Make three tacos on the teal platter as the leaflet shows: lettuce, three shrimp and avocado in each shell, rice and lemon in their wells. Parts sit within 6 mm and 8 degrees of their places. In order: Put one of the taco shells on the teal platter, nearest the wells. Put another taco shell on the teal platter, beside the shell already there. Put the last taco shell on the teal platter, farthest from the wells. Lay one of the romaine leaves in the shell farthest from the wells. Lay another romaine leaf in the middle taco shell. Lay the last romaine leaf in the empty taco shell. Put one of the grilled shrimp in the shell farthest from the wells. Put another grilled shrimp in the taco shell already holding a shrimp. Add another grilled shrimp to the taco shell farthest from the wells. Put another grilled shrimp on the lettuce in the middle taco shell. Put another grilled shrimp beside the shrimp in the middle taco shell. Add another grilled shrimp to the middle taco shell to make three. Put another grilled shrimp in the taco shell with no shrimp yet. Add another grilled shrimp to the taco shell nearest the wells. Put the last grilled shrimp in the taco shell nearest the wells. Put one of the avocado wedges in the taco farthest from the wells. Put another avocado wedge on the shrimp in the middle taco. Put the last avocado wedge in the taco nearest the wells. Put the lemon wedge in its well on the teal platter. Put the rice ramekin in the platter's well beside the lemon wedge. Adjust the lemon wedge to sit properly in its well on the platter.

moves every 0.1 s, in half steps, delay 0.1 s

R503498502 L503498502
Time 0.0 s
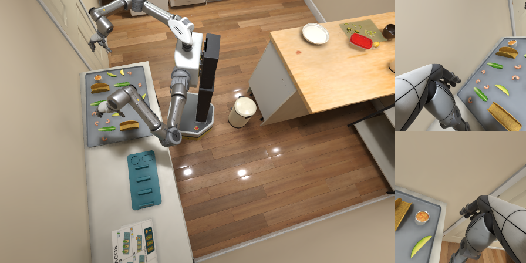C569 R342765501500600500400500509104t509490633i525612635m507613635r489613631e405725577 L394741365500600500600500491104t509510633i525388635m507387635r489387631e479749335

R503496502 L503494502
R503488502e498492496 L503488502e500488500
R503478502e498482496 L503478502e500478500
R503468502e498472496 L503468502e500468500
R503460502e498466496 L503458502e499460502
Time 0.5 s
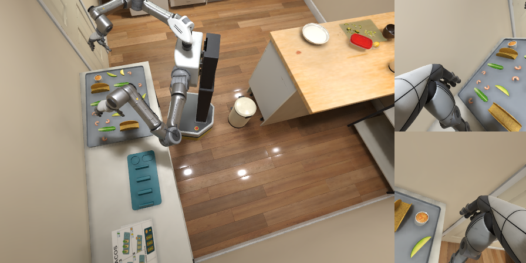C569 R342762501500600500400500509104t509490633i525612635m507613635r489613631e405723577 L394738365500600500600500491104t509510633i525388635m507387635r489387631e479747335

R502450501e499460494 L503450502e497454500
R502452501e498460496 L503452502e497454500
R503456502e498460496 L503454502e500454500
R503458502e500462497 L502458501e500456500
R503460502e498464496 L503460502e500460500
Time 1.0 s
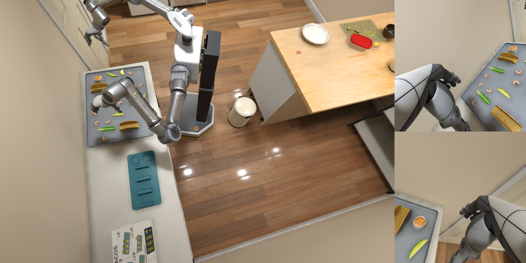C569 R342750501500600500400500509104t509490633i525612635m507613635r489613631e406711577 L394726365500600500600500491104t509510633i525388635m507387635r489387631e478735335

R503460502e498464496 L503460502e500460500
R502462501e498464496 L503460502e500460500
R502462501e498464496 L503460502e500462500
R503462502e497466498 L503462502e500462500
R503458502e497462498 L503458502e500458500
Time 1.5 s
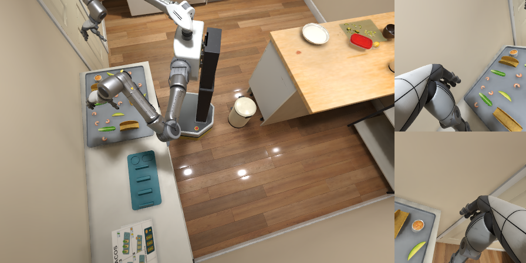C569 R342740500500600500400500509104t509490633i525612635m507613635r489613631e406701577 L394715365500600500600500491104t509510633i525388635m507387635r489387631e478725335

R503452502e498458496 L503452502e499452502
R503454502e498460496 L503454502e500454500
R503458502e498460496 L503458502e500456500
R503458502e498460496 L503456502e500456500
R503458502e498462496 L503456502e500458500
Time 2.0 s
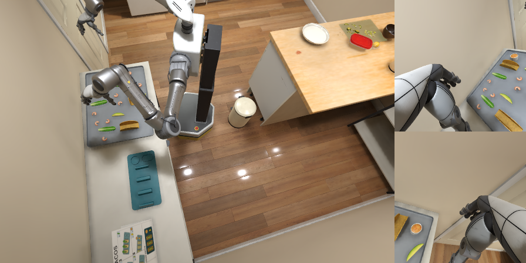C569 R342728500500600500400500509104t509490633i525612635m507613635r489613631e406689577 L394704365500600500600500491104t509510633i525388635m507387635r489387631e478713335

R503458502e498464496 L503458502e500458500
R503460502e498464496 L503460502e500460500
R503460502e498464496 L503460502e500460500
R503460502e498464496 L503460502e500460500
R503462502e498464496 L503460502e500460500
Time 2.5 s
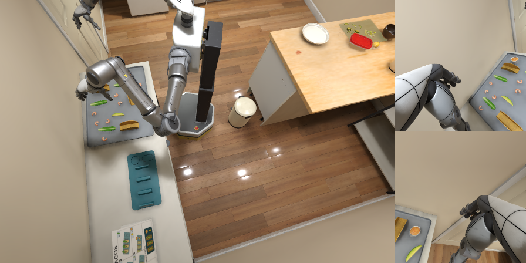C569 R342717500500600500400500509104t509490633i525612635m507613635r489613631e406678577 L394693365500600500600500491104t509510633i525388635m507387635r489387631e478702335

R503462502e498464496 L503460502e500460500
R503464502e497466498 L503464502e500464500
R503472502e497472498 L505472504e501470498
R503484502e497484498 L503484502e501480498
L503494502
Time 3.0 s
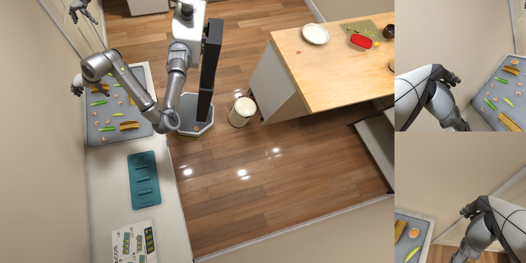C569 R342709501500600500400500509104t509490633i525612635m507613635r489613631e406669577 L394685365500600500600500491104t509510633i525388635m507387635r489387631e478693335

L503496502
hold
hold
hold
E496500
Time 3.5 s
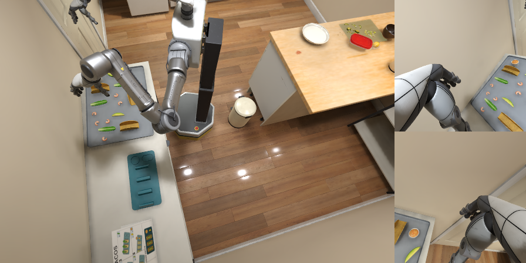C569 R342709500500600500400500509104t509490633i525612635m507613635r489613631e405668577 L394684365500600500600500491104t509510633i525388635m507387635r489387631e479692335

E478502
E448505
E414508
E387510
E371512
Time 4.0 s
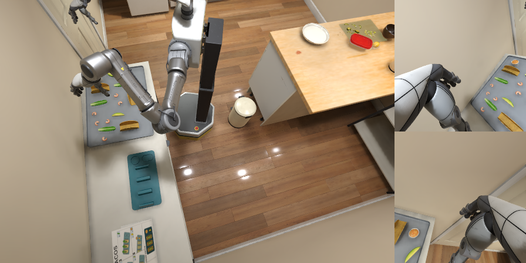C569 R342708501500600500400500509104t509490633i525612635m507613635r489613631e405668577 L394684365500600500600500491104t509510633i525388635m507387635r489387631e479692335

E370512
E384510
E413508
E448505
hold
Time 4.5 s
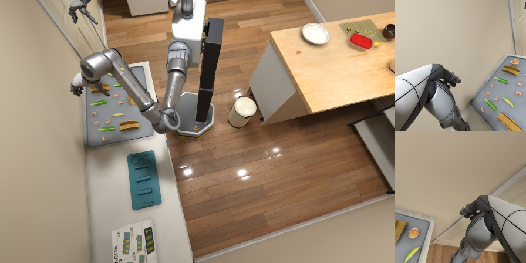C569 R342708501500600500400500509104t509490633i525612635m507613635r489613631e405668577 L394684365500600500600500491104t509510633i525388635m507387635r489387631e479692335

hold
hold
hold
hold
hold
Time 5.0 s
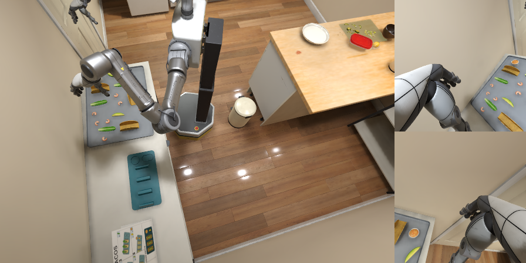C569 R342708500500600500400500509104t509490633i525612635m507613635r489613631e405668577 L394684365500600500600500491104t509510633i525388635m507387635r489387631e479692335

hold
L504502499500498500500
L502514491504496499500
L503532481508492498500
L505550470510486498500
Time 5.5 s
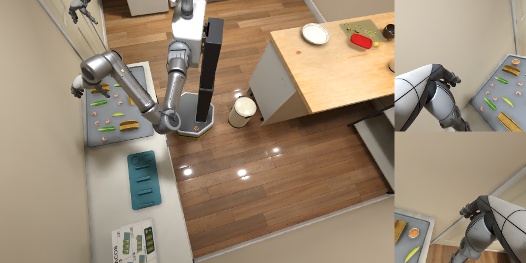C569 R342708501500600500400500509104t509490633i525612635m507613635r489613631e405668577 L394687364501600502600499493104t509510633i525388635m507387635r489387631e479694334

L506566459512480497500
L513584452516476496500e535566500
L520600448517472494500
L531614443519468493500
L543626442518464491500
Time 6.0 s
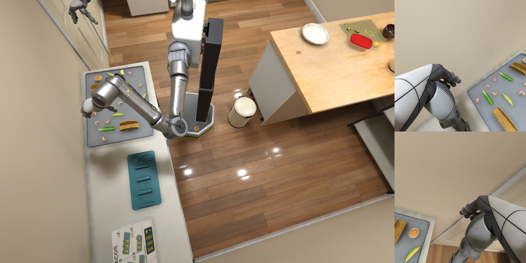C569 R342708500500600500400500509104t509490633i525612635m507613635r489613631e405668577 L396710351503598517599494515104t509510633i525388635m507387635r489387631e487711334

L557638440518458489500
L572646441518452489500
L588652441515444486500
L606656439510430483500e593594566
L621650441503418481500e588594579
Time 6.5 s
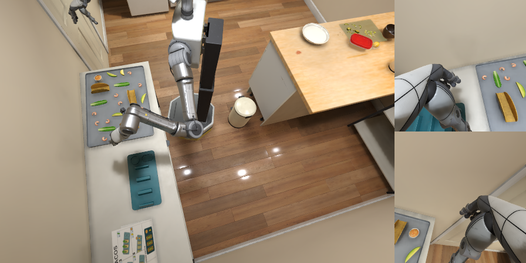C569 R342708500500600500400500509104t509490633i525612635m507613635r489613631e405668577 L415750335500594535580479555104t509510633i525388635m507387635r489387631e509739344

L636644450497410478500e586586590
L648630463491408480500e584576599
L656612482487408481500e580566608
L658594498483412482500
L656576513482418484500
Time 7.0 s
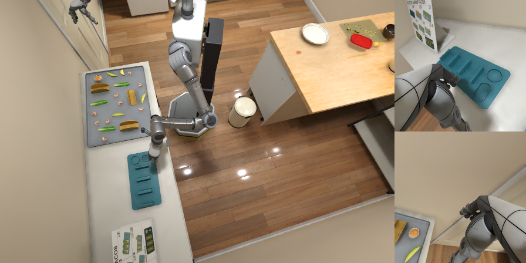C569 R342708501500600500400500509104t509490633i525612635m507613635r489613631e405668577 L454785324488596526507475596104t509510633i525388635m506387635r489387631e534762370

L650556524480424484500
L638540532478430487500e548522601
L625526537476438487500e542514595
L609514539477448489500e531510585
L592506539479456491500e523506575
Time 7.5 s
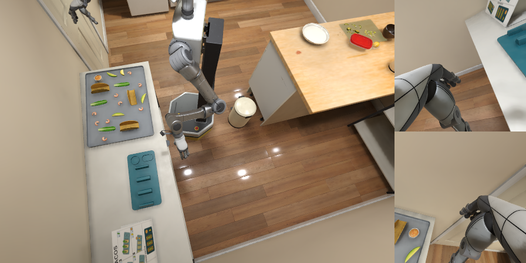C569 R342708501500600500400500509104t509490633i525612635m507613635r489613631e405668577 L491798330490599498443496582104t509510633i525388635m506387635r489387631e550770401

L573500535484464492500e515504560
L555498530486472495500e509502545
L536498520491482496500
L519498512495490497500
L507498504
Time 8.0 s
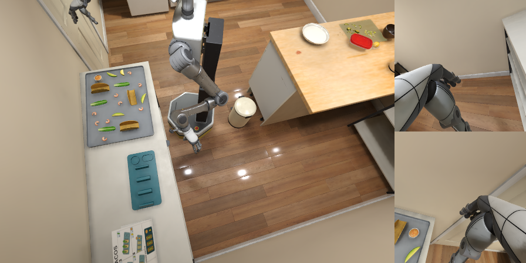C569 R342708501500600500400500509104t509490633i525612635m507613635r489613631e405668577 L507798337497599483424509564104t509510633i525388635m506387635r489387631e555771417

hold
hold
L502498501
hold
hold
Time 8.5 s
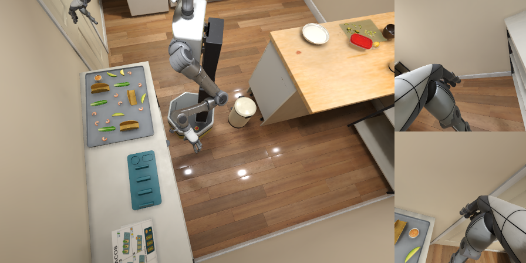C569 R342708501500600500400500509104t509490633i525612635m507613635r489613631e405668577 L507798337498598483423509563104t509510633i525388635m506387635r489387631e554771417

L505496503
hold
hold
hold
R504498499498500500500
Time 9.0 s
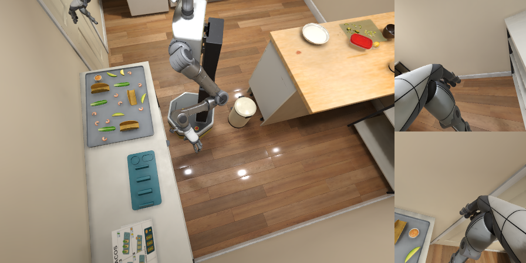C569 R342708501500600500400500509104t509490633i525612635m507613635r489613631e405668577 L508798337498598483423509564104t509510633i525388635m506387635r489387631e555771418

R508504492489500499500
R516512482478500493500e499518515
R528516470462502487500e499528523
R539516457448506482500e502540533
R549508449434510475500e504552540
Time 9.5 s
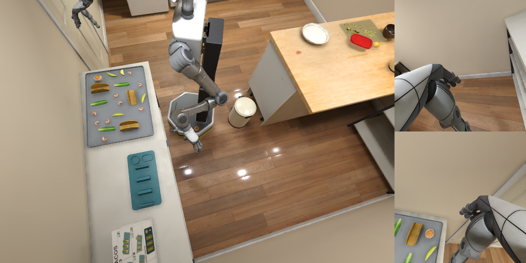C569 R346711494507598479401509510104t509490633i525612635m506613635r489613631e405672580 L508798337498599483423509563104t509510633i525388635m506387635r489387631e555771418

R558494444421514466500e508562549
R563472447409520457500e514570558
R564448459398526445500e522578565
R557420482390532431500e532586572
R542396512385536417500e541596572
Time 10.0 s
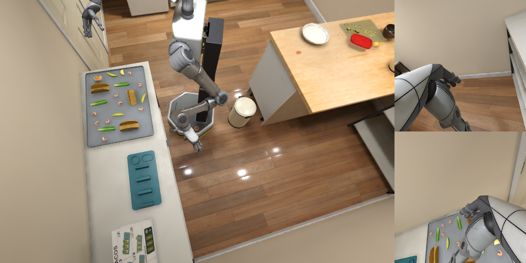C569 R362702477525544414415553503104t509490633i525612635m506613635r489613631e408687593 L508798337498599483423509563104t509510633i525388635m506387635r489387631e555770418

R520382549381540404500e551598574
R494384590378542392500e561600571
R469400633376540382500e574598572
R449430669375538377500
R437474695375538372500
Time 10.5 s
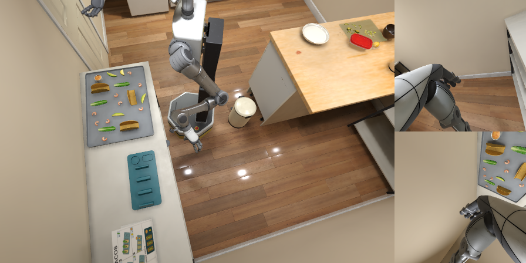C569 R359669500472438427481578441104t509490633i525612635m506613635r489613631e424710614 L508798337498598483423509564104t509510633i525388635m506387635r489387631e555771418

R436526708375538372500
R449576709376538374500
R470618701379540378500e609554549
R496646684384544382500
R527662660392548391500
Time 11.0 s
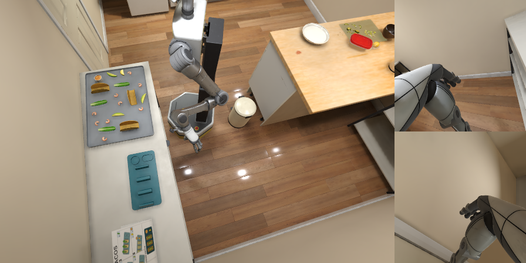C569 R343688558401491510492482402104t509490633i525612635m506613635r489613631e451725631 L508797337498598483423509564104t509510633i525388635m506387635r489387631e555771417

R556664634403554399500
R579656610413556408500
R596642589425558416500
R605622567438556425500
R609604547450554432500e562468516
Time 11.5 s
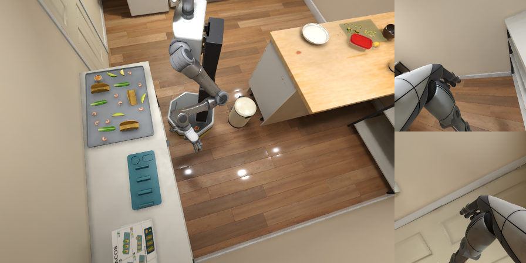C569 R363733591445581518421456457104t509490633i525612635m506613635r489613631e479725640 L508797337498598483423509563104t509510633i525388635m506387635r489387631e555771417

R603584534462550439500e546468511
R593566524473544449500
R581550517481536457500
R563534511486526468500
R543520506493518479500
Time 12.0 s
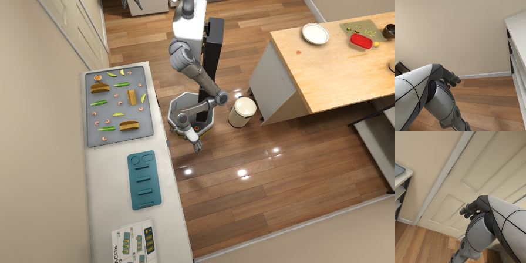C569 R390754598493600502400492503104t509490633i525612635m506613635r489613631e493717644 L508797337498598483423509563104t509510633i525388635m506387635r489387631e555771417

R523510502497510488500
hold
hold
hold
hold
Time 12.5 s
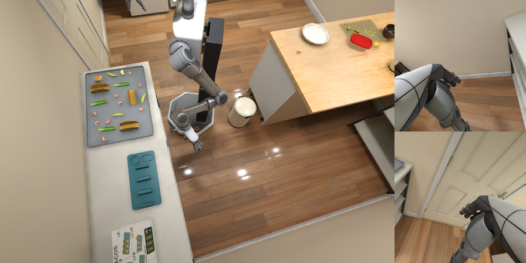C569 R394756599500600500400500509104t509490633i525612635m506613635r489613631e495714644 L508797337498598483423509563104t509510633i525388635m506387635r489387631e555771417

R501498498
hold
R503496495
hold
hold
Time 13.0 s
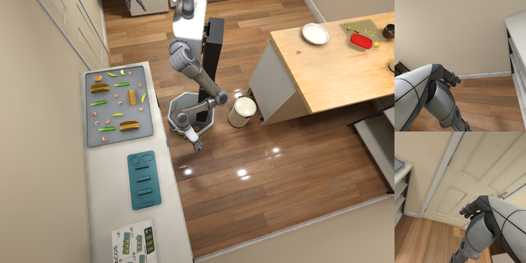C569 R394756599500600500400500509104t509490633i525612635m506613635r489613631e495714644 L508797337498598483423509563104t509510633i525388635m506387635r489387631e555771417

hold
hold
Ri498500500m499486500r500495501
Ri495500500m499458489r499471498
Ri493500500m499440463r499437474
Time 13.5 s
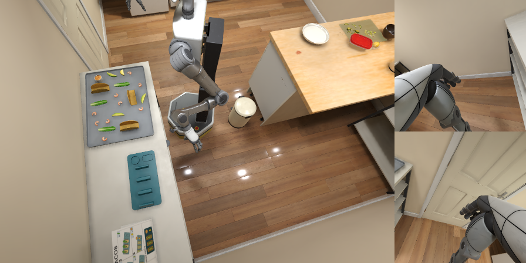C569 R394756599500600500400500509103t509490633i524612635m506605635r489610632e495714644 L508797337498598483423509563104t509510633i525388635m506387635r489387631e555771417

Ri494500499m501451448r501437447
Rm501476457r504464446
Rm501494479r503490468
Rm500499494
Rr500500495
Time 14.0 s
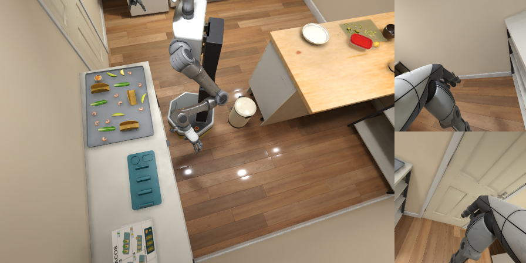C569 R394756599500600500400500509071t509490633i517608636m506547581r489543576e495714644 L508797337498598483423509563104t509510633i525388635m506387635r489387631e555771417

R498504492500496500500t500505501i499500500m500500499
R493518479500488500500t501508501i499497500
R487530466500478500500t502511501i500493500r500500499
R483540457500466502500t502511500i500491500
R482546451500456502500t502509499i500491499
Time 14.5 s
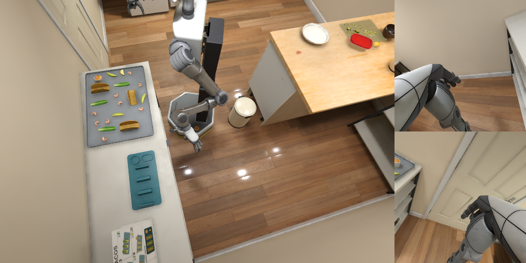C569 R392761593500600500400500497059t510500634i516602636m506547580r489544572e492718643 L508797337498598483423509563104t509510633i525388635m506387635r489387631e555771417

R481550447499448502500t499500500i500501500
R481548447499444502500t500511500i500488500m500500498r500500498
R484546451497444503500t500502500i500498500m501500500r500499500
R482546453497444503500i500498500r500499500
R482546451497442503500t500498500i500501500m500500501r500500501
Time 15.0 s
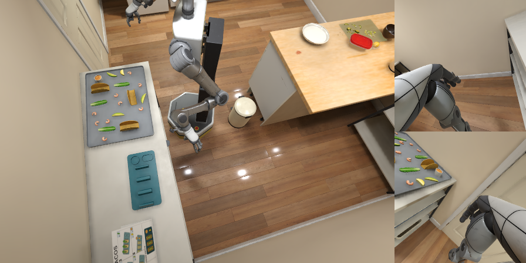C569 R387775580499600499414499449043t512510634i516592636m507547579r489543571e484725641 L508797337498598483423509563104t509510633i525388635m506387635r489387631e555771417

R482544451499442502500t501512499i501487499m500500499r500501498
R481546449497444503500t500499500i500502499m499500500r500501500
R481548449497448503500t500499500i500502500
R482544451498454500500t499495500i499506500m500500501
R483538457498462500500i500501500
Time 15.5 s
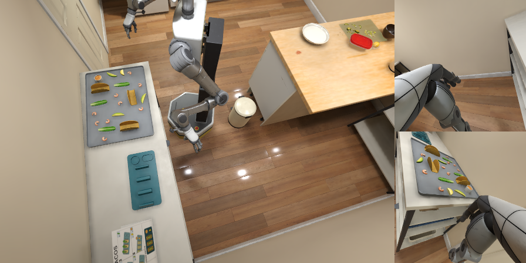C569 R381788566498600496451496413044t512510634i516593636m506547580r489544571e469732636 L508797337498598483423509563104t509510633i525388635m506387635r489387631e555771417

R487532464498474500500
R493524473500484500500
R499510486
R501500496500498502500
hold
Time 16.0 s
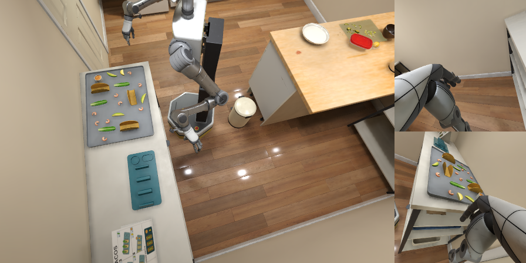C569 R378795559499600496468496405044t512510634i516593635m507547580r489544571e459738630 L508797337498598483423509564104t509510633i525388635m506387635r489387631e555771418

hold
hold
hold
R502498500
R502498501
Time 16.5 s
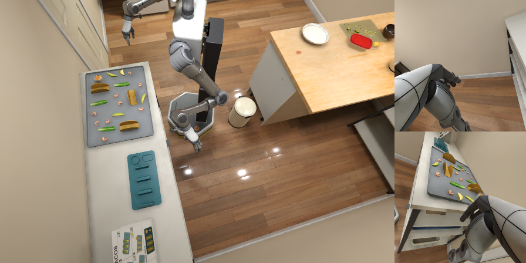C569 R378795559498600496468495405044t512510634i516593635m507547580r489544571e459738630 L508797337498598483423509563104t509510633i525388635m506387635r489387631e555771418

hold
hold
hold
B500504503
B499511508
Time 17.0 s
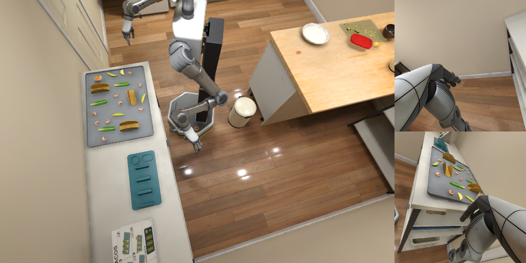C569 R378795559498600496468495405044t512510634i516593635m507547580r489544571e459738630 L508797337498598483423509563104t509510633i525388635m506387635r489387631e555771418

B497520514
B496529521
B495538527
B494545533
B492552538
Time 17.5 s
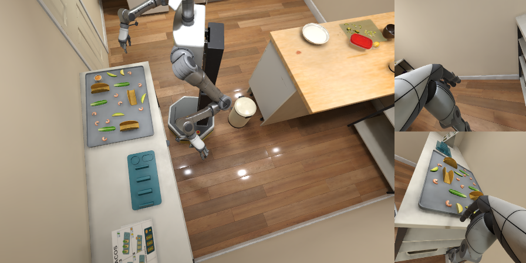C569 R374795534499600495475495403044t512510634i516593635m507547580r489544571e451738613 L520797322499598483419509557104t509510633i525388635m506387635r489387631e560771407

B491558542
B491562545
B490565547
B489567548
B489568549
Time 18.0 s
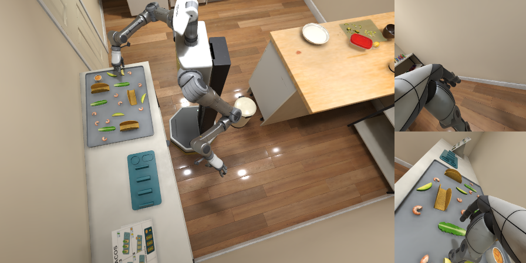C569 R372795477500600495492495400044t512510634i516593635m507547580r489544571e435738570 L551797293502598483410509543104t509510633i525388635m506387635r489387631e575771385

B490567549
B490565547
B491561545
B491557542
B492552537
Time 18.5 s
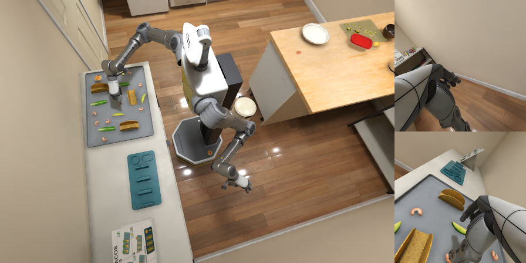C569 R380795417500600496510496401044t512510634i516593635m507547580r489544571e425738519 L589798267505599484404509526104t509510633i525388635m506387635r489387631e597771362

B494546533
B495538528
B496529522
B497520515
B499512508
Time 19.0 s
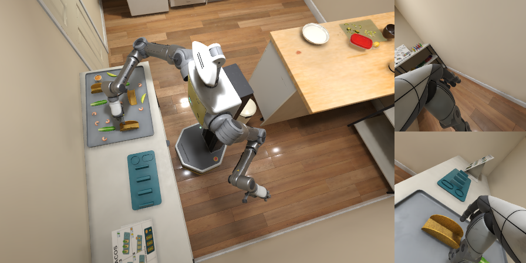C569 R390795381501600496520496402044t512510634i516593635m507547580r489544571e424738485 L614798255506599484402509516104t509510633i525388635m506387635r489387631e613771350

hold
hold
hold
hold
hold
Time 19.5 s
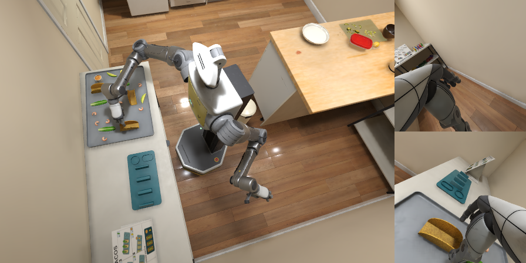C569 R390795379501600495521495402044t512510634i516593635m507547580r489544571e424738481 L616797255507598484402509515104t509510633i525388635m506387635r489387631e615771348

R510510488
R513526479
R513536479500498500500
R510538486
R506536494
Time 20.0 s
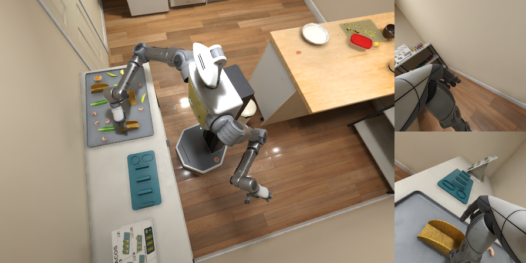C569 R393801375501600496522495403044t512510634i516593635m507547580r489544571e424742478 L616797255507598484402509515104t509510633i525388635m506387635r489387631e615771348

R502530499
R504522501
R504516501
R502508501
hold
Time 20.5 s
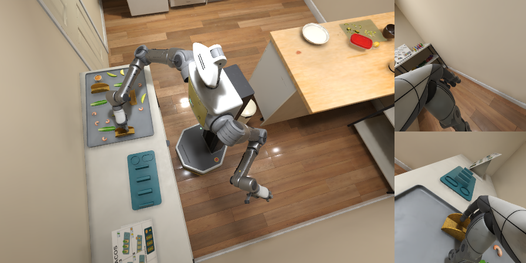C569 R393809375501600496522495403044t512510634i516593635m507547580r489544571e425746477 L616797255507598484402509515104t509510633i525388635m506387635r489387631e615771348

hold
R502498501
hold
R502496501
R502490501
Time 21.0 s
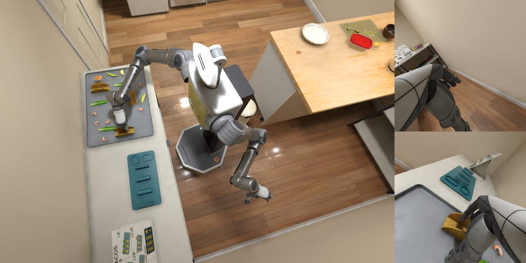C569 R393809375501600496522495403044t512510634i516593635m507547580r489544571e425746477 L616797255507598484402509515104t509510633i525388635m506387635r489387631e615771348

R502474501
R501458498
R498446493500498500500
R495444484
R485458468500498500500
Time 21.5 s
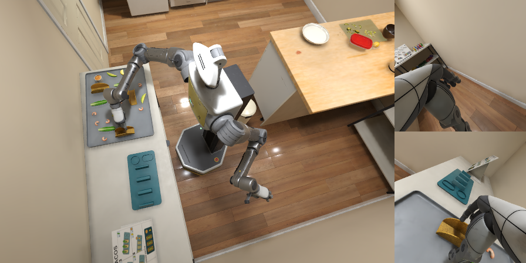C569 R392799374501600495523495403044t512510634i516593635m507547580r489544571e424742477 L616797255507598484402509515104t509510633i525388635m506387635r489387631e615771348

R476478457500498500500
R477502458
R483518468500498500500
R493524483
R500522494
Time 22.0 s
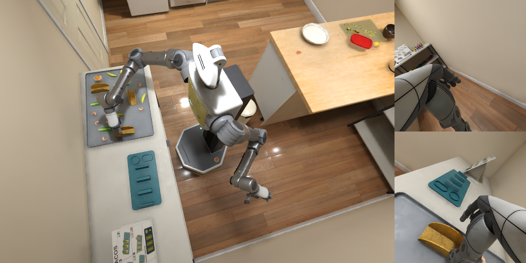C569 R387798364502600496524495403044t512510634i516593635m507547580r489544571e418743467 L616797255507598484402509515104t509510633i525388635m506387635r489387631e615771348

R502514501
hold
hold
hold
R501512498
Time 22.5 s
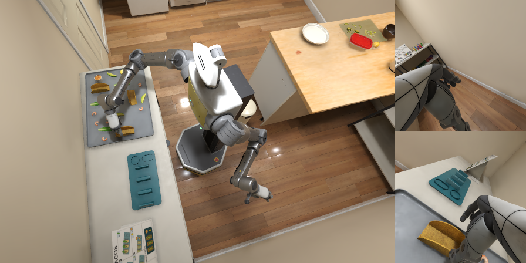C569 R387801364501600496524495403044t512510634i516593635m507547580r489544571e418744466 L616797255507598484402509515104t509510633i525388635m506387635r489387631e615771348

R499526498
R500528500498500501500
R500524500
R502518501
R502514501
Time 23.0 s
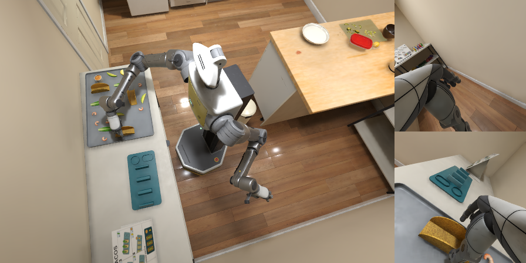C569 R386807363501600495525494403044t512510634i516593635m507547580r489544571e420747465 L616797255507598484402509515104t509510633i525388635m506387635r489387631e615771348

R502508501
hold
hold
hold
Rt500502500i500497500
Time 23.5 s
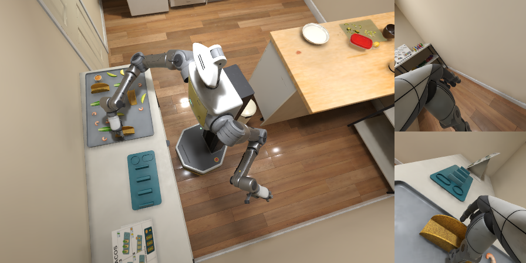C569 R386809363501600495525494403044t512510634i516593635m507547580r489544571e420748464 L616797255507598484402509515104t509510633i525388635m506387635r489387631e615771348

Rt501503500i500495500
hold
Rt501503500i500495500
Rt501503500i500495500
Ri500495500
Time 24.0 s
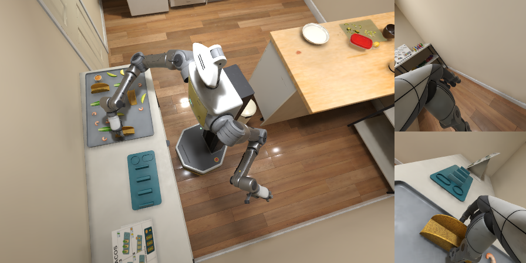C569 R386809363501600495524494403038t512513634i516587635m507547580r489544571e420748464 L616797255507598484402509515104t509510633i525388635m506387635r489387631e615771348

Rt501503500i500495500
Ri500495500
Rt500498500i500499500
Rt500502500i500497499m500500498r500500499
Rm500500497r500500497
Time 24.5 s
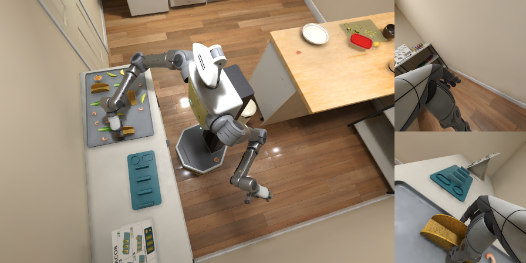C569 R386809363501600495524494403035t512513634i516583636m507547580r489544571e420748464 L616797255507598484402509515104t509510633i525388635m506387635r489387631e615771348

Rt500505500i500496500m500500496
Rm500500497r500500497
Rt500504500m500500497r500500497
Rt500504500
R502490501t500504500
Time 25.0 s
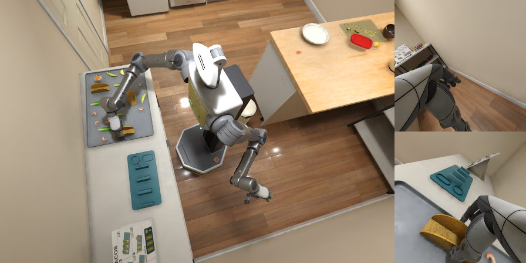C569 R386809363501600495525494403034t513514634i516582636m507547575r489544567e420748464 L616797255507598484402509515104t509510633i525388635m506387635r489387631e615771348

R502474501
R502454501
R502440501
R506428494
R515418479
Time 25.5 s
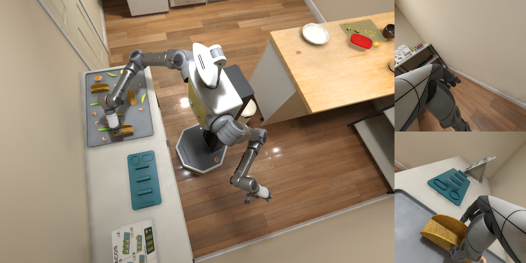C569 R386798363500600494524495403034t513515634i516582636m507547575r489544566e419745466 L616797255507598484402509515104t509510633i525388635m506387635r489387631e615771348

R528430456
R541456429
R553478409
R556492404
R556496404498502499500
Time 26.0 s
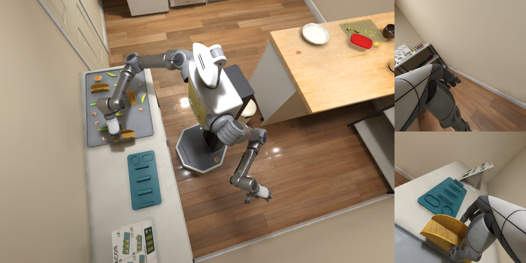C569 R396785346501600495525495403034t513515634i516582636m507547575r489544566e414742457 L616797255507598484402509515104t509510633i525388635m506387635r489387631e615771348

R558498405
R558498407
R556498406
R556498406498502501500
R558498405
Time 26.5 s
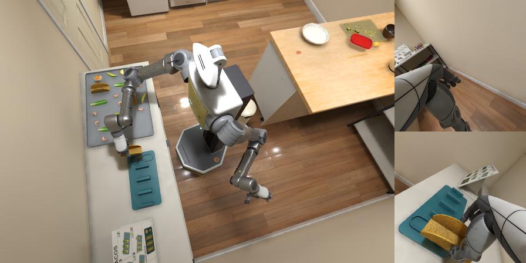C569 R411785319501600495523494403034t513515634i516582636m507547575r489544566e413748434 L616798255507598484402509515104t509510633i525388635m506387635r489387631e615771348

R555500410
R550500417
R545506428
R536516442498502499500t499504499r500501500
R524524461t499504499
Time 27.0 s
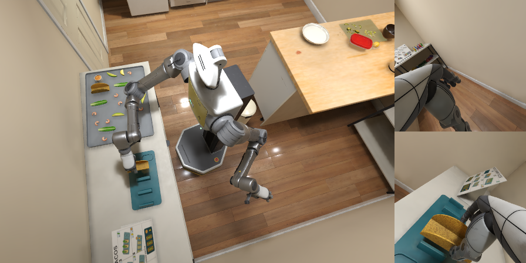C569 R425786296501600494523494403034t513515634i516582636m507547575r489544566e416751411 L616798255507598484402509515104t509510633i525388635m506387635r489387631e615771348

R512528481t499504499
R506524495t499504500i501495499
Rt499504500
Rt499504500
Rt499504500i500497500
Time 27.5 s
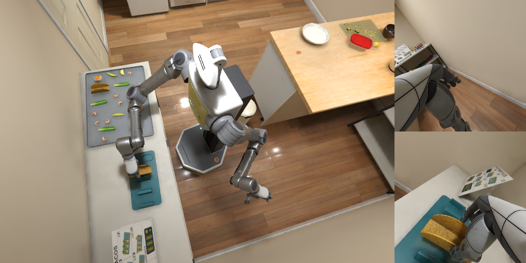C569 R427792292502600494522494403034t513514634i517581635m507547575r489545566e420754406 L616798255507598484402509515104t509510633i525388635m506387635r489387631e615771348

Rt499504500
Rt499504500
Rt499504500
R501498504t499504500
Rt499504500
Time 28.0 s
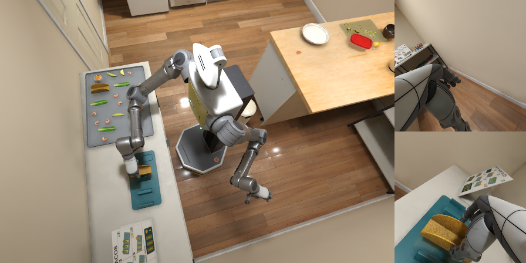C569 R427792292501600494522494403034t513514634i516582636m507547575r489545566e420755406 L616798255507599484402509515104t509510633i525388635m506387635r489387631e615771348

Rt499504499
Rt499504499
Rt499504499
R499500504t499504500
R500512508492500500500t499504500
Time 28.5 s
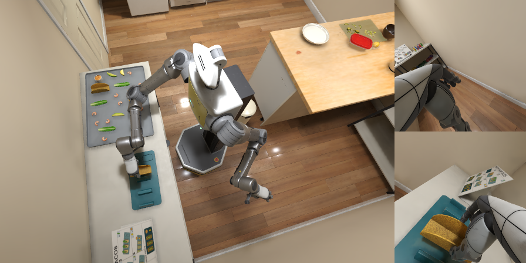C569 R427792292501600494522494403034t513514634i516582636m507547575r489545566e420755406 L616798255507599484402509515104t509510633i525388635m506387635r489387631e615771348

R501524511486500498500t499504500
R501536511t499504500
R498544506t499504500
R499544502t499504500
R502536501t499504500
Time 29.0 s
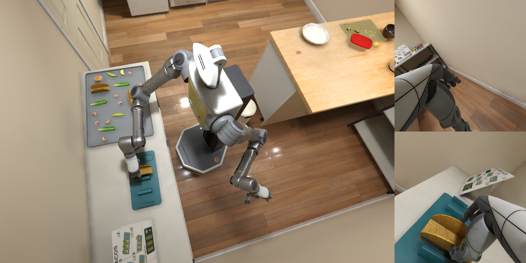C569 R427801293503599488522488403034t513514634i516582636m507547575r489545566e423760410 L616798255507598484402509515104t509510633i525388635m506387635r489387631e615771348

R502528501t499504499
R501520502t499504499
R501508504t499504499
Rt499504500
Rt499504500
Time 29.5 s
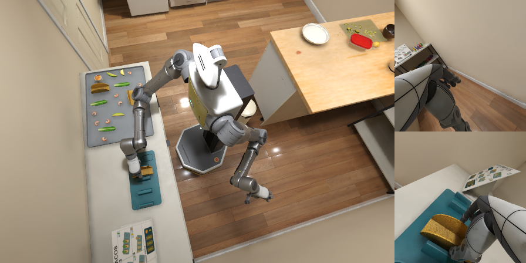C569 R427807293503599488522488403034t513515634i516582636m507547575r489545566e425762410 L616798255507598484402509515104t509510633i525388635m506387635r489387631e615771348

R501500502t499504500
Rt499504500
Rt499504500i500496499
Rt499502500i500498500
Rt500499500i500499500
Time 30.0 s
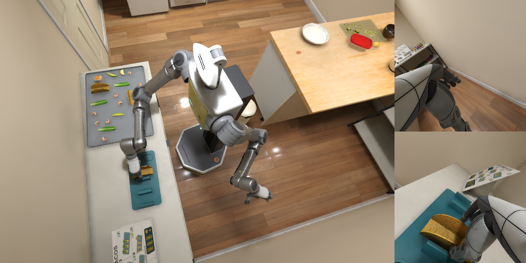C569 R427807293502599488522488403034t513515634i516582635m507547575r489545566e425763410 L616798255507599484402509515104t509510633i525388635m506387635r489387631e615771348

Ri500501500
Rt500499500
Rt500499500i500501500
Rt500498500i501501500
Rt499495500i500505500
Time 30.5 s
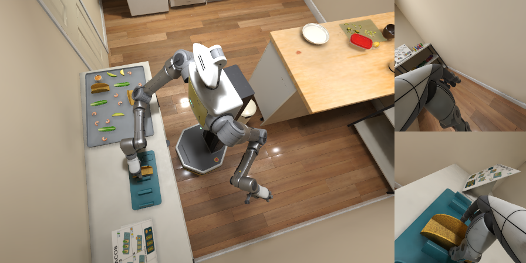C569 R427807293502599488522488403036t512513634i516584636m507547575r489545566e425763410 L616798255507598484402509515104t509510633i525388635m506387635r489387631e615771348

Rt499496500i500507500m500500503r500499503
Rt500499500i500505500m500500504r500499504
Rm500500504r500499504
Rt500502500m500500503r500500503
hold
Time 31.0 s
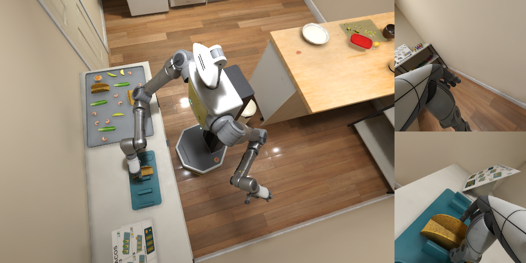C569 R427807293502599488522488403042t512511634i517590636m507547579r489544570e425763410 L616798255507598484402509515104t509510633i525388635m506387635r489387631e615771348

Rr500500501
hold
hold
R501494504
R500488506
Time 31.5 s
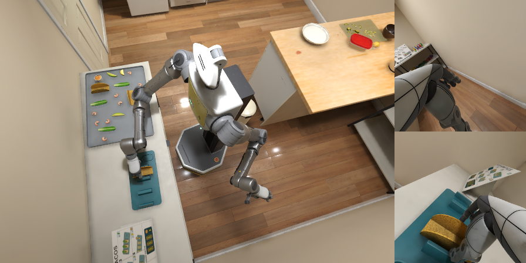C569 R427807293502599488522488403041t512512634i517590636m507547580r489544571e425763410 L616798255507599484402509515104t509510633i525388635m506387635r489387631e615771348

R501472504
R501454504
R493442517500510500500
R483444535500524500500
R470464558502540499500
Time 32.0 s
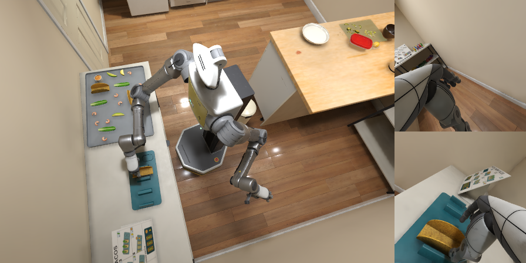C569 R425797295501599488516487402041t512512634i517590636m507547580r489544571e423760412 L616798255507599484402509515104t509510633i525388635m506387635r489387631e615771348

R460484576504550499500
R458498581504556499500
R460500578504558501500
R459500573504560499500
R459502573506560500500
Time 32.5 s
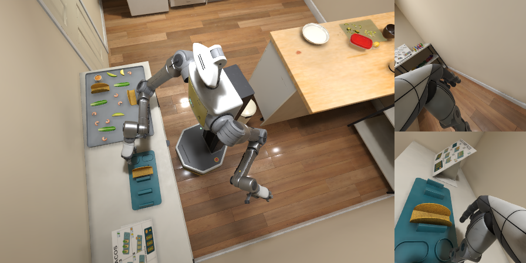C569 R415793315497600490468490406041t512512634i517590636m507547580r489544571e429769427 L616798255507598484402509515104t509510633i525388635m506387635r489387631e615771348

R460502576506560500500
R460500578504556499500
R461500572504548499500
R466500565504540499500
R471500554504528499500
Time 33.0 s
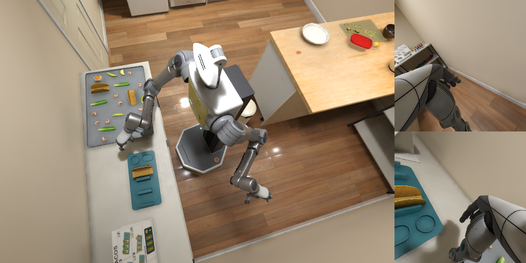C569 R404793335496600495426494433041t512512634i517590636m507547580r489544571e437776435 L616798255507598484402509515104t509510633i525388635m506387635r489387631e615771348

R479500542502518501500
R489500524502510501500
hold
hold
hold
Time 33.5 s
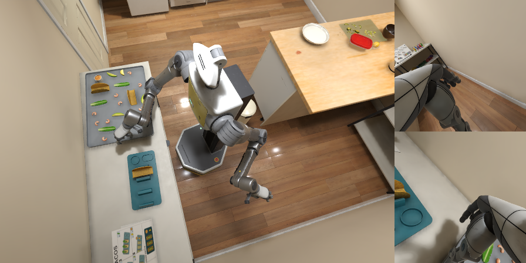C569 R399793342496600497419495442041t512512634i517590636m507547580r489544571e439777438 L616798255507598484402509515104t509510633i525388635m506387635r489387631e615771348

hold
hold
B498493493
B495480480
B492466467
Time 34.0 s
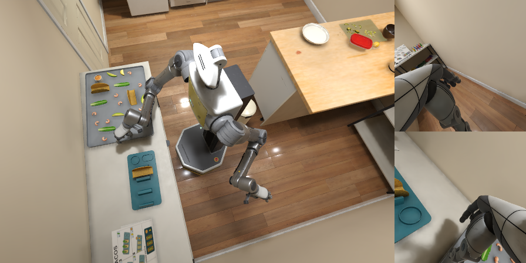C569 R399793345496600498418495443041t512512634i517590636m507547580r489544571e439777440 L614798255506599485402509517104t509510633i525388635m506387635r489387631e614771349

B489455457
B487447449
B485443444
B485443444
B486447447
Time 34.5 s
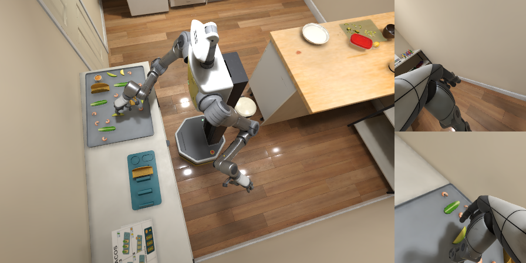C569 R389794401495600498409495459041t512512634i517590636m507547580r489544571e446777482 L584797273504598483406509534104t509510633i525388635m506387635r489387631e603771362

B488455455
B491465465
B495477478
hold
hold
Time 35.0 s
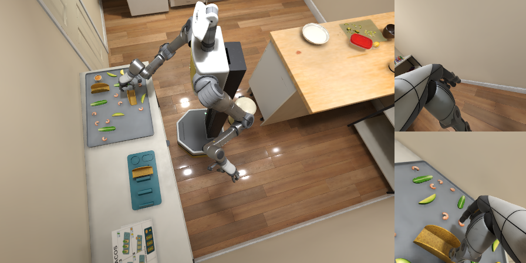C569 R389793441495600498404495472041t512512634i517590636m507547580r489544571e458778517 L566797288501598482412510546104t509510633i525388635m506387635r489387631e595771375

hold
hold
hold
hold
hold
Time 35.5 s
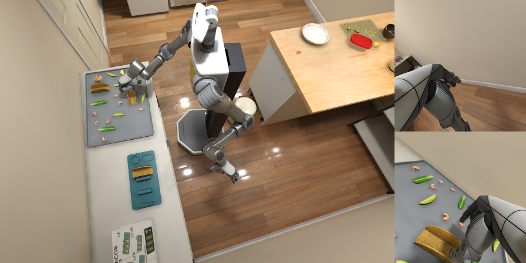C569 R389793439495600499404495472041t512512634i517590636m507547580r489544571e458777517 L566798287501598483412509546104t509510633i525388635m506387635r489387631e595771375

hold
Rt500498500i500502500
Ri500503500
Rt500498500
hold
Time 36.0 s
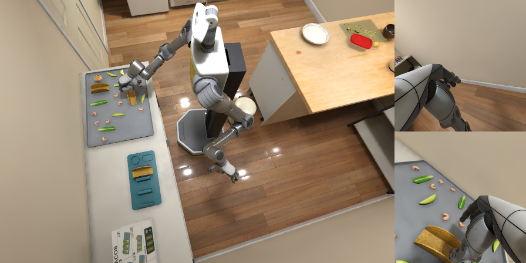C569 R389794439495600499404495472043t512510634i517592636m507547580r489544571e458777517 L566798287501598483412509546104t509510633i525388635m506387635r489387631e595771375

Rt500499500
hold
hold
R504516502
R504534502
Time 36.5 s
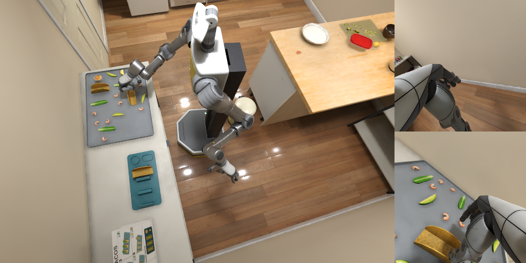C569 R389794439495600499404495472044t512509634i517593636m507547580r489544571e458777517 L566798287501598483412509546104t509510633i525388635m506387635r489387631e595771375

R504544502
R504544502500502500500
R504538502
R502532500
R502524502
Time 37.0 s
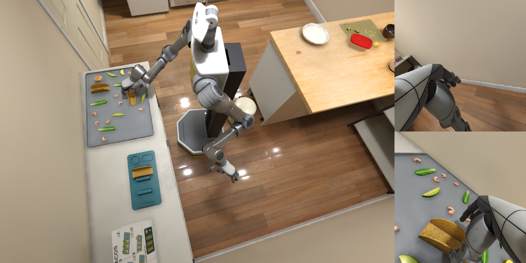C569 R390805439496600499404495472044t512509634i517593636m507547580r489544571e463781517 L566798287501598483412509546104t509510633i525388635m506387635r489387631e595771375

R502518502
hold
hold
hold
Rt500501500i499497500
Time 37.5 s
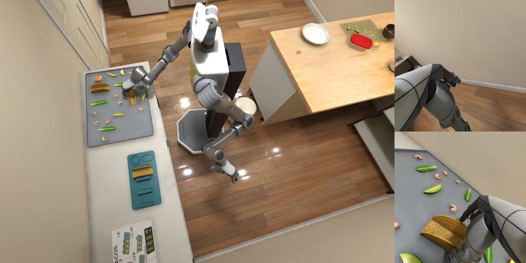C569 R390809439495600499404495472044t512509634i517593636m507547580r489544571e464782517 L566798287501598483412509546104t509510633i525388635m506387635r489387631e595771375

Rt501503500i500495500
hold
Ri500496500
Rt501503500i500495500
Ri500495500
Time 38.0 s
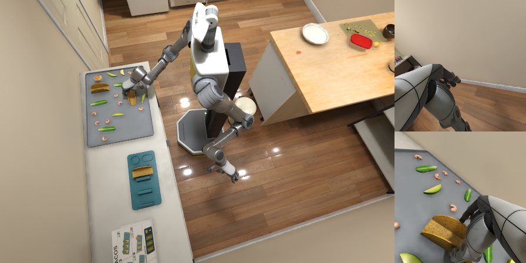C569 R390809439495600499404495472039t512512634i516587636m507547580r489544571e464782517 L566798287501598483412509546104t509510633i525388635m506387635r489387631e595771375

Ri500495500
Rt500502500i500495500
Ri500498500
Rt500502500i500497500r500500499
Rt500502500m500500497r500500497
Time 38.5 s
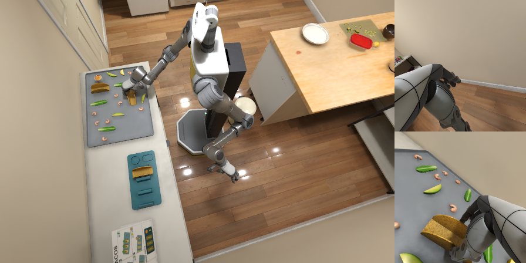C569 R390809439495600499404495472035t513514634i516582636m507547580r489544571e464782517 L566798287501598483412509546104t509510633i525388635m506387635r489387631e595771375

Rt500504500i500495499
Rt500504500m500500496r500500497
Rm500500497r500501497
Rt500505500
R502492502t500505500
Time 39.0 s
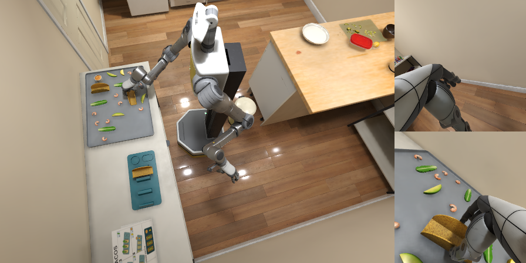C569 R390809439495600499404495472034t513514634i516581635m507547575r489544567e464782517 L566798287501598483412509546104t509510633i525388635m506387635r489387631e595771375

R502476502t500504500m500500499
R500460502
R502446502500496500500e474484505
R502434496500488500500e464474509
R500422486500476498500
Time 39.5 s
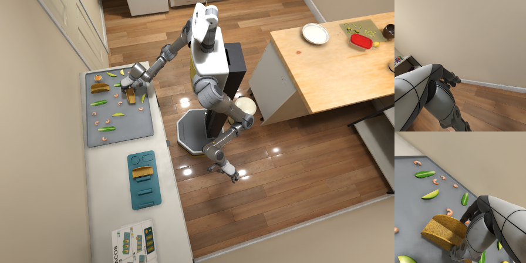C569 R390799439495600499405495470034t513514634i516581635m507547574r489545566e461780518 L566798287501598483412509546104t509510633i525388635m506387635r489387631e595771375

R497428464500462498500
R494446434500448498500
R493466412502442496500t500505499i501496500
R493484402502440496500
R493494402500440498500t500504500
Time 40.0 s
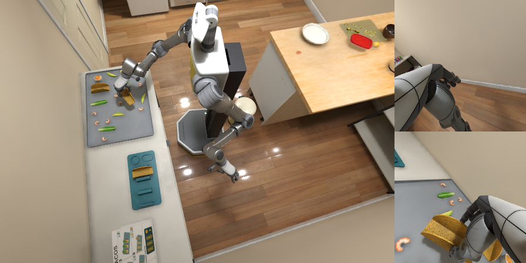C569 R388785423498600499426498433034t513514634i516582635m507547574r489545566e446769515 L566798287501598483412509546104t509510633i525388635m506387635r489387631e595771375

R493498404500440498500
R493498410500448498500t499504500
R493498418500458500500
R496496432498468500500
R498496444498478500500
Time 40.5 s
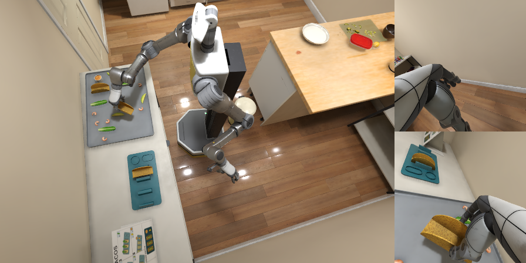C569 R386785398500600501465501406034t513514634i517581636m507547574r489545566e431757500 L566798287501598483412509546104t509510633i525388635m506387635r489387631e595771375

R499498464498488500500
R502498486
R502498500
hold
hold
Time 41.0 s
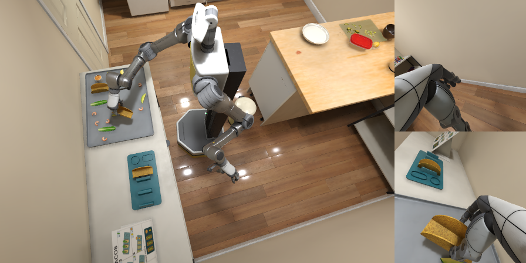C569 R385785392500600500472500404034t513514634i517581636m507547574r489545566e428753493 L566798287501598483412509546104t509510633i525388635m506387635r489387631e595771376

B501502503
B502509513
B504519528
B506528542
B508536553
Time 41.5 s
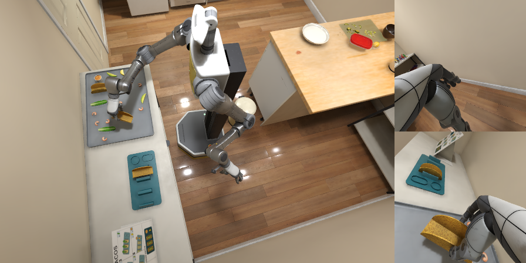C569 R387785379500600499478499402034t513514634i517581636m507547574r489545566e426753484 L574797284503598482409510541104t509510633i525388635m506387635r489387631e597771374

B509542562
B510546568
B510549572
B509549572
B509546569
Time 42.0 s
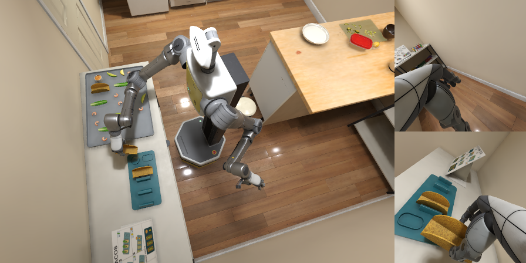C569 R406785317500600500503500400034t513514634i517581636m507547574r489545566e416753433 L610798272507598484402509517104t509510633i525388635m506387635r489387631e609771366

B508541561
B507535551
B506527540
B504517527
B502508512
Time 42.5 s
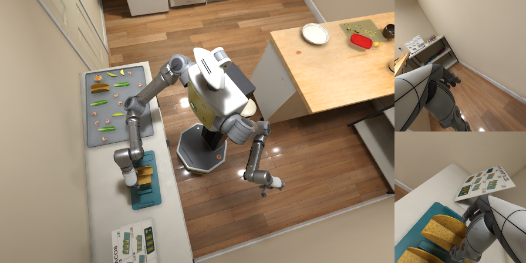C569 R431785274500600500522500403034t513514634i517581636m507547574r489545566e419753386 L640798270509599486400509497104t509510633i525388635m506387635r489387631e621770363

hold
hold
hold
hold
hold
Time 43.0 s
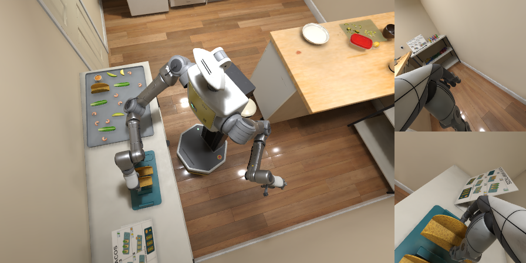C569 R432785273500600500523500403034t513514634i517581636m507547574r489545566e420753382 L641797271510598486401509496104t509510633i525388635m506387635r489387631e623771362

hold
hold
R500498504
hold
R501500503
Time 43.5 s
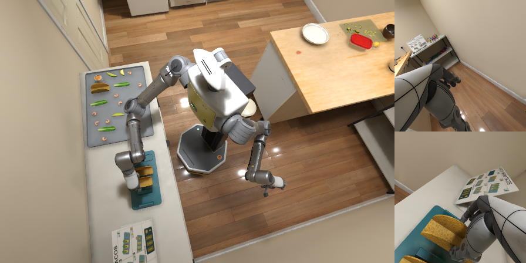C569 R432785272500600500523500403034t513514634i517581636m507547574r489545566e420753382 L641798270510598486401509496104t509510633i525388635m506387635r489387631e623771362

R501514503494500499500
R501532503486502497500
R500546504486502497500
R501552507490500497500
R502552505494500499500
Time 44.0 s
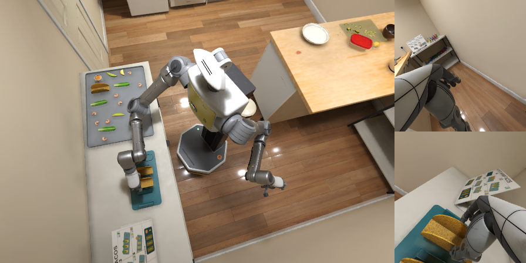C569 R432793272502600492523492403034t513514634i517581636m507547574r489545566e422759386 L641798270510598486400509496104t509510633i525388635m506387635r489387631e623771362

R501548503
R502540501
R501534503
R501524503
R498516504
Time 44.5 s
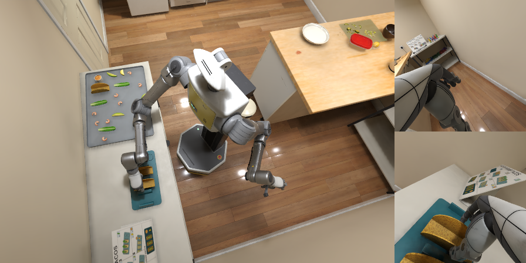C569 R433805272502600491522490403034t513514634i517581636m507547574r489545566e426764388 L641798270510599486400509496104t509510633i525388635m506387635r489387631e623771362

R501508503
R501502503
hold
hold
Ri500497500
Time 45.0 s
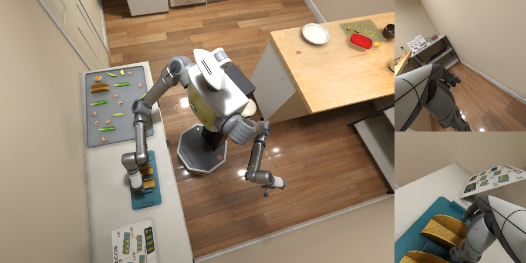C569 R433807272502600490523490403034t513514634i517581636m507547574r489545566e427765388 L641798270510599486400509496104t509510633i525388635m506387635r489387631e623771362

Rt500501500i500499500
Rt500499500i500501500
hold
Rt500499500i500501500
Rt500499500i500501500
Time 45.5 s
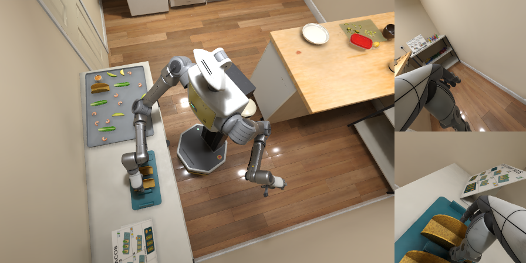C569 R433807272502600490522490403036t512513634i516583636m507547574r489545566e427765388 L641798270510599486400509496104t509510633i525388635m506387635r489387631e623771362

Rt499497500i500503500
Rt499496500i500504500
Rt500497500i500505500m500500502r500500502
Rt500499500i500505500m500500503r500499503
Rt500502500m500500504r500499504
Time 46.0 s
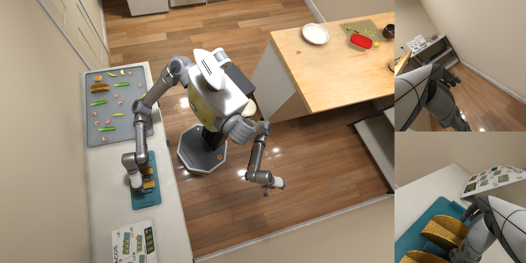C569 R433807272502600490522490403042t512510634i516588636m507547575r489545567e427765388 L641798270510598486400509496104t509510633i525388635m506387635r489387631e623771362

Rm500500504r500499503
hold
Rr500500501
Rm500500501r500500501
hold
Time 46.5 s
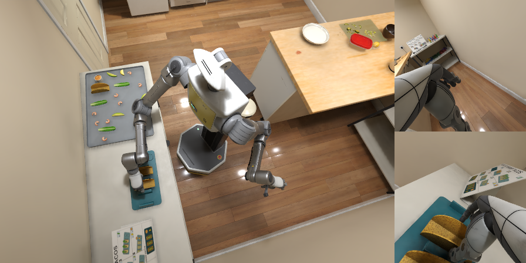C569 R433807272502600490522490403041t512511634i516590636m507547579r489544570e427765388 L641798270510598486400509496104t509510633i525388635m506387635r489387631e623771362

R500496504
R501490507
R499472506
R499452506500502500500
R489444521500508500500
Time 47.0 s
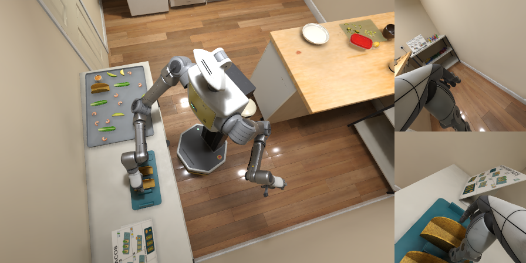C569 R432803273502600490522490403041t512511634i516590636m507547580r489543571e426765389 L641798270510598486400509496104t509510633i525388635m506387635r489387631e623771362

R476446542500516500500
R463464566500524500500
R453486586501528498500
R448498595501532498500
R445500595502536501500
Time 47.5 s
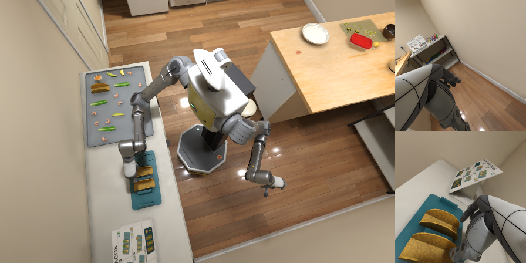C569 R423793288500599490502490401041t512512634i516590636m507547580r489544571e423766401 L641798270510599486400509496104t509510633i525388635m506387635r489387631e623771362

R446500594502540501500
R448502595503542499500
R446502594503544499500
R446502594502546501500
R446500594502548501500
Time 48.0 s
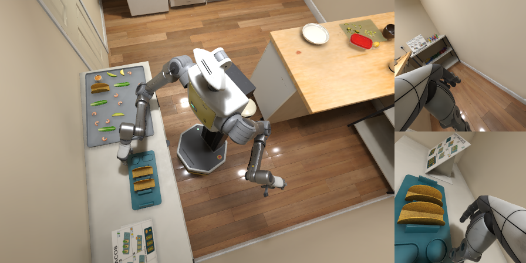C569 R408794314497600491464491407041t512512634i516590636m507547580r489544571e427772423 L641798271510598486400509496104t509510633i525388635m506387635r489387631e623771362

R445500595502550501500
R448502595503552499500
R448502595503554499500
R446500594502556501500
R446500594504556502500
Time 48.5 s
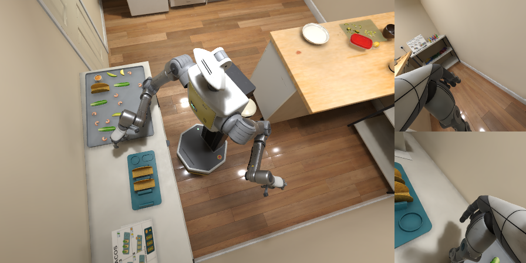C569 R393794339495600493425491435041t512512634i516590636m507547580r489543571e435777438 L641798271510598486400509496104t509510633i525388635m506387635r489387631e623771362

R446500594504556500500
R446502594503558499500
R446502594503558499500
R447500592503558499500e507502508
R446500594504556500500
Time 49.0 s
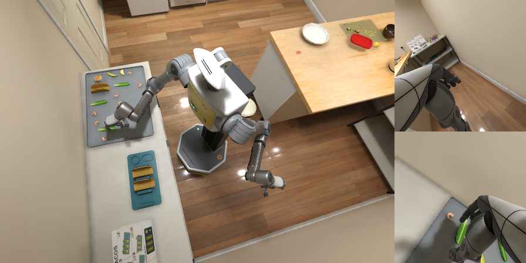C569 R378794365494600497402493482041t512512634i516590636m507547580r489543571e442780443 L641797271510598486400509496104t509510633i525388635m506387635r489387631e623771362

R444500593504556502500
R444502593502558501500
R447500592503556499500e491496495
R447500592503554499500e486492497
R446500594503552499500e482490495
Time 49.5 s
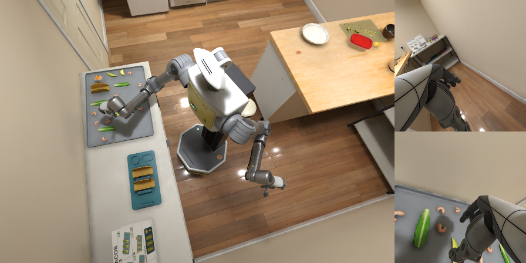C569 R363794390494600501406494534041t512512634i516590636m507547580r489544571e442780444 L641798271510598486400509496104t509510633i525388635m506387635r489387631e623771362

R446500594503552499500e480488494
R446500594502550501500e476486494
R446500594502548501500e473482495
R446500594502546501500e469478495
R446498594502544501500e466474496
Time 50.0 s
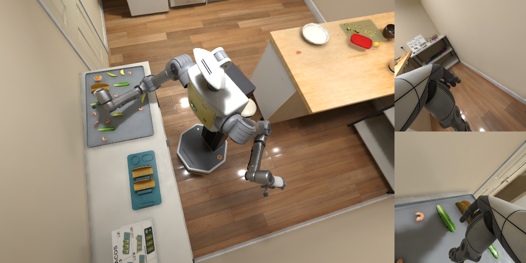C569 R348794415496600503431495572041t512512634i516590636m507547580r489544571e436776443 L641797271510598486400509496104t509510633i525388635m506387635r489387631e623771362

R446500594500542500500e463472497
R446498594500540500500e462468500
R449498593502536501500e461464502
R453500586502530501500
R457504577502524501500
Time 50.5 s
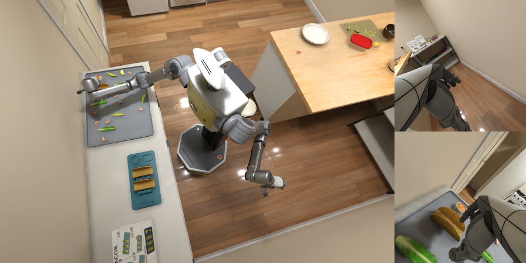C569 R333794440498600504462496592041t512512634i516590636m507547580r489544571e426768442 L641797271510598486401509496104t509510633i525388635m506387635r489387631e623771362

R466512564502520501500
R474520550502514501500
R484524530501508503500
R495526513
R502518505
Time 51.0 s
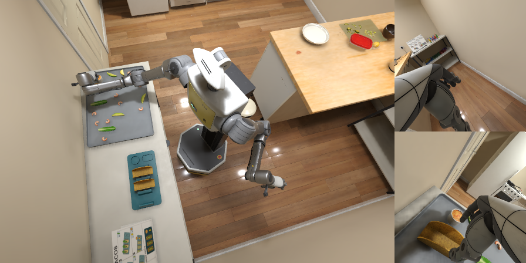C569 R325799454499600504475496597041t512512634i516590636m507547580r489544571e419761441 L641797271510598486401509496104t509510633i525388635m506387635r489387631e623771362

hold
hold
R503498499
hold
hold
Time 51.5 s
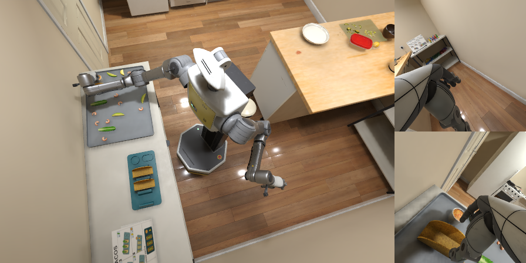C569 R325801454499600505475495597041t512512634i516590636m507547580r489544571e419761441 L641797271510598486401509496104t509510633i525388635m506387635r489387631e623771362

R504496497
R505496496
hold
hold
hold
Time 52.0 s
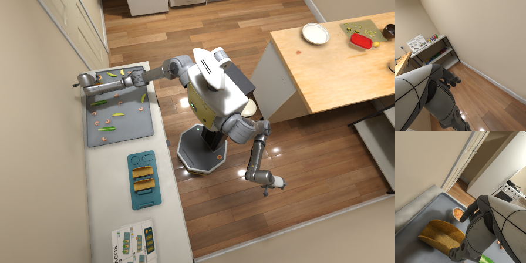C569 R325801453499600505475495597041t512512634i516590636m507547580r489544571e420762441 L641797271510598486401509496104t509510633i525388635m506387635r489387631e623771362

Rt500498500i500502500
hold
hold
hold
Rt500499500
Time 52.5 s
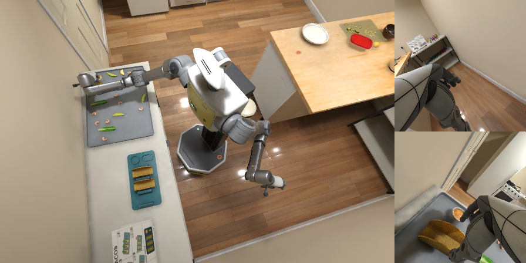C569 R325801453499600505475495597043t512510634i516592636m507547580r489544571e420762441 L641797271510598486401509496104t509510633i525388635m506387635r489387631e623771362

hold
hold
R501510503
R499524502500498500500
R500526500
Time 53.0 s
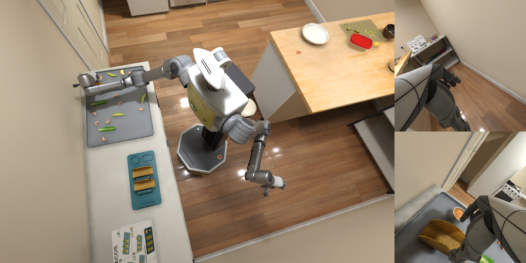C569 R325803454499600505475495597044t512509634i516592636m507547580r489544571e420762441 L641797271510598486401509496104t509510633i525388635m506387635r489387631e623771362

R502522501
R502516501
R503512499
hold
R503500499
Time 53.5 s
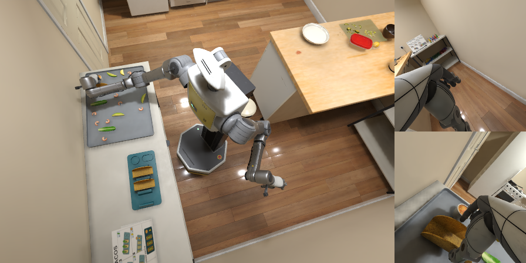C569 R325808454499600505474495597044t512509634i516592636m507547580r489544571e420763440 L641797271510598486401509496104t509510633i525388635m506387635r489387631e623771362

hold
hold
Rt500501500i500498500
Rt500502500i500496500
hold
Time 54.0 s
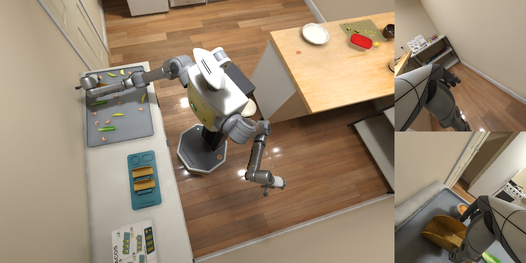C569 R325809454499600505474495597043t512510634i516591636m507547580r489543571e420763440 L641797271510598486401509496104t509510633i525388635m506387635r489387631e623771362

Ri500496500
Rt500502500i500496500
Ri500495500
Ri500495500
Rt500502500i500495500
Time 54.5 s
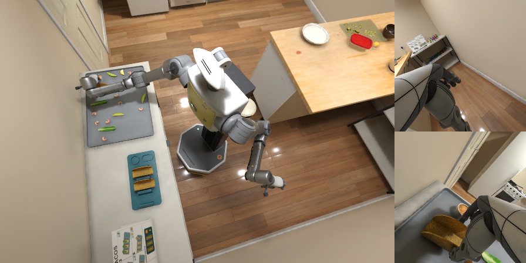C569 R325809454499600505474495597037t512512634i516585636m507547580r489544571e420763440 L641797271510598486401509496104t509510633i525388635m506387635r489387631e623771362

Ri500494500
Rt501502500i500494500
Rt500501499i500497499
Rt500503500i500497499m500500497r500500498
Rt500506500i500495499r500500497
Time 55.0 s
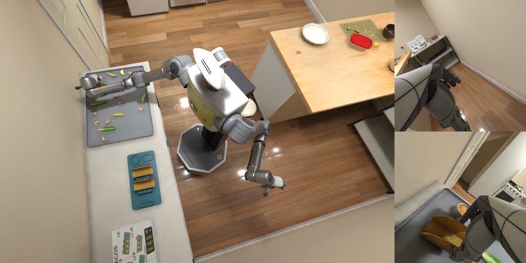C569 R325809454499600505474495597035t512512634i516580636m507547580r489543571e420763440 L641797271510598486401509496104t509510633i525388635m506387635r489387631e623771362

Rm500500496r500500497
Rm500500497r500500497
hold
hold
R503480499
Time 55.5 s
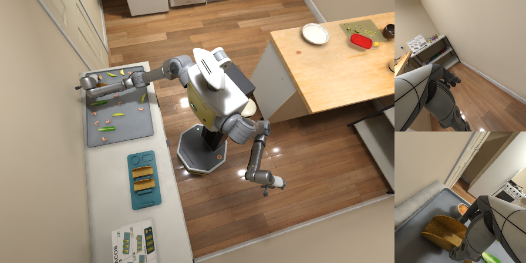C569 R325809454499600505474495597034t512513634i516580635m507547575r489544567e420763440 L641797271510598486401509496104t509510633i525388635m506387635r489387631e623771362

R503462499t500504500m500500499r500501499
R504446502500498500500
R504434497500494500500e494486520
R509422487501488498500
R519420472501482498500
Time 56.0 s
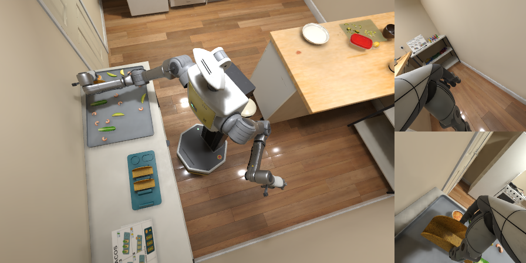C569 R325796453498600505471495596035t512512634i516580635m507547574r489545566e420761442 L641797271510598486401509496104t509510633i525388635m506387635r489387631e623771362

R534440443500476500500
R547466419500472500500
R555486409499470497500e529532497
R555494405499468497500e529532497
R555500405499466497500e529532493
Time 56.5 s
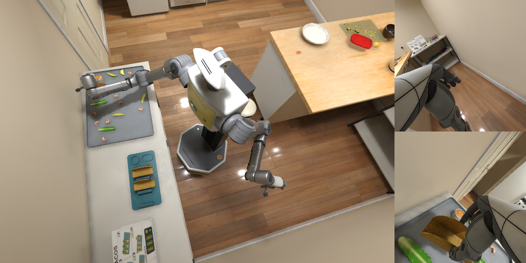C569 R336785435497600505448494585035t512512634i516580635m507547574r489545566e425766445 L641797271510598486401509496104t509510633i525388635m506387635r489387631e623771362

R557500405498462499500t500505500e530530491
R557498405498460499500t500505500e527526492
R555498405499460497500t500505499e523522492
R555500405499458497500t500505499e521518491
R555500405498456499500t499504499e518516491
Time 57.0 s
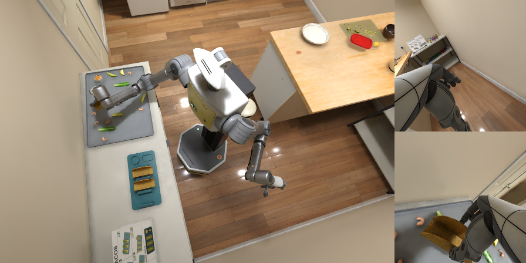C569 R350785409496600504421494562035t512512634i516580635m507547574r489545566e432773443 L641797271510598486401509496104t509510633i525388635m506387635r489387631e623771362

R555500405496454498500t499504500
R557500405497452496500t499504500
R557500405499452497500t499505500
R554500406498452499500t499505500e506506489
R555500405498450499500t499505500e503504490
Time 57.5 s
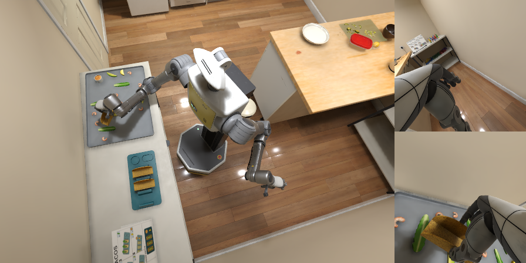C569 R365785383496600502403495522035t512512634i516579635m507547574r489545566e436777440 L641797271510598486401509496104t509510633i525388635m506387635r489387631e623771362

R555500405498450499500t499505500e500502487
R555500405496450498500t499505500e498502483
R555498405497448496500t499505500
R555498405499448497500t499505500
R554500406498448499500t499505500
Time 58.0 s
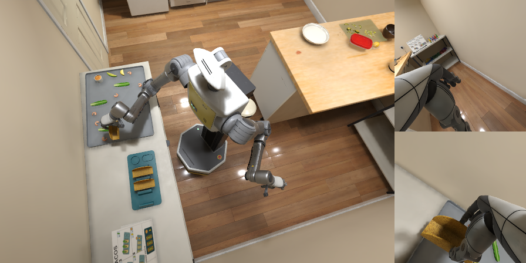C569 R379785357496600500403496475035t512512634i516579635m507547574r489545566e436778436 L641798271510598486401509496104t509510633i525388635m506387635r489387631e623771362

R555498405496448498500t499505500
R555498405496450498500t499505499
R555498405498450499500t499505499e481490463
R554500406498450499500t499505499e478486461
R554500406496452498500t499505500
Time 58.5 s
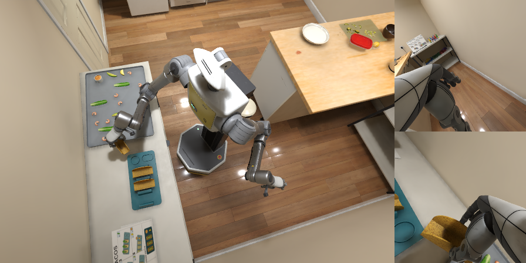C569 R394785331497600499425497434035t512512634i516579635m507547574r489545566e432776426 L641798270510598486401509496104t509510633i525388635m506387635r489387631e623771362

R555498405496452498500t499505500
R555496405498452499500t499505500
R554498406498454499500t499505500i501496500
R554498406498456499500t498505500
R554498406498458499500t498505500
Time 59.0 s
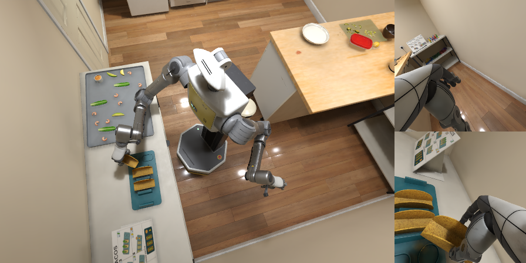C569 R408785305498600498460497408035t512512634i516580636m507547574r489545566e427772411 L641798270510598486401509496104t509510633i525388635m506387635r489387631e623771362

R554498406496460498500t498505499
R557498405497460496500t498505499
R557496405498462499500t498505499
R554496406498466499500t498504500
R554498406498468499500t498504500
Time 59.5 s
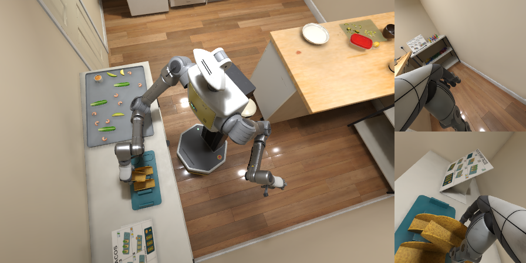C569 R423785279500600498496498400035t512512634i517580636m507547574r489545566e425764391 L641798270510598486401509496104t509510633i525388635m506387635r489387631e623771362

R553498408498470499500t498505500e504452419
R549498415497474501500t498505500e500444428
R542502425497480501500t498505500e510456433
R536512440496484498500t498505500
R528520456496488498500t498505499
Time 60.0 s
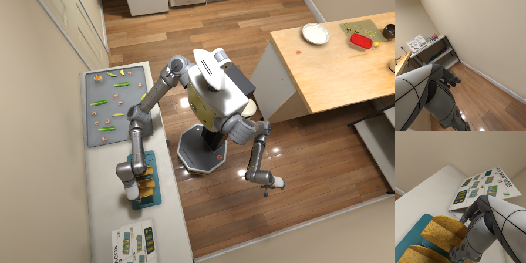C569 R435786256501600498520498402035t512512634i517580636m507547574r489545566e426752369 L641798270510598486401509496104t509510633i525388635m506387635r489387631e623771362

R516524474t498505499
R508524489t498505499
R504516497t498504500
Rt498504500
Rt498505500
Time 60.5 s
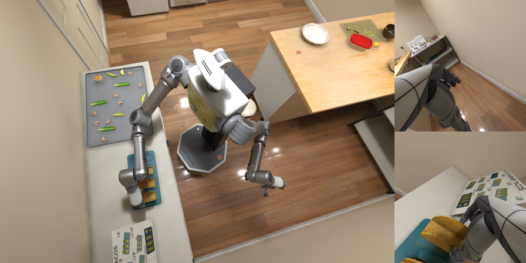C569 R438792251501600497524497403035t512512634i517580636m507547574r489545566e431751363 L641798270510598486400509496104t509510633i525388635m506387635r489387631e623771362

Rt499505500
Rt499505500
Rt499505500
R500498504t499505500
R499498506t499505499
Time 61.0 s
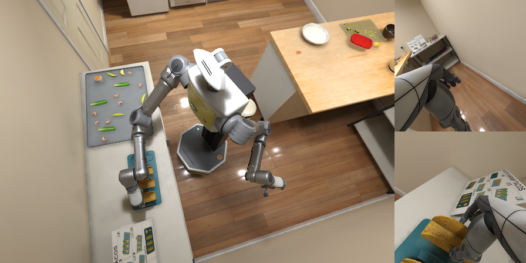C569 R439792251501600497524497403035t512512634i517580636m507547574r489545566e431751363 L641798270510599486400509496104t509510633i525388635m506387635r489387631e623771362

Rt499505499
Rt499505499
Rt499504500
Rt499504500
R501506503t499504500
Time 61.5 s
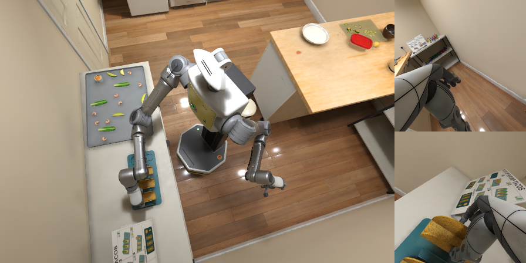C569 R438792251501600497524497403035t512512634i517579636m507547574r489545566e431751364 L641798270510599486400509496104t509510633i525388635m506387635r489387631e623771362

R499524502496500500500t499505500i500496499
R499536502t499505500
R499542502t499505500
R499540502497502501500t499505500
R502534501t499505500
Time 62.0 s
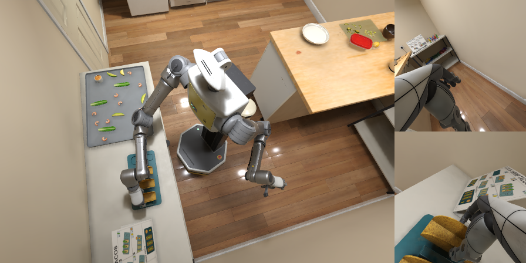C569 R438801251501600495524495403035t512512634i516580635m507547574r489545566e433754364 L641798270510598486400509496104t509510633i525388635m506387635r489387631e623771362

R501526503t499505500
R501520503500500500500t499505500
R501512503t499505500
Rt499505500
Rt499505499
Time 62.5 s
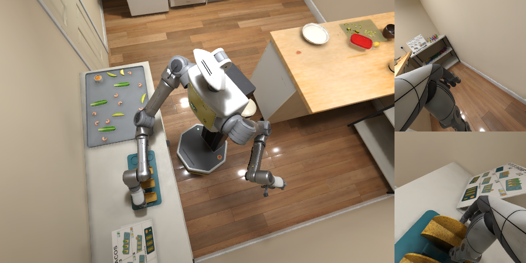C569 R438807250501600495523495403035t512512634i516580635m507547574r489545566e436757364 L641798270510598486400509496104t509510633i525388635m506387635r489387631e623771362

Rt499505499
Rt499504499
Rt499502500i500498500
Rt500500501i500499500
Rt500500501i500501500
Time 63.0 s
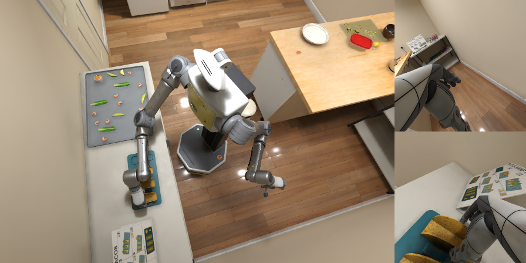C569 R438807250501600495523495403035t512512634i516580636m507547574r489545566e436757364 L641798270510599486400509496104t509510633i525388635m506387635r489387631e623771362

Rt500499500i500501500
Ri500502500
Rt500499500
Rt499496500i500505500
Rt499497500i500508500m500500503r500499503
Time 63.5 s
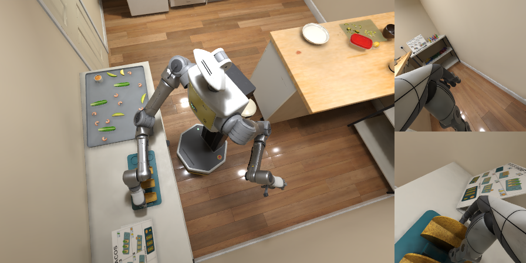C569 R438807250501600495523495403038t512510634i516582636m507547574r489545566e436757364 L641798270510598486400509496104t509510633i525388635m506387635r489387631e623771362

Rt500499500m500500504r500499504
Rt500501500m500500505r500499504
Rt500502500r500500503
Rt500503500m500500502
hold
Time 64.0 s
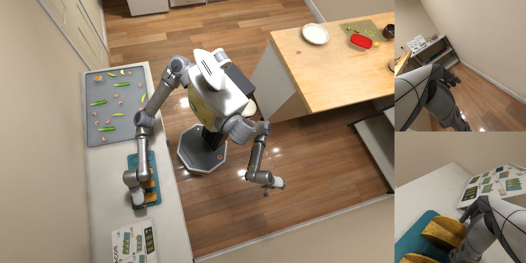C569 R438807250501600495523495403043t512509634i516590636m507547579r489543571e436757364 L641798270510599486400509496104t509510633i525388635m506387635r489387631e623771362

hold
R499496506
R497490510
R497474510
R499460506
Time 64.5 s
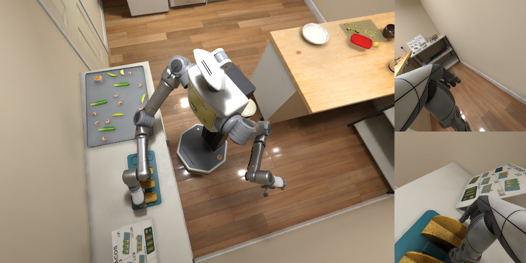C569 R438805251501600495523494403041t512511634i516590636m507547580r489544571e435757365 L641798270510599486400509496104t509510633i525388635m506387635r489387631e623771362

R501452503
R504452502
R502468501
hold
hold
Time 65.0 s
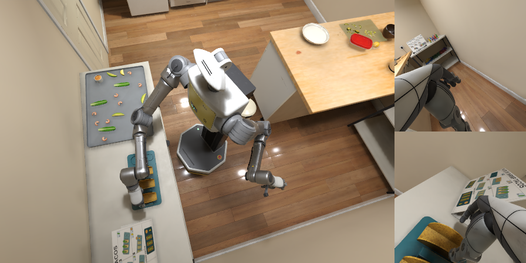C569 R438795251501600495523495403041t512511634i516590636m507547580r489544571e432754365 L641798270510599486400509496104t509510633i525388635m506387635r489387631e623771362

hold
hold
Rt500498500i501504501m499500505r500500501
Rt499492501i503511501m499503522r499498514
Rt497484500i506518500m498525545r498511542
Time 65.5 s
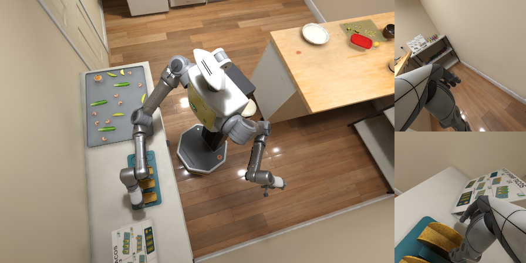C569 R438796251501600495523495403043t512510634i517592636m506547583r489543572e432754365 L641798270510598486400509496104t509510633i525388635m506387635r489387631e623771362

Rt497482499i506517499m500557549r498541557
Rt498487498i506512498m501555532r499569544
Rm502541511r501552520
Rm501519500r502528502
Rr501512499
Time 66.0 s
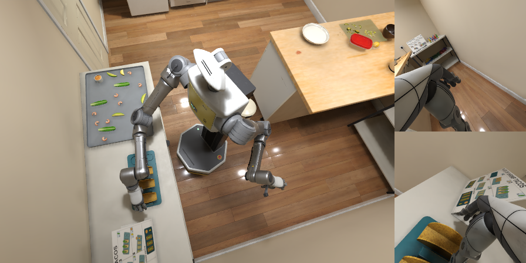C569 R438796251501600495523495403101t509491633i524610636m507606636r488604632e432754365 L641798270510598486400509496104t509510633i525388635m506387635r489387631e623771362

Ri500501500m500503500r500503500
Rm499503500r498503500
Rm499503500r498503499
Ri500501500r498503499
Rm500503500r498503499
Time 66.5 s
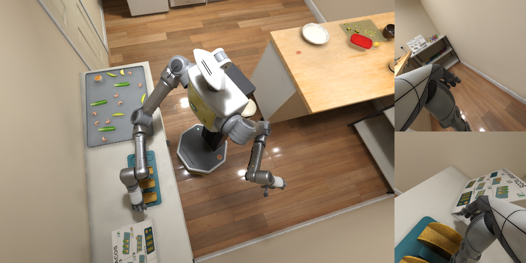C569 R438796251501600495523495403104t509490633i525611635m506614635r487611632e432754365 L641798270510599486400509496104t509510633i525388635m506387635r489387631e623771362

Ri500501500m500503500r498503499
hold
Rm500503500r499503499
Rr499503499
Ri500501500m500503500
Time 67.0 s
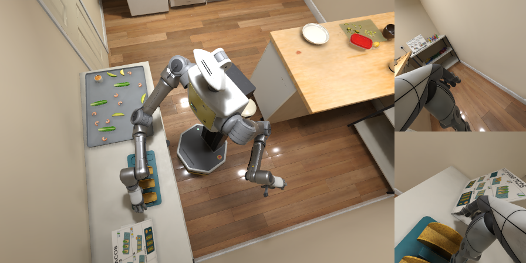C569 R438796251501600495523495403104t509490633i525612635m506618635r485615630e432754365 L641798270510598486400509496104t509510633i525388635m506387635r489387631e623771362

Rm500503499r500503499
Ri500501500m500503499r500503499
Rm500503499r500503499
R499496506i501506497m500512496r499514494
R489492521500504500500i501506497r499514494
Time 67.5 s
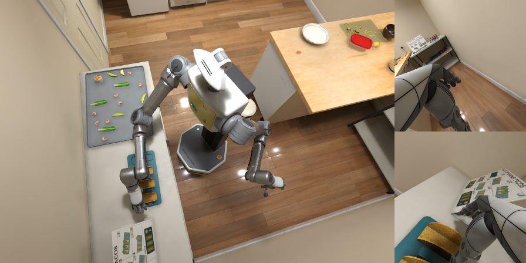C569 R438795251501600495523495403104t509490633i525613635m506623634r484620629e432754365 L641798270510599486400509496104t509510633i525388635m506387635r489387631e623771362

R475490539500508500500i501506497m500510497r499514493
R463492557500512500500i501511495m500505499r499513492
R454496571500518500500i501512495r499513491
R446498580501524498500i501511494r499513491
R441500586503528499500i500508495r499510492
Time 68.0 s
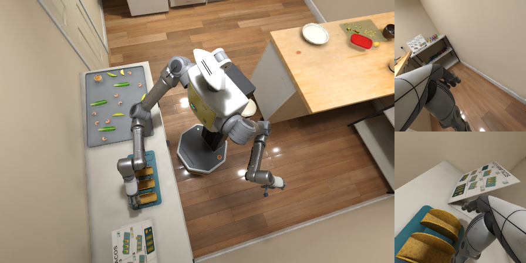C569 R429794265500600494511494401104t509490633i526628628m506636631r482643616e427759377 L641798270510599486400509496104t509510633i525388635m506387635r489387631e623771362

R440500588503532499500i500506496r499508493
R439500590502534501500i501510493r499506494
R438500592502538501500i501509493r499505496
R439498590503540499500i501508493r500503497
R439498590503542499500i501509493
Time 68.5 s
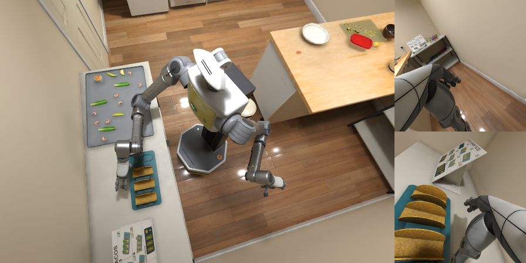C569 R412794289499600495479495402104t509490633i527640619m506636631r481656606e424767399 L641798270510599486400509496104t509510633i525388635m506387635r489387631e623771362

R436500591503542499500i501510491
R437500589503544499500i501508492
R439500590502544501500i500504495
R439500590502544501500i500505495e506508553
R437500589503544499500
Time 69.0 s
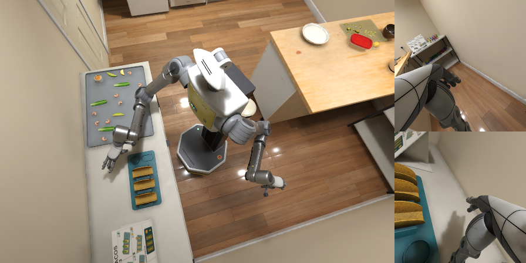C569 R395794313498600496442496419104t509490633i528649612m506636631r481656605e426772416 L641798270510598486400509496104t509510633i525388635m506387635r489387631e623771362

R437498589503544499500i501505495
R436498591503544499500i501504495
R439500590503542499500i501504495
R439500590503540499500i500502498
R437500589502538501500i500499500
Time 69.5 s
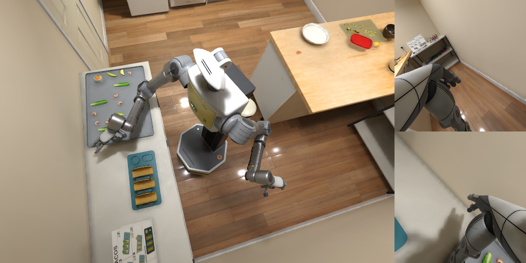C569 R377794337498600498414498448104t509490633i529656604m506636631r481656605e429774429 L641798271510598486400509496104t509510633i525388635m506387635r489387631e623771362

R437498589502536501500i500499500e499492536
R439500590503532499500i500502497e497488537
R440504588503528499500e499490536
R449522575502524501500e507498531
R459540560502520501500i501504495
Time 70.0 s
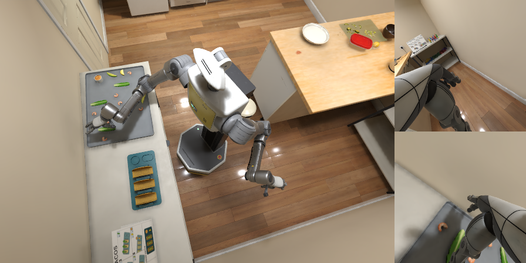C569 R360795361499600499403499476104t509490633i529655605m506636631r481656605e429772439 L641797271510598486401509496104t509510633i525388635m506387635r489387631e623771362

R475552539502512501500
R488552519
R499544506i500500499
R504534502i500499501
R503518499i499498502
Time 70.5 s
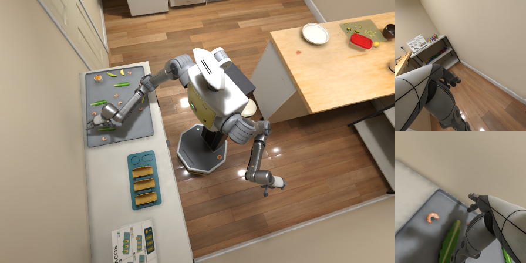C569 R355808369499600500401499484104t509490633i529657602m506636631r481656605e433774442 L641797271510598486401509496104t509510633i525388635m506387635r489387631e623771362

Ri499498503
R502498501
hold
hold
hold
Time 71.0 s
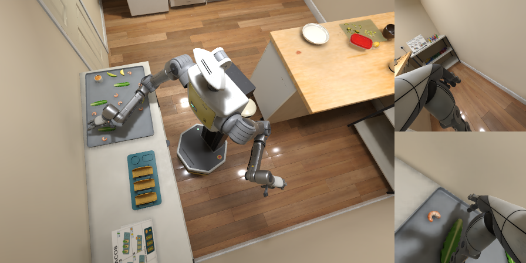C569 R355810369498600500401499483104t509490633i529655605m506636631r481656605e434775442 L641797271510598486401509496104t509510633i525388635m506387635r489387631e623771362

R503498499
hold
R503498499
hold
hold
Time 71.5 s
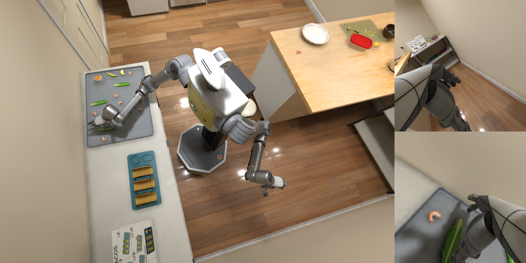C569 R356810368498600500401498483104t509490633i529655605m506636631r481656605e434775442 L641797271510598486401509496104t509510633i525388635m506387635r489387631e623771362

R501512503i501501498
R501526503
R503530504i500501499
R504526502i500499501
R502520501
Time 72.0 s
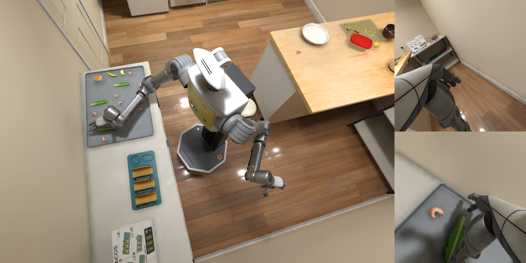C569 R355815368498600500401499483104t509490633i529657603m506636631r481656605e435776442 L641797271510598486401509496104t509510633i525388635m506387635r489387631e623771362

R502514501i500500499
R502506501i499500500
R502502501i500500501
Ri500499501
hold
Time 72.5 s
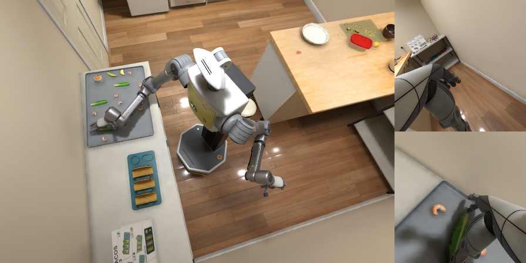C569 R355818368498600500401499483104t509490633i529656604m506636631r481656605e437777441 L641797271510598486401509496104t509510633i525388635m506387635r489387631e623771362

Ri500502498
Ri500502498
R499500502
Ri500502498
R502498501i500502498
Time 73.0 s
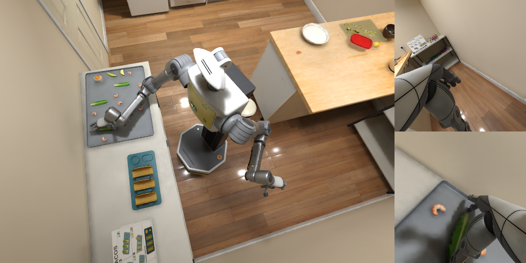C569 R355818369499600500401499483104t509490633i529655605m506636631r481656605e436777441 L641797271510598486401509496104t509510633i525388635m506387635r489387631e623771362

hold
Ri500502498
Ri500501498m500494502
Ri500501498m501493503
Rm501493503
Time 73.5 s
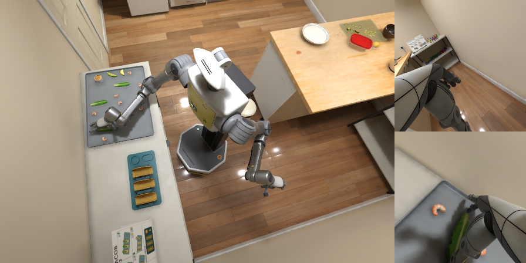C569 R355818368499600500401499483104t509490633i529656604m506633632r481656605e436777441 L641797271510598486401509496104t509510633i525388635m506387635r489387631e623771362

Ri501502497m501493502
Ri501502497m500493502
Rm500493502
Ri500502497m500493502
Ri500502498m500493502
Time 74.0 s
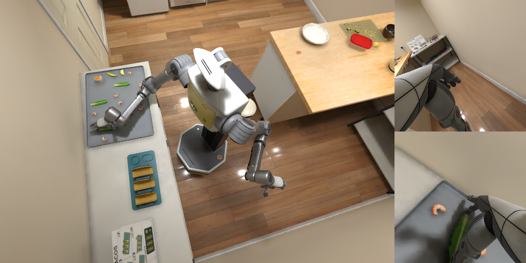C569 R355818368498600500401498483104t509488632i529654606m507626634r481656605e436777441 L641797271510598486401509496104t509510633i525388635m506387635r489387631e623771362

hold
R502498501498498499500
Rt500503501i500502497m500496501
R502498501500500500500
hold
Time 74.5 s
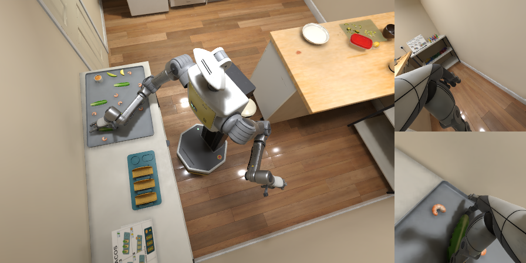C569 R355818369499600500402499483104t508488632i529657603m507624635r481656605e437777442 L641797271510598486401509496104t509510633i525388635m506387635r489387631e623771362

R502496501
R502484501
R502466501
R502450501500492500500e481480515
R502440501500482500500e475472525
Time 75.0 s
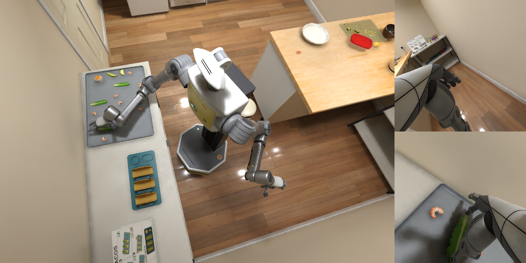C569 R355813368499600499402498482104t508488632i529658601m507623635r481656605e436776442 L641797271510598486401509496104t509510633i525388635m506387635r489387631e623771362

R504436500500464500500e471464541
R511438497500446500500e469452554
R519448494498438499500
R528458490498436499500
R532470487498436499500
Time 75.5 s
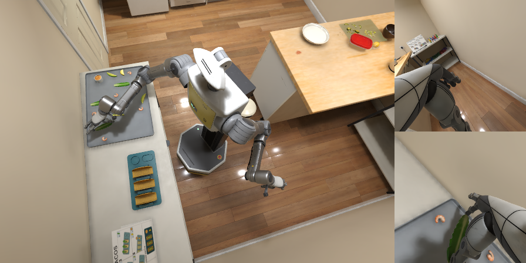C569 R358799367498600499418498442104t508488632i529658601m507623635r481656605e428766453 L641797271510598486401509496104t509510633i525388635m506387635r489387631e623771362

R535480485498436499500
R536486483498436499500
R535492485499438497500
R535496485499438497500
R535496485498436499500
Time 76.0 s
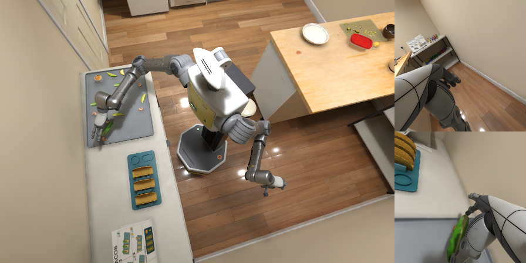C569 R367795363499600499466499406104t508488632i529658601m507623635r481656605e421752462 L641797271510598486401509496104t509510633i525388635m506387635r489387631e623771362

R535498485498436499500
R533498484499436497500
R533498484499438497500e475488466
R533496484499438497500
R535496485501436498500
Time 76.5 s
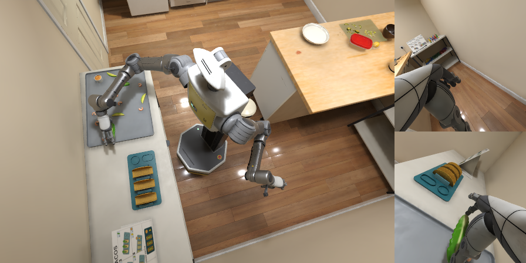C569 R376795359500600498525498403104t508488632i529658601m507623635r481656605e414744458 L641797271510598486401509496104t509510633i525388635m506387635r489387631e623771362

R538496484501436498500
R538498484500436500500
R539498482500436500500
R540498480501436498500
R542498479501436498500
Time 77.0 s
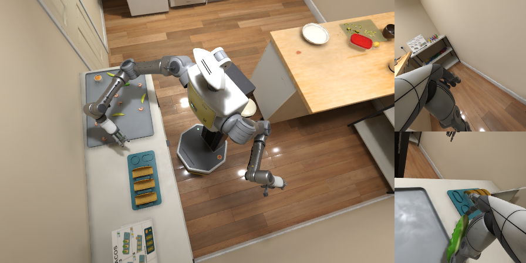C569 R386795354500600498576498435104t508488632i529658601m507623635r481656605e408743445 L641797271510598486401509496104t509510633i525388635m506387635r489387631e623771362

R545498479501438498500
R548498478503438499500
R548500478503446499500
R542498479502458501500
R527498487500476500500
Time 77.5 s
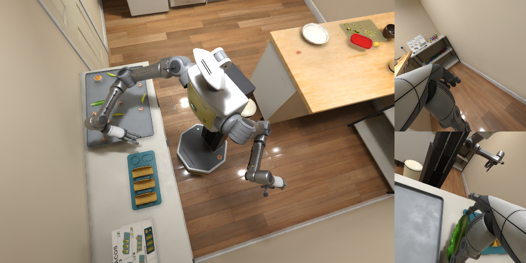C569 R398795348501600499599498484104t508488632i529658601m507623635r481656605e405743429 L641798270510598486401509496104t509510633i525388635m506387635r489387631e623771362

hold
hold
hold
hold
hold
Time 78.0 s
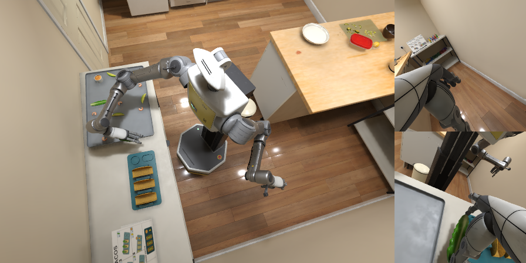C569 R400795347502600499600498491104t508488632i529658601m507623635r481656605e405743426 L641797271510598486401509496104t509510633i525388635m506387635r489387631e623771362

B502503503
B507512513
B513524526
R505498491502498501500 B518535538
B523545547
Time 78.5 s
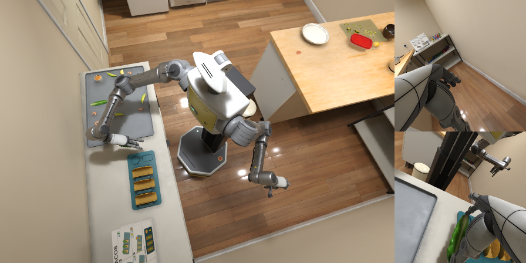C569 R403795332502600499600498496104t508488632i529658601m507623635r481656605e404743414 L648797269511598486401509491104t509510633i525388635m506387635r489387631e624771359

B526551553
B527553556
R502498504 B526552555
B524547550
B521539543
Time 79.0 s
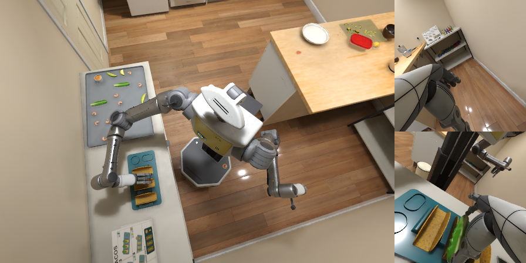C569 R424795274502600500598498517104t508488632i529658601m507623635r481656605e407743357 L676798261513599489405509471104t509510633i525388635m506387635r489387631e634771346

B515529532
B509517518
hold
hold
hold
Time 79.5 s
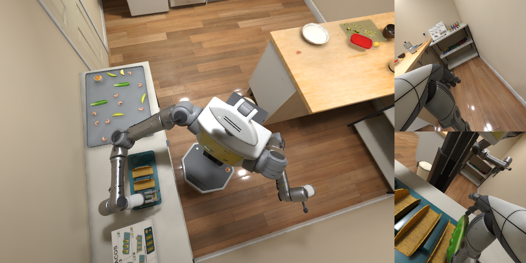C569 R435795253501600501597499525104t508488632i529658601m507623635r481656605e413743329 L688798261514599490407509464104t509510633i525388635m506387635r489387631e640770341

hold
hold
hold
hold
hold
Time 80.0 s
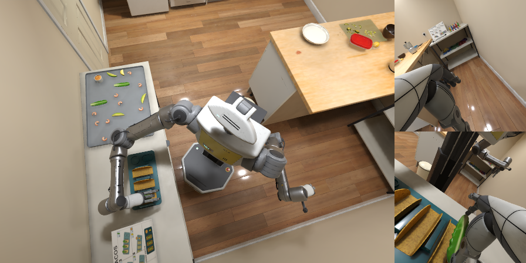C569 R435795253502600500597498525104t508488632i529658601m507623635r481656605e413743329 L688798260514599490407509464104t509510633i525388635m506387635r489387631e640771341

hold
hold
R501522499
R504544496
R504558499500498500500
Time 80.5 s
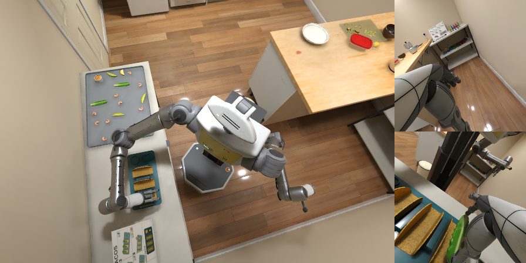C569 R435798253502600500597498525104t508488632i529658601m507623635r481656605e413744329 L688798261514598490407509464104t509510633i525388635m506387635r489387631e640771341

R501558501
R503554503
R501546501
R501532501
R501522501
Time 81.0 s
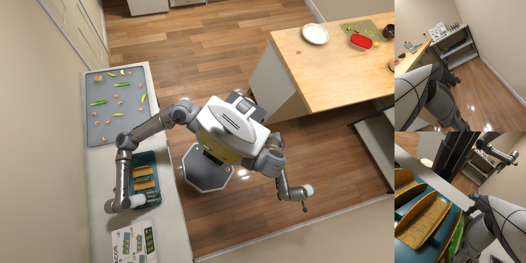C569 R435813253502600501597498526104t508488632i529658601m507623635r481656605e418750327 L688797261514598490407509464104t509510633i525388635m506387635r489387631e640771341

R501512501
hold
hold
hold
Rt500501500i500497503m500507498
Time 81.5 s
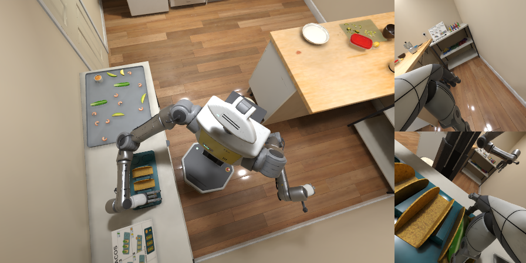C569 R435815253502600500597498526104t508488632i529658601m507623635r481656605e419751327 L688797261514598490407509464104t509510633i525388635m506387635r489387631e640771341

Rt500501500
Rt500499500m499507498
Rt500499500m499505498
Ri500500501m500502499
hold
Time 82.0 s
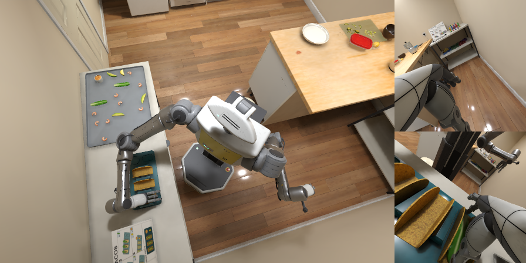C569 R435815253502600500597498526104t508488632i529655604m506632632r481656605e419751327 L688798261514598490407509464104t509510633i525388635m506387635r489387631e640771341

Ri500500501
Ri500500499
Ri500502498
hold
Ri500502498
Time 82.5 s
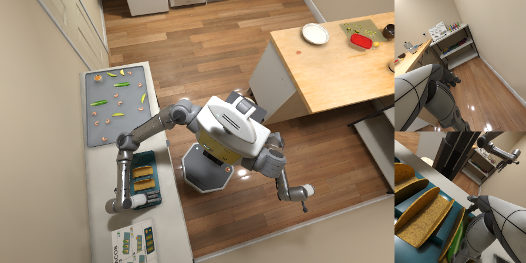C569 R435815253502600500597498526104t508487632i529654606m506632632r481656605e419751327 L688797261514598490407509464104t509510633i525388635m506387635r489387631e640771341

Ri500502498
Ri500502498
R499496501
R499490501i500502498
R499470501
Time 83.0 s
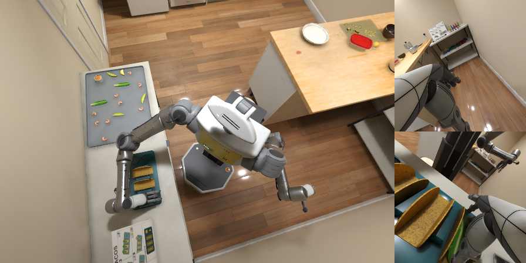C569 R435815253502600500597498526104t508487632i529657602m506632632r481656605e419751327 L688797261514598490407509464104t509510633i525388635m506387635r489387631e640771341

R501450501
R501436501i500502498
R501430501
R501436501
R501452501i500499502
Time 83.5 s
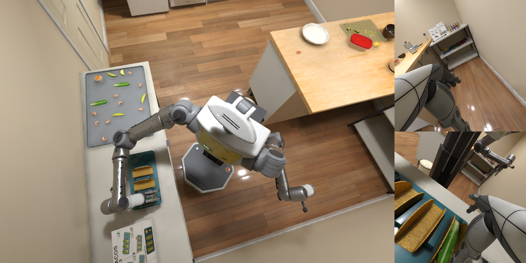C569 R435800253501600500597499526104t508487632i529659600m506632632r481656605e415746328 L688797261514598490407509464104t509510633i525388635m506387635r489387631e640771341

R499472501i500498503
Ri500498502
R501498501i500501498
Ri500502498
Ri500502498
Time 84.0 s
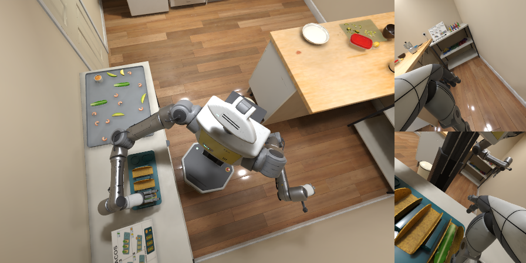C569 R435795253502600500597498526104t508487632i529655604m506632632r481656605e413744328 L688797261514598490407509464104t509510633i525388635m506387635r489387631e640771341

Ri501502498 B500499494
Ri500501499 B499496483
Ri500501498 B497493470
Ri500500499 B496491459
Ri500501498 B496488449
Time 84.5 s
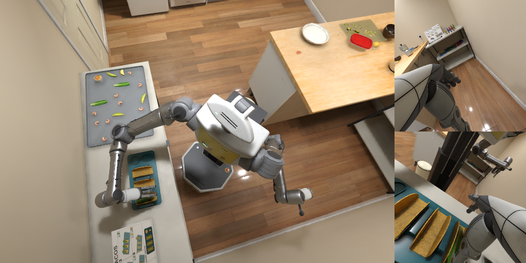C569 R428795262501600500598498519104t508487632i529657602m506632632r481656605e412744337 L681798254513599489405509470104t509510633i525388635m506387635r489387631e639771338

Ri501502498 B495486440
Ri501502498 B494485433
Ri500502498 B493484428
Ri500501499 B493483425
Ri500501498 B493483424
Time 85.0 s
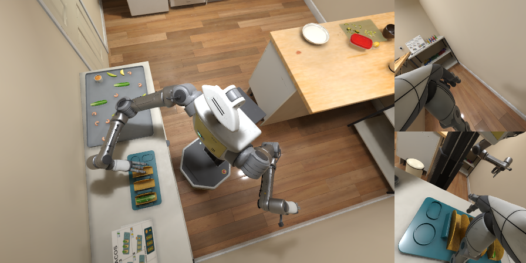C569 R410795304502600500600498495104t508487632i529658602m506632632r481656605e412744377 L653798234510598486401509494104t509510633i525388635m506387635r489387631e633771326

Ri500500499 B493483425
Ri500501498 B494484428
Ri500502498 B494485433
Ri500502498 B495486441
Ri500502498 B496489451
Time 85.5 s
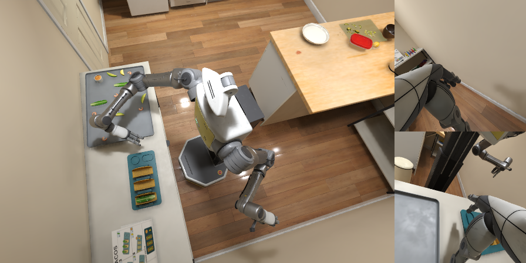C569 R402795353502600499595498468104t508487632i529657602m506632632r481656605e425744424 L617797220506598484403509521104t509510633i525388635m506387635r489387631e623771314

Ri500501499 B496491461
Ri500501498 B497493472
Ri500500499 B499496484
Ri500501498
Ri500502498
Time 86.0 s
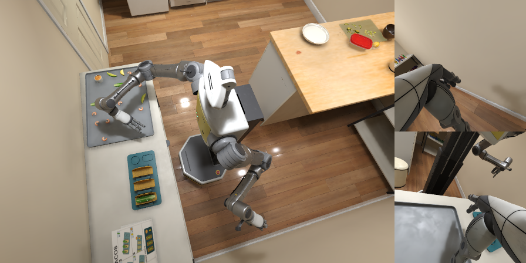C569 R403795374501600499591498458104t508487632i529656604m506632632r481656605e435744444 L602797218504598483406509531104t509510633i525388635m506387635r489387631e617771309

Ri500502498
Ri500502498
Ri500501499
hold
hold
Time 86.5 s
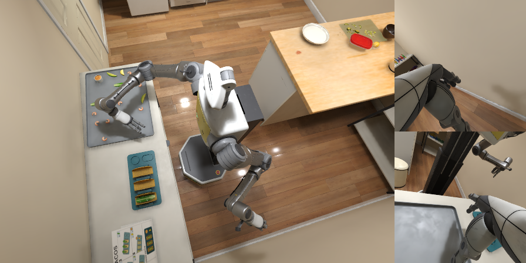C569 R403795373501600499591498458104t508487632i529658601m506632632r481656605e435744444 L602797217504598483406509531104t509510633i525388635m506387635r489387631e617771309

Ri500501499
hold
hold
R495498520500510500500i500499501
R485498540500520500500
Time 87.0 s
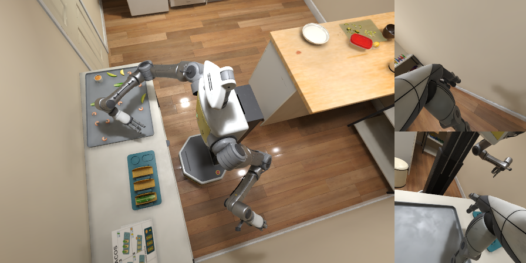C569 R403795373501600499590498457104t508487632i529659600m506632632r481656605e435744444 L602798217504598483406509531104t509510633i525388635m506387635r489387631e617771309

R476498561500534500500i500498502
R472498579500546500500i500498503
R467498587500556502500i500497503
R467498587500564502500
R469498583500566500500i500500499
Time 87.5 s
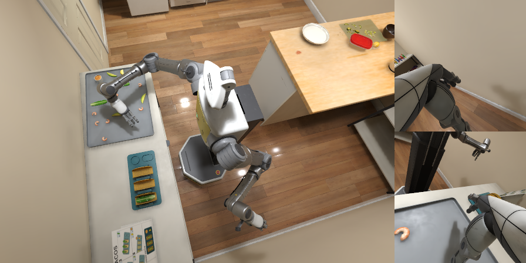C569 R395795392501600499565499424104t508487632i529655604m507632632r481656605e442742459 L602797217504598483406509531104t509510633i525388635m506387635r489387631e617771309

R472498577500564500500i500501500
R473500573500564502500i500500501
R473500571500566502500i500499502
R475498569500566502500i500502498
R477498570500564502500i500502498
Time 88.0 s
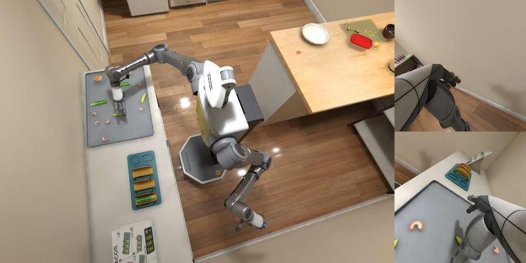C569 R386795413501600498508498400104t508487632i529654606m507632632r481656605e456739477 L602797217504598483406509531104t509510633i525388635m506387635r489387631e617771309

R475498569500564502500i500502498e549480545
R475498567500564502500i500501498
R475498569500564502500i500502498
R475500571500566502500i500500499
R475500573502566502500i500498503
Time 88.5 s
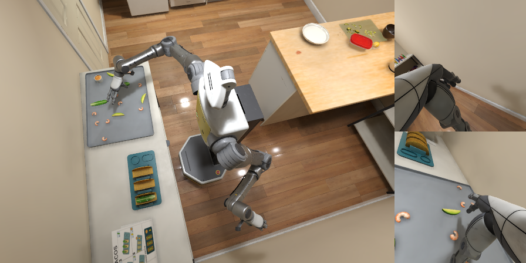C569 R379795433499600498449498414104t508487632i529658601m507632632r481656605e469735488 L602797217504598483406509531104t509510633i525388635m506387635r489387631e617771309

R474498575502564502500
R472498581502564502500
R469504587502564502500i500501498
R467518583502558502500
R473536573502548500500
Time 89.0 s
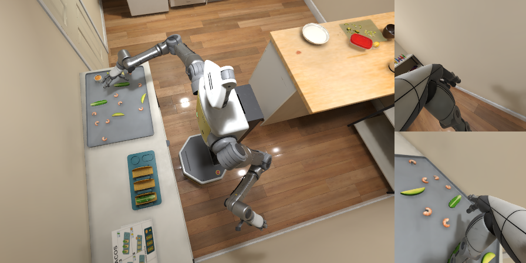C569 R370796456498600499409498459104t508487632i529655605m507632632r481656605e477735492 L602797217504598483406509531104t509510633i525388635m506387635r489387631e617771309

R482548550502530500500i500502498
R491556525502514500500
R499550510
R502536500i500502498
R504520499
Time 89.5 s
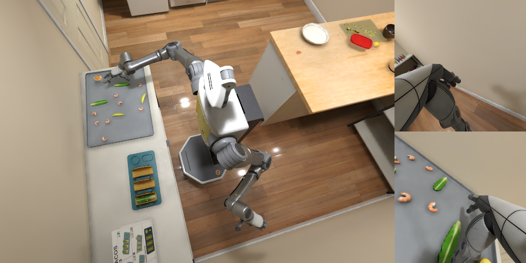C569 R366808466499600499402498478104t508487632i529657603m507632632r481656605e477743488 L602797217504598483406509531104t509510633i525388635m506387635r489387631e617771309

R502504498502500502500i500501498
Ri501502498
hold
R502500498i500502498
R502514498500502500500i500500501
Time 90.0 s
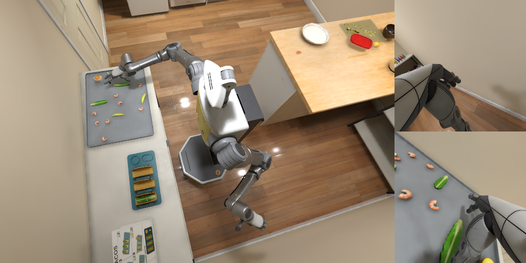C569 R366810466498600500403498478104t508487632i530658601m507632632r481656605e477745487 L602797217504598483406509531104t509510633i525388635m506387635r489387631e617771309

R504526497
R502528496i500500499
R502524498i500499501
R502520498i500498503
R502514498
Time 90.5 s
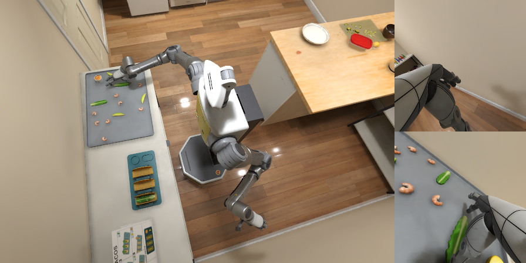C569 R367817465498600499402498479104t508487632i529657602m507632632r481656605e477749485 L602797217504598483406509531104t509510633i525388635m506387635r489387631e617771309

hold
Ri500501498
hold
hold
Ri500499501m500493502
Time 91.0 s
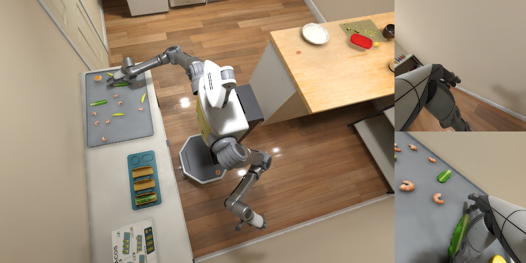C569 R367818465498600500402498479104t508487632i529657603m507632632r481656605e477750484 L602797217504598483406509531104t509510633i525388635m506387635r489387631e617771309

hold
Rm500493502
Ri500499501m500493502
Rm500493502
hold
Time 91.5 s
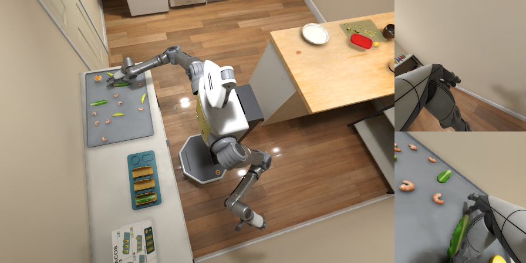C569 R367818465498600500402498479104t508486632i529655604m506624634r481656605e477750484 L602797217504598483406509531104t509510633i525388635m506387635r489387631e617771309

Rt500503501m500497501
hold
hold
Rt500502501m500493502
hold
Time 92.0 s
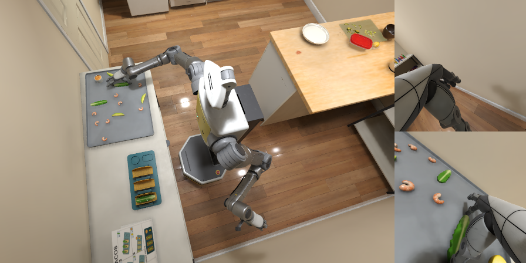C569 R367818465498600500402498479104t508486632i529655604m506623635r481656605e477750484 L602797217504598483406509531104t509510633i525388635m506387635r489387631e617771309

hold
Rm500495501
Rt500504501
hold
hold
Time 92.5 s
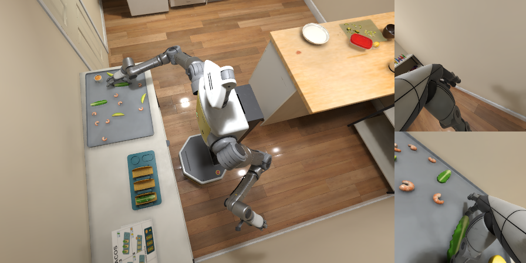C569 R367818465497600499402497479104t508485631i529655604m506621635r481656605e477750484 L602797217504598483406509531104t509510633i525388635m506387635r489387631e617771309

hold
hold
R502484498
R502466498
R502448500500498500500
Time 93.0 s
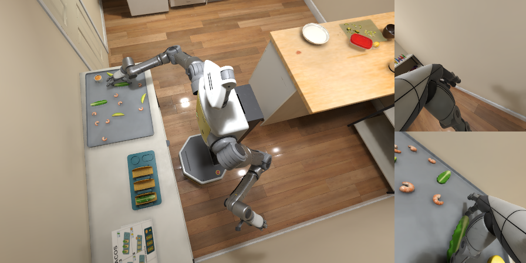C569 R367816465498600500402498479104t508486631i529655604m506621635r481656605e477749484 L602797217504598483406509531104t509510633i525388635m506387635r489387631e617771309

R502436496500492500500
R506426487500480498500
R512422471500468498500
R521436444500458500500
R530458419498448500500
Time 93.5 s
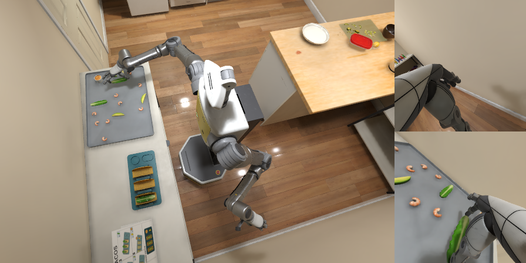C569 R368799461498600500408498461104t508486631i529655604m506621635r481656605e477737491 L602797217504598483406509531104t509510633i525388635m506387635r489387631e617771309

R536480408498442498500
R536492406498438498500
R536496408498436500500
R531496413498438500500
R521498446498462498500
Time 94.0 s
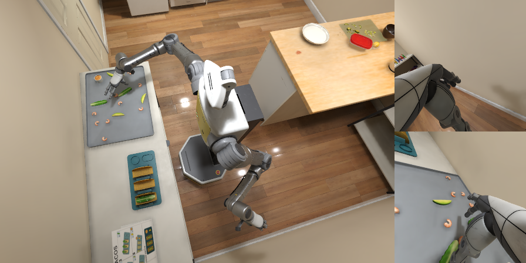C569 R377795437498600499443498418104t509489632i529655604m506617636r481656605e472732491 L602797217504598483406509531104t509510633i525388635m506387635r489387631e617771309

hold
hold
R502498500500500500500m500505498
Rm500507498
Rm500507498
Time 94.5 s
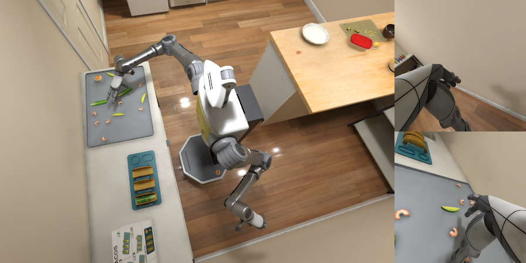C569 R379795433499600499452499412104t509489632i529655604m506619635r481656605e469733489 L602797217504598483406509531104t509510633i525388635m506387635r489387631e617771309

Rm500507498
Rm500507498
Rm500506498
Rm499505498
Rm499504499
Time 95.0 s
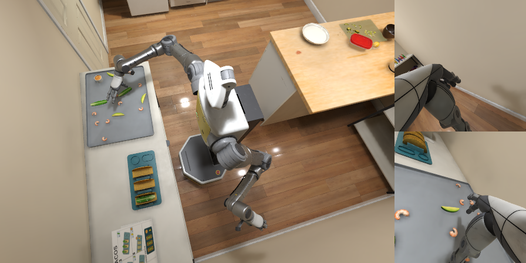C569 R379795433499600499452498412104t509489632i529655604m507630632r481656605e469733489 L602797217504598483406509531104t509510633i525388635m506387635r489387631e617771309

hold
Rm500502500
hold
hold
R504496499
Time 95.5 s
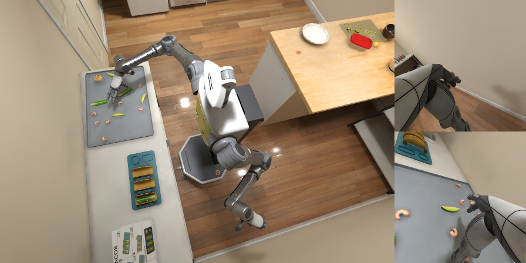C569 R379795433499600499452498412104t509489632i529655604m506634631r481656605e469733489 L602797217504598483406509531104t509510633i525388635m506387635r489387631e617771309

hold
hold
hold
B500496504
B499484516
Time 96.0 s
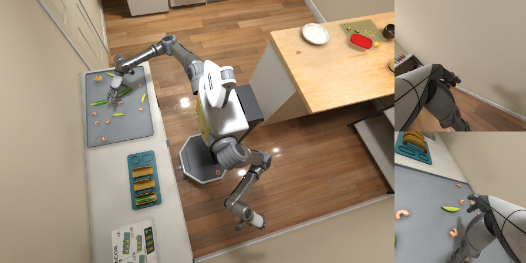C569 R379795433499600499452499412104t509489632i529655604m506634631r481656605e469733489 L602797217504598483405509531104t509510633i525388635m506387635r489387631e617771309

B499469531
R499502508 B499458542
B499454546
B499457543
B499468533
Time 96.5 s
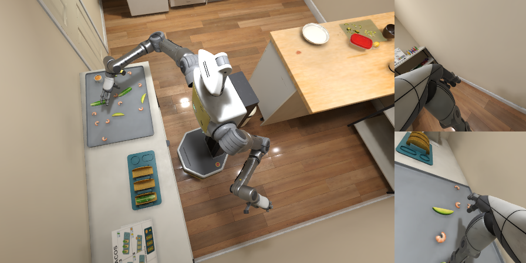C569 R365796428500600498464498407104t509489632i529655604m506634631r481656605e450733494 L615797245506598484402509518104t509510633i525388635m506387635r489387631e617771334

B500483517
hold
hold
hold
hold
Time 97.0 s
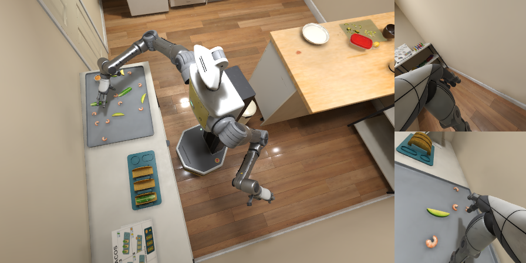C569 R361795424499600499469499405104t509489632i529655604m506634631r481656605e439733497 L619798252507599484401509514104t509510633i525388635m506387635r489387631e617771346

hold
hold
hold
hold
hold
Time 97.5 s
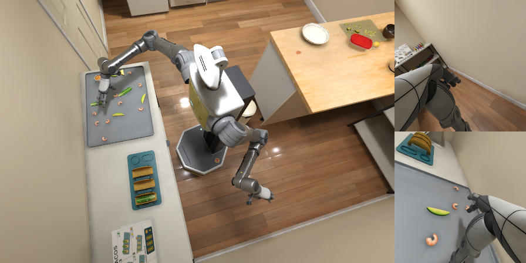C569 R360795426500600498468498405104t509489632i529655604m506634631r481656605e439733497 L618797254507598484401509514104t509510633i525388635m506387635r489387631e616771346

R486498498500516500500
R468498496500536500500
R450498493500550500500
R436498490499560502500
R432500489499564502500
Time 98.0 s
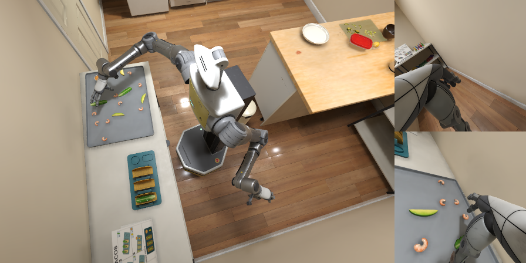C569 R352795425500600499443499418104t509489632i529655604m506634631r481656605e438735495 L619797254507598484401509514104t509510633i525388635m506387635r489387631e616771346

R434502490501566503500
R434514490501566503500
R437528488501560504500
R452546491501540504500
R470554495503520503500
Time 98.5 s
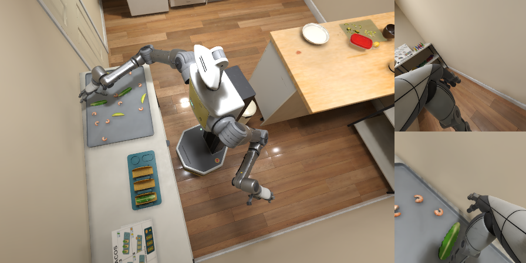C569 R334800422499600498407499463104t509489632i529655604m506634631r481656605e433748481 L618797253507598484401509514104t509510633i525388635m506387635r489387631e616771346

R487548496
R499536497501502503500
R504520499
hold
R502498501
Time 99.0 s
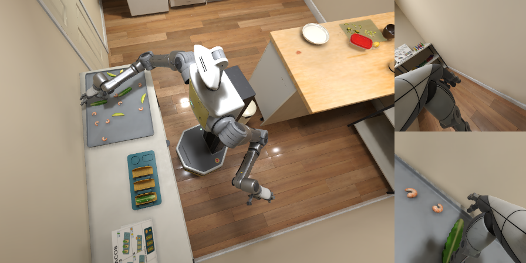C569 R331810421499600499405498468104t509489632i529655604m506634631r481656605e432754473 L619797254507598484401509514104t509510633i525388635m506387635r489387631e616771346

hold
R500500500
R500512500499500502500
R502524501
R502526501
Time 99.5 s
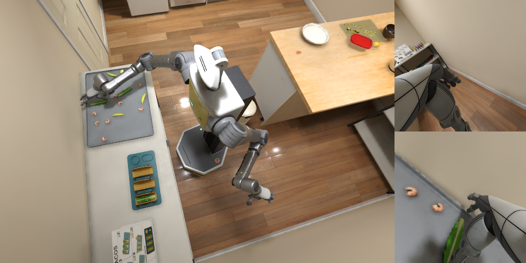C569 R330813422498600499405498468104t509489632i529655604m506634631r481656605e432755473 L619797253507598484401509514104t509510633i525388635m506387635r489387631e616771346

R502524501
R503518499
R502514501
R502506501
hold
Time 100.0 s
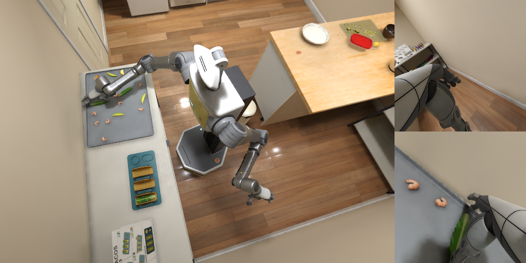C569 R330818422498600499405498468104t509489632i529655604m506634631r481656605e433757471 L618797253507598484401509514104t509510633i525388635m506387635r489387631e616771346

hold
Rm500494502
Rm501493503
Rm501493502
Rm501493502
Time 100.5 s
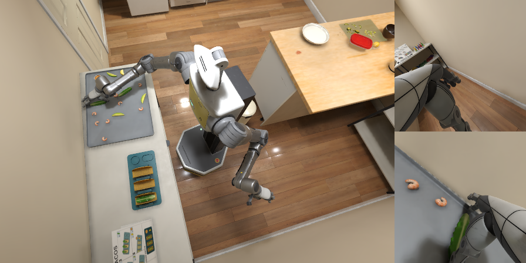C569 R330818422498600499405498468104t509489632i529655604m506629633r481656605e433757470 L619797253507598484401509514104t509510633i525388635m506387635r489387631e616771346

Rm500493502
Rm500493502
Rm500493502
Rm500493502
Rm500494502
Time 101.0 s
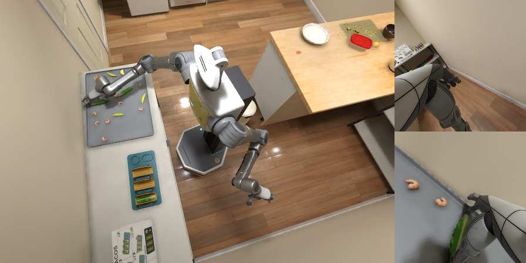C569 R330818422498600499405498468104t508487632i529655604m507624635r481656605e433758470 L619797253507598484401509514104t509510633i525388635m506387635r489387631e616771346

Rt500503501m500496501
hold
hold
R503482499
R503464499500498500500
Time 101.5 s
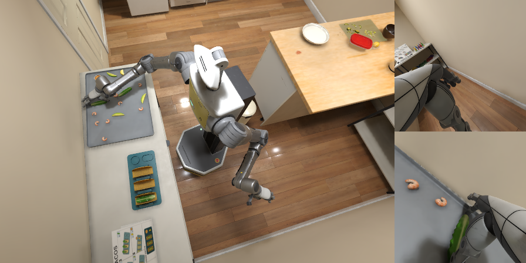C569 R330818422498600499405498468104t508487631i529655604m507623635r481656605e433758470 L619797253507598484401509514104t509510633i525388635m506387635r489387631e616771346

R502444501500494500500
R504432499500488500500
R514422488500474500500
R527418475500458500500
R546440460500444500500
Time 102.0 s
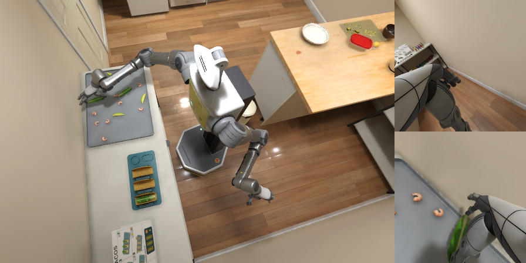C569 R332802420497600499411497454104t508487631i529655604m507623635r481656605e431750477 L618797254507598484401509514104t509510633i525388635m506387635r489387631e616771346

R561466446499436497500
R565484441499434497500
R563492440499434497500
R560498443499436497500
R557498445499436497500
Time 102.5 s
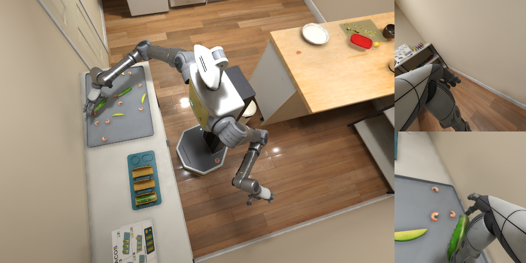C569 R348795406498600499453498412104t508487632i529655604m507623635r481656605e429740482 L618797253507598484401509514104t509510633i525388635m506387635r489387631e616771346

R557496447499434497500m500496501
R556496449498434499500m500495501
R556498449499434497500
R554498448501434498500
R554498448501434498500
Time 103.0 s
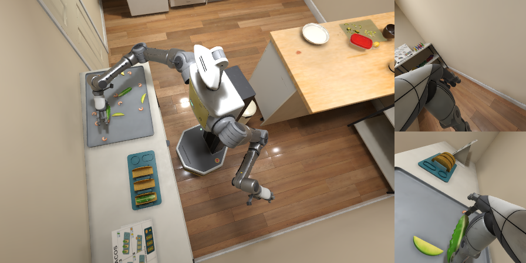C569 R362795392499600498512498401104t508487631i529655604m507622635r481656605e423739475 L619797254507598484401509514104t509510633i525388635m506387635r489387631e616771346

R554498448501434498500
R554498448501434498500
R557498447501434498500
R560498443501434498500
R562498442501434498500
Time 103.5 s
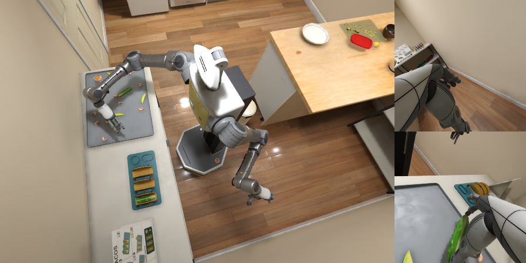C569 R377795378500600498568498427104t508487631i529655604m507622635r481656605e416740460 L618797253507598484401509514104t509510633i525388635m506387635r489387631e616771346

R566498437501436498500
R569498436500438500500
R566498439502444501500
R560498443503454499500
R551498453501466498500
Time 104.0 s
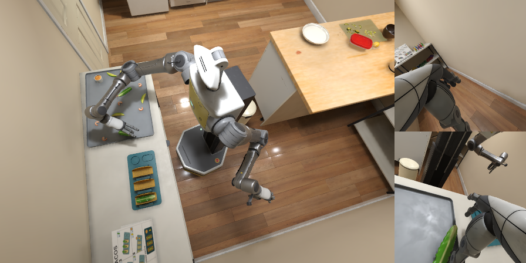C569 R394795361501600499597499475104t509489632i529655604m507618636r481656605e411741441 L619798253507598484401509514104t509510633i525388635m506387635r489387631e616770347

R540500467500478500500
R522498484500490500500
hold
hold
R505478497499500502500
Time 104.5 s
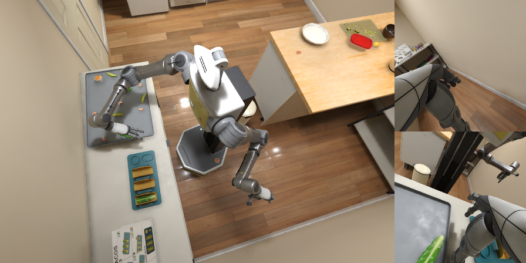C569 R401795355501600500599499489104t509489632i529655604m507618636r481656605e410742432 L619798253507598484401509514104t509510633i525388635m506387635r489387631e616770347

R507460490
R508458488
R507468490
R504482495
R502492501500500500500
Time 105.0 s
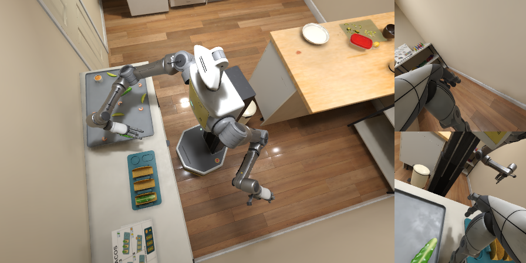C569 R402787353500600500599500489104t509489632i529655604m507618636r481656605e409740431 L619798253507598484401509514104t509510633i525388635m506387635r489387631e616770347

hold
hold
hold
hold
R501500503
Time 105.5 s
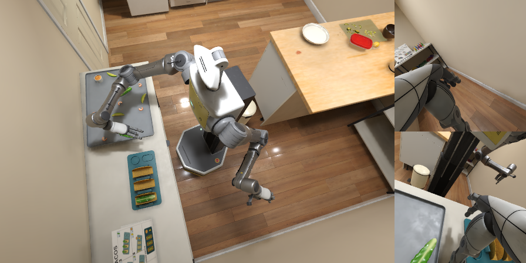C569 R402787353500600500599500489104t509489632i529655604m507618636r481656605e409739431 L619798253507598484401509514104t509510633i525388635m506387635r489387631e616770347

hold
hold
hold
Ri499498502m500499500
Ri495490511m499481500r500491509
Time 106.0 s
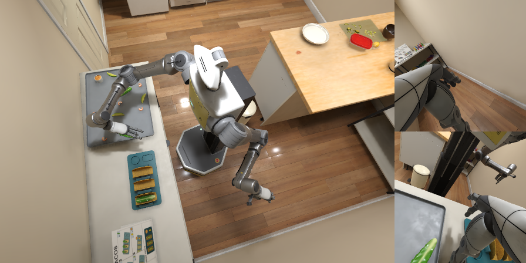C569 R402787353500600500599500489104t509489632i529655604m507618636r481656605e409739431 L619798253507598484401509514104t509510633i525388635m506387635r489387631e616770347

Ri491476522m498447485r502447525
Ri489467525m499434458r506401504
Ri492467519m501452448r507401462
Rm502480460r506440447
Rm501496482
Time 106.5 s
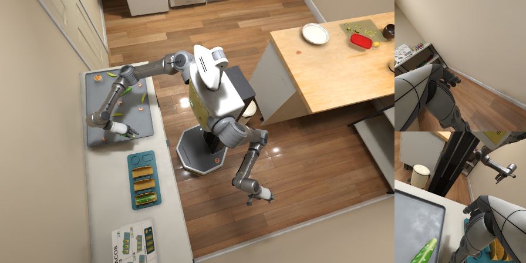C569 R402787353500600500599500489076t509490633i517616633m506549591r488549598e409739431 L619798253507598484401509514104t509510633i525388635m506387635r489387631e616770347

Rr501498489
Rm500500498r500500493
R494508505499512502500t501506501i500499500
R482522511500532500500t502510501i500496500
R476532516500548500500t502512501i500493500
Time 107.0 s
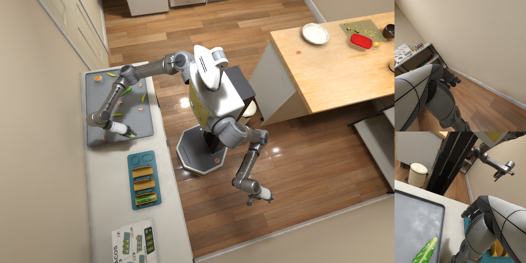C569 R401789353500600500598500482067t509493633i517605636m507547580r489543572e409740432 L619798253507598484401509514104t509510633i525388635m506387635r489387631e616770347

R476532516500556500500t502512500i500495498
R477530514499560502500t502511497i500497498
R479526514499562502500t502511494i499496499
R481524513497562501500t503510491i500493497
R482524511497560501500t503510491i500490494
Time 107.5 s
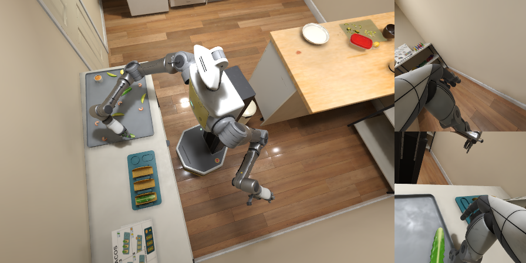C569 R394797357500600501575500433044t513512630i516597635m507547580r489543572e414746444 L619797253507598484401509514104t509510633i525388635m506387635r489387631e616770347

R482526511497560501500t502510494i500490490
R480526510499562502500t501502497i500491491
R482524511499560502500i500491494
R482524511497560501500i500496498
R479528512497562501500t500499500i500497499
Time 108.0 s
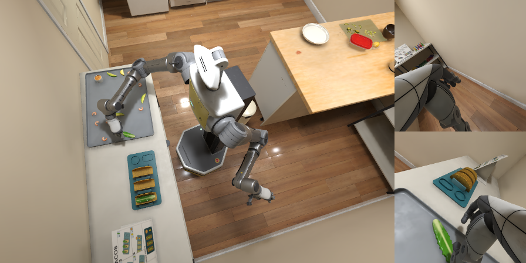C569 R388804359500600501527500404029t515519622i517580624m507547580r489543572e422753456 L619797253507598484401509514104t509510633i525388635m506387635r489387631e616771346

R477530512499560502500t500502500
R477530512499552502500t501504500
R482528511499542502500t500501501i500499500
R487518507499526502500t500505500i501494499m500500498r500500498
R495506503499512502500t500501500i500499500m500499500r500500499
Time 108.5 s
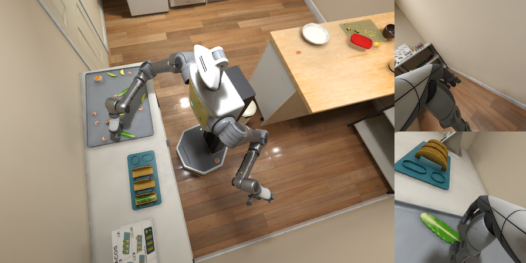C569 R382812363501600500480500402026t515521623i517578623m507547580r489543572e432762461 L619797253507598484401509514104t509510633i525388635m506387635r489387631e616771346

Ri500498500m500499500
Rt500501500i499503501m500500501r500500501
Rt500501500
R503508499i500502500
R503520499501500503500
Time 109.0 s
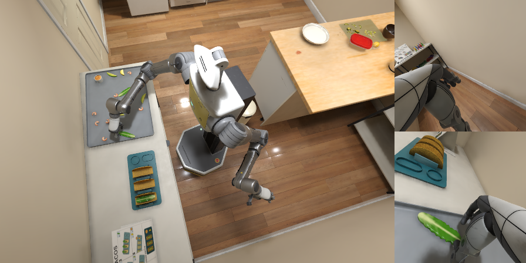C569 R382813363500600500477500403023t515523622i517578624m507547580r489543571e433764461 L619797253507598484401509514104t509510633i525388635m506387635r489387631e616771346

R503528499
R502526501
R502522501
R502516501
R502510501
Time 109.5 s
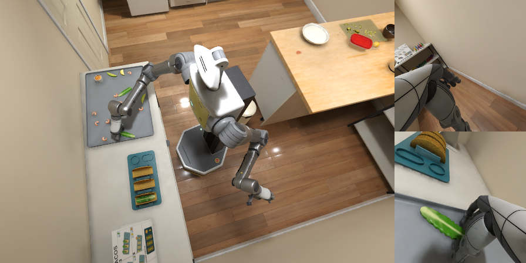C569 R382820362500600500477500403023t515523622i517578623m507547580r489543571e435766459 L619797253507598484401509514104t509510633i525388635m506387635r489387631e616771346

hold
hold
Rt500502500i500499501
Rt501505500i500495501
Rt502509500i501492501
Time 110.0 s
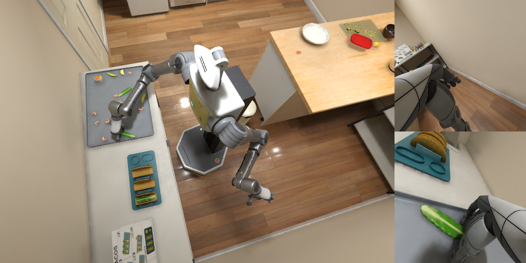C569 R382821362499600500477500403022t515524622i517578623m507547580r489543571e435766459 L619798253507598484401509514104t509510633i525388635m506387635r489387631e616771346

Rt501510500i501489500
Rt501505500i501494500
Rt500501499i500498499
Rt500504498i501495497m500500498r500500498
Rt500507498i501493497m500500496r500500497
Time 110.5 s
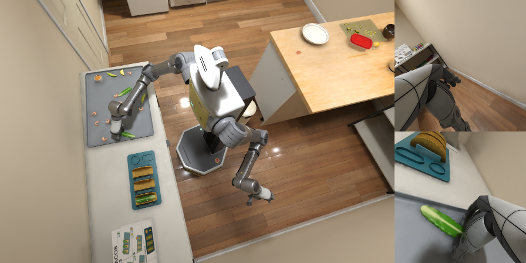C569 R382820362499600500477500403013t516530623i518572624m507547580r489543571e435766459 L619798253507598484401509514104t509510633i525388635m506387635r489387631e616771346

Rt500507498r500500497
Rt500507498m500500497r500500497
Rt500507498m500500497r500500497
Rt500507498m500500497r500500497
Rt500507498m500500497r500500497
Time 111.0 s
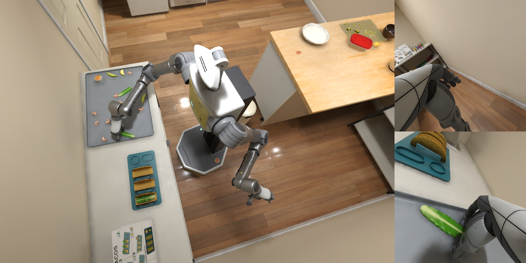C569 R382821362499600500477500403012t516531622i518571623m507547575r489544566e435766459 L619797253507598484401509514104t509510633i525388635m506387635r489387631e616771346

Rt500506498m500500497r500501497
R495496509
R489496515t500506499m500500497r500501497
R486496519
R488498517t500506499m500501497r500501498
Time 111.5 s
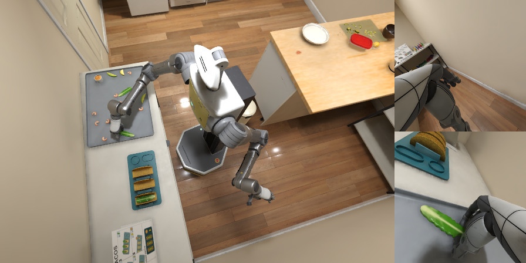C569 R380820364499600500477500403012t516531622i518571623m507547570r489545562e434766460 L619797253507598484401509514104t509510633i525388635m506387635r489387631e616771346

R494498511t500507498i501493498
Rt500505499i501494499r500502499
R501502503t500506498i501494498m500501499
Rt500506498
R502498501t500506499
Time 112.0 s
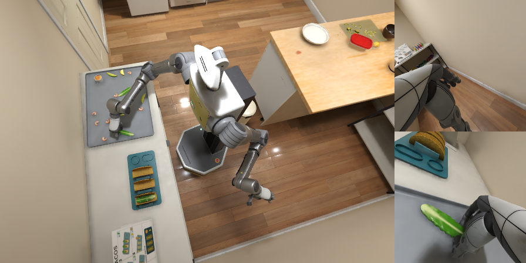C569 R379820366499600500477500403011t517532622i518571623m507549568r489547560e434764461 L619798253507598484401509514104t509510633i525388635m506387635r489387631e616771346

Rt500506499
hold
hold
Rt500506499i501495499
Rt500502499i500498499
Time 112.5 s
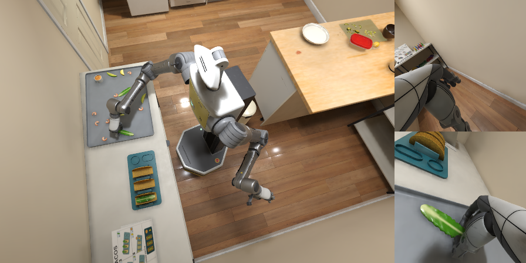C569 R379820366499600500477500403012t517532622i518570623m507549567r489547560e434764461 L619797253507598484401509514104t509510633i525388635m506387635r489387631e616771346

Rt500499500i500501500
hold
Rt500499500i500501500
Rt500498500i500501500
Rt500497500i500502500
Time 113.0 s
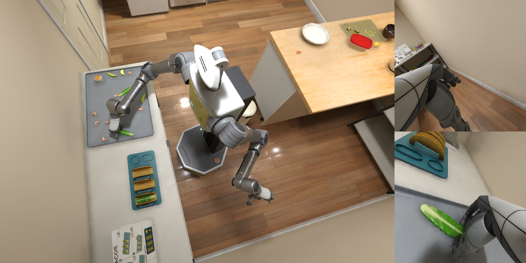C569 R379820366499600500477500403014t516531622i518572623m507549567r489547560e434764461 L619797253507598484401509514104t509510633i525388635m506387635r489387631e616771346

Rt499493500i499506500m500499503r500499502
Rm500498507r500498505
Rm500498508r500499506
Rm500499508r500499506
Rm500500506r500499506
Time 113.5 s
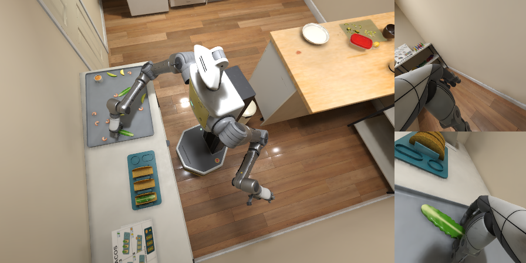C569 R379820366499600500477500403022t515524622i517578623m507547575r489545565e434764461 L619797253507598484401509514104t509510633i525388635m506387635r489387631e616771346

hold
Rr500499503
Rm500500501
hold
R501498503
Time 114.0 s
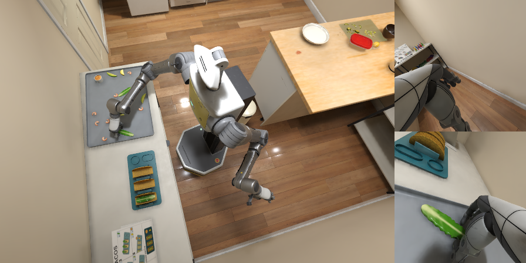C569 R379820366499600500477500403023t515523622i517578623m507547580r489544571e434764461 L619797253507598484401509514104t509510633i525388635m506387635r489387631e616771346

R501496503
R501482503
R502462501
R502452501
R502450501
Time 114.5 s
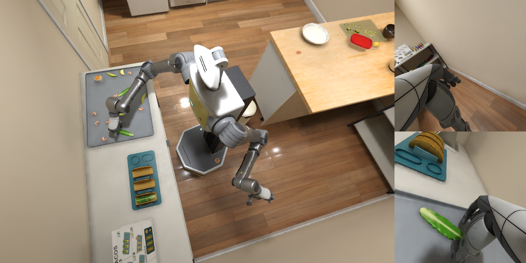C569 R379815366499600500477500403023t515523622i517578623m507547580r489544571e433763462 L619797253507598484401509514104t509510633i525388635m506387635r489387631e616771346

R502466501
hold
hold
R502498501
hold
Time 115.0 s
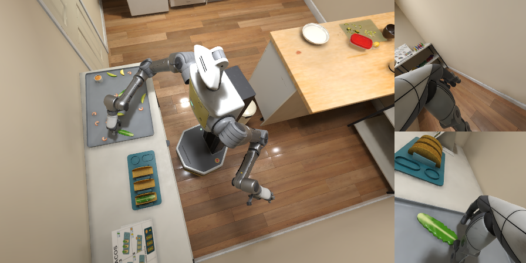C569 R379809366499600500477500403023t515523622i517578623m507547580r489544571e431761463 L618797253507598484401509514104t509510633i525388635m506387635r489387631e616771346

R502496501
R503496499
hold
hold
hold
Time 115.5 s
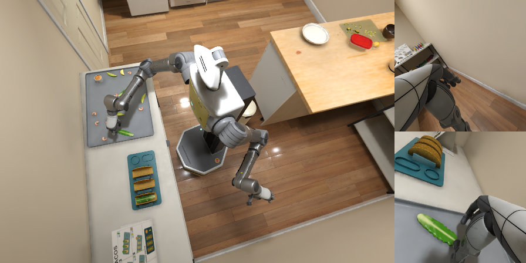C569 R379809366499600500477500403023t515523622i517578623m507547580r489544571e431760463 L619797253507598484401509514104t509510633i525388635m506387635r489387631e616771346

Ri500501501
Rt499496505i500507507m499501509r500499503
Rt497485511i502519512m498511532r499499520
Rt495473511i504528510m499540550r498522551
Rt495473506i505526504m500555543r497550557
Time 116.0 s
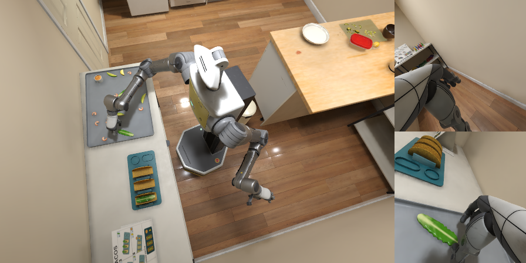C569 R379809366499600500477500403040t513515630i517592633m506550601r489541583e431760463 L619797253507598484401509514104t509510633i525388635m506387635r489387631e616771346

Ri506514500m501549523r499564539
Ri505505499m502528505r501551511
Rt499496499i503501500m501515501
Rm500509500r501511498
hold
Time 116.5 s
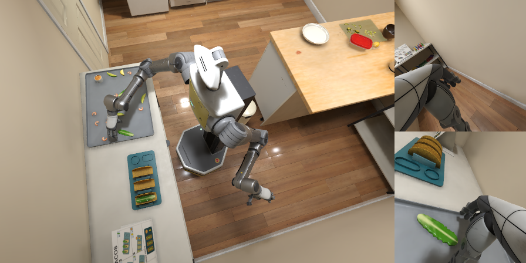C569 R379809366499600500477500403104t509491633i525612635m507609635r488610632e431760463 L619797253507598484401509514104t509510633i525388635m506387635r489387631e616771346

Rm500502500
Ri500504498m500505499r499505499
Ri500502499m500505499r497505499
Ri500502499m500505499r497505499
Ri501503499m500505499r497505498
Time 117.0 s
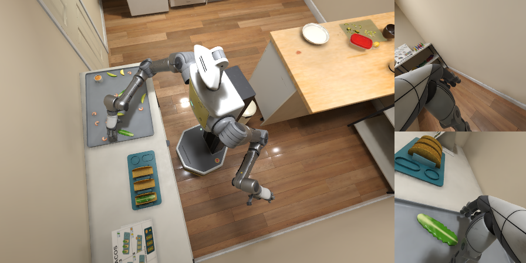C569 R379809366499600500477500403104t509490633i525615634m506617634r487617631e431760463 L619797253507598484401509514104t509510633i525388635m506387635r489387631e616771346

Rm500505499r498505498
Rm500505499r499505498
Ri500502499m500505499r499505498
Ri500502499m500505498r499505498
Rm500505498r499505498
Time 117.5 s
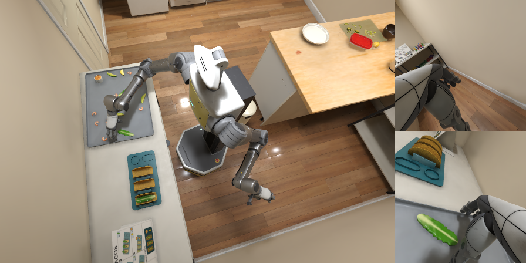C569 R379809366499600500477500403104t509490633i526618632m506624633r484624628e431760463 L619797253507598484401509514104t509510633i525388635m506387635r489387631e616771346

Ri500503499r500505498
Ri500503499r500505498
Rr500505498
Ri500502499r499505497
R504500499500508500500i500506497m500504500r499513491
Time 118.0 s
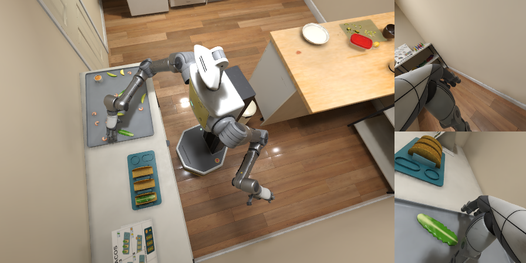C569 R379809366499600500477500403104t509490633i526622631m506628631r483632625e431760463 L619797253507598484401509514104t509510633i525388635m506387635r489387631e616771346

R512500495500532500500r499513491
R517500493499552502500i500506496m500504500r499513491
R519500491499560502500i501506496m500504499r499512490
R517500493499560502500r499510490
R514500494499560502500i501509494m500502500
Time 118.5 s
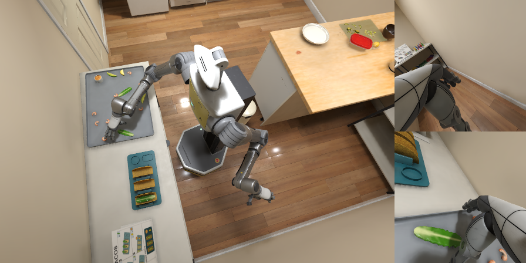C569 R382809364500600500442500419104t509490633i526631626m506634631r482651611e439770461 L619797253507598484401509514104t509510633i525388635m506387635r489387631e616771346

R513500493499560502500i501509493
R513502493501560503500i501509493
R514502494501560503500i501509492
R514500494502560501500i501510491
R514500494502560501500i501510491
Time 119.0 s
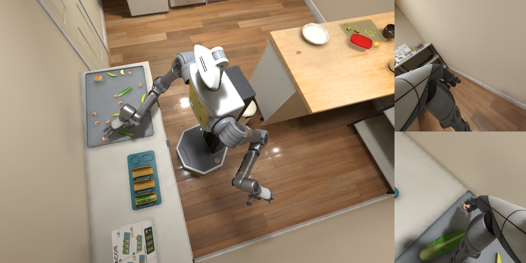C569 R385810363499600499407498463104t509489633i528644616m506635631r481656605e452783447 L619797253507598484401509514104t509510633i525388635m506387635r489387631e616771346

R515500492501560503500i501509490
R517502493502560501500
R518500491502560501500i500503496
R515500492502548501500
R509500497502526501500
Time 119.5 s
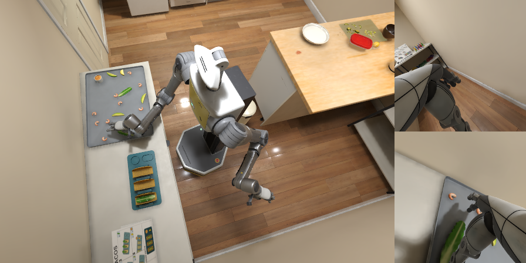C569 R389810360498600499402498518104t509490633i529655604m506635631r481656605e461790426 L619798253507598484401509514104t509510633i525388635m506387635r489387631e616771346

hold
R501500503502500501500
hold
R499504502
R499516504501500498500
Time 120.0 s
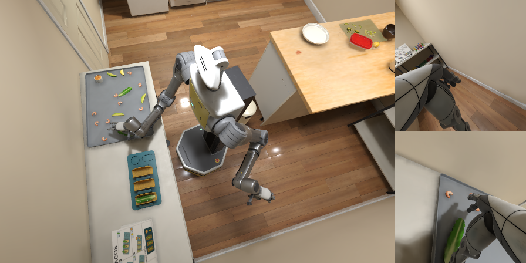C569 R390811360498600500403498524104t509490633i529655604m506635631r481656605e463790422 L619798253507598484401509514104t509510633i525388635m506387635r489387631e616771346

R498526506
R498528506e501500509
R501524504e499500510
R501518503e494498511
R501512503e493498510
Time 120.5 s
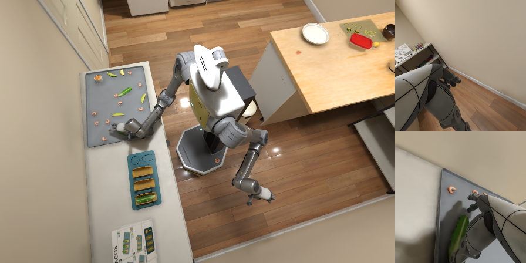C569 R389817361499600501403499525104t509490633i529655604m506635631r481656605e463790423 L619798253507598484401509514104t509510633i525388635m506387635r489387631e616771346

R501506503e494498505
hold
R501498503500500500500
hold
Rm500493503
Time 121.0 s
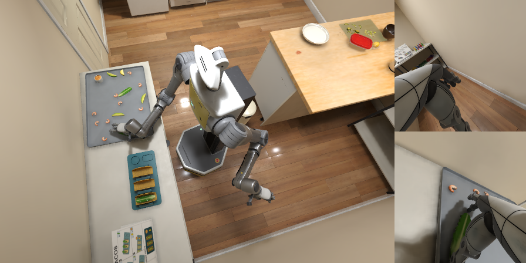C569 R389818361499600501403499525104t509490633i529655604m506635631r481656605e462790425 L619798253507598484401509514104t509510633i525388635m506387635r489387631e616771346

hold
Rm500493503
Rm500493502
Rm500493502
Rm501493502
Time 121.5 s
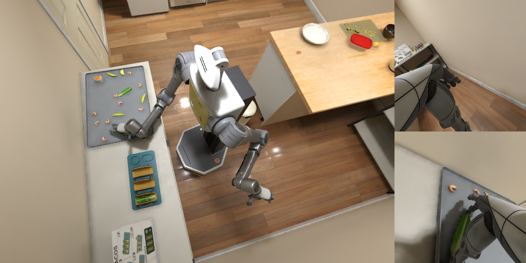C569 R389818361499600501403499525104t509489633i529655604m506627634r481656605e462790425 L619798253507598484401509514104t509510633i525388635m506387635r489387631e616771346

Rm501493502
Rm501493502
Rm500493502
hold
Rt500503501
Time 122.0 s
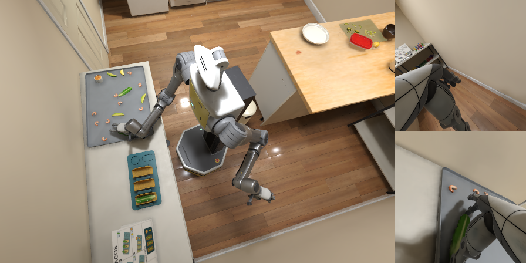C569 R389818361499600501403498525104t508487632i529655604m507624635r481656605e462790425 L619798253507598484401509514104t509510633i525388635m506387635r489387631e616771346

hold
hold
hold
hold
R499502502
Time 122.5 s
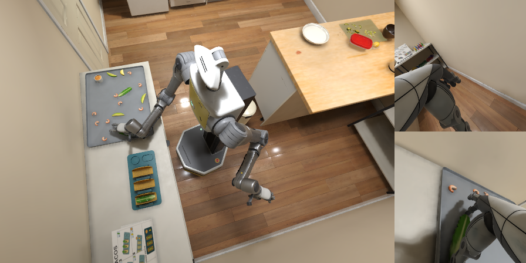C569 R389818361499600501403498525104t508487632i529655604m507623635r481656605e462790425 L619798253507598484401509514104t509510633i525388635m506387635r489387631e616771346

hold
R501502503
hold
hold
R501488503
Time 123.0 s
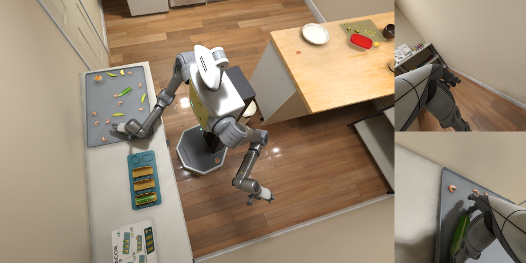C569 R389818361498600501403498525104t508487632i529655604m507623635r481656605e462790425 L619798253507598484401509514104t509510633i525388635m506387635r489387631e616771346

R501474503
R499458502
R500446500
R499436496500494500500
R499432491500488500500e468486494
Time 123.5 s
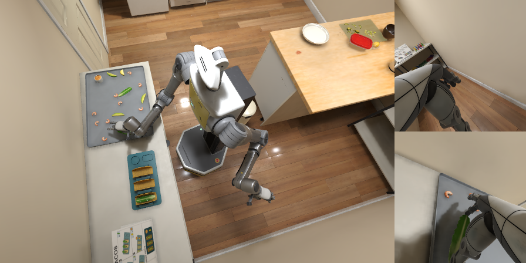C569 R389808361499600501403499524104t508487632i529655604m507622636r481656605e461789423 L619798253507598484401509514104t509510633i525388635m506387635r489387631e616771346

R493438483500484500500
R486450470501484498500
R484468464501488498500
R488484465500492500500
R494494479
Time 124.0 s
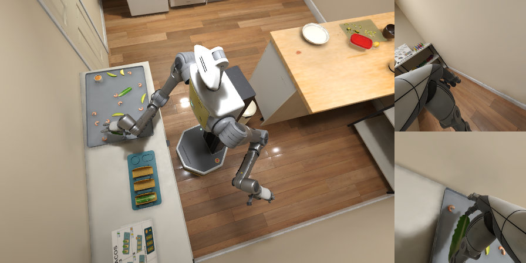C569 R386796353499600501401499511104t508487632i529655604m507622636r481656605e452785419 L619798253507598484401509514104t509510633i525388635m506387635r489387631e616771346

hold
hold
hold
B500501501
B499508509
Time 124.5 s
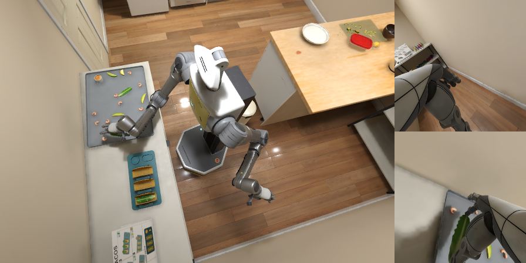C569 R385796351499600501401499511104t508487632i529655604m507622636r481656605e451784417 L619798253507598484401509514104t509510633i525388635m506387635r489387631e616771346

B497521524
B494535539
B492546551
B490553560
B489556563
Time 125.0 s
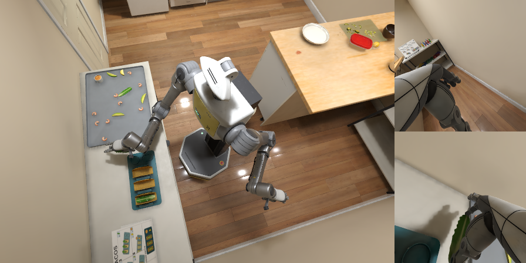C569 R401796317499600500400499497104t508487632i529655604m507622636r481656605e456784395 L645798251509598485400509501104t509510633i525388635m506387635r489387631e629771343

B490553561
B491547554
B493537542
B496524527
hold
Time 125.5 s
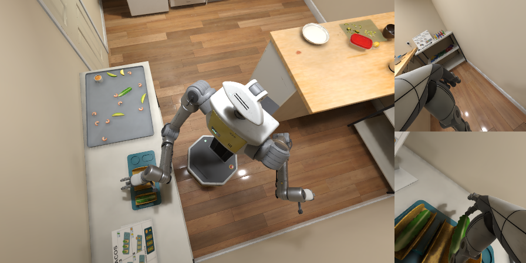C569 R434795271498600501403499478104t508487632i529655604m507622636r481656605e473784357 L686798254511599487402509481104t509510633i525388635m506387635r489387631e652770342

hold
hold
hold
hold
hold
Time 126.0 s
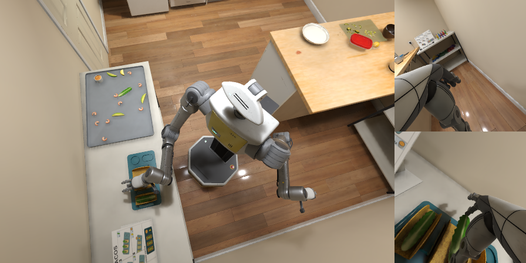C569 R434796270499600500403499477104t508487632i529655604m507622636r481656605e475784353 L687797255512598487402509480104t509510633i525388635m506387635r489387631e654771342

hold
hold
R496502505
R498520506
R498542509498498499500
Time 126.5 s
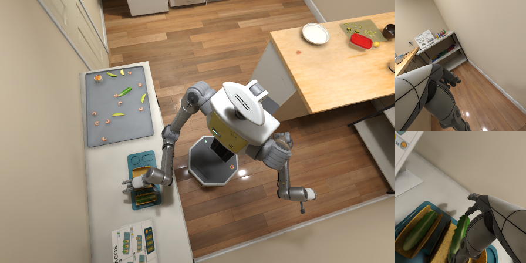C569 R434796270499600500403499477104t508487632i529655604m507622636r481656605e475784353 L687798255512598487402509480104t509510633i525388635m506387635r489387631e654771342

R500554507
R499558504
R500552503
R500544503
R500534503
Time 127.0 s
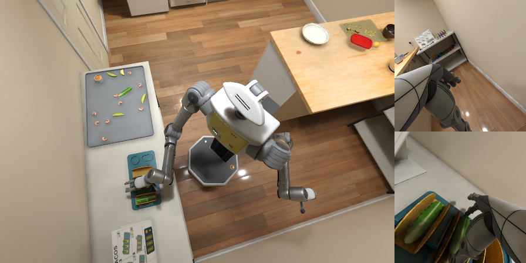C569 R434811271499600500403500476104t508487632i529655604m507622636r481656605e478787358 L687798255512598487402509480104t509510633i525388635m506387635r489387631e654771342

R500522503e500502510
R502510501
R500502503
hold
hold
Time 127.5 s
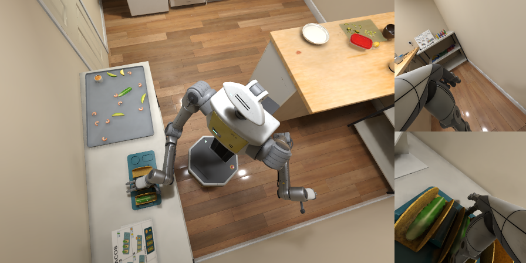C569 R434816271499600500403499476104t508487632i529655604m507622636r481656605e479788360 L687798255512598487402509480104t509510633i525388635m506387635r489387631e654771342

hold
hold
Rt500501500m500507498
Rt500501500
Rt500500501m499507498
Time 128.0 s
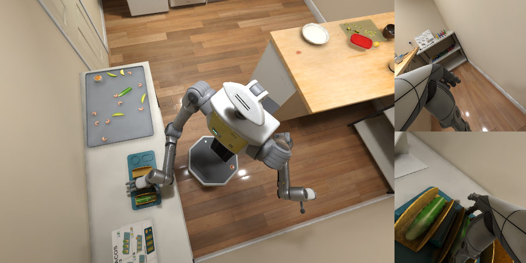C569 R434816271499600500403499476104t508488632i529655604m507625635r481656605e479788360 L687798255512598487402509480104t509510633i525388635m506387635r489387631e654771342

Rm499505498
Rm500502499
hold
Rm500499500
hold
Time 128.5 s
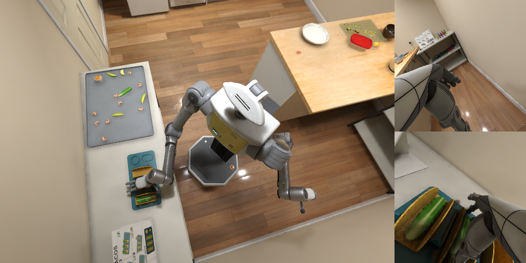C569 R434816271499600500403499476104t508487632i529655604m507631633r481656605e479788360 L687798255512598487402509480104t509510633i525388635m506387635r489387631e654771342

hold
R503496502
R503490502
R502476504
R500460503
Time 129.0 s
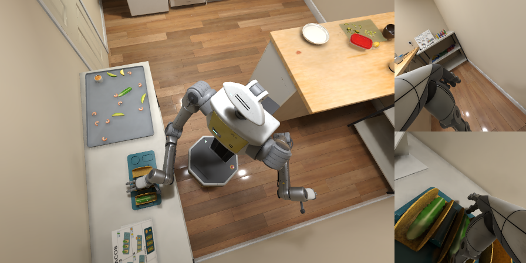C569 R435814271499600500403499476104t508487632i529655604m506630633r481656605e479788360 L687798255512598487402509480104t509510633i525388635m506387635r489387631e654771342

R500444500
R500436503
R500438503
R500448503e482488487
R500470503
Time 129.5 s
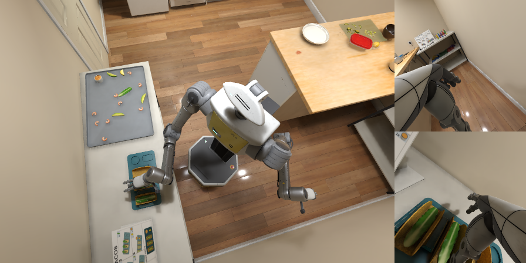C569 R435799271499600499403499476104t508487632i529655604m506630633r481656605e477786356 L687798255512598487402509480104t509510633i525388635m506387635r489387631e654771342

R500492503500500500500
hold
hold
R500498503
Ri498495506m499492502r500499502
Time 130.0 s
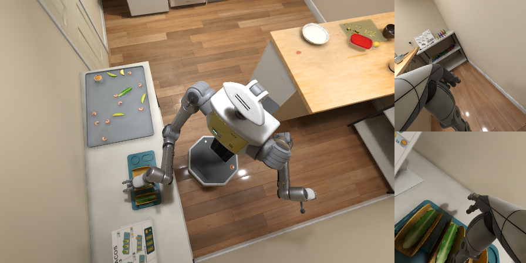C569 R435797271499600499403499476104t508487632i529655604m506630633r481656605e475785355 L687798255512598487402509480104t509510633i525388635m506387635r489387631e654770342

Rt500501500i493484516m498459500r500480515
Rt500502501i489468525m499431480r504423521
Ri490466523m501430454r507393485
Rt500502501m502458453r508412453
Ri498485506r504460449
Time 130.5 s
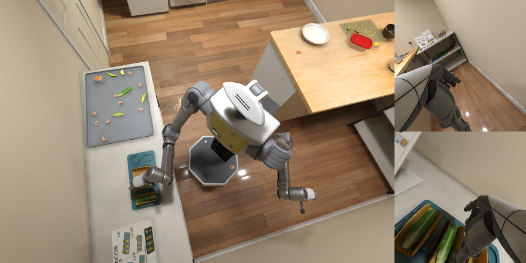C569 R435797271499600499403499476082t509489633i517622630m505554603r487561615e475785355 L687798255512598487402509480104t509510633i525388635m506387635r489387631e654770342

Rm501497490
Rm500499493r500499493
Rr500501495
Rm500500496
hold
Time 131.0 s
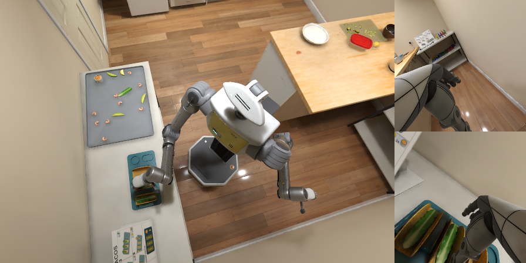C569 R435797271499600500403499476073t509490633i516612634m507547581r489543573e475785355 L687798255512598487402509480104t509510633i525388635m506387635r489387631e654770342

R498498503t501503501i500493502
R484498508500504500500t501506501i500490502
R466500515500508500500t502509501i500487501
R454502518500512500500t502510500i500488500
R447502520500518500500t502509500i500490497
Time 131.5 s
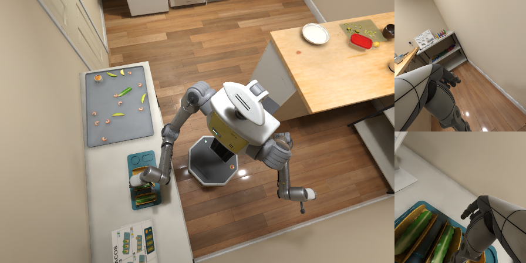C569 R430797272499600500402499480059t510498634i516600636m507547580r489544572e474784355 L687798255512598487402509480104t509510633i525388635m506387635r489387631e654770342

R447500520500518500500t502509499i500491494
R450500520500516500500t502509495i500490490
R457500518500514500500t502510492i500490491
R465500514500510500500t503510490i500496495
R481498508t502510492i500496497
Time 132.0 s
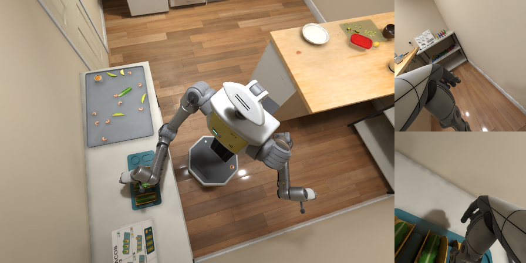C569 R416798277500600500400500495035t513513628i517583625m507547580r489544572e470782355 L687798255512598487402509480104t509510633i525388635m506387635r489387631e654770342

Rt500504500i500498499
Rt500508502i501489497m500500497r500500497
Rt500498500i500499500m500501500r500499500
Rt500500496m500500501r500500501
Rt500499496m500500502
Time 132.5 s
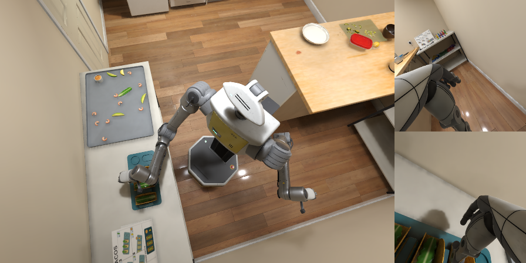C569 R415798277500600500400500496025t515521625i517577623m507547579r489543570e469781354 L687798255512598487402509480104t509510633i525388635m506387635r489387631e654770342

Rt499499500i500499500r500501500 B500498497
Rt500508500i502490497m500500497r500500497 B500493489
Rt500501500i500501500m500500499r500500499 B500485478
Rt500501499i499503501m500500501 B499477465
R494502508i499506502m500500502r500500502 B498470454
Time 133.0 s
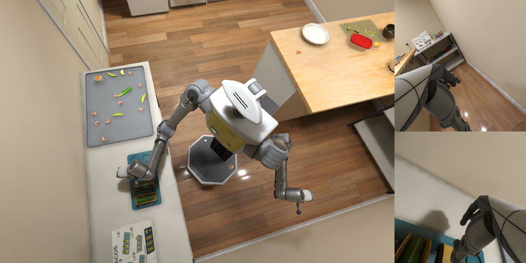C569 R409798287500600500400500500021t515524623i518576622m507547579r489544570e467781360 L680798252511599487402509485104t509510633i525388635m506387635r489387631e651770341

Rm500500501r500500501 B498464445
B497459437
B497456431
B496453426
B496451424
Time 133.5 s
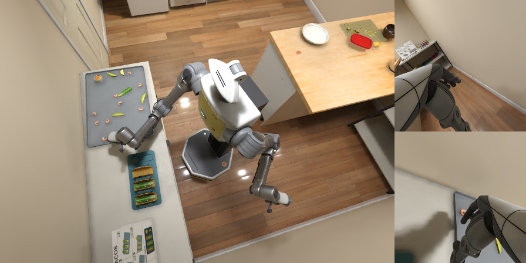C569 R384798344500600500403500524025t515522622i517579624m507547580r489544571e459781399 L640798247508599485401509508104t509510633i525388635m506387635r489387631e635770340

B496451424
B496452426
B497454430
B498458435
B498463443
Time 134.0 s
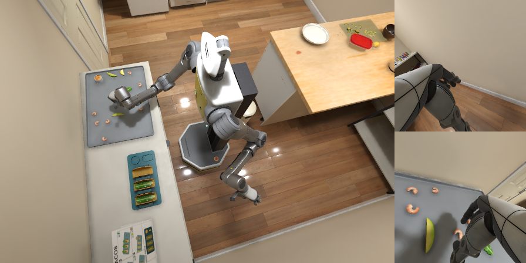C569 R374798418500600500413500549025t515522622i517579624m507547580r489544571e461782449 L593797253504598483407509535104t509510633i525388635m506387635r489387631e613770344

B498469453
B498477464
B499484475
B500492487
hold
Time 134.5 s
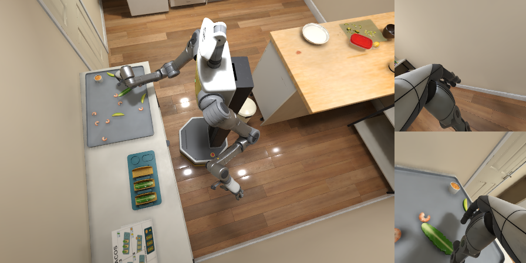C569 R377798456500600500421500561025t515522622i517579624m507547580r489544571e469782478 L570797262501598482413509548104t509510633i525388635m506387635r489387631e602770349

hold
hold
hold
hold
hold
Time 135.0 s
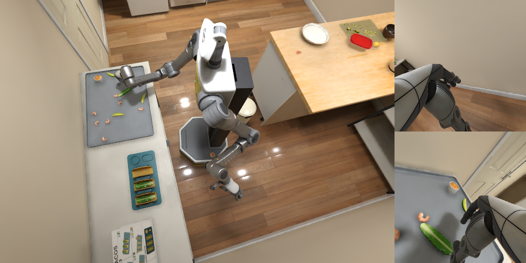C569 R377798455500600500421500562025t515522622i517579624m507547580r489544571e469781479 L570798261501599483413509549104t509510633i525388635m506387635r489387631e601770349

hold
hold
R500516496
R500536492
R500548492500498500500
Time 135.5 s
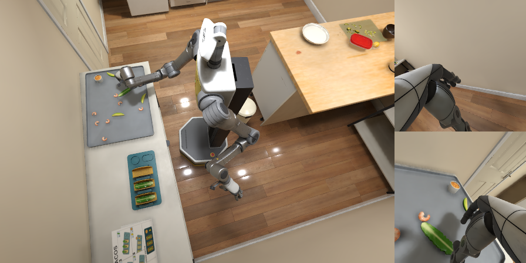C569 R377801455500600500421500562025t515522622i517579624m507547580r489544571e469782479 L570798261501598483413509549104t509510633i525388635m506387635r489387631e601770349

R498552492
R500552494
R502548498500498502500
R502542500
R502534502
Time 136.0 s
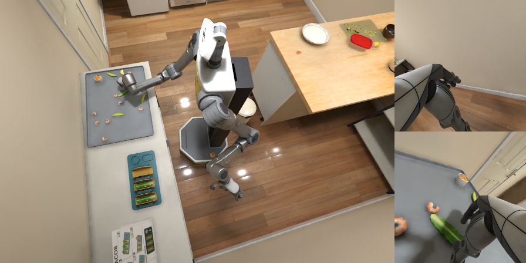C569 R376815453500600501420500560025t515522622i517579624m507547580r489544571e473784477 L570798261501598483413509549104t509510633i525388635m506387635r489387631e601770349

R502526502
R502518500
hold
R502502502
Re498498508
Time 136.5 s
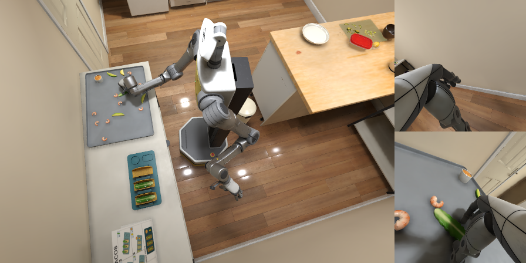C569 R376820453500600501420500560025t515522622i517579624m507547580r489544571e474785477 L570798261501598483413509549104t509510633i525388635m506387635r489387631e601770349

hold
hold
hold
R502500502
hold
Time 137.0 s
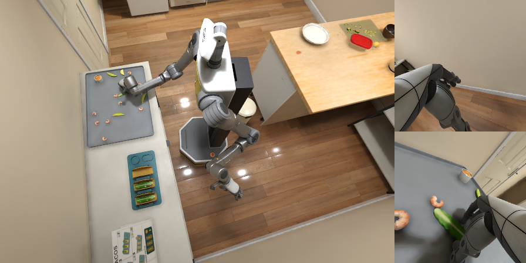C569 R376821453500600501420499560025t515522622i517579624m507547580r489544571e474785478 L570798261501598483413509549104t509510633i525388635m506387635r489387631e601770349

hold
Rt500504500i500496500
Rt501507500i501493500
Rt502510500i501490500
Rt500501500i500499500
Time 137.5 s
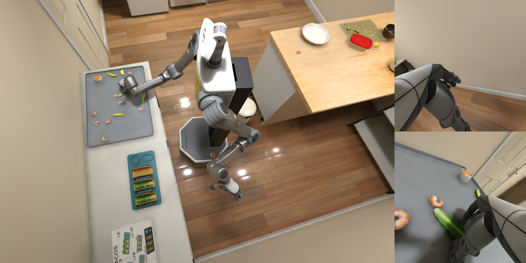C569 R376821453500600501420499560018t516526622i517575624m507547580r489544571e474785478 L570798261501598483413509549104t509510633i525388635m506387635r489387631e601770349

Rt500504499i500496499m500500498r500500498
Rm500500496r500500497
Rt500505499i501495499r500500497
Rt500505499m500500497r500500497
Rt500505499m500500497r500500497
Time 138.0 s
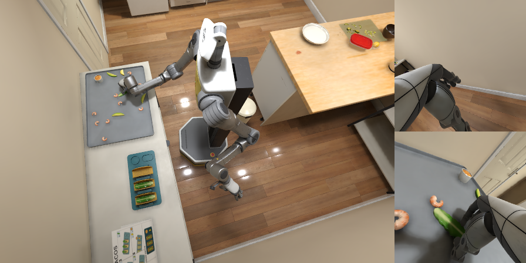C569 R376821453500600501420499560015t516528622i518572623m507547577r489544568e474785478 L570798261501598483413509549104t509510633i525388635m506387635r489387631e601770349

Rt500505499i500495499m500500497r500500497
Rt500505499m500500497r500501497
R506498496
R511496489
R515496485t500506499i501495498m500501499r500501499
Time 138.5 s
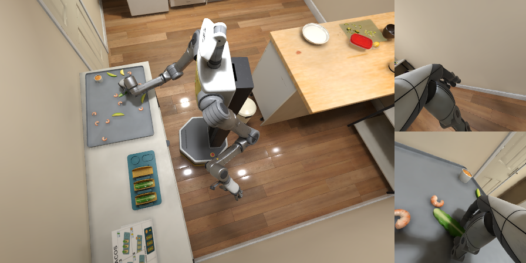C569 R377821452500600500420500560014t516529622i518571624m507547573r489545564e475785478 L570798261501598483413509549104t509510633i525388635m506387635r489387631e601770349

R517498483t500507499i501494498m500501498r500501499e502502502
R513500487t500507498i501493497m500501497r500501498e498498508
hold
Rt500507498m500500497r500501498
hold
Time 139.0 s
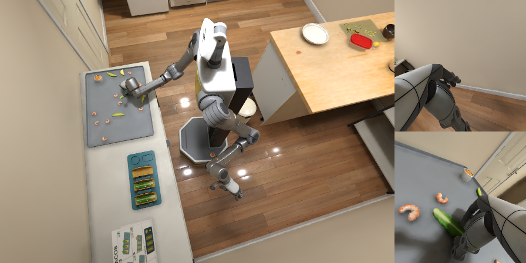C569 R380821449500600501420499560014t516530622i518571623m507548570r489546562e475785478 L570798261501598483413509549104t509510633i525388635m506387635r489387631e601770349

hold
Rt500504499i500497499
Rt500500499i500500501m500500501r500499501
Rt500499500i500501500
hold
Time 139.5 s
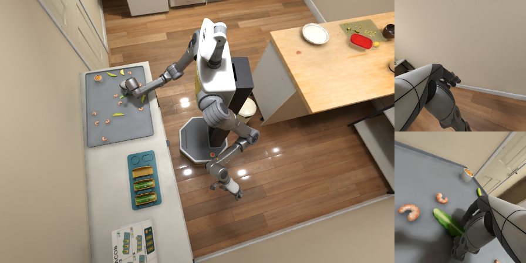C569 R380821449500600501420499560014t516529622i518571624m507548568r489546562e475785478 L570798261501598483413509549104t509510633i525388635m506387635r489387631e601770349

Rt500499500i500501499
Rt500498500i500502500
Rt499495500i499505500m500500501
Rt499493500i499507500m500499505r500499504
Ri499506500m500500506r500499506
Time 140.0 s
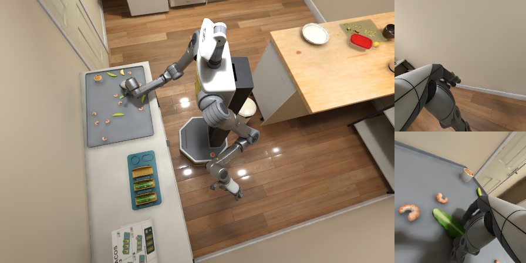C569 R380821449500600501420500560019t516526622i517575623m507548569r489546562e475785478 L570798261501598483413509549104t509510633i525388635m506387635r489387631e601770349

Rm500500507r500499506
Rt500499500m500500506r500499505
Rm500499505
Rr500499502
Rr500500501
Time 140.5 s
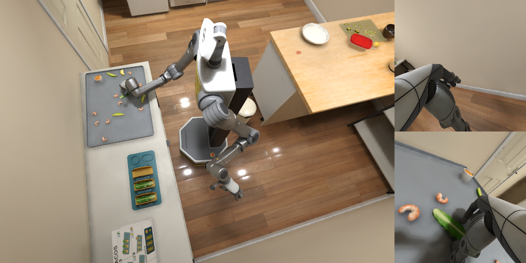C569 R380821449500600501420500560025t515522622i517580623m507547579r489544570e475785478 L570798261501598483413509549104t509510633i525388635m506387635r489387631e601770349

Rr500500501
hold
hold
R502496500
R502490500
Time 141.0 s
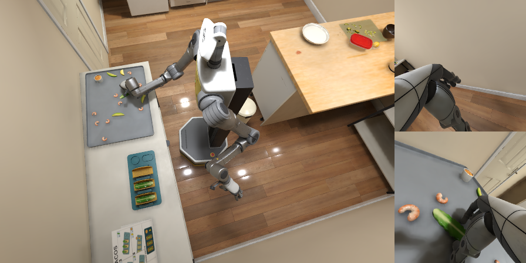C569 R380821449500600501420500560025t515522622i517580623m507547580r489543571e475785478 L570798261501598483413509549104t509510633i525388635m506387635r489387631e601770349

R502482502
R502474502
R500466502
R500460502
R502462502
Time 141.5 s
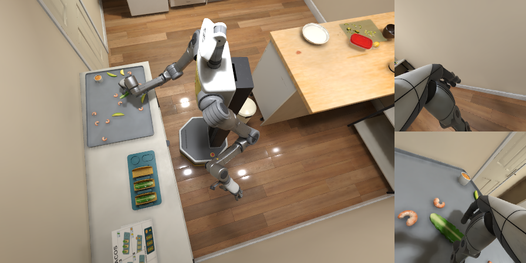C569 R379814449500600500420499560025t515522622i517580623m507547580r489543571e474785478 L570798261501598483413509549104t509510633i525388635m506387635r489387631e601770349

R502468500
R502480500
hold
hold
hold
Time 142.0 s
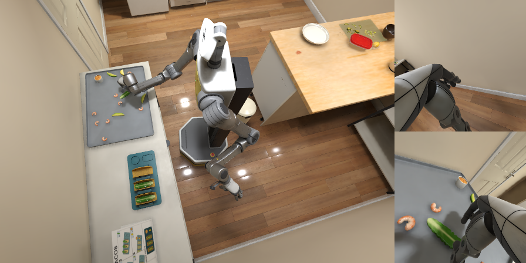C569 R380809449500600500420499560025t515522622i517580623m507547580r489543571e473784477 L570798261501598483413509549104t509510633i525388635m506387635r489387631e601770349

Rt500500501i500501502m500500501
Rt499495506i501509508m499501512r500499505
Rt496484511i502520512m498511534r499502528
Rt495473510i504527509m499541550r498523552
Rt495475505i506522504m500562542r497562553
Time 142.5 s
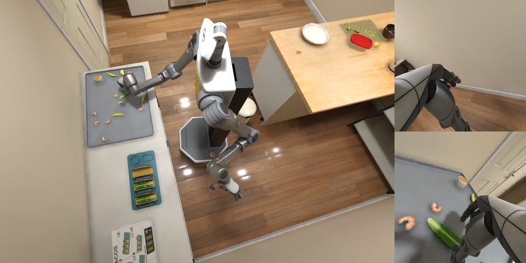C569 R380809449500600501420500560044t513512631i518595634m506550603r489542588e473784477 L570798261501598483413509549104t509510633i525388635m506387635r489387631e601770349

Ri506511500m501555521r500562533
Ri504504499m501526503r501547509
Rt500497500m501510500r502519499
Ri501501500r501509499
hold
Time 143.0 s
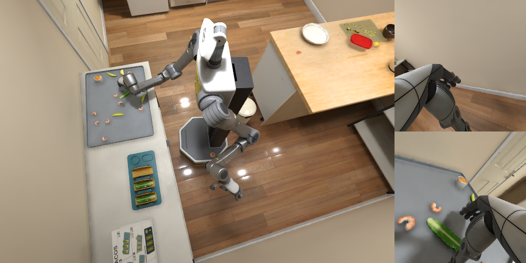C569 R380809449500600501420500560104t509491633i524612635m506610635r488611632e473784477 L570798261501598483413509549104t509510633i525388635m506387635r489387631e601770349

Rm500501500
Ri500502499m499505499r498505499
Rr497505499
Rm500505499r497505499
Ri500502499m500505499r497505498
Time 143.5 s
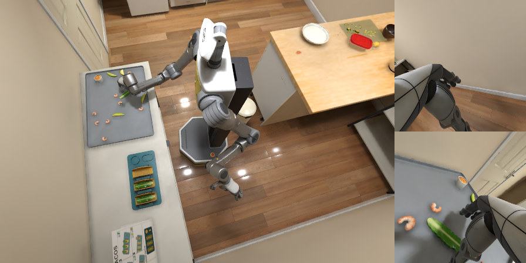C569 R380809449500600501420500560104t509490633i525611635m506617635r486618631e473784477 L570798261501598483413509549104t509510633i525388635m506387635r489387631e601770349

Rm500505499r498505498
Ri500502499m500505499r498505498
Ri501502499m500505498r499505498
Rm500505498r499505498
Ri500502499m500505498r500505498
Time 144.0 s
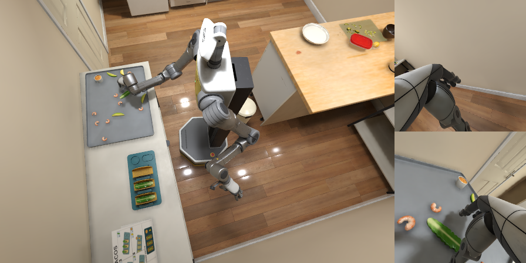C569 R380809449500600501420500560104t509490633i525608636m506624633r484625628e473784477 L570798261501598483413509549104t509510633i525388635m506387635r489387631e601770349

Rm500504499r500505498
Ri500502499r500505498
Rm500502500r500505497
Ri500502500m500502500r500505497
R502498500498486500500i501507498m500505499r499513491
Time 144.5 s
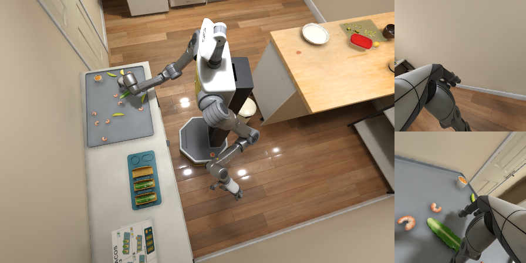C569 R380809449500600501420500560104t509490633i524604637m506629632r483633625e473784477 L570798261501598483413509549104t509510633i525388635m506387635r489387631e601770349

R502500498500460500500m500505499r499513491
R504502500500442500500i501506498m500505499r498513490e512496567
R504502500498436500500i500506498r499512489
R504500500498436502500i500507497r499510490
R504498498498436502500i500506497
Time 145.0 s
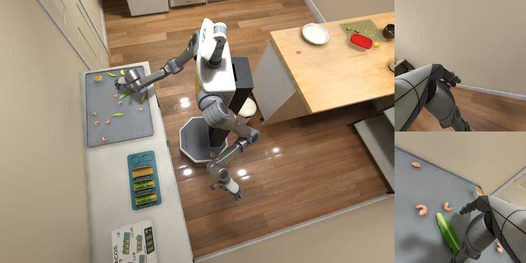C569 R380809448500600501402500520104t509490633i525614634m506636631r482652610e475783489 L570798261501598483413509549104t509510633i525388635m506387635r489387631e601771349

R504500498498436500500i501506497
R504500500498436500500i501509495
R504498500498438500500i501511494e488458569
R504498500498438500500i501511494
R502500498496436500500i501513493
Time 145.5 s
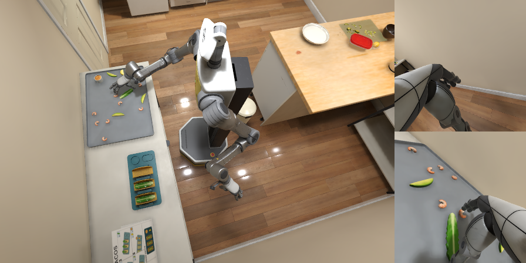C569 R380810447499600501408500461104t509490633i526627627m506636630r481656606e474775507 L570797261501598483413509549104t509510633i525388635m506387635r489387631e601770349

R502500498496436500500i501512492
R502498500498452500500i501509493
R504498500498476500500i500505496
Ri500505496
Ri500505496
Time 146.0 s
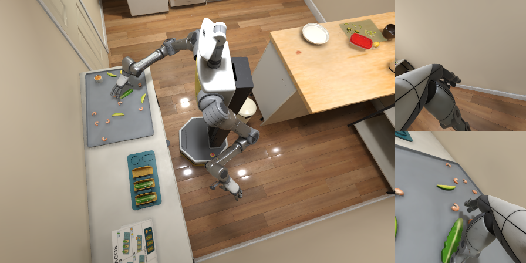C569 R380810447499600499431499428104t509490633i527640620m506636630r481656606e468764517 L570797261501598483413509549104t509510633i525388635m506387635r489387631e601770349

Ri501505495
Ri501505495
Ri501505495
hold
Ri500505495
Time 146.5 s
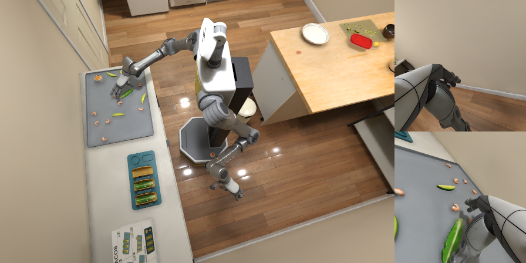C569 R380810447499600499431499428104t509490633i528643617m506636630r481656606e468764518 L570797261501598483413509549104t509510633i525388635m506387635r489387631e601770349

Ri500505495
hold
Ri501505495
Ri501505495
hold
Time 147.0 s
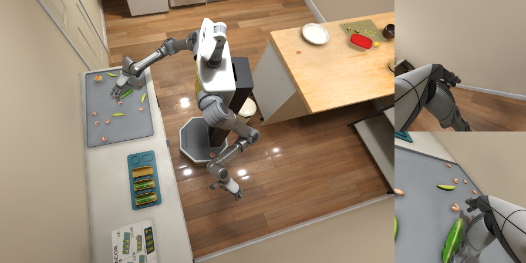C569 R380810447499600499431499428104t509490633i528646615m506636630r481656606e468764518 L570797261501598483413509549104t509510633i525388635m506387635r489387631e601770349

Ri500505495
Ri500505495
hold
Ri501504495
Ri501504495
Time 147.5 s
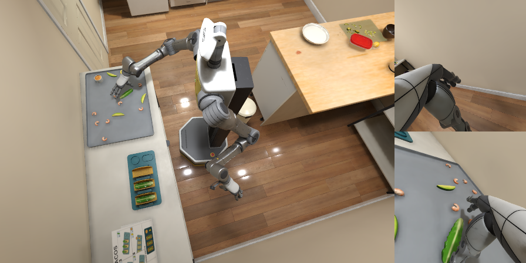C569 R380810447499600499431499428104t509490633i528651609m506636630r481656606e468764517 L570797261501598483413509549104t509510633i525388635m506387635r489387631e601770349

Ri501504495
hold
Ri500504495
Ri500504495
R500506500i500502498
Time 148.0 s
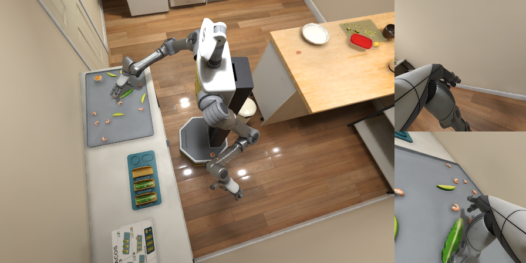C569 R380810447499600499431499428104t509490633i529654606m506636630r481656606e468764517 L570797261501598483413509549104t509510633i525388635m506387635r489387631e601770349

R500520500i500502498
R500526500500500498500i500502498
R502526500
R502522500i500502498
R502518500
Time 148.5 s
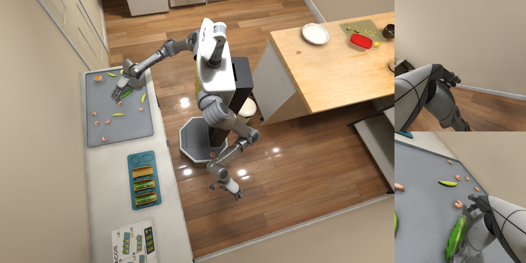C569 R380816447500600499431499428104t509490633i529657603m506636630r481656606e468766516 L570797261501598483413509549104t509510633i525388635m506387635r489387631e601770349

R502510500i500501498
Ri501502498
hold
hold
Ri500499500
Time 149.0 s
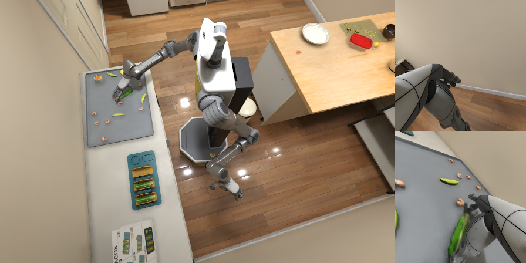C569 R380818447500600499431499428104t509490633i529658601m506636630r481656606e469767515 L570797261501598483413509549104t509510633i525388635m506387635r489387631e601770349

Ri499498502
R502496500i499497503
hold
Ri500499502
Ri500499501
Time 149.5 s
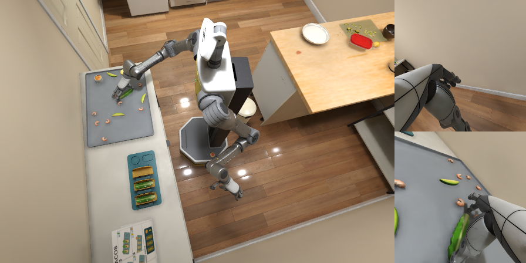C569 R380818447500600499431499428104t509490633i529655604m506636630r481656606e469767515 L570797261501598483413509549104t509510633i525388635m506387635r489387631e601770349

Ri500500501
hold
R500500500
Ri500502498
R502500500500498500500
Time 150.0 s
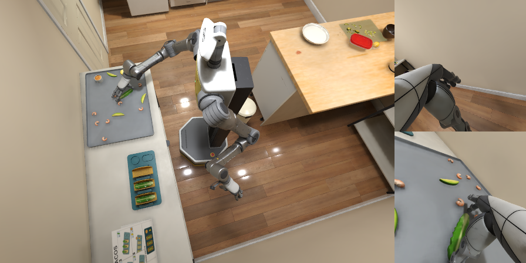C569 R380818447500600499431499428104t509490633i529655605m506636630r481656606e469767515 L570797261501598483413509549104t509510633i525388635m506387635r489387631e601770349

hold
Ri501502498
hold
Ri500502498
Ri500500499
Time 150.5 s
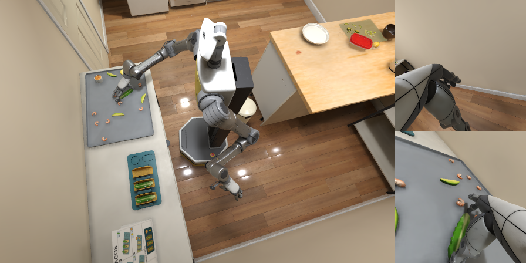C569 R380818447500600499431499427104t509490633i529657602m506636630r481656606e468766515 L570797261501598483413509549104t509510633i525388635m506387635r489387631e601770349

hold
R502500500i500502497
Ri500502497
Ri500502497
Ri500502497
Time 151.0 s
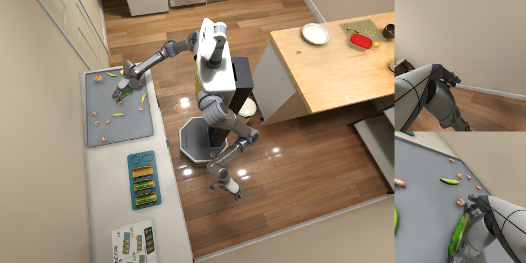C569 R380818447500600499431499427104t509490633i529656604m506636630r481656606e468766515 L570797261501598483413509549104t509510633i525388635m506387635r489387631e601770349

Ri500502498m500493503
Rm501493503
Rm501493503
Ri500501498m501493502
Ri500501499m500493502
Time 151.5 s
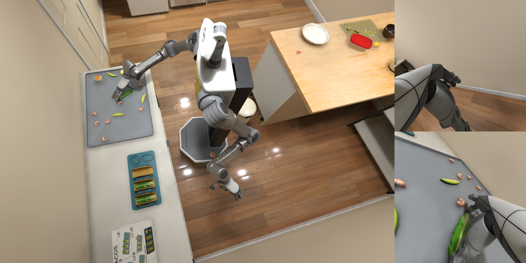C569 R380818447500600499431499427104t509490633i529657602m507629633r481656606e468766515 L570798261501598483413509549104t509510633i525388635m506387635r489387631e601770349

Ri500499500m500493502
Ri500498502m500493502
Ri500499502
Ri500499502m499494502
hold
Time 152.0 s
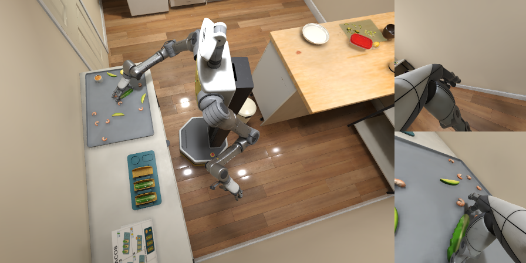C569 R380818447500600499431499427104t509488632i529657603m507625634r481656606e469766515 L570798261501598483413509549104t509510633i525388635m506387635r489387631e601770349

Ri501500500
Rt500503501
hold
R502498502
R502484502502500500500
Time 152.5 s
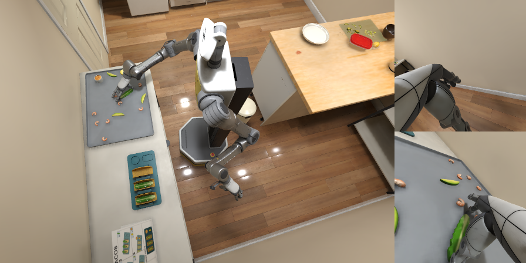C569 R380818447500600499432499427104t509488632i530656603m506625635r481656606e469766515 L570798261501598483413509549104t509510633i525388635m506387635r489387631e601770349

R500468500
R500452500500494500500
R504444500500486500500
R504440498500468500500
R506444498500448500500
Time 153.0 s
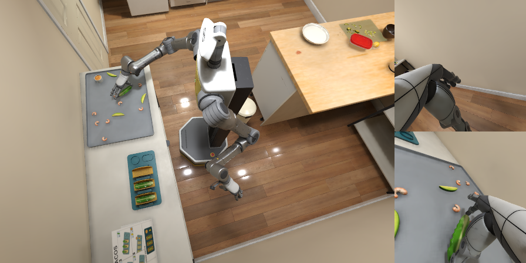C569 R380808447499600500438499422104t509488632i530656603m506624635r481656606e466762518 L570797261501598483413509549104t509510633i525388635m506387635r489387631e601770349

R510452495500440500500
R515458491498438498500
R521466487498438498500
R525474484500438498500
R529480482500438498500i499500500
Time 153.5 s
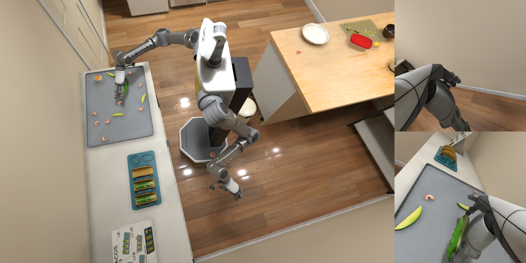C569 R384797444499600499490499401104t509488632i530656603m506623635r481656606e455748521 L570797261501598483413509549104t509510633i525388635m506387635r489387631e601770349

R529486480500438498500
R529492480500438498500
R531494480500438498500
R533496478500438498500
R535498478500438500500
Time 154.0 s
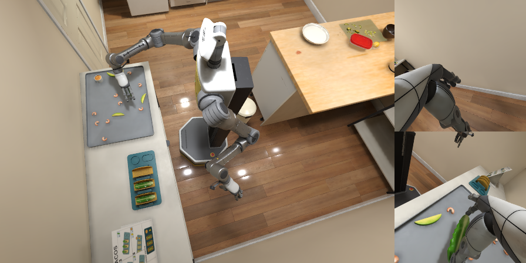C569 R392795439500600499547499411104t509488632i529656603m506623635r481656606e446743514 L570797261501598483413509549104t509510633i525388635m506387635r489387631e601770349

R539498476502438500500
R539498476502440498500
R540500473500446498500
R537500476500456500500
R525498486502474500500
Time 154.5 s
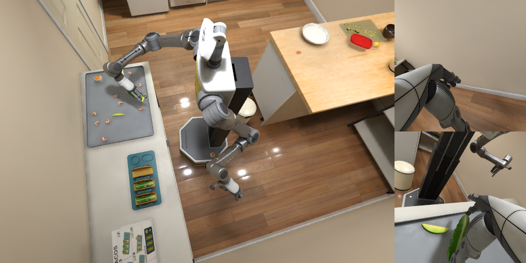C569 R402795433500600499586500448104t509488632i529656603m506623635r481656606e440741504 L570798261501598483413509549104t509510633i525388635m506387635r489387631e601770349

R510498495
hold
hold
hold
B501502506
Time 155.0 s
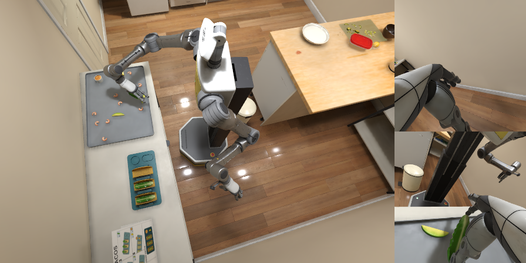C569 R404795432500600500589500455104t509488632i529656603m506623635r481656606e439741501 L570798261501598483413509549104t509510633i525388635m506387635r489387631e601770349

B503506517
B504510529
B506514540
B507518550
B508521559
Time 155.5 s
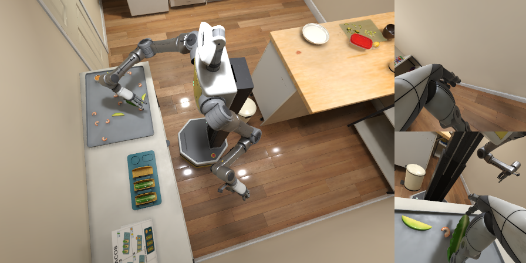C569 R400795412500600500593500464104t509488632i529656603m506623635r481656606e430741488 L583797260503598483409509539104t509510633i525388635m506387635r489387631e605770350

B509524566
B510525572
B511526575
B511527577
B510528576
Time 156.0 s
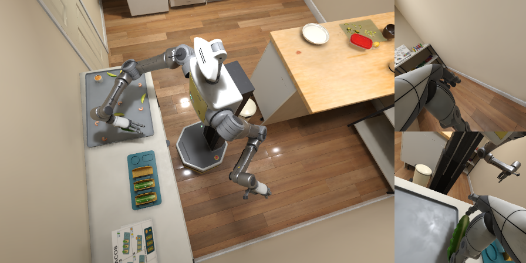C569 R402795360500600500599500490104t509488632i529656603m506623635r481656606e411741443 L618797261507598484401509514104t509510633i525388635m506387635r489387631e615770353

B510526573
B509524569
B508522563
B508520555
B507516545
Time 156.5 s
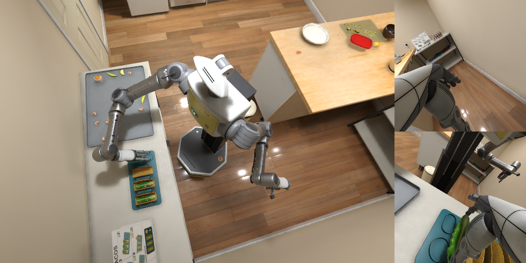C569 R417795310500600500599500516104t509488632i529656603m506623635r481656606e404741392 L652798271511599487401509488104t509510633i525388635m506387635r489387631e625770360

B505512534
R499498504498500499500 B503508522
B502504510
hold
hold
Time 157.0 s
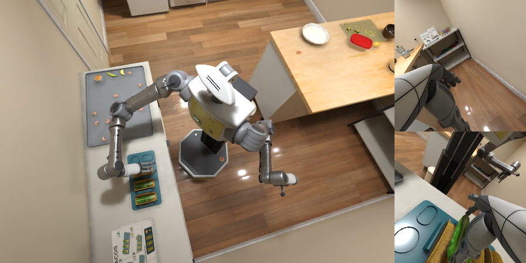C569 R426795294500600500597500525104t509488632i529656603m506623635r481656606e405741370 L663798276512599488403509479104t509510633i525388635m506387635r489387631e628770363

hold
hold
hold
R505522504
R506546505500498500500
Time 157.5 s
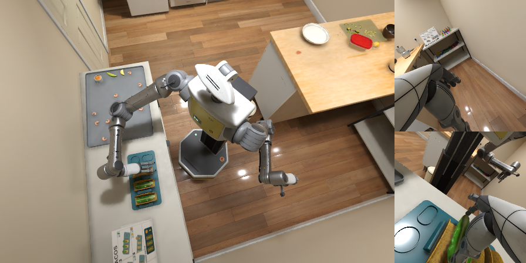C569 R425795294500600500597500525104t509488632i529656603m506623635r481656606e405741370 L662798276512598488403509479104t509510633i525388635m506387635r489387631e628770363

R503558502
R502558501
R502554501
R500544503
R502534504
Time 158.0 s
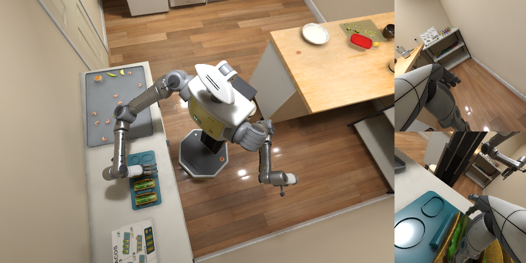C569 R426811294501600500597499526104t509488632i529656603m506623635r481656606e409748369 L662798276512598488403509479104t509510633i525388635m506387635r489387631e628770363

R502524504
R500512503
hold
hold
R502498501t500499500m500506498
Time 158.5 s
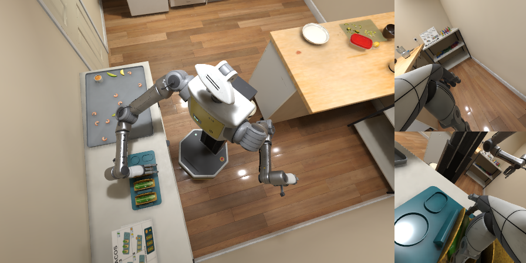C569 R426816295501600500597499526104t509488632i529656603m506623635r481656606e411750368 L662798276512598488403509479104t509510633i525388635m506387635r489387631e628770363

Rt500499500m500507498
Rt500501500m499507498
Rt500501500m500506498
Rt500501500m500503499
Rm501501499
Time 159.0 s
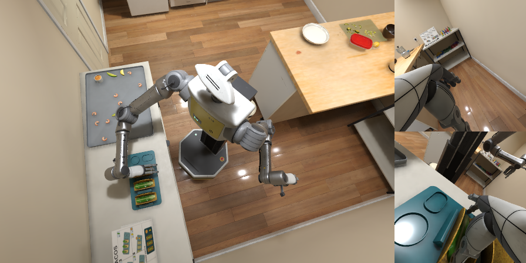C569 R426816295501600500597499526104t509488632i529656603m505632633r481656606e411750368 L662798276512598488403509479104t509510633i525388635m506387635r489387631e628770363

hold
hold
hold
hold
hold
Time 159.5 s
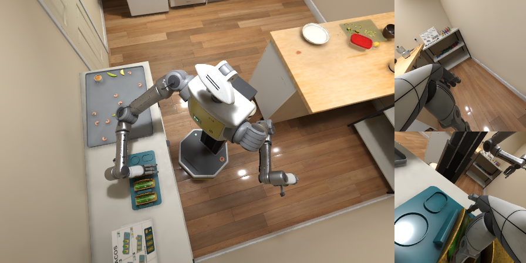C569 R426815295501600500597499526104t509488632i529656603m506632632r481656606e411750368 L662798276512598488403509479104t509510633i525388635m506387635r489387631e628770363

R499496502
R497490500
R499474502
R500458503
R500444503
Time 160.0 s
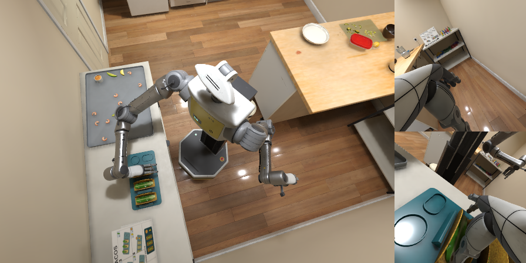C569 R426812294500600500597500526104t509489632i529656603m506632632r481656606e410749369 L662798276512598488403509479104t509510633i525388635m506387635r489387631e628770363

R502438501
R502442501
R502450501
R499470502
R500490503
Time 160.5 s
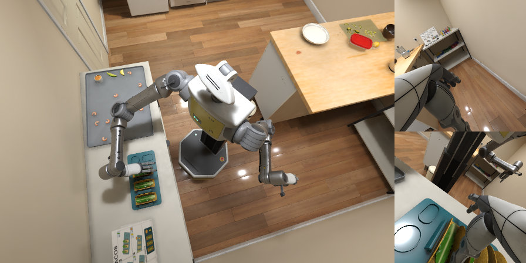C569 R426797294500600499597500526104t509488632i529656603m506632632r481656606e406744370 L662798276512598488403509479104t509510633i525388635m506387635r489387631e628770363

hold
hold
hold
hold
R502500501
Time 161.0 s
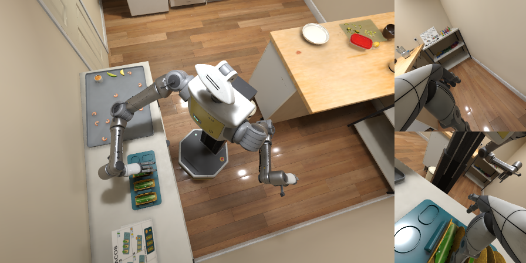C569 R426797295501600500597499526104t509488632i529656603m506632632r481656606e406743370 L662798276512598488403509479104t509510633i525388635m506387635r489387631e628770363

hold
hold
R502498501
hold
hold
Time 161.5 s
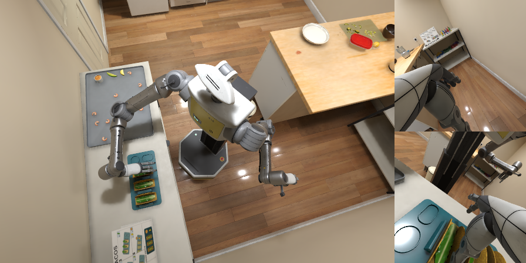C569 R426797294501600500597499526104t509488632i529656603m506632632r481656606e406743370 L662798276512598488403509479104t509510633i525388635m506387635r489387631e628770363

Ri498495506m499491502r500499501
Ri493482518m498459502r501473519
Rt500501500i489466526m499425477r504424521
Rt500501501i490465523m501429454r507395486
Ri494473515m503457449r507416449
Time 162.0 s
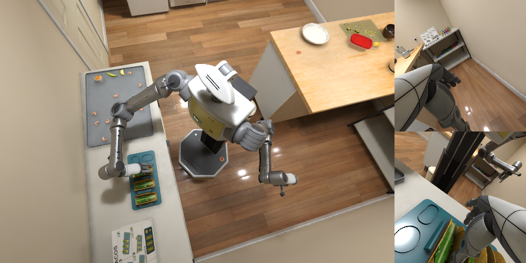C569 R426797294501600500597499526097t509489632i520632625m504572624r484605629e406743370 L662798276512598488403509479104t509510633i525388635m506387635r489387631e628770363

Ri498486506m502487469r504461447
hold
Rm500500496r500500492
R499498504500502500500t501504501i500498501r500500497
R485490513500512500500t501507501i500496501
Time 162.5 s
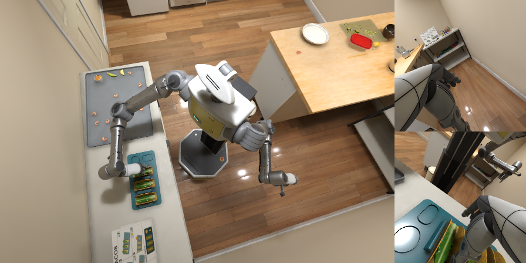C569 R426797294501600500597499526072t509490633i516610635m507547581r489543573e406743370 L662798276512598488403509479104t509510633i525388635m506387635r489387631e628770363

R470484525501524498500t502510500i500493500
R455488536501538496500t502510500i500490500
R444496543499552494500t502510500i500490500e481496579
R444500545499558494500t502510497i500490497
R447498542499560494500t503511494i500490494
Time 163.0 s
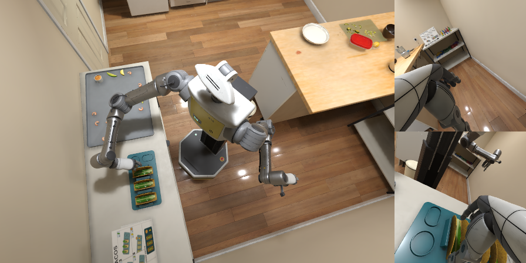C569 R415795302503600500600497492052t511504634i517597636m507547580r489543572e403742383 L662798276512598488403509479104t509510633i525388635m506387635r489387631e628770363

R452498539498562493500t503511490i500490490
R455498538496562495500t503510491i500490491
R457500535496560495500t502510494i500490494
R459500534494560495500t501506499i499500500
R461500533494562495500t499503502i500496500m500500499r500500499
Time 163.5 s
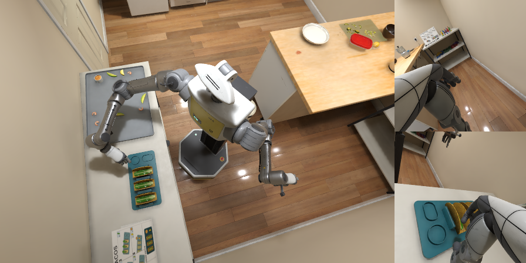C569 R402795312508600495578491438026t515521623i517580624m507547580r489543572e403743407 L662797276512598488403509479104t509510633i525388635m506387635r489387631e628770363

R463498535495562496500t499493503i501497499m500499500r501500500
R464498533494560498500t500497499i501498498r501500500
R465500531493560499500t500500497i500499499r500500501
R467500530493562499500t501504497i500498500r499500500
R467500530493562499500t501504499m500501500
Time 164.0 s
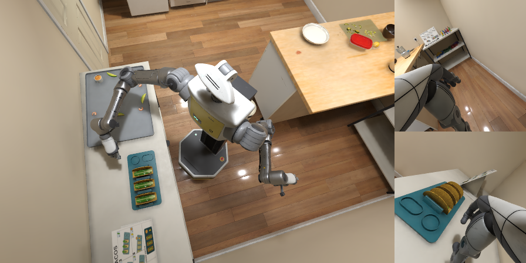C569 R391795321505599486531485406026t515520623i517579624m507546580r490543572e408743430 L662797276512598487403509479104t509510633i525388635m506387635r489387631e628770363

R467500530493560499500t501505500
R467500530493560502500t500502500
R467500530492562504500t500508498i501490497m500500498r500500498
R465500529494562505500t500501500i500499500m500499500r501500500
R465502529495562504500i500501500e576594493
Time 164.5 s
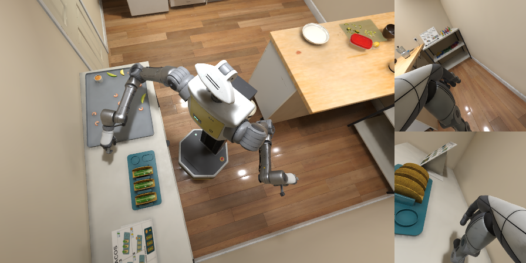C569 R380795329495598479474479406017t516527621i518572622m507547579r489543570e420750443 L662797276512598487403509479104t509510633i525388635m506387635r489387631e628770363

R464502530495564504500m500500501r500500501
R461502531495564506500
R461502531497564508500
R460502532499562507500
R456502534499562507500
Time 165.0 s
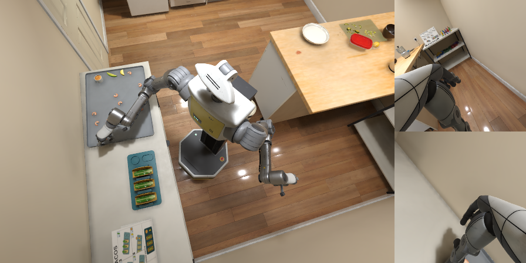C569 R369795337480596481427473437020t516525622i517576623m507547580r489543571e439773438 L662797276512598487403509479104t509510633i525388635m506387635r489387631e628770363

R449504536499562507500
R448508538499560507500
R454516533501550506500
R462524526502538504500e510516457
R477528517502522504500
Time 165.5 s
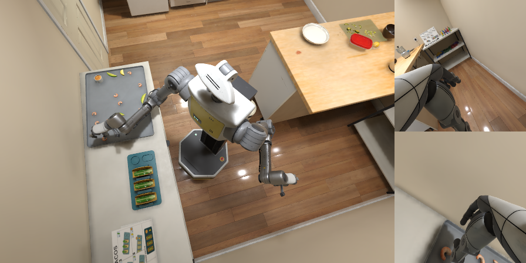C569 R355797348469595492407468481020t516525622i517576623m507547580r489543571e448785421 L662797276512598488403509479104t509510633i525388635m506387635r489387631e628770363

R491530508
R498518503
hold
R503500500
hold
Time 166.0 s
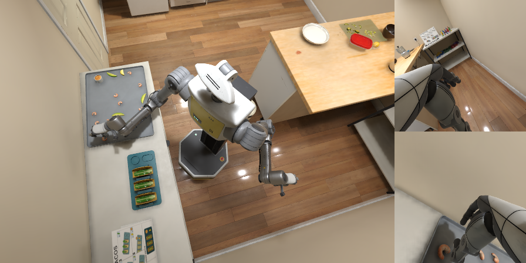C569 R352802350468594495407467486020t516525622i517576623m507547580r489543571e449786418 L662797276512598488403509479104t509510633i525388635m506387635r489387631e628770363

hold
hold
R501498498
hold
hold
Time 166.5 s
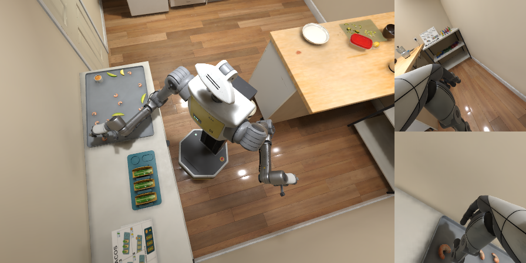C569 R352802349468594495407467486020t516525622i517576623m507547580r489543571e449786418 L662797276512598488403509479104t509510633i525388635m506387635r489387631e628770363

hold
Ri503494502m498497503r499498504
Ri503501503m498503508r498501508
Ri503498503m498503508r498501508
Ri504513503m500503508r499502508
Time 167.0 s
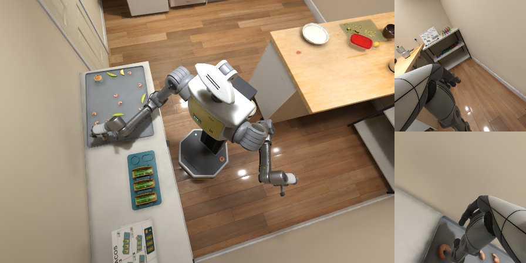C569 R352802349468594495407467486019t516525622i520574626m505547585r488543577e449786418 L662797276512598488403509479104t509510633i525388635m506387635r489387631e628770363

Ri503513503m500504508r500503508
Ri503513502m501504508r500503508
Ri502514501m500505508r500504508
Ri501514500m500506508r500504508
Ri501514500m500505507r500505508
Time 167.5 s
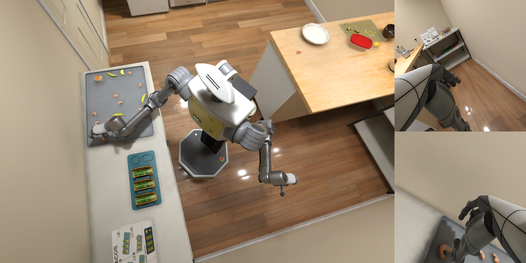C569 R352802349468594495407467486031t516525622i524593629m505553598r487547589e449786418 L662797276512598488403509479104t509510633i525388635m506387635r489387631e628770363

Ri501514499m500504506r500506508
Ri501514498m500502505r500506508
Ri501514497m500501504r500507507
Ri501514496m500500504r499507507
Ri501514495m500500504r500508507
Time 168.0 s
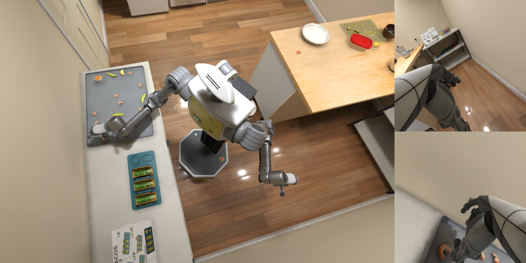C569 R352802349468594495407467486045t516526622i526615627m505558607r487556601e449786418 L662797276512598488403509479104t509510633i525388635m506387635r489387631e628770363

Ri501513495m500500504r500508506
Ri501513494m500501504r500509506
Ri501513493m500501504r500509506
Ri501513492m500502504r500510505
Ri501511493m500502504r500510505
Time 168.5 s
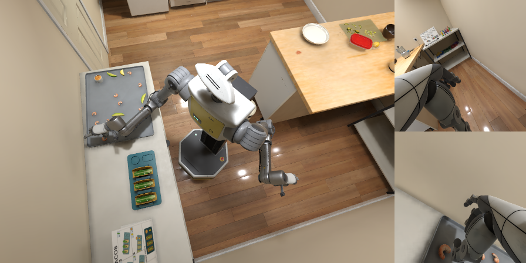C569 R352802349468594495407467486056t516525622i527636618m505559613r487569612e449786418 L662797276512598488403509479104t509510633i525388635m506387635r489387631e628770363

Ri500508495m501502504r499511504
Ri500506496m501501504r499511503
Ri500505496m500501504r499512503
Ri501505496m500501504r499512502
Rm500502504r499512502
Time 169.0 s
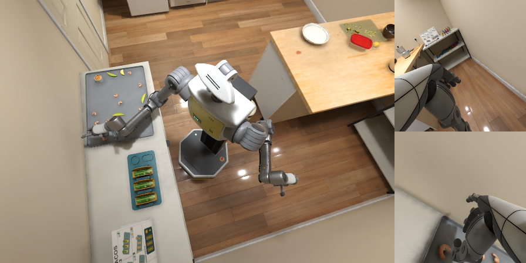C569 R352802349468594495407467486063t516525622i528648610m506562620r486587618e449786418 L662797276512598488403509479104t509510633i525388635m506387635r489387631e628770363

Ri500503498m500502504r499512501
Ri500503498m500503504r499513500
Ri500503498m500503504r499513499
Ri500502498m500503504r499513499
Rm500503504r500511499
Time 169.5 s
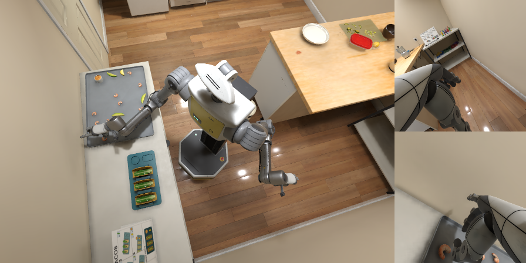C569 R352802349468594495407467486068t516525622i529654606m506566626r484607619e449786418 L662797276512598488403509479104t509510633i525388635m506387635r489387631e628770363

Rm500503504r500509499
Rm500503503r500507500
Rm500503503r500505500
Rm500503503r500505500
Rm500503503r500505500
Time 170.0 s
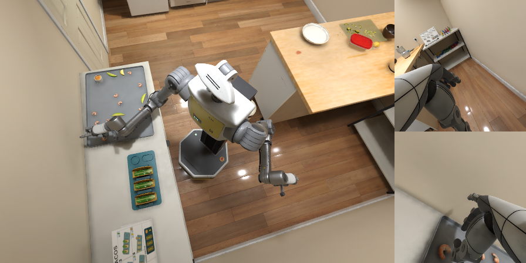C569 R352802349468594495407467486071t515525622i529655605m506570632r484619618e449786418 L662797276512598488403509479104t509510633i525388635m506387635r489387631e628770363

Rm500503503
Rr499504500
Rr499504500
Rr499504500
Rr500504500
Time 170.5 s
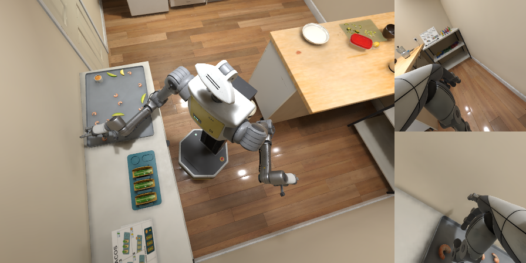C569 R352802349468594495407467486073t515525622i529655605m506574636r483627618e449786418 L662797276512598488403509479104t509510633i525388635m506387635r489387631e628770363

Rr500504500
Rr500504500
Rr500504499
Rr500505499
Rr500505499
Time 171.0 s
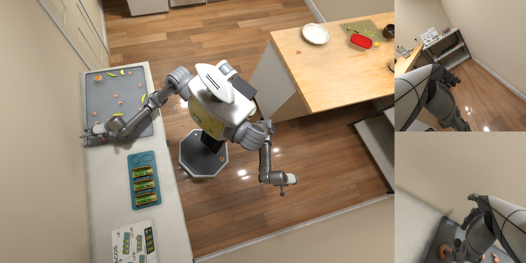C569 R352802349468594495407467486073t516525622i529655605m506574636r483633618e449786418 L662797276512598488403509479104t509510633i525388635m506387635r489387631e628770363

Rr500504499
Rr499504499
Rr499505498
hold
Rr500504498
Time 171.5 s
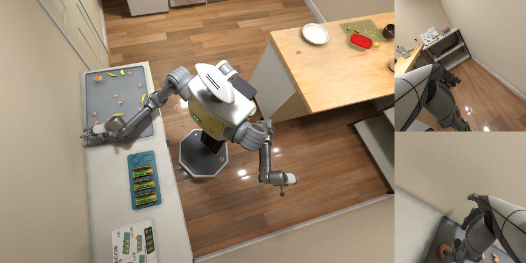C569 R352802349468594495407467486073t516525622i529655605m506574636r482641615e449786418 L662797276512598488403509479104t509510633i525388635m506387635r489387631e628770363

Rr500504498
Rr500504498
Rr500504498
Rr500504498
Rr500504498
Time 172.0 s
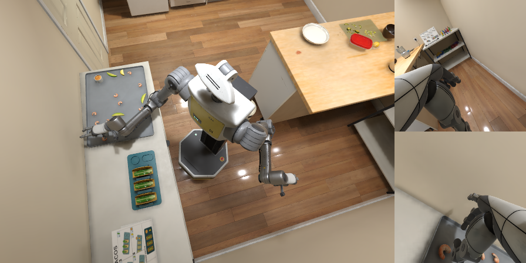C569 R352802349468594495407467486073t516525622i529655605m506574636r482647612e449786418 L662797276512598488403509479104t509510633i525388635m506387635r489387631e628770363

Rr499504497
Rr499504497
Rr499504496
R502502501r500502498
R500518500r500502499
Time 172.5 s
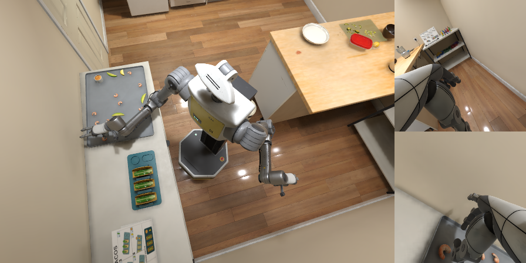C569 R352802349468594495407467486073t516525622i529655605m506574636r481654608e449786418 L662797276512598488403509479104t509510633i525388635m506387635r489387631e628770363

R499534502501498498500r500501500
R499544502r500501499
R499546502r500501498
R502542501
R502536501500500500500
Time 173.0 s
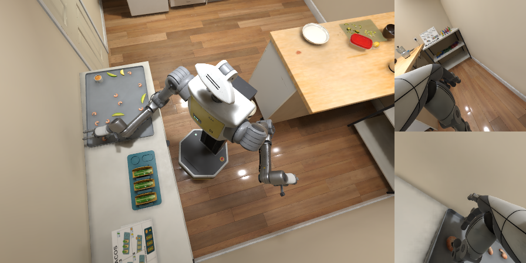C569 R352813349469595495406468485073t516525622i529655605m506574636r481656606e452787418 L662797276512598488403509479104t509510633i525388635m506387635r489387631e628770363

R502528501r500500501
R502518501r500500501
Rr500500501
Rr500500499
R500498500r500501499
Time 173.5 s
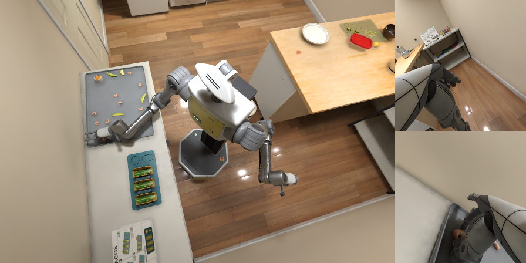C569 R352818349469595496406468485073t516525622i529655605m506574636r481656606e454788417 L662797276512598488403509479104t509510633i525388635m506387635r489387631e628770363

hold
Rm501496500r501500500
Rm501496501r500501499
hold
Rm500496501r499500500
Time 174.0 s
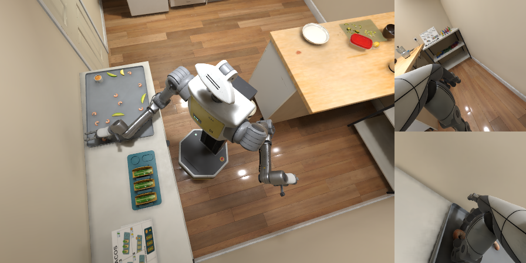C569 R352818349469595495406468485071t516525622i529655605m507571636r481658604e454788417 L662797276512598488403509479104t509510633i525388635m506387635r489387631e628770363

Rm500495500r500501498
Rm500495499
Rm500494498r500500499
Rt500501500m500494498r500498502
R502500501r500498503
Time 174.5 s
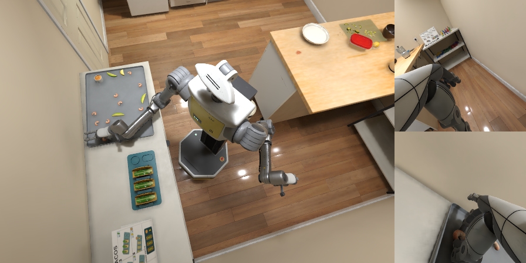C569 R352818349469595495406468485070t515524622i529655605m507567637r481658603e454788417 L662797276512598488403509479104t509510633i525388635m506387635r489387631e628770363

Rt500502500m499496499e494498508
hold
hold
hold
R500484500
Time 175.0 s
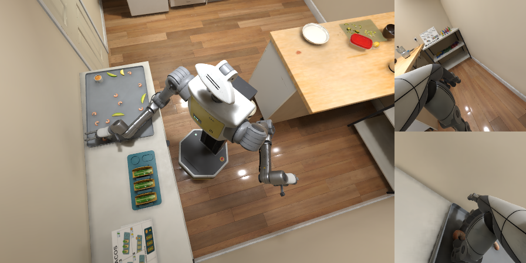C569 R352818349469595495406468485070t515524623i529655605m506566637r481657605e453788418 L662797276512598488403509479104t509510633i525388635m506387635r489387631e628771363

R500466500
R500448500
R504434498500502500500
R510422490500508500500
R518418476500514500500
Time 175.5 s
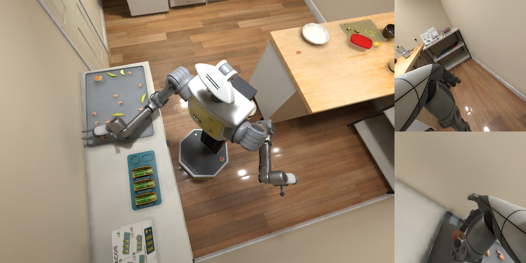C569 R352806349468595496406468487069t515525623i529655605m506566637r481657605e450787418 L662797276512598487403509479104t509510633i525388635m506387635r489387631e628771363

R538436454501518498500e491506437
R556462432501520498500e504510420
R558482429502520501500e515512418
R553494435502516501500e518510428
R545500449501512498500
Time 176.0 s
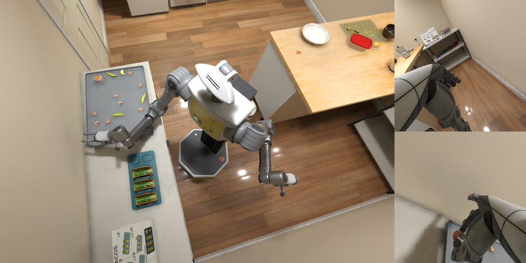C569 R364794335468595501405468503069t515525623i528655605m506566637r481657605e450789401 L662798276512598488403509479104t509510633i525388635m506387635r489387631e628770363

R535500461501508498500
R520498478
hold
hold
hold
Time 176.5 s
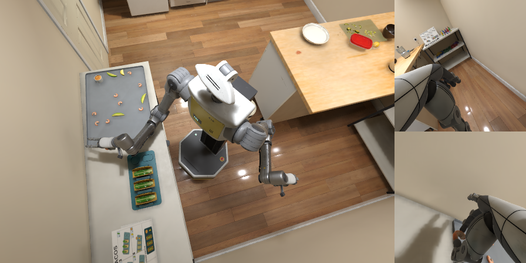C569 R370794327468595503405468507069t515525623i528655605m506566637r481657605e453790392 L662798276512598488403509479104t509510633i525388635m506387635r489387631e628770363

hold
hold
B501506502
B503517506
B504529510
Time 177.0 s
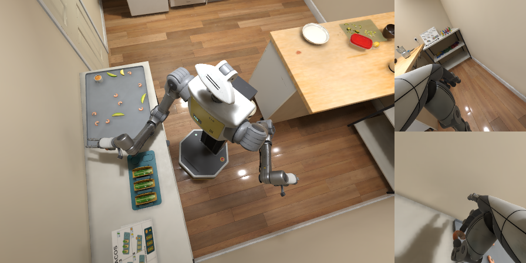C569 R371795326469595503405469506069t515525623i528655605m506566637r481657605e454790391 L663797276512598487403510478104t509510633i525388635m506387635r489387631e629770362

B505540513
B507550516
B508556519
B508561521
B509563521
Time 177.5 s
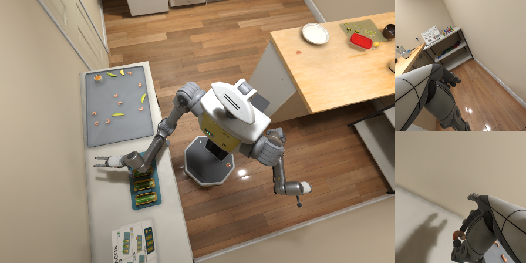C569 R391794295468595501405468501069t515525623i528655605m506566637r481657605e468790368 L686798263513598488404509473104t509510633i525388635m506387635r489387631e644771349

B509563521
B508560520
B507556518
B507549516
B506539513
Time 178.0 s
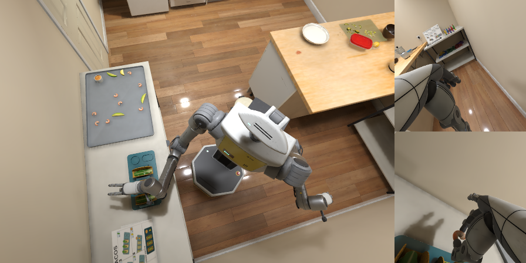C569 R418794258468595499405468493069t515525623i528655605m506566637r481657605e490790336 L715798248513599490407509466104t509510633i525388635m506387635r489387631e667770331

B504528510
B502516506
hold
hold
hold
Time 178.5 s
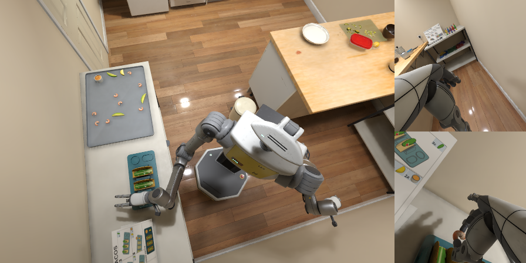C569 R427794247468595498406468491069t515525623i528655605m506566637r481657605e499790324 L724798244514599490407509463104t509510633i525388635m506387635r489387631e676770324

hold
hold
hold
hold
hold
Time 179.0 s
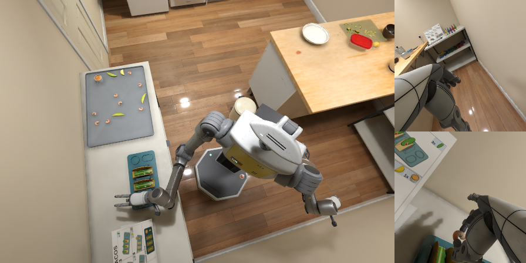C569 R427794247468595498406468491069t515525623i528655605m506566637r481657605e499790324 L724798244514599490407509463104t509510633i525388635m506387635r489387631e676770324

R500520503
R503542503
R503554503497500500500
R501556501
R501550501
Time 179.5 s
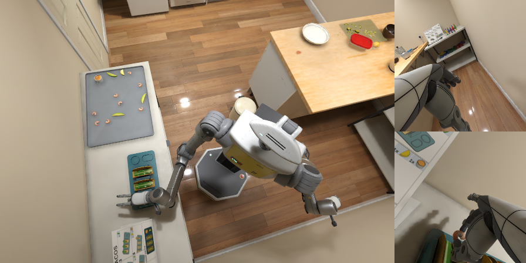C569 R427804247469595497405469492069t515525623i528655605m506566637r481657605e502791326 L724798244514598490407509463104t509510633i525388635m506387635r489387631e676770324

R501542504
R500532503
R501522501e498500507
R501512501
hold
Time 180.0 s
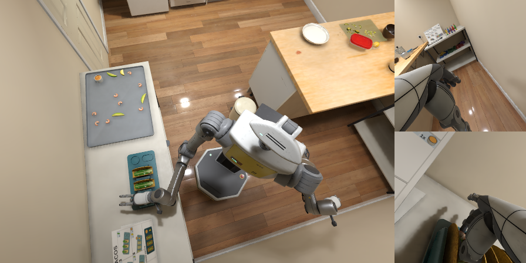C569 R428813247469595497405468492069t515525623i528655605m506566637r481657605e504792329 L724798244514598490407509463104t509510633i525388635m506387635r489387631e676770324

hold
hold
hold
hold
R500498503
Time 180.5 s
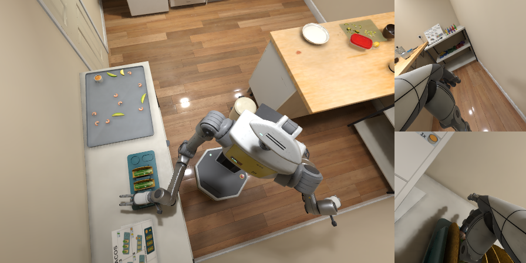C569 R427813247469595497405468492069t515525623i528655605m506566637r481657605e504792329 L724798244514598490407509463104t509510633i525388635m506387635r489387631e676770324

hold
R500498503
hold
hold
Rt500501500m500504500
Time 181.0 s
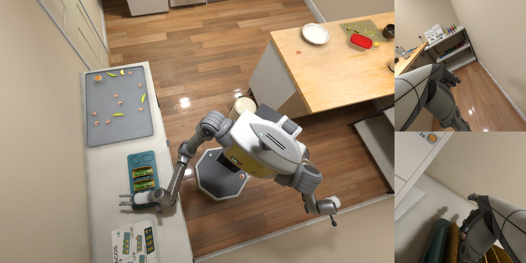C569 R427813247469595497405468492069t515525623i528655605m506566637r481657605e504792329 L724798244514598490407509463104t509510633i525388635m506387635r489387631e676770324

Rt500501500
Rt500500499
Rt500499500m500504499
Rm500504499
hold
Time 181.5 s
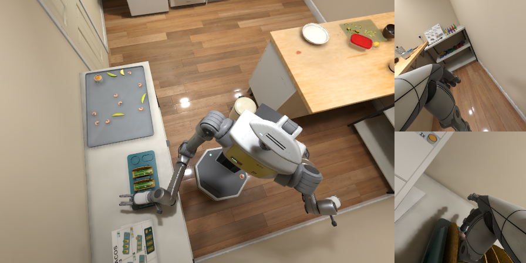C569 R427813247469595497405468492072t515525623i528655605m506571636r481657605e504792329 L724798244514598490407509463104t509510633i525388635m506387635r489387631e676770324

Rm500501499
hold
hold
R501496501
R503488500
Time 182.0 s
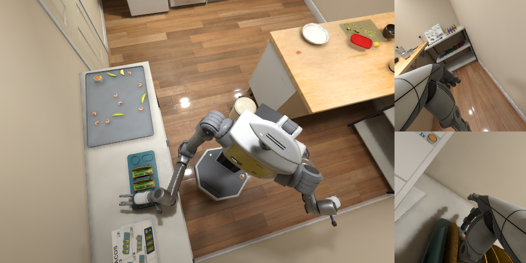C569 R427813247469595497405468492073t515524623i528655605m506573635r481657605e504792329 L724798244514598490407509463104t509510633i525388635m506387635r489387631e676770324

R501468501
R500450503500498500500
R500438506500488500500
R497436508501474499500
R491450517501456499500e456486565
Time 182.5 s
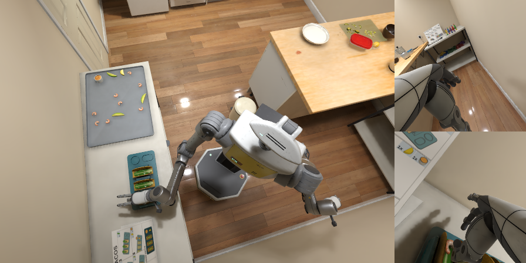C569 R428802248469595495406469485073t515524623i528655605m506573635r481657605e502791329 L724798244514598490407509463104t509510633i525388635m506387635r489387631e676770324

R486468526500442500500e445478600
R485482531499436499500e442466617
R485490531499434499500e436452619
R485494531499434499500e430434619
R485498528499434499500e422416613
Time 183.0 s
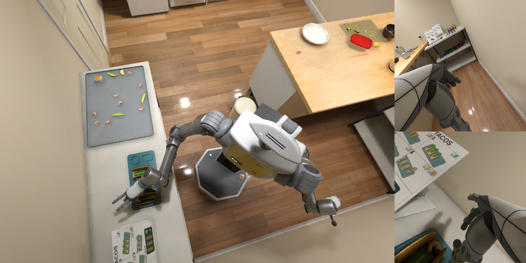C569 R424796253476595481428469437073t515524623i528655605m506573635r481657605e487784353 L724797245514598490407509463104t509510633i525388635m506387635r489387631e676770324

R485500528497434497500
R485500528497436497500
R483498526497438497500
R483498526500442497500
R482498528500452497500
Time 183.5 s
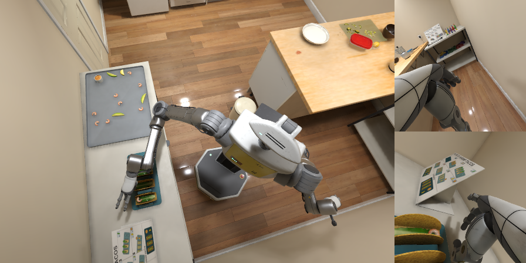C569 R421796259492595471477470407073t515524623i528655605m506573635r481657605e464753378 L724797245514598490407509463104t509510633i525388635m506387635r489387631e676771324

R476496530500462497500e439370493
R475496532500468497500e474444489
R480494535500470497500
R468496560500482497500
R453498584
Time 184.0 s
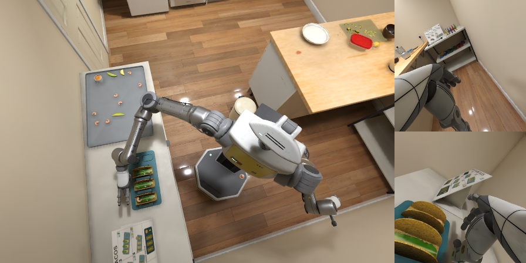C569 R415795268502595470509470405073t515524623i529655605m506573635r481657605e451728378 L724797244514598490407509463104t509510633i525388635m506387635r489387631e676771324

R445498594
R448498591
R453500582501500499500e512498519
R459502571e508500512
R467500558e504500507
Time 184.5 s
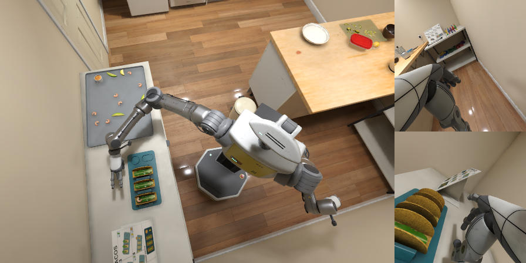C569 R401795291503595469509469405073t515524623i528655605m506573635r481657605e455729386 L724797245514598490407509463104t509510633i525388635m506387635r489387631e676770324

R476500544e501498504
R488498525
hold
hold
hold
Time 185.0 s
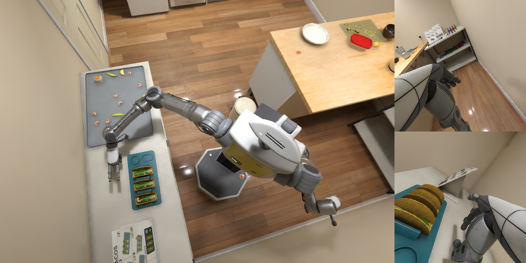C569 R397795299503595470509470405073t515524623i528655605m506573635r481657605e456729387 L724797245514598490407509463104t509510633i525388635m506387635r489387631e676771324

hold
hold
R503498497
hold
hold
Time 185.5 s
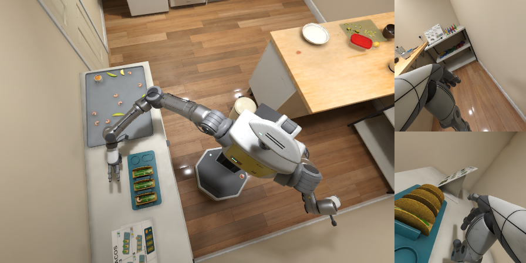C569 R397796299503595470509470405073t515524623i528655605m506573635r481657605e456729387 L724797245514598490407509463104t509510633i525388635m506387635r489387631e676771324

hold
B500499496
B499498485
B497496471
B496493457
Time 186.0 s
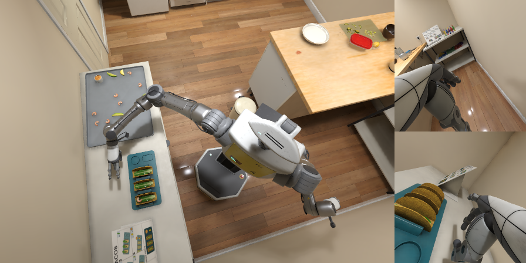C569 R396796305502596471506470405073t515524623i528655605m506573635r481657605e457729390 L721797241514598489406509466104t509510633i525388635m506387635r489387631e676771323

R503498503 B495491446
B493490437
B493489431
B493488428
B493488428
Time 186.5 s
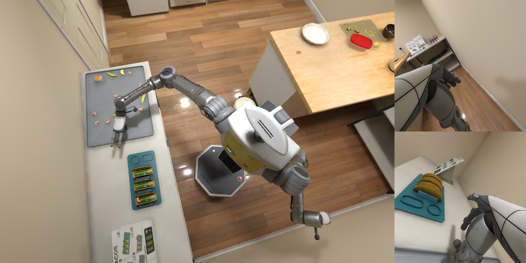C569 R396796357496595470484470406073t515524623i528655605m506573635r481657605e473729422 L698797220511598486401509488104t509510633i525388635m506387635r489387631e673771311

B493489432
B494491439
B495492450
B496494462
B498496475
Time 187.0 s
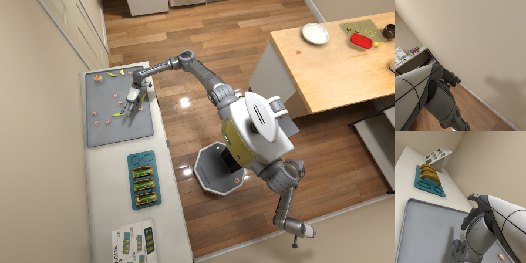C569 R408796406489595472463470412073t515524623i528655605m506573635r481657605e499729454 L671797205508598484401509511104t509510633i525388635m506387635r489387631e666771298

hold
hold
hold
hold
hold
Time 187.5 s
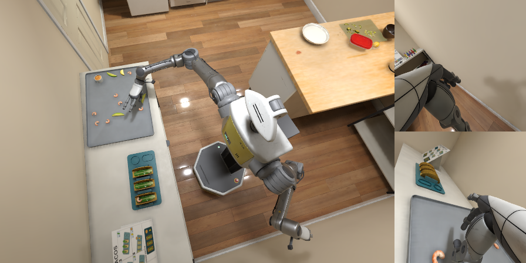C569 R410796412488595473461470413073t515524623i528655605m506573635r481657605e505729459 L667797203507598484401509514104t509510633i525388635m506387635r489387631e665771296

hold
Re511536493
R501498496e521572481
Re520586471
Re514586462
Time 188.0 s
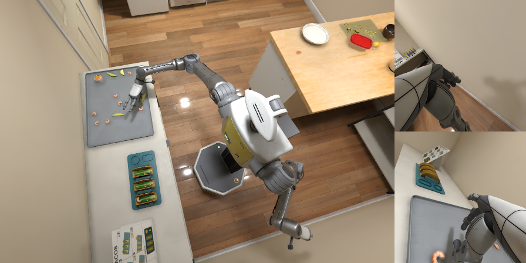C569 R410795412488595472461470413073t515524623i528655605m506573635r481657605e507737457 L667797203507598484401509514104t509510633i525388635m506387635r489387631e665771296

Re509586452
R501498498e502584442
Re494580433
R501498498e486574424
Re483560429
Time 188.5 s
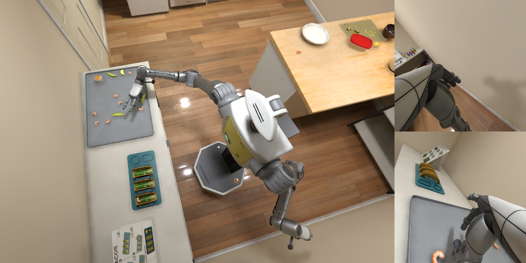C569 R410796412488595472461470413073t515524623i528655605m506573635r481657605e509760443 L667797203507598484401509514104t509510633i525388635m506387635r489387631e665771296

hold
Re494510486
hold
R503498499
hold
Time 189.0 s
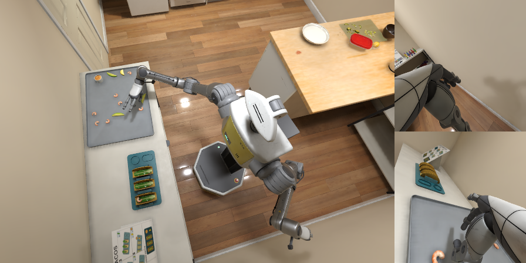C569 R410796412488595472461470413073t515524623i528655605m506573635r481657605e506768434 L667797203507598484401509514104t509510633i525388635m506387635r489387631e665771296

R503508499
R504526499
R504544501
R504552501
R504552501
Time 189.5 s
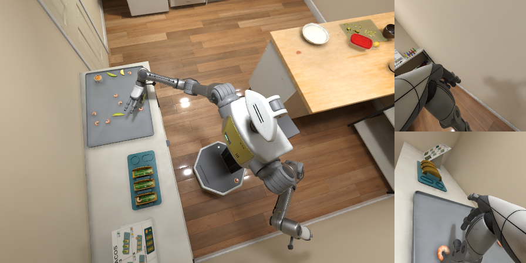C569 R410803412488595472461470413073t515524623i528655605m506573635r481657605e507769433 L667797203507598484401509514104t509510633i525388635m506387635r489387631e665771296

R504550501
R503544499
R503538499
R503528499
R503520499
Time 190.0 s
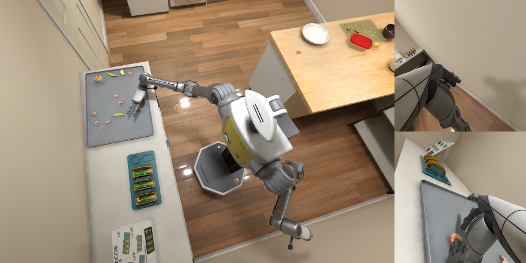C569 R411816413488595472461470413073t515524623i528655605m506573635r481657605e507771430 L667797203507598484401509514104t509510633i525388635m506387635r489387631e665771296

R501512498
hold
hold
R503498499
hold
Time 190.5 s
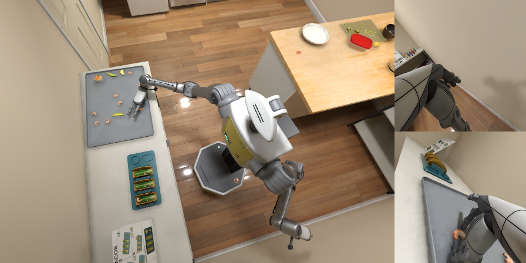C569 R411818413488595473461470413073t515524623i528655605m506573635r481657605e506772429 L667797203507598484401509514104t509510633i525388635m506387635r489387631e665771296

hold
hold
R502496501
hold
hold
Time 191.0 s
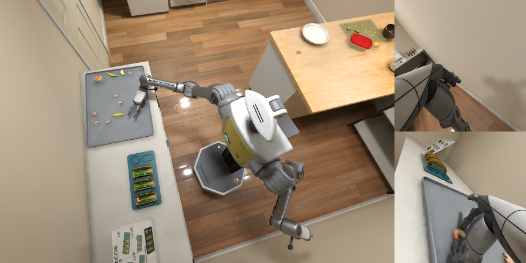C569 R411818413488595473461470413073t515524623i528655605m506573635r481657605e507772429 L667797203507598484401509514104t509510633i525388635m506387635r489387631e665771296

hold
Rm501496501
hold
Rm500496500
Rm500494499
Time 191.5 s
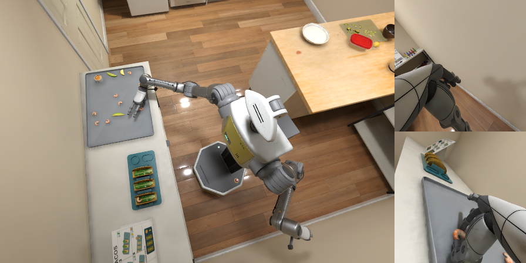C569 R411818413488595473461470413072t515524623i528655605m507570636r481657605e507772429 L667797203507598484401509514104t509510633i525388635m506387635r489387631e665771296

Rm499494499
Rm500494499
Rm499494498
Rt500501500
Rm500495498
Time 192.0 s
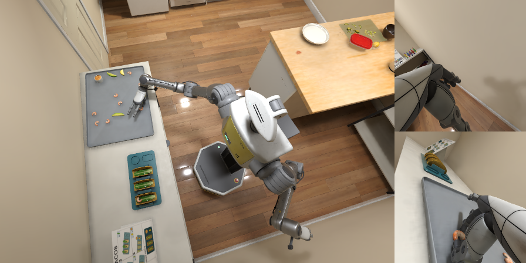C569 R411818413488595473461470413070t515524623i528655605m506566636r481657605e507772429 L667797203507598484401509514104t509510633i525388635m506387635r489387631e665771296

hold
hold
R503482499
R503464499
R502446501
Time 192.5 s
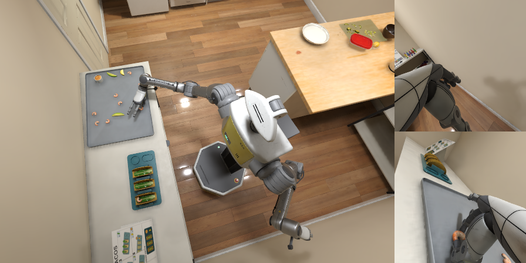C569 R411816413488595473461470413070t515524624i528655605m507565635r481657605e507772429 L667797203507598484401509514104t509510633i525388635m506387635r489387631e665771296

R503434497500502500500
R511422487500504500500
R521418473500506500500
R538438445500510500500e544524495
R555466421500512500500e560542477
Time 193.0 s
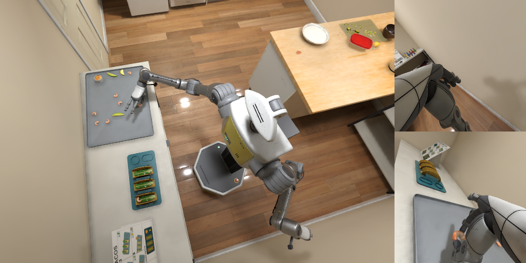C569 R414797409487596474457471414070t515524624i528655605m507565635r481657605e511771434 L667797203507598484401509514104t509510633i525388635m506387635r489387631e665771296

R564484409497512501500e569548469
R565496407497512501500e568548463
R566500405498514499500e566546456
R566500405498514499500e564544451
R565500407498514499500e562540444
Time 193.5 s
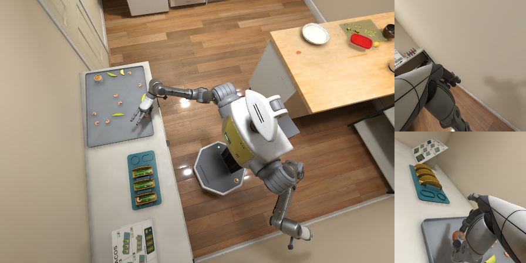C569 R431794384483596476446471421070t515524624i528655605m507565635r481657605e529783425 L667797203507598484401509514104t509510633i525388635m506387635r489387631e665771296

R565500407500514500500e560538435
R565500407500514500500e558534428
R564500409500512500500e558532422
R562500411500512500500e555520440
R559500414500510500500e550506476
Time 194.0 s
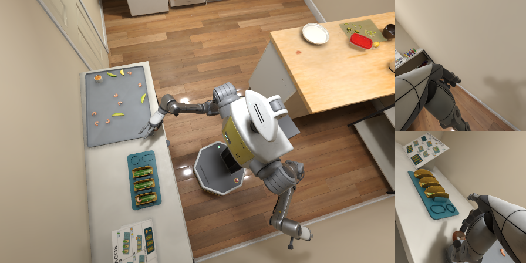C569 R448794359480596478436470429070t515524624i528655605m507565635r481657605e546793406 L667798203507598484401509514104t509510633i525388635m506387635r489387631e665771296

R554500423498508499500e538500499
R546500435498506499500e527498507
R538500447498504499500e517498505
R530500459500502500500e511496506
R516500476e505498506
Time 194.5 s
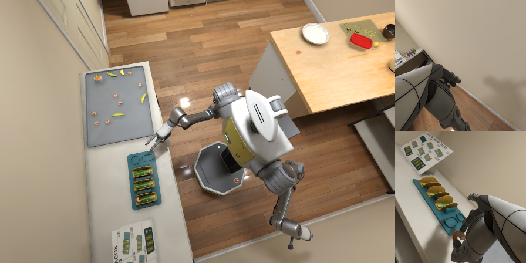C569 R461794341478595480431470434070t515524624i528655605m507565635r481657605e555794403 L667798203507598484401509514104t509510633i525388635m506387635r489387631e665771296

R504500493498500499500e501498503
Re499500502
hold
hold
hold
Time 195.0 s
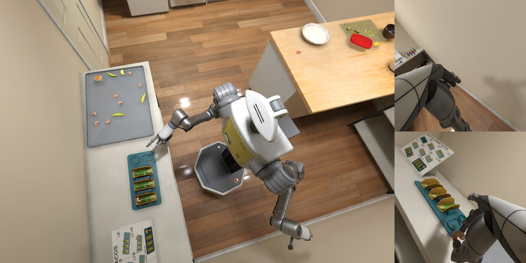C569 R462794339479595479431470434070t515524624i528655605m507565635r481657605e556794404 L667798203507598484401509514104t509510633i525388635m506387635r489387631e665771296

R498502499
R497502501
hold
hold
hold
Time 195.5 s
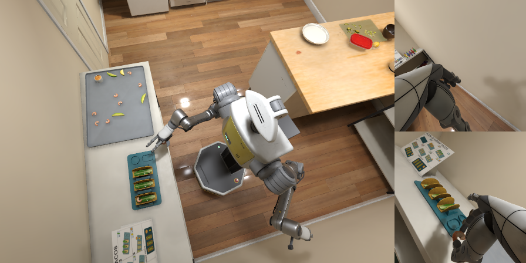C569 R462794339479595479431470434070t515524624i528655605m507565635r481657605e556794404 L667798203507598484401509514104t509510633i525388635m506387635r489387631e665771296

B501502504
B503508516
B506516533
R500500494502500501500 B508524548
B509529559
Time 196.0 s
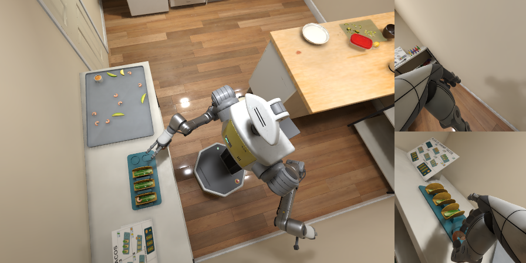C569 R462795326480595477436470430070t515524624i528655605m507565635r481657605e553793398 L676797204508598484401509507104t509510633i525388635m506387635r489387631e667771296

B510532564
B510532564
B509529559
B508524548
B506516533
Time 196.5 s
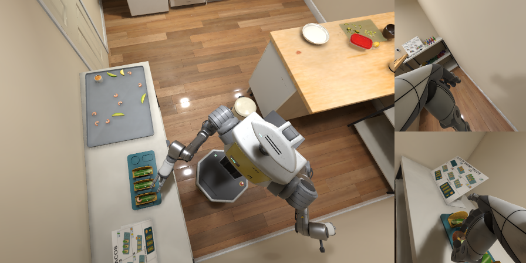C569 R471795279485596474454470416070t515524624i529655605m507565635r481657605e542794371 L708798209511599487402509484104t509510633i525388635m506387635r489387631e677771298

B503508517
hold
hold
hold
hold
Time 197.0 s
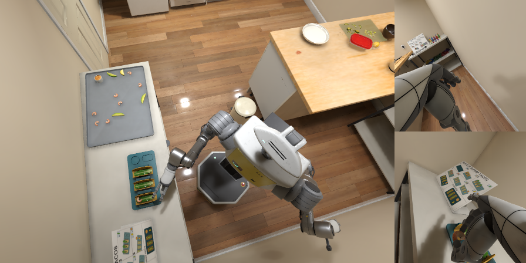C569 R474795271487595473457470415070t515524624i528655605m507565635r481657605e540794364 L713797212512598487403509480104t509510633i525388635m506387635r489387631e679771299

hold
hold
hold
hold
R486498492500510500500e493502490
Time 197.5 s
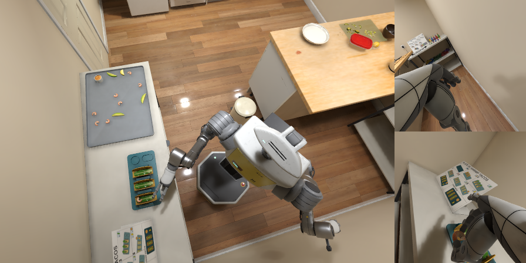C569 R474795271486595473457470415070t515524624i528655605m507565635r481657605e540794363 L713798212512598487402509480104t509510633i525388635m506387635r489387631e679771298

R471498483500524500500e485506476
R453500472500536500500e480510457
R442500464500546500500e474512438
R439500461500554500500e467510432
R438500463500556500500e458506433
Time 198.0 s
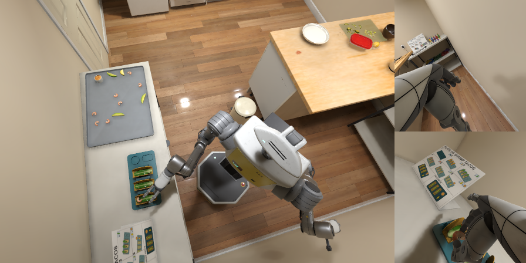C569 R462794264480596479433471432070t515524624i529655605m507565635r481657605e536795354 L713798212512598487402509480104t509510633i525388635m506387635r489387631e679771299

R439498461500558503500e445500433
R439498461500558503500e433494433
R436500461502556501500e425490430
R438504463502552501500e425484430
R447510467502540501500e436480446
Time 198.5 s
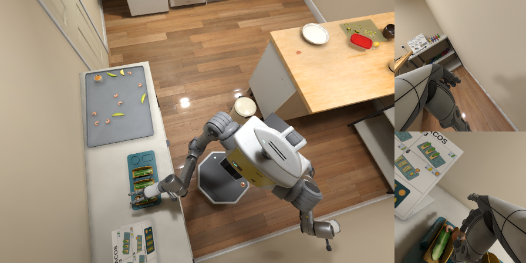C569 R445795254472596492408471475070t515524624i529655605m507565635r481657605e520795336 L713798212512598487402509480104t509510633i525388635m506387635r489387631e679771299

R457518474500528503500e450482467
R473522487500514503500e473490487
R488522496500504500500
R497514500
hold
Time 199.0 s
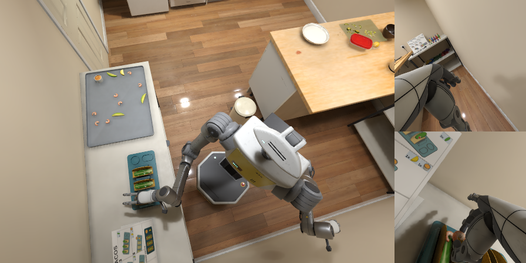C569 R437800249470595498405470492070t515524624i529655605m507565635r481657605e509791327 L713798212512598487402509480104t509510633i525388635m506387635r489387631e679771298

hold
hold
hold
hold
R502498501
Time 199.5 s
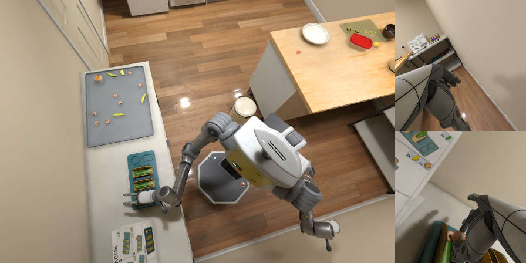C569 R437801249470595497405470492070t515524624i529655605m507565635r481657605e509792327 L713798212512598487402509480104t509510633i525388635m506387635r489387631e679771299

hold
R502498501
hold
hold
R500518503
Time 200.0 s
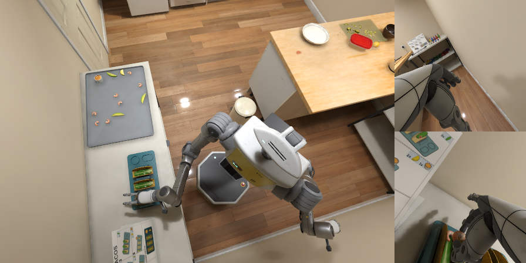C569 R437801249470595497405470492070t515524624i529655605m507565635r481657605e509792327 L713798212512598487402509480104t509510633i525388635m506387635r489387631e679771298

R503538502
R503544502
R500540503
R500532503
R500522503
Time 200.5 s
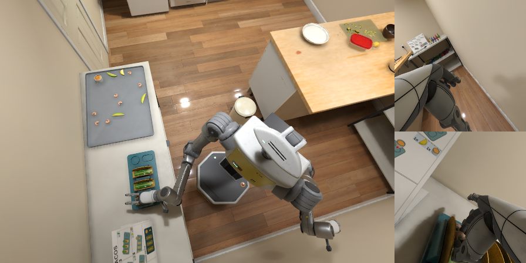C569 R437810249470595498405470492070t515524624i528655605m507565635r481657605e512793329 L713798212512598487402509480104t509510633i525388635m506387635r489387631e679771298

R500510503
hold
R500498500
hold
Rt500501500m500504499
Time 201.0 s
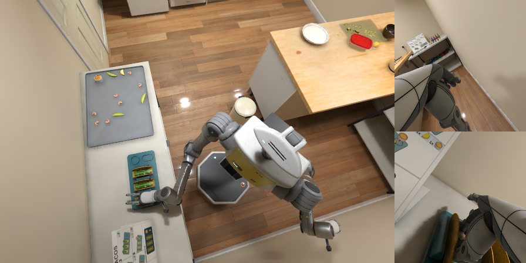C569 R437813249470595498405470492070t515524624i529655605m507565635r481657605e513793330 L713798212512598487402509480104t509510633i525388635m506387635r489387631e679771298

Rt500501500
Rt500501500
Rt500499500m500505501
Rt500499500m500503501
Rm500501501
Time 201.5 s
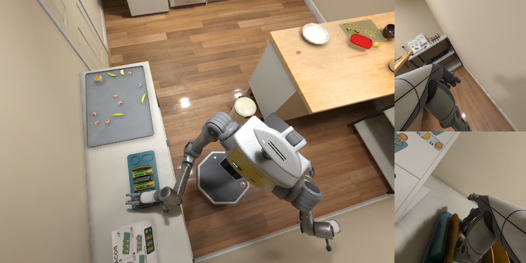C569 R437813249470595497405470492072t515524624i529655605m507571635r481657605e513793330 L713798212512598487402509480104t509510633i525388635m506387635r489387631e679771298

hold
hold
hold
hold
R502496501
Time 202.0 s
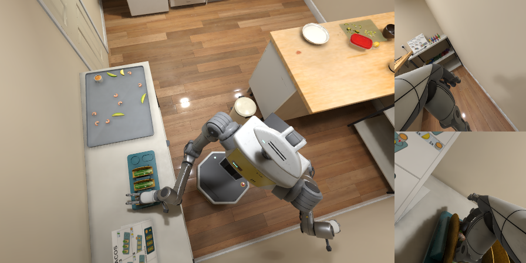C569 R437813249470595497405470492073t515523624i529655605m507571636r481657605e513793330 L713798212512598487402509480104t509510633i525388635m506387635r489387631e679771298

R503490502
R503470502e489496502
R500450503500498500500
R498438506500488500500
R494436511500474500500
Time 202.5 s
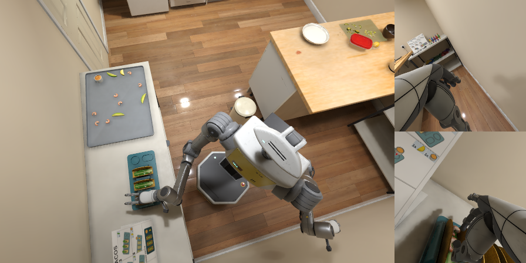C569 R437805249470595497405470490073t515523624i529655605m507571636r481657605e511792330 L713798212512598488402509480104t509510633i525388635m506387635r489387631e679770299

R486448525500458500500
R481468535501444498500
R478484539500438497500e441464621
R478494539498436499500
R479498537498436499500
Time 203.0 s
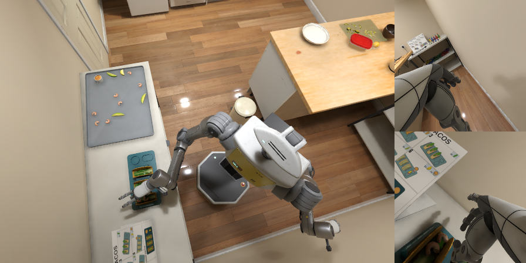C569 R433795256475596485420471448073t515523624i528655605m507571636r481657605e499787349 L713798212512598487402509480104t509510633i525388635m506387635r489387631e679771298

R479498534500436497500
R480498533500436497500
R480498533500436497500
R480500533500436497500
R480498530498438496500e398316545
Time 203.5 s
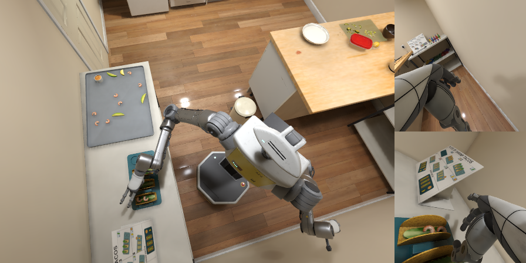C569 R429795264488596475464473411073t515523624i528655605m507571636r481657605e479762377 L713797212512598487402509480104t509510633i525388635m506387635r489387631e679771298

R477496530498446496500e411330515
R473496532501456498500e448400493
R477496530501454498500e479476481
R479494531501446498500e487516465
R479496534502440497500
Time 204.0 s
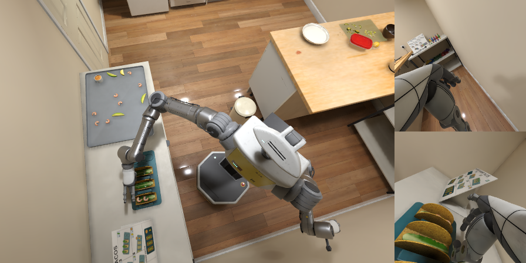C569 R423796272502596474511474404073t515523624i528655605m507571636r481657605e462732381 L713797212512598487402509480104t509510633i525388635m506387635r489387631e679771298

R476496535502444497500
R479496531500454497500
R488496519501476498500
hold
hold
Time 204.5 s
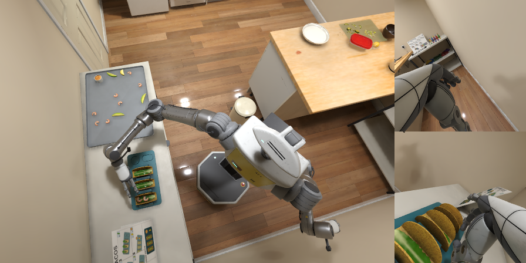C569 R418795279512596476546473415073t515523624i528655605m507571636r481657605e458736370 L712797212512598487403509480104t509510633i525388635m506387635r489387631e679770299

hold
R502498501500500500500
hold
B500497499
B499491496
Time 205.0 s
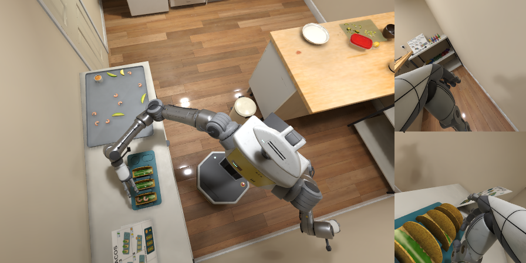C569 R418795279512596477546474415073t515523624i528655605m507571636r481657605e458736370 L713797212512598487403509480104t509510633i525388635m506387635r489387631e679770299

B498483492
B498474489
B497466485
B496459482
B495453479
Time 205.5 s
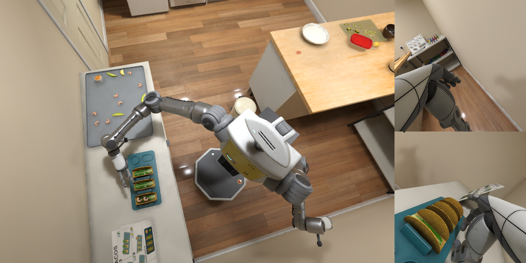C569 R409795296511597476542474413073t515523624i528655605m507571636r481657605e453736383 L700798217511599487402509484104t509510633i525388635m506387635r489387631e672770304

B494447476
B493442474
B493438473
R501500503 B493436472
B493434471
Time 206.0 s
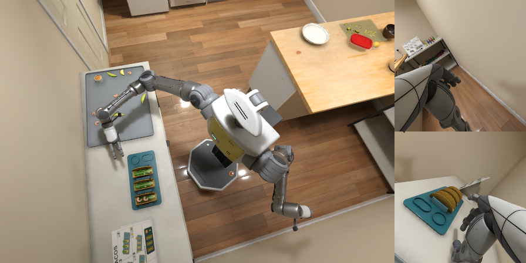C569 R389795339509596475534474410073t515523624i528655605m507571636r481657605e442736420 L672797232510598486401509493104t509510633i525388635m506387635r489387631e653770321

B492433470
B492434470
B493435471
B493437472
B493441474
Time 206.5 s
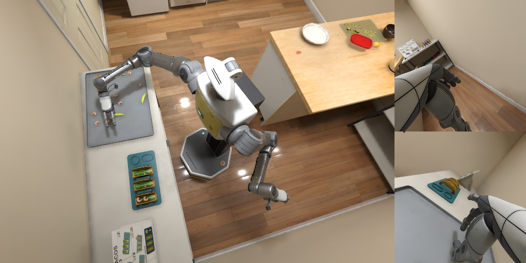C569 R372795391506596474523474406073t515523624i528655605m507571636r481657605e433736465 L640797253509598485401509504104t509510633i525388635m506387635r489387631e631770343

B494446476
B495452478
B496458481
B496465485
B497473488
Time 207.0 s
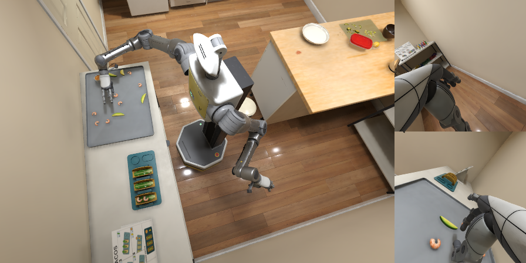C569 R362795431504596474515473405073t515523624i528655605m507571636r481657605e430736501 L619797271507598484401509513104t509510633i525388635m506387635r489387631e616771362

B498480491
B499489495
hold
hold
hold
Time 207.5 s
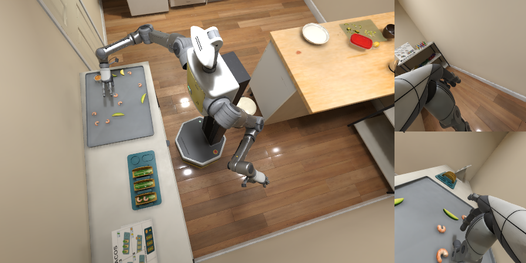C569 R361795442503596474513474404073t515523624i528655605m507571636r481657605e429736513 L613797276507598484402509515104t509510633i525388635m506387635r489387631e612771369

hold
hold
hold
hold
hold
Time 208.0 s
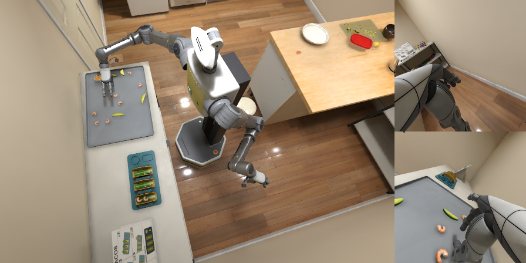C569 R361795442503596474513474404073t515523624i528655605m507571636r481657605e429736513 L613797276507598484402509515104t509510633i525388635m506387635r489387631e612770369

R501516498
R497536497
R495548496
R492552498
R497552497
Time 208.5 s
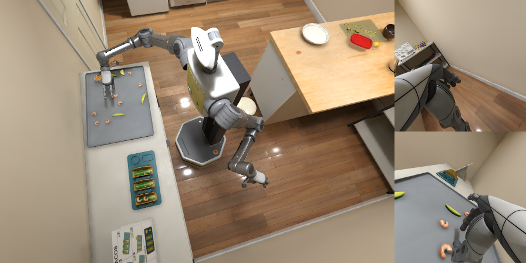C569 R360804441504596474513473405073t515523624i528655605m507571636r481657605e429740509 L613797276507598484402509515104t509510633i525388635m506387635r489387631e612770369

R501548498
R502540499502498501500
R502534499
R502526501
R502516501
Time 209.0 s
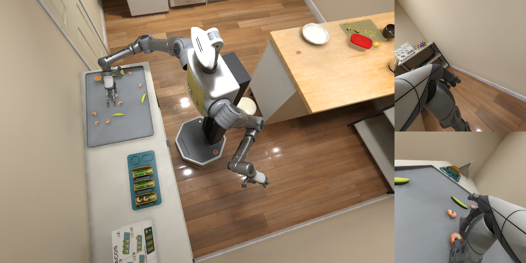C569 R359816441504596474514474405073t515523624i528655605m507571636r481657605e428747503 L613797276507598484402509515104t509510633i525388635m506387635r489387631e612770369

R502506499
hold
hold
hold
hold
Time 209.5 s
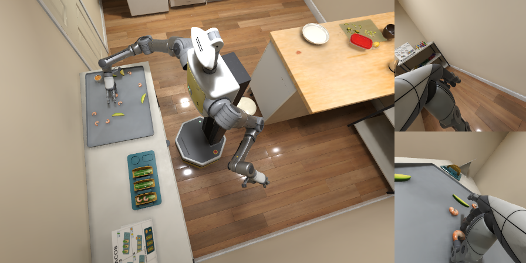C569 R359818441504597474514474404073t515523624i528655605m507571636r481657605e428748502 L613797276507598484402509515104t509510633i525388635m506387635r489387631e612770369

hold
hold
hold
Rm500495499
hold
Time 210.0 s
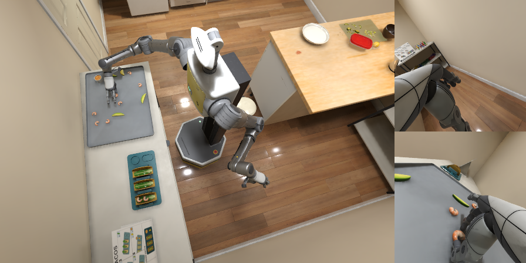C569 R359818441504597474514474404073t515523624i528655605m507570636r481657605e428748502 L613797276507598484402509515104t509510633i525388635m506387635r489387631e612770369

Rm500495499
Rm500495499
Rm499495499
hold
Rm499495499
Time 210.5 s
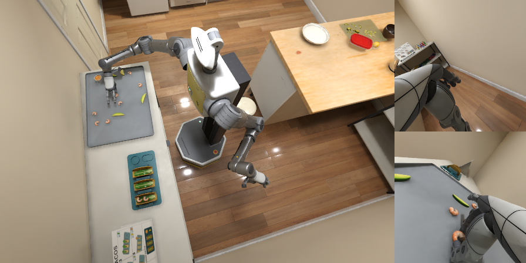C569 R359818441504597474514474404070t515523624i528655605m507565635r481657605e428748502 L613797276507598484402509515104t509510633i525388635m506387635r489387631e612770369

R502498499
Rm500495499
hold
hold
Rm499504500
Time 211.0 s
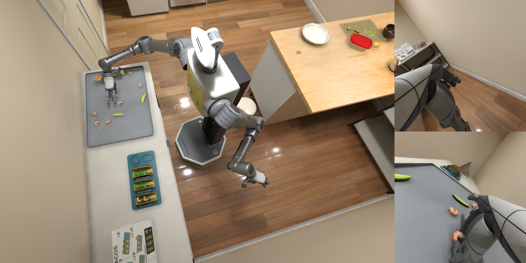C569 R359818441504597474514474404070t515522624i528655605m506563635r481657605e428748502 L613797276507598484402509515104t509510633i525388635m506387635r489387631e612770369

hold
hold
Rt500499500m500504499
Rm500504500
Rm501504500
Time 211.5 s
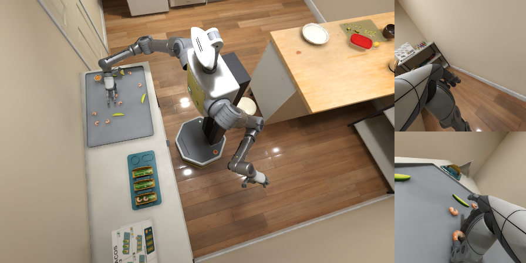C569 R359818441504597474514474404073t515523624i528655605m505568635r481657605e428748502 L613797276507598484402509515104t509510633i525388635m506387635r489387631e612770369

hold
hold
hold
Rm500501500
R502500499
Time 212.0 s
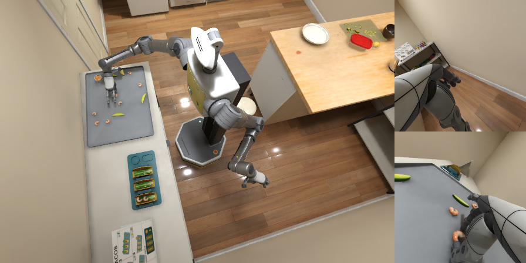C569 R359818441504597474514474404075t515522624i528655605m506572635r481657605e428748502 L613797276507598484402509515104t509510633i525388635m506387635r489387631e612770369

hold
hold
hold
Rm501496501
Rm501496500
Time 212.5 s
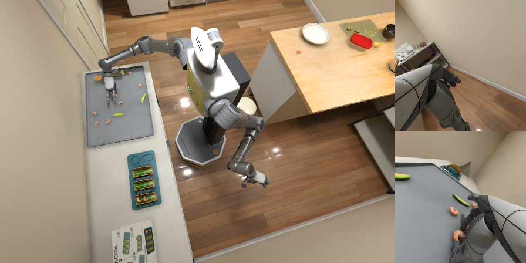C569 R359818440504597474514474404075t515522624i528655605m506572635r481657605e428748501 L613797276507598484402509515104t509510633i525388635m506387635r489387631e612770369

Rm500496500
Rm500494499
hold
Rm500495499
Rt500501500m499494498
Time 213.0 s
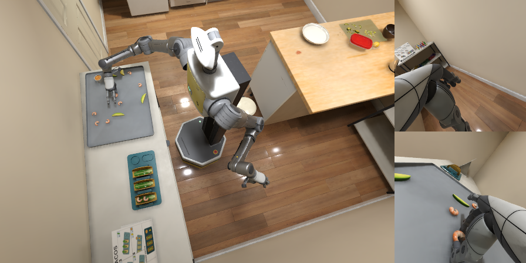C569 R359818440504597474514474404072t515522624i528655605m507565635r481657605e428748501 L613797276507598484402509515104t509510633i525388635m506387635r489387631e612770369

hold
hold
Rm500494497
hold
hold
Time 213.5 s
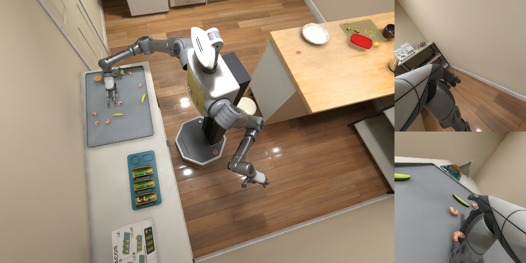C569 R359818440504597474514474404071t515522624i528655605m506563635r481657605e428748501 L613797276507598484402509515104t509510633i525388635m506387635r489387631e612770369

hold
hold
hold
hold
hold
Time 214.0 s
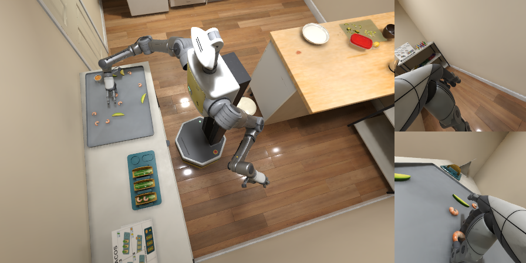C569 R359818440504597474514474404071t515522625i528655605m507563634r481657605e428748501 L613797276507598484402509515104t509510633i525388635m506387635r489387631e612770369

hold
R504482501
R504464501e500480519
R502448499500504500500e502470528
R502436499500510500500
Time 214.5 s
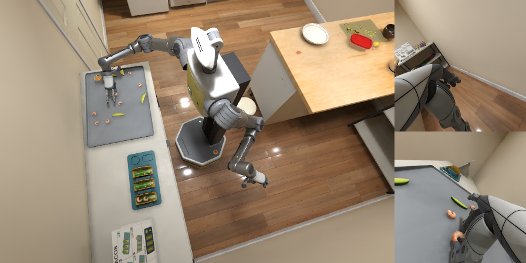C569 R359813441504597475514474404071t515522625i528655605m507563634r481657605e428746504 L613797276507598484402509515104t509510633i525388635m506387635r489387631e612771369

R505422489500522500500
R510418474500534500500
R519438445499548502500
R526462420499556502500
R527480418498552501500
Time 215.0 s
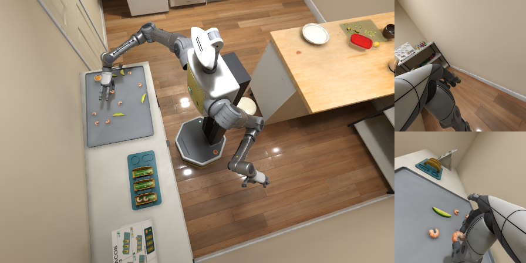C569 R361796432496597477483476404071t515522625i528655605m507563634r481657605e433735517 L613797276507598484402509515104t509510633i525388635m506387635r489387631e612770369

R527490427496544501500
R527498427495542503500e532582483
R526500420497548503500e551646449
R525500418499558504500
R524500415501564504500
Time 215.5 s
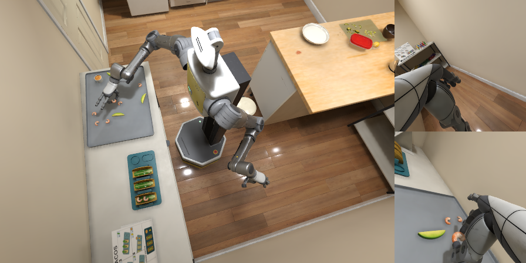C569 R367794412486597479443475422071t515522625i528655605m507562634r481657605e440748514 L613797276507598484402509515104t509510633i525388635m506387635r489387631e612770369

R523498411501566504500
R524500407501566502500
R527500404501566502500
R528500400501564502500
R529500398502560501500e513534328
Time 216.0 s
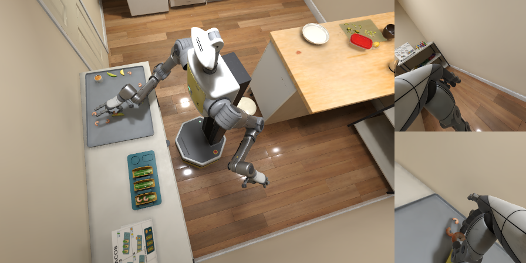C569 R373794388475596490409474469071t515522625i528655605m507562634r481657605e451783475 L613797276507598484402509515104t509510633i525388635m506387635r489387631e612770369

R527500406504550501500e498508355
R525498418504538501500e481488392
R520498435502528501500e470480426
R515498450502520501500e480484442
R510498474
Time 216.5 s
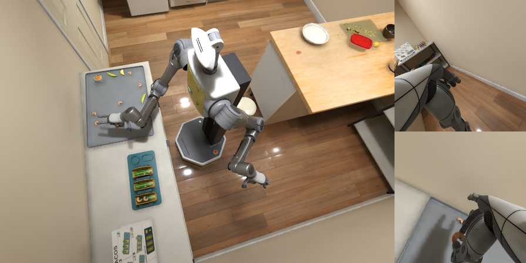C569 R379794366473596501404473506071t515522625i529655605m507562634r481657605e449785441 L613798275507599484402509515104t509510633i525388635m506387635r489387631e612770369

R507498492500502500500
R502498501
hold
hold
hold
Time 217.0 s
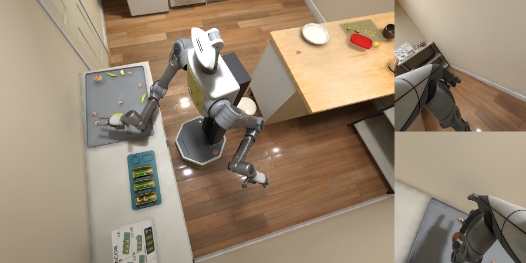C569 R380794363473596502404473508071t515521625i529655605m507562634r481657605e449784436 L614798276507598484402509515104t509510633i525388635m506387635r489387631e612770369

R501500504
R500500506
hold
hold
hold
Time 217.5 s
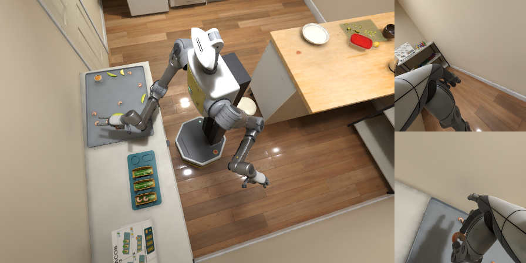C569 R379794364473596502404473508071t515521625i529655605m507562634r481657605e449784437 L614798275507598484402509515104t509510633i525388635m506387635r489387631e612771369

B500502500
B500507502
B499516505
B498526507
B498535509
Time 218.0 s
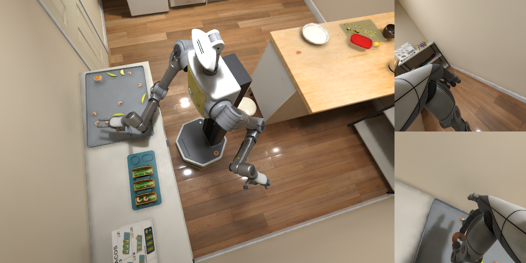C569 R382794359474596501404474507071t515521625i528655605m507562634r481657605e450784433 L617797273507598484401510514104t509510633i525388635m506387635r489387631e614771366

B498542511
B497549513
B497555515
R502498501 B497560516
B496564517
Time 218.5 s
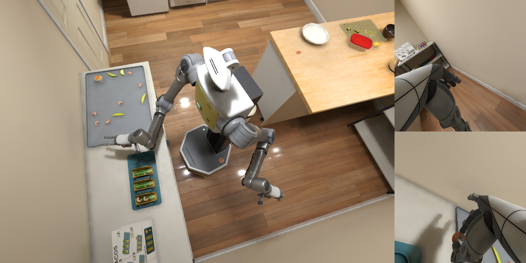C569 R397794328473596500404473502071t515521625i529655605m507562634r481657605e461784408 L636797254508598484401509509104t509510633i525388635m506387635r489387631e628771349

B496565517
B496566517
B496566518
B496564517
B496561516
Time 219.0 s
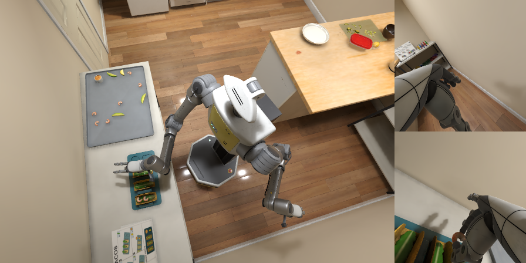C569 R421794287473596499404473496071t515521625i529655605m507562634r481657605e479784372 L665798229509599485400509503104t509510633i525388635m506387635r489387631e649770324

B496556515
B497550514
B498543512
B498536509
B498528507
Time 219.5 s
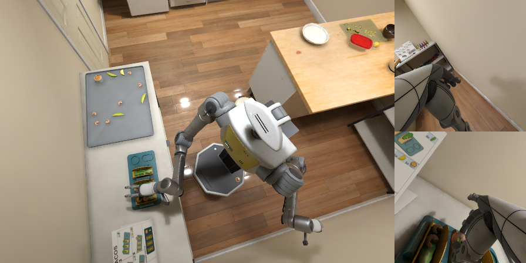C569 R441794257473596497404473491071t515521625i529655605m507562634r481657605e495784344 L688798211509599486400509498104t509510633i525388635m506387635r489387631e668770305

B499519505
B500510503
hold
hold
hold
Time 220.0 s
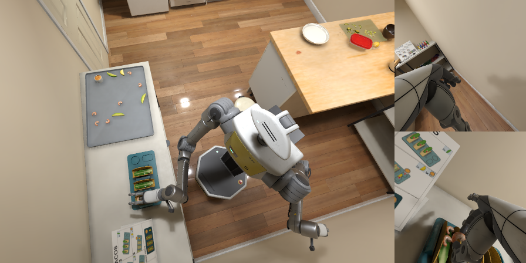C569 R446794250473596497404473490071t515521625i529655605m507562634r481657605e501784335 L693798207510599486400509496104t509510633i525388635m506387635r489387631e674770299

hold
hold
hold
hold
hold
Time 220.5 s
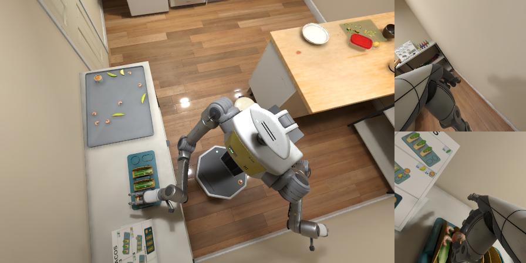C569 R447794250473596497404473490071t515521625i529655605m507562634r481657605e501784335 L693798207510599486400509496104t509510633i525388635m506387635r489387631e674771299

R495518509500502500500
R492540511
R494552511498502499500e487500525
R499554506e481496524
R498550504e495500513
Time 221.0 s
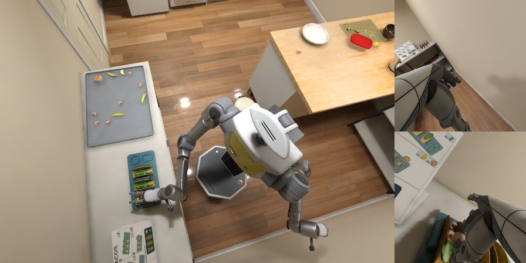C569 R445803251473596497404473491071t515521625i529655605m507562634r481657605e500785338 L693798207510599486400509496104t509510633i525388635m506387635r489387631e674771299

R501542503e505504507
R503530504500500500500
R501520503
R501510503
R501502503
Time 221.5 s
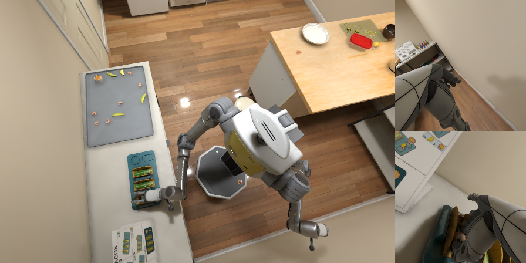C569 R445813251474596498404473491071t515521625i529655605m507562634r481657605e501785340 L693798207510599486400509496104t509510633i525388635m506387635r489387631e674771299

hold
hold
hold
hold
R502496501
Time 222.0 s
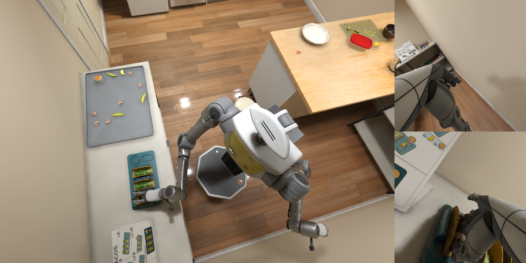C569 R445813252474596497404473491071t515521625i529655605m507562634r481657605e501785340 L693798207510598486401509496104t509510633i525388635m506387635r489387631e674771299

hold
hold
hold
Rt500501500m500504500
Rt500501500
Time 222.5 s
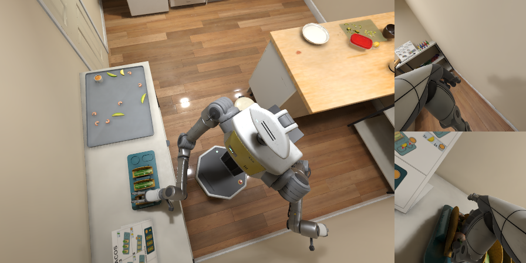C569 R445813251474596497404473491071t515521625i529655605m507562634r481657605e501785340 L693798207510598486401509496104t509510633i525388635m506387635r489387631e674771299

Rt500501500
Rt500499500m500504500
Rt500499500m500502501
Rm500501501
Rm500499501
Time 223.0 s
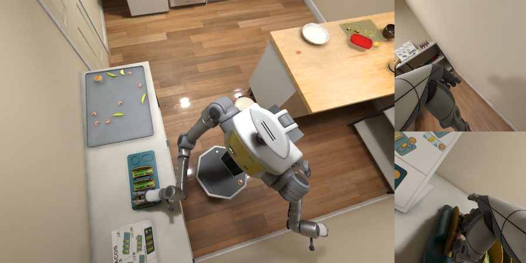C569 R445813251474596497404473491074t515521625i529655605m507568634r481657605e501785340 L693798207510598486401509496104t509510633i525388635m506387635r489387631e674771299

hold
hold
R503496504
R503490504
R501478503
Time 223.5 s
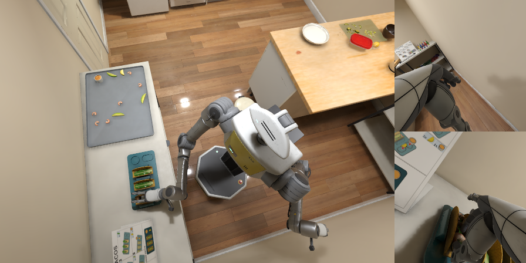C569 R445812251474596497404473491073t515521625i529655605m507567635r481657605e501785340 L693798207510598486401509496104t509510633i525388635m506387635r489387631e674771299

R502464501
R502452501
R501446503
R501448503
R501456503e485490490
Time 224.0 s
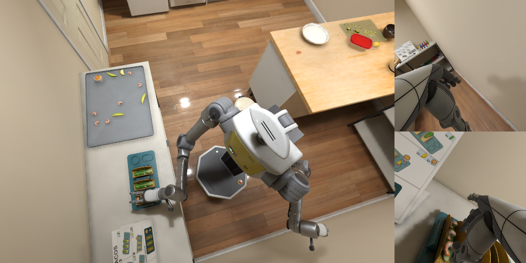C569 R446801251474596497404473491073t515521625i529655605m507567635r481657605e499784339 L693798207510598486401509496104t509510633i525388635m506387635r489387631e674771299

R501474503
hold
R501498503
hold
R497498505t499494502i495485515m499486487r501476518
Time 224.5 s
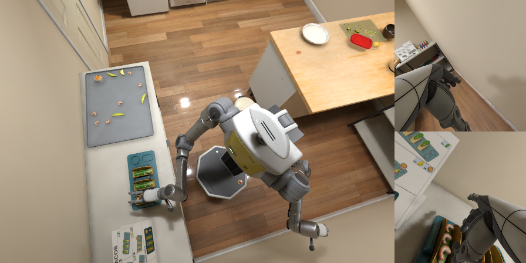C569 R446797251474596497404473491073t515521625i529655605m507567635r481657605e498783337 L693798207510598486400509496104t509510633i525388635m506387635r489387631e674771299

R483494516500492500500t500497498i488445531m500478455r504420520
R464492529500484500500t501501497i489443528m500483448r508392484
R446496542500474500500t501507496i493455513r507415446
R435498550498462499500t501507498i498480498e452482595
R425500556497452501500i500489493r501495473e444468620
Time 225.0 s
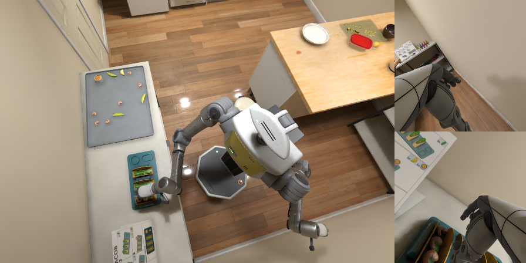C569 R437796258474596494406474476032t515522622i516595635m506547582r489544585e493782346 L693798207510599486400509496104t509510633i525388635m506387635r489387631e674771299

R421500560497444501500i500491491
R423498564497438501500i501490492
R432496564497436501500i501490495
R444496568496436500500t498494504i500499500m500500499e441398620
R455496571496438500500t499503500i501491497m500500497r500500498e439378611
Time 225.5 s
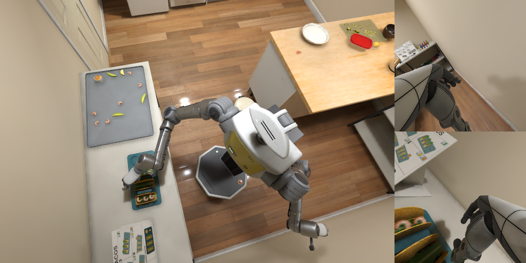C569 R417796273481596481433473431022t515525622i517579624m506547581r489543571e477768378 L693797208510598486401509496104t509510633i525388635m506387635r489387631e674771299

R471496573496440500500t499495500i500498500m500500499r500500501e443362594
R486496569496444500500t500500498i500497499r500500501e441342568
R493494560496454498500t500500499r500500501e445342539
R499496549499466497500t501506499i501496499e457368513
R502498544499472497500t501514497i502488496m500500498r500500497e470404500
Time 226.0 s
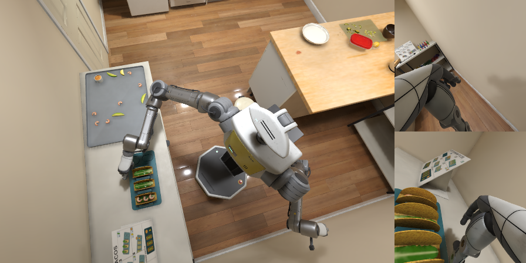C569 R412796290492596472475471408023t515523622i517576623m506547579r489543572e462731399 L693797208510598486401509496104t509510633i525388635m506387635r489387631e674771299

R505496539501474498500t500501500i500500501m500500501r500500499
R513494536501468498500t500498501r500500501
R522498552499454497500i499507502r500500502e521548516
R532498564499442497500r500500501
R541496569496436498500
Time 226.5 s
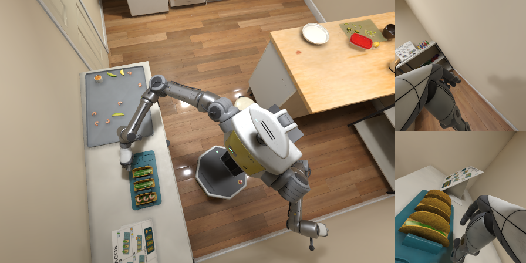C569 R415796302501595470506470405019t516526622i517575624m506547580r489543572e461723403 L693797208510598486401509496104t509510633i525388635m506387635r489387631e674771299

R543496568497434496500
R549500569500434496500
R554500569502436496500
R557498573501440498500e496494498
R556498575500444496500e497490501
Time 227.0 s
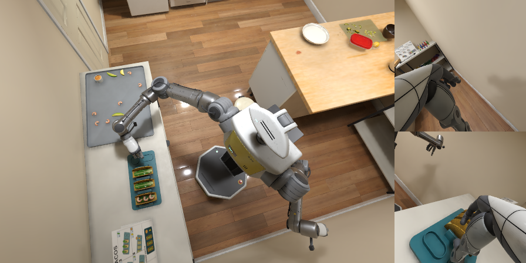C569 R428796321518595474558469425019t516526622i518576623m506547580r489543572e463729403 L693797208510598486401509496104t509510633i525388635m506387635r489387631e674771299

R552498568502452496500e500492504
R544500557502462496500e504492509
R538500547502472496500
R531498536502480496500
R517498518
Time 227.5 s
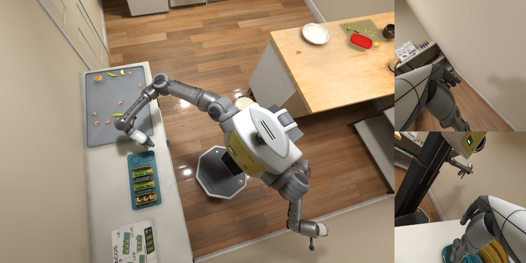C569 R440796338527595482580467450019t516526622i518576623m506547580r489543572e464726407 L693797208510598486401509496104t509510633i525388635m506387635r489387631e674770299

hold
hold
hold
hold
hold
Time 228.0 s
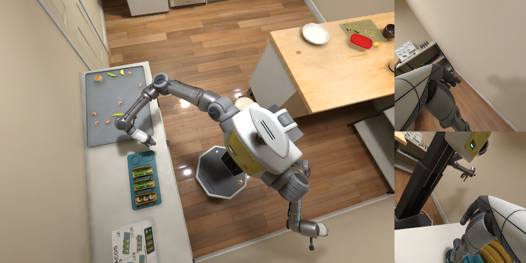C569 R441796339529594483581467452019t516526622i518576623m506547580r489543572e465725407 L693797208510598486401509496104t509510633i525388635m506387635r489387631e674770299

hold
R505498498
hold
R503498499
hold
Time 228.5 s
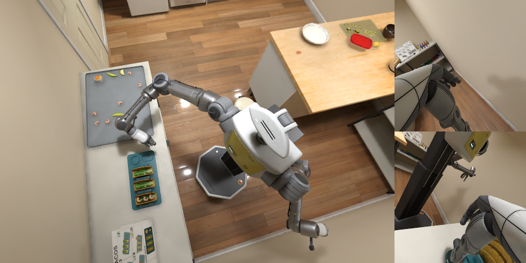C569 R441796339529594483581467452019t516526622i518576623m506547580r489543572e465725407 L693797208510598486401509496104t509510633i525388635m506387635r489387631e674770299

Ri501497501m499496499r500495500
Ri503494502m498498504r499499506
Ri503502503m499503508r498501508
Ri503506503m500503508r498502508
Ri504513503m500503508r499502508
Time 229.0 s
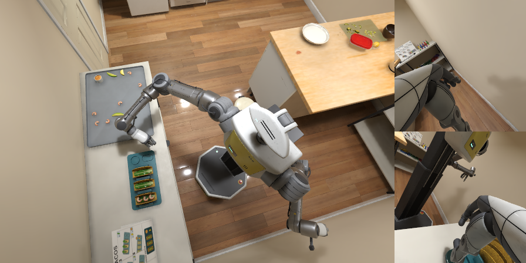C569 R441796339529594483581467452018t516526622i520574626m505546586r488542578e465725407 L693797208510598486401509496104t509510633i525388635m506387635r489387631e674770299

Ri503513503m500504508r500503508
Ri502513502m500505508r500503508
Ri501514501m500505508r500504508
Ri501514500m500506508r500505508
Ri501514499m500506508r500505508
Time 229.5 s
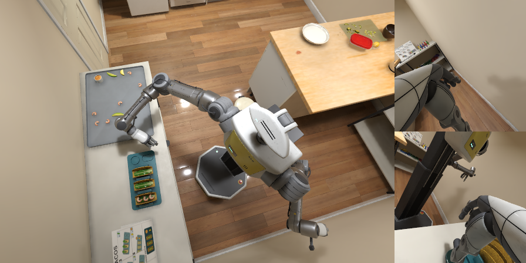C569 R441796339529594483581467452032t516526622i524595630m505552598r487546590e465725407 L693797208510598486401509496104t509510633i525388635m506387635r489387631e674770299

Ri501514498m500507508r500506508
Ri501514498m500504506r500506508
Ri501514497m500503505r500507507
Ri501514496m500502505r500508507
Ri501514495m500501504r500508507 B500497499
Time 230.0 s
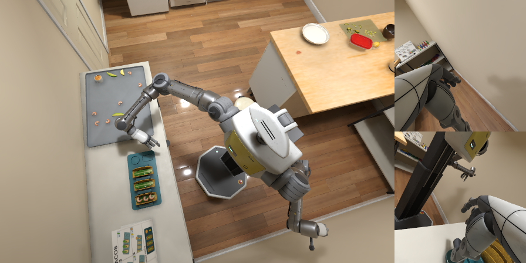C569 R441796339529594483581467452046t516526623i525617627m505560609r487555602e465725407 L693797208510598486401509496104t509510633i525388635m506387635r489387631e674770299

Ri501513494m501501504r500509506 B499491498
Ri501513493m501501504r499509506 B497482496
Ri501513493m500501504r499510506 B496473493
Ri501512492m500501504r499510505 B495465491
Ri501509494m500502504r500511504 B494458490
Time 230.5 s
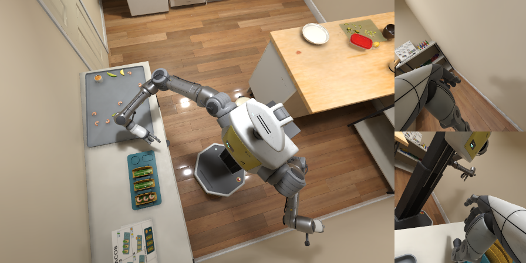C569 R438796349528594483581467451058t516526623i527638617m506562616r487570613e462725416 L687798214509599486400509498104t509510633i525388635m506387635r489387631e670770304

Ri501507495m500502504r500511504 B492451488
Rm500502504r500511503 B492446487
Ri500504497m500502504r499512503 B491441486
Ri500504497m500502504r499512502 B490437485
Rm500502504r499512501 B490435484
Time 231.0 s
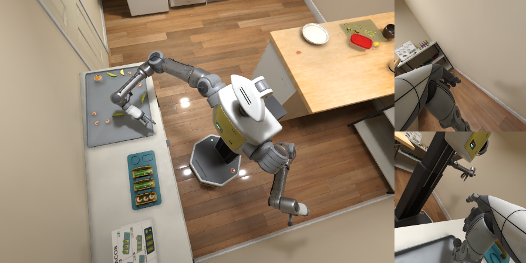C569 R425796383527594482578467447065t516526623i528648610m506565622r486587618e454725446 L668798236509598485400509503104t509510633i525388635m506387635r489387631e657770326

Ri501503498m500502504r499513501 B490434483
Ri501503498m500503504r499513500 B490434483
Ri500503498m500503504r499513499 B490434484
Ri500503497m500503504r499513498 B490437485
Rm500503503r499511498 B491441485
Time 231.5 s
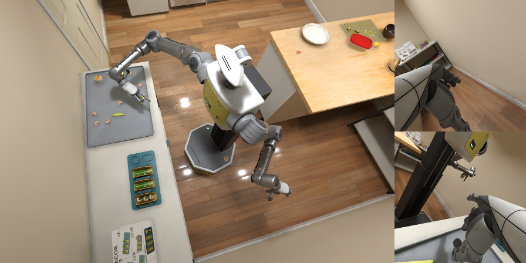C569 R413796426526594480574467442070t516526622i529654606m506570629r485607619e446725487 L646797264508598484401509509104t509510633i525388635m506387635r489387631e640770354

Rm500504503r500508499 B492445486
Rm501504503r500506500 B492450488
Rm501503503r500504501 B493457490
Rm500503503r500504501 B495465491
Rr500504500 B496472493
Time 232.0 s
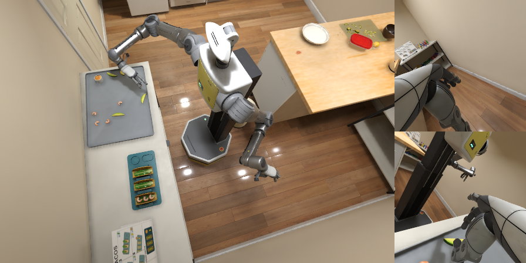C569 R405796460525594478572467439073t516525622i529655604m507575634r484620618e441725520 L631797287507598484401509514104t509510633i525388635m506387635r489387631e629770378

Rm500501501r499505500 B497481495
Rr499505500 B499489497
Rr499504500
Rr500504500
Rr500504500
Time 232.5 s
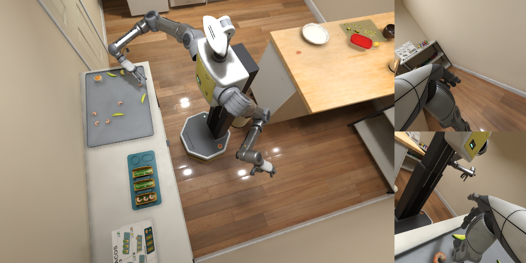C569 R404796468525594478571467438074t516525622i529655604m507576635r483627618e440725531 L626797292507598484402509515104t509510633i525388635m506387635r489387631e625770385

Rr500504500
Rr500504499
Rr500505499
Rr500505499
Rr500504499
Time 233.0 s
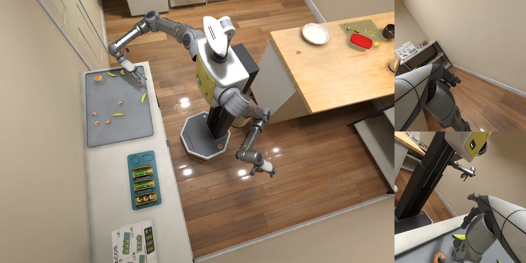C569 R404796468525594478571467438074t516526623i529655604m507576635r483634617e440725531 L626797293507598484402509515104t509510633i525388635m506387635r489387631e625770385

Rr500504499
Rr499504499
Rr499504499
Rr499504498
Rr500505498
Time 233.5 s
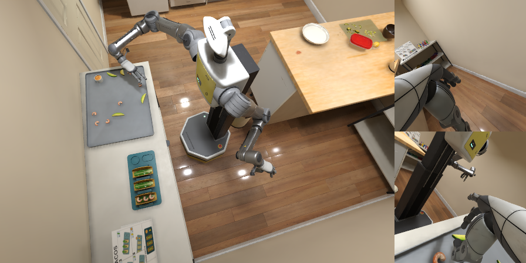C569 R404796468525594478571467438074t516526623i529655604m507576635r482641616e440725531 L627797292507598484402509515104t509510633i525388635m506387635r489387631e625770385

hold
Rr500504498
Rr500504497
Rr500504497
Rr500504498
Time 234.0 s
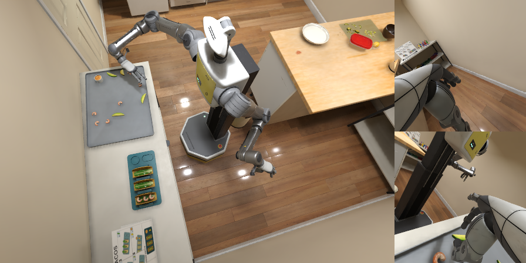C569 R404796468525594478571467438074t516526623i529655604m507576635r482647612e440725531 L627797292507598484402509515104t509510633i525388635m506387635r489387631e625770385

Rr500503499
Rr499503498
Rr499504496
Rr499505496
hold
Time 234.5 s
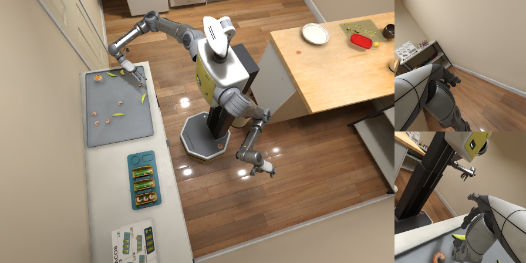C569 R404796468525594478571467438074t516526623i529655604m507576635r481653608e440725531 L627797292507598484402509515104t509510633i525388635m506387635r489387631e625770385

Rr500502498
hold
hold
R500516500
R495536503
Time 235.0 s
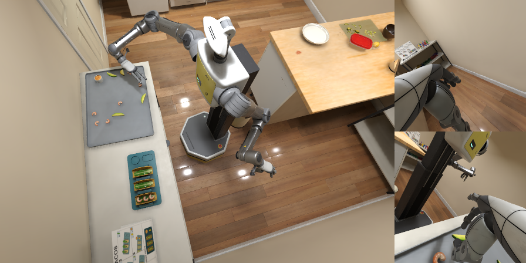C569 R404796468525594478571467438074t516526622i529655604m507576635r481657605e440725531 L627797292507598484402509515104t509510633i525388635m506387635r489387631e625770385

R495550503501498502500
R495554503503498503500
R498552501503498503500
R500546500
R500540500
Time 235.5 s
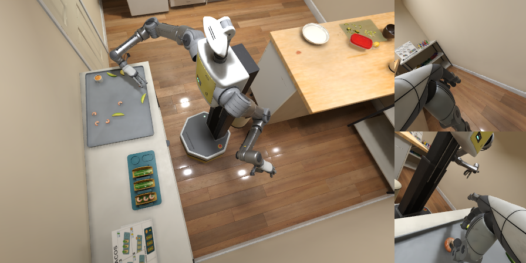C569 R402811469524595480572468438074t516526623i529655604m507576635r481657605e439734526 L626797292507598484402509515104t509510633i525388635m506387635r489387631e625770385

R502532501
R502524499
R502518499
hold
R502500501
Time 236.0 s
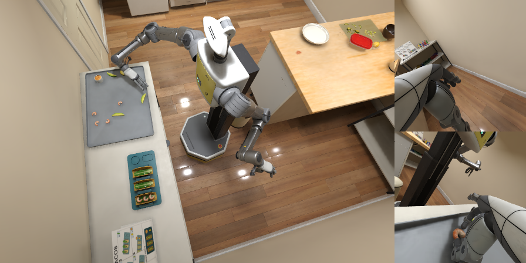C569 R402818469524595480572469438074t516526623i529655604m507576635r481657605e438739522 L626797292507598484402509515104t509510633i525388635m506387635r489387631e625770385

hold
hold
Rm500496500
Rm501496501
hold
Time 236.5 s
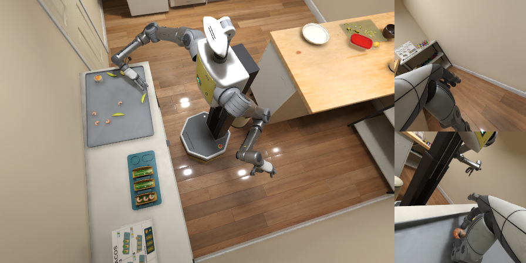C569 R402818469524595480572469438073t516526622i529655604m507575635r481657605e438739522 L627797292507598484402509515104t509510633i525388635m506387635r489387631e625770385

Rm500496501
hold
Rm500496501
Rm500496501
Rm500496500
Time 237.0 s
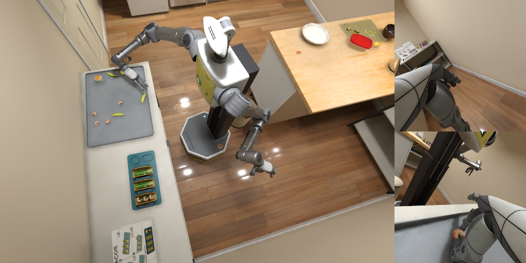C569 R402818469524595480572469438070t516526623i529655604m507570637r481657605e438739522 L627797292507598484402509515104t509510633i525388635m506387635r489387631e625770385

Rm499496500
Rm499495499
hold
hold
Rm500494498
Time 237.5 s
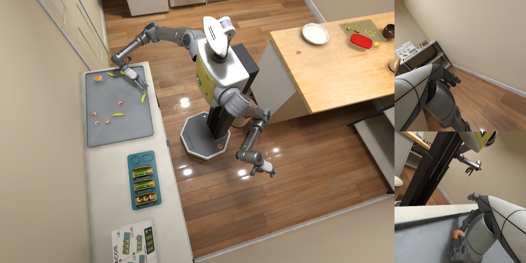C569 R402818469524595480572469438070t515525623i529655604m506567638r481657605e438739522 L627797292507598484402509515104t509510633i525388635m506387635r489387631e625770385

hold
hold
hold
hold
hold
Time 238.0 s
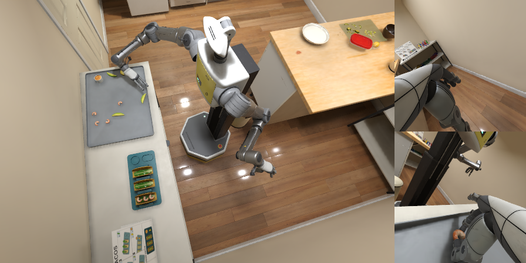C569 R402818469524595480572469438070t515525623i529655604m507567638r481657605e438739522 L627797292507598484402509515104t509510633i525388635m506387635r489387631e625770385

hold
hold
hold
R502484499e498484508
R502464499
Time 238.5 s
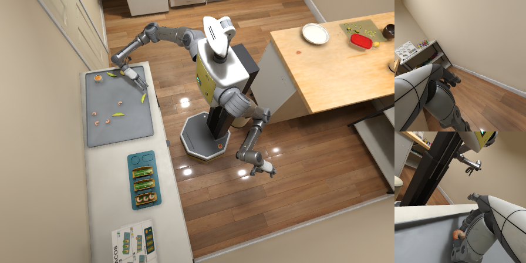C569 R402818469524595480572469438070t515525623i529655604m507567638r481657605e438739522 L627797292507598484402509515104t509510633i525388635m506387635r489387631e625770385

R502446499
R502434499
R500422487
R499420470
R493438439
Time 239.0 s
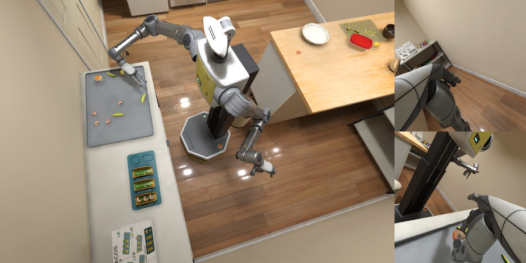C569 R401801467523595480572470438070t515524623i529655604m507566638r481657605e438730527 L627797292507598484402509515104t509510633i525388635m506387635r489387631e625770385

R487462412e471500464
R484482395e463512445
R483494392
R483498392
R485496393
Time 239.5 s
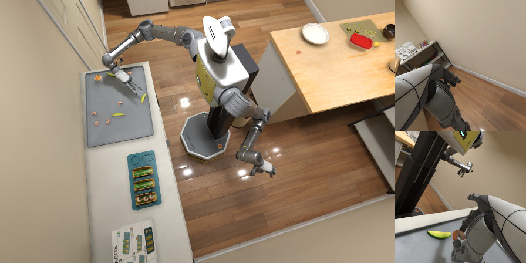C569 R397795442524595480572469438070t515524623i529655604m507566638r481657605e430731517 L626797292507598484402509515104t509510633i525388635m506387635r489387631e625770385

R487496393499504502500
R485498397499512502500e477512439
R488498409499532502500
R491498422499554502500
R494498438499564504500
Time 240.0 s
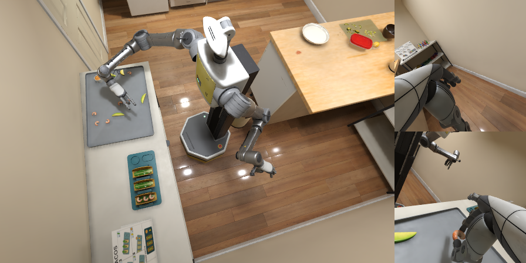C569 R392794414521595478561470427070t515524623i529655604m507566638r481657605e424736500 L626798292507598484402509515104t509510633i525388635m506387635r489387631e625770386

R496498446497566503500
R496500451497566503500e519496541
R496500453497566503500
R496498457497560503500
R499498462497552503500
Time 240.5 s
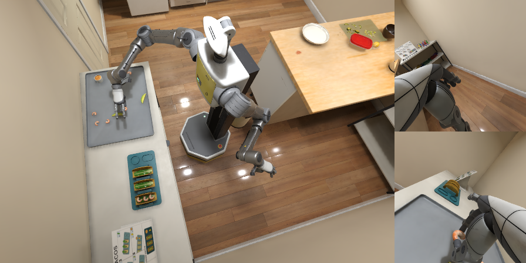C569 R389795399503596471508471405070t515524623i529655604m507566638r481657605e428736509 L627797292507598484402509515104t509510633i525388635m506387635r489387631e625770386

R503496463497550503500e530558503
R506498460497552503500e557616484
R502498461497556503500
R496498459497562503500
R495500455499566504500
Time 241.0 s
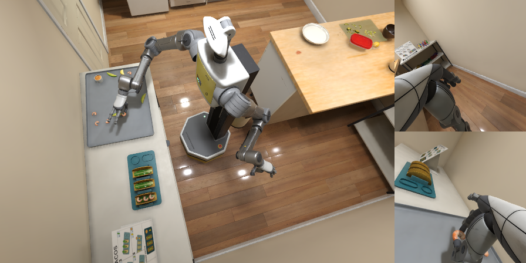C569 R388794388489595472462470412070t515524623i529655604m507566638r481657605e437754505 L627797292507598484402509515104t509510633i525388635m506387635r489387631e625770385

R496500453501566504500
R496500451501568502500
R495500448501568502500
R494500446501566504500
R495500440503564503500e526516361
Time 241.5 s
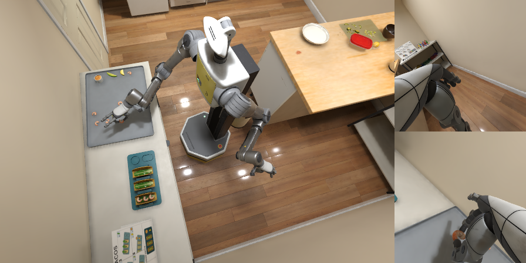C569 R386794374475595483418470451070t515524623i529655604m507566638r481657605e454780474 L627798292507598484402509515104t509510633i525388635m506387635r489387631e625770385

R496500438503560503500e493484379
R494498444503550503500e477468405
R492498458501536502500e476466428
R496498478501518502500e487480460
Re495494488
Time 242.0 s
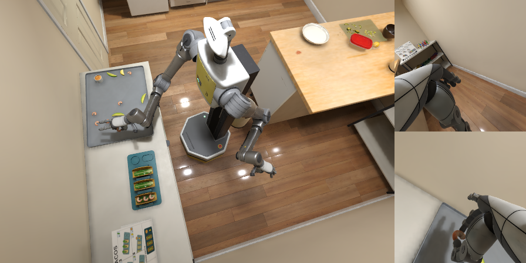C569 R383794359469595497405469491070t515524623i529655604m507566638r481657605e453777445 L627798292507599484402509515104t509510633i525388635m506387635r489387631e625770385

R503498505500500500500
hold
hold
hold
R499498504
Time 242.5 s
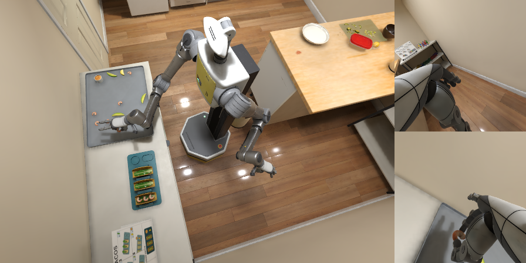C569 R384794359469595497405469491070t515524623i529655604m507566638r481657605e453776443 L627798292507598484402509515104t509510633i525388635m506387635r489387631e625770385

R498498506
hold
hold
hold
B500502500
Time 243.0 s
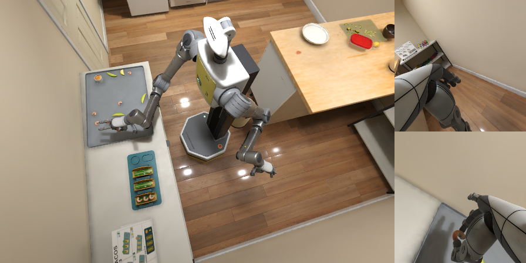C569 R383794360469595497405469491070t515524623i529655604m507566638r481657605e453776444 L627798292507598484402509515104t509510633i525388635m506387635r489387631e625770385

B500508500
B501518500
R502498499 B502527500
B502535500
B502543501
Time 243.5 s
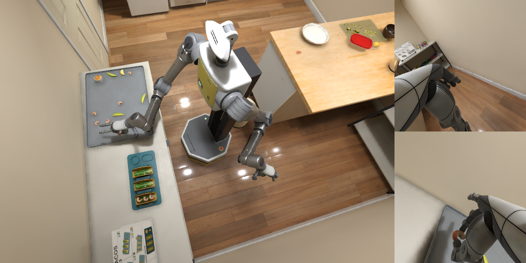C569 R386794352469595497405469491070t515524623i529655604m507566638r481657605e456776437 L630797284507598484402509515104t509510633i525388635m506387635r489387631e628770379

B502550501
B502556500
B503561500
B503563501
B503565501
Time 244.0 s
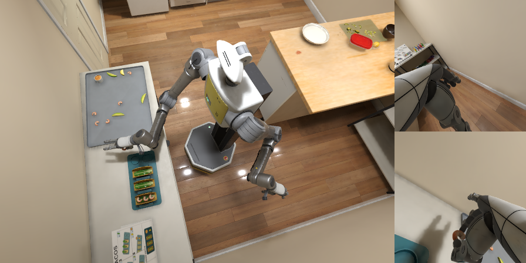C569 R399794324469595497405469491070t515524623i529655604m507566638r481657605e467776411 L642798257507598484402509515104t509510633i525388635m506387635r489387631e639770353

B503566501
B503565500
B503562500
B503558501
B503553501
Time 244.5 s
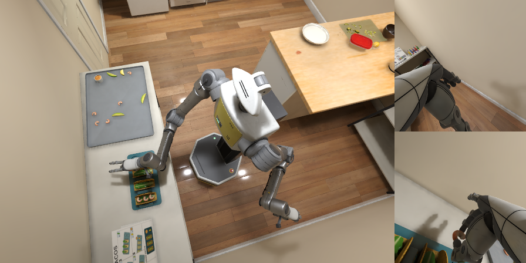C569 R413794291469595497405469491070t515524623i529655604m507566638r481657605e481776378 L656798224507599484401509514104t509510633i525388635m506387635r489387631e653770321

B502548500
B502540500
B502532500
B501524501
B500515500
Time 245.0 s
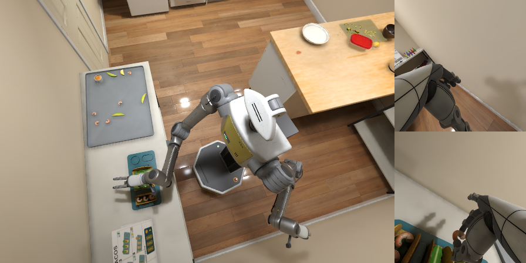C569 R422794270469595497405469490070t515524623i529655604m507566638r481657605e490776356 L665798203507599484401509514104t509510633i525388635m506387635r489387631e663770299

hold
hold
hold
hold
hold
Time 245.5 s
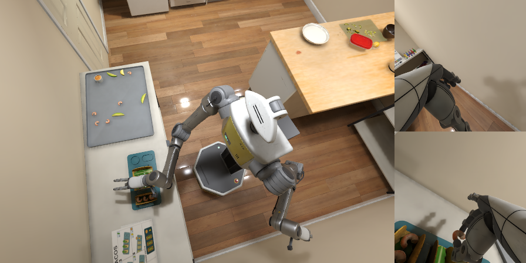C569 R422795269469595497405469491070t515524623i529655604m507566638r481657605e492776353 L666797202507598484401509514104t509510633i525388635m506387635r489387631e664770295

hold
hold
hold
hold
hold
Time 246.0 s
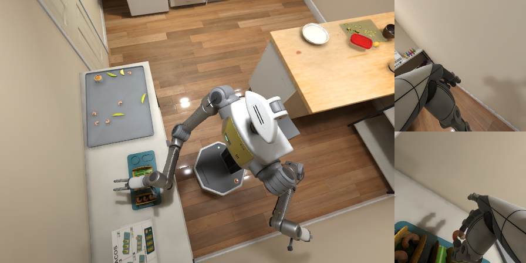C569 R422794268469595497405469490070t515524623i529655604m507566638r481657605e492776352 L666798202507598484401509514104t509510633i525388635m506387635r489387631e664770295

R501520498e492496506
R499542497e486494510
R498552499e495498509
R499554502e507506504
R501548503498500499500e510508503
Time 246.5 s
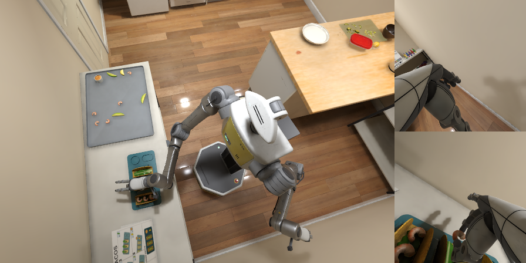C569 R422804267469595497405469491070t515524623i529655604m507566638r481657605e490776354 L666798202507598484401509514104t509510633i525388635m506387635r489387631e664770295

R503540503
R503530503
R501522503
R501510503
R501502503
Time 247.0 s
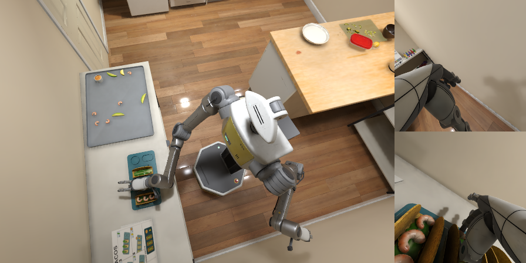C569 R422813267469595497405469491070t515524623i529655604m507566638r481657605e493777354 L666798202507599484401509514104t509510633i525388635m506387635r489387631e664770295

hold
hold
hold
hold
hold
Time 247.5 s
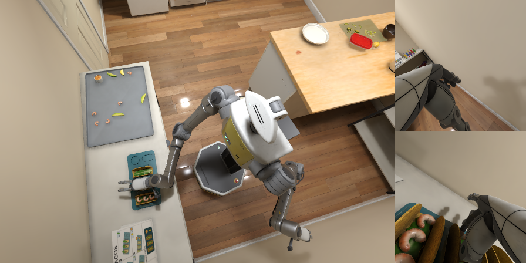C569 R422813267469595497405469491070t515524623i529655604m507566638r481657605e493778354 L666798202507599484401509514104t509510633i525388635m506387635r489387631e664770295

hold
Rt500501500m500504500
Rt500501500
Rt500501500
Rt500499500m500502500
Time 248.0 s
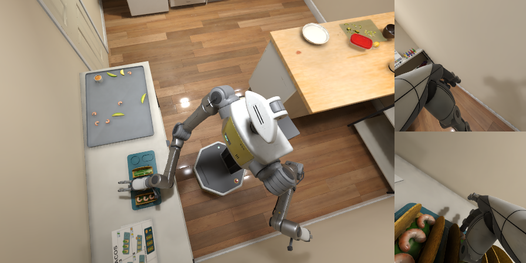C569 R422813267469595497405469491071t515525623i529655604m507569638r481657605e493778354 L666798202507598484401509514104t509510633i525388635m506387635r489387631e664770295

Rt500499500m500499500
Rm500499500
hold
hold
hold
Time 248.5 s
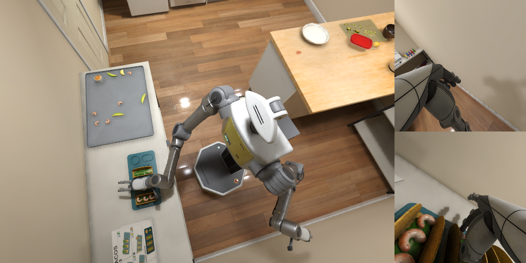C569 R422813267469595497405469491071t515524623i529655604m507569638r481657605e493778354 L666798202507598484401509514104t509510633i525388635m506387635r489387631e664770295

R501494503
R504488501
R503470503
R501450503m500501499
R494432506500498500500m500503499
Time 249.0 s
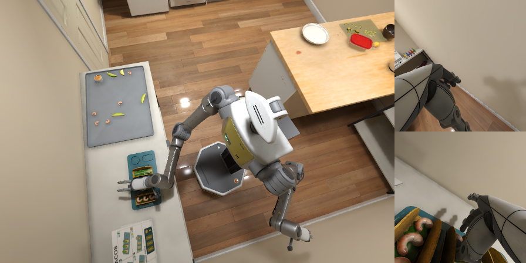C569 R423809267469595497405469491071t515524623i529655604m507569638r481657605e492777354 L666798202507599484401509514104t509510633i525388635m506387635r489387631e664770295

R484426512500492500500m500504499e468482515
R455446530500482500500m500502499e455478543
R427472546500472500500e450474566
R409488555500464500500m500500499e449468583
R406496561498460499500e450462587
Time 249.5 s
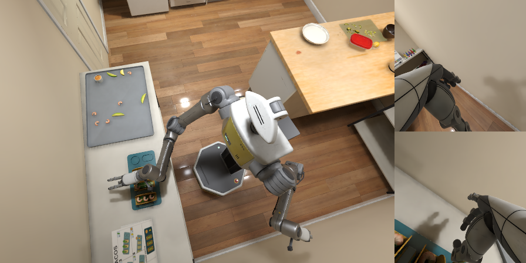C569 R411796274470595492408469475073t515524623i529655604m507572636r481657605e483772363 L666798202507599484401509514104t509510633i525388635m506387635r489387631e664770295

R407498563498456499500e449454589
R412498567497452501500e449442591
R424496577497448501500e448426599
R440498590498448499500e451410604
R465496598496448499500e454394605
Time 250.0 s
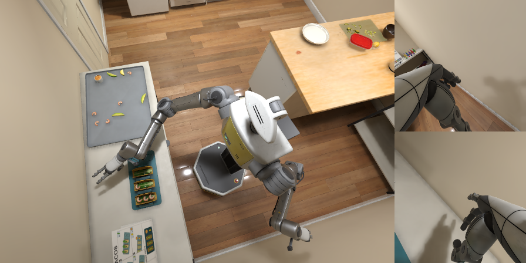C569 R388796291476595481428470437073t515524623i529655604m507572635r481657605e469758387 L666798202507599484401509514104t509510633i525388635m506387635r489387631e664770295

R485496600496450499500e460374601
R501496584496462499500e467378573
R510496562498472499500e470392541
R514498550501478498500e478406524
R514500548501482496500e486432517
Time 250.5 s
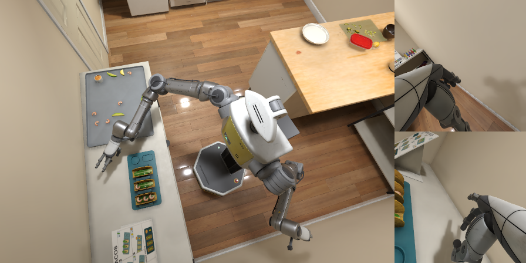C569 R386796312484595472457468416073t515524623i529655604m507572635r481657605e459729408 L666797202507598484401509514104t509510633i525388635m506387635r489387631e664770295

R519498546501480498500
R533496561501468498500
R550498581501458498500
R558496589499456497500
R557498587499458497500
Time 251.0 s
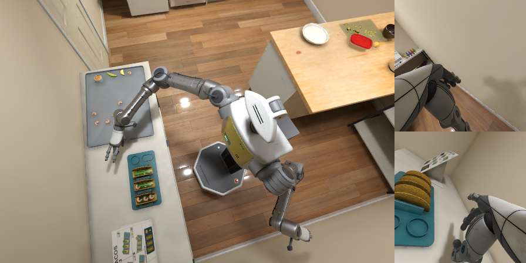C569 R395796329492595469482468407073t515524623i529655604m507572635r481657605e463726419 L666797202507598484401509514104t509510633i525388635m506387635r489387631e664770295

R552500575499466496500e523504534
R547500565499474496500e518494531
R538500554501480498500
R531502543501486498500
R519500527
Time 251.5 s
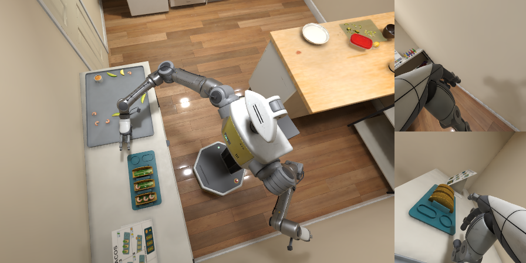C569 R407795347500595467506467406073t515524623i529655604m507572635r481657605e470727430 L666797202507598484401509514104t509510633i525388635m506387635r489387631e664770295

hold
hold
hold
hold
hold
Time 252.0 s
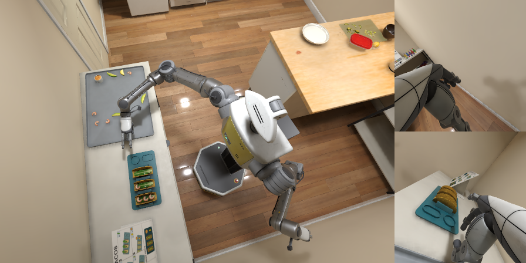C569 R409796349502595468507467406073t515524623i529655604m507572635r481657605e471727431 L666797202507598484401509514104t509510633i525388635m506387635r489387631e664770295

R504498499
R507498498
hold
hold
hold
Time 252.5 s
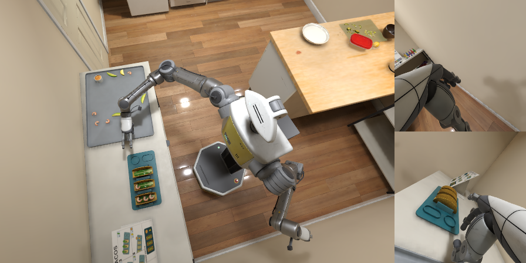C569 R409796349502595468507468406073t515524623i529655604m507572635r481657605e472726432 L666797202507598484401509514104t509510633i525388635m506387635r489387631e664770295

B500499501
B500493503
R502498501 B499485506
B498476510
B498468514
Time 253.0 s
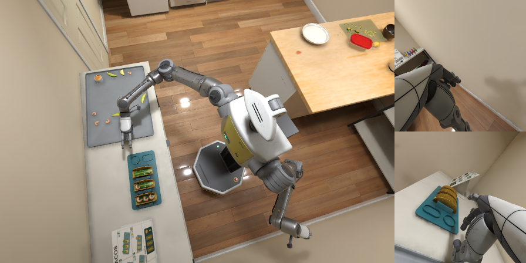C569 R408795350503595468508468406073t515524623i529655604m507572635r481657605e469727433 L667798206507599485401509513104t509510633i525388635m506387635r489387631e663770299

B498461517
B497455519
B497448522
B497443524
B497439526
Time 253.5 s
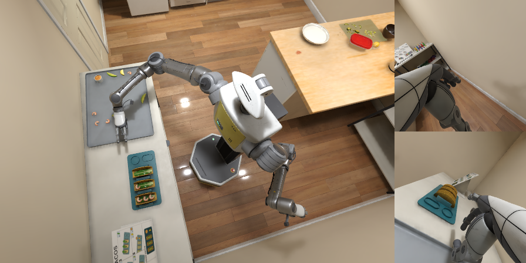C569 R397795359505595468515468407073t515524623i529655604m507572635r481657605e454727446 L665798235508599485401509506104t509510633i525388635m506387635r489387631e656770324

B497436528
B497434529
B497433529
B497433528
B496434528
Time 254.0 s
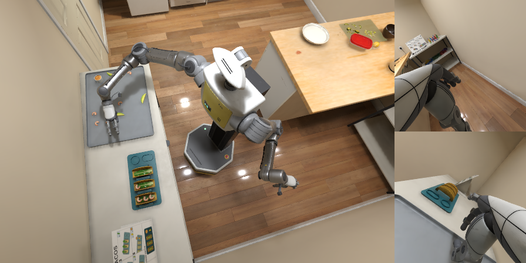C569 R379796371508595469525468409073t515524623i529655604m507572635r481657605e428727463 L660797276510598486401509495104t509510633i525388635m506387635r489387631e642770363

B496436527
B497440526
B498444524
B497450522
B497455519
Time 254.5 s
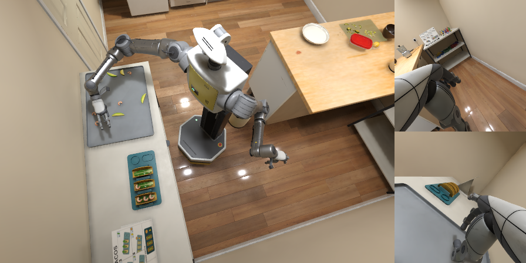C569 R363796381512595470534467412073t515524623i529655604m507572635r481657605e401727477 L651797314511598487402509485104t509510633i525388635m506387635r489387631e624770399

B498462516
B498470513
B499478510
B499486506
hold
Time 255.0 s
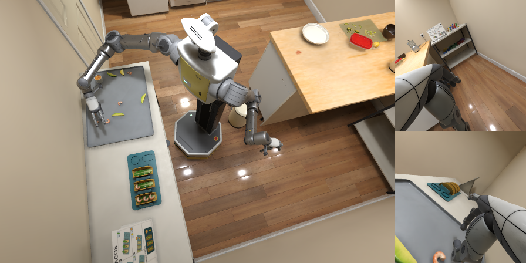C569 R353796385513595470539467414073t515524623i529655604m507572635r481657605e385726483 L645797333512598487402509480104t509510633i525388635m506387635r489387631e613770419

hold
hold
hold
hold
hold
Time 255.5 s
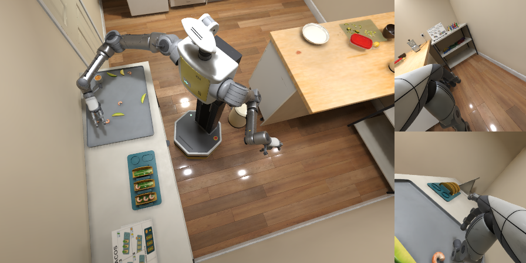C569 R354796384513595470539468414073t515524623i529655604m507572635r481657605e384727484 L645798333512598487402509480104t509510633i525388635m506387635r489387631e612770420

R503498500e510528503
Re521556506
Re528570503
Re531574496
Re532574487 L503500500
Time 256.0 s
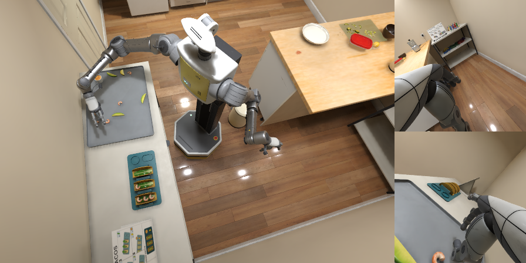C569 R354796384513595470539467414073t515524623i529655604m507572635r481657605e388736484 L645797333512598487402509480104t509510633i525388635m506387635r489387631e612770420

Re537576478
R503498500e539576469
R503498500e537572461
Re539570452
Re540566440
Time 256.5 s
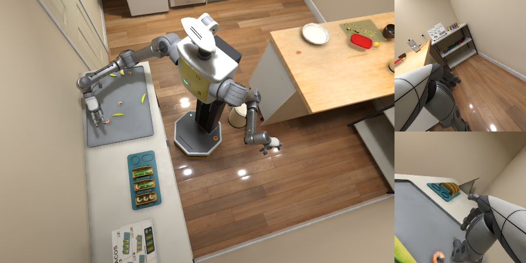C569 R353796385513594470538467414073t515524623i529655604m507572635r481657605e398757478 L645797333512598487402509480104t509510633i525388635m506387635r489387631e612770420

Re537554435
Re521532456
hold
R503496500
hold
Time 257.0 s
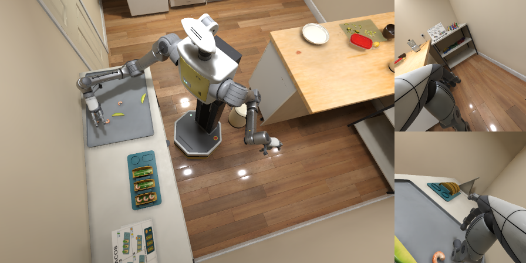C569 R354796385513595470538467414073t515524623i529655604m507572635r481657605e406768467 L645797333512598487402509480104t509510633i525388635m506387635r489387631e612770420

hold
R502518501
R499538502
R498550503
R499552504
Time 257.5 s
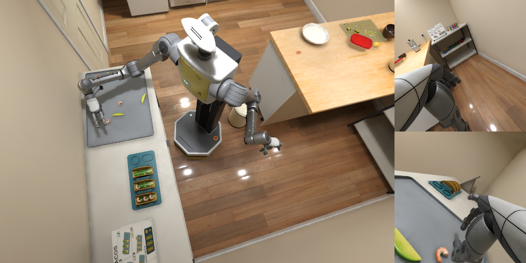C569 R353801385513595470539467414073t515524623i529655604m507572635r481657605e406769466 L645797333512598487402509480104t509510633i525388635m506387635r489387631e612770420

R502552504
R500548503502500501500
R502540501
R502532501
R502526501
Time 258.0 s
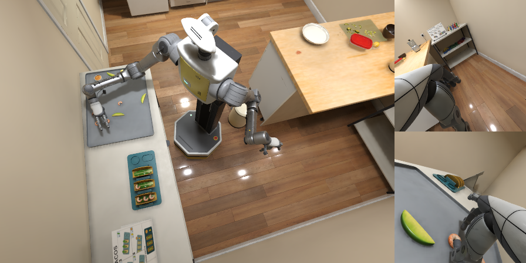C569 R353815385513595471539468414073t515524623i529655604m507572635r481657605e407770463 L645797333512598487402509480104t509510633i525388635m506387635r489387631e612770420

R502518501
R503508500
hold
R502498501
hold
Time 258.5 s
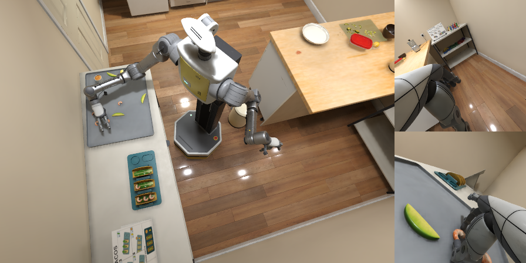C569 R353818385513595471539468414073t515524623i529655604m507572635r481657605e408771462 L645797333512598487402509480104t509510633i525388635m506387635r489387631e612770420

hold
hold
hold
R500498500
hold
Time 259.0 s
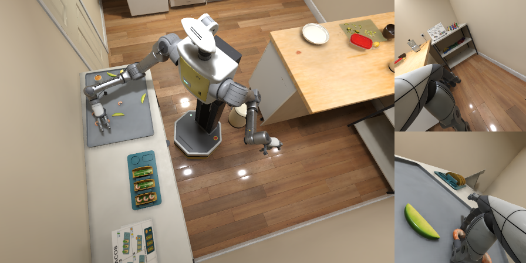C569 R353819385513595471539468413073t515524623i529655604m507572635r481657605e408771462 L645797333512598487402509480104t509510633i525388635m506387635r489387631e612770420

hold
hold
Rm500496501
Rm500496500
Rm500495500
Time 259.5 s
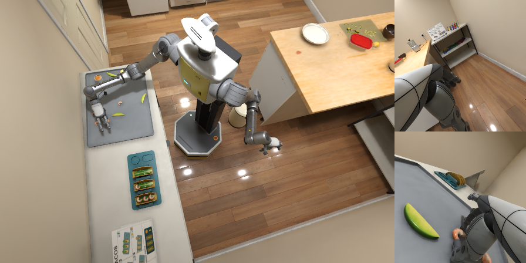C569 R353819385513595471539468413072t515524623i529655604m507571636r481657605e408771462 L645797333512598487402509480104t509510633i525388635m506387635r489387631e612770420

Rm500494498
Rm500494499
Rm500494498
Rm500494498
Rm500493497
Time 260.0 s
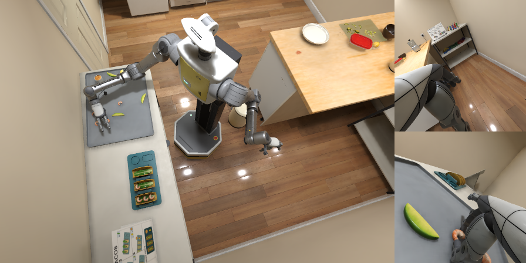C569 R353818385513595471539468414070t515524623i529655604m507566636r481657605e408771462 L645797333512598487402509480104t509510633i525388635m506387635r489387631e612770420

Rt500501500
hold
hold
R502484501
R502468501
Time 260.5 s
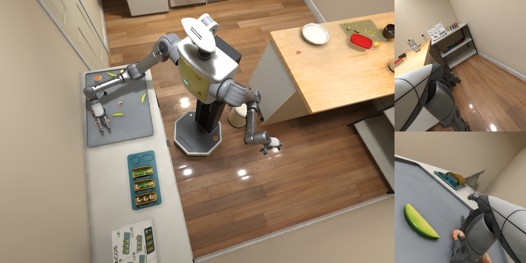C569 R353818385513595471539468413070t515523624i529655604m507565635r481657605e408771462 L645797333512598487402509480104t509510633i525388635m506387635r489387631e612770420

R502454501
R504444501500504500500
R509432502500512500500
R518426503500520500500
R545434507498528499500e550534543
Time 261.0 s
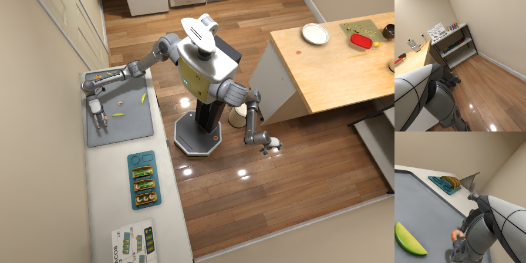C569 R353803386511595471533469411070t515523624i529655604m507564635r481657605e408771467 L645797333512598487402509480104t509510633i525388635m506387635r489387631e612770420

R576450510498536499500e580552550
R594472511500544500500e605562550
R603490510497546500500e624564539
R606498510497546500500e636562523
R606500510498546499500e645556504
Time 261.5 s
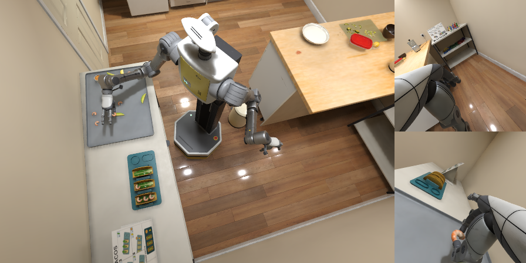C569 R375795388499595468498468405070t515523624i529655604m507564635r481657605e431784479 L645797333512598487402509480104t509510633i525388635m506387635r489387631e612770420

R600500511500544500500
R596500510500540500500e634530496
R584500508500532500500e604512516
R571502509500524500500e573500530
R558502506500516500500e550496533
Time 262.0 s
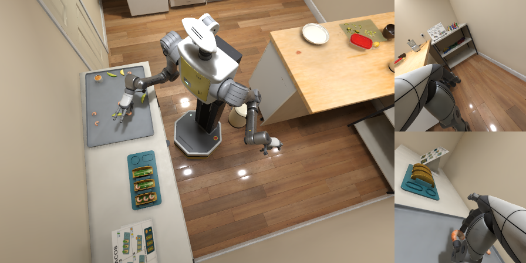C569 R399794391487595471464468413070t515523624i529655604m507564635r481657605e466794481 L646798333512598487402509480104t509510633i525388635m506387635r489387631e612770420

R545500504500510500500e535494527
R523500503501506498500e516496515
R507500500
hold
R500502500498498499500
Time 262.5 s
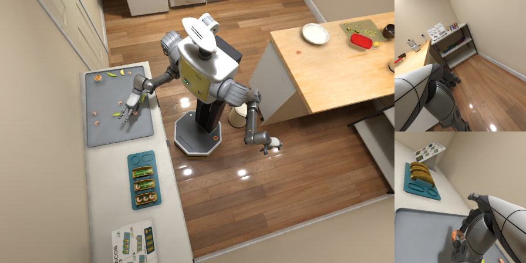C569 R407794392485595472457468415070t515523624i529655604m507564635r481657605e475793486 L646798333512598487402509480104t509510633i525388635m506387635r489387631e612770420

hold
R499500502500500500500
hold
hold
B500505499
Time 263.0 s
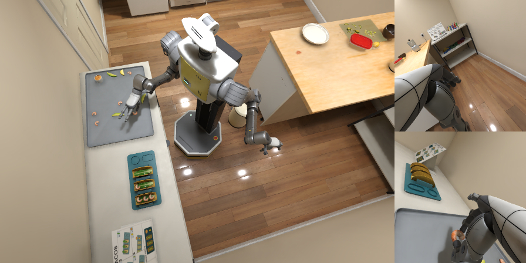C569 R407794392485595471457468415070t515523624i529655604m507564635r481657605e474793486 L646798333512598487402509480104t509510633i525388635m506387635r489387631e612770420

B501514496
B503525493
B504535490
B505543488
B506550486
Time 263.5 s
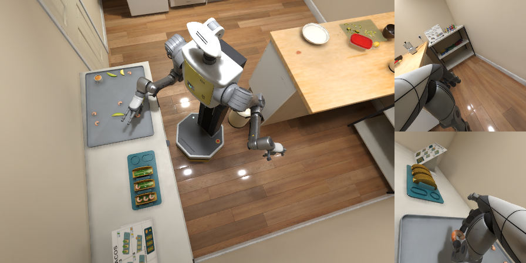C569 R414794386485595472455468417070t515523624i529655604m507564635r481657605e482793479 L651797321512598487402509483104t509510633i525388635m506387635r489387631e618770411

B506557484
R500500500 B507562482
B507565481
B507566481
B508566482
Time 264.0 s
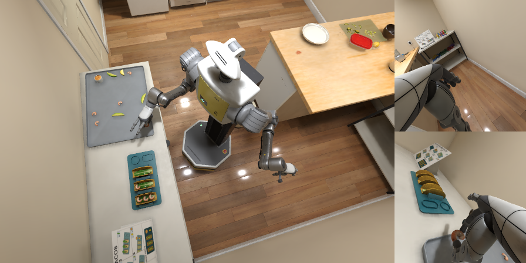C569 R432794367483595473450468420070t515523624i529655604m507564635r481657605e505793458 L664798288511598486401509489104t509510633i525388635m506387635r489387631e637770381

B508565482
B507561483
B506556484
B505550486
B504542488
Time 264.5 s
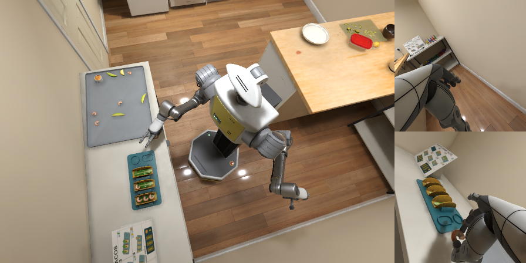C569 R449794347481595474445468423070t515523624i529655604m507564635r481657605e528793432 L676798252510599486401509495104t509510633i525388635m506387635r489387631e654770346

B504534490
B503524493
B501514496
hold
hold
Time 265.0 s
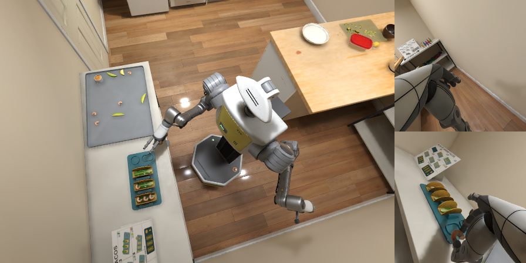C569 R456794338480595475443468424070t515523624i529655604m507564635r481657605e539793420 L680798237509599486400509498104t509510633i525388635m506387635r489387631e662770330

hold
hold
hold
hold
hold
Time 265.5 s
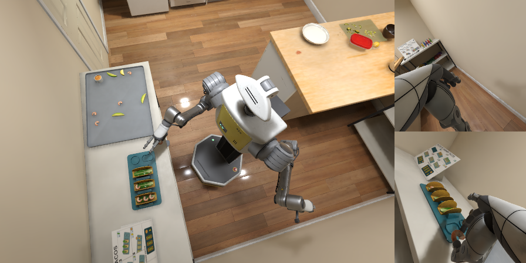C569 R456794339481595475443468425070t515523624i529655604m507564635r481657605e539793419 L680798238509599486400509498104t509510633i525388635m506387635r489387631e662770330

hold
R494500486500504500500e487502494
R486500466500508500500e474504485
R478500446500514500500e463508468
R474502431500520500500e455512452
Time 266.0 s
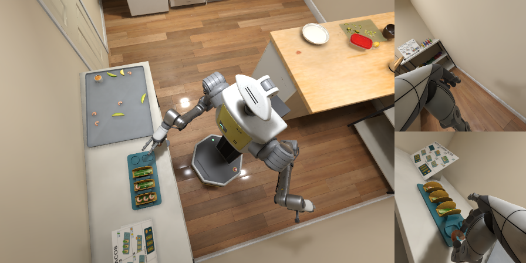C569 R454794334480595475439468427070t515523624i529655604m507564635r481657605e536793418 L680797238509598485400509498104t509510633i525388635m506387635r489387631e662770330

R473500417500528500500e449512436
R470500409500534500500e443510422
R468498403500536500500e438504415
R466498402499538502500e431496409
R466498402499540502500e425488409
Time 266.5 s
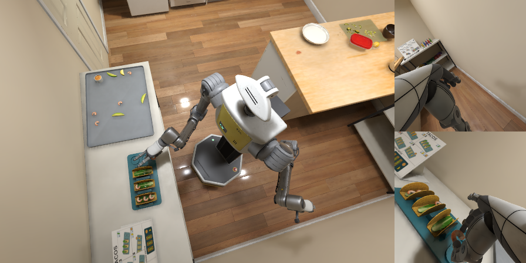C569 R445795310474595483420469448070t515523624i529655604m507564635r481657605e521796399 L680798238509598485400509498104t509510633i525388635m506387635r489387631e662770330

R466500402499540502500e417478407
R468498403502538501500e413468407
R469498406500534500500e413458407
R472498414499530502500e423454417
R475500425499524502500e437454426
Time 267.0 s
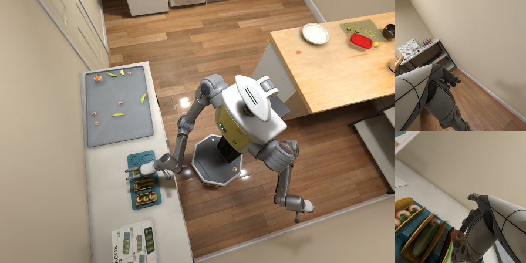C569 R436795284469595493407468479070t515523624i529655604m507564635r481657605e499789374 L679798238509598486400509498104t509510633i525388635m506387635r489387631e662770330

R481508439500516500500e451460442
R485518454498510499500e465468458
R488522474498506499500e482482478
R496522489
R499514497
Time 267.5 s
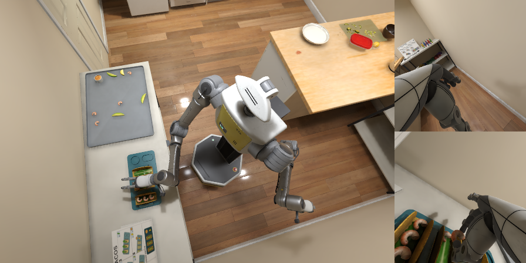C569 R431800270468595498406468491070t515523624i529655604m507564635r481657605e488779359 L679798238509598486400509498104t509510633i525388635m506387635r489387631e662770330

hold
hold
hold
hold
hold
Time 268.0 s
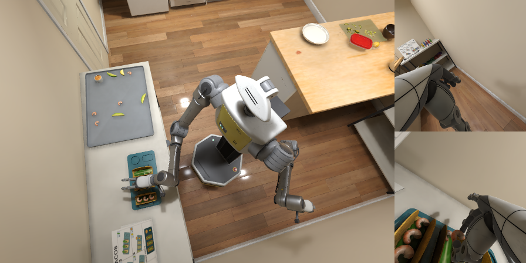C569 R431801270468595497406468491070t515523624i529655604m507564635r481657605e488779359 L680798238509599486400509498104t509510633i525388635m506387635r489387631e662770330

R500498504
hold
R500498504
hold
hold
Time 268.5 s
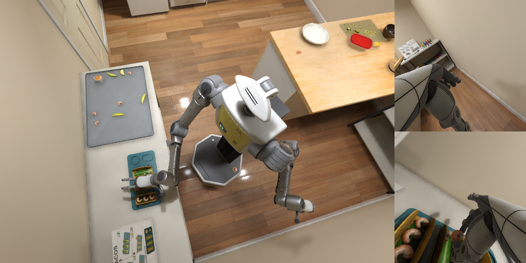C569 R431801270468595497406468491070t515523624i529655604m507564635r481657605e488780359 L680798238509598486400509498104t509510633i525388635m506387635r489387631e662770330

R502518501
R502540501499498502500
R504544502
R504538502
R504530502
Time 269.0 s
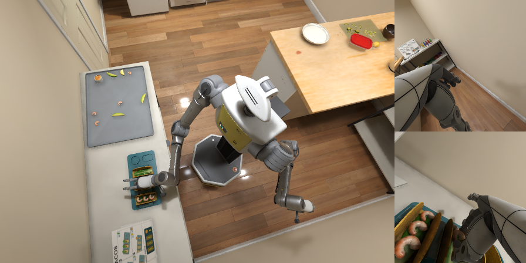C569 R431809270468595497406467490070t515523624i529655604m507564635r481657605e489781360 L679798238509598486400509498104t509510633i525388635m506387635r489387631e662770330

R502522501
R501510503
hold
hold
Rt500501500m500504500
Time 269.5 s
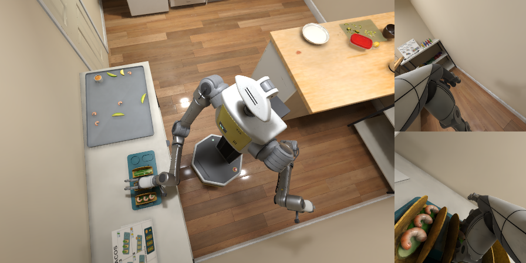C569 R432813270468595497406468490070t515523624i529655604m507564635r481657605e491782360 L680798238509598486400509498104t509510633i525388635m506387635r489387631e662770330

Rt500501500
Rt500501500
Rt500499500m500504500
Rt500499500m500502500
hold
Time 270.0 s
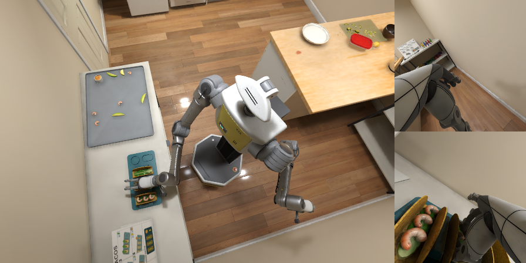C569 R432813270468595497406468490072t515524624i529655604m507569635r481657605e491782360 L680798238509599486400509498104t509510633i525388635m506387635r489387631e662770330

Rm499500500
hold
hold
R501496503
R502490501
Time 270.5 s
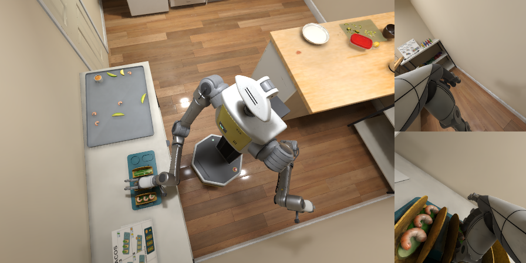C569 R432813270468595497406468490073t515523624i529655604m506570635r481657605e491782360 L680798238509598486400509498104t509510633i525388635m506387635r489387631e662770330

R502470501
R500446504e487490495
R500430513500504500500e484490496
R498426526501508498500e486492497
R494448557501512498500
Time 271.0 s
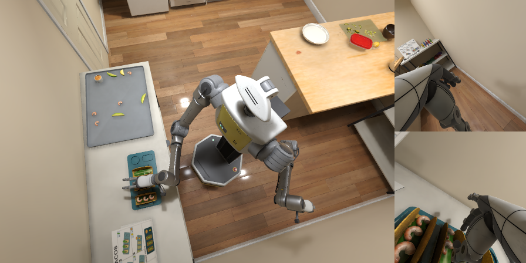C569 R432801271468595497406468492073t515523624i529655604m506570635r481657605e489780360 L680798238509599486400509498104t509510633i525388635m506387635r489387631e662770330

R488472590500518500500
R485492609502524501500
R484498613503526499500e505518556
R484500611501528498500e506514555
R484502611500530500500e508514551
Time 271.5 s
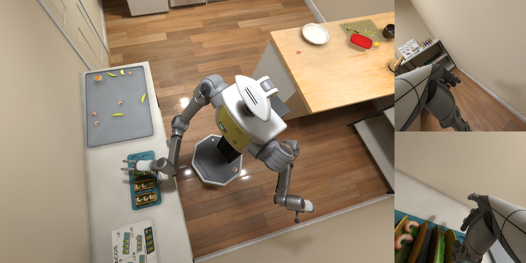C569 R428795297468595502406468510073t515523624i529655604m506570635r481657605e489784371 L680798238509598486400509498104t509510633i525388635m506387635r489387631e662770330

R484502611502532501500e513514545
R484500611503534499500e532520530
R484500611503536499500e535518524
R486502612503536499500e520512530
R486500612503538499500e523510525
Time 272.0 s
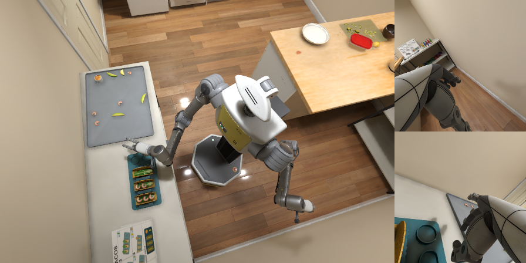C569 R424795326471595511413469538073t515523624i529655604m506570635r481657605e495789383 L679798238509598486400509498104t509510633i525388635m506387635r489387631e662770330

R484500611500540500500e529512513
R484502611502540501500
R484502611503540499500
R484500611503540499500e507502513
R484500611503542499500e512504504
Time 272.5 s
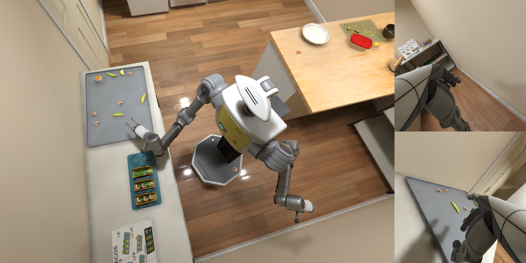C569 R420795356478595520432470567073t515523624i529655604m506570635r481657605e500791389 L680798238509598485400509498104t509510633i525388635m506387635r489387631e662770330

R484502613500542500500e500500509
R484500613500542500500e493498514
R484500611503540499500e490498506
R484500611503540499500e489496499
R484500611502540501500e484494501
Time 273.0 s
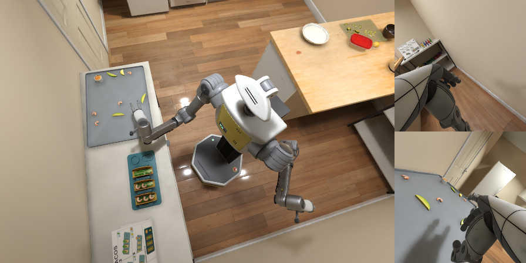C569 R416795386488596526461471588073t515523624i529655604m506570635r481657605e500791391 L679798238509598485400509498104t509510633i525388635m506387635r489387631e662770330

R484500611502540501500e478490504
R484500611502538501500e474490498
R484498613502538501500e471488483
R484500611500538500500e464484482
R485500609501536498500e458478486
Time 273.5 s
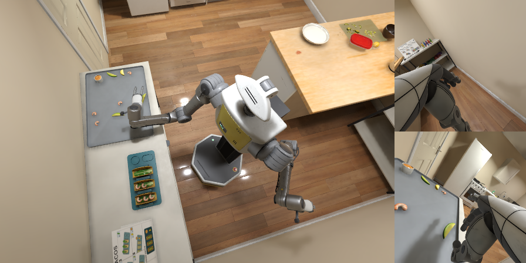C569 R411795416498596528495472596073t515523624i529655604m506570635r481657605e494789390 L679797238509598485400509498104t509510633i525388635m506387635r489387631e662770330

R484500611503534499500e452474485
R486500612502532501500e447470485
R486500612502530501500e441464493
R486500612502528501500e437458504
R485500609502524501500e441458528
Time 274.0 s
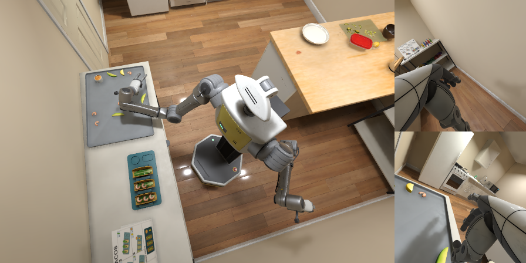C569 R407795446507596526524473593073t515523624i529655604m506570635r481657605e479780386 L679797238509598485400509498104t509510633i525388635m506387635r489387631e662770330

R486500603502522501500
R489498593502518501500
R492498583502514501500
R494498566502512501500
R495496549502508501500
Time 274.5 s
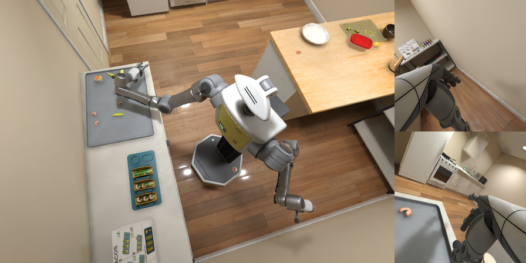C569 R404796471513596525541472587073t515523624i529655604m506570635r481657605e466769398 L679797238509598485400509498104t509510633i525388635m506387635r489387631e662770330

R500496527501504503500
hold
R503498499
hold
Rm500502500
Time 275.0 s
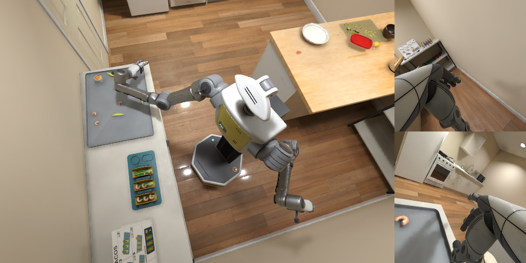C569 R403796476512596525544472586073t515523624i529655604m506570635r481657605e463766403 L679797238510598485400509498104t509510633i525388635m506387635r489387631e662770330

hold
hold
hold
hold
hold
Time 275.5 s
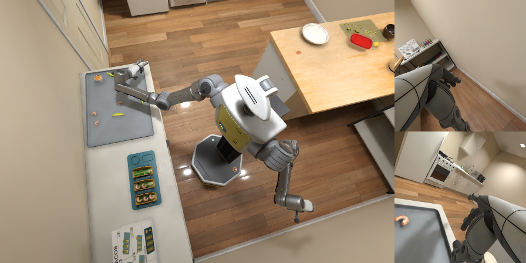C569 R403796476512596525544472586074t515523624i529655604m506572635r481657605e463766403 L679797238510598485400509498104t509510633i525388635m506387635r489387631e662770330

hold
hold
hold
hold
hold
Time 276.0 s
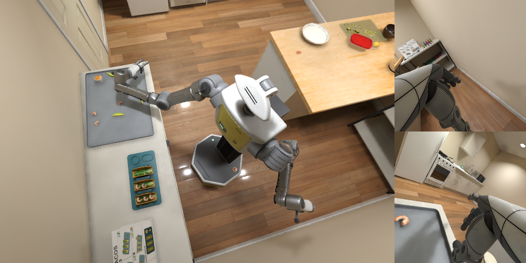C569 R403796476512596525544472586074t515523624i529655604m506572635r481657605e463766403 L679797238510598485400509498104t509510633i525388635m506387635r489387631e662770330

hold
R504496497
hold
hold
hold
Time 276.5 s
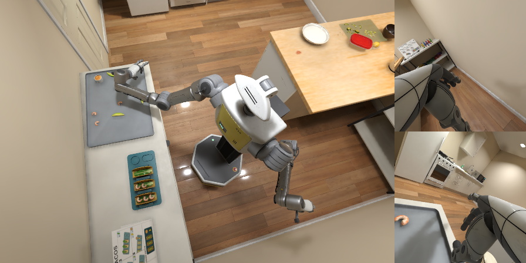C569 R403796476512596525544472586074t515523624i529655604m506572635r481657605e463766403 L679797238510598485400509498104t509510633i525388635m506387635r489387631e662770330

B504500504
B516501516
B531502532
B541503543
B545503546
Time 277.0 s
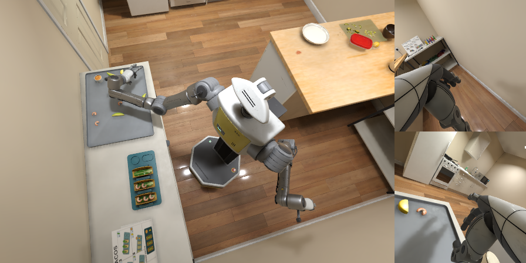C569 R389795459510596525538473589074t515523624i529655604m506572635r481657605e456766392 L681797240510598486401509491104t509510633i525388635m506387635r489387631e658770329

B541502542
B530501531
B514501515
hold
hold
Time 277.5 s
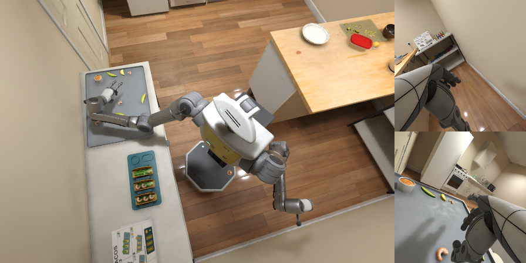C569 R366796425508596527528472592074t515523624i529655604m506572635r481657605e438766364 L679797240512598488402510481104t509510633i525388635m506387635r489387631e647770328

hold
R496500492
hold
hold
hold
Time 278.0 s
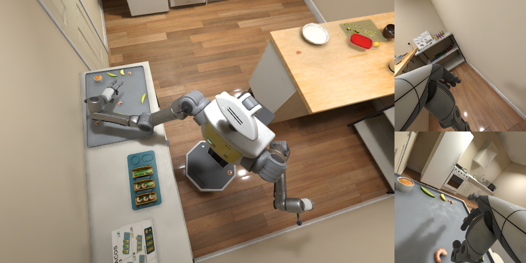C569 R366796425508596527528472592074t515523624i529655604m506572635r481657605e438766364 L680797240512598487402510480104t509510633i525388635m506387635r489387631e647770327

hold
R504516501
R504538501
R504550501
R504552501
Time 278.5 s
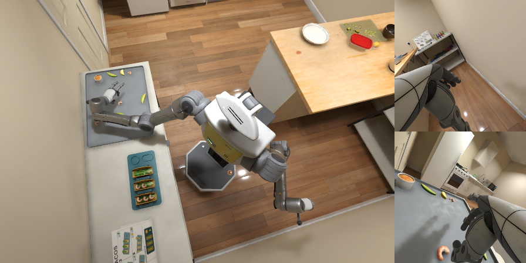C569 R367801426508596527528472592074t515523624i529655604m506572635r481657605e439767365 L680797240512598487402509481104t509510633i525388635m506387635r489387631e647770328

R504550501
R504548501
R503540500
R503532500
R503524500
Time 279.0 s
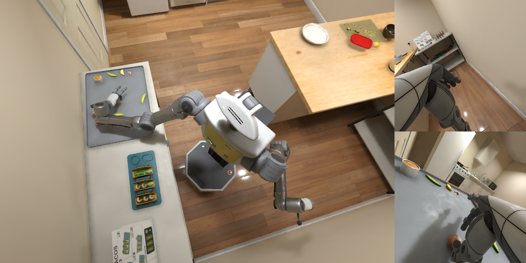C569 R367815426508596527528472592074t515523624i529655604m506572635r481657605e440768366 L680797241512598487402509481104t509510633i525388635m506387635r489387631e647770327

R503518500
hold
hold
hold
R503498500
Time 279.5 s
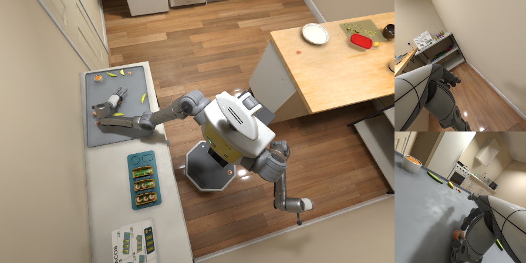C569 R367818426508596527528472592074t515523624i529655604m506572635r481657605e440768366 L680797241512598487402509481104t509510633i525388635m506387635r489387631e647770327

Rm500496501
Rm501496501
Rm501496500
Rm500494499
Rm500494498
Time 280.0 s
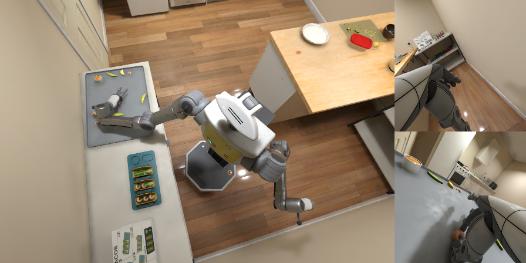C569 R367818426508596527528472592072t515523624i529655604m507568636r481657605e440768366 L680797241512598487402509481104t509510633i525388635m506387635r489387631e647770327

hold
Rm499494498
Rm499494498
Rt500501500
hold
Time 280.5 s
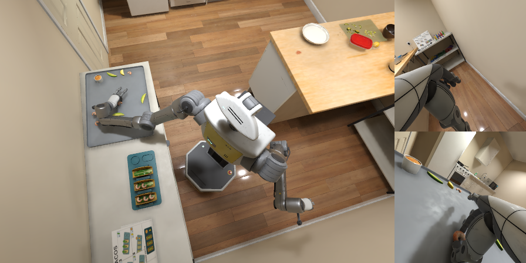C569 R367818426508596527528472592071t515522624i529655604m506564635r481657605e440768366 L680797240512598487402509481104t509510633i525388635m506387635r489387631e647770327

hold
R502482501
R502464501
R503446500500494500500
R504434498500484500500
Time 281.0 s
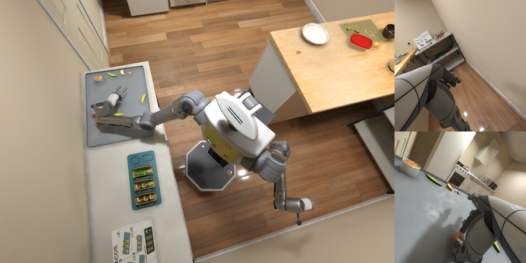C569 R367813426508596526527473592071t515522625i529655604m506564635r481657605e440768366 L680797241512598487402509481104t509510633i525388635m506387635r489387631e647770328

R509428492500466500500
R516426482502448501500
R526440469502440501500
R533458460503436500500
R535478454501436498500
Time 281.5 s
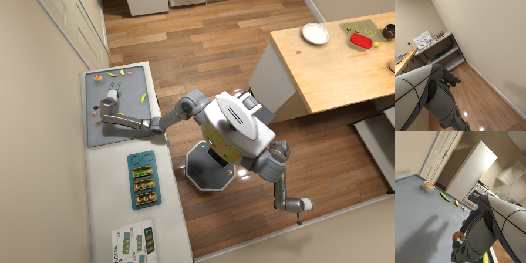C569 R370796421496596527487472595071t515522625i529655604m506564635r481657605e454780363 L680797241512598487402509480104t509510633i525388635m506387635r489387631e647770328

R536492452500436500500
R532498454500436500500
R531500456500436500500
R531500458499436502500
R530500460499436502500
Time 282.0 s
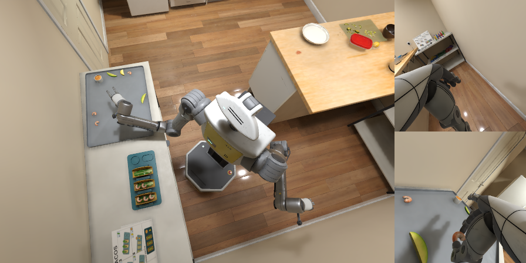C569 R378794408481596521434472570071t515522625i529655604m506563635r481657605e478792365 L680797240512598487402509480104t509510633i525388635m506387635r489387631e647770327

R530500460497436500500e572514561
R528500459497436500500e566506575
R527500460497436500500e564496605
R527500460497436500500e558484629
R527500460497436500500e550474623
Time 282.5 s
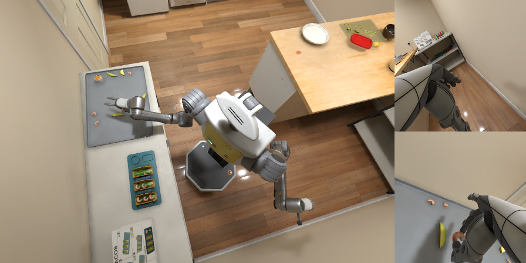C569 R385794396472596507406471520071t515522625i529655604m506563635r481657605e497795383 L680798240512598487402509481104t509510633i525388635m506387635r489387631e647770328

R527502460496434499500e539464612
R527502458497434498500
R528500456498436499500
R526500455496436499500
R528500453496434499500
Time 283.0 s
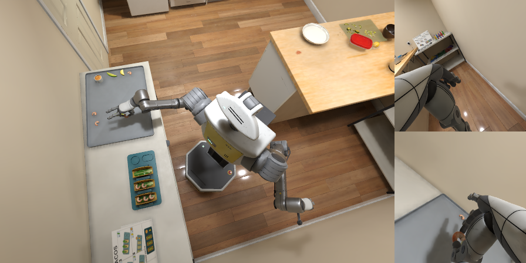C569 R393794384473596491411472463071t515522625i529655604m506563635r481657605e507785413 L680797241512598487402509480104t509510633i525388635m506387635r489387631e647770327

R531500448497434498500
R532500444497436498500e470442570
R538500433497438498500
R543500422497444498500
R549498414497466498500
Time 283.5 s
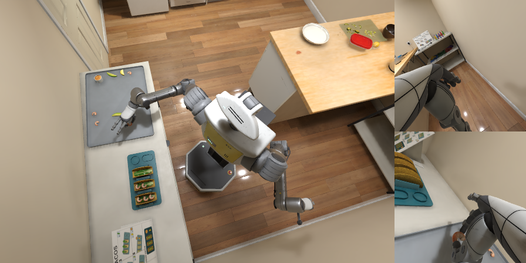C569 R403794367483596478448472419071t515522625i529655604m506563635r481657605e501770434 L680797241512598487402509480104t509510633i525388635m506387635r489387631e647770327

R553500410498488499500
R556500405e515544454
R556498405498500499500e516550445
R555498404e514548441
R554500405e516546435
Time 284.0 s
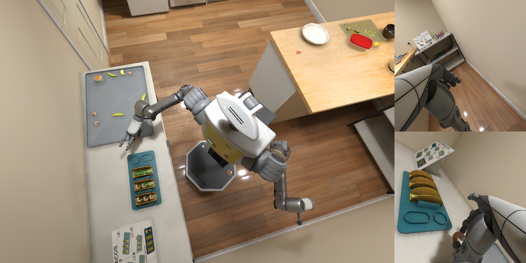C569 R418794342486596475456472415071t515522625i529655604m506563635r481657605e501776427 L680798241512598487402509481104t509510633i525388635m506387635r489387631e647770327

R555500406e516546429
R555500406498498499500e516544425
R554500408
R552498411500500500500
R546500422
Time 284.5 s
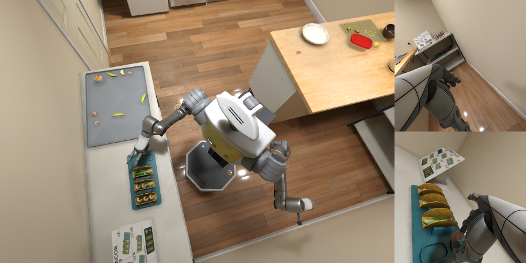C569 R433794317487596475456472415071t515522625i529655604m506563635r481657605e506788407 L680797241512598487402509481104t509510633i525388635m506387635r489387631e647770327

R540498433
R534498445e506512462
R526500459e492504487
R514500478e491500498
Re496498502
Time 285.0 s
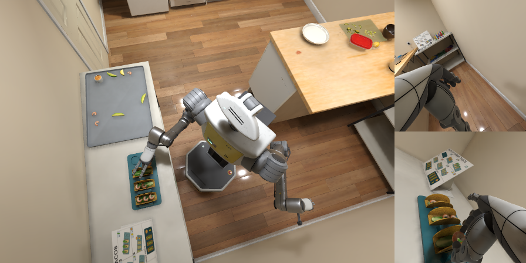C569 R442794301487596475456472415071t515522625i529655604m506563635r481657605e508793394 L680798240512598487402509481104t509510633i525388635m506387635r489387631e647770327

hold
hold
hold
hold
R497502500
R496504499
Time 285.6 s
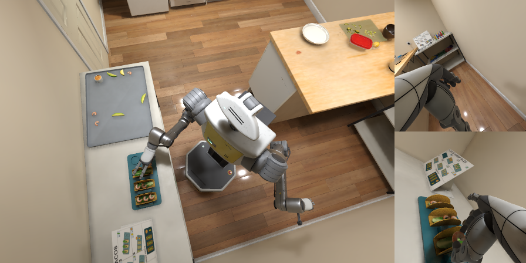C569 R442794301487596475456472415071t515522625i529655604m506563635r481657605e508793394 L680798240512598487402509481104t509510633i525388635m506387635r489387631e647770328

hold
hold
hold
B498501500
B488507501
B474514502
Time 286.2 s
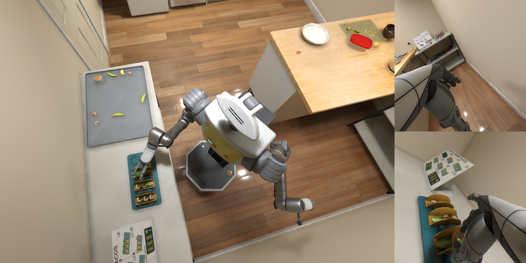C569 R442795301487596475456472415071t515522625i529655604m506563635r481657605e508793394 L680797240512598487402509481104t509510633i525388635m506387635r489387631e647770328

B464519503
B461521503
B465519502
B478512501
hold
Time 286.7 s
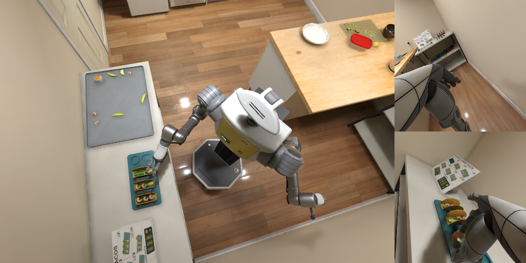C569 R463794306487596475457471415071t515522625i529655604m506563635r481657605e526793399 L702798248511599487402509480104t509510633i525388635m506387635r489387631e666770334

hold
hold
hold
hold
hold
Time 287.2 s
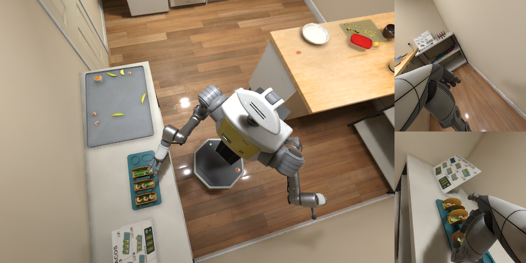C569 R462795306487596475457472414071t515522625i529655604m506563635r481657605e528793400 L701797248512598488403510480104t509510633i525388635m506387635r489387631e668770335

hold
hold
R488502486501510498500e495504484
R480502470501524498500e488510463
R472500454500538500500e488514440
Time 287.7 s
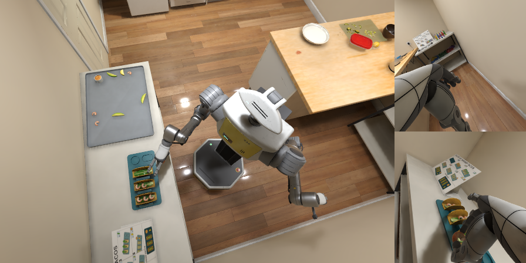C569 R462795305487596475454472416071t515522625i529655604m506563635r481657605e528793399 L702797248512598487403509480104t509510633i525388635m506387635r489387631e668770335

R465498443500546500500e486516419
R462498438502552501500e479510413
R462500438502556501500e466504416
R463500439500558503500e452500418
R463500439500558503500e439494415
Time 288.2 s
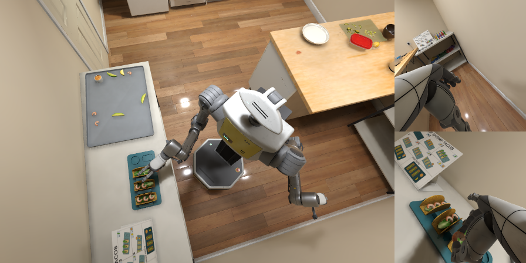C569 R453795291479596484422473443071t515522625i529655604m506563635r481657605e522796378 L702798248512598487403509480104t509510633i525388635m506387635r489387631e668770335

R462500438502556501500e434486412
R461502440500552500500e435478410
R467510447499540502500e445478427
R475516461500528503500e454482452
R484522478502514501500e459486481
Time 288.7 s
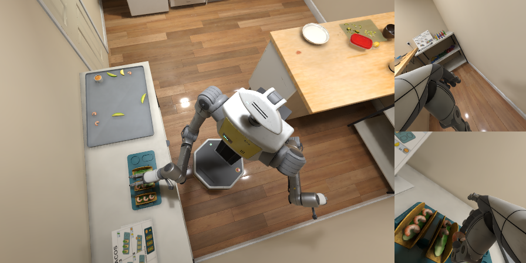C569 R443796275473596496405473486071t515522625i529655604m506563635r481657605e506792356 L702798248512598488403509480104t509510633i525388635m506387635r489387631e668770335

R492522491e466490504
R497514500e480494510
hold
hold
R500498500498500499500
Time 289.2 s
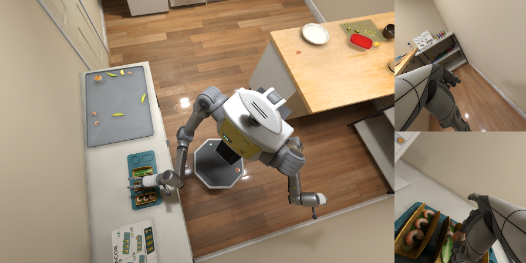C569 R440801272472596498404472492071t515522625i529655604m506563635r481657605e499790354 L702798248512598487403509480104t509510633i525388635m506387635r489387631e668770335

R500502500
R502518501e489498511
R502536504499500502500e480498523
R502542504e490500520
R502538504e500502513
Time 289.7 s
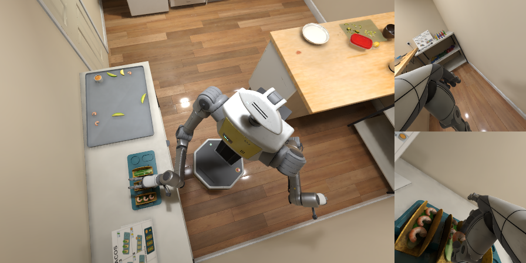C569 R441805271472596498404472493071t515522625i529655604m506563635r481657605e497790357 L702798248512599488403509480104t509510633i525388635m506387635r489387631e668770335

R503530502498500499500
R503520502
R502508501
hold
R500500503
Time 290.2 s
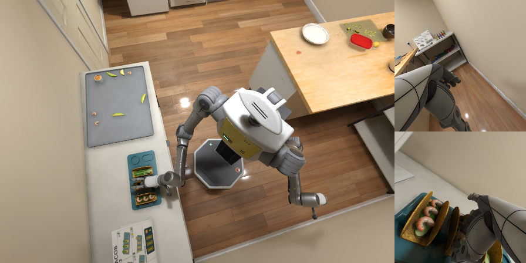C569 R441812271472596497404472493071t515522625i529655604m506563635r481657605e497790359 L702798248512598488403509480104t509510633i525388635m506387635r489387631e668770335

hold
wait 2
R500496503
hold
hold
R500498503
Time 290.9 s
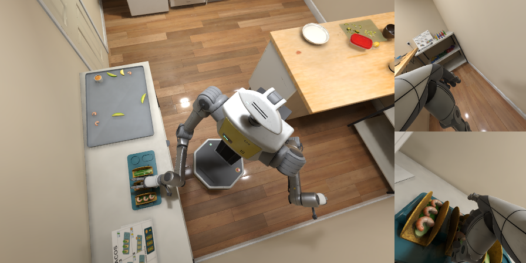C569 R441812272472596497404472493071t515522625i529655604m506563635r481657605e497790359 L702798248512598488403509480104t509510633i525388635m506387635r489387631e668770335

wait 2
Rt500501500m500504500
Rt500501500
Rt500501500
Rt500499500m500503500
Rt500499500m500501500
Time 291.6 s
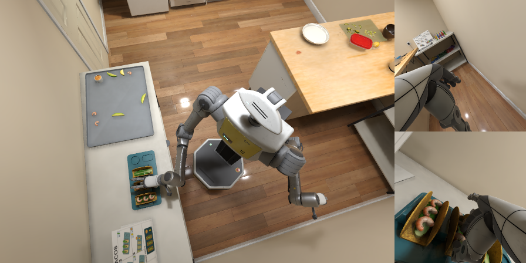C569 R441812272472596497404472493073t515523625i529655604m506568635r481657605e497790359 L702798248512598488403509480104t509510633i525388635m506387635r489387631e668770335

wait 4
R503496502
R503490502
R502474501
R500458503
R500448503
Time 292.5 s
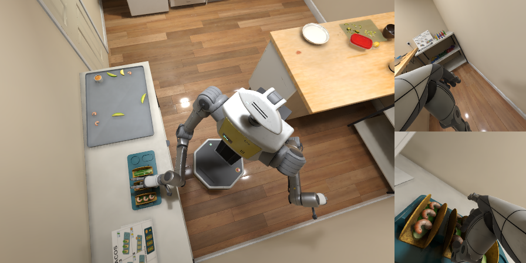C569 R441808272472596497404472493073t515522625i529655604m506568635r481657605e497790358 L702798248512598488403509480104t509510633i525388635m506387635r489387631e668770335

R500446503
R500450503e484492485
R499458502
R499476502
hold
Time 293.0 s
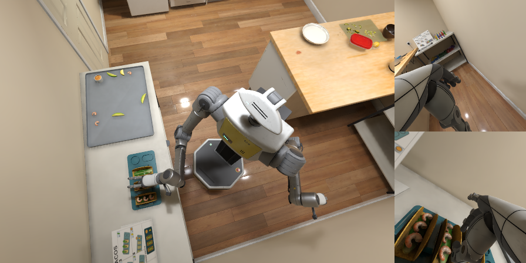C569 R441796272472596497404472493073t515522625i529655604m506568635r481657605e494789355 L702798248512598488403509480104t509510633i525388635m506387635r489387631e668770335

hold
Rm500505500
hold
hold
R500498503
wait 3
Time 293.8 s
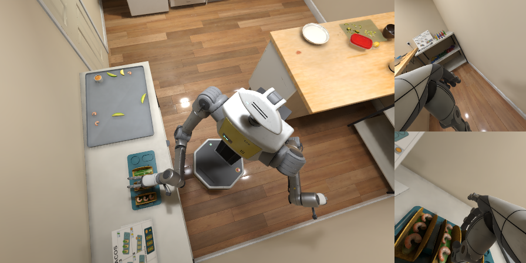C569 R441796272472596497404472493076t515522625i529655604m506573635r481657605e494788355 L702798248512598488403509480104t509510633i525388635m506387635r489387631e668770335

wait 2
B502497500
B509488500
B519475500
B527465499
B531460499
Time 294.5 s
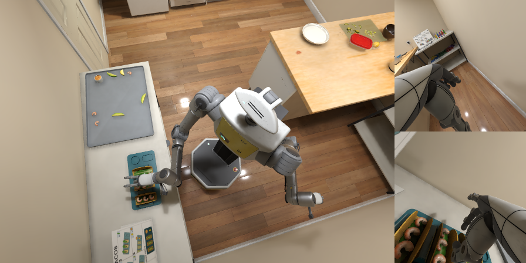C569 R434795273472596497404471493076t515522625i529655604m506573635r481657605e487788356 L695798249511599487402509480104t509510633i525388635m506387635r489387631e661770336

B532459499
B528464499
B520474500
B510487500
hold
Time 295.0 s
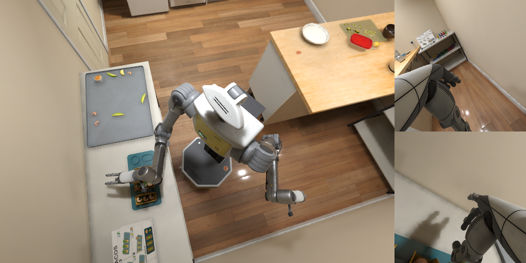C569 R408796276473596497404473493076t515522625i529655604m506573635r481657605e463788358 L669797251513598487403510480104t509510633i525388635m506387635r489387631e637770338

hold
hold
hold
hold
hold
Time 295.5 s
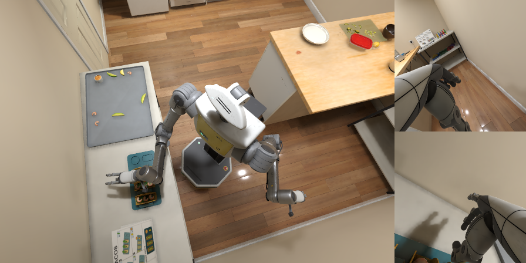C569 R409796276472596497404472493076t515522625i529655604m506573635r481657605e462788358 L670798251512598487402509480104t509510633i525388635m506387635r489387631e636770338

hold
hold
R491498516500502500500
R475500533502506501500
R463500552502510501500
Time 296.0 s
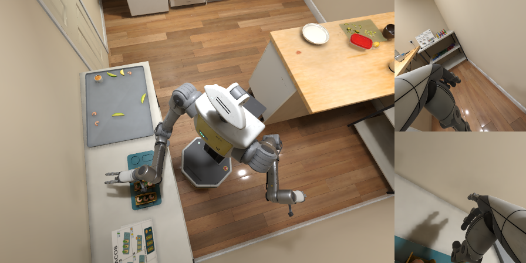C569 R407796278472596498404472495076t515522625i529655604m506573635r481657605e462788359 L670798251512599488402509480104t509510633i525388635m506387635r489387631e636770338

R453500565500512500500
R445498576500514500500e482498547
R440498582499518502500e478496549
R437498586500520503500e482494544
R436498587502522501500e485494539
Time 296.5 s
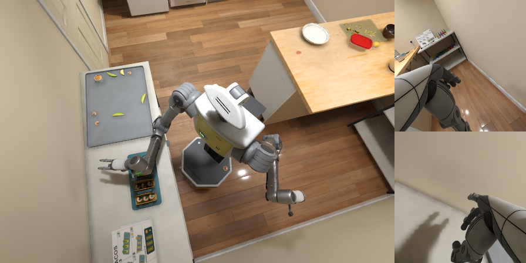C569 R393796297472596502404472508076t515522625i529655604m506573635r481657605e458788370 L670798251512598487402509480104t509510633i525388635m506387635r489387631e636770338

R436498587502524501500e485492533
R437498586502524501500e484492531
R437498586502526501500e483490529
R437500586500526503500e483490525
R437498586500526503500e482488524
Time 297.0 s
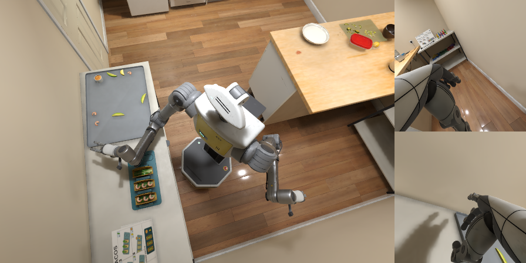C569 R375796321473596509409471529076t515522625i529655604m506573635r481657605e454786379 L670797251512598487402509480104t509510633i525388635m506387635r489387631e636770338

R437498586502526501500e480486520
R439498584502526501500e477486517
R439498584500526503500e475484516
R439498584500526503500e473482515
R439498584502524501500e472480514
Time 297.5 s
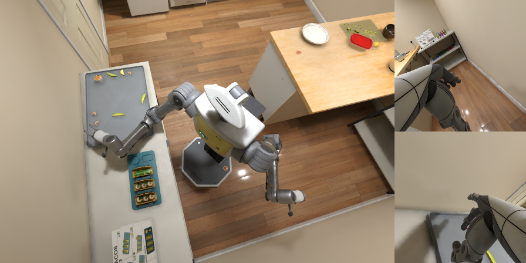C569 R358796344475596515419471550076t515522625i529655604m506573635r481657605e448782385 L670797251512598487402509480104t509510633i525388635m506387635r489387631e636770338

R439498584502522501500e469480514
R439496584502522501500e469478514
R439498584500520503500e469474514
R440502582500518503500e471474515
R448516571502514501500
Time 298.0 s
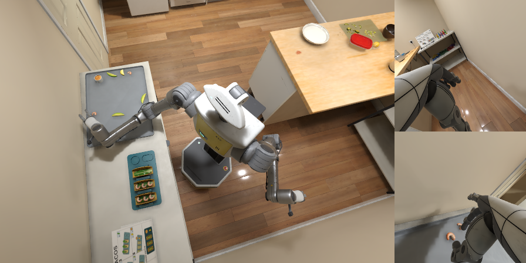C569 R340796368478595520431470566076t515522625i529655604m506573635r481657605e440776389 L670797251512598487402509480104t509510633i525388635m506387635r489387631e636770338

R459532557502510501500
R474544538500506503500
R488550519
R498544506
R500532500
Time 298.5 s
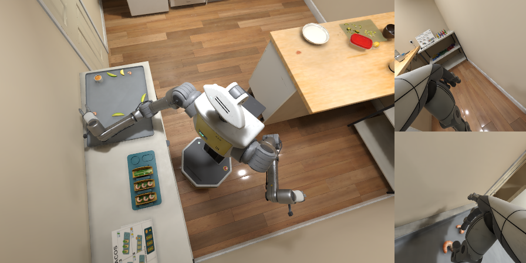C569 R332807379480595522436470571076t515522625i529655604m506573635r481657605e437774390 L670797251512598487402509480104t509510633i525388635m506387635r489387631e636770338

R501516498
hold
hold
R504498501
hold
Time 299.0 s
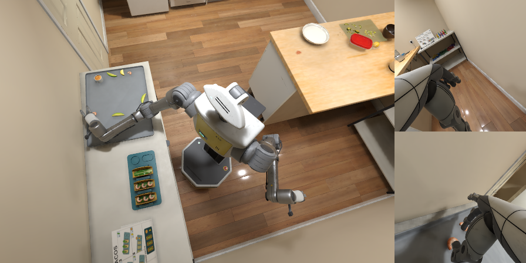C569 R331811379479595522436470570076t515522625i529655604m506573635r481657605e437774389 L670797251512598487402509480104t509510633i525388635m506387635r489387631e636770338

R503498500
hold
hold
hold
hold
hold
hold
R503496500
hold
hold
R503498500
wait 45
Rm500503501
hold
hold
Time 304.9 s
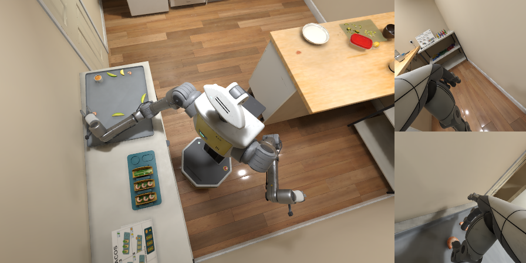C569 R332811379479595522436470570076t515522625i529655604m506574635r481657605e438774389 L670797251512598487402509480104t509510633i525388635m506387635r489387631e636770338

Rm500501500
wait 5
R498510503496502495500
R495522506492502491500
R496524505
R499522502
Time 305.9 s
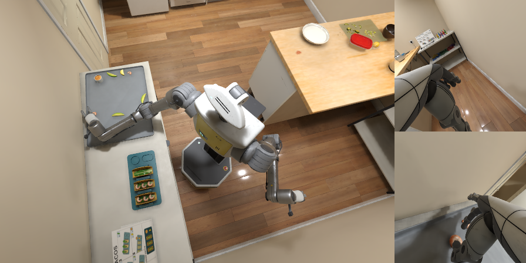C569 R331814380483597519435475572077t515522625i529655604m506576636r481657605e437774388 L670797251512598487402509480104t509510633i525388635m506387635r489387631e636770338

R502518501
R503512500
R504506501
hold
hold
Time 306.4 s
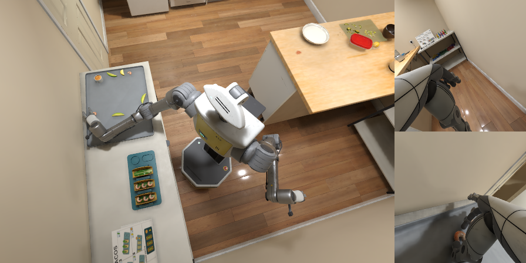C569 R331818380483597519435475572077t515522625i529655604m506576636r481657605e437774387 L670797251512598487402509480104t509510633i525388635m506387635r489387631e636770338

hold
Rm501497501
hold
Rm501496500
Rm500495499
Rm500495499
Rm499495499
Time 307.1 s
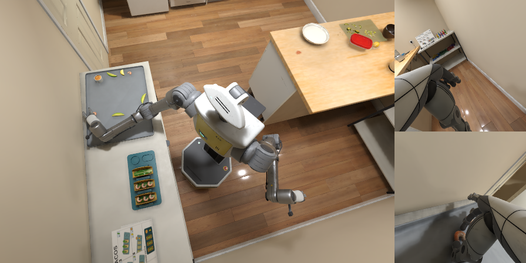C569 R331818380483597519435475572074t515522625i529655604m507571636r481657605e437774387 L670797251512598487402509480104t509510633i525388635m506387635r489387631e636770338

Rm499495499
Rm500495499
Rm500495499
Rm500495499
Rm500495499
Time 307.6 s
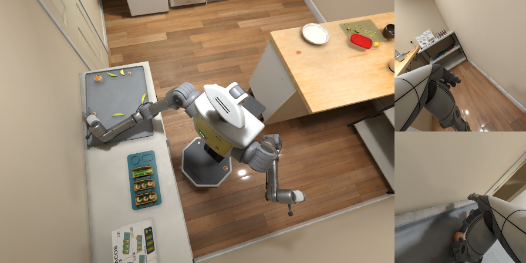C569 R331818380483597519435475572071t515522625i529655604m507564635r481657605e437774387 L670797251512598487402509480104t509510633i525388635m506387635r489387631e636770338

Rm500495499
Rm500494498
hold
Rt500501500
Rm499495498
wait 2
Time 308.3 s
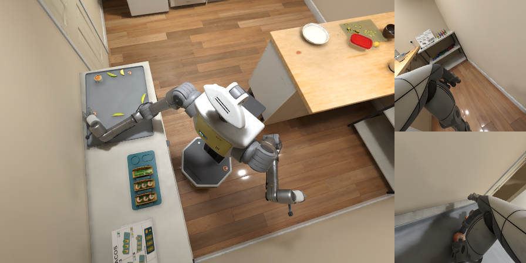C569 R331818380483597519435475572071t515521625i529655604m507562635r481657605e437774387 L670797251512598487402509480104t509510633i525388635m506387635r489387631e636770338

hold
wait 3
R504496501500492500500
R508494503500482500500
R511494506500474500500e521504551
R512494507500470500500
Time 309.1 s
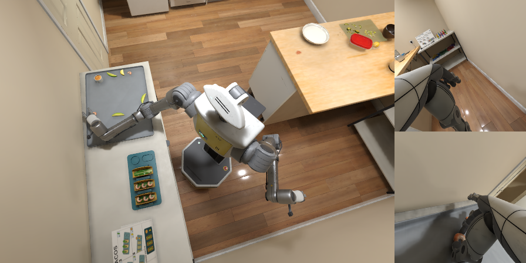C569 R331818380482597518431475568070t515522625i529655604m506561634r481657605e439775391 L670797251512598487402509480104t509510633i525388635m506387635r489387631e636770338

R511494506499468502500
R510498503499468502500
R509498504500468500500
R511498506498468499500m500497499
R511500506497474500500
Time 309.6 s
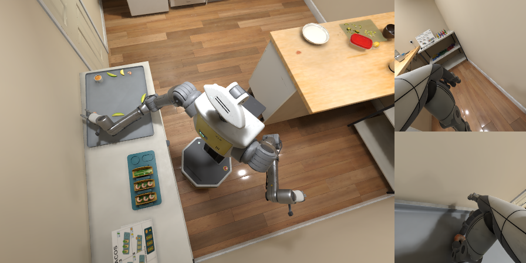C569 R334817381478597513414474544069t515522625i529655604m506559634r481657605e445775405 L670797251512598487402509480104t509510633i525388635m506387635r489387631e636770338

R509502504499480502500m500497498
R505502504500488500500m500497498
hold
hold
Rm500504500
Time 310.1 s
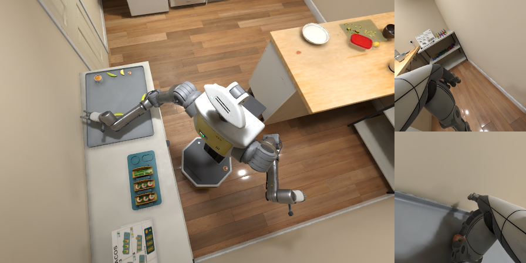C569 R335818381476597508408475530067t515522625i529655604m506557632r481657605e448774412 L670797251512598487402509480104t509510633i525388635m506387635r489387631e636770338

hold
Rm499503500
Rm499503500
Rm500503500
Rm500503500
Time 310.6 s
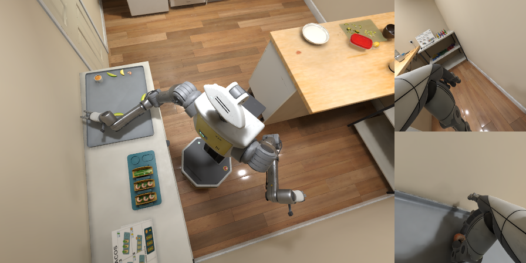C569 R335818381477597508408475530069t515523625i529655604m505561632r481657605e448774412 L670797251512598487402509480104t509510633i525388635m506387635r489387631e636770338

Rm501504500
R503498500m500505501
Rm501506502
Rm500507503
Rm500506502
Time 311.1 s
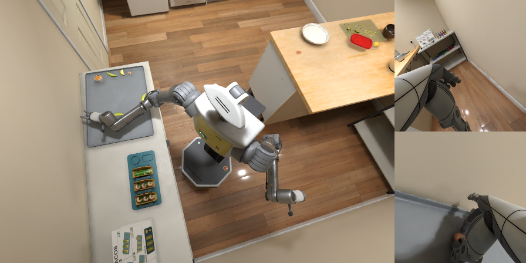C569 R335818381476597508408475530073t515522625i529655604m506568633r481657605e448774412 L670797251512598487402509480104t509510633i525388635m506387635r489387631e636770338

hold
hold
R503494500
R504490498
R504476498
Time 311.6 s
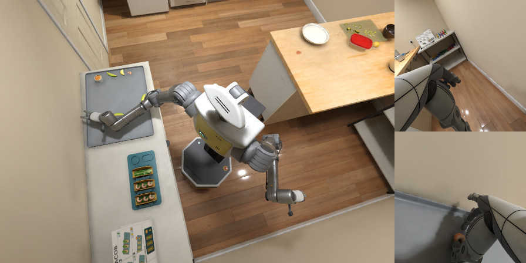C569 R335817381476597508408475530075t515522625i529655604m506573635r481657605e448774412 L670797251512598487402509480104t509510633i525388635m506387635r489387631e636770338

R503464500
R502452501e491484516
R502446501e488482519
R501448498
R501456498
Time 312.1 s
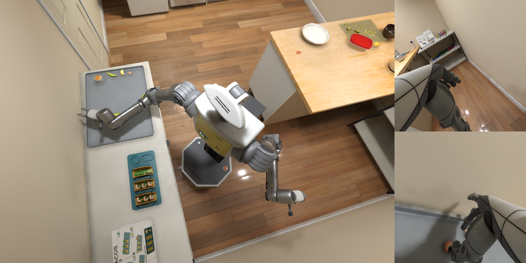C569 R336807381476597508408475530075t515522625i529655604m506573635r481657605e447771416 L670797251512598487402509480104t509510633i525388635m506387635r489387631e636770338

R501472498
hold
hold
hold
hold
R501484498499516502500
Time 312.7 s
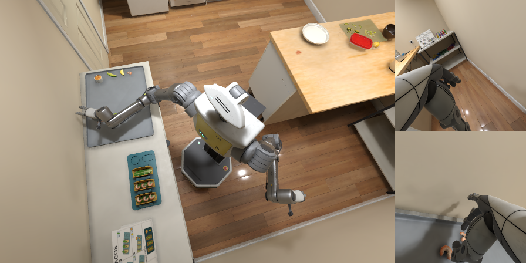C569 R336802381476597508408475530075t515522625i529655604m506573635r481657605e445770416 L670797251512598487402509480104t509510633i525388635m506387635r489387631e636770338

R501474498499534502500
R501474498502546501500
R501480498503554500500
R501484498503556500500e461498425
R500484500502556501500
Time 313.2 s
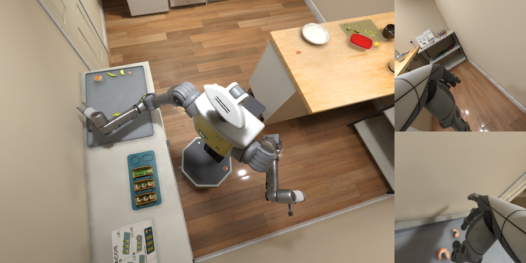C569 R336797382480597516426475562075t515522625i529655604m506573635r481657605e440772404 L670797251512598487402509480104t509510633i525388635m506387635r489387631e636770338

R501490506503556500500
R504496508503556500500
R505506506503554500500
R504516505503548500500
R502522504503530500500
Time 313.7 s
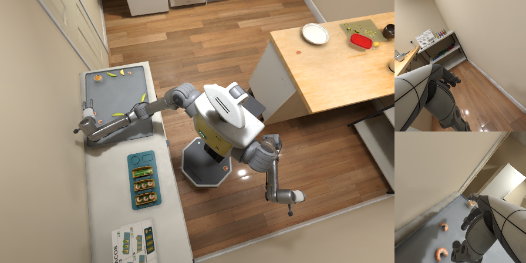C569 R336797384490597524465474590075t515522625i529655604m506573635r481657605e431769385 L670797251512598487402509480104t509510633i525388635m506387635r489387631e636770338

R503522502
R503514502
hold
hold
hold
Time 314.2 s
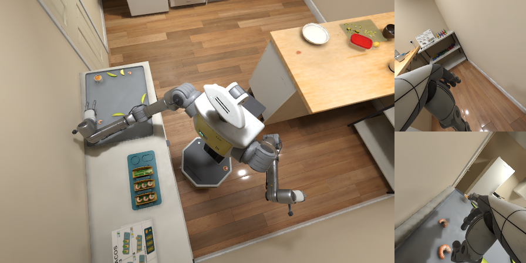C569 R336802384493596526473473593075t515522625i529655604m506573635r481657605e429768379 L670797251512598487402509480104t509510633i525388635m506387635r489387631e636770338

R501516498
R503536500
R503546500
R503546500499502502500
R503540500
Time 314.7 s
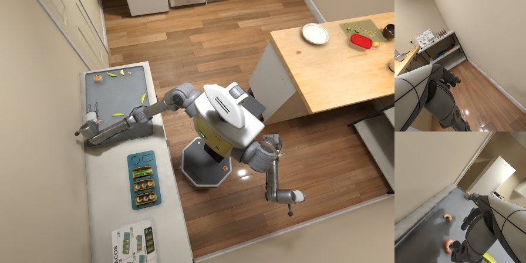C569 R336810384493596526474473593075t515522625i529655604m506573635r481657605e429769377 L670797251512598487402509480104t509510633i525388635m506387635r489387631e636770338

R502532501
R503526502
R503518500
R503508500
hold
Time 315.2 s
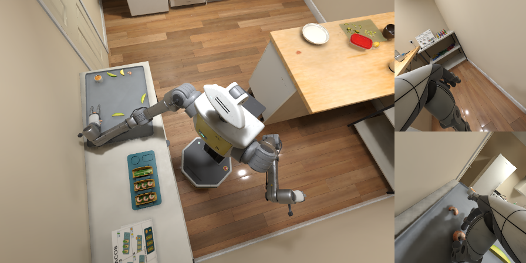C569 R336818384493596526474473593075t515522625i529655604m506573635r481657605e430769375 L670797251512598487402509480104t509510633i525388635m506387635r489387631e636770338

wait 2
Rm501496501
Rm501495500
Rm500495499
Rm500493498
Rm500494498
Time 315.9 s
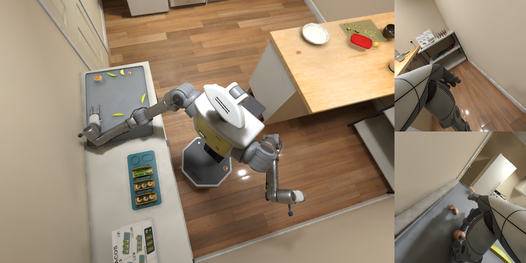C569 R336818384493596526474473593073t515522625i529655604m507569635r481657605e430769375 L670797251512598487402509480104t509510633i525388635m506387635r489387631e636770338

Rm500494499
Rm499494498
hold
hold
Rm500493497
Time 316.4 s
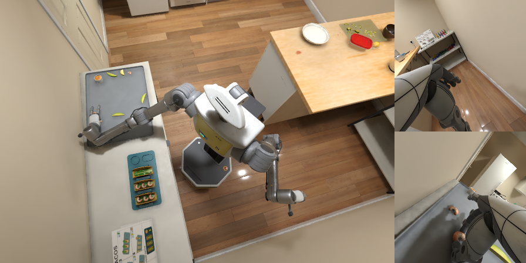C569 R336818384493596526474473593071t515522625i529655604m506564634r481657605e430769375 L670797251512598487402509480104t509510633i525388635m506387635r489387631e636770338

hold
hold
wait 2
Rm500495498
hold
hold
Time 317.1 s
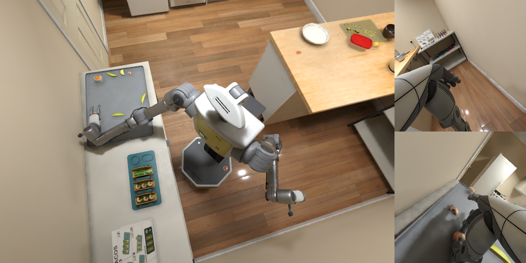C569 R336818384493596526474473593071t515522625i529655604m506563634r481657605e430769375 L670797251512598487402509480104t509510633i525388635m506387635r489387631e636770338

hold
R502482501
R502464501
R502448501500498500500e497496520
R504434498500496500500e496494525
R512422491500490500500
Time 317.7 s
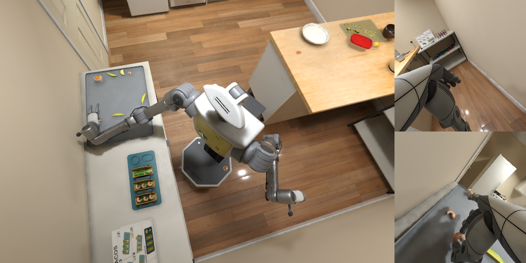C569 R336812384492596526474473593071t515521626i529655604m507562634r481657605e430769377 L670797251512598487402509480104t509510633i525388635m506387635r489387631e636770338

R522420481500484500500
R541436456503478500500
R558460434503474500500
R569482422500472500500
R573494417498468499500
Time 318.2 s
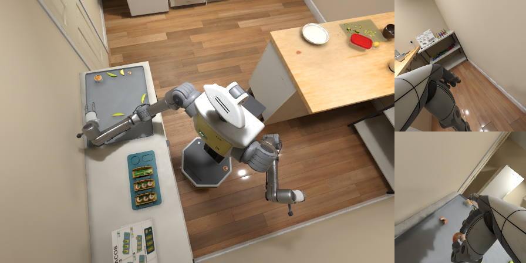C569 R344795374487596525459472587071t515521626i529655604m507562633r481657605e435773383 L670797251512598487403509480104t509510633i525388635m506387635r489387631e636770338

R573500417500466497500e562548474
R575500419501464498500e576554453
R573500417500462500500e585550444
R573500417500462500500e580540455
R575502419500462500500
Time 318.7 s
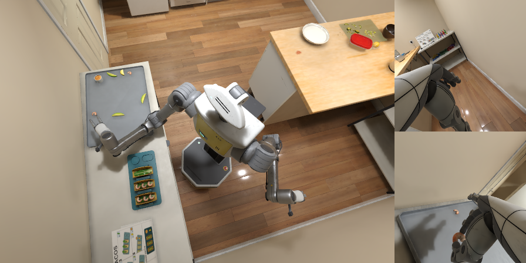C569 R363794352480596519432473568071t515521626i529655604m507562633r481657605e453786376 L670797251512598487402509480104t509510633i525388635m506387635r489387631e636770338

R573502420500460500500
R571500420498460499500
R572500419500460497500e539514502
R570500418500462500500e533512503
R570502418500462500500e521508509
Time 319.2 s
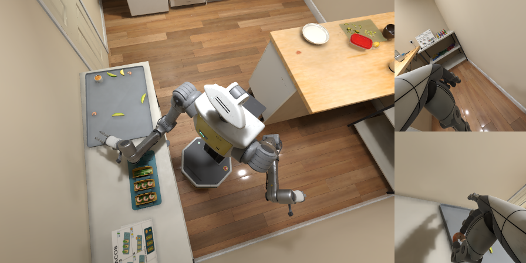C569 R383794329475596511412472539071t515521626i529655604m507562633r481657605e468792373 L670797251512598487402509480104t509510633i525388635m506387635r489387631e636770338

R570500418498462499500e516504505
R571500420498464499500e519504495
R572502419500468497500e521506486
R569502419500470497500e519504479
R563502424498474499500e518504476
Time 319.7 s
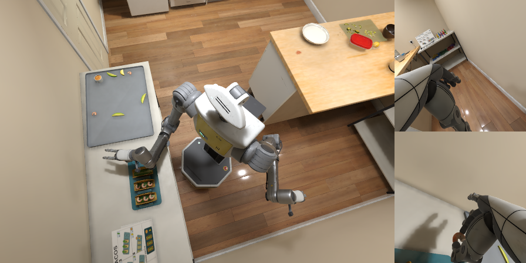C569 R402794307472596503404472508071t515521626i529655604m507562633r481657605e473794373 L670798251512598487402509480104t509510633i525388635m506387635r489387631e636770338

R559506432498480499500e518504476
R550514445498484499500e507502485
R537522458498488499500e486496502
R521526476e486496509
R507528490
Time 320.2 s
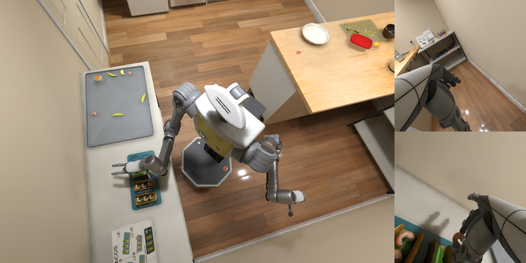C569 R416797289472596498404472491071t515521626i529655604m507562633r481657605e475794369 L670798251512599488402509480104t509510633i525388635m506387635r489387631e636770338

R502518497
hold
hold
hold
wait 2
R498500503
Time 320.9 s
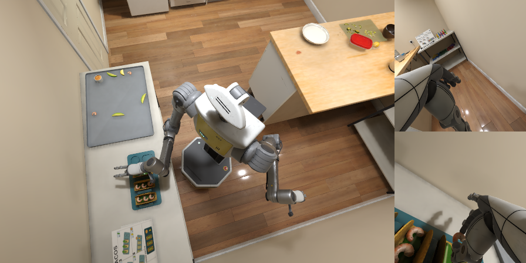C569 R417801288473596497404473490071t515521626i529655604m507562633r481657605e475794370 L670798251512598487402509480104t509510633i525388635m506387635r489387631e636770338

R496500505
hold
hold
hold
R500520500e485498513
R500540500e476496525
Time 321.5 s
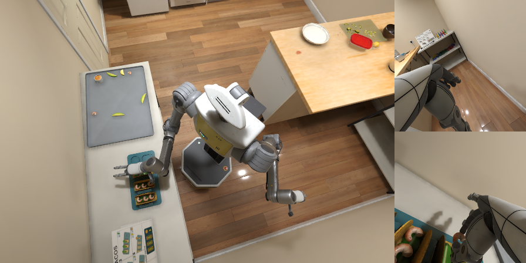C569 R417801288473596497404473490071t515521626i529655604m507562633r481657605e475794370 L670798251512598487402509480104t509510633i525388635m506387635r489387631e636770338

R498544503498500499500e486498522
R499540502e499500514
R499530502
R499522502
R500512503
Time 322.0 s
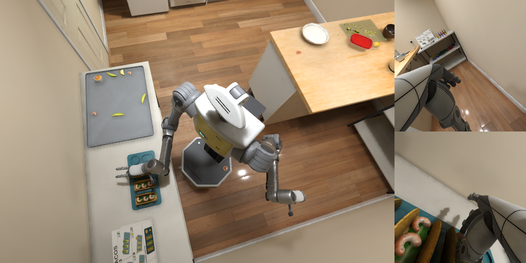C569 R417811288473596497404473491071t515521626i529655604m507562633r481657605e472793374 L670798251512598487402509480104t509510633i525388635m506387635r489387631e636770338

hold
hold
hold
Rt500501500m500504500
Rt500501500m499504500
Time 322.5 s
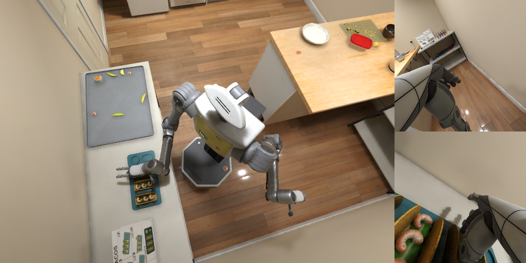C569 R417813288473596497404473491071t515521626i529655604m507562633r481657605e473793375 L670798251512598487402509480104t509510633i525388635m506387635r489387631e636770338

Rt500501500
Rt500499500m499504499
Rt500499500m500505501
Rm501505502
hold
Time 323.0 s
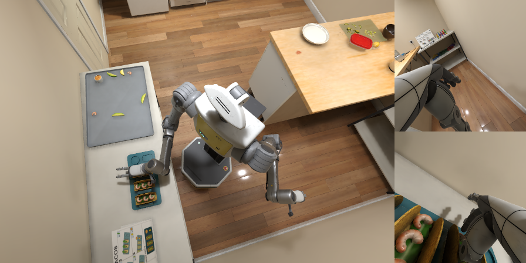C569 R417813288473596497404473491074t515521626i529655604m506569634r481657605e473793375 L670798251512598487402509480104t509510633i525388635m506387635r489387631e636770338

hold
hold
R502496501
R503490500
R502474501
R500458503
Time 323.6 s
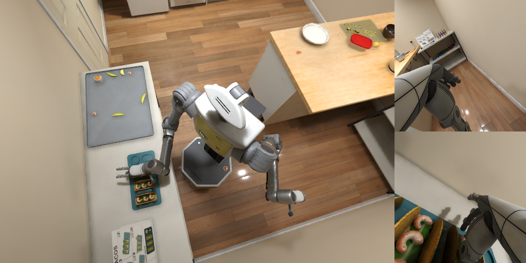C569 R417811288473596497404473491076t515521626i529655604m507571635r481657605e473793375 L670798251512598487402509480104t509510633i525388635m506387635r489387631e636770338

R500448503
R500444500e485494481
R500448500
R499458502
R499476502
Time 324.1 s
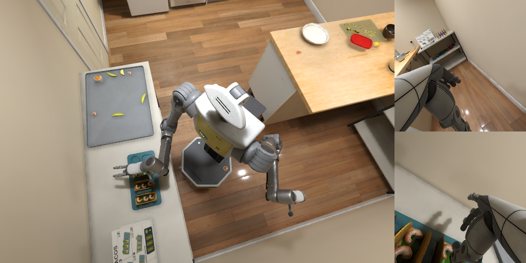C569 R417798288473596497404473491076t515521626i529655604m507571635r481657605e470792371 L670798251512598487402509480104t509510633i525388635m506387635r489387631e636770338

hold
hold
hold
Rm500503500
hold
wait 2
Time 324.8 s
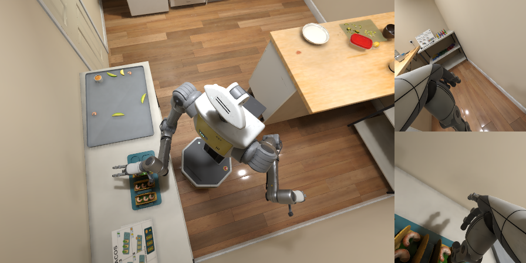C569 R417796288473596497404473491077t515521626i529655604m507574635r481657605e469792369 L670798251512598487402509480104t509510633i525388635m506387635r489387631e636770338

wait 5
B498497500
B493488500
B487476500
B480465501
B474457501
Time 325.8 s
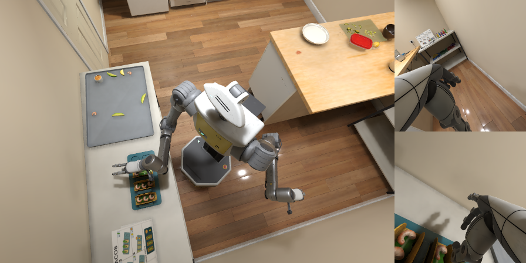C569 R416796292473596498404473490077t515521626i529655604m507574635r481657605e468792375 L669798256512599488402509480104t509510633i525388635m506387635r489387631e634770344

B471451501
B470449501
R502498497 B471450501
B474455500
B478462500
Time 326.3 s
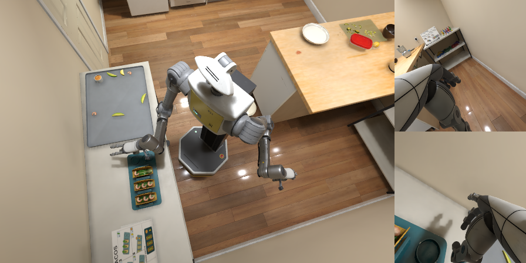C569 R407796322473596497404473490077t515521626i529655604m507574635r481657605e460792404 L660797287512598487403509480104t509510633i525388635m506387635r489387631e626770373

B483472501
B490483501
hold
hold
hold
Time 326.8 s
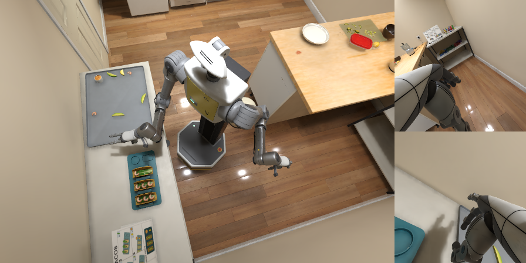C569 R403796337473596496404473490077t515521626i529655604m507574635r481657605e455792418 L656797302512598487403509479104t509510633i525388635m506387635r489387631e622770388

hold
hold
R484498518500504500500
R469498527500508500500
R454498537500512500500
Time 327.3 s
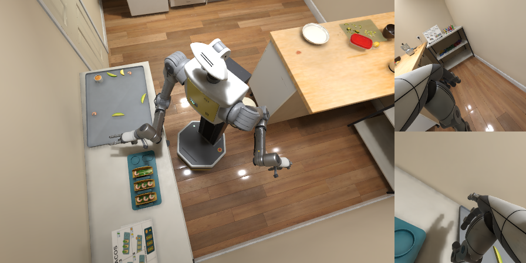C569 R402796337473596497404473491077t515521626i529655604m507574635r481657605e455792418 L656798301512598487403509479104t509510633i525388635m506387635r489387631e622770388

R441498548499516502500
R430498558500520503500e475492523
R423500564502524501500e470490520
R418500568502528501500e472490514
R419498566499532502500e474490508
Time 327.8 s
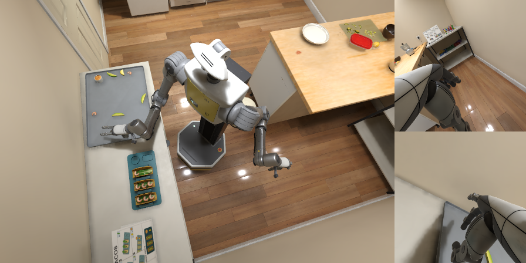C569 R385796351473596502404473507077t515521626i529655604m507574635r481657605e450791423 L657798301512598488403509479104t509510633i525388635m506387635r489387631e622770388

R419498566500534503500e472488504
R419498566500534503500e470486500
R419498566500534503500e467484497
R420498565502534501500e465484493
R423498564503534502500e462482491
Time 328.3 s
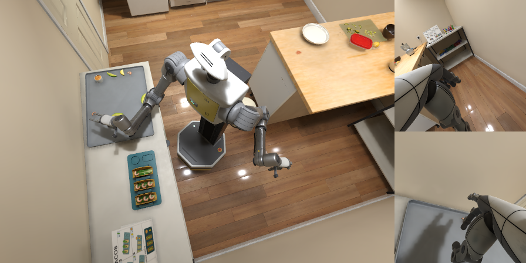C569 R363796369474596510411472536077t515521626i529655604m507574635r481657605e442787424 L656798301512598488403509479104t509510633i525388635m506387635r489387631e622770388

R421498563503532502500e460478489
R420498565500532503500e459474491
R420498565500530503500e456472491
R423500564502526501500e455470493
R425504561502524501500e456470494
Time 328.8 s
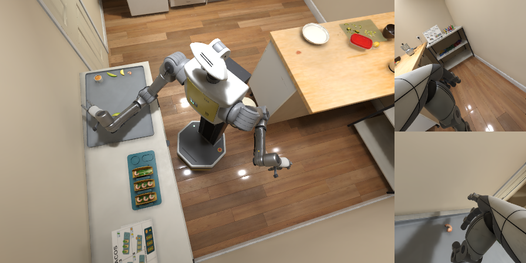C569 R340796387478596518426471561077t515521626i529655604m507574635r481657605e430781421 L656798301512598487403509479104t509510633i525388635m506387635r489387631e622770388

R436518554500520503500
R450534542502514504500
R469546527500508503500
R485548513
R496542505502500501500
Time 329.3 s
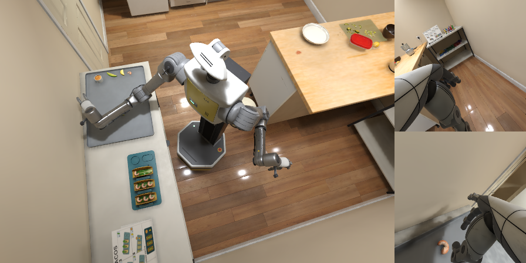C569 R325804400481595522437470572077t515521626i529655604m507574635r481657605e423775419 L656797301512598487403509479104t509510633i525388635m506387635r489387631e622770388

R502530501
R503516500
hold
hold
hold
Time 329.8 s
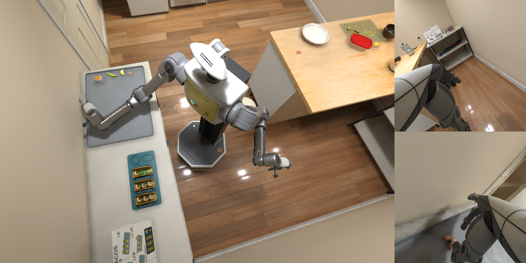C569 R324811400480595523438470572077t515521626i529655604m507574635r481657605e423776419 L656797301512598487403509479104t509510633i525388635m506387635r489387631e622770388

hold
hold
R504496498
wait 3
R499506502490502493500
R496514505484504488500
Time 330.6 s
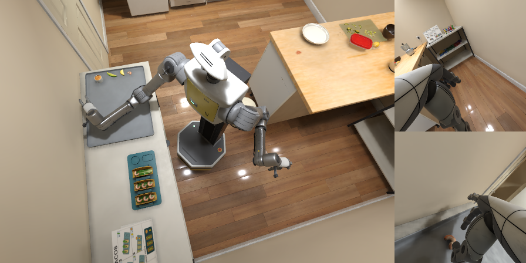C569 R324811400480595523438470572077t515521626i529655604m507574635r481657605e424776419 L656797301512598487403509479104t509510633i525388635m506387635r489387631e622770388

R498520503489502491500
R499524502
R502522501
R502514501
R502506501
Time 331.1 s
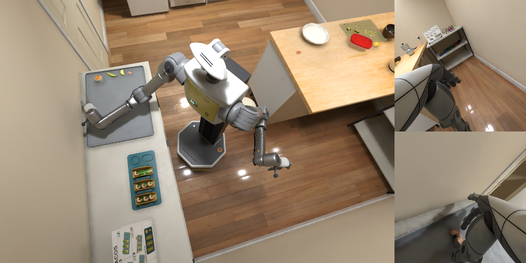C569 R324817400487598516437479575077t515521626i529655604m507574635r481657605e423775417 L656797301512598487403509479104t509510633i525388635m506387635r489387631e622770388

hold
hold
Rm500497501
hold
Rm500496500
Rm500495499
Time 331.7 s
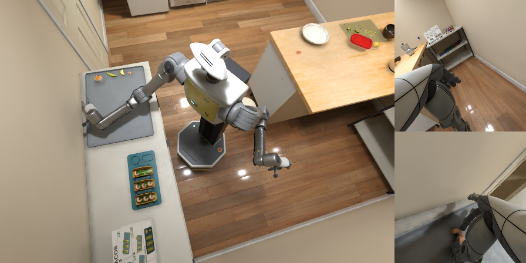C569 R324818400486598516437479575076t515521626i529655604m507571636r481657605e423775417 L656797301512598487403509479104t509510633i525388635m506387635r489387631e622770388

Rm500495499
Rm500495499
Rm500495499
Rm500495499
Rm500495499
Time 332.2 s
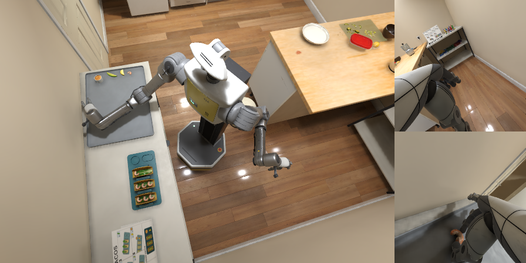C569 R323818400486598516437479575072t515521626i529655604m507564635r481657605e423775417 L656797301512598487403509479104t509510633i525388635m506387635r489387631e622770388

Rm500495499
Rm500495498
Rt500501500
Rm499494497
Rm499494497
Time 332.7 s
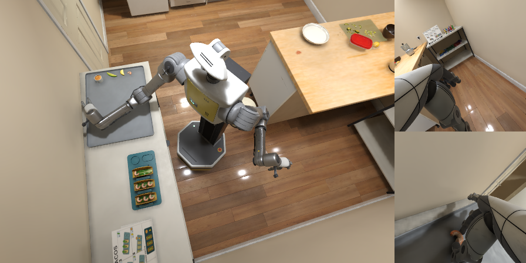C569 R323818400486598516437479575071t514520626i529655604m507561634r481657605e423775417 L656797301512598487403509479104t509510633i525388635m506387635r489387631e622770388

Rm499494497
Rm500494497
hold
hold
hold
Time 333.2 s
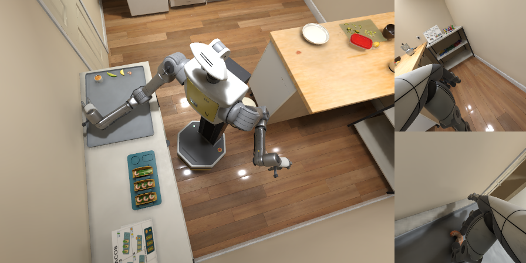C569 R324818400486598516437479575070t514520626i529655604m506559633r481657605e423775417 L656797301512598487403509479104t509510633i525388635m506387635r489387631e622770388

hold
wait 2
R511496496500490500500
R517494491500478500500
R519496492500470500500m500497499
R519496492499466502500m500496500e523516553
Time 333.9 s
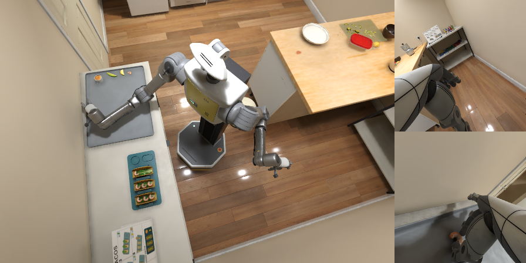C569 R326817398485598515429479567069t514521626i529655604m506556632r481657605e425777420 L656797301512598488403509479104t509510633i525388635m506387635r489387631e622770388

R519498492499464502500
R517500491498464499500m499496499
R517500491498464499500m499495498
R516498492500464500500m499495497
R515500494500464500500
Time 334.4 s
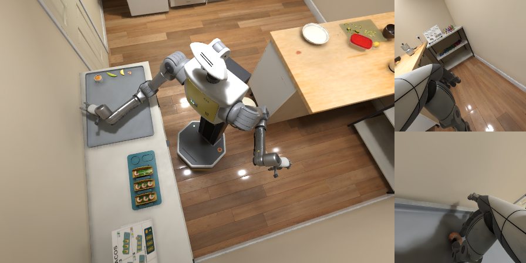C569 R330817395481598509411479540068t514521626i529655604m506555633r481657605e432781434 L656797301512598487403509479104t509510633i525388635m506387635r489387631e622770388

R515500494497464500500
R515498494497464500500
R515498494498464499500
R512498494500464500500e502484557
R512498494499464502500
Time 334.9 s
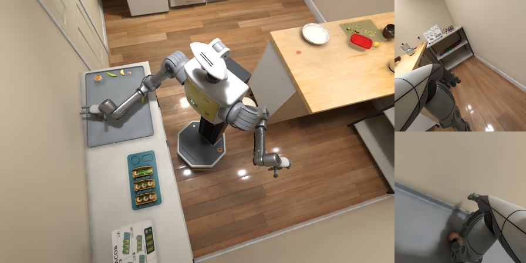C569 R333817393479598502402479507068t514521626i529655604m505554632r481657605e435780447 L656797301512598487403509479104t509510633i525388635m506387635r489387631e622770388

R512498494497464500500
R515498494498464499500
R513498493498462499500
R513500493498464499500
R513498493498464499500
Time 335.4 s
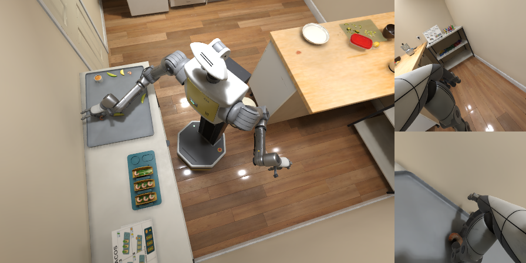C569 R337817391479598495406479473068t514521626i529655604m505554632r481657605e434775461 L656797301512598487403509479104t509510633i525388635m506387635r489387631e622770388

R515498494498464499500
R515498491497464500500
R516498489497464500500
R517502491498470499500
R515504491498476499500
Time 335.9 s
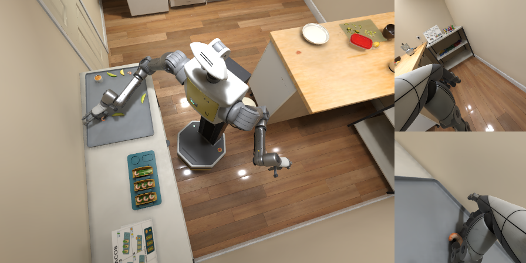C569 R341817388482598488420478444068t514521626i529655604m505554632r481657605e430765472 L656797301512598487403509479104t509510633i525388635m506387635r489387631e622770388

R509502495
hold
Rm501500499
R500502500500500500500
Rt500500501m500503500
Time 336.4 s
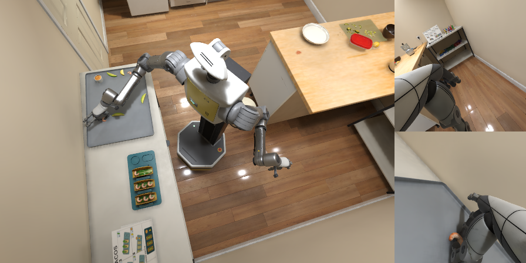C569 R343817387483598486425478437068t514521626i529655604m506555632r481657605e428760474 L656797301512598487403509479104t509510633i525388635m506387635r489387631e622770388

Rt500499500m499503500
Rm499503500
Rm499503500
Rm499503500
Rm499504501
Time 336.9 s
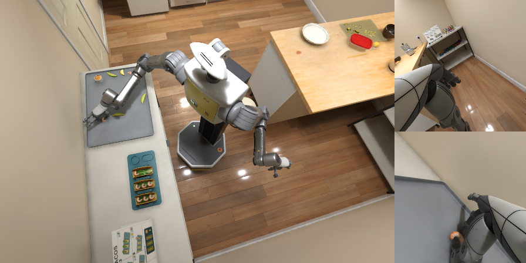C569 R343818387484598486425478437070t514520626i529655604m505559632r481657605e428761474 L656797301512598487403509479104t509510633i525388635m506387635r489387631e622770388

Rm501505501
Rm501506502
Rm501506502
Rm501506502
Rm501505501
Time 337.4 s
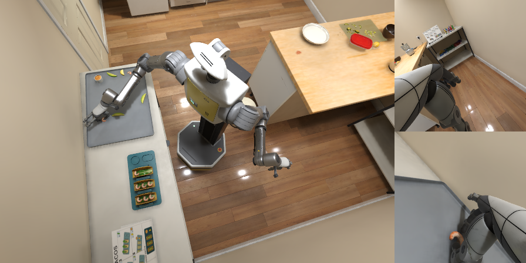C569 R343818387483598486425478437074t514520626i529655604m505567634r481657605e428761474 L656797301512598487403509479104t509510633i525388635m506387635r489387631e622770388

Rm501505501
hold
hold
R503494500m500501500
R504490501
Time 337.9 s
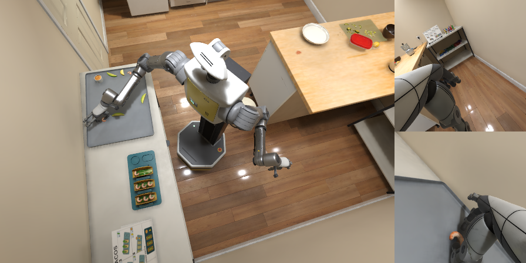C569 R343818387483598486425478437077t514520626i529655604m506573635r481657605e428761474 L656797301512598487403509479104t509510633i525388635m506387635r489387631e622770388

R504478501
R502464501
R502452501
R503446500
R503448500
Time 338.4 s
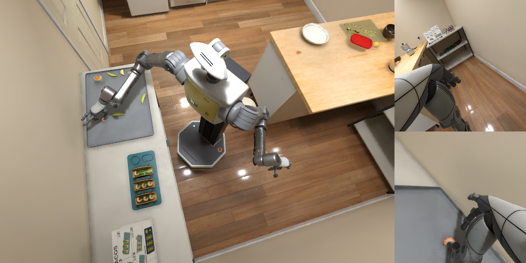C569 R343809387483598486425478438078t514520626i529655604m506573635r481657605e426757477 L656797301512598487403509479104t509510633i525388635m506387635r489387631e622770388

R503456500e482466514
R501474498e487474510
R500490500e494492501
hold
hold
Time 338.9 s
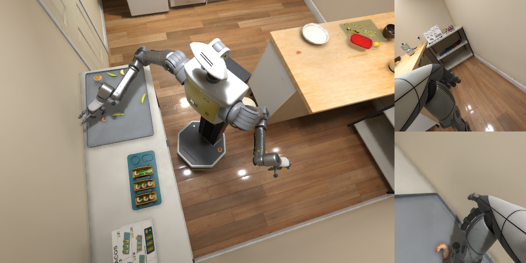C569 R343802387483598486425478437078t514520626i529655604m506573635r481657605e423751480 L656797301512598487403509479104t509510633i525388635m506387635r489387631e622770388

R504488498500518500500t499495501i494485515m499484487r501475519
R504480498499538502500t500498497i488444531m500472453r504420521
R504480498498550506500t501502496i489443528m501477447r508392484
R504484498498556506500t502508496i494455513r507416446
R502488497498560506500i498479497
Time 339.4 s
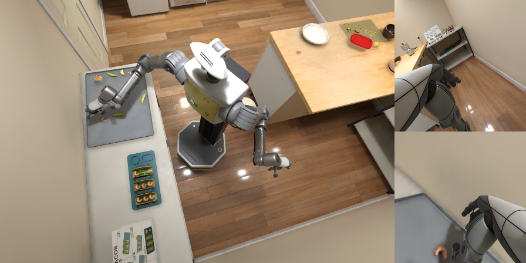C569 R343798387478597490411476462039t515520623i517603634m506546587r486560613e428761474 L656797301512598487403509479104t509510633i525388635m506387635r489387631e622770388

R504490495501560506500i500488492
R504490495502560507500i500490490
R502492497502562507500i501490493e500538412
R501498498504562505500i501490497
R501504498504560505500i500496499
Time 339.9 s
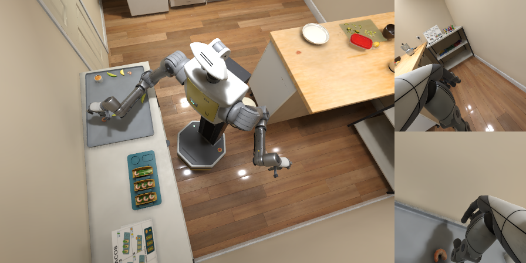C569 R343796387471596503405471516023t516525622i517581624m507547580r489544571e432776453 L656797301512598487403509479104t509510633i525388635m506387635r489387631e622770388

R502510497504560505500i500496500
R502514497505556504500t499499500i501494498m500500499r500500499
R501520498503534502500t500499500i500499500m499500500r500499500
R502524501t500503500i500497500
R503516502502502501500t500501500i499502501m500500501r500500501e499500502
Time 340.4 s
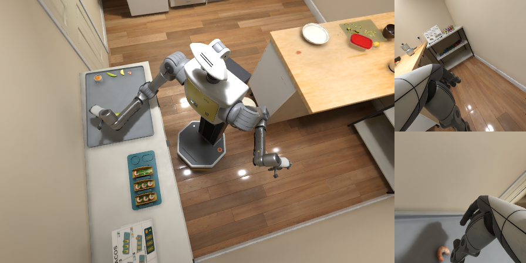C569 R343801387473595517421468552020t515524622i518574623m507547580r489543571e432781431 L656798301512598488403509479104t509510633i525388635m506387635r489387631e622770388

hold
hold
hold
Ri504494502m498495501r499496502
Ri503497503m498500506r498501507
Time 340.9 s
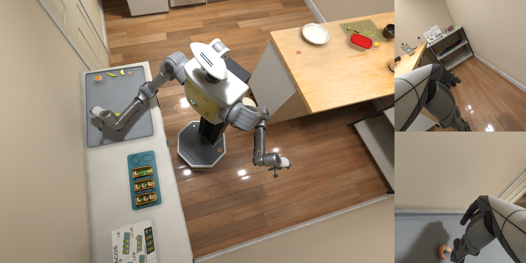C569 R343802387473595518421467553019t516526622i517575623m507547581r489544572e432781432 L656797301512598488403509479104t509510633i525388635m506387635r489387631e622770388

Ri503503503m498503508r498501508
Ri504513503m500503509r499502508
Ri503513503m500504508r500503508
Ri503513502m500504508r500503508
Ri501514501m500505508r500504508
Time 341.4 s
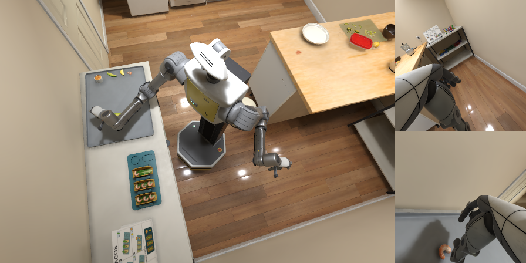C569 R343802387473595518421467553025t516526622i523584629m505548592r487545583e432781432 L656797301512598487403509479104t509510633i525388635m506387635r489387631e622770388

Ri501514500m500506508r500504508
Ri501514499m501506508r500505508
Ri501514499m501507508r500505508
Ri501514498m501506507r500506508
Ri501514497m500504506r501507507
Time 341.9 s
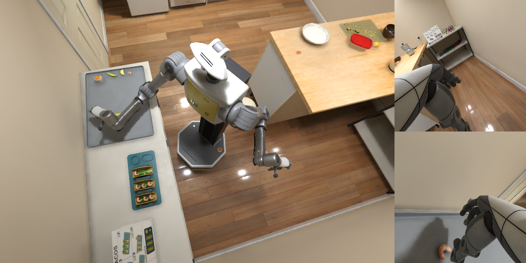C569 R343802387473595518421467553040t516526622i525606629m506558605r487551596e432781432 L656797301512598487403509479104t509510633i525388635m506387635r489387631e622770388

Ri501514496m500502505r500507507
Ri501514495m500501504r500508507
Ri501513494m500501504r499508506
Ri501513494m500501504r499509506
Ri501513493m500502504r499509506
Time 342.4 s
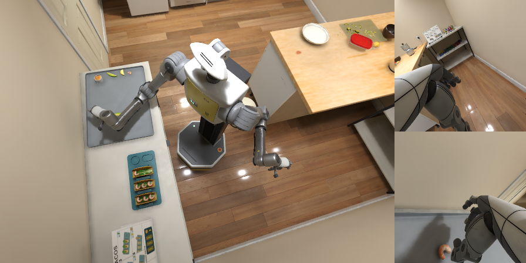C569 R343802387473595518421467553053t516526622i527628622m506561613r487563607e432781432 L656797301512598487403509479104t509510633i525388635m506387635r489387631e622770388

Ri501512493m500502504r500510505
Ri501510494m500502504r500510505
Ri500507495m500502504r500511504
Ri500505496m500502504r499511504
Ri500505497m500502504r499511503
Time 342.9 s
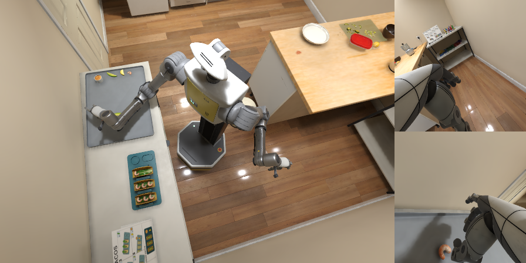C569 R343802387473595518421467553062t516526622i528645612m506564619r487579616e432781432 L656797301512598487403509479104t509510633i525388635m506387635r489387631e622770388

Rm500502504r499512502
Ri500503498m500502504r499512502
Ri500504497m500502504r499512501
Rm500502504r499513500
Ri501503497m500503504r499513499
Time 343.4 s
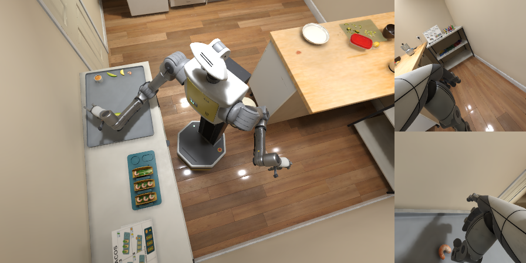C569 R343802387473595518421467553068t516526622i528651608m506567626r485597619e432781432 L656797301512598487403509479104t509510633i525388635m506387635r489387631e622770388

Ri501503497m500503504r499513499
Rm500503504r500511499
Rm500503503r500509499
Rm501504503r500507500
Rm501504503r500505500
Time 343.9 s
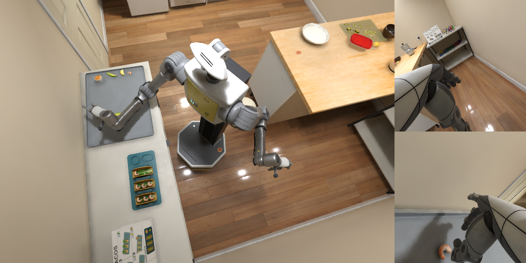C569 R343802387473595518421467553072t516525622i529655604m506572632r484616618e432781432 L656797301512598487403509479104t509510633i525388635m506387635r489387631e622770388

Rm500503503r500505501
Rm500502502r500505500
Rr499505500
Rr499505500
Rr499504500
Rr500504500
Rr500504500
Rm500497500r503496505
Rr501501502
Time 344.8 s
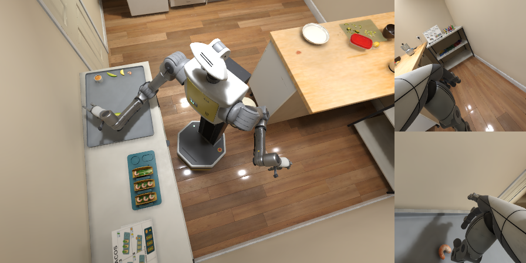C569 R343802387473595518421467553074t516526622i529655604m507576635r483629618e432781432 L656797301512598487403509479104t509510633i525388635m506387635r489387631e622770388

Rm500498500r499506498
Rr498510496
Rr498508496
Rr499506498
Rr499505498
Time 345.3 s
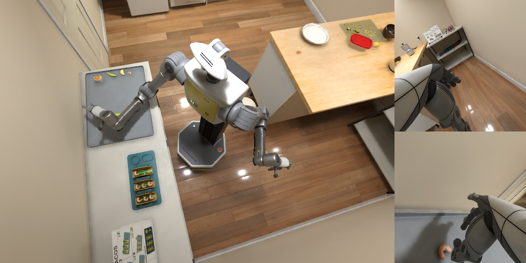C569 R343802387473595518421467553073t516526622i529655604m507574635r483636617e432781432 L656797301512598487403509479104t509510633i525388635m506387635r489387631e622770388

Rr500504499
Rr500504498
Rr500504498
Rr500504498
Rr500504498
Rr500504498
Rr499504498
Rr499504498
Rr499504497
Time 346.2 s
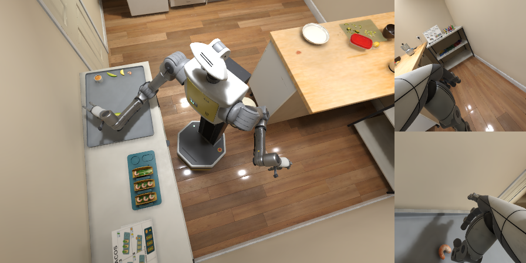C569 R343802387473595518421467553073t516526622i529655604m507574635r481650611e432781432 L656797301512598487403509479104t509510633i525388635m506387635r489387631e622770388

Rr500504496
Rr500505496
hold
Rr500502498
hold
hold
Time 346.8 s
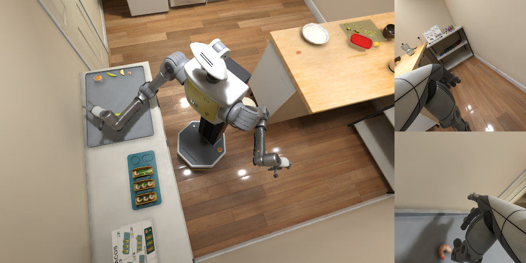C569 R343802387473595518421467553073t516526622i529655604m507574635r481656606e432781432 L656797301512598487403509479104t509510633i525388635m506387635r489387631e622770388

R499518502
R499536502498502499500
R500546503500502497500
R502546501
R502542501
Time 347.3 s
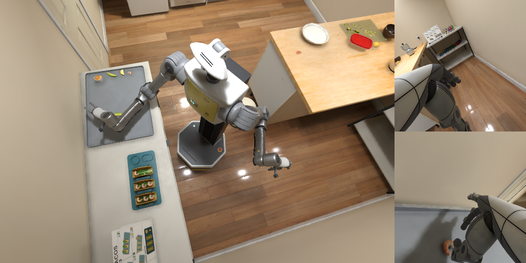C569 R343809388474595518422469553073t516526622i529655604m507574635r481656605e433782431 L656797301512598487403509479104t509510633i525388635m506387635r489387631e622770388

R502534501
R502526501
R502518501
R502508501
R502500501
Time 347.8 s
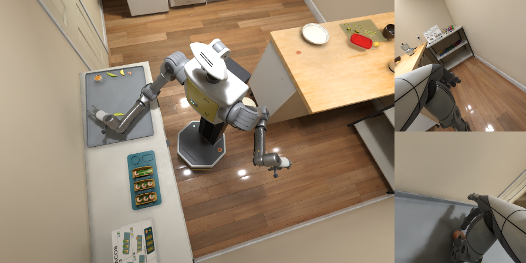C569 R343818388474595518421469553073t516526622i529655604m507574635r481656605e435783430 L656797301512598487403509479104t509510633i525388635m506387635r489387631e622770388

R502498501
hold
Rm500496501
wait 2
Rm500496500
Rm500496500
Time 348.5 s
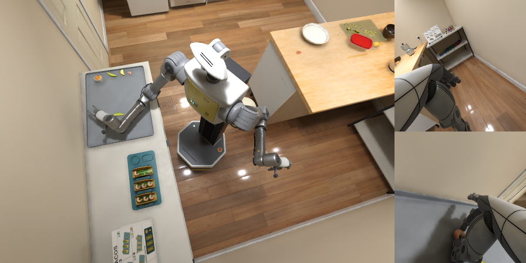C569 R343818388474595518421469553071t516525622i529655604m507569636r481656605e435783430 L656797301512598488403509479104t509510633i525388635m506387635r489387631e622770388

Rm500495500
Rm500495500
Rm501495499
Rm501495498
Rt500501500
hold
Rm499496499
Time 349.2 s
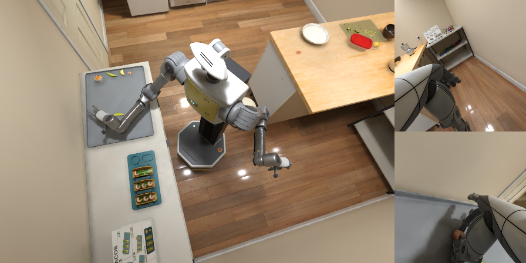C569 R343818388474595518421469553070t515525623i529655604m508566637r481656605e435783430 L656797301512598487403509479104t509510633i525388635m506387635r489387631e622770388

hold
hold
hold
R502484501
R502468501
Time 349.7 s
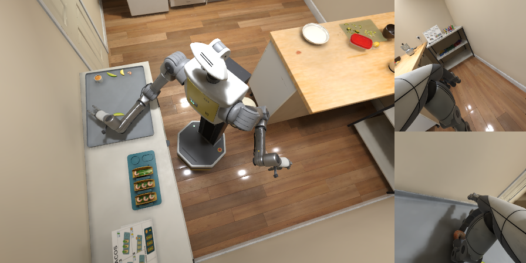C569 R343818388474595518421469553070t515525623i529655604m507567637r481656605e435783430 L656798301512598488403509479104t509510633i525388635m506387635r489387631e622770388

R500452503e487492507
R502440501500498500500e483488509
R508428493500492500500e485490509
R513422483500486500500e487490507
R531434460500482500500e492496497
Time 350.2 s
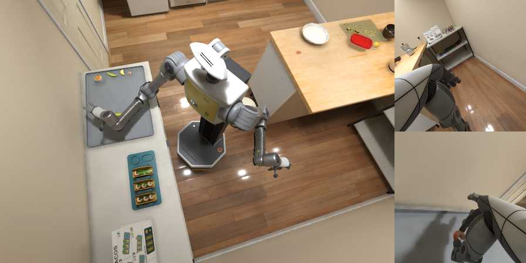C569 R344803386473595516419469550070t515525623i529655604m507566637r481656605e432782432 L656797301512598487403509479104t509510633i525388635m506387635r489387631e622770388

R546454437500478500500e501502486
R557476423500474500500e510508480
R562492416500472500500e515510481
R562498416500470500500
R561500418500468500500
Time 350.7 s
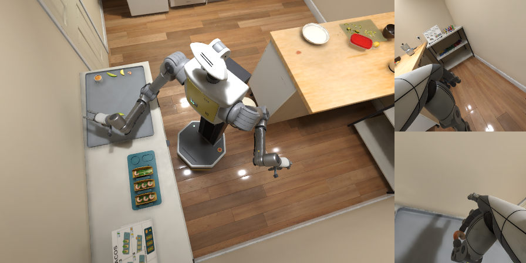C569 R357794367470595510410468530070t515525623i529655604m507566637r481656605e433782429 L656798301512598488403509479104t509510633i525388635m506387635r489387631e622770388

R561500418498470499500
R562500419498472499500e510506475
R558500421498472499500e505504474
R556498424498474499500e508504470
R551498431498480499500e508504466
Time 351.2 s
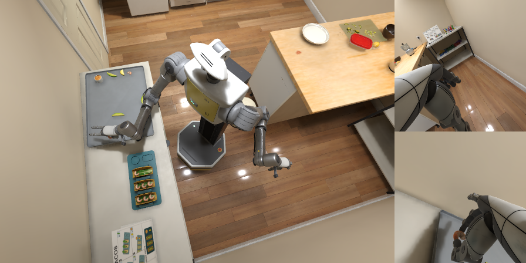C569 R373794344468595502405468504070t515525623i529655604m507566637r481656605e437785423 L656798301512598488403509479104t509510633i525388635m506387635r489387631e622770388

R544500440498486499500e507502468
R537500452498490499500
R527498465500492500500
R515498481
hold
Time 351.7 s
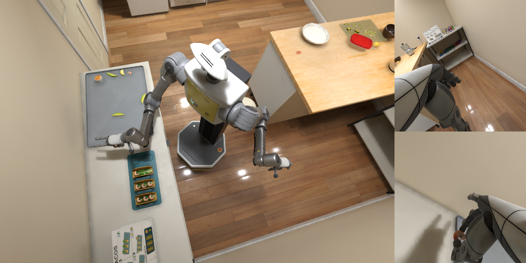C569 R383794330468595498405468494070t515525623i529655604m507566637r481656605e439785414 L656798301512598488403509479104t509510633i525388635m506387635r489387631e622770388

hold
hold
hold
hold
R499500504
hold
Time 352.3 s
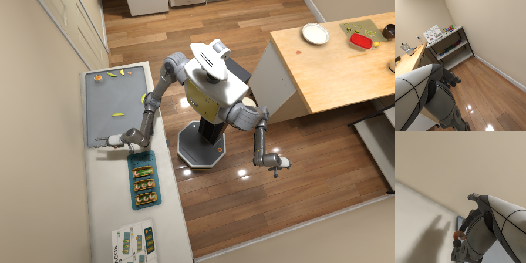C569 R383794330468595498405468494070t515525623i529655604m507566637r481656605e439785414 L656798301512598488403509479104t509510633i525388635m506387635r489387631e622770388

hold
hold
B500503500
B500512500
B499525500
B499538500
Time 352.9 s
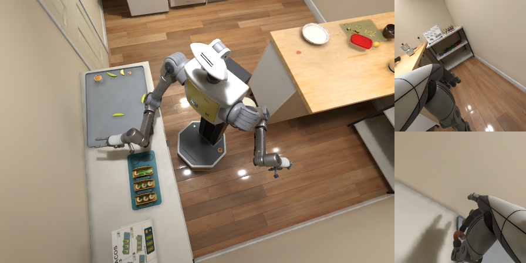C569 R384795330469595498405469494070t515525623i529655604m507567637r481656605e441785412 L657797300512598487403510479104t509510633i525388635m506387635r489387631e624770386

R512494494 B499549500
B499556500
B498560500
B498561500
B499560500
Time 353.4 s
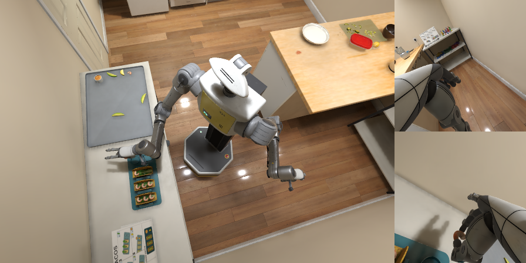C569 R405794311468595498405468494070t515525623i529655604m507566637r481656605e461785394 L678798281512599488403509479104t509510633i525388635m506387635r489387631e644770368

B499555500
B499547500
B499536500
B499524500
B499511500
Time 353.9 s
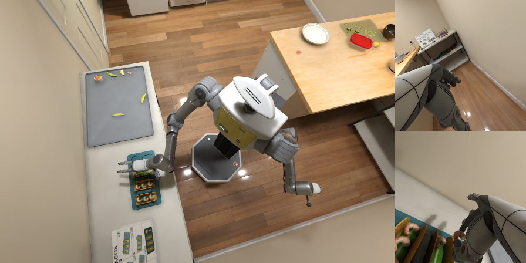C569 R425794292468595498405468494070t515525623i529655604m507566637r481656605e481785376 L699798262512599488403509479104t509510633i525388635m506387635r489387631e664770350

hold
hold
hold
hold
hold
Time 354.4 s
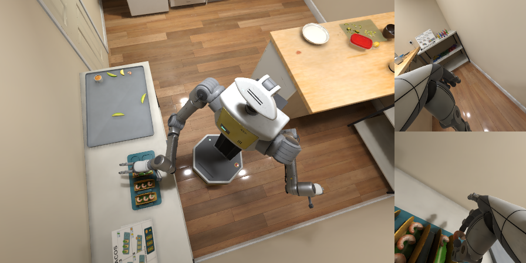C569 R426795291469595498405469494070t515525623i529655604m507566637r481656605e483785374 L700797261512598487403509479104t509510633i525388635m506387635r489387631e666770348

hold
hold
hold
R500520503
R503540502
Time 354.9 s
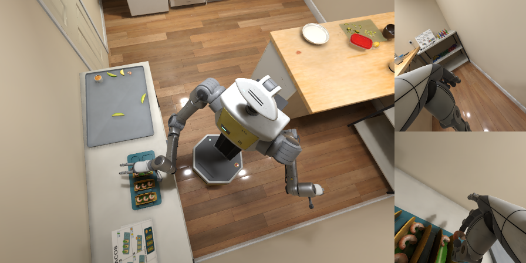C569 R427795291469595498405468494070t515525623i529655604m507566637r481656605e483785374 L700798261512598488403509479104t509510633i525388635m506387635r489387631e666770348

R505550504
R503554502
R500548503
R500540503e504504511
R502530501e501502508
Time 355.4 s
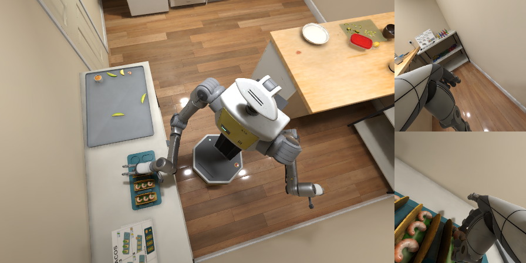C569 R427808291468595498405468494070t515525623i529655604m507567637r481656605e487788377 L700798261512598488403509479104t509510633i525388635m506387635r489387631e666770348

R502522501
R500510503
R500502503
hold
hold
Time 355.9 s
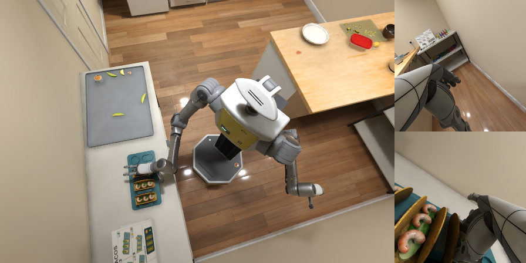C569 R427813291468595498405468494070t515525623i529655604m507567637r481656605e487788378 L700798261512598488403509479104t509510633i525388635m506387635r489387631e666770348

Rt500501500m500504500
Rt500501500
Rt500500499
Rt500499500m500502500
Rm500501499
Rm500501499
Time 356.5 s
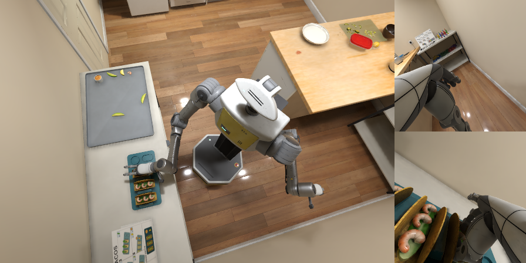C569 R427813291468595498405468494072t515525623i529655604m507571637r481656605e487788378 L700798261512598488403509479104t509510633i525388635m506387635r489387631e666770348

Rm499501499
hold
Rt500501500
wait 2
R502496501
R502490501
R502478501
R502464501
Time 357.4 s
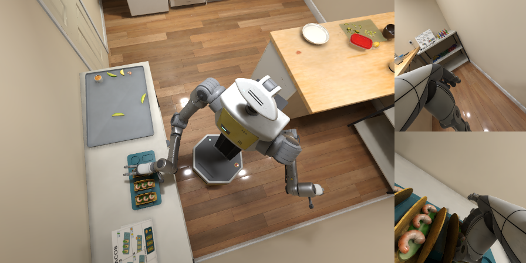C569 R427812291468595498405468494072t515525623i529655604m506572636r481656605e487788378 L700798261512598488403509479104t509510633i525388635m506387635r489387631e666770348

R502452501
R500448503
R500450503e486492492
R500456503e486492492
R500474503e492494494
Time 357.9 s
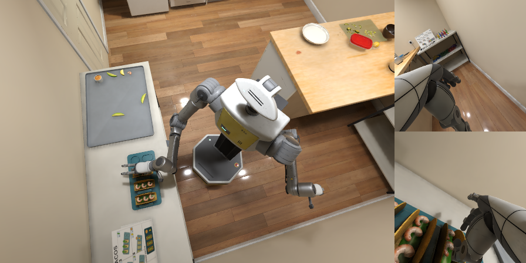C569 R427800291468595498405468494072t515525623i529655604m506572636r481656605e485787376 L700798261512598488403509479104t509510633i525388635m506387635r489387631e666770348

hold
hold
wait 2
R502498501t501509502m500506501
Rt504529503m500530504
Rt509552497m500565495
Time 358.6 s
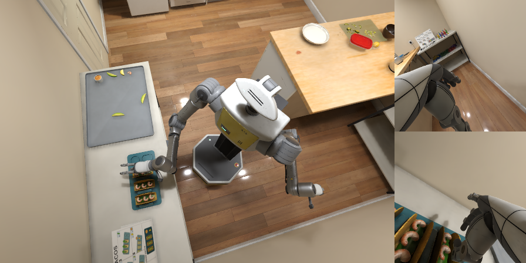C569 R427797291468595498405468494071t516527623i529655604m506573636r481656605e484786375 L700798261512598488403509479104t509510633i525388635m506387635r489387631e666770348

Rt512565481m499579479
Rt511555473m498557477
Rt507530481
Rt502510492i499499501m499511490
Rt500501498i496488513m500497502r500499502
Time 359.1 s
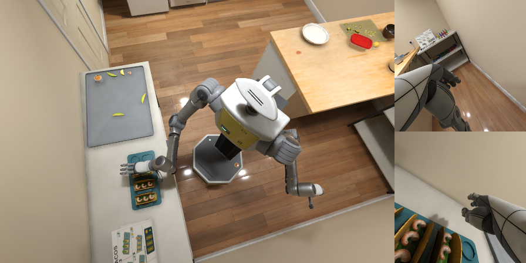C569 R427797291468595498405468494040t529600605i529655604m505658618r481656605e484786375 L700798261512598488403509479104t509510633i525388635m506387635r489387631e666770348

Rt498488499i490458530m499453520r501476518
Rt496470494i490422532m500402504r504420520
Rt494453486i494414518m502397463r507393482
Rt494457485i499436502m503435449r507415451
Rt497476488i501469497m502480464r504463450
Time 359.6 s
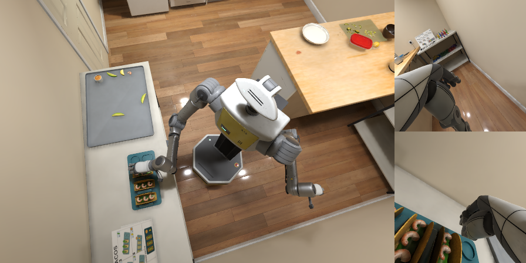C569 R427797291469595498405468494000t525574603i517588639m504567621r485579625e484786375 L700798261512598488403509479104t509510633i525388635m506387635r489387631e666770348

Rt499492494i500490498
Rt500496497i500495499m500499494r501499493
R498498503500498497500t500497497m500500495r500501495
R481492511500490490500i500498499
R464484520501482483500i500499500
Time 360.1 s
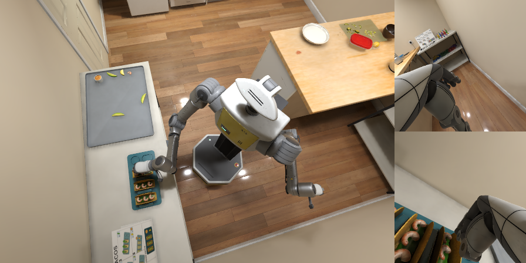C569 R427797291469595498405469493000t523549587i518553635m506547582r490543574e484786375 L700798261512598488403509479104t509510633i525388635m506387635r489387631e666770348

R451486528505470474500
R444492530508462466500i500498500
R448496528507464468500i500499500e440462535
R456496524505472476500
R476494515503484487500
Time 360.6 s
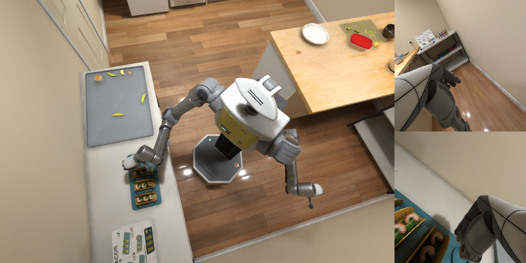C569 R416796297494600499406494466000t522548587i519551634m506547581r489544572e472779383 L700798261512598487403509479104t509510633i525388635m506387635r489387631e666770348

R494494505
R502496501
hold
hold
hold
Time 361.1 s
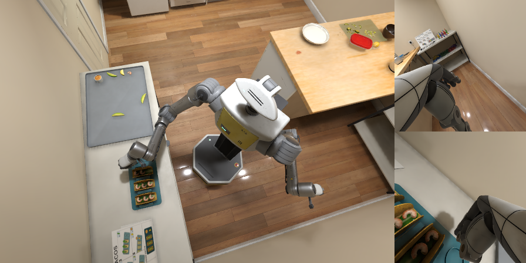C569 R413795299500600500409500460000t522548587i519552635m506547581r489544572e468776385 L700798261512598488403509479104t509510633i525388635m506387635r489387631e666770348

B500498497
B501491490
B501480479
B502470467
B502461456
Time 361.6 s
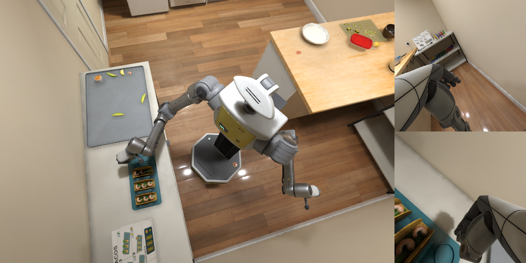C569 R407795310500600500407500464000t522548587i519552635m506547581r489544572e466776392 L692798259511599487402509484104t509510633i525388635m506387635r489387631e663770348

B502452448
B502445440
B501440433
B501436429
B501434427
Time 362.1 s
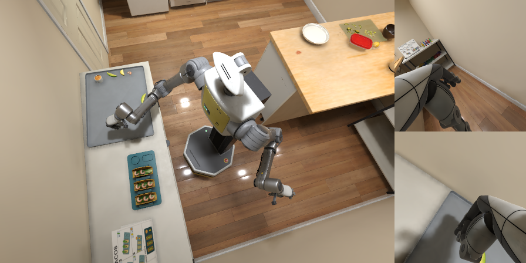C569 R379795371500600500401500485000t522548587i519552635m506547581r489544572e457776434 L647798258508599485401509506104t509510633i525388635m506387635r489387631e640770351

B501434426
B501434427
B502437431
B502442436
B501448442
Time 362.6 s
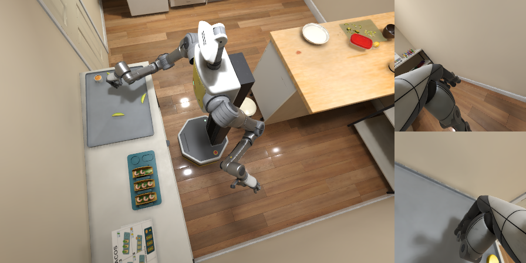C569 R367795452500600499401500513000t522548587i519552635m506547581r489544572e458776492 L594797271504598483406510533104t509510633i525388635m506387635r489387631e612770362

B501456451
B502464460
B502474471
B501484482
hold
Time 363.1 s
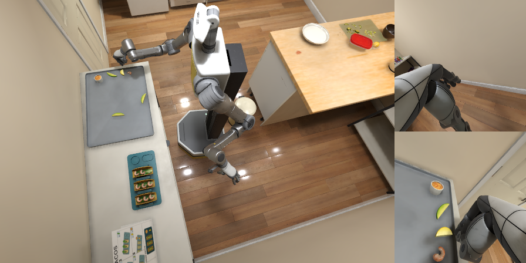C569 R370795499500600499404500528000t522548587i519552635m506547581r489544572e467776527 L566797285501598482412510547104t509510633i525388635m506387635r489387631e596770372

hold
hold
hold
hold
hold
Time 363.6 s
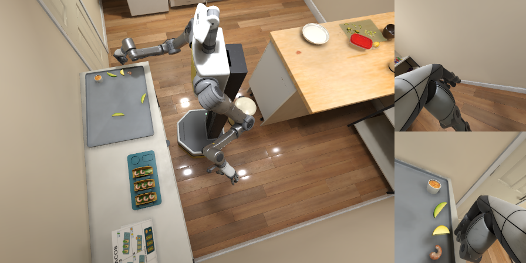C569 R370795499500600500404500528000t522548587i519552635m506547581r489544572e468776529 L565798285501599483412509547104t509510633i525388635m506387635r489387631e595770373

hold
hold
R502500498
R502518498
R500536498
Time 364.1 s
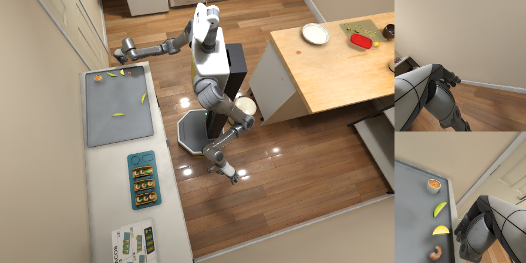C569 R370796499500600500404500528000t522548587i519552635m506547581r489544572e468776529 L565798285501598483412509547104t509510633i525388635m506387635r489387631e595770373

R500548498
R500554496
R502554498
R502548498
R502540500500498500500
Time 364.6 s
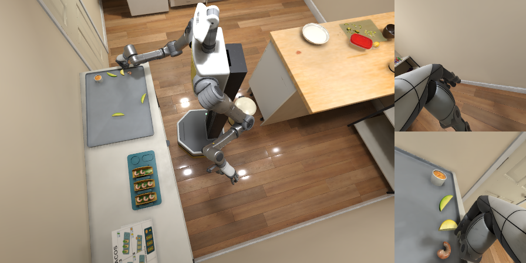C569 R369810499500600500404500528000t522548587i519552635m506547581r489544572e472779527 L565798285501598483412509547104t509510633i525388635m506387635r489387631e595770373

R502532500
R502524500
R502516500500500502500
hold
hold
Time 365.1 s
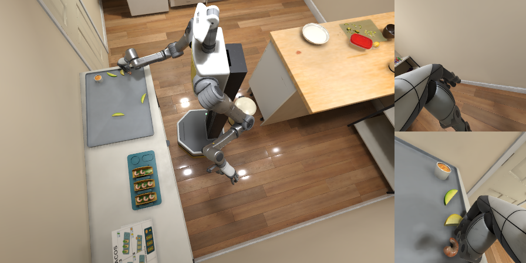C569 R369817499500600500404500527000t522548587i519552635m506547581r489544572e474781526 L565798285501598483412509547104t509510633i525388635m506387635r489387631e595770373

R502498500
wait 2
R510498500
R516498497
R518498495
R518498495
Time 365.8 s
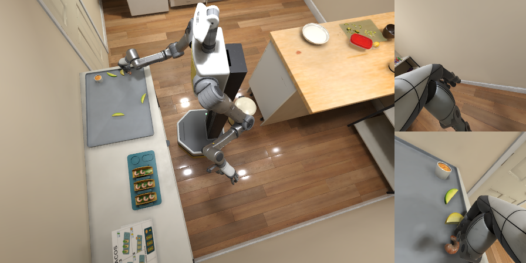C569 R371817498500600500404500527000t522548587i519552635m506547581r489544572e475782526 L565798285501598483412509547104t509510633i525388635m506387635r489387631e595770373

hold
R504498500
hold
hold
R500496502
R498492502
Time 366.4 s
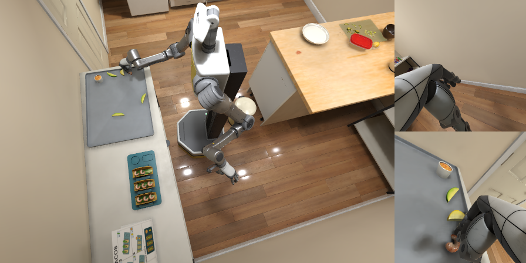C569 R373817497500600500404500527000t522548587i519552635m506547581r489544572e477782526 L565798285501598483412509547104t509510633i525388635m506387635r489387631e595770373

R498482502
R500472500e490492508
R500464500e488490511
R502462502
R502464502
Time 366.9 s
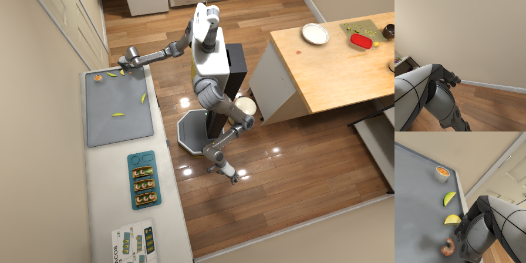C569 R372811498500600500404500528000t522548587i519552635m506547581r489544572e475781527 L565798285501598483412509547104t509510633i525388635m506387635r489387631e595770373

R502468500
R502480500
hold
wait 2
Rt500500502i500503501
Rt498500516i498518504
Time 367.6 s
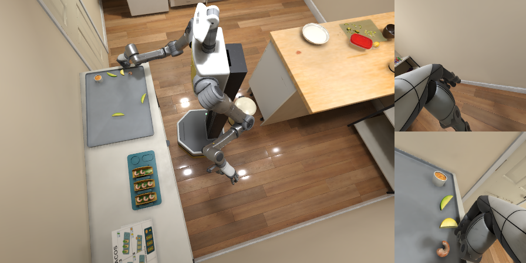C569 R372806498500600500404500528000t522548587i519552635m506547581r489544572e473780528 L565798285501598483412509547104t509510633i525388635m506387635r489387631e595770373

Rt493483540i497539504
Rt488454545i498548501
Rt489447530i500542496
Rt492459509i500526495
Rt497480498
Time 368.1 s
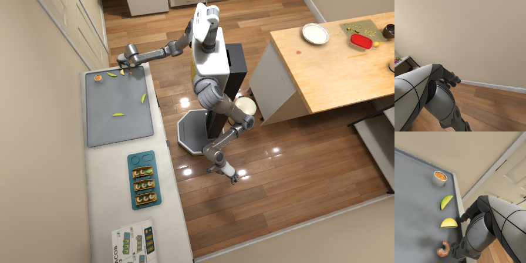C569 R372806498500600500404500528046t512510635i516599638m506547581r489544572e473780528 L565798285501598483412509547104t509510633i525388635m506387635r489387631e595770373

Rt499492498i500507498
hold
R504486498500492502500t501504500i500498500
R508464498502474504500t501508501i500492501
R516452497500456504500t502511501i500489501
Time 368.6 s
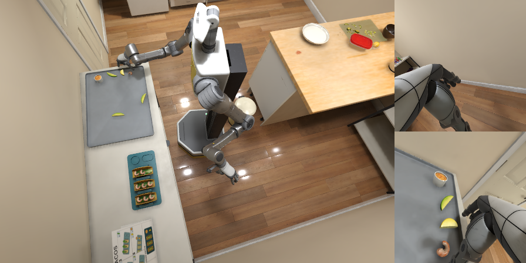C569 R372805498500600500403500525072t509491633i516611635m506547581r489544572e473779529 L565798285501598483412509547104t509510633i525388635m506387635r489387631e595770373

R526456495500444506500t502511500i500490500
R534466492498440506500t502511498i500490498
R538478490496438506500t502511495i500490495
R538486490496436506500t503510492i500489492
R538492490496436506500t503510490i500490490
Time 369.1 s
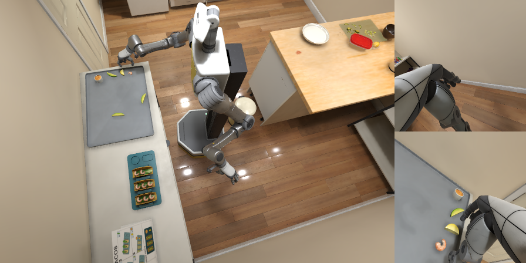C569 R379795495494600499403494475045t512509632i516593634m506547581r489544572e478772545 L565797285501598483412509547104t509510633i525388635m506387635r489387631e595770373

R536496490494436506500t502510493i500490493
R536498490492436504500t502510496i501490496
R534498492492436504500t499500502i500499500m500500499
R532496493492436504500t500507500i501492497m500500497r500500497
R532496493492436502500t499494501i500498500m501500500r500500499
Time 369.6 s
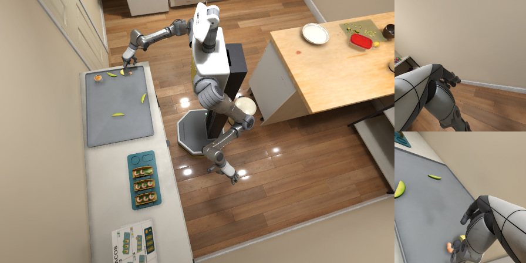C569 R388795492491599491435488425023t515523623i517578624m506547580r489544572e481757561 L565797285501598483412509547104t509510633i525388635m506387635r489387631e595770373

R532498493492436500500t500499498m500500501r500500501
R532498491492436500500t500498499r500500502e468478500
R530498491492438500500t501502499r500500501
R532498491492436498500t501504500
R531496489492434496500t501506499i501495498m500500499r500500499
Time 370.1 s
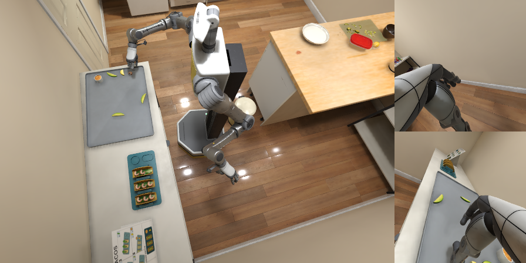C569 R396795490496598481488481402024t515521623i517576624m507547580r489544572e474748565 L565797285501598483412509547104t509510633i525388635m506387635r489387631e595770373

R531496487494436496500t501512497i502488496m500500497r500500497
R531498489494436496500t500502500i500501500m500499500r501500500
R533498486494436494500m500500501r500500501
R533498486496436494500
R537498484496436494500
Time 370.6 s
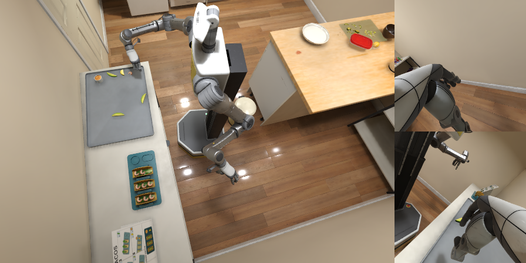C569 R405795486511597477545474414016t516528622i518573623m507546579r490543571e462748557 L565797285501598483412509547104t509510633i525388635m506387635r489387631e595770373

R541498482496436494500e448488462
R545498482498438494500e447468472
R545498484498446494500e449460480
R533498488500462494500e463470486
R518498495500482496500e482486491
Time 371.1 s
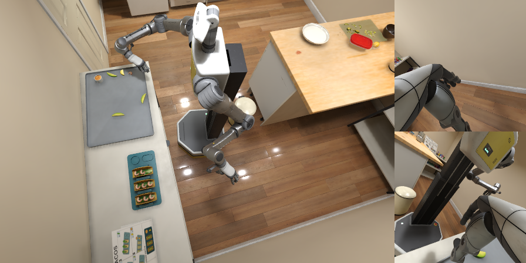C569 R417795482527595484583469453019t516526622i517576623m507547580r489544571e449743549 L565798285501598483412509547104t509510633i525388635m506387635r489387631e595770373

hold
hold
hold
Ri504494502m498498503r499498504
Ri503501503m498503508r498501508
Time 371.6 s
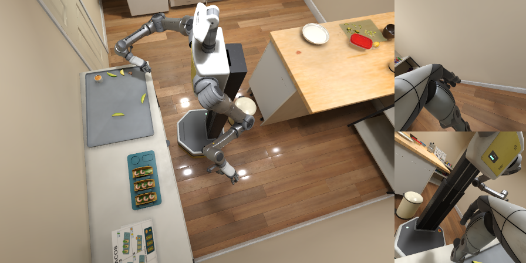C569 R419795482530594486585467460019t516526622i517576623m507547580r489544571e446741548 L565797285501598483412509547104t509510633i525388635m506387635r489387631e595770373

Ri503499503m499503508r498501508
Ri504513503m500503508r499502508
Ri503513503m500504508r500503508
Ri503513502m500504508r500503508
Ri501514501m500505508r500504508
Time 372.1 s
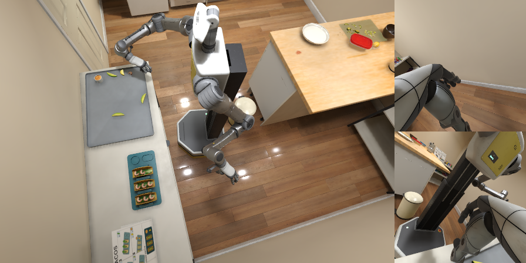C569 R419795482530594486585467460024t516526622i523584628m505550591r487544583e446741548 L565797285501598483412509547104t509510633i525388635m506387635r489387631e595770373

Ri501514500m501506508r500505508
Ri501514500m501506508r500505508
Ri501514499m501506507r500506508
Ri501514498m500504506r500506507
Ri501514497m500502505r500507507
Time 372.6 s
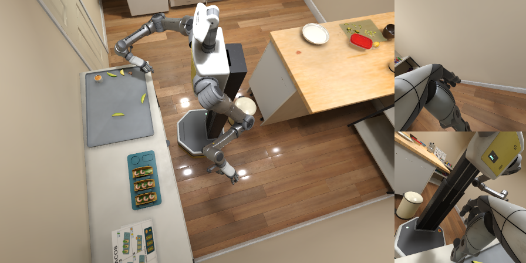C569 R419795482530594486585467460039t516526623i525605629m506558604r487552596e446741548 L565797285501598483412509547104t509510633i525388635m506387635r489387631e595770373

Ri501514496m500501504r500507507
Ri501514495m500501504r500508507 B500494504
Ri501513494m500501504r500508506 B500485513
Ri501513494m500501504r500509506 B501475522
Ri501513493m500501504r499509505 B502465530
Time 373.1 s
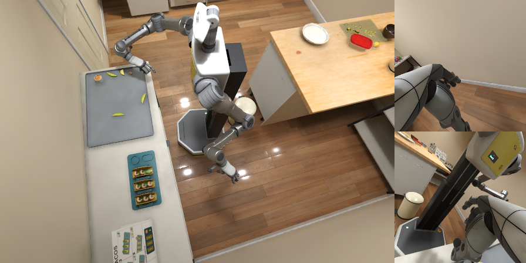C569 R418794481530595487586467461052t516526623i527627623m506561611r487563607e444741549 L567798287501599483412509546104t509510633i525388635m506387635r489387631e596770377

Ri501512492m500501504r499510505 B502455537
Ri501511492m500501504r499510504 B503448543
Ri500508494m500501504r500511504 B504442549
Rm500502504r500511503 B504437553
Ri500504498m500502504r500511503 B504435555
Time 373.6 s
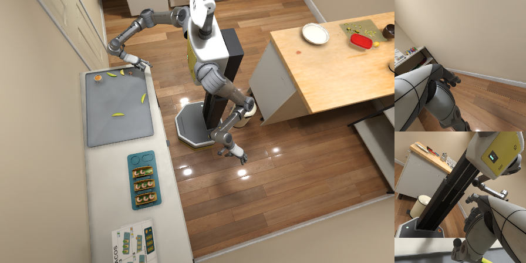C569 R407794489532594491591467474062t516526622i528645612m506563618r486578615e423741559 L584798319504599483406509532104t509510633i525388635m506387635r489387631e598770411

Ri500503498m500502504r499512502 B505434556
Ri500504498m500502504r499512501 B505434556
Ri501504497m500502504r499512501 B504437554
Ri501504497m500503504r499512500 B504441550
Ri501503497m500503504r499513499 B503447545
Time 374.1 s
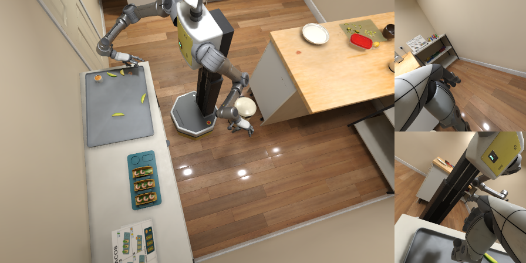C569 R390795495533594498594467494067t516526622i528652608m506566624r485597618e391741567 L598797366507598484401509512104t509510633i525388635m506387635r489387631e594770459

Rm500503504r499513499 B502455538
Rm500503504r499510499 B502463531
Rm500503503r500507500 B501473523
Rm501503503r500505501 B501484514
Rm501504503r500505501 B500494505
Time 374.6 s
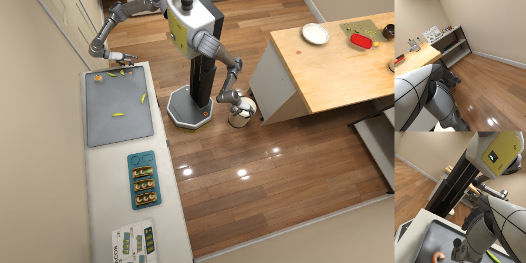C569 R378795498533594502594467507071t516526622i529655605m506571631r484614617e370741568 L602797397510598485400509498104t509510633i525388635m506387635r489387631e585770489

Rm500503503r499504501
Rm500503503r499505500
R502498501r500505500
Rr500505500
Rr500504500
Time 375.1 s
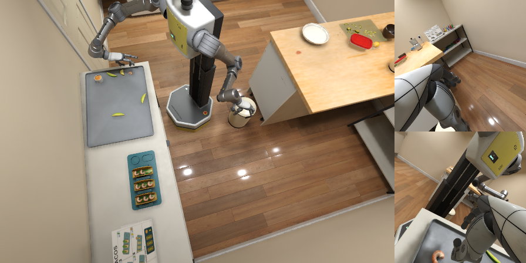C569 R378794497533594503594467507073t516526623i529655605m506576635r483622618e369741568 L603798399509598486400509497104t509510633i525388635m506387635r489387631e585770491

Rr500504500
Rr500504500
Rr500504500
Rr499504500
Rr499505499
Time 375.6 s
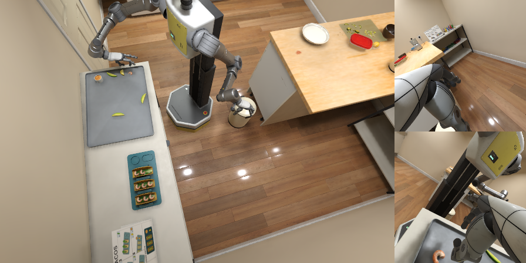C569 R378795497533594503594467507073t516526623i529655605m507576636r483630618e369741568 L603798399510598486400509497104t509510633i525388635m506387635r489387631e585770491

Rr499505499
Rr500505499
Rr500504499
Rr500504499
Rr500505498
hold
Rr500504498
Rr499504498
Rr499504498
Rr500504498
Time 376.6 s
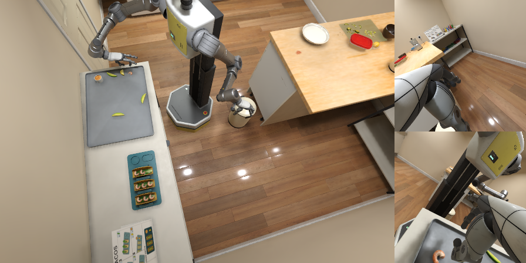C569 R378795497533594503594467507073t516526622i529655605m507576636r482645614e369741568 L602797399510598486400509497104t509510633i525388635m506387635r489387631e585770491

Rr500504498
Rr500504498
Rr500504498
Rr500504497
Rr499504497
Rr499504496
Rr499504496
R502502501r500502498
R502520501e496496494
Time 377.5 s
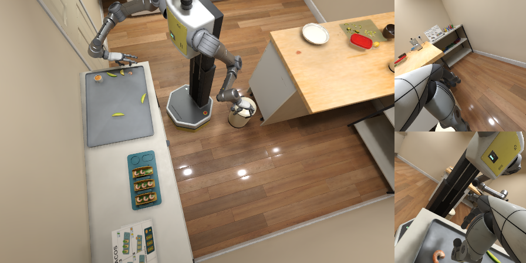C569 R378795497533594503594467507073t516526622i529655605m507576636r481655606e369741568 L602797399510598486400509497104t509510633i525388635m506387635r489387631e585770491

R502540501e497498489
R500552500499498502500e500506487
R500556500e507520486
R503554499499498502500
R504550500
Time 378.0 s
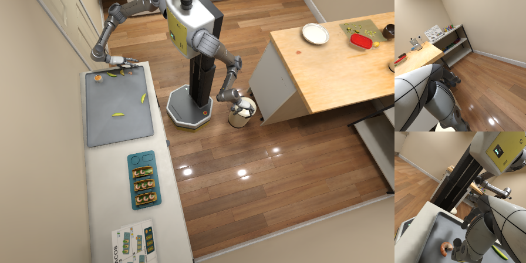C569 R378806497533594503594467508073t516526622i529655605m507576636r481656606e369743565 L602798399510598486400509497104t509510633i525388635m506387635r489387631e585770491

R502542501
R502534501
R502526501
R502518501
R501510503
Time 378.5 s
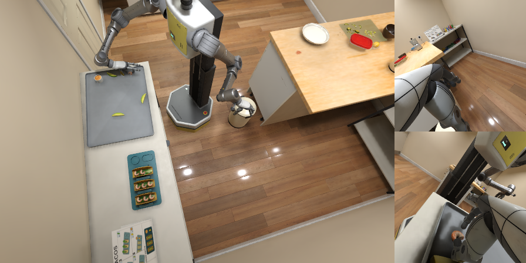C569 R378817497532595503594468509073t516527622i529655605m507576636r481656606e372748562 L602797399510598486400509497104t509510633i525388635m506387635r489387631e585770491

hold
hold
Rm500499500
Rm501496501
hold
Rm500496501
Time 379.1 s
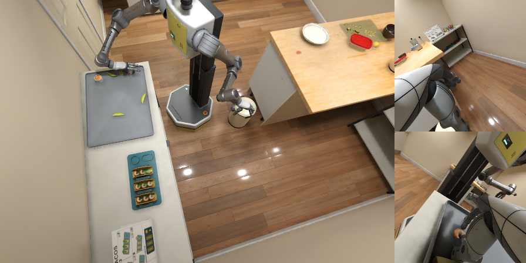C569 R378818497532595503594468509072t516526622i529655605m507575636r481656606e372749562 L602797399510598486400509497104t509510633i525388635m506387635r489387631e585770491

Rm500496500
Rm500496500
Rm500495500
Rm500495499
Rm499495499
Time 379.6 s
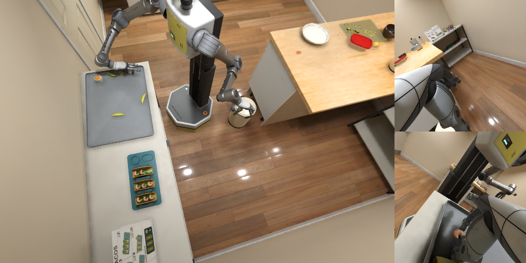C569 R378818497532595503594468509070t516526622i529655605m507569637r481656606e372749562 L602797399510598486400509497104t509510633i525388635m506387635r489387631e585770491

Rm499494498
hold
hold
R502484501m500496499
R502468501
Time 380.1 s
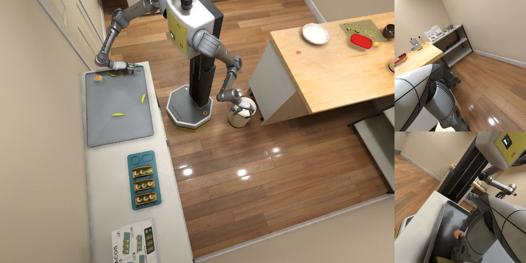C569 R378818497532595503594468509069t515525623i529655605m506567637r481656606e372749562 L602798399510598486400509497104t509510633i525388635m506387635r489387631e585770491

R502452501499504502500
R503440499500512500500
R501434498500532500500
R499434493500552500500e498464569
R497444483499560497500
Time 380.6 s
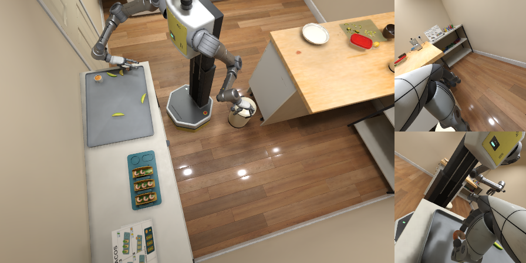C569 R378803496531595498595469492069t515525623i529655605m507567637r481656606e370743570 L602798399510598486400509497104t509510633i525388635m506387635r489387631e585770491

R496456473499562497500
R496470464498562499500
R496482460498562499500
R494490459498564499500
R496496460496564500500e519494546
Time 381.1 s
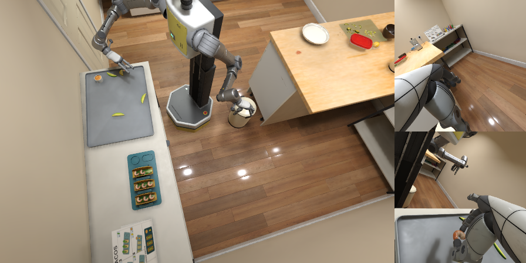C569 R376795487525595482575469441069t515525623i529655605m507567637r481656606e373738585 L602797399510598485400509497104t509510633i525388635m506387635r489387631e585770491

R495498461496564503500e517490542
R497500462497562501500
R497500462497560501500
R499500463496560503500e527528523
R500498460496560503500e554584512
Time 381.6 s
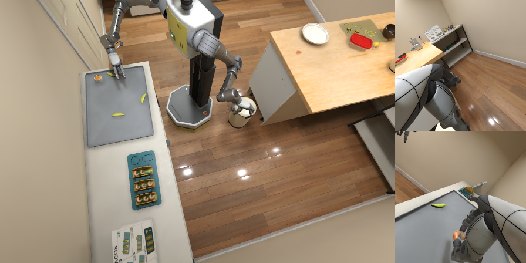C569 R373795476511595472531470410069t515525623i529655605m507567637r481656606e377737594 L602797399510598485400509497104t509510633i525388635m506387635r489387631e585770491

R504496457496560503500e582632493
R500498457496562503500
R497500458498564504500
R497500458498566504500
R495500457498566504500
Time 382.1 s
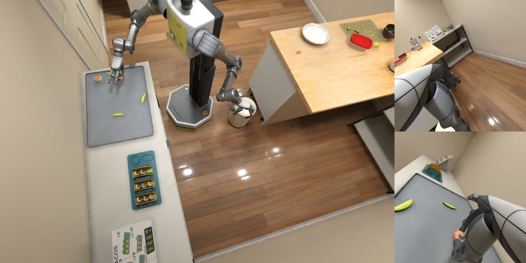C569 R372794464494595470477469408069t515525623i529655605m507567637r481656606e396767589 L603797399510598485400509497104t509510633i525388635m506387635r489387631e585770491

R496500455501564503500
R495500453501562503500
R495500448501564503500
R496500446503564504500e560532369
R496500442503562504500e512504385
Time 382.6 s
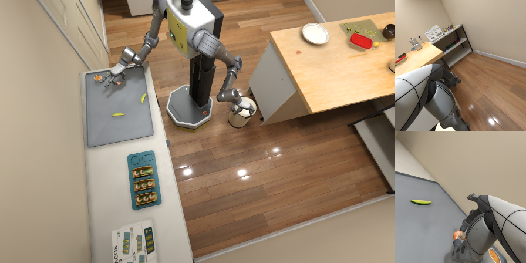C569 R369794452478595478429469437069t515525623i529655605m507567637r481656606e421790558 L603798399510598485400509497104t509510633i525388635m506387635r489387631e585770491

R493500438503560504500e475484395
R492500442501550503500e466474404
R493498452502538501500e472474418
R498496472502522501500e485484450
Re494494481
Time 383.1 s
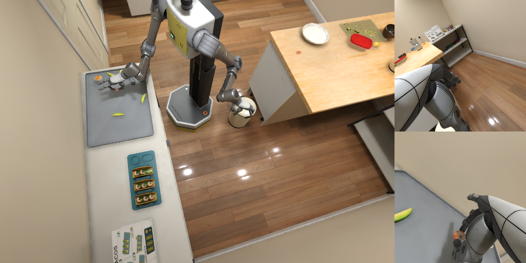C569 R367794438470595491409469474069t515525623i529655605m507567637r481656606e418787531 L603798399510598486400509497104t509510633i525388635m506387635r489387631e585770491

R501498503
hold
hold
hold
B500501500
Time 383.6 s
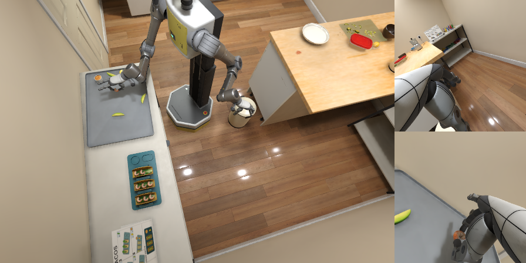C569 R367794437469595492408468475069t515525623i529655605m507567637r481656606e418786529 L603798399510598486400509497104t509510633i525388635m506387635r489387631e585770491

B500505499
B501510498
B502516498
B502521498
B503527496
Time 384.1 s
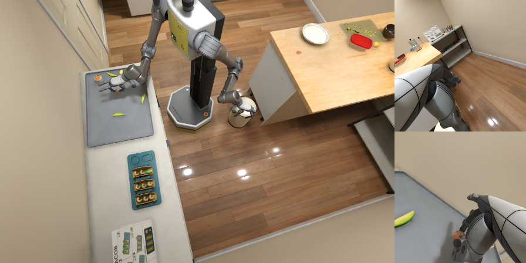C569 R369794434470595492408468476069t515525623i529655605m507567637r481656606e420786526 L605797394510598485400509498104t509510633i525388635m506387635r489387631e587770487

B504532495
B504537495
B504542495
B505547494
B505551493
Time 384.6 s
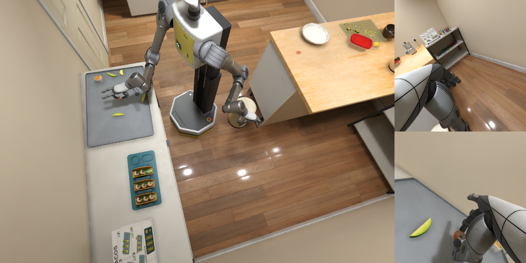C569 R378794419469595493408468478069t515525623i529655605m507567637r481656606e429786511 L612797375509598485400509500104t509510633i525388635m506387635r489387631e595770469

R503498499 B505555493
B506558492
B507561492
B507564492
B507566491
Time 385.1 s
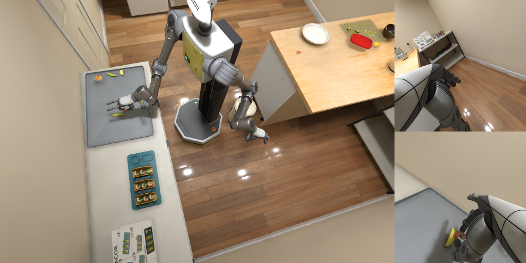C569 R391794395469595494407468480069t515525623i529655605m507567637r481656606e444786486 L624798344509598485400509503104t509510633i525388635m506387635r489387631e609770440

B507568490
B507569491
B508570491
B508570491
B507571490
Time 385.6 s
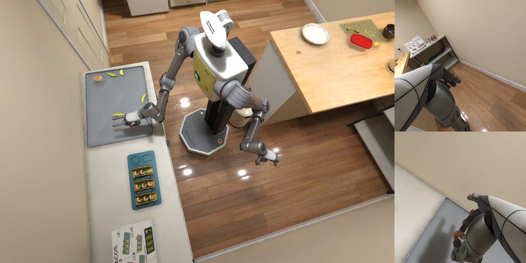C569 R405794365469595495407468484069t515525623i529655605m507567637r481656606e462786455 L636798306508599485401509506104t509510633i525388635m506387635r489387631e625770403

B507570490
B507569491
B507567491
B507565491
B507563492
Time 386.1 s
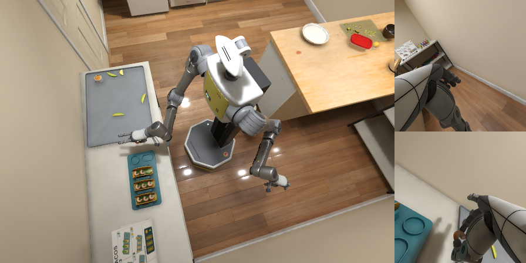C569 R419794336469595496406468487069t515525623i529655605m507567637r481656606e478786424 L647798269508599485401509510104t509510633i525388635m506387635r489387631e640770366

B507561492
B506557492
B505553493
B505549494
B505545494
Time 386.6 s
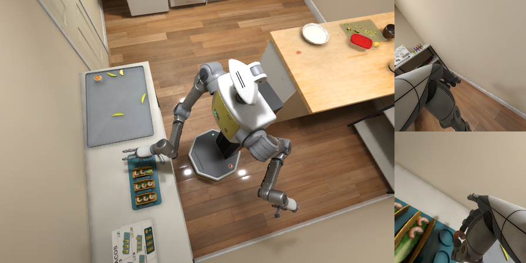C569 R429794311469595497406468490069t515525623i529655605m507567637r481656606e492786396 L656798237507599484401509513104t509510633i525388635m506387635r489387631e651770333

B504540494
B504536495
B503530496
B502525497
B502519498
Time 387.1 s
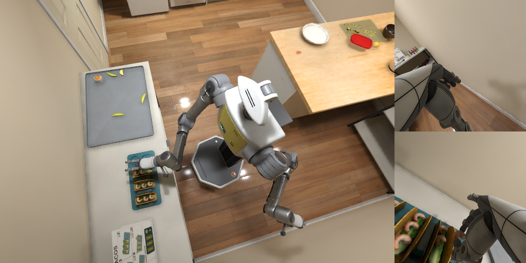C569 R435794295468595498406468491069t515525623i529655605m507567637r481656606e500786378 L660798217507599484401509515104t509510633i525388635m506387635r489387631e658770312

B502514498
B501508499
hold
hold
R503518511e493498517
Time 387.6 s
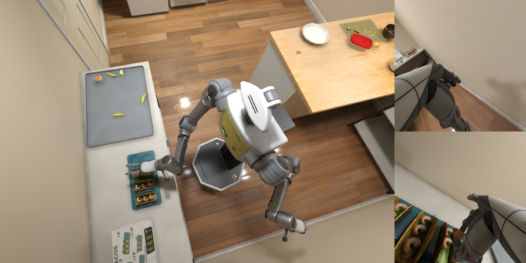C569 R436794291469595498405468492069t515525623i529655605m507567637r481656606e502786372 L661798212507599484402509515104t509510633i525388635m506387635r489387631e660770305

R504540514e483496535
R503552509e473492540
R503554505e479494529
R501548504e497500518
R501540504e506504508
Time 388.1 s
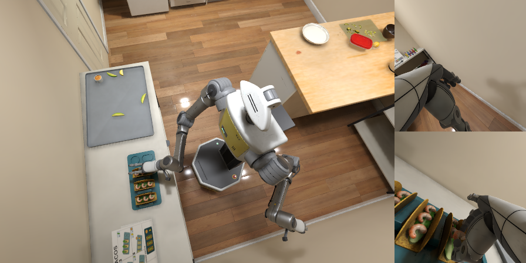C569 R437806293468595498406468492069t515525623i529655605m507567637r481656606e498785379 L661798212507599484402509515104t509510633i525388635m506387635r489387631e660770305

R501530502
R501522502
R501510502
R501502502
hold
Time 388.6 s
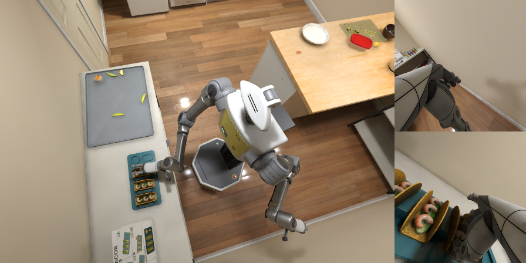C569 R437813293468595498405468492069t515525623i529655605m507567637r481656606e499786381 L661798212507598484402509515104t509510633i525388635m506387635r489387631e660770305

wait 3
Rm500504500
hold
hold
Rt500499500m500502500
Rm500501499
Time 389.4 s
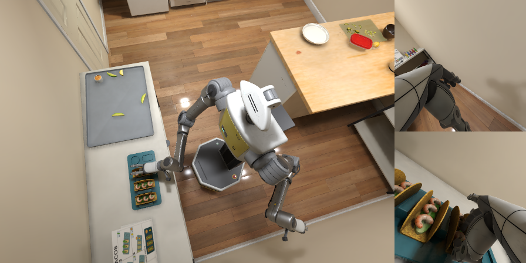C569 R437813293469595498405468492071t516526623i529655605m507570637r481656606e499786381 L661798212507598484402509515104t509510633i525388635m506387635r489387631e660770305

Rm500501499
Rm500501499
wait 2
R501496502
R504490501
R504470501
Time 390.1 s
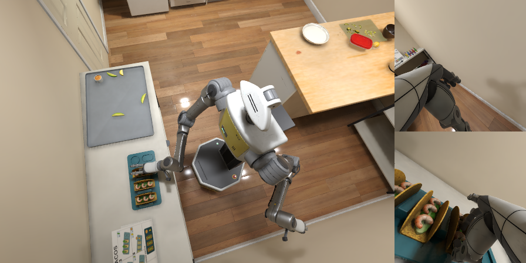C569 R437813293469595498405468492072t515525623i529655605m507572636r481656606e499786381 L661798212507598484402509515104t509510633i525388635m506387635r489387631e660770305

R501450502
R498434508e482490497
R490430518e476488503
R476448545501498498500e477490528
R459470573501498496500e480490559
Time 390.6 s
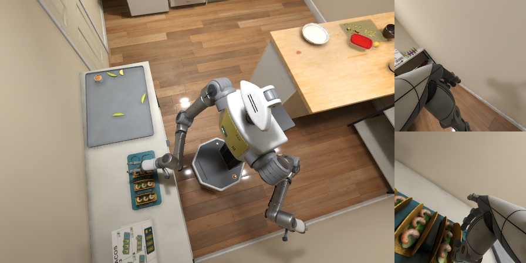C569 R435798295469595497405468491072t515525623i529655605m507572636r481656606e496784380 L661798212507599484402509515104t509510633i525388635m506387635r489387631e660770305

R450486589499498496500e483490574
R449494593499498496500e486488579
R449498593502498494500e488486580
R449498591502498494500e489480578
R449498593500496494500e491478579
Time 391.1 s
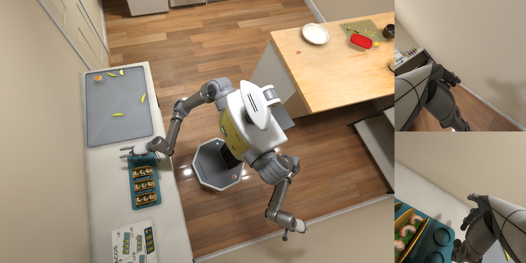C569 R422796319474596497404473489072t515525623i529655605m507572636r481656606e491781399 L661798212507598484402509515104t509510633i525388635m506387635r489387631e660770305

R449498593499496496500e491474577
R449498591500498494500e492470573
R449498591502498494500e492466569
R449498591502496494500
R449498591500496494500
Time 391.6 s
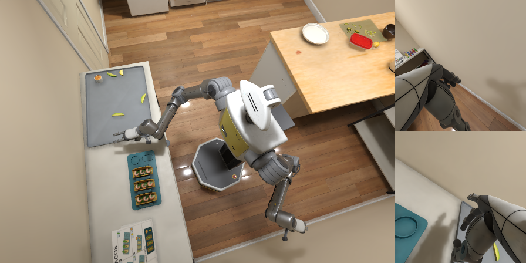C569 R407796344480598497403480485072t515525623i529655605m507572636r481656606e489773420 L661798212507598484402509515104t509510633i525388635m506387635r489387631e660770305

R449496591500498494500
R449496591502498494500
R449498591501496496500e492454554
R450498589501496496500e491452551
R449496591501498496500
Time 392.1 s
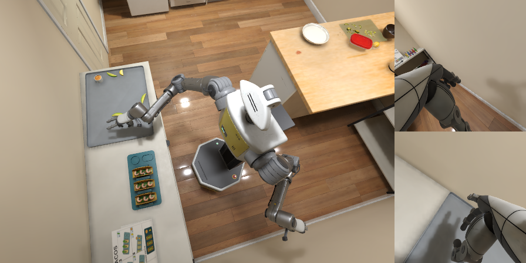C569 R393796369486599497403486482072t515525623i529655605m507572636r481656606e487762436 L661797212507598484402509515104t509510633i525388635m506387635r489387631e660770305

R450496589501498496500
R450498589501498496500
R453506586501498496500
R461522572
R471542554501500498500
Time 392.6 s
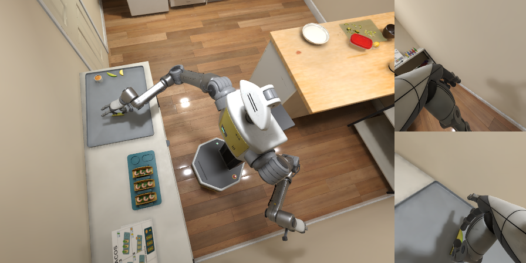C569 R379797393491600498403491479072t515525623i529655605m507572636r481656606e484751445 L661797212507598484402509515104t509510633i525388635m506387635r489387631e660770305

R484552531
R496552513
R501544502
R504532499
R504514499
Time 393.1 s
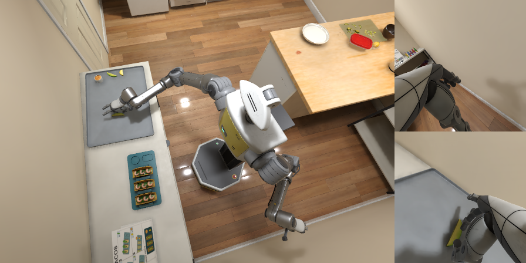C569 R375811399492600498403492479072t515525623i529655605m507572636r481656606e484753443 L661797212507598484402509515104t509510633i525388635m506387635r489387631e660770305

hold
R502498499
hold
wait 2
R503496497
R504496495
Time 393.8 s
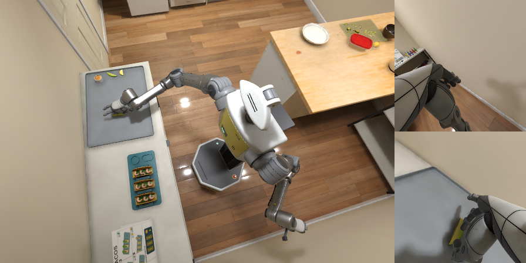C569 R376812399492600498403491479072t515525623i529655605m507572636r481656606e484755442 L661797212507598484402509515104t509510633i525388635m506387635r489387631e660770305

hold
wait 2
Rm499504499
Rm499507502
Rm499508502
Rm500508502
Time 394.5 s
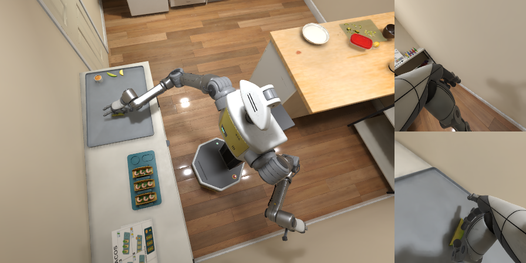C569 R376812398492600498403491479074t515525623i529655605m506575635r481656606e484755442 L661797212507598484402509515104t509510633i525388635m506387635r489387631e660770305

Rm500508502
Rm500508501
Rm500508501
Rm500508501
Rm500508501
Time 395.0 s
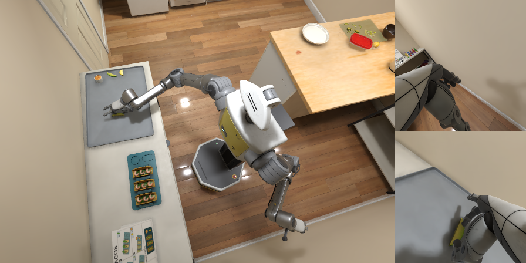C569 R376812398492600498403491479080t515525623i529655605m506588639r481656606e484755442 L661797212507598484402509515104t509510633i525388635m506387635r489387631e660770305

Rm500508500
Rm500508500
Rm500508500
Rm500516499
Rm500516498
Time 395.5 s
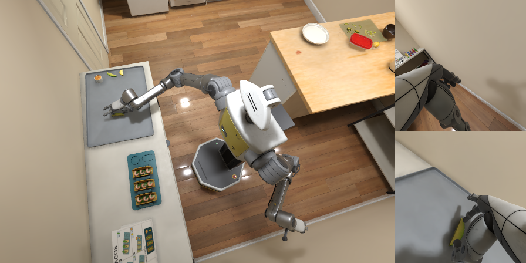C569 R376812398492600498403491479087t515525623i529655605m506600639r481656606e484755442 L661797212507598484402509515104t509510633i525388635m506387635r489387631e660770305

Rm500516497
Rm500516496
Rm500515495
Rm500514495
Rm500510496
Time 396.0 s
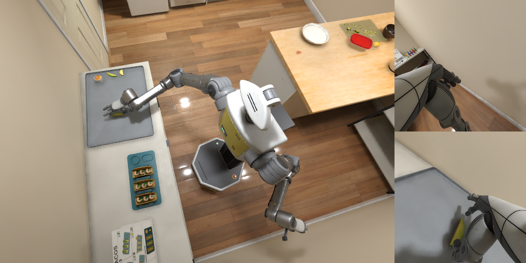C569 R376812398492600498403491479099t515525623i529655605m506626635r481656606e484755442 L661797212507598484402509515104t509510633i525388635m506387635r489387631e660770305

hold
hold
Rm500502499
Rm500502499
Rt500501500
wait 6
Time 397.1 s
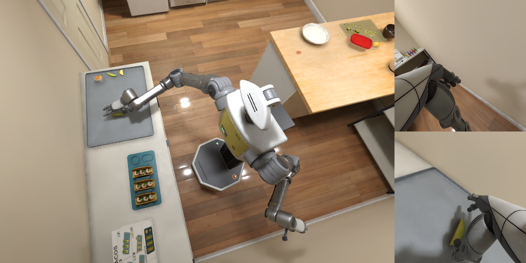C569 R376812398492600498403491479104t515525623i529655605m506637630r481656606e484755442 L661797212507598484402509515104t509510633i525388635m506387635r489387631e660770305

R502510499
R504524499
R504528499
R502524499
R502520499
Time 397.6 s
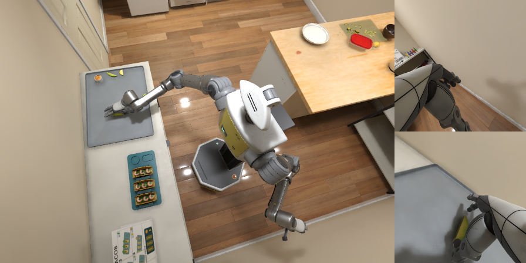C569 R376817398492600498403492479104t515525623i529655605m506637630r481656606e485757440 L661797212507598484402509515104t509510633i525388635m506387635r489387631e660770305

R502512499
R502504501
R502500501
hold
hold
R502498499
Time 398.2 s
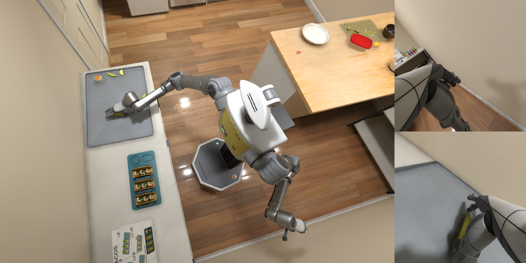C569 R376820398492600498403491479104t515525623i529655605m506637630r481656606e485758438 L661797212507598484402509515104t509510633i525388635m506387635r489387631e660770305

hold
R502498499
R502498499
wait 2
Rm500494502
Rm501492504
Rm501492504
Rm501491503
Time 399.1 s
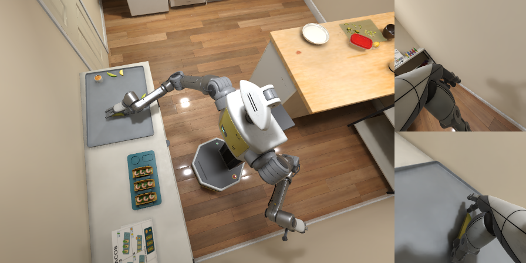C569 R376820398492600498403491479102t516525623i529655605m506633632r481656606e485759438 L661797212507598484402509515104t509510633i525388635m506387635r489387631e660770305

Rm500491503
hold
Rm500495502
Rt500502500
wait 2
R502486499
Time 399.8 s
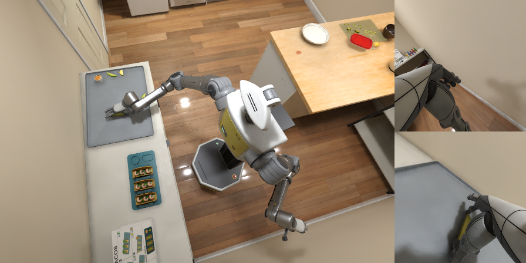C569 R376820398491600498403491479101t515524623i529655605m507628634r481656606e485759438 L661797212507598484402509515104t509510633i525388635m506387635r489387631e660770305

R502470501
R502452501
R502440499
R507426492e494468525
R513420479e492466525
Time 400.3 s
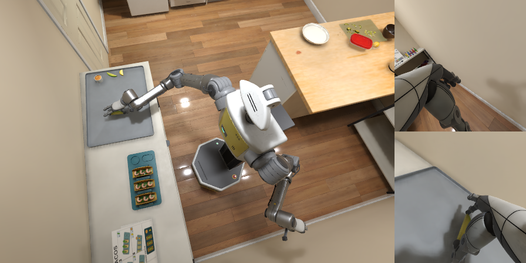C569 R376811398491600498403491479101t515524623i529655605m507627635r481656606e485755442 L661797212507598484402509515104t509510633i525388635m506387635r489387631e660770305

R525432451500498500500
R536452423
R544474405500498500500
R548492398
R548498398500498500500
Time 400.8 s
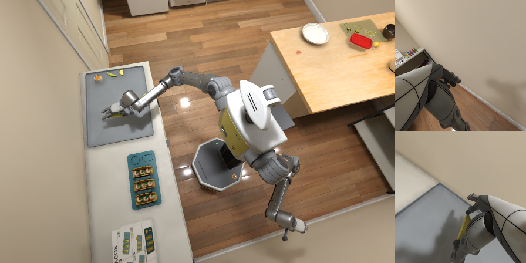C569 R383797383491600498403491478101t515524623i529655605m507627635r481656606e483753442 L661797212507598484402509515104t509510633i525388635m506387635r489387631e660770305

R548498400500496500500
R549498400
R549498400
R547498400501498498500e488524444
R549500400501496498500e487520441
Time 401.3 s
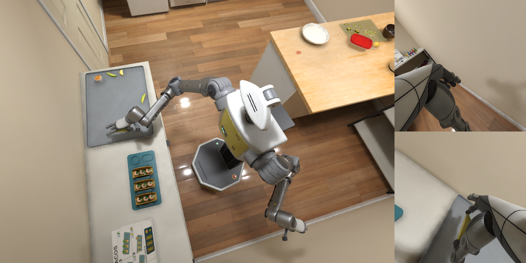C569 R396797355491600498403490477101t515524623i529655605m507627635r481656606e482763429 L661797212507598484402509515104t509510633i525388635m506387635r489387631e660770305

R547498400e490524436
R549498400500496500500e492526431
R549498400e493522429
R547498401498496499500
R547498401
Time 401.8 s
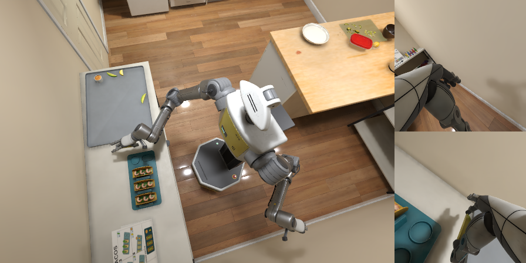C569 R409797328491600498404491474101t515524623i529655605m507627635r481656606e479770411 L661798212507598484402509515104t509510633i525388635m506387635r489387631e660770305

R547498401500498500500
R549498402500498500500e498510418
R549498402500496500500e499504420
R547498401e502502417
R547498401e505502414
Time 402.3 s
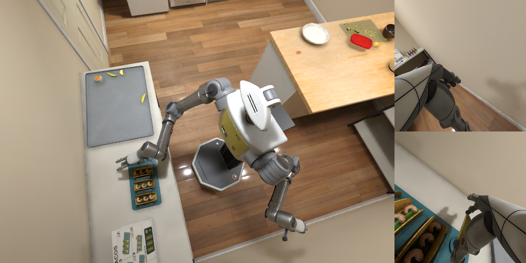C569 R422797300491600498405491472101t515524623i529655605m507627635r481656606e479773389 L661798212507598484402509515104t509510633i525388635m506387635r489387631e660770305

R549500402500498500500e509498415
R548498404500496500500e511494416
R549496402e501482421
R546498405e494472425
R541500412498498501500e501474427
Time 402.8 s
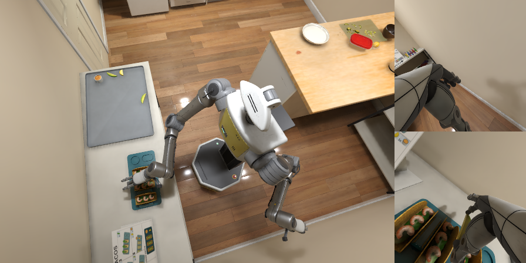C569 R435797272492600498405491470101t515524623i529655605m507627635r481656606e481771365 L661798212507598484402509515104t509510633i525388635m506387635r489387631e660770305

R539502420e515482431
R534508435498498499500e520488441
R528518450e520494454
R518524470e515498473
R508524488
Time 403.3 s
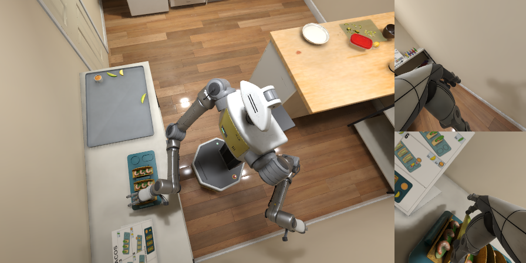C569 R444800252492600498405491469101t515524623i529655605m507627635r481656606e484766348 L662798212507599484402509515104t509510633i525388635m506387635r489387631e660770305

R500514500
R501504502
hold
hold
hold
hold
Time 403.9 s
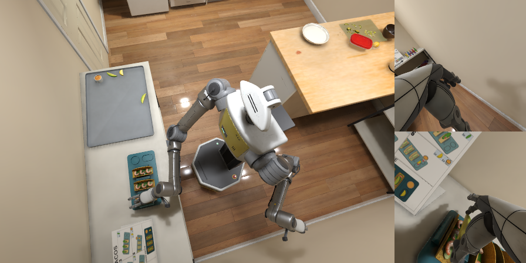C569 R445803249491600497405491469101t515524623i529655605m507627635r481656606e485767347 L662798212507599484402509515104t509510633i525388635m506387635r489387631e660770305

R498500506
hold
hold
hold
R501514502
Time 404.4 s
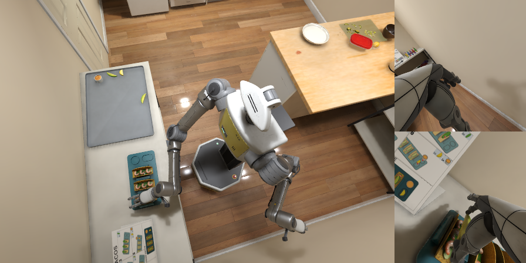C569 R445803250492600497405491469101t515524623i529655605m507627635r481656606e485767347 L661798212507598484402509515104t509510633i525388635m506387635r489387631e660770305

R503528503
R503530505
R501526502
R501520502
R501514502
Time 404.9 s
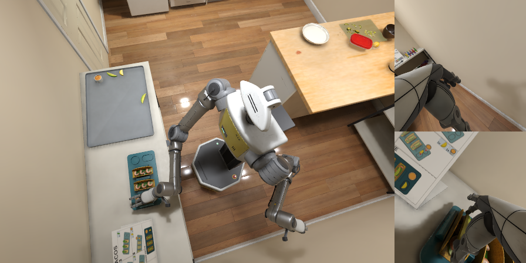C569 R445811250492600497405491469101t515524623i529655605m507627635r481656606e487769347 L661798212507598484402509515104t509510633i525388635m506387635r489387631e660770305

R501508502
hold
hold
hold
Rt500501500m500507497
Rt500501500m500508497
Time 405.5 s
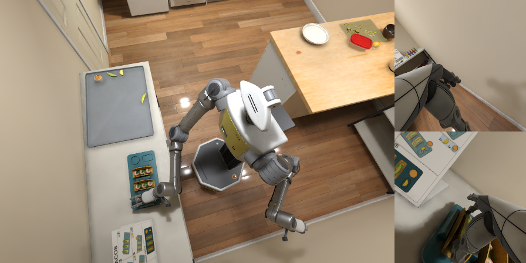C569 R445812250491600497405491469101t515524623i529655605m507627635r481656606e488769347 L661798212507599484402509515104t509510633i525388635m506387635r489387631e660770305

Rt500499500m499508496
Rt500499500m499504498
Rm499500500
hold
Rm500498501
Rm500499500
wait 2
R501494502
R503488503
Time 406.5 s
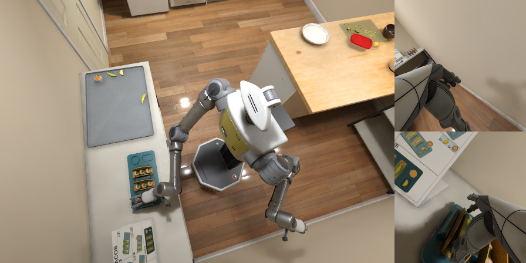C569 R445812250491600497405491469104t515524623i529655605m506634632r481656606e488769347 L661798212507599484402509515104t509510633i525388635m506387635r489387631e660770305

R503472503
R501456504
R501440509499498502500e482488505
R503436518498494506500e475492520
R507446546496486511500
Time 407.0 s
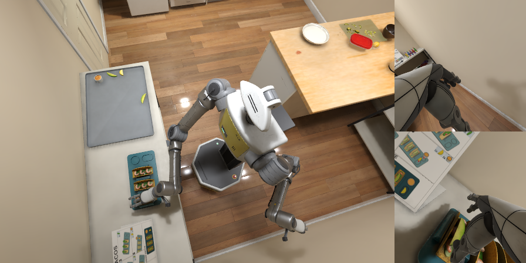C569 R445803251491600497406490468104t515524623i529655605m506634632r481656606e486768348 L661798212507599484402509515104t509510633i525388635m506387635r489387631e660770305

R511464574495478515500
R510482591492476519500
R510496591490476518500
R510502583491478514500e492514615
R509502572493482510500e494504601
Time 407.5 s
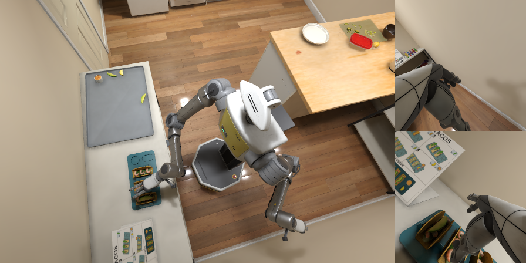C569 R447795268477597487416474453104t515524623i529655605m506634631r481656606e481774373 L661798212507598484402509515104t509510633i525388635m506387635r489387631e660770305

R507502559496488507500e499502579
R507502546496492505500
R504500526
hold
hold
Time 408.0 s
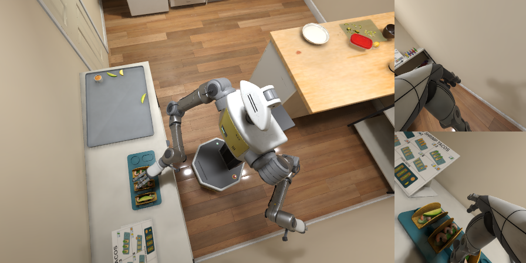C569 R449795282472594480423466445104t515524623i529655605m506634631r481656606e481775392 L661798212507598484402509515104t509510633i525388635m506387635r489387631e660770305

R499500502
Rm501494502
Rm501492503
Rm501491503
Rm502491503
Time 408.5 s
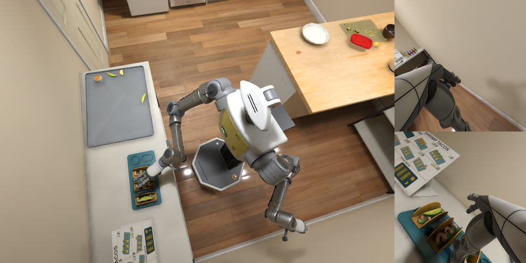C569 R448795282473594481423466445102t515524623i529655605m507629633r481656606e481775392 L661798212507598484402509515104t509510633i525388635m506387635r489387631e660770305

Rm502491502
Rm502491502
Rm501491502
Rm500491501
Rm500491501
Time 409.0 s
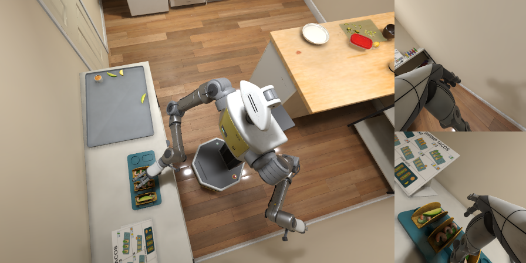C569 R448795282473594481423466445095t515524623i529655605m509615637r481656606e481775392 L661798212507598484402509515104t509510633i525388635m506387635r489387631e660770305

Rm500491501
Rm500491501
Rm499491500
Rm499491500
Rm499492500
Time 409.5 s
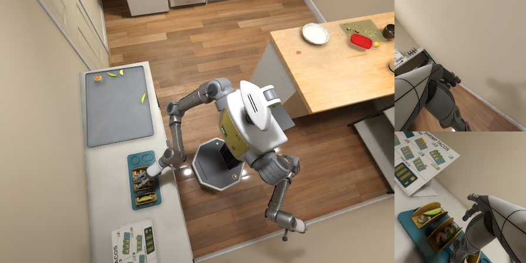C569 R448795282473594481423466445088t515524623i529655605m509601638r481656606e481775392 L661798212507598484402509515104t509510633i525388635m506387635r489387631e660770305

Rm500493500 B500496498
Rm500494500 B500487493
Rm500494500 B500476489
Rm500494501 B499467485
Rm500494500 B499459481
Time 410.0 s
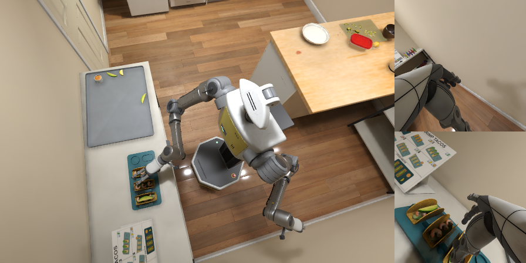C569 R445795289472594482422466447083t515524623i529655605m508590638r481656606e480774399 L657798214506599484402509517104t509510633i525388635m506387635r489387631e657770309

Rm500494500 B499451477
Rm499494500 B499445474
Rm499494500 B498440471
Rm500494500 B498436469
Rm500494499 B498433468
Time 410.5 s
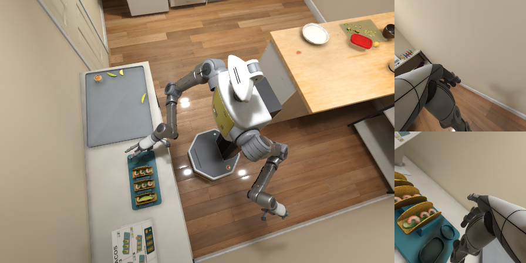C569 R430795327471594484418467454078t515524623i529655605m507581639r481656606e474775434 L634798234505599484404509526104t509510633i525388635m506387635r489387631e643770328

Rm500494499 B498431467
Rm500494499 B498432468
Rm500494499 B498434469
Rm500494499 B498437470
Rm499494499 B499441472
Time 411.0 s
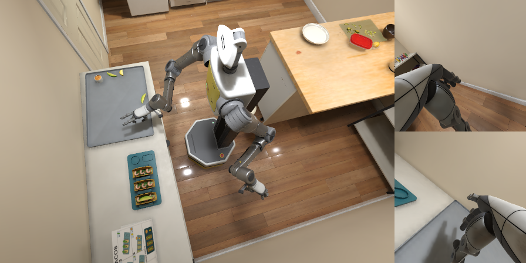C569 R415795381469594487413466464073t515524623i529655605m507572637r481656606e473775481 L607797264503598483408509537104t509510633i525388635m506387635r489387631e627770355

Rm499494499 B499448475
Rm499494499 B499454478
B499462482
B500471486
B500480490
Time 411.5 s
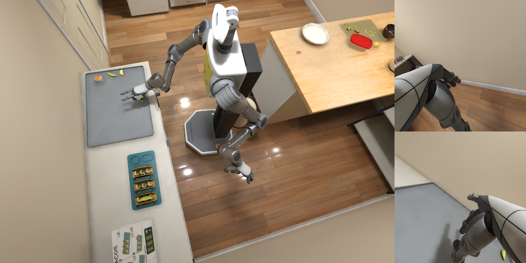C569 R409795422468594490410466473069t515524623i529655605m506563636r481656606e475775516 L589797288502598482411510545104t509510633i525388635m506387635r489387631e617770376

B500490495
hold
hold
hold
hold
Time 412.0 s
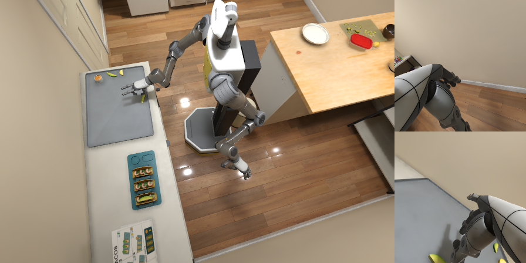C569 R408795430468594491409466474068t515524623i529655605m506562636r481656606e476775523 L585798292501598483412509547104t509510633i525388635m506387635r489387631e615770381

hold
R502518502500500498500
R502538498502498496500
R502550494502498494500
R500556496502498492500
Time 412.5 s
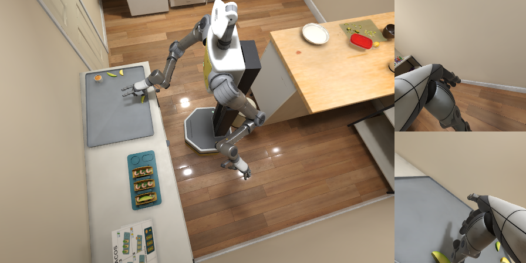C569 R408799429469595491409468473068t515524623i529655605m506562636r481656606e477775522 L585798292501598483412509547104t509510633i525388635m506387635r489387631e615770381

R500554498502498492500e504504496
R500550500502498494500e502502498
R502544500500498496500
R502536500
R502526502
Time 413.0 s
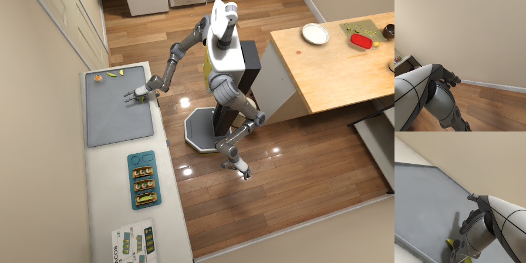C569 R408814428476597493408475471068t515524623i529655605m506562636r481656606e479777521 L585798292501598483412509547104t509510633i525388635m506387635r489387631e615770381

R502518504
R502508502
hold
Rm501499500
hold
Rm501498500
R502500500
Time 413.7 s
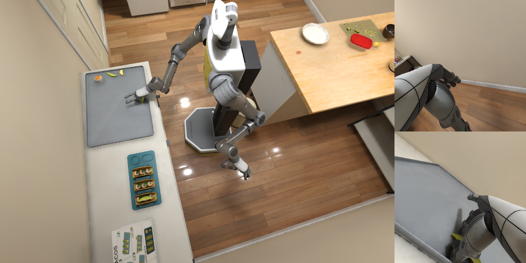C569 R408818428475597492408474471068t515524623i529655605m507561635r481656606e480778520 L585798292501598483412509547104t509510633i525388635m506387635r489387631e615770381

R502498500
Rm499499500
R502498500m499500500
R502498502m499501500
R502498502m499502500
R502498500m499503500
R502498498m500501500
hold
Rm501499500
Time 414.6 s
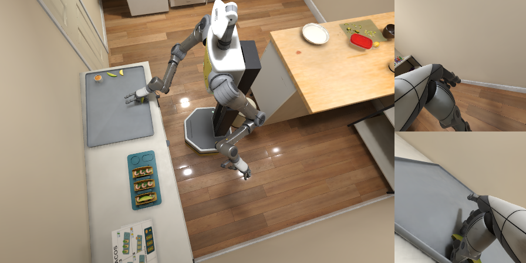C569 R408818428476597492408475471069t515524623i529655605m506563635r481656606e480779520 L585798292501598483412509547104t509510633i525388635m506387635r489387631e615770381

hold
Rm500498500
Rm500493497
hold
Rm500493497
Rm499494496
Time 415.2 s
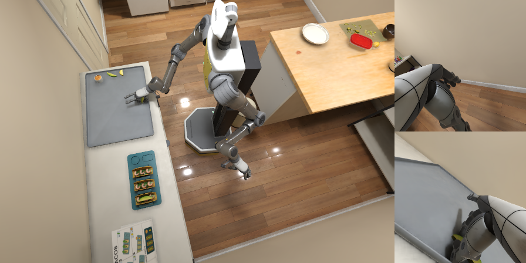C569 R408818428476597492408475471065t515524623i529655605m506556633r481656606e480779520 L585798292501598483412509547104t509510633i525388635m506387635r489387631e615770381

Rm499494496
Rm500495497
Rm500494496
Rt500501500
hold
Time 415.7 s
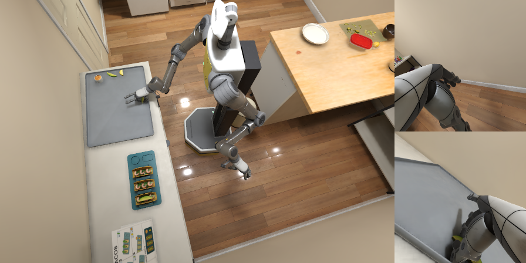C569 R408818428476597492408475471063t515523623i529655605m506549629r481656606e480779520 L585798292501598483412509547104t509510633i525388635m506387635r489387631e615770381

Rm500497498
hold
hold
R492498502
R482496503
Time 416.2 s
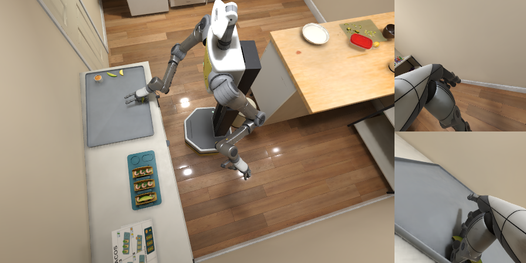C569 R408818428476597492408475471063t515522623i529655605m506549628r481656606e480778520 L585798292501598483412509547104t509510633i525388635m506387635r489387631e615770381

R478496503
R480498503
R488498503
R498498502
hold
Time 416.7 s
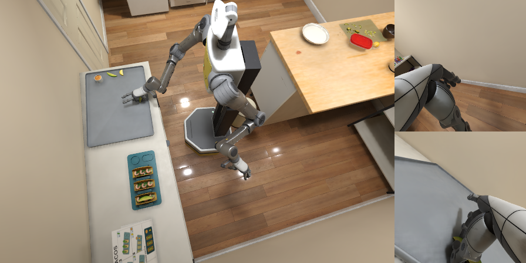C569 R403818428476597492408475471062t515522624i529655605m506548627r481656606e478777519 L585798292501598483412509547104t509510633i525388635m506387635r489387631e615770381

hold
Rt500501500m501505504
Rt500501500m501506504
Rt500499500m502506504
Rt500499500m501505503
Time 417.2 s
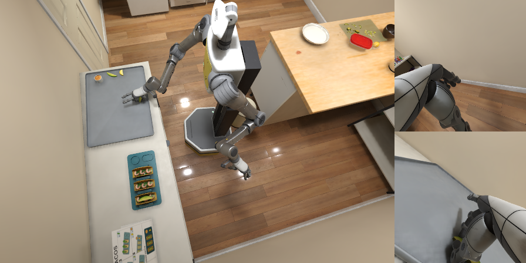C569 R403818428476597492408475471064t515523623i529655605m507552631r481656606e478777519 L585798292501598483412509547104t509510633i525388635m506387635r489387631e615770381

Rm500503502
Rm500503502
Rm500502502
Rm499502502
Rm499502502
Rm499501501
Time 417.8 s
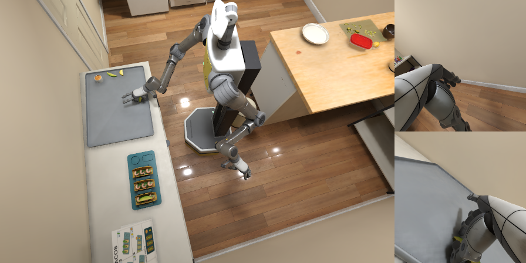C569 R403818428476597492408475471068t515522623i529655605m507558635r481656606e478777519 L585798292501598483412509547104t509510633i525388635m506387635r489387631e615770381

hold
Rm500501500
hold
R504496502
R504488502
R504468502
R502450502500496500500
R502438504502476498500e460456538
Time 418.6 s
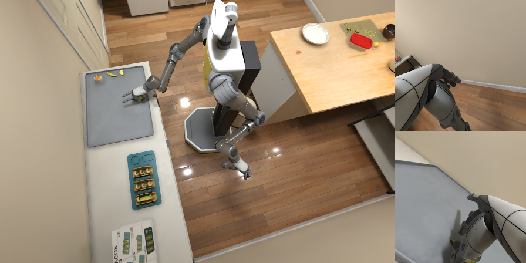C569 R404814428476597492408474471068t515522623i529655605m507559635r481656606e477777519 L585798292501598483412509547104t509510633i525388635m506387635r489387631e615770381

R500434508504452494500
R503440514504440492500
R505450520504436492500
R509460526506436492500
R513470533506436492500
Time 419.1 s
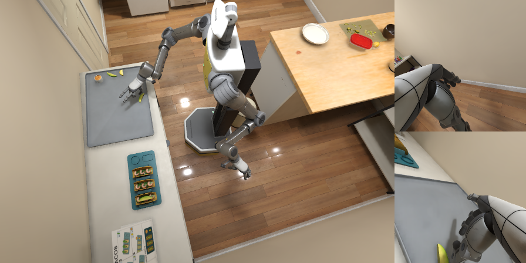C569 R404799431486598487431481430069t515522623i529655605m507559635r481656606e464758535 L585798292501598483412509547104t509510633i525388635m506387635r489387631e615770381

R516484539506434494500
R516496543506436494500
R514512541506442494500
R510526538506446496500
R507538530504460496500e471444477
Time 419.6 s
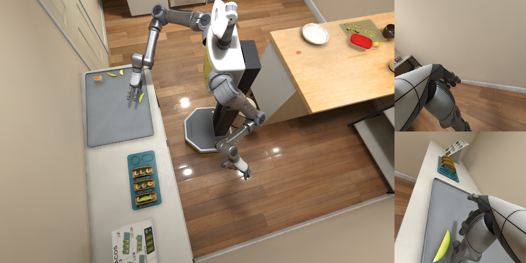C569 R409799441497599489481488403069t515522623i529655605m507559635r481656606e451724545 L586797292501598483412509547104t509510633i525388635m506387635r489387631e615770381

R505548518502478498500e491506482
R506550510502490498500e499530486
R504540506
R502524502
R502510500
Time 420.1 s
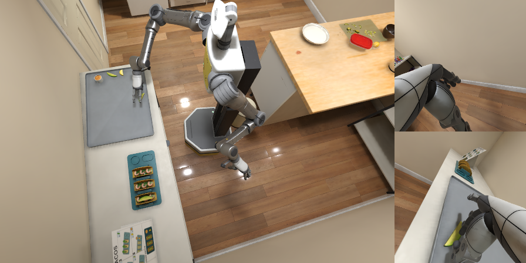C569 R410811444500600490496490401069t515522623i529655605m507559635r481656606e447721541 L585797292501598483412509547104t509510633i525388635m506387635r489387631e615770381

hold
hold
hold
Re510520506
R502498500e527554513
Re537576514
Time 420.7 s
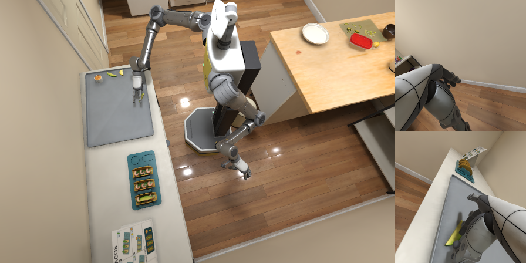C569 R410812444500600490496490401069t515522623i529655605m507559635r481656606e448724541 L585798292501598483412509547104t509510633i525388635m506387635r489387631e615770381

Re540584508
Re544584500
Re546584492
Re545584484
Re547584474
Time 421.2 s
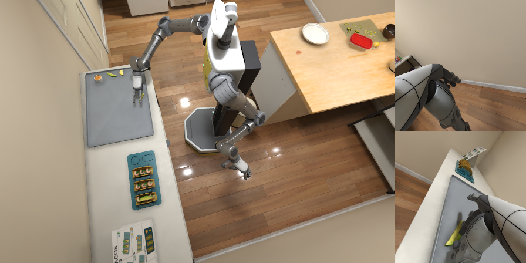C569 R410812444500600490496490401069t515522623i529655605m507559635r481656606e459746543 L586797292501598483412509547104t509510633i525388635m506387635r489387631e615770381

Re548582464
Re546578456
Re546576446
Re542566444
hold
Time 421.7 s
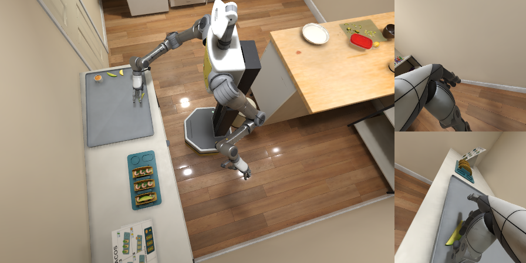C569 R410812444500599490496490401069t515522623i529655605m507559635r481656606e473768533 L585798292501598483412509547104t509510633i525388635m506387635r489387631e615770381

Re505510486
hold
hold
hold
Rm499504500
hold
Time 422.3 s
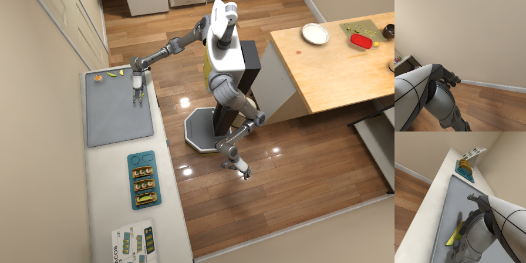C569 R410812444500600490496490401069t515522623i529655605m507559635r481656606e476772528 L585798292501598483412509547104t509510633i525388635m506387635r489387631e615770381

hold
Rm500507503
Rm500507503
Rm500507503
Rm500507502
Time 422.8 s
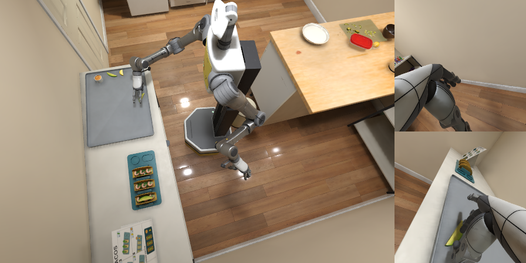C569 R410812444500600490496490401073t515522623i529655605m506568638r481656606e476772528 L585798292501598483412509547104t509510633i525388635m506387635r489387631e615770381

Rm500507502
Rm500507502
Rm500507502
Rm500508501
Rm500508501
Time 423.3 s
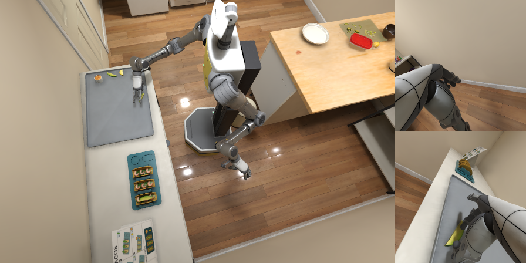C569 R410812444500600490496490401078t515522623i529655605m506578641r481656606e476772528 L585798292501598483412509547104t509510633i525388635m506387635r489387631e615770381

Rm500516501
Rm500516501
Rm500515500
Rm500513499
Rm500512498
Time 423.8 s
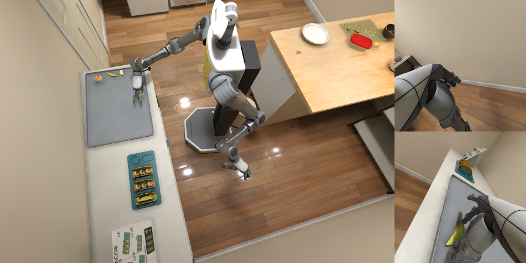C569 R410812444500600490496490401088t515522623i529655605m506598642r481656606e476772528 L585798292501598483412509547104t509510633i525388635m506387635r489387631e615770381

Rm500512497
Rm500511497
Rm500511497
Rm500511496
Rm500511496
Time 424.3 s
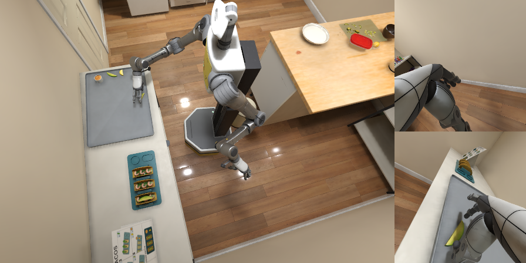C569 R410812444500600490496490401097t515522623i529655605m506616639r481656606e476772528 L585798292501598483412509547104t509510633i525388635m506387635r489387631e615770381

Rm500510495
Rm500509496
hold
hold
hold
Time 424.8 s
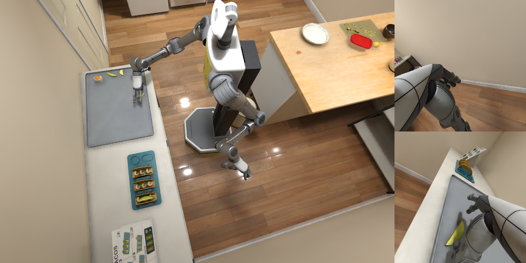C569 R410812444500600490496490401104t515522623i529655605m506631632r481656606e476772528 L585798292501598483412509547104t509510633i525388635m506387635r489387631e615770381

R504506504500514500500
R508516504500524500500
R508526504500518502500
R506530502500508502500
R502526500
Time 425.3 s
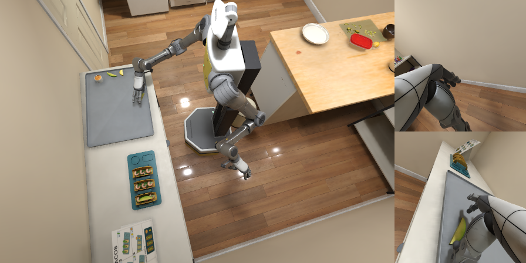C569 R411815445499600491484490402104t515522623i529655605m506632632r481656606e480776528 L586798292501598483412509547104t509510633i525388635m506387635r489387631e615770381

R502522500
hold
hold
R502500502
hold
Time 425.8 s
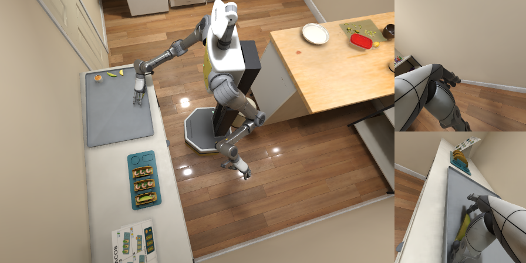C569 R411820445498600491483490402104t515522623i529655605m506632632r481656606e482777527 L585798292501598483412509547104t509510633i525388635m506387635r489387631e615770381

Rm500493502
Rm501491503
Rm501491503
Rm501491502
Rm500491502
Rt500501500m500491502
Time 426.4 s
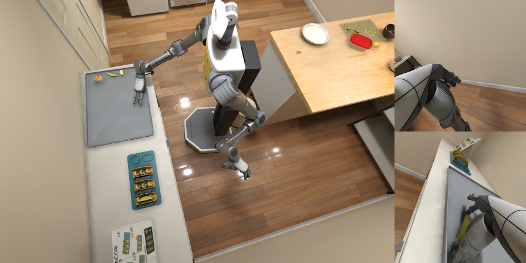C569 R411820445498600491483490402102t515522623i529655605m507625634r481656606e482777527 L585798292501598483412509547104t509510633i525388635m506387635r489387631e615770381

Rm500491502
hold
hold
hold
R502490502
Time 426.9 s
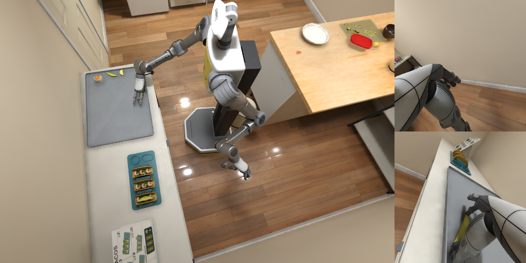C569 R411820445498600491483490402100t515521623i529655605m507620635r481656606e482777527 L585798292501598483412509547104t509510633i525388635m506387635r489387631e615770381

R502478502500502500500m500495501
R502466500m500497501
R502474500
R502488500
hold
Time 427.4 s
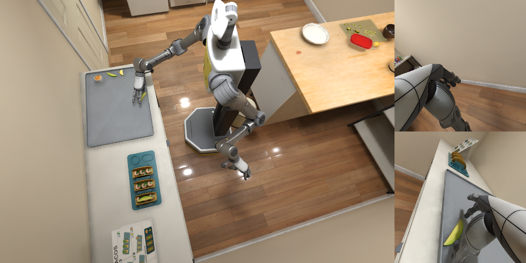C569 R411815445498600490482490402095t515523623i529655605m507614637r481656606e481776528 L585798292501598483412509547104t509510633i525388635m506387635r489387631e615770381

Rm500501499
Rm499509498
hold
Rm499509498
Rm500509497
Rm500509497
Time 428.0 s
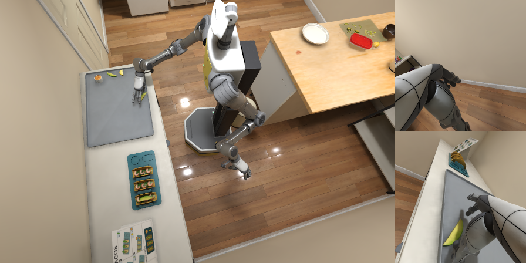C569 R411815445498600490483490402100t515523623i529655605m506623635r481656606e481776528 L585798292501598483412509547104t509510633i525388635m506387635r489387631e615770381

Rm500507498
Rm500505499
Rm500503499
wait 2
R502496502
R502490502
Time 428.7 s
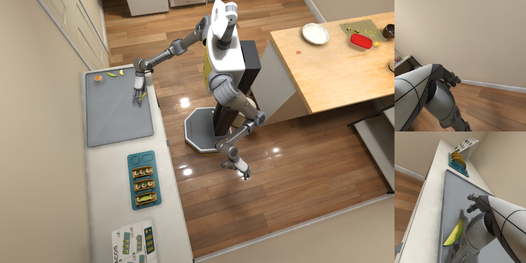C569 R411815445498600490483490402104t515523623i529655605m506633631r481656606e481776528 L585798292501598483412509547104t509510633i525388635m506387635r489387631e615770381

R502480500
R502470500
R502460502
R500456502
R500458500
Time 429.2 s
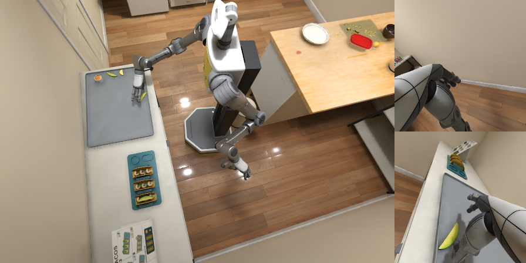C569 R411807445498600490483490402104t515523623i529655605m506633631r481656606e479775530 L585798292501598483412509547104t509510633i525388635m506387635r489387631e615770381

R502464500
R504478500
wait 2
R500498502
Rm500492503
Rm501492503
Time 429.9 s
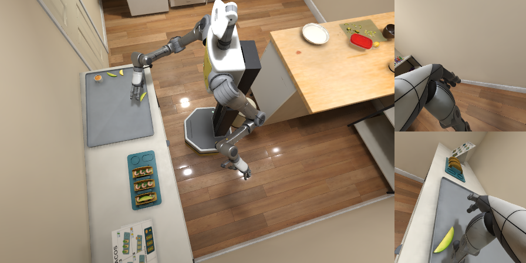C569 R411801445498600490483490402104t515523623i529655605m506633631r481656606e477772531 L585798292501598483412509547104t509510633i525388635m506387635r489387631e615770381

Rm501491503
Rm502491502
Rm502491502
Rm502491502
Rm501491502
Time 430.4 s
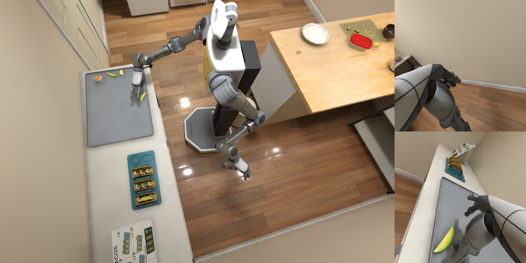C569 R411801445498600490483490402098t515523623i529655605m508618636r481656606e477772531 L585798292501598483412509547104t509510633i525388635m506387635r489387631e615770381

Rm500491501
Rm500491501
Rm500491501
Rm500491500
Rm500491500
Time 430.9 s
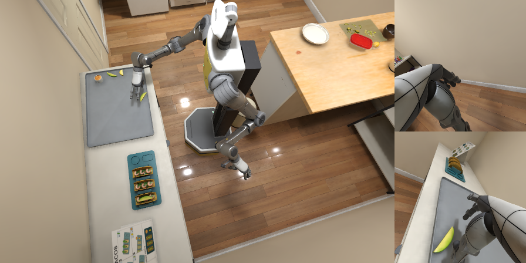C569 R411801445498600490483490402091t515523623i529655605m509604638r481656606e477772531 L585798292501598483412509547104t509510633i525388635m506387635r489387631e615770381

Rm499492500
R502496500500502500500m499489501
R502484498496516502500m499490501
R500474496492532502500m500490501
R500476494490544502500m500489500
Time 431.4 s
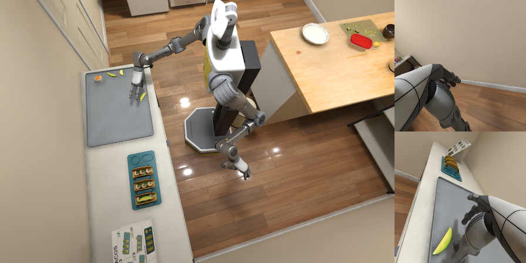C569 R411799444496599489474488404083t515523623i529655605m508589638r481656606e478773530 L585798292501598483412509547104t509510633i525388635m506387635r489387631e615770381

R498482490490550504500m500489500e552546464
R497488486490554506500m499489499
R495492484490554508500m499489499
R495496484492554510500m499489498
R495498484492554510500m500489498
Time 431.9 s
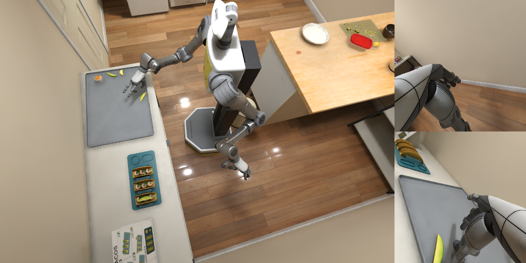C569 R409795441485598483434478428074t515523623i529655605m507573638r481656606e492785520 L585798292501598483412509547104t509510633i525388635m506387635r489387631e615770381

R495500484495554512500m500491498e551532430
R495500482495554512500e536520444
R493502478497554512500e522512449
R493500476499548512500e508504454
R495500482498530508500e501500472
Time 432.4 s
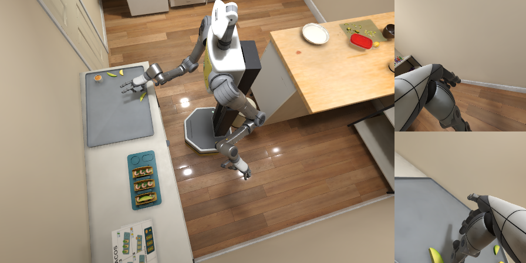C569 R406795436469594489410467471069t515523623i529655605m507562635r481656606e503792503 L586798292501598483412509547104t509510633i525388635m506387635r489387631e615771381

R500500494e500500490
hold
hold
hold
hold
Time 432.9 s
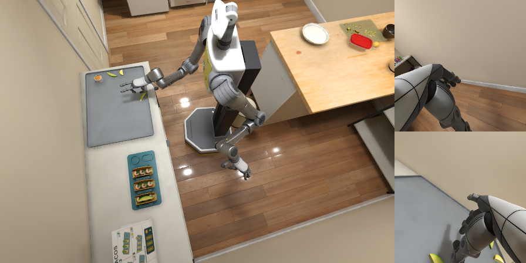C569 R405795435466594492409465479069t515523623i529655605m507562635r481656606e504792499 L586798292501598483412509547104t509510633i525388635m506387635r489387631e615770381

B499501500
B498503500
B498503500
hold
hold
hold
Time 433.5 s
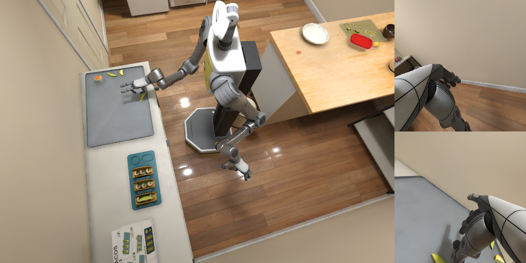C569 R406795433466594492409465479069t515523623i529655605m507562635r481656606e504792498 L586798291501599483412509547104t509510633i525388635m506387635r489387631e616770380

R498518504500500498500e493496516
R498538502502500496500e481492533
R498550502502500492500e474490541
R498556502502502490500e477490533
R498554502502502492500e483492523
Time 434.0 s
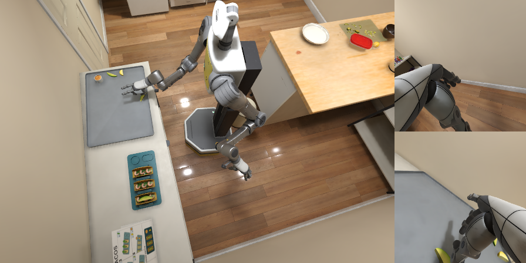C569 R406803434469595493408468478069t515523623i529655605m507562635r481656606e501791504 L586798291501599483412509547104t509510633i525388635m506387635r489387631e616770380

R500550502502500494500e491496514
R500544502500500496500e493496514
R502534502e497496512
R502526502
R502520502
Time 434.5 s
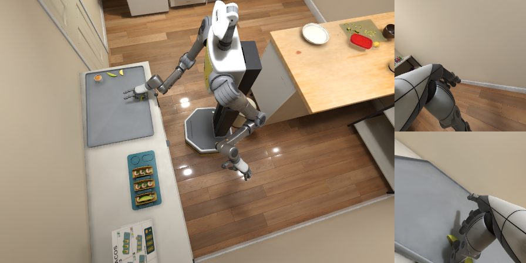C569 R405816434474596494406473479069t515523623i529655605m507562635r481656606e498790508 L586798291501598483412509547104t509510633i525388635m506387635r489387631e616770380

R502510502
hold
hold
R498508500
R498508498
hold
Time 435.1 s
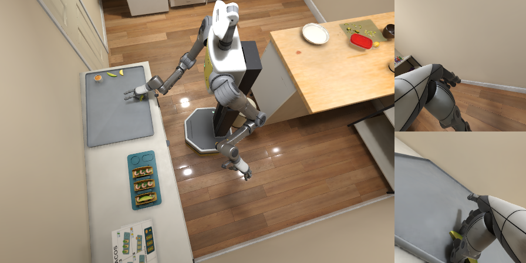C569 R405818434474596494406473479067t516525622i529655605m507562635r481656606e498790508 L586798291501598483412509547104t509510633i525388635m506387635r489387631e616770380

hold
hold
R500508500
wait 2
R500506502
R500506502
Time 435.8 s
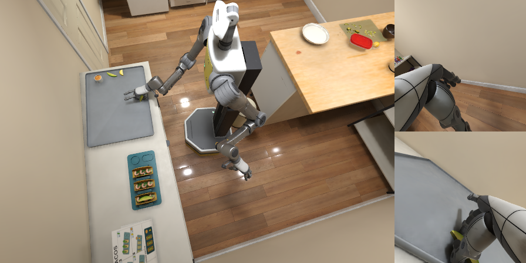C569 R405819433474596494406473479068t515523623i529655605m507561635r481656606e498790508 L586798291501598483412509547104t509510633i525388635m506387635r489387631e616770380

hold
R502508502
hold
hold
R502500500500498498500m500500501
R502494500
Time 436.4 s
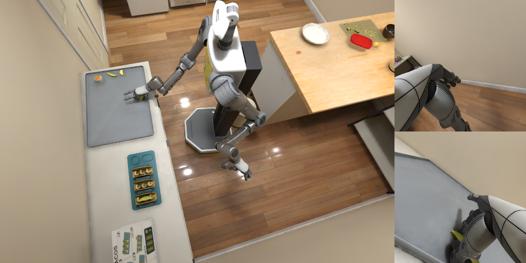C569 R405819433473596494406472479069t515523623i529655605m507561634r481656606e499790508 L586798291501598483412509547104t509510633i525388635m506387635r489387631e616770380

R500494500
hold
hold
hold
Rm499493497
R502498502
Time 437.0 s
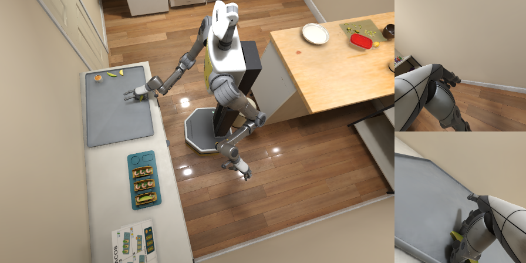C569 R405818433474596494406473478069t515523623i529655605m507561635r481656606e498790508 L586798291501598483412509547104t509510633i525388635m506387635r489387631e616770380

Rm499493497
Rm500494496
Rm500494496
Rm500494496
Rm500494496
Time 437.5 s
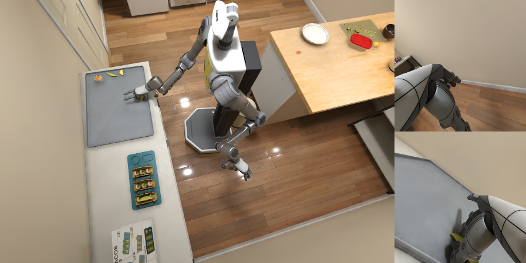C569 R405818433474596494406473478066t515522623i529655605m506552630r481656606e498790508 L586798291501598483412509547104t509510633i525388635m506387635r489387631e616770380

Rm500494496
hold
hold
R492498502
R484496505
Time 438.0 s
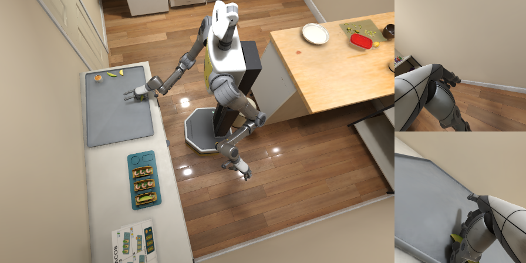C569 R405818433474596494406473478066t515520624i529655605m507549628r481656606e498790508 L586798291501598483412509547104t509510633i525388635m506387635r489387631e616770380

R476496505
R472498505
R474498505
R482500505m499497498
R492500504m499496497
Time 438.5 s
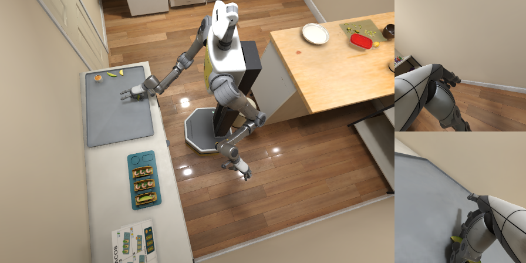C569 R398818434474596494406473478065t515520624i529655605m506548627r481656606e494788507 L586798291501598483412509547104t509510633i525388635m506387635r489387631e616770380

hold
hold
hold
Rt500501500m500506504
Rt500501500
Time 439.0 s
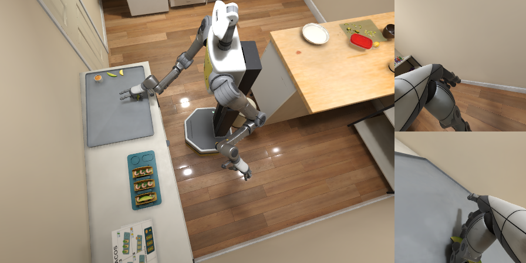C569 R397818434474596494406473478065t514520624i529655605m506546626r481656606e493788507 L586798291501598483412509547104t509510633i525388635m506387635r489387631e616770380

Rt500499500m500506504
Rt500499500m500505503
hold
Rm501503502
Rm501502502
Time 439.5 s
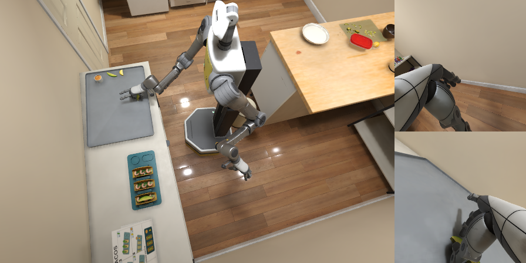C569 R397818434474596494406473478069t514519624i529655605m506555632r481656606e493788507 L586798291501598483412509547104t509510633i525388635m506387635r489387631e616770380

hold
Rm500502502
Rm500502502
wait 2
R504496500
R504490502
R506474504
R506462508500494498500
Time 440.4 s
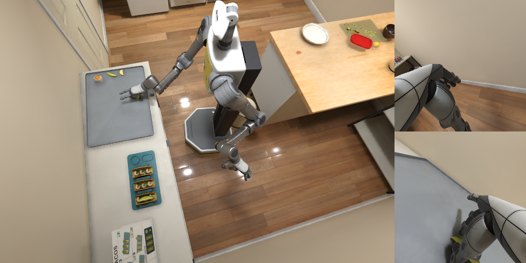C569 R398817434474596494406473478071t514519624i529655605m507558635r481656606e493788507 L586798291501598483412509547104t509510633i525388635m506387635r489387631e616770380

R511470518502474496500e476480557
R515488527504454494500e466464594
R515496529504444490500e457448604
R513498527504442490500e446434598
R513496523504442490500e440422589
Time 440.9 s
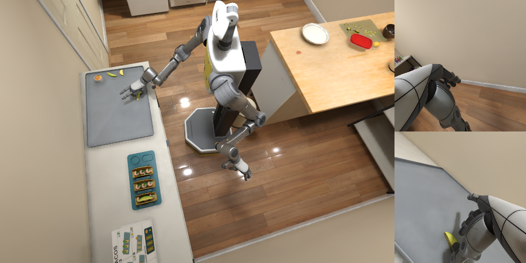C569 R401812438481598490416478451071t514519624i529655605m507558635r481656606e486780524 L586798291501599483412509547104t509510633i525388635m506387635r489387631e616770380

R513496521504442490500e435410579
R513496521506442492500e431402565
R515496521506444494500e432398551
R515496523506450494500e442406537
R513496525506458494500
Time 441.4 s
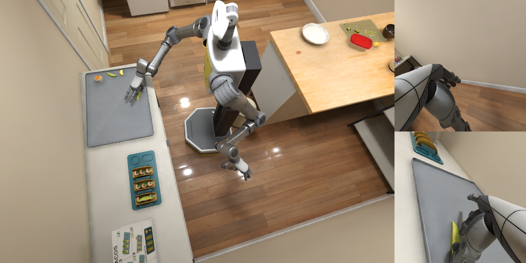C569 R405812444493599490452487413071t514519624i529655605m507558635r481656606e470757543 L586798291501598483412509547104t509510633i525388635m506387635r489387631e616770380

R509496516504474496500
R504496506
hold
hold
hold
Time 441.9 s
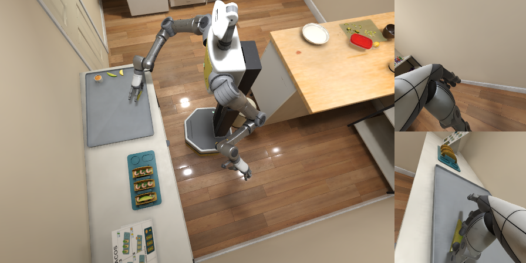C569 R407812447497600492470491405071t514519624i529655605m507558635r481656606e463747546 L586798292501598483412509547104t509510633i525388635m506387635r489387631e616770380

hold
R502500498
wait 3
Rm499504500
hold
hold
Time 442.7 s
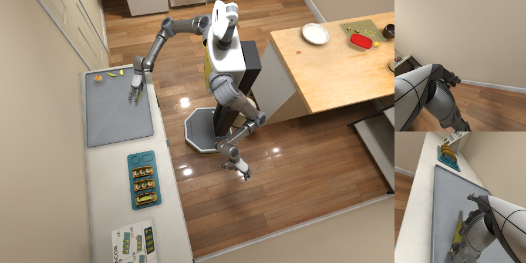C569 R407812447497600492470491405071t514519624i529655605m507559635r481656606e463747546 L586798292501598483412509547104t509510633i525388635m506387635r489387631e616770380

Rm500507503
Rm500507503
Rm500507503
Rm500507502
Rm500507502
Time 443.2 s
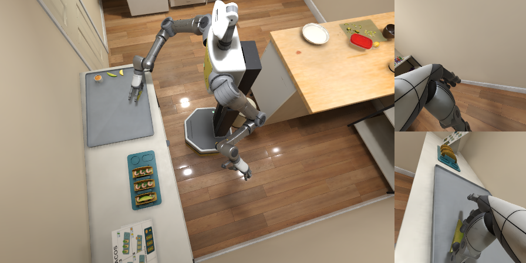C569 R407812447497600492470491405076t514519624i529655605m506569638r481656606e463747546 L586798292501598483412509547104t509510633i525388635m506387635r489387631e616770380

Rm500507502
Rm500507502
Rm500508502
Rm500508501
Rm500515501
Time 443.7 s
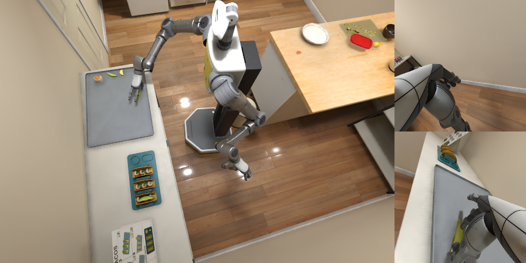C569 R407812447497600492470491405082t514519624i529655605m506580641r481656606e463747546 L586798292501598483412509547104t509510633i525388635m506387635r489387631e616770380

Rm500515501
Rm500514500
Rm500512499
Rm500511498
Rm500511498
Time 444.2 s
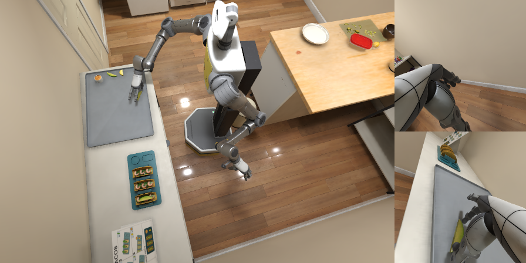C569 R407812447497600492470491405092t514519624i529655605m506600642r481656606e463747546 L586798292501598483412509547104t509510633i525388635m506387635r489387631e616770380

Rm500511497
Rm500511497
Rm500511496
Rm500511496
Rm500511496
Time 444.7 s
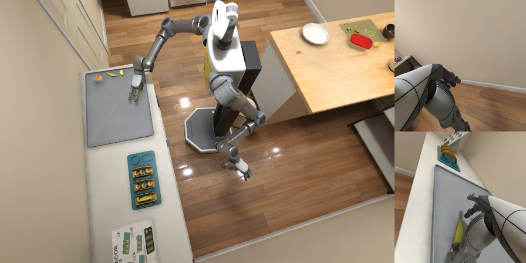C569 R407812447497600492470491405100t514519624i529655605m506617638r481656606e463747546 L586798292501598483412509547104t509510633i525388635m506387635r489387631e616770380

Rm500510496
Rm500506497
hold
hold
R498506506500486500500
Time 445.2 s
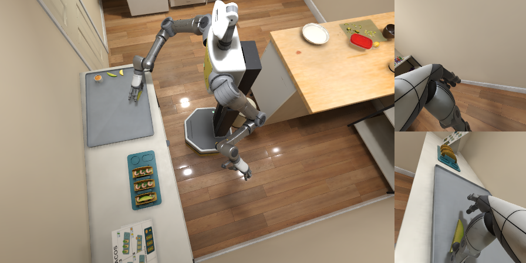C569 R407812447497600492470491405104t514519624i529655605m506630633r481656606e463747546 L586798292501598483412509547104t509510633i525388635m506387635r489387631e616770380

R497514512500474500500
R496522510498480500500
R500528504500490498500
R502526500
R502518500500500500500
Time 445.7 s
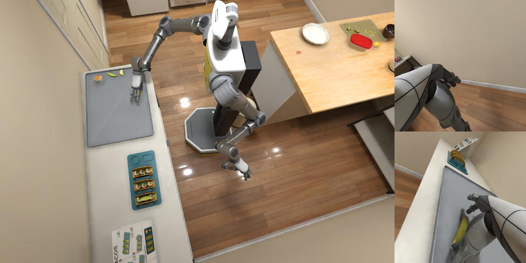C569 R406817448499600491484491402104t514519624i529655605m506630632r481656606e460744544 L586798292501598483412509547104t509510633i525388635m506387635r489387631e616770380

R502510500
hold
hold
hold
Rm501491503
hold
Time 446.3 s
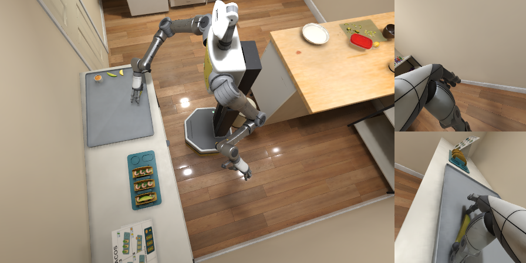C569 R406820448499600491484491402104t514519623i529655605m506630632r481656606e460745543 L586798292501598483412509547104t509510633i525388635m506387635r489387631e616770380

Rm501491503
Rm500491502
hold
Rt500501500
Rm500495501
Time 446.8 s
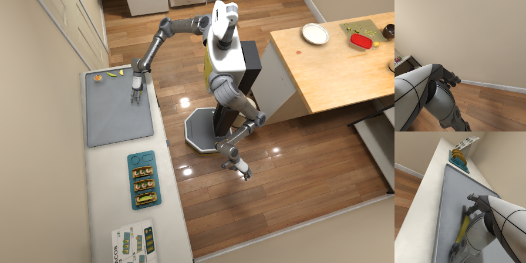C569 R406820448499600491484491402103t514518624i529655605m507621635r481656606e460745543 L586798291501598483412509547104t509510633i525388635m506387635r489387631e616770380

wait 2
R502488502
R502476502
R502462500
R502452500500504500500
R502440498500520500500
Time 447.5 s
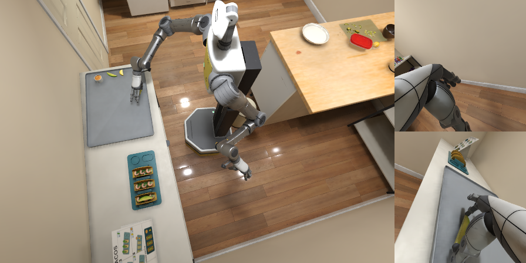C569 R406815448499600491484491402104t514518624i529655605m507621635r481656606e460743544 L586798292501598483412509547104t509510633i525388635m506387635r489387631e616770380

R502434494500540500500
R497440486500552500500
R493452476500558500500
R489464466500560502500
R486476459500560502500
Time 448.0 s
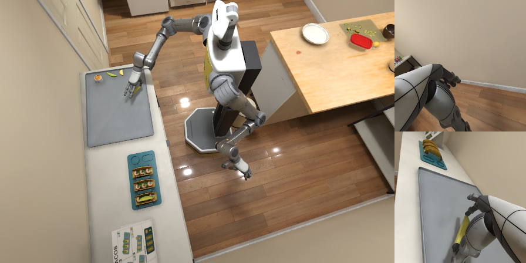C569 R405800446497600492449491414104t514518624i529655605m507621635r481656606e464747546 L586797292501598483412509547104t509510633i525388635m506387635r489387631e616770380

R486486455500560502500
R486494455502562502500
R486496455502562502500
R486498453502560502500
R484500449502558502500
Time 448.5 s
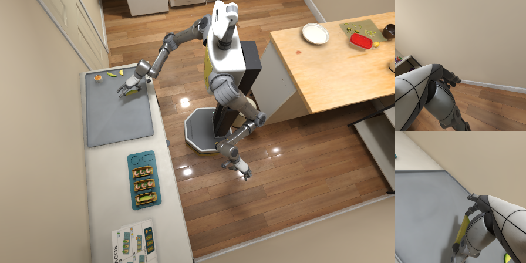C569 R400796434493600495410491457104t514518624i529655605m507621635r481656606e466765525 L586798291501598483412509547104t509510633i525388635m506387635r489387631e616770380

R484500447502556502500
R484500449502548502500e487504396
R486498457502536502500
R493500476502518500500
R500498494
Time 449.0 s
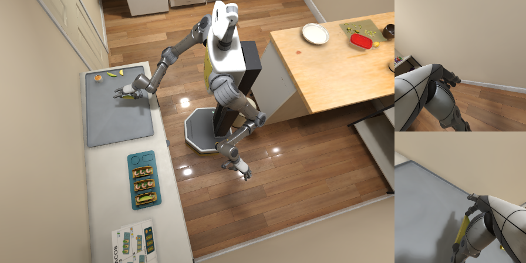C569 R395796421491600499400491502104t514518624i529655605m507621635r481656606e464769498 L586798291501598483412509547104t509510633i525388635m506387635r489387631e616770380

R502498502500500502500
hold
hold
hold
B500505502
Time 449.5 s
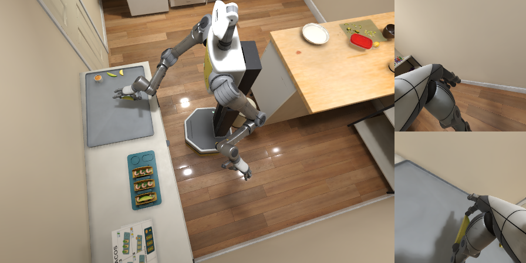C569 R395796420491600500401491504104t514518624i529655605m507621635r481656606e464769496 L586798291501598483412509547104t509510633i525388635m506387635r489387631e616770380

B500513506
B500522511
B500531515
B500540518
B500547522
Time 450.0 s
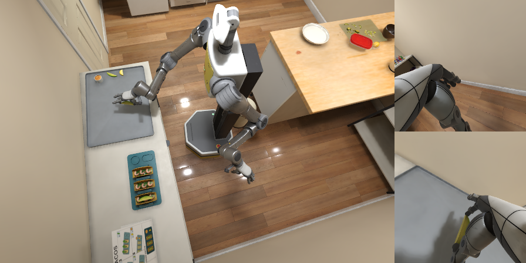C569 R396796407491600499400491501104t514518624i529655605m507621635r481656606e463769484 L592797284502598482411510544104t509510633i525388635m506387635r489387631e619770373

B500552525
B500557527
B499562529
B499564531
B499565532
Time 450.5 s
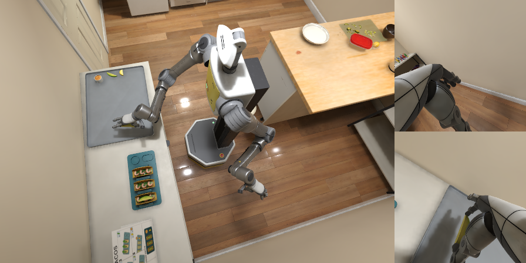C569 R404796362491600499401491492104t514518624i529655605m507621635r481656606e464769446 L611797258503598483407509535104t509510633i525388635m506387635r489387631e629770350

B499565531
B499564530
B500561529
B500556527
B500550524
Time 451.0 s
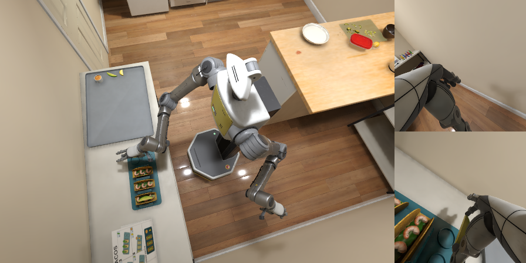C569 R420796309491600498402491480104t514518624i529655605m507621635r481656606e469769400 L637798230505599484403509524104t509510633i525388635m506387635r489387631e644770324

B500545521
R501498506 B500537517
B500529514
B500520510
B500510505
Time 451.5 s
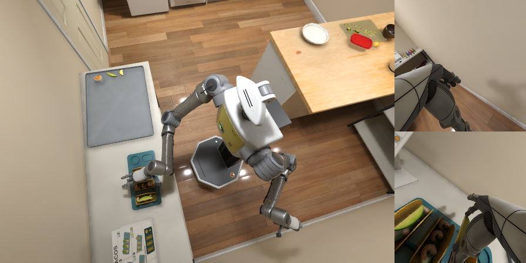C569 R433796276491600498404491473104t514518624i529655605m507621635r481656606e475769371 L655798214506599484402509517104t509510633i525388635m506387635r489387631e656770308

hold
hold
hold
hold
hold
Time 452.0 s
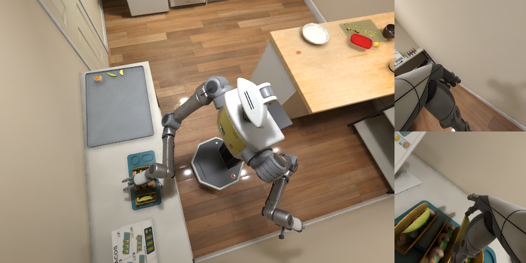C569 R434796274491600497404491472104t514518624i529655605m507621635r481656606e476769368 L657797214507598484402509516104t509510633i525388635m506387635r489387631e657770307

R513512491
R521526485500498500500
R518538487
R510546493 L501498504
R507544498
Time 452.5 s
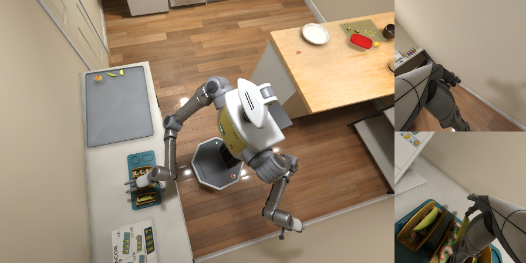C569 R438802270491600498405491471104t514518624i529655605m507621635r481656606e478770366 L657798213507598484402509516104t509510633i525388635m506387635r489387631e657770307

R504536501
R501528502
R501520502
hold
R499500502
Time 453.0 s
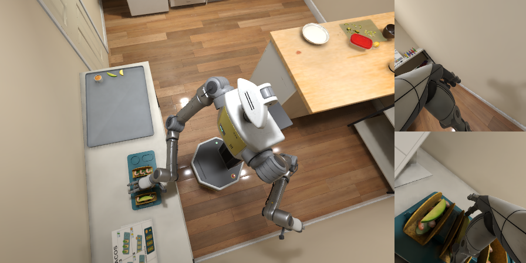C569 R439812270492600498405491471104t514518624i529655605m507621635r481656606e482773366 L657798213507598484402509516104t509510633i525388635m506387635r489387631e657770307

hold
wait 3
R501496504
hold
hold
hold
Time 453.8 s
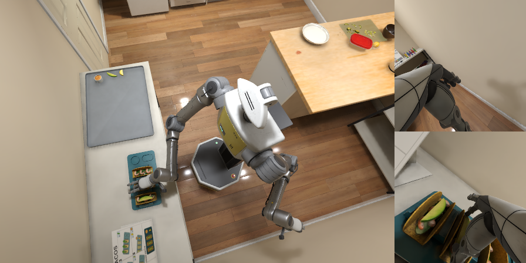C569 R438812270491600497405491471104t514518624i529655605m507621635r481656606e482773366 L657798213507598484402509516104t509510633i525388635m506387635r489387631e657770307

Rt500499500m500506499
Rt500499500m500507498
Rt500501500m500509497
Rt500501500m500503499
Rm500499500
hold
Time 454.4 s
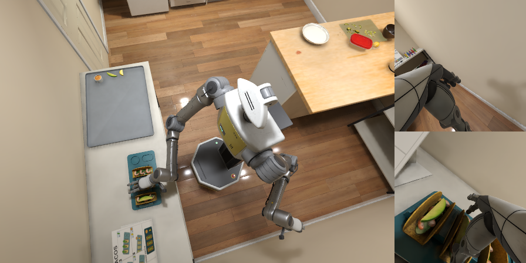C569 R438812270491600497405491471104t514518624i529655605m507627633r481656606e482773366 L657798213507598484402509516104t509510633i525388635m506387635r489387631e657770307

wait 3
R501496502
R503490503e493494502
R503480503
R501470502
R501460502
R501454502
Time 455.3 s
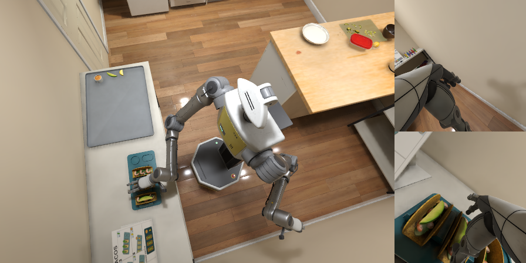C569 R439808270491600497405491471104t514518624i529655605m507626633r481656606e480772366 L657798213507598484402509516104t509510633i525388635m506387635r489387631e657770307

R501456504
R501464502
R499478502
hold
R501498502
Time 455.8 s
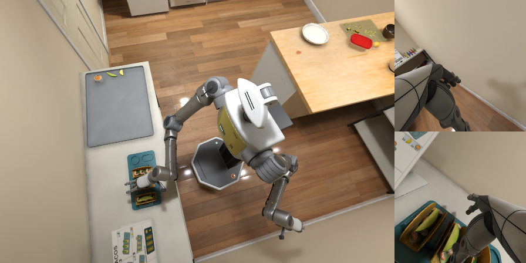C569 R439798270491600497405491471104t514518624i529655605m507626633r481656606e478770365 L657798213507599484402509516104t509510633i525388635m506387635r489387631e657770307

hold
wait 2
R491486516499486504500t501508498i489465525m498445492r502447525
R478476531498470508500i487443530m499421455r506400506e465488563
R468482545493454510500i489445525m500432445r508395461e457484596
R465494550490444514500i496465505r506438442e461482618
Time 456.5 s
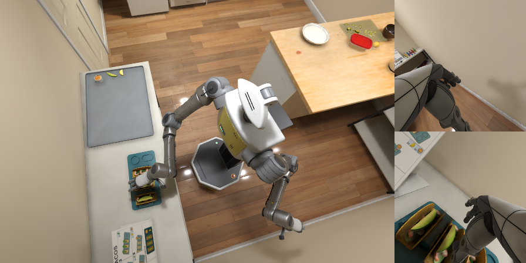C569 R436796273489599496409488461060t515523622i520626627m505574625r483605630e475769371 L657798213507599484402509516104t509510633i525388635m506387635r489387631e657770307

R464498552487438515500i499483494
R465500550486436513500i500488490
R464500552485436510500t500496499i501490491
R464498552483438508500t500499500i501490495
R464496550484448506500i500496498
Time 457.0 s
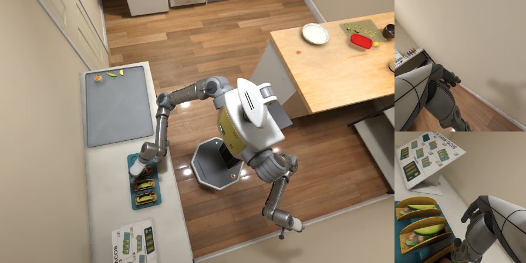C569 R426796285484596478446473420024t516526622i516584625m506547580r489543572e465760402 L657798213507598484402509516104t509510633i525388635m506387635r489387631e657770307

R466496544487462502500i500496500
R478496527492480500500t498494503i500497500
R493496510t499504500i502487497m501500498r500500498
R501498502t500502500i500498500m501500500r500500499
R502498501500500500500t501510497i501495498m500500499r500500499
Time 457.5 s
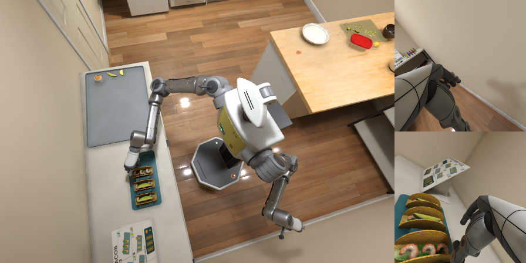C569 R420795293489593465472464411023t515522624i517575623m506547580r489543571e458745415 L657797213507598484402509516104t509510633i525388635m506387635r489387631e657770307

Rt500500499i499505501m500500501r500500501
hold
R502500501m500500501
hold
hold
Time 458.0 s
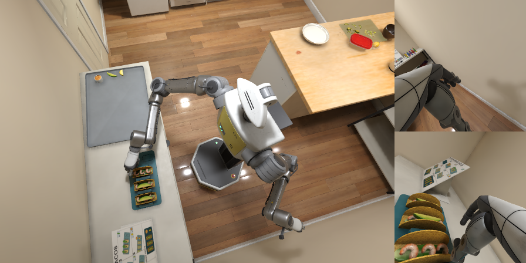C569 R420795293489593465472464411019t516526622i517575623m507547580r489543571e458745415 L657797213507598484402509516104t509510633i525388635m506387635r489387631e657770307

hold
Ri504494502m498497503r499498504
Ri503501503m498503508r498501508
Ri503498502m499503508r498501508
Ri504513503m500503508r499502508
Ri503513503m500504508r500503508
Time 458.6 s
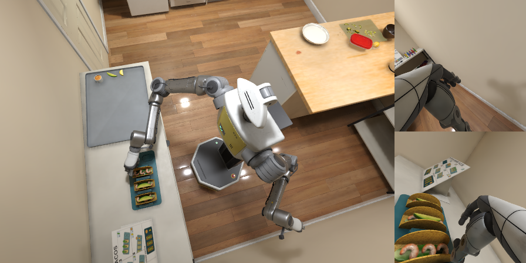C569 R420795293489593465472464411020t516526622i521574626m505549588r487544579e458745415 L657798213507598484402509516104t509510633i525388635m506387635r489387631e657770307

Ri503513502m500504508r500503508
Ri501514501m500505508r500504508
Ri501514500m500503507r500505508
Ri501514500m500502506r500505508
Ri501514499m500501505r500506508
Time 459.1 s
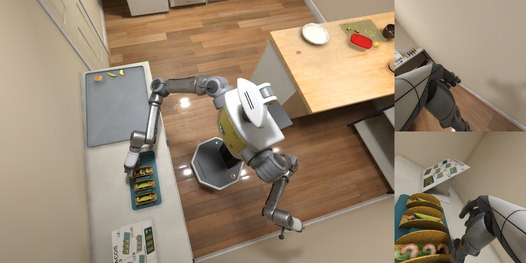C569 R420795293489593465472464411034t516526622i524597629m505554600r487549592e458745415 L657798213507598484402509516104t509510633i525388635m506387635r489387631e657770307

Ri501514498m500501505r500506507
Ri501514497m501501504r500507507
Ri501514496m500500504r500507507
Ri501514495m500500504r500508507 B500497500
Ri501513495m500500504r500508506 B499492500
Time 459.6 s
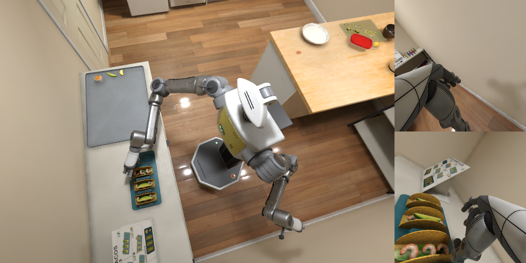C569 R420795293489593465472464411045t516526622i526619625m506555607r487559604e458745415 L657798213507598484402509516104t509510633i525388635m506387635r489387631e657770307

Ri501513494m500501504r500509506 B499487500
Ri501513493m500501504r500509505 B499481500
Ri501512492m500501504r499510505 B499476501
Ri501509494m500501504r499510505 B498471501
Ri500506496m500501504r499511504 B497465500
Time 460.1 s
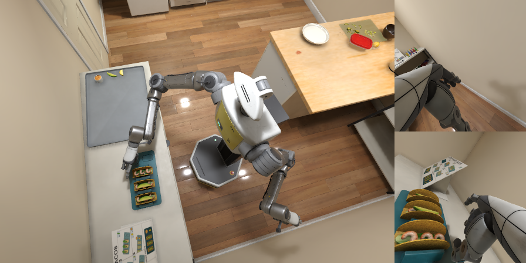C569 R416795301489593466472464411056t516526622i528639615m505556614r487573613e455745423 L654798223507599484402509516104t509510633i525388635m506387635r489387631e654770314

Ri500504498m500501504r500511503 B497460500
Ri500503499m500502504r500512503 B497456501
Ri500503499m500502504r499512502 B497452501
Ri500503498m500502504r499512501 B497448501
Ri500504497m500502504r499512501 B496444501
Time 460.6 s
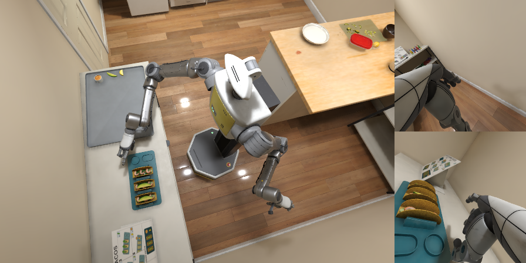C569 R408795323489593466472464411061t516526622i528646611m506559620r486591618e447745443 L646798245507599484402509516104t509510633i525388635m506387635r489387631e646770336

Ri501504497m500502504r499512500 B496440501
Rm501502504r499513499 B496437501
Ri500503498m501502504r499513499 B495434501
Ri500503498m500502504r499510499 B495432501
Ri500503498m500503504r500507500 B495431501
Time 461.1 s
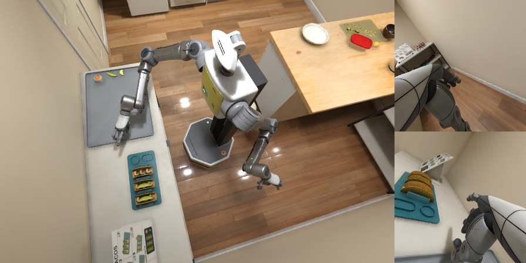C569 R396795355489593465473464411065t516526622i529652607m506562627r484611618e435745474 L634798277507599484402509515104t509510633i525388635m506387635r489387631e634770367

Ri500503497m500503504r500506500 B495429501
Ri500502498m500503504r500505501 B495427501
Rm500503503r500505501 B495426501
Rm500504503r500504500 B495427501
Rm500503503r500505500 B495427501
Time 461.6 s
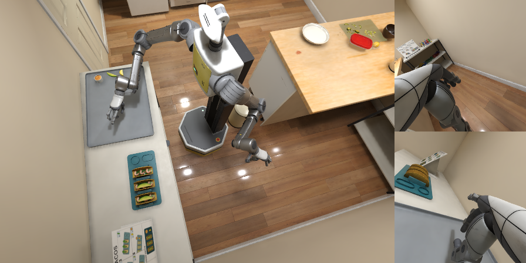C569 R381795391490593465473464411069t516525622i529655604m506567633r484620618e420745510 L620798315507598484402509515104t509510633i525388635m506387635r489387631e620770404

Rr499505500 B495428501
Rr499504500 B495428501
Rr499504500 B496430501
Rr500504500 B496431501
Rr500504500 B495434501
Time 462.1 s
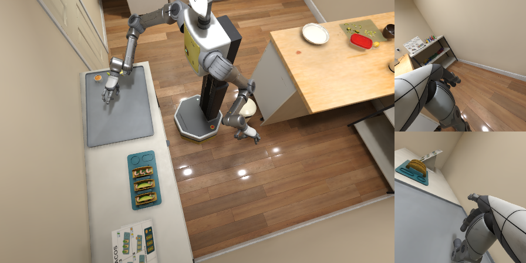C569 R367795427490593465473464411071t516525622i529655604m506569635r483627618e405745547 L605797352507598484402509515104t509510633i525388635m506387635r489387631e605770441

Rr500504500 B495436501
Rr500505499 B496439501
Rr500505499 B496443501
Rr500505499 B496447501
Rr500505499 B497450501
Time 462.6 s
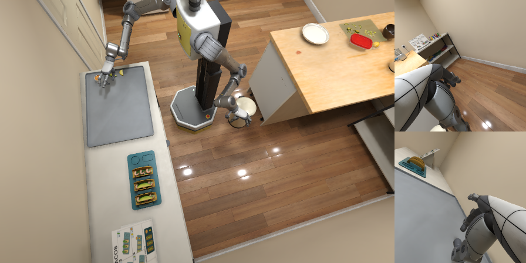C569 R354795458490593465474464411071t516525622i529655604m506569635r483635617e392745578 L593797383507598484401509514104t509510633i525388635m506387635r489387631e592770474

Rr499505499 B497455501
Rr499505498 B497459500
Rr499505498 B498464500
Rr500505497 B498469501
Rr500505497 B498474501
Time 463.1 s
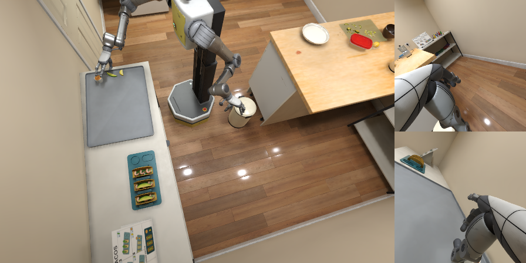C569 R346795479490593465474464411071t516525622i529655604m506569635r482643615e382745600 L585797405507598484401509514104t509510633i525388635m506387635r489387631e583770496

Rr500505497 B499479500
B499485500
Rr500504498 B499491500
Rr500504498
Rr500504497
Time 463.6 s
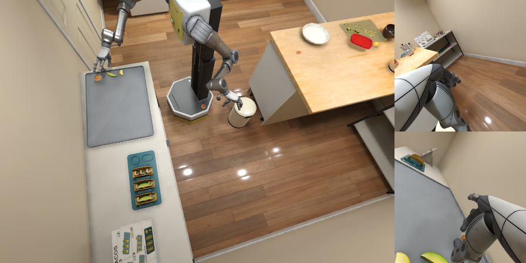C569 R342795487490593465474464411071t516525622i529655604m506569635r482650611e378745610 L581797413507598484401509514104t509510633i525388635m506387635r489387631e580770506

Rr499505496
Rr499504496
hold
hold
R503518503
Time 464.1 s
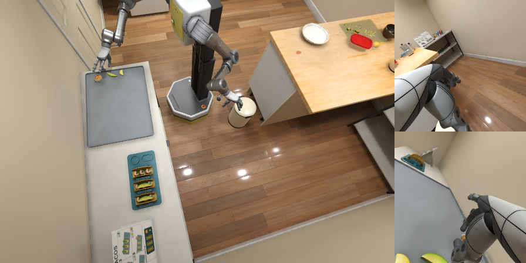C569 R343795486490593465474464410071t516526622i529655604m506569635r481656606e378745610 L582798412507598484401509514104t509510633i525388635m506387635r489387631e579770506

R506538502
R506550502
R504554501
R504554501
R503550503502500501500
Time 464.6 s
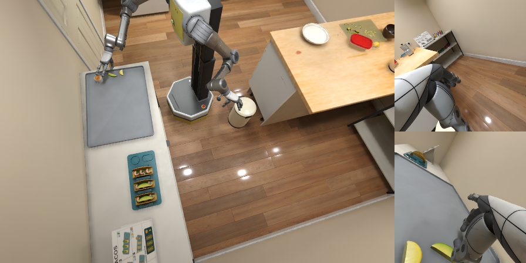C569 R343807487490593465474464410071t516526622i529655604m506569635r481656605e382751608 L582798412507598484401509514104t509510633i525388635m506387635r489387631e580770506

R501542503
R501534503
R502526501
R502518501
R502508501
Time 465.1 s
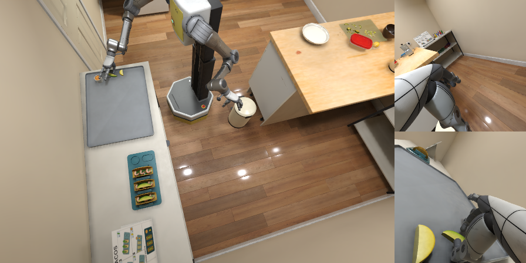C569 R343818487490594466474465410071t516526622i529655604m506569635r481656605e384756605 L582798412507598484401509514104t509510633i525388635m506387635r489387631e580770506

hold
hold
R502500501
hold
R502500501
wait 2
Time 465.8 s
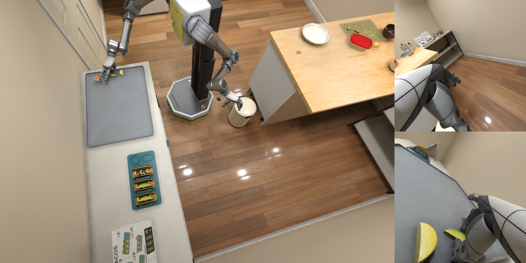C569 R343819487490594466474465410070t516526622i529655604m506569635r481656605e385757605 L582798412507598484401509514104t509510633i525388635m506387635r489387631e579770506

Rm501497500
Rm500493497
hold
Rm499493497
Rm500494497
Rm500494497
Rm500494497
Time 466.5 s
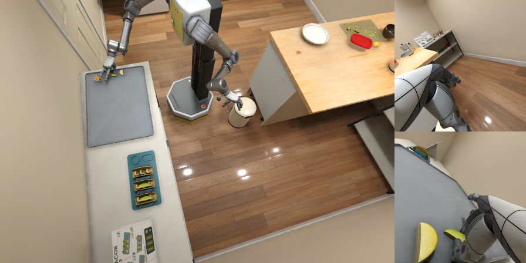C569 R343819487490594466474465410066t516525622i529655604m506561632r481656605e385757605 L582798412507598484401509514104t509510633i525388635m506387635r489387631e579770506

Rm500494497
Rm500494497
Rt500501500
hold
hold
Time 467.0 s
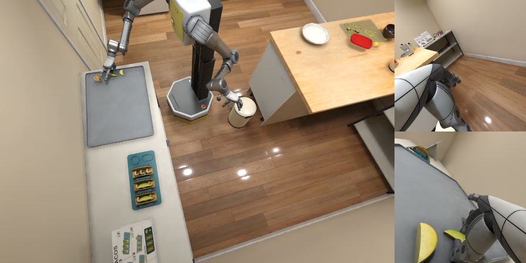C569 R343819487490594466474465410066t515525622i529655604m507559631r481656605e385757605 L582798412507598484401509514104t509510633i525388635m506387635r489387631e579770506

R508498494
R514496488
R516498482
R514500483
R509500490
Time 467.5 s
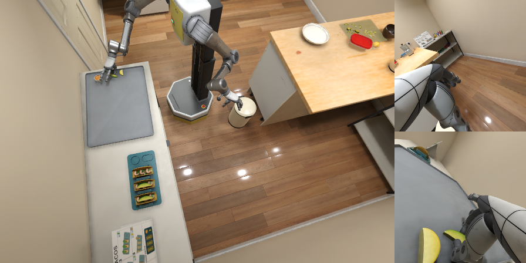C569 R346818484490594466474465410066t515525623i529655604m507559631r481656605e386759603 L582798412507598484401509514104t509510633i525388635m506387635r489387631e579771506

hold
hold
hold
Rt500501500m500503500
Rt500500501
Rt500499500m499503500
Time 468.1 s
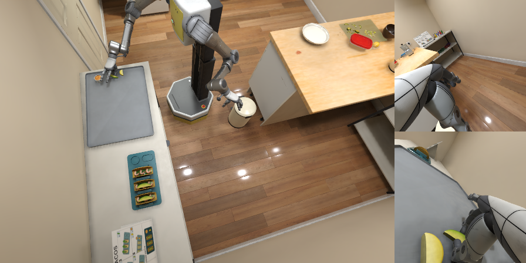C569 R347818483490594466474465410066t515525623i529655604m507559631r481656605e386760602 L582798412507598484401509514104t509510633i525388635m506387635r489387631e579770506

Rt500499500m499503500
Rm500503500
Rm501504500
Rm501504501
Rm501505501
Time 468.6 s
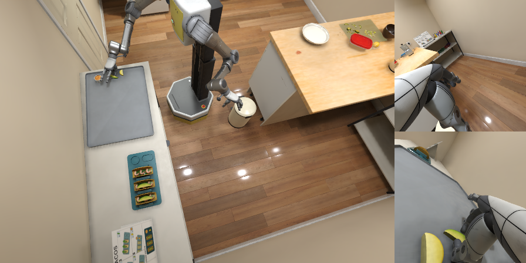C569 R347818483490594466474465410069t515525622i529655604m506565631r481656605e386760602 L582798412507598484401509514104t509510633i525388635m506387635r489387631e579770506

Rm500505501
hold
Rm500502500
hold
R501498503
R503496503
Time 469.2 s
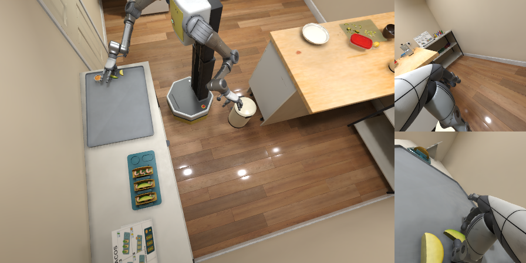C569 R347818483490594466474465410072t515525622i529655604m507571632r481656605e387760602 L582798412507598484401509514104t509510633i525388635m506387635r489387631e579770506

R503490503
R503472503m500500501
R503460503500504500500m500498501
R508470502503524499500m499497501
R512486502508544496500
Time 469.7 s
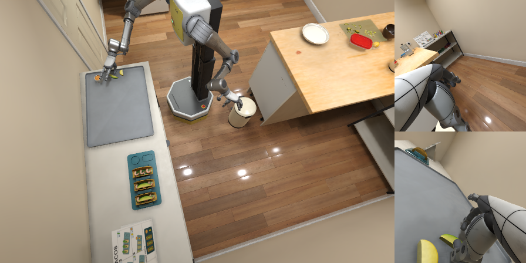C569 R347813483489594467471465411072t515524623i529655604m507570633r481656605e386759604 L582797412507598484401509514104t509510633i525388635m506387635r489387631e579770506

R510496501509556497500m499499501e577584462
R508498501509560497500m500500501
R506498500508560494500
R506498500508560494500m500501501
R506500502508560494500m500501501
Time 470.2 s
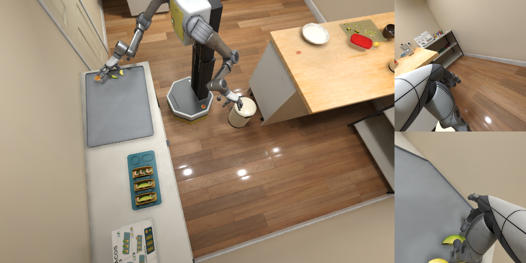C569 R349812484482597482428474436071t515524623i529655604m506569634r481656605e404778594 L582798412507598484401509514104t509510633i525388635m506387635r489387631e579770506

R506500502506558494500
R506500500506558494500e529512421
R506498500507560492500e499492430
R506498500505560491500e478478438
R504498501503558490500
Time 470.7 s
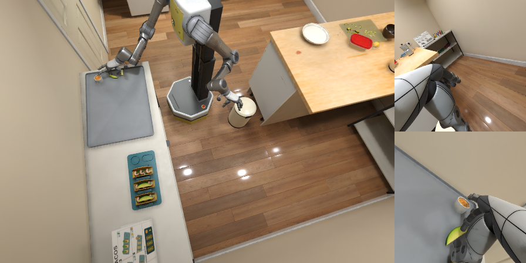C569 R350812485484599496403484484072t515524623i529655604m506570635r481656605e413783575 L582798412507598484401509514104t509510633i525388635m506387635r489387631e579770506

R503496503501558490500e509488425
R507496504501554490500
R506498502502534494500
hold
hold
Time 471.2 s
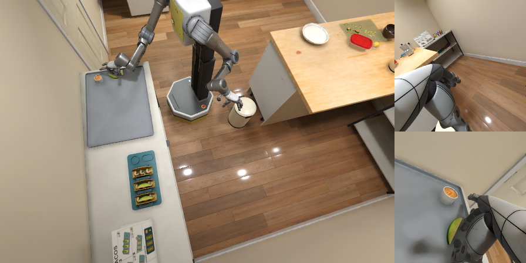C569 R351812485491600502404491525072t515524623i529655604m506570635r481656605e414780559 L582798412507599484401509514104t509510633i525388635m506387635r489387631e579771506

hold
hold
Rm500504500
hold
Rm500507502
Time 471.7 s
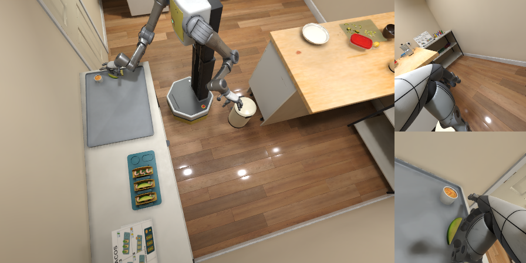C569 R351812485491600502404491525073t515524623i529655604m506572635r481656605e414780558 L582798412507599484401509514104t509510633i525388635m506387635r489387631e580770506

Rm499507502
Rm499507502
Rm500507502
Rm500507501
Rm500507501
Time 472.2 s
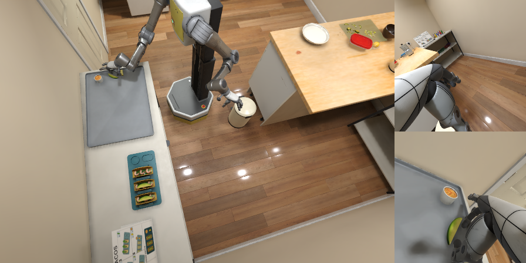C569 R351812485491600502404491525078t515524623i529655604m506582638r481656605e414780558 L582798412507598484401509514104t509510633i525388635m506387635r489387631e579771506

Rm500507501
Rm500507501
Rm500507501
Rm500508500
Rm500508500
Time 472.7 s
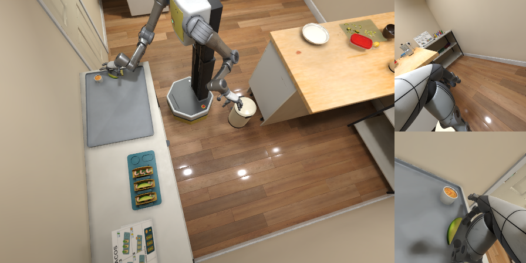C569 R351812485491600502404491525084t515524623i529655604m506593639r481656605e414780558 L582798412507598484401509514104t509510633i525388635m506387635r489387631e579771506

Rm500508500
R501498504m500508500
Rm500508500
Rm500508499
Rm500508499
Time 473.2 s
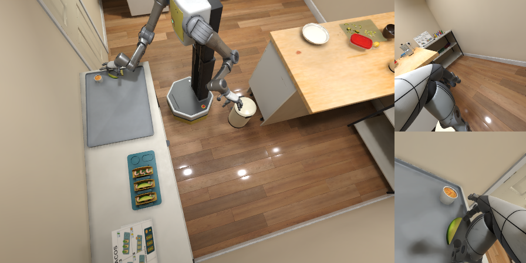C569 R351812486491600502404491525090t515524623i529655604m506606639r481656605e414780558 L582798412507599484401509514104t509510633i525388635m506387635r489387631e579771506

Rm500508499
Rm500508499
Rm500515496
Rm500514496
Rm500513495
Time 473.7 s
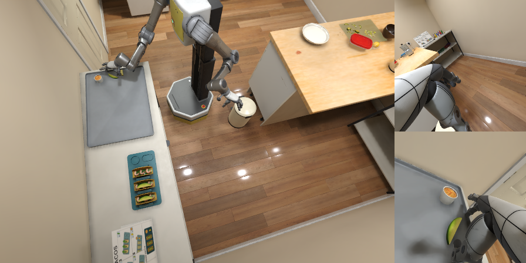C569 R351812486491600502404491525098t515524623i529655604m506622637r481656605e414780558 L582798412507599484401509514104t509510633i525388635m506387635r489387631e579771506

Rm500509496
hold
Rt500501500
hold
hold
R497512501500506500500
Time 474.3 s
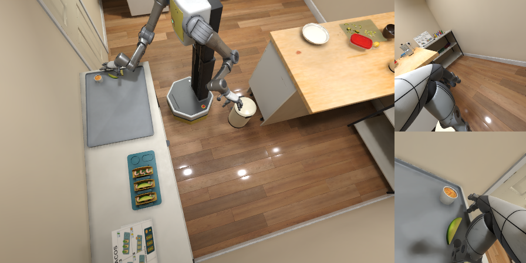C569 R351812486491600502404491525103t515525623i529655604m506633632r481656605e414780558 L582798412507598484401509514104t509510633i525388635m506387635r489387631e579771506

R494526498500510500500
R496528499
R499524502
R501520503
R501514503
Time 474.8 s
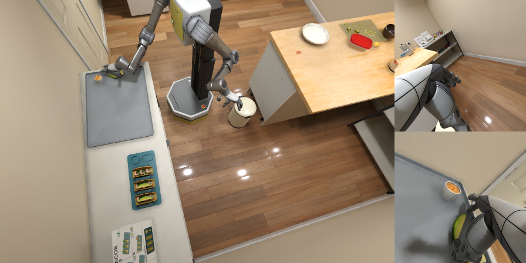C569 R350819485491600503405491529103t515525623i529655604m506633632r481656605e415780556 L582798412507599484401509514104t509510633i525388635m506387635r489387631e579771506

R501506503499500502500
hold
hold
Rm500493503
Rm501492503
Rm501491503
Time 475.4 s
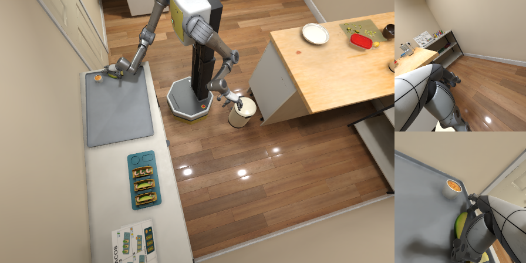C569 R350820485491600503405490530102t515525623i529655604m506632632r481656605e416780556 L582798412507599484401509514104t509510633i525388635m506387635r489387631e579771506

Rm501491503
Rm501491503
Rt500501500
Rm501491502
hold
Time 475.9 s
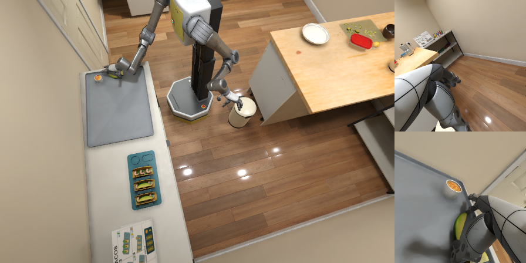C569 R350820485490600503405490530101t515523623i529655604m507626635r481656605e416780556 L582798412507599484401509514104t509510633i525388635m506387635r489387631e579771506

hold
R501488503
R501474503
R499458502e487492500
R501446503500494500500e482492505
R502436507500472500500e478498531
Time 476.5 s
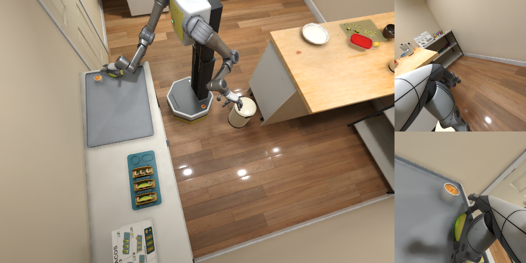C569 R350815485491600503405490530102t515521623i529655604m508623635r481656605e415779556 L582798412507599484401509514104t509510633i525388635m506387635r489387631e579770506

R500432513500452500500e471500558
R500440525500440500500e467500578
R503452537501436498500e468500593
R503468545499436497500e470496602
R503480549498436499500e471490610
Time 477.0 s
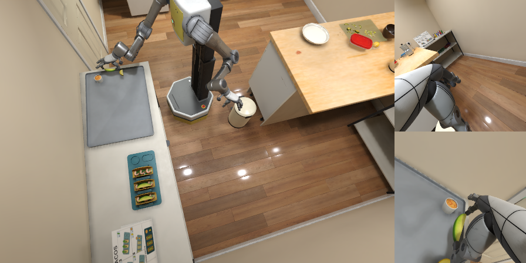C569 R350799489490600499401490486102t515521623i529655604m508623635r481656605e407779573 L582798412507599484401509514104t509510633i525388635m506387635r489387631e579770506

R503488549498436499500e473482611
R503494549499436497500e474472609
R501498549499436497500e472460607
R501498549498436499500e470450602
R502498547498438499500e468440595
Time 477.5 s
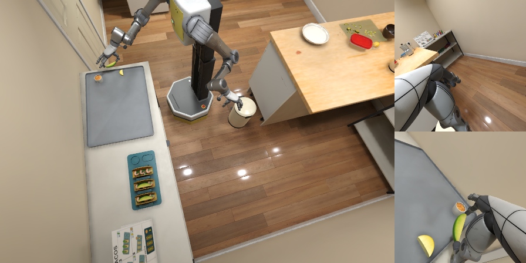C569 R351797502493600495427491432102t515521623i529655604m508623635r481656605e399773602 L582798412507598484401509514104t509510633i525388635m506387635r489387631e580771506

R503498545499438497500e463430585
R503498545499436497500e460420573
R501498544499436497500e460414561
R500498546499436497500e461414544
R500498546499438496500
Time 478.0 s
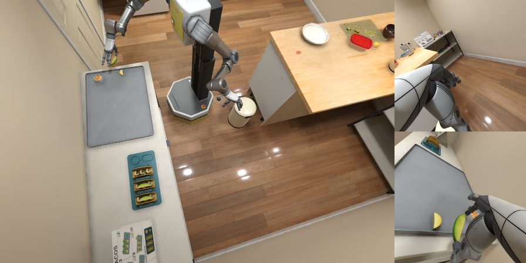C569 R352797513496600492479491403102t515521623i529655604m508623635r481656605e390754623 L582797412507598484401509514104t509510633i525388635m506387635r489387631e579771506

R501496544499438497500
R501496544501438498500
R502496547501438496500
R502496547499436496500
R501496549501436498500
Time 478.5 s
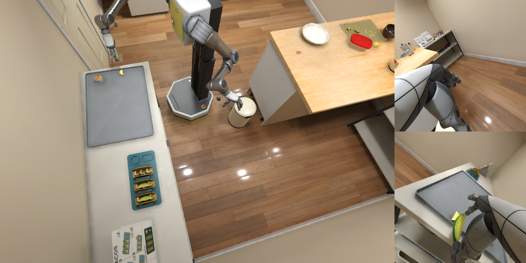C569 R353797526502600492537492408102t515521623i529655604m508623635r481656605e382738627 L582797413507598484401509514104t509510633i525388635m506387635r489387631e579770506

R503496551501436498500
R503498556503436499500
R503498558503440499500
R503498556503450499500
R504498547503462499500
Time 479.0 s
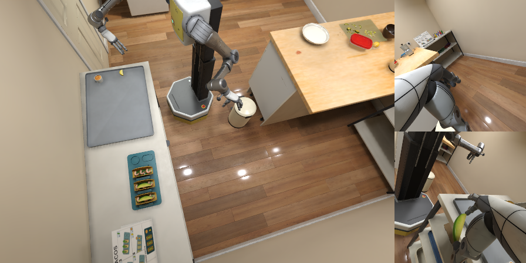C569 R353797540507600494583491445102t515521623i529655604m508623635r481656605e378735622 L582797413507598484401509514104t509510633i525388635m506387635r489387631e579770506

R502498528503478499500
hold
hold
hold
R502498501
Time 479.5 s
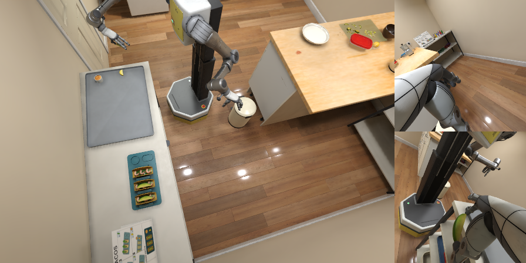C569 R354796547508600496592491461102t515521623i529655604m508623635r481656605e377734621 L582797413507598484401509514104t509510633i525388635m506387635r489387631e579770506

hold
R504498501
R504498499
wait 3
B501501501
B503505504
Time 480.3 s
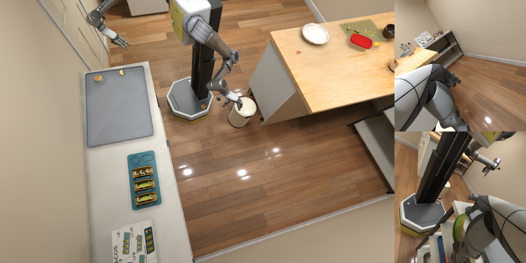C569 R354796547508600496592491461102t515521623i529655604m508623635r481656605e377734621 L582797413507598484401509514104t509510633i525388635m506387635r489387631e579770506

B507511507
B511517511
B514522516
B518527520
B521533523
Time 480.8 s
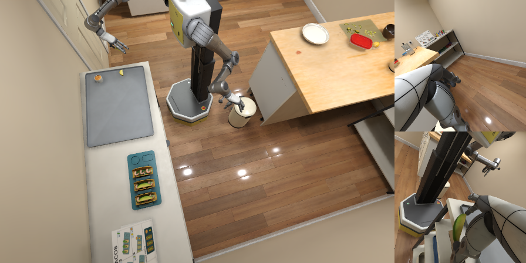C569 R353796534508600496593491464102t515521623i529655604m508623635r481656605e374734608 L585797407508598484401509510104t509510633i525388635m506387635r489387631e580770500

B524538526
B526542529
R503498497 B529546532
B531550535
B533553537
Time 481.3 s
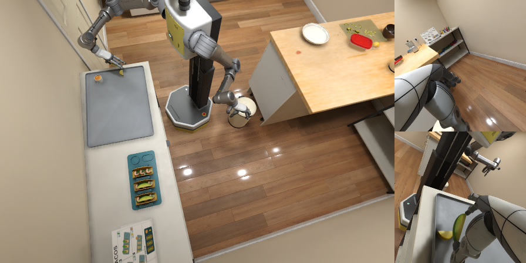C569 R352797492509600497596491474102t515521623i529655604m508623635r481656605e365734569 L597797391509598485400509500104t509510633i525388635m506387635r489387631e582770483

B534556539
B535559541
B536560542
B537561542
B538561543
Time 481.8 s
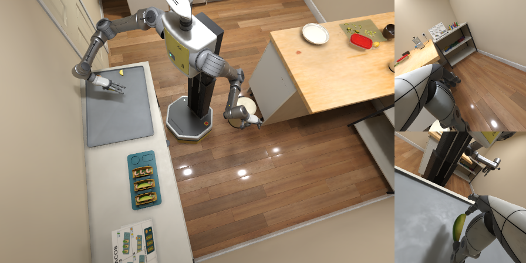C569 R360797434509600499599491489102t515521623i529655604m508623635r481656605e361734512 L617797370511598487402509485104t509510633i525388635m506387635r489387631e588770459

B538561543
B537561542
B536560541
B535558540
B534555538
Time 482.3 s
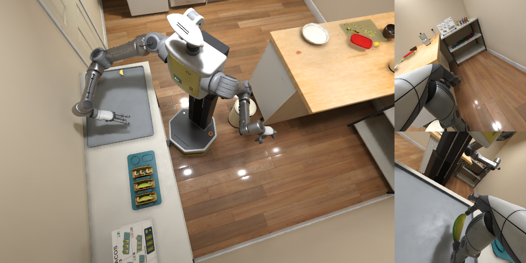C569 R377797372509600500599491505102t515521623i529655604m508623635r481656605e366734450 L641797351513598489405509469104t509510633i525388635m506387635r489387631e598770434

B532552537
B530549534
B528545531
B526541529
B523536526
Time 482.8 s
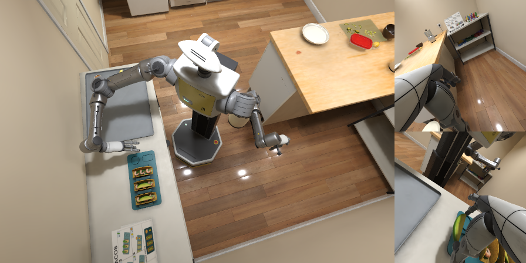C569 R400797324509600502598491519102t515521623i529655604m508623635r481656605e378734399 L664798338515599491410509457104t509510633i525388635m506387635r489387631e610770415

B520532522
B517526518
B513521515
B510515511
B506509506
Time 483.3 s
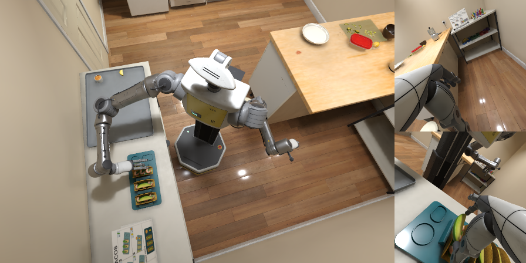C569 R416796297509600502596491526102t515521623i529655604m508623635r481656605e388734370 L678798333515599492414509450104t509510633i525388635m506387635r489387631e618770405

hold
hold
hold
hold
hold
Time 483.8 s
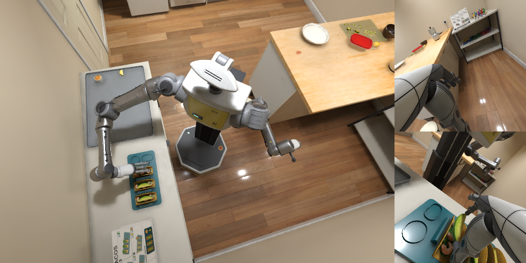C569 R418796294509600502596491527102t515521623i529655604m508623635r481656605e389734366 L680797332515598492415509449104t509510633i525388635m506387635r489387631e620770403

hold
hold
hold
hold
R514512493
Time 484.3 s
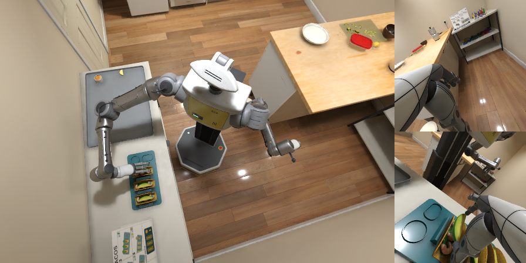C569 R418797293509600502596491527102t515521623i529655604m508623635r481656605e390734366 L680797332515598492415509449104t509510633i525388635m506387635r489387631e620770403

R526526485
R524538486
R516544492500502500500
R509544499
R504538502
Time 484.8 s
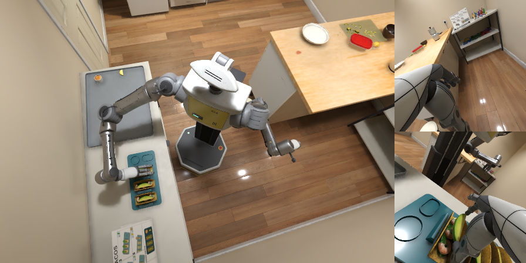C569 R423805291509600503596490527102t515521623i529655604m508623635r481656605e393739363 L680798332515598492415509449104t509510633i525388635m506387635r489387631e620770403

R501528502
R501520502
R501510502
hold
hold
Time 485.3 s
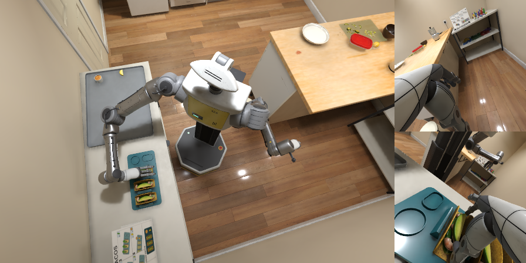C569 R423812291509600502596490527102t515521623i529655604m508623635r481656605e395743362 L680797332515598492415509449104t509510633i525388635m506387635r489387631e620770403

Rt500499500m500507498
Rt500499500m500509497
Rt500501500
Rt500501500m499506498
Rt500501500m499501499
Rm499500500
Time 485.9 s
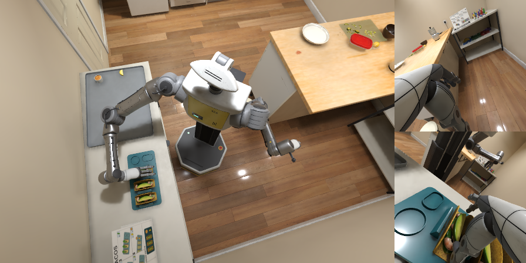C569 R423812291509600502596491527104t515521623i529655604m507633632r481656605e395743362 L680797332515598492415509449104t509510633i525388635m506387635r489387631e620770403

hold
Rm499499500
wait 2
R500496500
R498490501
R498470501
R498450501500502500500
R492436506500510500500
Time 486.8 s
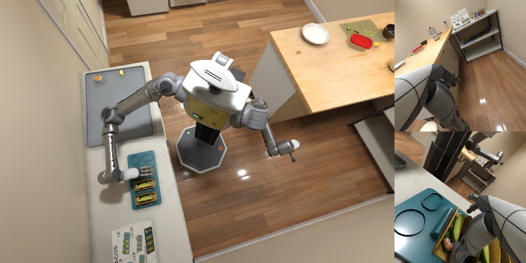C569 R422809290509600502596491526104t515521623i529655604m506632632r481656605e394741362 L680797332515598492415509449104t509510633i525388635m506387635r489387631e620770403

R478434510501522497500
R450450519501538494500e472466555
R427474527502552492500e473470571
R417490531501558490500
R422496530498560489500
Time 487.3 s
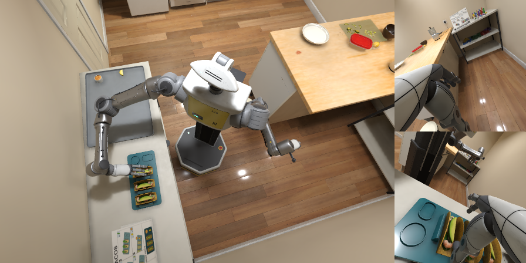C569 R412796294512599500599488499104t515521623i529655604m506632632r481656605e387733374 L680798332515598492415509449104t509510633i525388635m506387635r489387631e620770403

R428498529496562491500
R431500526496560493500
R434500527494560494500
R434500527494560494500e498476576
R434500527494560494500
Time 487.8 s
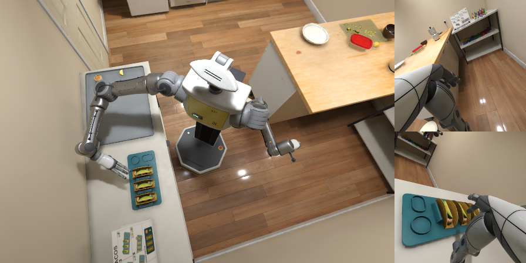C569 R392795301518598488581479446104t515521623i529655604m506632632r481656605e385729397 L680797332515598492415509449104t509510633i525388635m506387635r489387631e620770403

R434498527492560496500
R431500529493560497500
R426500530493560497500
R429498528492552498500e506470549
R437498525493542500500
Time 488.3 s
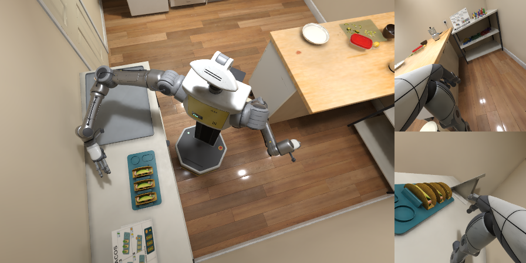C569 R372795307512596475538472412104t515521623i529655604m506632632r481656605e386722415 L680797332516598492415509449104t509510633i525388635m506387635r489387631e620770403

R447500521496532501500
R459500515497522502500
R479500509
hold
R503498501500500500500
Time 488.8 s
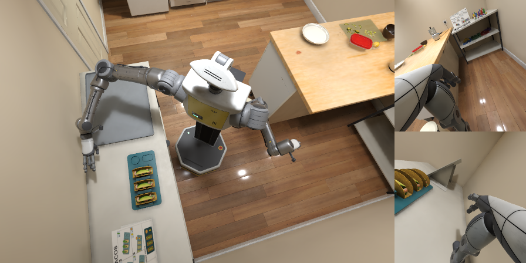C569 R358795312505595468514468406104t515521623i529655604m506632632r481656605e386718420 L680797332516598492415509449104t509510633i525388635m506387635r489387631e620770403

hold
Rm501492503
hold
Rm501491503
Rm501491502
Rm501491502
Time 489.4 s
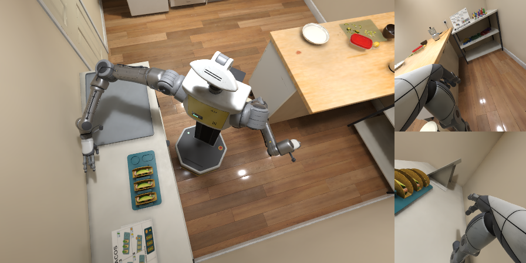C569 R358795312505595468514468406102t515521623i529655604m507624635r481656605e387719420 L680797332516598492415509449104t509510633i525388635m506387635r489387631e620770403

Rm501491502
Rm500491501
Rm500491501
Rm500491501
Rm500491501
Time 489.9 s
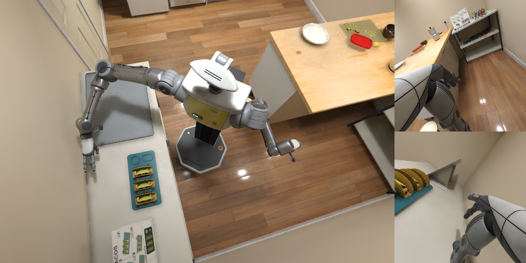C569 R358795312505595468514468406095t515522623i529655604m508609637r481656605e387719420 L680797332516598492415509449104t509510633i525388635m506387635r489387631e620770403

Rm500491500
Rm500491500
Rm500491500
Rm500492499
Rm499492499
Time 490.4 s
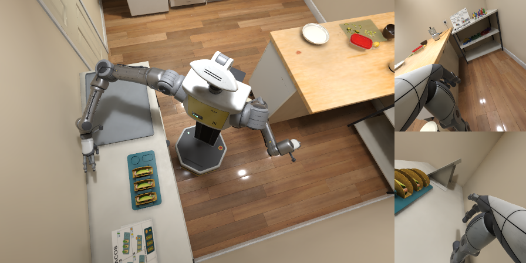C569 R358795312505595468514468406088t515522623i529655604m508596638r481656605e387719420 L680797332516598492415509449104t509510633i525388635m506387635r489387631e620770403

R503498498m499492499
Rm499493500
Rm500494500
Rm500494500
Rm500494499
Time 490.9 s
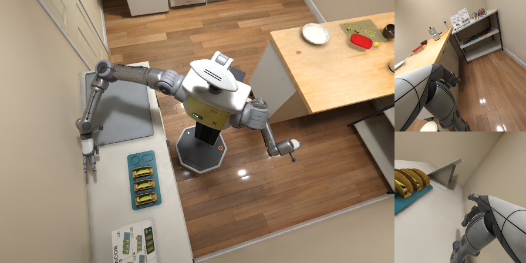C569 R358796312505595468514468406082t515522623i529655604m507584637r481656605e386719420 L680797332516598492415509449104t509510633i525388635m506387635r489387631e620770403

Rm500494499
Rm500494499 B500500498
Rm500494500 B499499490
Rm500495500 B498497479
Rm500496500 B497495469
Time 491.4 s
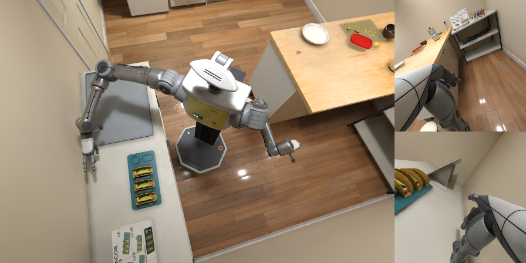C569 R357796314504595469512468406077t515522623i529655604m507575636r481656605e387719422 L679797330515598492414509450104t509510633i525388635m506387635r489387631e620770402

B495493459
B494492450
B494491442
B493491435
B492490429
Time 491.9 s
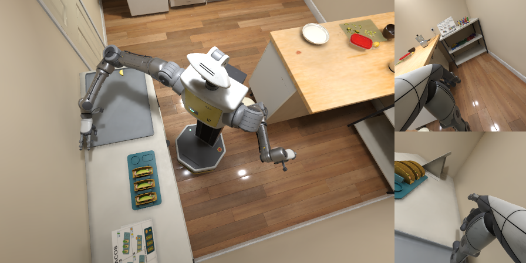C569 R346796349499595468497468405075t515522623i529655604m507571636r481656605e393719451 L666797312514598489407509465104t509510633i525388635m506387635r489387631e619770393

B491489425
B491488422
B491488422
B491489423
R504496498 B492489425
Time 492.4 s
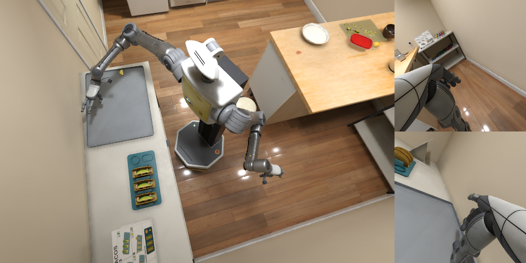C569 R341796413490595470470468410075t515522623i529655604m507571636r481656605e415719497 L637797286510598486401509493104t509510633i525388635m506387635r489387631e616770376

B492489427
B492490433
B493491440
B495492448
B496494456
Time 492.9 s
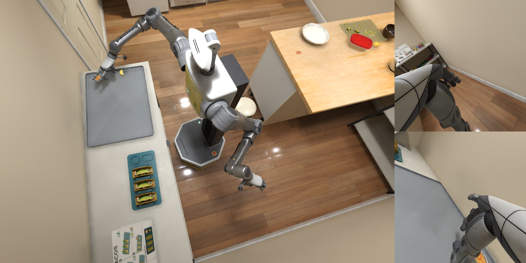C569 R352795470482595473448468421075t515522623i529655604m507571636r481656605e446719532 L605797270506598484402509519104t509510633i525388635m506387635r489387631e608771363

B496495467
R501498496 B497496477
B499498487
hold
hold
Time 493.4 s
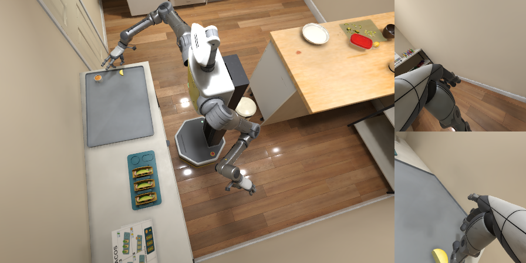C569 R362795493479595475439468428075t515522623i529655604m507571636r481656605e462719544 L590797266504598483405509530104t509510633i525388635m506387635r489387631e603771358

hold
hold
hold
hold
Re512526500
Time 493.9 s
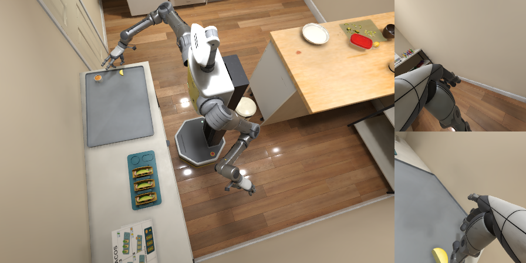C569 R362795493480595476439468428075t515522623i529655604m507571636r481656605e462719544 L590797266504598483405509530104t509510633i525388635m506387635r489387631e603770358

R503498496e525556497
R503498496e531574492
Re531582484
Re528588476
Re523592467
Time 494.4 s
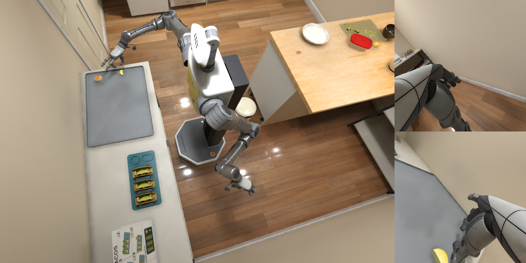C569 R362795493480595475439468427075t515522623i529655604m507571636r481656605e468733542 L590797266504598483405509530104t509510633i525388635m506387635r489387631e603770358

Re518596456
R500498498e512596445
Re503592434
Re494588424
Re487580417
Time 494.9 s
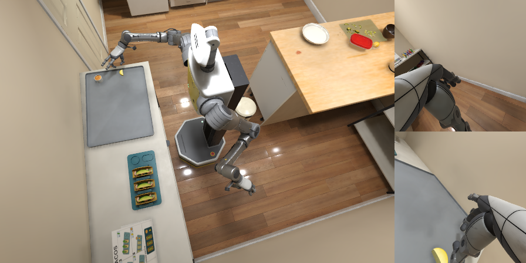C569 R362795493479595475439468428075t515522623i529655604m507571636r481656605e472759529 L590797266504598483405509530104t509510633i525388635m506387635r489387631e603770358

Re481566421
R501498496e485536451
Re492510483
hold
hold
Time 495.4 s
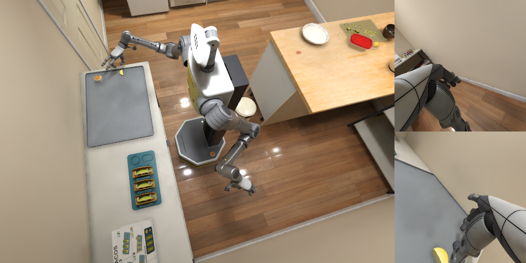C569 R362796493479595475439468428075t515522623i529655604m507571636r481656605e469773514 L590797266504598483405509530104t509510633i525388635m506387635r489387631e603771358

hold
R498514498
R496534497502500498500
R494548499
R492552501504498499500
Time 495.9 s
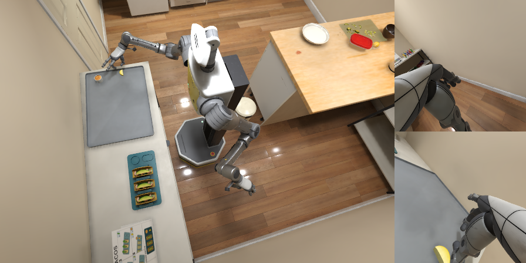C569 R361799493480595476439469427075t515522623i529655604m507571636r481656605e469773513 L590797266504598483405509530104t509510633i525388635m506387635r489387631e603770358

R496552499504498499500
R500548498504500499500
R500540498
R500532498
R502524500
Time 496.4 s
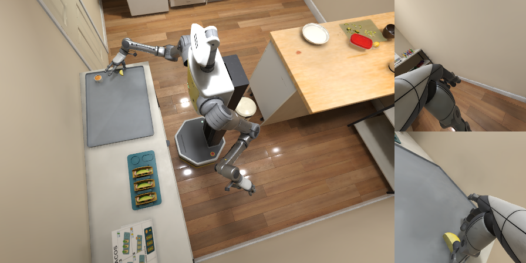C569 R360813493482596478439472426075t515522623i529655604m507571636r481656605e467775510 L590797266504598483405509530104t509510633i525388635m506387635r489387631e603770358

R502516500
R502508500
hold
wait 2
R502498498
hold
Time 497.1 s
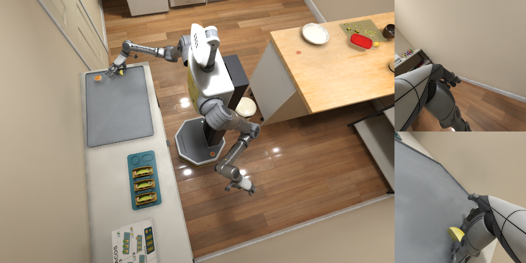C569 R360818493482596479439472426075t515522623i529655604m507571636r481656605e467775509 L590797266504598483405509530104t509510633i525388635m506387635r489387631e603770358

R502498500
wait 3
Rm500495499
Rm500493497
Rm500493497
Rm500493497
Rm500494498
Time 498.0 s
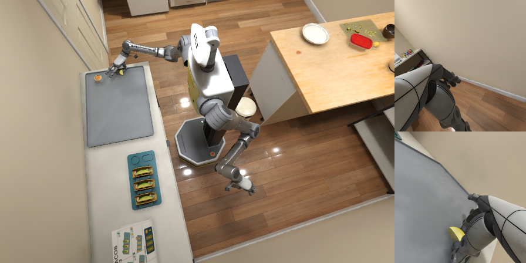C569 R360818493482596479439472426072t515522623i529655604m507564633r481656605e467775509 L590797266504598483405509530104t509510633i525388635m506387635r489387631e603770358

Rm499494498
Rm499494497
Rm499494497
Rm500494496
Rt500501500m500494496
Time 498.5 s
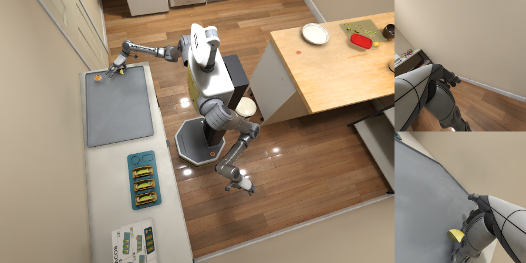C569 R360818493482596479439472426071t515520623i529655604m506559631r481656605e467775509 L590797266504598483405509530104t509510633i525388635m506387635r489387631e603770358

Rm500494497
hold
hold
hold
R502498500500512500500
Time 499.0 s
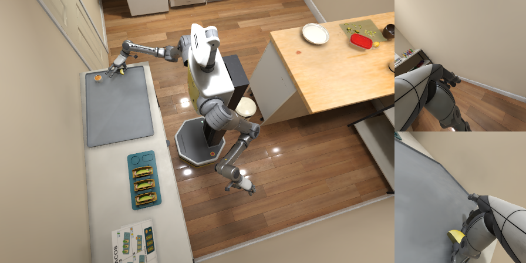C569 R360818493482596479439472426071t514519624i529655604m506556630r481656605e467775509 L590797266504598483405509530104t509510633i525388635m506387635r489387631e603770358

R500496502500526500500
R500496502500532500500
R500498500500534500500
R500498498500536502500
R500498500500536502500e527532455
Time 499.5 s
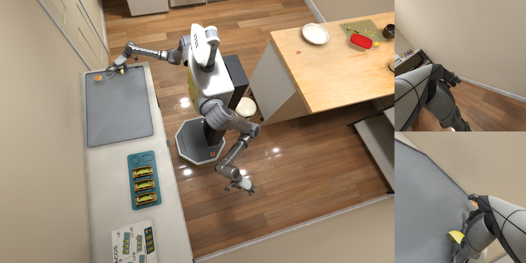C569 R359817494478596483424472442071t514518624i529655604m506556629r481656605e473780505 L590797266504598483405509530104t509510633i525388635m506387635r489387631e603770358

R500498500502536502500
R498498498502536500500
R498498498502534500500
R498498498502534500500
R498498498502536502500
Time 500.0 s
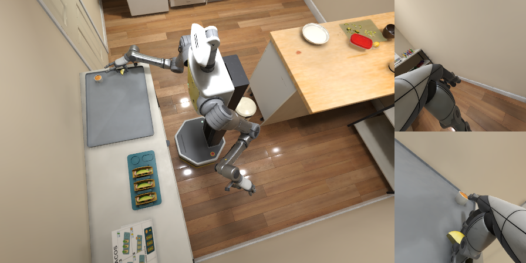C569 R359817495474596491409472470071t514518624i529655604m506555629r481656605e479788492 L590797266504598483405509530104t509510633i525388635m506387635r489387631e603770358

R498498500502536502500
R498498500502536500500
R498498498500536498500e493514436
R498500500502536500500e495510449
R498500500502536500500e496506457
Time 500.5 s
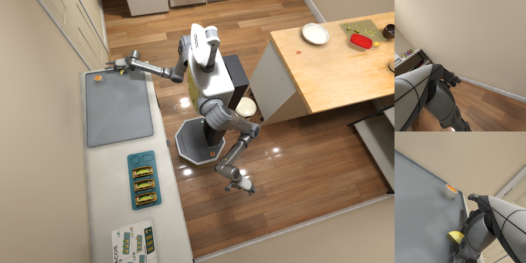C569 R358817495472596500404472502071t514518624i529655604m506555629r481656605e478793475 L590798266504598483405509530104t509510633i525388635m506387635r489387631e603770358

R498498500502536500500e494502459
R498498500502536500500e489500460
R498500498502534500500e487500464
R496500499502534500500e484498468
R496500499502536498500e482496473
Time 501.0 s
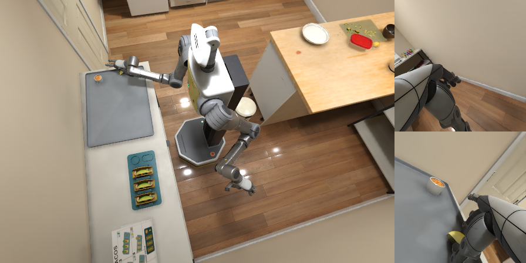C569 R358817496473596510410472534071t514518624i529655604m506555629r481656605e477794464 L590798266504598483405509530104t509510633i525388635m506387635r489387631e603770358

R496500499500536498500e481496479
R496500499500532500500e481496489
R498500502502528500500e484494498
R498500502502516500500
hold
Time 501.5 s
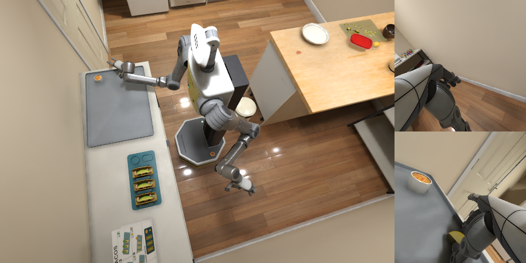C569 R357817496478596518425472560071t514518624i529655604m506555629r481656605e472792460 L590797266504598483405509530104t509510633i525388635m506387635r489387631e603770358

hold
hold
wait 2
R501500504
hold
R501500504
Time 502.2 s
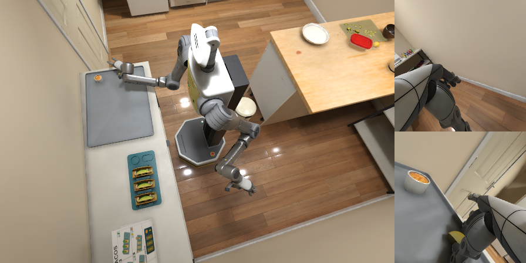C569 R356818496478596518426471561071t514518624i529655604m506555629r481656605e471792460 L590798266504598483405509530104t509510633i525388635m506387635r489387631e603770358

hold
hold
Rt500499500m500506503
Rt500500501m500504501
Rt500501500m500504500
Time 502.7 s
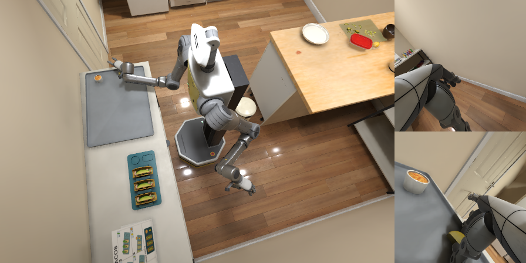C569 R356818497478596518426472561072t514518624i529655604m506558631r481656605e471792460 L590798266504598483405509530104t509510633i525388635m506387635r489387631e603770358

Rt500501500m500504501
R502498500500502500500t500500499m500506503
Rm500506503
R500498500500500500500m500505503
Rm500504502
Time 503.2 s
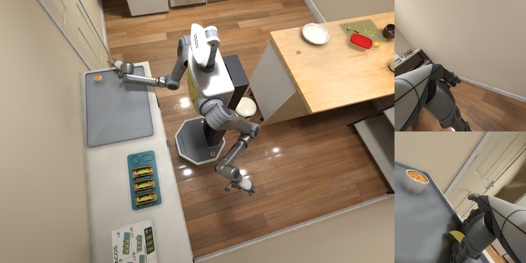C569 R356818497478596519427472562076t514518623i529655604m506565633r481656605e471792460 L590798266504598483405509530104t509510633i525388635m506387635r489387631e603770358

Rm501503502
R502500500m501505502
Rm502505502
Rm501506502
Rm500506502
R502496502m499505502e503502510
R502490500e503502521
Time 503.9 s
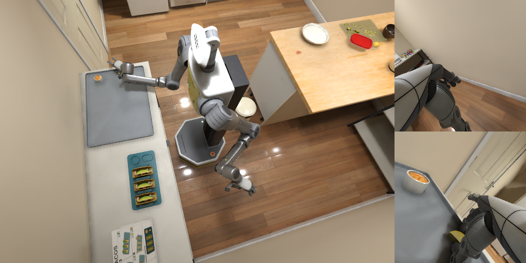C569 R356818496478596519426471561078t514518623i529655604m507569635r481656605e471792460 L590798266504598483405509530104t509510633i525388635m506387635r489387631e603770358

R504472501m498502501e502500531
R504456503500496500500m498499499e502496545
R508466499498474498500m499496498e518496571
R512486498497450495500m501496499e538496592
R514496500495438495500
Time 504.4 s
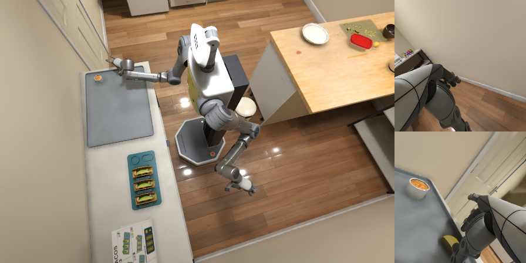C569 R358811496477596516419472551078t514518623i529655604m505570635r481656605e473792471 L590798266504598483405509530104t509510633i525388635m506387635r489387631e603770358

R512496500495436495500
R510496499497436495500
R508498499497436494500
R508498501497436493500
R510496499499436494500
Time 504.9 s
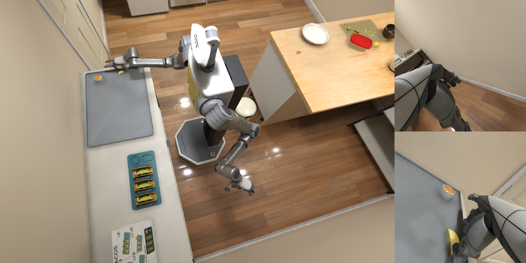C569 R360811495479598501402479496077t514518623i529655604m506568636r481656605e481785500 L590797266504598483405509530104t509510633i525388635m506387635r489387631e603770358

R510496497499436494500
R510496499499440496500
R508494501496464497500
R504494501496488499500
hold
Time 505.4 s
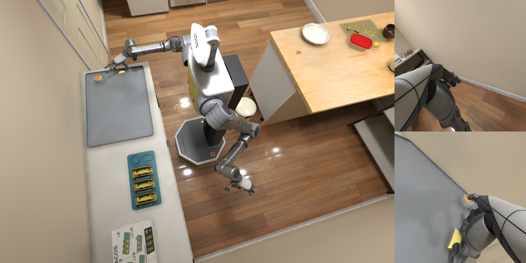C569 R362811495484598492413483453077t514518623i529655604m506568636r481656605e477766525 L590797266504598483405509530104t509510633i525388635m506387635r489387631e603770358

hold
hold
hold
R500498498
R499498496
hold
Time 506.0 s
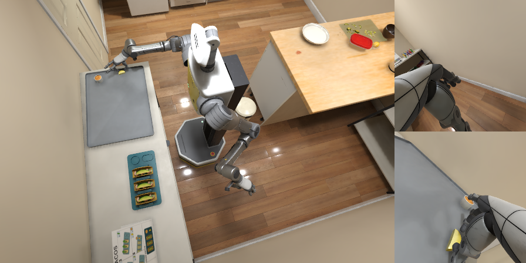C569 R362811494484598491414482453077t514518623i529655604m506568636r481656605e477766525 L590797266504598483405509530104t509510633i525388635m506387635r489387631e603770358

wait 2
Rm500503499
hold
Rm500503499
Rm500505500
Rm500505501
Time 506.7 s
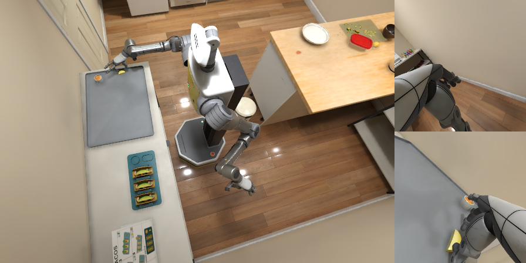C569 R362811494484598491414482453079t514518623i529655604m506571634r481656605e477766525 L590797266504598483405509530104t509510633i525388635m506387635r489387631e603770358

Rm500505501
Rm500505501
Rm500505500
Rm500505500
Rm500505500
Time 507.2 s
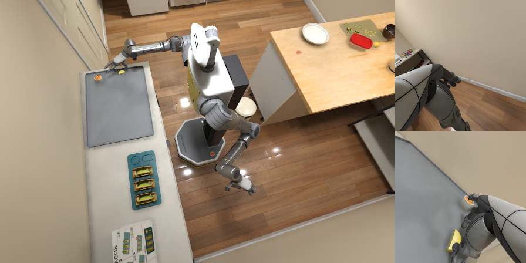C569 R362811494484598491414482453083t514518623i529655604m506579635r481656605e477766525 L590797266504598483405509530104t509510633i525388635m506387635r489387631e603770358

Rm500505500
Rm500505500
Rm500511500
hold
hold
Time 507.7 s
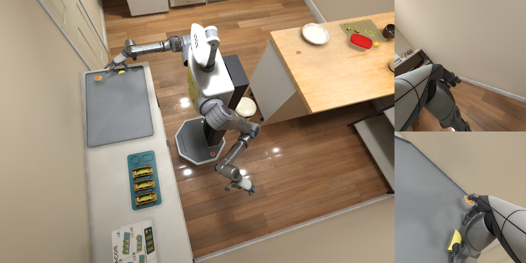C569 R362811494484598491414482453088t514518623i529655604m507590636r481656605e477766525 L590797266504598483405509530104t509510633i525388635m506387635r489387631e603770358

hold
hold
hold
R504510499500490498500
R504522499500482498500
R502528500500488500500
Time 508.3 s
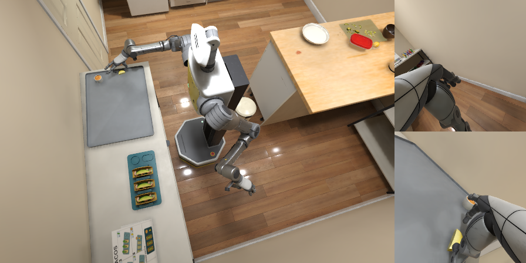C569 R362812494485599491416483449090t514518623i529655604m507594636r481656605e476765525 L590797266504598483405509530104t509510633i525388635m506387635r489387631e603770358

R502526500
R502520498
R502514498
R502508498
hold
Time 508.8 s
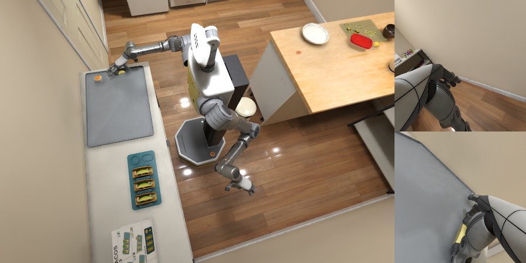C569 R363819494486598490418483446090t514518623i529655604m507594636r481656605e475765525 L590797266504598483405509530104t509510633i525388635m506387635r489387631e603770358

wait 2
Rm500494500
Rm500495501
Rm500495501
Rm500495500
Rm500494500
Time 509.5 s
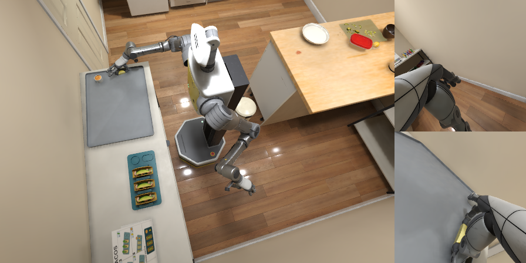C569 R363819494486598490418483446088t514518623i529655604m506589636r481656605e475765525 L590797266504598483405509530104t509510633i525388635m506387635r489387631e603770358

Rm500494500
Rm500494500
Rm501494499
hold
Rt500502500
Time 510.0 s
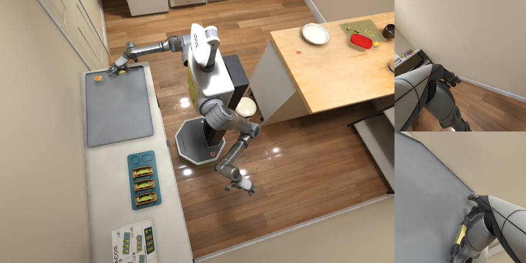C569 R363819494485598490418483446086t514517623i529655604m507583636r481656605e475765525 L590797266504598483405509530104t509510633i525388635m506387635r489387631e603770358

Rm500497500
hold
Rm499493499
hold
hold
Rm500495499
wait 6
R500482498
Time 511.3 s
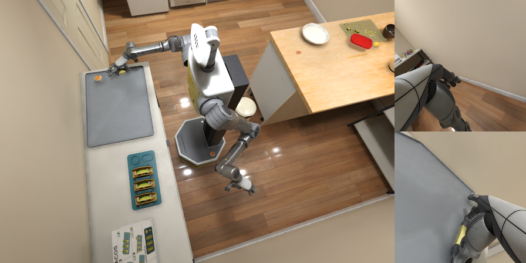C569 R363819494485598490418482446086t514516623i529655604m507582637r481656605e475765525 L590797266504598483405509530104t509510633i525388635m506387635r489387631e603770358

R500464498
R502446498
R503434496500502500500
R504424484500506500500
R507422465500508500500
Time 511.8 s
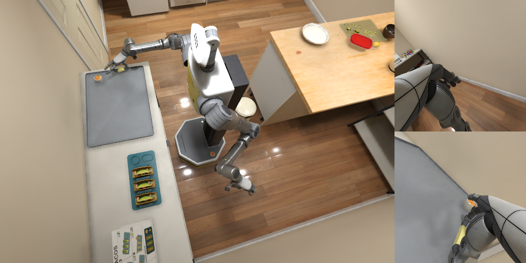C569 R363808494485598491417482447086t514516623i529655604m507582637r481656605e476762528 L590797266504598483405509530104t509510633i525388635m506387635r489387631e603770358

R513440433500512500500e499520482
R517466407500514500500e496546457
R519486392500516500500
R520496388500516500500
R522498390500518500500
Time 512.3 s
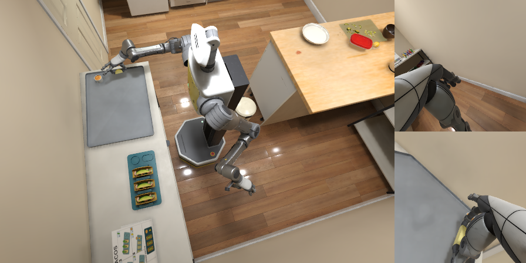C569 R366795475484598492411482457086t514516623i529655604m507582637r481656605e475769521 L590797266504598483405509530104t509510633i525388635m506387635r489387631e603771358

R522500390500518500500
R522500390500518500500
R522498390502520500500
R522498390502520500500
R520500390500518500500
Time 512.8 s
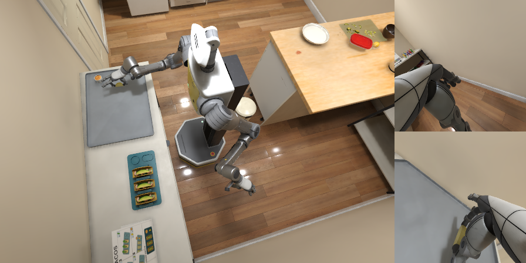C569 R372795445483598495405482474086t514516623i529655604m507582637r481656605e472784497 L590797266504598483405509530104t509510633i525388635m506387635r489387631e603771358

R519500392500518500500
R521500392500516500500
R521500396500516500500
R520498398500514500500e481502423
R519498408502510500500e463490458
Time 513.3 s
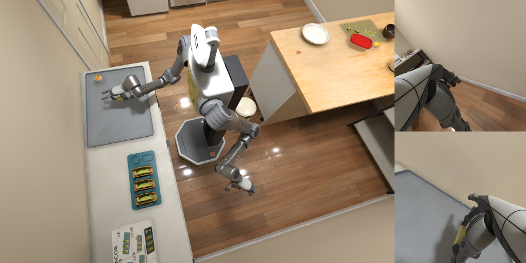C569 R377795415482598498402482491086t514516623i529655604m507582637r481656605e469791469 L590798266504598483405509530104t509510633i525388635m506387635r489387631e603771358

R515500423500508498500e457484478
R510500441500506498500e467488475
R510500455e477490479
R508498475498500500500e485494492
R503498494498500500500
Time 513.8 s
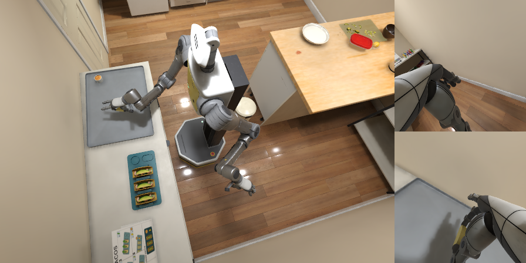C569 R380796395483598501402483499086t514516623i529655604m507582637r481656605e461788459 L590798266504598483405509530104t509510633i525388635m506387635r489387631e603770358

hold
hold
R502498502
hold
R502498502
R501498504
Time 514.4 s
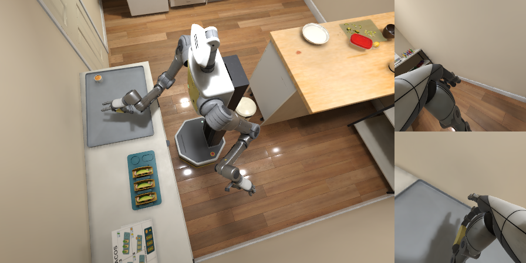C569 R381796394483599500401483499086t514516623i529655604m507582637r481656605e460788459 L590798266504598483405509530104t509510633i525388635m506387635r489387631e603771358

hold
hold
hold
B498503503
B493512514
B486523529
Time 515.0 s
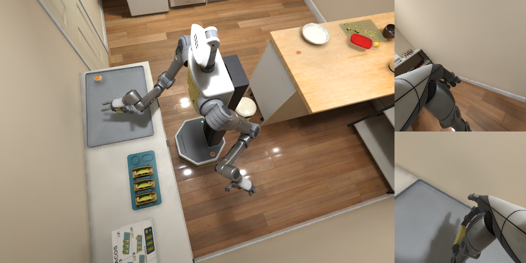C569 R381796394483599500401483498086t514516623i529655604m507582637r481656605e460788459 L591797266505598483405509530104t509510633i525388635m506387635r489387631e604771358

B478534542
B472543553
B469548559
B469549561
B470546558
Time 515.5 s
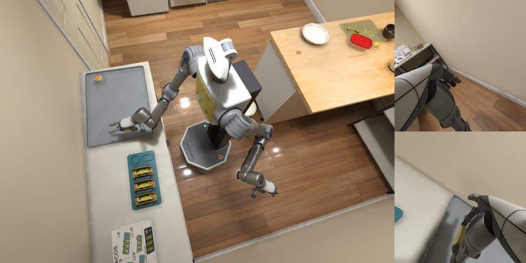C569 R404795353483599497403483482086t514516623i529655604m507582637r481656605e471788431 L632798262507599484401509514104t509510633i525388635m506387635r489387631e629770356

B473541552
B479533541
B486522528
B494510513
hold
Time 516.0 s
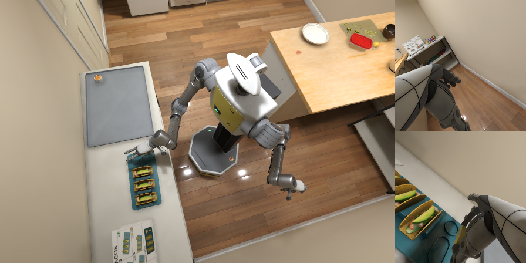C569 R434795317483598495408482466086t514516623i529655604m507582637r481656605e486788405 L675798266509599486400509496104t509510633i525388635m506387635r489387631e655770358

hold
hold
hold
hold
hold
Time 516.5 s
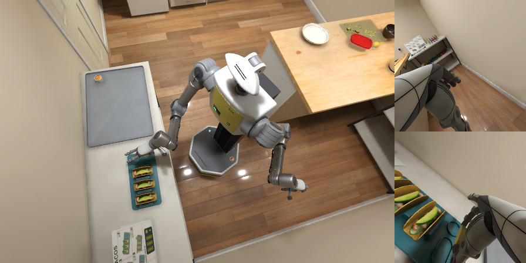C569 R433796316484599494408483465086t514516623i529655604m507582637r481656605e486788404 L674797267510598486401509496104t509510633i525388635m506387635r489387631e656771358

hold
hold
hold
R502520501
R500544500500502500500
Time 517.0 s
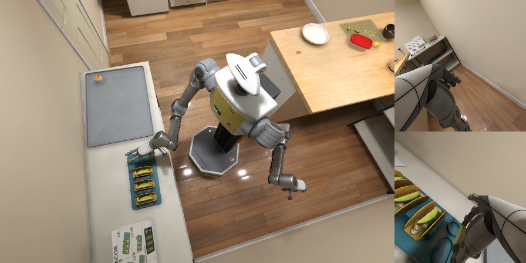C569 R434796316484599494408483465086t514516623i529655604m507582637r481656605e486788404 L675798267510598486401509496104t509510633i525388635m506387635r489387631e656771358

R500556500499504502500
R499558502
R501554503
R501544503
R501534503e503502511
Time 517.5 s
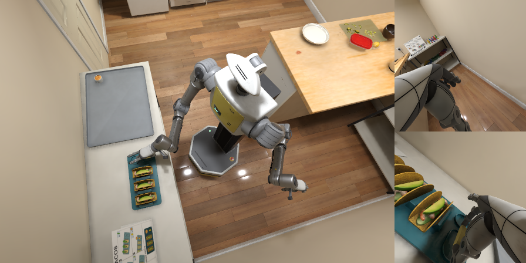C569 R433810315483598495407482467086t514516623i529655604m507582637r481656605e491790407 L675798267510598486401509496104t509510633i525388635m506387635r489387631e656771358

R501524503e500500509
R501512503
hold
hold
hold
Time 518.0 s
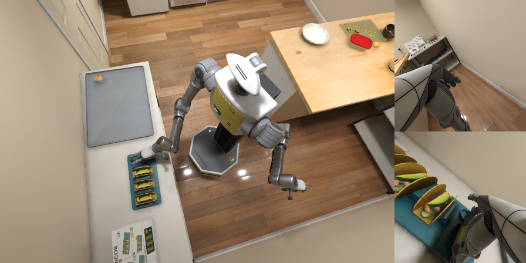C569 R434816315483598494407482467086t514516623i529655604m507582637r481656605e491791409 L675798267510598486401509496104t509510633i525388635m506387635r489387631e656770358

hold
hold
R500498500
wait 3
Rt500501500m500506500
Rt500501500
Rt500499500m500506500
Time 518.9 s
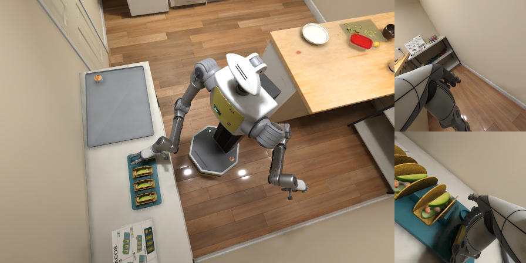C569 R434816315483598494407482467087t514516623i529655604m507583637r481656605e491791409 L675798267510598486401509496104t509510633i525388635m506387635r489387631e656770358

Rt500499500m500507501
Rm500505500
Rm500503499
hold
hold
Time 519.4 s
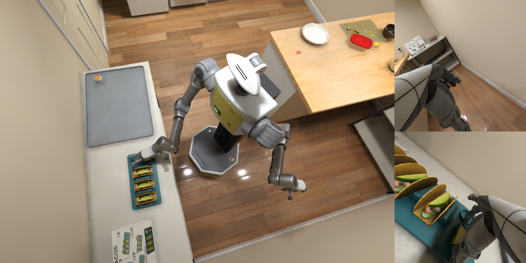C569 R434816315483598494407482467092t514515623i529655604m507592636r481656605e491791409 L675798267510598486401509496104t509510633i525388635m506387635r489387631e656770358

Rt500501500
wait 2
R501496503
R503490504
R503476504
R502460501
R502446501
R501440503
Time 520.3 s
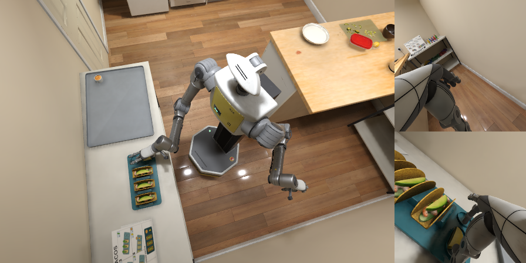C569 R434811315483598494407482467091t514516623i529655604m507592636r481656605e491790408 L675798267510598486401509496104t509510633i525388635m506387635r489387631e656770358

R501442503e482492486
R501450503e482492486
R501472503e490496490
hold
R499498502
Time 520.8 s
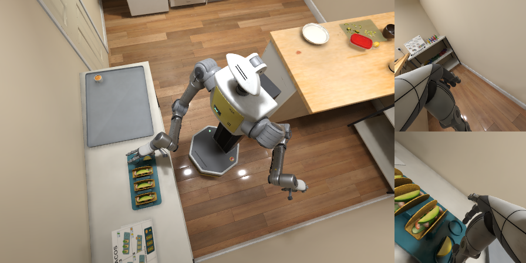C569 R434798315483598494407482467091t514516623i529655604m507592636r481656605e487789404 L675798267510598486401509496104t509510633i525388635m506387635r489387631e656771358

hold
Ri500499501
Rt499498503i500494507m500501500r500498502
Rt498491508i499487514m500506500r501473519
Rt496481510i498471523m500514500r504424521
Rt496479507i497463524m500518500r508395485
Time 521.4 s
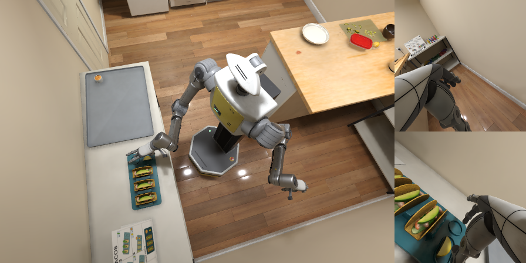C569 R434798315483598494407482467092t513513627i528650611m507593636r481651611e487789404 L675798267510598486401509496104t509510633i525388635m506387635r489387631e656771358

Rt497483502m500515499r507416449
Rr505461447
Ri500495502
Rr500500491
R499496502t500503500i500495501m500498500
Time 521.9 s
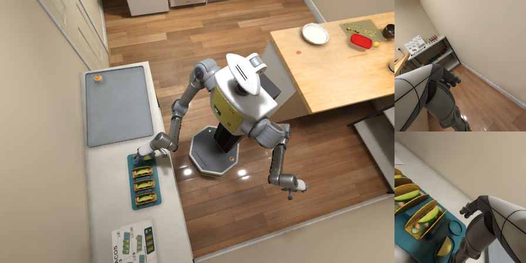C569 R434798315483598494407482467104t509491633i525613635m507612635r489543574e487789404 L675798267510598486401509496104t509510633i525388635m506387635r489387631e656771358

R489480503t501506501i500492501m500494501
R473468504499502497500t501509500i500490500m500491500
R450476505501504494500t502510500i500490500m500489500
R426490506502504492500t502510500i500490500m500489500
R409496508503504490500t501504500i500495500m500495500
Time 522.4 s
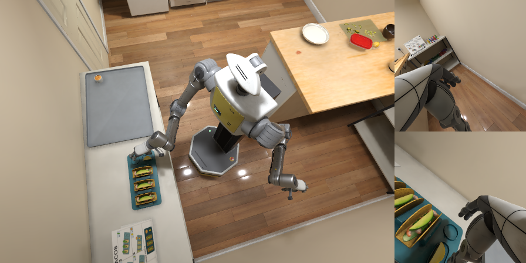C569 R428793316485599495407484468086t510500634i525601635m507604635r489543571e483786402 L675798267510598486401509496104t509510633i525388635m506387635r489387631e656771358

R400498508503504490500t501504500i500496500m500495500e442462485
R399496507503506490500t500504500i500499500m500499500e440458484
R402496509503506490500t501511500i500496500m500495500r500500498
R412496508502504492500t500501500i501500500m500499500r500500501
R424496507501504494500i501500500m500499500r500500501
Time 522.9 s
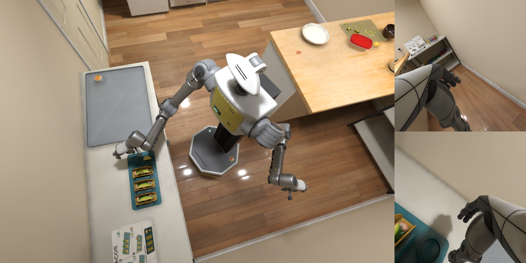C569 R402794317496600499404496472070t512509634i525595636m507596635r489543571e468776397 L675798267510598486401509496104t509510633i525388635m506387635r489387631e655770358

R440498507500504496500i500501500
R453498507
R473496504
hold
R502498501500500500500
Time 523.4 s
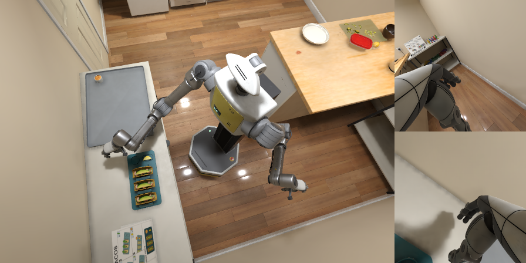C569 R387793318500600500403500474071t512507634i526594636m507595635r489543572e461769393 L675798267510598486401509496104t509510633i525388635m506387635r489387631e656770358

hold
hold
hold
B501495498
R501498503 B502487493
B502477489
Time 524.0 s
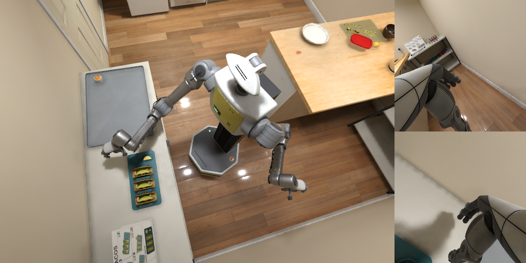C569 R386793319500600500403500474071t512507634i526594636m507595635r489543572e460769394 L674798267510599486400509496104t509510633i525388635m506387635r489387631e655770358

B503468485
B504460480
B505453476
B506446473
B506441471
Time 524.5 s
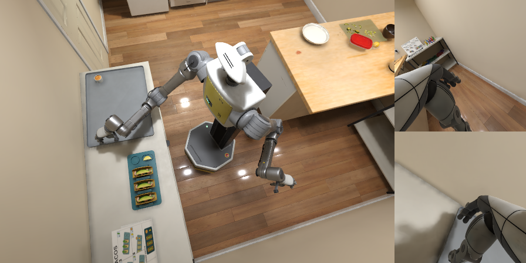C569 R370793346500600500402500481071t512507634i526594636m507595635r489543572e449769416 L654798275509599485400509503104t509510633i525388635m506387635r489387631e641770368

B506436469
B506434468
B506432466
B506432466
B507433467
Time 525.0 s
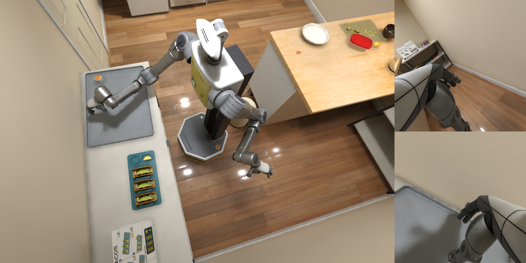C569 R344793397500600500400500492071t512507634i526594636m507595635r489543572e431769457 L618798293507598484401509514104t509510633i525388635m506387635r489387631e616770386

B506436469
B506440471
B505446473
B505452476
B504459479
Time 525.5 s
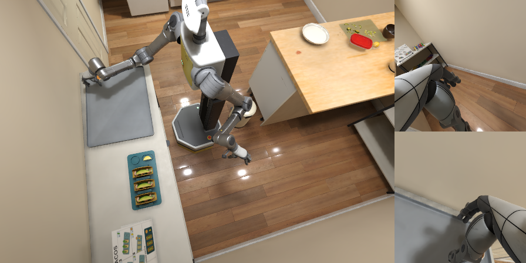C569 R326793451500600500400500504071t512507634i526594636m507595635r489543572e419769499 L585797315505598483404510526104t509510633i525388635m506387635r489387631e595770408

B504467484
B503476488
B502486493
B500494497
hold
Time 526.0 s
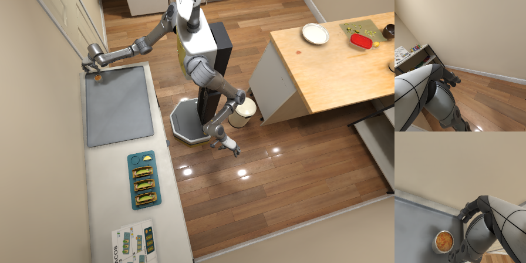C569 R319794477500600500400500510071t512507634i526594636m507595635r489543572e415769520 L570797327504598483405510531104t509510633i525388635m506387635r489387631e585770418

hold
hold
hold
hold
hold
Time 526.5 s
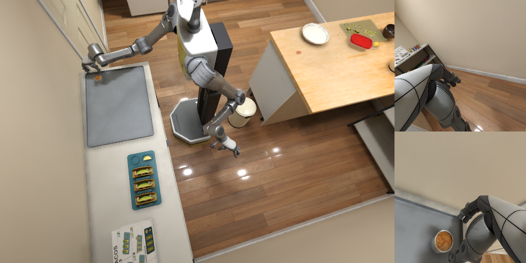C569 R319793476500600500400500510071t512507634i526594636m507595635r489543572e415769520 L571798326504598483405509531104t509510633i525388635m506387635r489387631e585770419

hold
R502520498
R502542496
R503554494
R502556496
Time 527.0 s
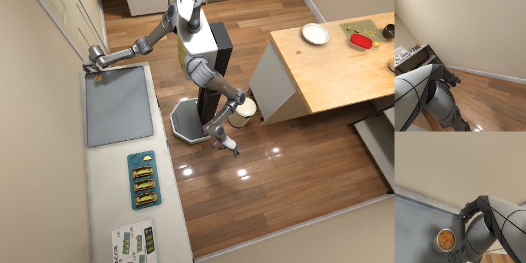C569 R319798476500600500400500510071t512507634i526594636m507595635r489543572e416770520 L571798326504598483405509531104t509510633i525388635m506387635r489387631e585770419

R502550500
R502542500
R502530500
R502522502
R502512502
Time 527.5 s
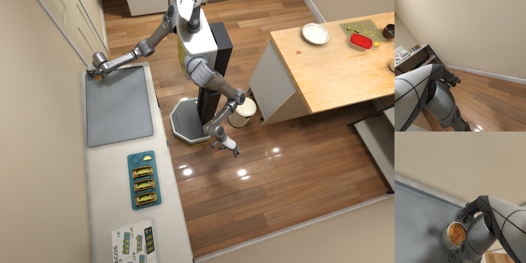C569 R319811475501600500400500510071t512507634i526594636m507595635r489543572e419773519 L571798326504598483405509531104t509510633i525388635m506387635r489387631e585770419

hold
hold
hold
Rt501504500i500497500m500497500
Rt501507500i500494500m500493500
Rt502510500i500490500m500490500
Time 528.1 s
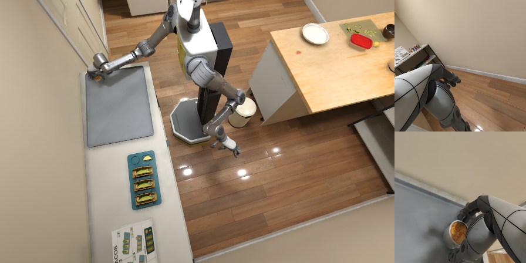C569 R319812475500600500400500510068t512509634i526593636m507593635r489543572e419773519 L571798326504598483405509531104t509510633i525388635m506387635r489387631e585770419

Rt502511500i500489500m500489500
Rt500501500i500497500m500497500
Rt500505500i500498500m500497500r500500499
Rt501512498i499496499m500495498r500500497
Rt501520497i499491499m500491498
Rt501519497r500500497
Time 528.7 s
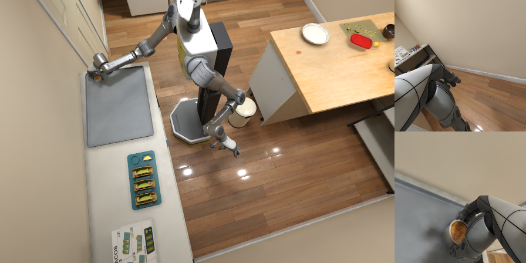C569 R319813475500600500400500510050t513518634i526584636m507584635r489543571e419773519 L571798326504598483405509531104t509510633i525388635m506387635r489387631e585770419

Rt501520496i499489498m500489497r500500497
Rt501519496m500488497r500500497
Rt501519496r500500497
Rt501520497r500501497
R502488500t501520497i499490499r500501497
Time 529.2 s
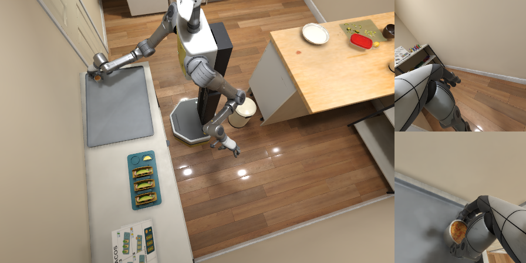C569 R319813475500600500400500510047t513519634i525582635m507583635r489543565e419773519 L571798326504598483405509531104t509510633i525388635m506387635r489387631e585770419

R502476500t501520496m499490498r500501497
R502460502t501521496r500501497
R502446502t501521496
R504436497500504500500t501520496r500501498
R509426491500508500500t501520496r500502499e481484491
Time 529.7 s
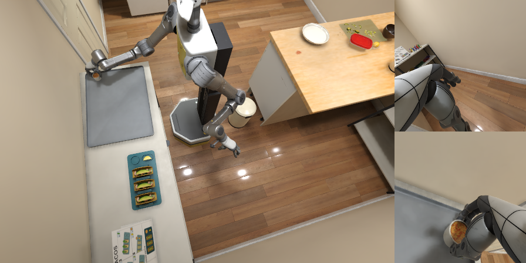C569 R320803475500600500401500510047t513519634i525583635m506583635r489545561e418772519 L571798326504598483405509531104t509510633i525388635m506387635r489387631e585770419

R519428474500514500500t501520496e485486478
R536444454500518500500t501520496
R546462439500518500500t500520496
R546482437502514498500t500520496e501496464
R541494447502510498500t500520496e492490485
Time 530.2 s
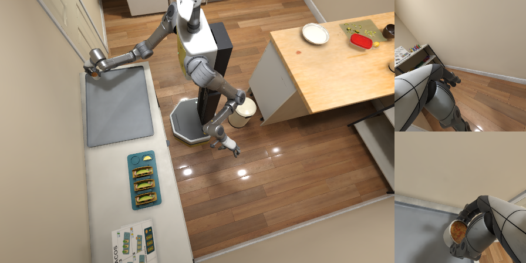C569 R328789464499600499403500524047t513519634i525582635m506583635r489547560e417771511 L571798326504598483405509531104t509510633i525388635m506387635r489387631e585770419

R533498460500508500500t500520496e488488496
R522498473t500520496e490490499
R511498489500502498500t500520496
Rt500520496
R502498500t500520496
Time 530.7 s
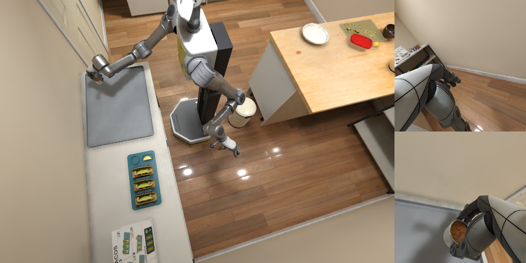C569 R334789456500600500404500529047t513519634i525582635m506583635r489547560e415769510 L571798326504598483405509531104t509510633i525388635m506387635r489387631e585770419

Rt500520496
R502498502t500520496 B499503503
Rt500520496 B497511512
Rt500520496 B495522526
Rt499520496 B491534539
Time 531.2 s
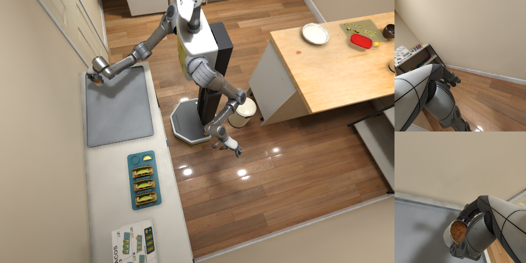C569 R335790450500600500404501526047t513519634i525582635m506583635r489547560e416769506 L575797326505598483405510529104t509510633i525388635m506387635r489387631e587770418

Rt499520496 B488544550
Rt499520496 B486552559
Rt499520496 B484557565
Rt499520496 B482560569
Rt499520496m501490498 B482561571
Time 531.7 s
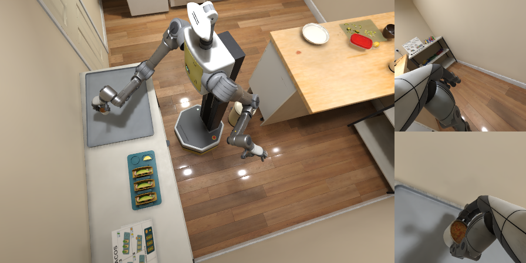C569 R359789387500600500400500505047t513519634i525582635m506583635r489547560e424769464 L621798317508598485401509508104t509510633i525388635m506387635r489387631e610770411

Rt499520496 B482560569
Rt499520496 B484556564
Rt499520496 B486550557
Rt499520496 B489542548
Rt499520496 B492531536
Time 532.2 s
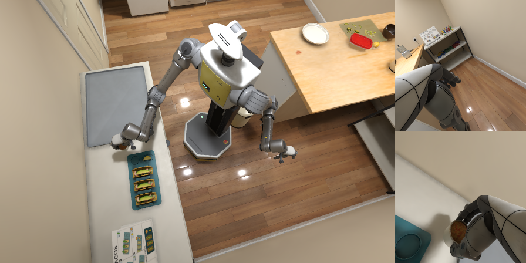C569 R402789326500600501402500481047t513519634i526582635m507583636r489547560e447769415 L672798321511599487402509484104t509510633i525388635m506387635r489387631e640770410

Rt499520496 B495520523
Rt499520496 B497509510
Rt499520496
Rt499520496
Rt499520496
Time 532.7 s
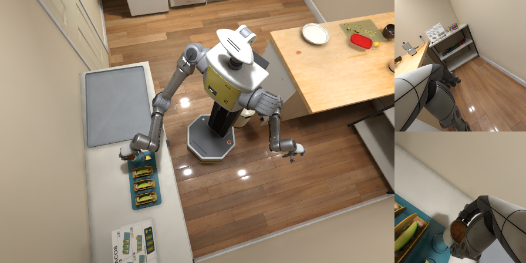C569 R414789314500600500403500476047t513519634i526582635m507583636r489547560e456769401 L684797324512598488403509478104t509510633i525388635m506387635r489387631e649770411

Rt499520496
Rt499520496
Rt499520496
Rt499520496
Rt499520496
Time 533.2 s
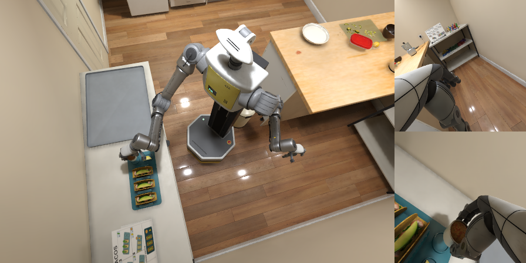C569 R414789313500600500403500476047t513519634i526582635m507583636r489547560e457769401 L684798324512599488403509478104t509510633i525388635m506387635r489387631e649770411

Rt499520496
R500500503t499520496
R496514502t499520496
R492532501t499520496
R490546503500502500500t499520496
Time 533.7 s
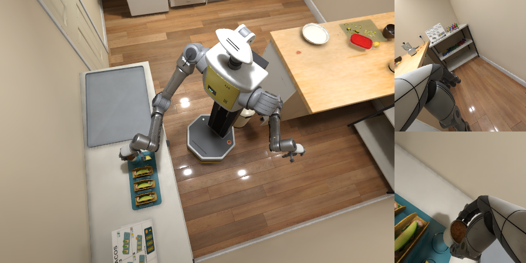C569 R413792313500600500403500476047t513519634i526582635m507583636r489547560e457769401 L684798324512599488403509478104t509510633i525388635m506387635r489387631e649770411

R490552503t499520496
R493550502497502500500t499520496
R498546503t499520496
R500540503t499520496
R500532503t499520496
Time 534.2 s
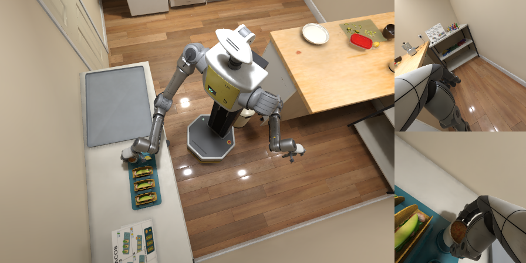C569 R411806313500600500403500477047t513519634i526582635m507583636r489547560e459772403 L684798324512598488403509478104t509510633i525388635m506387635r489387631e649770411

R500522503500500500500t499520496
R500516503t499520496
R500508503t499520496i499491499
Rt499520496
Rt499521496
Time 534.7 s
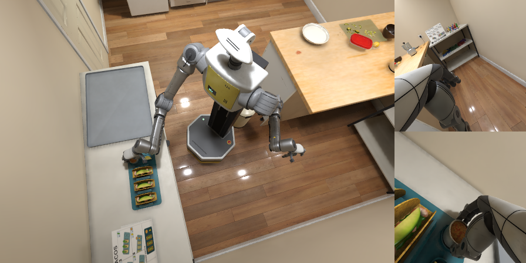C569 R411811313500600500403500477047t513519634i526583636m507583636r489547560e461773404 L684798324512598488403509478104t509510633i525388635m506387635r489387631e649770411

Rt499520495m499489497
R500498503t499515497i500493499m499492498
Rt499505500i500498500m500497500
Rt500499500i500501500m501500500
Rm501501500
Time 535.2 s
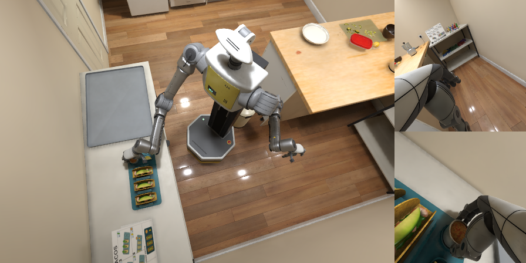C569 R411811313500600500403500477049t513518634i526583636m507583636r489547560e461773404 L684798324512598488403509478104t509510633i525388635m506387635r489387631e649770411

Ri500501500m500501500
Rt500499500i500501500m500501500
Rt500498500i500503500m500503500
Rt499494500i500506500m500507500r500499503
Rt499494500i500506500r500497507
Rt499496500m499503500r500497507
Rr500498507
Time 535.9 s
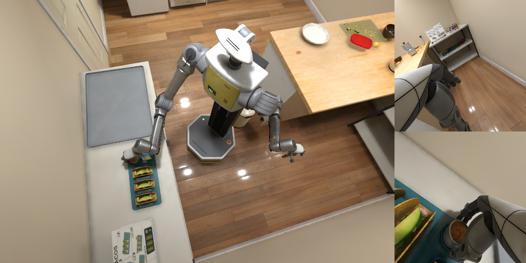C569 R411811314500600500403500477063t512511634i526590636m508591636r489545565e461773404 L684798324512598488403509478104t509510633i525388635m506387635r489387631e649770411

Rr500499505
hold
hold
R500496503t500497500i499503500m500503500
R500490503i499504500m500504500
R500474503
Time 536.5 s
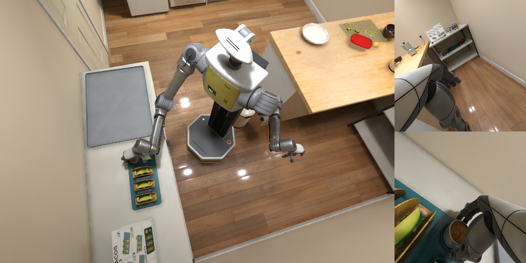C569 R411811313500600500403500477065t512510634i526591636m507591636r489543571e461773404 L684798324512598488403509478104t509510633i525388635m506387635r489387631e649770411

R499458502t500498500e485488496
R499442502
R502430504
R509418515
R516412528
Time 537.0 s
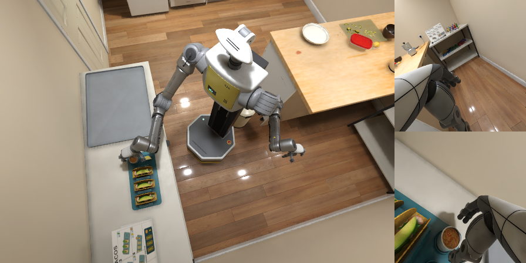C569 R411799314500600500403500477071t511507634i525594636m507595636r489543571e458771403 L684798324512598488403509478104t509510633i525388635m506387635r489387631e649770411

R532422550
R544440570e498516534
R548460578
R545474576
R539482567
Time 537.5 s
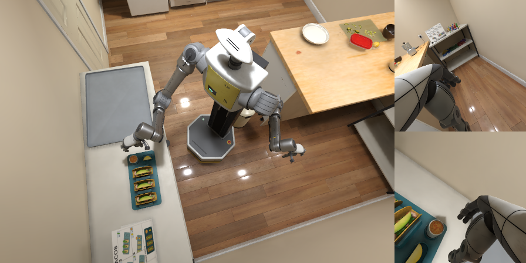C569 R420780328500600499403499477071t511507634i525595636m507595636r489543571e457774410 L684798324512598488403509478104t509510633i525388635m506387635r489387631e649770411

R535486556
R527488544e557532496
R520492533e576534478
R514498518e548520484
hold
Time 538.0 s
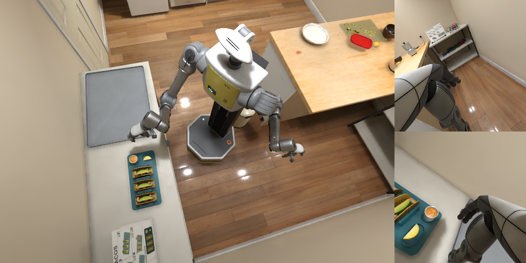C569 R429776341500600499403500477071t511507634i525595636m507595636r489543571e468782413 L684798324512598488403509478104t509510633i525388635m506387635r489387631e649770410

hold
hold
R499498504
hold
R502498504
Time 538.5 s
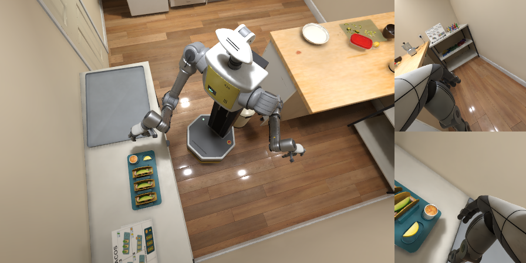C569 R429777342500600500403500477071t511507634i525595636m507595636r489543571e470782412 L684798324512598488403509478104t509510633i525388635m506387635r489387631e649770410

R502498504
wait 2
Ri500501500m500499499
Rt499496501i498506501m499487496
Rt498490500i495512500m498466480
Rt498486499i494514499m499459461
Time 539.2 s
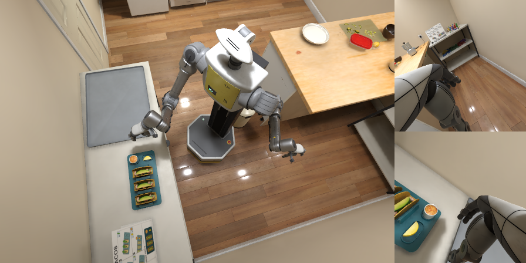C569 R429777342500600500403500477071t511506634i525596636m507592635r489543571e470782412 L684798324512598488403509478104t509510633i525388635m506387635r489387631e649770410

Rt498487499i493511498m501468456
Rm502485468
Rm501495486
Rm500498492
Rm500500495
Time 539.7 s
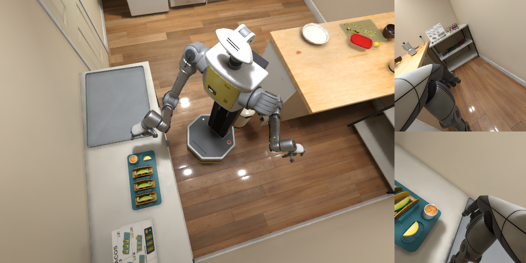C569 R429777342500600500403500477073t509490633i516612634m507547585r489543571e470782412 L684798324512598488403509478104t509510633i525388635m506387635r489387631e649770410

R501508496499500502500t501507501i500497501
R506522482499498504500t502510501i500494501
R509538469499496504500t502512501i500491501
R511548460497494508500t502511500i500490500
R513556454496492512500t502511497i500490500
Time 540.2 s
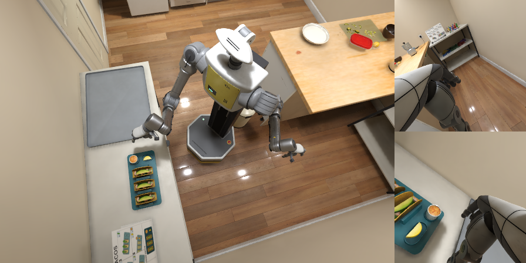C569 R430781338498600500403498476061t510500634i516605636m507547580r489543571e472783413 L684798324512598488403509478104t509510633i525388635m506387635r489387631e649770410

R515560448494492513500t503511493i500489497
R516562447494490513500t503511490i500489493
R517560450494490513500t503510491i500489490e493500509
R515554456494492511500t502510495i500490491e470492512
R510546465494494508500t501508498i500491495e467488507
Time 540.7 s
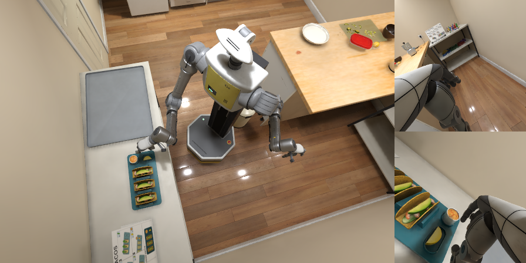C569 R434798323486599497406486468034t514517625i517587629m507547580r489543571e475785414 L684798324512599488403509478104t509510633i525388635m506387635r489387631e649770410

R507536472493496505500t500502501i500501500e470488502
R505526478496496502500t499500502i501496500m500500498r500500499e471486498
R503516487t498492502i500497499m500499500r500500501e477488497
R501504496t500497498i500497498m500499500e488494499
Rt500501497i500499499m500500501r500500501e496498502
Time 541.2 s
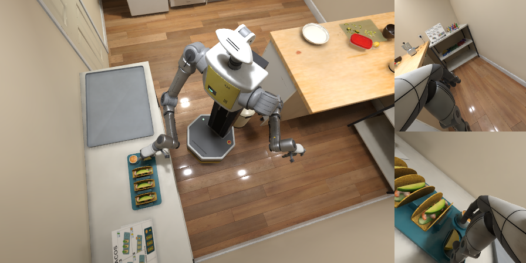C569 R435807315482598494408481465026t515521625i517579624m507547579r489543571e467781414 L684798324512598488403509478104t509510633i525388635m506387635r489387631e649770410

Ri500498500
R500498503499500502500t500504499
Rt501504500
Rt500506499i501494498m500500499r500500499
Rt500500501i500499500m500500499
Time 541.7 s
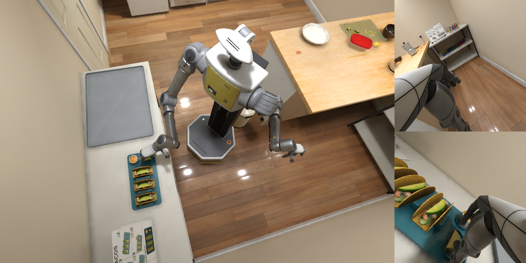C569 R435807315481598493408480465022t515523622i517576624m507547580r489543572e466781414 L684798324512598488403509478104t509510633i525388635m506387635r489387631e649770410

Rt500500501m500500501
Rt500500501m500500501
Ri500501500r500500501
Ri500501500
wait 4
R500500500
hold
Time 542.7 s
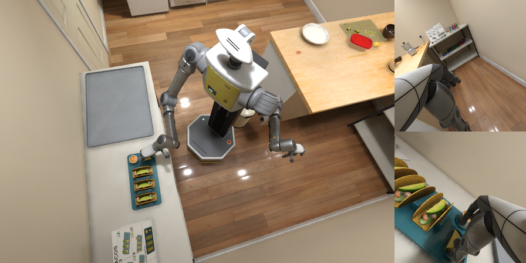C569 R435807315482598493408480465020t516526623i517576623m507547581r489543572e466781414 L684798324512598488403509478104t509510633i525388635m506387635r489387631e649770410

hold
hold
Ri504494502m498498503r499499505
Ri503501503m498503508r498501508
Ri503500503m499503508r498501508
Ri503513503m500503508r499502508
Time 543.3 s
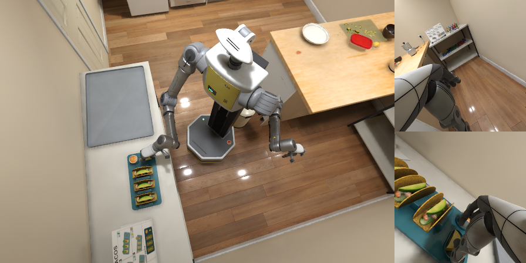C569 R435808315482598493408480465019t516526623i520574626m505547586r488543578e467781414 L684798324512598488403509478104t509510633i525388635m506387635r489387631e649770410

Ri503513503m500504508r500503508
Ri503513502m500505508r500503508
Ri502514501m500505508r500504508
Ri501514500m500506508r500505508
Ri501514500m500506508r500505508
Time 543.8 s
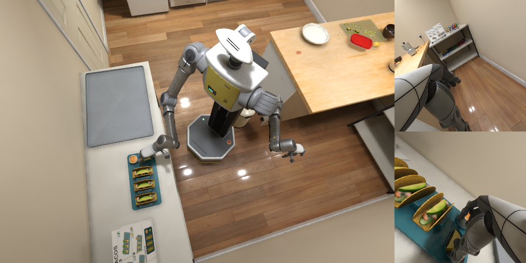C569 R435808315482598493408480465032t516526622i524593630m505554598r487547590e467781414 L684798324512598488403509478104t509510633i525388635m506387635r489387631e649770410

Ri501514499m500507508r500506508
Ri501514498m500508507r500506507
Ri501514497m501508507r500507507
Ri501514496m501509507r500508507
Ri501514495m500509506r500508507
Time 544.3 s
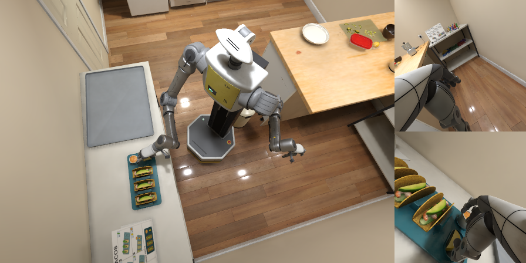C569 R435808315482598493408480465048t516526623i526616627m506566610r487557602e467781414 L684798324512598488403509478104t509510633i525388635m506387635r489387631e649770410

Ri501513494m500510506r500509506
Ri501513494m500510505r500509506
Ri501513493m500507505r499510505
Ri501512492m500505504r499510505
Ri501511492m500503504r499510504
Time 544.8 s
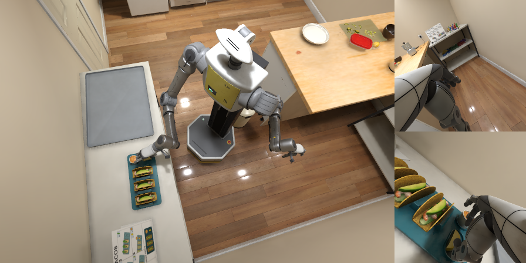C569 R435808315482598493408480465066t516526623i527637618m506579619r487571612e467781414 L684798324512598488403509478104t509510633i525388635m506387635r489387631e649770410

Ri501508494m500503504r500511504
Rm500503503r500511503
Ri500504498m500504503r499512503
Ri500503498m500504503r499512502
Ri500503498m500503503r499512501
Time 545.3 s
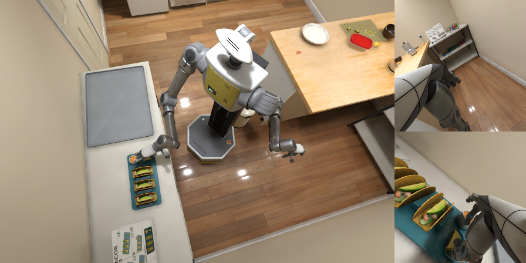C569 R435808315482598493408480465074t516526622i528648610m506585625r486588618e467781414 L684798324512598488403509478104t509510633i525388635m506387635r489387631e649770410

Ri500504497m500503503r499512501
Rm500503503r499513500
Ri500503497m500503503r499513499
Ri500502498m500503503r499513498
Rm500504503r500510499
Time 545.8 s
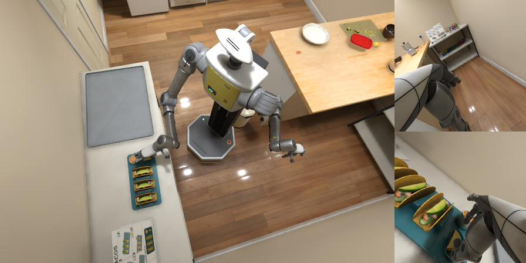C569 R435808315482598493408480465080t516526622i528653606m506590630r484608618e467781414 L684798324512598488403509478104t509510633i525388635m506387635r489387631e649770410

Rm500504502r500507500
Rm500504502r500505501
Rm501504502r500504501
Rm501504502r500505501
Rm500504502r500505500
Rm500502501r499505500
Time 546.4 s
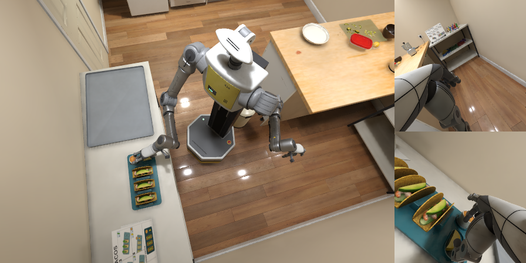C569 R435808315482598493408480465084t516526623i529655605m507598634r484621619e467781414 L684798324512598488403509478104t509510633i525388635m506387635r489387631e649770410

Rr499505500
Rr499505500
Rr500505500
Rr500505500
Rm500499500r503496505
Rr500502501
Rr499507498
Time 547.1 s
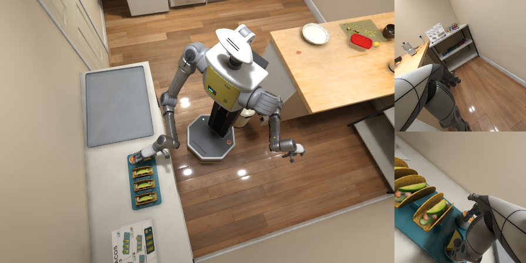C569 R435808315482598493408480465084t516526622i529655605m507599635r484628621e467781414 L684798324512598488403509478104t509510633i525388635m506387635r489387631e649770410

Rr498510495
Rr499508496
Rr499506497
hold
Rr499504498
Rr500504498
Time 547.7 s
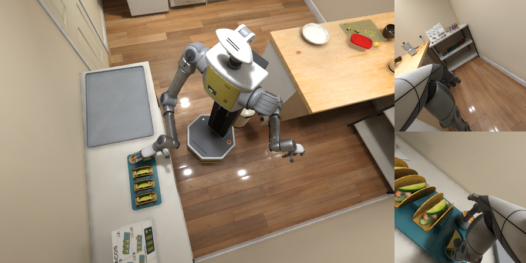C569 R435808315482598493408480465084t516526622i529655605m507598635r482642615e467781414 L684798324512598488403509478104t509510633i525388635m506387635r489387631e649770410

Rr500504498
Rr500504498
Rr500503498
Rr500503498
Rr500503498
hold
Rr500503498
Rr500503498
hold
Rr499503498
Rr499503498
Rr499503497
hold
R500500503r500501499
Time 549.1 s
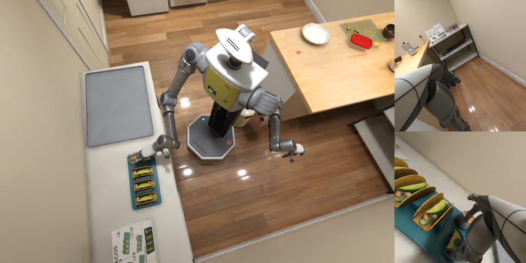C569 R435808315481598493408480465084t516526622i529655605m507598635r481656606e467781414 L684798324512598488403509478104t509510633i525388635m506387635r489387631e649770410

R500514503
R500528503500502500500
R500530503
R502526501
R500520503
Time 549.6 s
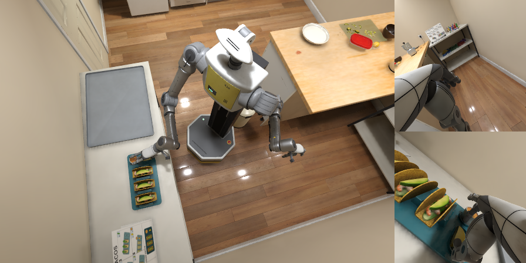C569 R436813315482598494408480466084t516526622i529655605m507598635r481657605e468782414 L684798324512598488403509478104t509510633i525388635m506387635r489387631e649770410

R500514503
R499508502
hold
R500498503
hold
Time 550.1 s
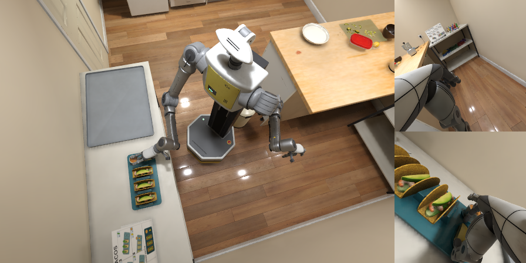C569 R436816315481598493408480466084t516526622i529655605m507598635r481657605e469783415 L684798324512598488403509478104t509510633i525388635m506387635r489387631e649770410

Rm500493500
Rm500494500
Rm500494500
Rm500494500
hold
Rm500495500
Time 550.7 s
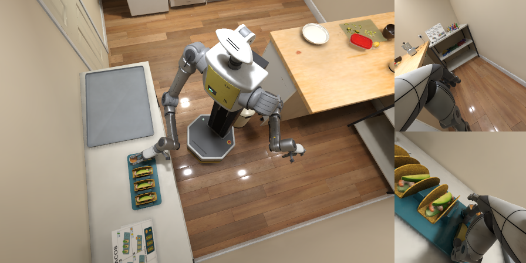C569 R436816315481598493408480466081t516526622i529655605m507591635r481657605e469783415 L684798324512598488403509478104t509510633i525388635m506387635r489387631e649770410

Rm500495500
hold
hold
hold
Rm500494500
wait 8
R499500507
R500500513
hold
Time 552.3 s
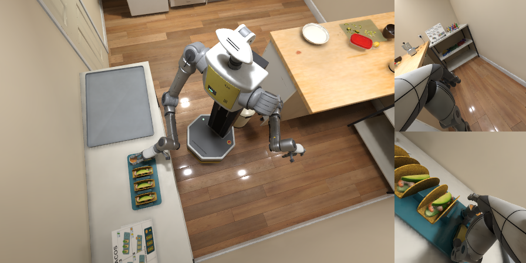C569 R436816315481598493408480466079t516525623i529655605m507588636r481657605e469783415 L684798324512598488403509478104t509510633i525388635m506387635r489387631e649770410

hold
hold
R498500503
R495500503
R495502503
hold
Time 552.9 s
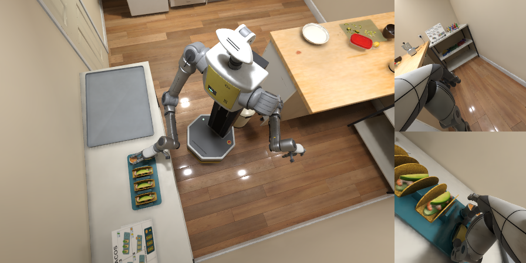C569 R435816316481598493408480466079t516525623i529655605m507587636r481657605e469783416 L684798324512599488403509478104t509510633i525388635m506387635r489387631e649770410

hold
Rm500507501
Rm500508501
hold
Rm500507500
hold
Rm499507500
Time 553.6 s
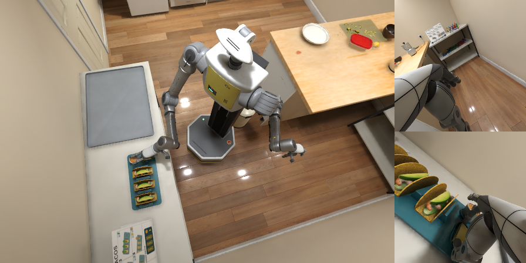C569 R435816316481598493408480466081t516526622i529655605m507591637r481657605e469783416 L684798324512599488403509478104t509510633i525388635m506387635r489387631e649770410

Rm499508500
R499498502m500502500
Rm501499500
hold
hold
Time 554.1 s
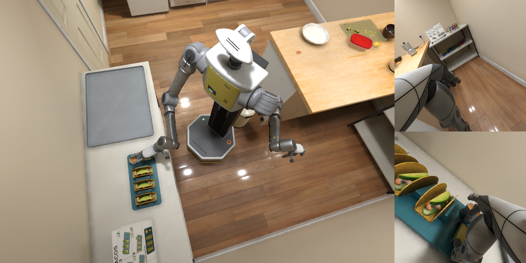C569 R435816316481598493408480466084t516526622i529655605m506598637r481657605e468783416 L684798324512598488403509478104t509510633i525388635m506387635r489387631e649770410

Rm500500499
hold
R500496503
R502490504
R502476504
R500462503e489494494
R500450503e486490492
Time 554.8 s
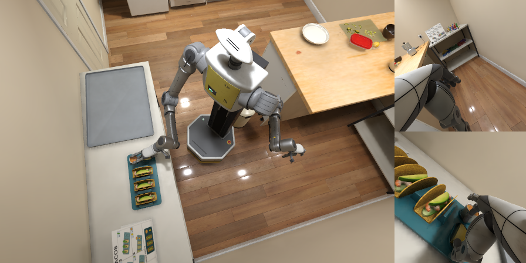C569 R435814316481598493408480466084t516526622i529655605m507597636r481657605e468783416 L684798324512598488403509478104t509510633i525388635m506387635r489387631e649770410

R500438503e487488487
R502426504e487486484
R505418509e487488484
R516416525e491492493
R525422543e495498503
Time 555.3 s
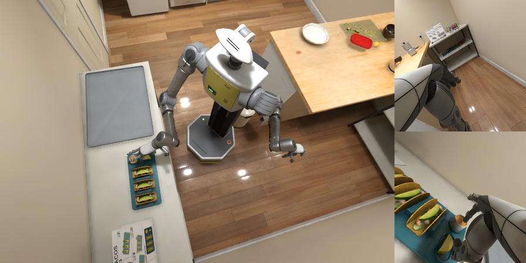C569 R436796317482598493408480466084t516526622i529655605m507597636r481657605e465780413 L684798324512598488403509478104t509510633i525388635m506387635r489387631e649770410

R536440561e504508518
R543458572e509516530
R543472572e512518533
R539482567
R534486557e529522525
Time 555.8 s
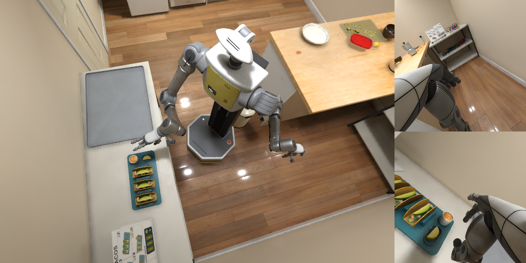C569 R445782333481598492408480466084t516526622i529655605m507597636r481657605e466783419 L684798324512599488403509478104t509510633i525388635m506387635r489387631e649770410

R528488548e540524517
R524492537
R518494529
R509496517
hold
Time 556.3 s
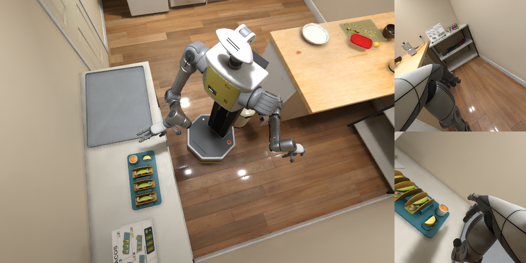C569 R453779344481598493408480466084t516526622i529655605m507597636r481657605e473787425 L684798324512599488403509478104t509510633i525388635m506387635r489387631e649770410

hold
hold
hold
hold
hold
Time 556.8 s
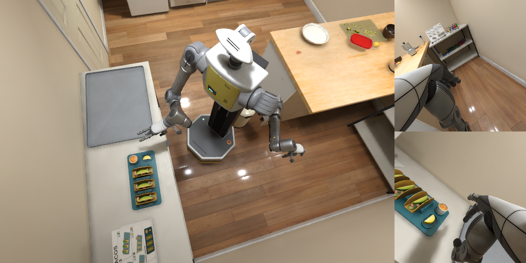C569 R453779345481598493408480466084t516526622i529655605m507597636r481657605e473787425 L684798324512598488403509478104t509510633i525388635m506387635r489387631e649770410

hold
hold
hold
hold
hold
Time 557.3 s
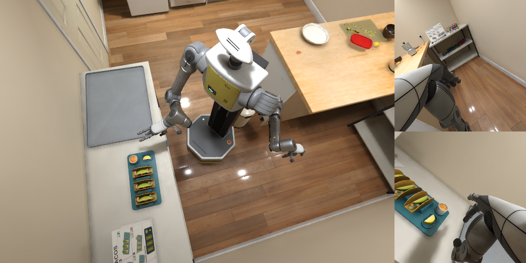C569 R453779345481598493408480466084t516526622i529655605m507597636r481657605e473787425 L684798324512598488403509478104t509510633i525388635m506387635r489387631e649770410

done
